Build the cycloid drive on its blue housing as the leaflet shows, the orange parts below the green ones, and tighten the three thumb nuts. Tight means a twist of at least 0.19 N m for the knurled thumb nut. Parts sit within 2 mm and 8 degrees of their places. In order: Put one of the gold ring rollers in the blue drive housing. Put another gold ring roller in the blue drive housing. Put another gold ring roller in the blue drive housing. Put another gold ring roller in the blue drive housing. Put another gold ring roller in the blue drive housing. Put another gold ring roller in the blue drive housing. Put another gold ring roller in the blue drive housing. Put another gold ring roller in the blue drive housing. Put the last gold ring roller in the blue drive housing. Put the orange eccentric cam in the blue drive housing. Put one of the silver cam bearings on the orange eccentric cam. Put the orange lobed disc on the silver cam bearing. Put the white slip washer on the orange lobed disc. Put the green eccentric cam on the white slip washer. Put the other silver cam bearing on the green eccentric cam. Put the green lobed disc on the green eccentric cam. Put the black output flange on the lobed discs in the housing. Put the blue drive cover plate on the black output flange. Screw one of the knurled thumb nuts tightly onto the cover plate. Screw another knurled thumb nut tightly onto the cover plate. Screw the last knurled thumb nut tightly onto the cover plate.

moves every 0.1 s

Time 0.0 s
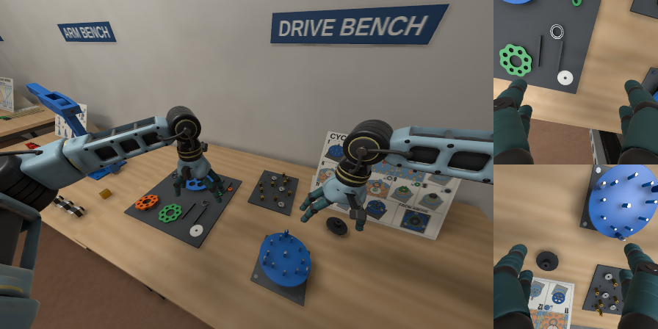C538 R553591312500600500402500518112t519434631i519566631m481566631r481434631e605523257 L462592335500600500598500482112t519566631i519434631m481434631r481566631e399548293

R500500499 L500499499
B501502496
B503507484
B507515469
B511522454
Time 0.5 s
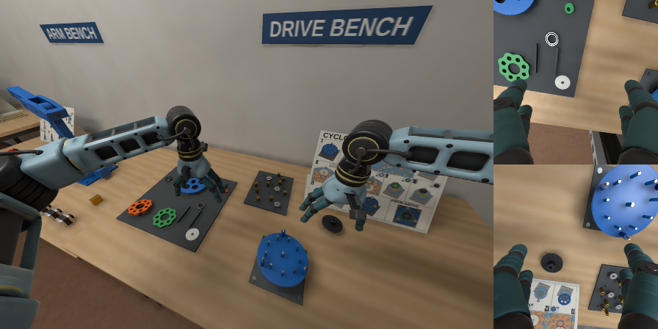C537 R552591312500600500402500518112t519434631i519566631m481566631r481434631e604523258 L462592335500600500598500482112t519566631i519434631m481434631r481566631e398548294

B514528442
B516532433
B517534427
B518534425
B517533428
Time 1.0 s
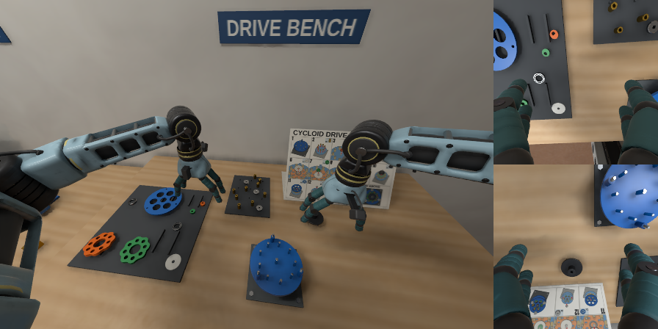C538 R553591312500600500402500518112t519434631i519566631m481566631r481434631e605523259 L462592335500600500598500482112t519566631i519434631m481434631r481566631e399548290

B516531434
B513527444
B510521456
R501499498 B506514471
B503506486
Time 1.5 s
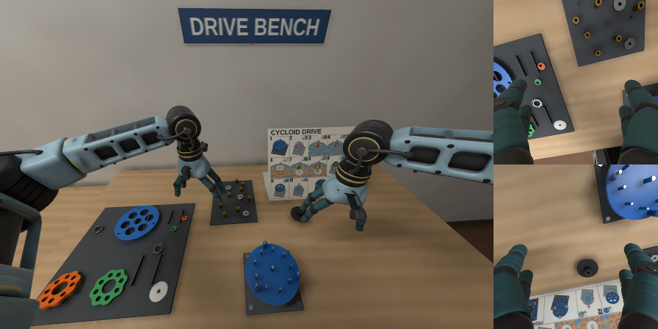C538 R553591312500600500402500518112t519434631i519566631m481566631r481434631e605523257 L462592335500600500598500482112t519566631i519434631m481434631r481566631e399547292

hold
hold
hold
hold
R507499492 L500501500t500495500i500505500m500505500r500495500
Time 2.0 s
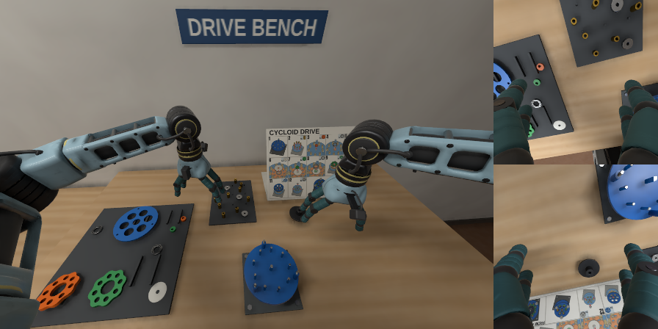C538 R553591312500600500402500518112t519434631i519566631m481566631r481434631e605523257 L462592335500600500598500482112t519566631i519434631m481434631r481566631e399548293

R517499482 L502503499t500488500i500512500m500512500r500488500
R530498468 L504504499t500488500i500512500m500512500r500488500
R540497458500501500500 L505505498499500500500t500489500i500511500m500511500r500489500
R547496450 L506506499497500501500t500489500i500511500m500511500r500489500
R550496447 L506508500496501501500t500489500i500511500m500511500r500489500
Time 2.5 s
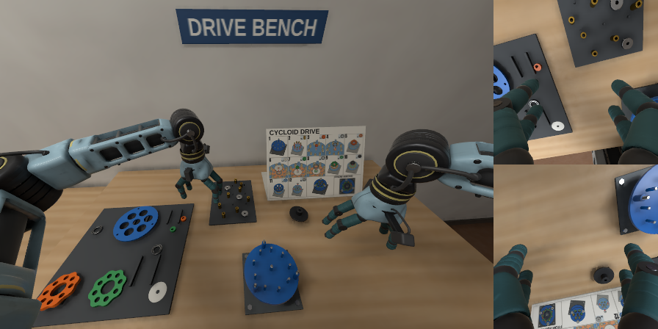C538 R566590299499600501402499519112t519434631i519566631m481566631r481434631e615527244 L464594335500600498598500482082t519548631i519450631m481450631r481550631e400548294

R551497446499501500500 L506509501496501501500t500489500i500511500m500511500r500489500
R551497446 L507511501496501501500t500489500i500511500m500511500r500489500
R551497445499501499500 L507512501495501501500t500489500i500511500m500511500r500489500
R551497445 L508513501494501501500t500489500i500511500m500511500r500489500
R550497445e499567441 L509513501494501501500t500488500i500512500m500512500r500488500
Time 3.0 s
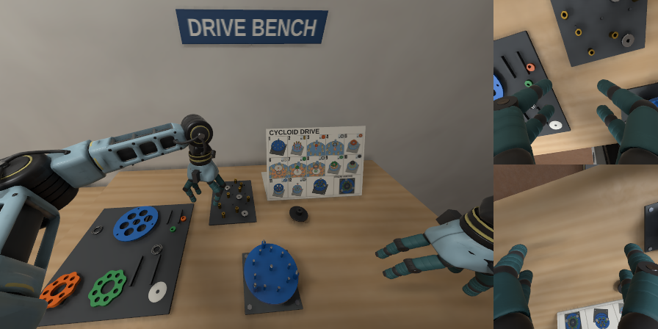C538 R587589278499600502402498519112t519434631i519566631m481566631r481434631e626550216 L466599336498600490598500481050t519532631i519466632m481466632r481534631e404550297

R551498446498501499500e490559443 L509514502494501501500t500488500i500512500m500512500r500488500
R551498445e483542440 L509515502494500501500t500489500i500512500m500512500r500488500
R552498444498502498500e476520437 L509515502494501501500t500494500i500506500m500506500r500494500
R552496443e472504435 L509515501494501501500t500497500i500506500m500506500r500494500
R552495444498502498500e470495440 L509514501494501501500t500497499i500505499m500505499r500495499
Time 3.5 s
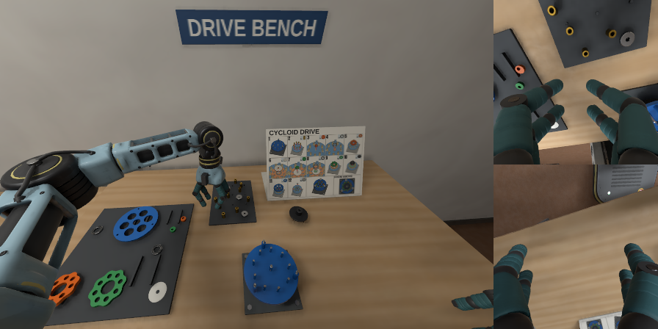C537 R607588257498600502402498521112t519434631i519566631m481566631r481434631e619567191 L470605337496598481598500480026t519520631i519478632m481478632r481522632e410552301

R549495447e470493448 L508515501494501501500t500493498i500510497m500510497r500490497
R543496453498501498500e472490458 L508514502494501501500t500499500i500502500m500502500r500498500
R535497462e477486469 L507514502494501501500t500502500
R526497471e482486476 L506514501495500502500
R516498481e489490486 L505513501495500501500
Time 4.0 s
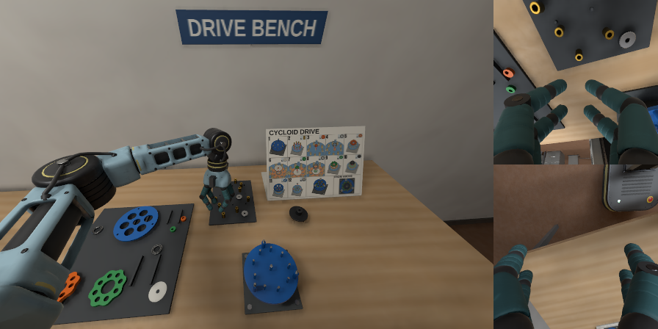C537 R622587241499600501402499522112t519434631i519566631m481566631r481434631e608564174 L474611338494596473598500479021t519519631i519481631m481481631r481519631e416555304

Re494493492 L504512501496501501500
L503511501496501501500
L502510501497501501500
L501509500497500501500
L501508500498500500500
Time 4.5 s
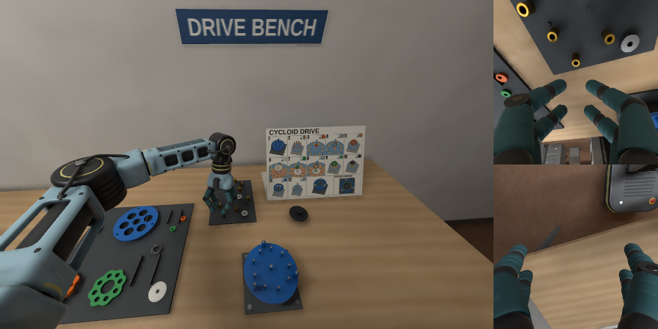C537 R624587240500600500402500522112t519434631i519566631m481566631r481434631e606562172 L475615338492594468598500478022t519519631i519481631m481481631r481519631e421557306

L500508499
L500507499
L500506499500500500500
L500505500
hold
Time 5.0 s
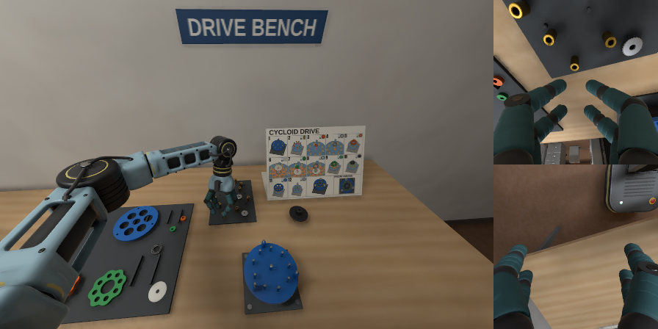C537 R624587240500600500402500522112t519434631i519566631m481566631r481434631e607562172 L475618338492594467598500478022t519519631i519481631m481481631r481519631e422558306

hold
L499500499
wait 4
R499498499 L498499499
hold
hold
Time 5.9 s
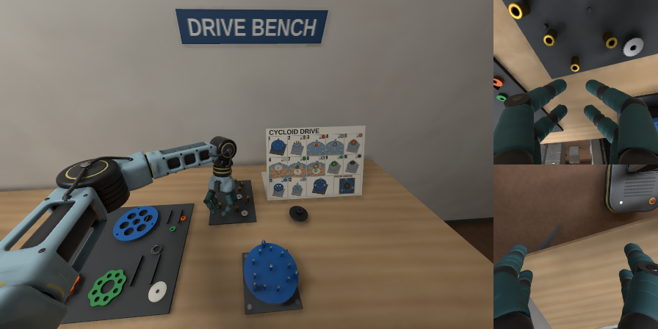C537 R624586240500600500402500522112t519434631i519566631m481566631r481434631e607562172 L475618338492594467598500478022t519519631i519481631m481481631r481519631e422558306

R498499499
hold
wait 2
L499506500
L498512501
L498518501
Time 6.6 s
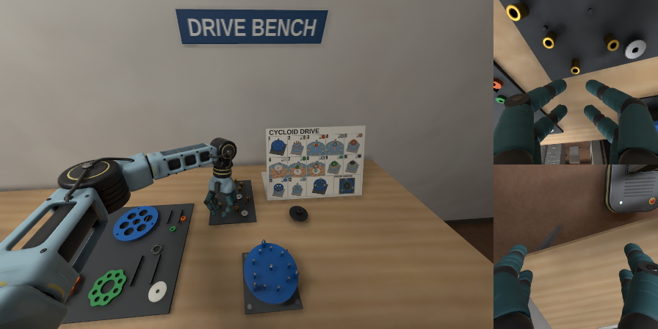C537 R624586240500600500402500522112t519434631i519566631m481566631r481434631e607562172 L475620338492594467598500478022t519519631i519481631m481481631r481519631e422559306

L498520501
L499519500
L499515499
L499510499
hold
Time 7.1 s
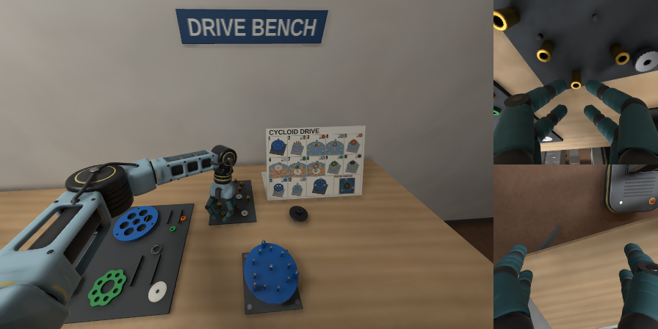C537 R624586240500600500402500522112t519434631i519566631m481566631r481434631e607562172 L475626339492594467598500478022t519519631i519481631m481481631r481519631e423562306

hold
Lt500496501i500506500m500506500r500494500
hold
Lt500496501
Lt500494500i500506500m500506500r500494500
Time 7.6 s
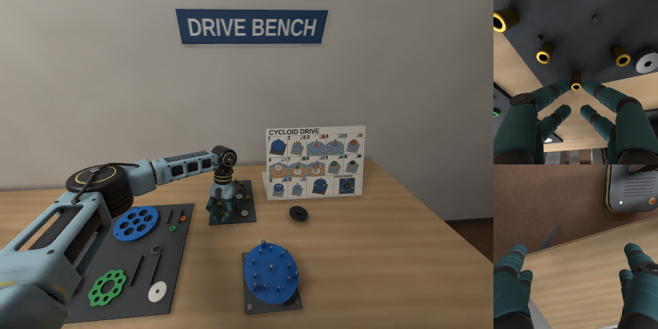C537 R624586240500600500402500522112t519434631i519566631m481566631r481434631e607562172 L475627339492594467598500478013t519515632i519486631m481487631r481513631e423562306

Lt500494500i500506500m500506500r500494500
Li500501500m500506500r500494500
Lt500499499i500501499m500506500r500494500
Lt500495498i500506498m500503499r500497499
Lt500492497i500513495m500507496r500493496
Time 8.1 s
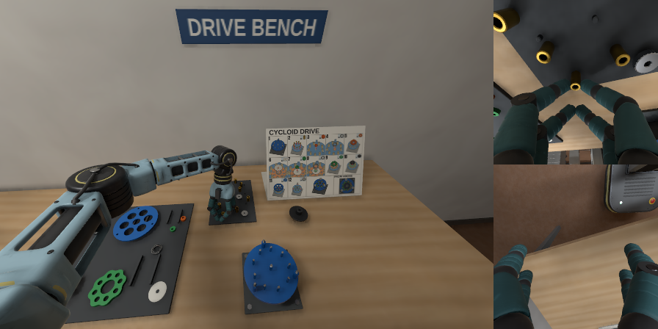C537 R624586240500600500402500522112t519434631i519566631m481566631r481434631e607562172 L475627339492594467598500478010t519512632i519487632m481493631r481507631e423562306

Lt500489496i500518493m500512494r500489494
L499498499t500488495i500519492m500513493r500487493
L499488499
L500476497
L504462489
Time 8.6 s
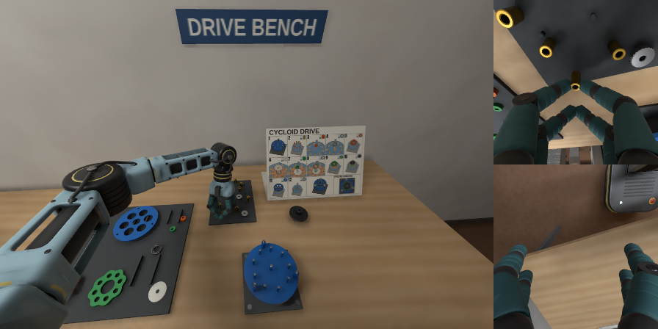C537 R624586240500600500402500522112t519434631i519566631m481566631r481434631e607562172 L475623338492594467598500478007t519511631i519488632m481495630r481506630e422561306

L510455477
L518457461
L524463448e493485499
L528469439e497487499
Re501501501 L529472436e501488501
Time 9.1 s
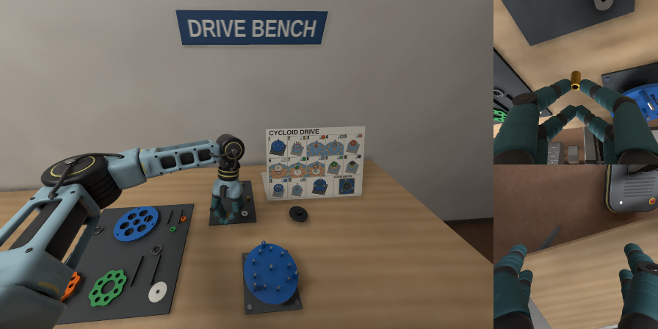C537 R624587240500600500402500522112t519434631i519566631m481566631r481434631e606562172 L483608322492594468597500478007t519511631i519488632m481495630r481506630e419555305

L530475434e507491502
L530478434e511491503
L531482433e515491504
L530488433
L529496436
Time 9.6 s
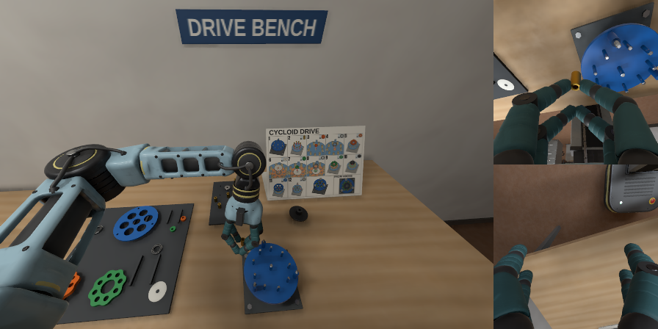C537 R624586240500600500402500522112t519434631i519566631m481566631r481434631e607562172 L496600296492594468597501478007t519511631i519488632m481495630r481506630e423551306

L525503444
L517512459
L510518475
L504516488
hold
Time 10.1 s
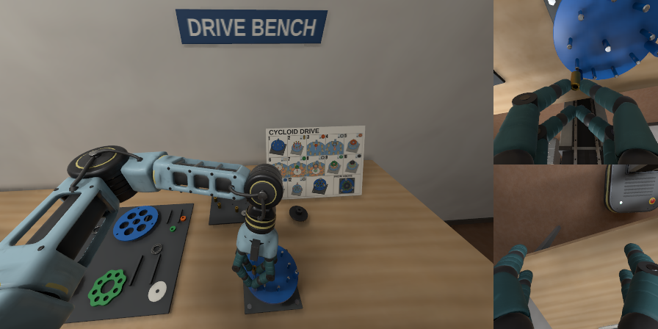C537 R623586240500600500402500522112t519434631i519566631m481566631r481434631e607562172 L502605283492594467598501478007t519511631i519488632m481495630r481506630e430552308

hold
hold
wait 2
L500502499500500502500
L501504500500500504500
L501506500
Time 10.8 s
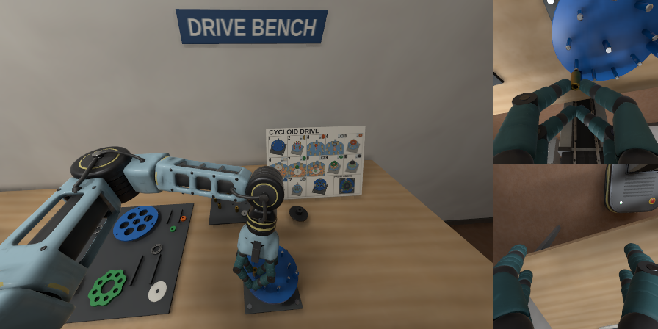C537 R624586240500600500402500522112t519434631i519566631m481566631r481434631e607562172 L502606283491594467597502478007t519511631i519488632m481495630r481506630e431553308

L501506500
L499507499
L499507499
L498507499
L499507500
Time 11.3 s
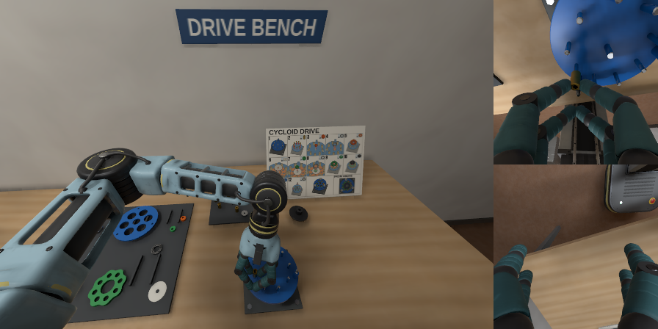C537 R624586240500600500402500522112t519434631i519566631m481566631r481434631e607562172 L503608283489594467597504478007t519511631i519488632m481495630r481506630e433554308

L499507500
L499507499
L499507499
L499507499
L499507499
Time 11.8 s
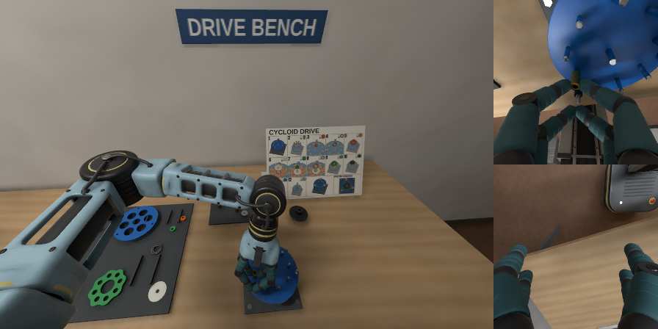C537 R624586240500600500402500522112t519434631i519566631m481566631r481434631e607562172 L503611283489594467597504478007t519511631i519488632m481495630r481506630e433555308

L499507499
L499505499
hold
Lt500490496i500519491
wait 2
Lt500495498i500510496m500506497r500494497
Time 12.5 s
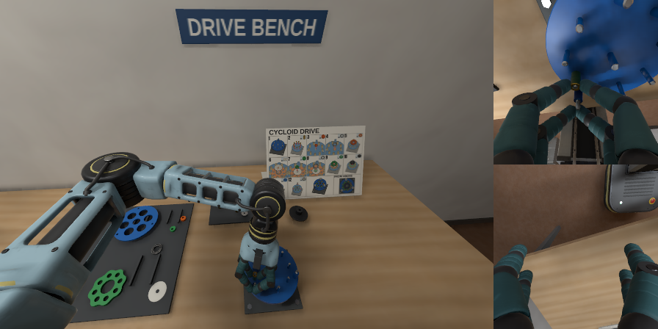C537 R624586240500600500402500522112t519434631i519566631m481566631r481434631e607562172 L503613283489594467597504478008t519511631i519488632m481494630r481506630e433556308

Lt500499500i500499500m500501500r500501500
Lt500502500i500498500m500498500r500502500
Lt500504500i500496500m500496500r500504500
Lt500508499i500494499m500490500r500509500
Lm500490500r500509500
Lt500503500i500498499
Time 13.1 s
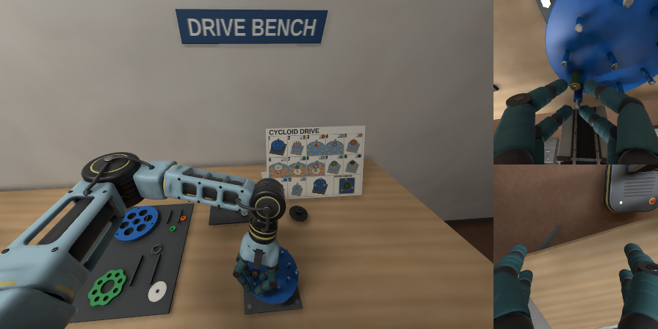C537 R624586240500600500402500522112t519434631i519566631m481566631r481434631e607562172 L503613283489594467597504478021t519518631i519482632m481487631r481514631e433556308

hold
L499494499
L499484500t500499500i500501500r500501501
L495474507500499500500t500501500i500499500m500498501r500502501
L489469520500497500500t500501500i500499500
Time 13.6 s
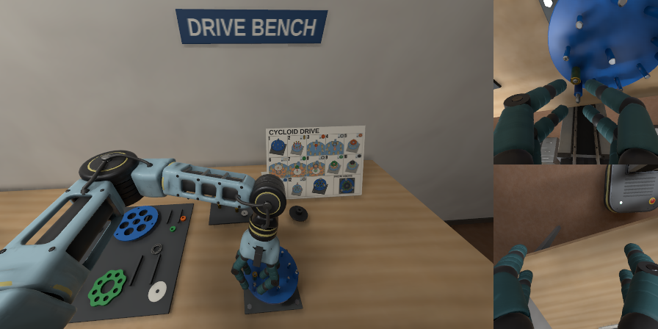C537 R624586240500600500402500522112t519434631i519566631m481566631r481434631e607562172 L502610284489594467598504478021t519518631i519481631m481483631r481518631e432555308

L481472535500496500500i500499500
L475482549500494499500m500499500r500501500
L471493557500494499500
L469502561500493499500
L468507562500493500500
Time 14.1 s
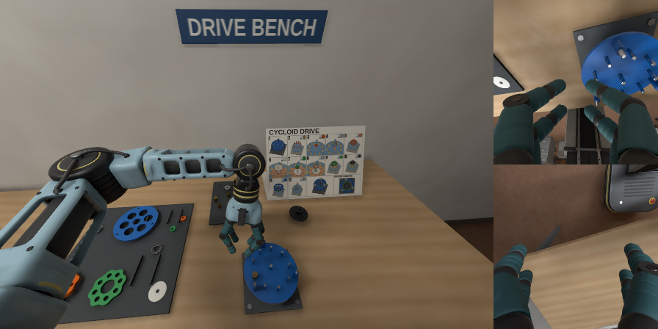C537 R624586240500600500402500522112t519434631i519566631m481566631r481434631e607562172 L495603300493594466599502485023t519519631i519481631m481481631r481519631e422552306

L467511562501493500500e486502496
L467513562501493500500e490502497
L467514563501494499500
L467514563501494499500
L467514563502493499500
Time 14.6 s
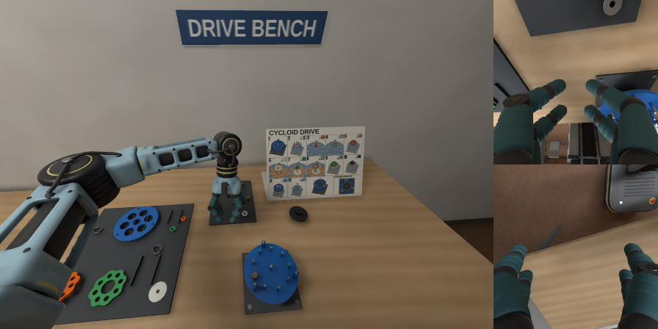C537 R624587240500600500402500522112t519434631i519566631m481566631r481434631e607562172 L482608327497593464600501495023t519519631i519481631m481481631r481519631e419555305

L469516559502493500500
L473518552502494500500
L479520541502495500500
L486522527
L492520514
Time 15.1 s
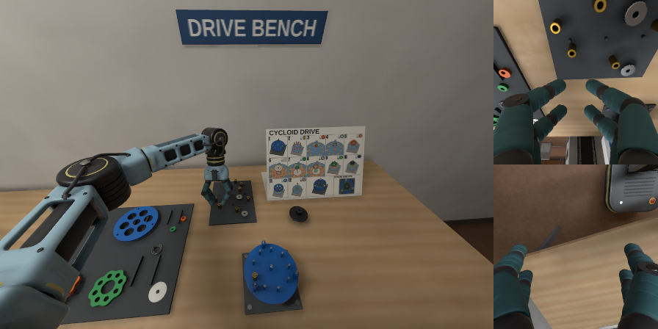C537 R624587240500600500402500522112t519434631i519566631m481566631r481434631e606562172 L472614346501594465600500503023t519519631i519481631m481481631r481519631e423558306

hold
L498506502501500500500
hold
hold
L499500499
L499501499
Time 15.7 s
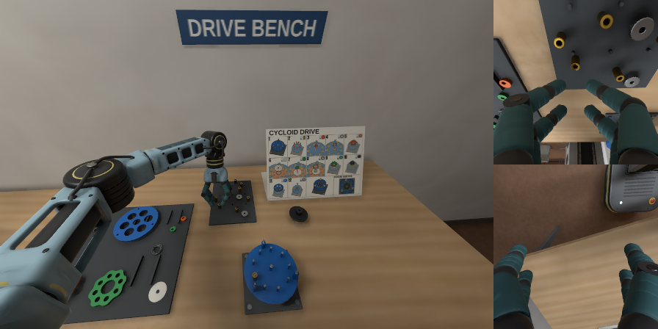C537 R624587240500600500402500522112t519434631i519566631m481566631r481434631e606562172 L471618349501594466600500504023t519519631i519481631m481481631r481519631e424559307

L499507500
L498513501
L498519501
L498521501
L499519500
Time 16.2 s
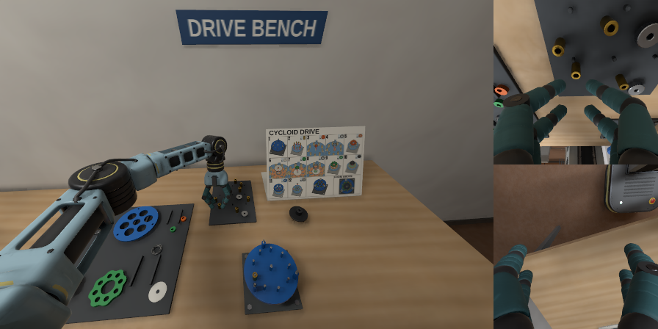C537 R624587240500600500402500522112t519434631i519566631m481566631r481434631e606562172 L471623349501594466600500504023t519519631i519481631m481481631r481519631e425561307

L499516500
hold
L499505499
hold
Lt500495500i500505500m500505500r500494500
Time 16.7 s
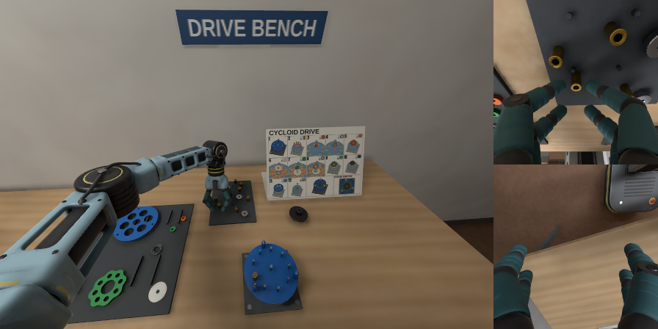C537 R624587240500600500402500522112t519434631i519566631m481566631r481434631e606562172 L471628349501594466600500504023t519519631i519481631m481481631r481519631e426563307

hold
Lt500495500i500505500m500505500r500494500
Lt500494500i500505500m500505500r500494500
Lt500495500i500505500m500505500r500494500
Lt500494500i500505500m500505500r500494500
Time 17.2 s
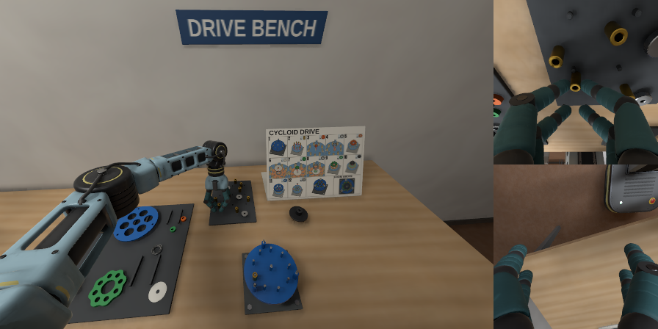C537 R624587240500600500402500522112t519434631i519566631m481566631r481434631e606562172 L471628349501594466600500504010t519512632i519486632m481488631r481511631e426563307

Lt500500499i500500499m500505500r500494500
Li500500499m500505500r500495500
Lt500501499m500505500
Lt500495499i500506498m500503498r500496498
Lt500491497i500512496m500508495r500491495
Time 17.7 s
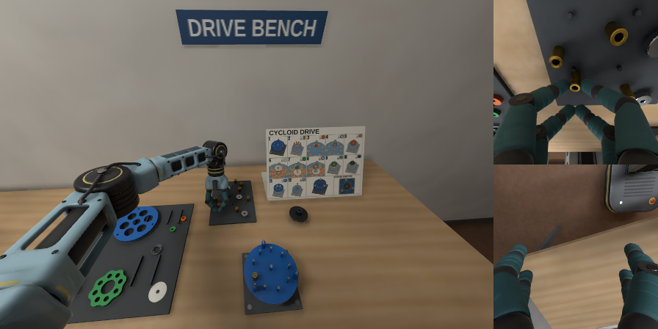C537 R624587240500600500402500522112t519434631i519566631m481566631r481434631e606562172 L470628349501594466600500504011t519513631i519485631m481492632r481506632e426563307

Lt500488496i500517494m500513493r500486492
L500498499i500517493m500513493r500486492
L500488499r500487493
L501476498
L507463490
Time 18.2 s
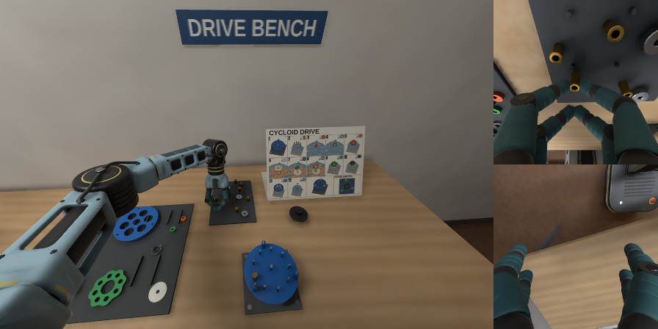C538 R624587240500600500402500522112t519434631i519566631m481566631r481434631e606562171 L471625349501594466600500504008t519510631i519487631m481493630r481504630e425562307

L515456479
L525460464
L534468453
L540475446e496489500
L543479443e502491500
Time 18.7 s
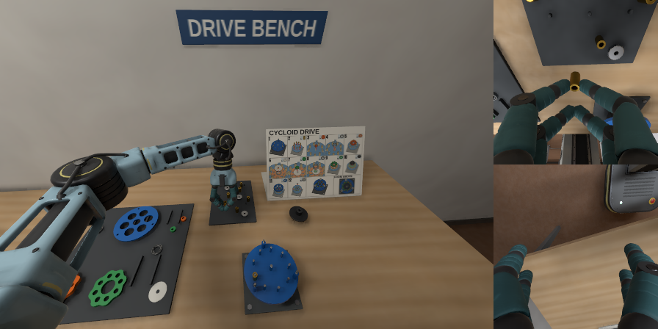C537 R624587240500600500402500522112t519434631i519566631m481566631r481434631e607562172 L481611336501594467600500504008t519510631i519487631m481493630r481504630e421556306

L544480441e508489502
L544480441e512492503
L544481440e517493504
L544482441e523494505
L544486440e527495505
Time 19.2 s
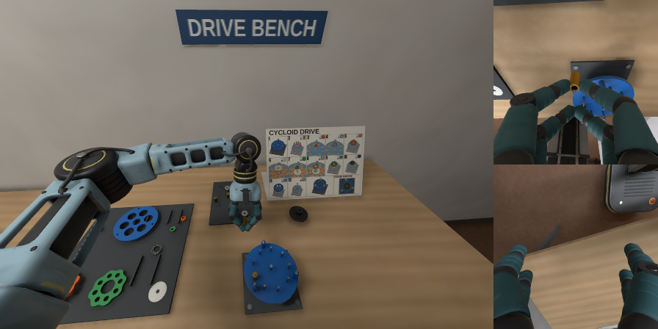C537 R624587240500600500402500522112t519434631i519566631m481566631r481434631e607562172 L499603313501594467600501504008t519510631i519487631m481493630r481504630e426552307

L545489440e533496505
L545493439e537496504
L545495440
L541501444
L536506450
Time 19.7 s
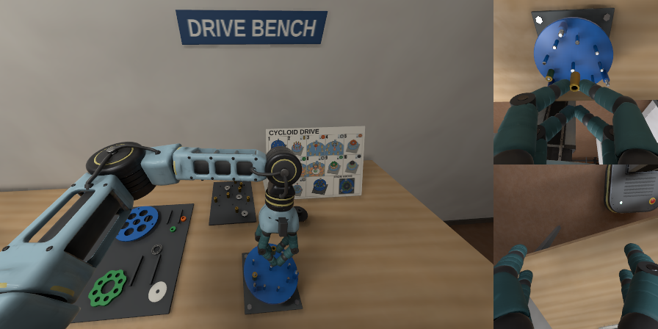C537 R623587240500600500402500522112t519434631i519566631m481566631r481434631e606562172 L517600290500594467600501503008t519510631i519487631m481493630r481504630e440550309

L525514464
L515519478
L506516490
hold
hold
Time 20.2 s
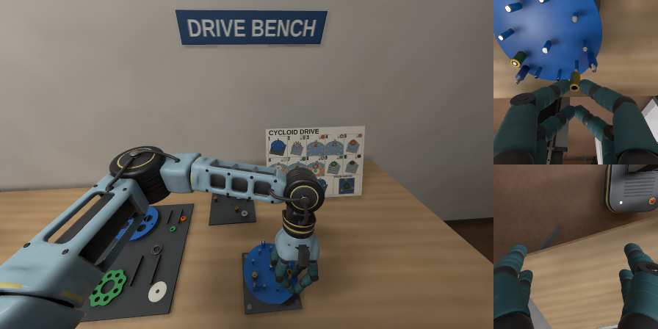C537 R623587240500600500402500522112t519434631i519566631m481566631r481434631e606562172 L524606281501594466600501504008t519510631i519487631m481493630r481504630e447553309

hold
hold
L500500499
L501502499500500501500
L501504499500500503500
L501505499
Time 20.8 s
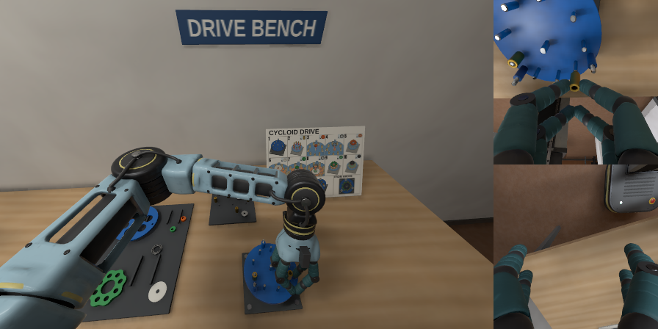C537 R623587240500600500402500522112t519434631i519566631m481566631r481434631e606562172 L524606281500594466600501504008t519510631i519487631m481493630r481504630e448553309

L500506500
L500507499500500501500
L499507499
L499507499
L499507500
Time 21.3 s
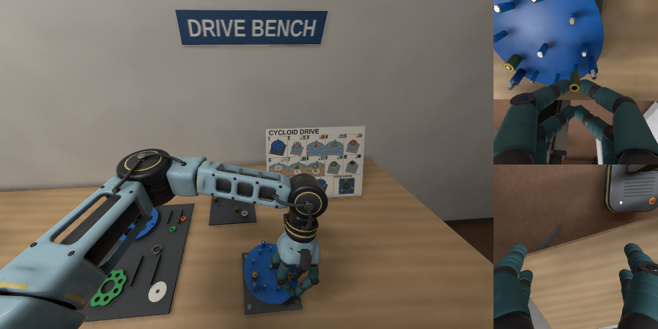C537 R623587240500600500402500522112t519434631i519566631m481566631r481434631e606562172 L525609281498594466600504504008t519510631i519487631m481493630r481504630e450554308

L499507500
L499507499
L499499499
hold
hold
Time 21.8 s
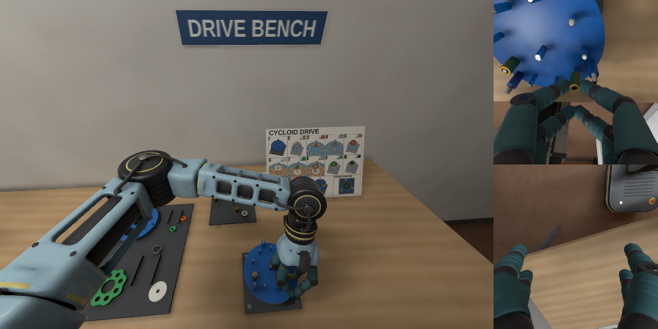C537 R623587240500600500402500522112t519434631i519566631m481566631r481434631e607562172 L525611281498594466600503504007t519510631i519487631m481493630r481504630e450555309

hold
hold
hold
L499496500
L499492500
L499489500
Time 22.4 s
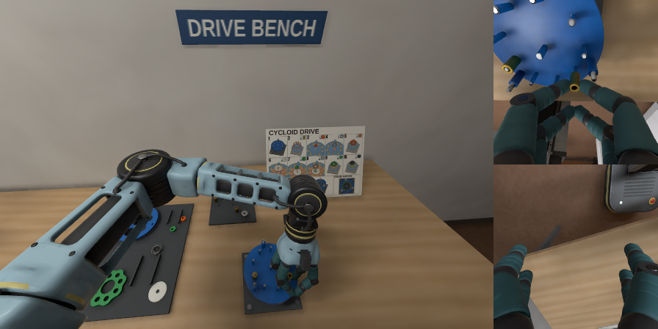C537 R623587240500600500402500522112t519434631i519566631m481566631r481434631e606562172 L525609281498594466600504504007t519510631i519487631m481493630r481504630e449554308

L499488499
hold
L499495499
hold
hold
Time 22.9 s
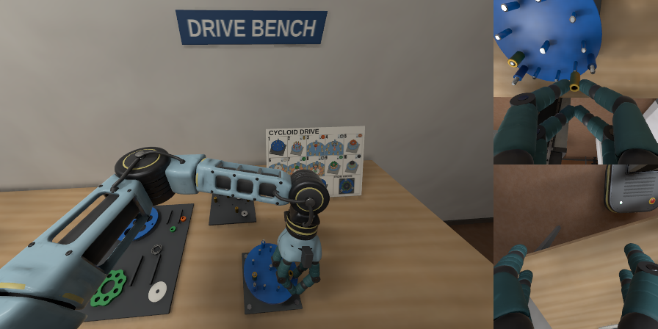C537 R623587240500600500402500522112t519434631i519566631m481566631r481434631e606562172 L525607281498594466600504504007t519510631i519487631m481493630r481504630e449553308

hold
L499500499
L499501499
L498503499
L498505499
L498506499
L499507499
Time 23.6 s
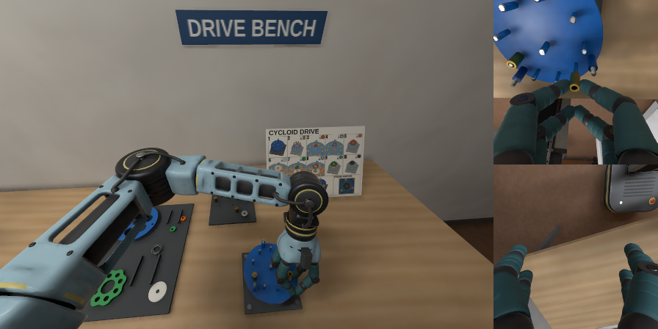C537 R623587240500600500402500522112t519434631i519566631m481566631r481434631e606562172 L524608281498594466600504504007t519510631i519487631m481493630r481504630e449554308

L499507499
L499507499
L499507500
L499507499
L499507499
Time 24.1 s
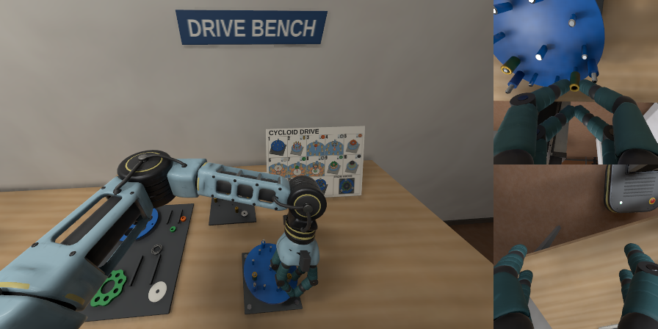C537 R623587240500600500402500522112t519434631i519566631m481566631r481434631e606562172 L524611281498594466600503504007t519510631i519487631m481493630r481504630e449555309

L499499499
L499497500
hold
hold
hold
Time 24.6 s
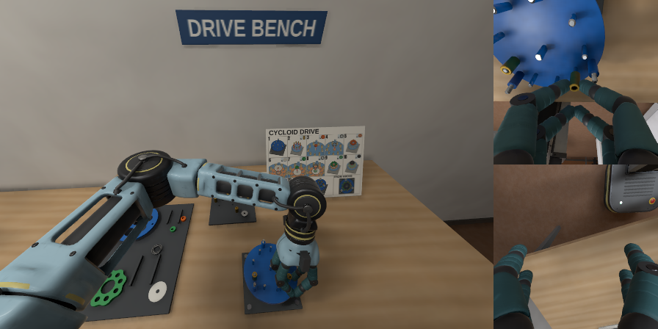C537 R623587240500600500402500522112t519434631i519566631m481566631r481434631e606562172 L524611281498594466600503504007t519510631i519487631m481493630r481504630e449555309

hold
L499496500
L499492500
L499488499
L499487499
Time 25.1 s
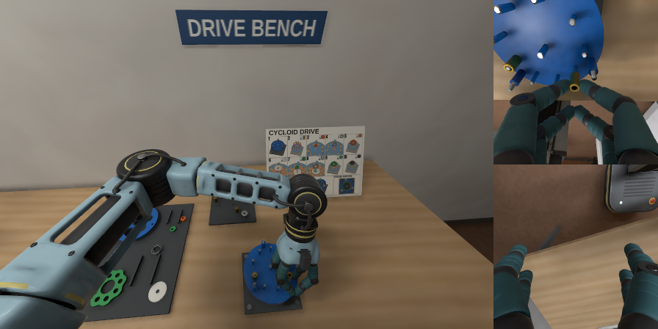C537 R623587240500600500402500522112t519434631i519566631m481566631r481434631e606562172 L524609281498594466600504504007t519510631i519487631m481493630r481504630e449554308

hold
hold
hold
L499499499
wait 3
L499501499
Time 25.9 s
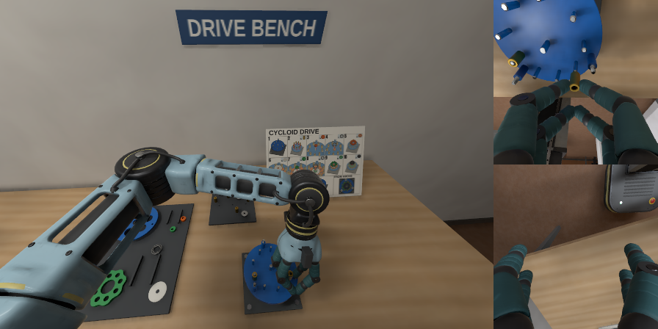C537 R623587240500600500402500522112t519434631i519566631m481566631r481434631e606562172 L524607281498594466600504504007t519510631i519487631m481493630r481504630e449553308

L499502499
L499505499
L499506499
L499507500
L499507500
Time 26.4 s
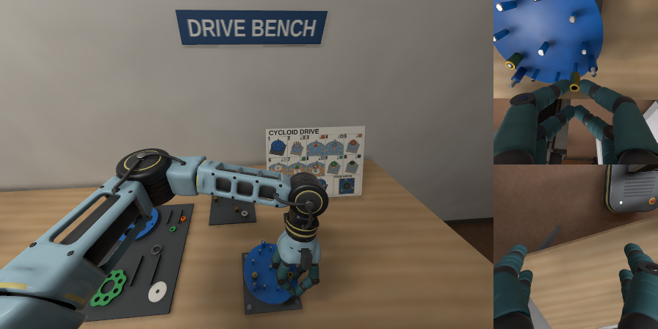C537 R623587240500600500402500522112t519434631i519566631m481566631r481434631e606562172 L525608281498594466600504504007t519510631i519487631m481493630r481504630e449554308

L499507500
L499507499
L499507499
L499507499
L499507499
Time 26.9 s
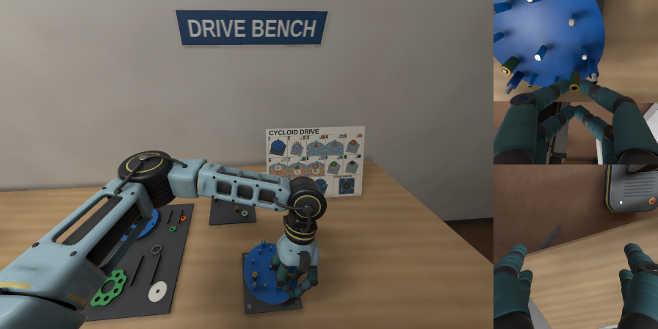C537 R623587240500600500402500522112t519434631i519566631m481566631r481434631e606562172 L525611281498594466600503504007t519510631i519487631m481493630r481504630e450555309

L499498500
L499497500
hold
hold
hold
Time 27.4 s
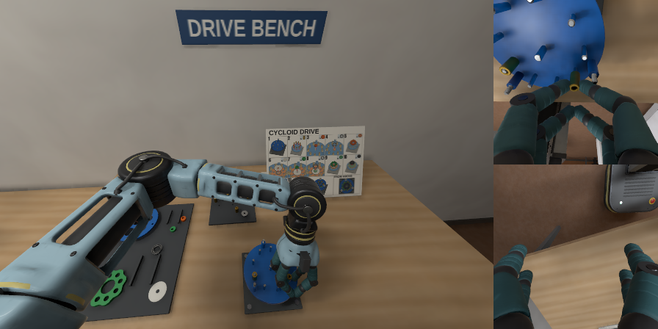C537 R623587240500600500402500522112t519434631i519566631m481566631r481434631e606562172 L525611281498594466600504504007t518510631i519487631m481493630r481504630e450555308

hold
L499495500t500492497i499515494m500510495r500490495
L499491500
L499487499
L499486499i499515494m500511495
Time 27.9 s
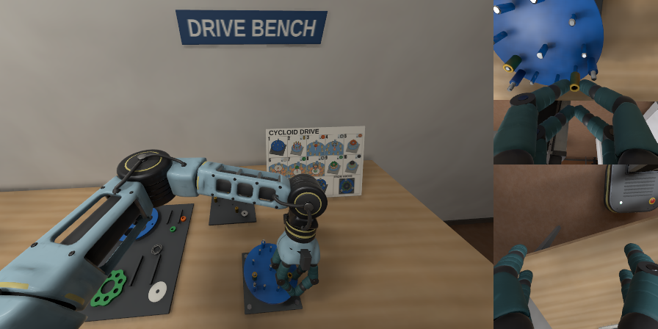C537 R623587240500600500402500522112t519434631i519566631m481566631r481434631e606562172 L525609281498594466600503504008t518511631i519487631m481493630r481504630e449554308

hold
L499494499i499516493r500489494
hold
Lt500491496i499516493m500512494r500488494
Li499516493
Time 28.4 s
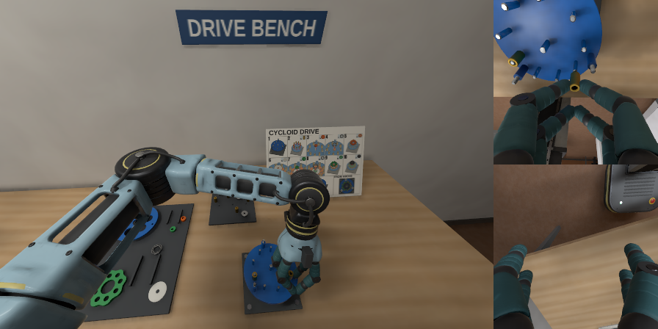C537 R623587240500600500402500522112t519434631i519566631m481566631r481434631e606562172 L525606281498594466600504504008t518511631i519487631m481493630r481504630e449553308

Li499517493
L499500500m500513494
L498502500500500499500
L498504500
L498505500
L499506500
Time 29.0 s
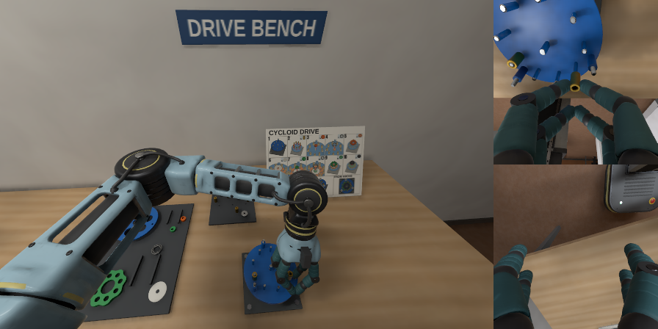C537 R623587240500600500402500522112t519434631i519566631m481566631r481434631e606562172 L524607281499594466600503504008t518511631i519487631m481493630r481504630e449554309

L499506500
L499507499
L499507499
L499507499
L499507499
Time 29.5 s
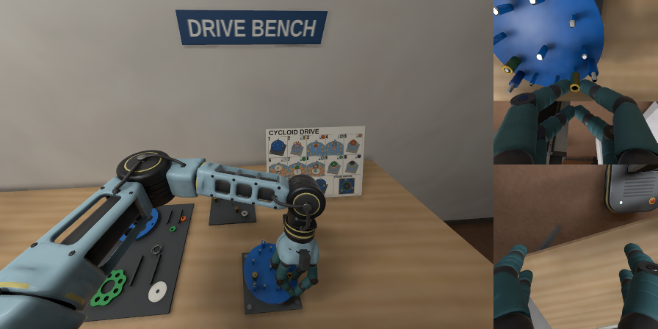C537 R623587240500600500402500522112t519434631i519566631m481566631r481434631e606562172 L524610282499594466600503504008t518511631i519487631m481493630r481504630e449555309

L499507499
L499498500
hold
hold
hold
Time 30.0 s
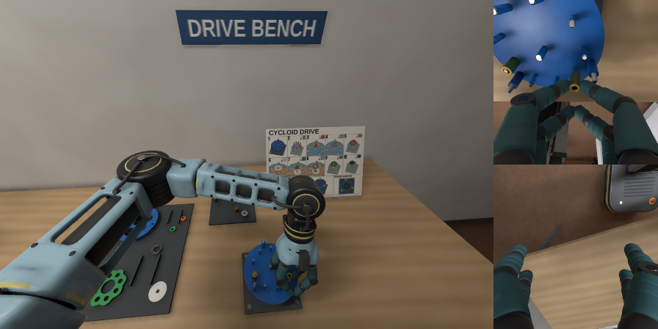C537 R623587240500600500402500522112t519434631i519566631m481566631r481434631e606562172 L524610282499594466600503504007t518510631i519487631m481493630r481504630e449555309

Li499517492r500487493
Li499517492
L499494499i499517492
L499483499i499517492
L497474498500507499500i499517492
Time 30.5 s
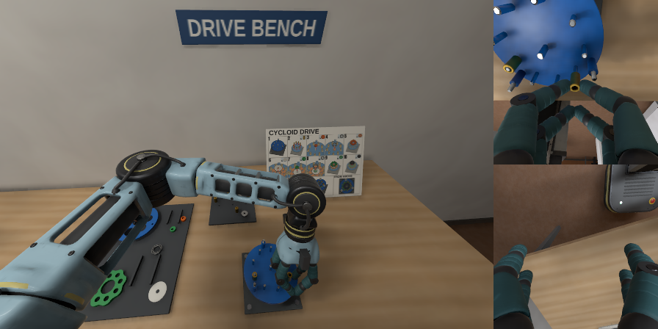C537 R623587240500600500402500522112t519434631i519566631m481566631r481434631e606562172 L524609281499594466600503504007t518511631i519487631m481493630r481504630e449554308

L494469497500519499500i499516492
L489473495500531498500i499516493
L483482492500540499500i499516493
L479493490500544499500i499516493
L477504490500545499500i498516493
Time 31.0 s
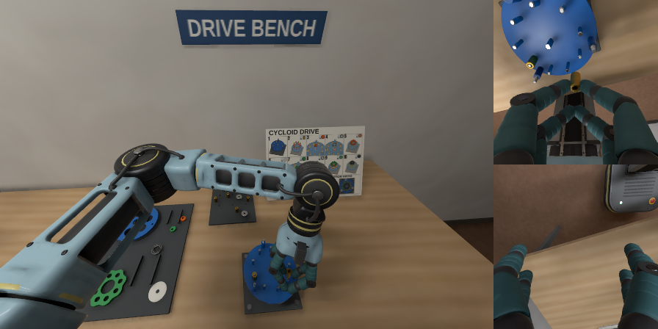C537 R623587240500600500402500522112t519434631i519566631m481566631r481434631e606562172 L520600280487594469594501465007t518511631i519487631m481493630r481504630e451551308

L481513491499539499500i498516493
L486519494499528499500i498516493
L492518496499517500500i498516493
Li498516493
Li498516493
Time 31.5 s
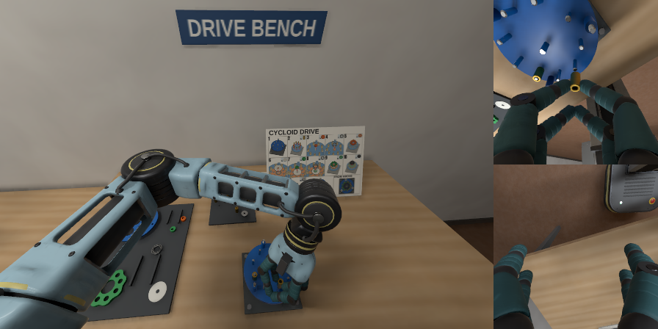C537 R623587240500600500402500522112t519434631i519566631m481566631r481434631e606562172 L515605278477594474574499432007t518511631i519487631m481493630r481504630e452554308

L498501499i498516493
Li498516493
Li498516493
L499500499i498516493
L499501499501500500500i498516493
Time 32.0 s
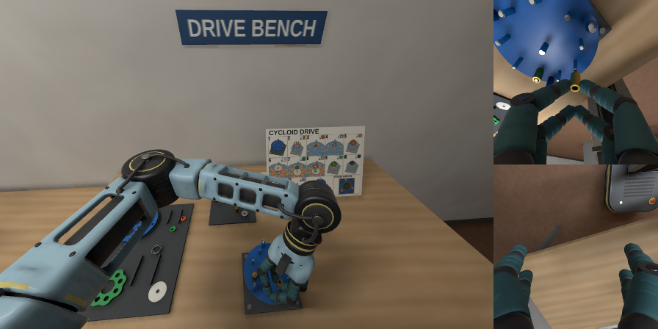C537 R623587240500600500402500522112t519434631i519566631m481566631r481434631e606562172 L514606278477594475573500432007t518511631i519487631m481493630r481504630e452554308

L499503499501500501500i498516493
L499504499502500501500i498516493
L499504500502500501500i498516493
L499505500i498516493
L499506499i498516493
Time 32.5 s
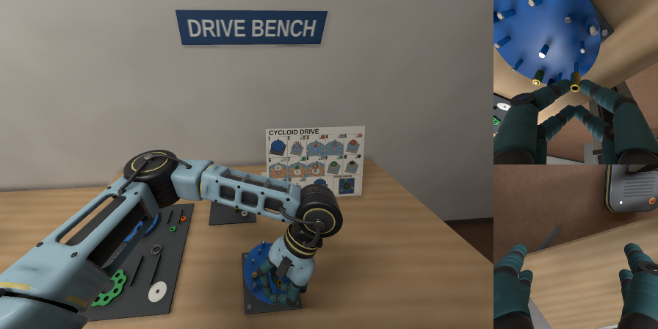C537 R623587240500600500402500522112t519434631i519566631m481566631r481434631e606562172 L514608278476594477573502432007t518511631i519487631m481493630r481504630e453554308

L499506499i498516493
L499507499i498516493
L499507499i498516493
L499507499i498516493
L499507499i498516493
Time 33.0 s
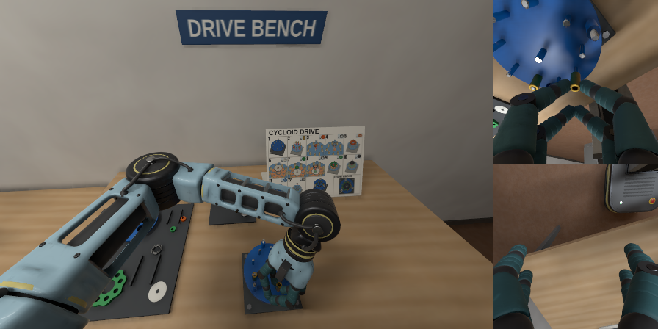C537 R623587240500600500402500522112t519434631i519566631m481566631r481434631e606562172 L514610278476594477573502432007t518511631i519487631m481493630r481504630e453556308

L499507499i498516493
L499507500i498516493
L499507500i498516493
L499507499i498516493
L499506499i498516493
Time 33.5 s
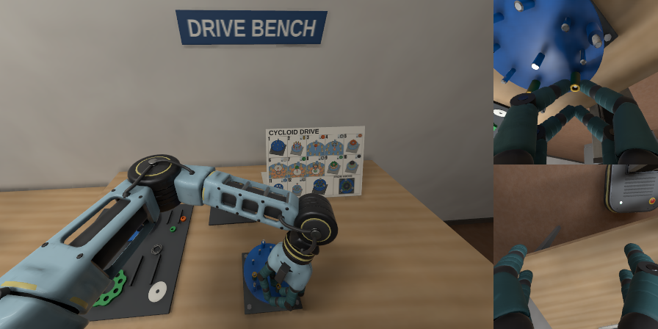C537 R623587240500600500402500522112t519434631i519566631m481566631r481434631e606562172 L514613278476594477573502432007t518511631i519487631m481493630r481504630e453557308

L499504499i498516493
Li498516493
Li498516493
Li498516493
Li498516493
Li498516493
Lt500495498i499508497m500506497r500494497
Lt500499500i500499500m500499500r500499500
Lt500502500i500498500m500498500r500502500
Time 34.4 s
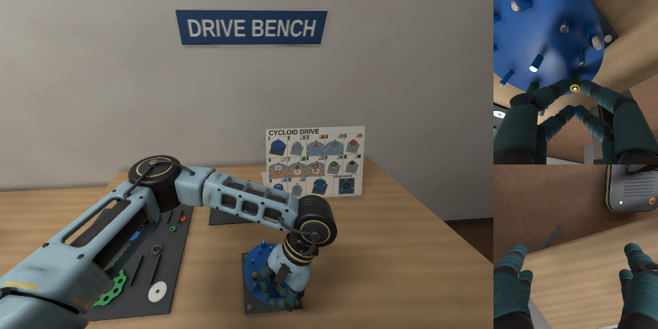C537 R623587240500600500402500522112t519434631i519566631m481566631r481434631e606562172 L514614278476594477573502432008t518511631i519487631m481493630r481505630e453558308

Lt500504500i500496500m500496500r500504500
Lt500508500i500494500m500492500r500511500
Li500494500r500511500
L499500499t500503500i500498500m500494501
Li500501500
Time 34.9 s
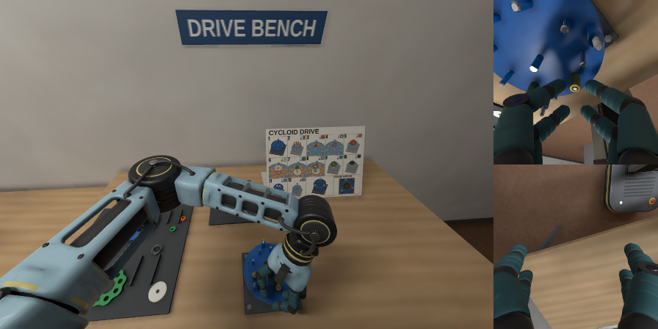C537 R623587240500600500402500522112t519434631i519566631m481566631r481434631e606562172 L514614278476594477573502432023t518519631i519480631m481484631r481515631e453558308

L499494499
L498483500m500498500r500501500
L492473505500501501500m500499500r500501500
L481467514499504501500e484480502
L467471525498507502500t500501500i500499500m500499500r500502500e471478503
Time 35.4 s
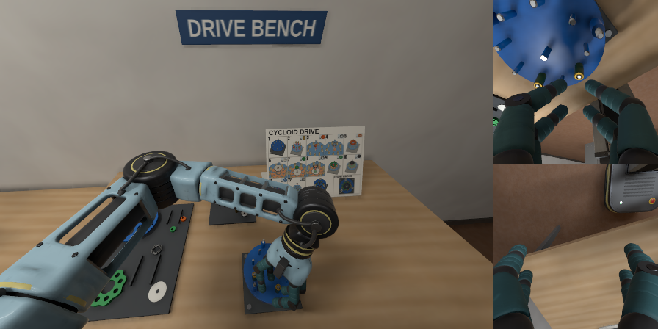C537 R623587240500600500402500522112t519434631i519566631m481566631r481434631e606562172 L513609278476594477573502432020t518518631i519482631m481482631r481517631e451554308

L455482535498509502500e460477502
L449493543498510502500e455479500
L447501548498511502500m500499500e454486498
L448505552497511502500e460487496
L450507554498511503500e465491495
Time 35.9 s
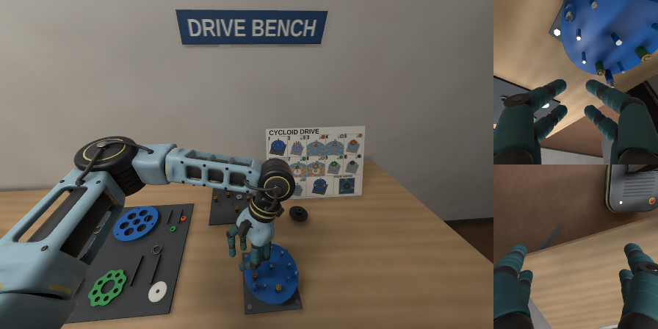C537 R623586240500600500402500522112t519434631i519566631m481566631r481434631e607562172 L496604294471593477564501423022t518519631i519481631m481481631r481519631e434547308

L453508557498511503500e470491494
L455508559499511503500e478489494
L458508561499511502500e486492496
L461508563499511502500e492496498
L465508565499511503500
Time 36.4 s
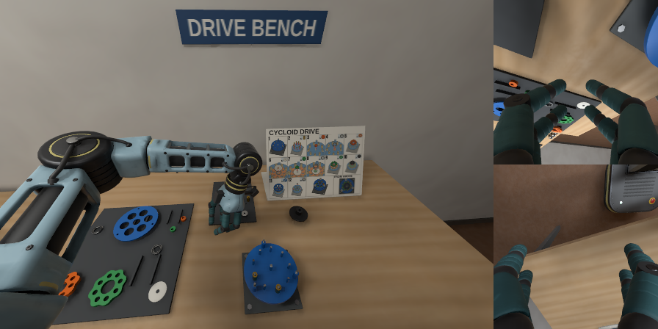C537 R624586240500600500402500522112t519434631i519566631m481566631r481434631e607562172 L478607317465591479552500415022t518519631i519481631m481481631r481519631e425544306

L468508566499512503500
L471509568499512503500
L474509569500512503500
L477510566500511503500
L482511561500510503500
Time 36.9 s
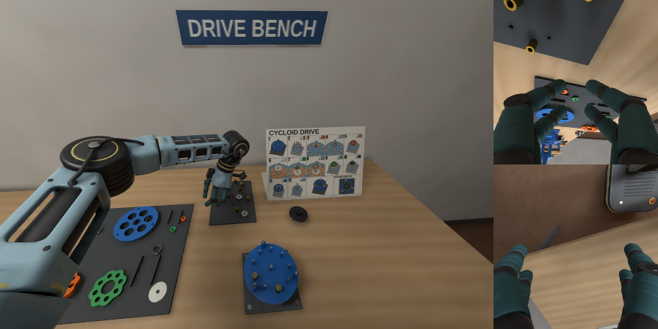C537 R624587240500600500402500522112t519434631i519566631m481566631r481434631e606562172 L467611343459589482539499408022t518519631i519481631m481481631r481519631e431547308

L487515548501509502500
L491519532
L494519518502504501500
hold
L498506503
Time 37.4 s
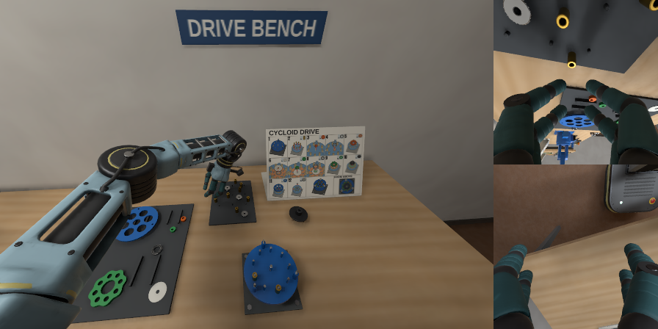C537 R624587240500600500402500522112t519434631i519566631m481566631r481434631e606562171 L462617359456588485531499405022t518519631i519481631m481481631r481519631e440553309

hold
hold
L499500499500501500500
hold
hold
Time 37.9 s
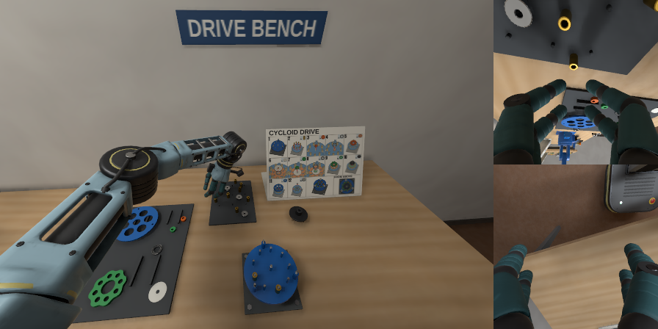C537 R624587240500600500402500522112t519434631i519566631m481566631r481434631e606562172 L462618360455588486529500404022t518519631i519481631m481481631r481519631e440553309

L498506500
L498513501
L498519502
L498521501
L499519500
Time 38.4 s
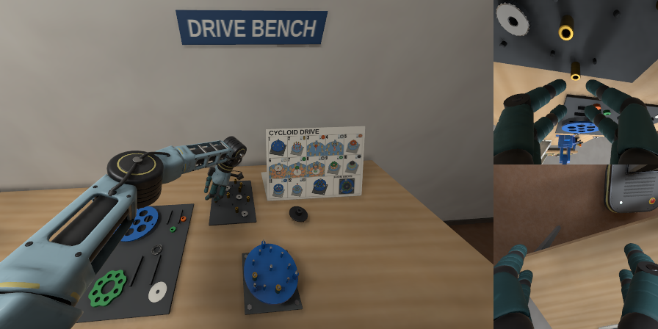C537 R624587240500600500402500522112t519434631i519566631m481566631r481434631e606562172 L462623360455588486529499404022t518519631i519481631m481481631r481519631e442556309

L499516499
L499510499
hold
hold
Lt500495500i500506500m500505500r500496500
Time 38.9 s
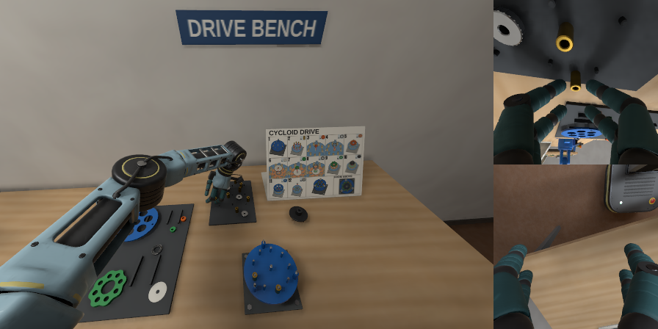C537 R624587240500600500402500522112t519434631i519566631m481566631r481434631e606562172 L462627360455588486529499404022t518519631i519481631m481481631r481519631e442558309

hold
Lt500495500m500505500r500496500
Lt500494500i500506500m500506500r500496500
Lt500495500i500506500m500505500r500496500
Lt500499500i500501500m500505500r500496501
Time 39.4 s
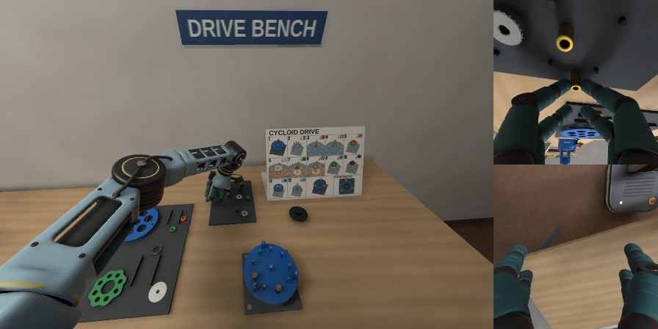C537 R624587240500600500402500522112t519434631i519566631m481566631r481434631e606562172 L462627360455588486529499404010t518513632i519487632m481488631r481514631e442558309

Lm500506500r500496500
Lm500505500r500495500
Li500501499m500505500r500495500
Lr500495500
Lr500495500
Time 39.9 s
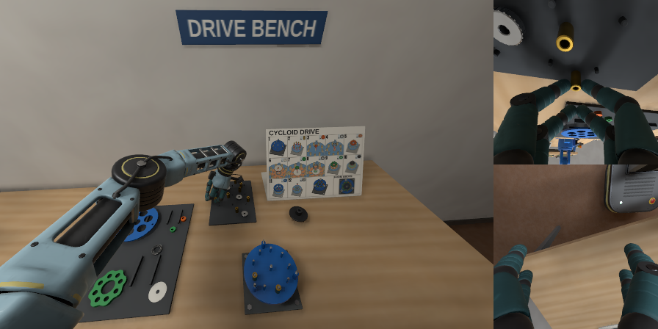C537 R624587240500600500402500522112t519434631i519566631m481566631r481434631e606562172 L462627360455588486529499404011t518514632i519486632m481494632r481508632e442558309

Lt500495498i500508497m500506497r500495497
Lt500491497i500513495m500511494r500490495
Lt500489495i500517492m500516491r500487492
L499498499i500516493
L499489499m500514493
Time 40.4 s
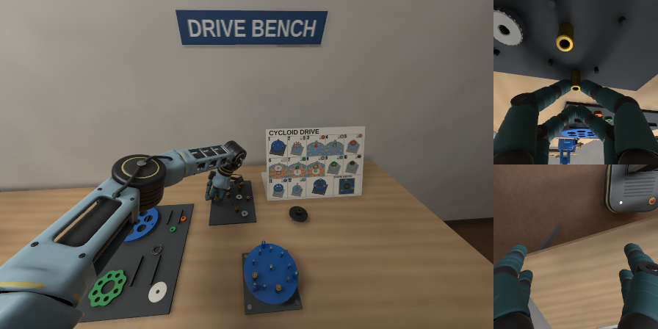C537 R624587240500600500402500522112t519434631i519566631m481566631r481434631e606562171 L462627360455588486529499404008t518512631i519488631m481496631r481507630e442558309

L500479498
L503466491500497500500r500487494
L508459482500494500500
L516463467500491500500
L524472454500489500500
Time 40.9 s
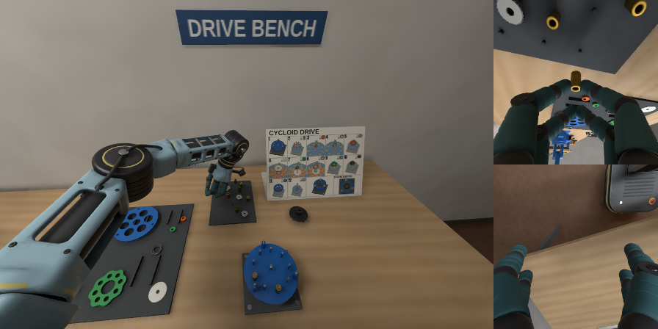C537 R624587240500600500402500522112t519434631i519566631m481566631r481434631e606562171 L466614354456589484535500406008t518511630i519488631m481496630r481507630e438551309

L529480445499488500500e489481497
L530484442499487500500e495478497
L531485440499487500500
L531486439499486500500
L531486439499486500500
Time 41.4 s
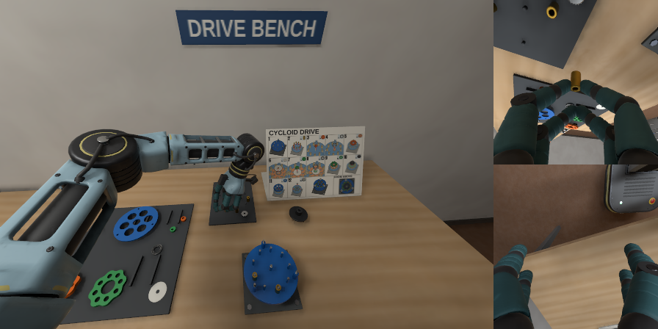C537 R624587240500600500402500522112t519434631i519566631m481566631r481434631e606562172 L479608331460589478550501413008t518511630i519488631m481496630r481507630e435544308

L531486440499486500500
L531486440498486499500
L532486439498487499500
L532486440498487499500e511490498
L531487441499487500500e515490498
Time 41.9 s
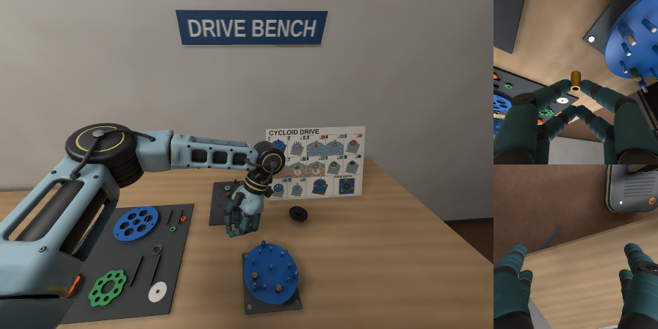C537 R624587240500600500402500522112t519434631i519566631m481566631r481434631e606562172 L492602308465589471564500423008t518511630i519488631m481496631r481507630e437541307

L528492446499487500500
L524499453499489500500
L517509467499492499500
L509515480
L504514490
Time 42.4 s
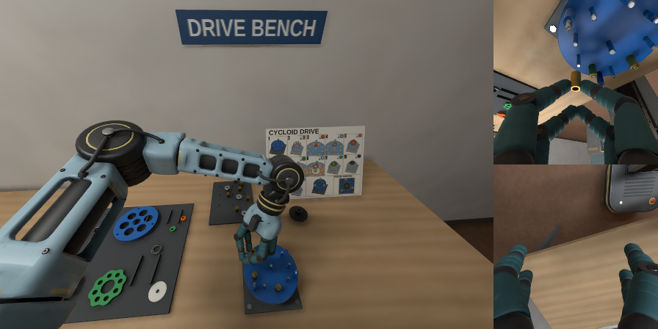C537 R623586240500600500402500522112t519434631i519566631m481566631r481434631e606562172 L500603294468589467573500431008t518511630i519488631m481496630r481507630e442539307

hold
hold
hold
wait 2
L499500500500500501500
L500502500500500503500
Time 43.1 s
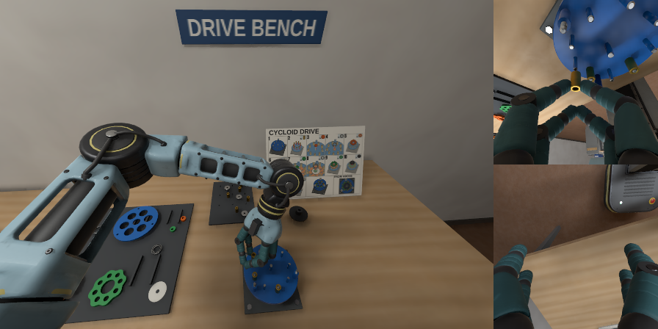C537 R623586240500600500402500522112t519434631i519566631m481566631r481434631e606562172 L500605293469589466573499432008t518511630i519488631m481496630r481507630e442541307

L500504500500500504500
L500506500
L500507500
L499507499
L499507499
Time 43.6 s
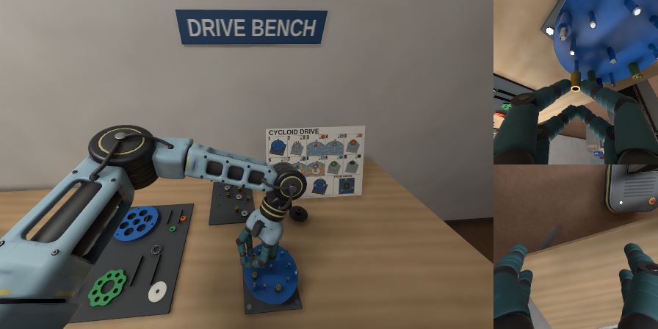C537 R623586240500600500402500522112t519434631i519566631m481566631r481434631e606562172 L500608293466587466573502432008t518511630i519488631m481496631r481507630e445542307

L499507499
L499507499
L499507499
L499507500
L499507500
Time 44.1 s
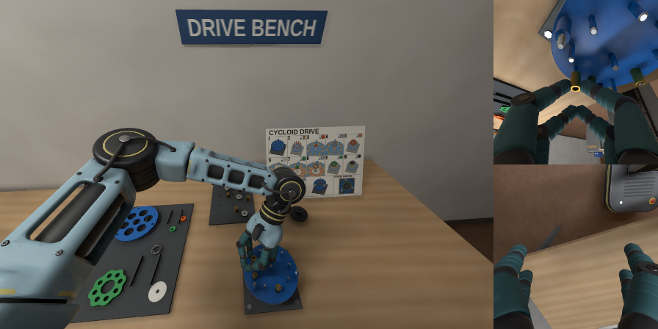C537 R623586240500600500402500522112t519434631i519566631m481566631r481434631e606562172 L500611293465587466573502432008t518511630i519488631m481496630r481507630e445543308

L499507500
L499507499
L499506499
hold
hold
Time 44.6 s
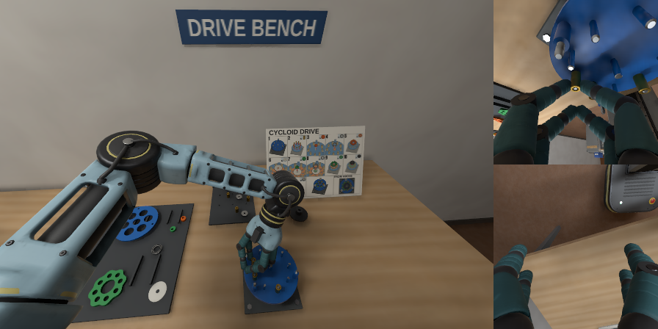C537 R623586240500600500402500522112t519434631i519566631m481566631r481434631e607562172 L500613293466587466573502432008t518511630i519488631m481496630r481507630e446545308

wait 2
Lt500496499i500509497m500507497r500493497
Lt500501500i500501500m500500499r500500501
Lt500502500i500498500m500498500r500502500
Lt500504500i500496500m500496500r500504500
Lt500506500i500493499m500489500r500509499
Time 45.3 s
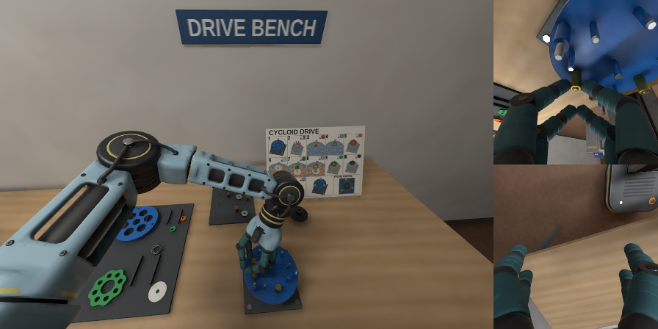C537 R623586240500600500402500522112t519434631i519566631m481566631r481434631e606562172 L500613293466587466573502432012t518514631i519486632m481493631r481509631e446545308

Lt500506500m500489500r500508500
Lt500502500i500498500r500507500
hold
L499495500
L499485500
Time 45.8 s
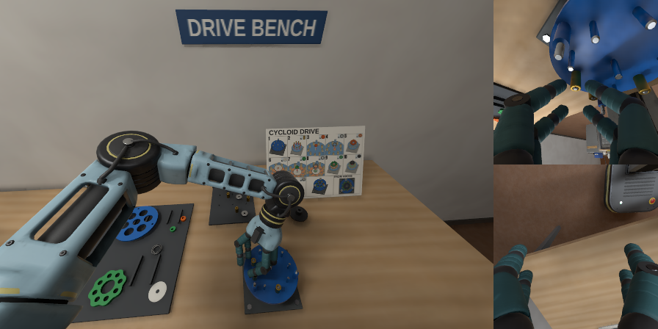C537 R623586240500600500402500522112t519434631i519566631m481566631r481434631e606562172 L500613293466587466573502432020t518518631i519482631m481483631r481518631e445545308

L497475506500494500500
L495468515500485500500
L492471530500474500500t500501500i500499500m500498500r500501500
L489481544500466499500e474495499
L486494554500462499500e474500499
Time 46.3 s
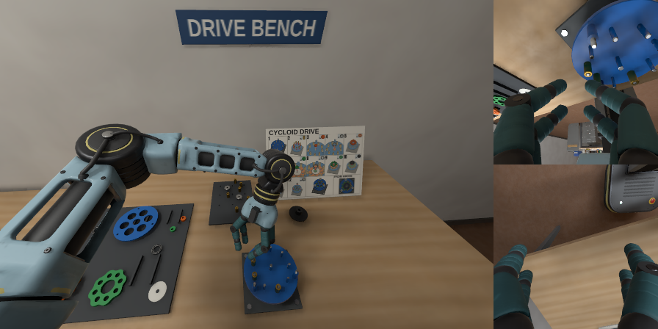C537 R623587240500600500402500522112t519434631i519566631m481566631r481434631e606562172 L499603301475588459587502450021t518519631i519481631m481481631r481518631e439541308

L485504558500460499500
L485511560501459499500
L485514560501458499500
L485516560502458499500
L485517560502458500500
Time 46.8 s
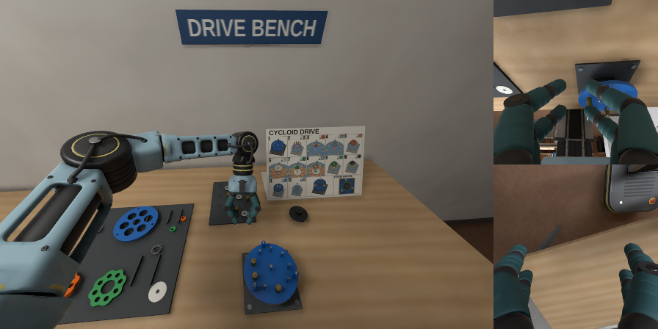C537 R624587240500600500402500522112t519434631i519566631m481566631r481434631e606562172 L495606322499588452600501499022t518519631i519481631m481481631r481519631e431545307

L486519557502461500500
L488520551502464500500
L491522539502471500500
L494523525502480500500
L496519513501488500500
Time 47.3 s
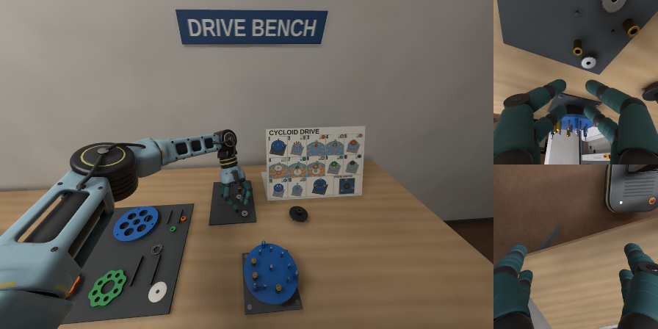C538 R624587240500600500402500522112t519434631i519566631m481566631r481434631e606562171 L491614344523588459587500549022t518519631i519481631m481481631r481519631e430551308

L498513505
hold
hold
hold
hold
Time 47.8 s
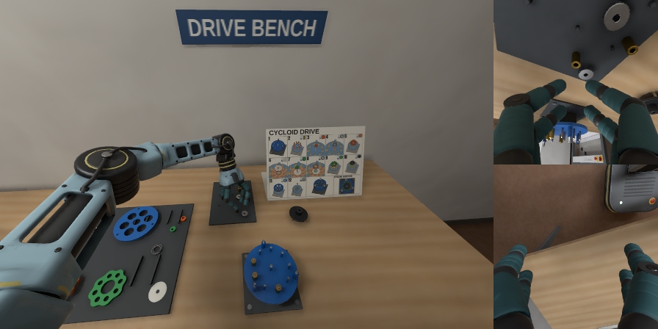C537 R624587240500600500402500522112t519434631i519566631m481566631r481434631e606562172 L490618345525588460585500553022t518519631i519481631m481481631r481519631e430553308

L498506499
L498512500
L498519501500500499500
L498521501
L498519500
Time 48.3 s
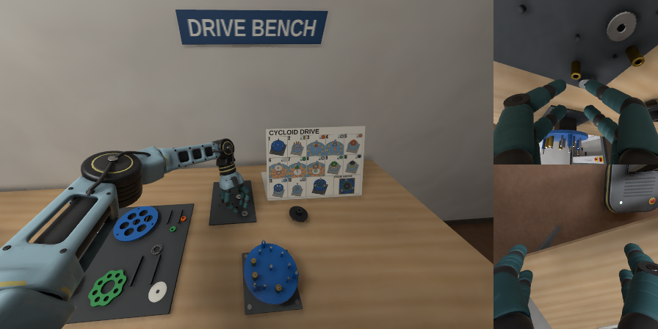C537 R624587240500600500402500522112t519434631i519566631m481566631r481434631e606562172 L490624346525588460585500553022t518519631i519481631m481481631r481519631e431555308

L499516499
hold
L499505499
hold
Lt500496500i500506500m500504500r500496500
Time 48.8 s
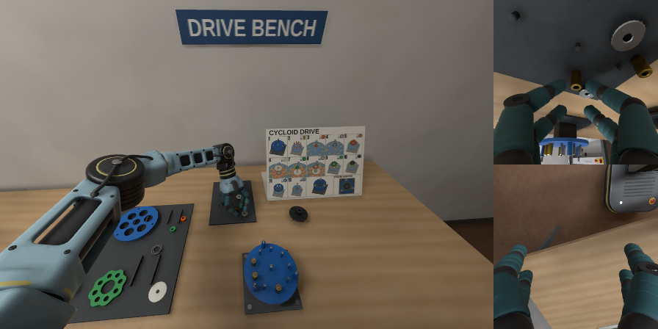C537 R624587240500600500402500522112t519434631i519566631m481566631r481434631e606562172 L490627345525588460585500553022t518519631i519481631m481481631r481519631e432558308

hold
Lt500496500m500504500r500496500
Lt500495500i500506500m500504500r500496500
Li500506500m500504500r500496500
Lt500495500i500503499m500504500r500496500
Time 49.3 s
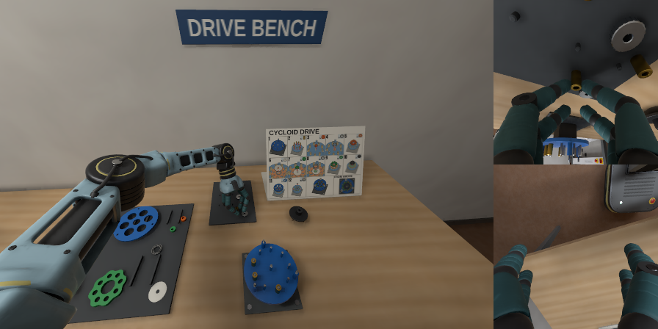C537 R624587240500600500402500522112t519434631i519566631m481566631r481434631e606562172 L490627346525588460585500553010t518513631i519487632m481487631r481513631e432558308

Lt500501500i500501499m500504500r500496500
Lm500504500r500496500
Li500501499m500504500r500496500
Lm500504500r500496500
Lm500504500r500496500
Lm500504500r500496500
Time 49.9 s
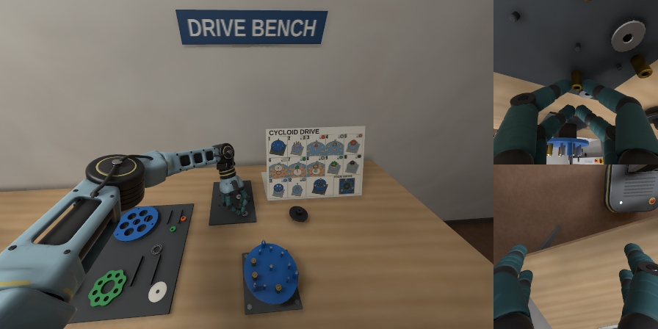C537 R624587240500600500402500522112t519434631i519566631m481566631r481434631e606562172 L490627346525588460585500553012t518515631i519487631m481492631r481507631e432558308

Lt500496499i500506498m500504498r500496498
Lt500492497i500512495m500509495r500491495
L499497499t500489496i500515494m500513493r500487493
L499488499i500514494
Re501501501 L500476498i500515494e497485500
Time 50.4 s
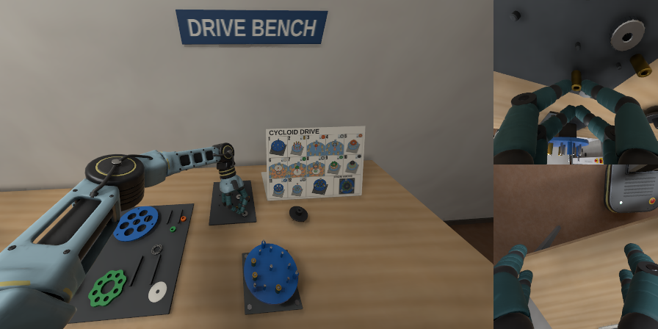C537 R624587240500600500402500522112t519434631i519566631m481566631r481434631e606562172 L490626345525588460585500553008t518513631i519489631m481494630r481505630e431557308

L506463491500495500500
L513455481500489500500
L523457467500482500500
L531463456500478500500
L537470449500476499500
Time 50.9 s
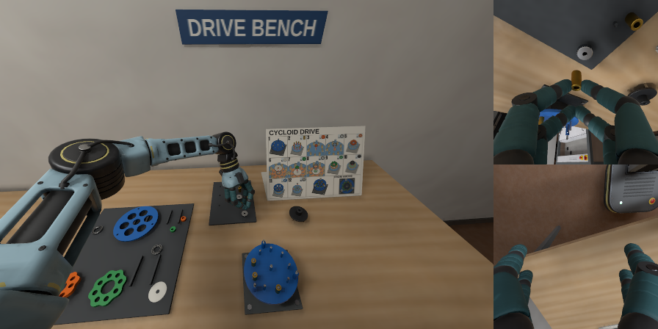C537 R624587240500600500402500522112t519434631i519566631m481566631r481434631e607563172 L497611338531589466575499566008t518513631i519489631m481494630r481505630e424547306

L539473446499475499500
L540474445499474499500e492471491
L541476444499474499500e499467491
L541480443499475499500
L541486442499475499500
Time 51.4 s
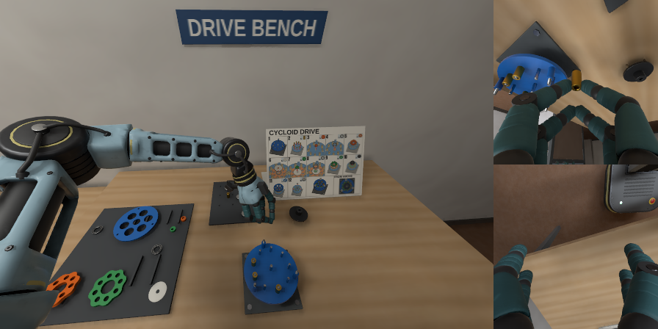C537 R624587240500600500402500522112t519434631i519566631m481566631r481434631e607562172 L513601317541589479548499588008t518513631i519489631m481494630r481505630e421535302

L538495446499477499500
L533503453499479499500
L522512466499485499500
L513517479499491499500
L505515490
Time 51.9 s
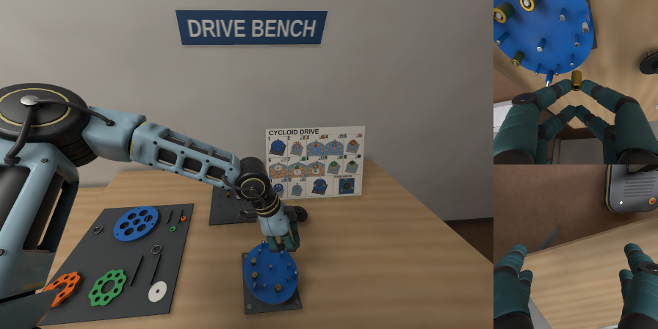C537 R624587240500600500402500522112t519434631i519566631m481566631r481434631e606562172 L525602301545589490524499597008t518513631i519489631m481494630r481505630e430524301

hold
hold
hold
hold
L499500499
L499501499
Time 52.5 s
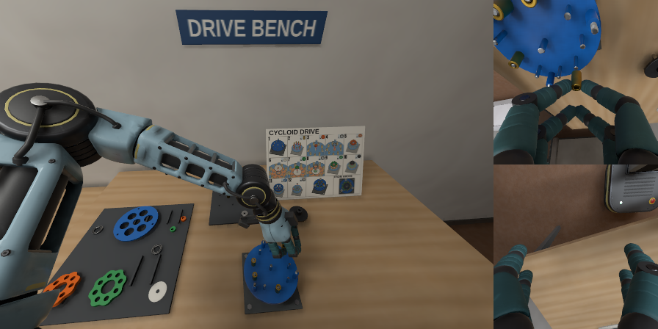C537 R624587240500600500402500522112t519434631i519566631m481566631r481434631e607562172 L526605300546588490522500597008t518513631i519489631m481494630r481505630e432524301

L499502499
L499503499
L499504499499500500500
L499505499
L499505499
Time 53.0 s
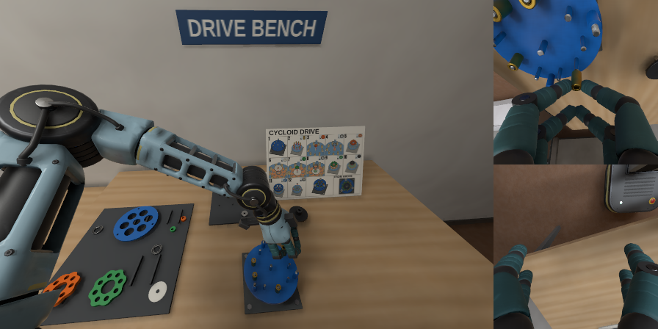C537 R624587240500600500402500522112t519434631i519566631m481566631r481434631e607562172 L526606300546588489522500597008t518513631i519489631m481494630r481505630e432525301

L499506499
L499506499
L499507499
L499507499
L499507499
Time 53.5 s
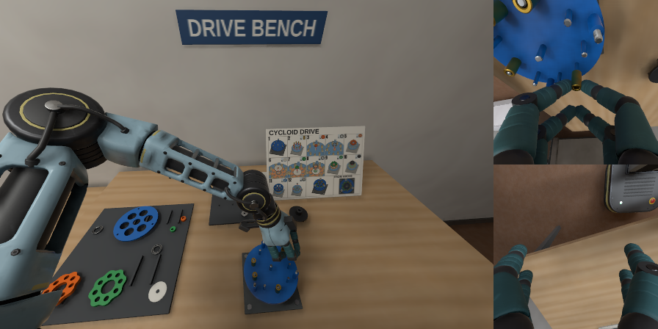C537 R624587240500600500402500522112t519434631i519566631m481566631r481434631e607562172 L526609300546588489522501597008t518513631i519489631m481494630r481505630e433526302

L499507499
L499507500
L499507500
L499507499
L499506499
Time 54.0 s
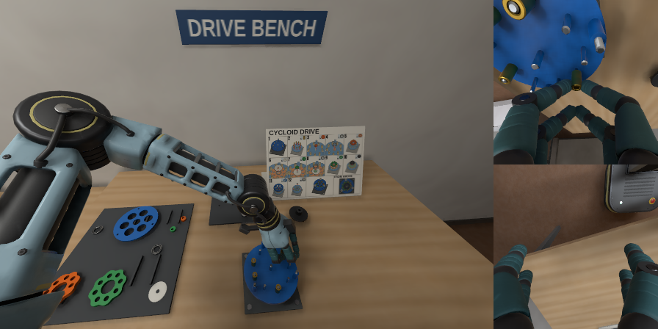C537 R624587240500600500402500522112t519434631i519566631m481566631r481434631e607562172 L526612300546588489522501597008t518513631i519489631m481494630r481505630e434527303

L499504499
hold
hold
L499500499t500492497i500516493
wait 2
Lt500496498i500508496m500506497r500494497
Lt500499500i500499500m500501500r500501500
Lt500502500i500498500m500498500r500502500
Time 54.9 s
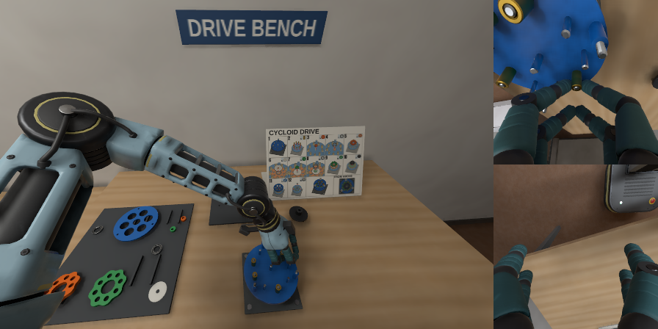C537 R624587240500600500402500522112t519434631i519566631m481566631r481434631e607562172 L526614300546588489522501597009t518513631i519488631m481494630r481506630e434528303

Lt500504500i500496500m500496500r500504500
Lt500507500i500494500m500490500r500509500
Lr500509500
Lt500501500i500497500m500492500r500508500
hold
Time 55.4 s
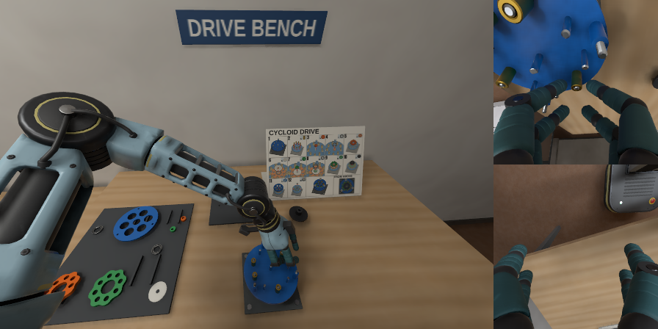C537 R624587240500600500402500522112t519434631i519566631m481566631r481434631e607562172 L526614300546588489522501597021t518519631i519482631m481484631r481516631e434528303

L498493499
L498482500
L493472507t500501501i500499500m500498501r500502501
L485467521
L474473537t500501500
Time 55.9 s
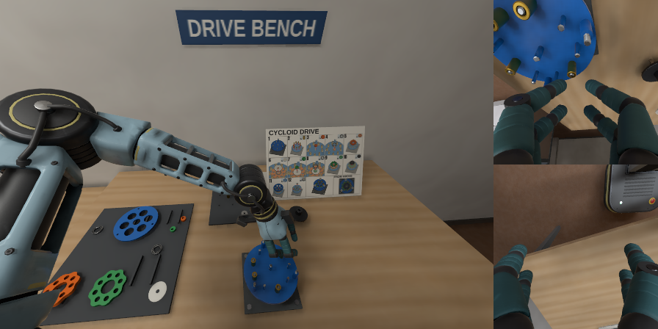C537 R623587240500600500402500522112t519434631i519566631m481566631r481434631e606562172 L525607302546588489522500597021t518519632i519482631m481481631r481518631e430526302

L466483550
L460495558500500500500
L458504562
L457509562
L457511562
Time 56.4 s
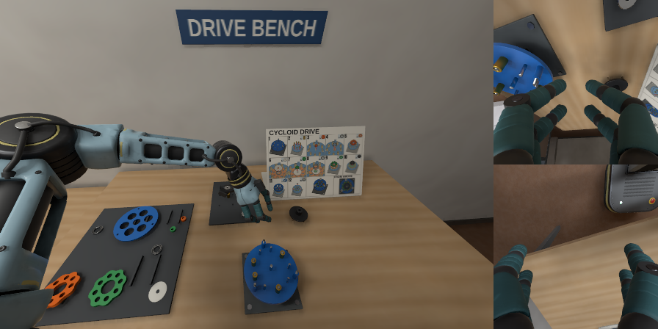C537 R624587240500600500402500522112t519434631i519566631m481566631r481434631e607562172 L509604326546588489523501597022t518519631i519481631m481481631r481519631e417534301

L456512562
L456513563e496517503
L456513563e502517505
L457513563
L459514560502499501500
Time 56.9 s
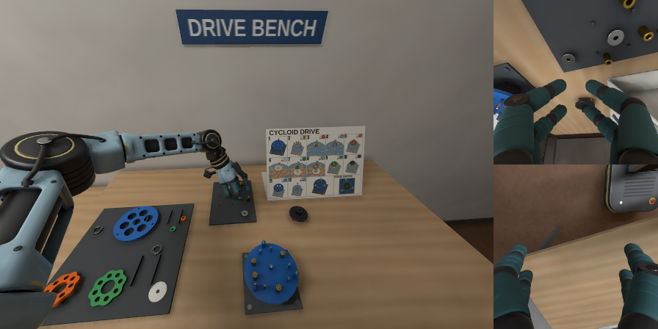C537 R624587240500600500402500522112t519434631i519566631m481566631r481434631e607563172 L493608349546588488523501597022t518519631i519481631m481481631r481519631e415542302

L462516555
L470519543
L480523529
L489521515
L494514507
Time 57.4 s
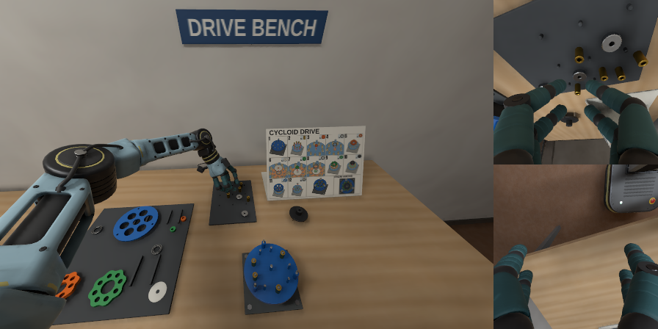C538 R624586240500600500402500522112t519434631i519566631m481566631r481434631e607563172 L482616365546588490522500598022t518519631i519481631m481481631r481519631e421550305

L497507502501500500500
L499502500
hold
hold
L499506500
L498512501
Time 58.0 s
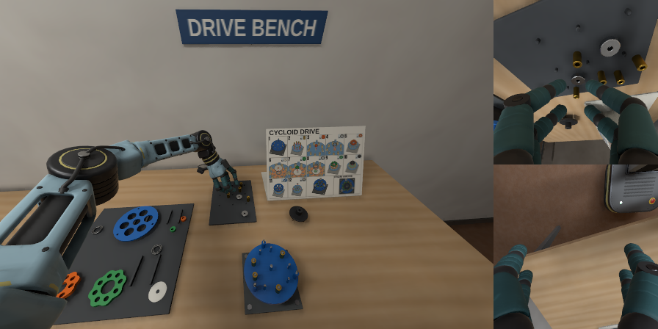C537 R624586240500600500402500522112t519434631i519566631m481566631r481434631e607562172 L482618366546588490522500597022t518519631i519481631m481481631r481519631e421551306

L497519501
L498521501
L498519500
L499516500
hold
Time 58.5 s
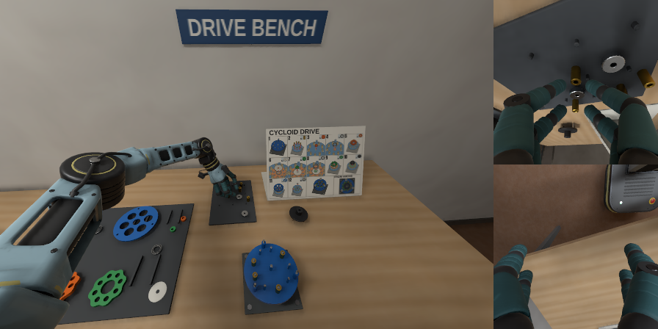C537 R624586240500600500402500522112t519434631i519566631m481566631r481434631e607562172 L481625367546588490522500597022t518519631i519481631m481481631r481519631e423556306

L499505499
hold
Lt500495500i500505500m500506500r500494500
hold
Lt500495500i500505500m500506500r500494500
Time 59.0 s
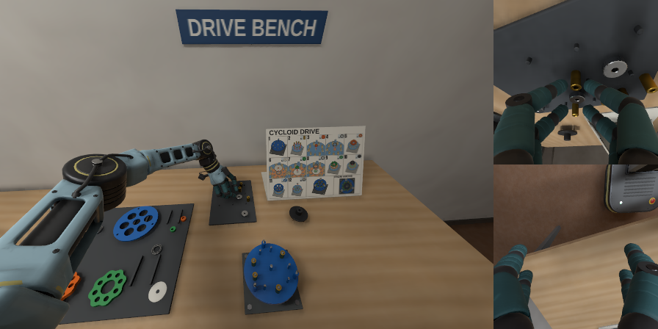C537 R624586240500600500402500522112t519434631i519566631m481566631r481434631e607562172 L481627367546588490522499597016t518516631i519484631m481484631r481516632e423556306

Lt500495500i500505500m500506500r500494500
Lt500495500i500505500m500506500r500494500
Lt500499500i500501500m500506500r500494500
Lt500501500m500506500r500494500
Lt500498499i500504499m500502499r500498499
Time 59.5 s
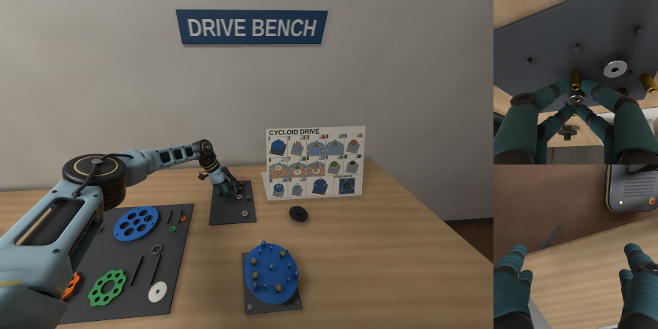C537 R624586240500600500402500522112t519434631i519566631m481566631r481434631e607562172 L481627367546588490522499597011t518513632i519486632m481492632r481508632e423556306

Lt500493498i500510497m500506497r500494497
Lt500489496i500515494m500511494r500489494
L500498499t500489496i500517493m500513493r500487493
L500488499
L501476497t500490496i500517492r500488494
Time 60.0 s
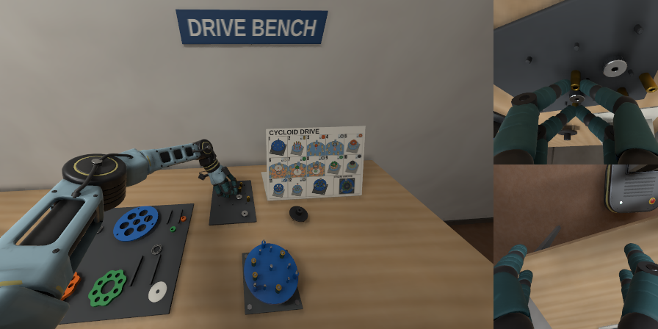C537 R624586240500600500402500522112t519434631i519566631m481566631r481434631e607562172 L481627367546588490522500597008t518511631i519488632m481494630r481506630e423556306

L505464489
L512457478
L521461462
L528469449e480470489
L533476440
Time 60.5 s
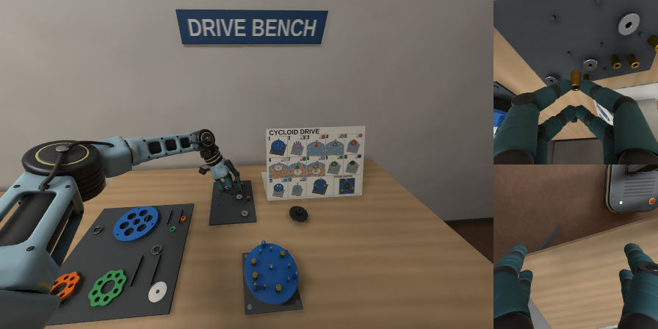C537 R624586240500600500402500522112t519434631i519566631m481566631r481434631e607562172 L486613359545589491522499598007t518511631i519488632m481494630r481505630e416546303

L534480437
L535481436
L535482436
L536482435
L536483435
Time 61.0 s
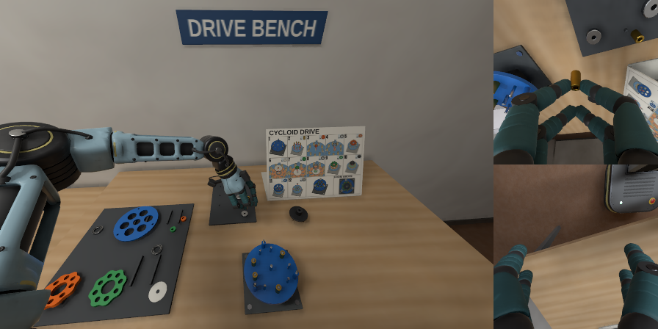C537 R624587240500600500402500522112t519434631i519566631m481566631r481434631e607562172 L502605333545589491522499598007t518511631i519488632m481494630r481505630e413536300

L536484435
L535487436e520474497
L533494440e524476499
L528502447
L520511462
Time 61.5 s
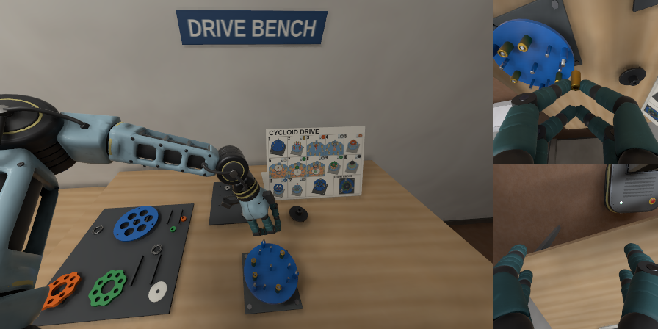C537 R624587240500600500402500522112t519434631i519566631m481566631r481434631e607562172 L516601309545589491522499598007t518511631i519488632m481494630r481505630e420527299

L511517477
L504515489
hold
L500503498500500500500
hold
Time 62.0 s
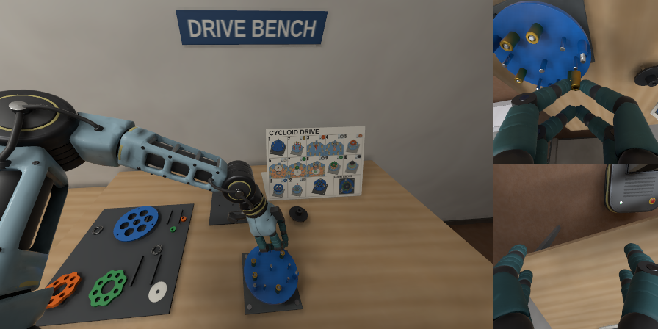C537 R624587240500600500402500522112t519434631i519566631m481566631r481434631e607562172 L519605303545589490522500598007t518511631i519488632m481494630r481505630e424526300

hold
hold
L498500500499500500500
L498502500498500499500
L498504500
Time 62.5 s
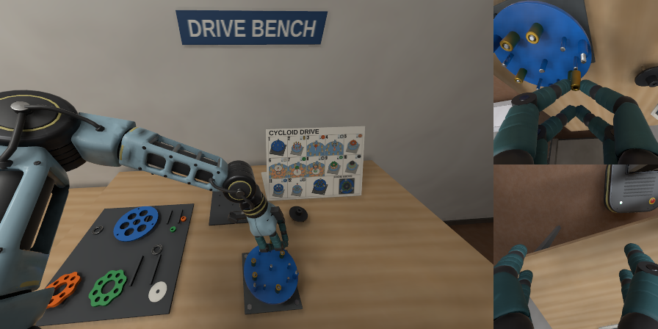C537 R624587240500600500402500522112t519434631i519566631m481566631r481434631e607563172 L519606303545589490522500598007t518511631i519488632m481494630r481505630e424527300

L499506500
L499507500499500500500
L499507499
L499507499
L499507499
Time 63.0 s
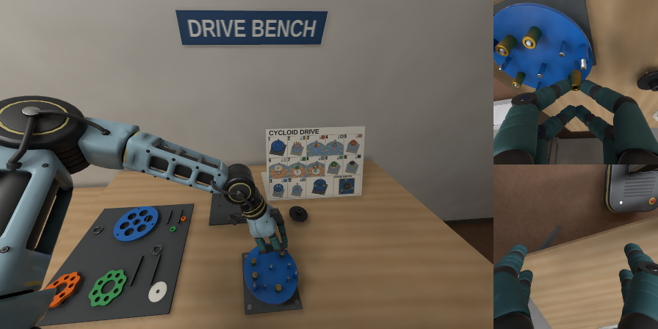C537 R624587240500600500402500522112t519434631i519566631m481566631r481434631e607563172 L519608304546588488522502598007t518511631i519488632m481494630r481505630e424528301

L498507499
L498507499
L499507499
L499507499
L499507499
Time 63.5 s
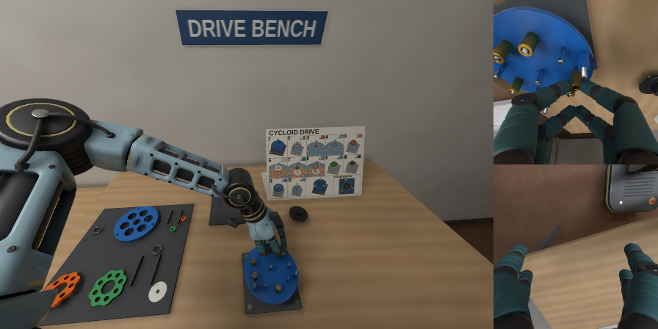C537 R624587240500600500402500522112t519434631i519566631m481566631r481434631e607563172 L519612304546588488522502598007t518511631i519488632m481494630r481505630e425529302

L499507499
L499505499
L499503499
hold
hold
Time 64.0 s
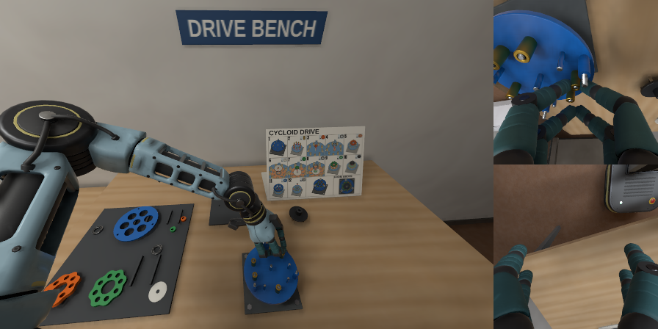C537 R624587240500600500402500522112t519434631i519566631m481566631r481434631e607563172 L519614303545588488522502598007t518511631i519488631m481494630r481505630e426530302

hold
Lt500495498i500509497m500506497r500494497
Lt500499500i500499500m500499500r500499500
Lt500502500i500498500m500498500r500502500
Lt500504500i500496500m500496500r500504500
Lt500507499i500494499m500491500r500510500
Lt500507499r500510500
L499500500t500503500i500498500m500493501
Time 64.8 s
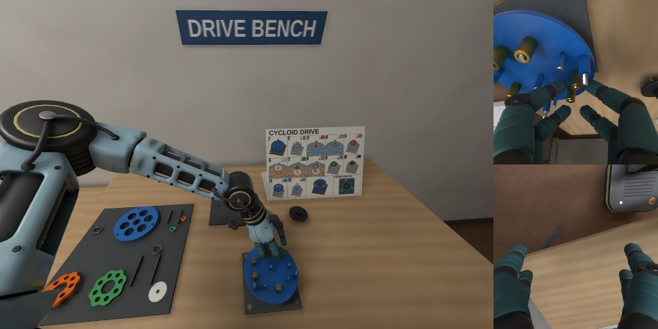C537 R624587240500600500402500522112t519434631i519566631m481566631r481434631e607563172 L519614303545588488522502598022t518519631i519481631m481485630r481515630e426530302

hold
L499494500i500501500r500502501
L499484500t500499500m500498500
L497474506
L493468519m500499500
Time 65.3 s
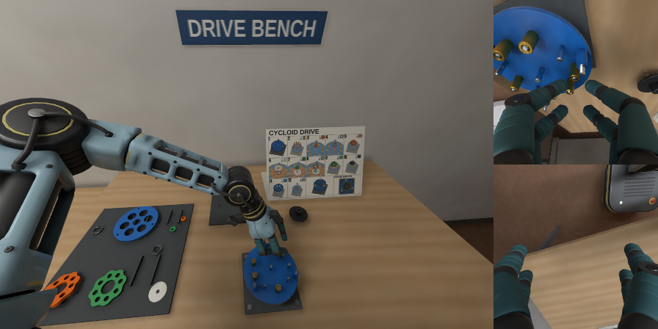C537 R624587240500600500402500522112t519434631i519566631m481566631r481434631e606563172 L519609305545588488522502598020t518518631i519482631m481482631r481518631e425529302

L489472535t500501500i500499500m500499500r500501500
L486483550501500500500m500499500
L483496560
L482506564
L481511565
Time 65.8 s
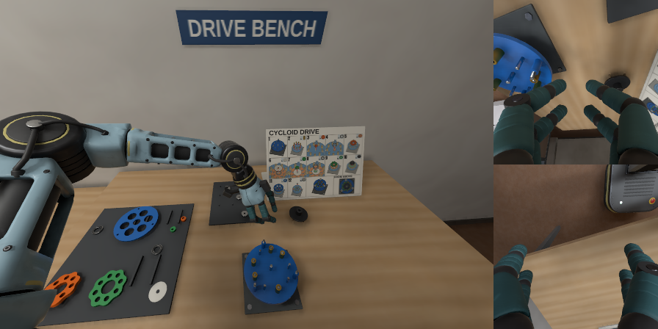C537 R624587240500600500402500522112t519434631i519566631m481566631r481434631e607563172 L513604326545588488522501597022t518519631i519481631m481481631r481519631e420534302

L481514565
L481515565502500500500
L481516566
L482517562
L484519555
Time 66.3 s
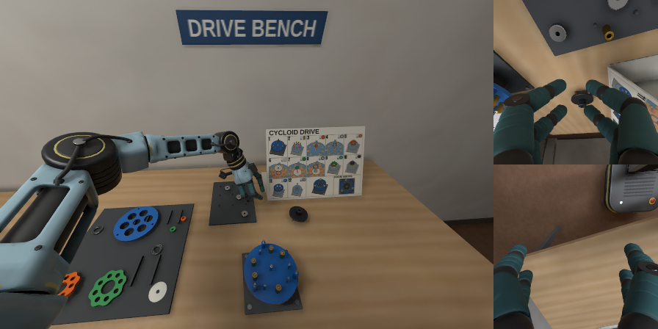C537 R624587240500600500402500522112t519434631i519566631m481566631r481434631e607563172 L506610351545588488523501597022t518519631i519481631m481481631r481519631e425544306

L487521542
L491522527
L495520514
hold
hold
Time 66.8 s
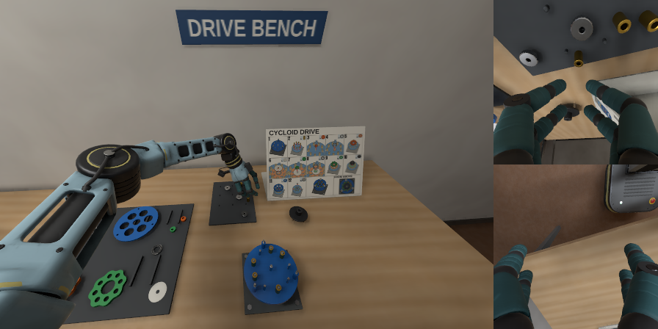C537 R624587240500600500402500522112t519434631i519566631m481566631r481434631e606563172 L503618361545588489523500597022t518519631i519481631m481481631r481519631e431552308

hold
hold
hold
L498506501
L497513502
L497519502
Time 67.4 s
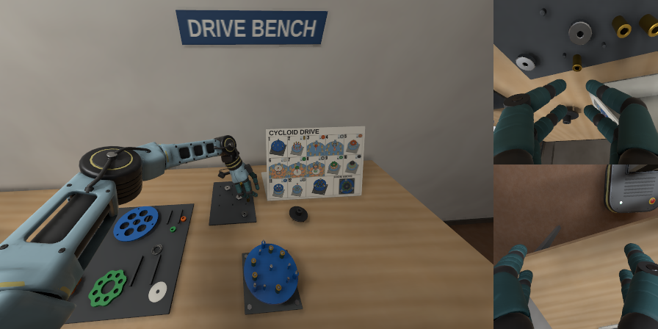C537 R624587240500600500402500522112t519434631i519566631m481566631r481434631e606563172 L503619361545589490522500597022t518519631i519481631m481481631r481519631e432553308

L497520501
L498519500
L498515500
L499510499
hold
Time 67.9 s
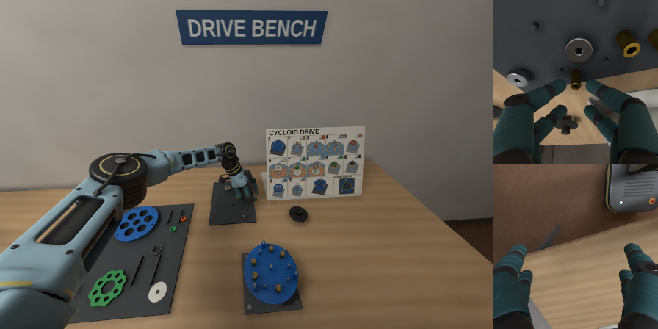C537 R624587240500600500402500522112t519434631i519566631m481566631r481434631e606563172 L503627362545589490522500597022t518519631i519481631m481481631r481519631e433557308

hold
L499500499t500495500i500506500m500505500r500494500
hold
L499500499500500499500t500495500m500505500
L499500499t500495500i500506500m500505500r500494500
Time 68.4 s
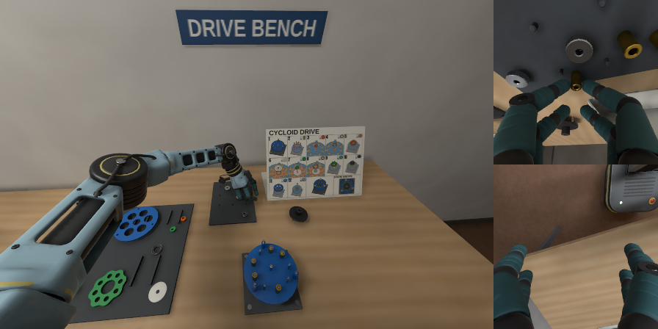C537 R624587240500600500402500522112t519434631i519566631m481566631r481434631e606563172 L503627362546588490522500597012t518514631i519486631m481486631r481513631e433557308

Lt500495500i500506500m500505500r500494500
Lt500499500i500501500m500505500r500494500
Lt500501500m500505500r500494500
Lm500505500r500495500
Li500501499m500505500
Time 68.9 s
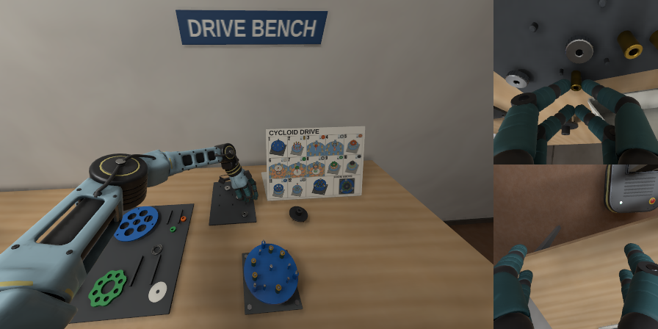C537 R624587240500600500402500522112t519434631i519566631m481566631r481434631e606563172 L503627362546588490522500597012t518514632i519487632m481492631r481506632e433557308

Lt500496499i500507498m500504499r500496498
Lt500492497i500512495m500508495r500491495
Lt500489495i500517492m500513492r500485491
L499497499i500516493
L499488499t500490496r500487493
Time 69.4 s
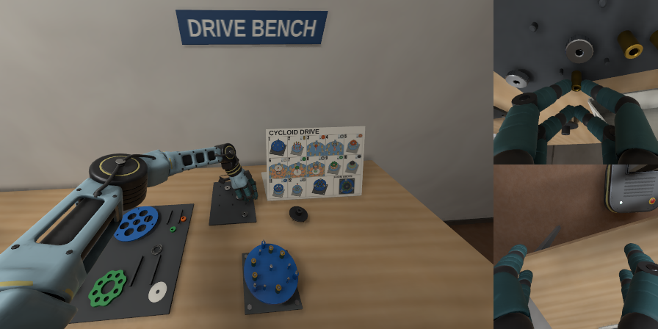C537 R624587240500600500402500522112t519434631i519566631m481566631r481434631e606563172 L503627362546588490522500597008t518512631i519489631m481493630r481504630e433557308

Re501500500 L499477498m500513494e496484500
L500464489
L501456477
L504459459
L505466445
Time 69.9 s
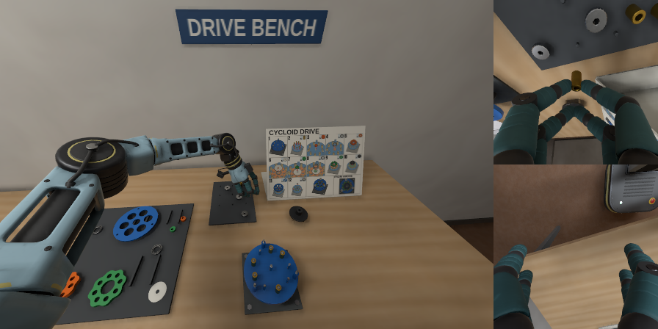C537 R624586240500600500402500522112t519434631i519566631m481566631r481434631e606562172 L504613354546588490522499598008t518512631i519489631m481493630r481504630e427547307

L506474435
L507477431499500500500
L507479430
L507479429e482472485
L507480429
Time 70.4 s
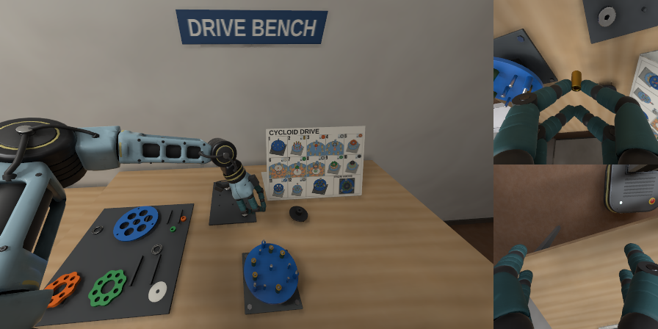C537 R624587240500600500402500522112t519434631i519566631m481566631r481434631e607562172 L507604327546588491521499598008t518512631i519489631m481493630r481504630e416536301

L507482428499501500500
L507486428
L507491427
L507494427
L507497428
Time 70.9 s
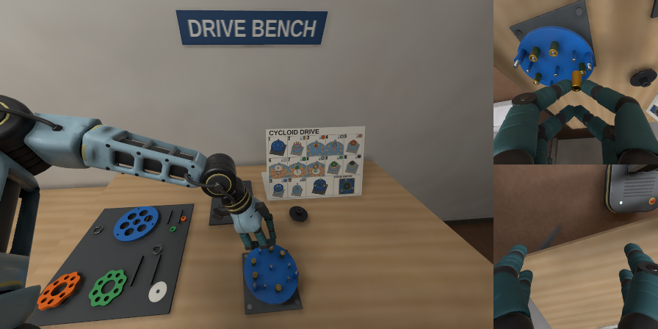C537 R624587240500600500402500522112t519434631i519566631m481566631r481434631e607562172 L510600299545589491522499598008t518512631i519489631m481493630r481504630e414526296

L506502433499501501500
L505508442e522475493
L503515459
L502518476
L500515489
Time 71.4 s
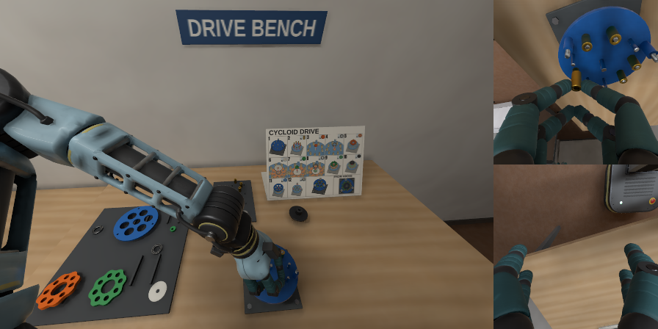C537 R624586240500600500402500522112t519434631i519566631m481566631r481434631e607562172 L512604281544589490522500598008t518512631i519489631m481493630r481504630e421517294

hold
hold
hold
hold
hold
L499501499499500499500
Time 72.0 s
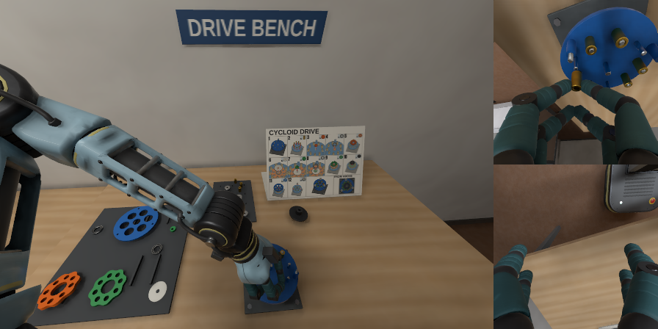C537 R624586240500600500402500522112t519434631i519566631m481566631r481434631e607562172 L513605281545589490522500597008t518512631i519489631m481493630r481504630e423517294

L498503499498500498500
L498505499
L498506499
L499507499499500499500
L499507499
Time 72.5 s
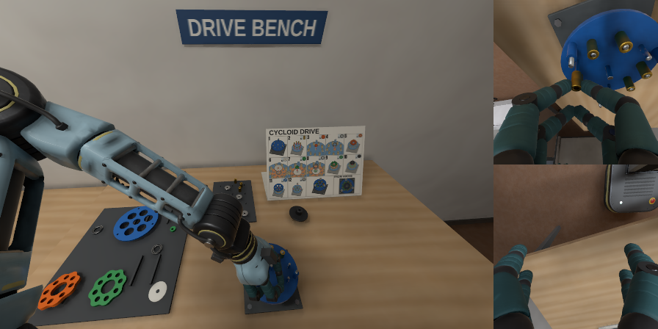C537 R624586240500600500402500522112t519434631i519566631m481566631r481434631e607562172 L512607280546588488523502597008t518512631i519489631m481493630r481504630e423518295

L499507499
L499507500
L499507499
L499507499
L499507499i500517493
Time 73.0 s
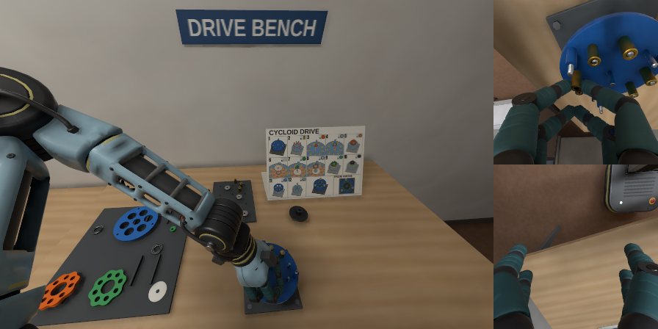C537 R624586240500600500402500522112t519434631i519566631m481566631r481434631e607562172 L513610280546588487523502597008t518512631i519489631m481493630r481504630e424519296

L498507499
L499507499
L499507499
L499506499
hold
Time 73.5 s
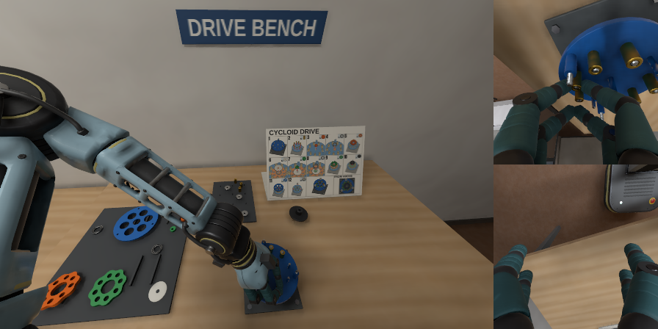C537 R624586240500600500402500522112t519434631i519566631m481566631r481434631e607562172 L513613281546588487522502597007t518512631i519489631m481493630r481504630e426519297

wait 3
Lt500495498i500509496m500507497r500493497
Lt500499500i500499500m500499500r500499500
Lt500502500i500498500m500498500r500502500
Lt500504500i500496500m500496500r500504500
Lt500507500i500493500m500492500r500511500
Lt500507500m500492500r500511500
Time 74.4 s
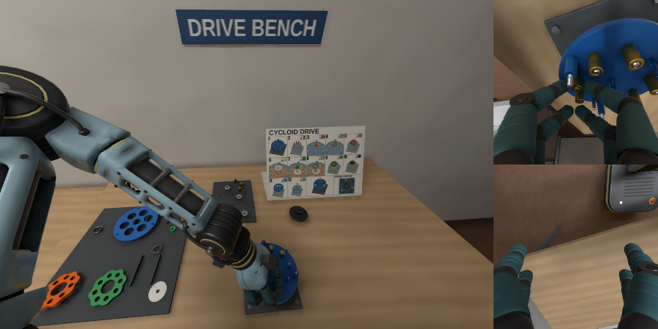C537 R624586240500600500402500522112t519434631i519566631m481566631r481434631e607562172 L512614280546588487522502597016t518517631i519485632m481489631r481508631e427519297

Lt500502500i500497499r500509500
Lt500499500r500505500
L499494500
L499483500
L497473508500497500500t500499500
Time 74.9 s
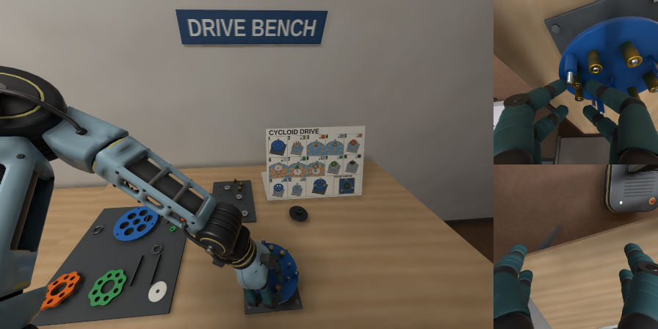C537 R624586240500600500402500522112t519434631i519566631m481566631r481434631e607562172 L512612280546588487522502597021t518519631i519482631m481483631r481517631e425519296

L495467522500493500500
L492471539500489500500t500501500i500499500m500498500r500502500
L489481553500487500500
L487492563501485500500
L486498568501484501500
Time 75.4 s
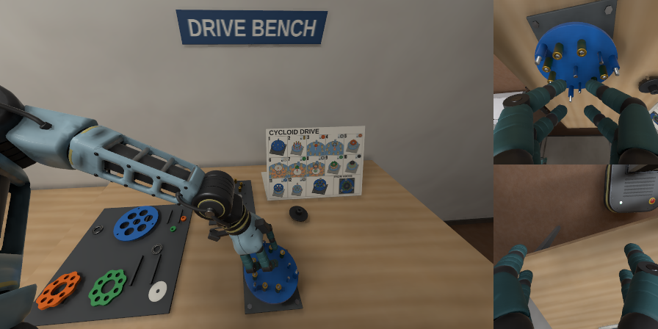C537 R624586240500600500402500522112t519434631i519566631m481566631r481434631e607562172 L510602296548588494509502600022t518519631i519481631m481481631r481519631e414522294

L485502571501484501500
L485504571501484501500
L485507571501484500500e501510506
L485509570501483500500e505509508
L485510570502483500500e508510509
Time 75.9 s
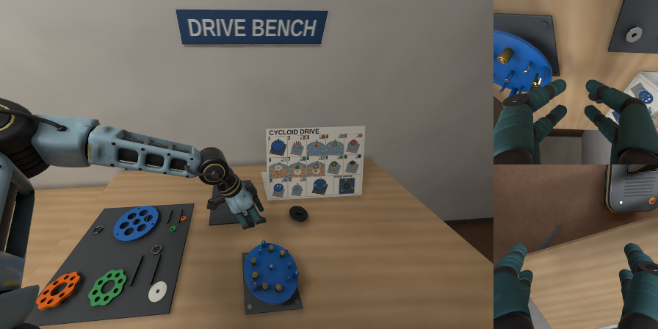C537 R624586240500600500402500522112t519434631i519566631m481566631r481434631e607562172 L505604321547588503490502599022t518519631i519481631m481481631r481519631e412527296

L485511570502483501500
L485511571502483501500
L485510571502483501500
L485510570502483501500
L486511570502483501500
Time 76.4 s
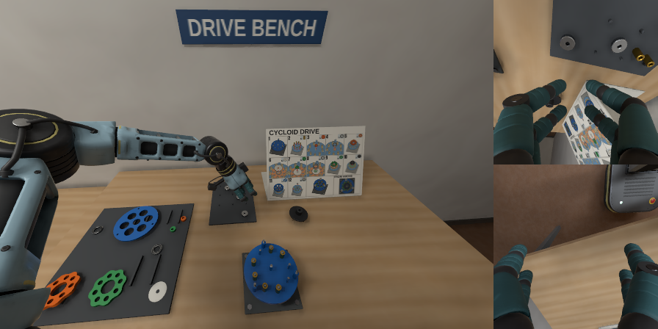C537 R624586240500600500402500522112t519434631i519566631m481566631r481434631e607562172 L499608352544589515466501594022t518519631i519481631m481481631r481519631e417533301

L486512566502484501500
L488514560502485500500
L490517547502488500500
L493521531502491500500
L496519517
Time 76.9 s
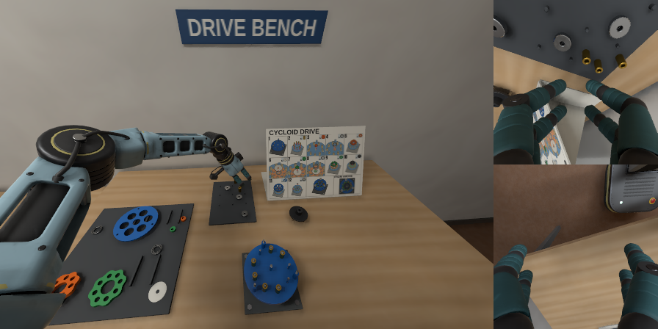C538 R624586240500600500402500522112t519434631i519566631m481566631r481434631e606562172 L494614375540589523449501586022t518519631i519481631m481481631r481519631e425542305

hold
hold
L499502500
hold
hold
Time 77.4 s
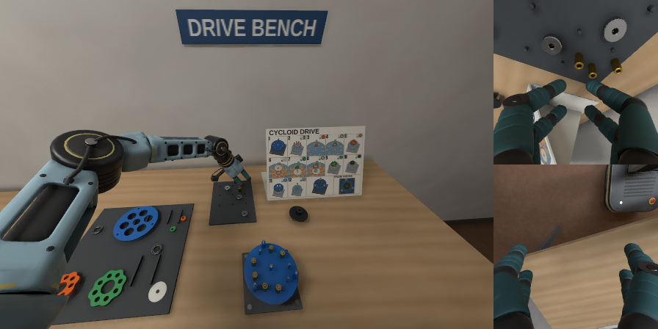C537 R624586240500600500402500522112t519434631i519566631m481566631r481434631e607562172 L494618377539588525447499585022t518519631i519481631m481481631r481519631e427544306

L498506501500499500500
L497513502
L497519502
L497521501
L498519500
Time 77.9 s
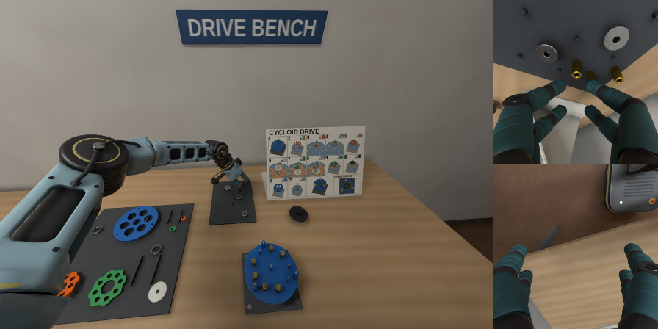C537 R624586240500600500402500522112t519434631i519566631m481566631r481434631e607562172 L493622378539589525446500584022t518519631i519481631m481481631r481519631e428547307

L499515499
L499510499
hold
hold
Lt500495500i500504500m500504500r500495500
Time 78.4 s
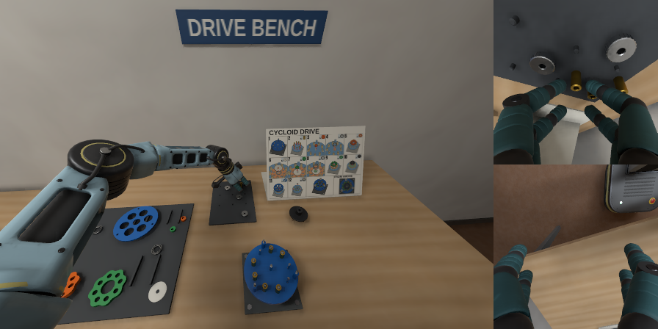C537 R624586240500600500402500522112t519434631i519566631m481566631r481434631e606562172 L493627378539588525446499584022t518519631i519481631m481481631r481519631e428549307

hold
Lt500495500m500504500
Lt500495500i500504500m500504500r500495500
Lt500495500i500504500m500504500r500495500
Lt500495500i500504500m500504500
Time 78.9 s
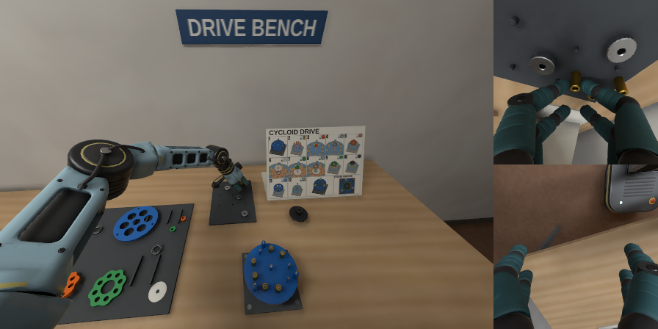C537 R624586240500600500402500522112t519434631i519566631m481566631r481434631e607562172 L493627378539588525446499584012t518513631i519485631m481485631r481514631e428549307

Lt500501500i500499500m500504500r500495500
Lm500504500r500495500
Lm500504500
Lm500504500r500495500
Lm500504500
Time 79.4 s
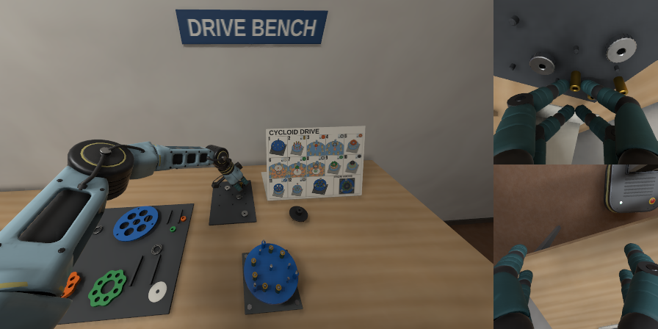C537 R624586240500600500402500522112t519434631i519566631m481566631r481434631e607562172 L493627378539588525446499584013t518514631i519485631m481492631r481506631e428549307

Lm500504500
Lt500496499i500504499m500504498r500496498
Lt500492497i500510496m500509495r500490495
Lt500495500i500505500m500503500r500498500
Lt500498499i500504499m500505498r500495498
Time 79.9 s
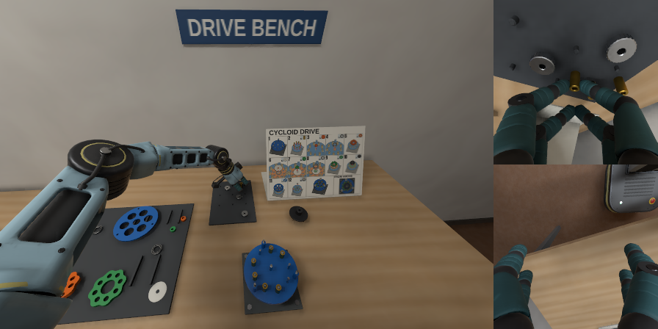C537 R624586240500600500402500522112t519434631i519566631m481566631r481434631e607562172 L493627378539588525446499584009t518511631i519486631m481493631r481506631e428549307

Lt500495498i500509497m500510496r500490496
Lt500492495i500515493m500515492r500484491
L499497499t500492496
L499487499t500492497m500515493
L499475497r500485492
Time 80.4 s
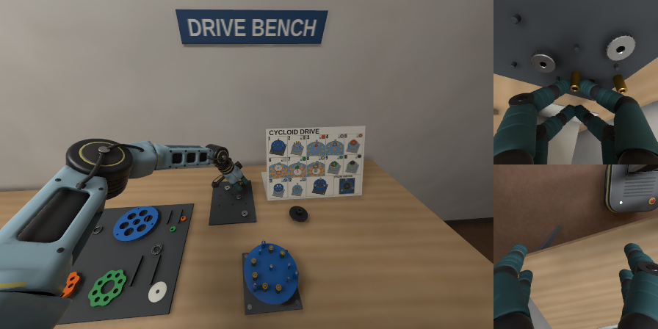C538 R624586240500600500402500522112t519434631i519566631m481566631r481434631e607562172 L493625378539588525446499584008t518511630i519487630m481494631r481504631e428548307

L502463486500502500500
L505458472499504500500
L510462454499505500500
L513470440499506500500e475471485
L515477431499507500500e474478485
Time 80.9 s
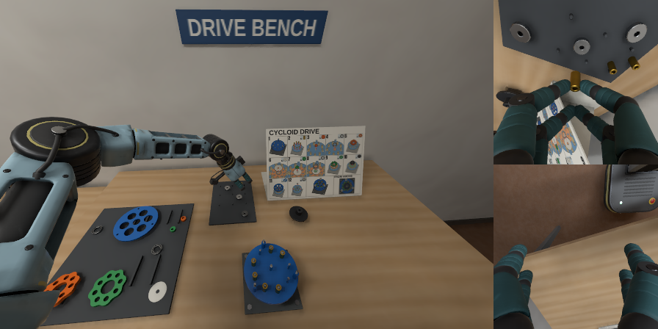C537 R624586240500600500402500522112t519434631i519566631m481566631r481434631e607562172 L496611363540589523451499587008t518511631i519487630m481494631r481504631e422537303

L516481427500508500500e476481485
L516482426500508500500
L517483426499508500500
L517483425499508500500
L517484425499508500500
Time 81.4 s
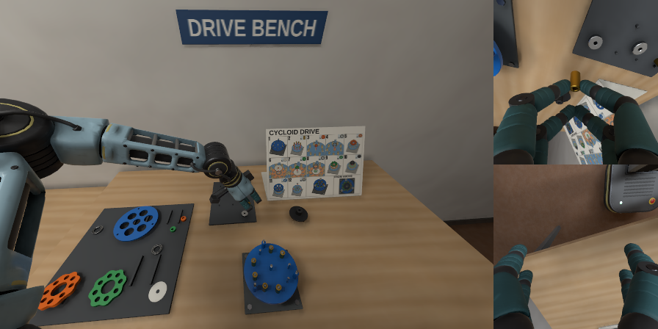C537 R624587240500600500402500522112t519434631i519566631m481566631r481434631e607562172 L503604335542588520460499591008t518511631i519487630m481494631r481504631e415528297

L516484425499508500500
L515486426499508500500e505476488
L514492431499507500500
L513500439499507500500
L509511455
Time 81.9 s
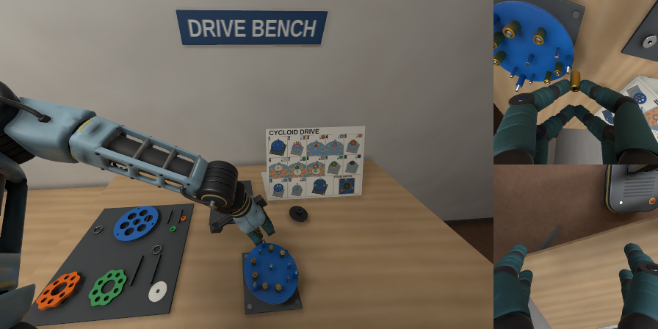C537 R624587240500600500402500522112t519434631i519566631m481566631r481434631e607562172 L510601308544589516468499595008t518511631i519487630m481494631r481504631e417519293

L505518472499504500500
L501516486
hold
hold
hold
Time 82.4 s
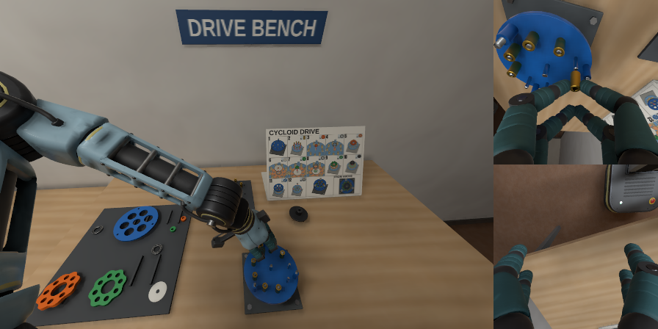C537 R624587240500600500402500522112t519434631i519566631m481566631r481434631e607562172 L511605303544589514471499596008t518511631i519487630m481494631r481504631e420518294

hold
hold
L499501500499500499500
L498503500499500497500
L497504501499500496500
L497506500
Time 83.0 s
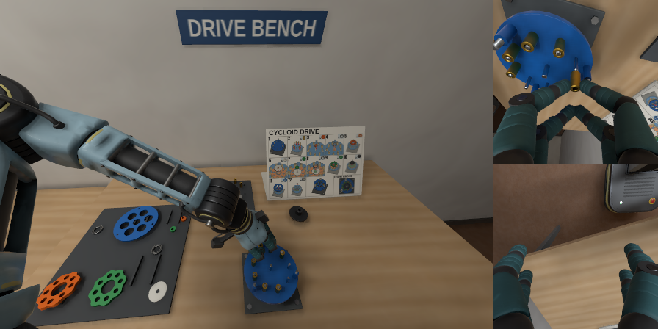C537 R624587240500600500402500522112t519434631i519566631m481566631r481434631e607562172 L511606303546588513471501596008t518511631i519487630m481494631r481504631e419519295

L498506500
L499507499
L499507499e500508505
L499507499e498511506
L499507499e498511506
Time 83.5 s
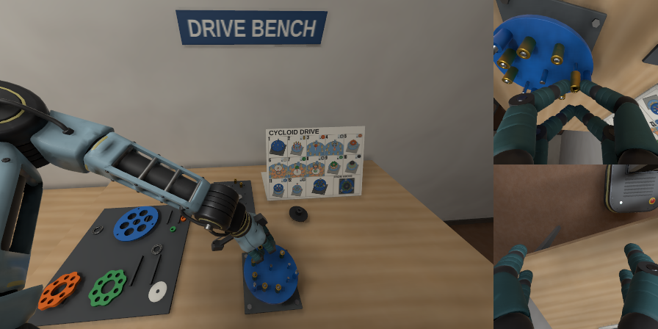C537 R624587240500600500402500522112t519434631i519566631m481566631r481434631e607562172 L511610303547587513471502596008t518511631i519487630m481494631r481504631e419522296

L499507499
L499507499
L499507499
L499507499
L498507499
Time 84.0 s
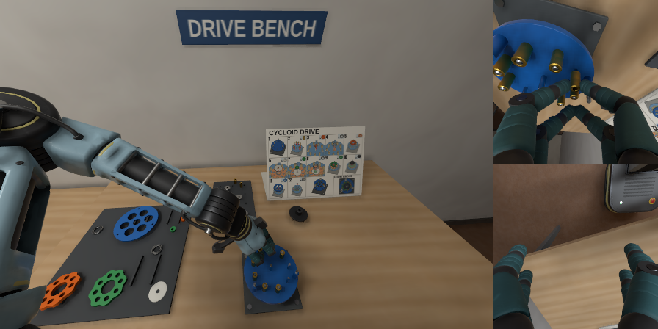C537 R624587240500600500402500522112t519434631i519566631m481566631r481434631e607562172 L511613303547587513471501596008t518511631i519487630m481494631r481504631e419525298

L498505500
hold
L499501499
hold
hold
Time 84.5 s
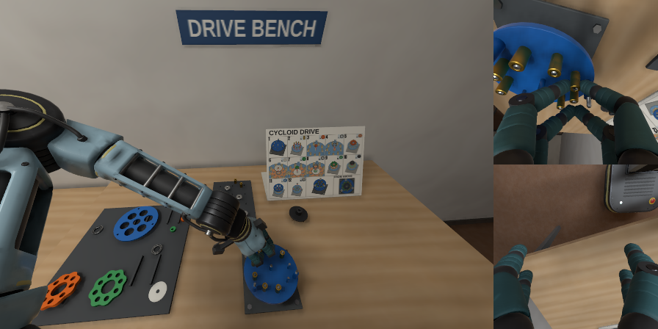C537 R624587240500600500402500522112t519434631i519566631m481566631r481434631e607562172 L511614303547587513471501596008t518511631i519487630m481494631r481504631e419526298

hold
Lt500493497i500510496m500512494r500489494
Lt500498499i500503499m500504498r500496498
Lt500501500i500499500m500499500r500501500
Lt500503500i500497500m500497500r500503500
Lt500505500i500495500m500495500r500505500
Lt500507500i500492500m500490500r500511500
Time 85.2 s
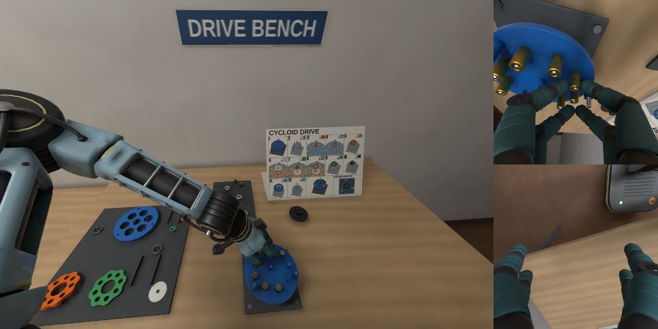C537 R624587240500600500402500522112t519434631i519566631m481566631r481434631e607562172 L511614303547587513471501596014t518514631i519484631m481491631r481508631e419526298

Lt500504500i500495500
Li500500501r500508500
L499498499i500502500
L499489499
L498478502500499500500i500501500
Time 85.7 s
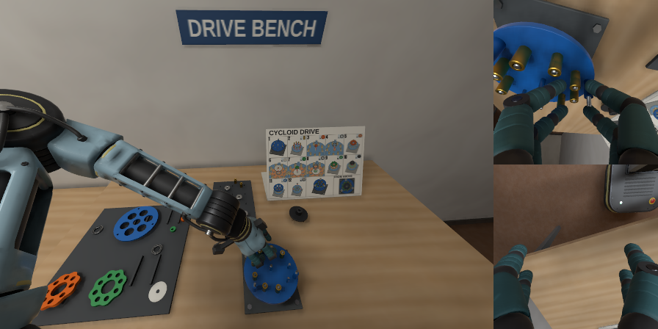C537 R624587240500600500402500522112t519434631i519566631m481566631r481434631e607562172 L511614303547587513471501596021t518518631i519481631m481482631r481518631e419525298

L496470514500495501500
L494468528500491502500t500501500i500499500m500499500r500501500
L491477545499486503500e494494494
L489488557499484503500e500499499
L487499564499482503500
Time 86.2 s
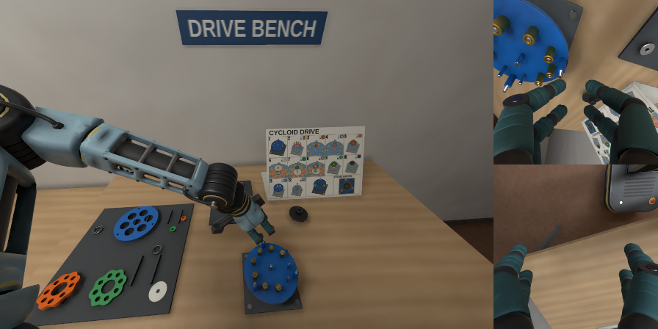C537 R624587240500600500402500522112t519434631i519566631m481566631r481434631e607562172 L509603313543588517461501592022t518519631i519481631m481481631r481519631e416522295

L486505567499482503500
L486508568499481503500
L485510569499481504500
L485510569499481504500
L485510569499481504500
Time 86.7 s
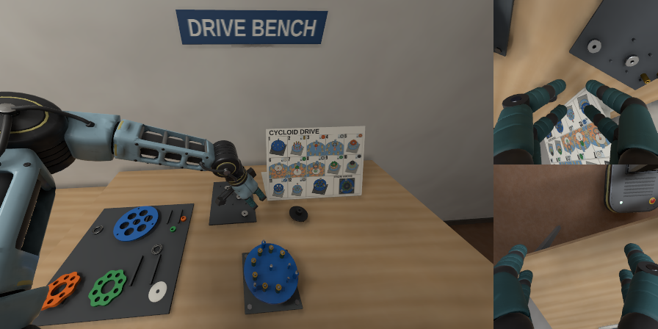C537 R624586240500600500402500522112t519434631i519566631m481566631r481434631e607562172 L503606340534591524439501580023t518519631i519481631m481481631r481519631e420527299

L485510568499482503500
L486510568499481503500
L485510568499481503500
L485511567499481503500
L486513562499483502500
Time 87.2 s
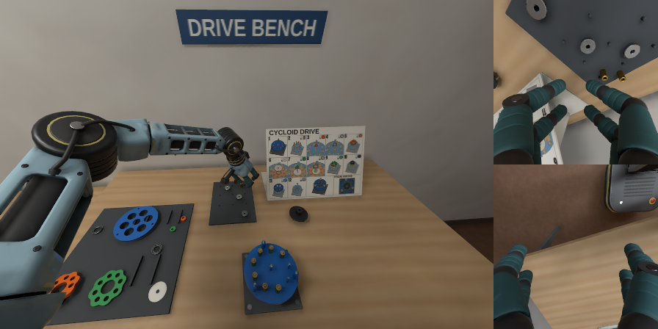C537 R624586240500600500402500522112t519434631i519566631m481566631r481434631e607562172 L497610371522593528420501560023t518519631i519481631m481481631r481519631e431536305

L489516553499485502500
L492519537500489502500
L495521522500492501500
L497516510
hold
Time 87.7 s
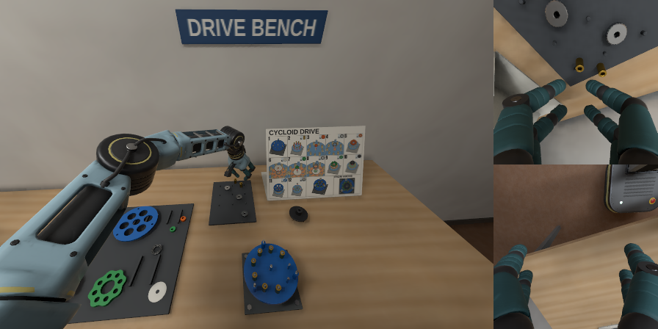C538 R624587240500600500402500522112t519434631i519566631m481566631r481434631e606562171 L494617385516594529412500547023t518519631i519481631m481481631r481519631e442547308

hold
hold
hold
hold
L498506500
L497512501501500500500
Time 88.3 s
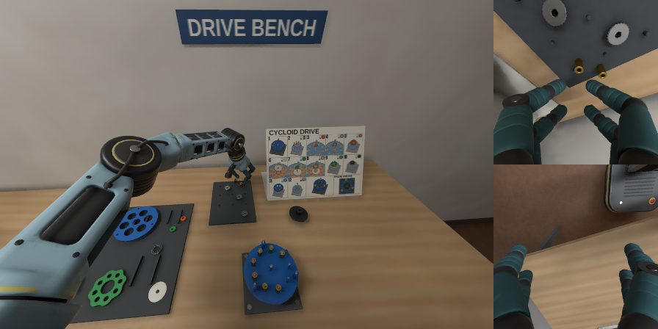C537 R624587240500600500402500522112t519434631i519566631m481566631r481434631e606562172 L494619386515594530412500547023t518519631i519481631m481481631r481519631e443548308

L497518502
L497520502
L498519501
L498516499t500496500i500505500m500506500r500495500
L499510499
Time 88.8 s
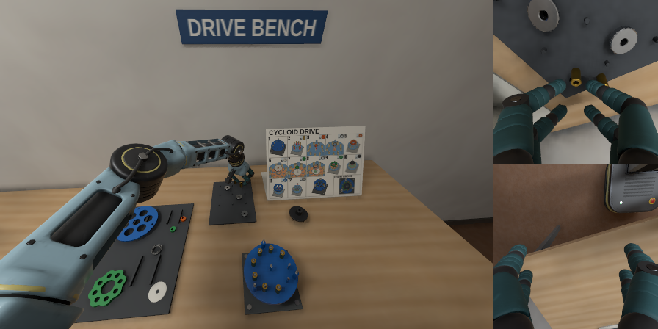C538 R624587240500600500402500522112t519434631i519566631m481566631r481434631e606562172 L493626387515594530411499547022t518519631i519481631m481482631r481518631e444552309

Lt500496500r500494500
Lt500496500i500505500m500506500r500494500
Lt500496500i500505500m500506500r500494500
Lt500496500m500506500r500494500
Lt500501500i500499500m500506500r500494500
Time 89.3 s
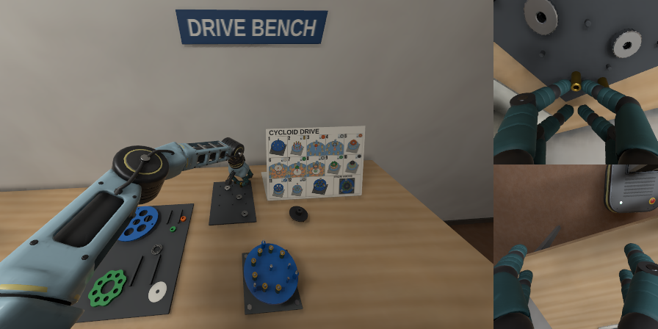C537 R624587240500600500402500522112t519434631i519566631m481566631r481434631e606562172 L493627387515594530412499547010t518513631i519487631m481491631r481510631e444553309

Li500499500m500505500r500494500
Lt500496498i500507497m500505497r500495497
Lt500491497i500513495m500510494r500491494
L499497499t500489496i500517493m500514492r500487492
L499489499m500513493
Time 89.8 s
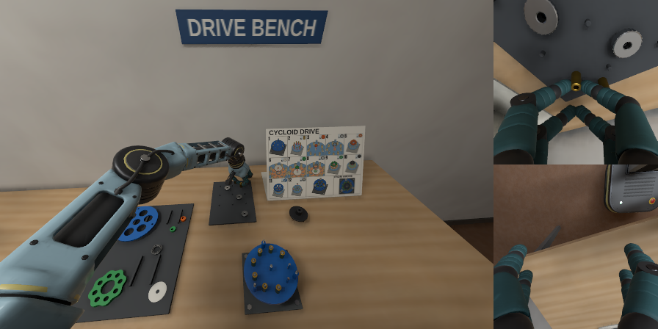C537 R624587240500600500402500522112t519434631i519566631m481566631r481434631e606562172 L493627387515594530412499547008t518512630i519488631m481495630r481506630e444553309

L499478497500502499500t500492497i500513495m500510495r500490495
L503466489500509499500t500495498i500508497m500506497r500494497
L507459479500517500500t500496499i500507498m500504498r500496498e480470496
L514463463500527500500i500508497m500505498r500495498e474468494
L519472449500533500500t500494498i500510496m500507497r500493497
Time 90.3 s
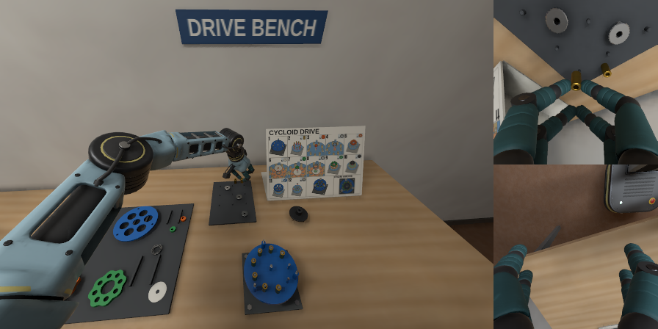C538 R624587240500600500402500522112t519434631i519566631m481566631r481434631e606562171 L495617383519594529417499556009t518513631i519488631m481494630r481507630e438544308

L523481440499538500500t500493497i500511495m500508496r500491496
L524485436499539500500t500492497i500513495m500510496r500490496
L524486435499540500500t500491497i500514494m500511495r500489495
L523486435499540500500t500491496i500515493m500512494r500488494
L523487434499540500500
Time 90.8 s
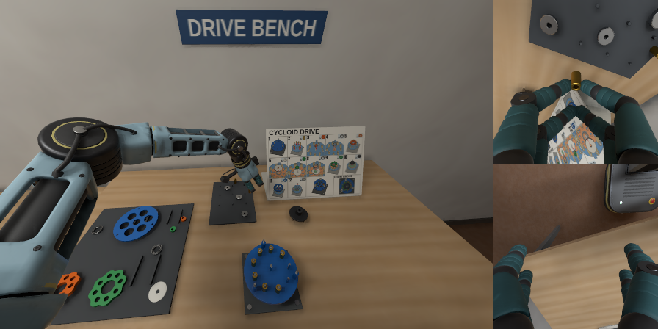C537 R624587240500600500402500522112t519434631i519566631m481566631r481434631e607562172 L506609357531594515460499591008t518512631i519488631m481495630r481506630e429537305

L523487434499540500500
L523487434499540500500t500491497m500512494
L522487433499540500500
L521488433499540500500
L521488433499541500500
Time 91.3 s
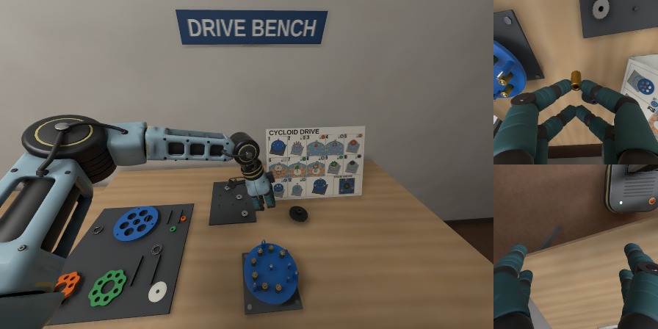C537 R624587240500600500402500522112t519434631i519566631m481566631r481434631e607562172 L514605334534594499507499600008t518512631i519488631m481495630r481506630e427536305

L521489433499541500500e516498502
L521489433499541500500
L521491433499541500500
L520494433499540500500
L518501438499538500500
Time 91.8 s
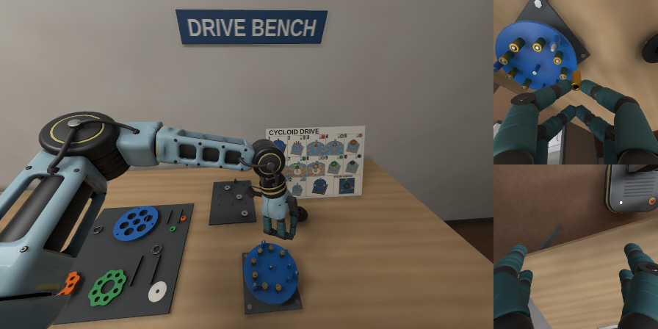C537 R624586240500600500402500522112t519434631i519566631m481566631r481434631e607562172 L523600307527594481559499581008t518512631i519488631m481495630r481506630e435535306

L514507447499533500500
L509514463499524500500
L505518478499514500500t500492497i500513495m500510495r500490495
L501514490t500495498i500508497m500506497r500494497
Lt500496499i500507498m500504498r500496498
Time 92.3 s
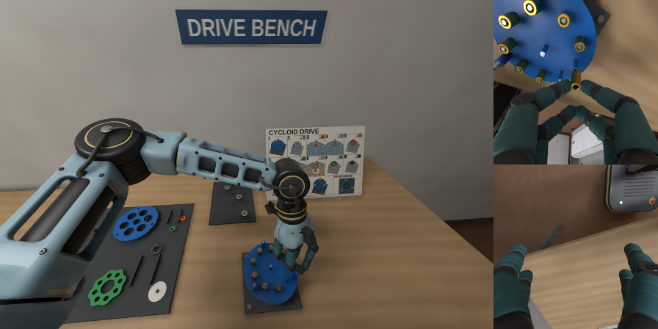C537 R623586240500600500402500522112t519434631i519566631m481566631r481434631e606562172 L528605290518594471584500554008t518512631i519488631m481494630r481506630e443539307

L499503498
hold
hold
hold
L499500500
L499502500
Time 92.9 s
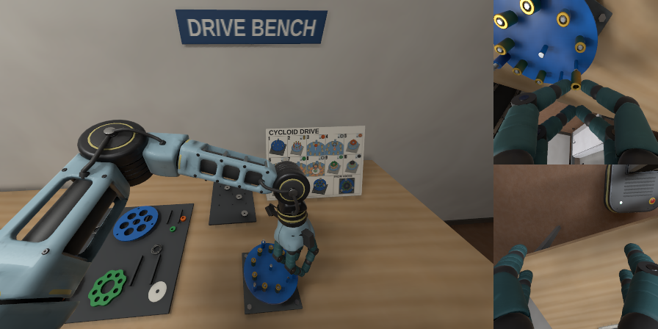C537 R623586240500600500402500522112t519434631i519566631m481566631r481434631e606562172 L528606290518594471585500553009t518513631i519488631m481494630r481507630e443539307

L499504500
L499505500
L499506499
L499507499
L499507499
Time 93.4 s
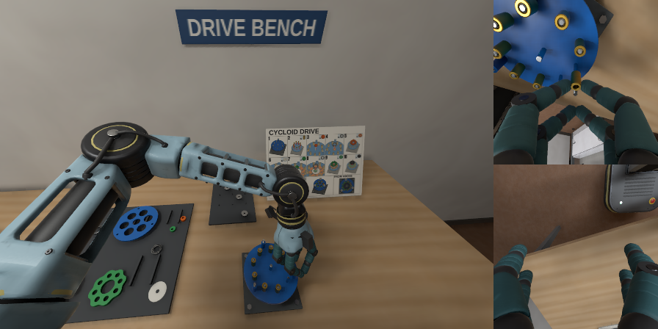C537 R623586240500600500402500522112t519434631i519566631m481566631r481434631e606562172 L528608290518594471585500553009t518513631i519488631m481494630r481507630e443540307

L499507499
L499507500
L499507500
L499507499
L499507499
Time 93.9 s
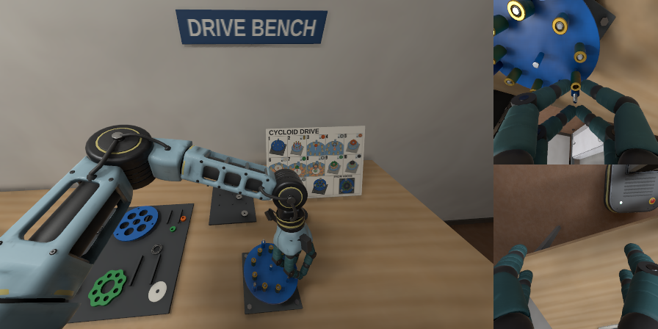C537 R623586240500600500402500522112t519434631i519566631m481566631r481434631e607562172 L528611290518594471585500553009t518512631i519488631m481494630r481507630e444542308

L499507499
L499507499
L499505499
L499503499
hold
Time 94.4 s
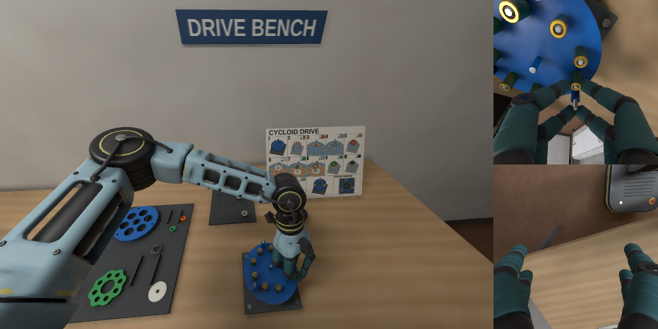C537 R623586240500600500402500522112t519434631i519566631m481566631r481434631e606562172 L528614290518594471585500553009t518512631i519488632m481494630r481507630e444543308

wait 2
Lt500498499i500504498m500502499r500498499
Lt500499500i500499500m500499500r500499500
Lt500502500i500498500m500498500r500502500
Lt500504500i500496500m500496500r500504500
Lt500507500i500494500m500491500r500509500
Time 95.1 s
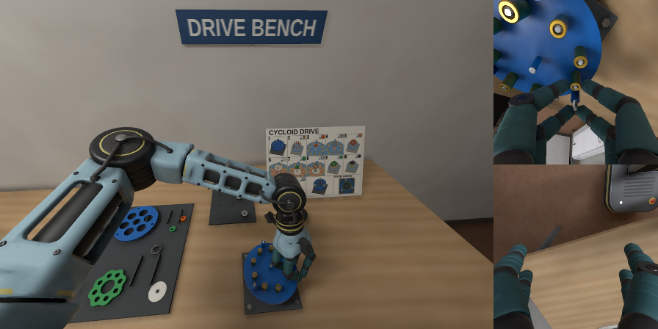C537 R623586240500600500402500522112t519434631i519566631m481566631r481434631e606562172 L528614290518594471585500553014t518515631i519485632m481491630r481509630e444543308

Li500495500m500491501r500509501
Lt500502500i500498500
Lm500496500r500504500
L499494500
L499483500
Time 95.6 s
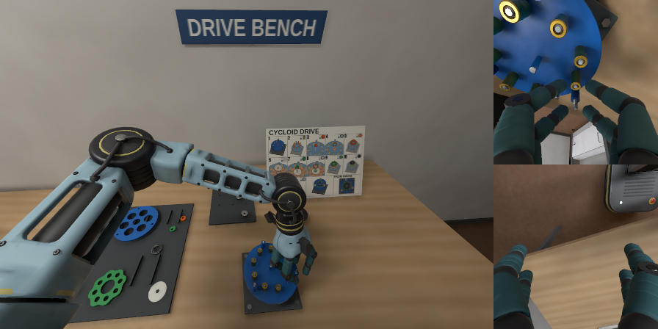C537 R623586240500600500402500522112t519434631i519566631m481566631r481434631e606562172 L528613290518594471585500553021t518519631i519481632m481483631r481517631e444543308

L497474505499496500500t500501500i500500499m500498500r500502500
L493468514499490499500
L489473526499483499500e479486497
L485482537499479499500i500499500e475490497
L482491544499476499500e473494497
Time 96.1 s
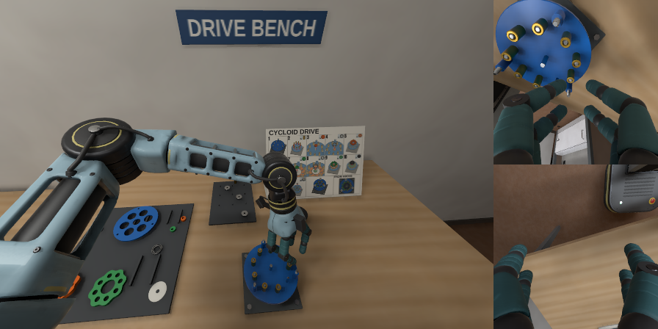C537 R623587240500600500402500522112t519434631i519566631m481566631r481434631e606562172 L525603299524594474574500568022t518520631i519481631m481481631r481519631e438538307

L481497548499475499500
L480499549499475499500
L480500549499475498500
L480502549499475498500
L479503549500475498500
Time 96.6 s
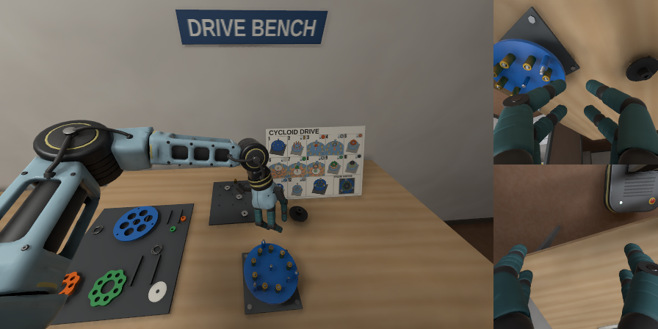C537 R624587240500600500402500522112t519434631i519566631m481566631r481434631e607562172 L518603318534592482546501589023t518520631i519481631m481481631r481519631e428539306

L480505549500475498500
L479505548500475499500
L479506548500474499500
L479505549500474498500
L479506549501475498500
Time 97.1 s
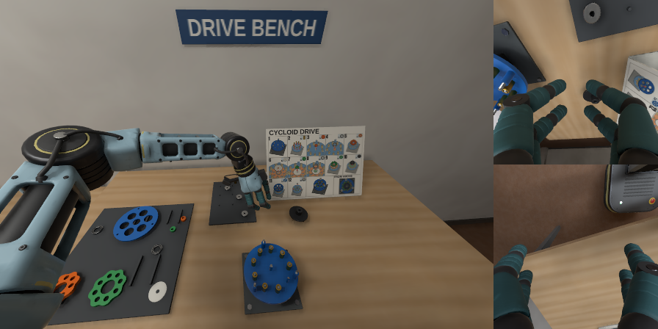C537 R624587240500600500402500522112t519434631i519566631m481566631r481434631e607562172 L510606338540591494513501599023t518520631i519481631m481481631r481519631e423541305

L478506549501475498500
L478506548501475498500
L478505548501475498500e500500500
L478506548501475498500e503500501
L478505548501474499500e504502501
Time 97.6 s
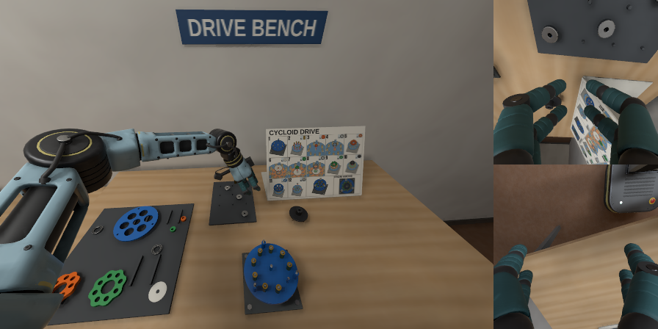C537 R624587240500600500402500522112t519434631i519566631m481566631r481434631e607562172 L503608356542591507482501598023t518520631i519481631m481481631r481519631e422542305

L478506548501474499500e507505503
L478506548502474499500e509507504
L478506548502475498500e512505504
L478506548502475498500e514507504
L478507547502475499500
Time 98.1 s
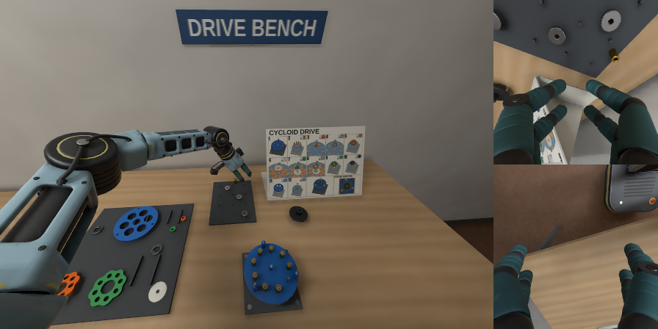C537 R624587240500600500402500522112t519434631i519566631m481566631r481434631e607562172 L493611378538589524446501584023t518520631i519481631m481481631r481519631e425545306

L480510545502475499500
L483514537502478499500
L488518526502484499500
L493517514502490500500
hold
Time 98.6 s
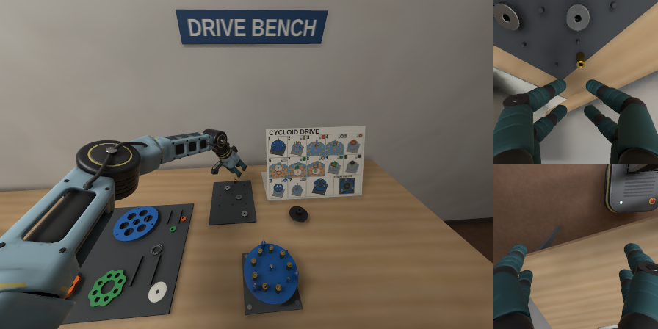C538 R624587240500600500402500522112t519434631i519566631m481566631r481434631e606562171 L488617391532589533427500569023t518520631i519481631m481481631r481519631e432550308

hold
hold
hold
L499500499
L499501500
L498506501
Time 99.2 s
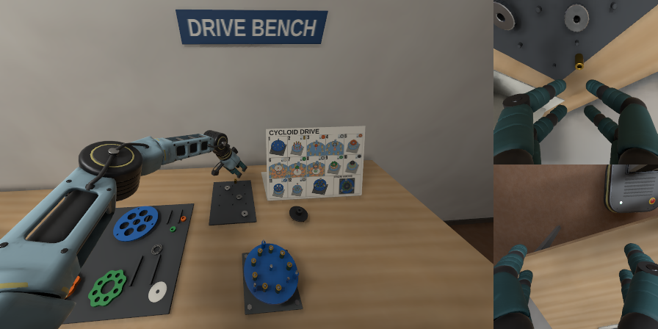C537 R624587240500600500402500522112t519434631i519566631m481566631r481434631e606562172 L487618391531589534427499568023t518520631i519481631m481481631r481519631e433550308

L497513502500500499500
L497518502
L497520501
L498519500
L498516499t500494500i500505500m500505500r500496500
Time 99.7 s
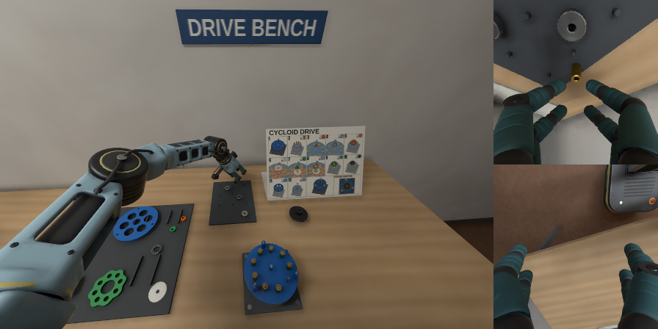C538 R624587240500600500402500522112t519434631i519566631m481566631r481434631e606562172 L487624392532588534427500568023t518520631i519481631m481481631r481519631e434555308

L499510499
Lt500494500r500496500
Lt500494500i500505500m500505500r500496500
L499500499t500494500i500505500m500505500r500496500
Lt500499499i500501500m500505500r500496500
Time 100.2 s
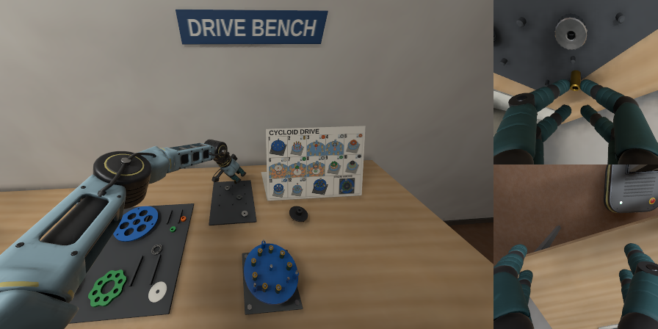C537 R624587240500600500402500522112t519434631i519566631m481566631r481434631e606562172 L487627392532588534427500568010t518512632i519486631m481488631r481514631e435556308

Lt500500499i500500499m500505500r500496500
Li500500499m500505500r500496500
Lm500505500r500496500
Lm500504500r500496500
Lr500496500
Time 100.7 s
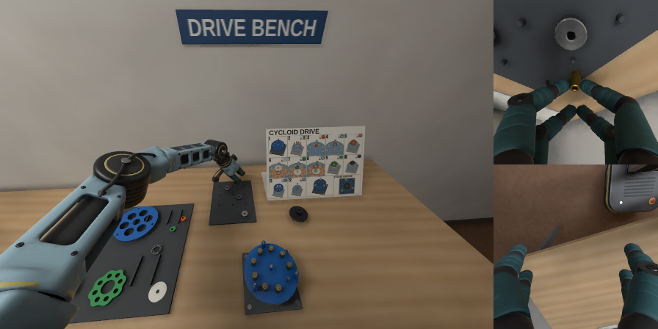C537 R624587240500600500402500522112t519434631i519566631m481566631r481434631e606562172 L487627392532588534427500568012t518513631i519485631m481494631r481509631e434556308

Lt500498499i500502499m500502499r500498499
Lt500495498i500508497m500508496r500493497
Lt500492497i500513495m500513493r500488494
L499498499t500491496i500515494m500514492r500486493
L499488499
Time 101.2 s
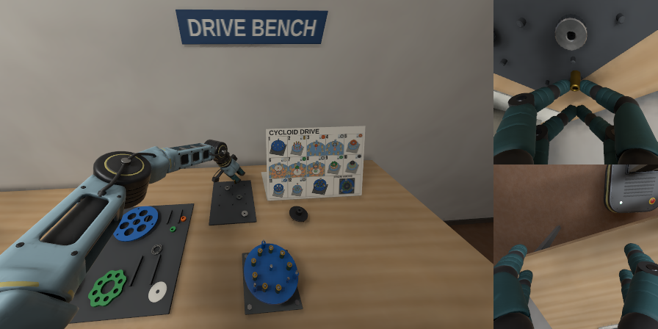C537 R624587240500600500402500522112t519434631i519566631m481566631r481434631e606562172 L487627392532588534427500568008t518511630i519487630m481496630r481507631e434556308

L499477498500502499500m500513493
L502466491500510499500
L507460481500520500500
L512465467500531500500
L516474456500539500500
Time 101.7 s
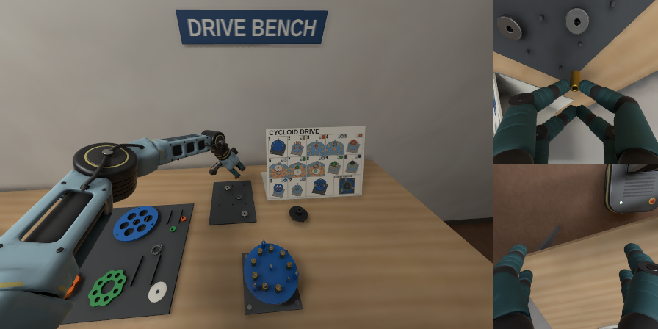C537 R624587240500600500402500522112t519434631i519566631m481566631r481434631e606562172 L489616388537588529439500579008t518511630i519487630m481496630r481507630e429550308

L518483448500543500500
L519487444500545500500
L519488443499545500500
L519488442499545500500
L519489442499545499500
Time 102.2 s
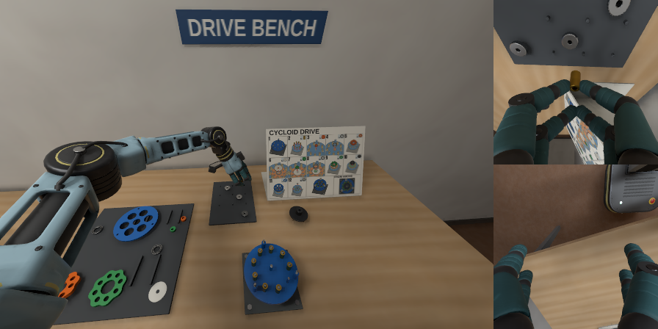C537 R624587240500600500402500522112t519434631i519566631m481566631r481434631e607562172 L496610368546589507487499599008t518511630i519487630m481496630r481507630e423549306

L519489442499546499500
L518490442499546499500
L518489442499546500500e513497503
L517489442499545500500e515495503
L517489442499545500500
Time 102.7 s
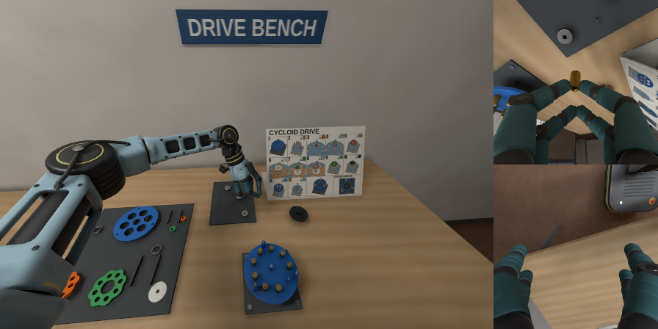C537 R624586240500600500402500522112t519434631i519566631m481566631r481434631e607562172 L505605343540588476553499585008t518511630i519487630m481496630r481507630e425548306

L516489443499545500500
L516489444499546500500
L515489444500546500500
L515490444500545500500
L515492444500545500500
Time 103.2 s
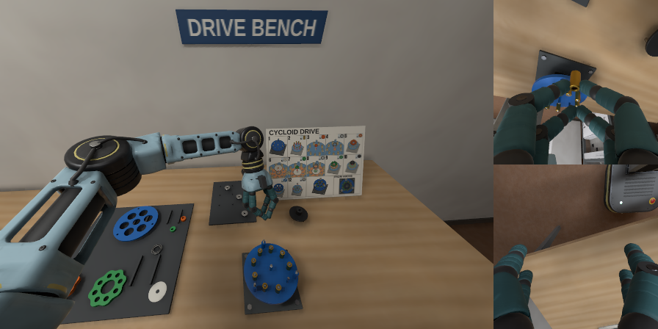C537 R624586240500600500402500522112t519434631i519566631m481566631r481434631e607562172 L511601321518589458592500539008t518511630i519487630m481496630r481507630e433547308

L515494445499545500500
L515496445499545500500
L515497446499545500500
L515497446499544500500e542495496
L515498448500544500500
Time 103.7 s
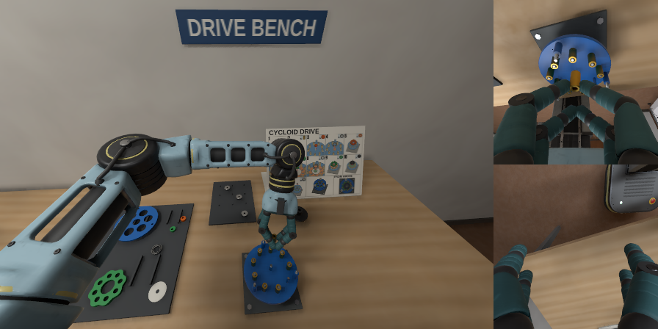C537 R623586240500600500402500522112t519434631i519566631m481566631r481434631e606562172 L516600301492589454599500483008t518511630i519487630m481496630r481507630e447546308

L514502450500543500500
L513508455500540500500
L509514467499530500500
L505518480499518499500
L501515491
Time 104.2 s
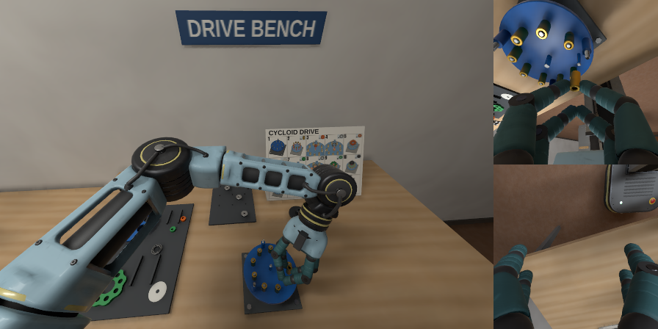C537 R623587240500600500402500522112t519434631i519566631m481566631r481434631e606562172 L521603284469588465575500434008t518511630i519487630m481496630r481507630e462547305

L499509496500503499500
hold
hold
hold
hold
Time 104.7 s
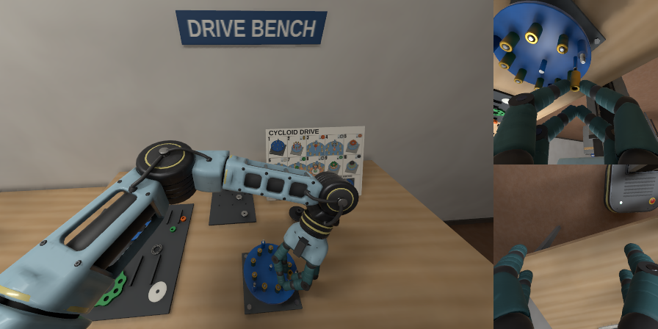C537 R623587240500600500402500522112t519434631i519566631m481566631r481434631e606562172 L521606283468588466573499432008t518511630i519487630m481496630r481507630e462548305

L500500500501500502500
L501502500501500505500
L502504499502500506500
L501505499
L500506499
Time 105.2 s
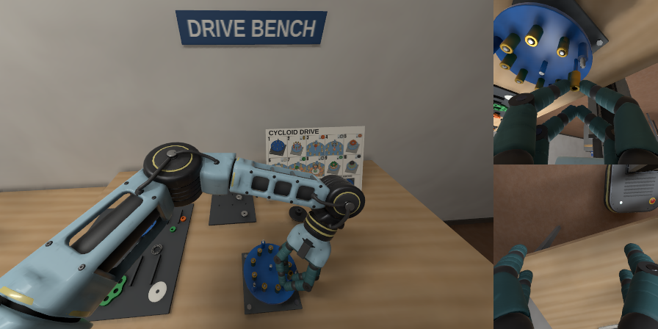C537 R623587240500600500402500522112t519434631i519566631m481566631r481434631e606562172 L522607283464587467573504432008t518511630i519487630m481496630r481507630e466548304

L499507499
L498507499
L499507499
L499507499
L499507499
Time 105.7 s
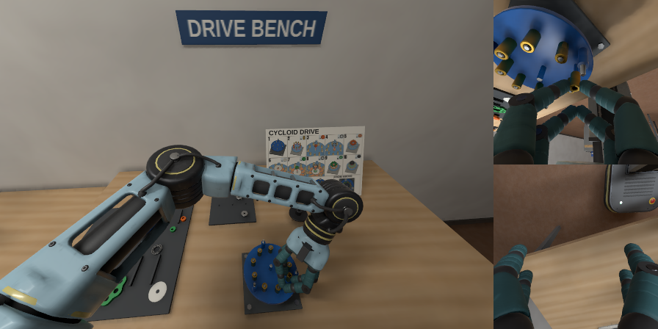C537 R623587240500600500402500522112t519434631i519566631m481566631r481434631e606562172 L522610283463587467573505432008t518511630i519487630m481496630r481507630e466550304

L499507499
L499507500
L499507500
L499507500
L499506500
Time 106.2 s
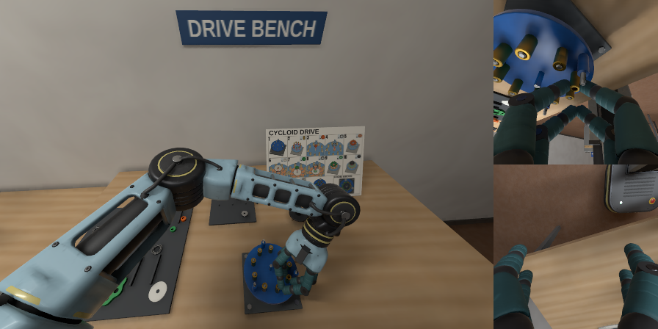C537 R623587240500600500402500522112t519434631i519566631m481566631r481434631e606562172 L522613283463587467573505432008t518511630i519487630m481496630r481507630e467551304

hold
hold
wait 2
Lt500496499i500507497m500507497r500493497
Lt500499500i500499500m500501500r500501500
Lt500502500i500498500m500498500r500502500
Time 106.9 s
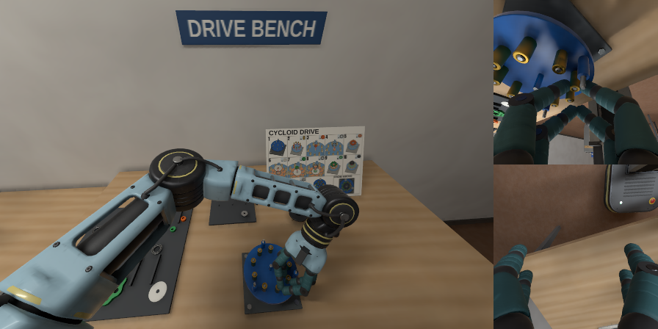C537 R623587240500600500402500522112t519434631i519566631m481566631r481434631e606562172 L522614283463587467573505432009t518511631i519486631m481495631r481507631e467552304

Lt500504500i500496500m500496500r500504500
L499500499t500507500i500494500m500489500r500508500
Lt500507500m500489500r500508500
Lt500503500i500499500r500507500
Lm500495500
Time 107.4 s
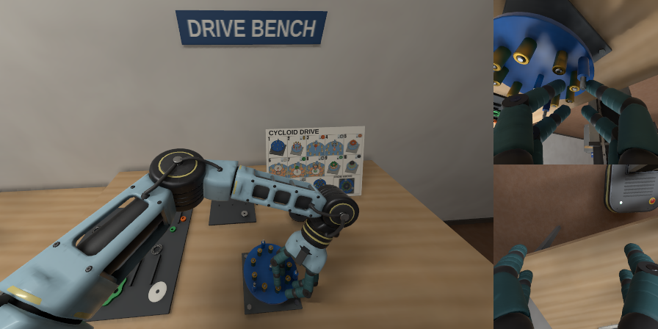C537 R623587240500600500402500522112t519434631i519566631m481566631r481434631e606562172 L522614283464587467573505432023t518519630i519480631m481485631r481516631e467552304

L499493499
L499482499
L491473504500502500500t500501500i500499500m500498500r500501500
L477469513501506499500r500501500
L461475523502510497500
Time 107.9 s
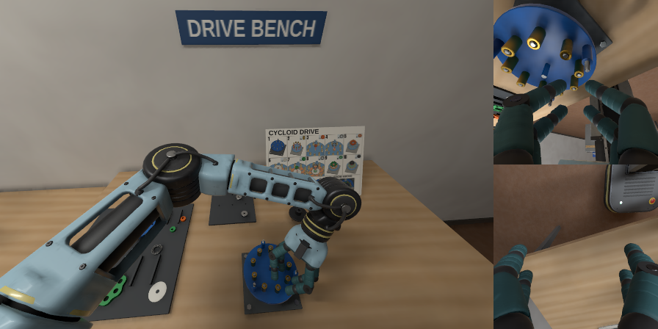C537 R623587240500600500402500522112t519434631i519566631m481566631r481434631e606562172 L520607284463587468572505430022t518519630i519481631m481481631r481518631e464548305

L448487531502512496500
L440498536502513496500e443492510
L436505538502514496500e441493506
L435508539502515496500e438495502
L435509539502515496500
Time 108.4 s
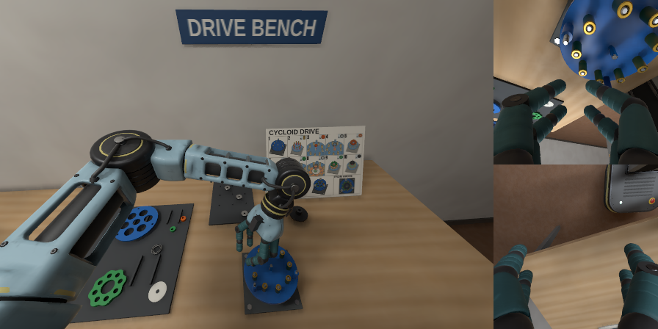C537 R623586240500600500402500522112t519434631i519566631m481566631r481434631e607562172 L498605298464591477559503419023t518519630i519481631m481481631r481519631e442544308

L435509540502515496500
L435510540502515496500
L435510540502515496500
L435510540502515496500
L434509539501514496500
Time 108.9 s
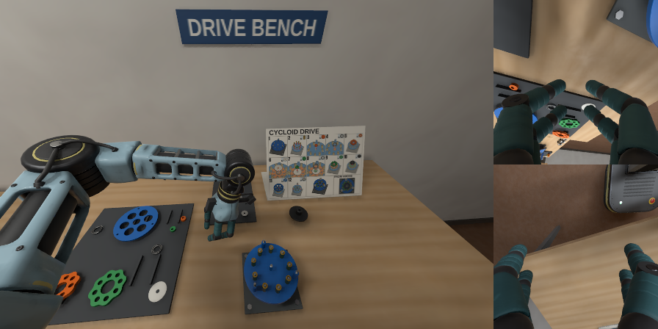C537 R624586240500600500402500522112t519434631i519566631m481566631r481434631e607562172 L473609314467593486541501409023t518519630i519481631m481481631r481519631e417545304

L434509540501514495500
L434510540501515495500e455504475
L435510540501515495500
L438511539501515496500
L443513535501513496500
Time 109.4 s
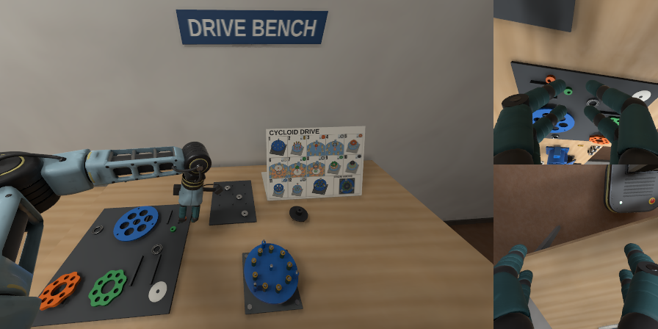C537 R624586240500600500402500522112t519434631i519566631m481566631r481434631e607562172 L448613331473596493523499403023t518519630i519481631m481481631r481519631e399548294

L454517528501511497500
L468521519501508498500
L481520510
hold
L496506501
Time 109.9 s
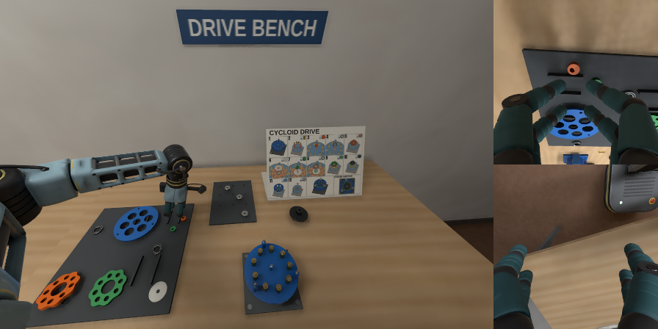C537 R624586240500600500402500522112t519434631i519566631m481566631r481434631e607562172 L436619338475597496513499401023t518519630i519481631m481481631r481519631e394551290

hold
hold
hold
L499506500500501500500
L499513501
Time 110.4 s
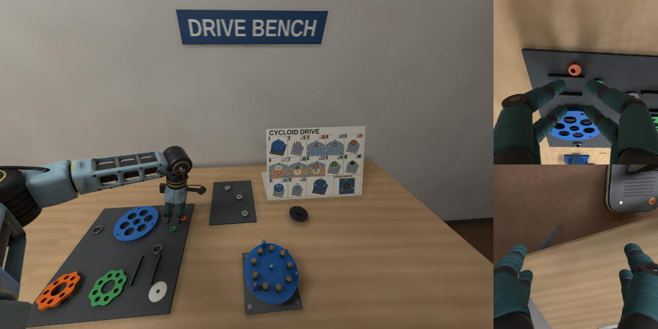C537 R624586240500600500402500522112t519434631i519566631m481566631r481434631e607562172 L435621339475597497512500401023t518519630i519481631m481481631r481519631e394551290

L499519501500502500500
L499520501
L498519500
L499515499501501500500
L499510499
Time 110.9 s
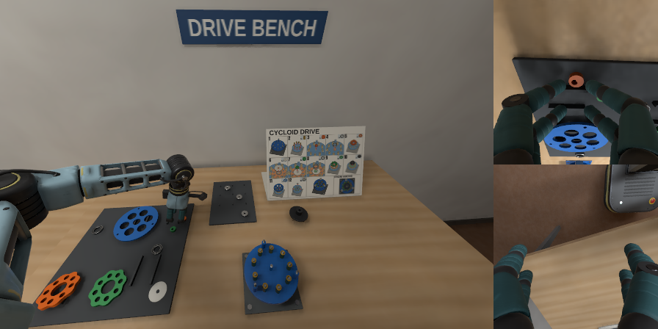C537 R624586240500600500402500522112t519434631i519566631m481566631r481434631e607562172 L435629339475597497511500401023t518519630i519481631m481481631r481519631e395554291

hold
hold
L499500499500500500500t500496500i500504500m500504500r500496500
hold
Lm500504500r500496500
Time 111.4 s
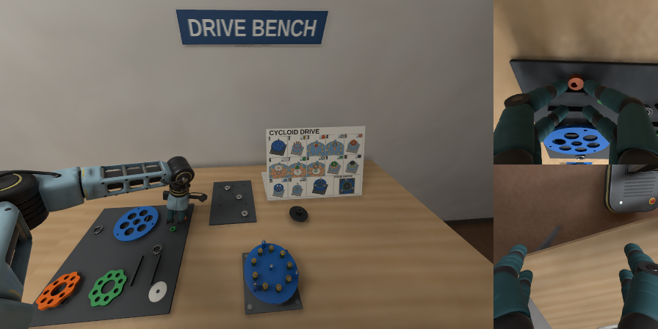C537 R624586240500600500402500522112t519434631i519566631m481566631r481434631e607562172 L435630339474597497510500401017t518516630i519483631m481484631r481516631e395554291

Lt500496500i500504500m500504500r500496500
Li500504500m500504500r500496500
Lt500496500m500504500r500496500
Lt500501500i500501500m500504500r500496500
Li500499500m500504500r500496500
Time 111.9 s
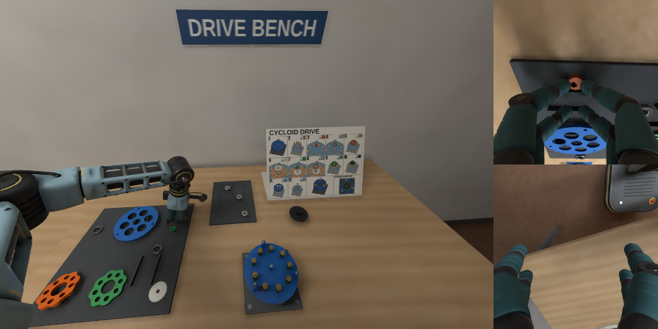C537 R624587240500600500402500522112t519434631i519566631m481566631r481434631e607562172 L435629339474597497510500401011t518513631i519486631m481489631r481511631e395554291

L500500500m500504500r500496500
Lm500504500r500496500
Lm500504500r500495500
Lt500501500m500504500
Lt500495499i500508498m500507497r500493497
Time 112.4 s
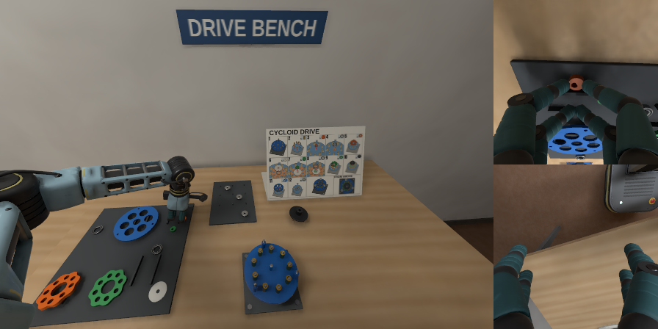C537 R624586240500600500402500522112t519434631i519566631m481566631r481434631e607562172 L435630339474597497510500401014t518515631i519485631m481493631r481506631e395554291

Lt500494498i500510496m500509495r500492495
Li500508497m500507496r500493496
Lt500496499i500506498m500508496r500492496
L499500499t500497499i500506498m500509496r500490496
Lt500496498i500507497m500511495r500489495
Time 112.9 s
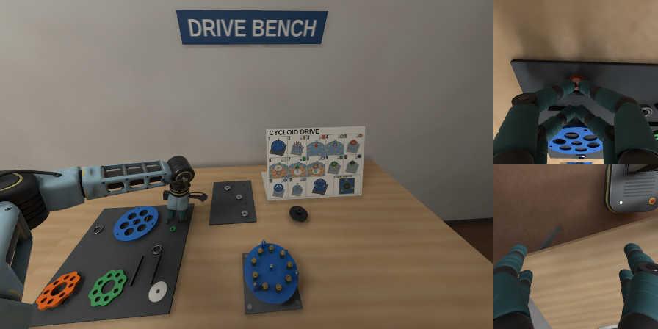C537 R624587240500600500402500522112t519434631i519566631m481566631r481434631e607562172 L435629339475597497510500401003t518510629i519491629m481494630r481506630e395554291

Li500508497m500512495r500488495
Lt500497499i500506498m500509496r500491496
hold
L500494499
L500485499
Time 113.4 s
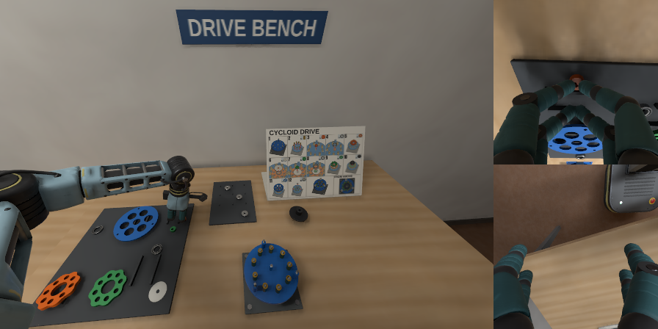C537 R624586240500600500402500522112t519434631i519566631m481566631r481434631e607562172 L435629339475597497510500401003t518511630i519492629m481494630r481506631e395554291

L507475494500496500500
L519468486500490500500
L533468477500485500500t500496498i500506497m500510495r500490495e509487507
L545473470500481500500t500494498i500509496m500513494r500487494
L552479465499480500500t500493497i500511494m500515492r500485492
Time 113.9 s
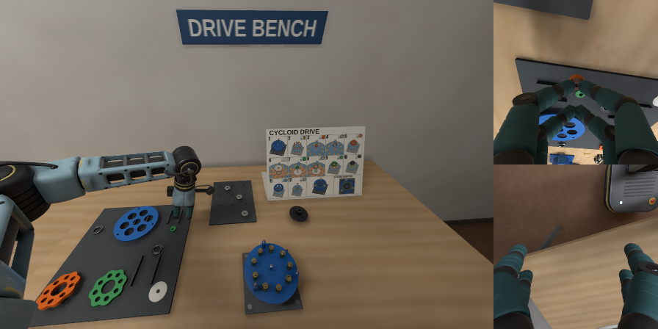C537 R624586240500600500402500522112t519434631i519566631m481566631r481434631e607562172 L443618334475597495523501403003t518511629i519492629m481494630r481505631e397550292

L555482462499479500500t500492497i500513494m500517491r500483491
L556483462499479500500t500490496i500515493m500519490r500481490
L557484461499479500500t500489495i500517491m500520488r500479488
L557484461499479500500e532490518
L557484461499478499500r500480488
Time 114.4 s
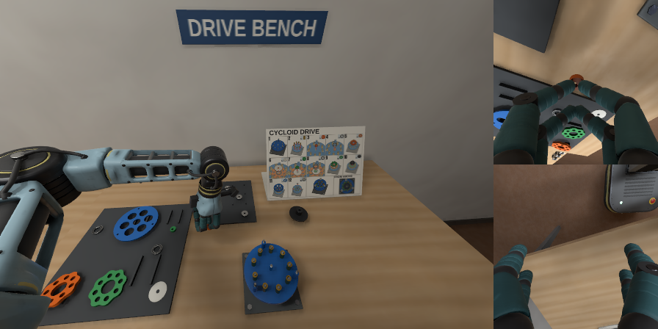C537 R624587240500600500402500522112t519434631i519566631m481566631r481434631e607562172 L468611318478597487552500415003t518510630i519492630m481494630r481505630e407548299

L557484462500478499500
L557484462500478499500
L557485462500479499500
L558484462499479499500
L558486461499479499500
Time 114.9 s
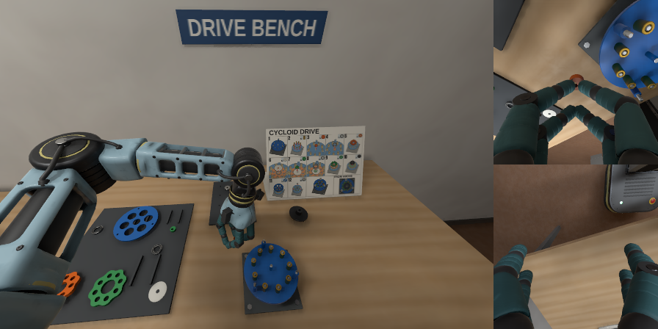C537 R624586240500600500402500522112t519434631i519566631m481566631r481434631e607562172 L489605305482597482572501431003t518510630i519492630m481495630r481505630e423544306

L558488462499479499500e548492507
L554494464499480499500e547492504
L549501468500481499500e541498503
L537509474500485499500e532504502
L524516483500490499500e520508502
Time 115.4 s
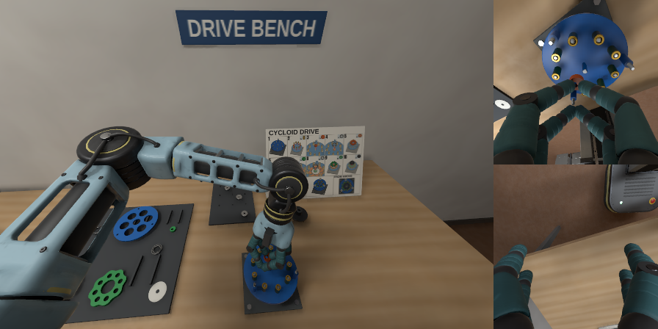C537 R623587240500600500402500522112t519434631i519566631m481566631r481434631e606562172 L511604291488597478589501454003t518510630i519492630m481495630r481505630e440542308

L512517491e512507501
L504512496
L501506498
Lt500493497i500511495m500514493r500486493
Lt500497499i500505497m500509496r500491496
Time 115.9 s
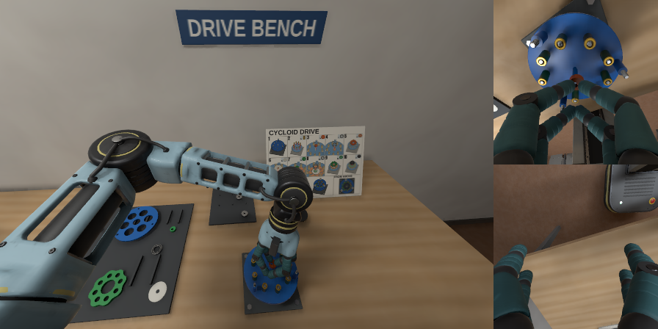C537 R623587240500600500402500522112t519434631i519566631m481566631r481434631e606562172 L513608289489597477590500456003t518510630i519492630m481494630r481505631e443544308

hold
hold
L499502500500499499500
L499503500500498499500
L499505500
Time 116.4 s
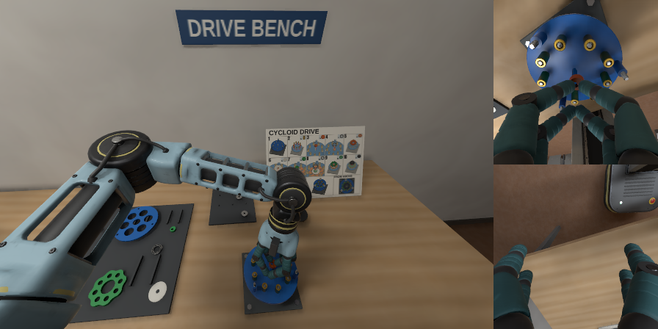C537 R623587240500600500402500522112t519434631i519566631m481566631r481434631e606562172 L513609289490597477590499457003t518511630i519492629m481494631r481505631e443544308

L499506499500499500500
L499507499
L499507499
L499506499
L499506499
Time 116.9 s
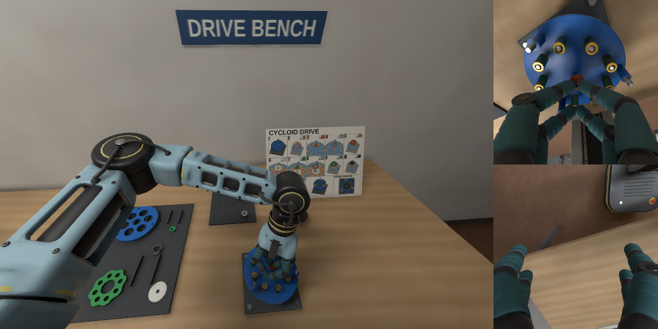C537 R623587240500600500402500522112t519434631i519566631m481566631r481434631e606562172 L513611289490597477591500458003t518511630i519492629m481494631r481505631e443546308

hold
hold
hold
hold
Li500505498m500508496r500492496
Lt501500500i500501500m500501498r500499498
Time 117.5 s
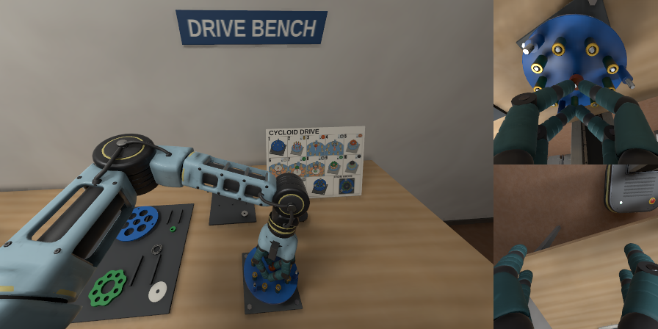C537 R623587240500600500402500522112t519434631i519566631m481566631r481434631e606562172 L513612289490597477591500458003t518510630i519491629m481494631r481505631e444546308

Lt500503501i500496502m500494500r500506500
Lt500504501i500494502m500492500r500509500
Lm500493501
hold
L498494500
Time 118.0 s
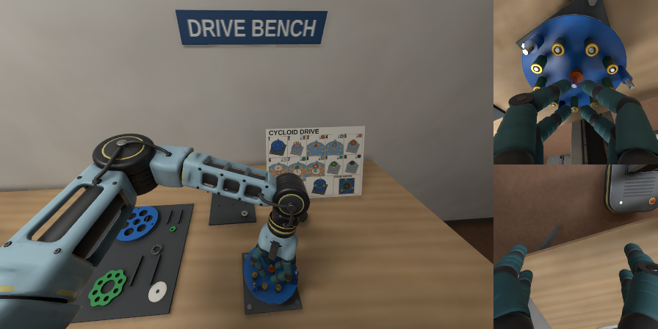C537 R623587240500600500402500522112t519434631i519566631m481566631r481434631e606562172 L513612289490597477591500458012t518514631i519486631m481486631r481514631e443546308

L497483500
L486476503501499500500t500502500i500498500m500498500r500502500
L468477507502498499500
L449485512502498499500
L436494515502498499500
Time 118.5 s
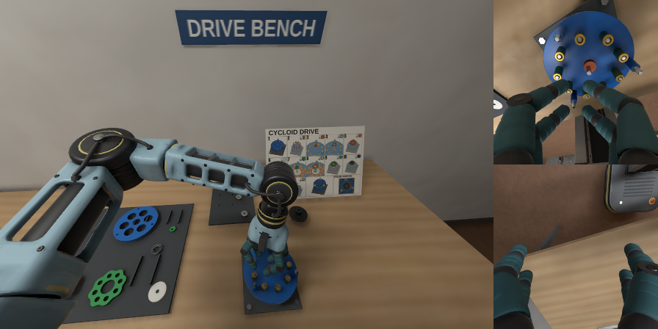C537 R623587240500600500402500522112t519434631i519566631m481566631r481434631e606562172 L505605291491597479591499459016t518516631i519484631m481484631r481516631e434543308

L430500517503497499500
L427504518503497499500e429503477
L427505518503497500500e430504471
L426506518503497500500e432506464
L426506517503498500500
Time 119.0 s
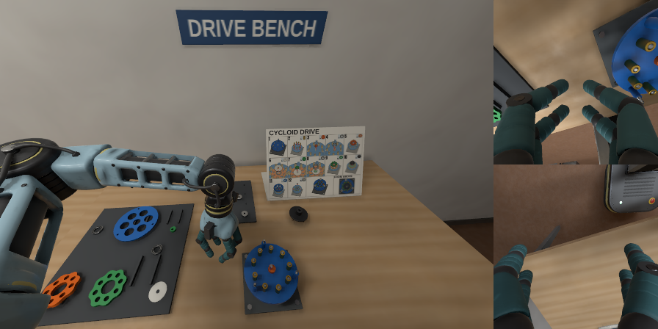C537 R624587240500600500402500522112t519434631i519566631m481566631r481434631e607562172 L478606299494598482593499463016t518516631i519484631m481484631r481516631e406544298

L426506517503498500500
L426507517503498500500
L426507518503497500500
L426507518504497500500
L426506517504497500500
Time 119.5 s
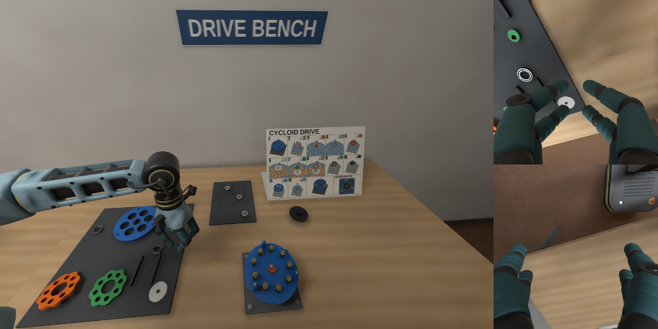C537 R624587240500600500402500522112t519434631i519566631m481566631r481434631e607562172 L449609307497599486594498467016t518516631i519484631m481484631r481516631e384550278

L426506517504497500500
L426506517503497500500
L425506518503497500500
L425507518503498501500
L425507518504498501500
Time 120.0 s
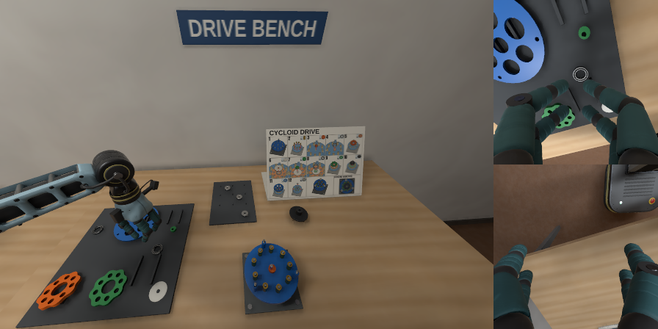C537 R624587240500600500402500522112t519434631i519566631m481566631r481434631e607562172 L420611314499600491596498470016t518516631i519484631m481484631r481516631e375556258

L426507518504497501500e495508472
L426506518504497500500e497508477
L426506518504497500500e498507485
L426506518504497500500
L426507518504497501500
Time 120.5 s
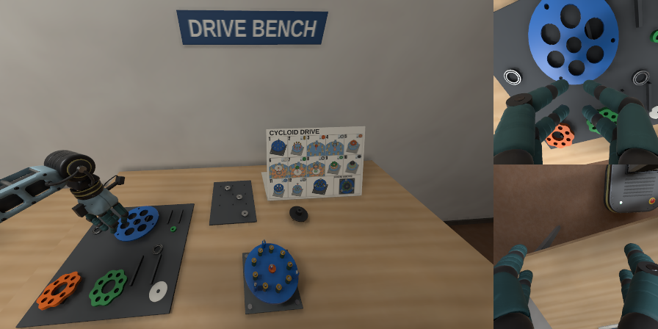C537 R624587240500600500402500522112t519434631i519566631m481566631r481434631e607562172 L391614322501600496597498474016t518516631i519484631m481484631r481516631e373558250

L429508517504497501500
L435510515504498501500
L449513512503498501500
L465518508
L480518504
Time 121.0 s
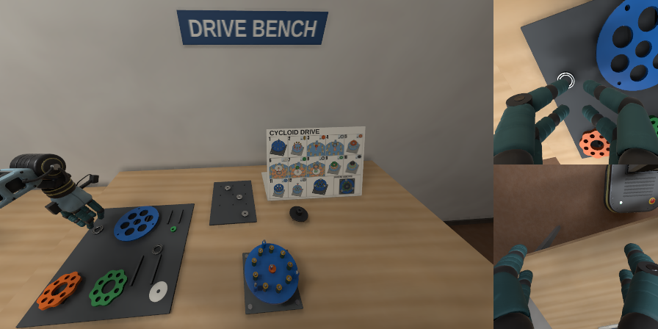C537 R624587240500600500402500522112t519434631i519566631m481566631r481434631e607562172 L369618327502600499597498477016t518516631i519484631m481484631r481516631e374558252

hold
L497506500501500501500
hold
hold
hold
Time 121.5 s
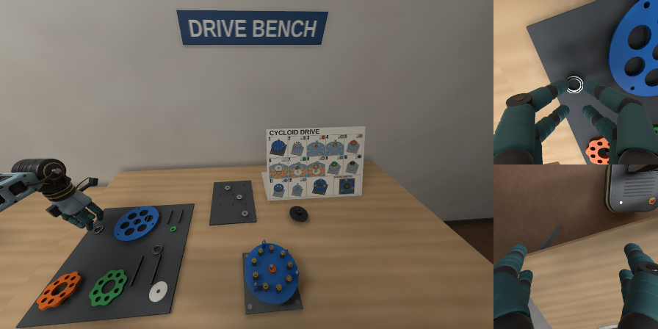C537 R624587240500600500402500522112t519434631i519566631m481566631r481434631e607562172 L366622328500600500597500478016t518516631i519484631m481484631r481516631e374558252

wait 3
L501500500
hold
hold
L499506499
L498512499
L498518499
L499520499
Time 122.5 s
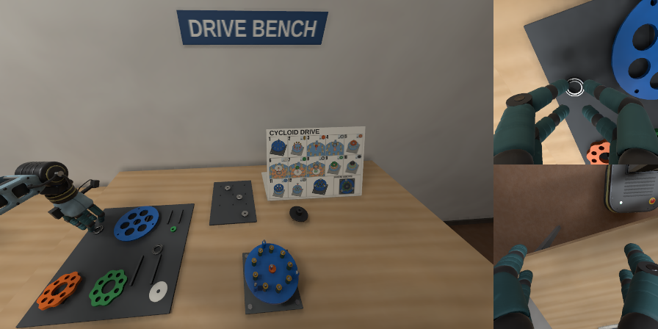C537 R624587240500600500402500522112t519434631i519566631m481566631r481434631e607562172 L365625328500600500597500478016t518516631i519484631m481484631r481516631e374558253

L500519499
L500516499
hold
hold
L500501500
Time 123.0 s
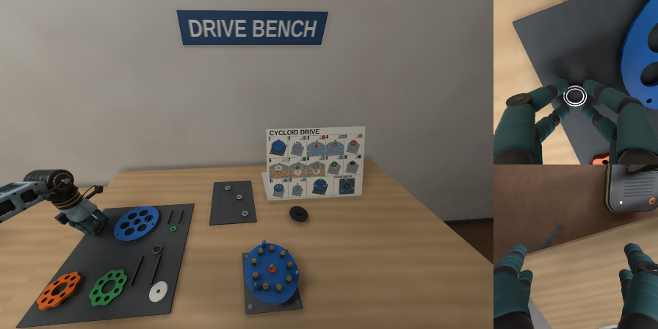C537 R624587240500600500402500522112t519434631i519566631m481566631r481434631e607562172 L365631328500600500597500478016t518516631i519484631m481484631r481516631e374558254

Lt500496500i500505500m500505500r500496500
hold
Lt500496500r500496500
Lt500496500i500505500m500505500r500496500
Lt500496500i500505500m500505500r500496500
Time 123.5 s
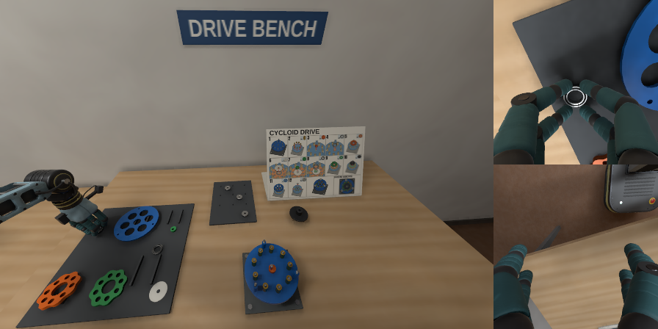C537 R624587240500600500402500522112t519434631i519566631m481566631r481434631e607562172 L365631328500600500597500478007t518512631i519489631m481489631r481512631e374558254

Lt500496500i500505500m500505500r500496500
Lt500496500i500505500m500505500r500496500
Lt500496500i500504500m500504500r500496500
Lt500501500m500501500r500496500
Lt500498499i500504498m500505498r500497499
Lt500493496i500512494m500512494r500490495
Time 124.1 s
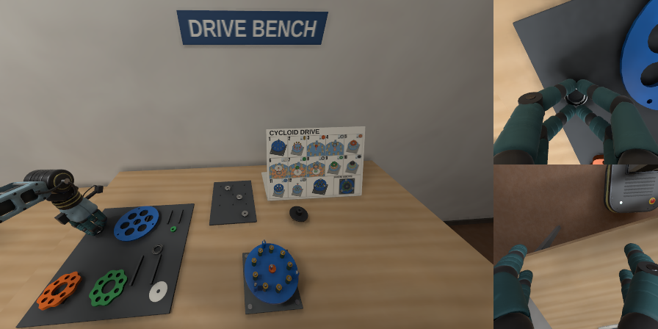C537 R624587240500600500402500522112t519434631i519566631m481566631r481434631e607562172 L365631328500600500597500478000t518508631i519493632m481493632r481508631e374558254

Lt500488495i500518490m500519490r500483491
Lt500487494i500520489m500520489r500481490
hold
hold
L501489499i500519489
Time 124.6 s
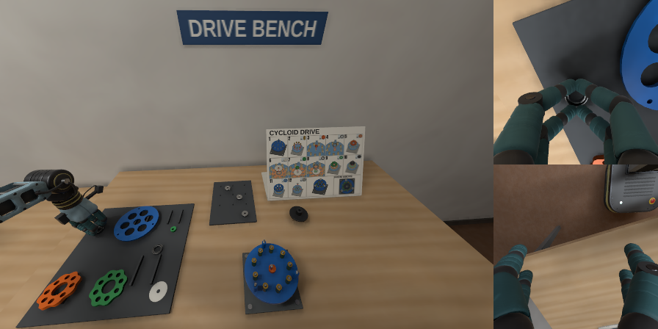C537 R624587240500600500402500522112t519434631i519566631m481566631r481434631e607562172 L365631328500600500597500478000t520506630i519494631m481494631r481508631e374558254

L504479498t499490495
L518471495
L535470491
L551475487e499505485
L561482485e498505486
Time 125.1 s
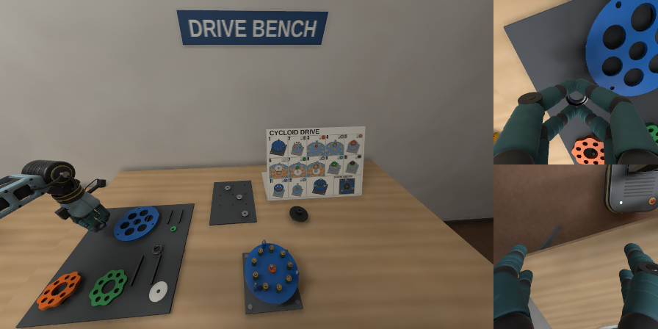C537 R624587240500600500402500522112t519434631i519566631m481566631r481434631e607562172 L374621326500600501597500478000t520506630i519494631m481494631r481508631e374558250

L567488483e499504491
L570491483e500502497
L570491482
L570492482
L570492482
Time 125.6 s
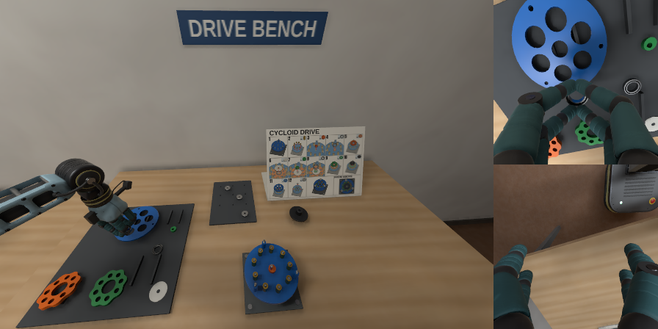C537 R624587240500600500402500522112t519434631i519566631m481566631r481434631e607562172 L403617319499600501597501478000t520505630i519494631m481495631r481508631e373559248

L570492482
L571492482
L571492482
L571491482
L570491482
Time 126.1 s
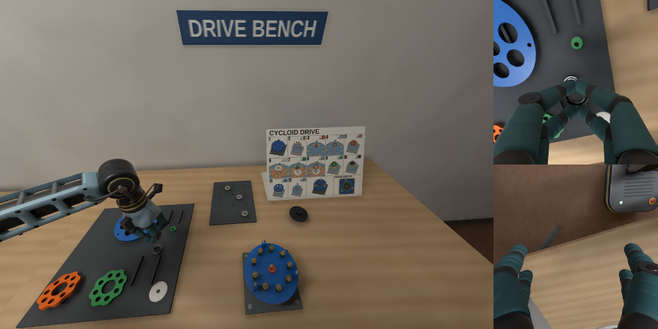C537 R624587240500600500402500522112t519434631i519566631m481566631r481434631e607562172 L431614313499600501597501478000t520505630i519494631m481495631r481508631e375556259

L570492481
L570492481e524483551
L570492481
L570492482
L570492481
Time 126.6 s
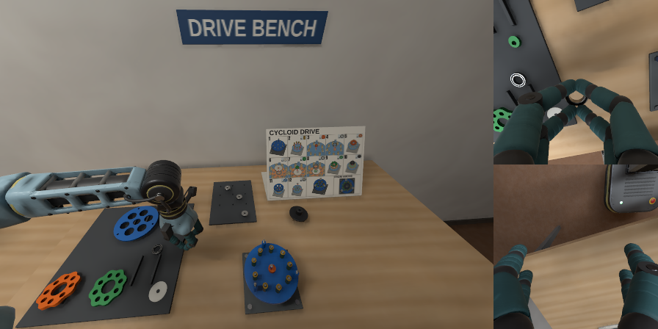C537 R624586240500600500402500522112t519434631i519566631m481566631r481434631e607562172 L459610306499600501597501478000t520505630i519494631m481495631r481508631e385549280

L570492481
L570491481e560483549
L570492481e563482543
L571491481
L570492481
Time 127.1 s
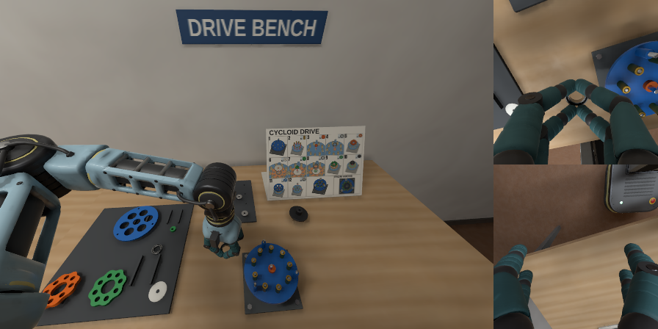C537 R624586240500600500402500522112t519434631i519566631m481566631r481434631e607562172 L487607300499600500597501478000t520505630i519494631m481495631r481508631e409542299

L570493481
L568496481
L561505483
L551514485
L534521490
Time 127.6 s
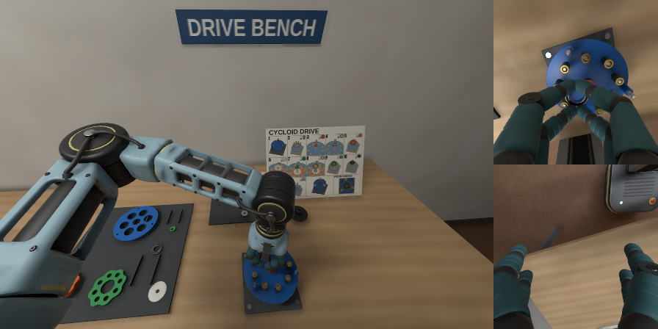C537 R623586240500600500402500522112t519434631i519566631m481566631r481434631e606562172 L509607294499600500597501478000t520505630i519494631m481495631r481508631e435541307

L519523494
L508518496
hold
hold
hold
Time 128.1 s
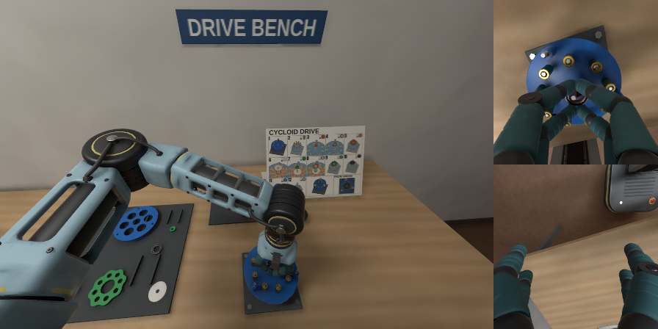C537 R623586240500600500402500522112t519434631i519566631m481566631r481434631e607562172 L515613292500600500597500478000t520505630i519494631m481495631r481508631e441544308

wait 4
L498499500
hold
hold
L498500499
hold
hold
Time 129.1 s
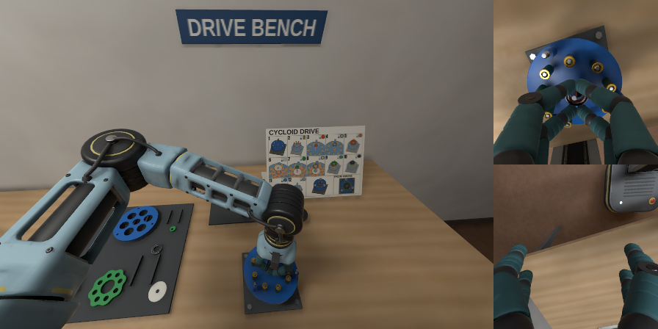C537 R623586240500600500402500522112t519434631i519566631m481566631r481434631e607562172 L514613293500600500597500478000t520505630i519494631m481495631r481508631e441544308

hold
L499501499
L498502498
hold
hold
L499500499
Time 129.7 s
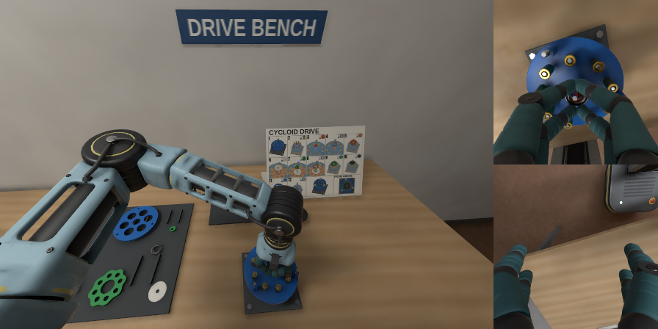C537 R623586240500600500402500522112t519434631i519566631m481566631r481434631e607562172 L514614292500600500597500478000t520505630i519494631m481495631r481508631e441544308

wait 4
L499501500
L499503500
L499504499
L499505499
L499505499
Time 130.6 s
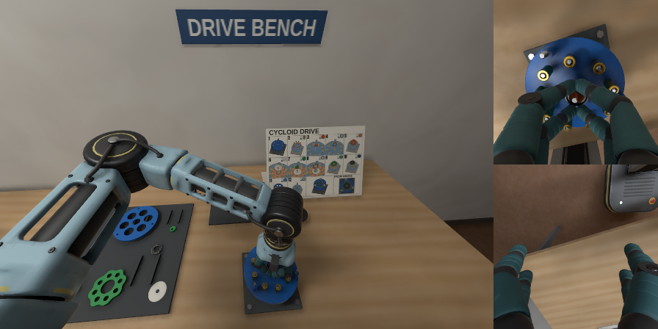C537 R623586240500600500402500522112t519434631i519566631m481566631r481434631e607562172 L514615292500600500597500478000t520505630i519494631m481495631r481508631e441545308

L499506499
hold
L499503500
hold
hold
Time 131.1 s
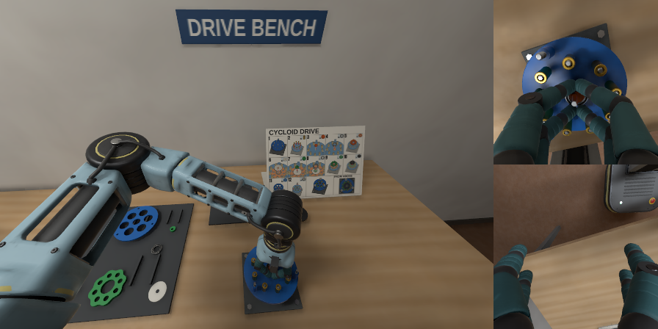C537 R623586240500600500402500522112t519434631i519566631m481566631r481434631e607562172 L514617292500600500597500478000t520505630i519494631m481494631r481508631e441545308

Lr500481490
Lt499494497i500513493m500512493r500487493
Lt499502500i500501498m500501498r500497498
Lt499508501i500493500m500493500r500505500
L499500499t499509501i500491500m500491500r500506500
Li500491501m500491501
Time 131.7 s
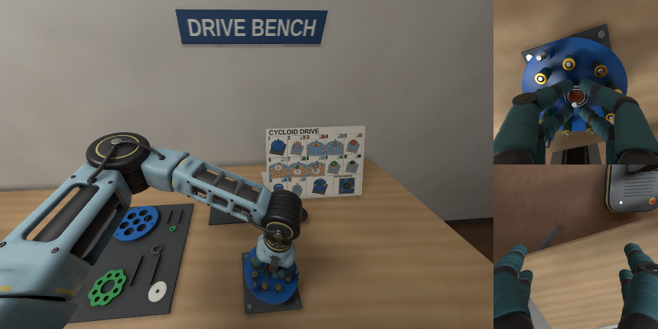C537 R623586240500600500402500522112t519434631i519566631m481566631r481434631e607562172 L514617292500600500597500478009t519513631i519488631m481489631r481512631e441545308

Lt500502500i500495500m500495500
Li500499500
L499498499
L499488499m500501500
L497477500
L486467506e481483497
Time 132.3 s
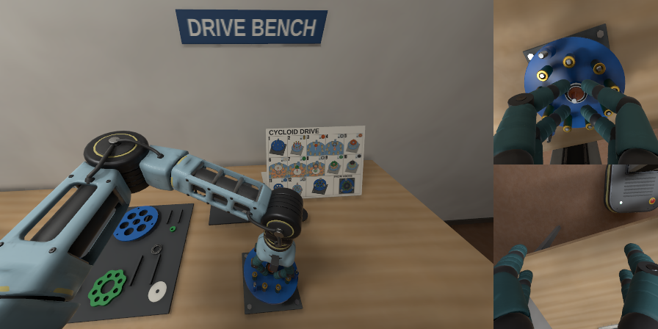C537 R623586240500600500402500522112t519434631i519566631m481566631r481434631e607562172 L514615292500600500597500478012t519514631i519486631m481486631r481514631e441544308

L472464512499500499500t500507500i500494500m500494500r500506500e465483495
L455473519499499499500t500519500i500482500m500481500r500518500e447489492
L441485524498499499500t500523500i500477500m500476500r500523500e435497487
L433496525498499499500m500481500
L429501524498499499500
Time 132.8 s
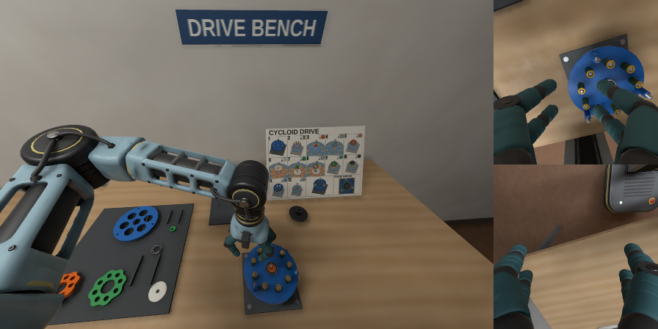C537 R623587240500600500402500522112t519434631i519566631m481566631r481434631e607562172 L500605299502600499598498478047t519533631i519470631m481469631r481531631e420541304

L427504521498499499500
L426505519498499500500
L425506516497499500500
L424506513497499500500
L423506509497499500500
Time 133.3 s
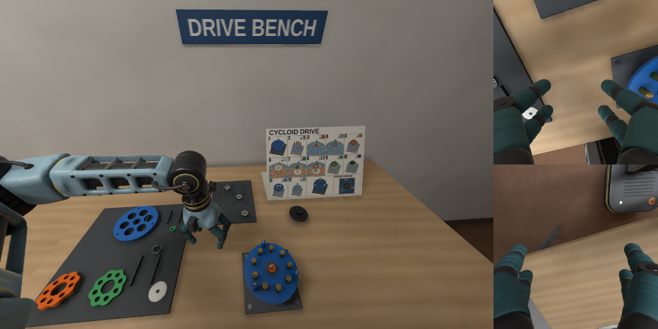C537 R624586240500600500402500522112t519434631i519566631m481566631r481434631e607562172 L469606307505600496598495480059t519538631i519463631m481462631r481538631e393547289

L423506506498499500500
L423506502498499500500
L423506499498499500500
L423507495498499500500
L424507492498499500500
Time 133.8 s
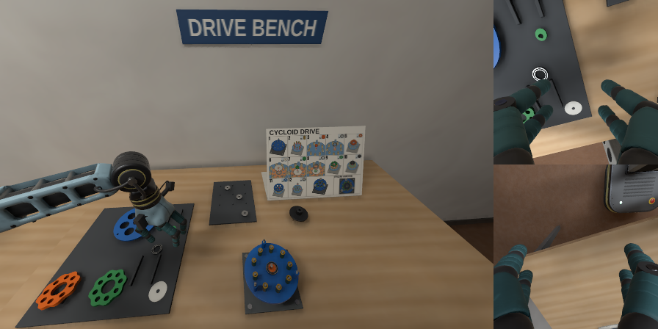C537 R624586240500600500402500522112t519434631i519566631m481566631r481434631e607562172 L442608309507600493598492481059t519538631i519463631m481462631r481538631e377554264

L424507488498499500500
L425506485498498500500e492516440
L425506482497498500500e495516441
L427506479497499499500e500516447
L427507475e503512448
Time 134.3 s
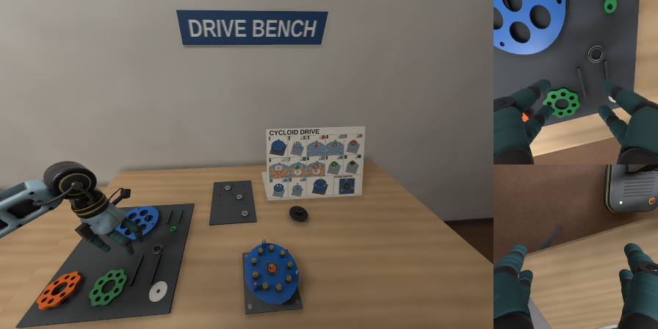C537 R624587240500600500402500522112t519434631i519566631m481566631r481434631e607562172 L410611303509599491598490484059t519538631i519463631m481462631r481538631e373561239

L428506472497499500500e506512454
L429506469497499500500
L432506468497499500500e508502461
L438509468497499500500e507494467
L445511471498499500500e506492474
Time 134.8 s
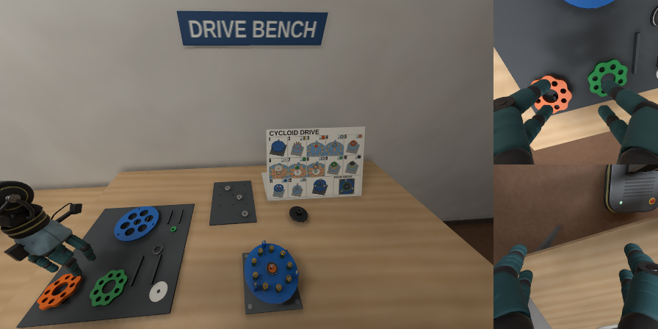C537 R624587240500600500402500522112t519434631i519566631m481566631r481434631e607562172 L383614292511599488598487485059t519538631i519463631m481462631r481538631e376564222

L460516478
L474519486
L487516492499500501500
hold
hold
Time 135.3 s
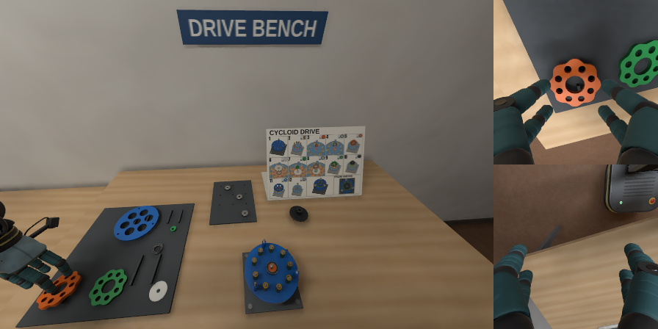C537 R624586240500600500402500522112t519434631i519566631m481566631r481434631e607562172 L372619286511598487598487486059t519538631i519463631m481462631r481538631e377561218

hold
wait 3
L501500501
L502500501
hold
hold
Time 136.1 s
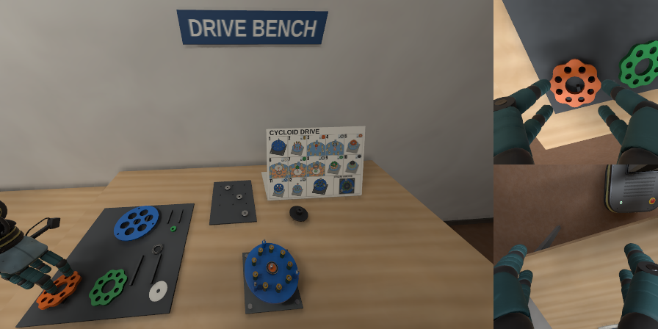C537 R624586240500600500402500522112t519434631i519566631m481566631r481434631e607562172 L372620286511598486598487486059t519538631i519463631m481462631r481538631e377561218

hold
hold
L500507498
L500513497
L501519496500499500500
L501520497
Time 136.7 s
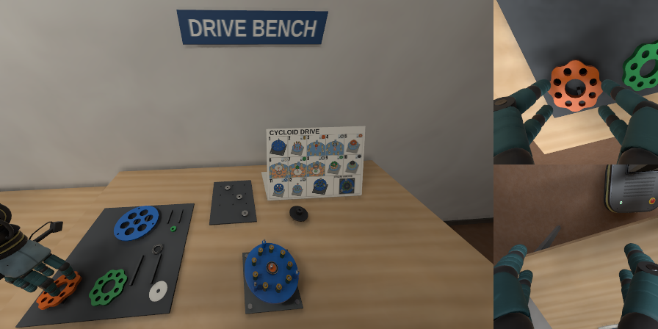C537 R624586240500600500402500522112t519434631i519566631m481566631r481434631e607562172 L372624285511598486598487487059t519538631i519463631m481462631r481538631e377561218

L502519497e501503498
L501516498e501504498
L501510498
hold
hold
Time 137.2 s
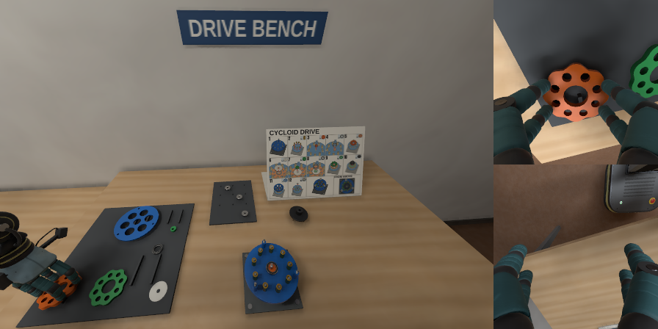C537 R624587240500600500402500522112t519434631i519566631m481566631r481434631e607562172 L373629284511598487598487487059t519538631i519462631m481462631r481538631e377562217

Lt500495500i500505500m500505500r500495500
hold
Lt500495500
Lt500495500i500505500m500505500r500495500
Lt500495500i500505500m500505500r500495500
L500502500t500500501i500505500m500505500r500495500
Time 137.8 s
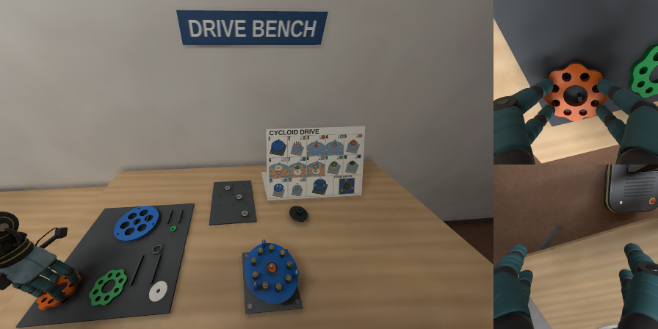C537 R624587240500600500402500522112t519434631i519566631m481566631r481434631e607562172 L373628284511598487598487487051t519533631i519466631m481465631r481534631e377562217

Lt500499500i500501500m500501500r500499500
Lt500494499i500509499m500509499r500491499
Lt500488498i500518497m500517497r500483497
Lt500484496i500523494m500523494r500477494
hold
Lm500523495
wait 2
L501491500
L504480502
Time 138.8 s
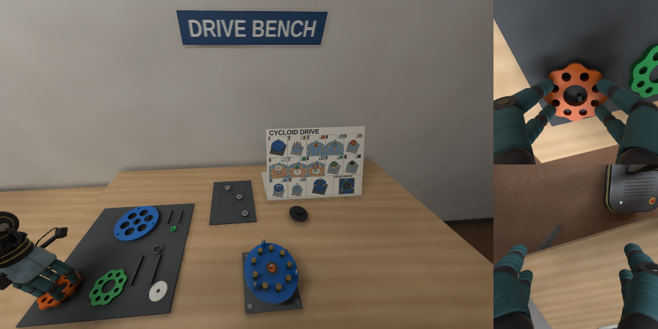C537 R624587240500600500402500522112t519434631i519566631m481566631r481434631e607562172 L373628284511598487598487487050t519532631i519466631m481466631r481533631e377562217

L517471510501501501500
L533470519e496500511
L549476527502502501500e493499522
L559483531502502501500e492501530
L565488532502503501500
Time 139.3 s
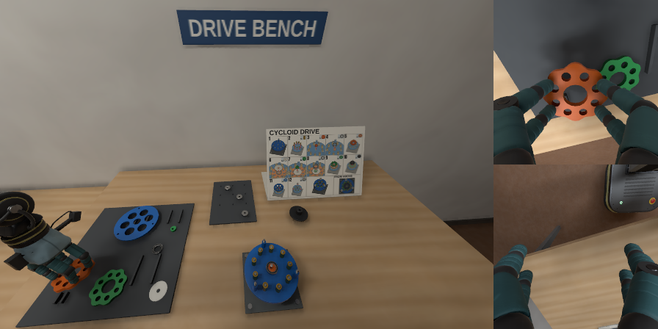C537 R624586240500600500402500522112t519434631i519566631m481566631r481434631e607562172 L385618292509599488598489485050t519532631i519466631m481466631r481533631e376561222

L568490530502503501500
L569491527502503501500
L571490524502502500500
L572490521502502500500
L572490519503502500500
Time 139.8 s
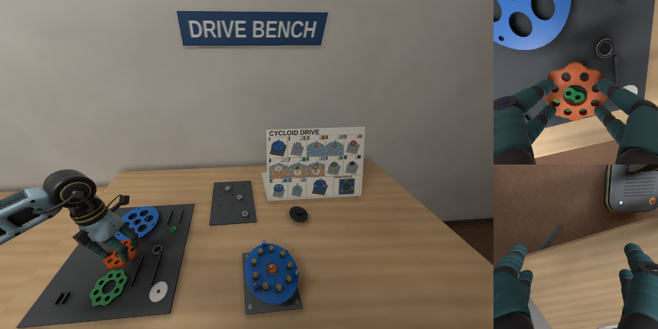C537 R624587240500600500402500522112t519434631i519566631m481566631r481434631e607562172 L413615303506599490598492481050t520532631i519466631m481466631r481533631e373559241

L573490515503503500500
L574490512503503500500
L574490509502503500500
L575490505502503500500
L575490502502502500500e532485565
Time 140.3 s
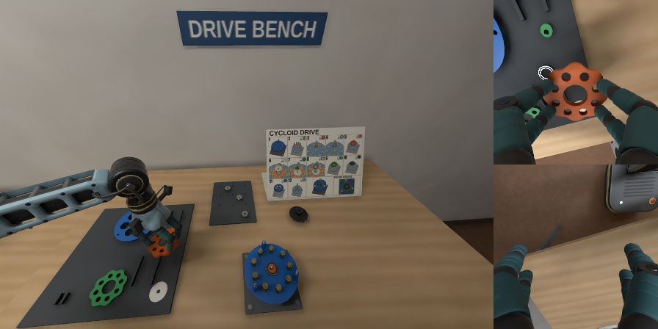C537 R624587240500600500402500522112t519434631i519566631m481566631r481434631e607562172 L442611308504600493597495477050t520532631i519466631m481466631r481533631e378554267

L575490498502502500500e540483564
L574490494502502500500e545482560
L574490491502503500500e550483556
L574490488503503500500e557484552
L573490485e561484546
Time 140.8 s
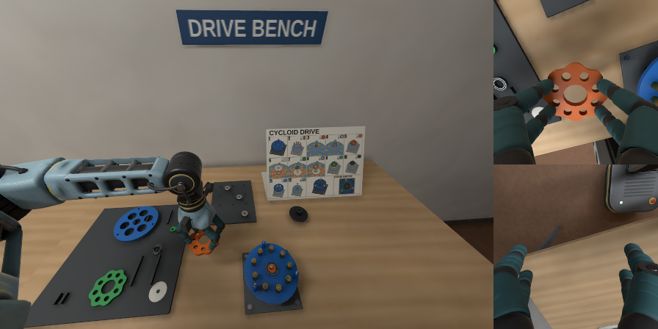C537 R624587240500600500402500522112t519434631i519566631m481566631r481434631e607562172 L468607307502600495597497474050t520532631i519466631m481466631r481533631e396547291

L573491482503502500500
L572491479502502500500
L571493475502503500500
L569495473502503499500
L563501473502503499500
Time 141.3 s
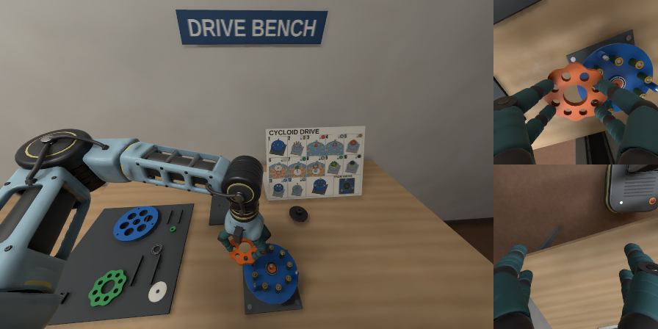C537 R624587240500600500402500522112t519434631i519566631m481566631r481434631e607562172 L497604300500600499596500471050t520532631i519466631m481466631r481533631e424542305

L554507476502502499500
L538515482
L522519489501501499500
L510516495
L503509498
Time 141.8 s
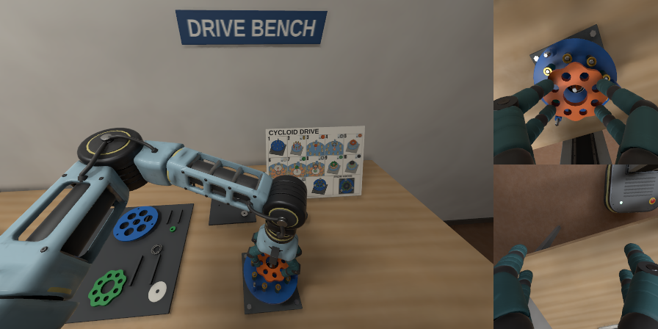C537 R623587240500600500402500522112t519434631i519566631m481566631r481434631e606562172 L515608292500600501595500468050t520532631i519466631m481466631r481533631e440543308

hold
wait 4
L498499499
hold
L498499499
hold
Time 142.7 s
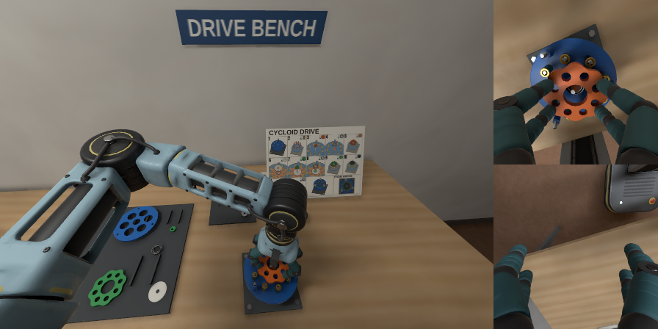C537 R623587240500600500402500522112t519434631i519566631m481566631r481434631e606562172 L515609292500600501595500468050t520532631i519466631m481466631r481533631e441544308

hold
L498500499
L498501499
L498502499e499498500
L498503499e500499500
L499504499e501499500
L499505499
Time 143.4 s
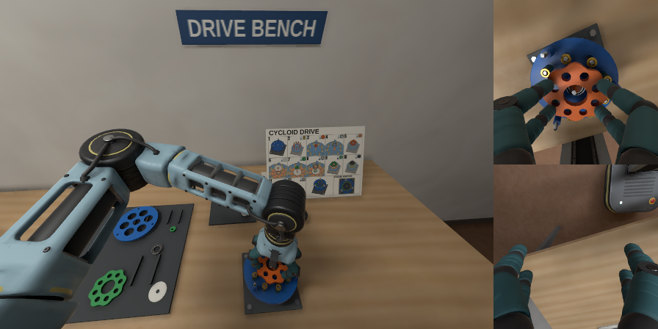C537 R623587240500600500402500522112t519434631i519566631m481566631r481434631e606562172 L515610292500600501595500468050t520532631i519466631m481466631r481533631e440544308

L499505499
L499505499
L499504499
hold
hold
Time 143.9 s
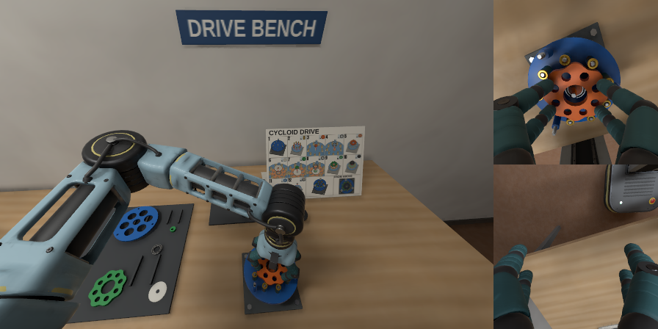C537 R623587240500600500402500522112t519434631i519566631m481566631r481434631e606562172 L515612292500600501595500468050t520532631i519466631m481466631r481533631e441544308

hold
Lt499485497i500523495r500478495
Lt499490498i500517497m500517497r500484497
Lt499498500i500506499m500506499r500495499
Lt499504500i500498500m500498500r500503500
Lt499505500i500496500m500496500r500505500
Lt499506500r500505500
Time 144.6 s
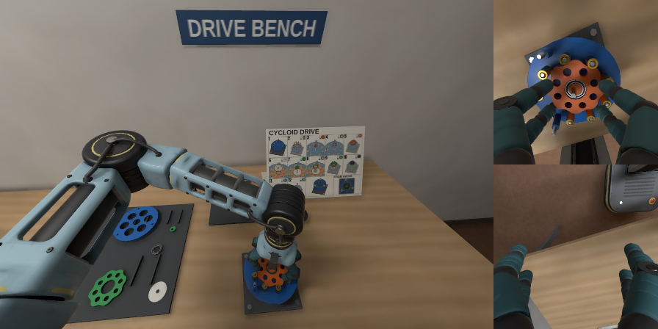C537 R623587240500600500402500522112t519434631i519566631m481566631r481434631e606562172 L515612292500600501595500468055t519536631i519465631m481465631r481535631e441544308

Lt500503500r500503500
Li500499500m500499500
L499499500
L499492500
L499483500t500501501
L499471499
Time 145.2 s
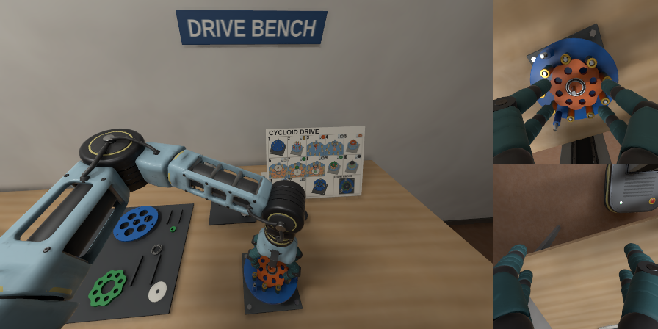C537 R623587240500600500402500522112t519434631i519566631m481566631r481434631e606562172 L515609292500600501595500468059t519538631i519463631m481463631r481537631e440544308

L499463499
L499461499t500499500
L499464499
L499475499
hold
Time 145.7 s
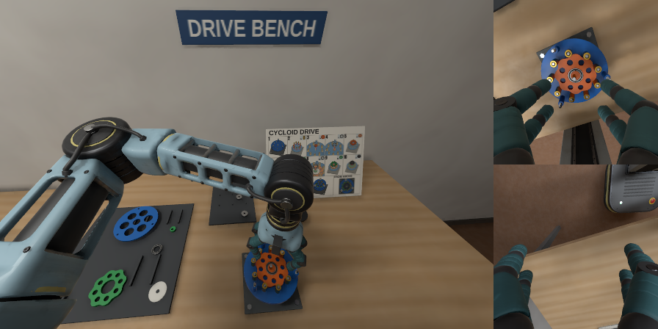C537 R623587240500600500402500522112t519434631i519566631m481566631r481434631e606562172 L515596292501600501595500468058t519537631i519463631m481463631r481537631e439538307

hold
hold
hold
B499501500
B493506500
B481514501
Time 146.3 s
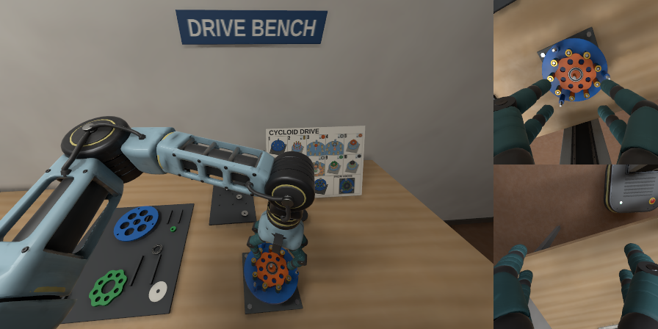C537 R623587240500600500402500522112t519434631i519566631m481566631r481434631e605562171 L515596292500600501595500468058t519537631i519463631m481463631r481537631e438537306

B468524501
B460531501
B457533501
B459531501
B467525501
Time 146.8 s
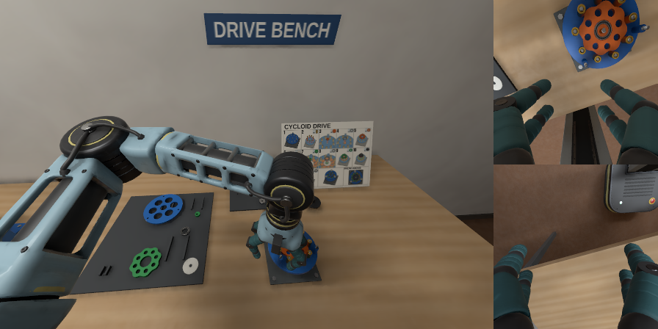C537 R624586240500600501402500522112t519434631i519566631m481566631r481434631e608562173 L515595292501600501595500468058t519537631i519463631m481463631r481537631e440537308

B480515501
hold
hold
hold
hold
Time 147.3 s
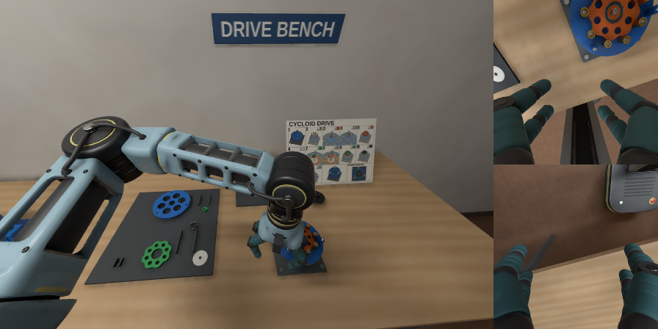C538 R623587240500600500402500522112t519434631i519566631m481566631r481434631e606562171 L515596292500600500595500468058t519537631i519463631m481463631r481537631e439537306

hold
L487503500t500497500i500504500m500504500r500496500
L478508504500501500500t500488500i500512500m500512500r500488500
L463515509500503500500i500512500m500512500r500488500
L451519511500505500500t500495500i500504500m500505500r500495500
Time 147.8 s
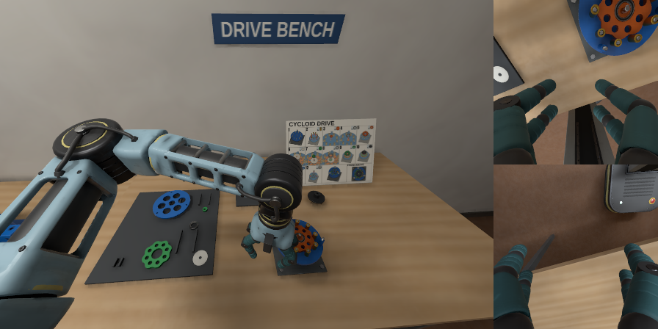C537 R623587240500600500402500522112t519434631i519566631m481566631r481434631e606562172 L509598294500600501595500467041t519528632i519471631m481471631r481529631e434539307

L441523513500505500500t500495499i500508499m500508499r500492499
L436525513500506500500i500504500m500504500r500496500
L434526514500506501500t500494499i500508499m500508499r500493499
L434526514500506501500t500498500i500501500m500501500r500499500
L434526514500506501500t500495499i500507498m500507498r500493498e440516466
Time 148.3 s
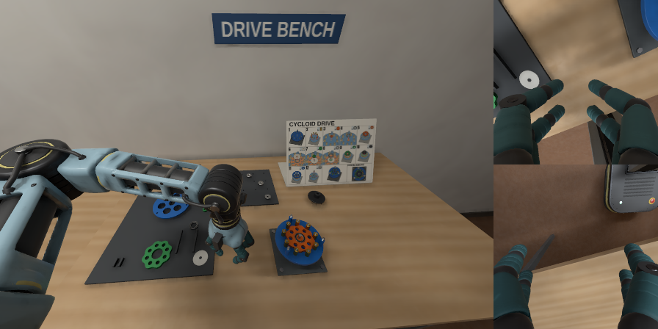C537 R624587240500600500402500522112t519434631i519566631m481566631r481434631e607562172 L488607299501600501592499461029t519523631i519478631m481478631r481523631e409546300

L435526514500505501500t500501501i500499501m500498501r500501501e443515461
L441527513500505501500e453514462
L449527511500505501500m500497501r500503501
L464527507t500501500
L478525504i500499500
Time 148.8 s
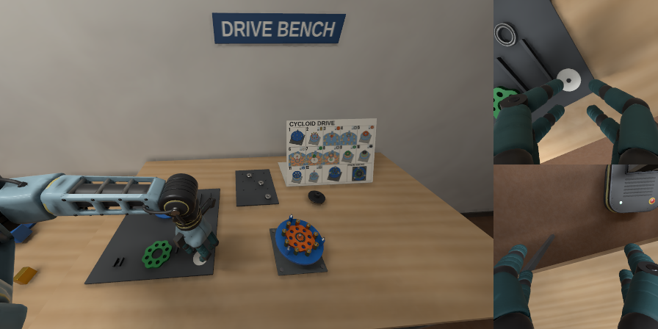C537 R624586240500600500402500522112t519434631i519566631m481566631r481434631e607562172 L464618304501600500589499454029t519523631i519478631m481477631r481523631e390552286

L490517502500501501500
L496509500
hold
L499501499
hold
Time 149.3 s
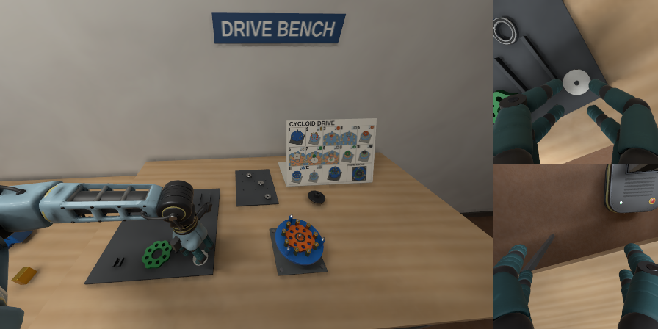C537 R624586240500600500402500522112t519434631i519566631m481566631r481434631e607562172 L461623305500600500588500453030t519523631i519477631m481477631r481523631e388553284

hold
L501506501
L502513501
L502519501
L501521500
L500519500
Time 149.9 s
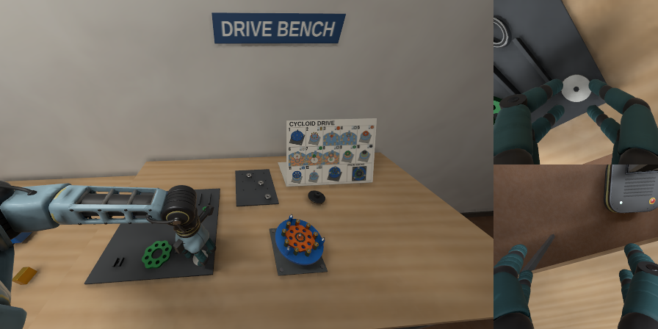C537 R624586240500600500402500522112t519434631i519566631m481566631r481434631e607562172 L462628305500600500588500453030t519523631i519477631m481477631r481523631e390555286

L500515499
L499510499
hold
hold
Lt500495500i500505500m500505500r500495500
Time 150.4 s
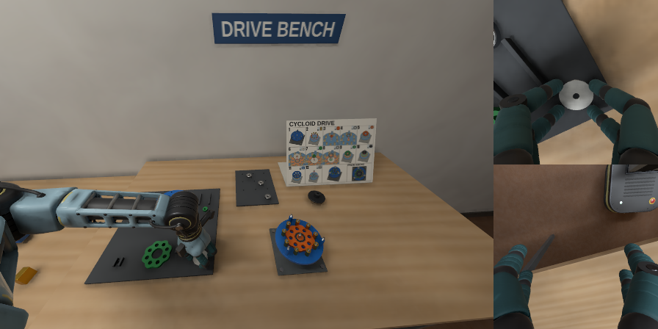C537 R624586240500600500402500522112t519434631i519566631m481566631r481434631e607562172 L462632305500600500588500453030t519523631i519477631m481478631r481523631e390557287

hold
Lt500495500
L500501499500500500500t500495500i500506500m500506500r500495500
Lt500495500i500505500r500495500
Lt500495500i500505500r500495500
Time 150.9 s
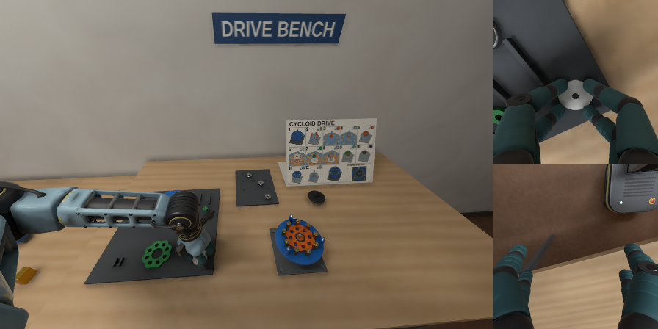C537 R624586240500600500402500522112t519434631i519566631m481566631r481434631e607562172 L462631305499600500588501453016t519515631i519483632m481479632r481516631e391556287

Lt500499500i500501500m500507499r500500499
Lr500501500
Lm500508499
hold
hold
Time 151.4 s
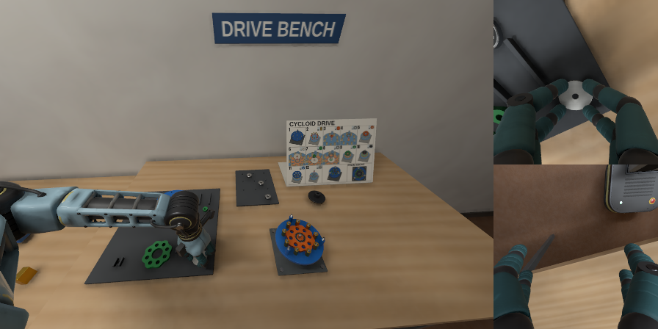C537 R624586240500600500402500522112t519434631i519566631m481566631r481434631e607562172 L462631306499600500588501453016t519515631i519484632m481480632r481517631e391556287

Lm500508499
hold
hold
Lm500509499
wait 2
Lm500510499
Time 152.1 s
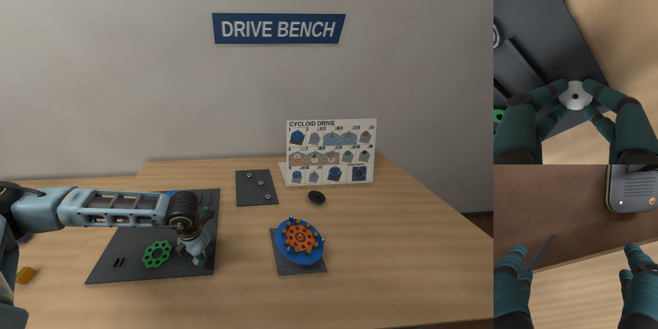C537 R624586240500600500402500522112t519434631i519566631m481566631r481434631e607562172 L462631306499600500588501453016t519515631i519484632m481480633r481517631e391556287

Lm500511498
hold
Lm500512498
hold
hold
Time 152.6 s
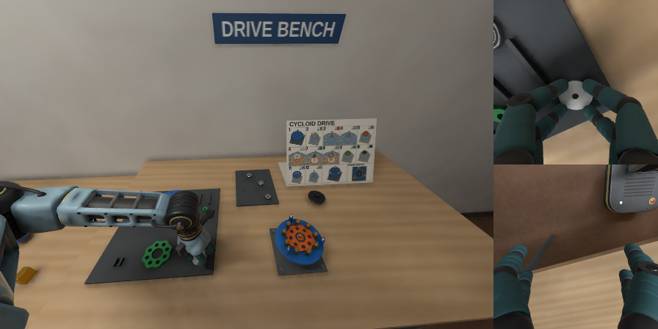C537 R624586240500600500402500522112t519434631i519566631m481566631r481434631e607562172 L462631306499600501588501453015t519515631i519484632m481481634r481517631e391556287

Lm500513498
hold
Lm500514497
Lm500515497
Lt500495498i500507498m500516494r500493498
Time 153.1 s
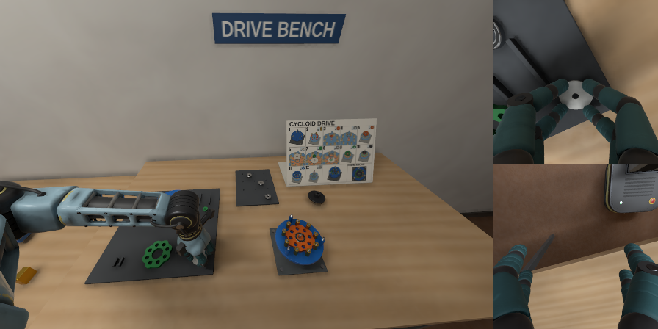C537 R624586240500600500402500522112t519434631i519566631m481566631r481434631e607562172 L462631306499600501588501453015t519515631i519484632m481481635r481517631e391556287

Lt500491497i500513495m500522491r500487495
Lt500488495i500518492m500526488r500482493
hold
Li500517493
Li500505498
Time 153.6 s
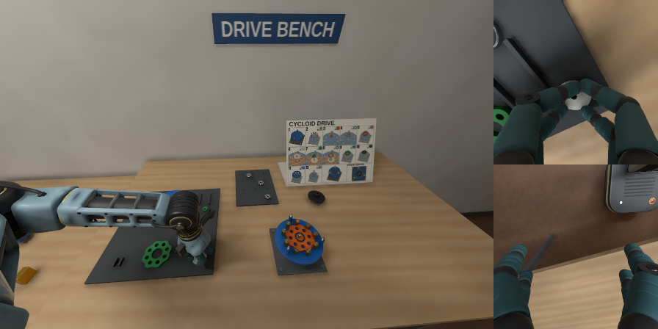C537 R624586240500600500402500522112t519434631i519566631m481566631r481434631e607562172 L462631306499600500588501453000t520511630i519498626m481482634r481514631e391556287

Lt499492497
hold
hold
L499500500500500500500
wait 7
Lt499493497i500502499r500486494
Lt499498498i500496501m500518492r500492496
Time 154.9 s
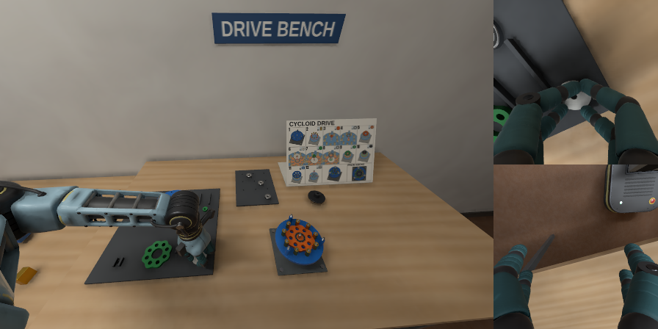C537 R624586240500600500402500522112t519434631i519566631m481566631r481434631e607562172 L462631305499600500588501453000t520511630i519498626m481482634r481514631e391556287

Lt499506501i500486504m500504496r500502499
Lt499511501i500480505m500496497r500508500
Lt499512502i500482504m500494498r500509501
Lt499509501m500492499r500508501
Lt499503501m500496500r500504501
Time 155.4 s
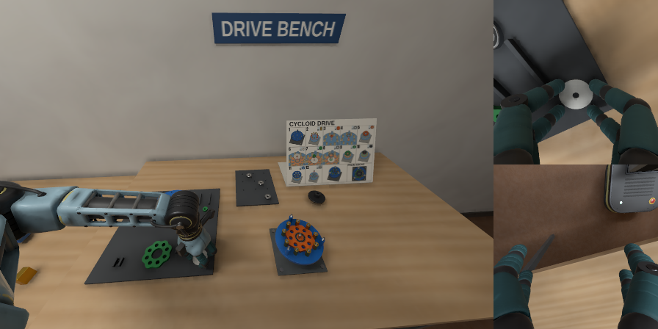C537 R624586240500600500402500522112t519434631i519566631m481566631r481434631e607562172 L462631305499600500588501453028t519523631i519479631m481478631r481522631e391556287

Lr500501500
L500498499t500499500
L500491499500500499500
L500482499
L498470498
L497466497
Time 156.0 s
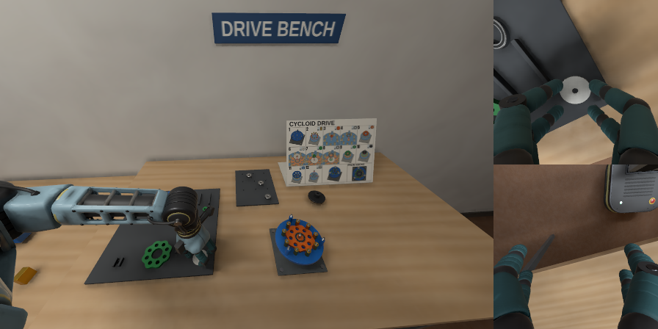C537 R624586240500600500402500522112t519434631i519566631m481566631r481434631e607562172 L462626305500600500588500453030t518523631i519477631m481476631r481523631e390555286

L497479497
L498496498
L498505499
hold
hold
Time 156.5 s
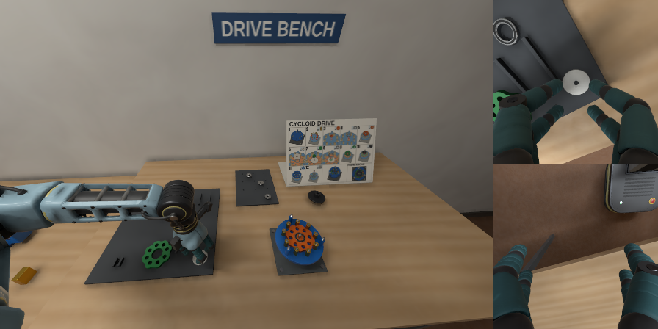C537 R624586240500600500402500522112t519434631i519566631m481566631r481434631e607562172 L461622305500600500588500453030t519523631i519477631m481476631r481523631e389554284

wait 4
L500500499
hold
hold
hold
L500507500
L501514501
L501520501
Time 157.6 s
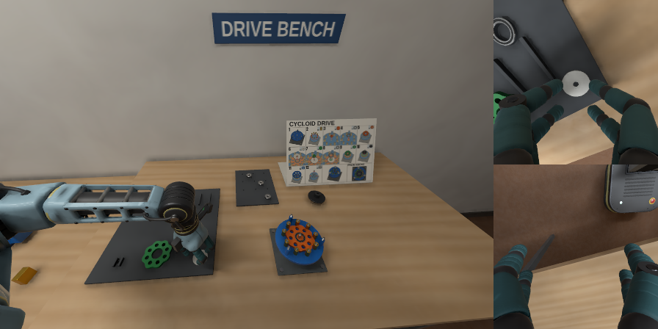C537 R624586240500600500402500522112t519434631i519566631m481566631r481434631e607562172 L461624305500600500588500453030t519523631i519477631m481476631r481523631e389555285

L501521501500500499500
L500519500
L500516500
L499510499
hold
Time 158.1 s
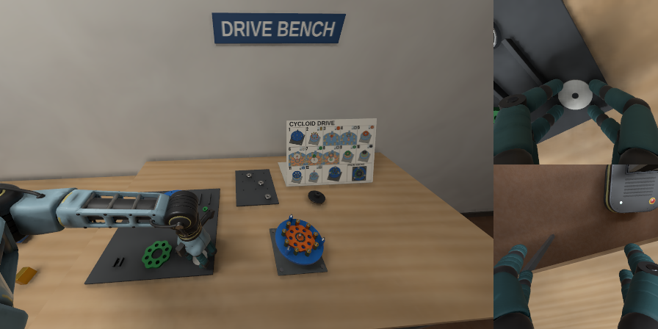C537 R624586240500600500402500522112t519434631i519566631m481566631r481434631e607562172 L462632305500600500588500453030t518523631i519477631m481476631r481523631e390557286

hold
Lt500495500i500504500m500505500r500495500
hold
Lt500495500i500505500
Lt500494500i500505500r500495500
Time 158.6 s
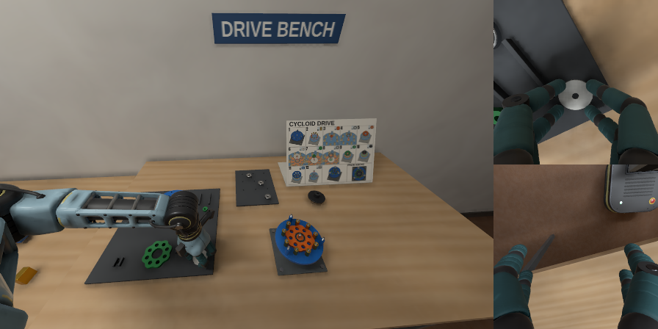C537 R624586240500600500402500522112t519434631i519566631m481566631r481434631e607562172 L462631306500600500588500453023t519520631i519481631m481477631r481520631e390557286

Lt500494500i500504500m500505500r500495500
Li500505500m500506500r500495500
Lt500493499i500505500m500499500r500495500
Lt500493499i500500499m500498500r500500499
Lt500493500
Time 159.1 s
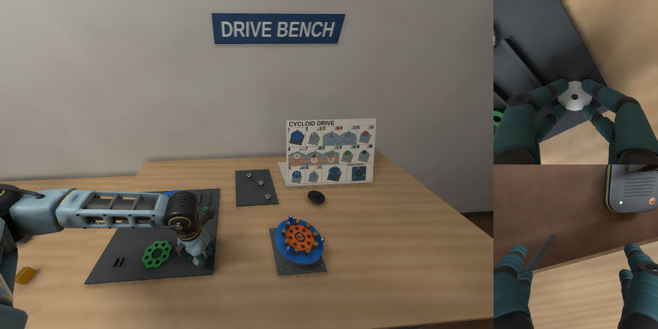C537 R624586240500600500402500522112t519434631i519566631m481566631r481434631e607562172 L462631305501600500588499453014t519514632i519484631m481480631r481517631e390557286

L498503500t500497498i500506498m500506498r500494498
Lt500494497i500513496m500513496r500488496
Lt500490495i500519494m500519494r500482494
Li500518493r500482493
hold
hold
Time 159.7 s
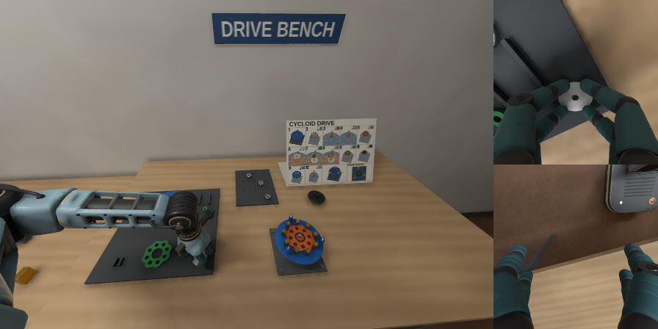C537 R624586240500600500402500522112t519434631i519566631m481566631r481434631e607562172 L462632306501600500588499453011t519512631i519485631m481482631r481517631e390557286

L499491500
L503479500
L518468502e512485512
L535463503
L553466504
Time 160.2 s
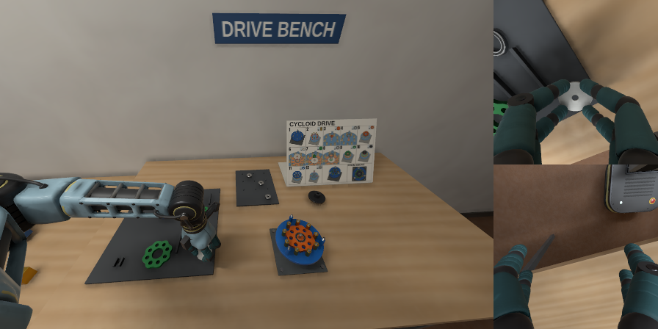C537 R624586240500600500402500522112t519434631i519566631m481566631r481434631e607562172 L468622306501600500588500453011t519512630i519485631m481482631r481517631e393554289

L563470505
L569474506500500500500
L571476506
L571476506
L571476505e570489521
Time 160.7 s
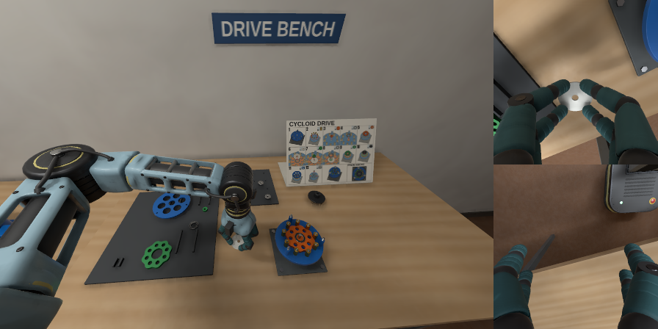C537 R624586240500600500402500522112t519434631i519566631m481566631r481434631e607562172 L493613309499600500588501453011t519512630i519485631m481482631r481517631e417549304

L571477505501500499500e569487514
L571478506
L572483506
L572488507
L567497506
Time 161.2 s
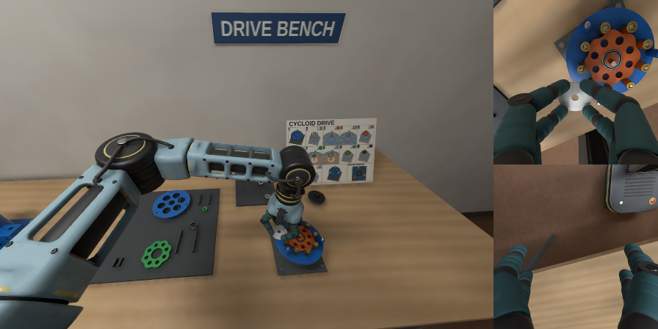C537 R623586240500600500402500522112t519434631i519566631m481566631r481434631e607562172 L524605312499600500588501453011t519512630i519485631m481482631r481517631e446545308

L558506505
L540515503
L523520502
L509517501
hold
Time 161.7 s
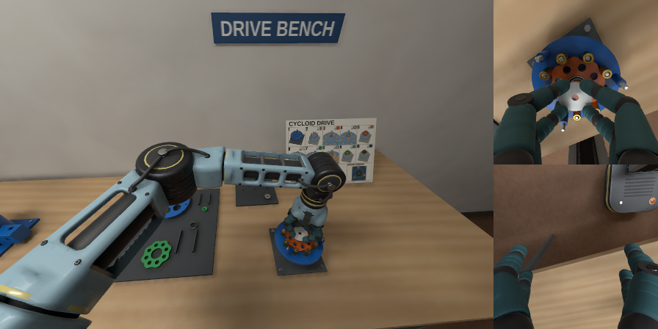C537 R623586240500600500402500522112t519434631i519566631m481566631r481434631e606562172 L538610313499600500588501453011t519512630i519485631m481482631r481517631e462549305

hold
L499501500
hold
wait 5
L499499500
L499499501
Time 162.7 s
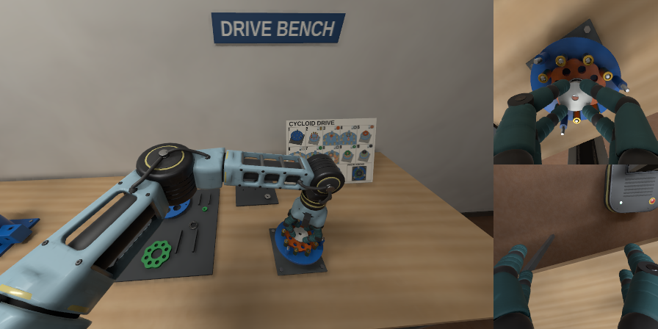C537 R623586240500600500402500522112t519434631i519566631m481566631r481434631e606562172 L538611314500600501588500453011t519512630i519485631m481482631r481517631e462549305

hold
hold
L499499500
hold
hold
L499499499
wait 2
L499499498
hold
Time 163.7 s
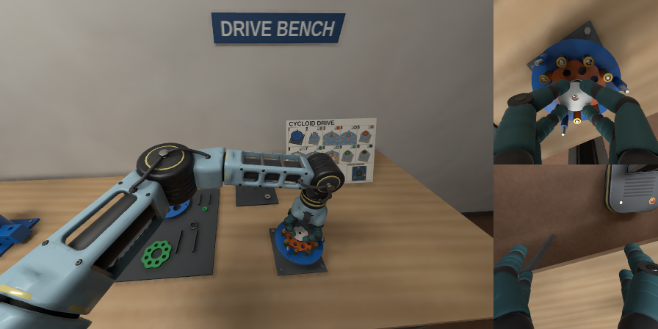C537 R623586240500600500402500522112t519434631i519566631m481566631r481434631e606562172 L538611314500600501588500453011t519512630i519485631m481482631r481517631e462549305

hold
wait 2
L500500500
L500501500
L500503500
L500505499
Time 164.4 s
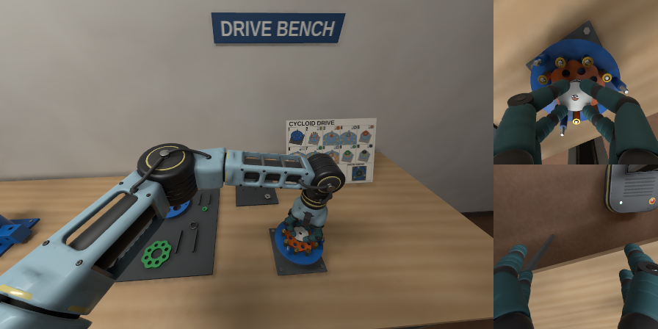C537 R623586240500600500402500522112t519434631i519566631m481566631r481434631e606562172 L538611314500600500588500453011t519512630i519485631m481482631r481517631e462550305

L499506499
L499507499
L499507500
L499507500
L499507500
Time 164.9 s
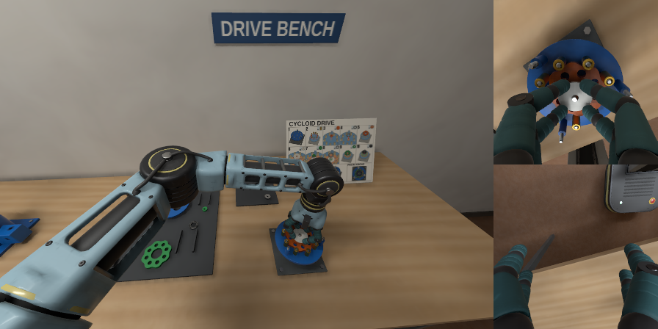C537 R623586240500600500402500522112t519434631i519566631m481566631r481434631e606562172 L539614314500600500588500453011t519512630i519485631m481482631r481517631e463551305

L499507499
hold
hold
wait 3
Lt499495498i500511496m500512496r500486495
Lt499502499i500502498m500504498r500496498
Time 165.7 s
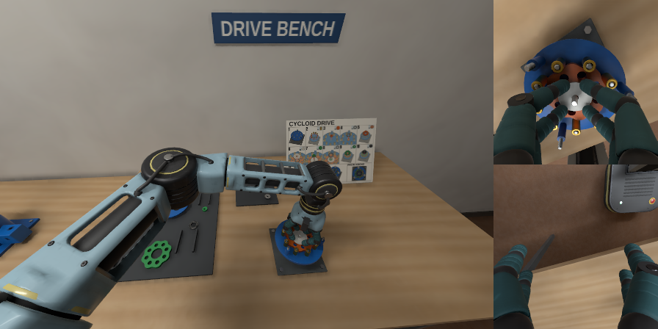C537 R623586240500600500402500522112t519434631i519566631m481566631r481434631e606562172 L539616314500600501588500453011t519512630i519485631m481482631r481517631e463552305

Lt499507501i500495500m500499500r500503500
Lt499508501i500494500m500498500r500504500
Lt499508501i500494501r500504500
Lt500504500m500498500
Lt500501500i500499500m500499500r500501500
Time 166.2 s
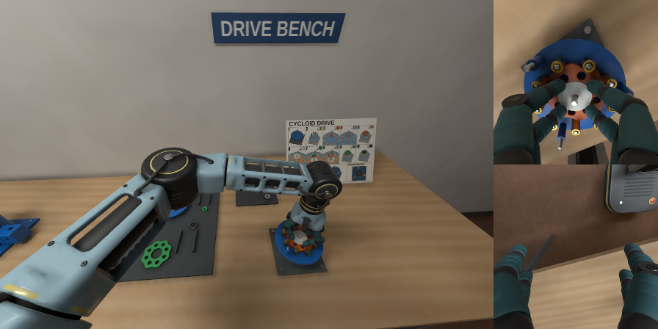C537 R623586240500600500402500522112t519434631i519566631m481566631r481434631e606562172 L539616314500600501588500453025t518521631i519480631m481480631r481521631e463552305

L499498500
L498488500t500499500
L496477500
L484468505499500501500
L469466511497500501500m500501500r500499500
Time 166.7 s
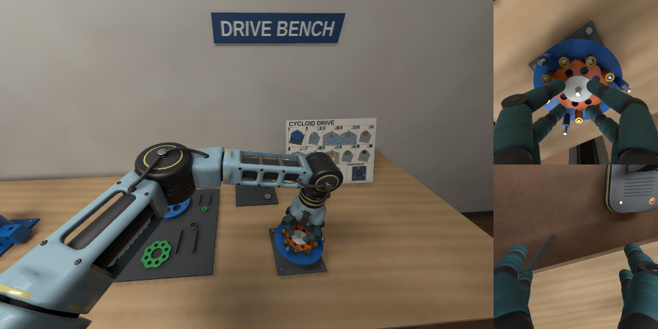C537 R623586240500600500402500522112t519434631i519566631m481566631r481434631e606562172 L537610314500600500588500453024t518520631i519480631m481480631r481521631e461549306

L452474518496500502500t500496499i500505499m500506498r500494498
L439486523495500503500t501500500i500499500m500501500r500499500
L432498526495500503500t500497499i500505499m500505499r500495499
L429505527494499504500t500501501i500499501m500498501r500501501
L429509527494499504500
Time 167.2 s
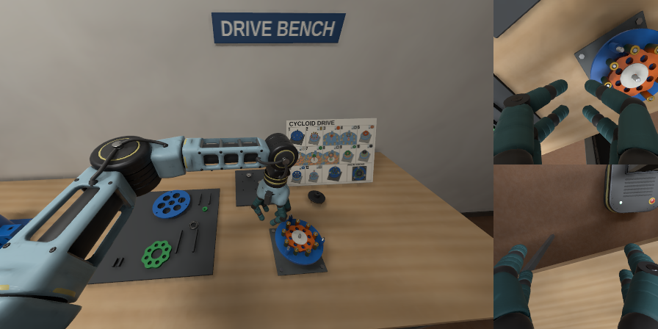C537 R623586240500600500402500522112t519434631i519566631m481566631r481434631e607562172 L515605323497600495588500453019t519518630i519483630m481483630r481517630e442547308

L429510527494499504500
L429511526494500503500
L428511527494500503500r500501500
L428512526494500504500e460505491
L428512527494500504500e463503489
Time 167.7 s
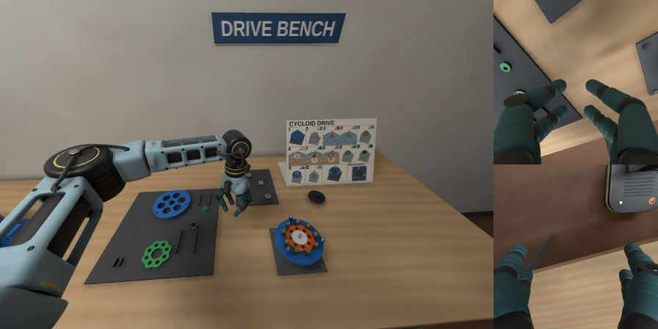C537 R624586240500600500402500522112t519434631i519566631m481566631r481434631e607562172 L485610335493599485589499454022t519519631i519481631m481481631r481519631e423550306

L429511527495500504500
L430511526495499503500
L435513524495499503500
L443515521496500503500
L459519515497500503500
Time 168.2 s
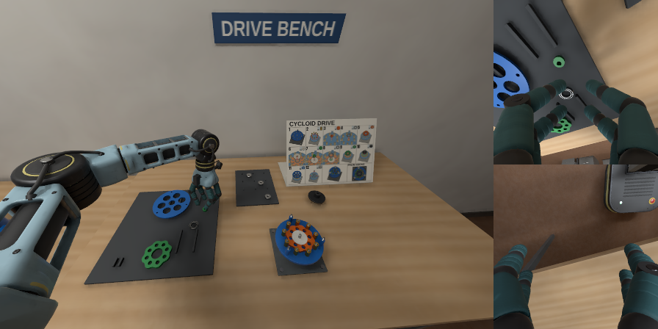C537 R624586240500600500402500522112t519434631i519566631m481566631r481434631e607562172 L459615345490597478589499454022t519519631i519481631m481481631r481519631e412552302

L474521509
L488516504
L495509501
hold
L499501499500500500500
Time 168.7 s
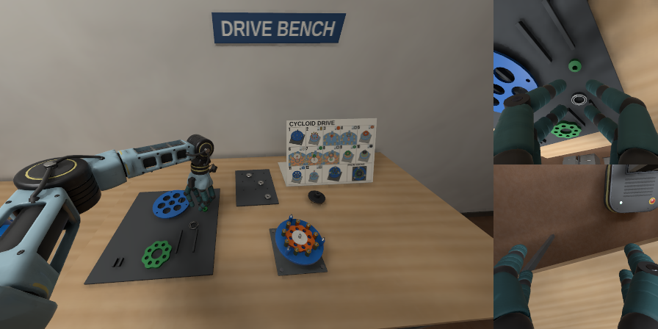C537 R624586240500600500402500522112t519434631i519566631m481566631r481434631e607562172 L455620346488597477589500455022t519519631i519481631m481481631r481519631e411555302

hold
hold
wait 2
L499506501
L499513502
L499519502500499500500
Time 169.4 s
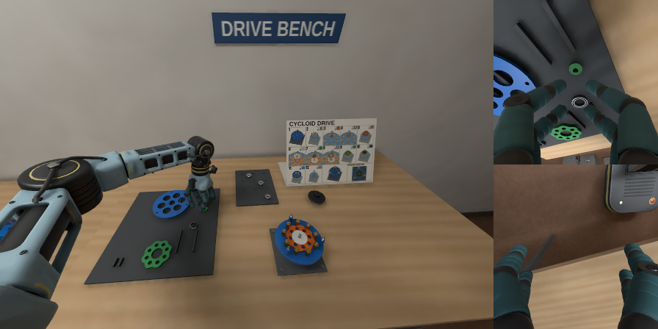C537 R624586240500600500402500522112t519434631i519566631m481566631r481434631e607562172 L454621347488597477589500455022t519519631i519481631m481481631r481519631e411556302

L500521501
L500520500
L500516500
L499510499
L499505499
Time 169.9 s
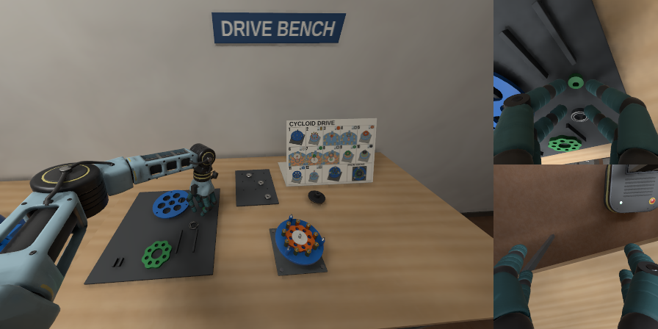C537 R624586240500600500402500522112t519434631i519566631m481566631r481434631e607562172 L455629347489597477589500455022t519519631i519481631m481481631r481519631e413559303

hold
Lt500494500i500505500m500505500r500495500
hold
Lt500494500i500506500m500505500r500495500
Lt500494500i500506500m500505500r500495500
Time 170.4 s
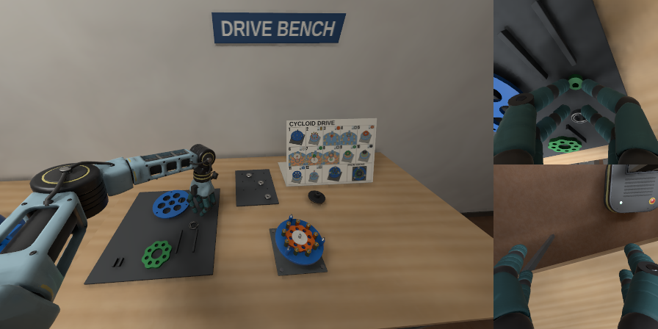C537 R624586240500600500402500522112t519434631i519566631m481566631r481434631e607562172 L455629347489597477589500455013t519514632i519485632m481486631r481514631e413559303

Lt500499500i500501500m500505500r500495500
Lm500505500r500495500
Lt500500499m500505500r500495500
Lm500505500r500495500
Lm500505500r500495500
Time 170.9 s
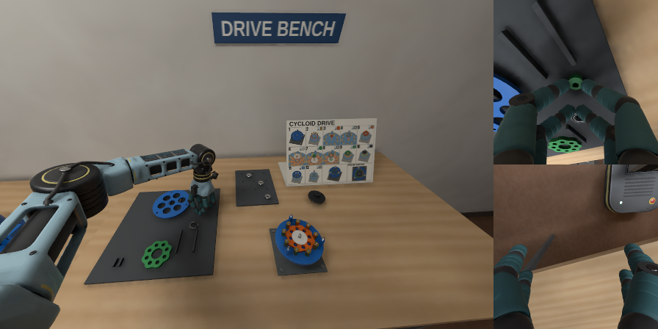C537 R624586240500600500402500522112t519434631i519566631m481566631r481434631e607562172 L455629347489597477589500455012t519513631i519485632m481492631r481508631e413559303

Lt500495499i500507498m500504498r500496498
Lt500493498i500510496m500507496r500493496
Lt500493498i500511496m500507496r500493496
Lt500494498i500509497m500508496r500492496
Lt500495498i500508497m500509496r500491496
Lt500494497i500510496m500510495r500490495
Lt500493497i500511495m500511494r500489494
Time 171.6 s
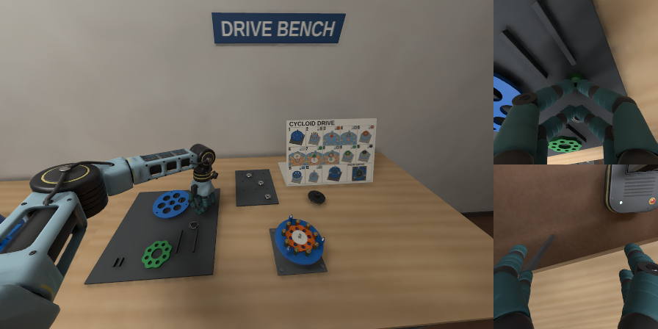C537 R624586240500600500402500522112t519434631i519566631m481566631r481434631e607562172 L455629347489597477589500455003t519509630i519490630m481494630r481506630e413559303

Li500512495m500513494r500488494
L499495499t500492496i500513494m500514493r500487493
L500485499500499500500t500491496i500515493m500515493r500485493
L508475495500492500500t500490496i500516493m500516492r500484492
L522468489500481500500t500494497i500511495m500510495r500489495
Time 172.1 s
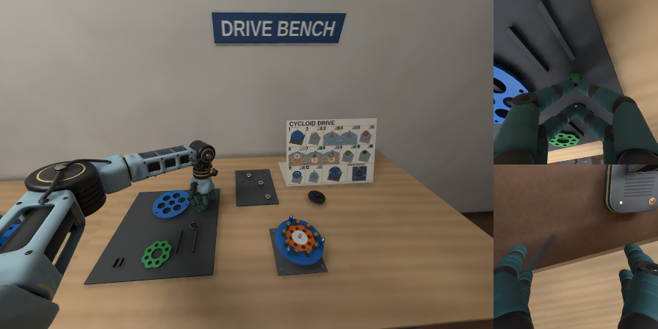C538 R624586240500600500402500522112t519434631i519566631m481566631r481434631e607562172 L456624347490597477591500459002t519509630i519490630m481495630r481505630e412557302

L537469482500470500500t500495498i500508496m500508496r500492496e506488502
L550475477500463500500t500494497i500511495m500511495r500490495e510490504
L557481474499459500500t500492497i500513495m500513494r500487494e513492505
L560484472499458500500t500491496i500515493m500515492r500485492
L562485472499458499500t500489495i500517492m500517491r500483491
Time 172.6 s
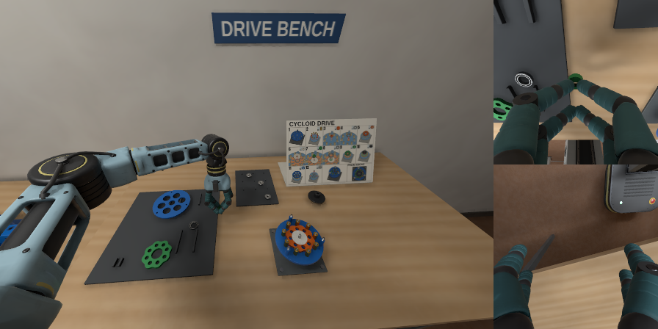C537 R624586240500600500402500522112t519434631i519566631m481566631r481434631e607562172 L477615338502597475600501509002t519509630i519490630m481494630r481506630e416553304

L563485472499457499500t500488494i500519490m500519489r500481489
L563485473500457499500t500487494i500520489m500520489r500480489
L563486473500457499500
L563486473500457499500
L563486474500456499500
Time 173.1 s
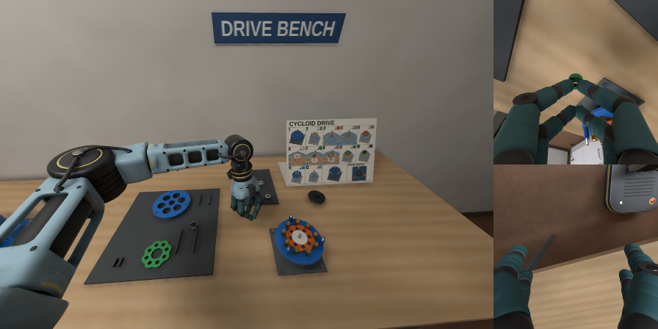C537 R624586240500600500402500522112t519434631i519566631m481566631r481434631e607562172 L500610329514597480581501559002t519509630i519490630m481495630r481505630e423551306

L562485475500456498500e531485505
L562485475500456498500
L561486475500457498500
L561487476500457499500
L558490477500458499500
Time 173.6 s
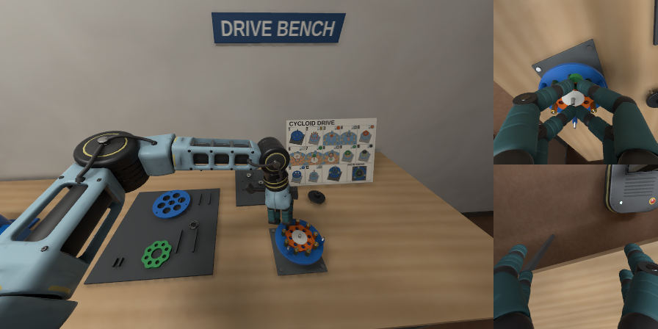C537 R624586240500600500402500522112t519434631i519566631m481566631r481434631e607562172 L527604319524597493528500596002t519509630i519490630m481495630r481505630e437545308

L553496479500461499500
L541504483500469499500
L526513489501480499500
L513515494501489499500
hold
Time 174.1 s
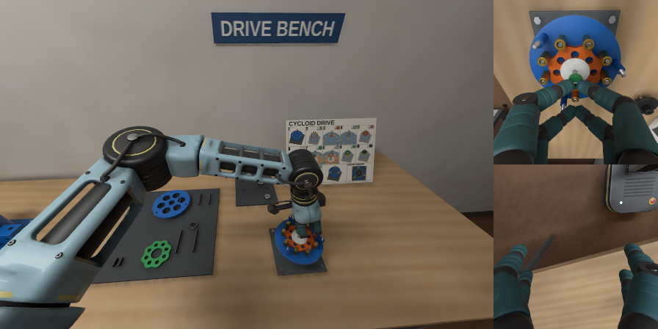C537 R623586240500600500402500522112t519434631i519566631m481566631r481434631e606562172 L540606314525597502495500600002t519509630i519490630m481495630r481505630e451542307

L501505499t500489495i500517491m500517491r500483491
Lt500494497i500511495m500510495r500490495
L500500499500500499500t500495498i500508496m500508496r500492496
hold
hold
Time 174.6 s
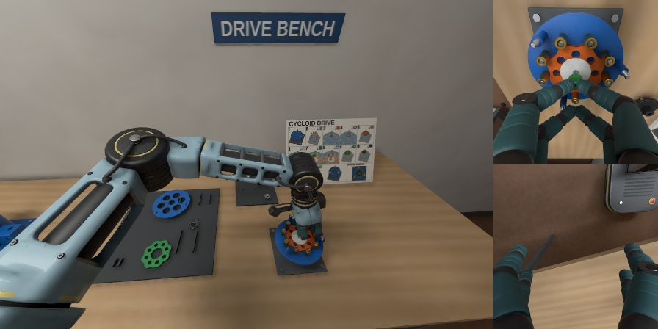C537 R623586240500600500402500522112t519434631i519566631m481566631r481434631e606562172 L541608314526597502493500600003t519509630i519490630m481494630r481506630e451542307

hold
L498501499
L498502499500500501500
L498504499
L498505499
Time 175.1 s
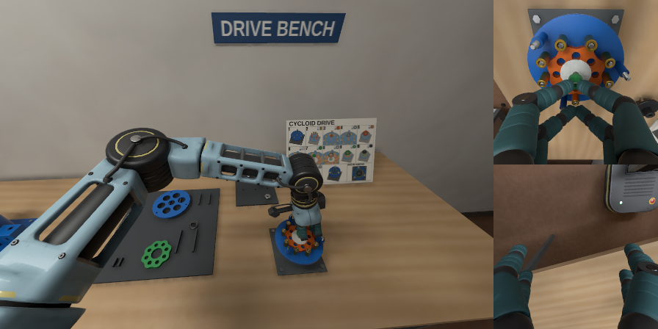C537 R623586240500600500402500522112t519434631i519566631m481566631r481434631e607562172 L541609314525597502493500600003t519509630i519490630m481494630r481506630e452543307

L498506500
L498506500
L499506500
L499506499
hold
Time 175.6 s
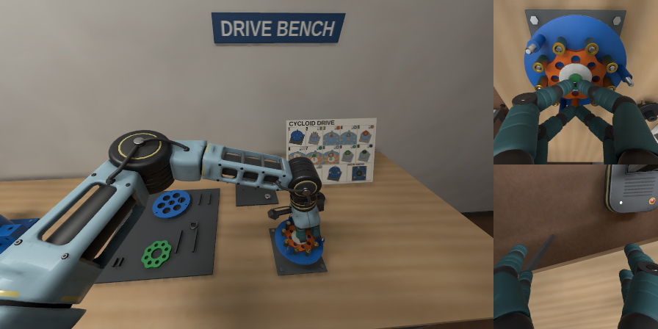C537 R623586240500600500402500522112t519434631i519566631m481566631r481434631e607562172 L541611314525597502493500600003t519509630i519490630m481494630r481506630e452544307

hold
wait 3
Lt500498499i500505498m500505498r500496498
Lt500502501i500499500m500497500r500503500
Lt500505501i500496501m500492501r500508501
Lt500506501i500495501m500492501r500508501
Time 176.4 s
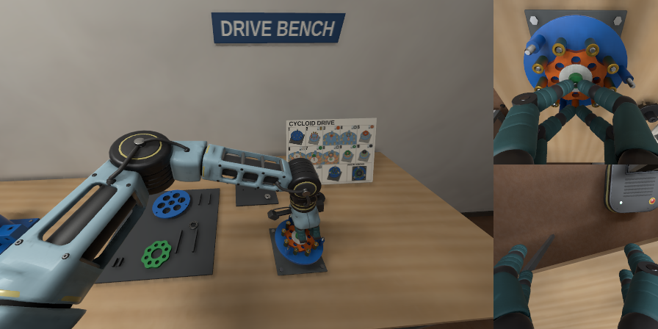C537 R623586240500600500402500522112t519434631i519566631m481566631r481434631e606562172 L541612314525597502493500600005t518510631i519490630m481492631r481508630e452544307

hold
Lt500502500m500497500r500503500
hold
L499498499
L497488500500499500500
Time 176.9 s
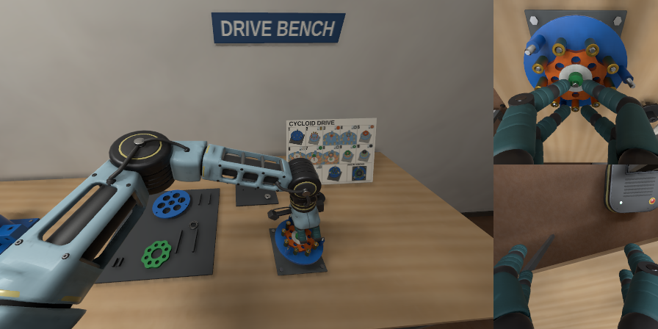C537 R623586240500600500402500522112t519434631i519566631m481566631r481434631e607562172 L541611314525597502493500600013t518515631i519486631m481486631r481514631e452544307

L493478500500497500500t500501500i500498500m500498500r500502500
L476477504500492502500
L457482507499486504500
L441492511499481505500
L431501513498479505500
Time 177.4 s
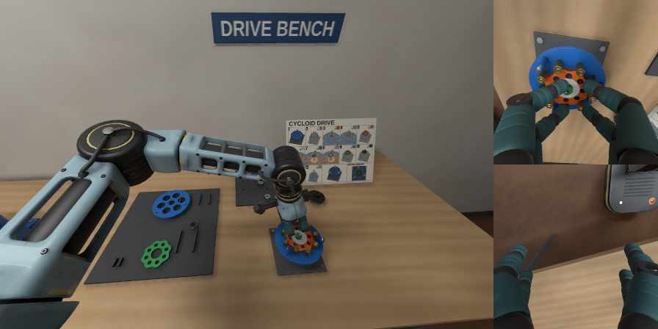C537 R623586240500600500402500522112t519434631i519566631m481566631r481434631e606562172 L530605316522598505481500598016t518516631i519484631m481484631r481516631e443539307

L427507514498478506500
L426509514498477506500e446493491
L426509513497477506500
L426509513497477506500
L425510513496477506500
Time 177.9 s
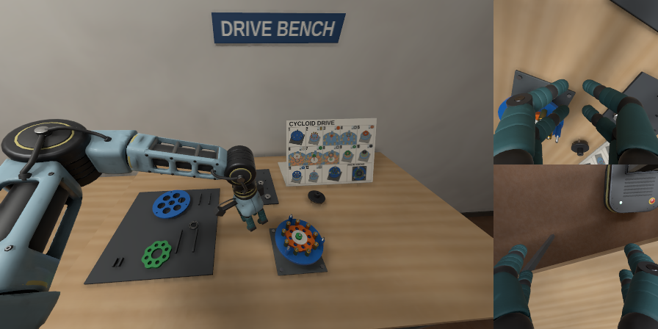C537 R624586240500600500402500522112t519434631i519566631m481566631r481434631e607562172 L502608322513599507452500588016t518516631i519484631m481484631r481516631e421537303

L425510514496477506500
L425510515496477506500
L425510514496477506500
L425510514496477505500e459507474
L426511514495478505500
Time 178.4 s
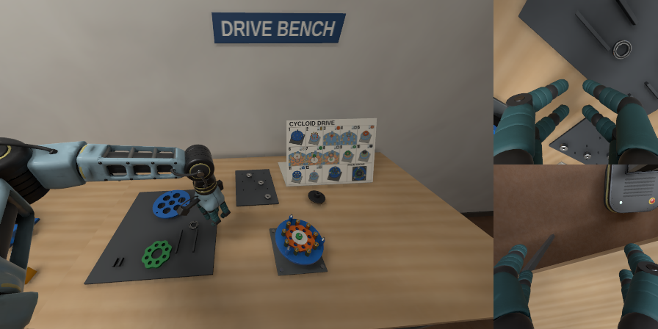C537 R624586240500600500402500522112t519434631i519566631m481566631r481434631e607562172 L472612327505600505427500568016t518516631i519484631m481484631r481516631e401541294

L431512513496479504500
L440515511496481504500
L456519508497485503500
L472522505498490502500
L486517502
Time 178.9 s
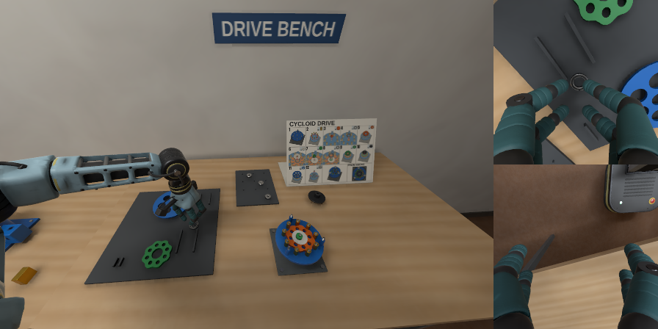C537 R624586240500600500402500522112t519434631i519566631m481566631r481434631e607562172 L450619332501600500412501548016t518516631i519484631m481484631r481516631e392545287

L494509500500498501500
hold
hold
L499500499
hold
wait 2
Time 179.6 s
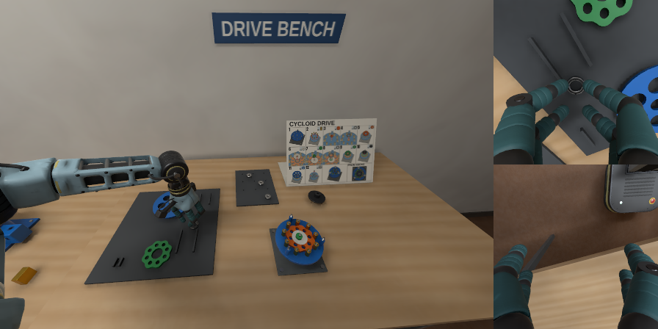C537 R624586240500600500402500522112t519434631i519566631m481566631r481434631e607562172 L449621332500600500412500547016t518516631i519484631m481484631r481516631e391546286

L500500500
hold
hold
L500500499
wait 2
L500507500
L500513500
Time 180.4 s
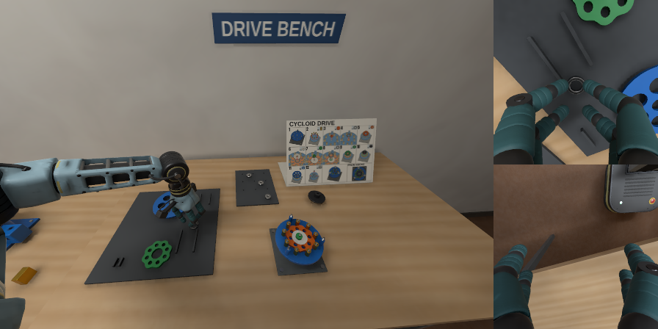C537 R624586240500600500402500522112t519434631i519566631m481566631r481434631e607562172 L450622332500600500412500547016t518516631i519484631m481484631r481516631e391546287

L500519500
L500521500
L500520500
L500516500
L500510499
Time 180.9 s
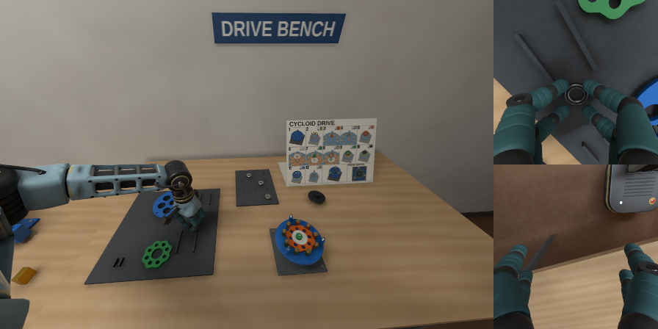C537 R624586240500600500402500522112t519434631i519566631m481566631r481434631e607562172 L450630332500600500412500547016t518516631i519484631m481484631r481516631e393548289

hold
hold
Lt500495500i500505500m500505500r500495500
hold
Lt500495500i500505500m500505500r500495500
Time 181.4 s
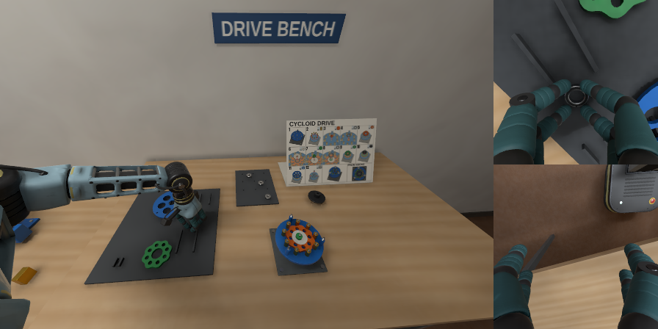C537 R624586240500600500402500522112t519434631i519566631m481566631r481434631e607562172 L450630332500600500412500547010t518512631i519487631m481487631r481513631e393549289

Lt500495500i500505500m500505500r500495500
Lt500495500i500505500m500505500r500495500
Lt500495500i500505500m500505500r500495500
Lt500496500i500505500m500505500r500495500
Lt500497499i500505498m500505498r500495498
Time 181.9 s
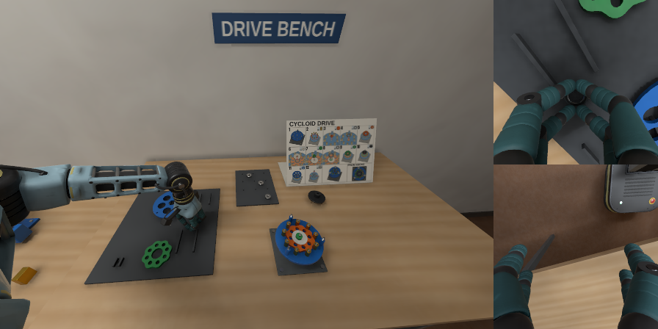C537 R624586240500600500402500522112t519434631i519566631m481566631r481434631e607562172 L450630332500600500412500547000t519507632i519492631m481492632r481508632e393549289

Lt500492496i500511494m500512494r500488494
Lt500488493i500518490m500518490r500482490
Lt500487493i500519489m500519489r500481489
Li500519490
hold
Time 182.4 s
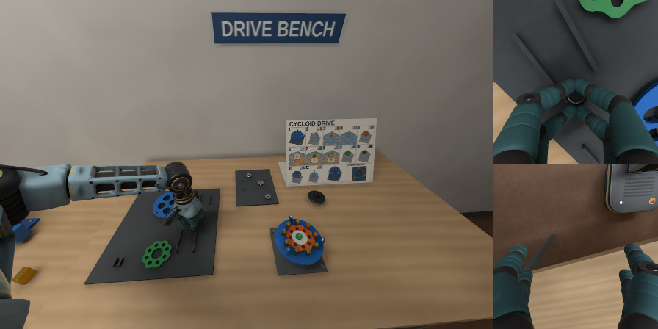C537 R624586240500600500402500522112t519434631i519566631m481566631r481434631e607562172 L450630332500600500412500547000t520504630i519493631m481494631r481507631e393549289

hold
L500489499
L503478499
L518468496500502500500e507485504
L536466492500504500500
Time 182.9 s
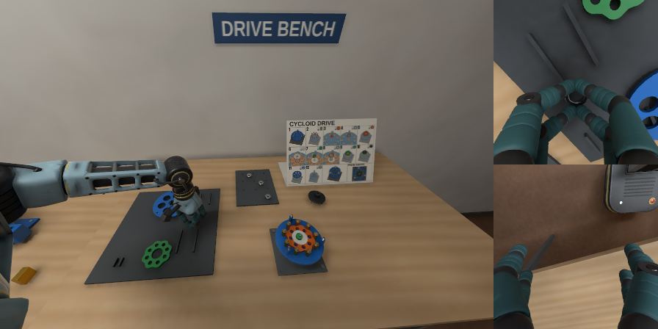C537 R624586240500600500402500522112t519434631i519566631m481566631r481434631e607562172 L453624332500600500412500548000t520504630i519493631m481495630r481507631e393547288

L553471487500505500500t498491496i500516492m500515493r500484492
L564477485500506500500t498493497i500514493m500513494r500486493
L569482483500506500500t499491496i500516492m500515493r500484492
L570484483499506500500t499490495i500518491m500516491r500482491
L571484482499506500500i500519490m500517490r500481490e555487525
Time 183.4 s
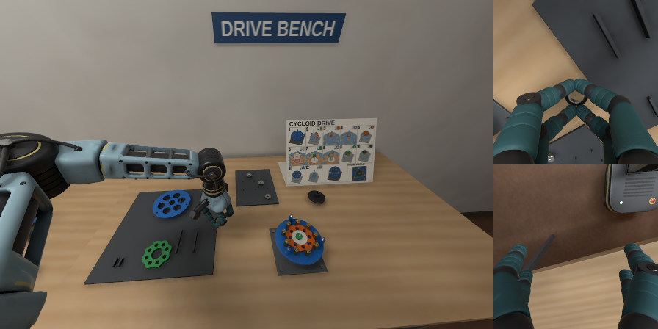C537 R624586240500600500402500522112t519434631i519566631m481566631r481434631e607562172 L478615326499600500416499555000t520504630i519493631m481495631r481507631e408541298

L571484483500506499500
L572484483500506499500
L571484483500506499500
L571484483500506499500
L571484482500506499500
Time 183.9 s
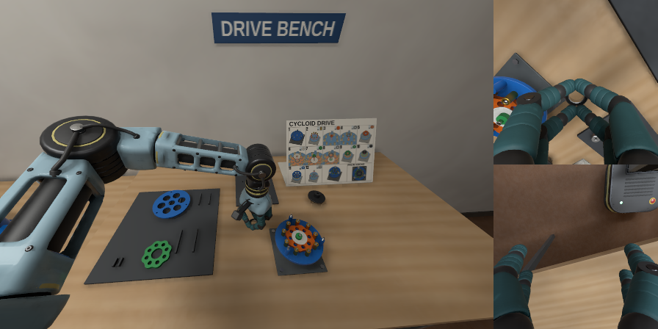C537 R624586240500600500402500522112t519434631i519566631m481566631r481434631e607562172 L504609321498600500421499561000t520505630i519493631m481495630r481507631e432537306

L571485482500506499500
L570487483500506499500
L565494484500506498500
L557502486500505498500
L540512490
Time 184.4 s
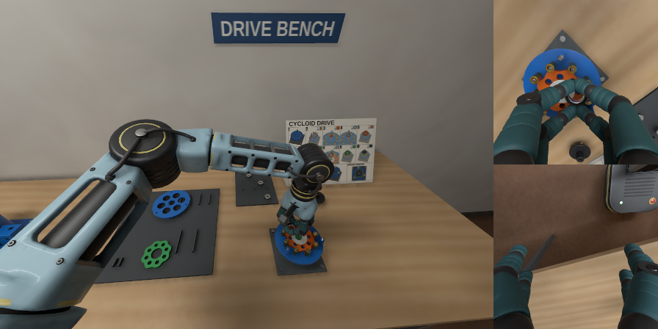C537 R623586240500600500402500522112t519434631i519566631m481566631r481434631e606562172 L531606315498600499426499567000t520505630i519493631m481495630r481507631e457538305

L523518494501502499500
L510515498
hold
L500503500t498491495i500516491m500514492r500484491
Lt498493496i500513493m500512494r500486493
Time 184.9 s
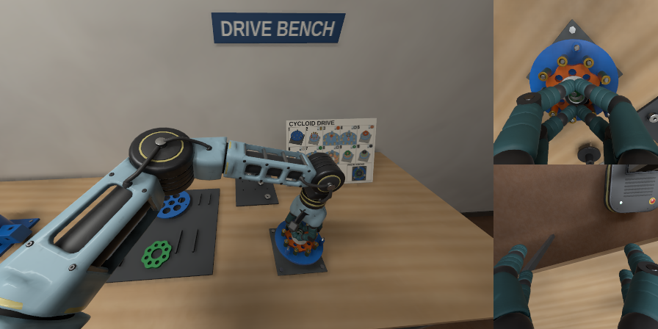C537 R623586240500600500402500522112t519434631i519566631m481566631r481434631e606562172 L537610313499600500427499568000t520505630i519493631m481495630r481507631e463541304

L499500499500500499500
Li500513494
hold
L499500499
L500501499
hold
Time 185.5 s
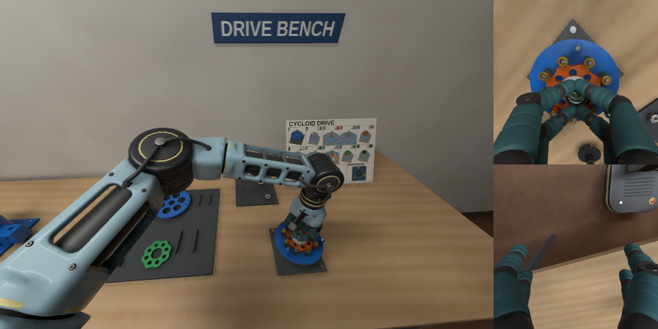C537 R623586240500600500402500522112t519434631i519566631m481566631r481434631e606562172 L537611313499600500427500568000t520505630i519493631m481495630r481507631e463541304

hold
hold
L499500499
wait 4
L499501499
L499503499
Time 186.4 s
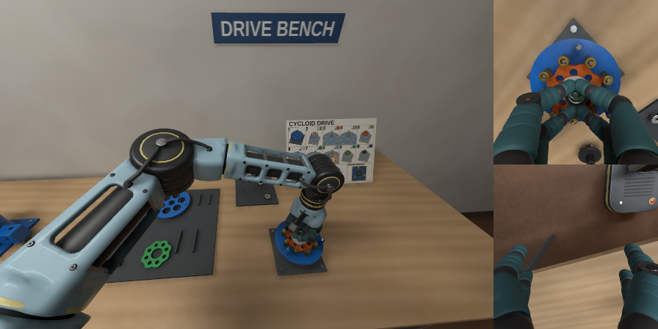C537 R623586240500600500402500522112t519434631i519566631m481566631r481434631e606562172 L538611313499600500427500568000t520505630i519493631m481495630r481507631e463542304

L499504499
L499505499
L499505499
L499505499
L499504499
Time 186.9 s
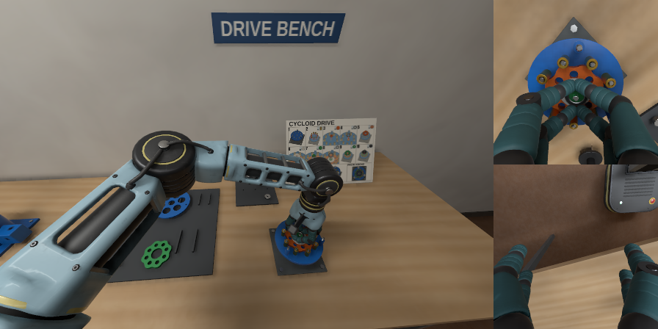C537 R623586240500600500402500522112t519434631i519566631m481566631r481434631e606562172 L538614313499600499427500568000t520505630i519493631m481495630r481507631e463543304

hold
hold
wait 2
Lt499494498i500511495m500510495r500488494
Lt499500499i500504497m500503497r500495497
Lt499507501i500496500m500494500r500504499
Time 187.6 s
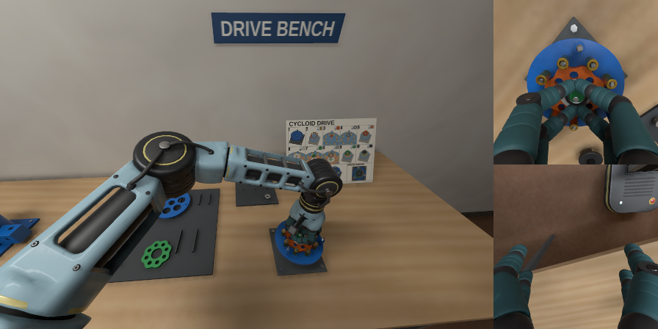C537 R623586240500600500402500522112t519434631i519566631m481566631r481434631e606562172 L538614313499600500427500568000t520505630i519493631m481495630r481507631e463543304

Lt499509501i500493501m500491501r500507500
Lt499509501i500493501r500508501
Lt499505501r500505501
Lt499501500
hold
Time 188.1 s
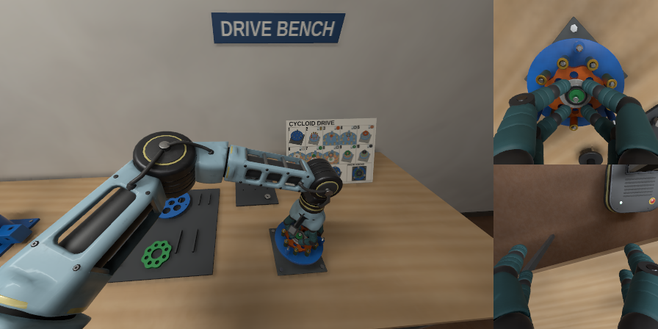C537 R623586240500600500402500522112t519434631i519566631m481566631r481434631e606562172 L538614313499600500427500568013t518515631i519486631m481486631r481514631e463543304

L498494499
L498484499
L489475499500503500500t500512500i500488500m500488500r500512500
L473471498500509500500t500524500i500476500m500476500r500524500
L454475498500515500500
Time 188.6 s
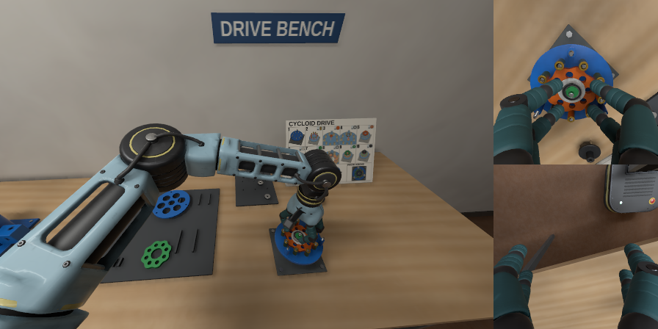C537 R623586240500600500402500522112t519434631i519566631m481566631r481434631e606562172 L533607313500600500431500572041t518529631i519472632m481473632r481528632e460540304

L439484497500519500500
L431493496500520500500
L427500495499521501500e433493500
L426504495499521501500
L426506495499521501500
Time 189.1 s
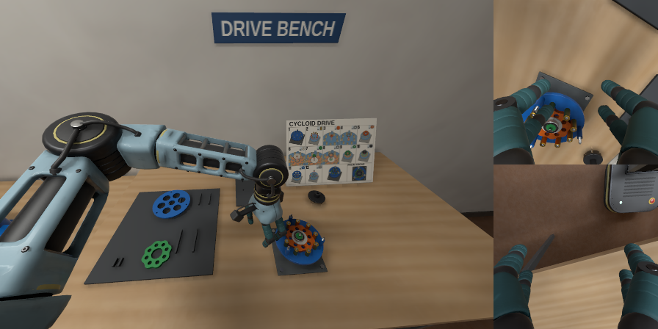C537 R623586240500600500402500522112t519434631i519566631m481566631r481434631e607562172 L510605312500600501451500587060t518538631i519462631m481463631r481538631e434535306

L426508495499521501500
L426509495500521501500
L426510495500521501500
L426511495500521501500
L426511494499521502500
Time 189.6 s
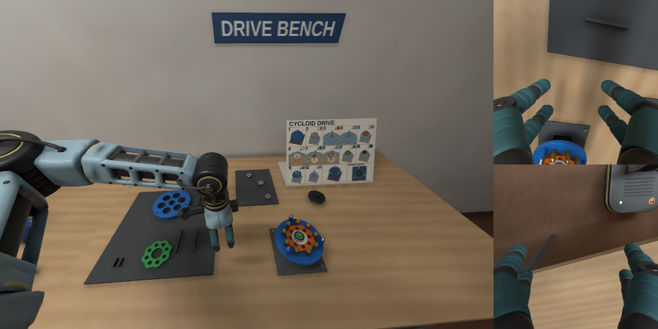C537 R624586240500600500402500522112t519434631i519566631m481566631r481434631e607562172 L478608310501600501480499598060t518538631i519462631m481462631r481538631e406539297

L426511494499521502500
L426510494499521502500
L426510495500521501500
L426510495500521501500
L426511495500521501500
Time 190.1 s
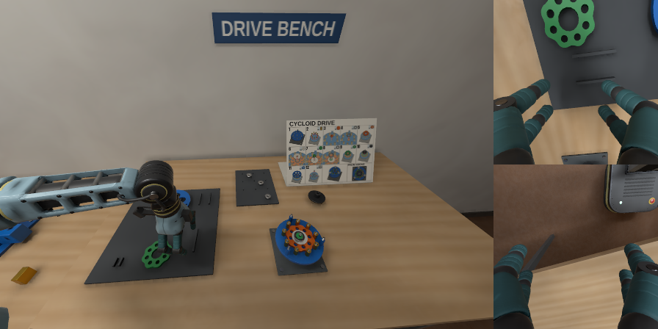C537 R624586240500600500402500522112t519434631i519566631m481566631r481434631e607562172 L449612309501600501509499600060t518538631i519462631m481462631r481538631e383549276

L430512495500520501500
L437514494499519501500
L450518495500515502500
L466521497500511502500
L481519498
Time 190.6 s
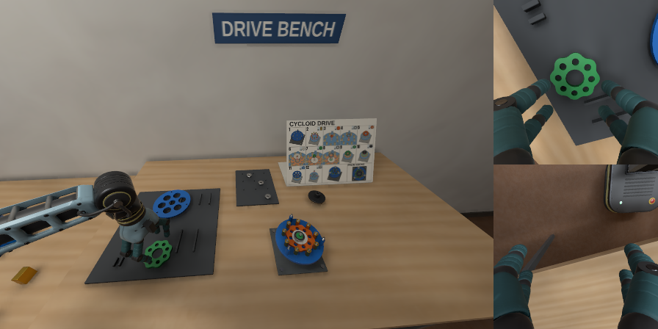C537 R624586240500600500402500522112t519434631i519566631m481566631r481434631e607562172 L428619307500600500531500595060t518538631i519462631m481462631r481538631e374558254

L491513499
hold
hold
hold
hold
L501506500
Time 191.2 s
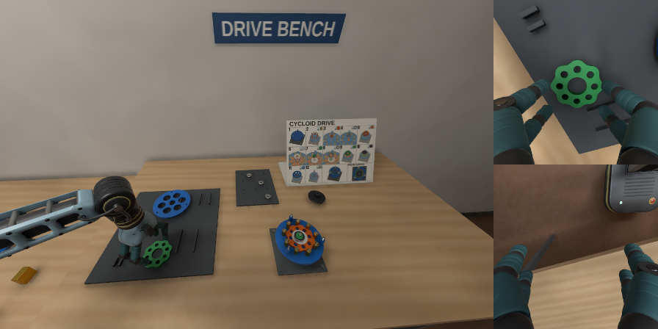C537 R624586240500600500402500522112t519434631i519566631m481566631r481434631e607562172 L427621307499600500532500595060t518538631i519462631m481462631r481538631e374558253

L502513501
L502519501499500499500
L501521500
L500519499
L500516499
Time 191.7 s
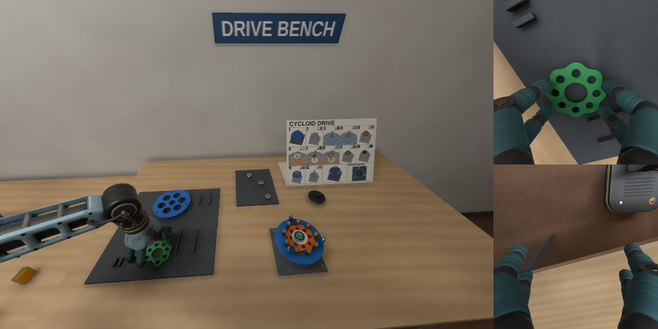C537 R624586240500600500402500522112t519434631i519566631m481566631r481434631e607562172 L427628307500600499532501595060t518538631i519462631m481462631r481538631e374558255

L500510499
hold
hold
Lt500495500i500505500m500505500r500495500
hold
hold
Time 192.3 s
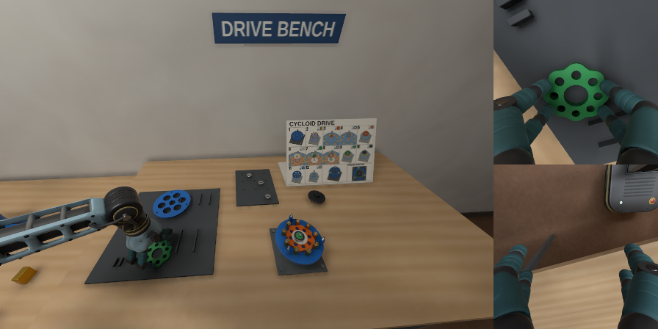C537 R624586240500600500402500522112t519434631i519566631m481566631r481434631e607562172 L428630308500600500532500595055t518535631i519464631m481464631r481536631e374558255

Lt500495500i500505500m500505500r500495500
L499502500t500495500i500505500m500505500r500495500
Lt501500500i500505500m500505500r500495500
Li500505500m500505500r500495500
Lt500498500i500504500m500504500r500496500
Lt500492499i500512498m500512498r500487498
Lt500486497i500520495m500520495r500479495
Lt500484497i500523494m500523494r500476494
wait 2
L500491500
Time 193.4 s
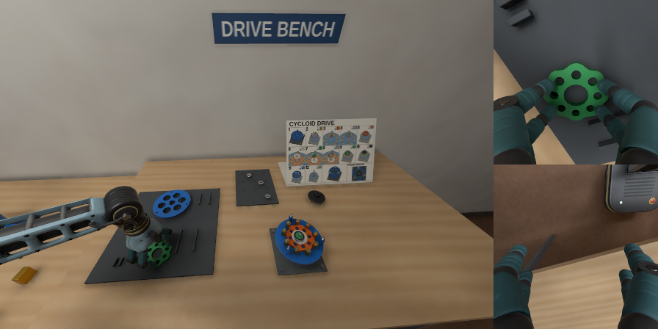C537 R624586240500600500402500522112t519434631i519566631m481566631r481434631e607562173 L427630308500600500532500595050t519533631i519467631m481467631r481533631e374558256

L504481500500502500500
L518470501500507500500
L535467501500513500500
Re500500499 L553471502500518500500e516480548
L563477503500520500500e524473559
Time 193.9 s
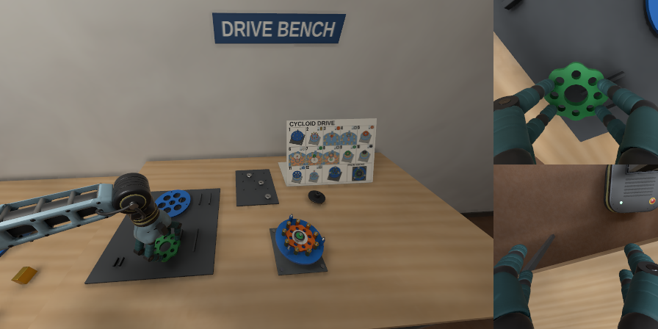C537 R624586240500600500402500522112t519434631i519566631m481566631r481434631e607562172 L437620308500600500542500591050t520533631i519467631m481467631r481533631e376556262

L569482503500521500500e535469566
L570484502500521500500e544469565
L572485502500522500500
L572485502500522499500
L572485502500522499500
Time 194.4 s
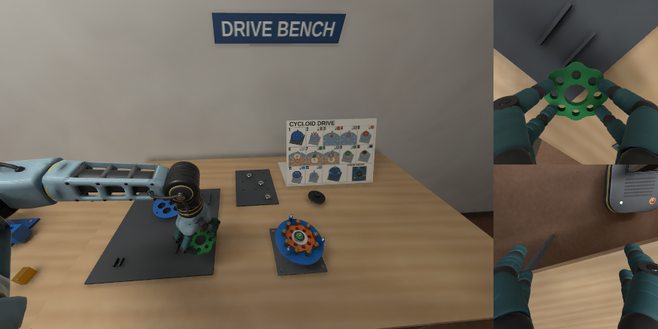C537 R624586240500600500402500522112t519434631i519566631m481566631r481434631e607562172 L464614310498600500567501574050t520533631i519467631m481467631r481533631e393544288

L572485502500522498500
L572485502500521498500e565485536
L573484502500521498500
L573484502500521499500
L572484502500522499500
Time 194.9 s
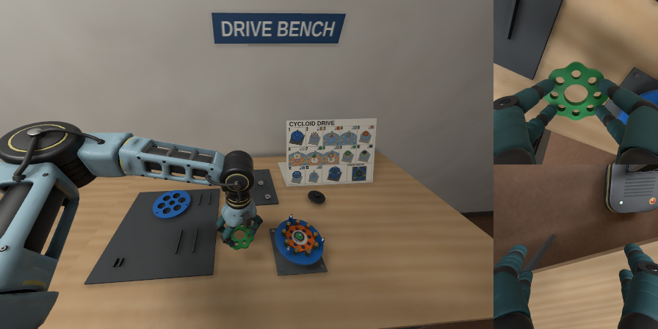C537 R624586240500600500402500522112t519434631i519566631m481566631r481434631e607562172 L496607311498600499587502549050t520533631i519467631m481467631r481533631e419538303

L572486502500522499500
L572487502500522498500
L573491503501521498500
L571495502501521498500
L566502502501520498500
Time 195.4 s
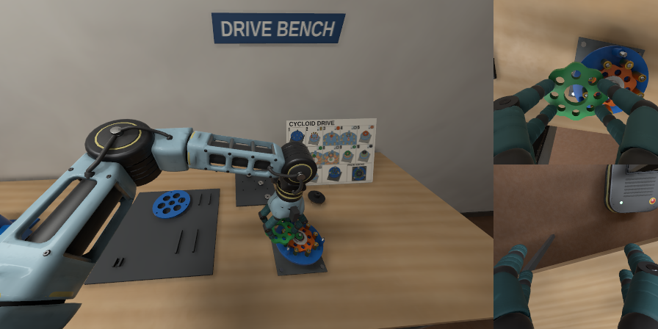C537 R623586240500600500402500522112t519434631i519566631m481566631r481434631e606562172 L524603313498600499598502521050t520533631i519467631m481467631r481533631e447539307

L556508502501518498500
L539515501501513498500
L523519501
L510516501501503499500
hold
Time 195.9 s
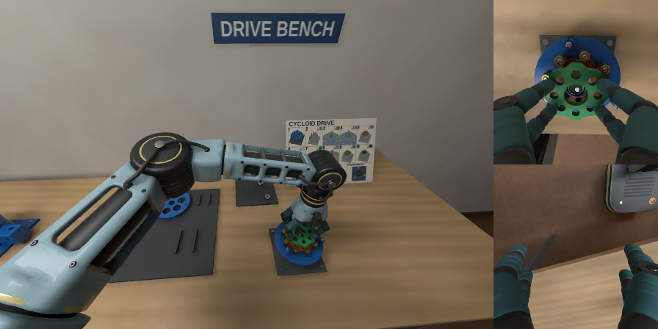C537 R623586240500600500402500522112t519434631i519566631m481566631r481434631e606562172 L537609313499600500600501507050t520533631i519467631m481467631r481533631e462544305

L500503500
hold
hold
hold
hold
hold
L498499499
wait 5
L498500499500501500500
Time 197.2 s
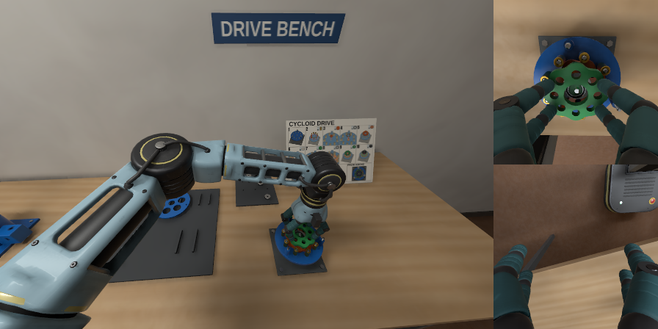C537 R623586240500600500402500522112t519434631i519566631m481566631r481434631e606562172 L537609313499600500600501507050t520533631i519467631m481467631r481533631e462544305

L498501499
L498503499
L498504500
L499505500
L499504500
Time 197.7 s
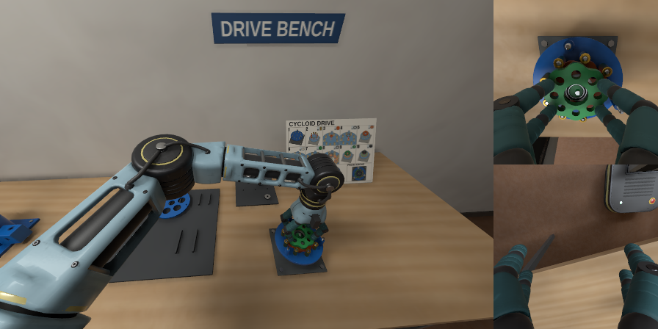C537 R623586240500600500402500522112t519434631i519566631m481566631r481434631e606562172 L537611314499600500600501506050t520533631i519467631m481467631r481533631e462545305

L499504499
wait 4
Lt499487498i500521495m500521495r500479495
Lt499494499i500511498m500511498r500488498
Lt499501500i500500499m500500499r500500499
Lt499504500i500496500m500496500r500504500
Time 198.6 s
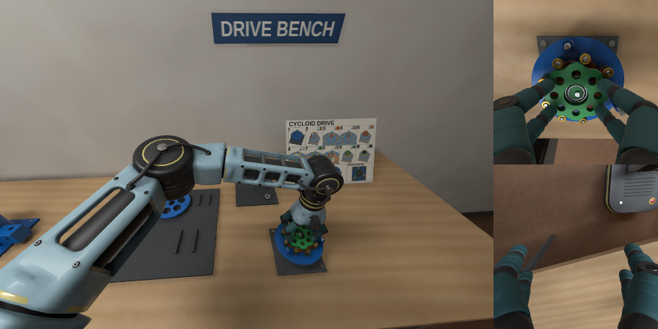C537 R623586240500600500402500522112t519434631i519566631m481566631r481434631e606562172 L537612313499600500600501506050t520533631i519467631m481467631r481533631e462545305

Lt499505500i500495500m500495500
Lr500505500
Lt499502500i500498500r500502500
Lm500499500
L499496499t500499500
L499488499
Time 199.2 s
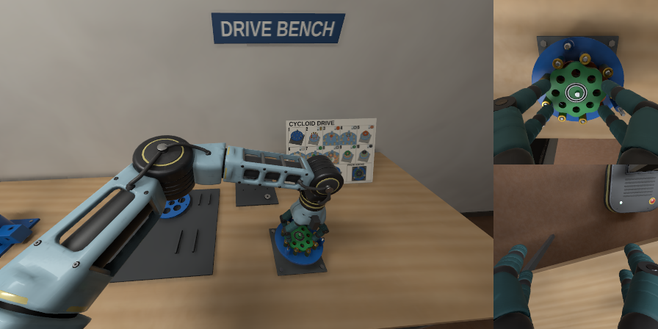C537 R623586240500600500402500522112t519434631i519566631m481566631r481434631e606562172 L537612313499600500600501506059t518538631i519463631m481463631r481537631e462545305

L499477499
L498466499
L499461499
L499461499e500480495
L499469499
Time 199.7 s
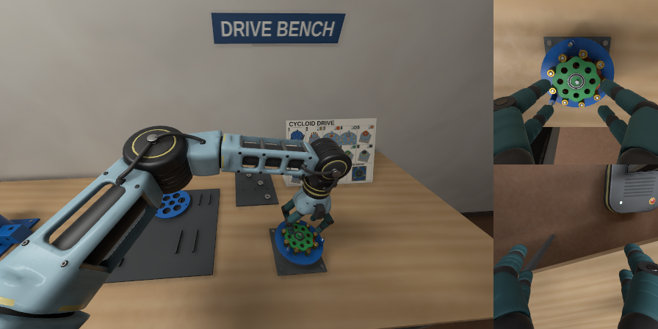C537 R623586240500600500402500522112t519434631i519566631m481566631r481434631e606562172 L537601313499600500600501506058t519537631i519463631m481463631r481537631e461540304

L499481499
hold
hold
hold
hold
B503500495
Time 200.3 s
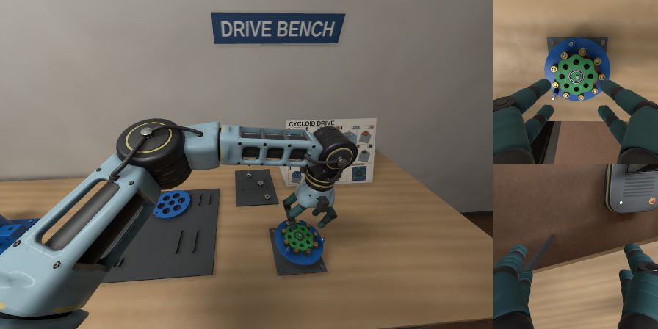C537 R623586240500600500402500522112t519434631i519566631m481566631r481434631e606562172 L537595313499600500600501506058t519537631i519463631m481463631r481537631e462537303

B513501482
B526503464
B538504448
B545503439
B546503438
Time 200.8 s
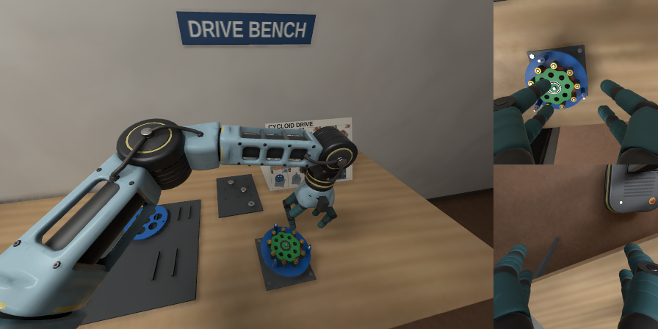C537 R623586240500600500402500522112t519434631i519566631m481566631r481434631e607562172 L537595314499600500600501506058t519537631i519463631m481463631r481537631e462537303

B540503445
B530503458
B516501477
hold
hold
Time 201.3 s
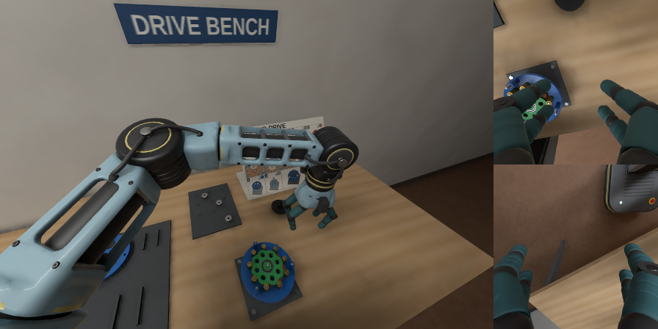C538 R623586239500600500402500522112t519434631i519566631m481566631r481434631e606562170 L537595313499600500600501506058t519537631i519463631m481463631r481537631e461537302

hold
hold
hold
hold
hold
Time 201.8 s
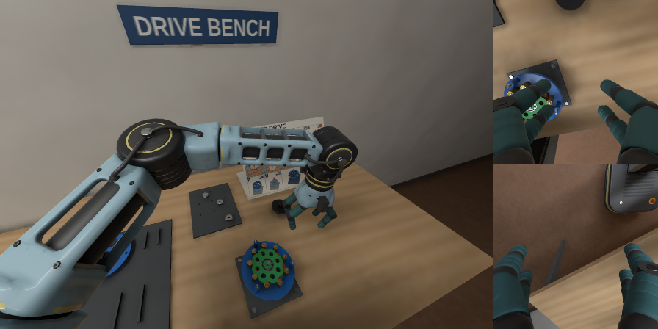C538 R623586240500600500402500522112t519434631i519566631m481566631r481434631e606562172 L537595313499600500600501506058t519537631i519463631m481463631r481537631e462537303

L499499499500499500500t500499500i500501500m500501500r500499500
L499502506499491500500t500488500i500512500m500512500r500488500
L500506514497482499500
L500509520495471498500t500496500i500504500m500504500r500496500
L501509522494464498500t500496499i500508498m500508498r500492498
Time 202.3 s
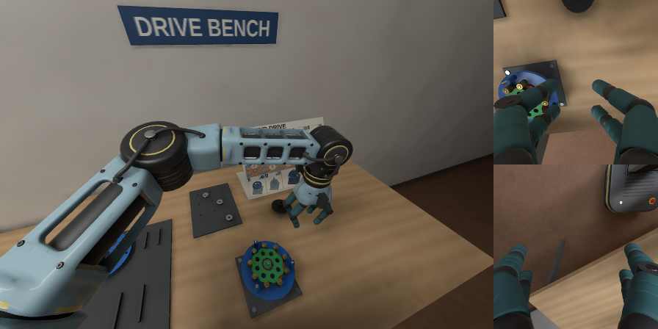C537 R623586240500600500402500522112t519434631i519566631m481566631r481434631e606562172 L538597317500600497598501522039t519527631i519472631m481472631r481528631e462539303

L500509523493459497500t500498500i500504500m500503500r500496500
L500509525494457496500t500494499i500509498m500509498r500491498
L500509526494457495500t500490498i500515496m500515496r500486496
L499509526495457494500t500498500i500504500m500504500r500497500
L499509526495457494500t500502501i500496501m500496501r500504501
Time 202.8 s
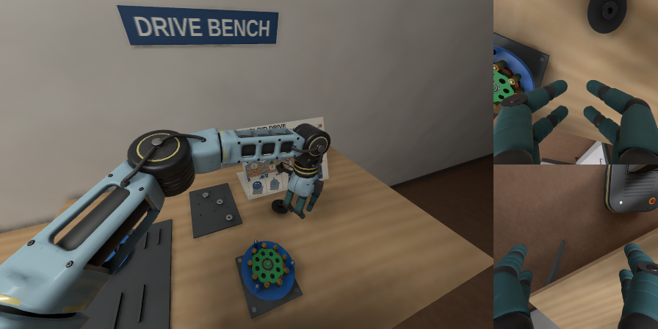C537 R623586240500600500402500522112t519434631i519566631m481566631r481434631e606562172 L538600326508599491574501568022t519520629i519482629m481482629r481518629e462543305

L498509526496457493500t500505502r500508503
L497509526497457493500t500503501
L496509527498457492500i500497501
L495509527499457492500r500501500
L495510526500457492500
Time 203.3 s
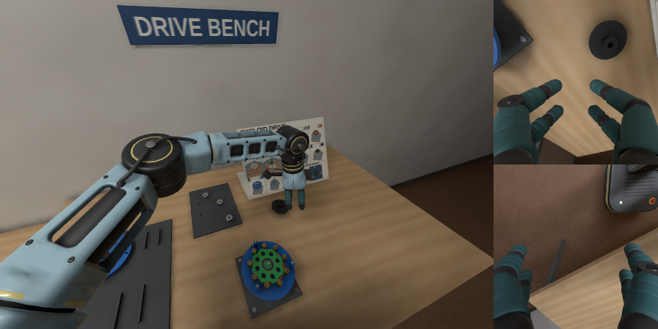C537 R623586240500600500402500522112t519434631i519566631m481566631r481434631e606562172 L538605338523597496517500599033t519524631i519476631m481476631r481525631e456545306

L494509526501457492500
L494509525501457492500
L493510525502456492500
L493511523503456492500e494492500
L492513521504457493500e498489498
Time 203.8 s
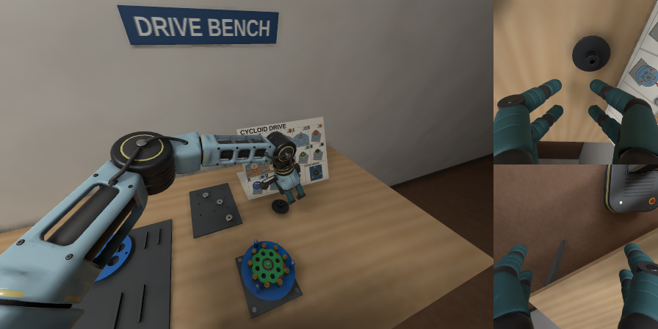C537 R623586240500600500402500522112t519434631i519566631m481566631r481434631e606562172 L536609349530594514458500591033t519524631i519475631m481476631r481525631e451544307

L493515518505458493500
L494517513505466495500
L495517509504475496500
L497513504502485498500
hold
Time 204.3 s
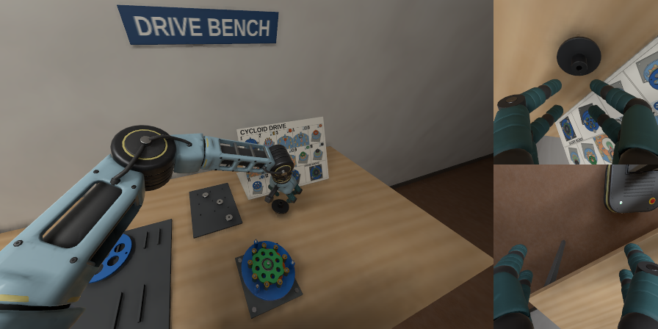C537 R623586240500600500402500522112t519434631i519566631m481566631r481434631e606562172 L534615355526591532423500564033t519524631i519475631m481476631r481525631e453542306

hold
hold
hold
L498506501
L498512503
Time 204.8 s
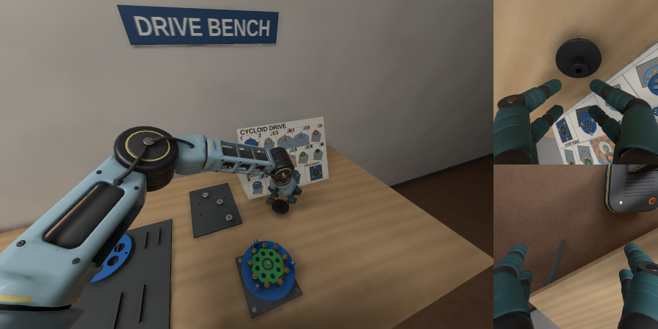C537 R623586240500600500402500522112t519434631i519566631m481566631r481434631e606562172 L534617355526591533421500562033t519524631i519475631m481476631r481525631e454542306

L498519503
L498521502501500499500
L498519501
L499515500
L499510499
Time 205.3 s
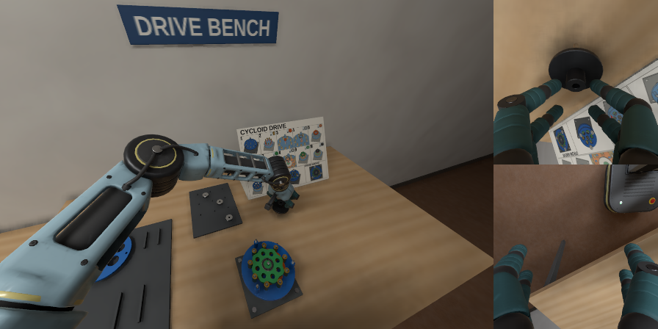C537 R623586240500600500402500522112t519434631i519566631m481566631r481434631e606562172 L534624356526591533421500562033t519524631i519475631m481476631r481525631e455546307

hold
hold
Lt500494500i500506500m500505500r500494500
Lt500488500i500512500m500511500r500488500
Lt500491500i500509500m500509500r500491500
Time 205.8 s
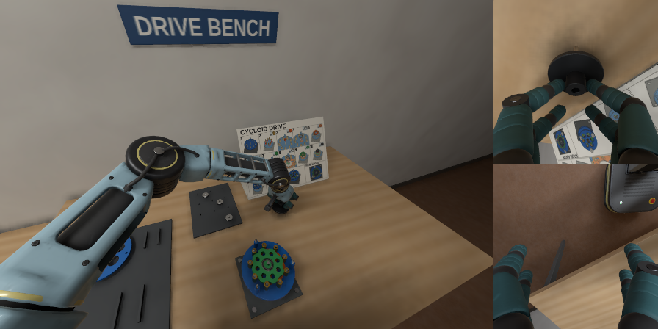C537 R623586240500600500402500522112t519434631i519566631m481566631r481434631e606562172 L534625356526590534421500562021t519518632i519481632m481482631r481518631e455547307

Lt500496498i500507498m500507498r500493498
Lt500492496i500515494m500511495r500489495
Lt500486493i500523489m500518491r500482491
hold
Lt500485494i500523490m500511495r500488495
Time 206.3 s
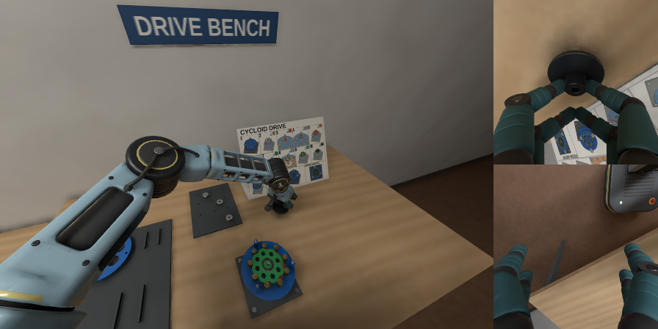C537 R623586240500600500402500522112t519434631i519566631m481566631r481434631e606562172 L534625356526590534421500562018t519517630i519483631m481494626r481506626e455547307

hold
Lr500491496
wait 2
L499489498500501500500
L498478497500502500500
L497469491500508500500
L495467483500515500500
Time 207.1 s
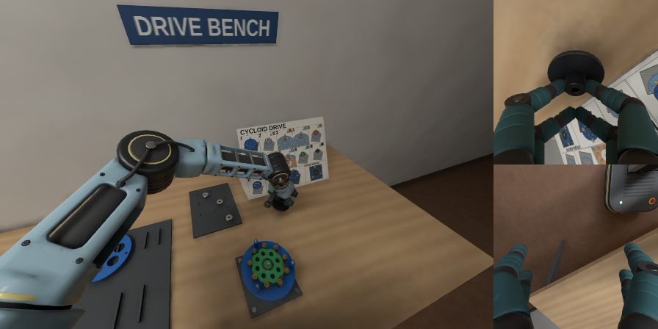C537 R623586240500600500402500522112t519434631i519566631m481566631r481434631e606562172 L533619355528590533424500565018t519516630i519483631m481494626r481505627e453544307

L492470474500521500500
L490474467500524500500
L489478463500525501500
L489480460500525501500
L488481459499525501500
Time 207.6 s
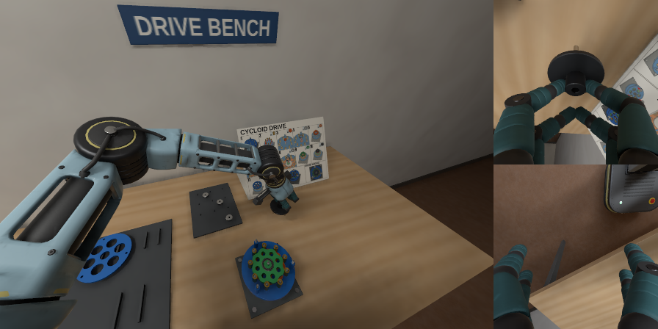C537 R623586240500600500402500522112t519434631i519566631m481566631r481434631e607562172 L530610341536590523449499586018t519516630i519483631m481494626r481505627e442538307

L488481459499525500500
L488482459499525500500
L488482459499525500500
L487482459499525500500
L487482459499525500500
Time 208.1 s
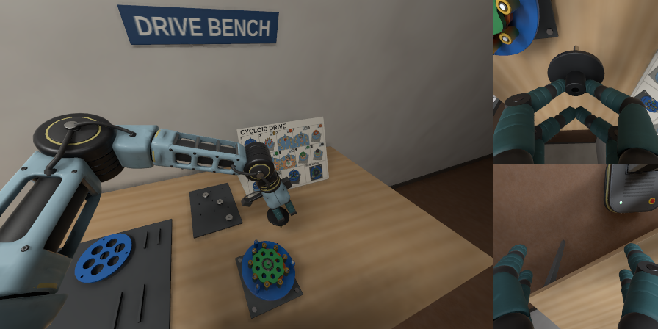C537 R624586240500600500402500522112t519434631i519566631m481566631r481434631e607562172 L526602325541591509480499598018t519516630i519483631m481494626r481505627e431536305

L487483459499525501500e480495495
L487484459500525501500
L486487458500525501500
L486490456500525500500
L485495456499525500500
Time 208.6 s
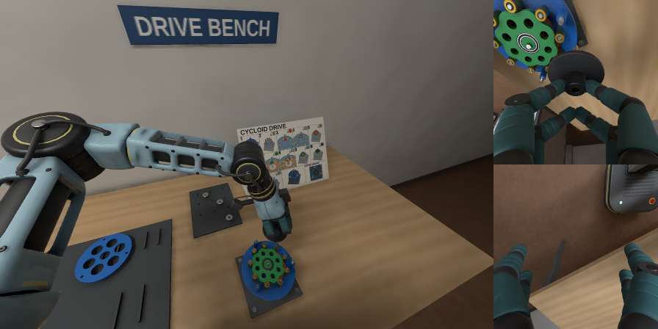C537 R624586240500600500402500522112t519434631i519566631m481566631r481434631e607562172 L521597308542591496514498599018t519516630i519483631m481494626r481505627e424535303

L485498456499525500500
L486505458499525500500
L487511461499523500500
L490518471499518501500t500486495i500524489
L493520482
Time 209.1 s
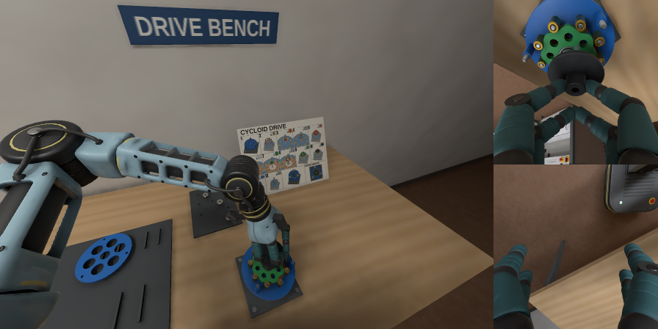C537 R624586240500600500402500522112t519434631i519566631m481566631r481434631e607562172 L517600293538591483543499590018t519517630i519483631m481494626r481505627e420538303

L496516491
L498509496500502500500
hold
hold
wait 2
L499501500499500500500
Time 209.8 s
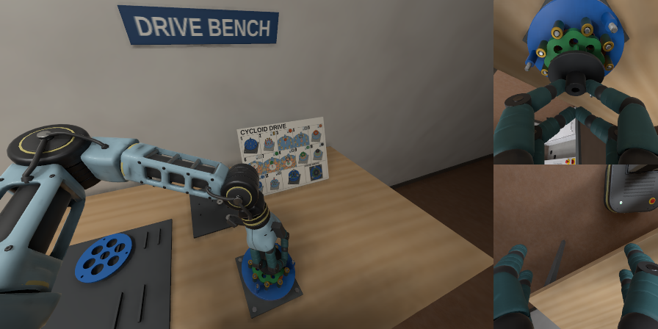C537 R624586240500600500402500522112t519434631i519566631m481566631r481434631e607562172 L516604292537591482545499589018t519517630i519483631m481494626r481505627e420540304

L499503500
L499505500
L499505500
L499506499
L499506499
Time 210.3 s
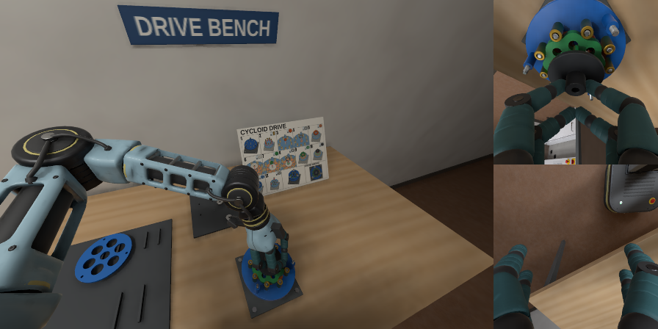C537 R624586240500600500402500522112t519434631i519566631m481566631r481434631e607562172 L516605292537591481545500589018t519517630i519483631m481494626r481505627e421541304

L499506499
L499506499
L499506499
L499506499
L498505499
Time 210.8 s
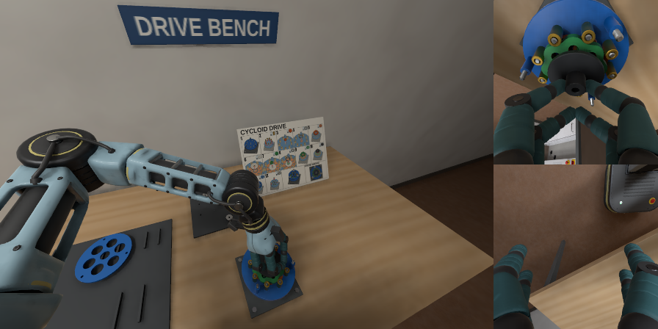C537 R624586240500600500402500522112t519434631i519566631m481566631r481434631e607562172 L516608292537591481545500589018t519517630i519483631m481494626r481505627e421542305

L498505500
hold
L499502500
hold
L499500499
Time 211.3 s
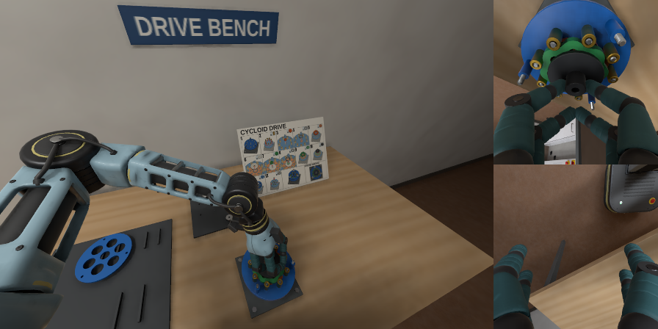C537 R624586240500600500402500522112t519434631i519566631m481566631r481434631e607562172 L516610292537591481545500589018t519517630i519483631m481494626r481505627e421543305

hold
hold
Lt500493498i500513495m500505498r500495498
Lt500499500i500499500m500501500r500501500
Lt500502500i500498500m500498500r500502500
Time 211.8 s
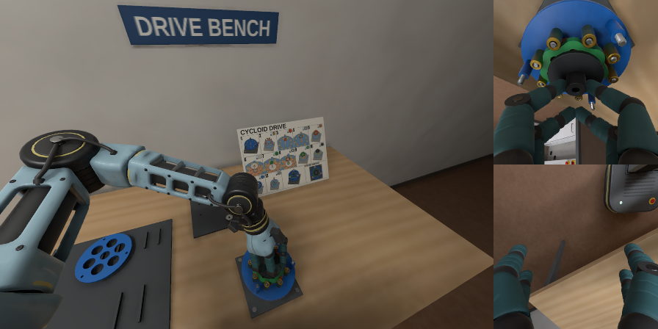C537 R624586240500600500402500522112t519434631i519566631m481566631r481434631e607562172 L516610292537591481545500589020t519518631i519481631m481493627r481507627e421543305

Lt500504500i500496500m500496500r500504500
hold
hold
Lm500494502r500507502
Lm500491503r500509503
L498494500500499500500m500491503r500510503
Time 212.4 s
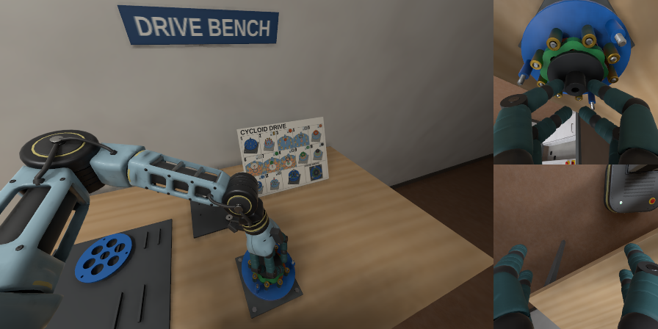C537 R624586240500600500402500522112t519434631i519566631m481566631r481434631e607562172 L516610292537591481545500589027t519521631i519478631m481486628r481514628e421543305

L497483500m500493502
L486476504500495501500t500508500i500493500m500488502r500512501
L468476511501491503500r500510501e470486485
L450484517502487505500
L437494521502484506500
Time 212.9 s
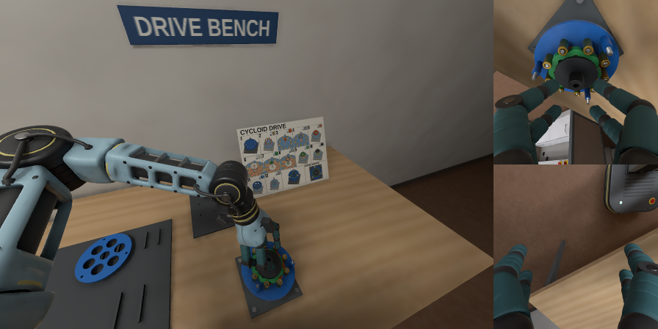C537 R623586240500600500402500522112t519434631i519566631m481566631r481434631e606562172 L508603295536592485538500593040t519529631i519472631m481473631r481527631e413539301

L431501521502483507500m500498500
L429506521502482507500i500499500r500501500
L428507519502482508500
L427508517501482508500
L426508515500482508500
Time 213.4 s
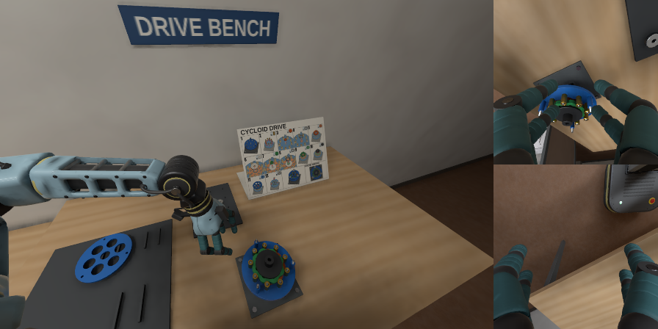C537 R624586240500600500402500522112t519434631i519566631m481566631r481434631e607562172 L484604303532595495517500599042t519529631i519471631m481471631r481529631e391543285

L425508513500482508500
L425508510500482508500
L425509508500482509500
L425509506499482509500
L424509505499482509500
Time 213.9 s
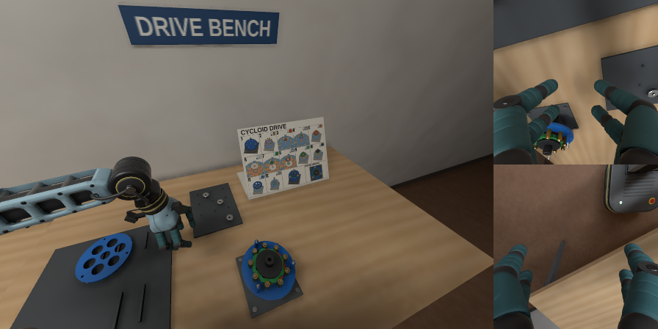C537 R624586240500600500402500522112t519434631i519566631m481566631r481434631e607562172 L454607308523597502492500600042t519529631i519471631m481471631r481529631e377553264

L424508503498482509500e488526449
L424508501498482509500
L425508498498483509500
L425509496497482508500
L425509494497482508500e501517462
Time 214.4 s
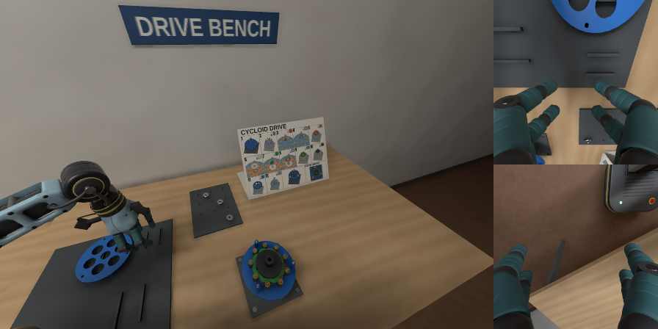C537 R624586240500600500402500522112t519434631i519566631m481566631r481434631e607562172 L422610309512599504466500594042t519529631i519471631m481471631r481529631e373563244

L424508492497482508500e503515466
L427509491497483508500e503511469
L433512490496484507500e503508475
L447516491497487506500e503505483
L464520493497490505500e502503489
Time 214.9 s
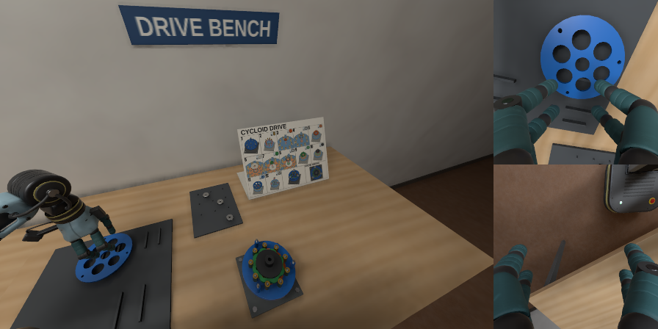C537 R624586240500600500402500522112t519434631i519566631m481566631r481434631e607562172 L394615306503600501445501584042t519529631i519471631m481471631r481529631e375568232

L480519496
hold
hold
L499502500
hold
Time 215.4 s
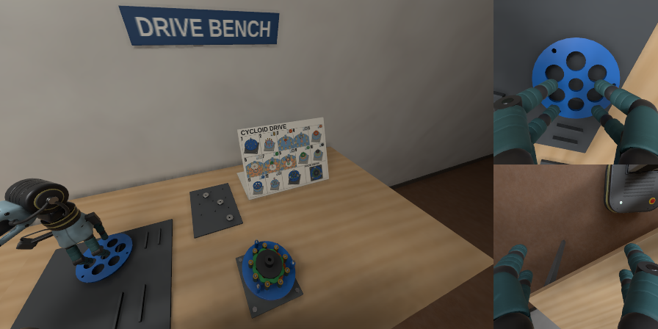C537 R624587240500600500402500522112t519434631i519566631m481566631r481434631e607562172 L389620305500600500441500581042t519529631i519471631m481471631r481529631e375568230

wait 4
L501500500
hold
hold
hold
L500506499500499500500
L500513499
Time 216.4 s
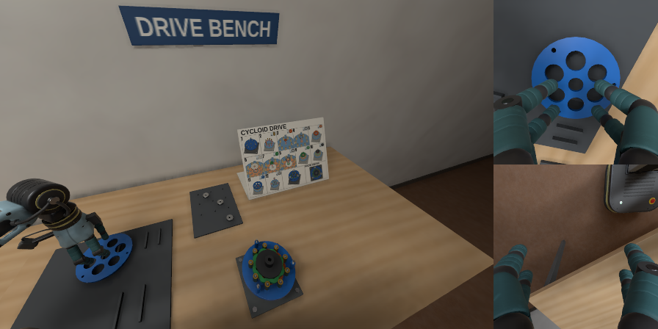C537 R624586240500600500402500522112t519434631i519566631m481566631r481434631e607562172 L389620305500600500441500581042t519529631i519471631m481471631r481529631e375568231

L500519499
L500521500
L500519500
L500516500
hold
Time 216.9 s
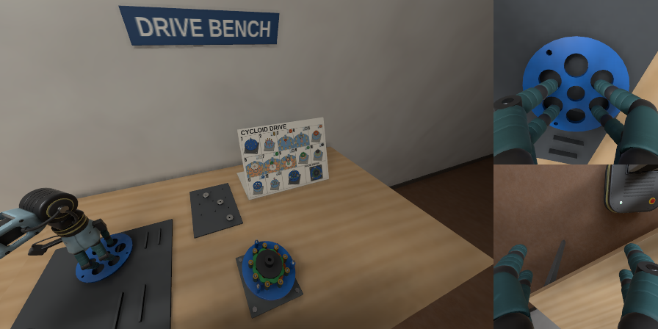C537 R624586240500600500402500522112t519434631i519566631m481566631r481434631e607562172 L389628305500600499440500580042t519529631i519471631m481471631r481529631e375567231

L500505500
hold
Lt500496500i500505500m500505500r500495500
hold
Lt500496500i500505500m500505500
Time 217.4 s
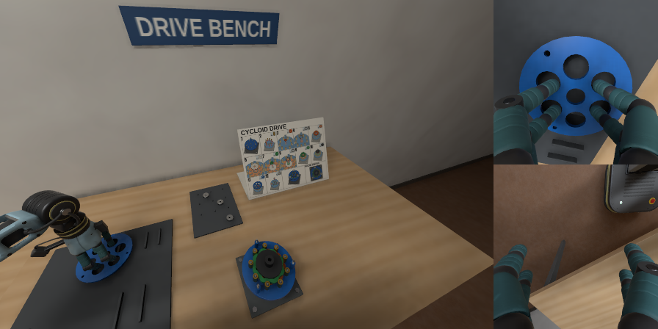C537 R624586240500600500402500522112t519434631i519566631m481566631r481434631e607562172 L389629305500600500440500580039t519528631i519473631m481473631r481527631e375567231

Lt500496500i500505500m500505500r500495500
Lt500496500i500505500m500505500r500495500
Lt500496500i500505500m500502500r500500501
R500500500 Lt500500501i500501500r500499500
Lt500496499i500508497m500509497r500490497
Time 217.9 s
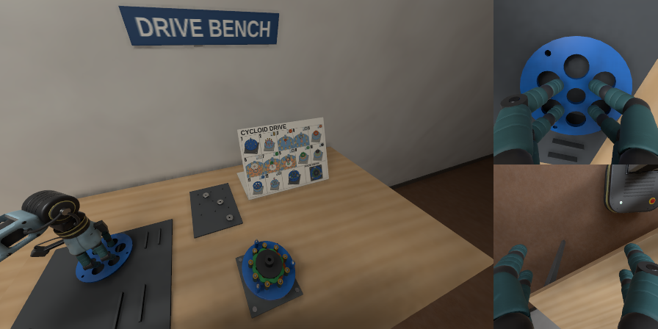C537 R624587240500600500402500522112t519434631i519566631m481566631r481434631e607562172 L389629305500600500440500580029t519523631i519478631m481477631r481524632e374567231

Lr500490497
Lt500494498i500509497m500510497r500490497
Lt500495499i500508498m500508498r500492498
Lt500495499i500509498m500509498r500491498
Li500510497m500510497r500489497
Lt500494498i500512496m500511496r500488496
Lt500493498i500513496m500513496r500487496
L500496500t500492497i500514495m500514495r500485495e501505499
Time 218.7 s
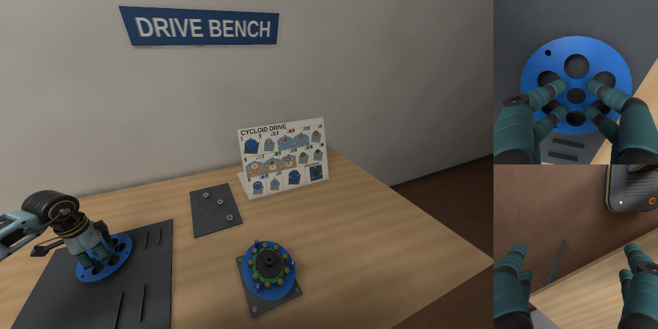C537 R624587240500600500402500522112t519434631i519566631m481566631r481434631e607562172 L389629305500600500440500580021t519519630i519482630m481482630r481519630e374567231

L501485500t500491497i500515494m500515494r500484494
L511474502t500490497i500517494m500516494r500483494
L529469505t500489496i500518493m500518493r500481493
L547471508500501500500i500519492m500519492r500480492
L561477510500502500500t500488495i500520491m500520491r500479491
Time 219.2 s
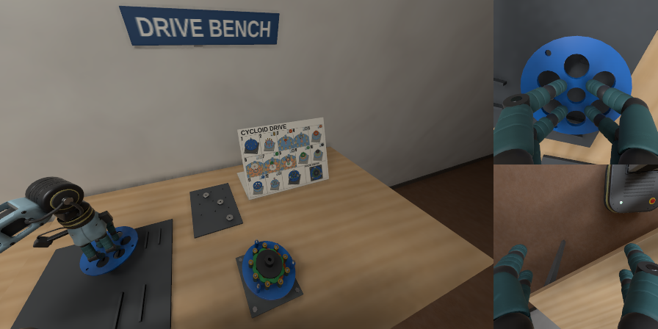C537 R624587240500600500402500522112t519434631i519566631m481566631r481434631e607562172 L399619307500600500441500581021t519519630i519482630m481482630r481519631e374567234

L569483510500503500500e497487542
L573486508
L574488506500502499500
L574488503500502499500
L574488501500503499500
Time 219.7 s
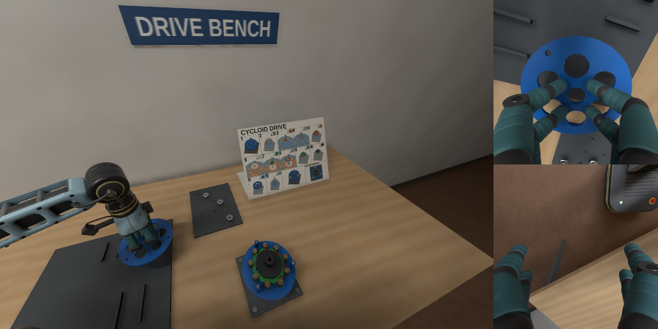C537 R624586240500600500402500522112t519434631i519566631m481566631r481434631e607562172 L427614310499600500443499582021t519519630i519482630m481482630r481519631e374559253

L575487499
L575487497500503499500
L575488494e535465562
L575488492500502499500
L574488490500502499500
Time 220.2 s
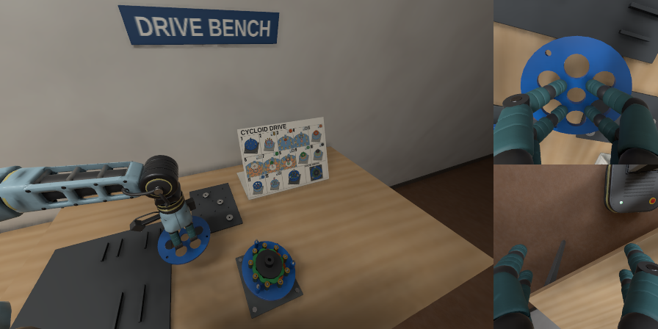C537 R624586240500600500402500522112t519434631i519566631m481566631r481434631e607562172 L457609309498600501446498584021t519519630i519482630m481482630r481519631e385545279

L574488488500502498500
L573488485499503498500
L573488483e562476539
L572487480499503499500
L572487478
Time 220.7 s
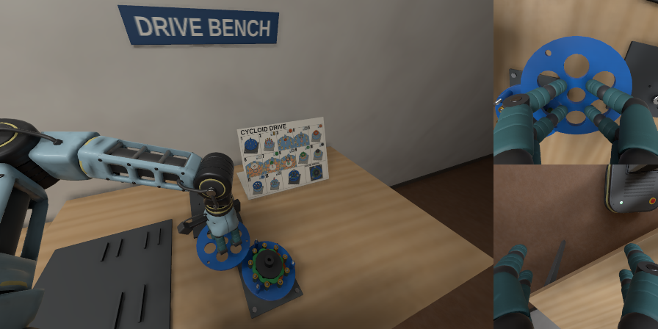C537 R624586240500600500402500522112t519434631i519566631m481566631r481434631e607562172 L485604303498600500449499586021t519519630i519482630m481482630r481519631e409535297

L571487476500503499500
L568491475
L562496476500502498500
L549504480
L531513486500501498500
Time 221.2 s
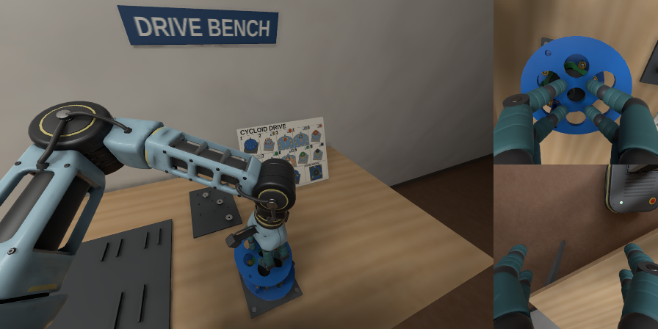C537 R623586240500600500402500522112t519434631i519566631m481566631r481434631e606562172 L510602295498600500451499587021t519519630i519482630m481482630r481519631e435531304

L516515492
L506512497
hold
hold
L499500499
hold
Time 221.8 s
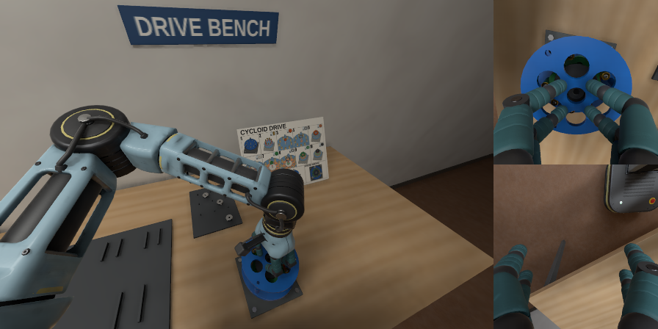C537 R623586240500600500402500522112t519434631i519566631m481566631r481434631e607562172 L513606294499600500452500587021t519519630i519482630m481482630r481519631e440533305

hold
L498500499
L498501499
L498503499500500499500
L499504499
L499505499
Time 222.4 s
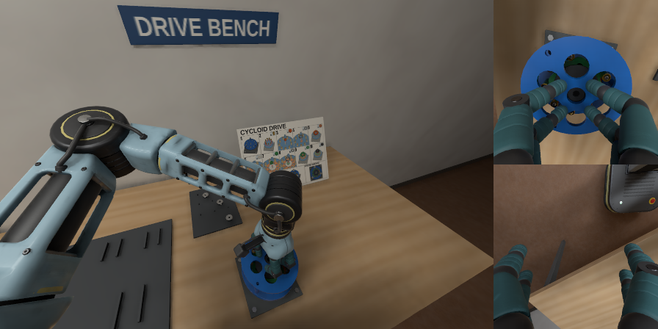C537 R623586240500600500402500522112t519434631i519566631m481566631r481434631e607562172 L513607294500600500452500587021t519519630i519482630m481482630r481519631e439533305

L499505499
L499506499
L499506499
L499506499
L499505499
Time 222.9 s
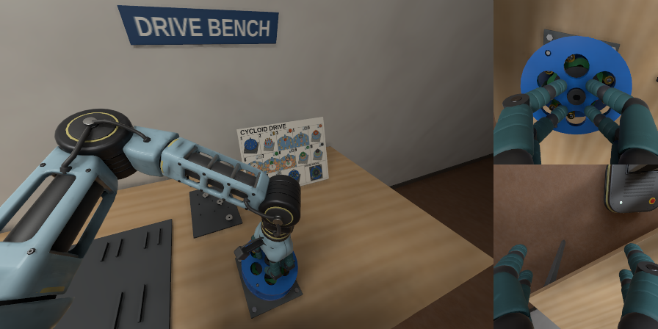C537 R623586240500600500402500522112t519434631i519566631m481566631r481434631e607562172 L513609294500600500452500587021t519519630i519482630m481482630r481519631e440534306

L499505499
L499505499
hold
L498502499
hold
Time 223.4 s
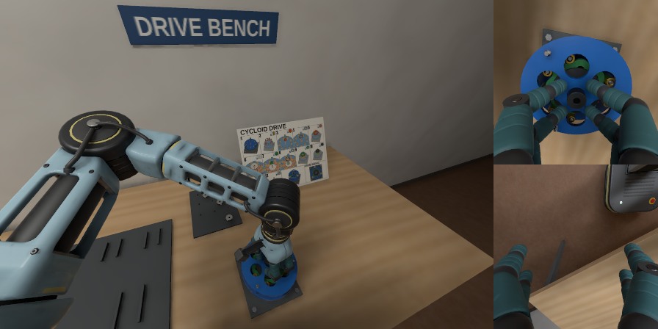C537 R623586240500600500402500522112t519434631i519566631m481566631r481434631e607562172 L513611294500600500452500587021t519519630i519482630m481482630r481519631e440535306

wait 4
Lt499489496i500518492m500518492r500481492
Lt499495499i500509497m500509497r500490497
Lt499502501i500499500m500499500r500500499
Lt500504502i500495501m500495501r500504501
Lt500504501i500494501m500494501r500505501
Lt500504501m500493501
Lt500503500i500498500m500497500
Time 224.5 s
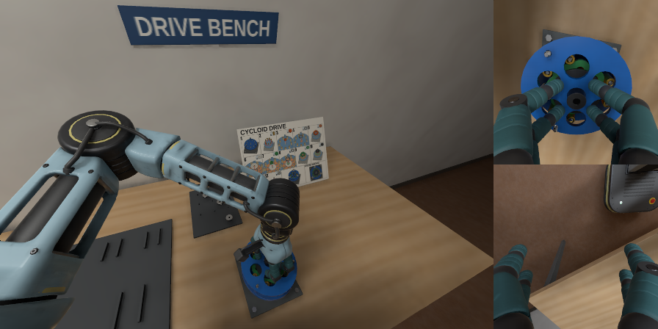C537 R623586240500600500402500522112t519434631i519566631m481566631r481434631e607562172 L512611294500600500452500587030t519523631i519477631m481477631r481523631e440535306

Lt500501500
L499494500m500501500r500500499
L498483501500499500500t500499500
L492476512500497500500t500500499i500499500m500499500r500501500
L483477530500494500500t500500499m500499500r500501500
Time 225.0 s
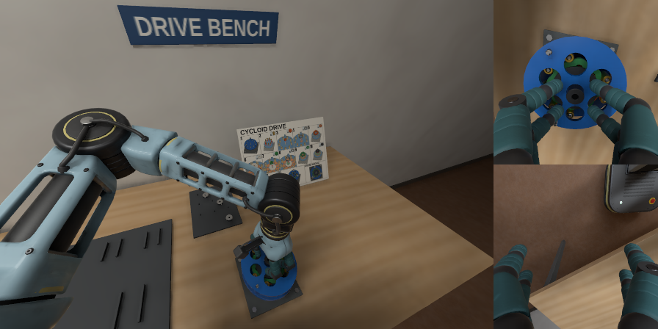C537 R623586240500600500402500522112t519434631i519566631m481566631r481434631e606562172 L512607295500600500451500587031t519524631i519477631m481477631r481523631e438533305

L473485547500492500500t500501500
L466494559500490500500
L463503563500489500500
L463511564501489501500e475509498
L464518563501489501500
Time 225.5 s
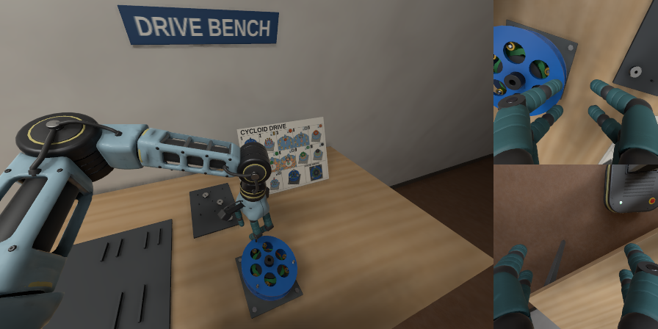C537 R624586240500600500402500522112t519434631i519566631m481566631r481434631e607562172 L502604314500600499441501581032t519525631i519476631m481476631r481524631e426536304

L464524562501489501500t500499500
L466528558501489500500
L468531553501490500500
L475531541501492500500
L483530527501494500500
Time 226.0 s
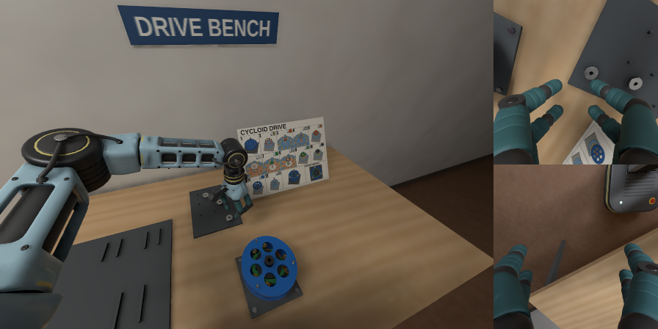C537 R624587240500600500402500522112t519434631i519566631m481566631r481434631e607562172 L488616339500600499429501571032t519524631i519476631m481476631r481524631e422542305

L490524514
L496515506
hold
hold
hold
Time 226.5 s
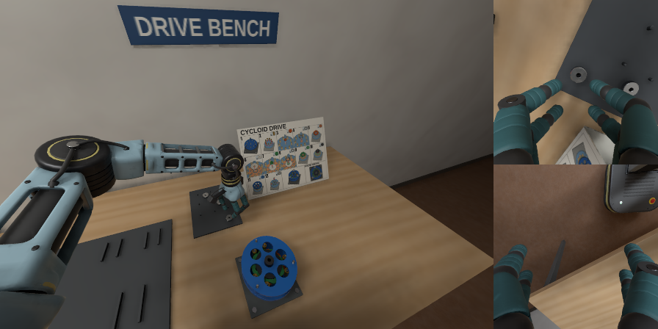C537 R624587240500600500402500522112t519434631i519566631m481566631r481434631e607562172 L486622343500600499427500569032t519524631i519476631m481476631r481524631e422546305

hold
hold
hold
L498499499
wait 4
L498506500
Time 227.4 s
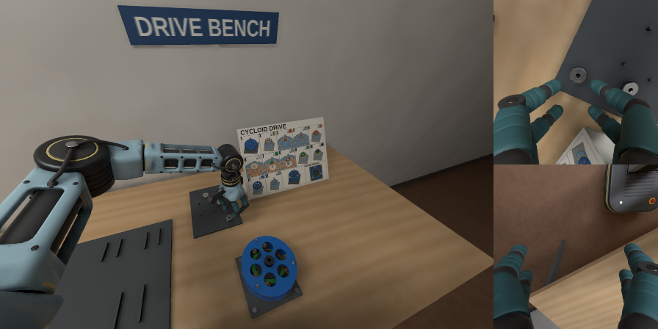C537 R624587240500600500402500522112t519434631i519566631m481566631r481434631e607562172 L485622343500600500427500569032t519524631i519476631m481476631r481524631e422546305

L497513501
L497519501501500500500
L498521501
L498519500
L499516499
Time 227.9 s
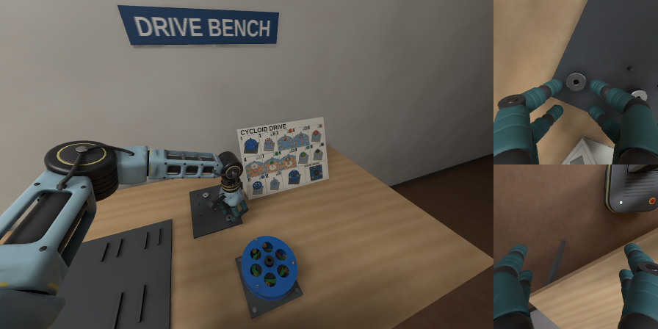C537 R624587240500600500402500522112t519434631i519566631m481566631r481434631e607562172 L485629343500600500427500569032t519524631i519476631m481476631r481524631e422549306

L499510499
hold
hold
Lt500495500i500505500m500505500r500494500
Lr500490500
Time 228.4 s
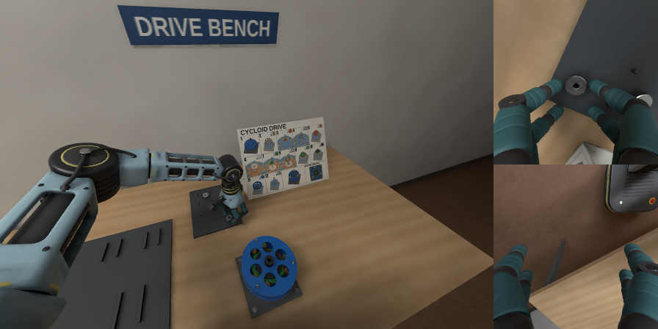C537 R624587240500600500402500522112t519434631i519566631m481566631r481434631e607562172 L485631343500600500427500569030t519523631i519477631m481476631r481524631e423550306

Lt500495500m500505500r500495500
Lt500495500i500505500m500505500r500495500
Lt500499500i500505500m500505500r500497500
Lt500498499i500502499m500502499
Lt500494498i500508497m500507497r500493497
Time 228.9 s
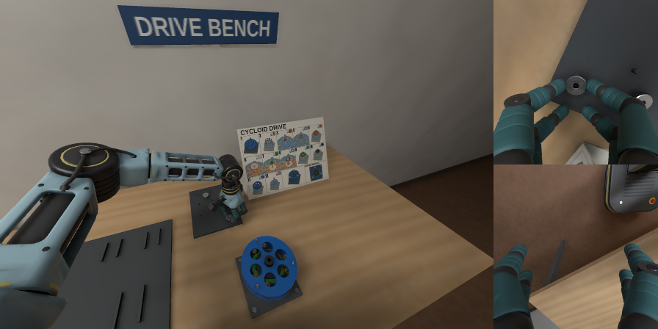C537 R624587240500600500402500522112t519434631i519566631m481566631r481434631e607562172 L485631343500600500427500569022t519519631i519481631m481484631r481515631e423550306

Lt500490496i500514494m500512495r500488495
L499498499t500489496i500517494m500513495r500486494
L499490499t500489496i500517494m500510496
L501479497
L508467490
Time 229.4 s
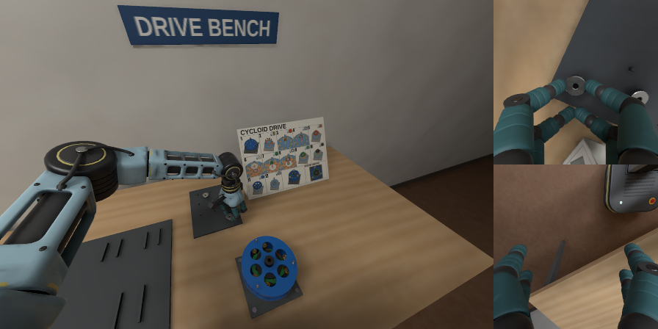C537 R624587240500600500402500522112t519434631i519566631m481566631r481434631e607562172 L485628343500600500427500569019t519517630i519482631m481493627r481505627e422549306

L517460482e505478498
L527459471
L535461464
L539464459
L541466457
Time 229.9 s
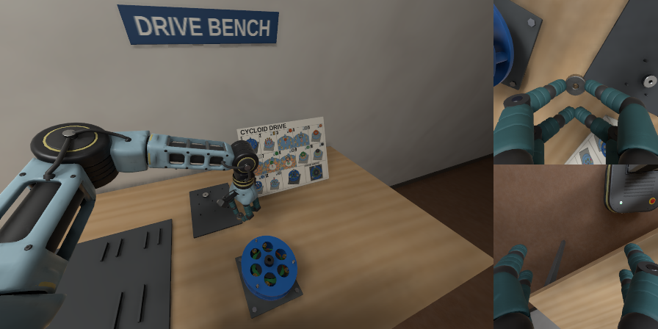C537 R624586240500600500402500522112t519434631i519566631m481566631r481434631e607562172 L497612331500600501427499568019t519517630i519482631m481493627r481505627e426540305

L543470456499500500500
L544473454
L545479453
L546484452
L547488451
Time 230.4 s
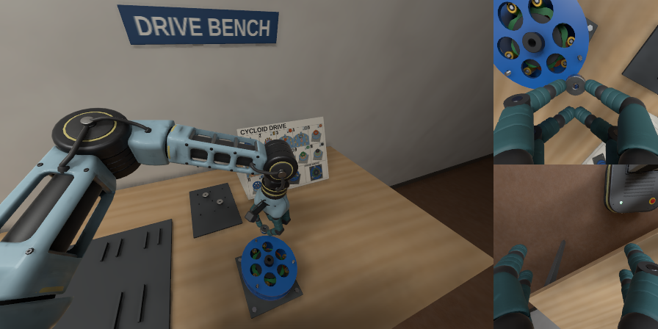C537 R624586240500600500402500522112t519434631i519566631m481566631r481434631e607562172 L516602313499600501427499568019t519517630i519482631m481493627r481505627e439534305

L546491452
L541497456
L535503463
L524511474
L513516484
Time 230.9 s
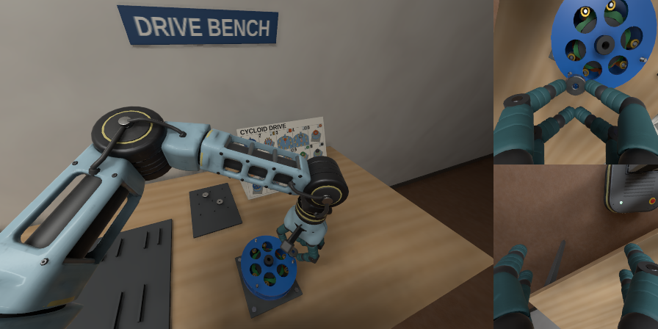C537 R623586240500600500402500522112t519434631i519566631m481566631r481434631e606562172 L530603298499600500427499568019t519517630i519482631m481493627r481505627e455533304

L505514493
hold
hold
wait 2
L499500499
L498502498
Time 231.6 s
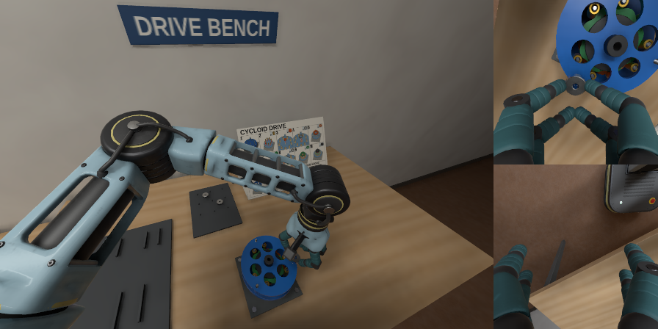C537 R623586240500600500402500522112t519434631i519566631m481566631r481434631e606562172 L531606297500600500427500568019t519517630i519482631m481493627r481505627e457534304

L498504498
L498505499
L499506499
L499506499
L499505499
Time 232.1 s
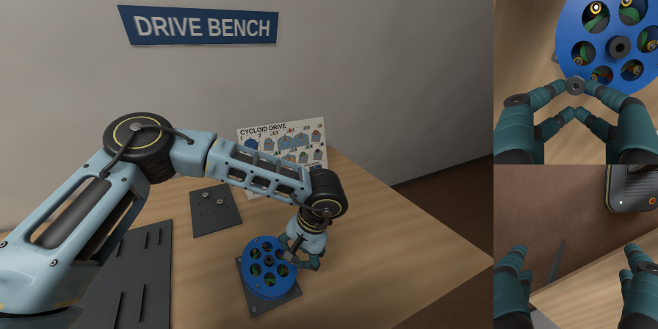C537 R623586240500600500402500522112t519434631i519566631m481566631r481434631e607562172 L531608297500600500427500568019t519517630i519482631m481493627r481505627e457535304

hold
L499502499
hold
L499499499
hold
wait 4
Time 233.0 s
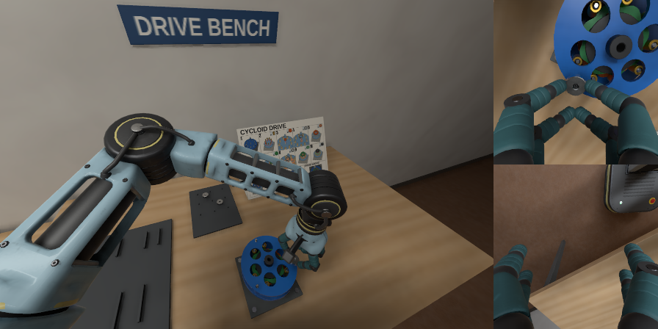C537 R623586240500600500402500522112t519434631i519566631m481566631r481434631e607562172 L531609297500600500427500569019t519517631i519482631m481493627r481505627e457535304

L501499495500523500500
L503499491500547500500
L504499488500566500500
L503499486500574500500
L500499486500576500500
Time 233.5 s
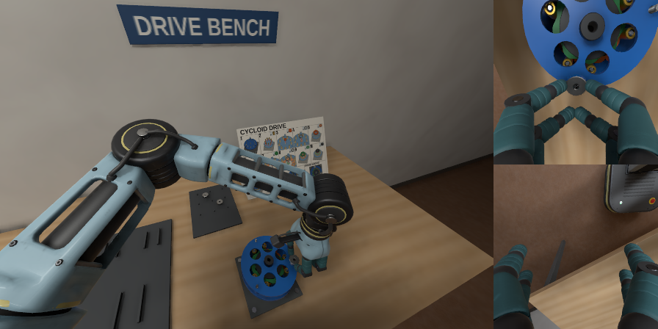C538 R623586240500600500402500522112t519434631i519566631m481566631r481434631e606562172 L533609294500600500488500599019t519518631i519483631m481493627r481505627e458538304

L498499486500577500500
L495499487500577500500
L493499488500577500500
L490499489500577500500
L489499491500577500500
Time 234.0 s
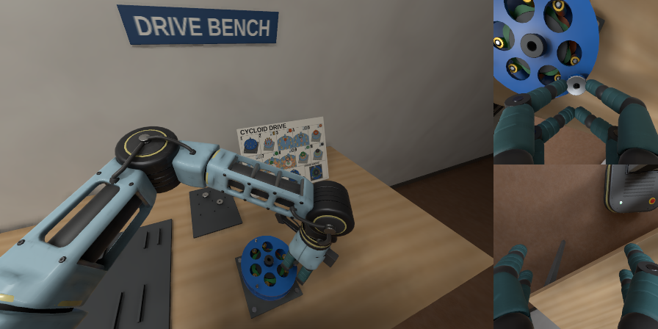C537 R623586240500600500402500522112t519434631i519566631m481566631r481434631e606562172 L531609290500600500574500567019t519518631i519483631m481493627r481505627e457541305

L488499494500577500500
L487499496500577500500
L487499499500577500500
L487499501500577500500
L488499504500576500500
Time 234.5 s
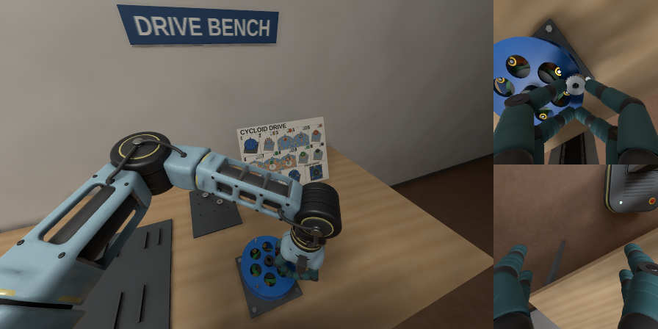C537 R623586240500600500402500522112t519434631i519566631m481566631r481434631e607562172 L526609289500600500591500458019t519517631i519482631m481493627r481505627e453545307

L489499505500576500500
L491499508500576500500
L493499509500577500500i500517493e494502501
L496499510500577500500e495503501
L498499510500577500500
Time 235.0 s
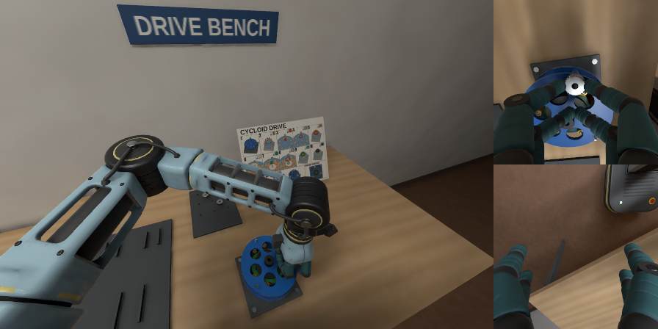C537 R623586240500600500402500522112t519434631i519566631m481566631r481434631e607562172 L524609293500600500508500400019t519517630i519481631m481493627r481505627e449547308

L501499511500577500500
L503499510500577500500
L506499509500577500500
L508499507500577500500
L509499505500577500500
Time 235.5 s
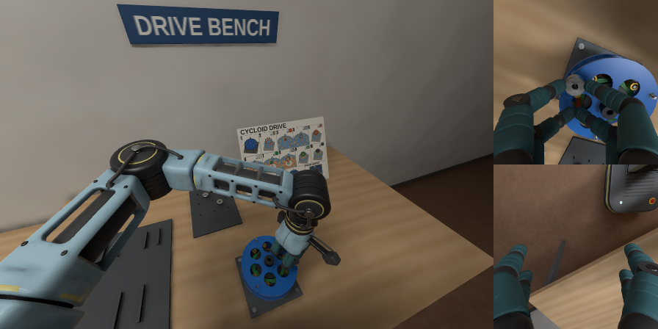C538 R623586240500600500402500522112t519434631i519566631m481566631r481434631e607562172 L526609297500600500417500444019t519517630i519481631m481493627r481505627e450549308

L509499503500569500500t500493498i500514495m500504499r500496499
L504499500500528500500t500498500i500505499m500501500r500499500
L497499497500481499500t500501500i500499500m500499500r500501500
L491499494500444499500t500503500i500496500m500497500r500503500
L489499493500426500500t500503499i500495500m500496500r500504500e491494501
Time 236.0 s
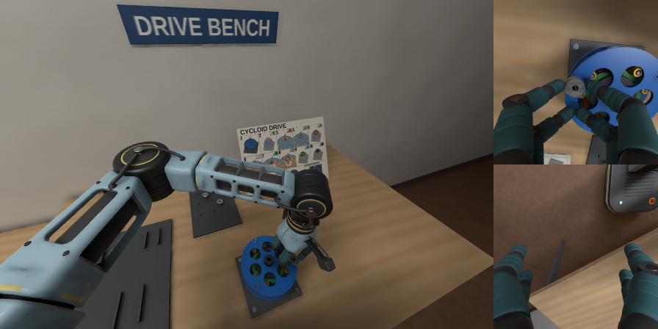C537 R623586240500600500402500522112t519434631i519566631m481566631r481434631e607562172 L526609297500600500414500449024t519519631i519479631m481491628r481507627e450550308

L490499491500421500500e494492500
L492499490500419500500t500501500m500496500r500504500e495492500
L494500488500419500500i500501500m500493502r500508502e499492499
L496499487500419500500t500501501m500492503r500510503
L499499487500419500500m500492503r500509503
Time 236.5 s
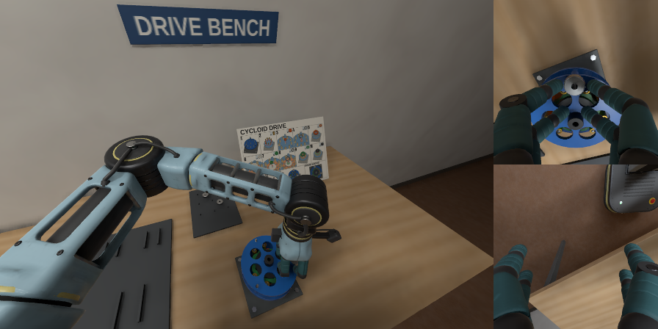C537 R623586240500600500402500522112t519434631i519566631m481566631r481434631e607562172 L524608293500600500508500400028t519521631i519477631m481483630r481516629e449547308

L502499487500419500500r500507502
L506500488500419500500
L508500490500419500500
L510500492500419500500m500499500
L510499494500419500500m500499500
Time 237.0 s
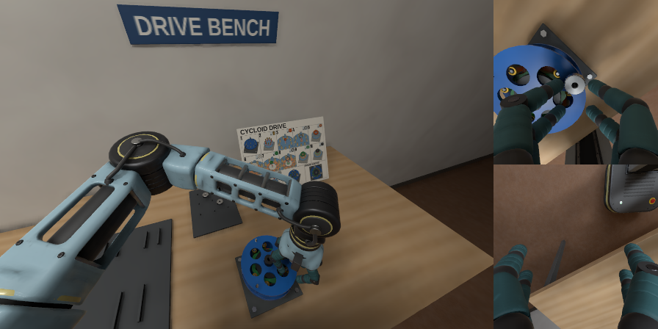C537 R623586240500600500402500522112t519434631i519566631m481566631r481434631e607562172 L527609289500600500593500463028t519522631i519478631m481479631r481521631e452544307

L511499497500419500500
L511499500500419499500
L511500503500419499500
L510500505500419500500
L508500508500419500500e509491496
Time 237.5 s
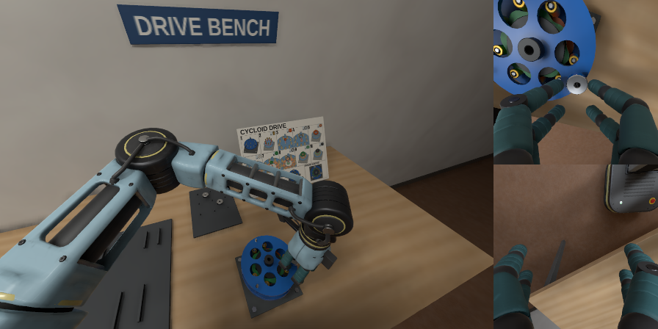C537 R623586240500600500402500522112t519434631i519566631m481566631r481434631e607562172 L531609290500600500573500568028t519522631i519478631m481478631r481521631e457542306

L506499510500419500500e508490496
L504499511501419500500e505488496
L501499512500419500500
L498499512500419500500
L495499512500419500500t500494500i500505500m500505500r500496500
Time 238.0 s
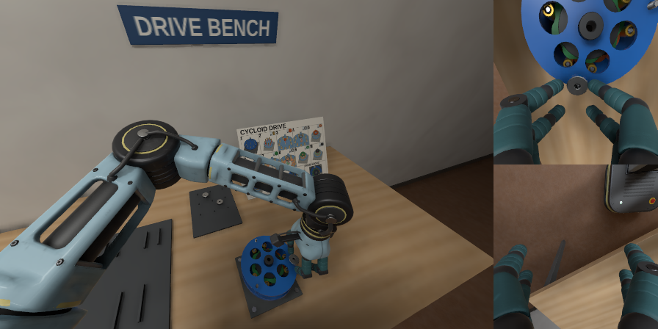C537 R623586240500600500402500522112t519434631i519566631m481566631r481434631e606562172 L532609295500600500471500596028t519522631i519478631m481478631r481521631e458538305

L492499510500419500500
L491499508500423500500t500497500i500505500r500496500
L492500505500444500500t500498499i500502500m500501500r500498500
Lt500494497i500507497m500505498r500495498
Lt500489496i500513495m500511496r500489496
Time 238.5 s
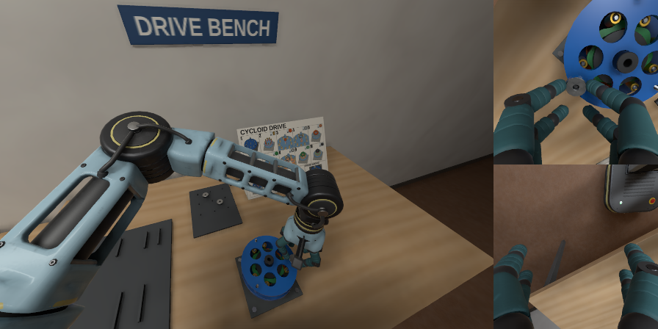C537 R623586240500600500402500522112t519434631i519566631m481566631r481434631e607562172 L530609298500600500410500544021t518519631i519482631m481484630r481516630e456535304

L499499499t500487495i500517493m500515494r500486494
L499499499500499500500t500488496m500511495
Lm500506497r500494497
Lm500503499r500496499
L501499498500513500500
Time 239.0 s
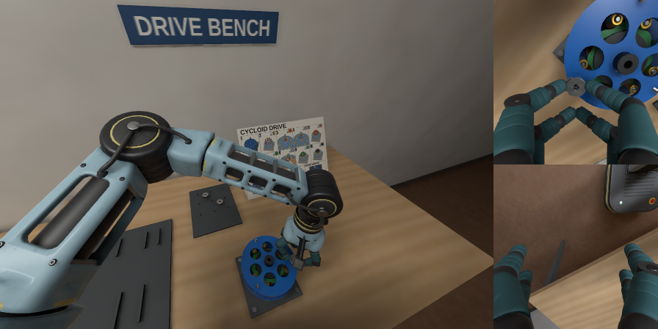C537 R623586240500600500402500522112t519434631i519566631m481566631r481434631e607562172 L530609298500600500410500543019t518518631i519482631m481494627r481507627e456535304

L504499495500537500500
L507499492500560500500
L507499489500574500500
L505499487500579500500
L503499486500581499500
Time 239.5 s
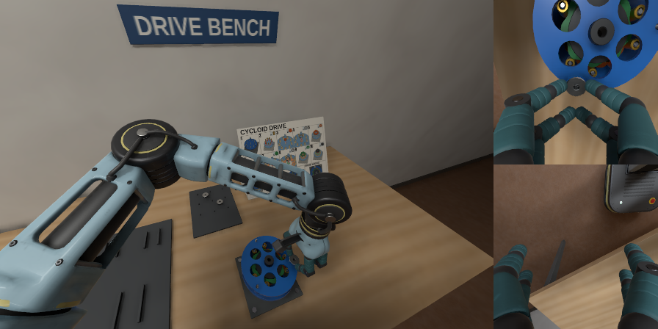C538 R623586240500600500402500522112t519434631i519566631m481566631r481434631e607562172 L532609295499600500462500592019t519518631i519483631m481493627r481506627e458538304

L500499486500581499500
L497499486500581500500
L494499486500581500500
L492499487500581500500
L490499489500581500500
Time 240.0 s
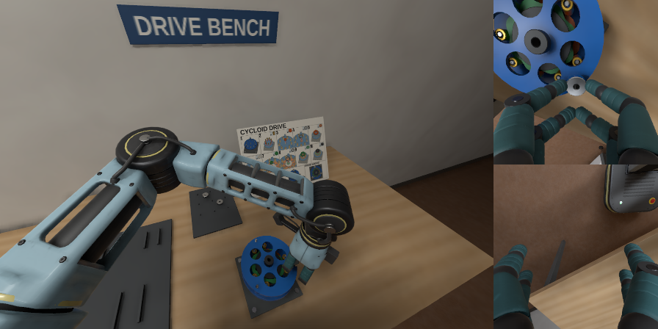C538 R623586240500600500402500522112t519434631i519566631m481566631r481434631e606562172 L531609290500600500574500567019t519518631i519483631m481493627r481506627e457542305

L488499491500581500500
L487499494500582500500
L486499497500582500500
L486499500500582500500
L487499502500581500500
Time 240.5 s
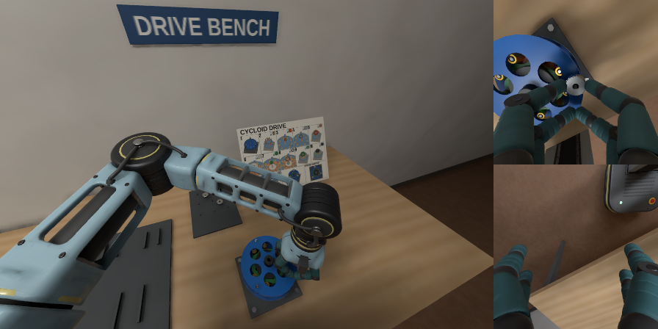C538 R623586240500600500402500522112t519434631i519566631m481566631r481434631e606562172 L526609289500600500593500462019t519517631i519482631m481493627r481506627e453545307

L488499505500581500500e490503502
L490499507500581500500
L492499509500582500500
L495499510500582500500
L498499511500582500500
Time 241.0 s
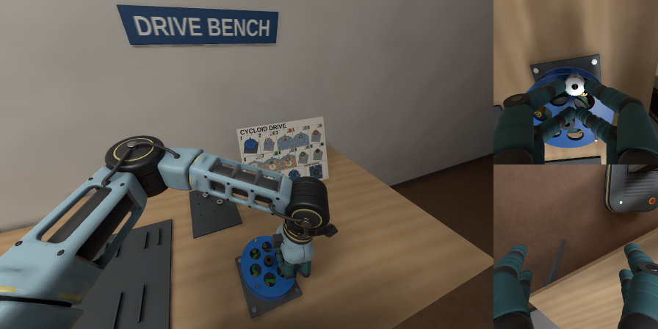C537 R623586240500600500402500522112t519434631i519566631m481566631r481434631e606562172 L524609292500600500517500402019t519517631i519481631m481493627r481506627e449547308

L500499511500581500500
L503498510500581500500
L506498509500581500500
L508499507500582500500
L510499505500581499500
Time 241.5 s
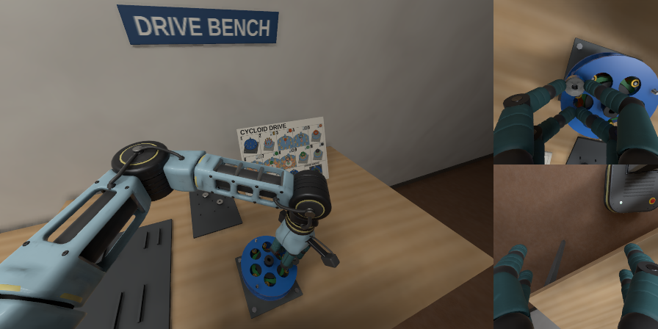C537 R623586240500600500402500522112t519434631i519566631m481566631r481434631e606562172 L526609297499600500413499451019t518517631i519481631m481493627r481506627e450550308

L507499502500555499500t500495498i500509497m500502499r500498499
L500498499500507499500t501500500i500499500m500500499r500501500
L494498497500462500500t500502500i500498500m500498500r500502500
L490498494500434500500t500504500i500496500m500496500r500504500e494492500
L489499492500423500500i500496500m500496501r500504500e494492500
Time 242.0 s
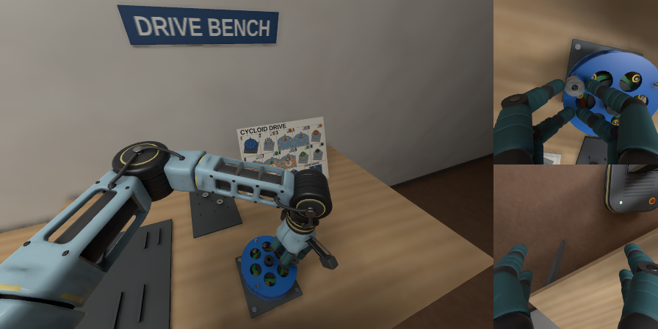C537 R623586240500600500402500522112t519434631i519566631m481566631r481434631e607562172 L526609297500600500414500450024t519519631i519479631m481492627r481508627e450550308

L490500490500419500500t500502500
L492500488500419500500i500501500m500493502r500507502
L495500487500419500500i500501500m500492503r500508503
L498499487500419500500t500501500m500491503r500509503
L501499487500419500500m500493502
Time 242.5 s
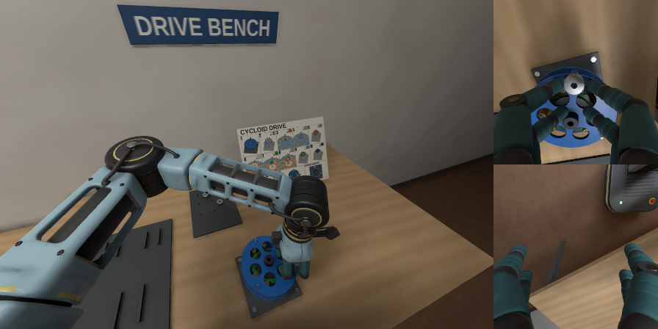C537 R623586240500600500402500522112t519434631i519566631m481566631r481434631e607562172 L524609292500600500518500402028t519522631i519478631m481482630r481518630e449547308

L504500488500419500500r500504501
L507500489500419500500
L509500491500419500500r500502501
L510499493500419500500e514491496
L511499496500419500500e513490496
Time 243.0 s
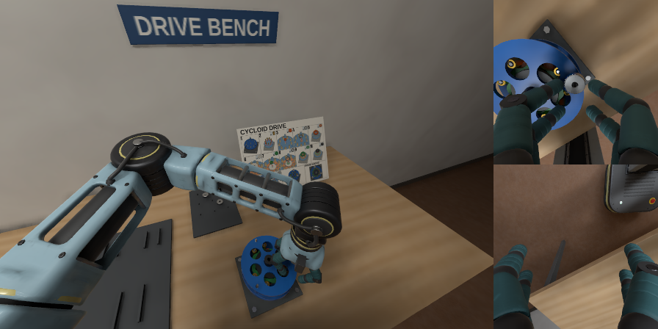C537 R623586240500600500402500522112t519434631i519566631m481566631r481434631e607562172 L527609289500600500597500474029t519522631i519478631m481479631r481522631e453545307

L511499499500419500500
L511499502500419500500
L510500504500419500500
L509500506500419500500
L507500509501419500500
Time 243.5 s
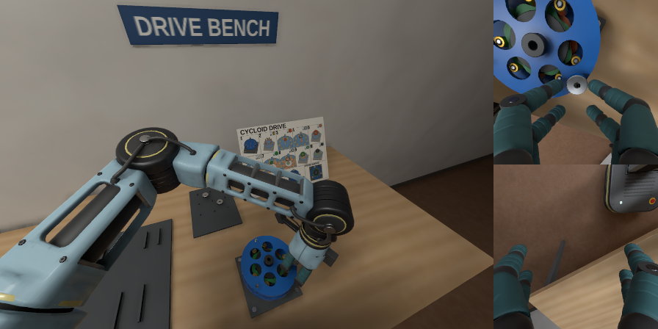C537 R623586240500600500402500522112t519434631i519566631m481566631r481434631e607562172 L531609290500600500565501576029t519522631i519478631m481479631r481522631e457542306

L505499510501419500500
L503499511501419500500
L499499512500419500500
L497499512500419499500
L494499511500419499500t500495500i500505500m500504500r500495500
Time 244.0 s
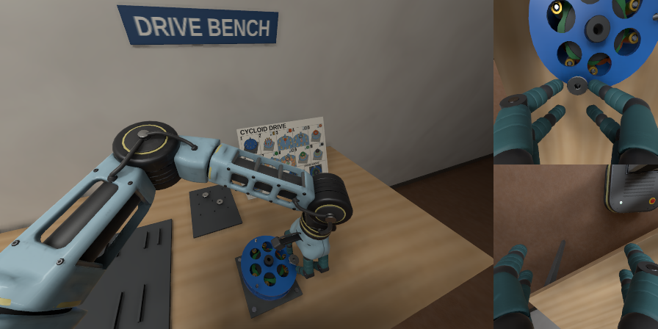C537 R623586240500600500402500522112t519434631i519566631m481566631r481434631e606562172 L532609295500600500471500596029t519522631i519478631m481479631r481522631e458539305

L491500510500419500500e495485497
L491499507500433500500i500505500r500495500e496487497
L494499503500457500500t500501500i500504500m500504501r500496500
L497499501500479500500t500496499i500506498m500504499r500494498
Lt500492497i500512495m500510496r500489495
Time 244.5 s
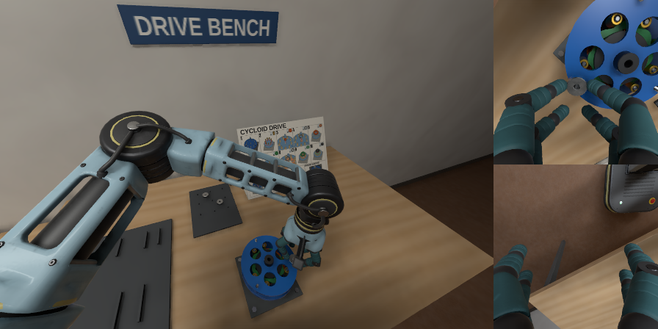C537 R623586240500600500402500522112t519434631i519566631m481566631r481434631e607562172 L530609298500600500410500543021t519520631i519482631m481485631r481514630e456535304

Lt500489496i500513495m500511495r500488495
Lt500494498i500507497m500504498r500496498
L499499499500504500500
L502499497500525500500t500493498i500509497m500499501r500501501
L505499494500549500500t500495499i500508498m500498501r500502501
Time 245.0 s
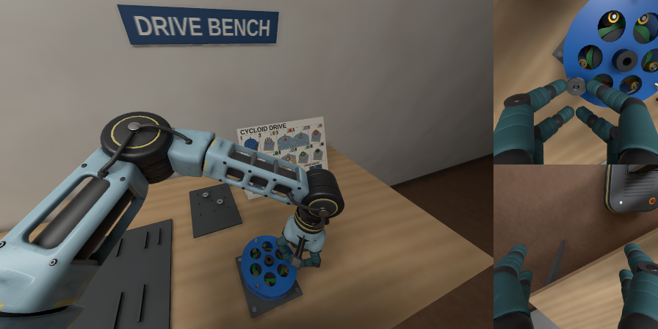C537 R623586240500600500402500522112t519434631i519566631m481566631r481434631e607562172 L531608297500600500416500554020t519519631i519482631m481491628r481508628e456535304

L507499491500568500500m500498501r500502501
L506500489500577500500t500494498i500509497m500499500r500501500
L504499487500580500500t500492497i500510496m500502499r500498499
L501500486500581499500t500491497i500512495m500504498r500496498
L499499486500581499500t500490497i500513495m500505498r500495498
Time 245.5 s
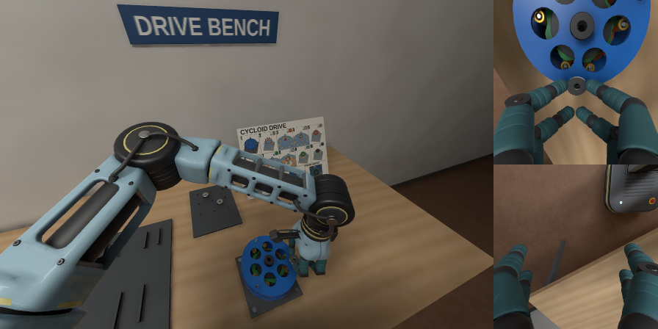C537 R623586240500600500402500522112t519434631i519566631m481566631r481434631e607562172 L533609293500600500506500600020t519519631i519483631m481492627r481507627e458539305

L496500486500581499500t500489496i500514494m500506497r500495497
L493499487500581500500m500504498r500496498
L491500489500581500500t499489496
L489499491500581500500
L488499493500581500500
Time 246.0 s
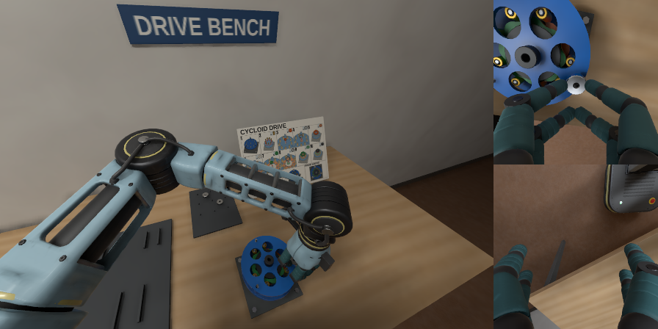C537 R623586240500600500402500522112t519434631i519566631m481566631r481434631e607562172 L530608289500600500592500538019t519518630i519483631m481493627r481506626e456543306

L486500496500581500500
L486500499500581500500
L487500502500581500500
L487500504500581500500t500492498i500516494e488505503
L489500507500581500500e490504502
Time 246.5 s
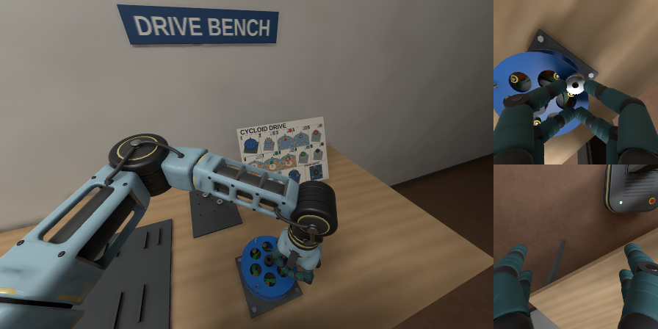C537 R623586240500600500402500522112t519434631i519566631m481566631r481434631e607562172 L525609290500600500575500434019t519517630i519482631m481493627r481506626e451546307

L491500509500581500500
L494500510500581500500
L497500511500581500500
L500500511500581500500
L502500511500581500500
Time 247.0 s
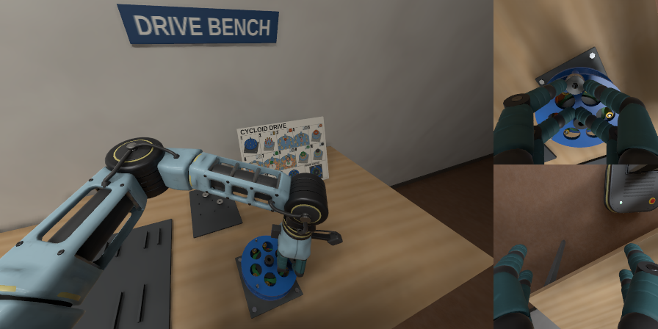C537 R623586240500600500402500522112t519434631i519566631m481566631r481434631e607562172 L524608295500600500473500404019t519516630i519482631m481493627r481506626e448548308

L505500509501581500500
L507500508501581500500
L509500506501582500500
L510500503500573500500t500495498i500513495m500503499r500498499
L504500500500532500500t500498500i500504499m500501500r500499500
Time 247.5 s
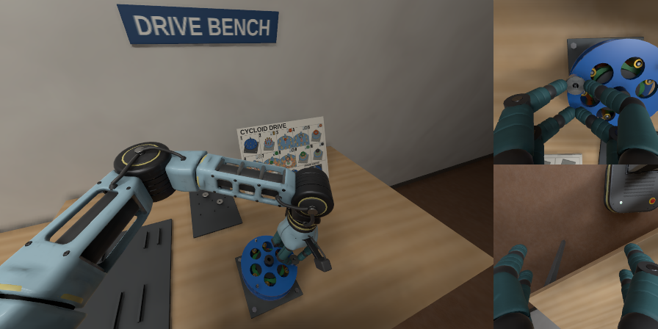C537 R623586240500600500402500522112t519434631i519566631m481566631r481434631e607562172 L527608298500600500402500478018t519517630i519482630m481493627r481506626e451550308

L496500498500483500500t500501500i500498500m500499500r500501500
L491501495500445500500t500503500i500496500m500497500r500503500e495493500
L489501493500427500500i500496500m500496500r500504500e494491500
L490500491500421500500t500502500m500497500r500503500e495492500
L491499489500419500500m500496501r500503501
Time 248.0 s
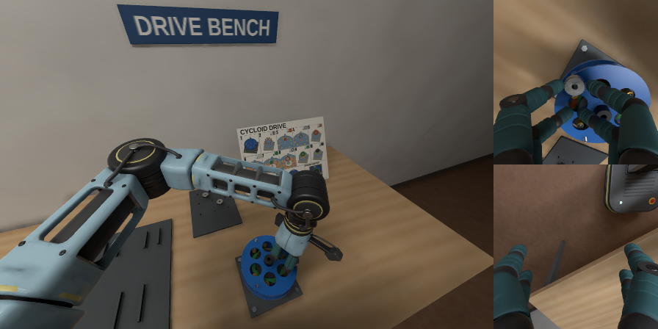C537 R623586240500600500402500522112t519434631i519566631m481566631r481434631e607562172 L525608296500600500435500424026t519520630i519478631m481489627r481509627e449548308

L494499487500419500500t500501500m500493502r500508502
L497499487500419500500m500492503r500509503
L500499487500419500500m500493503r500509503
L502500487500419500500t500501500m500495502
L505500488500419500500m500496501r500504501
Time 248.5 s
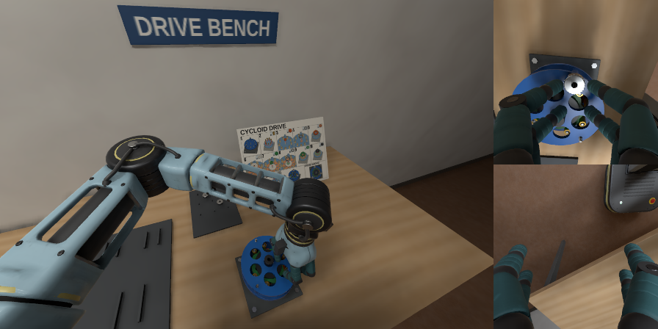C537 R623586240500600500402500522112t519434631i519566631m481566631r481434631e607562172 L524609291500600500550500413027t519521630i519478631m481481630r481519630e449547308

L507500490500419500500t500501501r500503501
L510499492500419500500
L511499495500419500500e514491496
L511499497500419500500
L511500500500419500500
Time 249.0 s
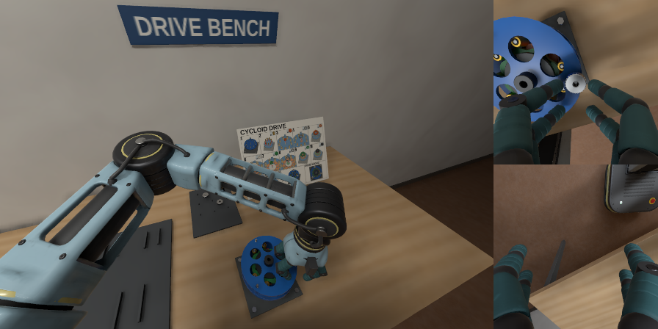C537 R623586240500600500402500522112t519434631i519566631m481566631r481434631e607562172 L528609289500600500600500507028t519522631i519478631m481479631r481522631e454544307

L511500503500419500500
L510500505500419500500
L508499508501419500500
L506499510501419500500
L504499511501419500500
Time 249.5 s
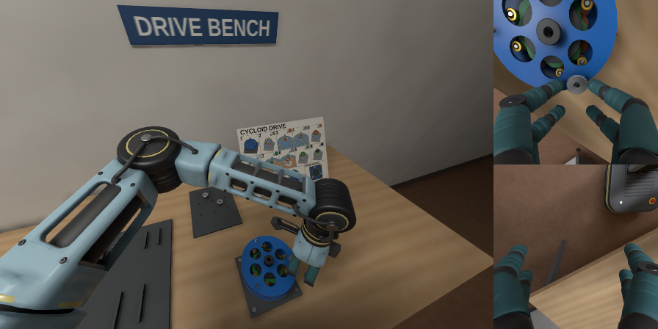C537 R623586240500600500402500522112t519434631i519566631m481566631r481434631e606562172 L532609292499600500537500593028t519522631i519478631m481479631r481522631e458541305

L501500512500419499500
L498500512500419499500
L495499512500419500500t500494499i500504500m500504500r500495500
L492499510500419500500
L491499508500423500500t500499499e495486497
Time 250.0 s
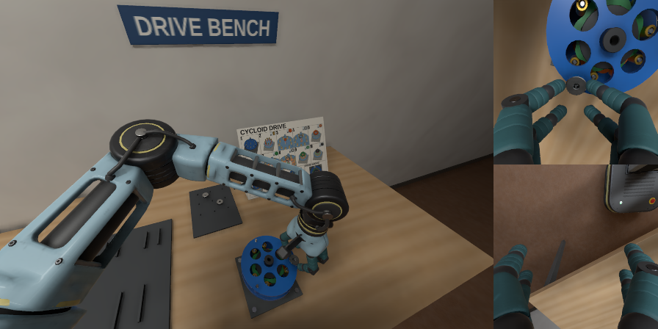C537 R623586240500600500402500522112t519434631i519566631m481566631r481434631e607562172 L532609296500600500441500580023t519519631i519480631m481481631r481519631e457538305

L493499505500444500500t500501500i500504500m500504500r500496500
Lt500499500i500501500m500501500r500499500
Lt500494499i500506498m500506498r500494498
L498500500t500489497i500511496m500511496r500488495
L498500499500499500500t500488496i500515495m500514495r500486494
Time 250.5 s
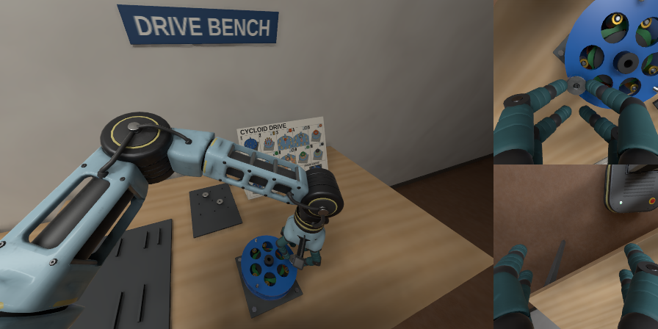C537 R623586240500600500402500522112t519434631i519566631m481566631r481434631e607562172 L530608298500600500410500543020t519518631i519482630m481489628r481510628e456535304

Li500514495m500510496
Lt500488496i500516494m500507497r500493497
Lm500505498r500495498
L501500498500513500500
L504500495500537500500
L506500492500560500500
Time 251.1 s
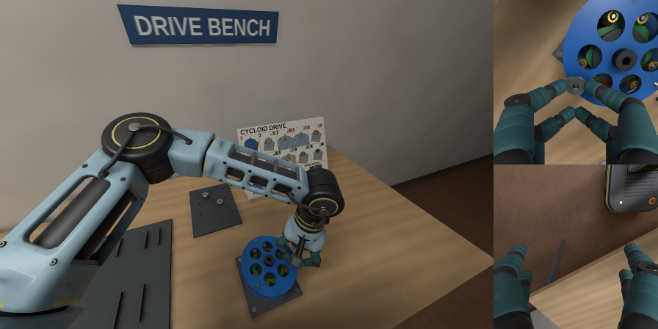C537 R623586240500600500402500522112t519434631i519566631m481566631r481434631e607562172 L531608297499600500416500554018t518517631i519483630m481493627r481506627e457535304

L507500489500574499500t500494498i500509497m500499501r500501501
L505500487500579499500t500495499i500507498m500497501r500503502
L503501486500581499500
L500501486500581499500
L497501486500582500500t500493498i500505499
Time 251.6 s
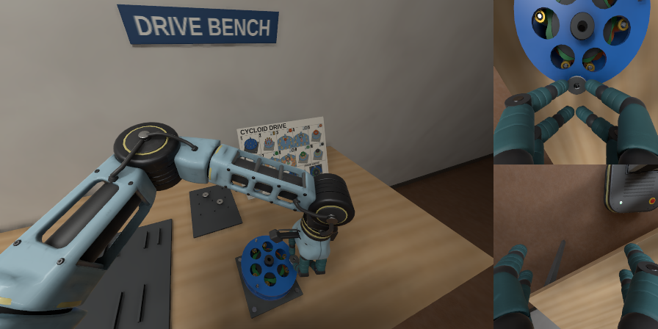C537 R623586240500600500402500522112t519434631i519566631m481566631r481434631e607562172 L533608293500600500505500600018t519518631i519484630m481491628r481508629e458540305

L495501487500582500500
L492501488500582500500
L490501489500581499500
L488501492500581499500
L487501495500581500500
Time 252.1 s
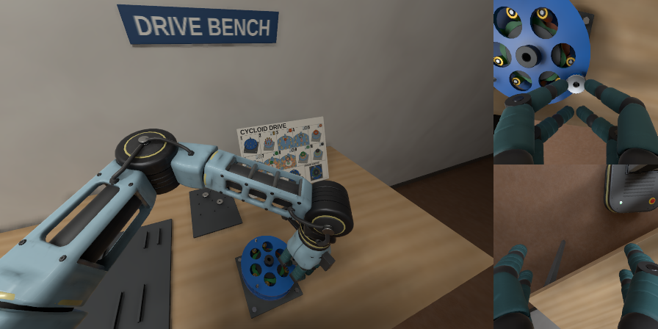C537 R623586240500600500402500522112t519434631i519566631m481566631r481434631e607562172 L530608289500600501592500539018t519517631i519483631m481490628r481508629e456543306

L486501497499582500500
L486501500499582500500
L487501503499582500500t500496499i500508498e488505503
L488501506500581500500
L490501508500581500500
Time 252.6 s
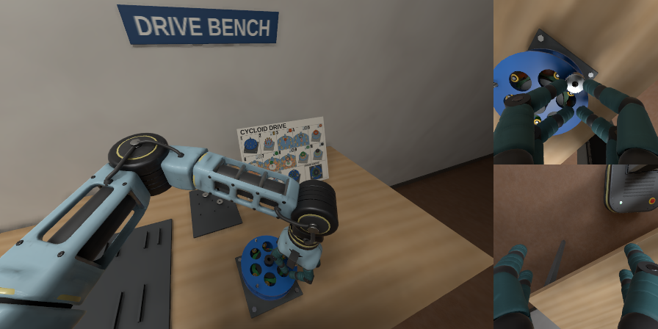C537 R623586240500600500402500522112t519434631i519566631m481566631r481434631e607562172 L525608290500600500575500434017t519516630i519482631m481490628r481509629e451545308

L493501510500582500500
L495501511500582500500
L498501512500582500500
L501501511500582501500i501509496
L504501511500582501500
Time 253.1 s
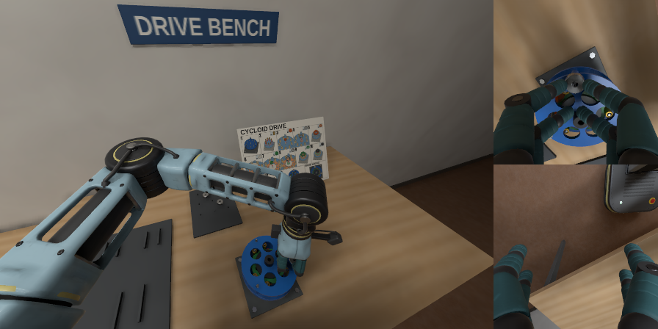C537 R624586240500600500402500522112t519434631i519566631m481566631r481434631e607562172 L524608295500600500473500404017t519515630i519482631m481490628r481509629e448548308

L507501509500582500500i501509497
L509501507500582500500
L510502505500581500500
Lt500499500i500503499
L499502500500507500500t500499500i500499500
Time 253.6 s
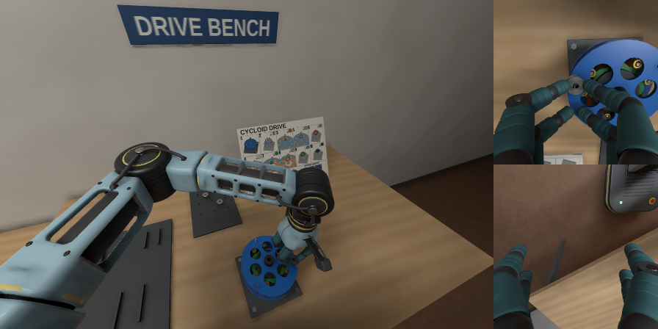C537 R623586240500600500402500522112t519434631i519566631m481566631r481434631e607562172 L527608298500600499403500477014t519516630i519485630m481490628r481509629e451551308

L493502497501462500500t500502500i500496500m500498500r500502500e497494500
L489501495501434500500t500504499i500494500m500495500r500505500e492495501
L489501492501423500500t500504499e494492500
L490500491500420500500t500503500
L493500488500420500500
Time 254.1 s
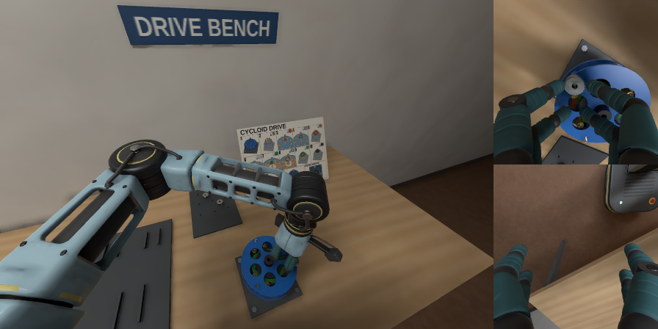C537 R623586240500600500402500522112t519434631i519566631m481566631r481434631e607562172 L525609296500600500435500424024t519520630i519479630m481486628r481512629e449549308

L495499487500419500500
L498499486500419500500
L501499487500419500500t500499500
L504500487500419500500t500500501i500500501m500497501r500505501
L507500489500419500500i500501501m500496501
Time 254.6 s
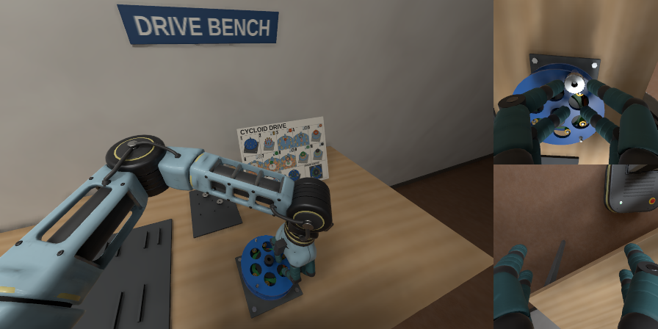C537 R623586240500600500402500522112t519434631i519566631m481566631r481434631e607562172 L524608291500600500549500413026t519520631i519479630m481485628r481514629e450546308

L509500491500419500500t500501500i500500501m500495502r500506502
L510500493500419499500
L511500496500420499500r500503501
L511499499500420500500e513491496
L511499502500420500500m500498500r500502500
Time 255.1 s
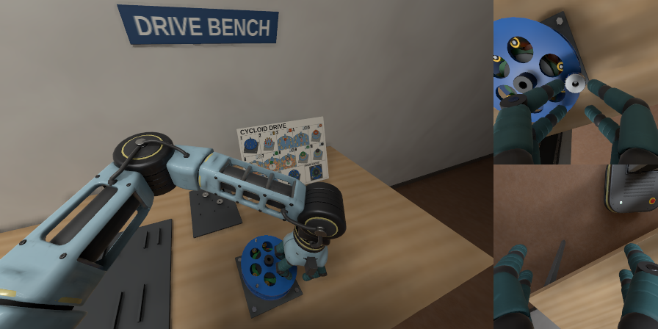C537 R623586240500600500402500522112t519434631i519566631m481566631r481434631e607562172 L528609289500600500600500495026t519521631i519479631m481481630r481520631e455544307

L510499504500419500500i500499500
L509500506500419500500
L507500508500419500500t500501500m500499500r500501500
L505499510501419500500m500499501
L503499511501419500500
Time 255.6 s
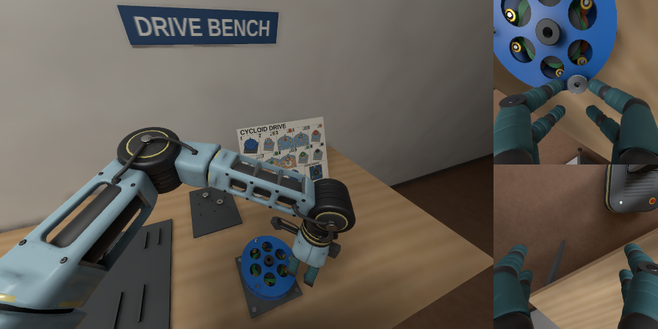C537 R623586240500600500402500522112t519434631i519566631m481566631r481434631e606562172 L532609292500600500538500592028t519522631i519478631m481479630r481522631e458541305

L500499512501420500500t500496500i500504500m500504500r500496500
L497500512500420500500m500505500
L495499510500433499500m500505500r500496500
L496500506500456499500t500502500i500504500m500504500r500496500
Lt500499500i500501500m500501500r500499500
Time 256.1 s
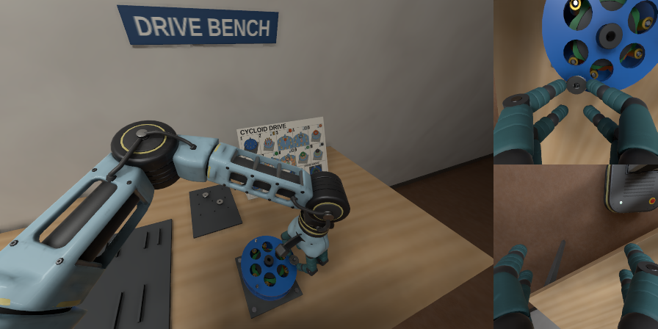C537 R623586240500600500402500522112t519434631i519566631m481566631r481434631e606562172 L532609296500600500444500583022t519520631i519481631m481483631r481518631e457538305

Lt500495499i500506498m500506498r500494498
Lt500490497i500512495m500511495r500489495
Lt500492497i500510496m500509496r500491496
L499499498500504500500t500492498i500511497m500507498r500493498
L501499495500525500500t500494498i500509497m500502500r500499500
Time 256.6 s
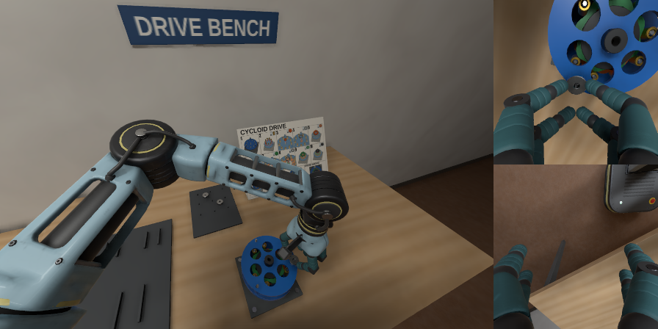C537 R623586240500600500402500522112t519434631i519566631m481566631r481434631e607562172 L532609296500600500439500579019t519518630i519483630m481492627r481508627e457538305

L502500492500548500500t500495499i500506498m500498501r500502501
L502500489500567500500i500505499r500502501
L501501487500576500500
L498501486500580500500
L496501486500581500500
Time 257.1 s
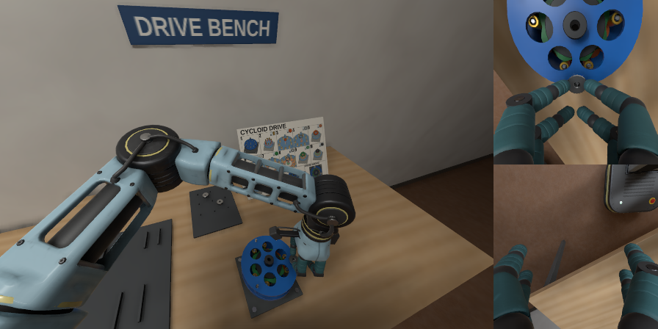C537 R623586240500600500402500522112t519434631i519566631m481566631r481434631e607562172 L533608293500600500517500599015t519517630i519486630m481491628r481509628e458541305

L493502488500581499500
L491501489500580499500
L489501492500580500500
L487502494500580500500
L487502497500581500500
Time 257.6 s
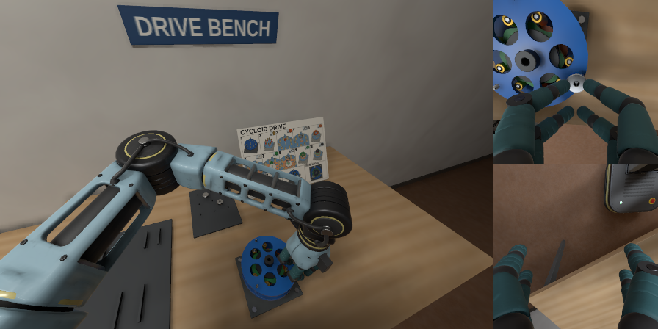C537 R623586240500600500402500522112t519434631i519566631m481566631r481434631e607562172 L530608289500600501595500530014t519516630i519486630m481491628r481509628e456544306

L486502499499581500500
L487502502499581500500
L488502505499581500500e487505503
L490502508500581500500
L492502509500581500500t499500500i500506498
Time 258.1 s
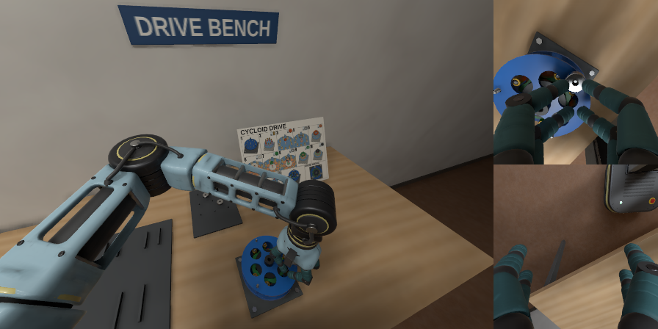C537 R624586240500600500402500522112t519434631i519566631m481566631r481434631e607562172 L525608290500600500569500428014t519515630i519485630m481491628r481509628e451546308

L494502511500581500500
L497502511500581500500t500498500m500502500r500499500
L500502511500581501500
L502502511500581501500
L505502510500581501500t500497499i500506499r500499500
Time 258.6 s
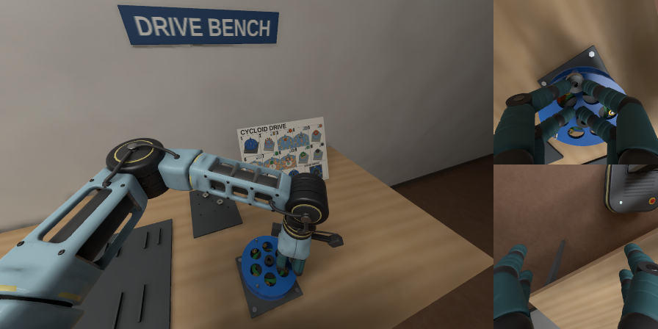C537 R624586240500600500402500522112t519434631i519566631m481566631r481434631e607562172 L524608295500600500466500406011t519514630i519487629m481492628r481509628e449548308

L507502509500580500500m500501500r500498500
L509502506500580500500t500496499i500506499m500502499r500497499
L509502504500573500500m500503499
L503502500500532501500t499500500i500502499m500498500r500502500
L496502497500484501500t500506501i500495501m500491502r500509502
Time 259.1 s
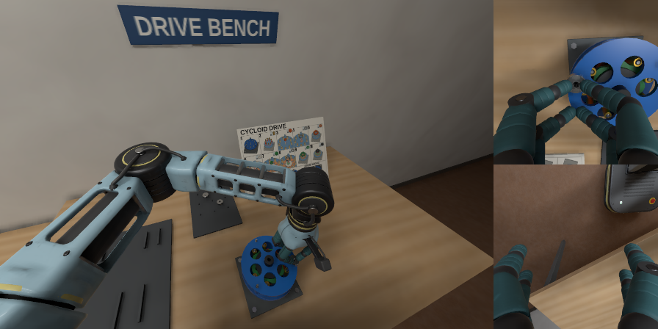C537 R623586240500600500402500522112t519434631i519566631m481566631r481434631e607562172 L527608298500600500403500475008t519512629i519488629m481493628r481508628e451551308

L491502495500446500500t500509502i500490502m500486503r500514503
L488501493500428500500t500510502i500489503m500487503r500513503e493492500
L489501491500421500500i500488503e494492500
L492500489500419500500i500490502
L495499487500419500500i500496501
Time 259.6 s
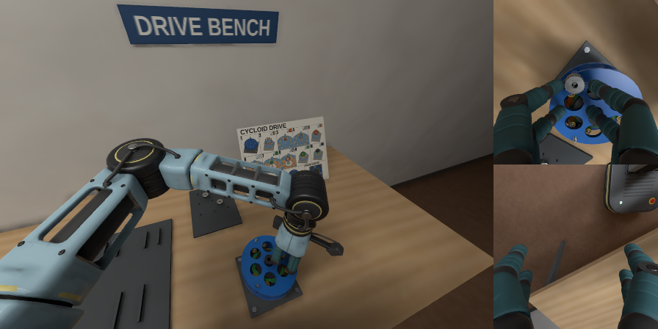C537 R623586240500600500402500522112t519434631i519566631m481566631r481434631e607562172 L524608296500600500448500415028t519522631i519478631m481479631r481521631e448548308

L497498486500419500500i500501500
L500498487500419500500t500499500
L503498487500419500500
L506499489500419500500
L507499490500424500500
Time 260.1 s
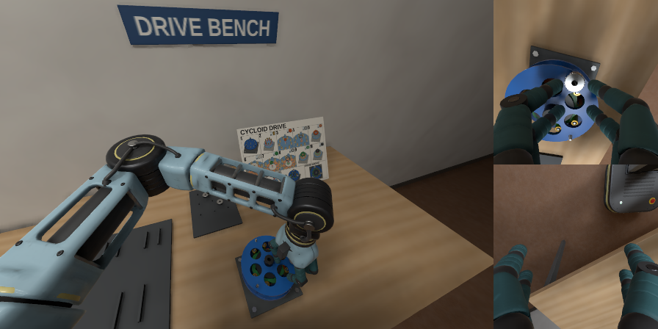C537 R623586240500600500402500522112t519434631i519566631m481566631r481434631e607562172 L524608291500600500554500416029t518522631i519477632m481478631r481522631e450546308

L506499494500444500500
hold
L501499498500487500500
hold
hold
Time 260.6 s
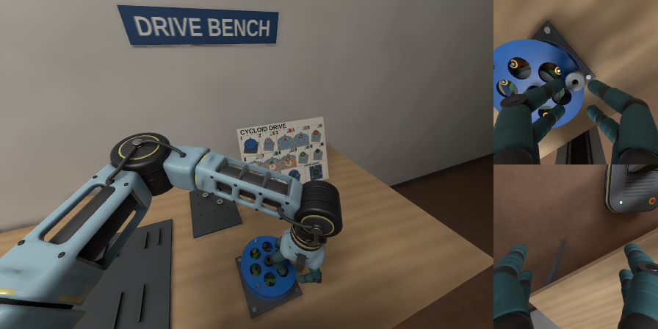C537 R623586240500600500402500522112t519434631i519566631m481566631r481434631e607562172 L526608289500600500593500462028t518522631i519478631m481478631r481522631e452545307

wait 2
L498501500
Lt500495500i500506500m500505500r500494500
hold
Lt500495500i500506500m500506500
Lt500495500i500506500m500506500r500494500
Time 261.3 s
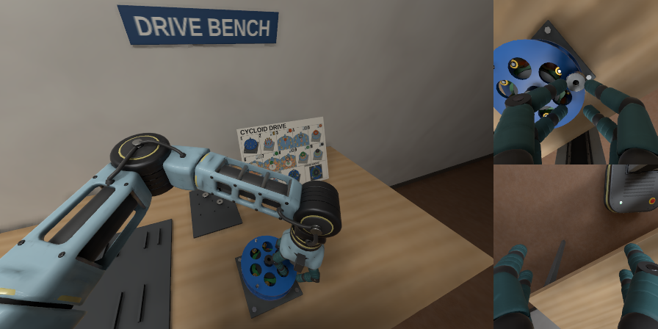C537 R623586240500600500402500522112t519434631i519566631m481566631r481434631e607562172 L526608289500600500593500462019t518517631i519482632m481483631r481517631e452545307

L499500499t500499500i500506500m500506500r500494500
Li500501500m500506500
Lt500501500i500501499m500506500r500494500
Lm500506500r500494500
Lm500506500r500494500
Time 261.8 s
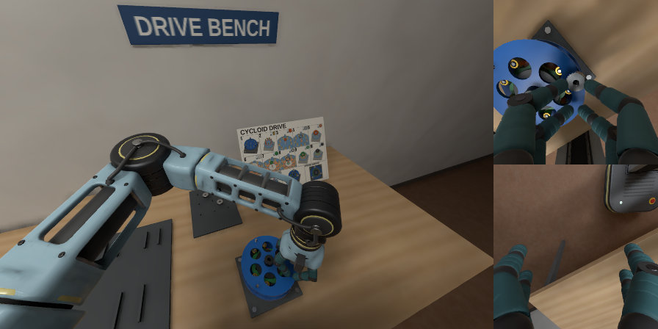C537 R623586240500600500402500522112t519434631i519566631m481566631r481434631e607562172 L526608289500600500593500462018t518517631i519483632m481490631r481510631e452545307

Lt500499499i500502499m500503499
Lt500493497i500511496m500508496r500493496
Lt500493498m500507496r500493496
Lr500493496
Li500508498m500507497
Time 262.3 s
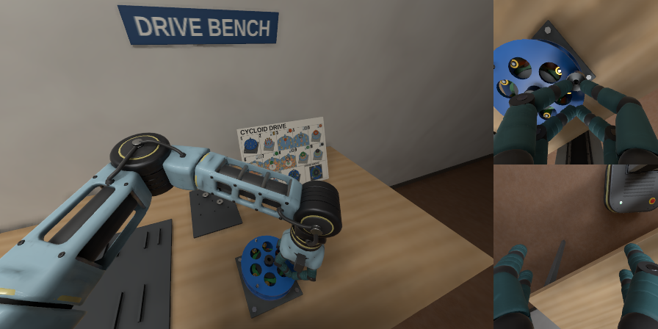C537 R623586240500600500402500522112t519434631i519566631m481566631r481434631e607562172 L526608289500600500593500462008t518512630i519488630m481494630r481506630e452545307

Lt500497499i500508497m500508496r500492496
Lt500496499i500509497m500510496r500490496
Lt500495498i500511496m500511495r500489495
Lt500494498i500512495m500512494r500488494
Lt500493497i500513494m500513493r500487493
Li500514494m500514493r500486493
Lt500492497i500516493m500515492r500485492
Lt500491496i500517492m500516491r500484491
Lt500490496i500518492m500517490r500482490
Lt500489495i500519490m500518489r500481489
Lt500488495i500520490m500519489r500480489
Li500521489m500520488r500479487
Lt500487494i500523488m500521487r500478487
Lt500486493i500524487m500522486r500477486
Lt500485493i500525486m500523485r500476485
Lm500524484r500475484
Lt500484492i500527485m500525484r500474483
Lt500483492i500528484m500526483r500473482
Lt500482491i500529483m500527482r500472481
Li500530482m500528480r500471480
L498501500499505500500t500481490i500531481m500529480r500471479
L497502500499512500500t500480489i500532480m500530478r500470478
L496502501500519500500
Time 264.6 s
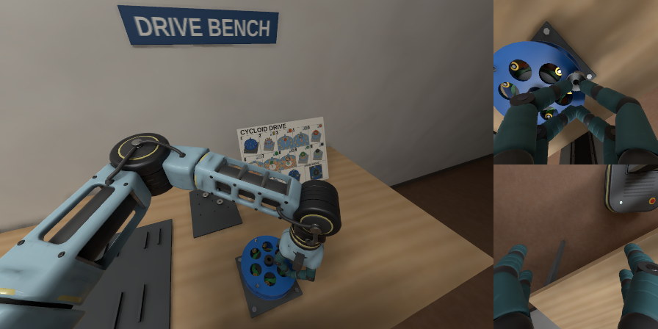C537 R623586240500600500402500522112t519434631i519566631m481566631r481434631e607562172 L526608289500600500590500456007t518512630i519489630m481495630r481505630e452545307

L496502501500523500500
L496502502500525500500
L496502502499526500500
L497502502499522500500
hold
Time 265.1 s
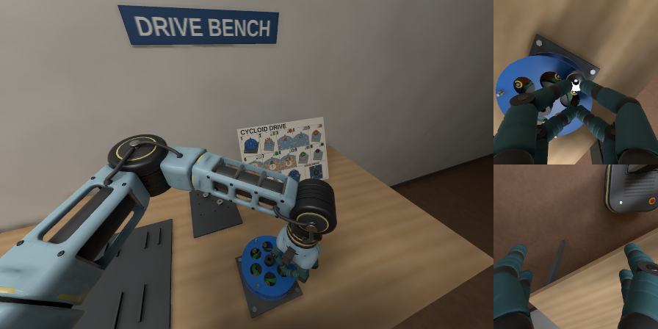C537 R624586240500600500402500522112t519434631i519566631m481566631r481434631e607562172 L525608290500600500572500430007t519512630i519488630m481495630r481505630e451546308

L499502500500507500500
hold
hold
L498502501499509500500
L498502502499516500500
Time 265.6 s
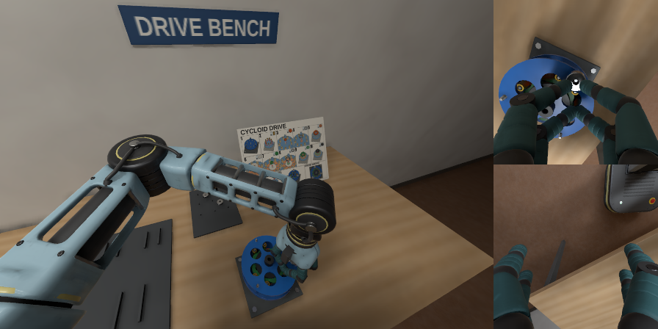C537 R624586240500600500402500522112t519434631i519566631m481566631r481434631e607562172 L525608291500600500567500426007t519512630i519488630m481495630r481505630e451546308

L497502502499523500500
L497502503500525500500e498499500
L498502503500526500500
L498502503500525500500
L499502502499519500500
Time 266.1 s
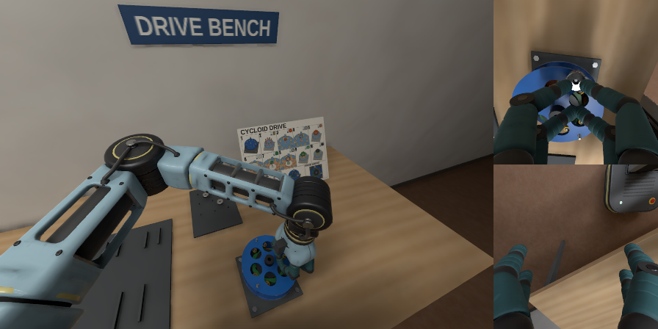C537 R624586240500600500402500522112t519434631i519566631m481566631r481434631e607562172 L524607292500600501540501408008t520512630i519488630m481495630r481505630e450546308

hold
hold
hold
hold
L499500499500500500500
hold
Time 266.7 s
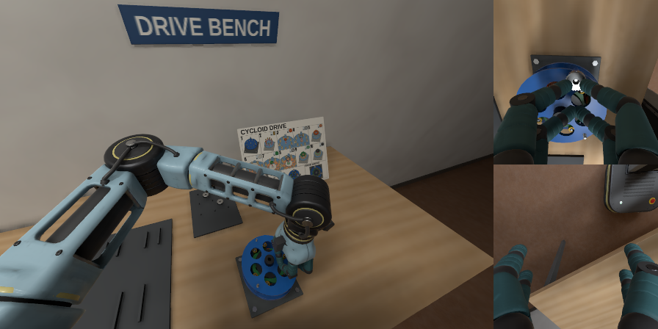C537 R624586240500600500402500522112t519434631i519566631m481566631r481434631e607562172 L524607292500600500535500406008t520512630i519488630m481495630r481505630e449546308

hold
hold
L499499499500500500500
hold
Lm500529478r500471478
Lm500528478r500472478
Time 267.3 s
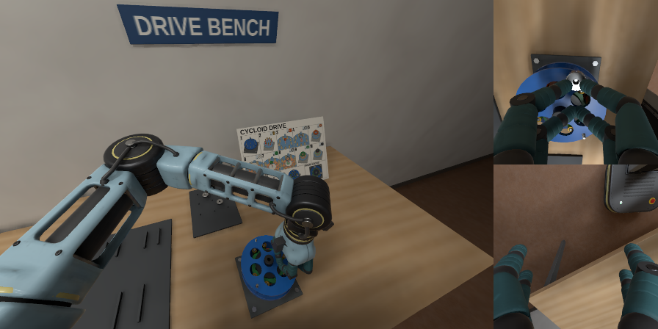C537 R623586240500600500402500522112t519434631i519566631m481566631r481434631e607562172 L523607292499600500536501407008t520512630i519488630m481496629r481505629e449546308

hold
Lt499483491i500528483m500522482r500477482
Lt499494497i500513493m500505494r500495494
Lt499506501i500495500m500485501r500515501
Lt499510502i500490501m500478503r500521503
Lt499512502i500488502m500480504
L498500499t500507501i500491501m500488502r500511502
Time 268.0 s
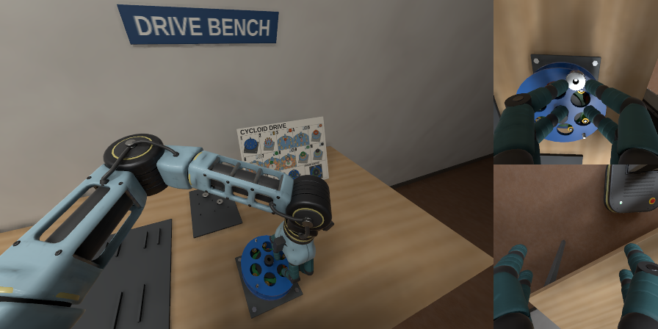C537 R623586240500600500402500522112t519434631i519566631m481566631r481434631e607562172 L523607292499600500536500407018t519518631i519484630m481482630r481518630e449546308

Lt500502500m500496501
Li500499500m500500501r500501500
L499494500500501499500m500501500r500499500
L499484501t500501500i500498500m500499500r500501500
L490480510500498499500m500499500
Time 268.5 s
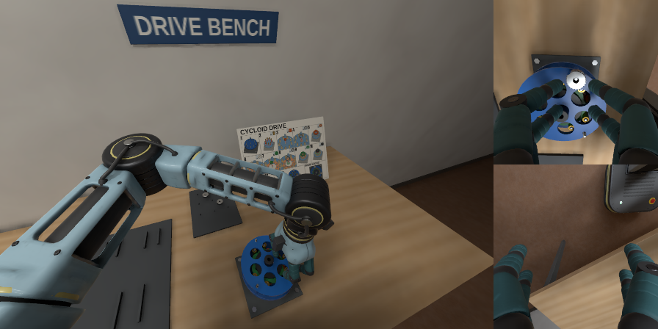C537 R623586240500600500402500522112t519434631i519566631m481566631r481434631e607562172 L523607292500600500535500406029t519523631i519478631m481475631r481525631e448545308

L475482523500494500500r500501500
L462490536500489500500t500501500m500501500r500499500
L452499545500487500500m500501500r500499500
L449505548500486500500
L448508549500486501500
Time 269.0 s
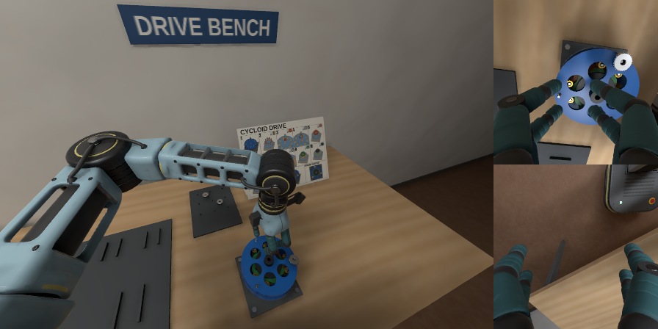C537 R623586240500600500402500522112t519434631i519566631m481566631r481434631e607562172 L510602305501600500547499412032t519524631i519476631m481475631r481525631e433545308

L448509549500485501500
L448511550500485501500
L448512550500485501500
L447512550501485501500
L448512550501485501500
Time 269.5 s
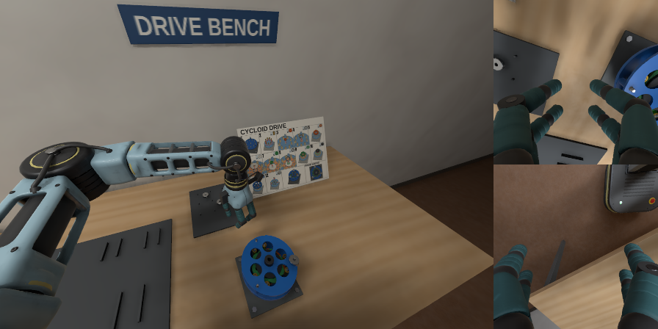C537 R624586240500600500402500522112t519434631i519566631m481566631r481434631e607562172 L490606326500600499564499423033t519524631i519476631m481475631r481525631e416549304

L448512549501485500500e475503489
L448512550501486500500e480505491
L448512550501486500500e485504493
L448512550501486501500
L448513550501485501500
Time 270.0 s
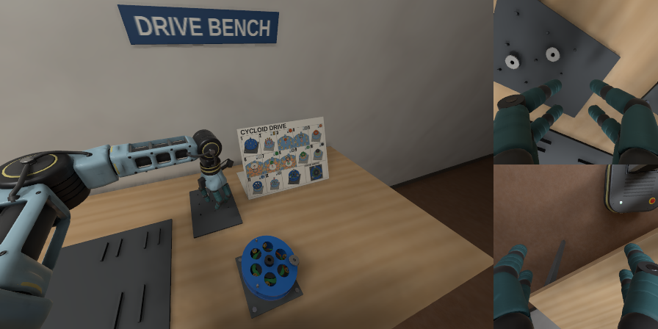C537 R624586240500600500402500522112t519434631i519566631m481566631r481434631e607562172 L469612346501600499578499437033t519524631i519476631m481475631r481525631e408551300

L452514547501486501500
L456516543501487500500
L466518533501490500500
L478521522501493500500
L489518511501496501500
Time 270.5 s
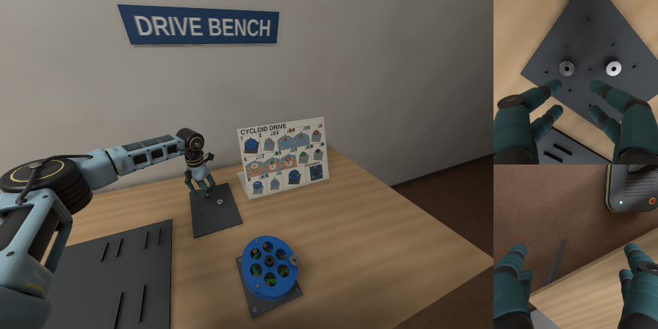C537 R624586240500600500402500522112t519434631i519566631m481566631r481434631e607562172 L453618361501600499587499451033t519524631i519476631m481475631r481525631e408554300

L496512504
L498505501
hold
hold
L499501500
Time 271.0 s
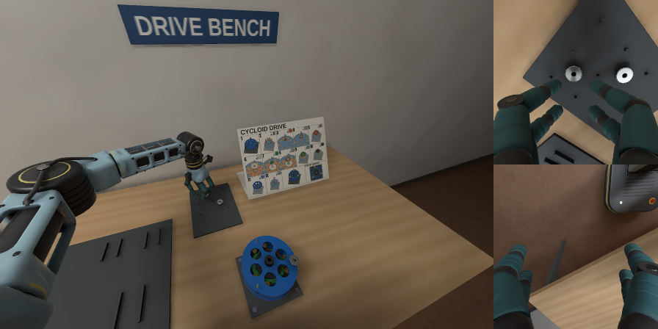C537 R624586240500600500402500522112t519434631i519566631m481566631r481434631e607562172 L452621363500600500588500453033t519524631i519476631m481475631r481525631e409556301

L499506500
L498513501
L498518501501500499500
L498521501
L499519501
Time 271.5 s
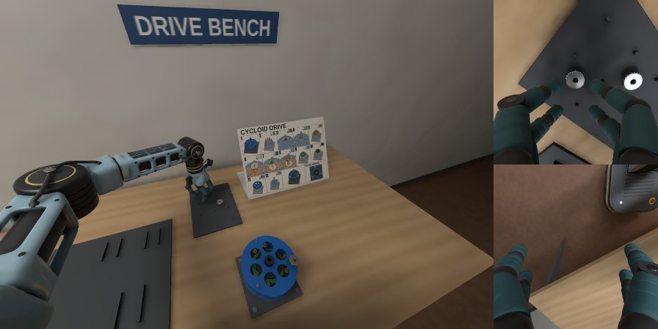C537 R624586240500600500402500522112t519434631i519566631m481566631r481434631e607562172 L451627364500600500588500453033t519524631i519476631m481475631r481525631e409558301

L499516500
L499510499
L500505499
hold
Lt500495500i500505500m500506500r500494500
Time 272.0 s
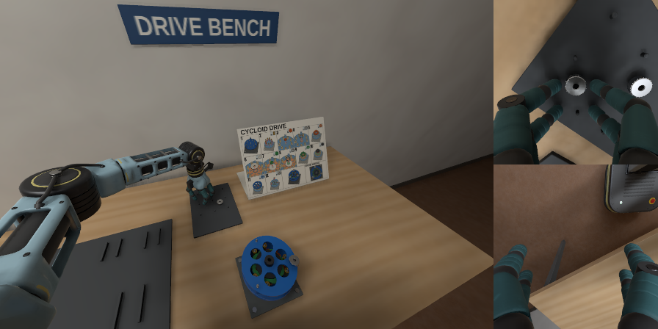C537 R624586240500600500402500522112t519434631i519566631m481566631r481434631e607562172 L451631364501600500588500453032t519524631i519476631m481476631r481524631e410560301

Lr500490500
Lt500495500i500505500r500495500
Lt500495500i500505500m500506500r500495500
Lt500495500i500505500m500505500r500497500
Lt500498499i500503499m500503499r500497499
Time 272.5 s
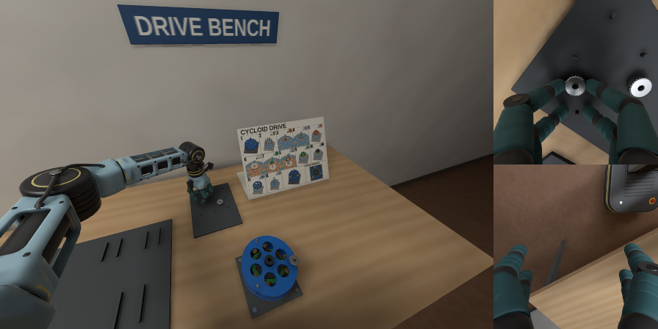C537 R624586240500600500402500522112t519434631i519566631m481566631r481434631e607562172 L451631364501600501588500453021t519518632i519481632m481484631r481516631e410560301

Lt500495498i500509497m500507497r500492497
Lt500491496i500515494m500512495r500487495
L499498499t500489496i500517493m500513494r500486494
L500488498500499500500t500488496i500517494m500511496
L501477496500497500500t500489496
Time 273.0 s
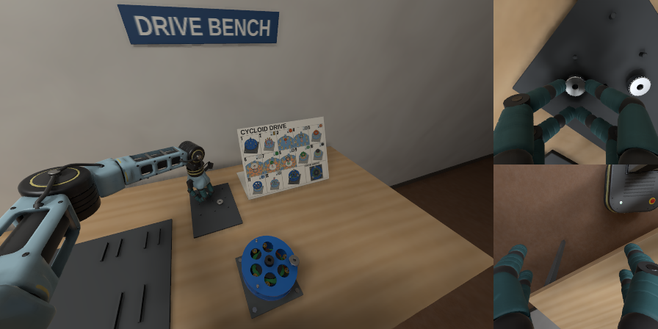C538 R624586240500600500402500522112t519434631i519566631m481566631r481434631e607562172 L451629363500600500588500453019t519517631i519482631m481493627r481506627e409559301

L508469485500491500500i500517494m500506498
L516467473500484500500r500494498
L524472461500478500500
L529478454499476500500
L532483450499475500500e494489496
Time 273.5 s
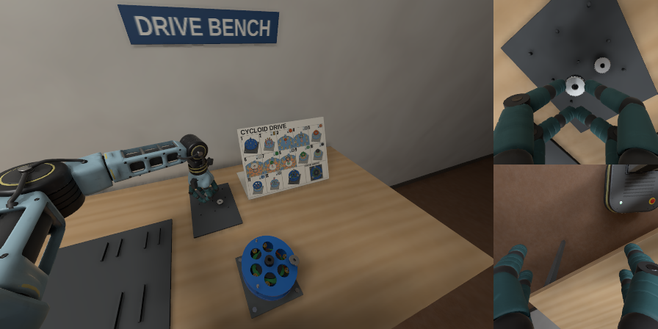C537 R624586240500600500402500522112t519434631i519566631m481566631r481434631e607562172 L458619354500600501596500472019t519517631i519481631m481493628r481506628e405555298

L532485448499474500500
L533485447499474500500
L532485447499474500500
L533485448499474499500
L533486449499474499500
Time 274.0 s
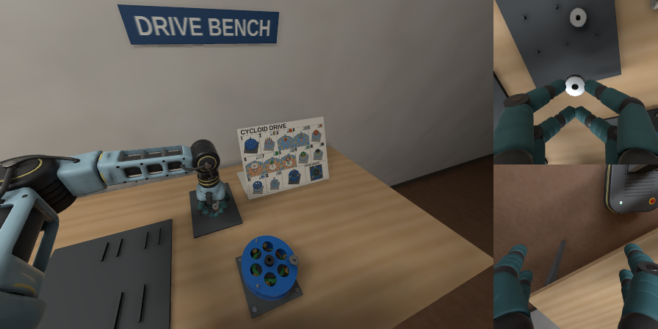C537 R624586240500600500402500522112t519434631i519566631m481566631r481434631e607562172 L473612331500600501599500511019t519517631i519481631m481493628r481506628e404551298

L533486449498474499500
L533486449498475500500
L533486449499475500500e518488509
L533486449499475500500
L532487449499474500500
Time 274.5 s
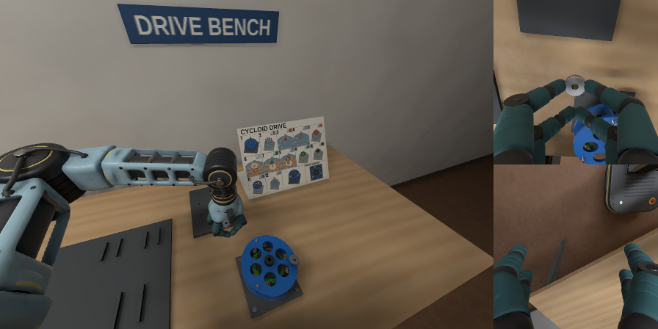C537 R624586240500600500402500522112t519434631i519566631m481566631r481434631e607562172 L486606312500600501590500544019t519517631i519481631m481493628r481506628e410547301

L532488450499474499500
L532489450499474499500
L532490450499474499500
L532490450499474499500
L532490450499475500500
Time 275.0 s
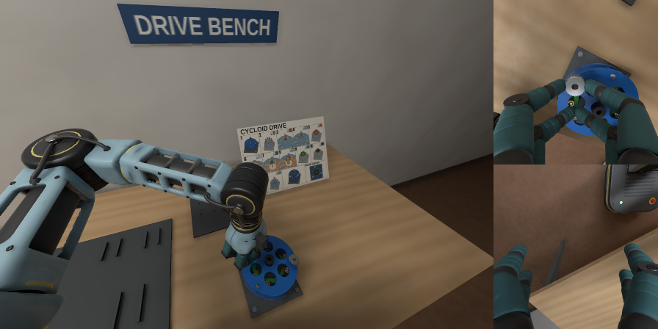C537 R624586240500600500402500522112t519434631i519566631m481566631r481434631e607562172 L498602294500600501571499570019t519517630i519481631m481493628r481506628e422542305

L531494452499476499500
L528500456499477499500
L520509467499483499500
L511515480499489499500
L505514490
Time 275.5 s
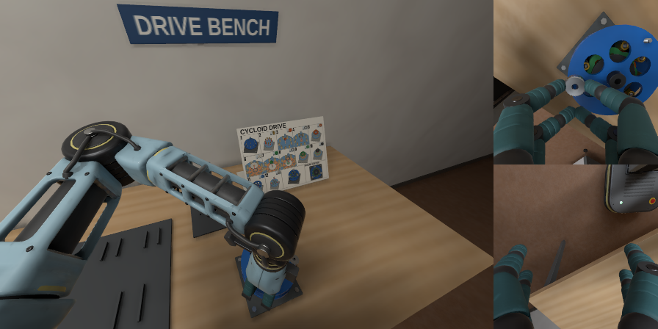C537 R623586240500600500402500522112t519434631i519566631m481566631r481434631e607562173 L508603279500600501549499587019t519517630i519481631m481493628r481506628e437540307

Lt500490497i500518493
L500503498
hold
hold
hold
L498501499
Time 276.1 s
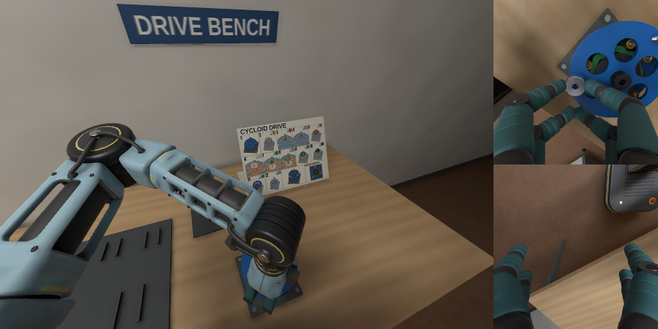C537 R623586240500600500402500522112t519434631i519566631m481566631r481434631e607562172 L509605278501600500547500588019t519517631i519482631m481493628r481506628e438541307

L497503499500500501500
L497505499
L498506499
L499506499
L499507500
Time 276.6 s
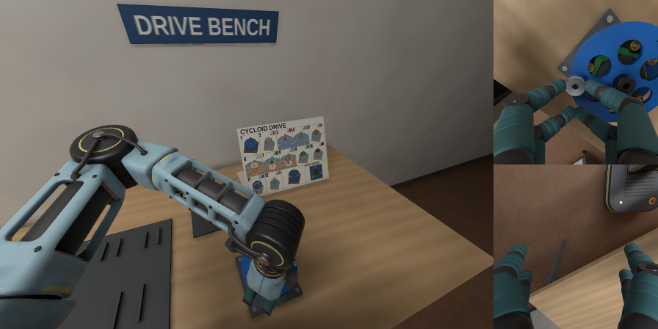C537 R624586240500600500402500522112t519434631i519566631m481566631r481434631e607562172 L508608278500600500547500588019t519517631i519482631m481493628r481506628e439542308

L499505500
hold
hold
L499500499
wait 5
L496499496500524499500
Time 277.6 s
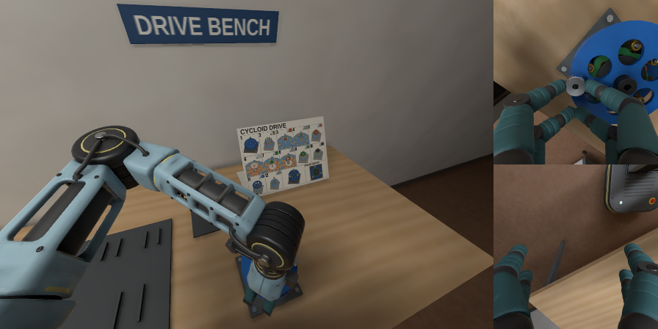C537 R624586240500600500402500522112t519434631i519566631m481566631r481434631e607562172 L509608278500600500547500588019t519517631i519482631m481493628r481506628e439542308

L493498493500548499500
L490498491500569499500
L488499492500576500500
L486499495500578500500
L486499497500579500500
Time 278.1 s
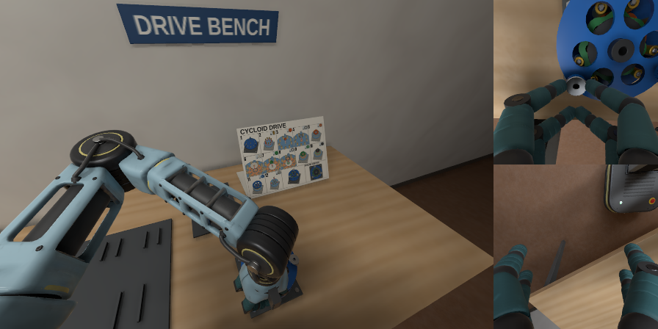C537 R623586240500600500402500522112t519434631i519566631m481566631r481434631e607562172 L505608276500600500597500525019t519518631i519483631m481493628r481506628e436544308

L486499500500580500500
L486499503500580500500i500516494m500505498r500495498e487504499
L488499506500579500500
L489499508501579500500
L491499509501579500500
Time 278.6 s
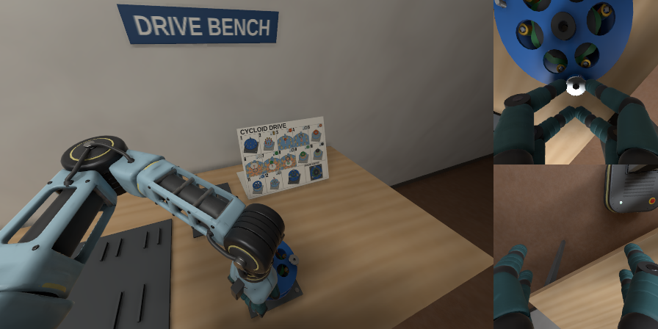C537 R623586240500600500402500522112t519434631i519566631m481566631r481434631e607562172 L501608277500600499566500425019t519518631i519482631m481493628r481506628e431547308

L494499511501580500500t500490496i500515494m500504498r500496498
L497499511500580500500
L499499512500579500500
L502499511500579500500m500505498e500503500
L505499510500579500500t499489496i500517493m500506497r500495497e501501501
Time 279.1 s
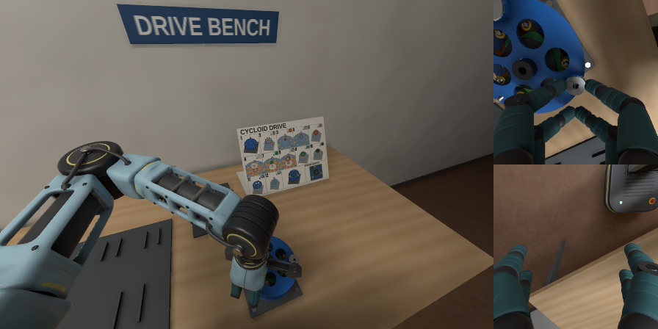C537 R623586240500600500402500522112t519434631i519566631m481566631r481434631e607562172 L500608282500600500473500404019t519517631i519482631m481493628r481506628e428550308

L507499508500580500500r500494497e506500501
L509499507500580499500
L510499504500580499500
L509499502500571499500t500492497i500513495m500504498r500496498
L503499500501530500500t500497499i500505498m500501499r500499499
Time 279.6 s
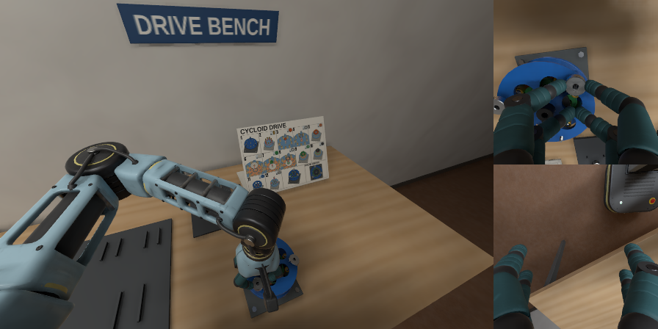C537 R623586240500600500402500522112t519434631i519566631m481566631r481434631e607562172 L503608285500600500402500480019t518517631i519482631m481493628r481506628e431550308

L496499499501483500500t500501500i500499500m500499500r500501500
L490499497500445500500t500503500i500497500m500497500r500503500
L488499495500427500500t500505500i500496500m500495500r500505500e492494498
L488499493500421500500m500496500r500504500
L490499491500419500500t500501500
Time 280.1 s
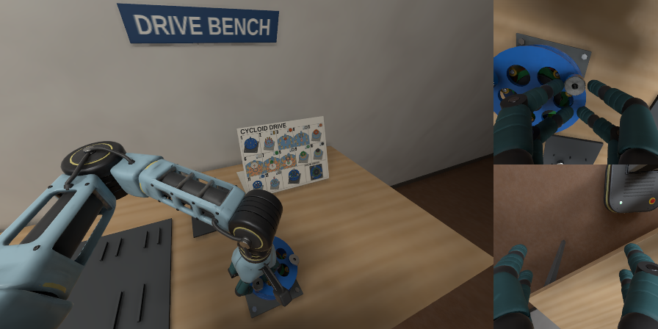C537 R624585240500600500402500522112t519434631i519566631m481566631r481434631e607562172 L501608284500600500422500438028t518522631i519478631m481489628r481510628e429549308

L492500488500419500500i500501500m500493502r500508502
L495500487500419500500t500499500i500501500m500492503r500509503
L498500486500419500500m500492503r500509503
L500499487500419500500m500494502r500506502
L503499488500419500500r500504501e508492501
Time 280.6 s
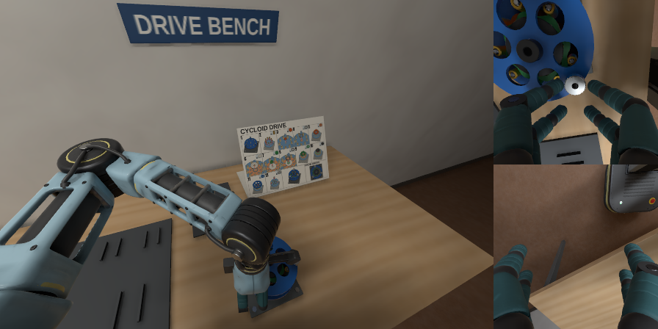C537 R624585240500600500402500522112t519434631i519566631m481566631r481434631e607562173 L500608279499600500522500402028t518522631i519478631m481481631r481519631e429548308

L505500489500419500500
L508500490500419500500
L509500492500419500500m500499500
L511499495500419500500
L511499498500419500500
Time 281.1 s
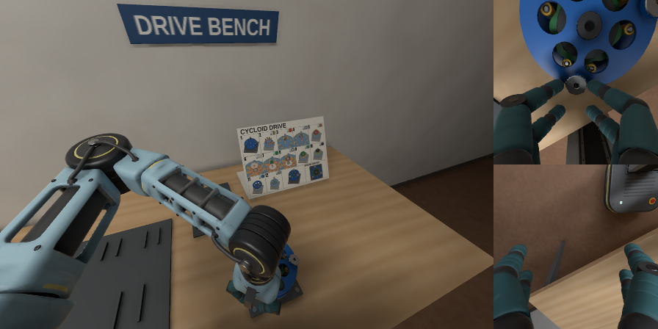C537 R624586240500600500402500522112t519434631i519566631m481566631r481434631e607562172 L503608276499600499597500477027t518522631i519478631m481478631r481521631e434546308

L512500500500419500500
L511500503501419500500e512490499
L510500506501419500500
L508499508501419500500
L505500510500419499500
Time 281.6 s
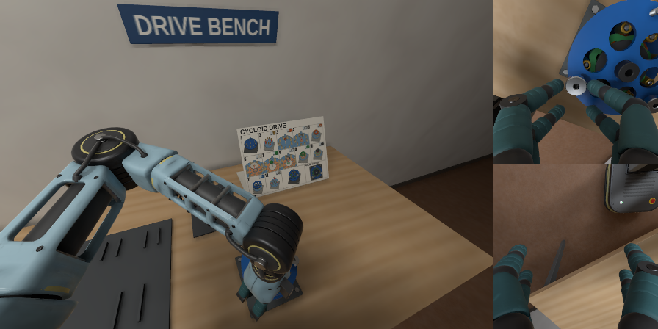C537 R624586240500600500402500522112t519434631i519566631m481566631r481434631e607562172 L508608277500600500571500570027t518522631i519478631m481478631r481522631e438543308

L503500511500419499500
L500499512500419500500
L498499512500419500500t500495500i500505500m500505500r500495500
L495499511500419500500
L493500510500423500500t500495500i500505500m500505500r500495500e492490497
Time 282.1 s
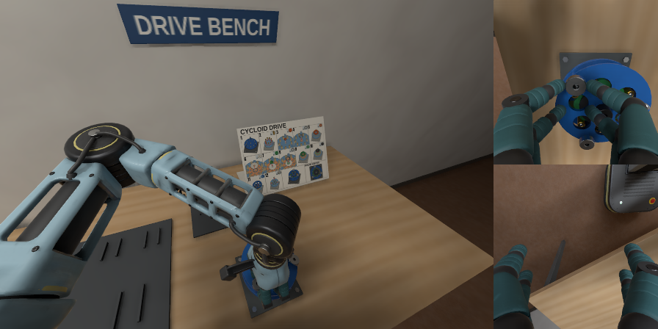C537 R623586240500600500402500522112t519434631i519566631m481566631r481434631e607562172 L508608282500600500457500590022t518519631i519481631m481481631r481519631e437540307

L494500506500444500500t500499499i500502499m500502499r500498499
L496500503500468500500t500495498i500509497m500507497r500493497
Lt500491497i500515494m500513495r500488495
L499499500t500489496i500516493m500514494r500487494
Lt500489496i500516494m500511496r500490496
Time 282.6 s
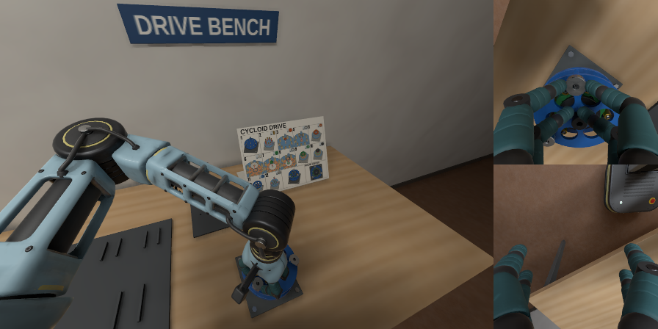C537 R624586240500600500402500522112t519434631i519566631m481566631r481434631e607562172 L507608284500600500419500559020t518518631i519482631m481492627r481508627e435538307

Lt500489496i500516494
L500499498500514500500
L503499495500537500500
L504499491500560500500
L504499489500574500500
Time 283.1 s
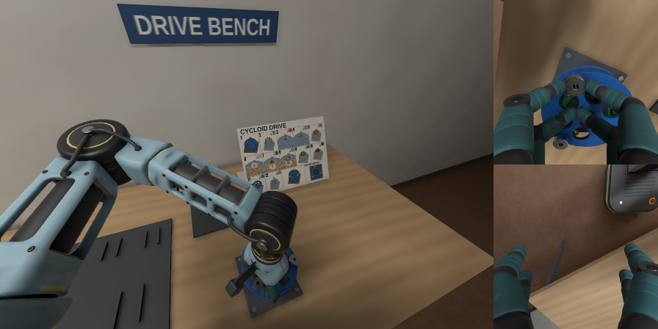C537 R624586240500600500402500522112t519434631i519566631m481566631r481434631e607562172 L508608283500600500441500581019t518517630i519482631m481494627r481507627e436539307

L502499487500579500500
L500499486500580500500
L497499486500581500500
L494499487500581500500
L492499488500581500500e498504501
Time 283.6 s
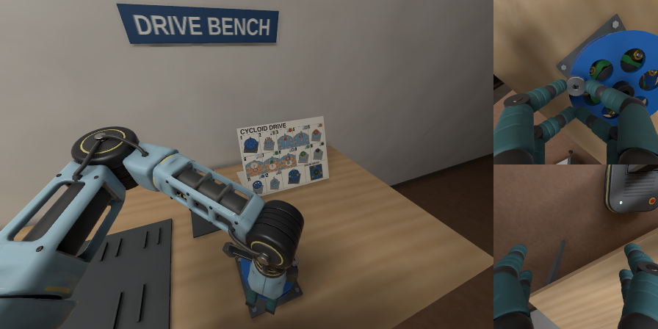C537 R623586240500600500402500522112t519434631i519566631m481566631r481434631e607562172 L508608278500600500545500589019t518518630i519482631m481494627r481507627e438543308

L489499490500581500500
L487499492500581500500
L486499495500581500500
L486499498500581500500
L486499501500581500500
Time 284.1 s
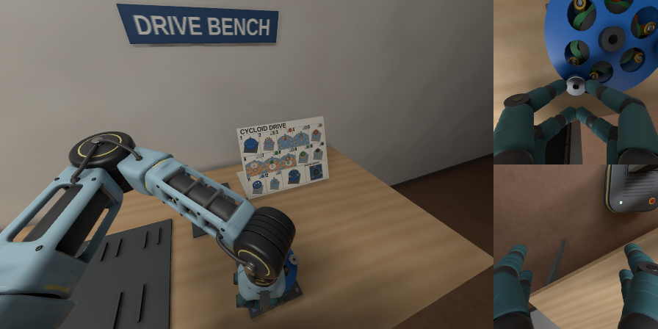C537 R623586240500600500402500522112t519434631i519566631m481566631r481434631e607562172 L504608276500600500600500498019t518518631i519482631m481494627r481507627e435545308

L486499503500581500500
L488499506500580500500
L490499508500581500500e487504499
L492499510500581500500e488503499
L494499511500581500500e491502499
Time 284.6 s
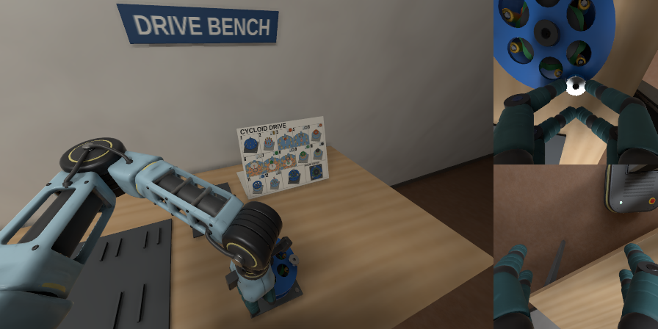C537 R623586240500600500402500522112t519434631i519566631m481566631r481434631e607562172 L500608278500600499542500409019t518518630i519482631m481494627r481507627e430548308

L497499512501581500500e495502499
L500499512501581500500
L503499511500581500500
L505498510500581500500
L508499508500581500500
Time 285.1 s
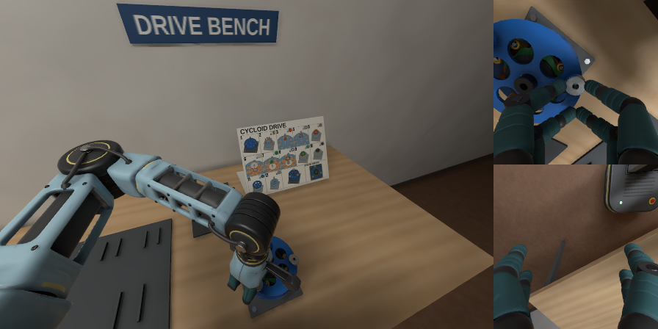C537 R623586240500600500402500522112t519434631i519566631m481566631r481434631e607562172 L501608283499600500436500423019t518517630i519482631m481494627r481507627e429549308

L509499506500581499500
L511499503500581499500e509502502
L507499501500554500500t500495498i500509497m500502499r500498499
L500499500500507500500t500501500i500501500m500499500r500499500
L492498498500462500500t500502500i500498500m500498500r500502500
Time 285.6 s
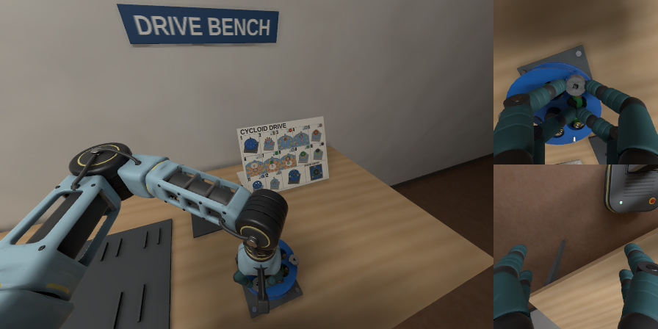C537 R623586240500600500402500522112t519434631i519566631m481566631r481434631e607562172 L504609285500600500400500498021t518518631i519481631m481493627r481507627e431551308

L488499496500434500500t500504500i500496500m500496500r500504500
L488499494500423500500
L489500492500420500500t500501500e495495498
L491500490500419500500m500497501r500503501e497493498
L493500488500419500500i500501500m500492502r500507502
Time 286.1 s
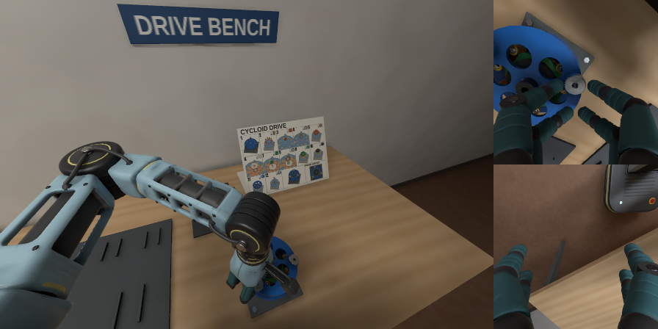C537 R624586240500600500402500522112t519434631i519566631m481566631r481434631e607562172 L501608283500600500437500422028t518521631i519478631m481490627r481511627e428549308

L496499487500419500500t500501500i500501500m500491503r500509503
L499499486500419500500m500491503r500508503
L502499487500419500500m500494502r500506502
L504500488500419500500m500496501
L507500489500419500500
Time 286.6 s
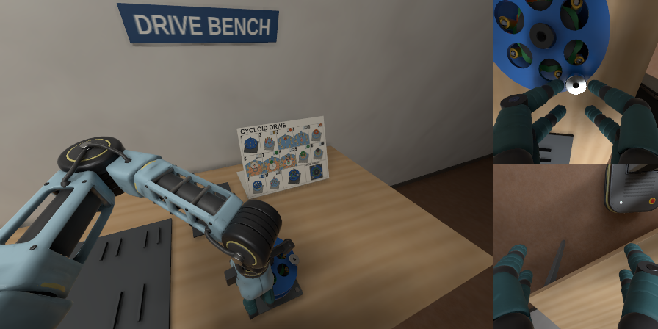C537 R624585240500600500402500522112t519434631i519566631m481566631r481434631e607562173 L500608278500600500553500415028t518522631i519478631m481480631r481520630e430547308

L509500491500419500500r500502501
L510500493500419500500e514492501
L511499496500419500500e514490500
L511499499500419500500
L511500502500419500500
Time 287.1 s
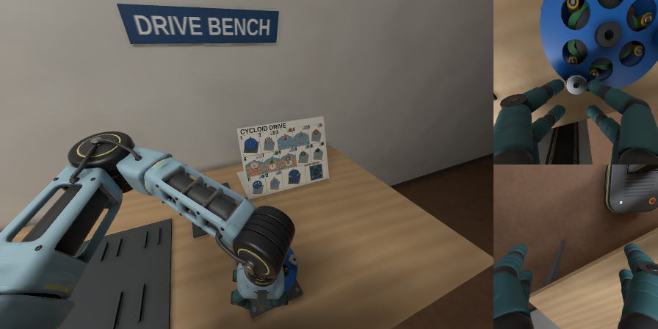C537 R624586240500600500402500522112t519434631i519566631m481566631r481434631e607562172 L504608276500600499600500499028t518522631i519478631m481478631r481522631e436545308

L510500505500419500500
L509500507500419500500
L507499509501419500500
L505499510501419500500
L502499511500419500500
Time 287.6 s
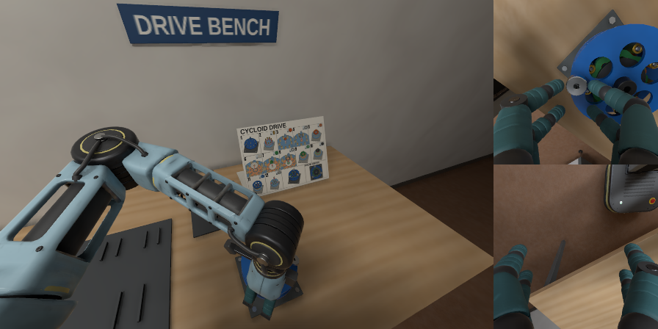C537 R623586240500600500402500522112t519434631i519566631m481566631r481434631e607562172 L509608279500600500534500594028t518522631i519478631m481478631r481522631e438542308

L499500512500419500500e496491498
L496500512500419500500t500496500i500505500m500504500r500495500
L493500511500419500500
L493499509500433500500i500505500r500495500
L495499505500456500500t500501501i500501500m500504501r500496500
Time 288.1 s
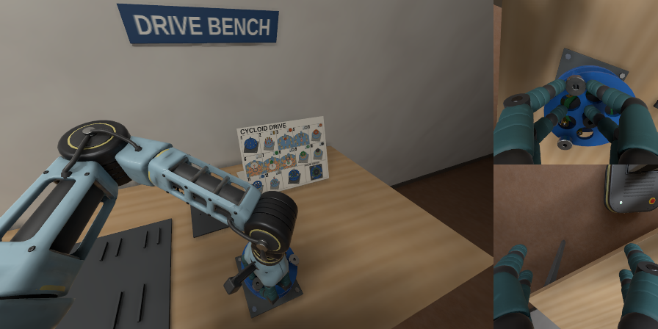C537 R623586240500600500402500522112t519434631i519566631m481566631r481434631e607562172 L507608283500600500431500573022t518519631i519481632m481482631r481518631e436539307

Lt500498499i500507498m500504499r500495498
Lt500493498i500513496m500510497r500489496
Lt500489496i500518493m500514494r500485494
Lr500488495
L499499499501504500500t500489496i500518493m500509496r500491496
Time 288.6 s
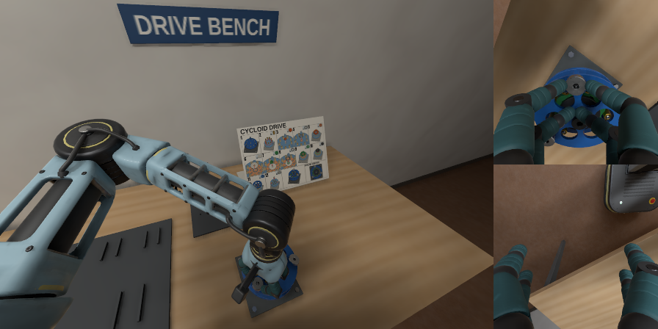C537 R624586240500600500402500522112t519434631i519566631m481566631r481434631e607562173 L507608284500600500419500559020t518518630i519482631m481493627r481506627e435539307

L501499497501525500500m500505498r500495498
L504499493500549500500
L505500490500569500500t500490497
L503500488500577500500
L501500487500580500500
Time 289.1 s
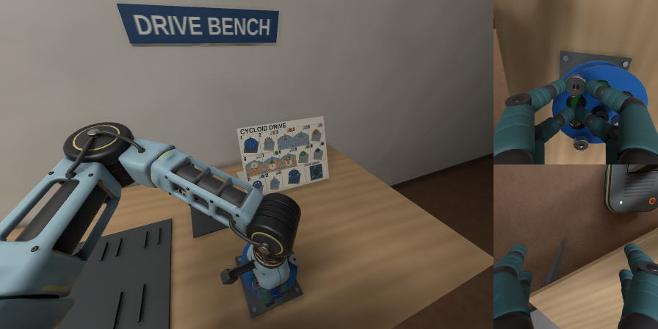C537 R623586240500600500402500522112t519434631i519566631m481566631r481434631e607562172 L509608282500600500469500595019t518518630i519482631m481493627r481506627e437541307

L498500486500581500500e505504501
L495500487500581500500
L493499488500581500500
L491499489499581500500
L489499491499581500500
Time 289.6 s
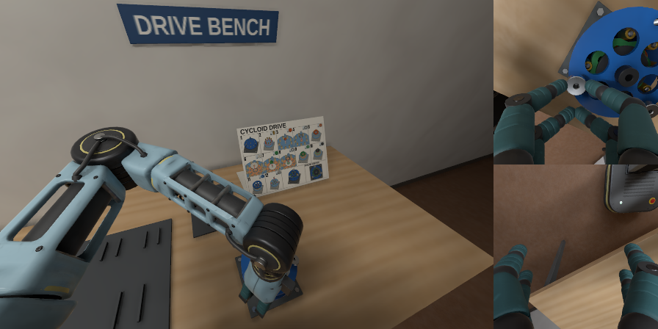C537 R623586240500600500402500522112t519434631i519566631m481566631r481434631e607562172 L507608277500600500572500569019t518518631i519483631m481493627r481506627e438543308

L487500494499581500500
L486500497500581500500
L486500499500581500500
L486500502500581500500
L487500505500581500500e486503499
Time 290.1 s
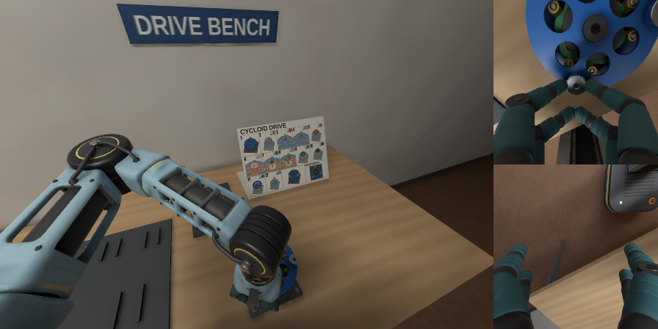C537 R623586240500600500402500522112t519434631i519566631m481566631r481434631e607562172 L503608276500600500594500465019t519518631i519483631m481493627r481506627e433546308

L489499507500581500500
L491499509500581500500
L493499510500581500500
L496500511500581500500
L499500511500581500500
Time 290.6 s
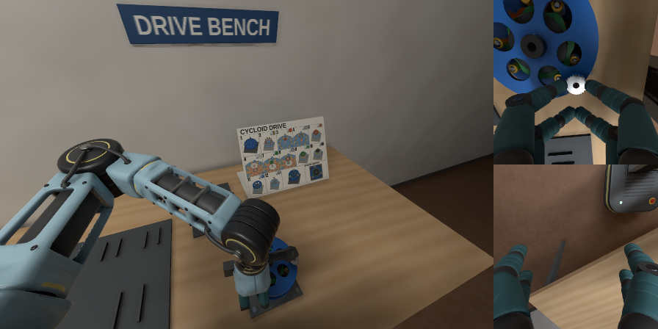C537 R623586240500600500402500522112t519434631i519566631m481566631r481434631e607562172 L500608279500600500520500402019t519518631i519483631m481493627r481506627e429549307

L502500511500581500500
L504500510500581500500e501502501
L506500509500581500500
L508499507500581499500
L510499504500581499500
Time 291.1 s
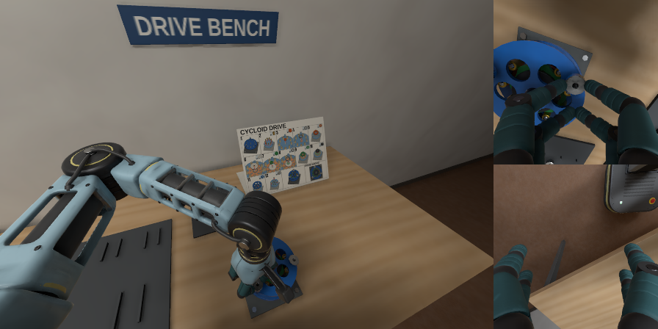C537 R623586240500600500402500522112t519434631i519566631m481566631r481434631e606562172 L502609284499600500415500448019t519517630i519482631m481493627r481506627e429551308

L510499502500573499500t500493498i500514495m500504499r500496499
L504500500501532500500t500498499i500505498m500501499r500499499
L496500499501484500500t500501500i500499500m500499500r500501500
L490499497501445500500t500503500i500497500m500497500r500503500e494494498
L488499495500427500500t500504500i500496500m500496500r500504500
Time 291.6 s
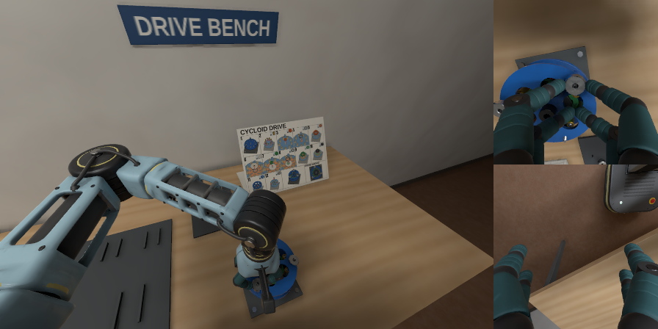C537 R623586240500600500402500522112t519434631i519566631m481566631r481434631e607562172 L504609285500600500401500486022t519519631i519480632m481492628r481507627e430551308

L488500493500421500500
L490500491500419500500t500501500
L492500489500419500500m500494501r500507501
L495499487500419500500i500500499m500492502r500509502
L498499486500419500500m500492503r500510503
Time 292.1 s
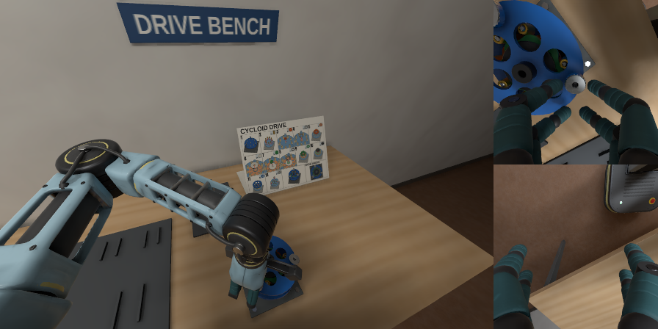C537 R624585240500600500402500522112t519434631i519566631m481566631r481434631e607562173 L500608281499600500477500403028t519521631i519477632m481485628r481514628e428548307

L501500487500419500500t500501501i500501500m500494503
L503500488500419500500i500501500m500496502r500505502e509493501
L505500489500419500500m500497501e511492501
L507499490500419500500e512491501
L509500492500419500500
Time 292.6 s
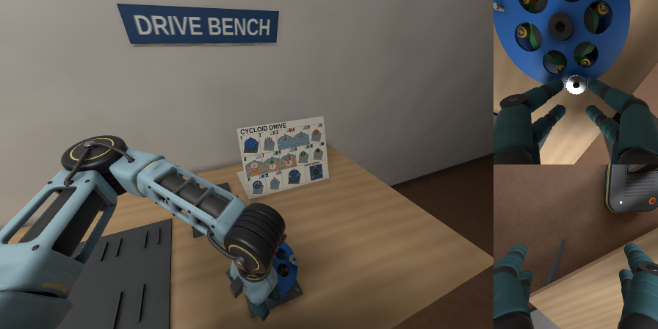C537 R624586240500600500402500522112t519434631i519566631m481566631r481434631e607562172 L501608277499600500578500437028t519522631i519478631m481479631r481521631e432546308

L511500495500419500500
L512500498500419500500
L512499500500419500500
L511499503501419500500
L509499506501419500500
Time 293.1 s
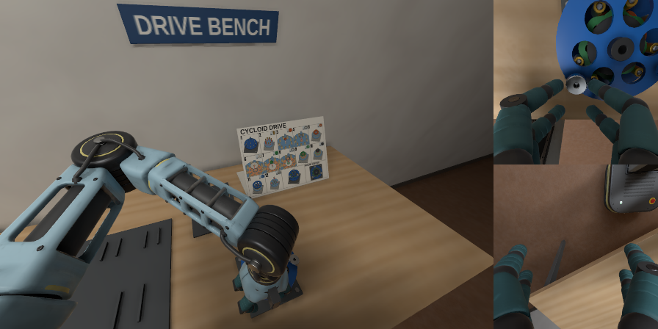C537 R624586240500600500402500522112t519434631i519566631m481566631r481434631e607562172 L506608276500600499590501543028t519522631i519478631m481478631r481522631e437544308

L508500508501419500500
L506500510500419499500e503491498
L503500511500419499500
L500500512500419500500
L497499512500419500500t500494500i500505500m500505500r500495500
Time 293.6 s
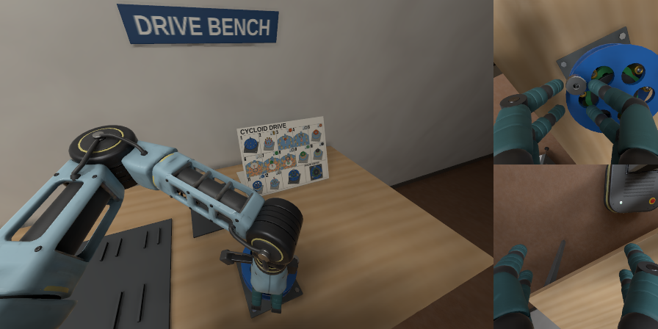C537 R623586240500600500402500522112t519434631i519566631m481566631r481434631e607562172 L509608280500600500512500599028t519522631i519478631m481478631r481522631e438541308

L495499511500419500500
L493499510500423500500t500494500i500505500m500505500r500495500
L494499506500444500500t500497499i500503499m500502499r500498499
L496500503500468500500t500494497i500509496m500507497r500493497
Lt500490496i500515494m500513495r500488495
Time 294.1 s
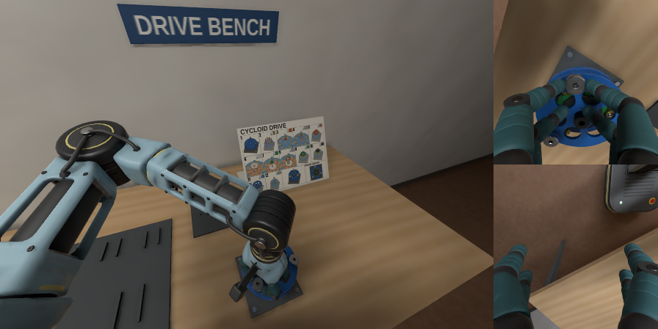C537 R624586240500600500402500522112t519434631i519566631m481566631r481434631e607562172 L507608284500600500421500562021t518518631i519481631m481484630r481516630e435539307

Lm500511496
Lt500494498i500508497m500502499r500498499
Lt500495498i500506498m500496501r500504501
L500499497500514500500
L503499494500537500500i500507498
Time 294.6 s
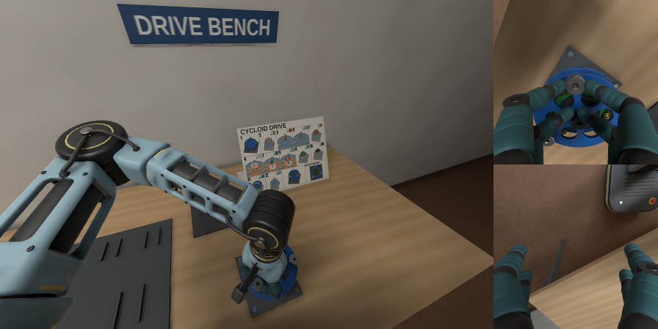C537 R624586240500600500402500522112t519434631i519566631m481566631r481434631e607562172 L507608284500600500419500559020t518518631i519481631m481490628r481510628e435539307

L505500491500560500500i500508498m500500501r500500501
L505500489500573500500t500494498i500510497m500502500r500498500e509505502
L503500487500579499500t500492498i500511497m500504499r500496499e508504501
L500500486500580499500t500491497i500512496m500505498r500495498
L497500486500581499500t500490496i500514495m500506497r500494497
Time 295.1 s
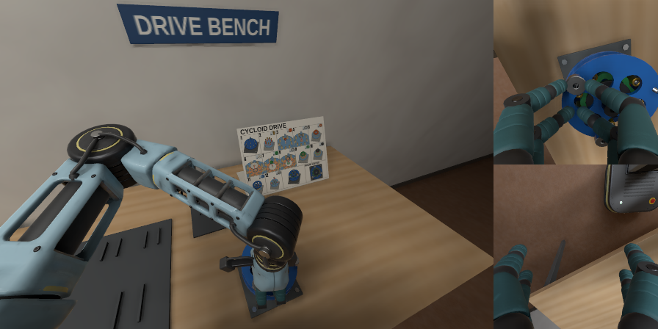C537 R624586240500600500402500522112t519434631i519566631m481566631r481434631e607562172 L509608280500600500502500600019t519518631i519482631m481492628r481509628e438541307

L494500487500581500500t500489496i500515495m500506498r500494498
L492500488500581500500m500504498r500496498
L489500490500581500500
L488500492500581500500
L486500495500581500500
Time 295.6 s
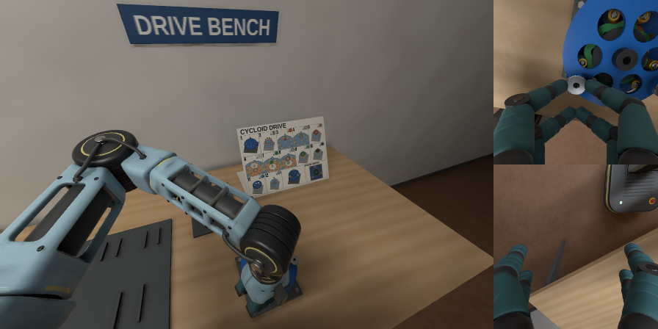C537 R623586240500600500402500522112t519434631i519566631m481566631r481434631e607562172 L507608276500600499586500552019t519518631i519483631m481494627r481507627e437544308

L486500498500581500500
L486500501500581500500
L487500503500581500500e487504499
L488500506500581500500e486504499
L490500508500581500500t500494499i500507498m500496502r500504502e486504499
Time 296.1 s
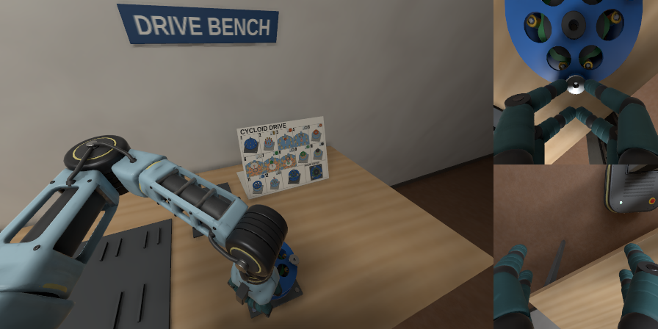C537 R623586240500600500402500522112t519434631i519566631m481566631r481434631e607562172 L502608277500600500584500445018t519517630i519483631m481494627r481507627e432547308

L492500510500581500500e488506499
L494501511500581500500t500496499r500504502e490505499
L497501512500581500500
L500501512500581500500
L503501512500581500500
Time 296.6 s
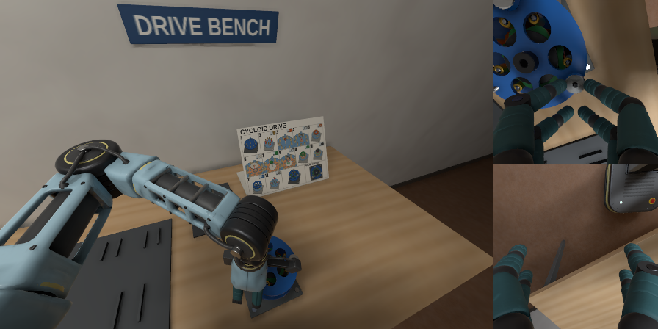C537 R624586240500600500402500522112t519434631i519566631m481566631r481434631e607562172 L500608281500600500476500403019t519517631i519482631m481490629r481511629e428549307

L506501510500581500500
L508500508501581500500
L510500506501581500500
L511500503501581500500e512500502
L507501501501554500500t500498500i500504499
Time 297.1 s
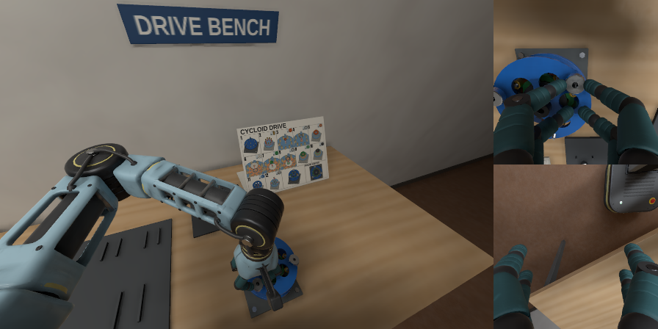C537 R624586240500600500402500522112t519434631i519566631m481566631r481434631e607562172 L503608285500600500402500479019t519517631i519482631m481490629r481511629e430551308

L500500500500507500500t501500500i500499500
L493500498500462500500t500502500i500498500m500498500r500502500
L489500496500434500500t500504500i500496500m500495500r500505500
L488500494501423500500
L489500492500420500500t500502500
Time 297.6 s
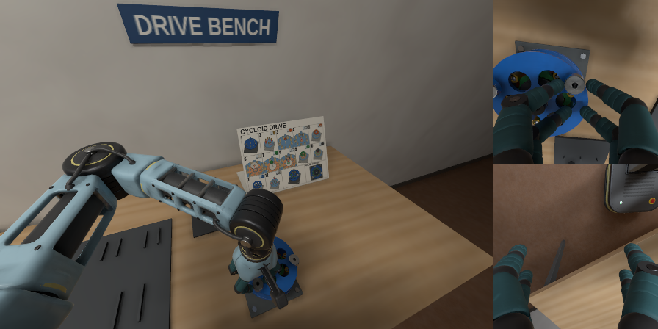C537 R624586240500600500402500522112t519434631i519566631m481566631r481434631e607562172 L502608284500600500410500457025t519520631i519479631m481487629r481513629e429550308

L491500490500419500500i500499500m500495501r500505501
L493500488500419500500t500501500i500501500m500494502r500505502e500493499
L496500487500419500500i500501500m500494502r500505502
L499500486500419500500t499501500r500504501
L502499487500419500500m500497501r500503501
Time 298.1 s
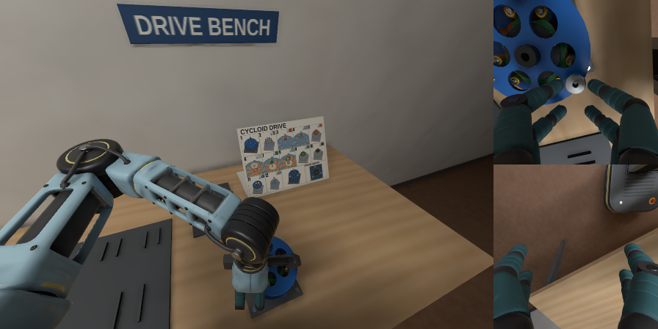C537 R624586240500600500402500522112t519434631i519566631m481566631r481434631e607562172 L500608280500600500511500401028t519522631i519478631m481480631r481520631e429548308

L504499488500419500500
L507499489500419500500
L509500491500419500500e514493501
L510500494500419500500e515491500
L511500496500419500500
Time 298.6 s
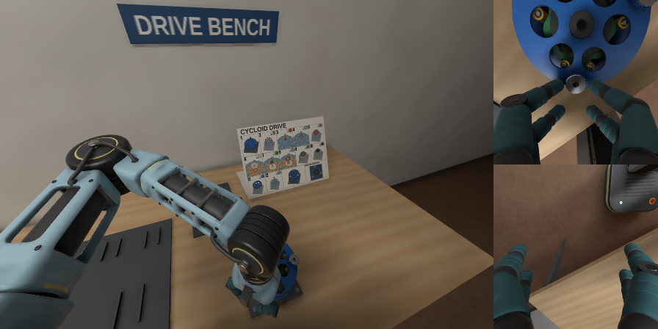C537 R624586240500600500402500522112t519434631i519566631m481566631r481434631e607562172 L502608276499600500590500456028t518522631i519478631m481478631r481522631e434546308

L511500499500419500500
L511500502500419500500
L510500505500419500500
L509499507501419500500
L507499509501419500500
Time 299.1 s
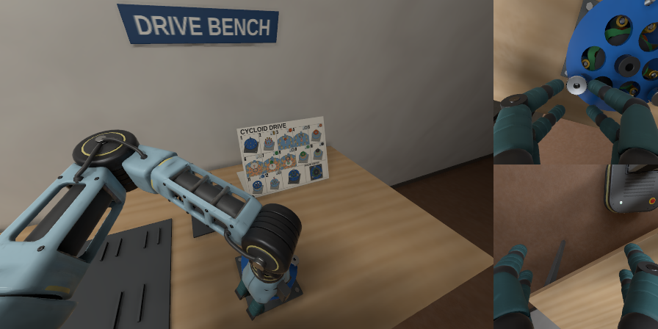C537 R623586240500600500402500522112t519434631i519566631m481566631r481434631e607562172 L507608277500600499579501562028t518522631i519478631m481478631r481522631e438544308

L505499510501419500500
L502500511500419499500
L499500512500419499500e495492498
L496500512500419500500t500495500i500506500m500505500r500495500e493490498
L493499511500419500500
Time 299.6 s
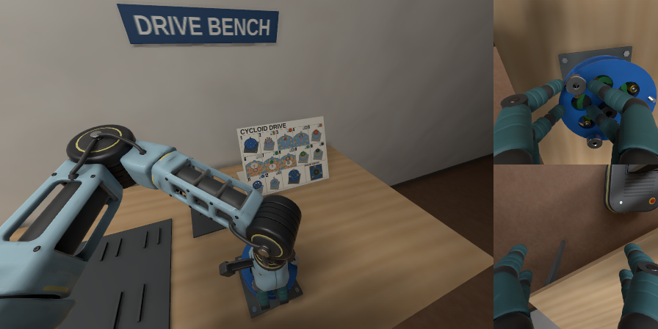C537 R623586240500600500402500522112t519434631i519566631m481566631r481434631e607562172 L509608282500600500468500595026t518521631i519479631m481479631r481521631e437541307

L493499508500432500500m500505500r500495500
L495499505500456500500t500499500i500503499m500502499r500498499
Lt500495498i500510496m500507497r500493497
Lt500491497i500516494m500513495r500487495
Lt500490496i500517493m500514494r500486494
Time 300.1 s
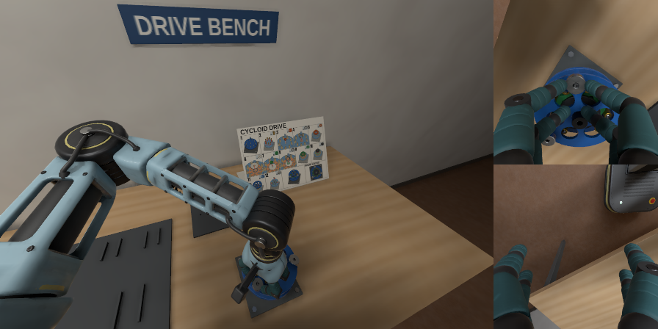C537 R624586240500600500402500522112t519434631i519566631m481566631r481434631e607562172 L507608284500600500420500560020t518518631i519482631m481486630r481515630e435539307

Lt500489497i500517494m500511496r500489496
L499500499500504500500t500494499i500510497m500500501r500500501
L501502497500525500500t500496499i500508498m500497502r500503502
L504504494501549500500
L505504490501569500500i500507498
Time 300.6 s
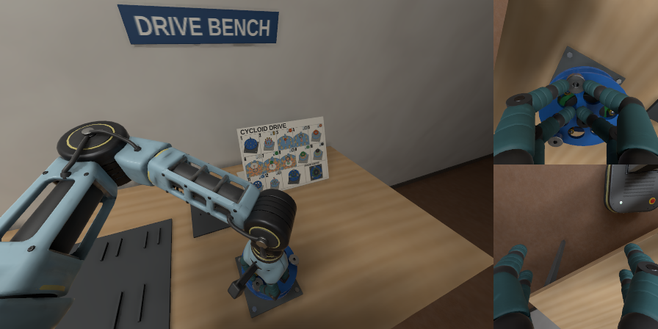C537 R624586240500600500402500522112t519434631i519566631m481566631r481434631e607562173 L508608284500600500427500568015t518516630i519485630m481492628r481508628e436540307

L504503488500578499500
L501503487500581499500
L498503487500582499500
L495503487500582499500
L493503488500582500500e500505501
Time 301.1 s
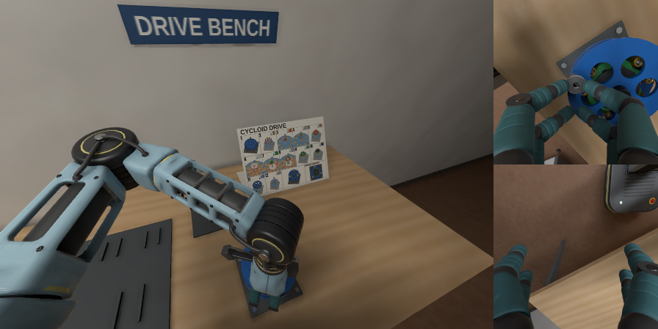C537 R623586240500600500402500522112t519434631i519566631m481566631r481434631e607562173 L509608280500600500523500597015t518516630i519485630m481491629r481509629e438543308

L491503490500582500500e497505501
L489503492500582500500i500506498e494505501
L487503494500582499500e489508501
L486503497499582499500e487506500
L486503500499582500500e487507500
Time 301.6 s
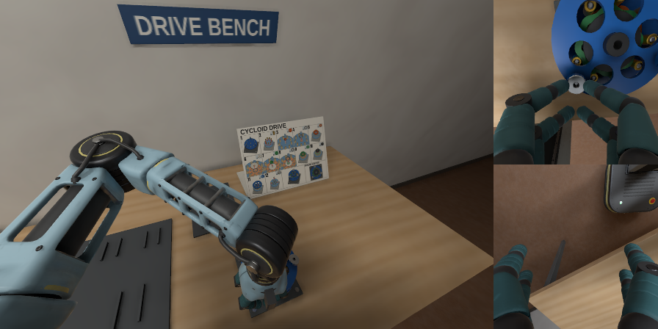C537 R623586240500600500402500522112t519434631i519566631m481566631r481434631e607562173 L505608276500600500599500510015t518516630i519485630m481491629r481509629e436545308

L486503502499582500500
L487503505500582500500
L489503507500582500500
L491503509500582500500
L493503511500582501500
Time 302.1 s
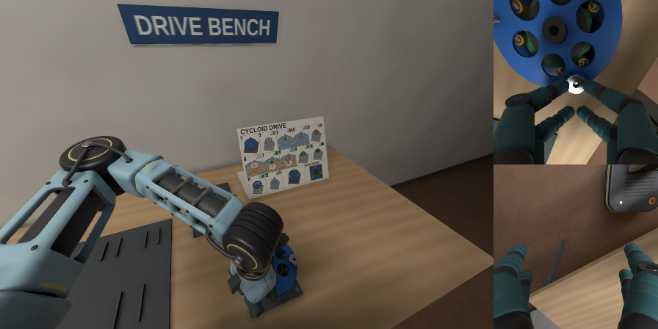C537 R624586240500600500402500522112t519434631i519566631m481566631r481434631e607562173 L501608278500600500553500415016t518516630i519485630m481491629r481509629e430547308

L496503512500583501500
L499502512500583501500e496503500
L502502512500582501500
L504503511500582501500
L506503509500582501500
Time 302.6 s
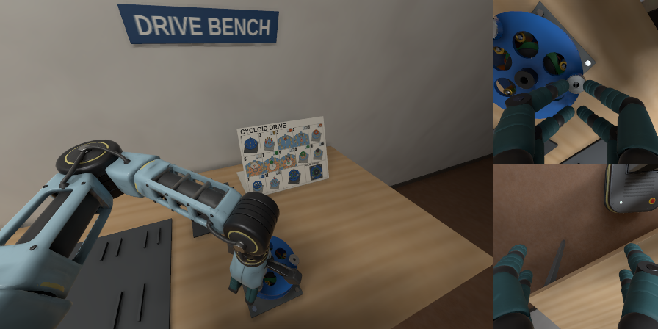C537 R624586240500600500402500522112t519434631i519566631m481566631r481434631e607562173 L501608283500600500446500416016t518516630i519485630m481491629r481509629e428549308

L508503507500582500500
L510502505500582500500
L510502502501574500500t500497499i500505499
L504502500501533500500t500499500i500502500e506498501
L496502499501485500500t500501500i500499500m500499500r500501500
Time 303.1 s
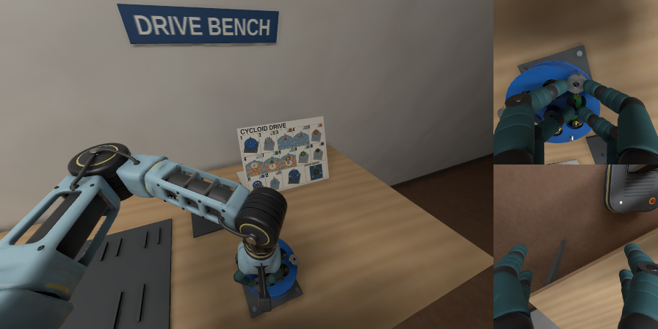C537 R624586240500600500402500522112t519434631i519566631m481566631r481434631e607562173 L504608285500600500400500499016t519516630i519484630m481491629r481509629e431551308

L490502497500446500500t500503500i500497500m500496500r500504500
L487501495500428500500t500504500i500496500m500495500r500505500
L488501493500421500500
L490500491500420501500t500502500
L492499489500419501500t500499500i500499500
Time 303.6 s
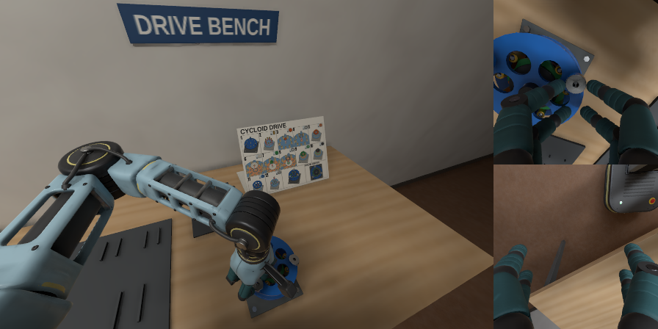C537 R624585240500600500402500522112t519434631i519566631m481566631r481434631e607562172 L501608283500600500437500422024t519520630i519480630m481486629r481514629e428549308

L495499487500419500500t500500501m500495501r500504501e500494500
L497499486500419500500t500501501m500494502r500506502e503493500
L500499486500419500500m500494502r500506502e508492500
L503499488500419500500i500499500m500495501r500505501e509493501
L506499489500420500500t500501500i500499501m500497501r500503501e512493501
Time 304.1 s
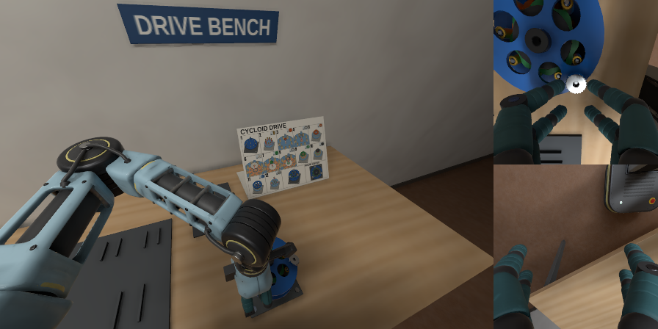C537 R624586240500600500402500522112t519434631i519566631m481566631r481434631e607562172 L500608279500600500543500410026t519521631i519479630m481480630r481520630e430547308

L508499490500420500500
L509499492500420500500
L510499495500419500500m500499500r500501500
L511499497500423500500
L508499499500444500500
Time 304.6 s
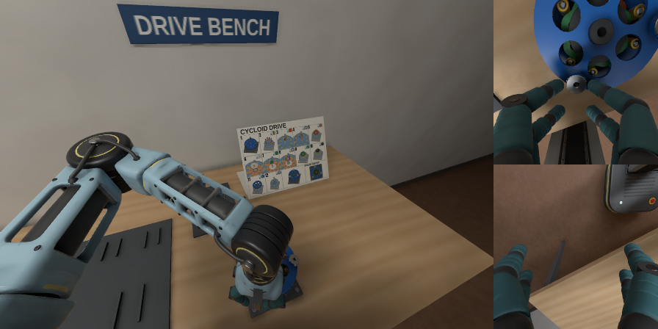C537 R624586240500600500402500522112t519434631i519566631m481566631r481434631e607562172 L504608276500600499600500498028t519522631i519478631m481478631r481522631e435545308

L504499499500468500500
hold
hold
hold
hold
Lt500495500i500506500m500505500r500495500
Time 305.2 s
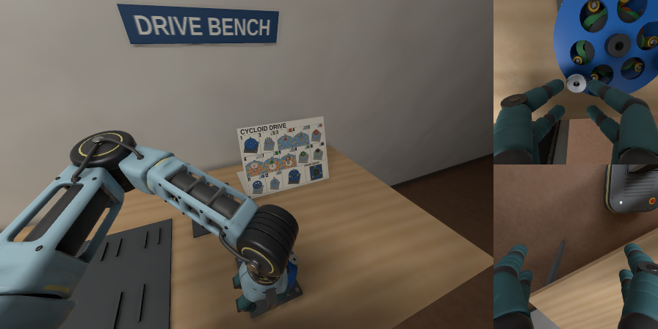C537 R624586240500600500402500522112t519434631i519566631m481566631r481434631e607562172 L505608276500600499597500525028t519522631i519478631m481478631r481522631e436544308

L499500499
Lt500495500
Lt500495500i500506500m500505500r500495500
Lt500501500i500501500m500505500r500495500
L499500499
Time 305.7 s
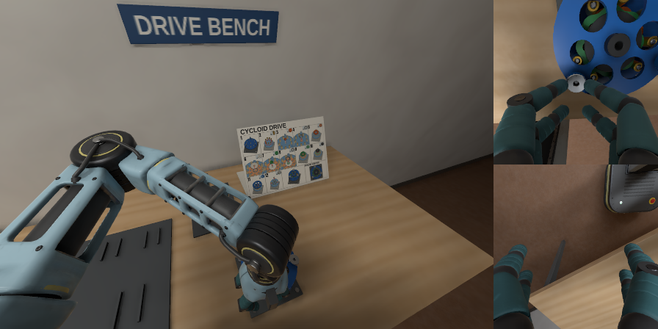C537 R624586240500600500402500522112t519434631i519566631m481566631r481434631e607562172 L506608276500600499597500525018t519517632i519483632m481484631r481516631e436544308

Lt500501499m500505500r500495500
Lm500505500r500495500
hold
Lm500505500r500495500
Lt500501500m500505500r500495500
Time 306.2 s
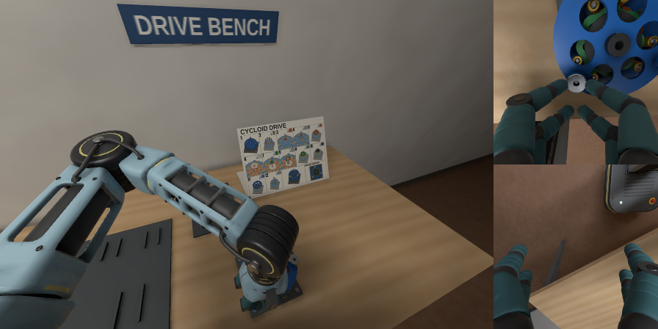C537 R624586240500600500402500522112t519434631i519566631m481566631r481434631e607562172 L506608276500600499597500525020t519519631i519483632m481490631r481510631e437544308

Lm500505500r500495500
Lt500496499i500509497m500506497r500494497
Lt500495498i500511496m500507496r500493496
Lt500494498m500507496r500493496
Lt500496499
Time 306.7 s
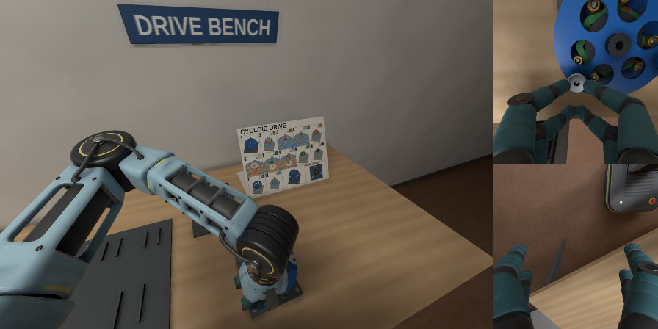C537 R624586240500600500402500522112t519434631i519566631m481566631r481434631e607562172 L506608276500600499597501525014t519516630i519486631m481494630r481506630e437544308

Li500507498m500507497r500493497
Lt500498500i500507498m500508496r500492496
Lt500497499i500508497m500510495r500490495
Lt500496499i500509497m500511495r500489495
Lt500496499i500510496m500512494r500488494
Lt500495498i500512495m500513493r500487493
Li500513494m500514493r500486493
Lt500494498i500514494m500515492r500485492
Lt500493497i500515493m500516491r500484491
Lt500492497i500517492m500517490r500483490
Lt500491497i500518492m500519490r500481490
Lt500490496i500519491m500520489r500480489
Li500520490m500521488r500479488
Lt500489495i500521489m500522487r500478487
Lt500488495i500522488m500523486r500477486
Lt500487494i500523487m500524485r500476485
Li500524486m500525484r500475484
Lt500486493i500525485m500526483r500474483
Lt500485493i500526484m500527482
Lt500484492i500527483r500473481
Li500528483m500528481r500472481
Lt500483491i500529481m500529479r500471479
Lt500482491i500530481m500530478r500470478
hold
L500501499500501499500
L498502499500507499500
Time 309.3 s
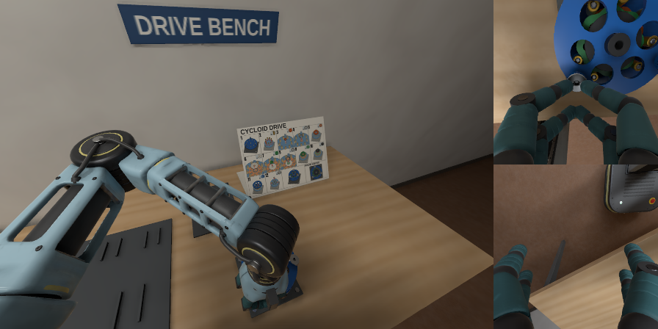C537 R624586240500600500402500522112t519434631i519566631m481566631r481434631e607562173 L506607276500600500597500525008t519513629i519489630m481495630r481505630e437544308

L497502499500514499500
L496502499500521500500
L496502499500524500500
L495502500500525500500
L496502500500525499500
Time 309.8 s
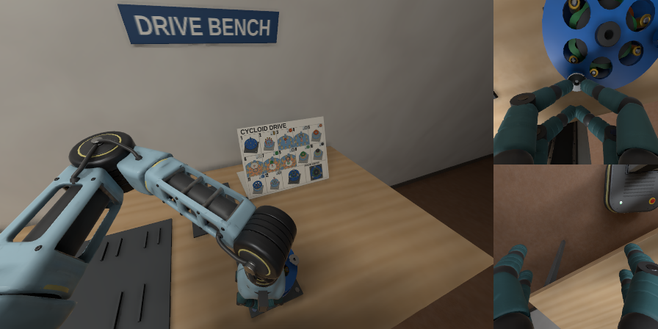C537 R624586240500600500402500522112t519434631i519566631m481566631r481434631e607562173 L504607276499600500600501501008t519513629i519489630m481495630r481505630e436545308

L497502500499519499500
L498502500
hold
L499502500500502500500
hold
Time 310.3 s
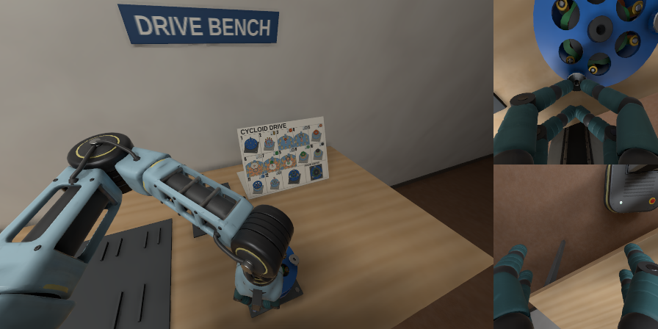C537 R624586240500600500402500522112t519434631i519566631m481566631r481434631e607562173 L504607276500600500599500485008t520513629i519489630m481495630r481505630e435545308

hold
L498502500500509500500
L497502500500517500500
L496502501500523500500e496500500
L496502501499525499500e495500499
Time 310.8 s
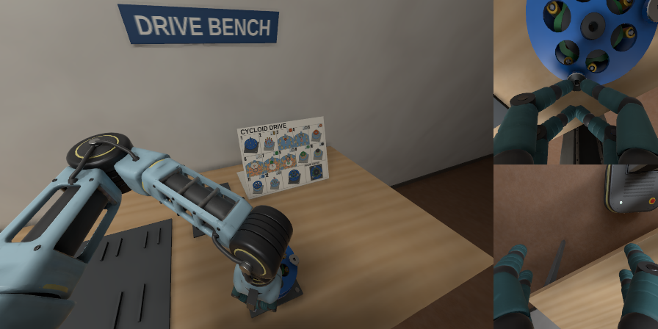C537 R624586240500600500402500522112t519434631i519566631m481566631r481434631e607562173 L503607276499600500596501472007t520513629i519489630m481495630r481505630e435545308

L496502501499526499500
L496502502499525500500
L497502501500519500500
hold
hold
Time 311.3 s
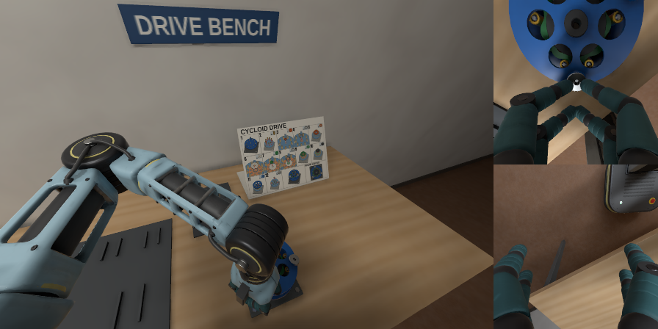C537 R624586240500600500402500522112t519434631i519566631m481566631r481434631e607562173 L502607276500600500585501447008t520513629i519489630m481495630r481505630e433545308

hold
hold
L499500500500500500500
hold
hold
hold
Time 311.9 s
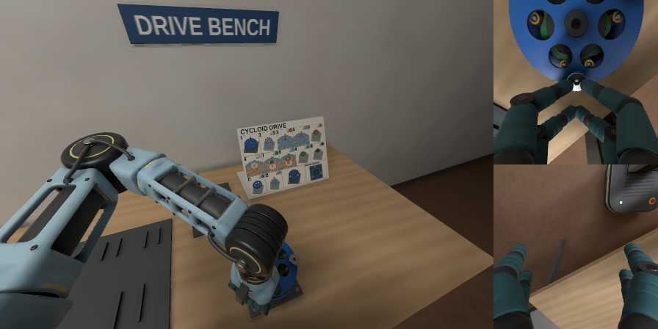C537 R624586240500600500402500522112t519434631i519566631m481566631r481434631e607562173 L502607276499600500585501447007t520513629i519489630m481495630r481505630e433545308

L499500500500500500500
hold
Lm500529478r500471478
Lm500528478r500472478
hold
Lt499485493i500526484m500523483r500477483
Lt499495498i500511494m500505494r500495494
Lt499506501i500494500m500485501r500515501
Lt499509502i500489501m500479502r500521502
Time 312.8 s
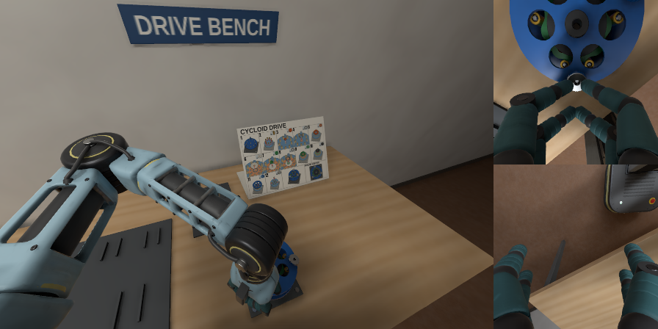C537 R624586240500600500402500522112t519434631i519566631m481566631r481434631e607562173 L502607277499600500585501447008t519513629i519489629m481493628r481507628e432545308

Lt499510502i500486502m500480503r500520503
Lt499508502i500490502m500488502r500512502
Lt500502501i500496501m500496501r500504501
hold
L499493499m500501500r500499500
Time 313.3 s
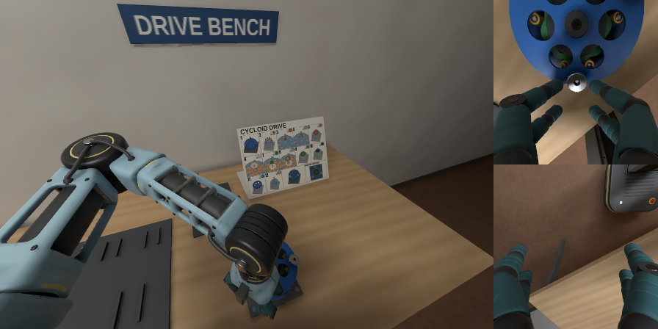C537 R624586240500600500402500522112t519434631i519566631m481566631r481434631e607562172 L502607276499600500585501447030t518523631i519477631m481475631r481525631e433545308

L499484501499498500500t500501500i500498500m500499500r500501500
L498479507500488499500m500499500r500501500
L495480517500474499500m500500501r500500501
L492487527500463500500m500501500r500499500
L490495534500456500500
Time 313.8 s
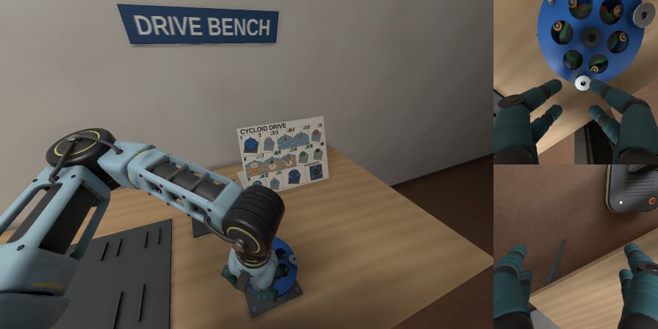C537 R624586240500600500402500522112t519434631i519566631m481566631r481434631e607562173 L501601281500600500594500466032t519524631i519476631m481475631r481525631e429543307

L489501538500454500500
L489504539500453500500m500501500r500499500
L489504541500454500500
L489505541500454500500e485499495
L489505543501454500500
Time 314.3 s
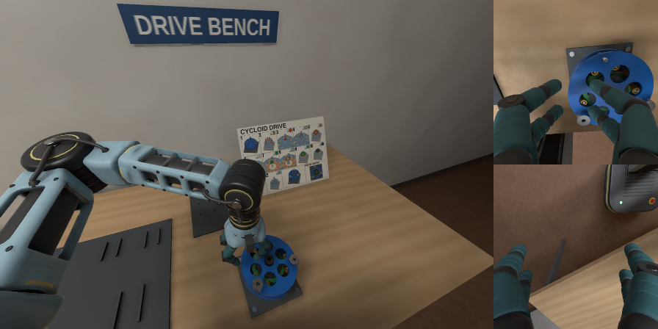C537 R624586240500600500402500522112t519434631i519566631m481566631r481434631e607562172 L497602297500600499595500530032t519524631i519476631m481476631r481524631e421544305

L488505544501454501500
L488505544501454501500
L487506545501454500500
L486508545501453500500
L485509546501453500500
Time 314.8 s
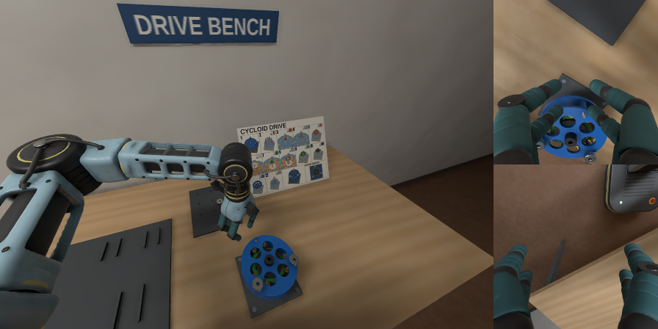C537 R624586240500600500402500522112t519434631i519566631m481566631r481434631e607562172 L492604315500600499558501581032t519524631i519476631m481476631r481524631e417544303

L485510546501453500500
L484510546501454500500
L483511546501454500500
L482511546501454500500
L481511546501454500500e504503502
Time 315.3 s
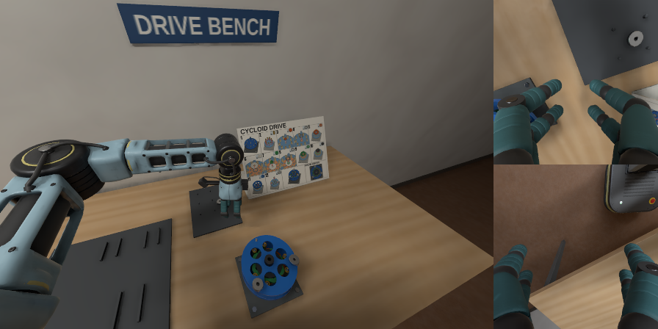C537 R624586240500600500402500522112t519434631i519566631m481566631r481434631e607562172 L486609334500600499497501600032t519524631i519476631m481476631r481524631e416547303

L481510546501454500500
L480510546501454500500
L479510546501454500500
L478513544501454500500
L478515542501454500500
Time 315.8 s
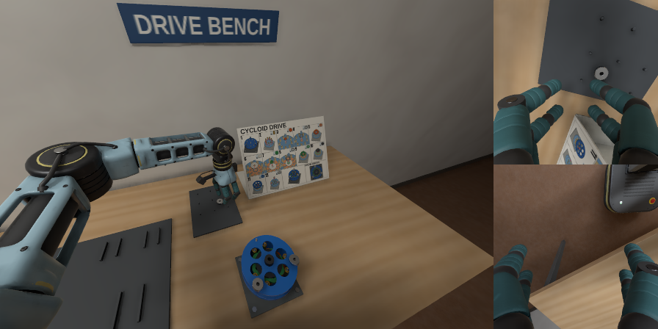C537 R624585240500600500402500522112t519434631i519566631m481566631r481434631e607562172 L478613352501600499438501578032t519524631i519476631m481476631r481524631e419549305

L481519534501460500500
L486522524501470500500
L492519513501482500500
L496512505
hold
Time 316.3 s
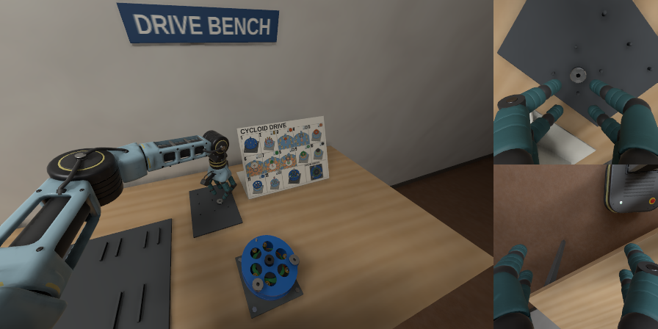C538 R624585240500600500402500522112t519434631i519566631m481566631r481434631e607562172 L473620362500600500412501547032t519524631i519476631m481476631r481524631e422553306

hold
hold
L499501499
L499506500
L498513501
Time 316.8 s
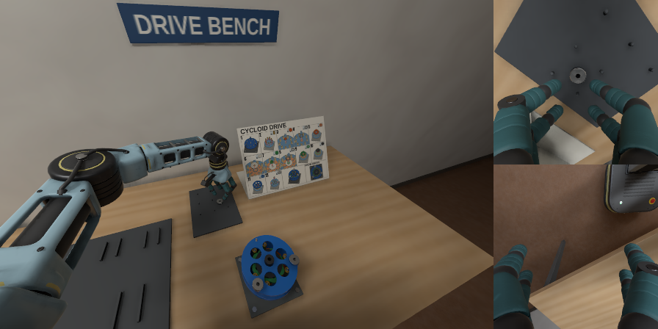C537 R624585240500600500402500522112t519434631i519566631m481566631r481434631e607562172 L473621362501600500412500547032t519524631i519476631m481476631r481524631e422553306

L498518501500500501500
L498520500
L498519500
L499516499
L499510499
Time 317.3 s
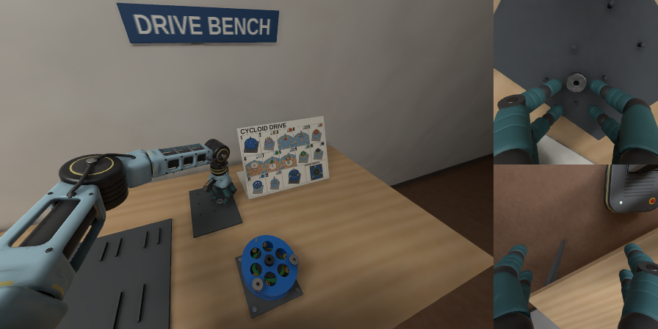C537 R624585240500600500402500522112t519434631i519566631m481566631r481434631e607562172 L473629362499600500412500547032t519524631i519476631m481476631r481524631e423556306

hold
hold
Lt500494500i500505500m500505500r500495500
hold
Lt500494500i500505500m500505500r500495500
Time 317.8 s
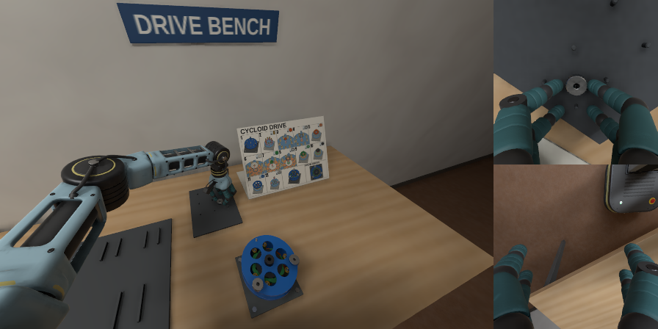C537 R624585240500600500402500522112t519434631i519566631m481566631r481434631e607562172 L473630362500600500412499547028t519521632i519477631m481478631r481522631e423557306

Lt500495500i500505500m500505500r500495500
Lt500499500i500502500m500505500r500495500
Lt500495498i500506498m500506498r500494498
Lt500491496i500513495m500510496r500490496
Lt500488495i500517493m500513494r500487494
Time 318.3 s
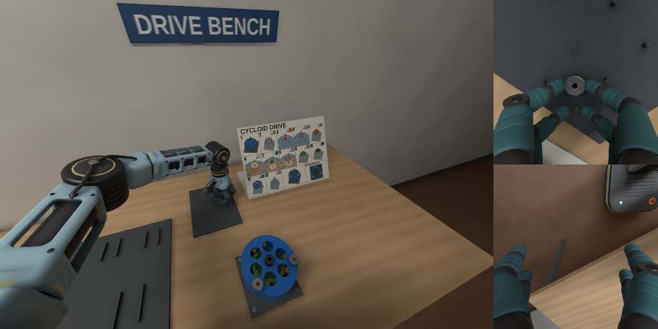C537 R624585240500600500402500522112t519434631i519566631m481566631r481434631e607562172 L473630362500600500412500547020t519517631i519481631m481487630r481513630e423557306

L499498499
L500488499t500489496i500518493m500508497r500492497
L501477496m500505498r500495498
L509467486
L517463473
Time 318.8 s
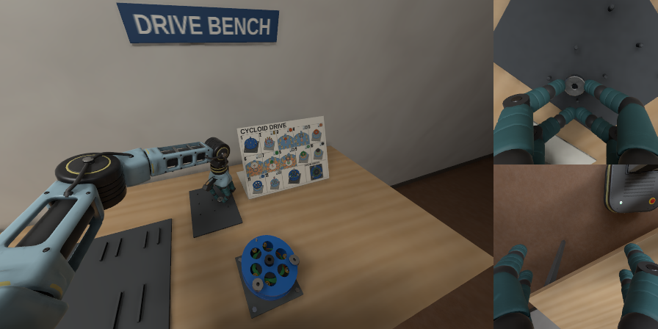C538 R624585240500600500402500522112t519434631i519566631m481566631r481434631e607562172 L473626362500600500412500547019t519516631i519481631m481494627r481506627e422554306

L526465459e493479497
L532468449e495479497
L535472444e499481498
L537474442e504482499
L537475442499500499500
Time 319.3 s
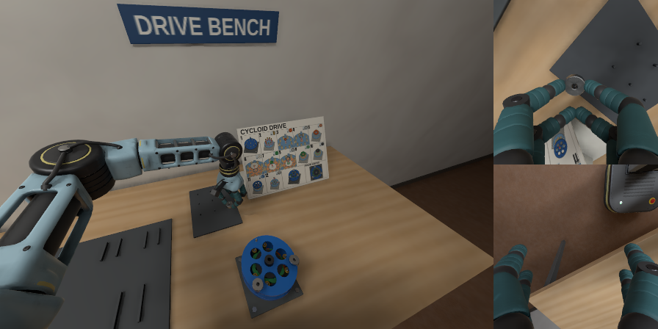C537 R624586240500600500402500522112t519434631i519566631m481566631r481434631e607562172 L484613345500600501412499547019t519516631i519481631m481494627r481506627e420547305

L537475442
L537475442
L537476442
L534481446
L530488452
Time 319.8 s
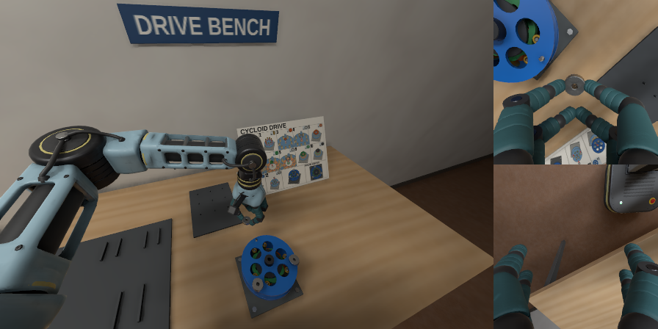C537 R624586240500600500402500522112t519434631i519566631m481566631r481434631e607562172 L500604323500600501412500547019t519516631i519481631m481494627r481506627e426541306

L521501465
L513511478
L505513490
hold
hold
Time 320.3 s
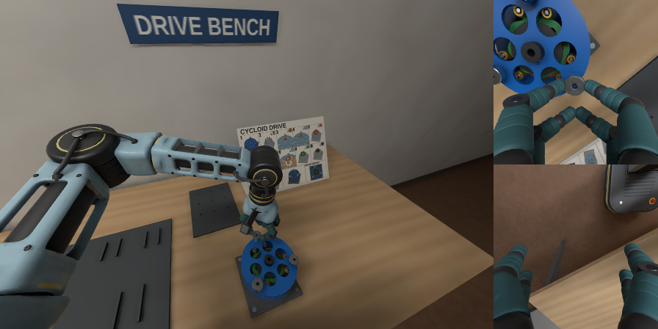C537 R623586240500600500402500522112t519434631i519566631m481566631r481434631e607562172 L507605312500600501412500547019t519516631i519481631m481494627r481506627e431541307

hold
hold
L499500499
L499502499
L498504499
L498505499
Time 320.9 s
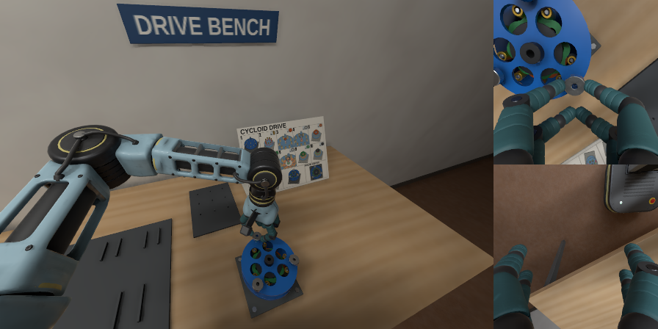C537 R624586240500600500402500522112t519434631i519566631m481566631r481434631e607562172 L507606312500600500412500547019t519516631i519481631m481494627r481506627e431541307

L498506499
L499506499
L499507499
hold
hold
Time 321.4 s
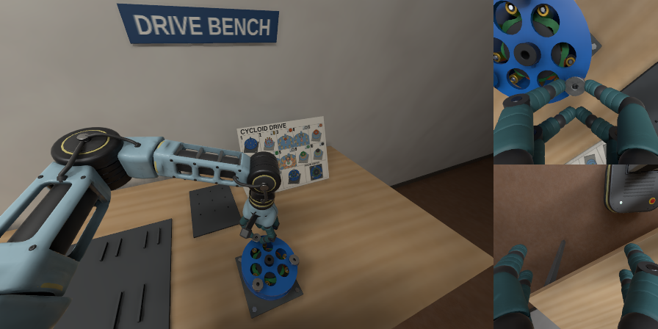C537 R624586240500600500402500522112t519434631i519566631m481566631r481434631e607562172 L507609312500600500412500547019t518517631i519481631m481494627r481506627e431542307

hold
L502499497500524500500
L506498494500547500500
L507498491500567500500
L506498489500574500500
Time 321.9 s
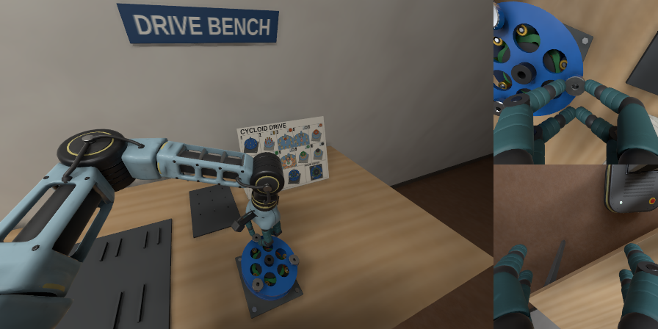C538 R624586240500600500402500522112t519434631i519566631m481566631r481434631e607562172 L509608310500600500444500583019t519517631i519482631m481494627r481506627e432543307

L504498487500577500500
L501499487500577500500e502503501
L498499487500578500500e499501500
L495499487500578500500
L493498488500577500500
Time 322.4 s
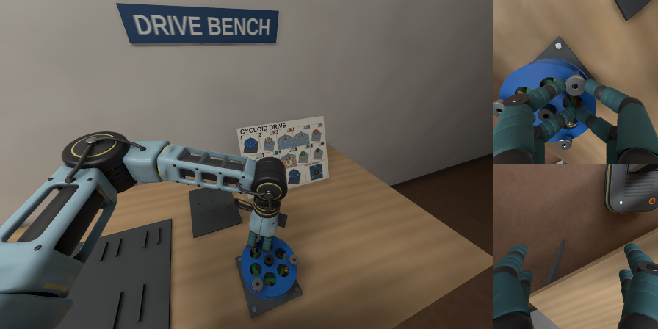C537 R623586240500600500402500522112t519434631i519566631m481566631r481434631e607562172 L509608306500600500537500593019t519517631i519482631m481494627r481506627e433545308

L491498490500577500500
L489499492500577500500
L487499494500578500500
L486499497500578500500
L486498499500578500500e488501498
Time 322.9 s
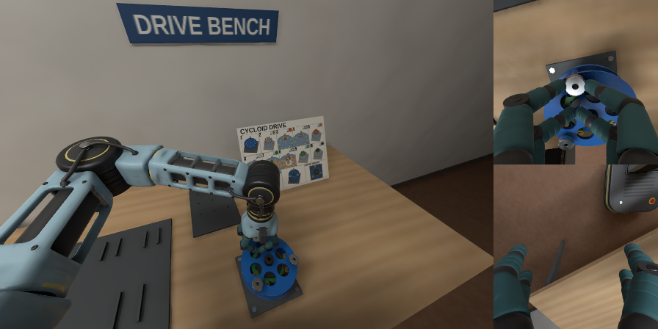C537 R623585240500600500402500522112t519434631i519566631m481566631r481434631e607562172 L505608303500600500600500501019t519517631i519482631m481494627r481506627e429547307

L486499502500577500500
L487499505500577500500
L489499507500577500500
L491498509500577500500
L493498511500578500500
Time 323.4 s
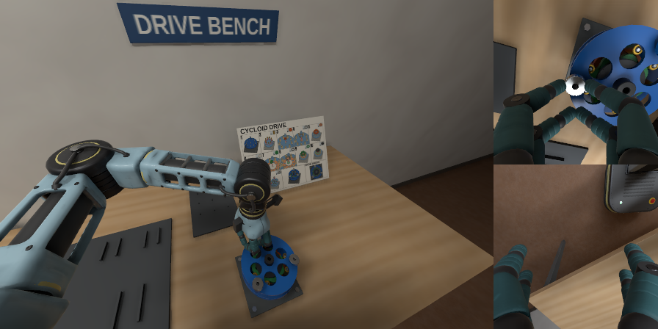C537 R624585240500600500402500522112t519434631i519566631m481566631r481434631e607562173 L501608305499600500558500419019t519517631i519482631m481494627r481506627e425548307

L495498512500578500500e495501499
L498499512500578499500e500502500
L501499512500577499500e501502501
Re499497499 L504498511500577499500e503501501
L506498510501577499500
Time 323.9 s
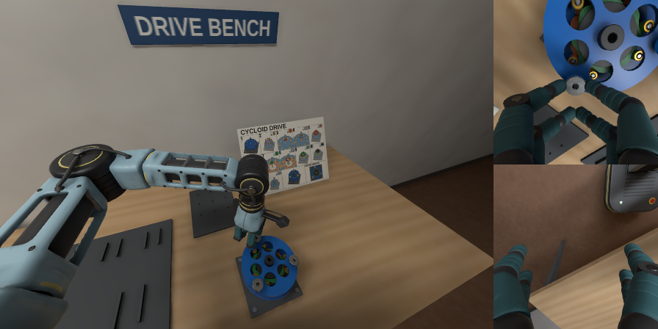C537 R624586240500600500402500522112t519434631i519566631m481566631r481434631e607562172 L501609310500600500456499410019t519517631i519482631m481494627r481506627e425551307

L508498508501578499500
L508498506501570500500t500491498i500513496m500503499r500497499
L503499502500529500500t500497500i500504499m500501500r500499500
L497499498500482500500t500501500i500499500m500499500r500501500
L492499494500444500500t500503499i500497500m500497500r500503500
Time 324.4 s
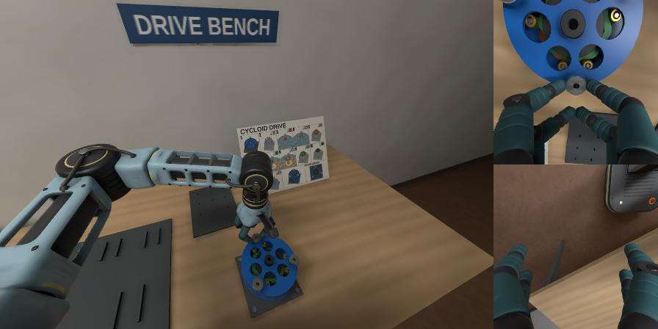C537 R624586240500600500402500522112t519434631i519566631m481566631r481434631e607562172 L503608312500600500410500456021t519519632i519481631m481493627r481507627e427551307

L490499491500426500500t500504499i500495500m500496500r500504500e492496498
L492499489500421500500e492494498
L494500488500419500500t500501500i500499500m500494501r500506501
L497500487500419500500m500492502r500508502
L499500486500419500500m500491503r500509503
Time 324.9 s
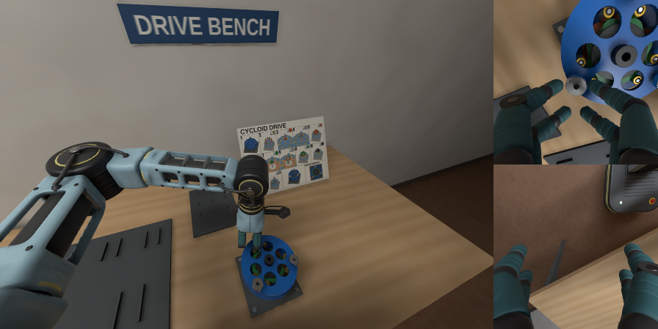C537 R624586240500600500402500522112t519434631i519566631m481566631r481434631e607562172 L500608308499600500505500400028t519522631i519478631m481485629r481515629e424549307

L502499487500419500500m500492503r500508503
L504499488500419500500
L507499490500419500500e508493501
L509500492500419500500m500498500
L511500494500419500500r500501500
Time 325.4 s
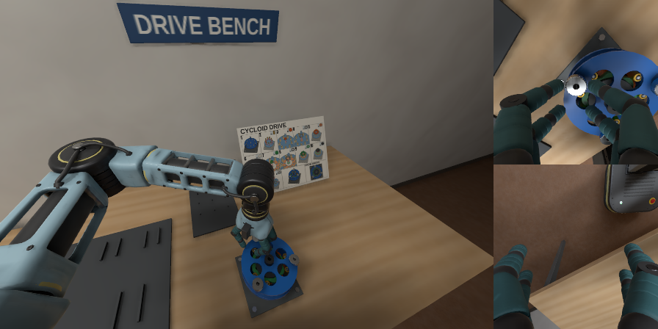C537 R624585240500600500402500522112t519434631i519566631m481566631r481434631e607562172 L503608304500600499592500461028t519522631i519478631m481479631r481521631e427547307

L511500497500419500500m500499500r500501500
L511500500500419500500
L511499502501419500500
L510499505501419500500
L509499507501419500500
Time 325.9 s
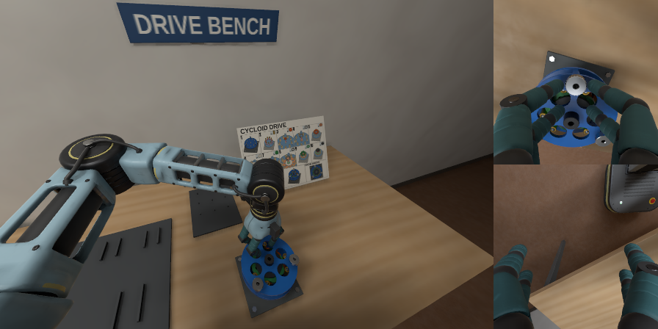C537 R624585240500600500402500522112t519434631i519566631m481566631r481434631e607562172 L508608304500600500575500566028t519522631i519478631m481478631r481522631e431546308

L506500510500419500500e507493500
L504500511500419500500
L501499512500419499500
L499499512500419500500
L496499511501419500500
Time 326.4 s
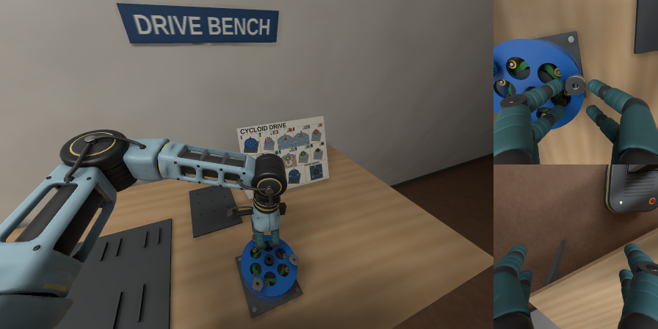C537 R624585240500600500402500522112t519434631i519566631m481566631r481434631e607562172 L509608309500600500473500596028t519522631i519478631m481478631r481522631e433544307

L493500510500419500500t500495500i500505500m500505500r500495500
L490500509500419500500
L489499507500423500500t500495500i500505500r500495500
L491499504500444500500t500499500i500502500m500501500r500499500
Lt500495498i500508497m500506498r500494498
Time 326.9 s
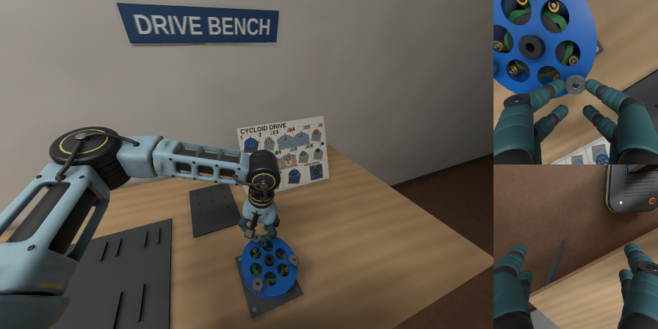C537 R624585240500600500402500522112t519434631i519566631m481566631r481434631e607562172 L506608312500600500405500530022t519519632i519480632m481483631r481517631e431542307

Lt500491496i500514494m500511495r500489495
Lt500489496i500517493m500514494r500486494
hold
Lt500489497i500517494m500507498r500493498
L501499498500513500500t500489496m500504499
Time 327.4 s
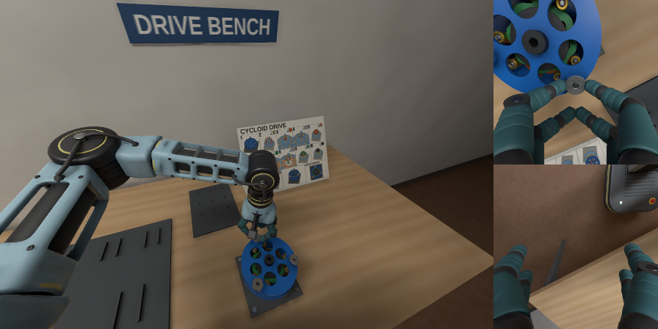C537 R624585240500600500402500522112t519434631i519566631m481566631r481434631e607562172 L506608312500600500403500525019t519517631i519482631m481493626r481506627e430542307

L505499497500537500500
L507499494500559500500e509503502
L508499491500573500500e508503502
L507499489500579499500e507502501
L505499487500581499500
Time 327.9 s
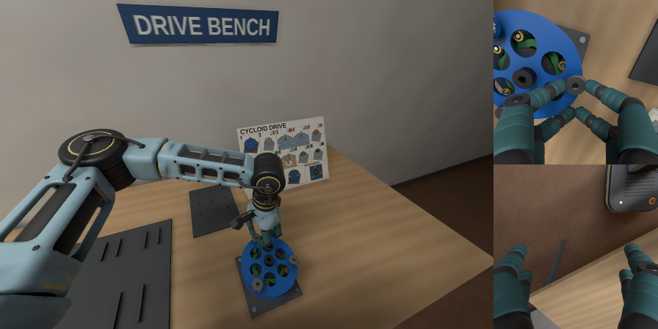C537 R623586240500600500402500522112t519434631i519566631m481566631r481434631e607562172 L509608310500600500454500589019t519517631i519482631m481493627r481506627e433543307

L502499487500581499500
L499499486500581500500
L496499487500581500500
L493499488500581500500
L490499489500581500500
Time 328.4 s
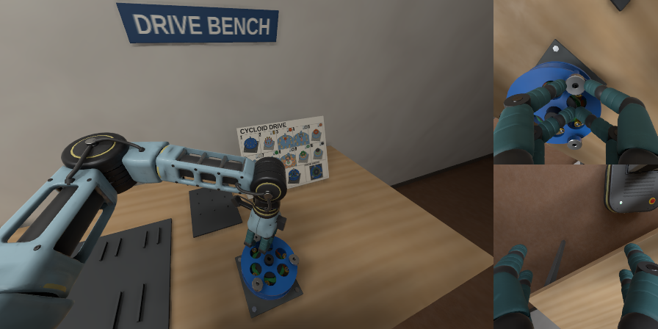C537 R623585240500600500402500522112t519434631i519566631m481566631r481434631e607562172 L508608305500600499560500580019t519517631i519482631m481493627r481506627e432545308

L488499491500581500500
L487499494500581500500e490502499
L486499497500581500500e489502499
L486499499500581500500e489501498
L486499502500580500500e488502498
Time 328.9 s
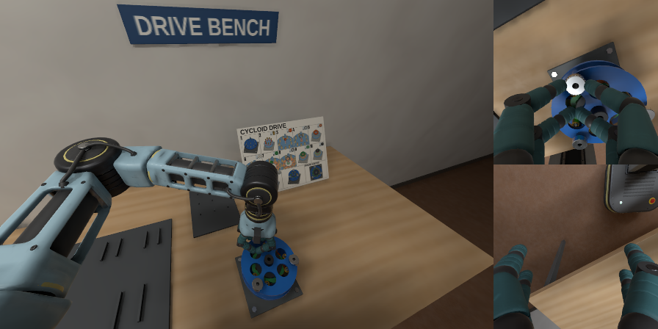C537 R623586240500600500402500522112t519434631i519566631m481566631r481434631e607562172 L504608303500600499598500481019t519517631i519482631m481493627r481506627e428547307

L487499505500580500500
L489499508500581500500
L491499510500581499500
L493499511500581499500
L496499512500581499500
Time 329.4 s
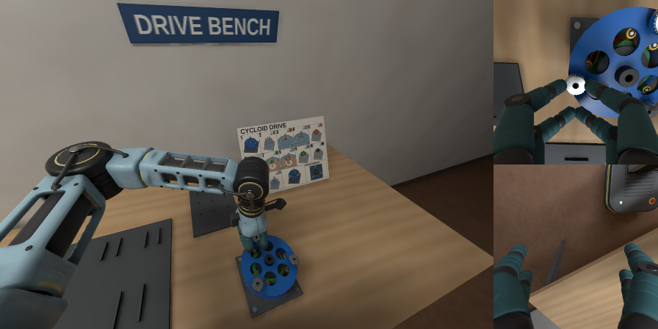C537 R624585240500600500402500522112t519434631i519566631m481566631r481434631e607562172 L500608306500600500526500403019t519517631i519482631m481493627r481506627e424549307

L499499513500581500500e499500500
L502499512501581500500
L505499511501581500500
L507499510500581500500
L509499508500581500500
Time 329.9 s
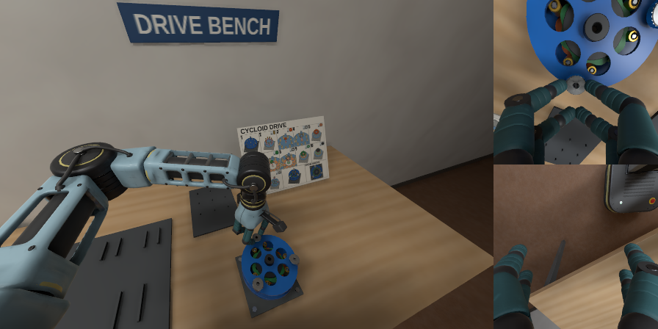C537 R624585240500600500402500522112t519434631i519566631m481566631r481434631e607562172 L502608311499600500432500427019t519518631i519482631m481493627r481506627e426550307

L506499504500554500500t500494498i500509497m500502499r500498499
L500499500500507499500t499500500i500500501m500499500r500499500
L494499496500461499500t500502500i500498500m500498500r500502500
L491499492500434500500t500504500i500496500m500496500r500504500e491494498
L491499490500423500500i500496499r500504500
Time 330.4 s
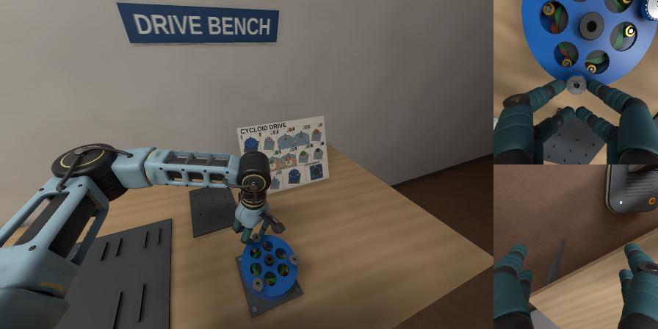C537 R624585240500600500402500522112t519434631i519566631m481566631r481434631e607562172 L502608311500600500433500426025t518521631i519480631m481491627r481508627e425551307

L493499488500420500500i500498499
L495500487500419500500t501500500i500499500m500493502r500508502
L498500486500419500500t500499500m500491503r500510503
L500500487500419500500m500491503r500510503
L503500487500419500500t499500500r500507502
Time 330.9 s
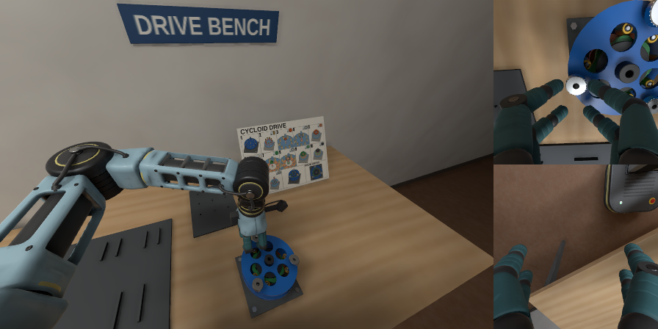C537 R624586240500600500402500522112t519434631i519566631m481566631r481434631e607562172 L501608306500600500527500404028t519521631i519478631m481482630r481518630e424549307

L506500489500419500500t500501500m500496501e508494501
L508499491500419500500
L510499493500419500500
L511499496500419500500r500501500
L512500498500419500500
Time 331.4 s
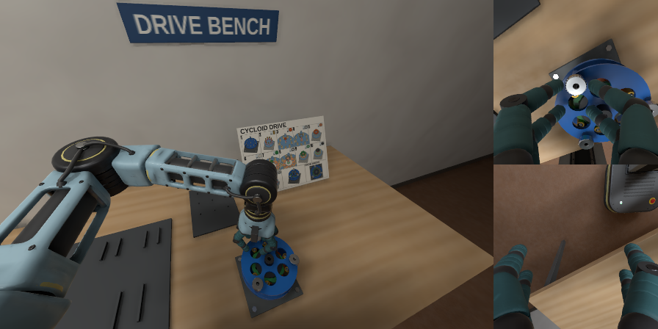C537 R624585240500600500402500522112t519434631i519566631m481566631r481434631e607562172 L504608303499600499600500493029t519522631i519478631m481479631r481521631e428547307

L512500501500419500500
L511499504501419500500
L509499506501419500500e510494501
L507499509501419500500e508492500
L505500510500419499500
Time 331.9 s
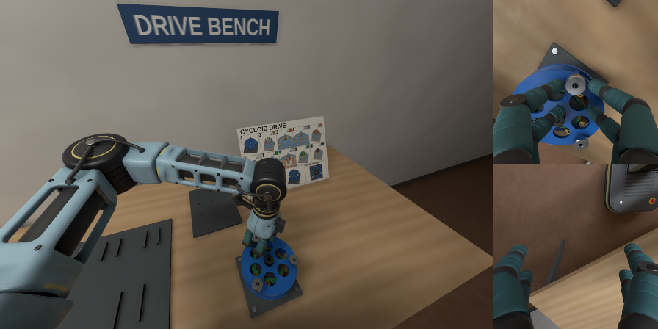C537 R624586240500600500402500522112t519434631i519566631m481566631r481434631e607562172 L508608305500600500559500581029t519522631i519478631m481479631r481522631e432546308

L502500511500419499500
L500500512500419499500
L497499512500419500500
L494499511500419500500
L492499509500419500500t500495500i500505500m500504500r500496500
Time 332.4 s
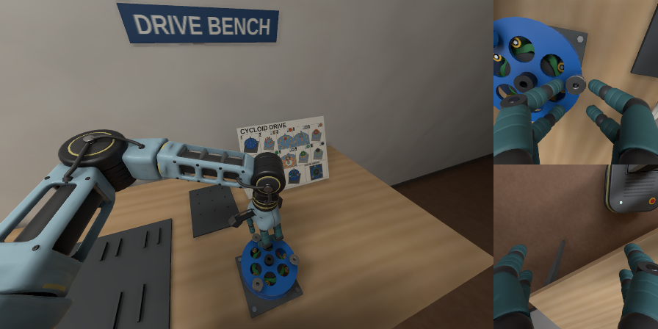C537 R624585240500600500402500522112t519434631i519566631m481566631r481434631e607562172 L509608310500600500443500582028t519522631i519478631m481479631r481522631e432544307

L490500508500419500500e493492498
L490500506500433500500i500505500r500496500
L493499503500456500500t500501500i500501500m500504500r500496500
Lt500497499i500505498m500503499r500497499
Lt500493498i500512496m500508497r500491497
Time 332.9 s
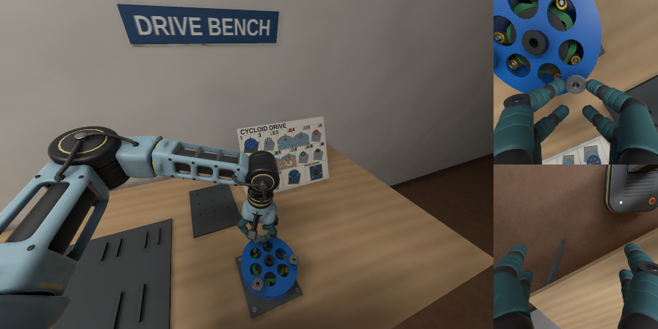C537 R624586240500600500402500522112t519434631i519566631m481566631r481434631e607562172 L506608312500600500403500525022t519519631i519481631m481484630r481516630e430542307

Lt500488496i500517493m500513495r500487494
Lr500488495
L499499499500504500500t500493498i500510497m500502500r500498500
L502499497500525500500t500495499i500508498m500496502r500504502
L506499495500549500500
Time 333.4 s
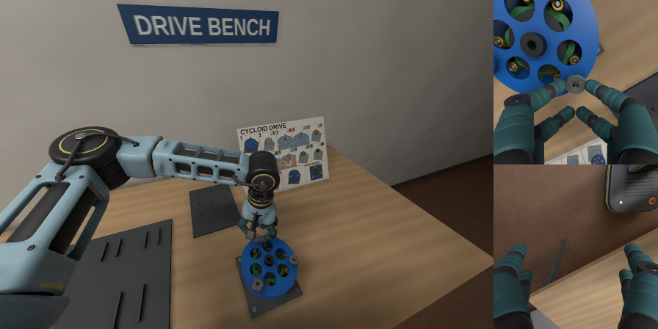C537 R624586240500600500402500522112t519434631i519566631m481566631r481434631e607562172 L506608312500600500407500536021t519518631i519481631m481491628r481509628e430542307

L508500493500568500500
L508500491500577500500t500494498i500511497m500500499r500500501
L506500489500580500500t500493498i500513496m500503499r500498500
L503500487500581500500t500492497i500514495m500504498r500496498
L500499487500581500500t500490496i500515494m500505498r500495497
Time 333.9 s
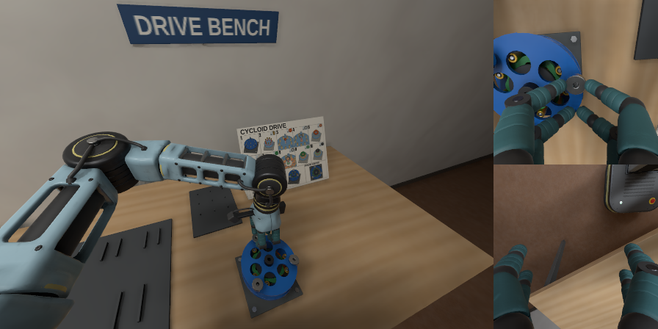C537 R623586240500600500402500522112t519434631i519566631m481566631r481434631e607562172 L509608309500600500475500597020t519518631i519482631m481491628r481509628e433545308

L497499486500581499500i500517493m500505498r500494497e498502500
L494500487500581499500t500489496i500518493m500505498
L492500488500581499500
L490500490500581500500
L488499492500581500500
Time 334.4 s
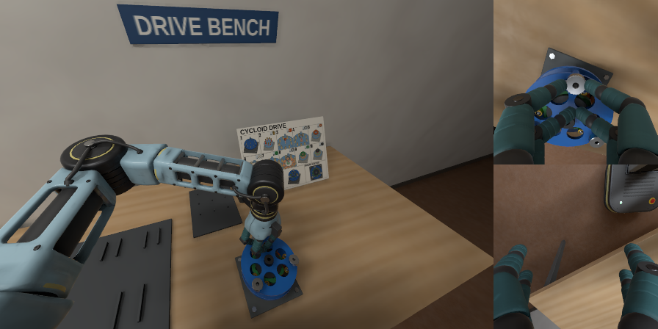C537 R623586240500600500402500522112t519434631i519566631m481566631r481434631e607562172 L507608304500600500583500556019t519517631i519482631m481494627r481507627e431546308

L487499495500581500500
L486499498500581500500
L486500501500581500500
L486500504500581500500e489503498
L488500507500581500500e490501498
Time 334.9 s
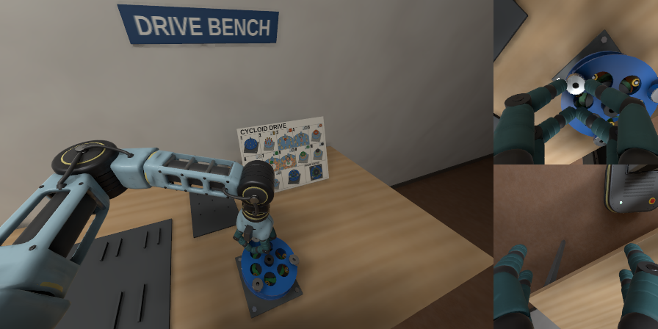C537 R624586240500600500402500522112t519434631i519566631m481566631r481434631e607562172 L503608303500600499591500460019t519517631i519482631m481494627r481507627e427549307

L490499509500581500500
L492499511500581500500
L494499512500581500500
L497500512500581500500
L500500512500581500500
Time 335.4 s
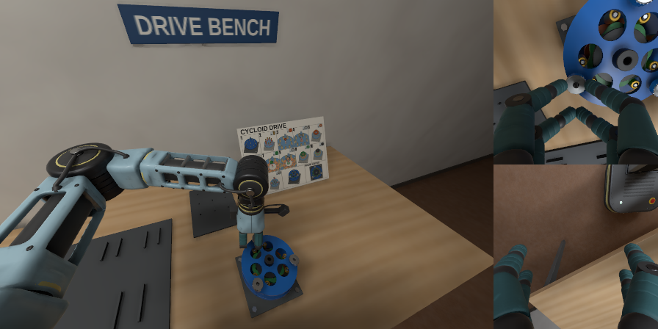C537 R624586240500600500402500522112t519434631i519566631m481566631r481434631e607562172 L500608308499600500492500400019t519517631i519483631m481494627r481507627e424550307

L503500511500581499500
L506500510500581499500e505500501
L508500508500581499500
L509500506501573500500t500492497i500513495m500503499r500497499
L503499502501531500500t500497500i500505499m500501500r500499500
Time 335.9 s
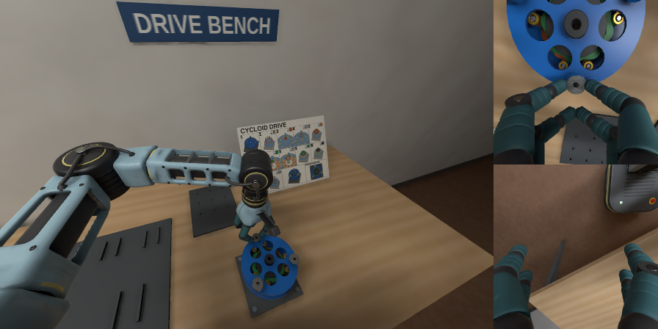C537 R624585240500600500402500522112t519434631i519566631m481566631r481434631e607562172 L503607312500600500409500459019t519518631i519482631m481494627r481507627e426550307

L497499498501483500500t500501500i500499500m500499500r500501500
L492499494500445500500t500503500i500497500m500497500r500503500
L490500491500427500500t500503500i500496500m500496500r500504500
L492500489500421500500
L494500488500419500500t500501500m500494501r500506501e496496499
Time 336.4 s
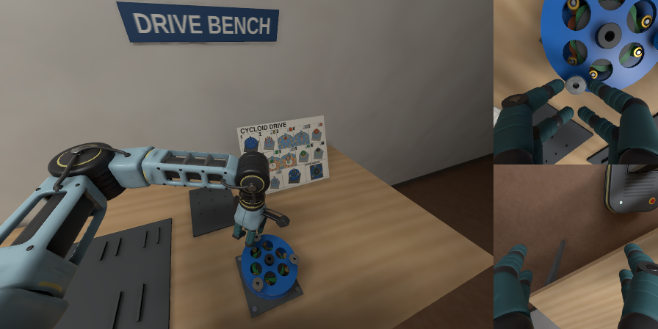C537 R624585240500600500402500522112t519434631i519566631m481566631r481434631e607562172 L501607310499600500451500413027t519521631i519479632m481490627r481510627e425550307

L497499487500419500500m500492503r500508503e497493499
L499500487500419500500m500491503r500509503
L502500487500419500500m500492503r500507503
L505500488500419500500r500505501
L507499490500419500500r500503501
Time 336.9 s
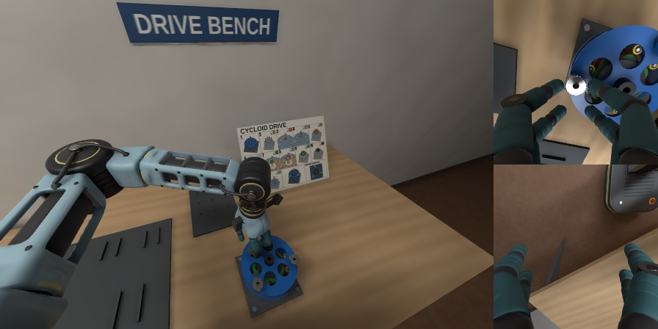C537 R624585240500600500402500522112t519434631i519566631m481566631r481434631e607562172 L502607305500600500566500425028t519522631i519478632m481480631r481520631e425548307

L509499492500419500500m500498500
L510499494500419500500
L511500496500419500500m500499500r500501500e513494502
L511500499500419500500
L511500502500419500500
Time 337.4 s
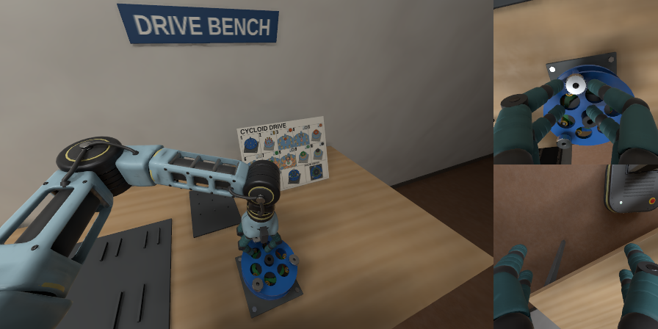C537 R624586240500600500402500522112t519434631i519566631m481566631r481434631e607562172 L506608303500600499599500516028t519522631i519478632m481478631r481522631e429547307

L510500506500419500500
L509499508501419500500
L506499510501419500500
L504499511501419500500e506494500
L501500511500419500500e503493499
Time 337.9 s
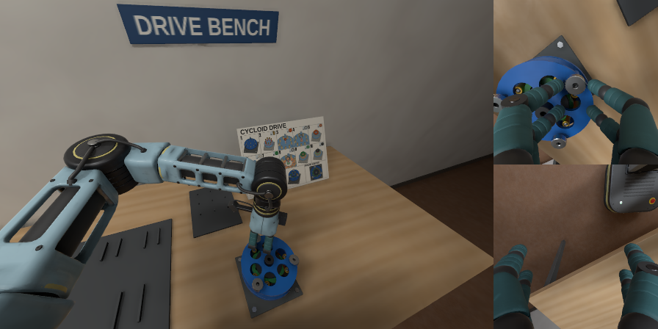C537 R624586240500600500402500522112t519434631i519566631m481566631r481434631e607562172 L509608307500600500518500598028t519522631i519478632m481478631r481522631e433546308

L499500512500419500500
L496500511500419500500
L493499511500419500500t500495500i500506499m500504500r500495500
L490499509500419500500
L489499507500423500500t500495500m500504500
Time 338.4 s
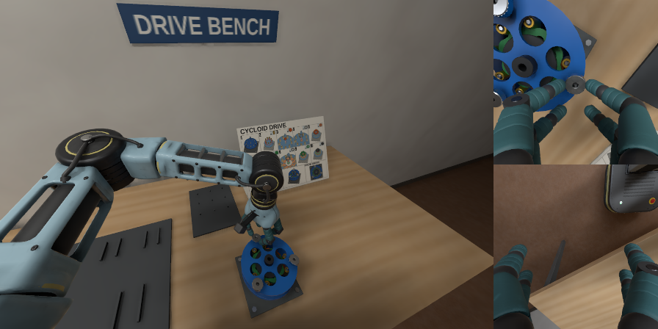C537 R624585240500600500402500522112t519434631i519566631m481566631r481434631e607562172 L507608311500600500419500559022t519519631i519480631m481481631r481518631e432543307

L491499504501444500500t499500500i500501500m500504500r500496500
Lt500496498i500507498m500505498r500495498
Lt500492497i500513496m500510496r500490496
Lt500489496i500518493m500514494r500486494
L499500499500499500500
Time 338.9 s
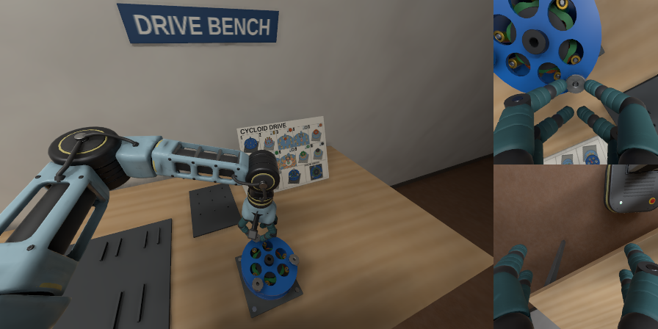C537 R624585240500600500402500522112t519434631i519566631m481566631r481434631e607562172 L506608312500600501403500524019t519517631i519482631m481490628r481509628e430542307

Lt500489496i500517493
Li500517494m500504499
hold
L501500498500513499500t500493498i500511496m500499501r500501501
L504500497500537500500t500495499i500508498m500496502r500504502
L507500494500560500500e508504502
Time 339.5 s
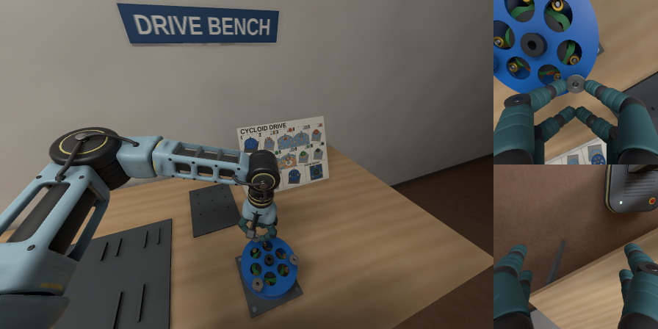C537 R624585240500600500402500522112t519434631i519566631m481566631r481434631e607562172 L507608312500600500407500536019t518517630i519482631m481492628r481508628e431543307

L508500491500574500500e509503502
L507500489500579500500i499510497m500499500r500501500
L504500488500580499500t500494498i499511496m500501499r500499499
L502500487500581500500i499511496
L499500487500581500500
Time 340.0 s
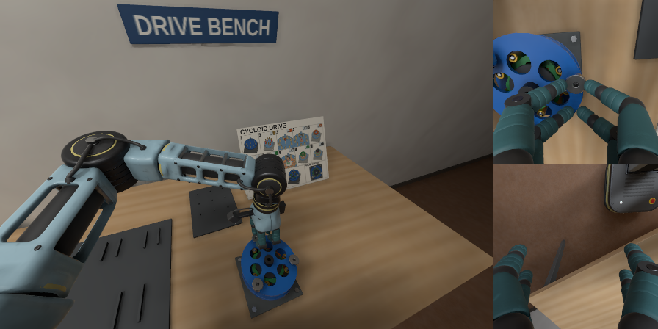C537 R623586240500600500402500522112t519434631i519566631m481566631r481434631e607562172 L509608308500600500486500599019t518517631i519482631m481491628r481509628e433545308

L496500487500581500500i499510497r500499500
L493501488500581500500i499509498m500499501r500501501
L491501489500581499500
L489500491500581500500e491502499
L487500494500581500500t500495499i499509497
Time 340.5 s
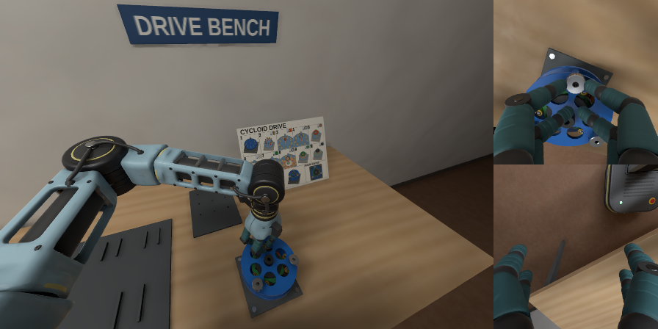C537 R623586240500600500402500522112t519434631i519566631m481566631r481434631e607562172 L507608304500600500583500556019t518517631i519482631m481490629r481509628e431547308

L486500497500581500500
L486501500500581500500
L486501502499581500500
L487501505500581500500
L489501508500581500500
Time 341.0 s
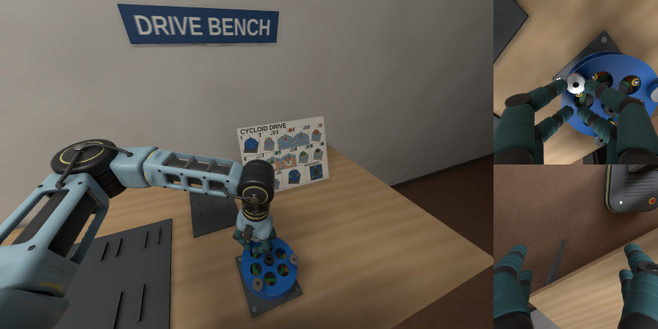C537 R624586240500600500402500522112t519434631i519566631m481566631r481434631e607562172 L503608304500600500586500450019t518517631i519483631m481490629r481510629e426549307

L491501510500581500500i499508497e493501498
L493501511500581500500t500494498i499508497
L496500512500581500500i499508497
L499500513500581500500i499508497
L502500512500581500500i499508498
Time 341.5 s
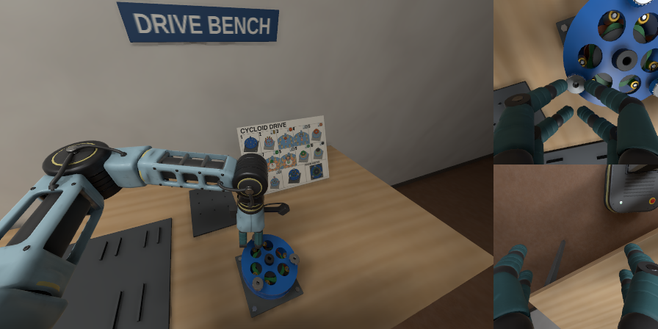C537 R624585240500600500402500522112t519434631i519566631m481566631r481434631e607562173 L500607308500600500503500400018t518517631i519483631m481490629r481510629e424549307

L504501511501581500500i498508498
L507501510501581500500i498508498e508500502
L509500508501581500500i498508498
L506500504500554500500t500497499i499504499
L500500500500507500500t499500500i500500499
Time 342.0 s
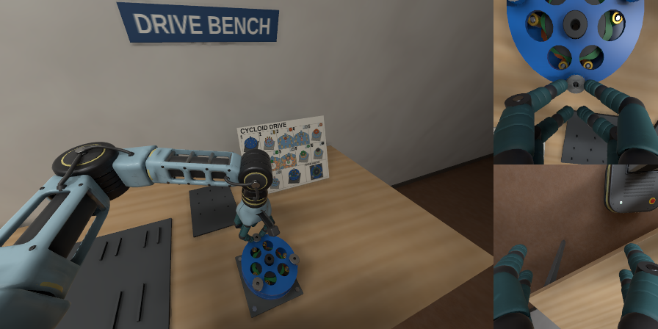C537 R624585240500600500402500522112t519434631i519566631m481566631r481434631e607562173 L503607312500600500409500459019t519517631i519483631m481490629r481510629e426550307

L494501496500461500500t500502500i500498500m500498500r500502500
L491500493501434500500t500504500i500496500m500495500r500505500
L491500490501423500500i500496500
L493500489500420500500t500503500
L495500488500419500500t500501500i500499500m500495501r500506501
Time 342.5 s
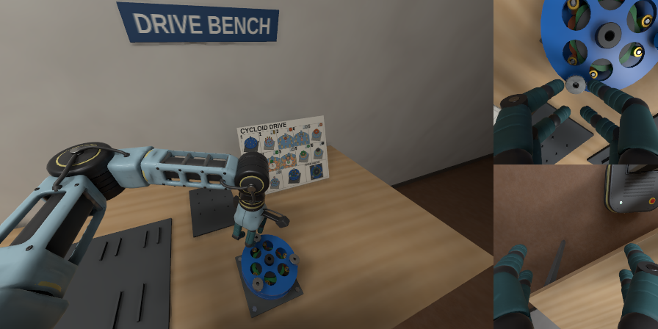C537 R624585240500600500402500522112t519434631i519566631m481566631r481434631e607562172 L501607310500600501461500408027t518521631i519478631m481486629r481514629e424550307

L498500487499419500500m500494502r500506502e501496500
L501499487500419500500m500494502r500506502e502493500
L504499487500420500500r500505501
L506500488500420500500m500497501r500503501
L508499491500419500500
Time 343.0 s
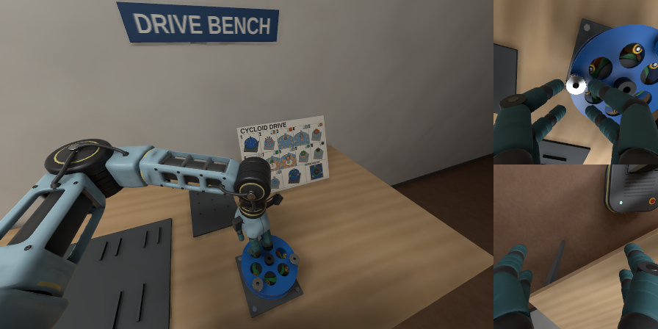C537 R624585240500600500402500522112t519434631i519566631m481566631r481434631e607562173 L501607305500600500565500424028t518522631i519478631m481479631r481521630e425548307

L510500493500419500500
L511500495500419500500
L511500498500419500500
L511499501500419500500
L510499504500419500500e512492501
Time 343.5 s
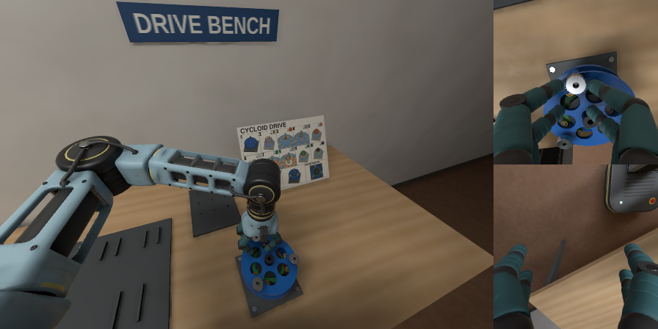C537 R624585240500600500402500522112t519434631i519566631m481566631r481434631e607562173 L506607303500600499599501515028t518522631i519478631m481478631r481522631e430547307

L510499506501420500500
L508500508501420500500
L505500510501420500500
L503500511500419499500
L500499512500419499500
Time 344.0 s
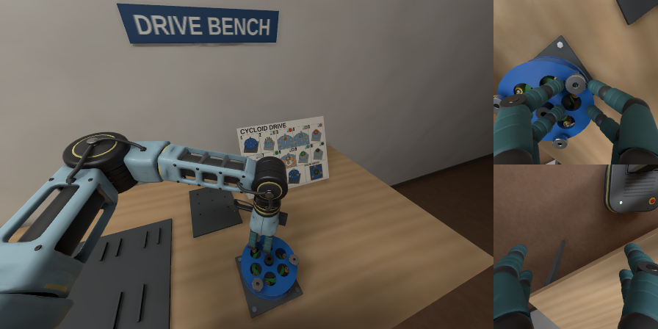C537 R623586240500600500402500522112t519434631i519566631m481566631r481434631e607562172 L509608307500600500519500598028t518522631i519478631m481478631r481522631e433545308

L497499512500419500500t500495500i500505500m500505500r500495500
L494499511500420500500
L494500509500433500500t500495500m500505500
L495500505500456500500t500499500i500501500m500501500r500499500
L497500502t500496499i500507498m500506498r500494498
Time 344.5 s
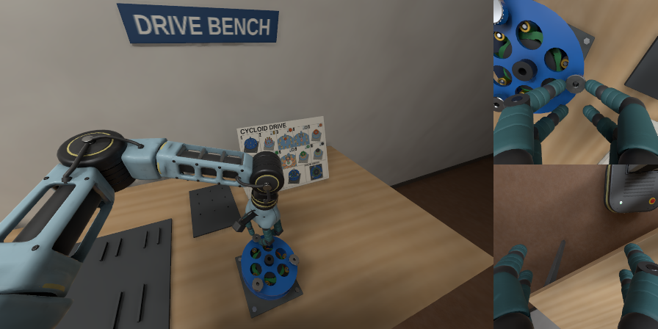C537 R624585240500600500402500522112t519434631i519566631m481566631r481434631e607562172 L508608311500600500432500573021t518518631i519481631m481483631r481517631e432544307

Lt500492497i500513495m500512495r500489496
Lt500489496i500517494m500515494r500485494
Lr500489495
L499500499501504500500t500493498i500511497m500502500r500497500
L501501496501525500500t500496499i500506498m500497501r500503501
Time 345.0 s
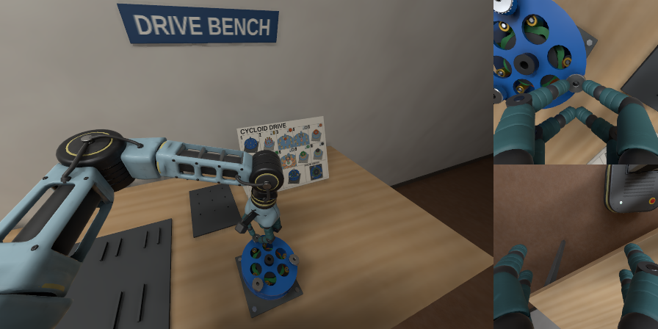C537 R624586240500600500402500522112t519434631i519566631m481566631r481434631e607562172 L508607311500600500424500565014t518515630i519485630m481494627r481507627e432543307

L503502493500548500500t500497500i500505499m500499501r500501501e504502501
L504503490500567500500t500496500i500505499m500501500r500499500e504502501
L502503488500576500500t500496499i500507498m500503499r500497499
L500503486500579499500m500503499r500497499
L497503486500579499500t500498499i500504498m500500501r500500501
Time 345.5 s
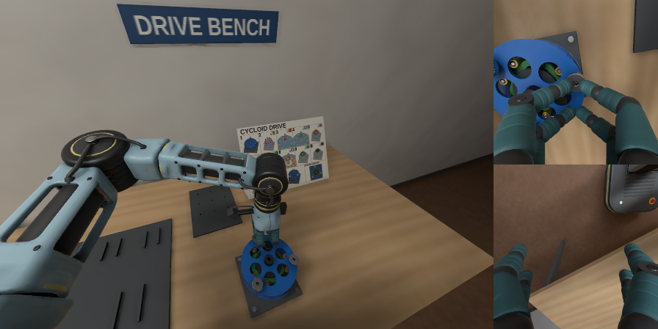C537 R623586240500600500402500522112t519434631i519566631m481566631r481434631e607562172 L509607309500600500485500599008t518512630i519488629m481493628r481507628e433544308

L494503487500580499500t500500501i500502499m500498501r500502501
L492503489500580500500i500501500m500497501r500503501
L490503490500580500500t500501501i500500501m500496501r500504501
L488503492499580500500t500502501i500499501m500496501r500504501
L487503495499580500500t500503501i500498501m500496501r500504501
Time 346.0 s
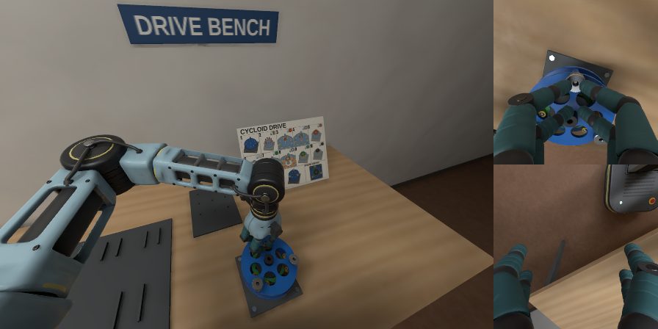C537 R623586240500600500402500522112t519434631i519566631m481566631r481434631e607562173 L508607304500600501581500559008t518512630i519488629m481490629r481510629e431547308

L486503497499580500500m500497501r500503501e488503498
L486503500499580500500
L487503503499579500500t500501501i500500501m500501500r500499500
L488503506499579500500t500500501i500501500m500503499r500497499
L489503508500580500500t500499500i500502500m500504499r500496499
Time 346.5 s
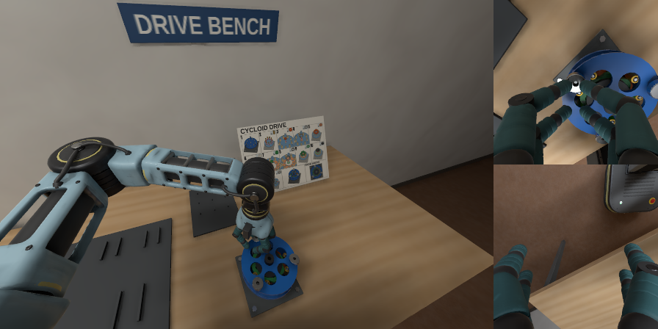C537 R624585240500600500402500522112t519434631i519566631m481566631r481434631e607562173 L503607304500600500584500446008t518512630i519488630m481488630r481512630e426547307

L491503510500580500500t501500500i500501500m500502499r500498499
L493503511500580501500t500501500i500500501m500500501r500500501e497504500
Re499499499 L496503512500580501500i500499501m500498501r500502501e499502500
L499503512500580501500t500502501e502503501
L502503511500580500500i500497501m500498501r500502501e505503501
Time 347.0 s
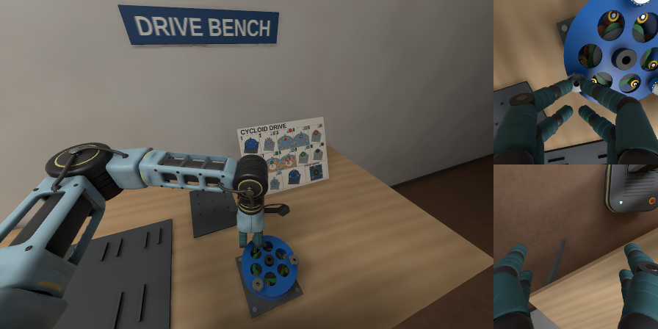C537 R624586240500600500402500522112t519434631i519566631m481566631r481434631e607562172 L500608308500600500502500400008t519513630i519489630m481489630r481511630e424550307

L504503511500580500500r500502500
L506503509500580500500m500498500
L506503507500572501500m500498500r500501500
L501503504501531501500t499504501i500497501m500497500r500503500
L496503499501483501500t499507502i500494501m500494501r500506501
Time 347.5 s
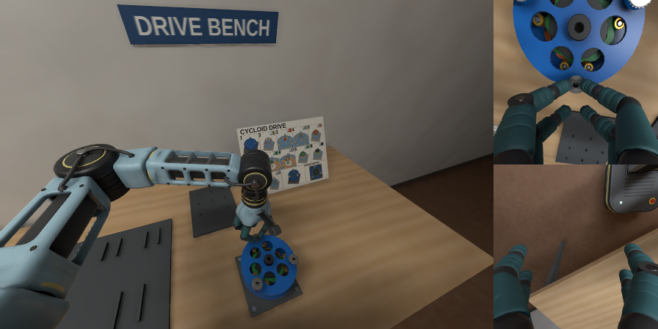C537 R623586240500600500402500522112t519434631i519566631m481566631r481434631e607562173 L503607312500600500413500451010t519512630i519486630m481486631r481514630e426551308

L492502495501445500500t499509502i500492501m500492501r500508501
L491502491500428500500t500510502e493496498
L492502488500422500500t500510501
L495499486500420500500t500506500m500498500
L498498486500419500500t500501500
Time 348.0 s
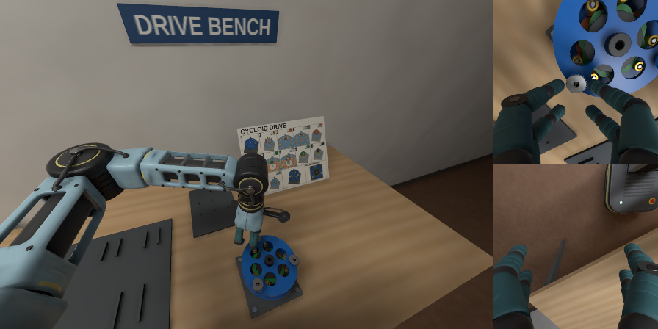C537 R624586240500600500402500522112t519434631i519566631m481566631r481434631e607562172 L501608309500600500472500404028t519523631i519479631m481479631r481521631e424550306

L501498487500419500500t500499500r500501500
L504499488500419500500t500498500e506495501
L506499489500419500500e508492501
L508499491500419500500
L509498493500423500500
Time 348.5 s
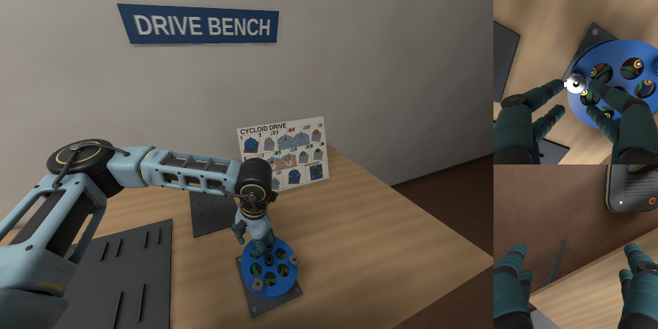C537 R624586240500600500402500522112t519434631i519566631m481566631r481434631e607562172 L502607304500600500574500433028t519523631i519478631m481478631r481522631e426548307

L507498495500444500500
L504499497500468500500
hold
hold
hold
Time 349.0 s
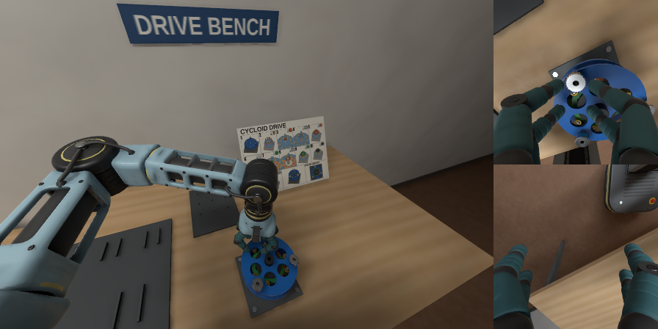C537 R624586240500600500402500522112t519434631i519566631m481566631r481434631e607562172 L504607303500600500599500488028t519522631i519478631m481478631r481522631e428547307

hold
L499500499
L499501499t500495500i500505500m500506500r500495500
hold
Lt500495500i500505500m500506500r500495500
Lt500495500i500505500m500506500r500495500
Lt500495500i500505500m500506500r500495500
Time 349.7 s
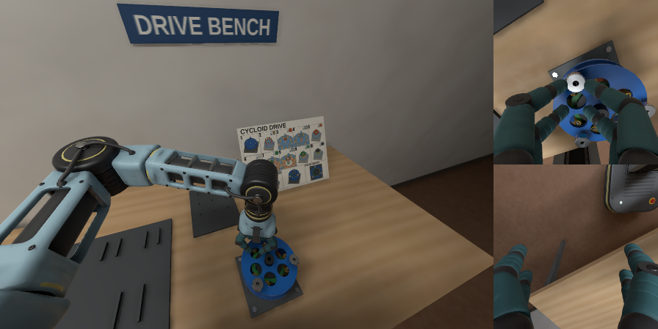C537 R624586240500600500402500522112t519434631i519566631m481566631r481434631e607562172 L504607303500600500599500488018t519517631i519483631m481485631r481517631e428547307

Lt500499500i500501500m500506500r500495500
Lm500506500r500495500
Li500500499m500506500r500495500
Lm500506500r500495500
Lr500495500
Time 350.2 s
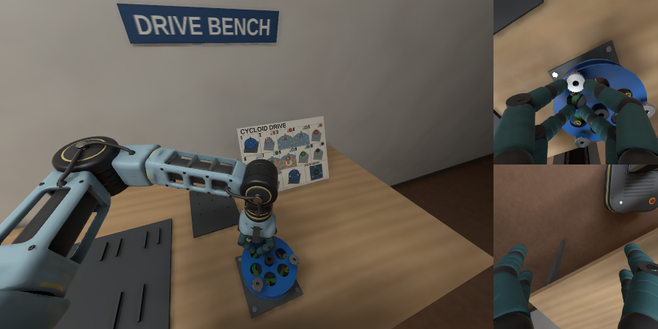C537 R624586240500600500402500522112t519434631i519566631m481566631r481434631e607562172 L504607303500600500599500488018t519516631i519483631m481493631r481510631e428547307

Lr500494500
Lt500494498i500509497m500508496r500492496
Li500510497m500509495r500492496
Lt500493498m500510495
Li500507498r500492496
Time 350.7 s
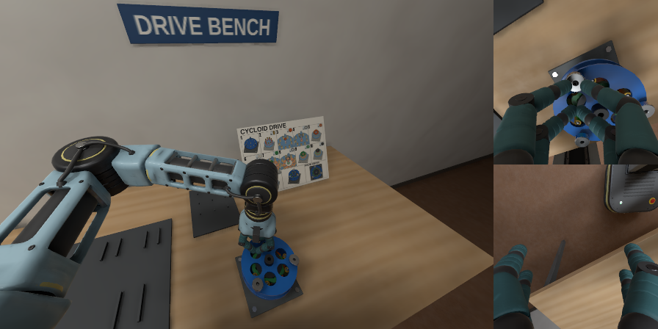C537 R624586240500600500402500522112t519434631i519566631m481566631r481434631e607562172 L504607303500600500599500488008t519512630i519488630m481495631r481507631e428547307

Lt500496499i500507498m500510496r500491496
Lt500496499i500508497m500511495r500489495
Lt500495498i500509496m500513494r500488494
Lt500494498i500511496m500514493r500487494
Lt500493497i500512495m500515492r500486493
Lt500492497i500513494m500516491r500484492
Lt500491496i500514493m500517490r500483491
Li500516493m500518490r500482491
Lt500490495i500517492m500519489r500481489
Lt500489495i500518491m500520488r500480488
Lt500488495i500519491m500521487r500479488
Lt500487494i500520490m500522486r500478487
Li500521489m500523485r500477486
Lt500486493i500523488m500524484r500476485
Lt500485492i500524487m500525483r500475484
Lt500484492i500525486m500526482r500474483
Li500526486m500527482r500473483
Lt500483491i500527484m500528480r500472481
hold
Lt500481490i500529482m500530478r500470479
hold
Lt500480489i500531481m500532476r500468477
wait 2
L498502500500508500500
L496502500500516500500
L495502501500522500500
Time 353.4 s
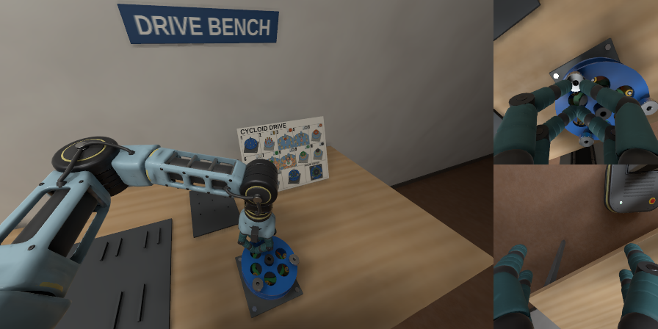C537 R624586240500600500402500522112t519434631i519566631m481566631r481434631e607562173 L504607303500600500598501478007t519512630i519488630m481497630r481506630e428547307

L495502501499524500500
L495502501499525500500
L495502502499524500500
L496502501500518500500
hold
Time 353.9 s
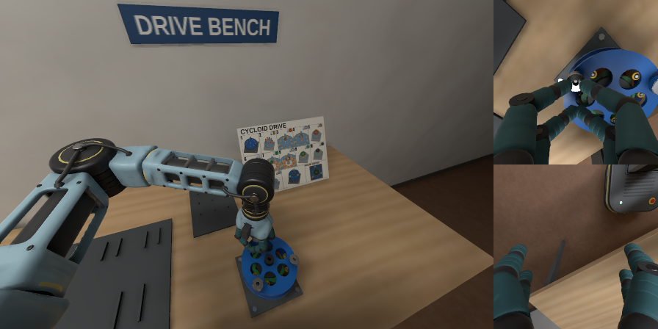C537 R624586240500600500402500522112t519434631i519566631m481566631r481434631e607562173 L503607304499600500587501451007t519511630i519488630m481497630r481506630e427548307

hold
hold
hold
L498502501499509500500
L497502502499516500500
L496502502499523500500
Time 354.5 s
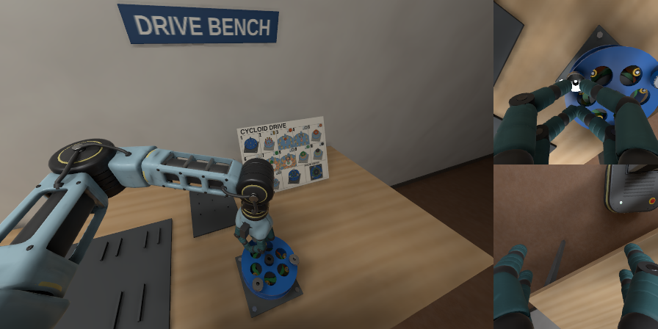C537 R624586240500600500402500522112t519434631i519566631m481566631r481434631e607562173 L502607304499600500582500443007t519511630i519488630m481497630r481506630e426548307

L496502503500525500500
L496502503500526500500
L497502503500525500500
L497502502500518500500
hold
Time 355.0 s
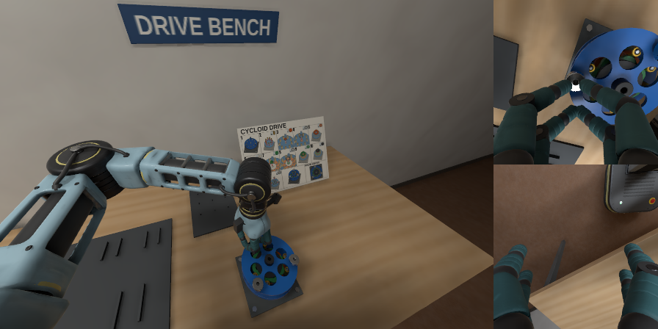C537 R624586240500600500402500522112t519434631i519566631m481566631r481434631e607562173 L501607305499600500561501421007t520511630i519488630m481497630r481506630e425549307

L499502501
hold
L499502501499502500500
hold
hold
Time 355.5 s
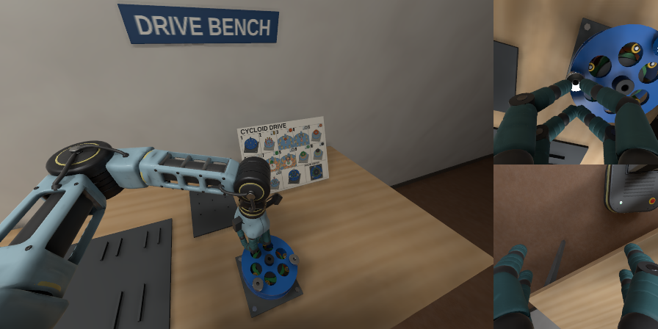C537 R624586240500600500402500522112t519434631i519566631m481566631r481434631e607562173 L501607305500600500558500419007t520512630i519488630m481497630r481506630e425549307

hold
L499500500500500500500
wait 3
L499500500500500500500
hold
Lm500531476r500469477
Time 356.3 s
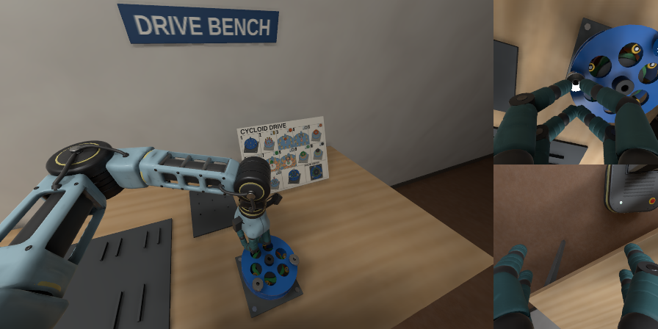C537 R624586240500600500402500522112t519434631i519566631m481566631r481434631e607562173 L501607305499600500559500419007t520512630i519488630m481497630r481506630e425549307

Lm500530476r500470477
Li500530481m500529477r500471478
Lt499488494i500521489m500517487r500483487
Lt499501500i500503498m500494498r500504498
Lt499510501i500491501m500479501r500519501
Lt499511501i500489501m500478502r500520502
Lt499512502i500488502m500483502r500516502
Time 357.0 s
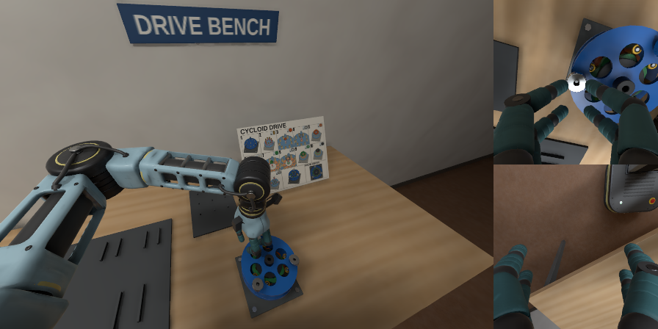C537 R624586240500600500402500522112t519434631i519566631m481566631r481434631e607562172 L501607305499600500559500419023t519520630i519482630m481480631r481521630e425549307

Lt500505501i500494501m500492501r500507501
Lt500501501m500498501r500501501
L499498499t500498500
L499491499500502500500m500501500r500498500
L498482500
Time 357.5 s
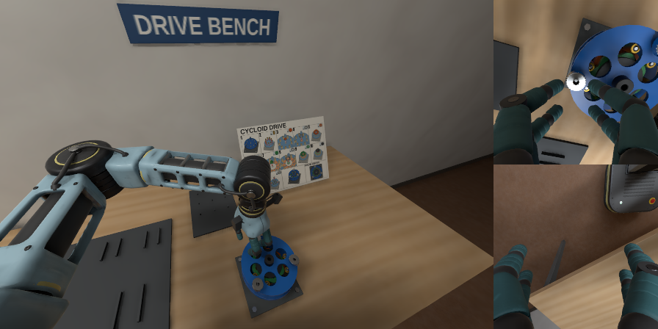C537 R624586240500600500402500522112t519434631i519566631m481566631r481434631e607562172 L501606305499600500558500418028t519522631i519478631m481476631r481524631e425549307

L494470500m500502500
L486461500t500508500i500492500m500494500r500507500
L474458500t500511500i500489500m500490500r500510500
L463459500m500491500r500509500
L458465500500500500500
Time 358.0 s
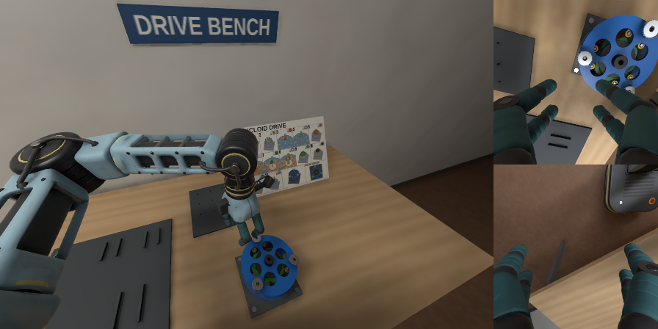C537 R624586240500600500402500522112t519434631i519566631m481566631r481434631e607562172 L493591305500600500557500418047t519532631i519469631m481468631r481532631e418543304

L459470500
L465476500
L473482500
L483489500
hold
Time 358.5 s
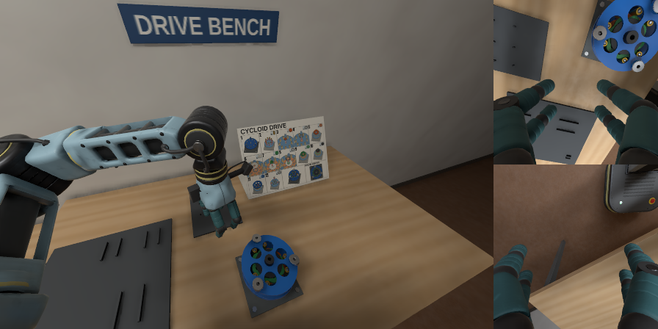C537 R624586240500600500402500522112t519434631i519566631m481566631r481434631e607562173 L482583306500600500557500418049t519533631i519467631m481467631r481533631e407542298

L496498499
hold
hold
hold
hold
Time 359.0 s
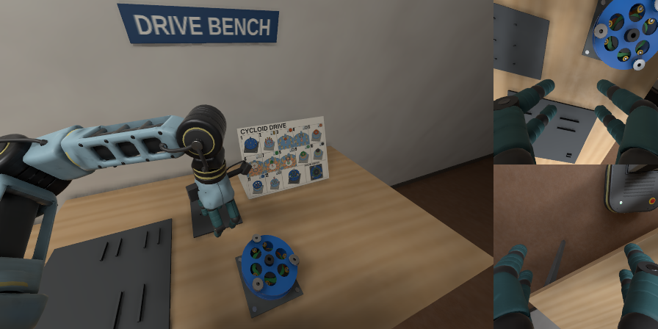C537 R624586240500600500402500522112t519434631i519566631m481566631r481434631e607562172 L481583305499600500557500418049t519533631i519467631m481467631r481533631e407542298

hold
hold
hold
hold
hold
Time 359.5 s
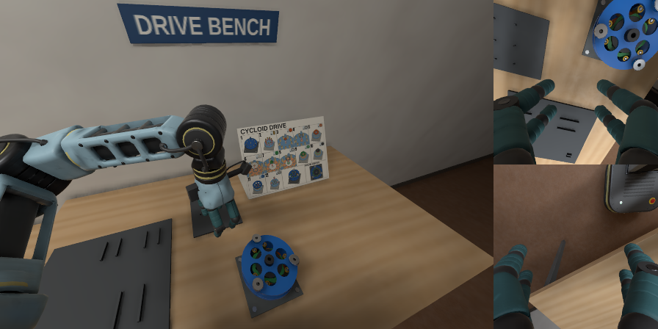C537 R624586240500600500402500522112t519434631i519566631m481566631r481434631e607562172 L481583305499600500557500418049t519533631i519467631m481467631r481533631e407542298

done
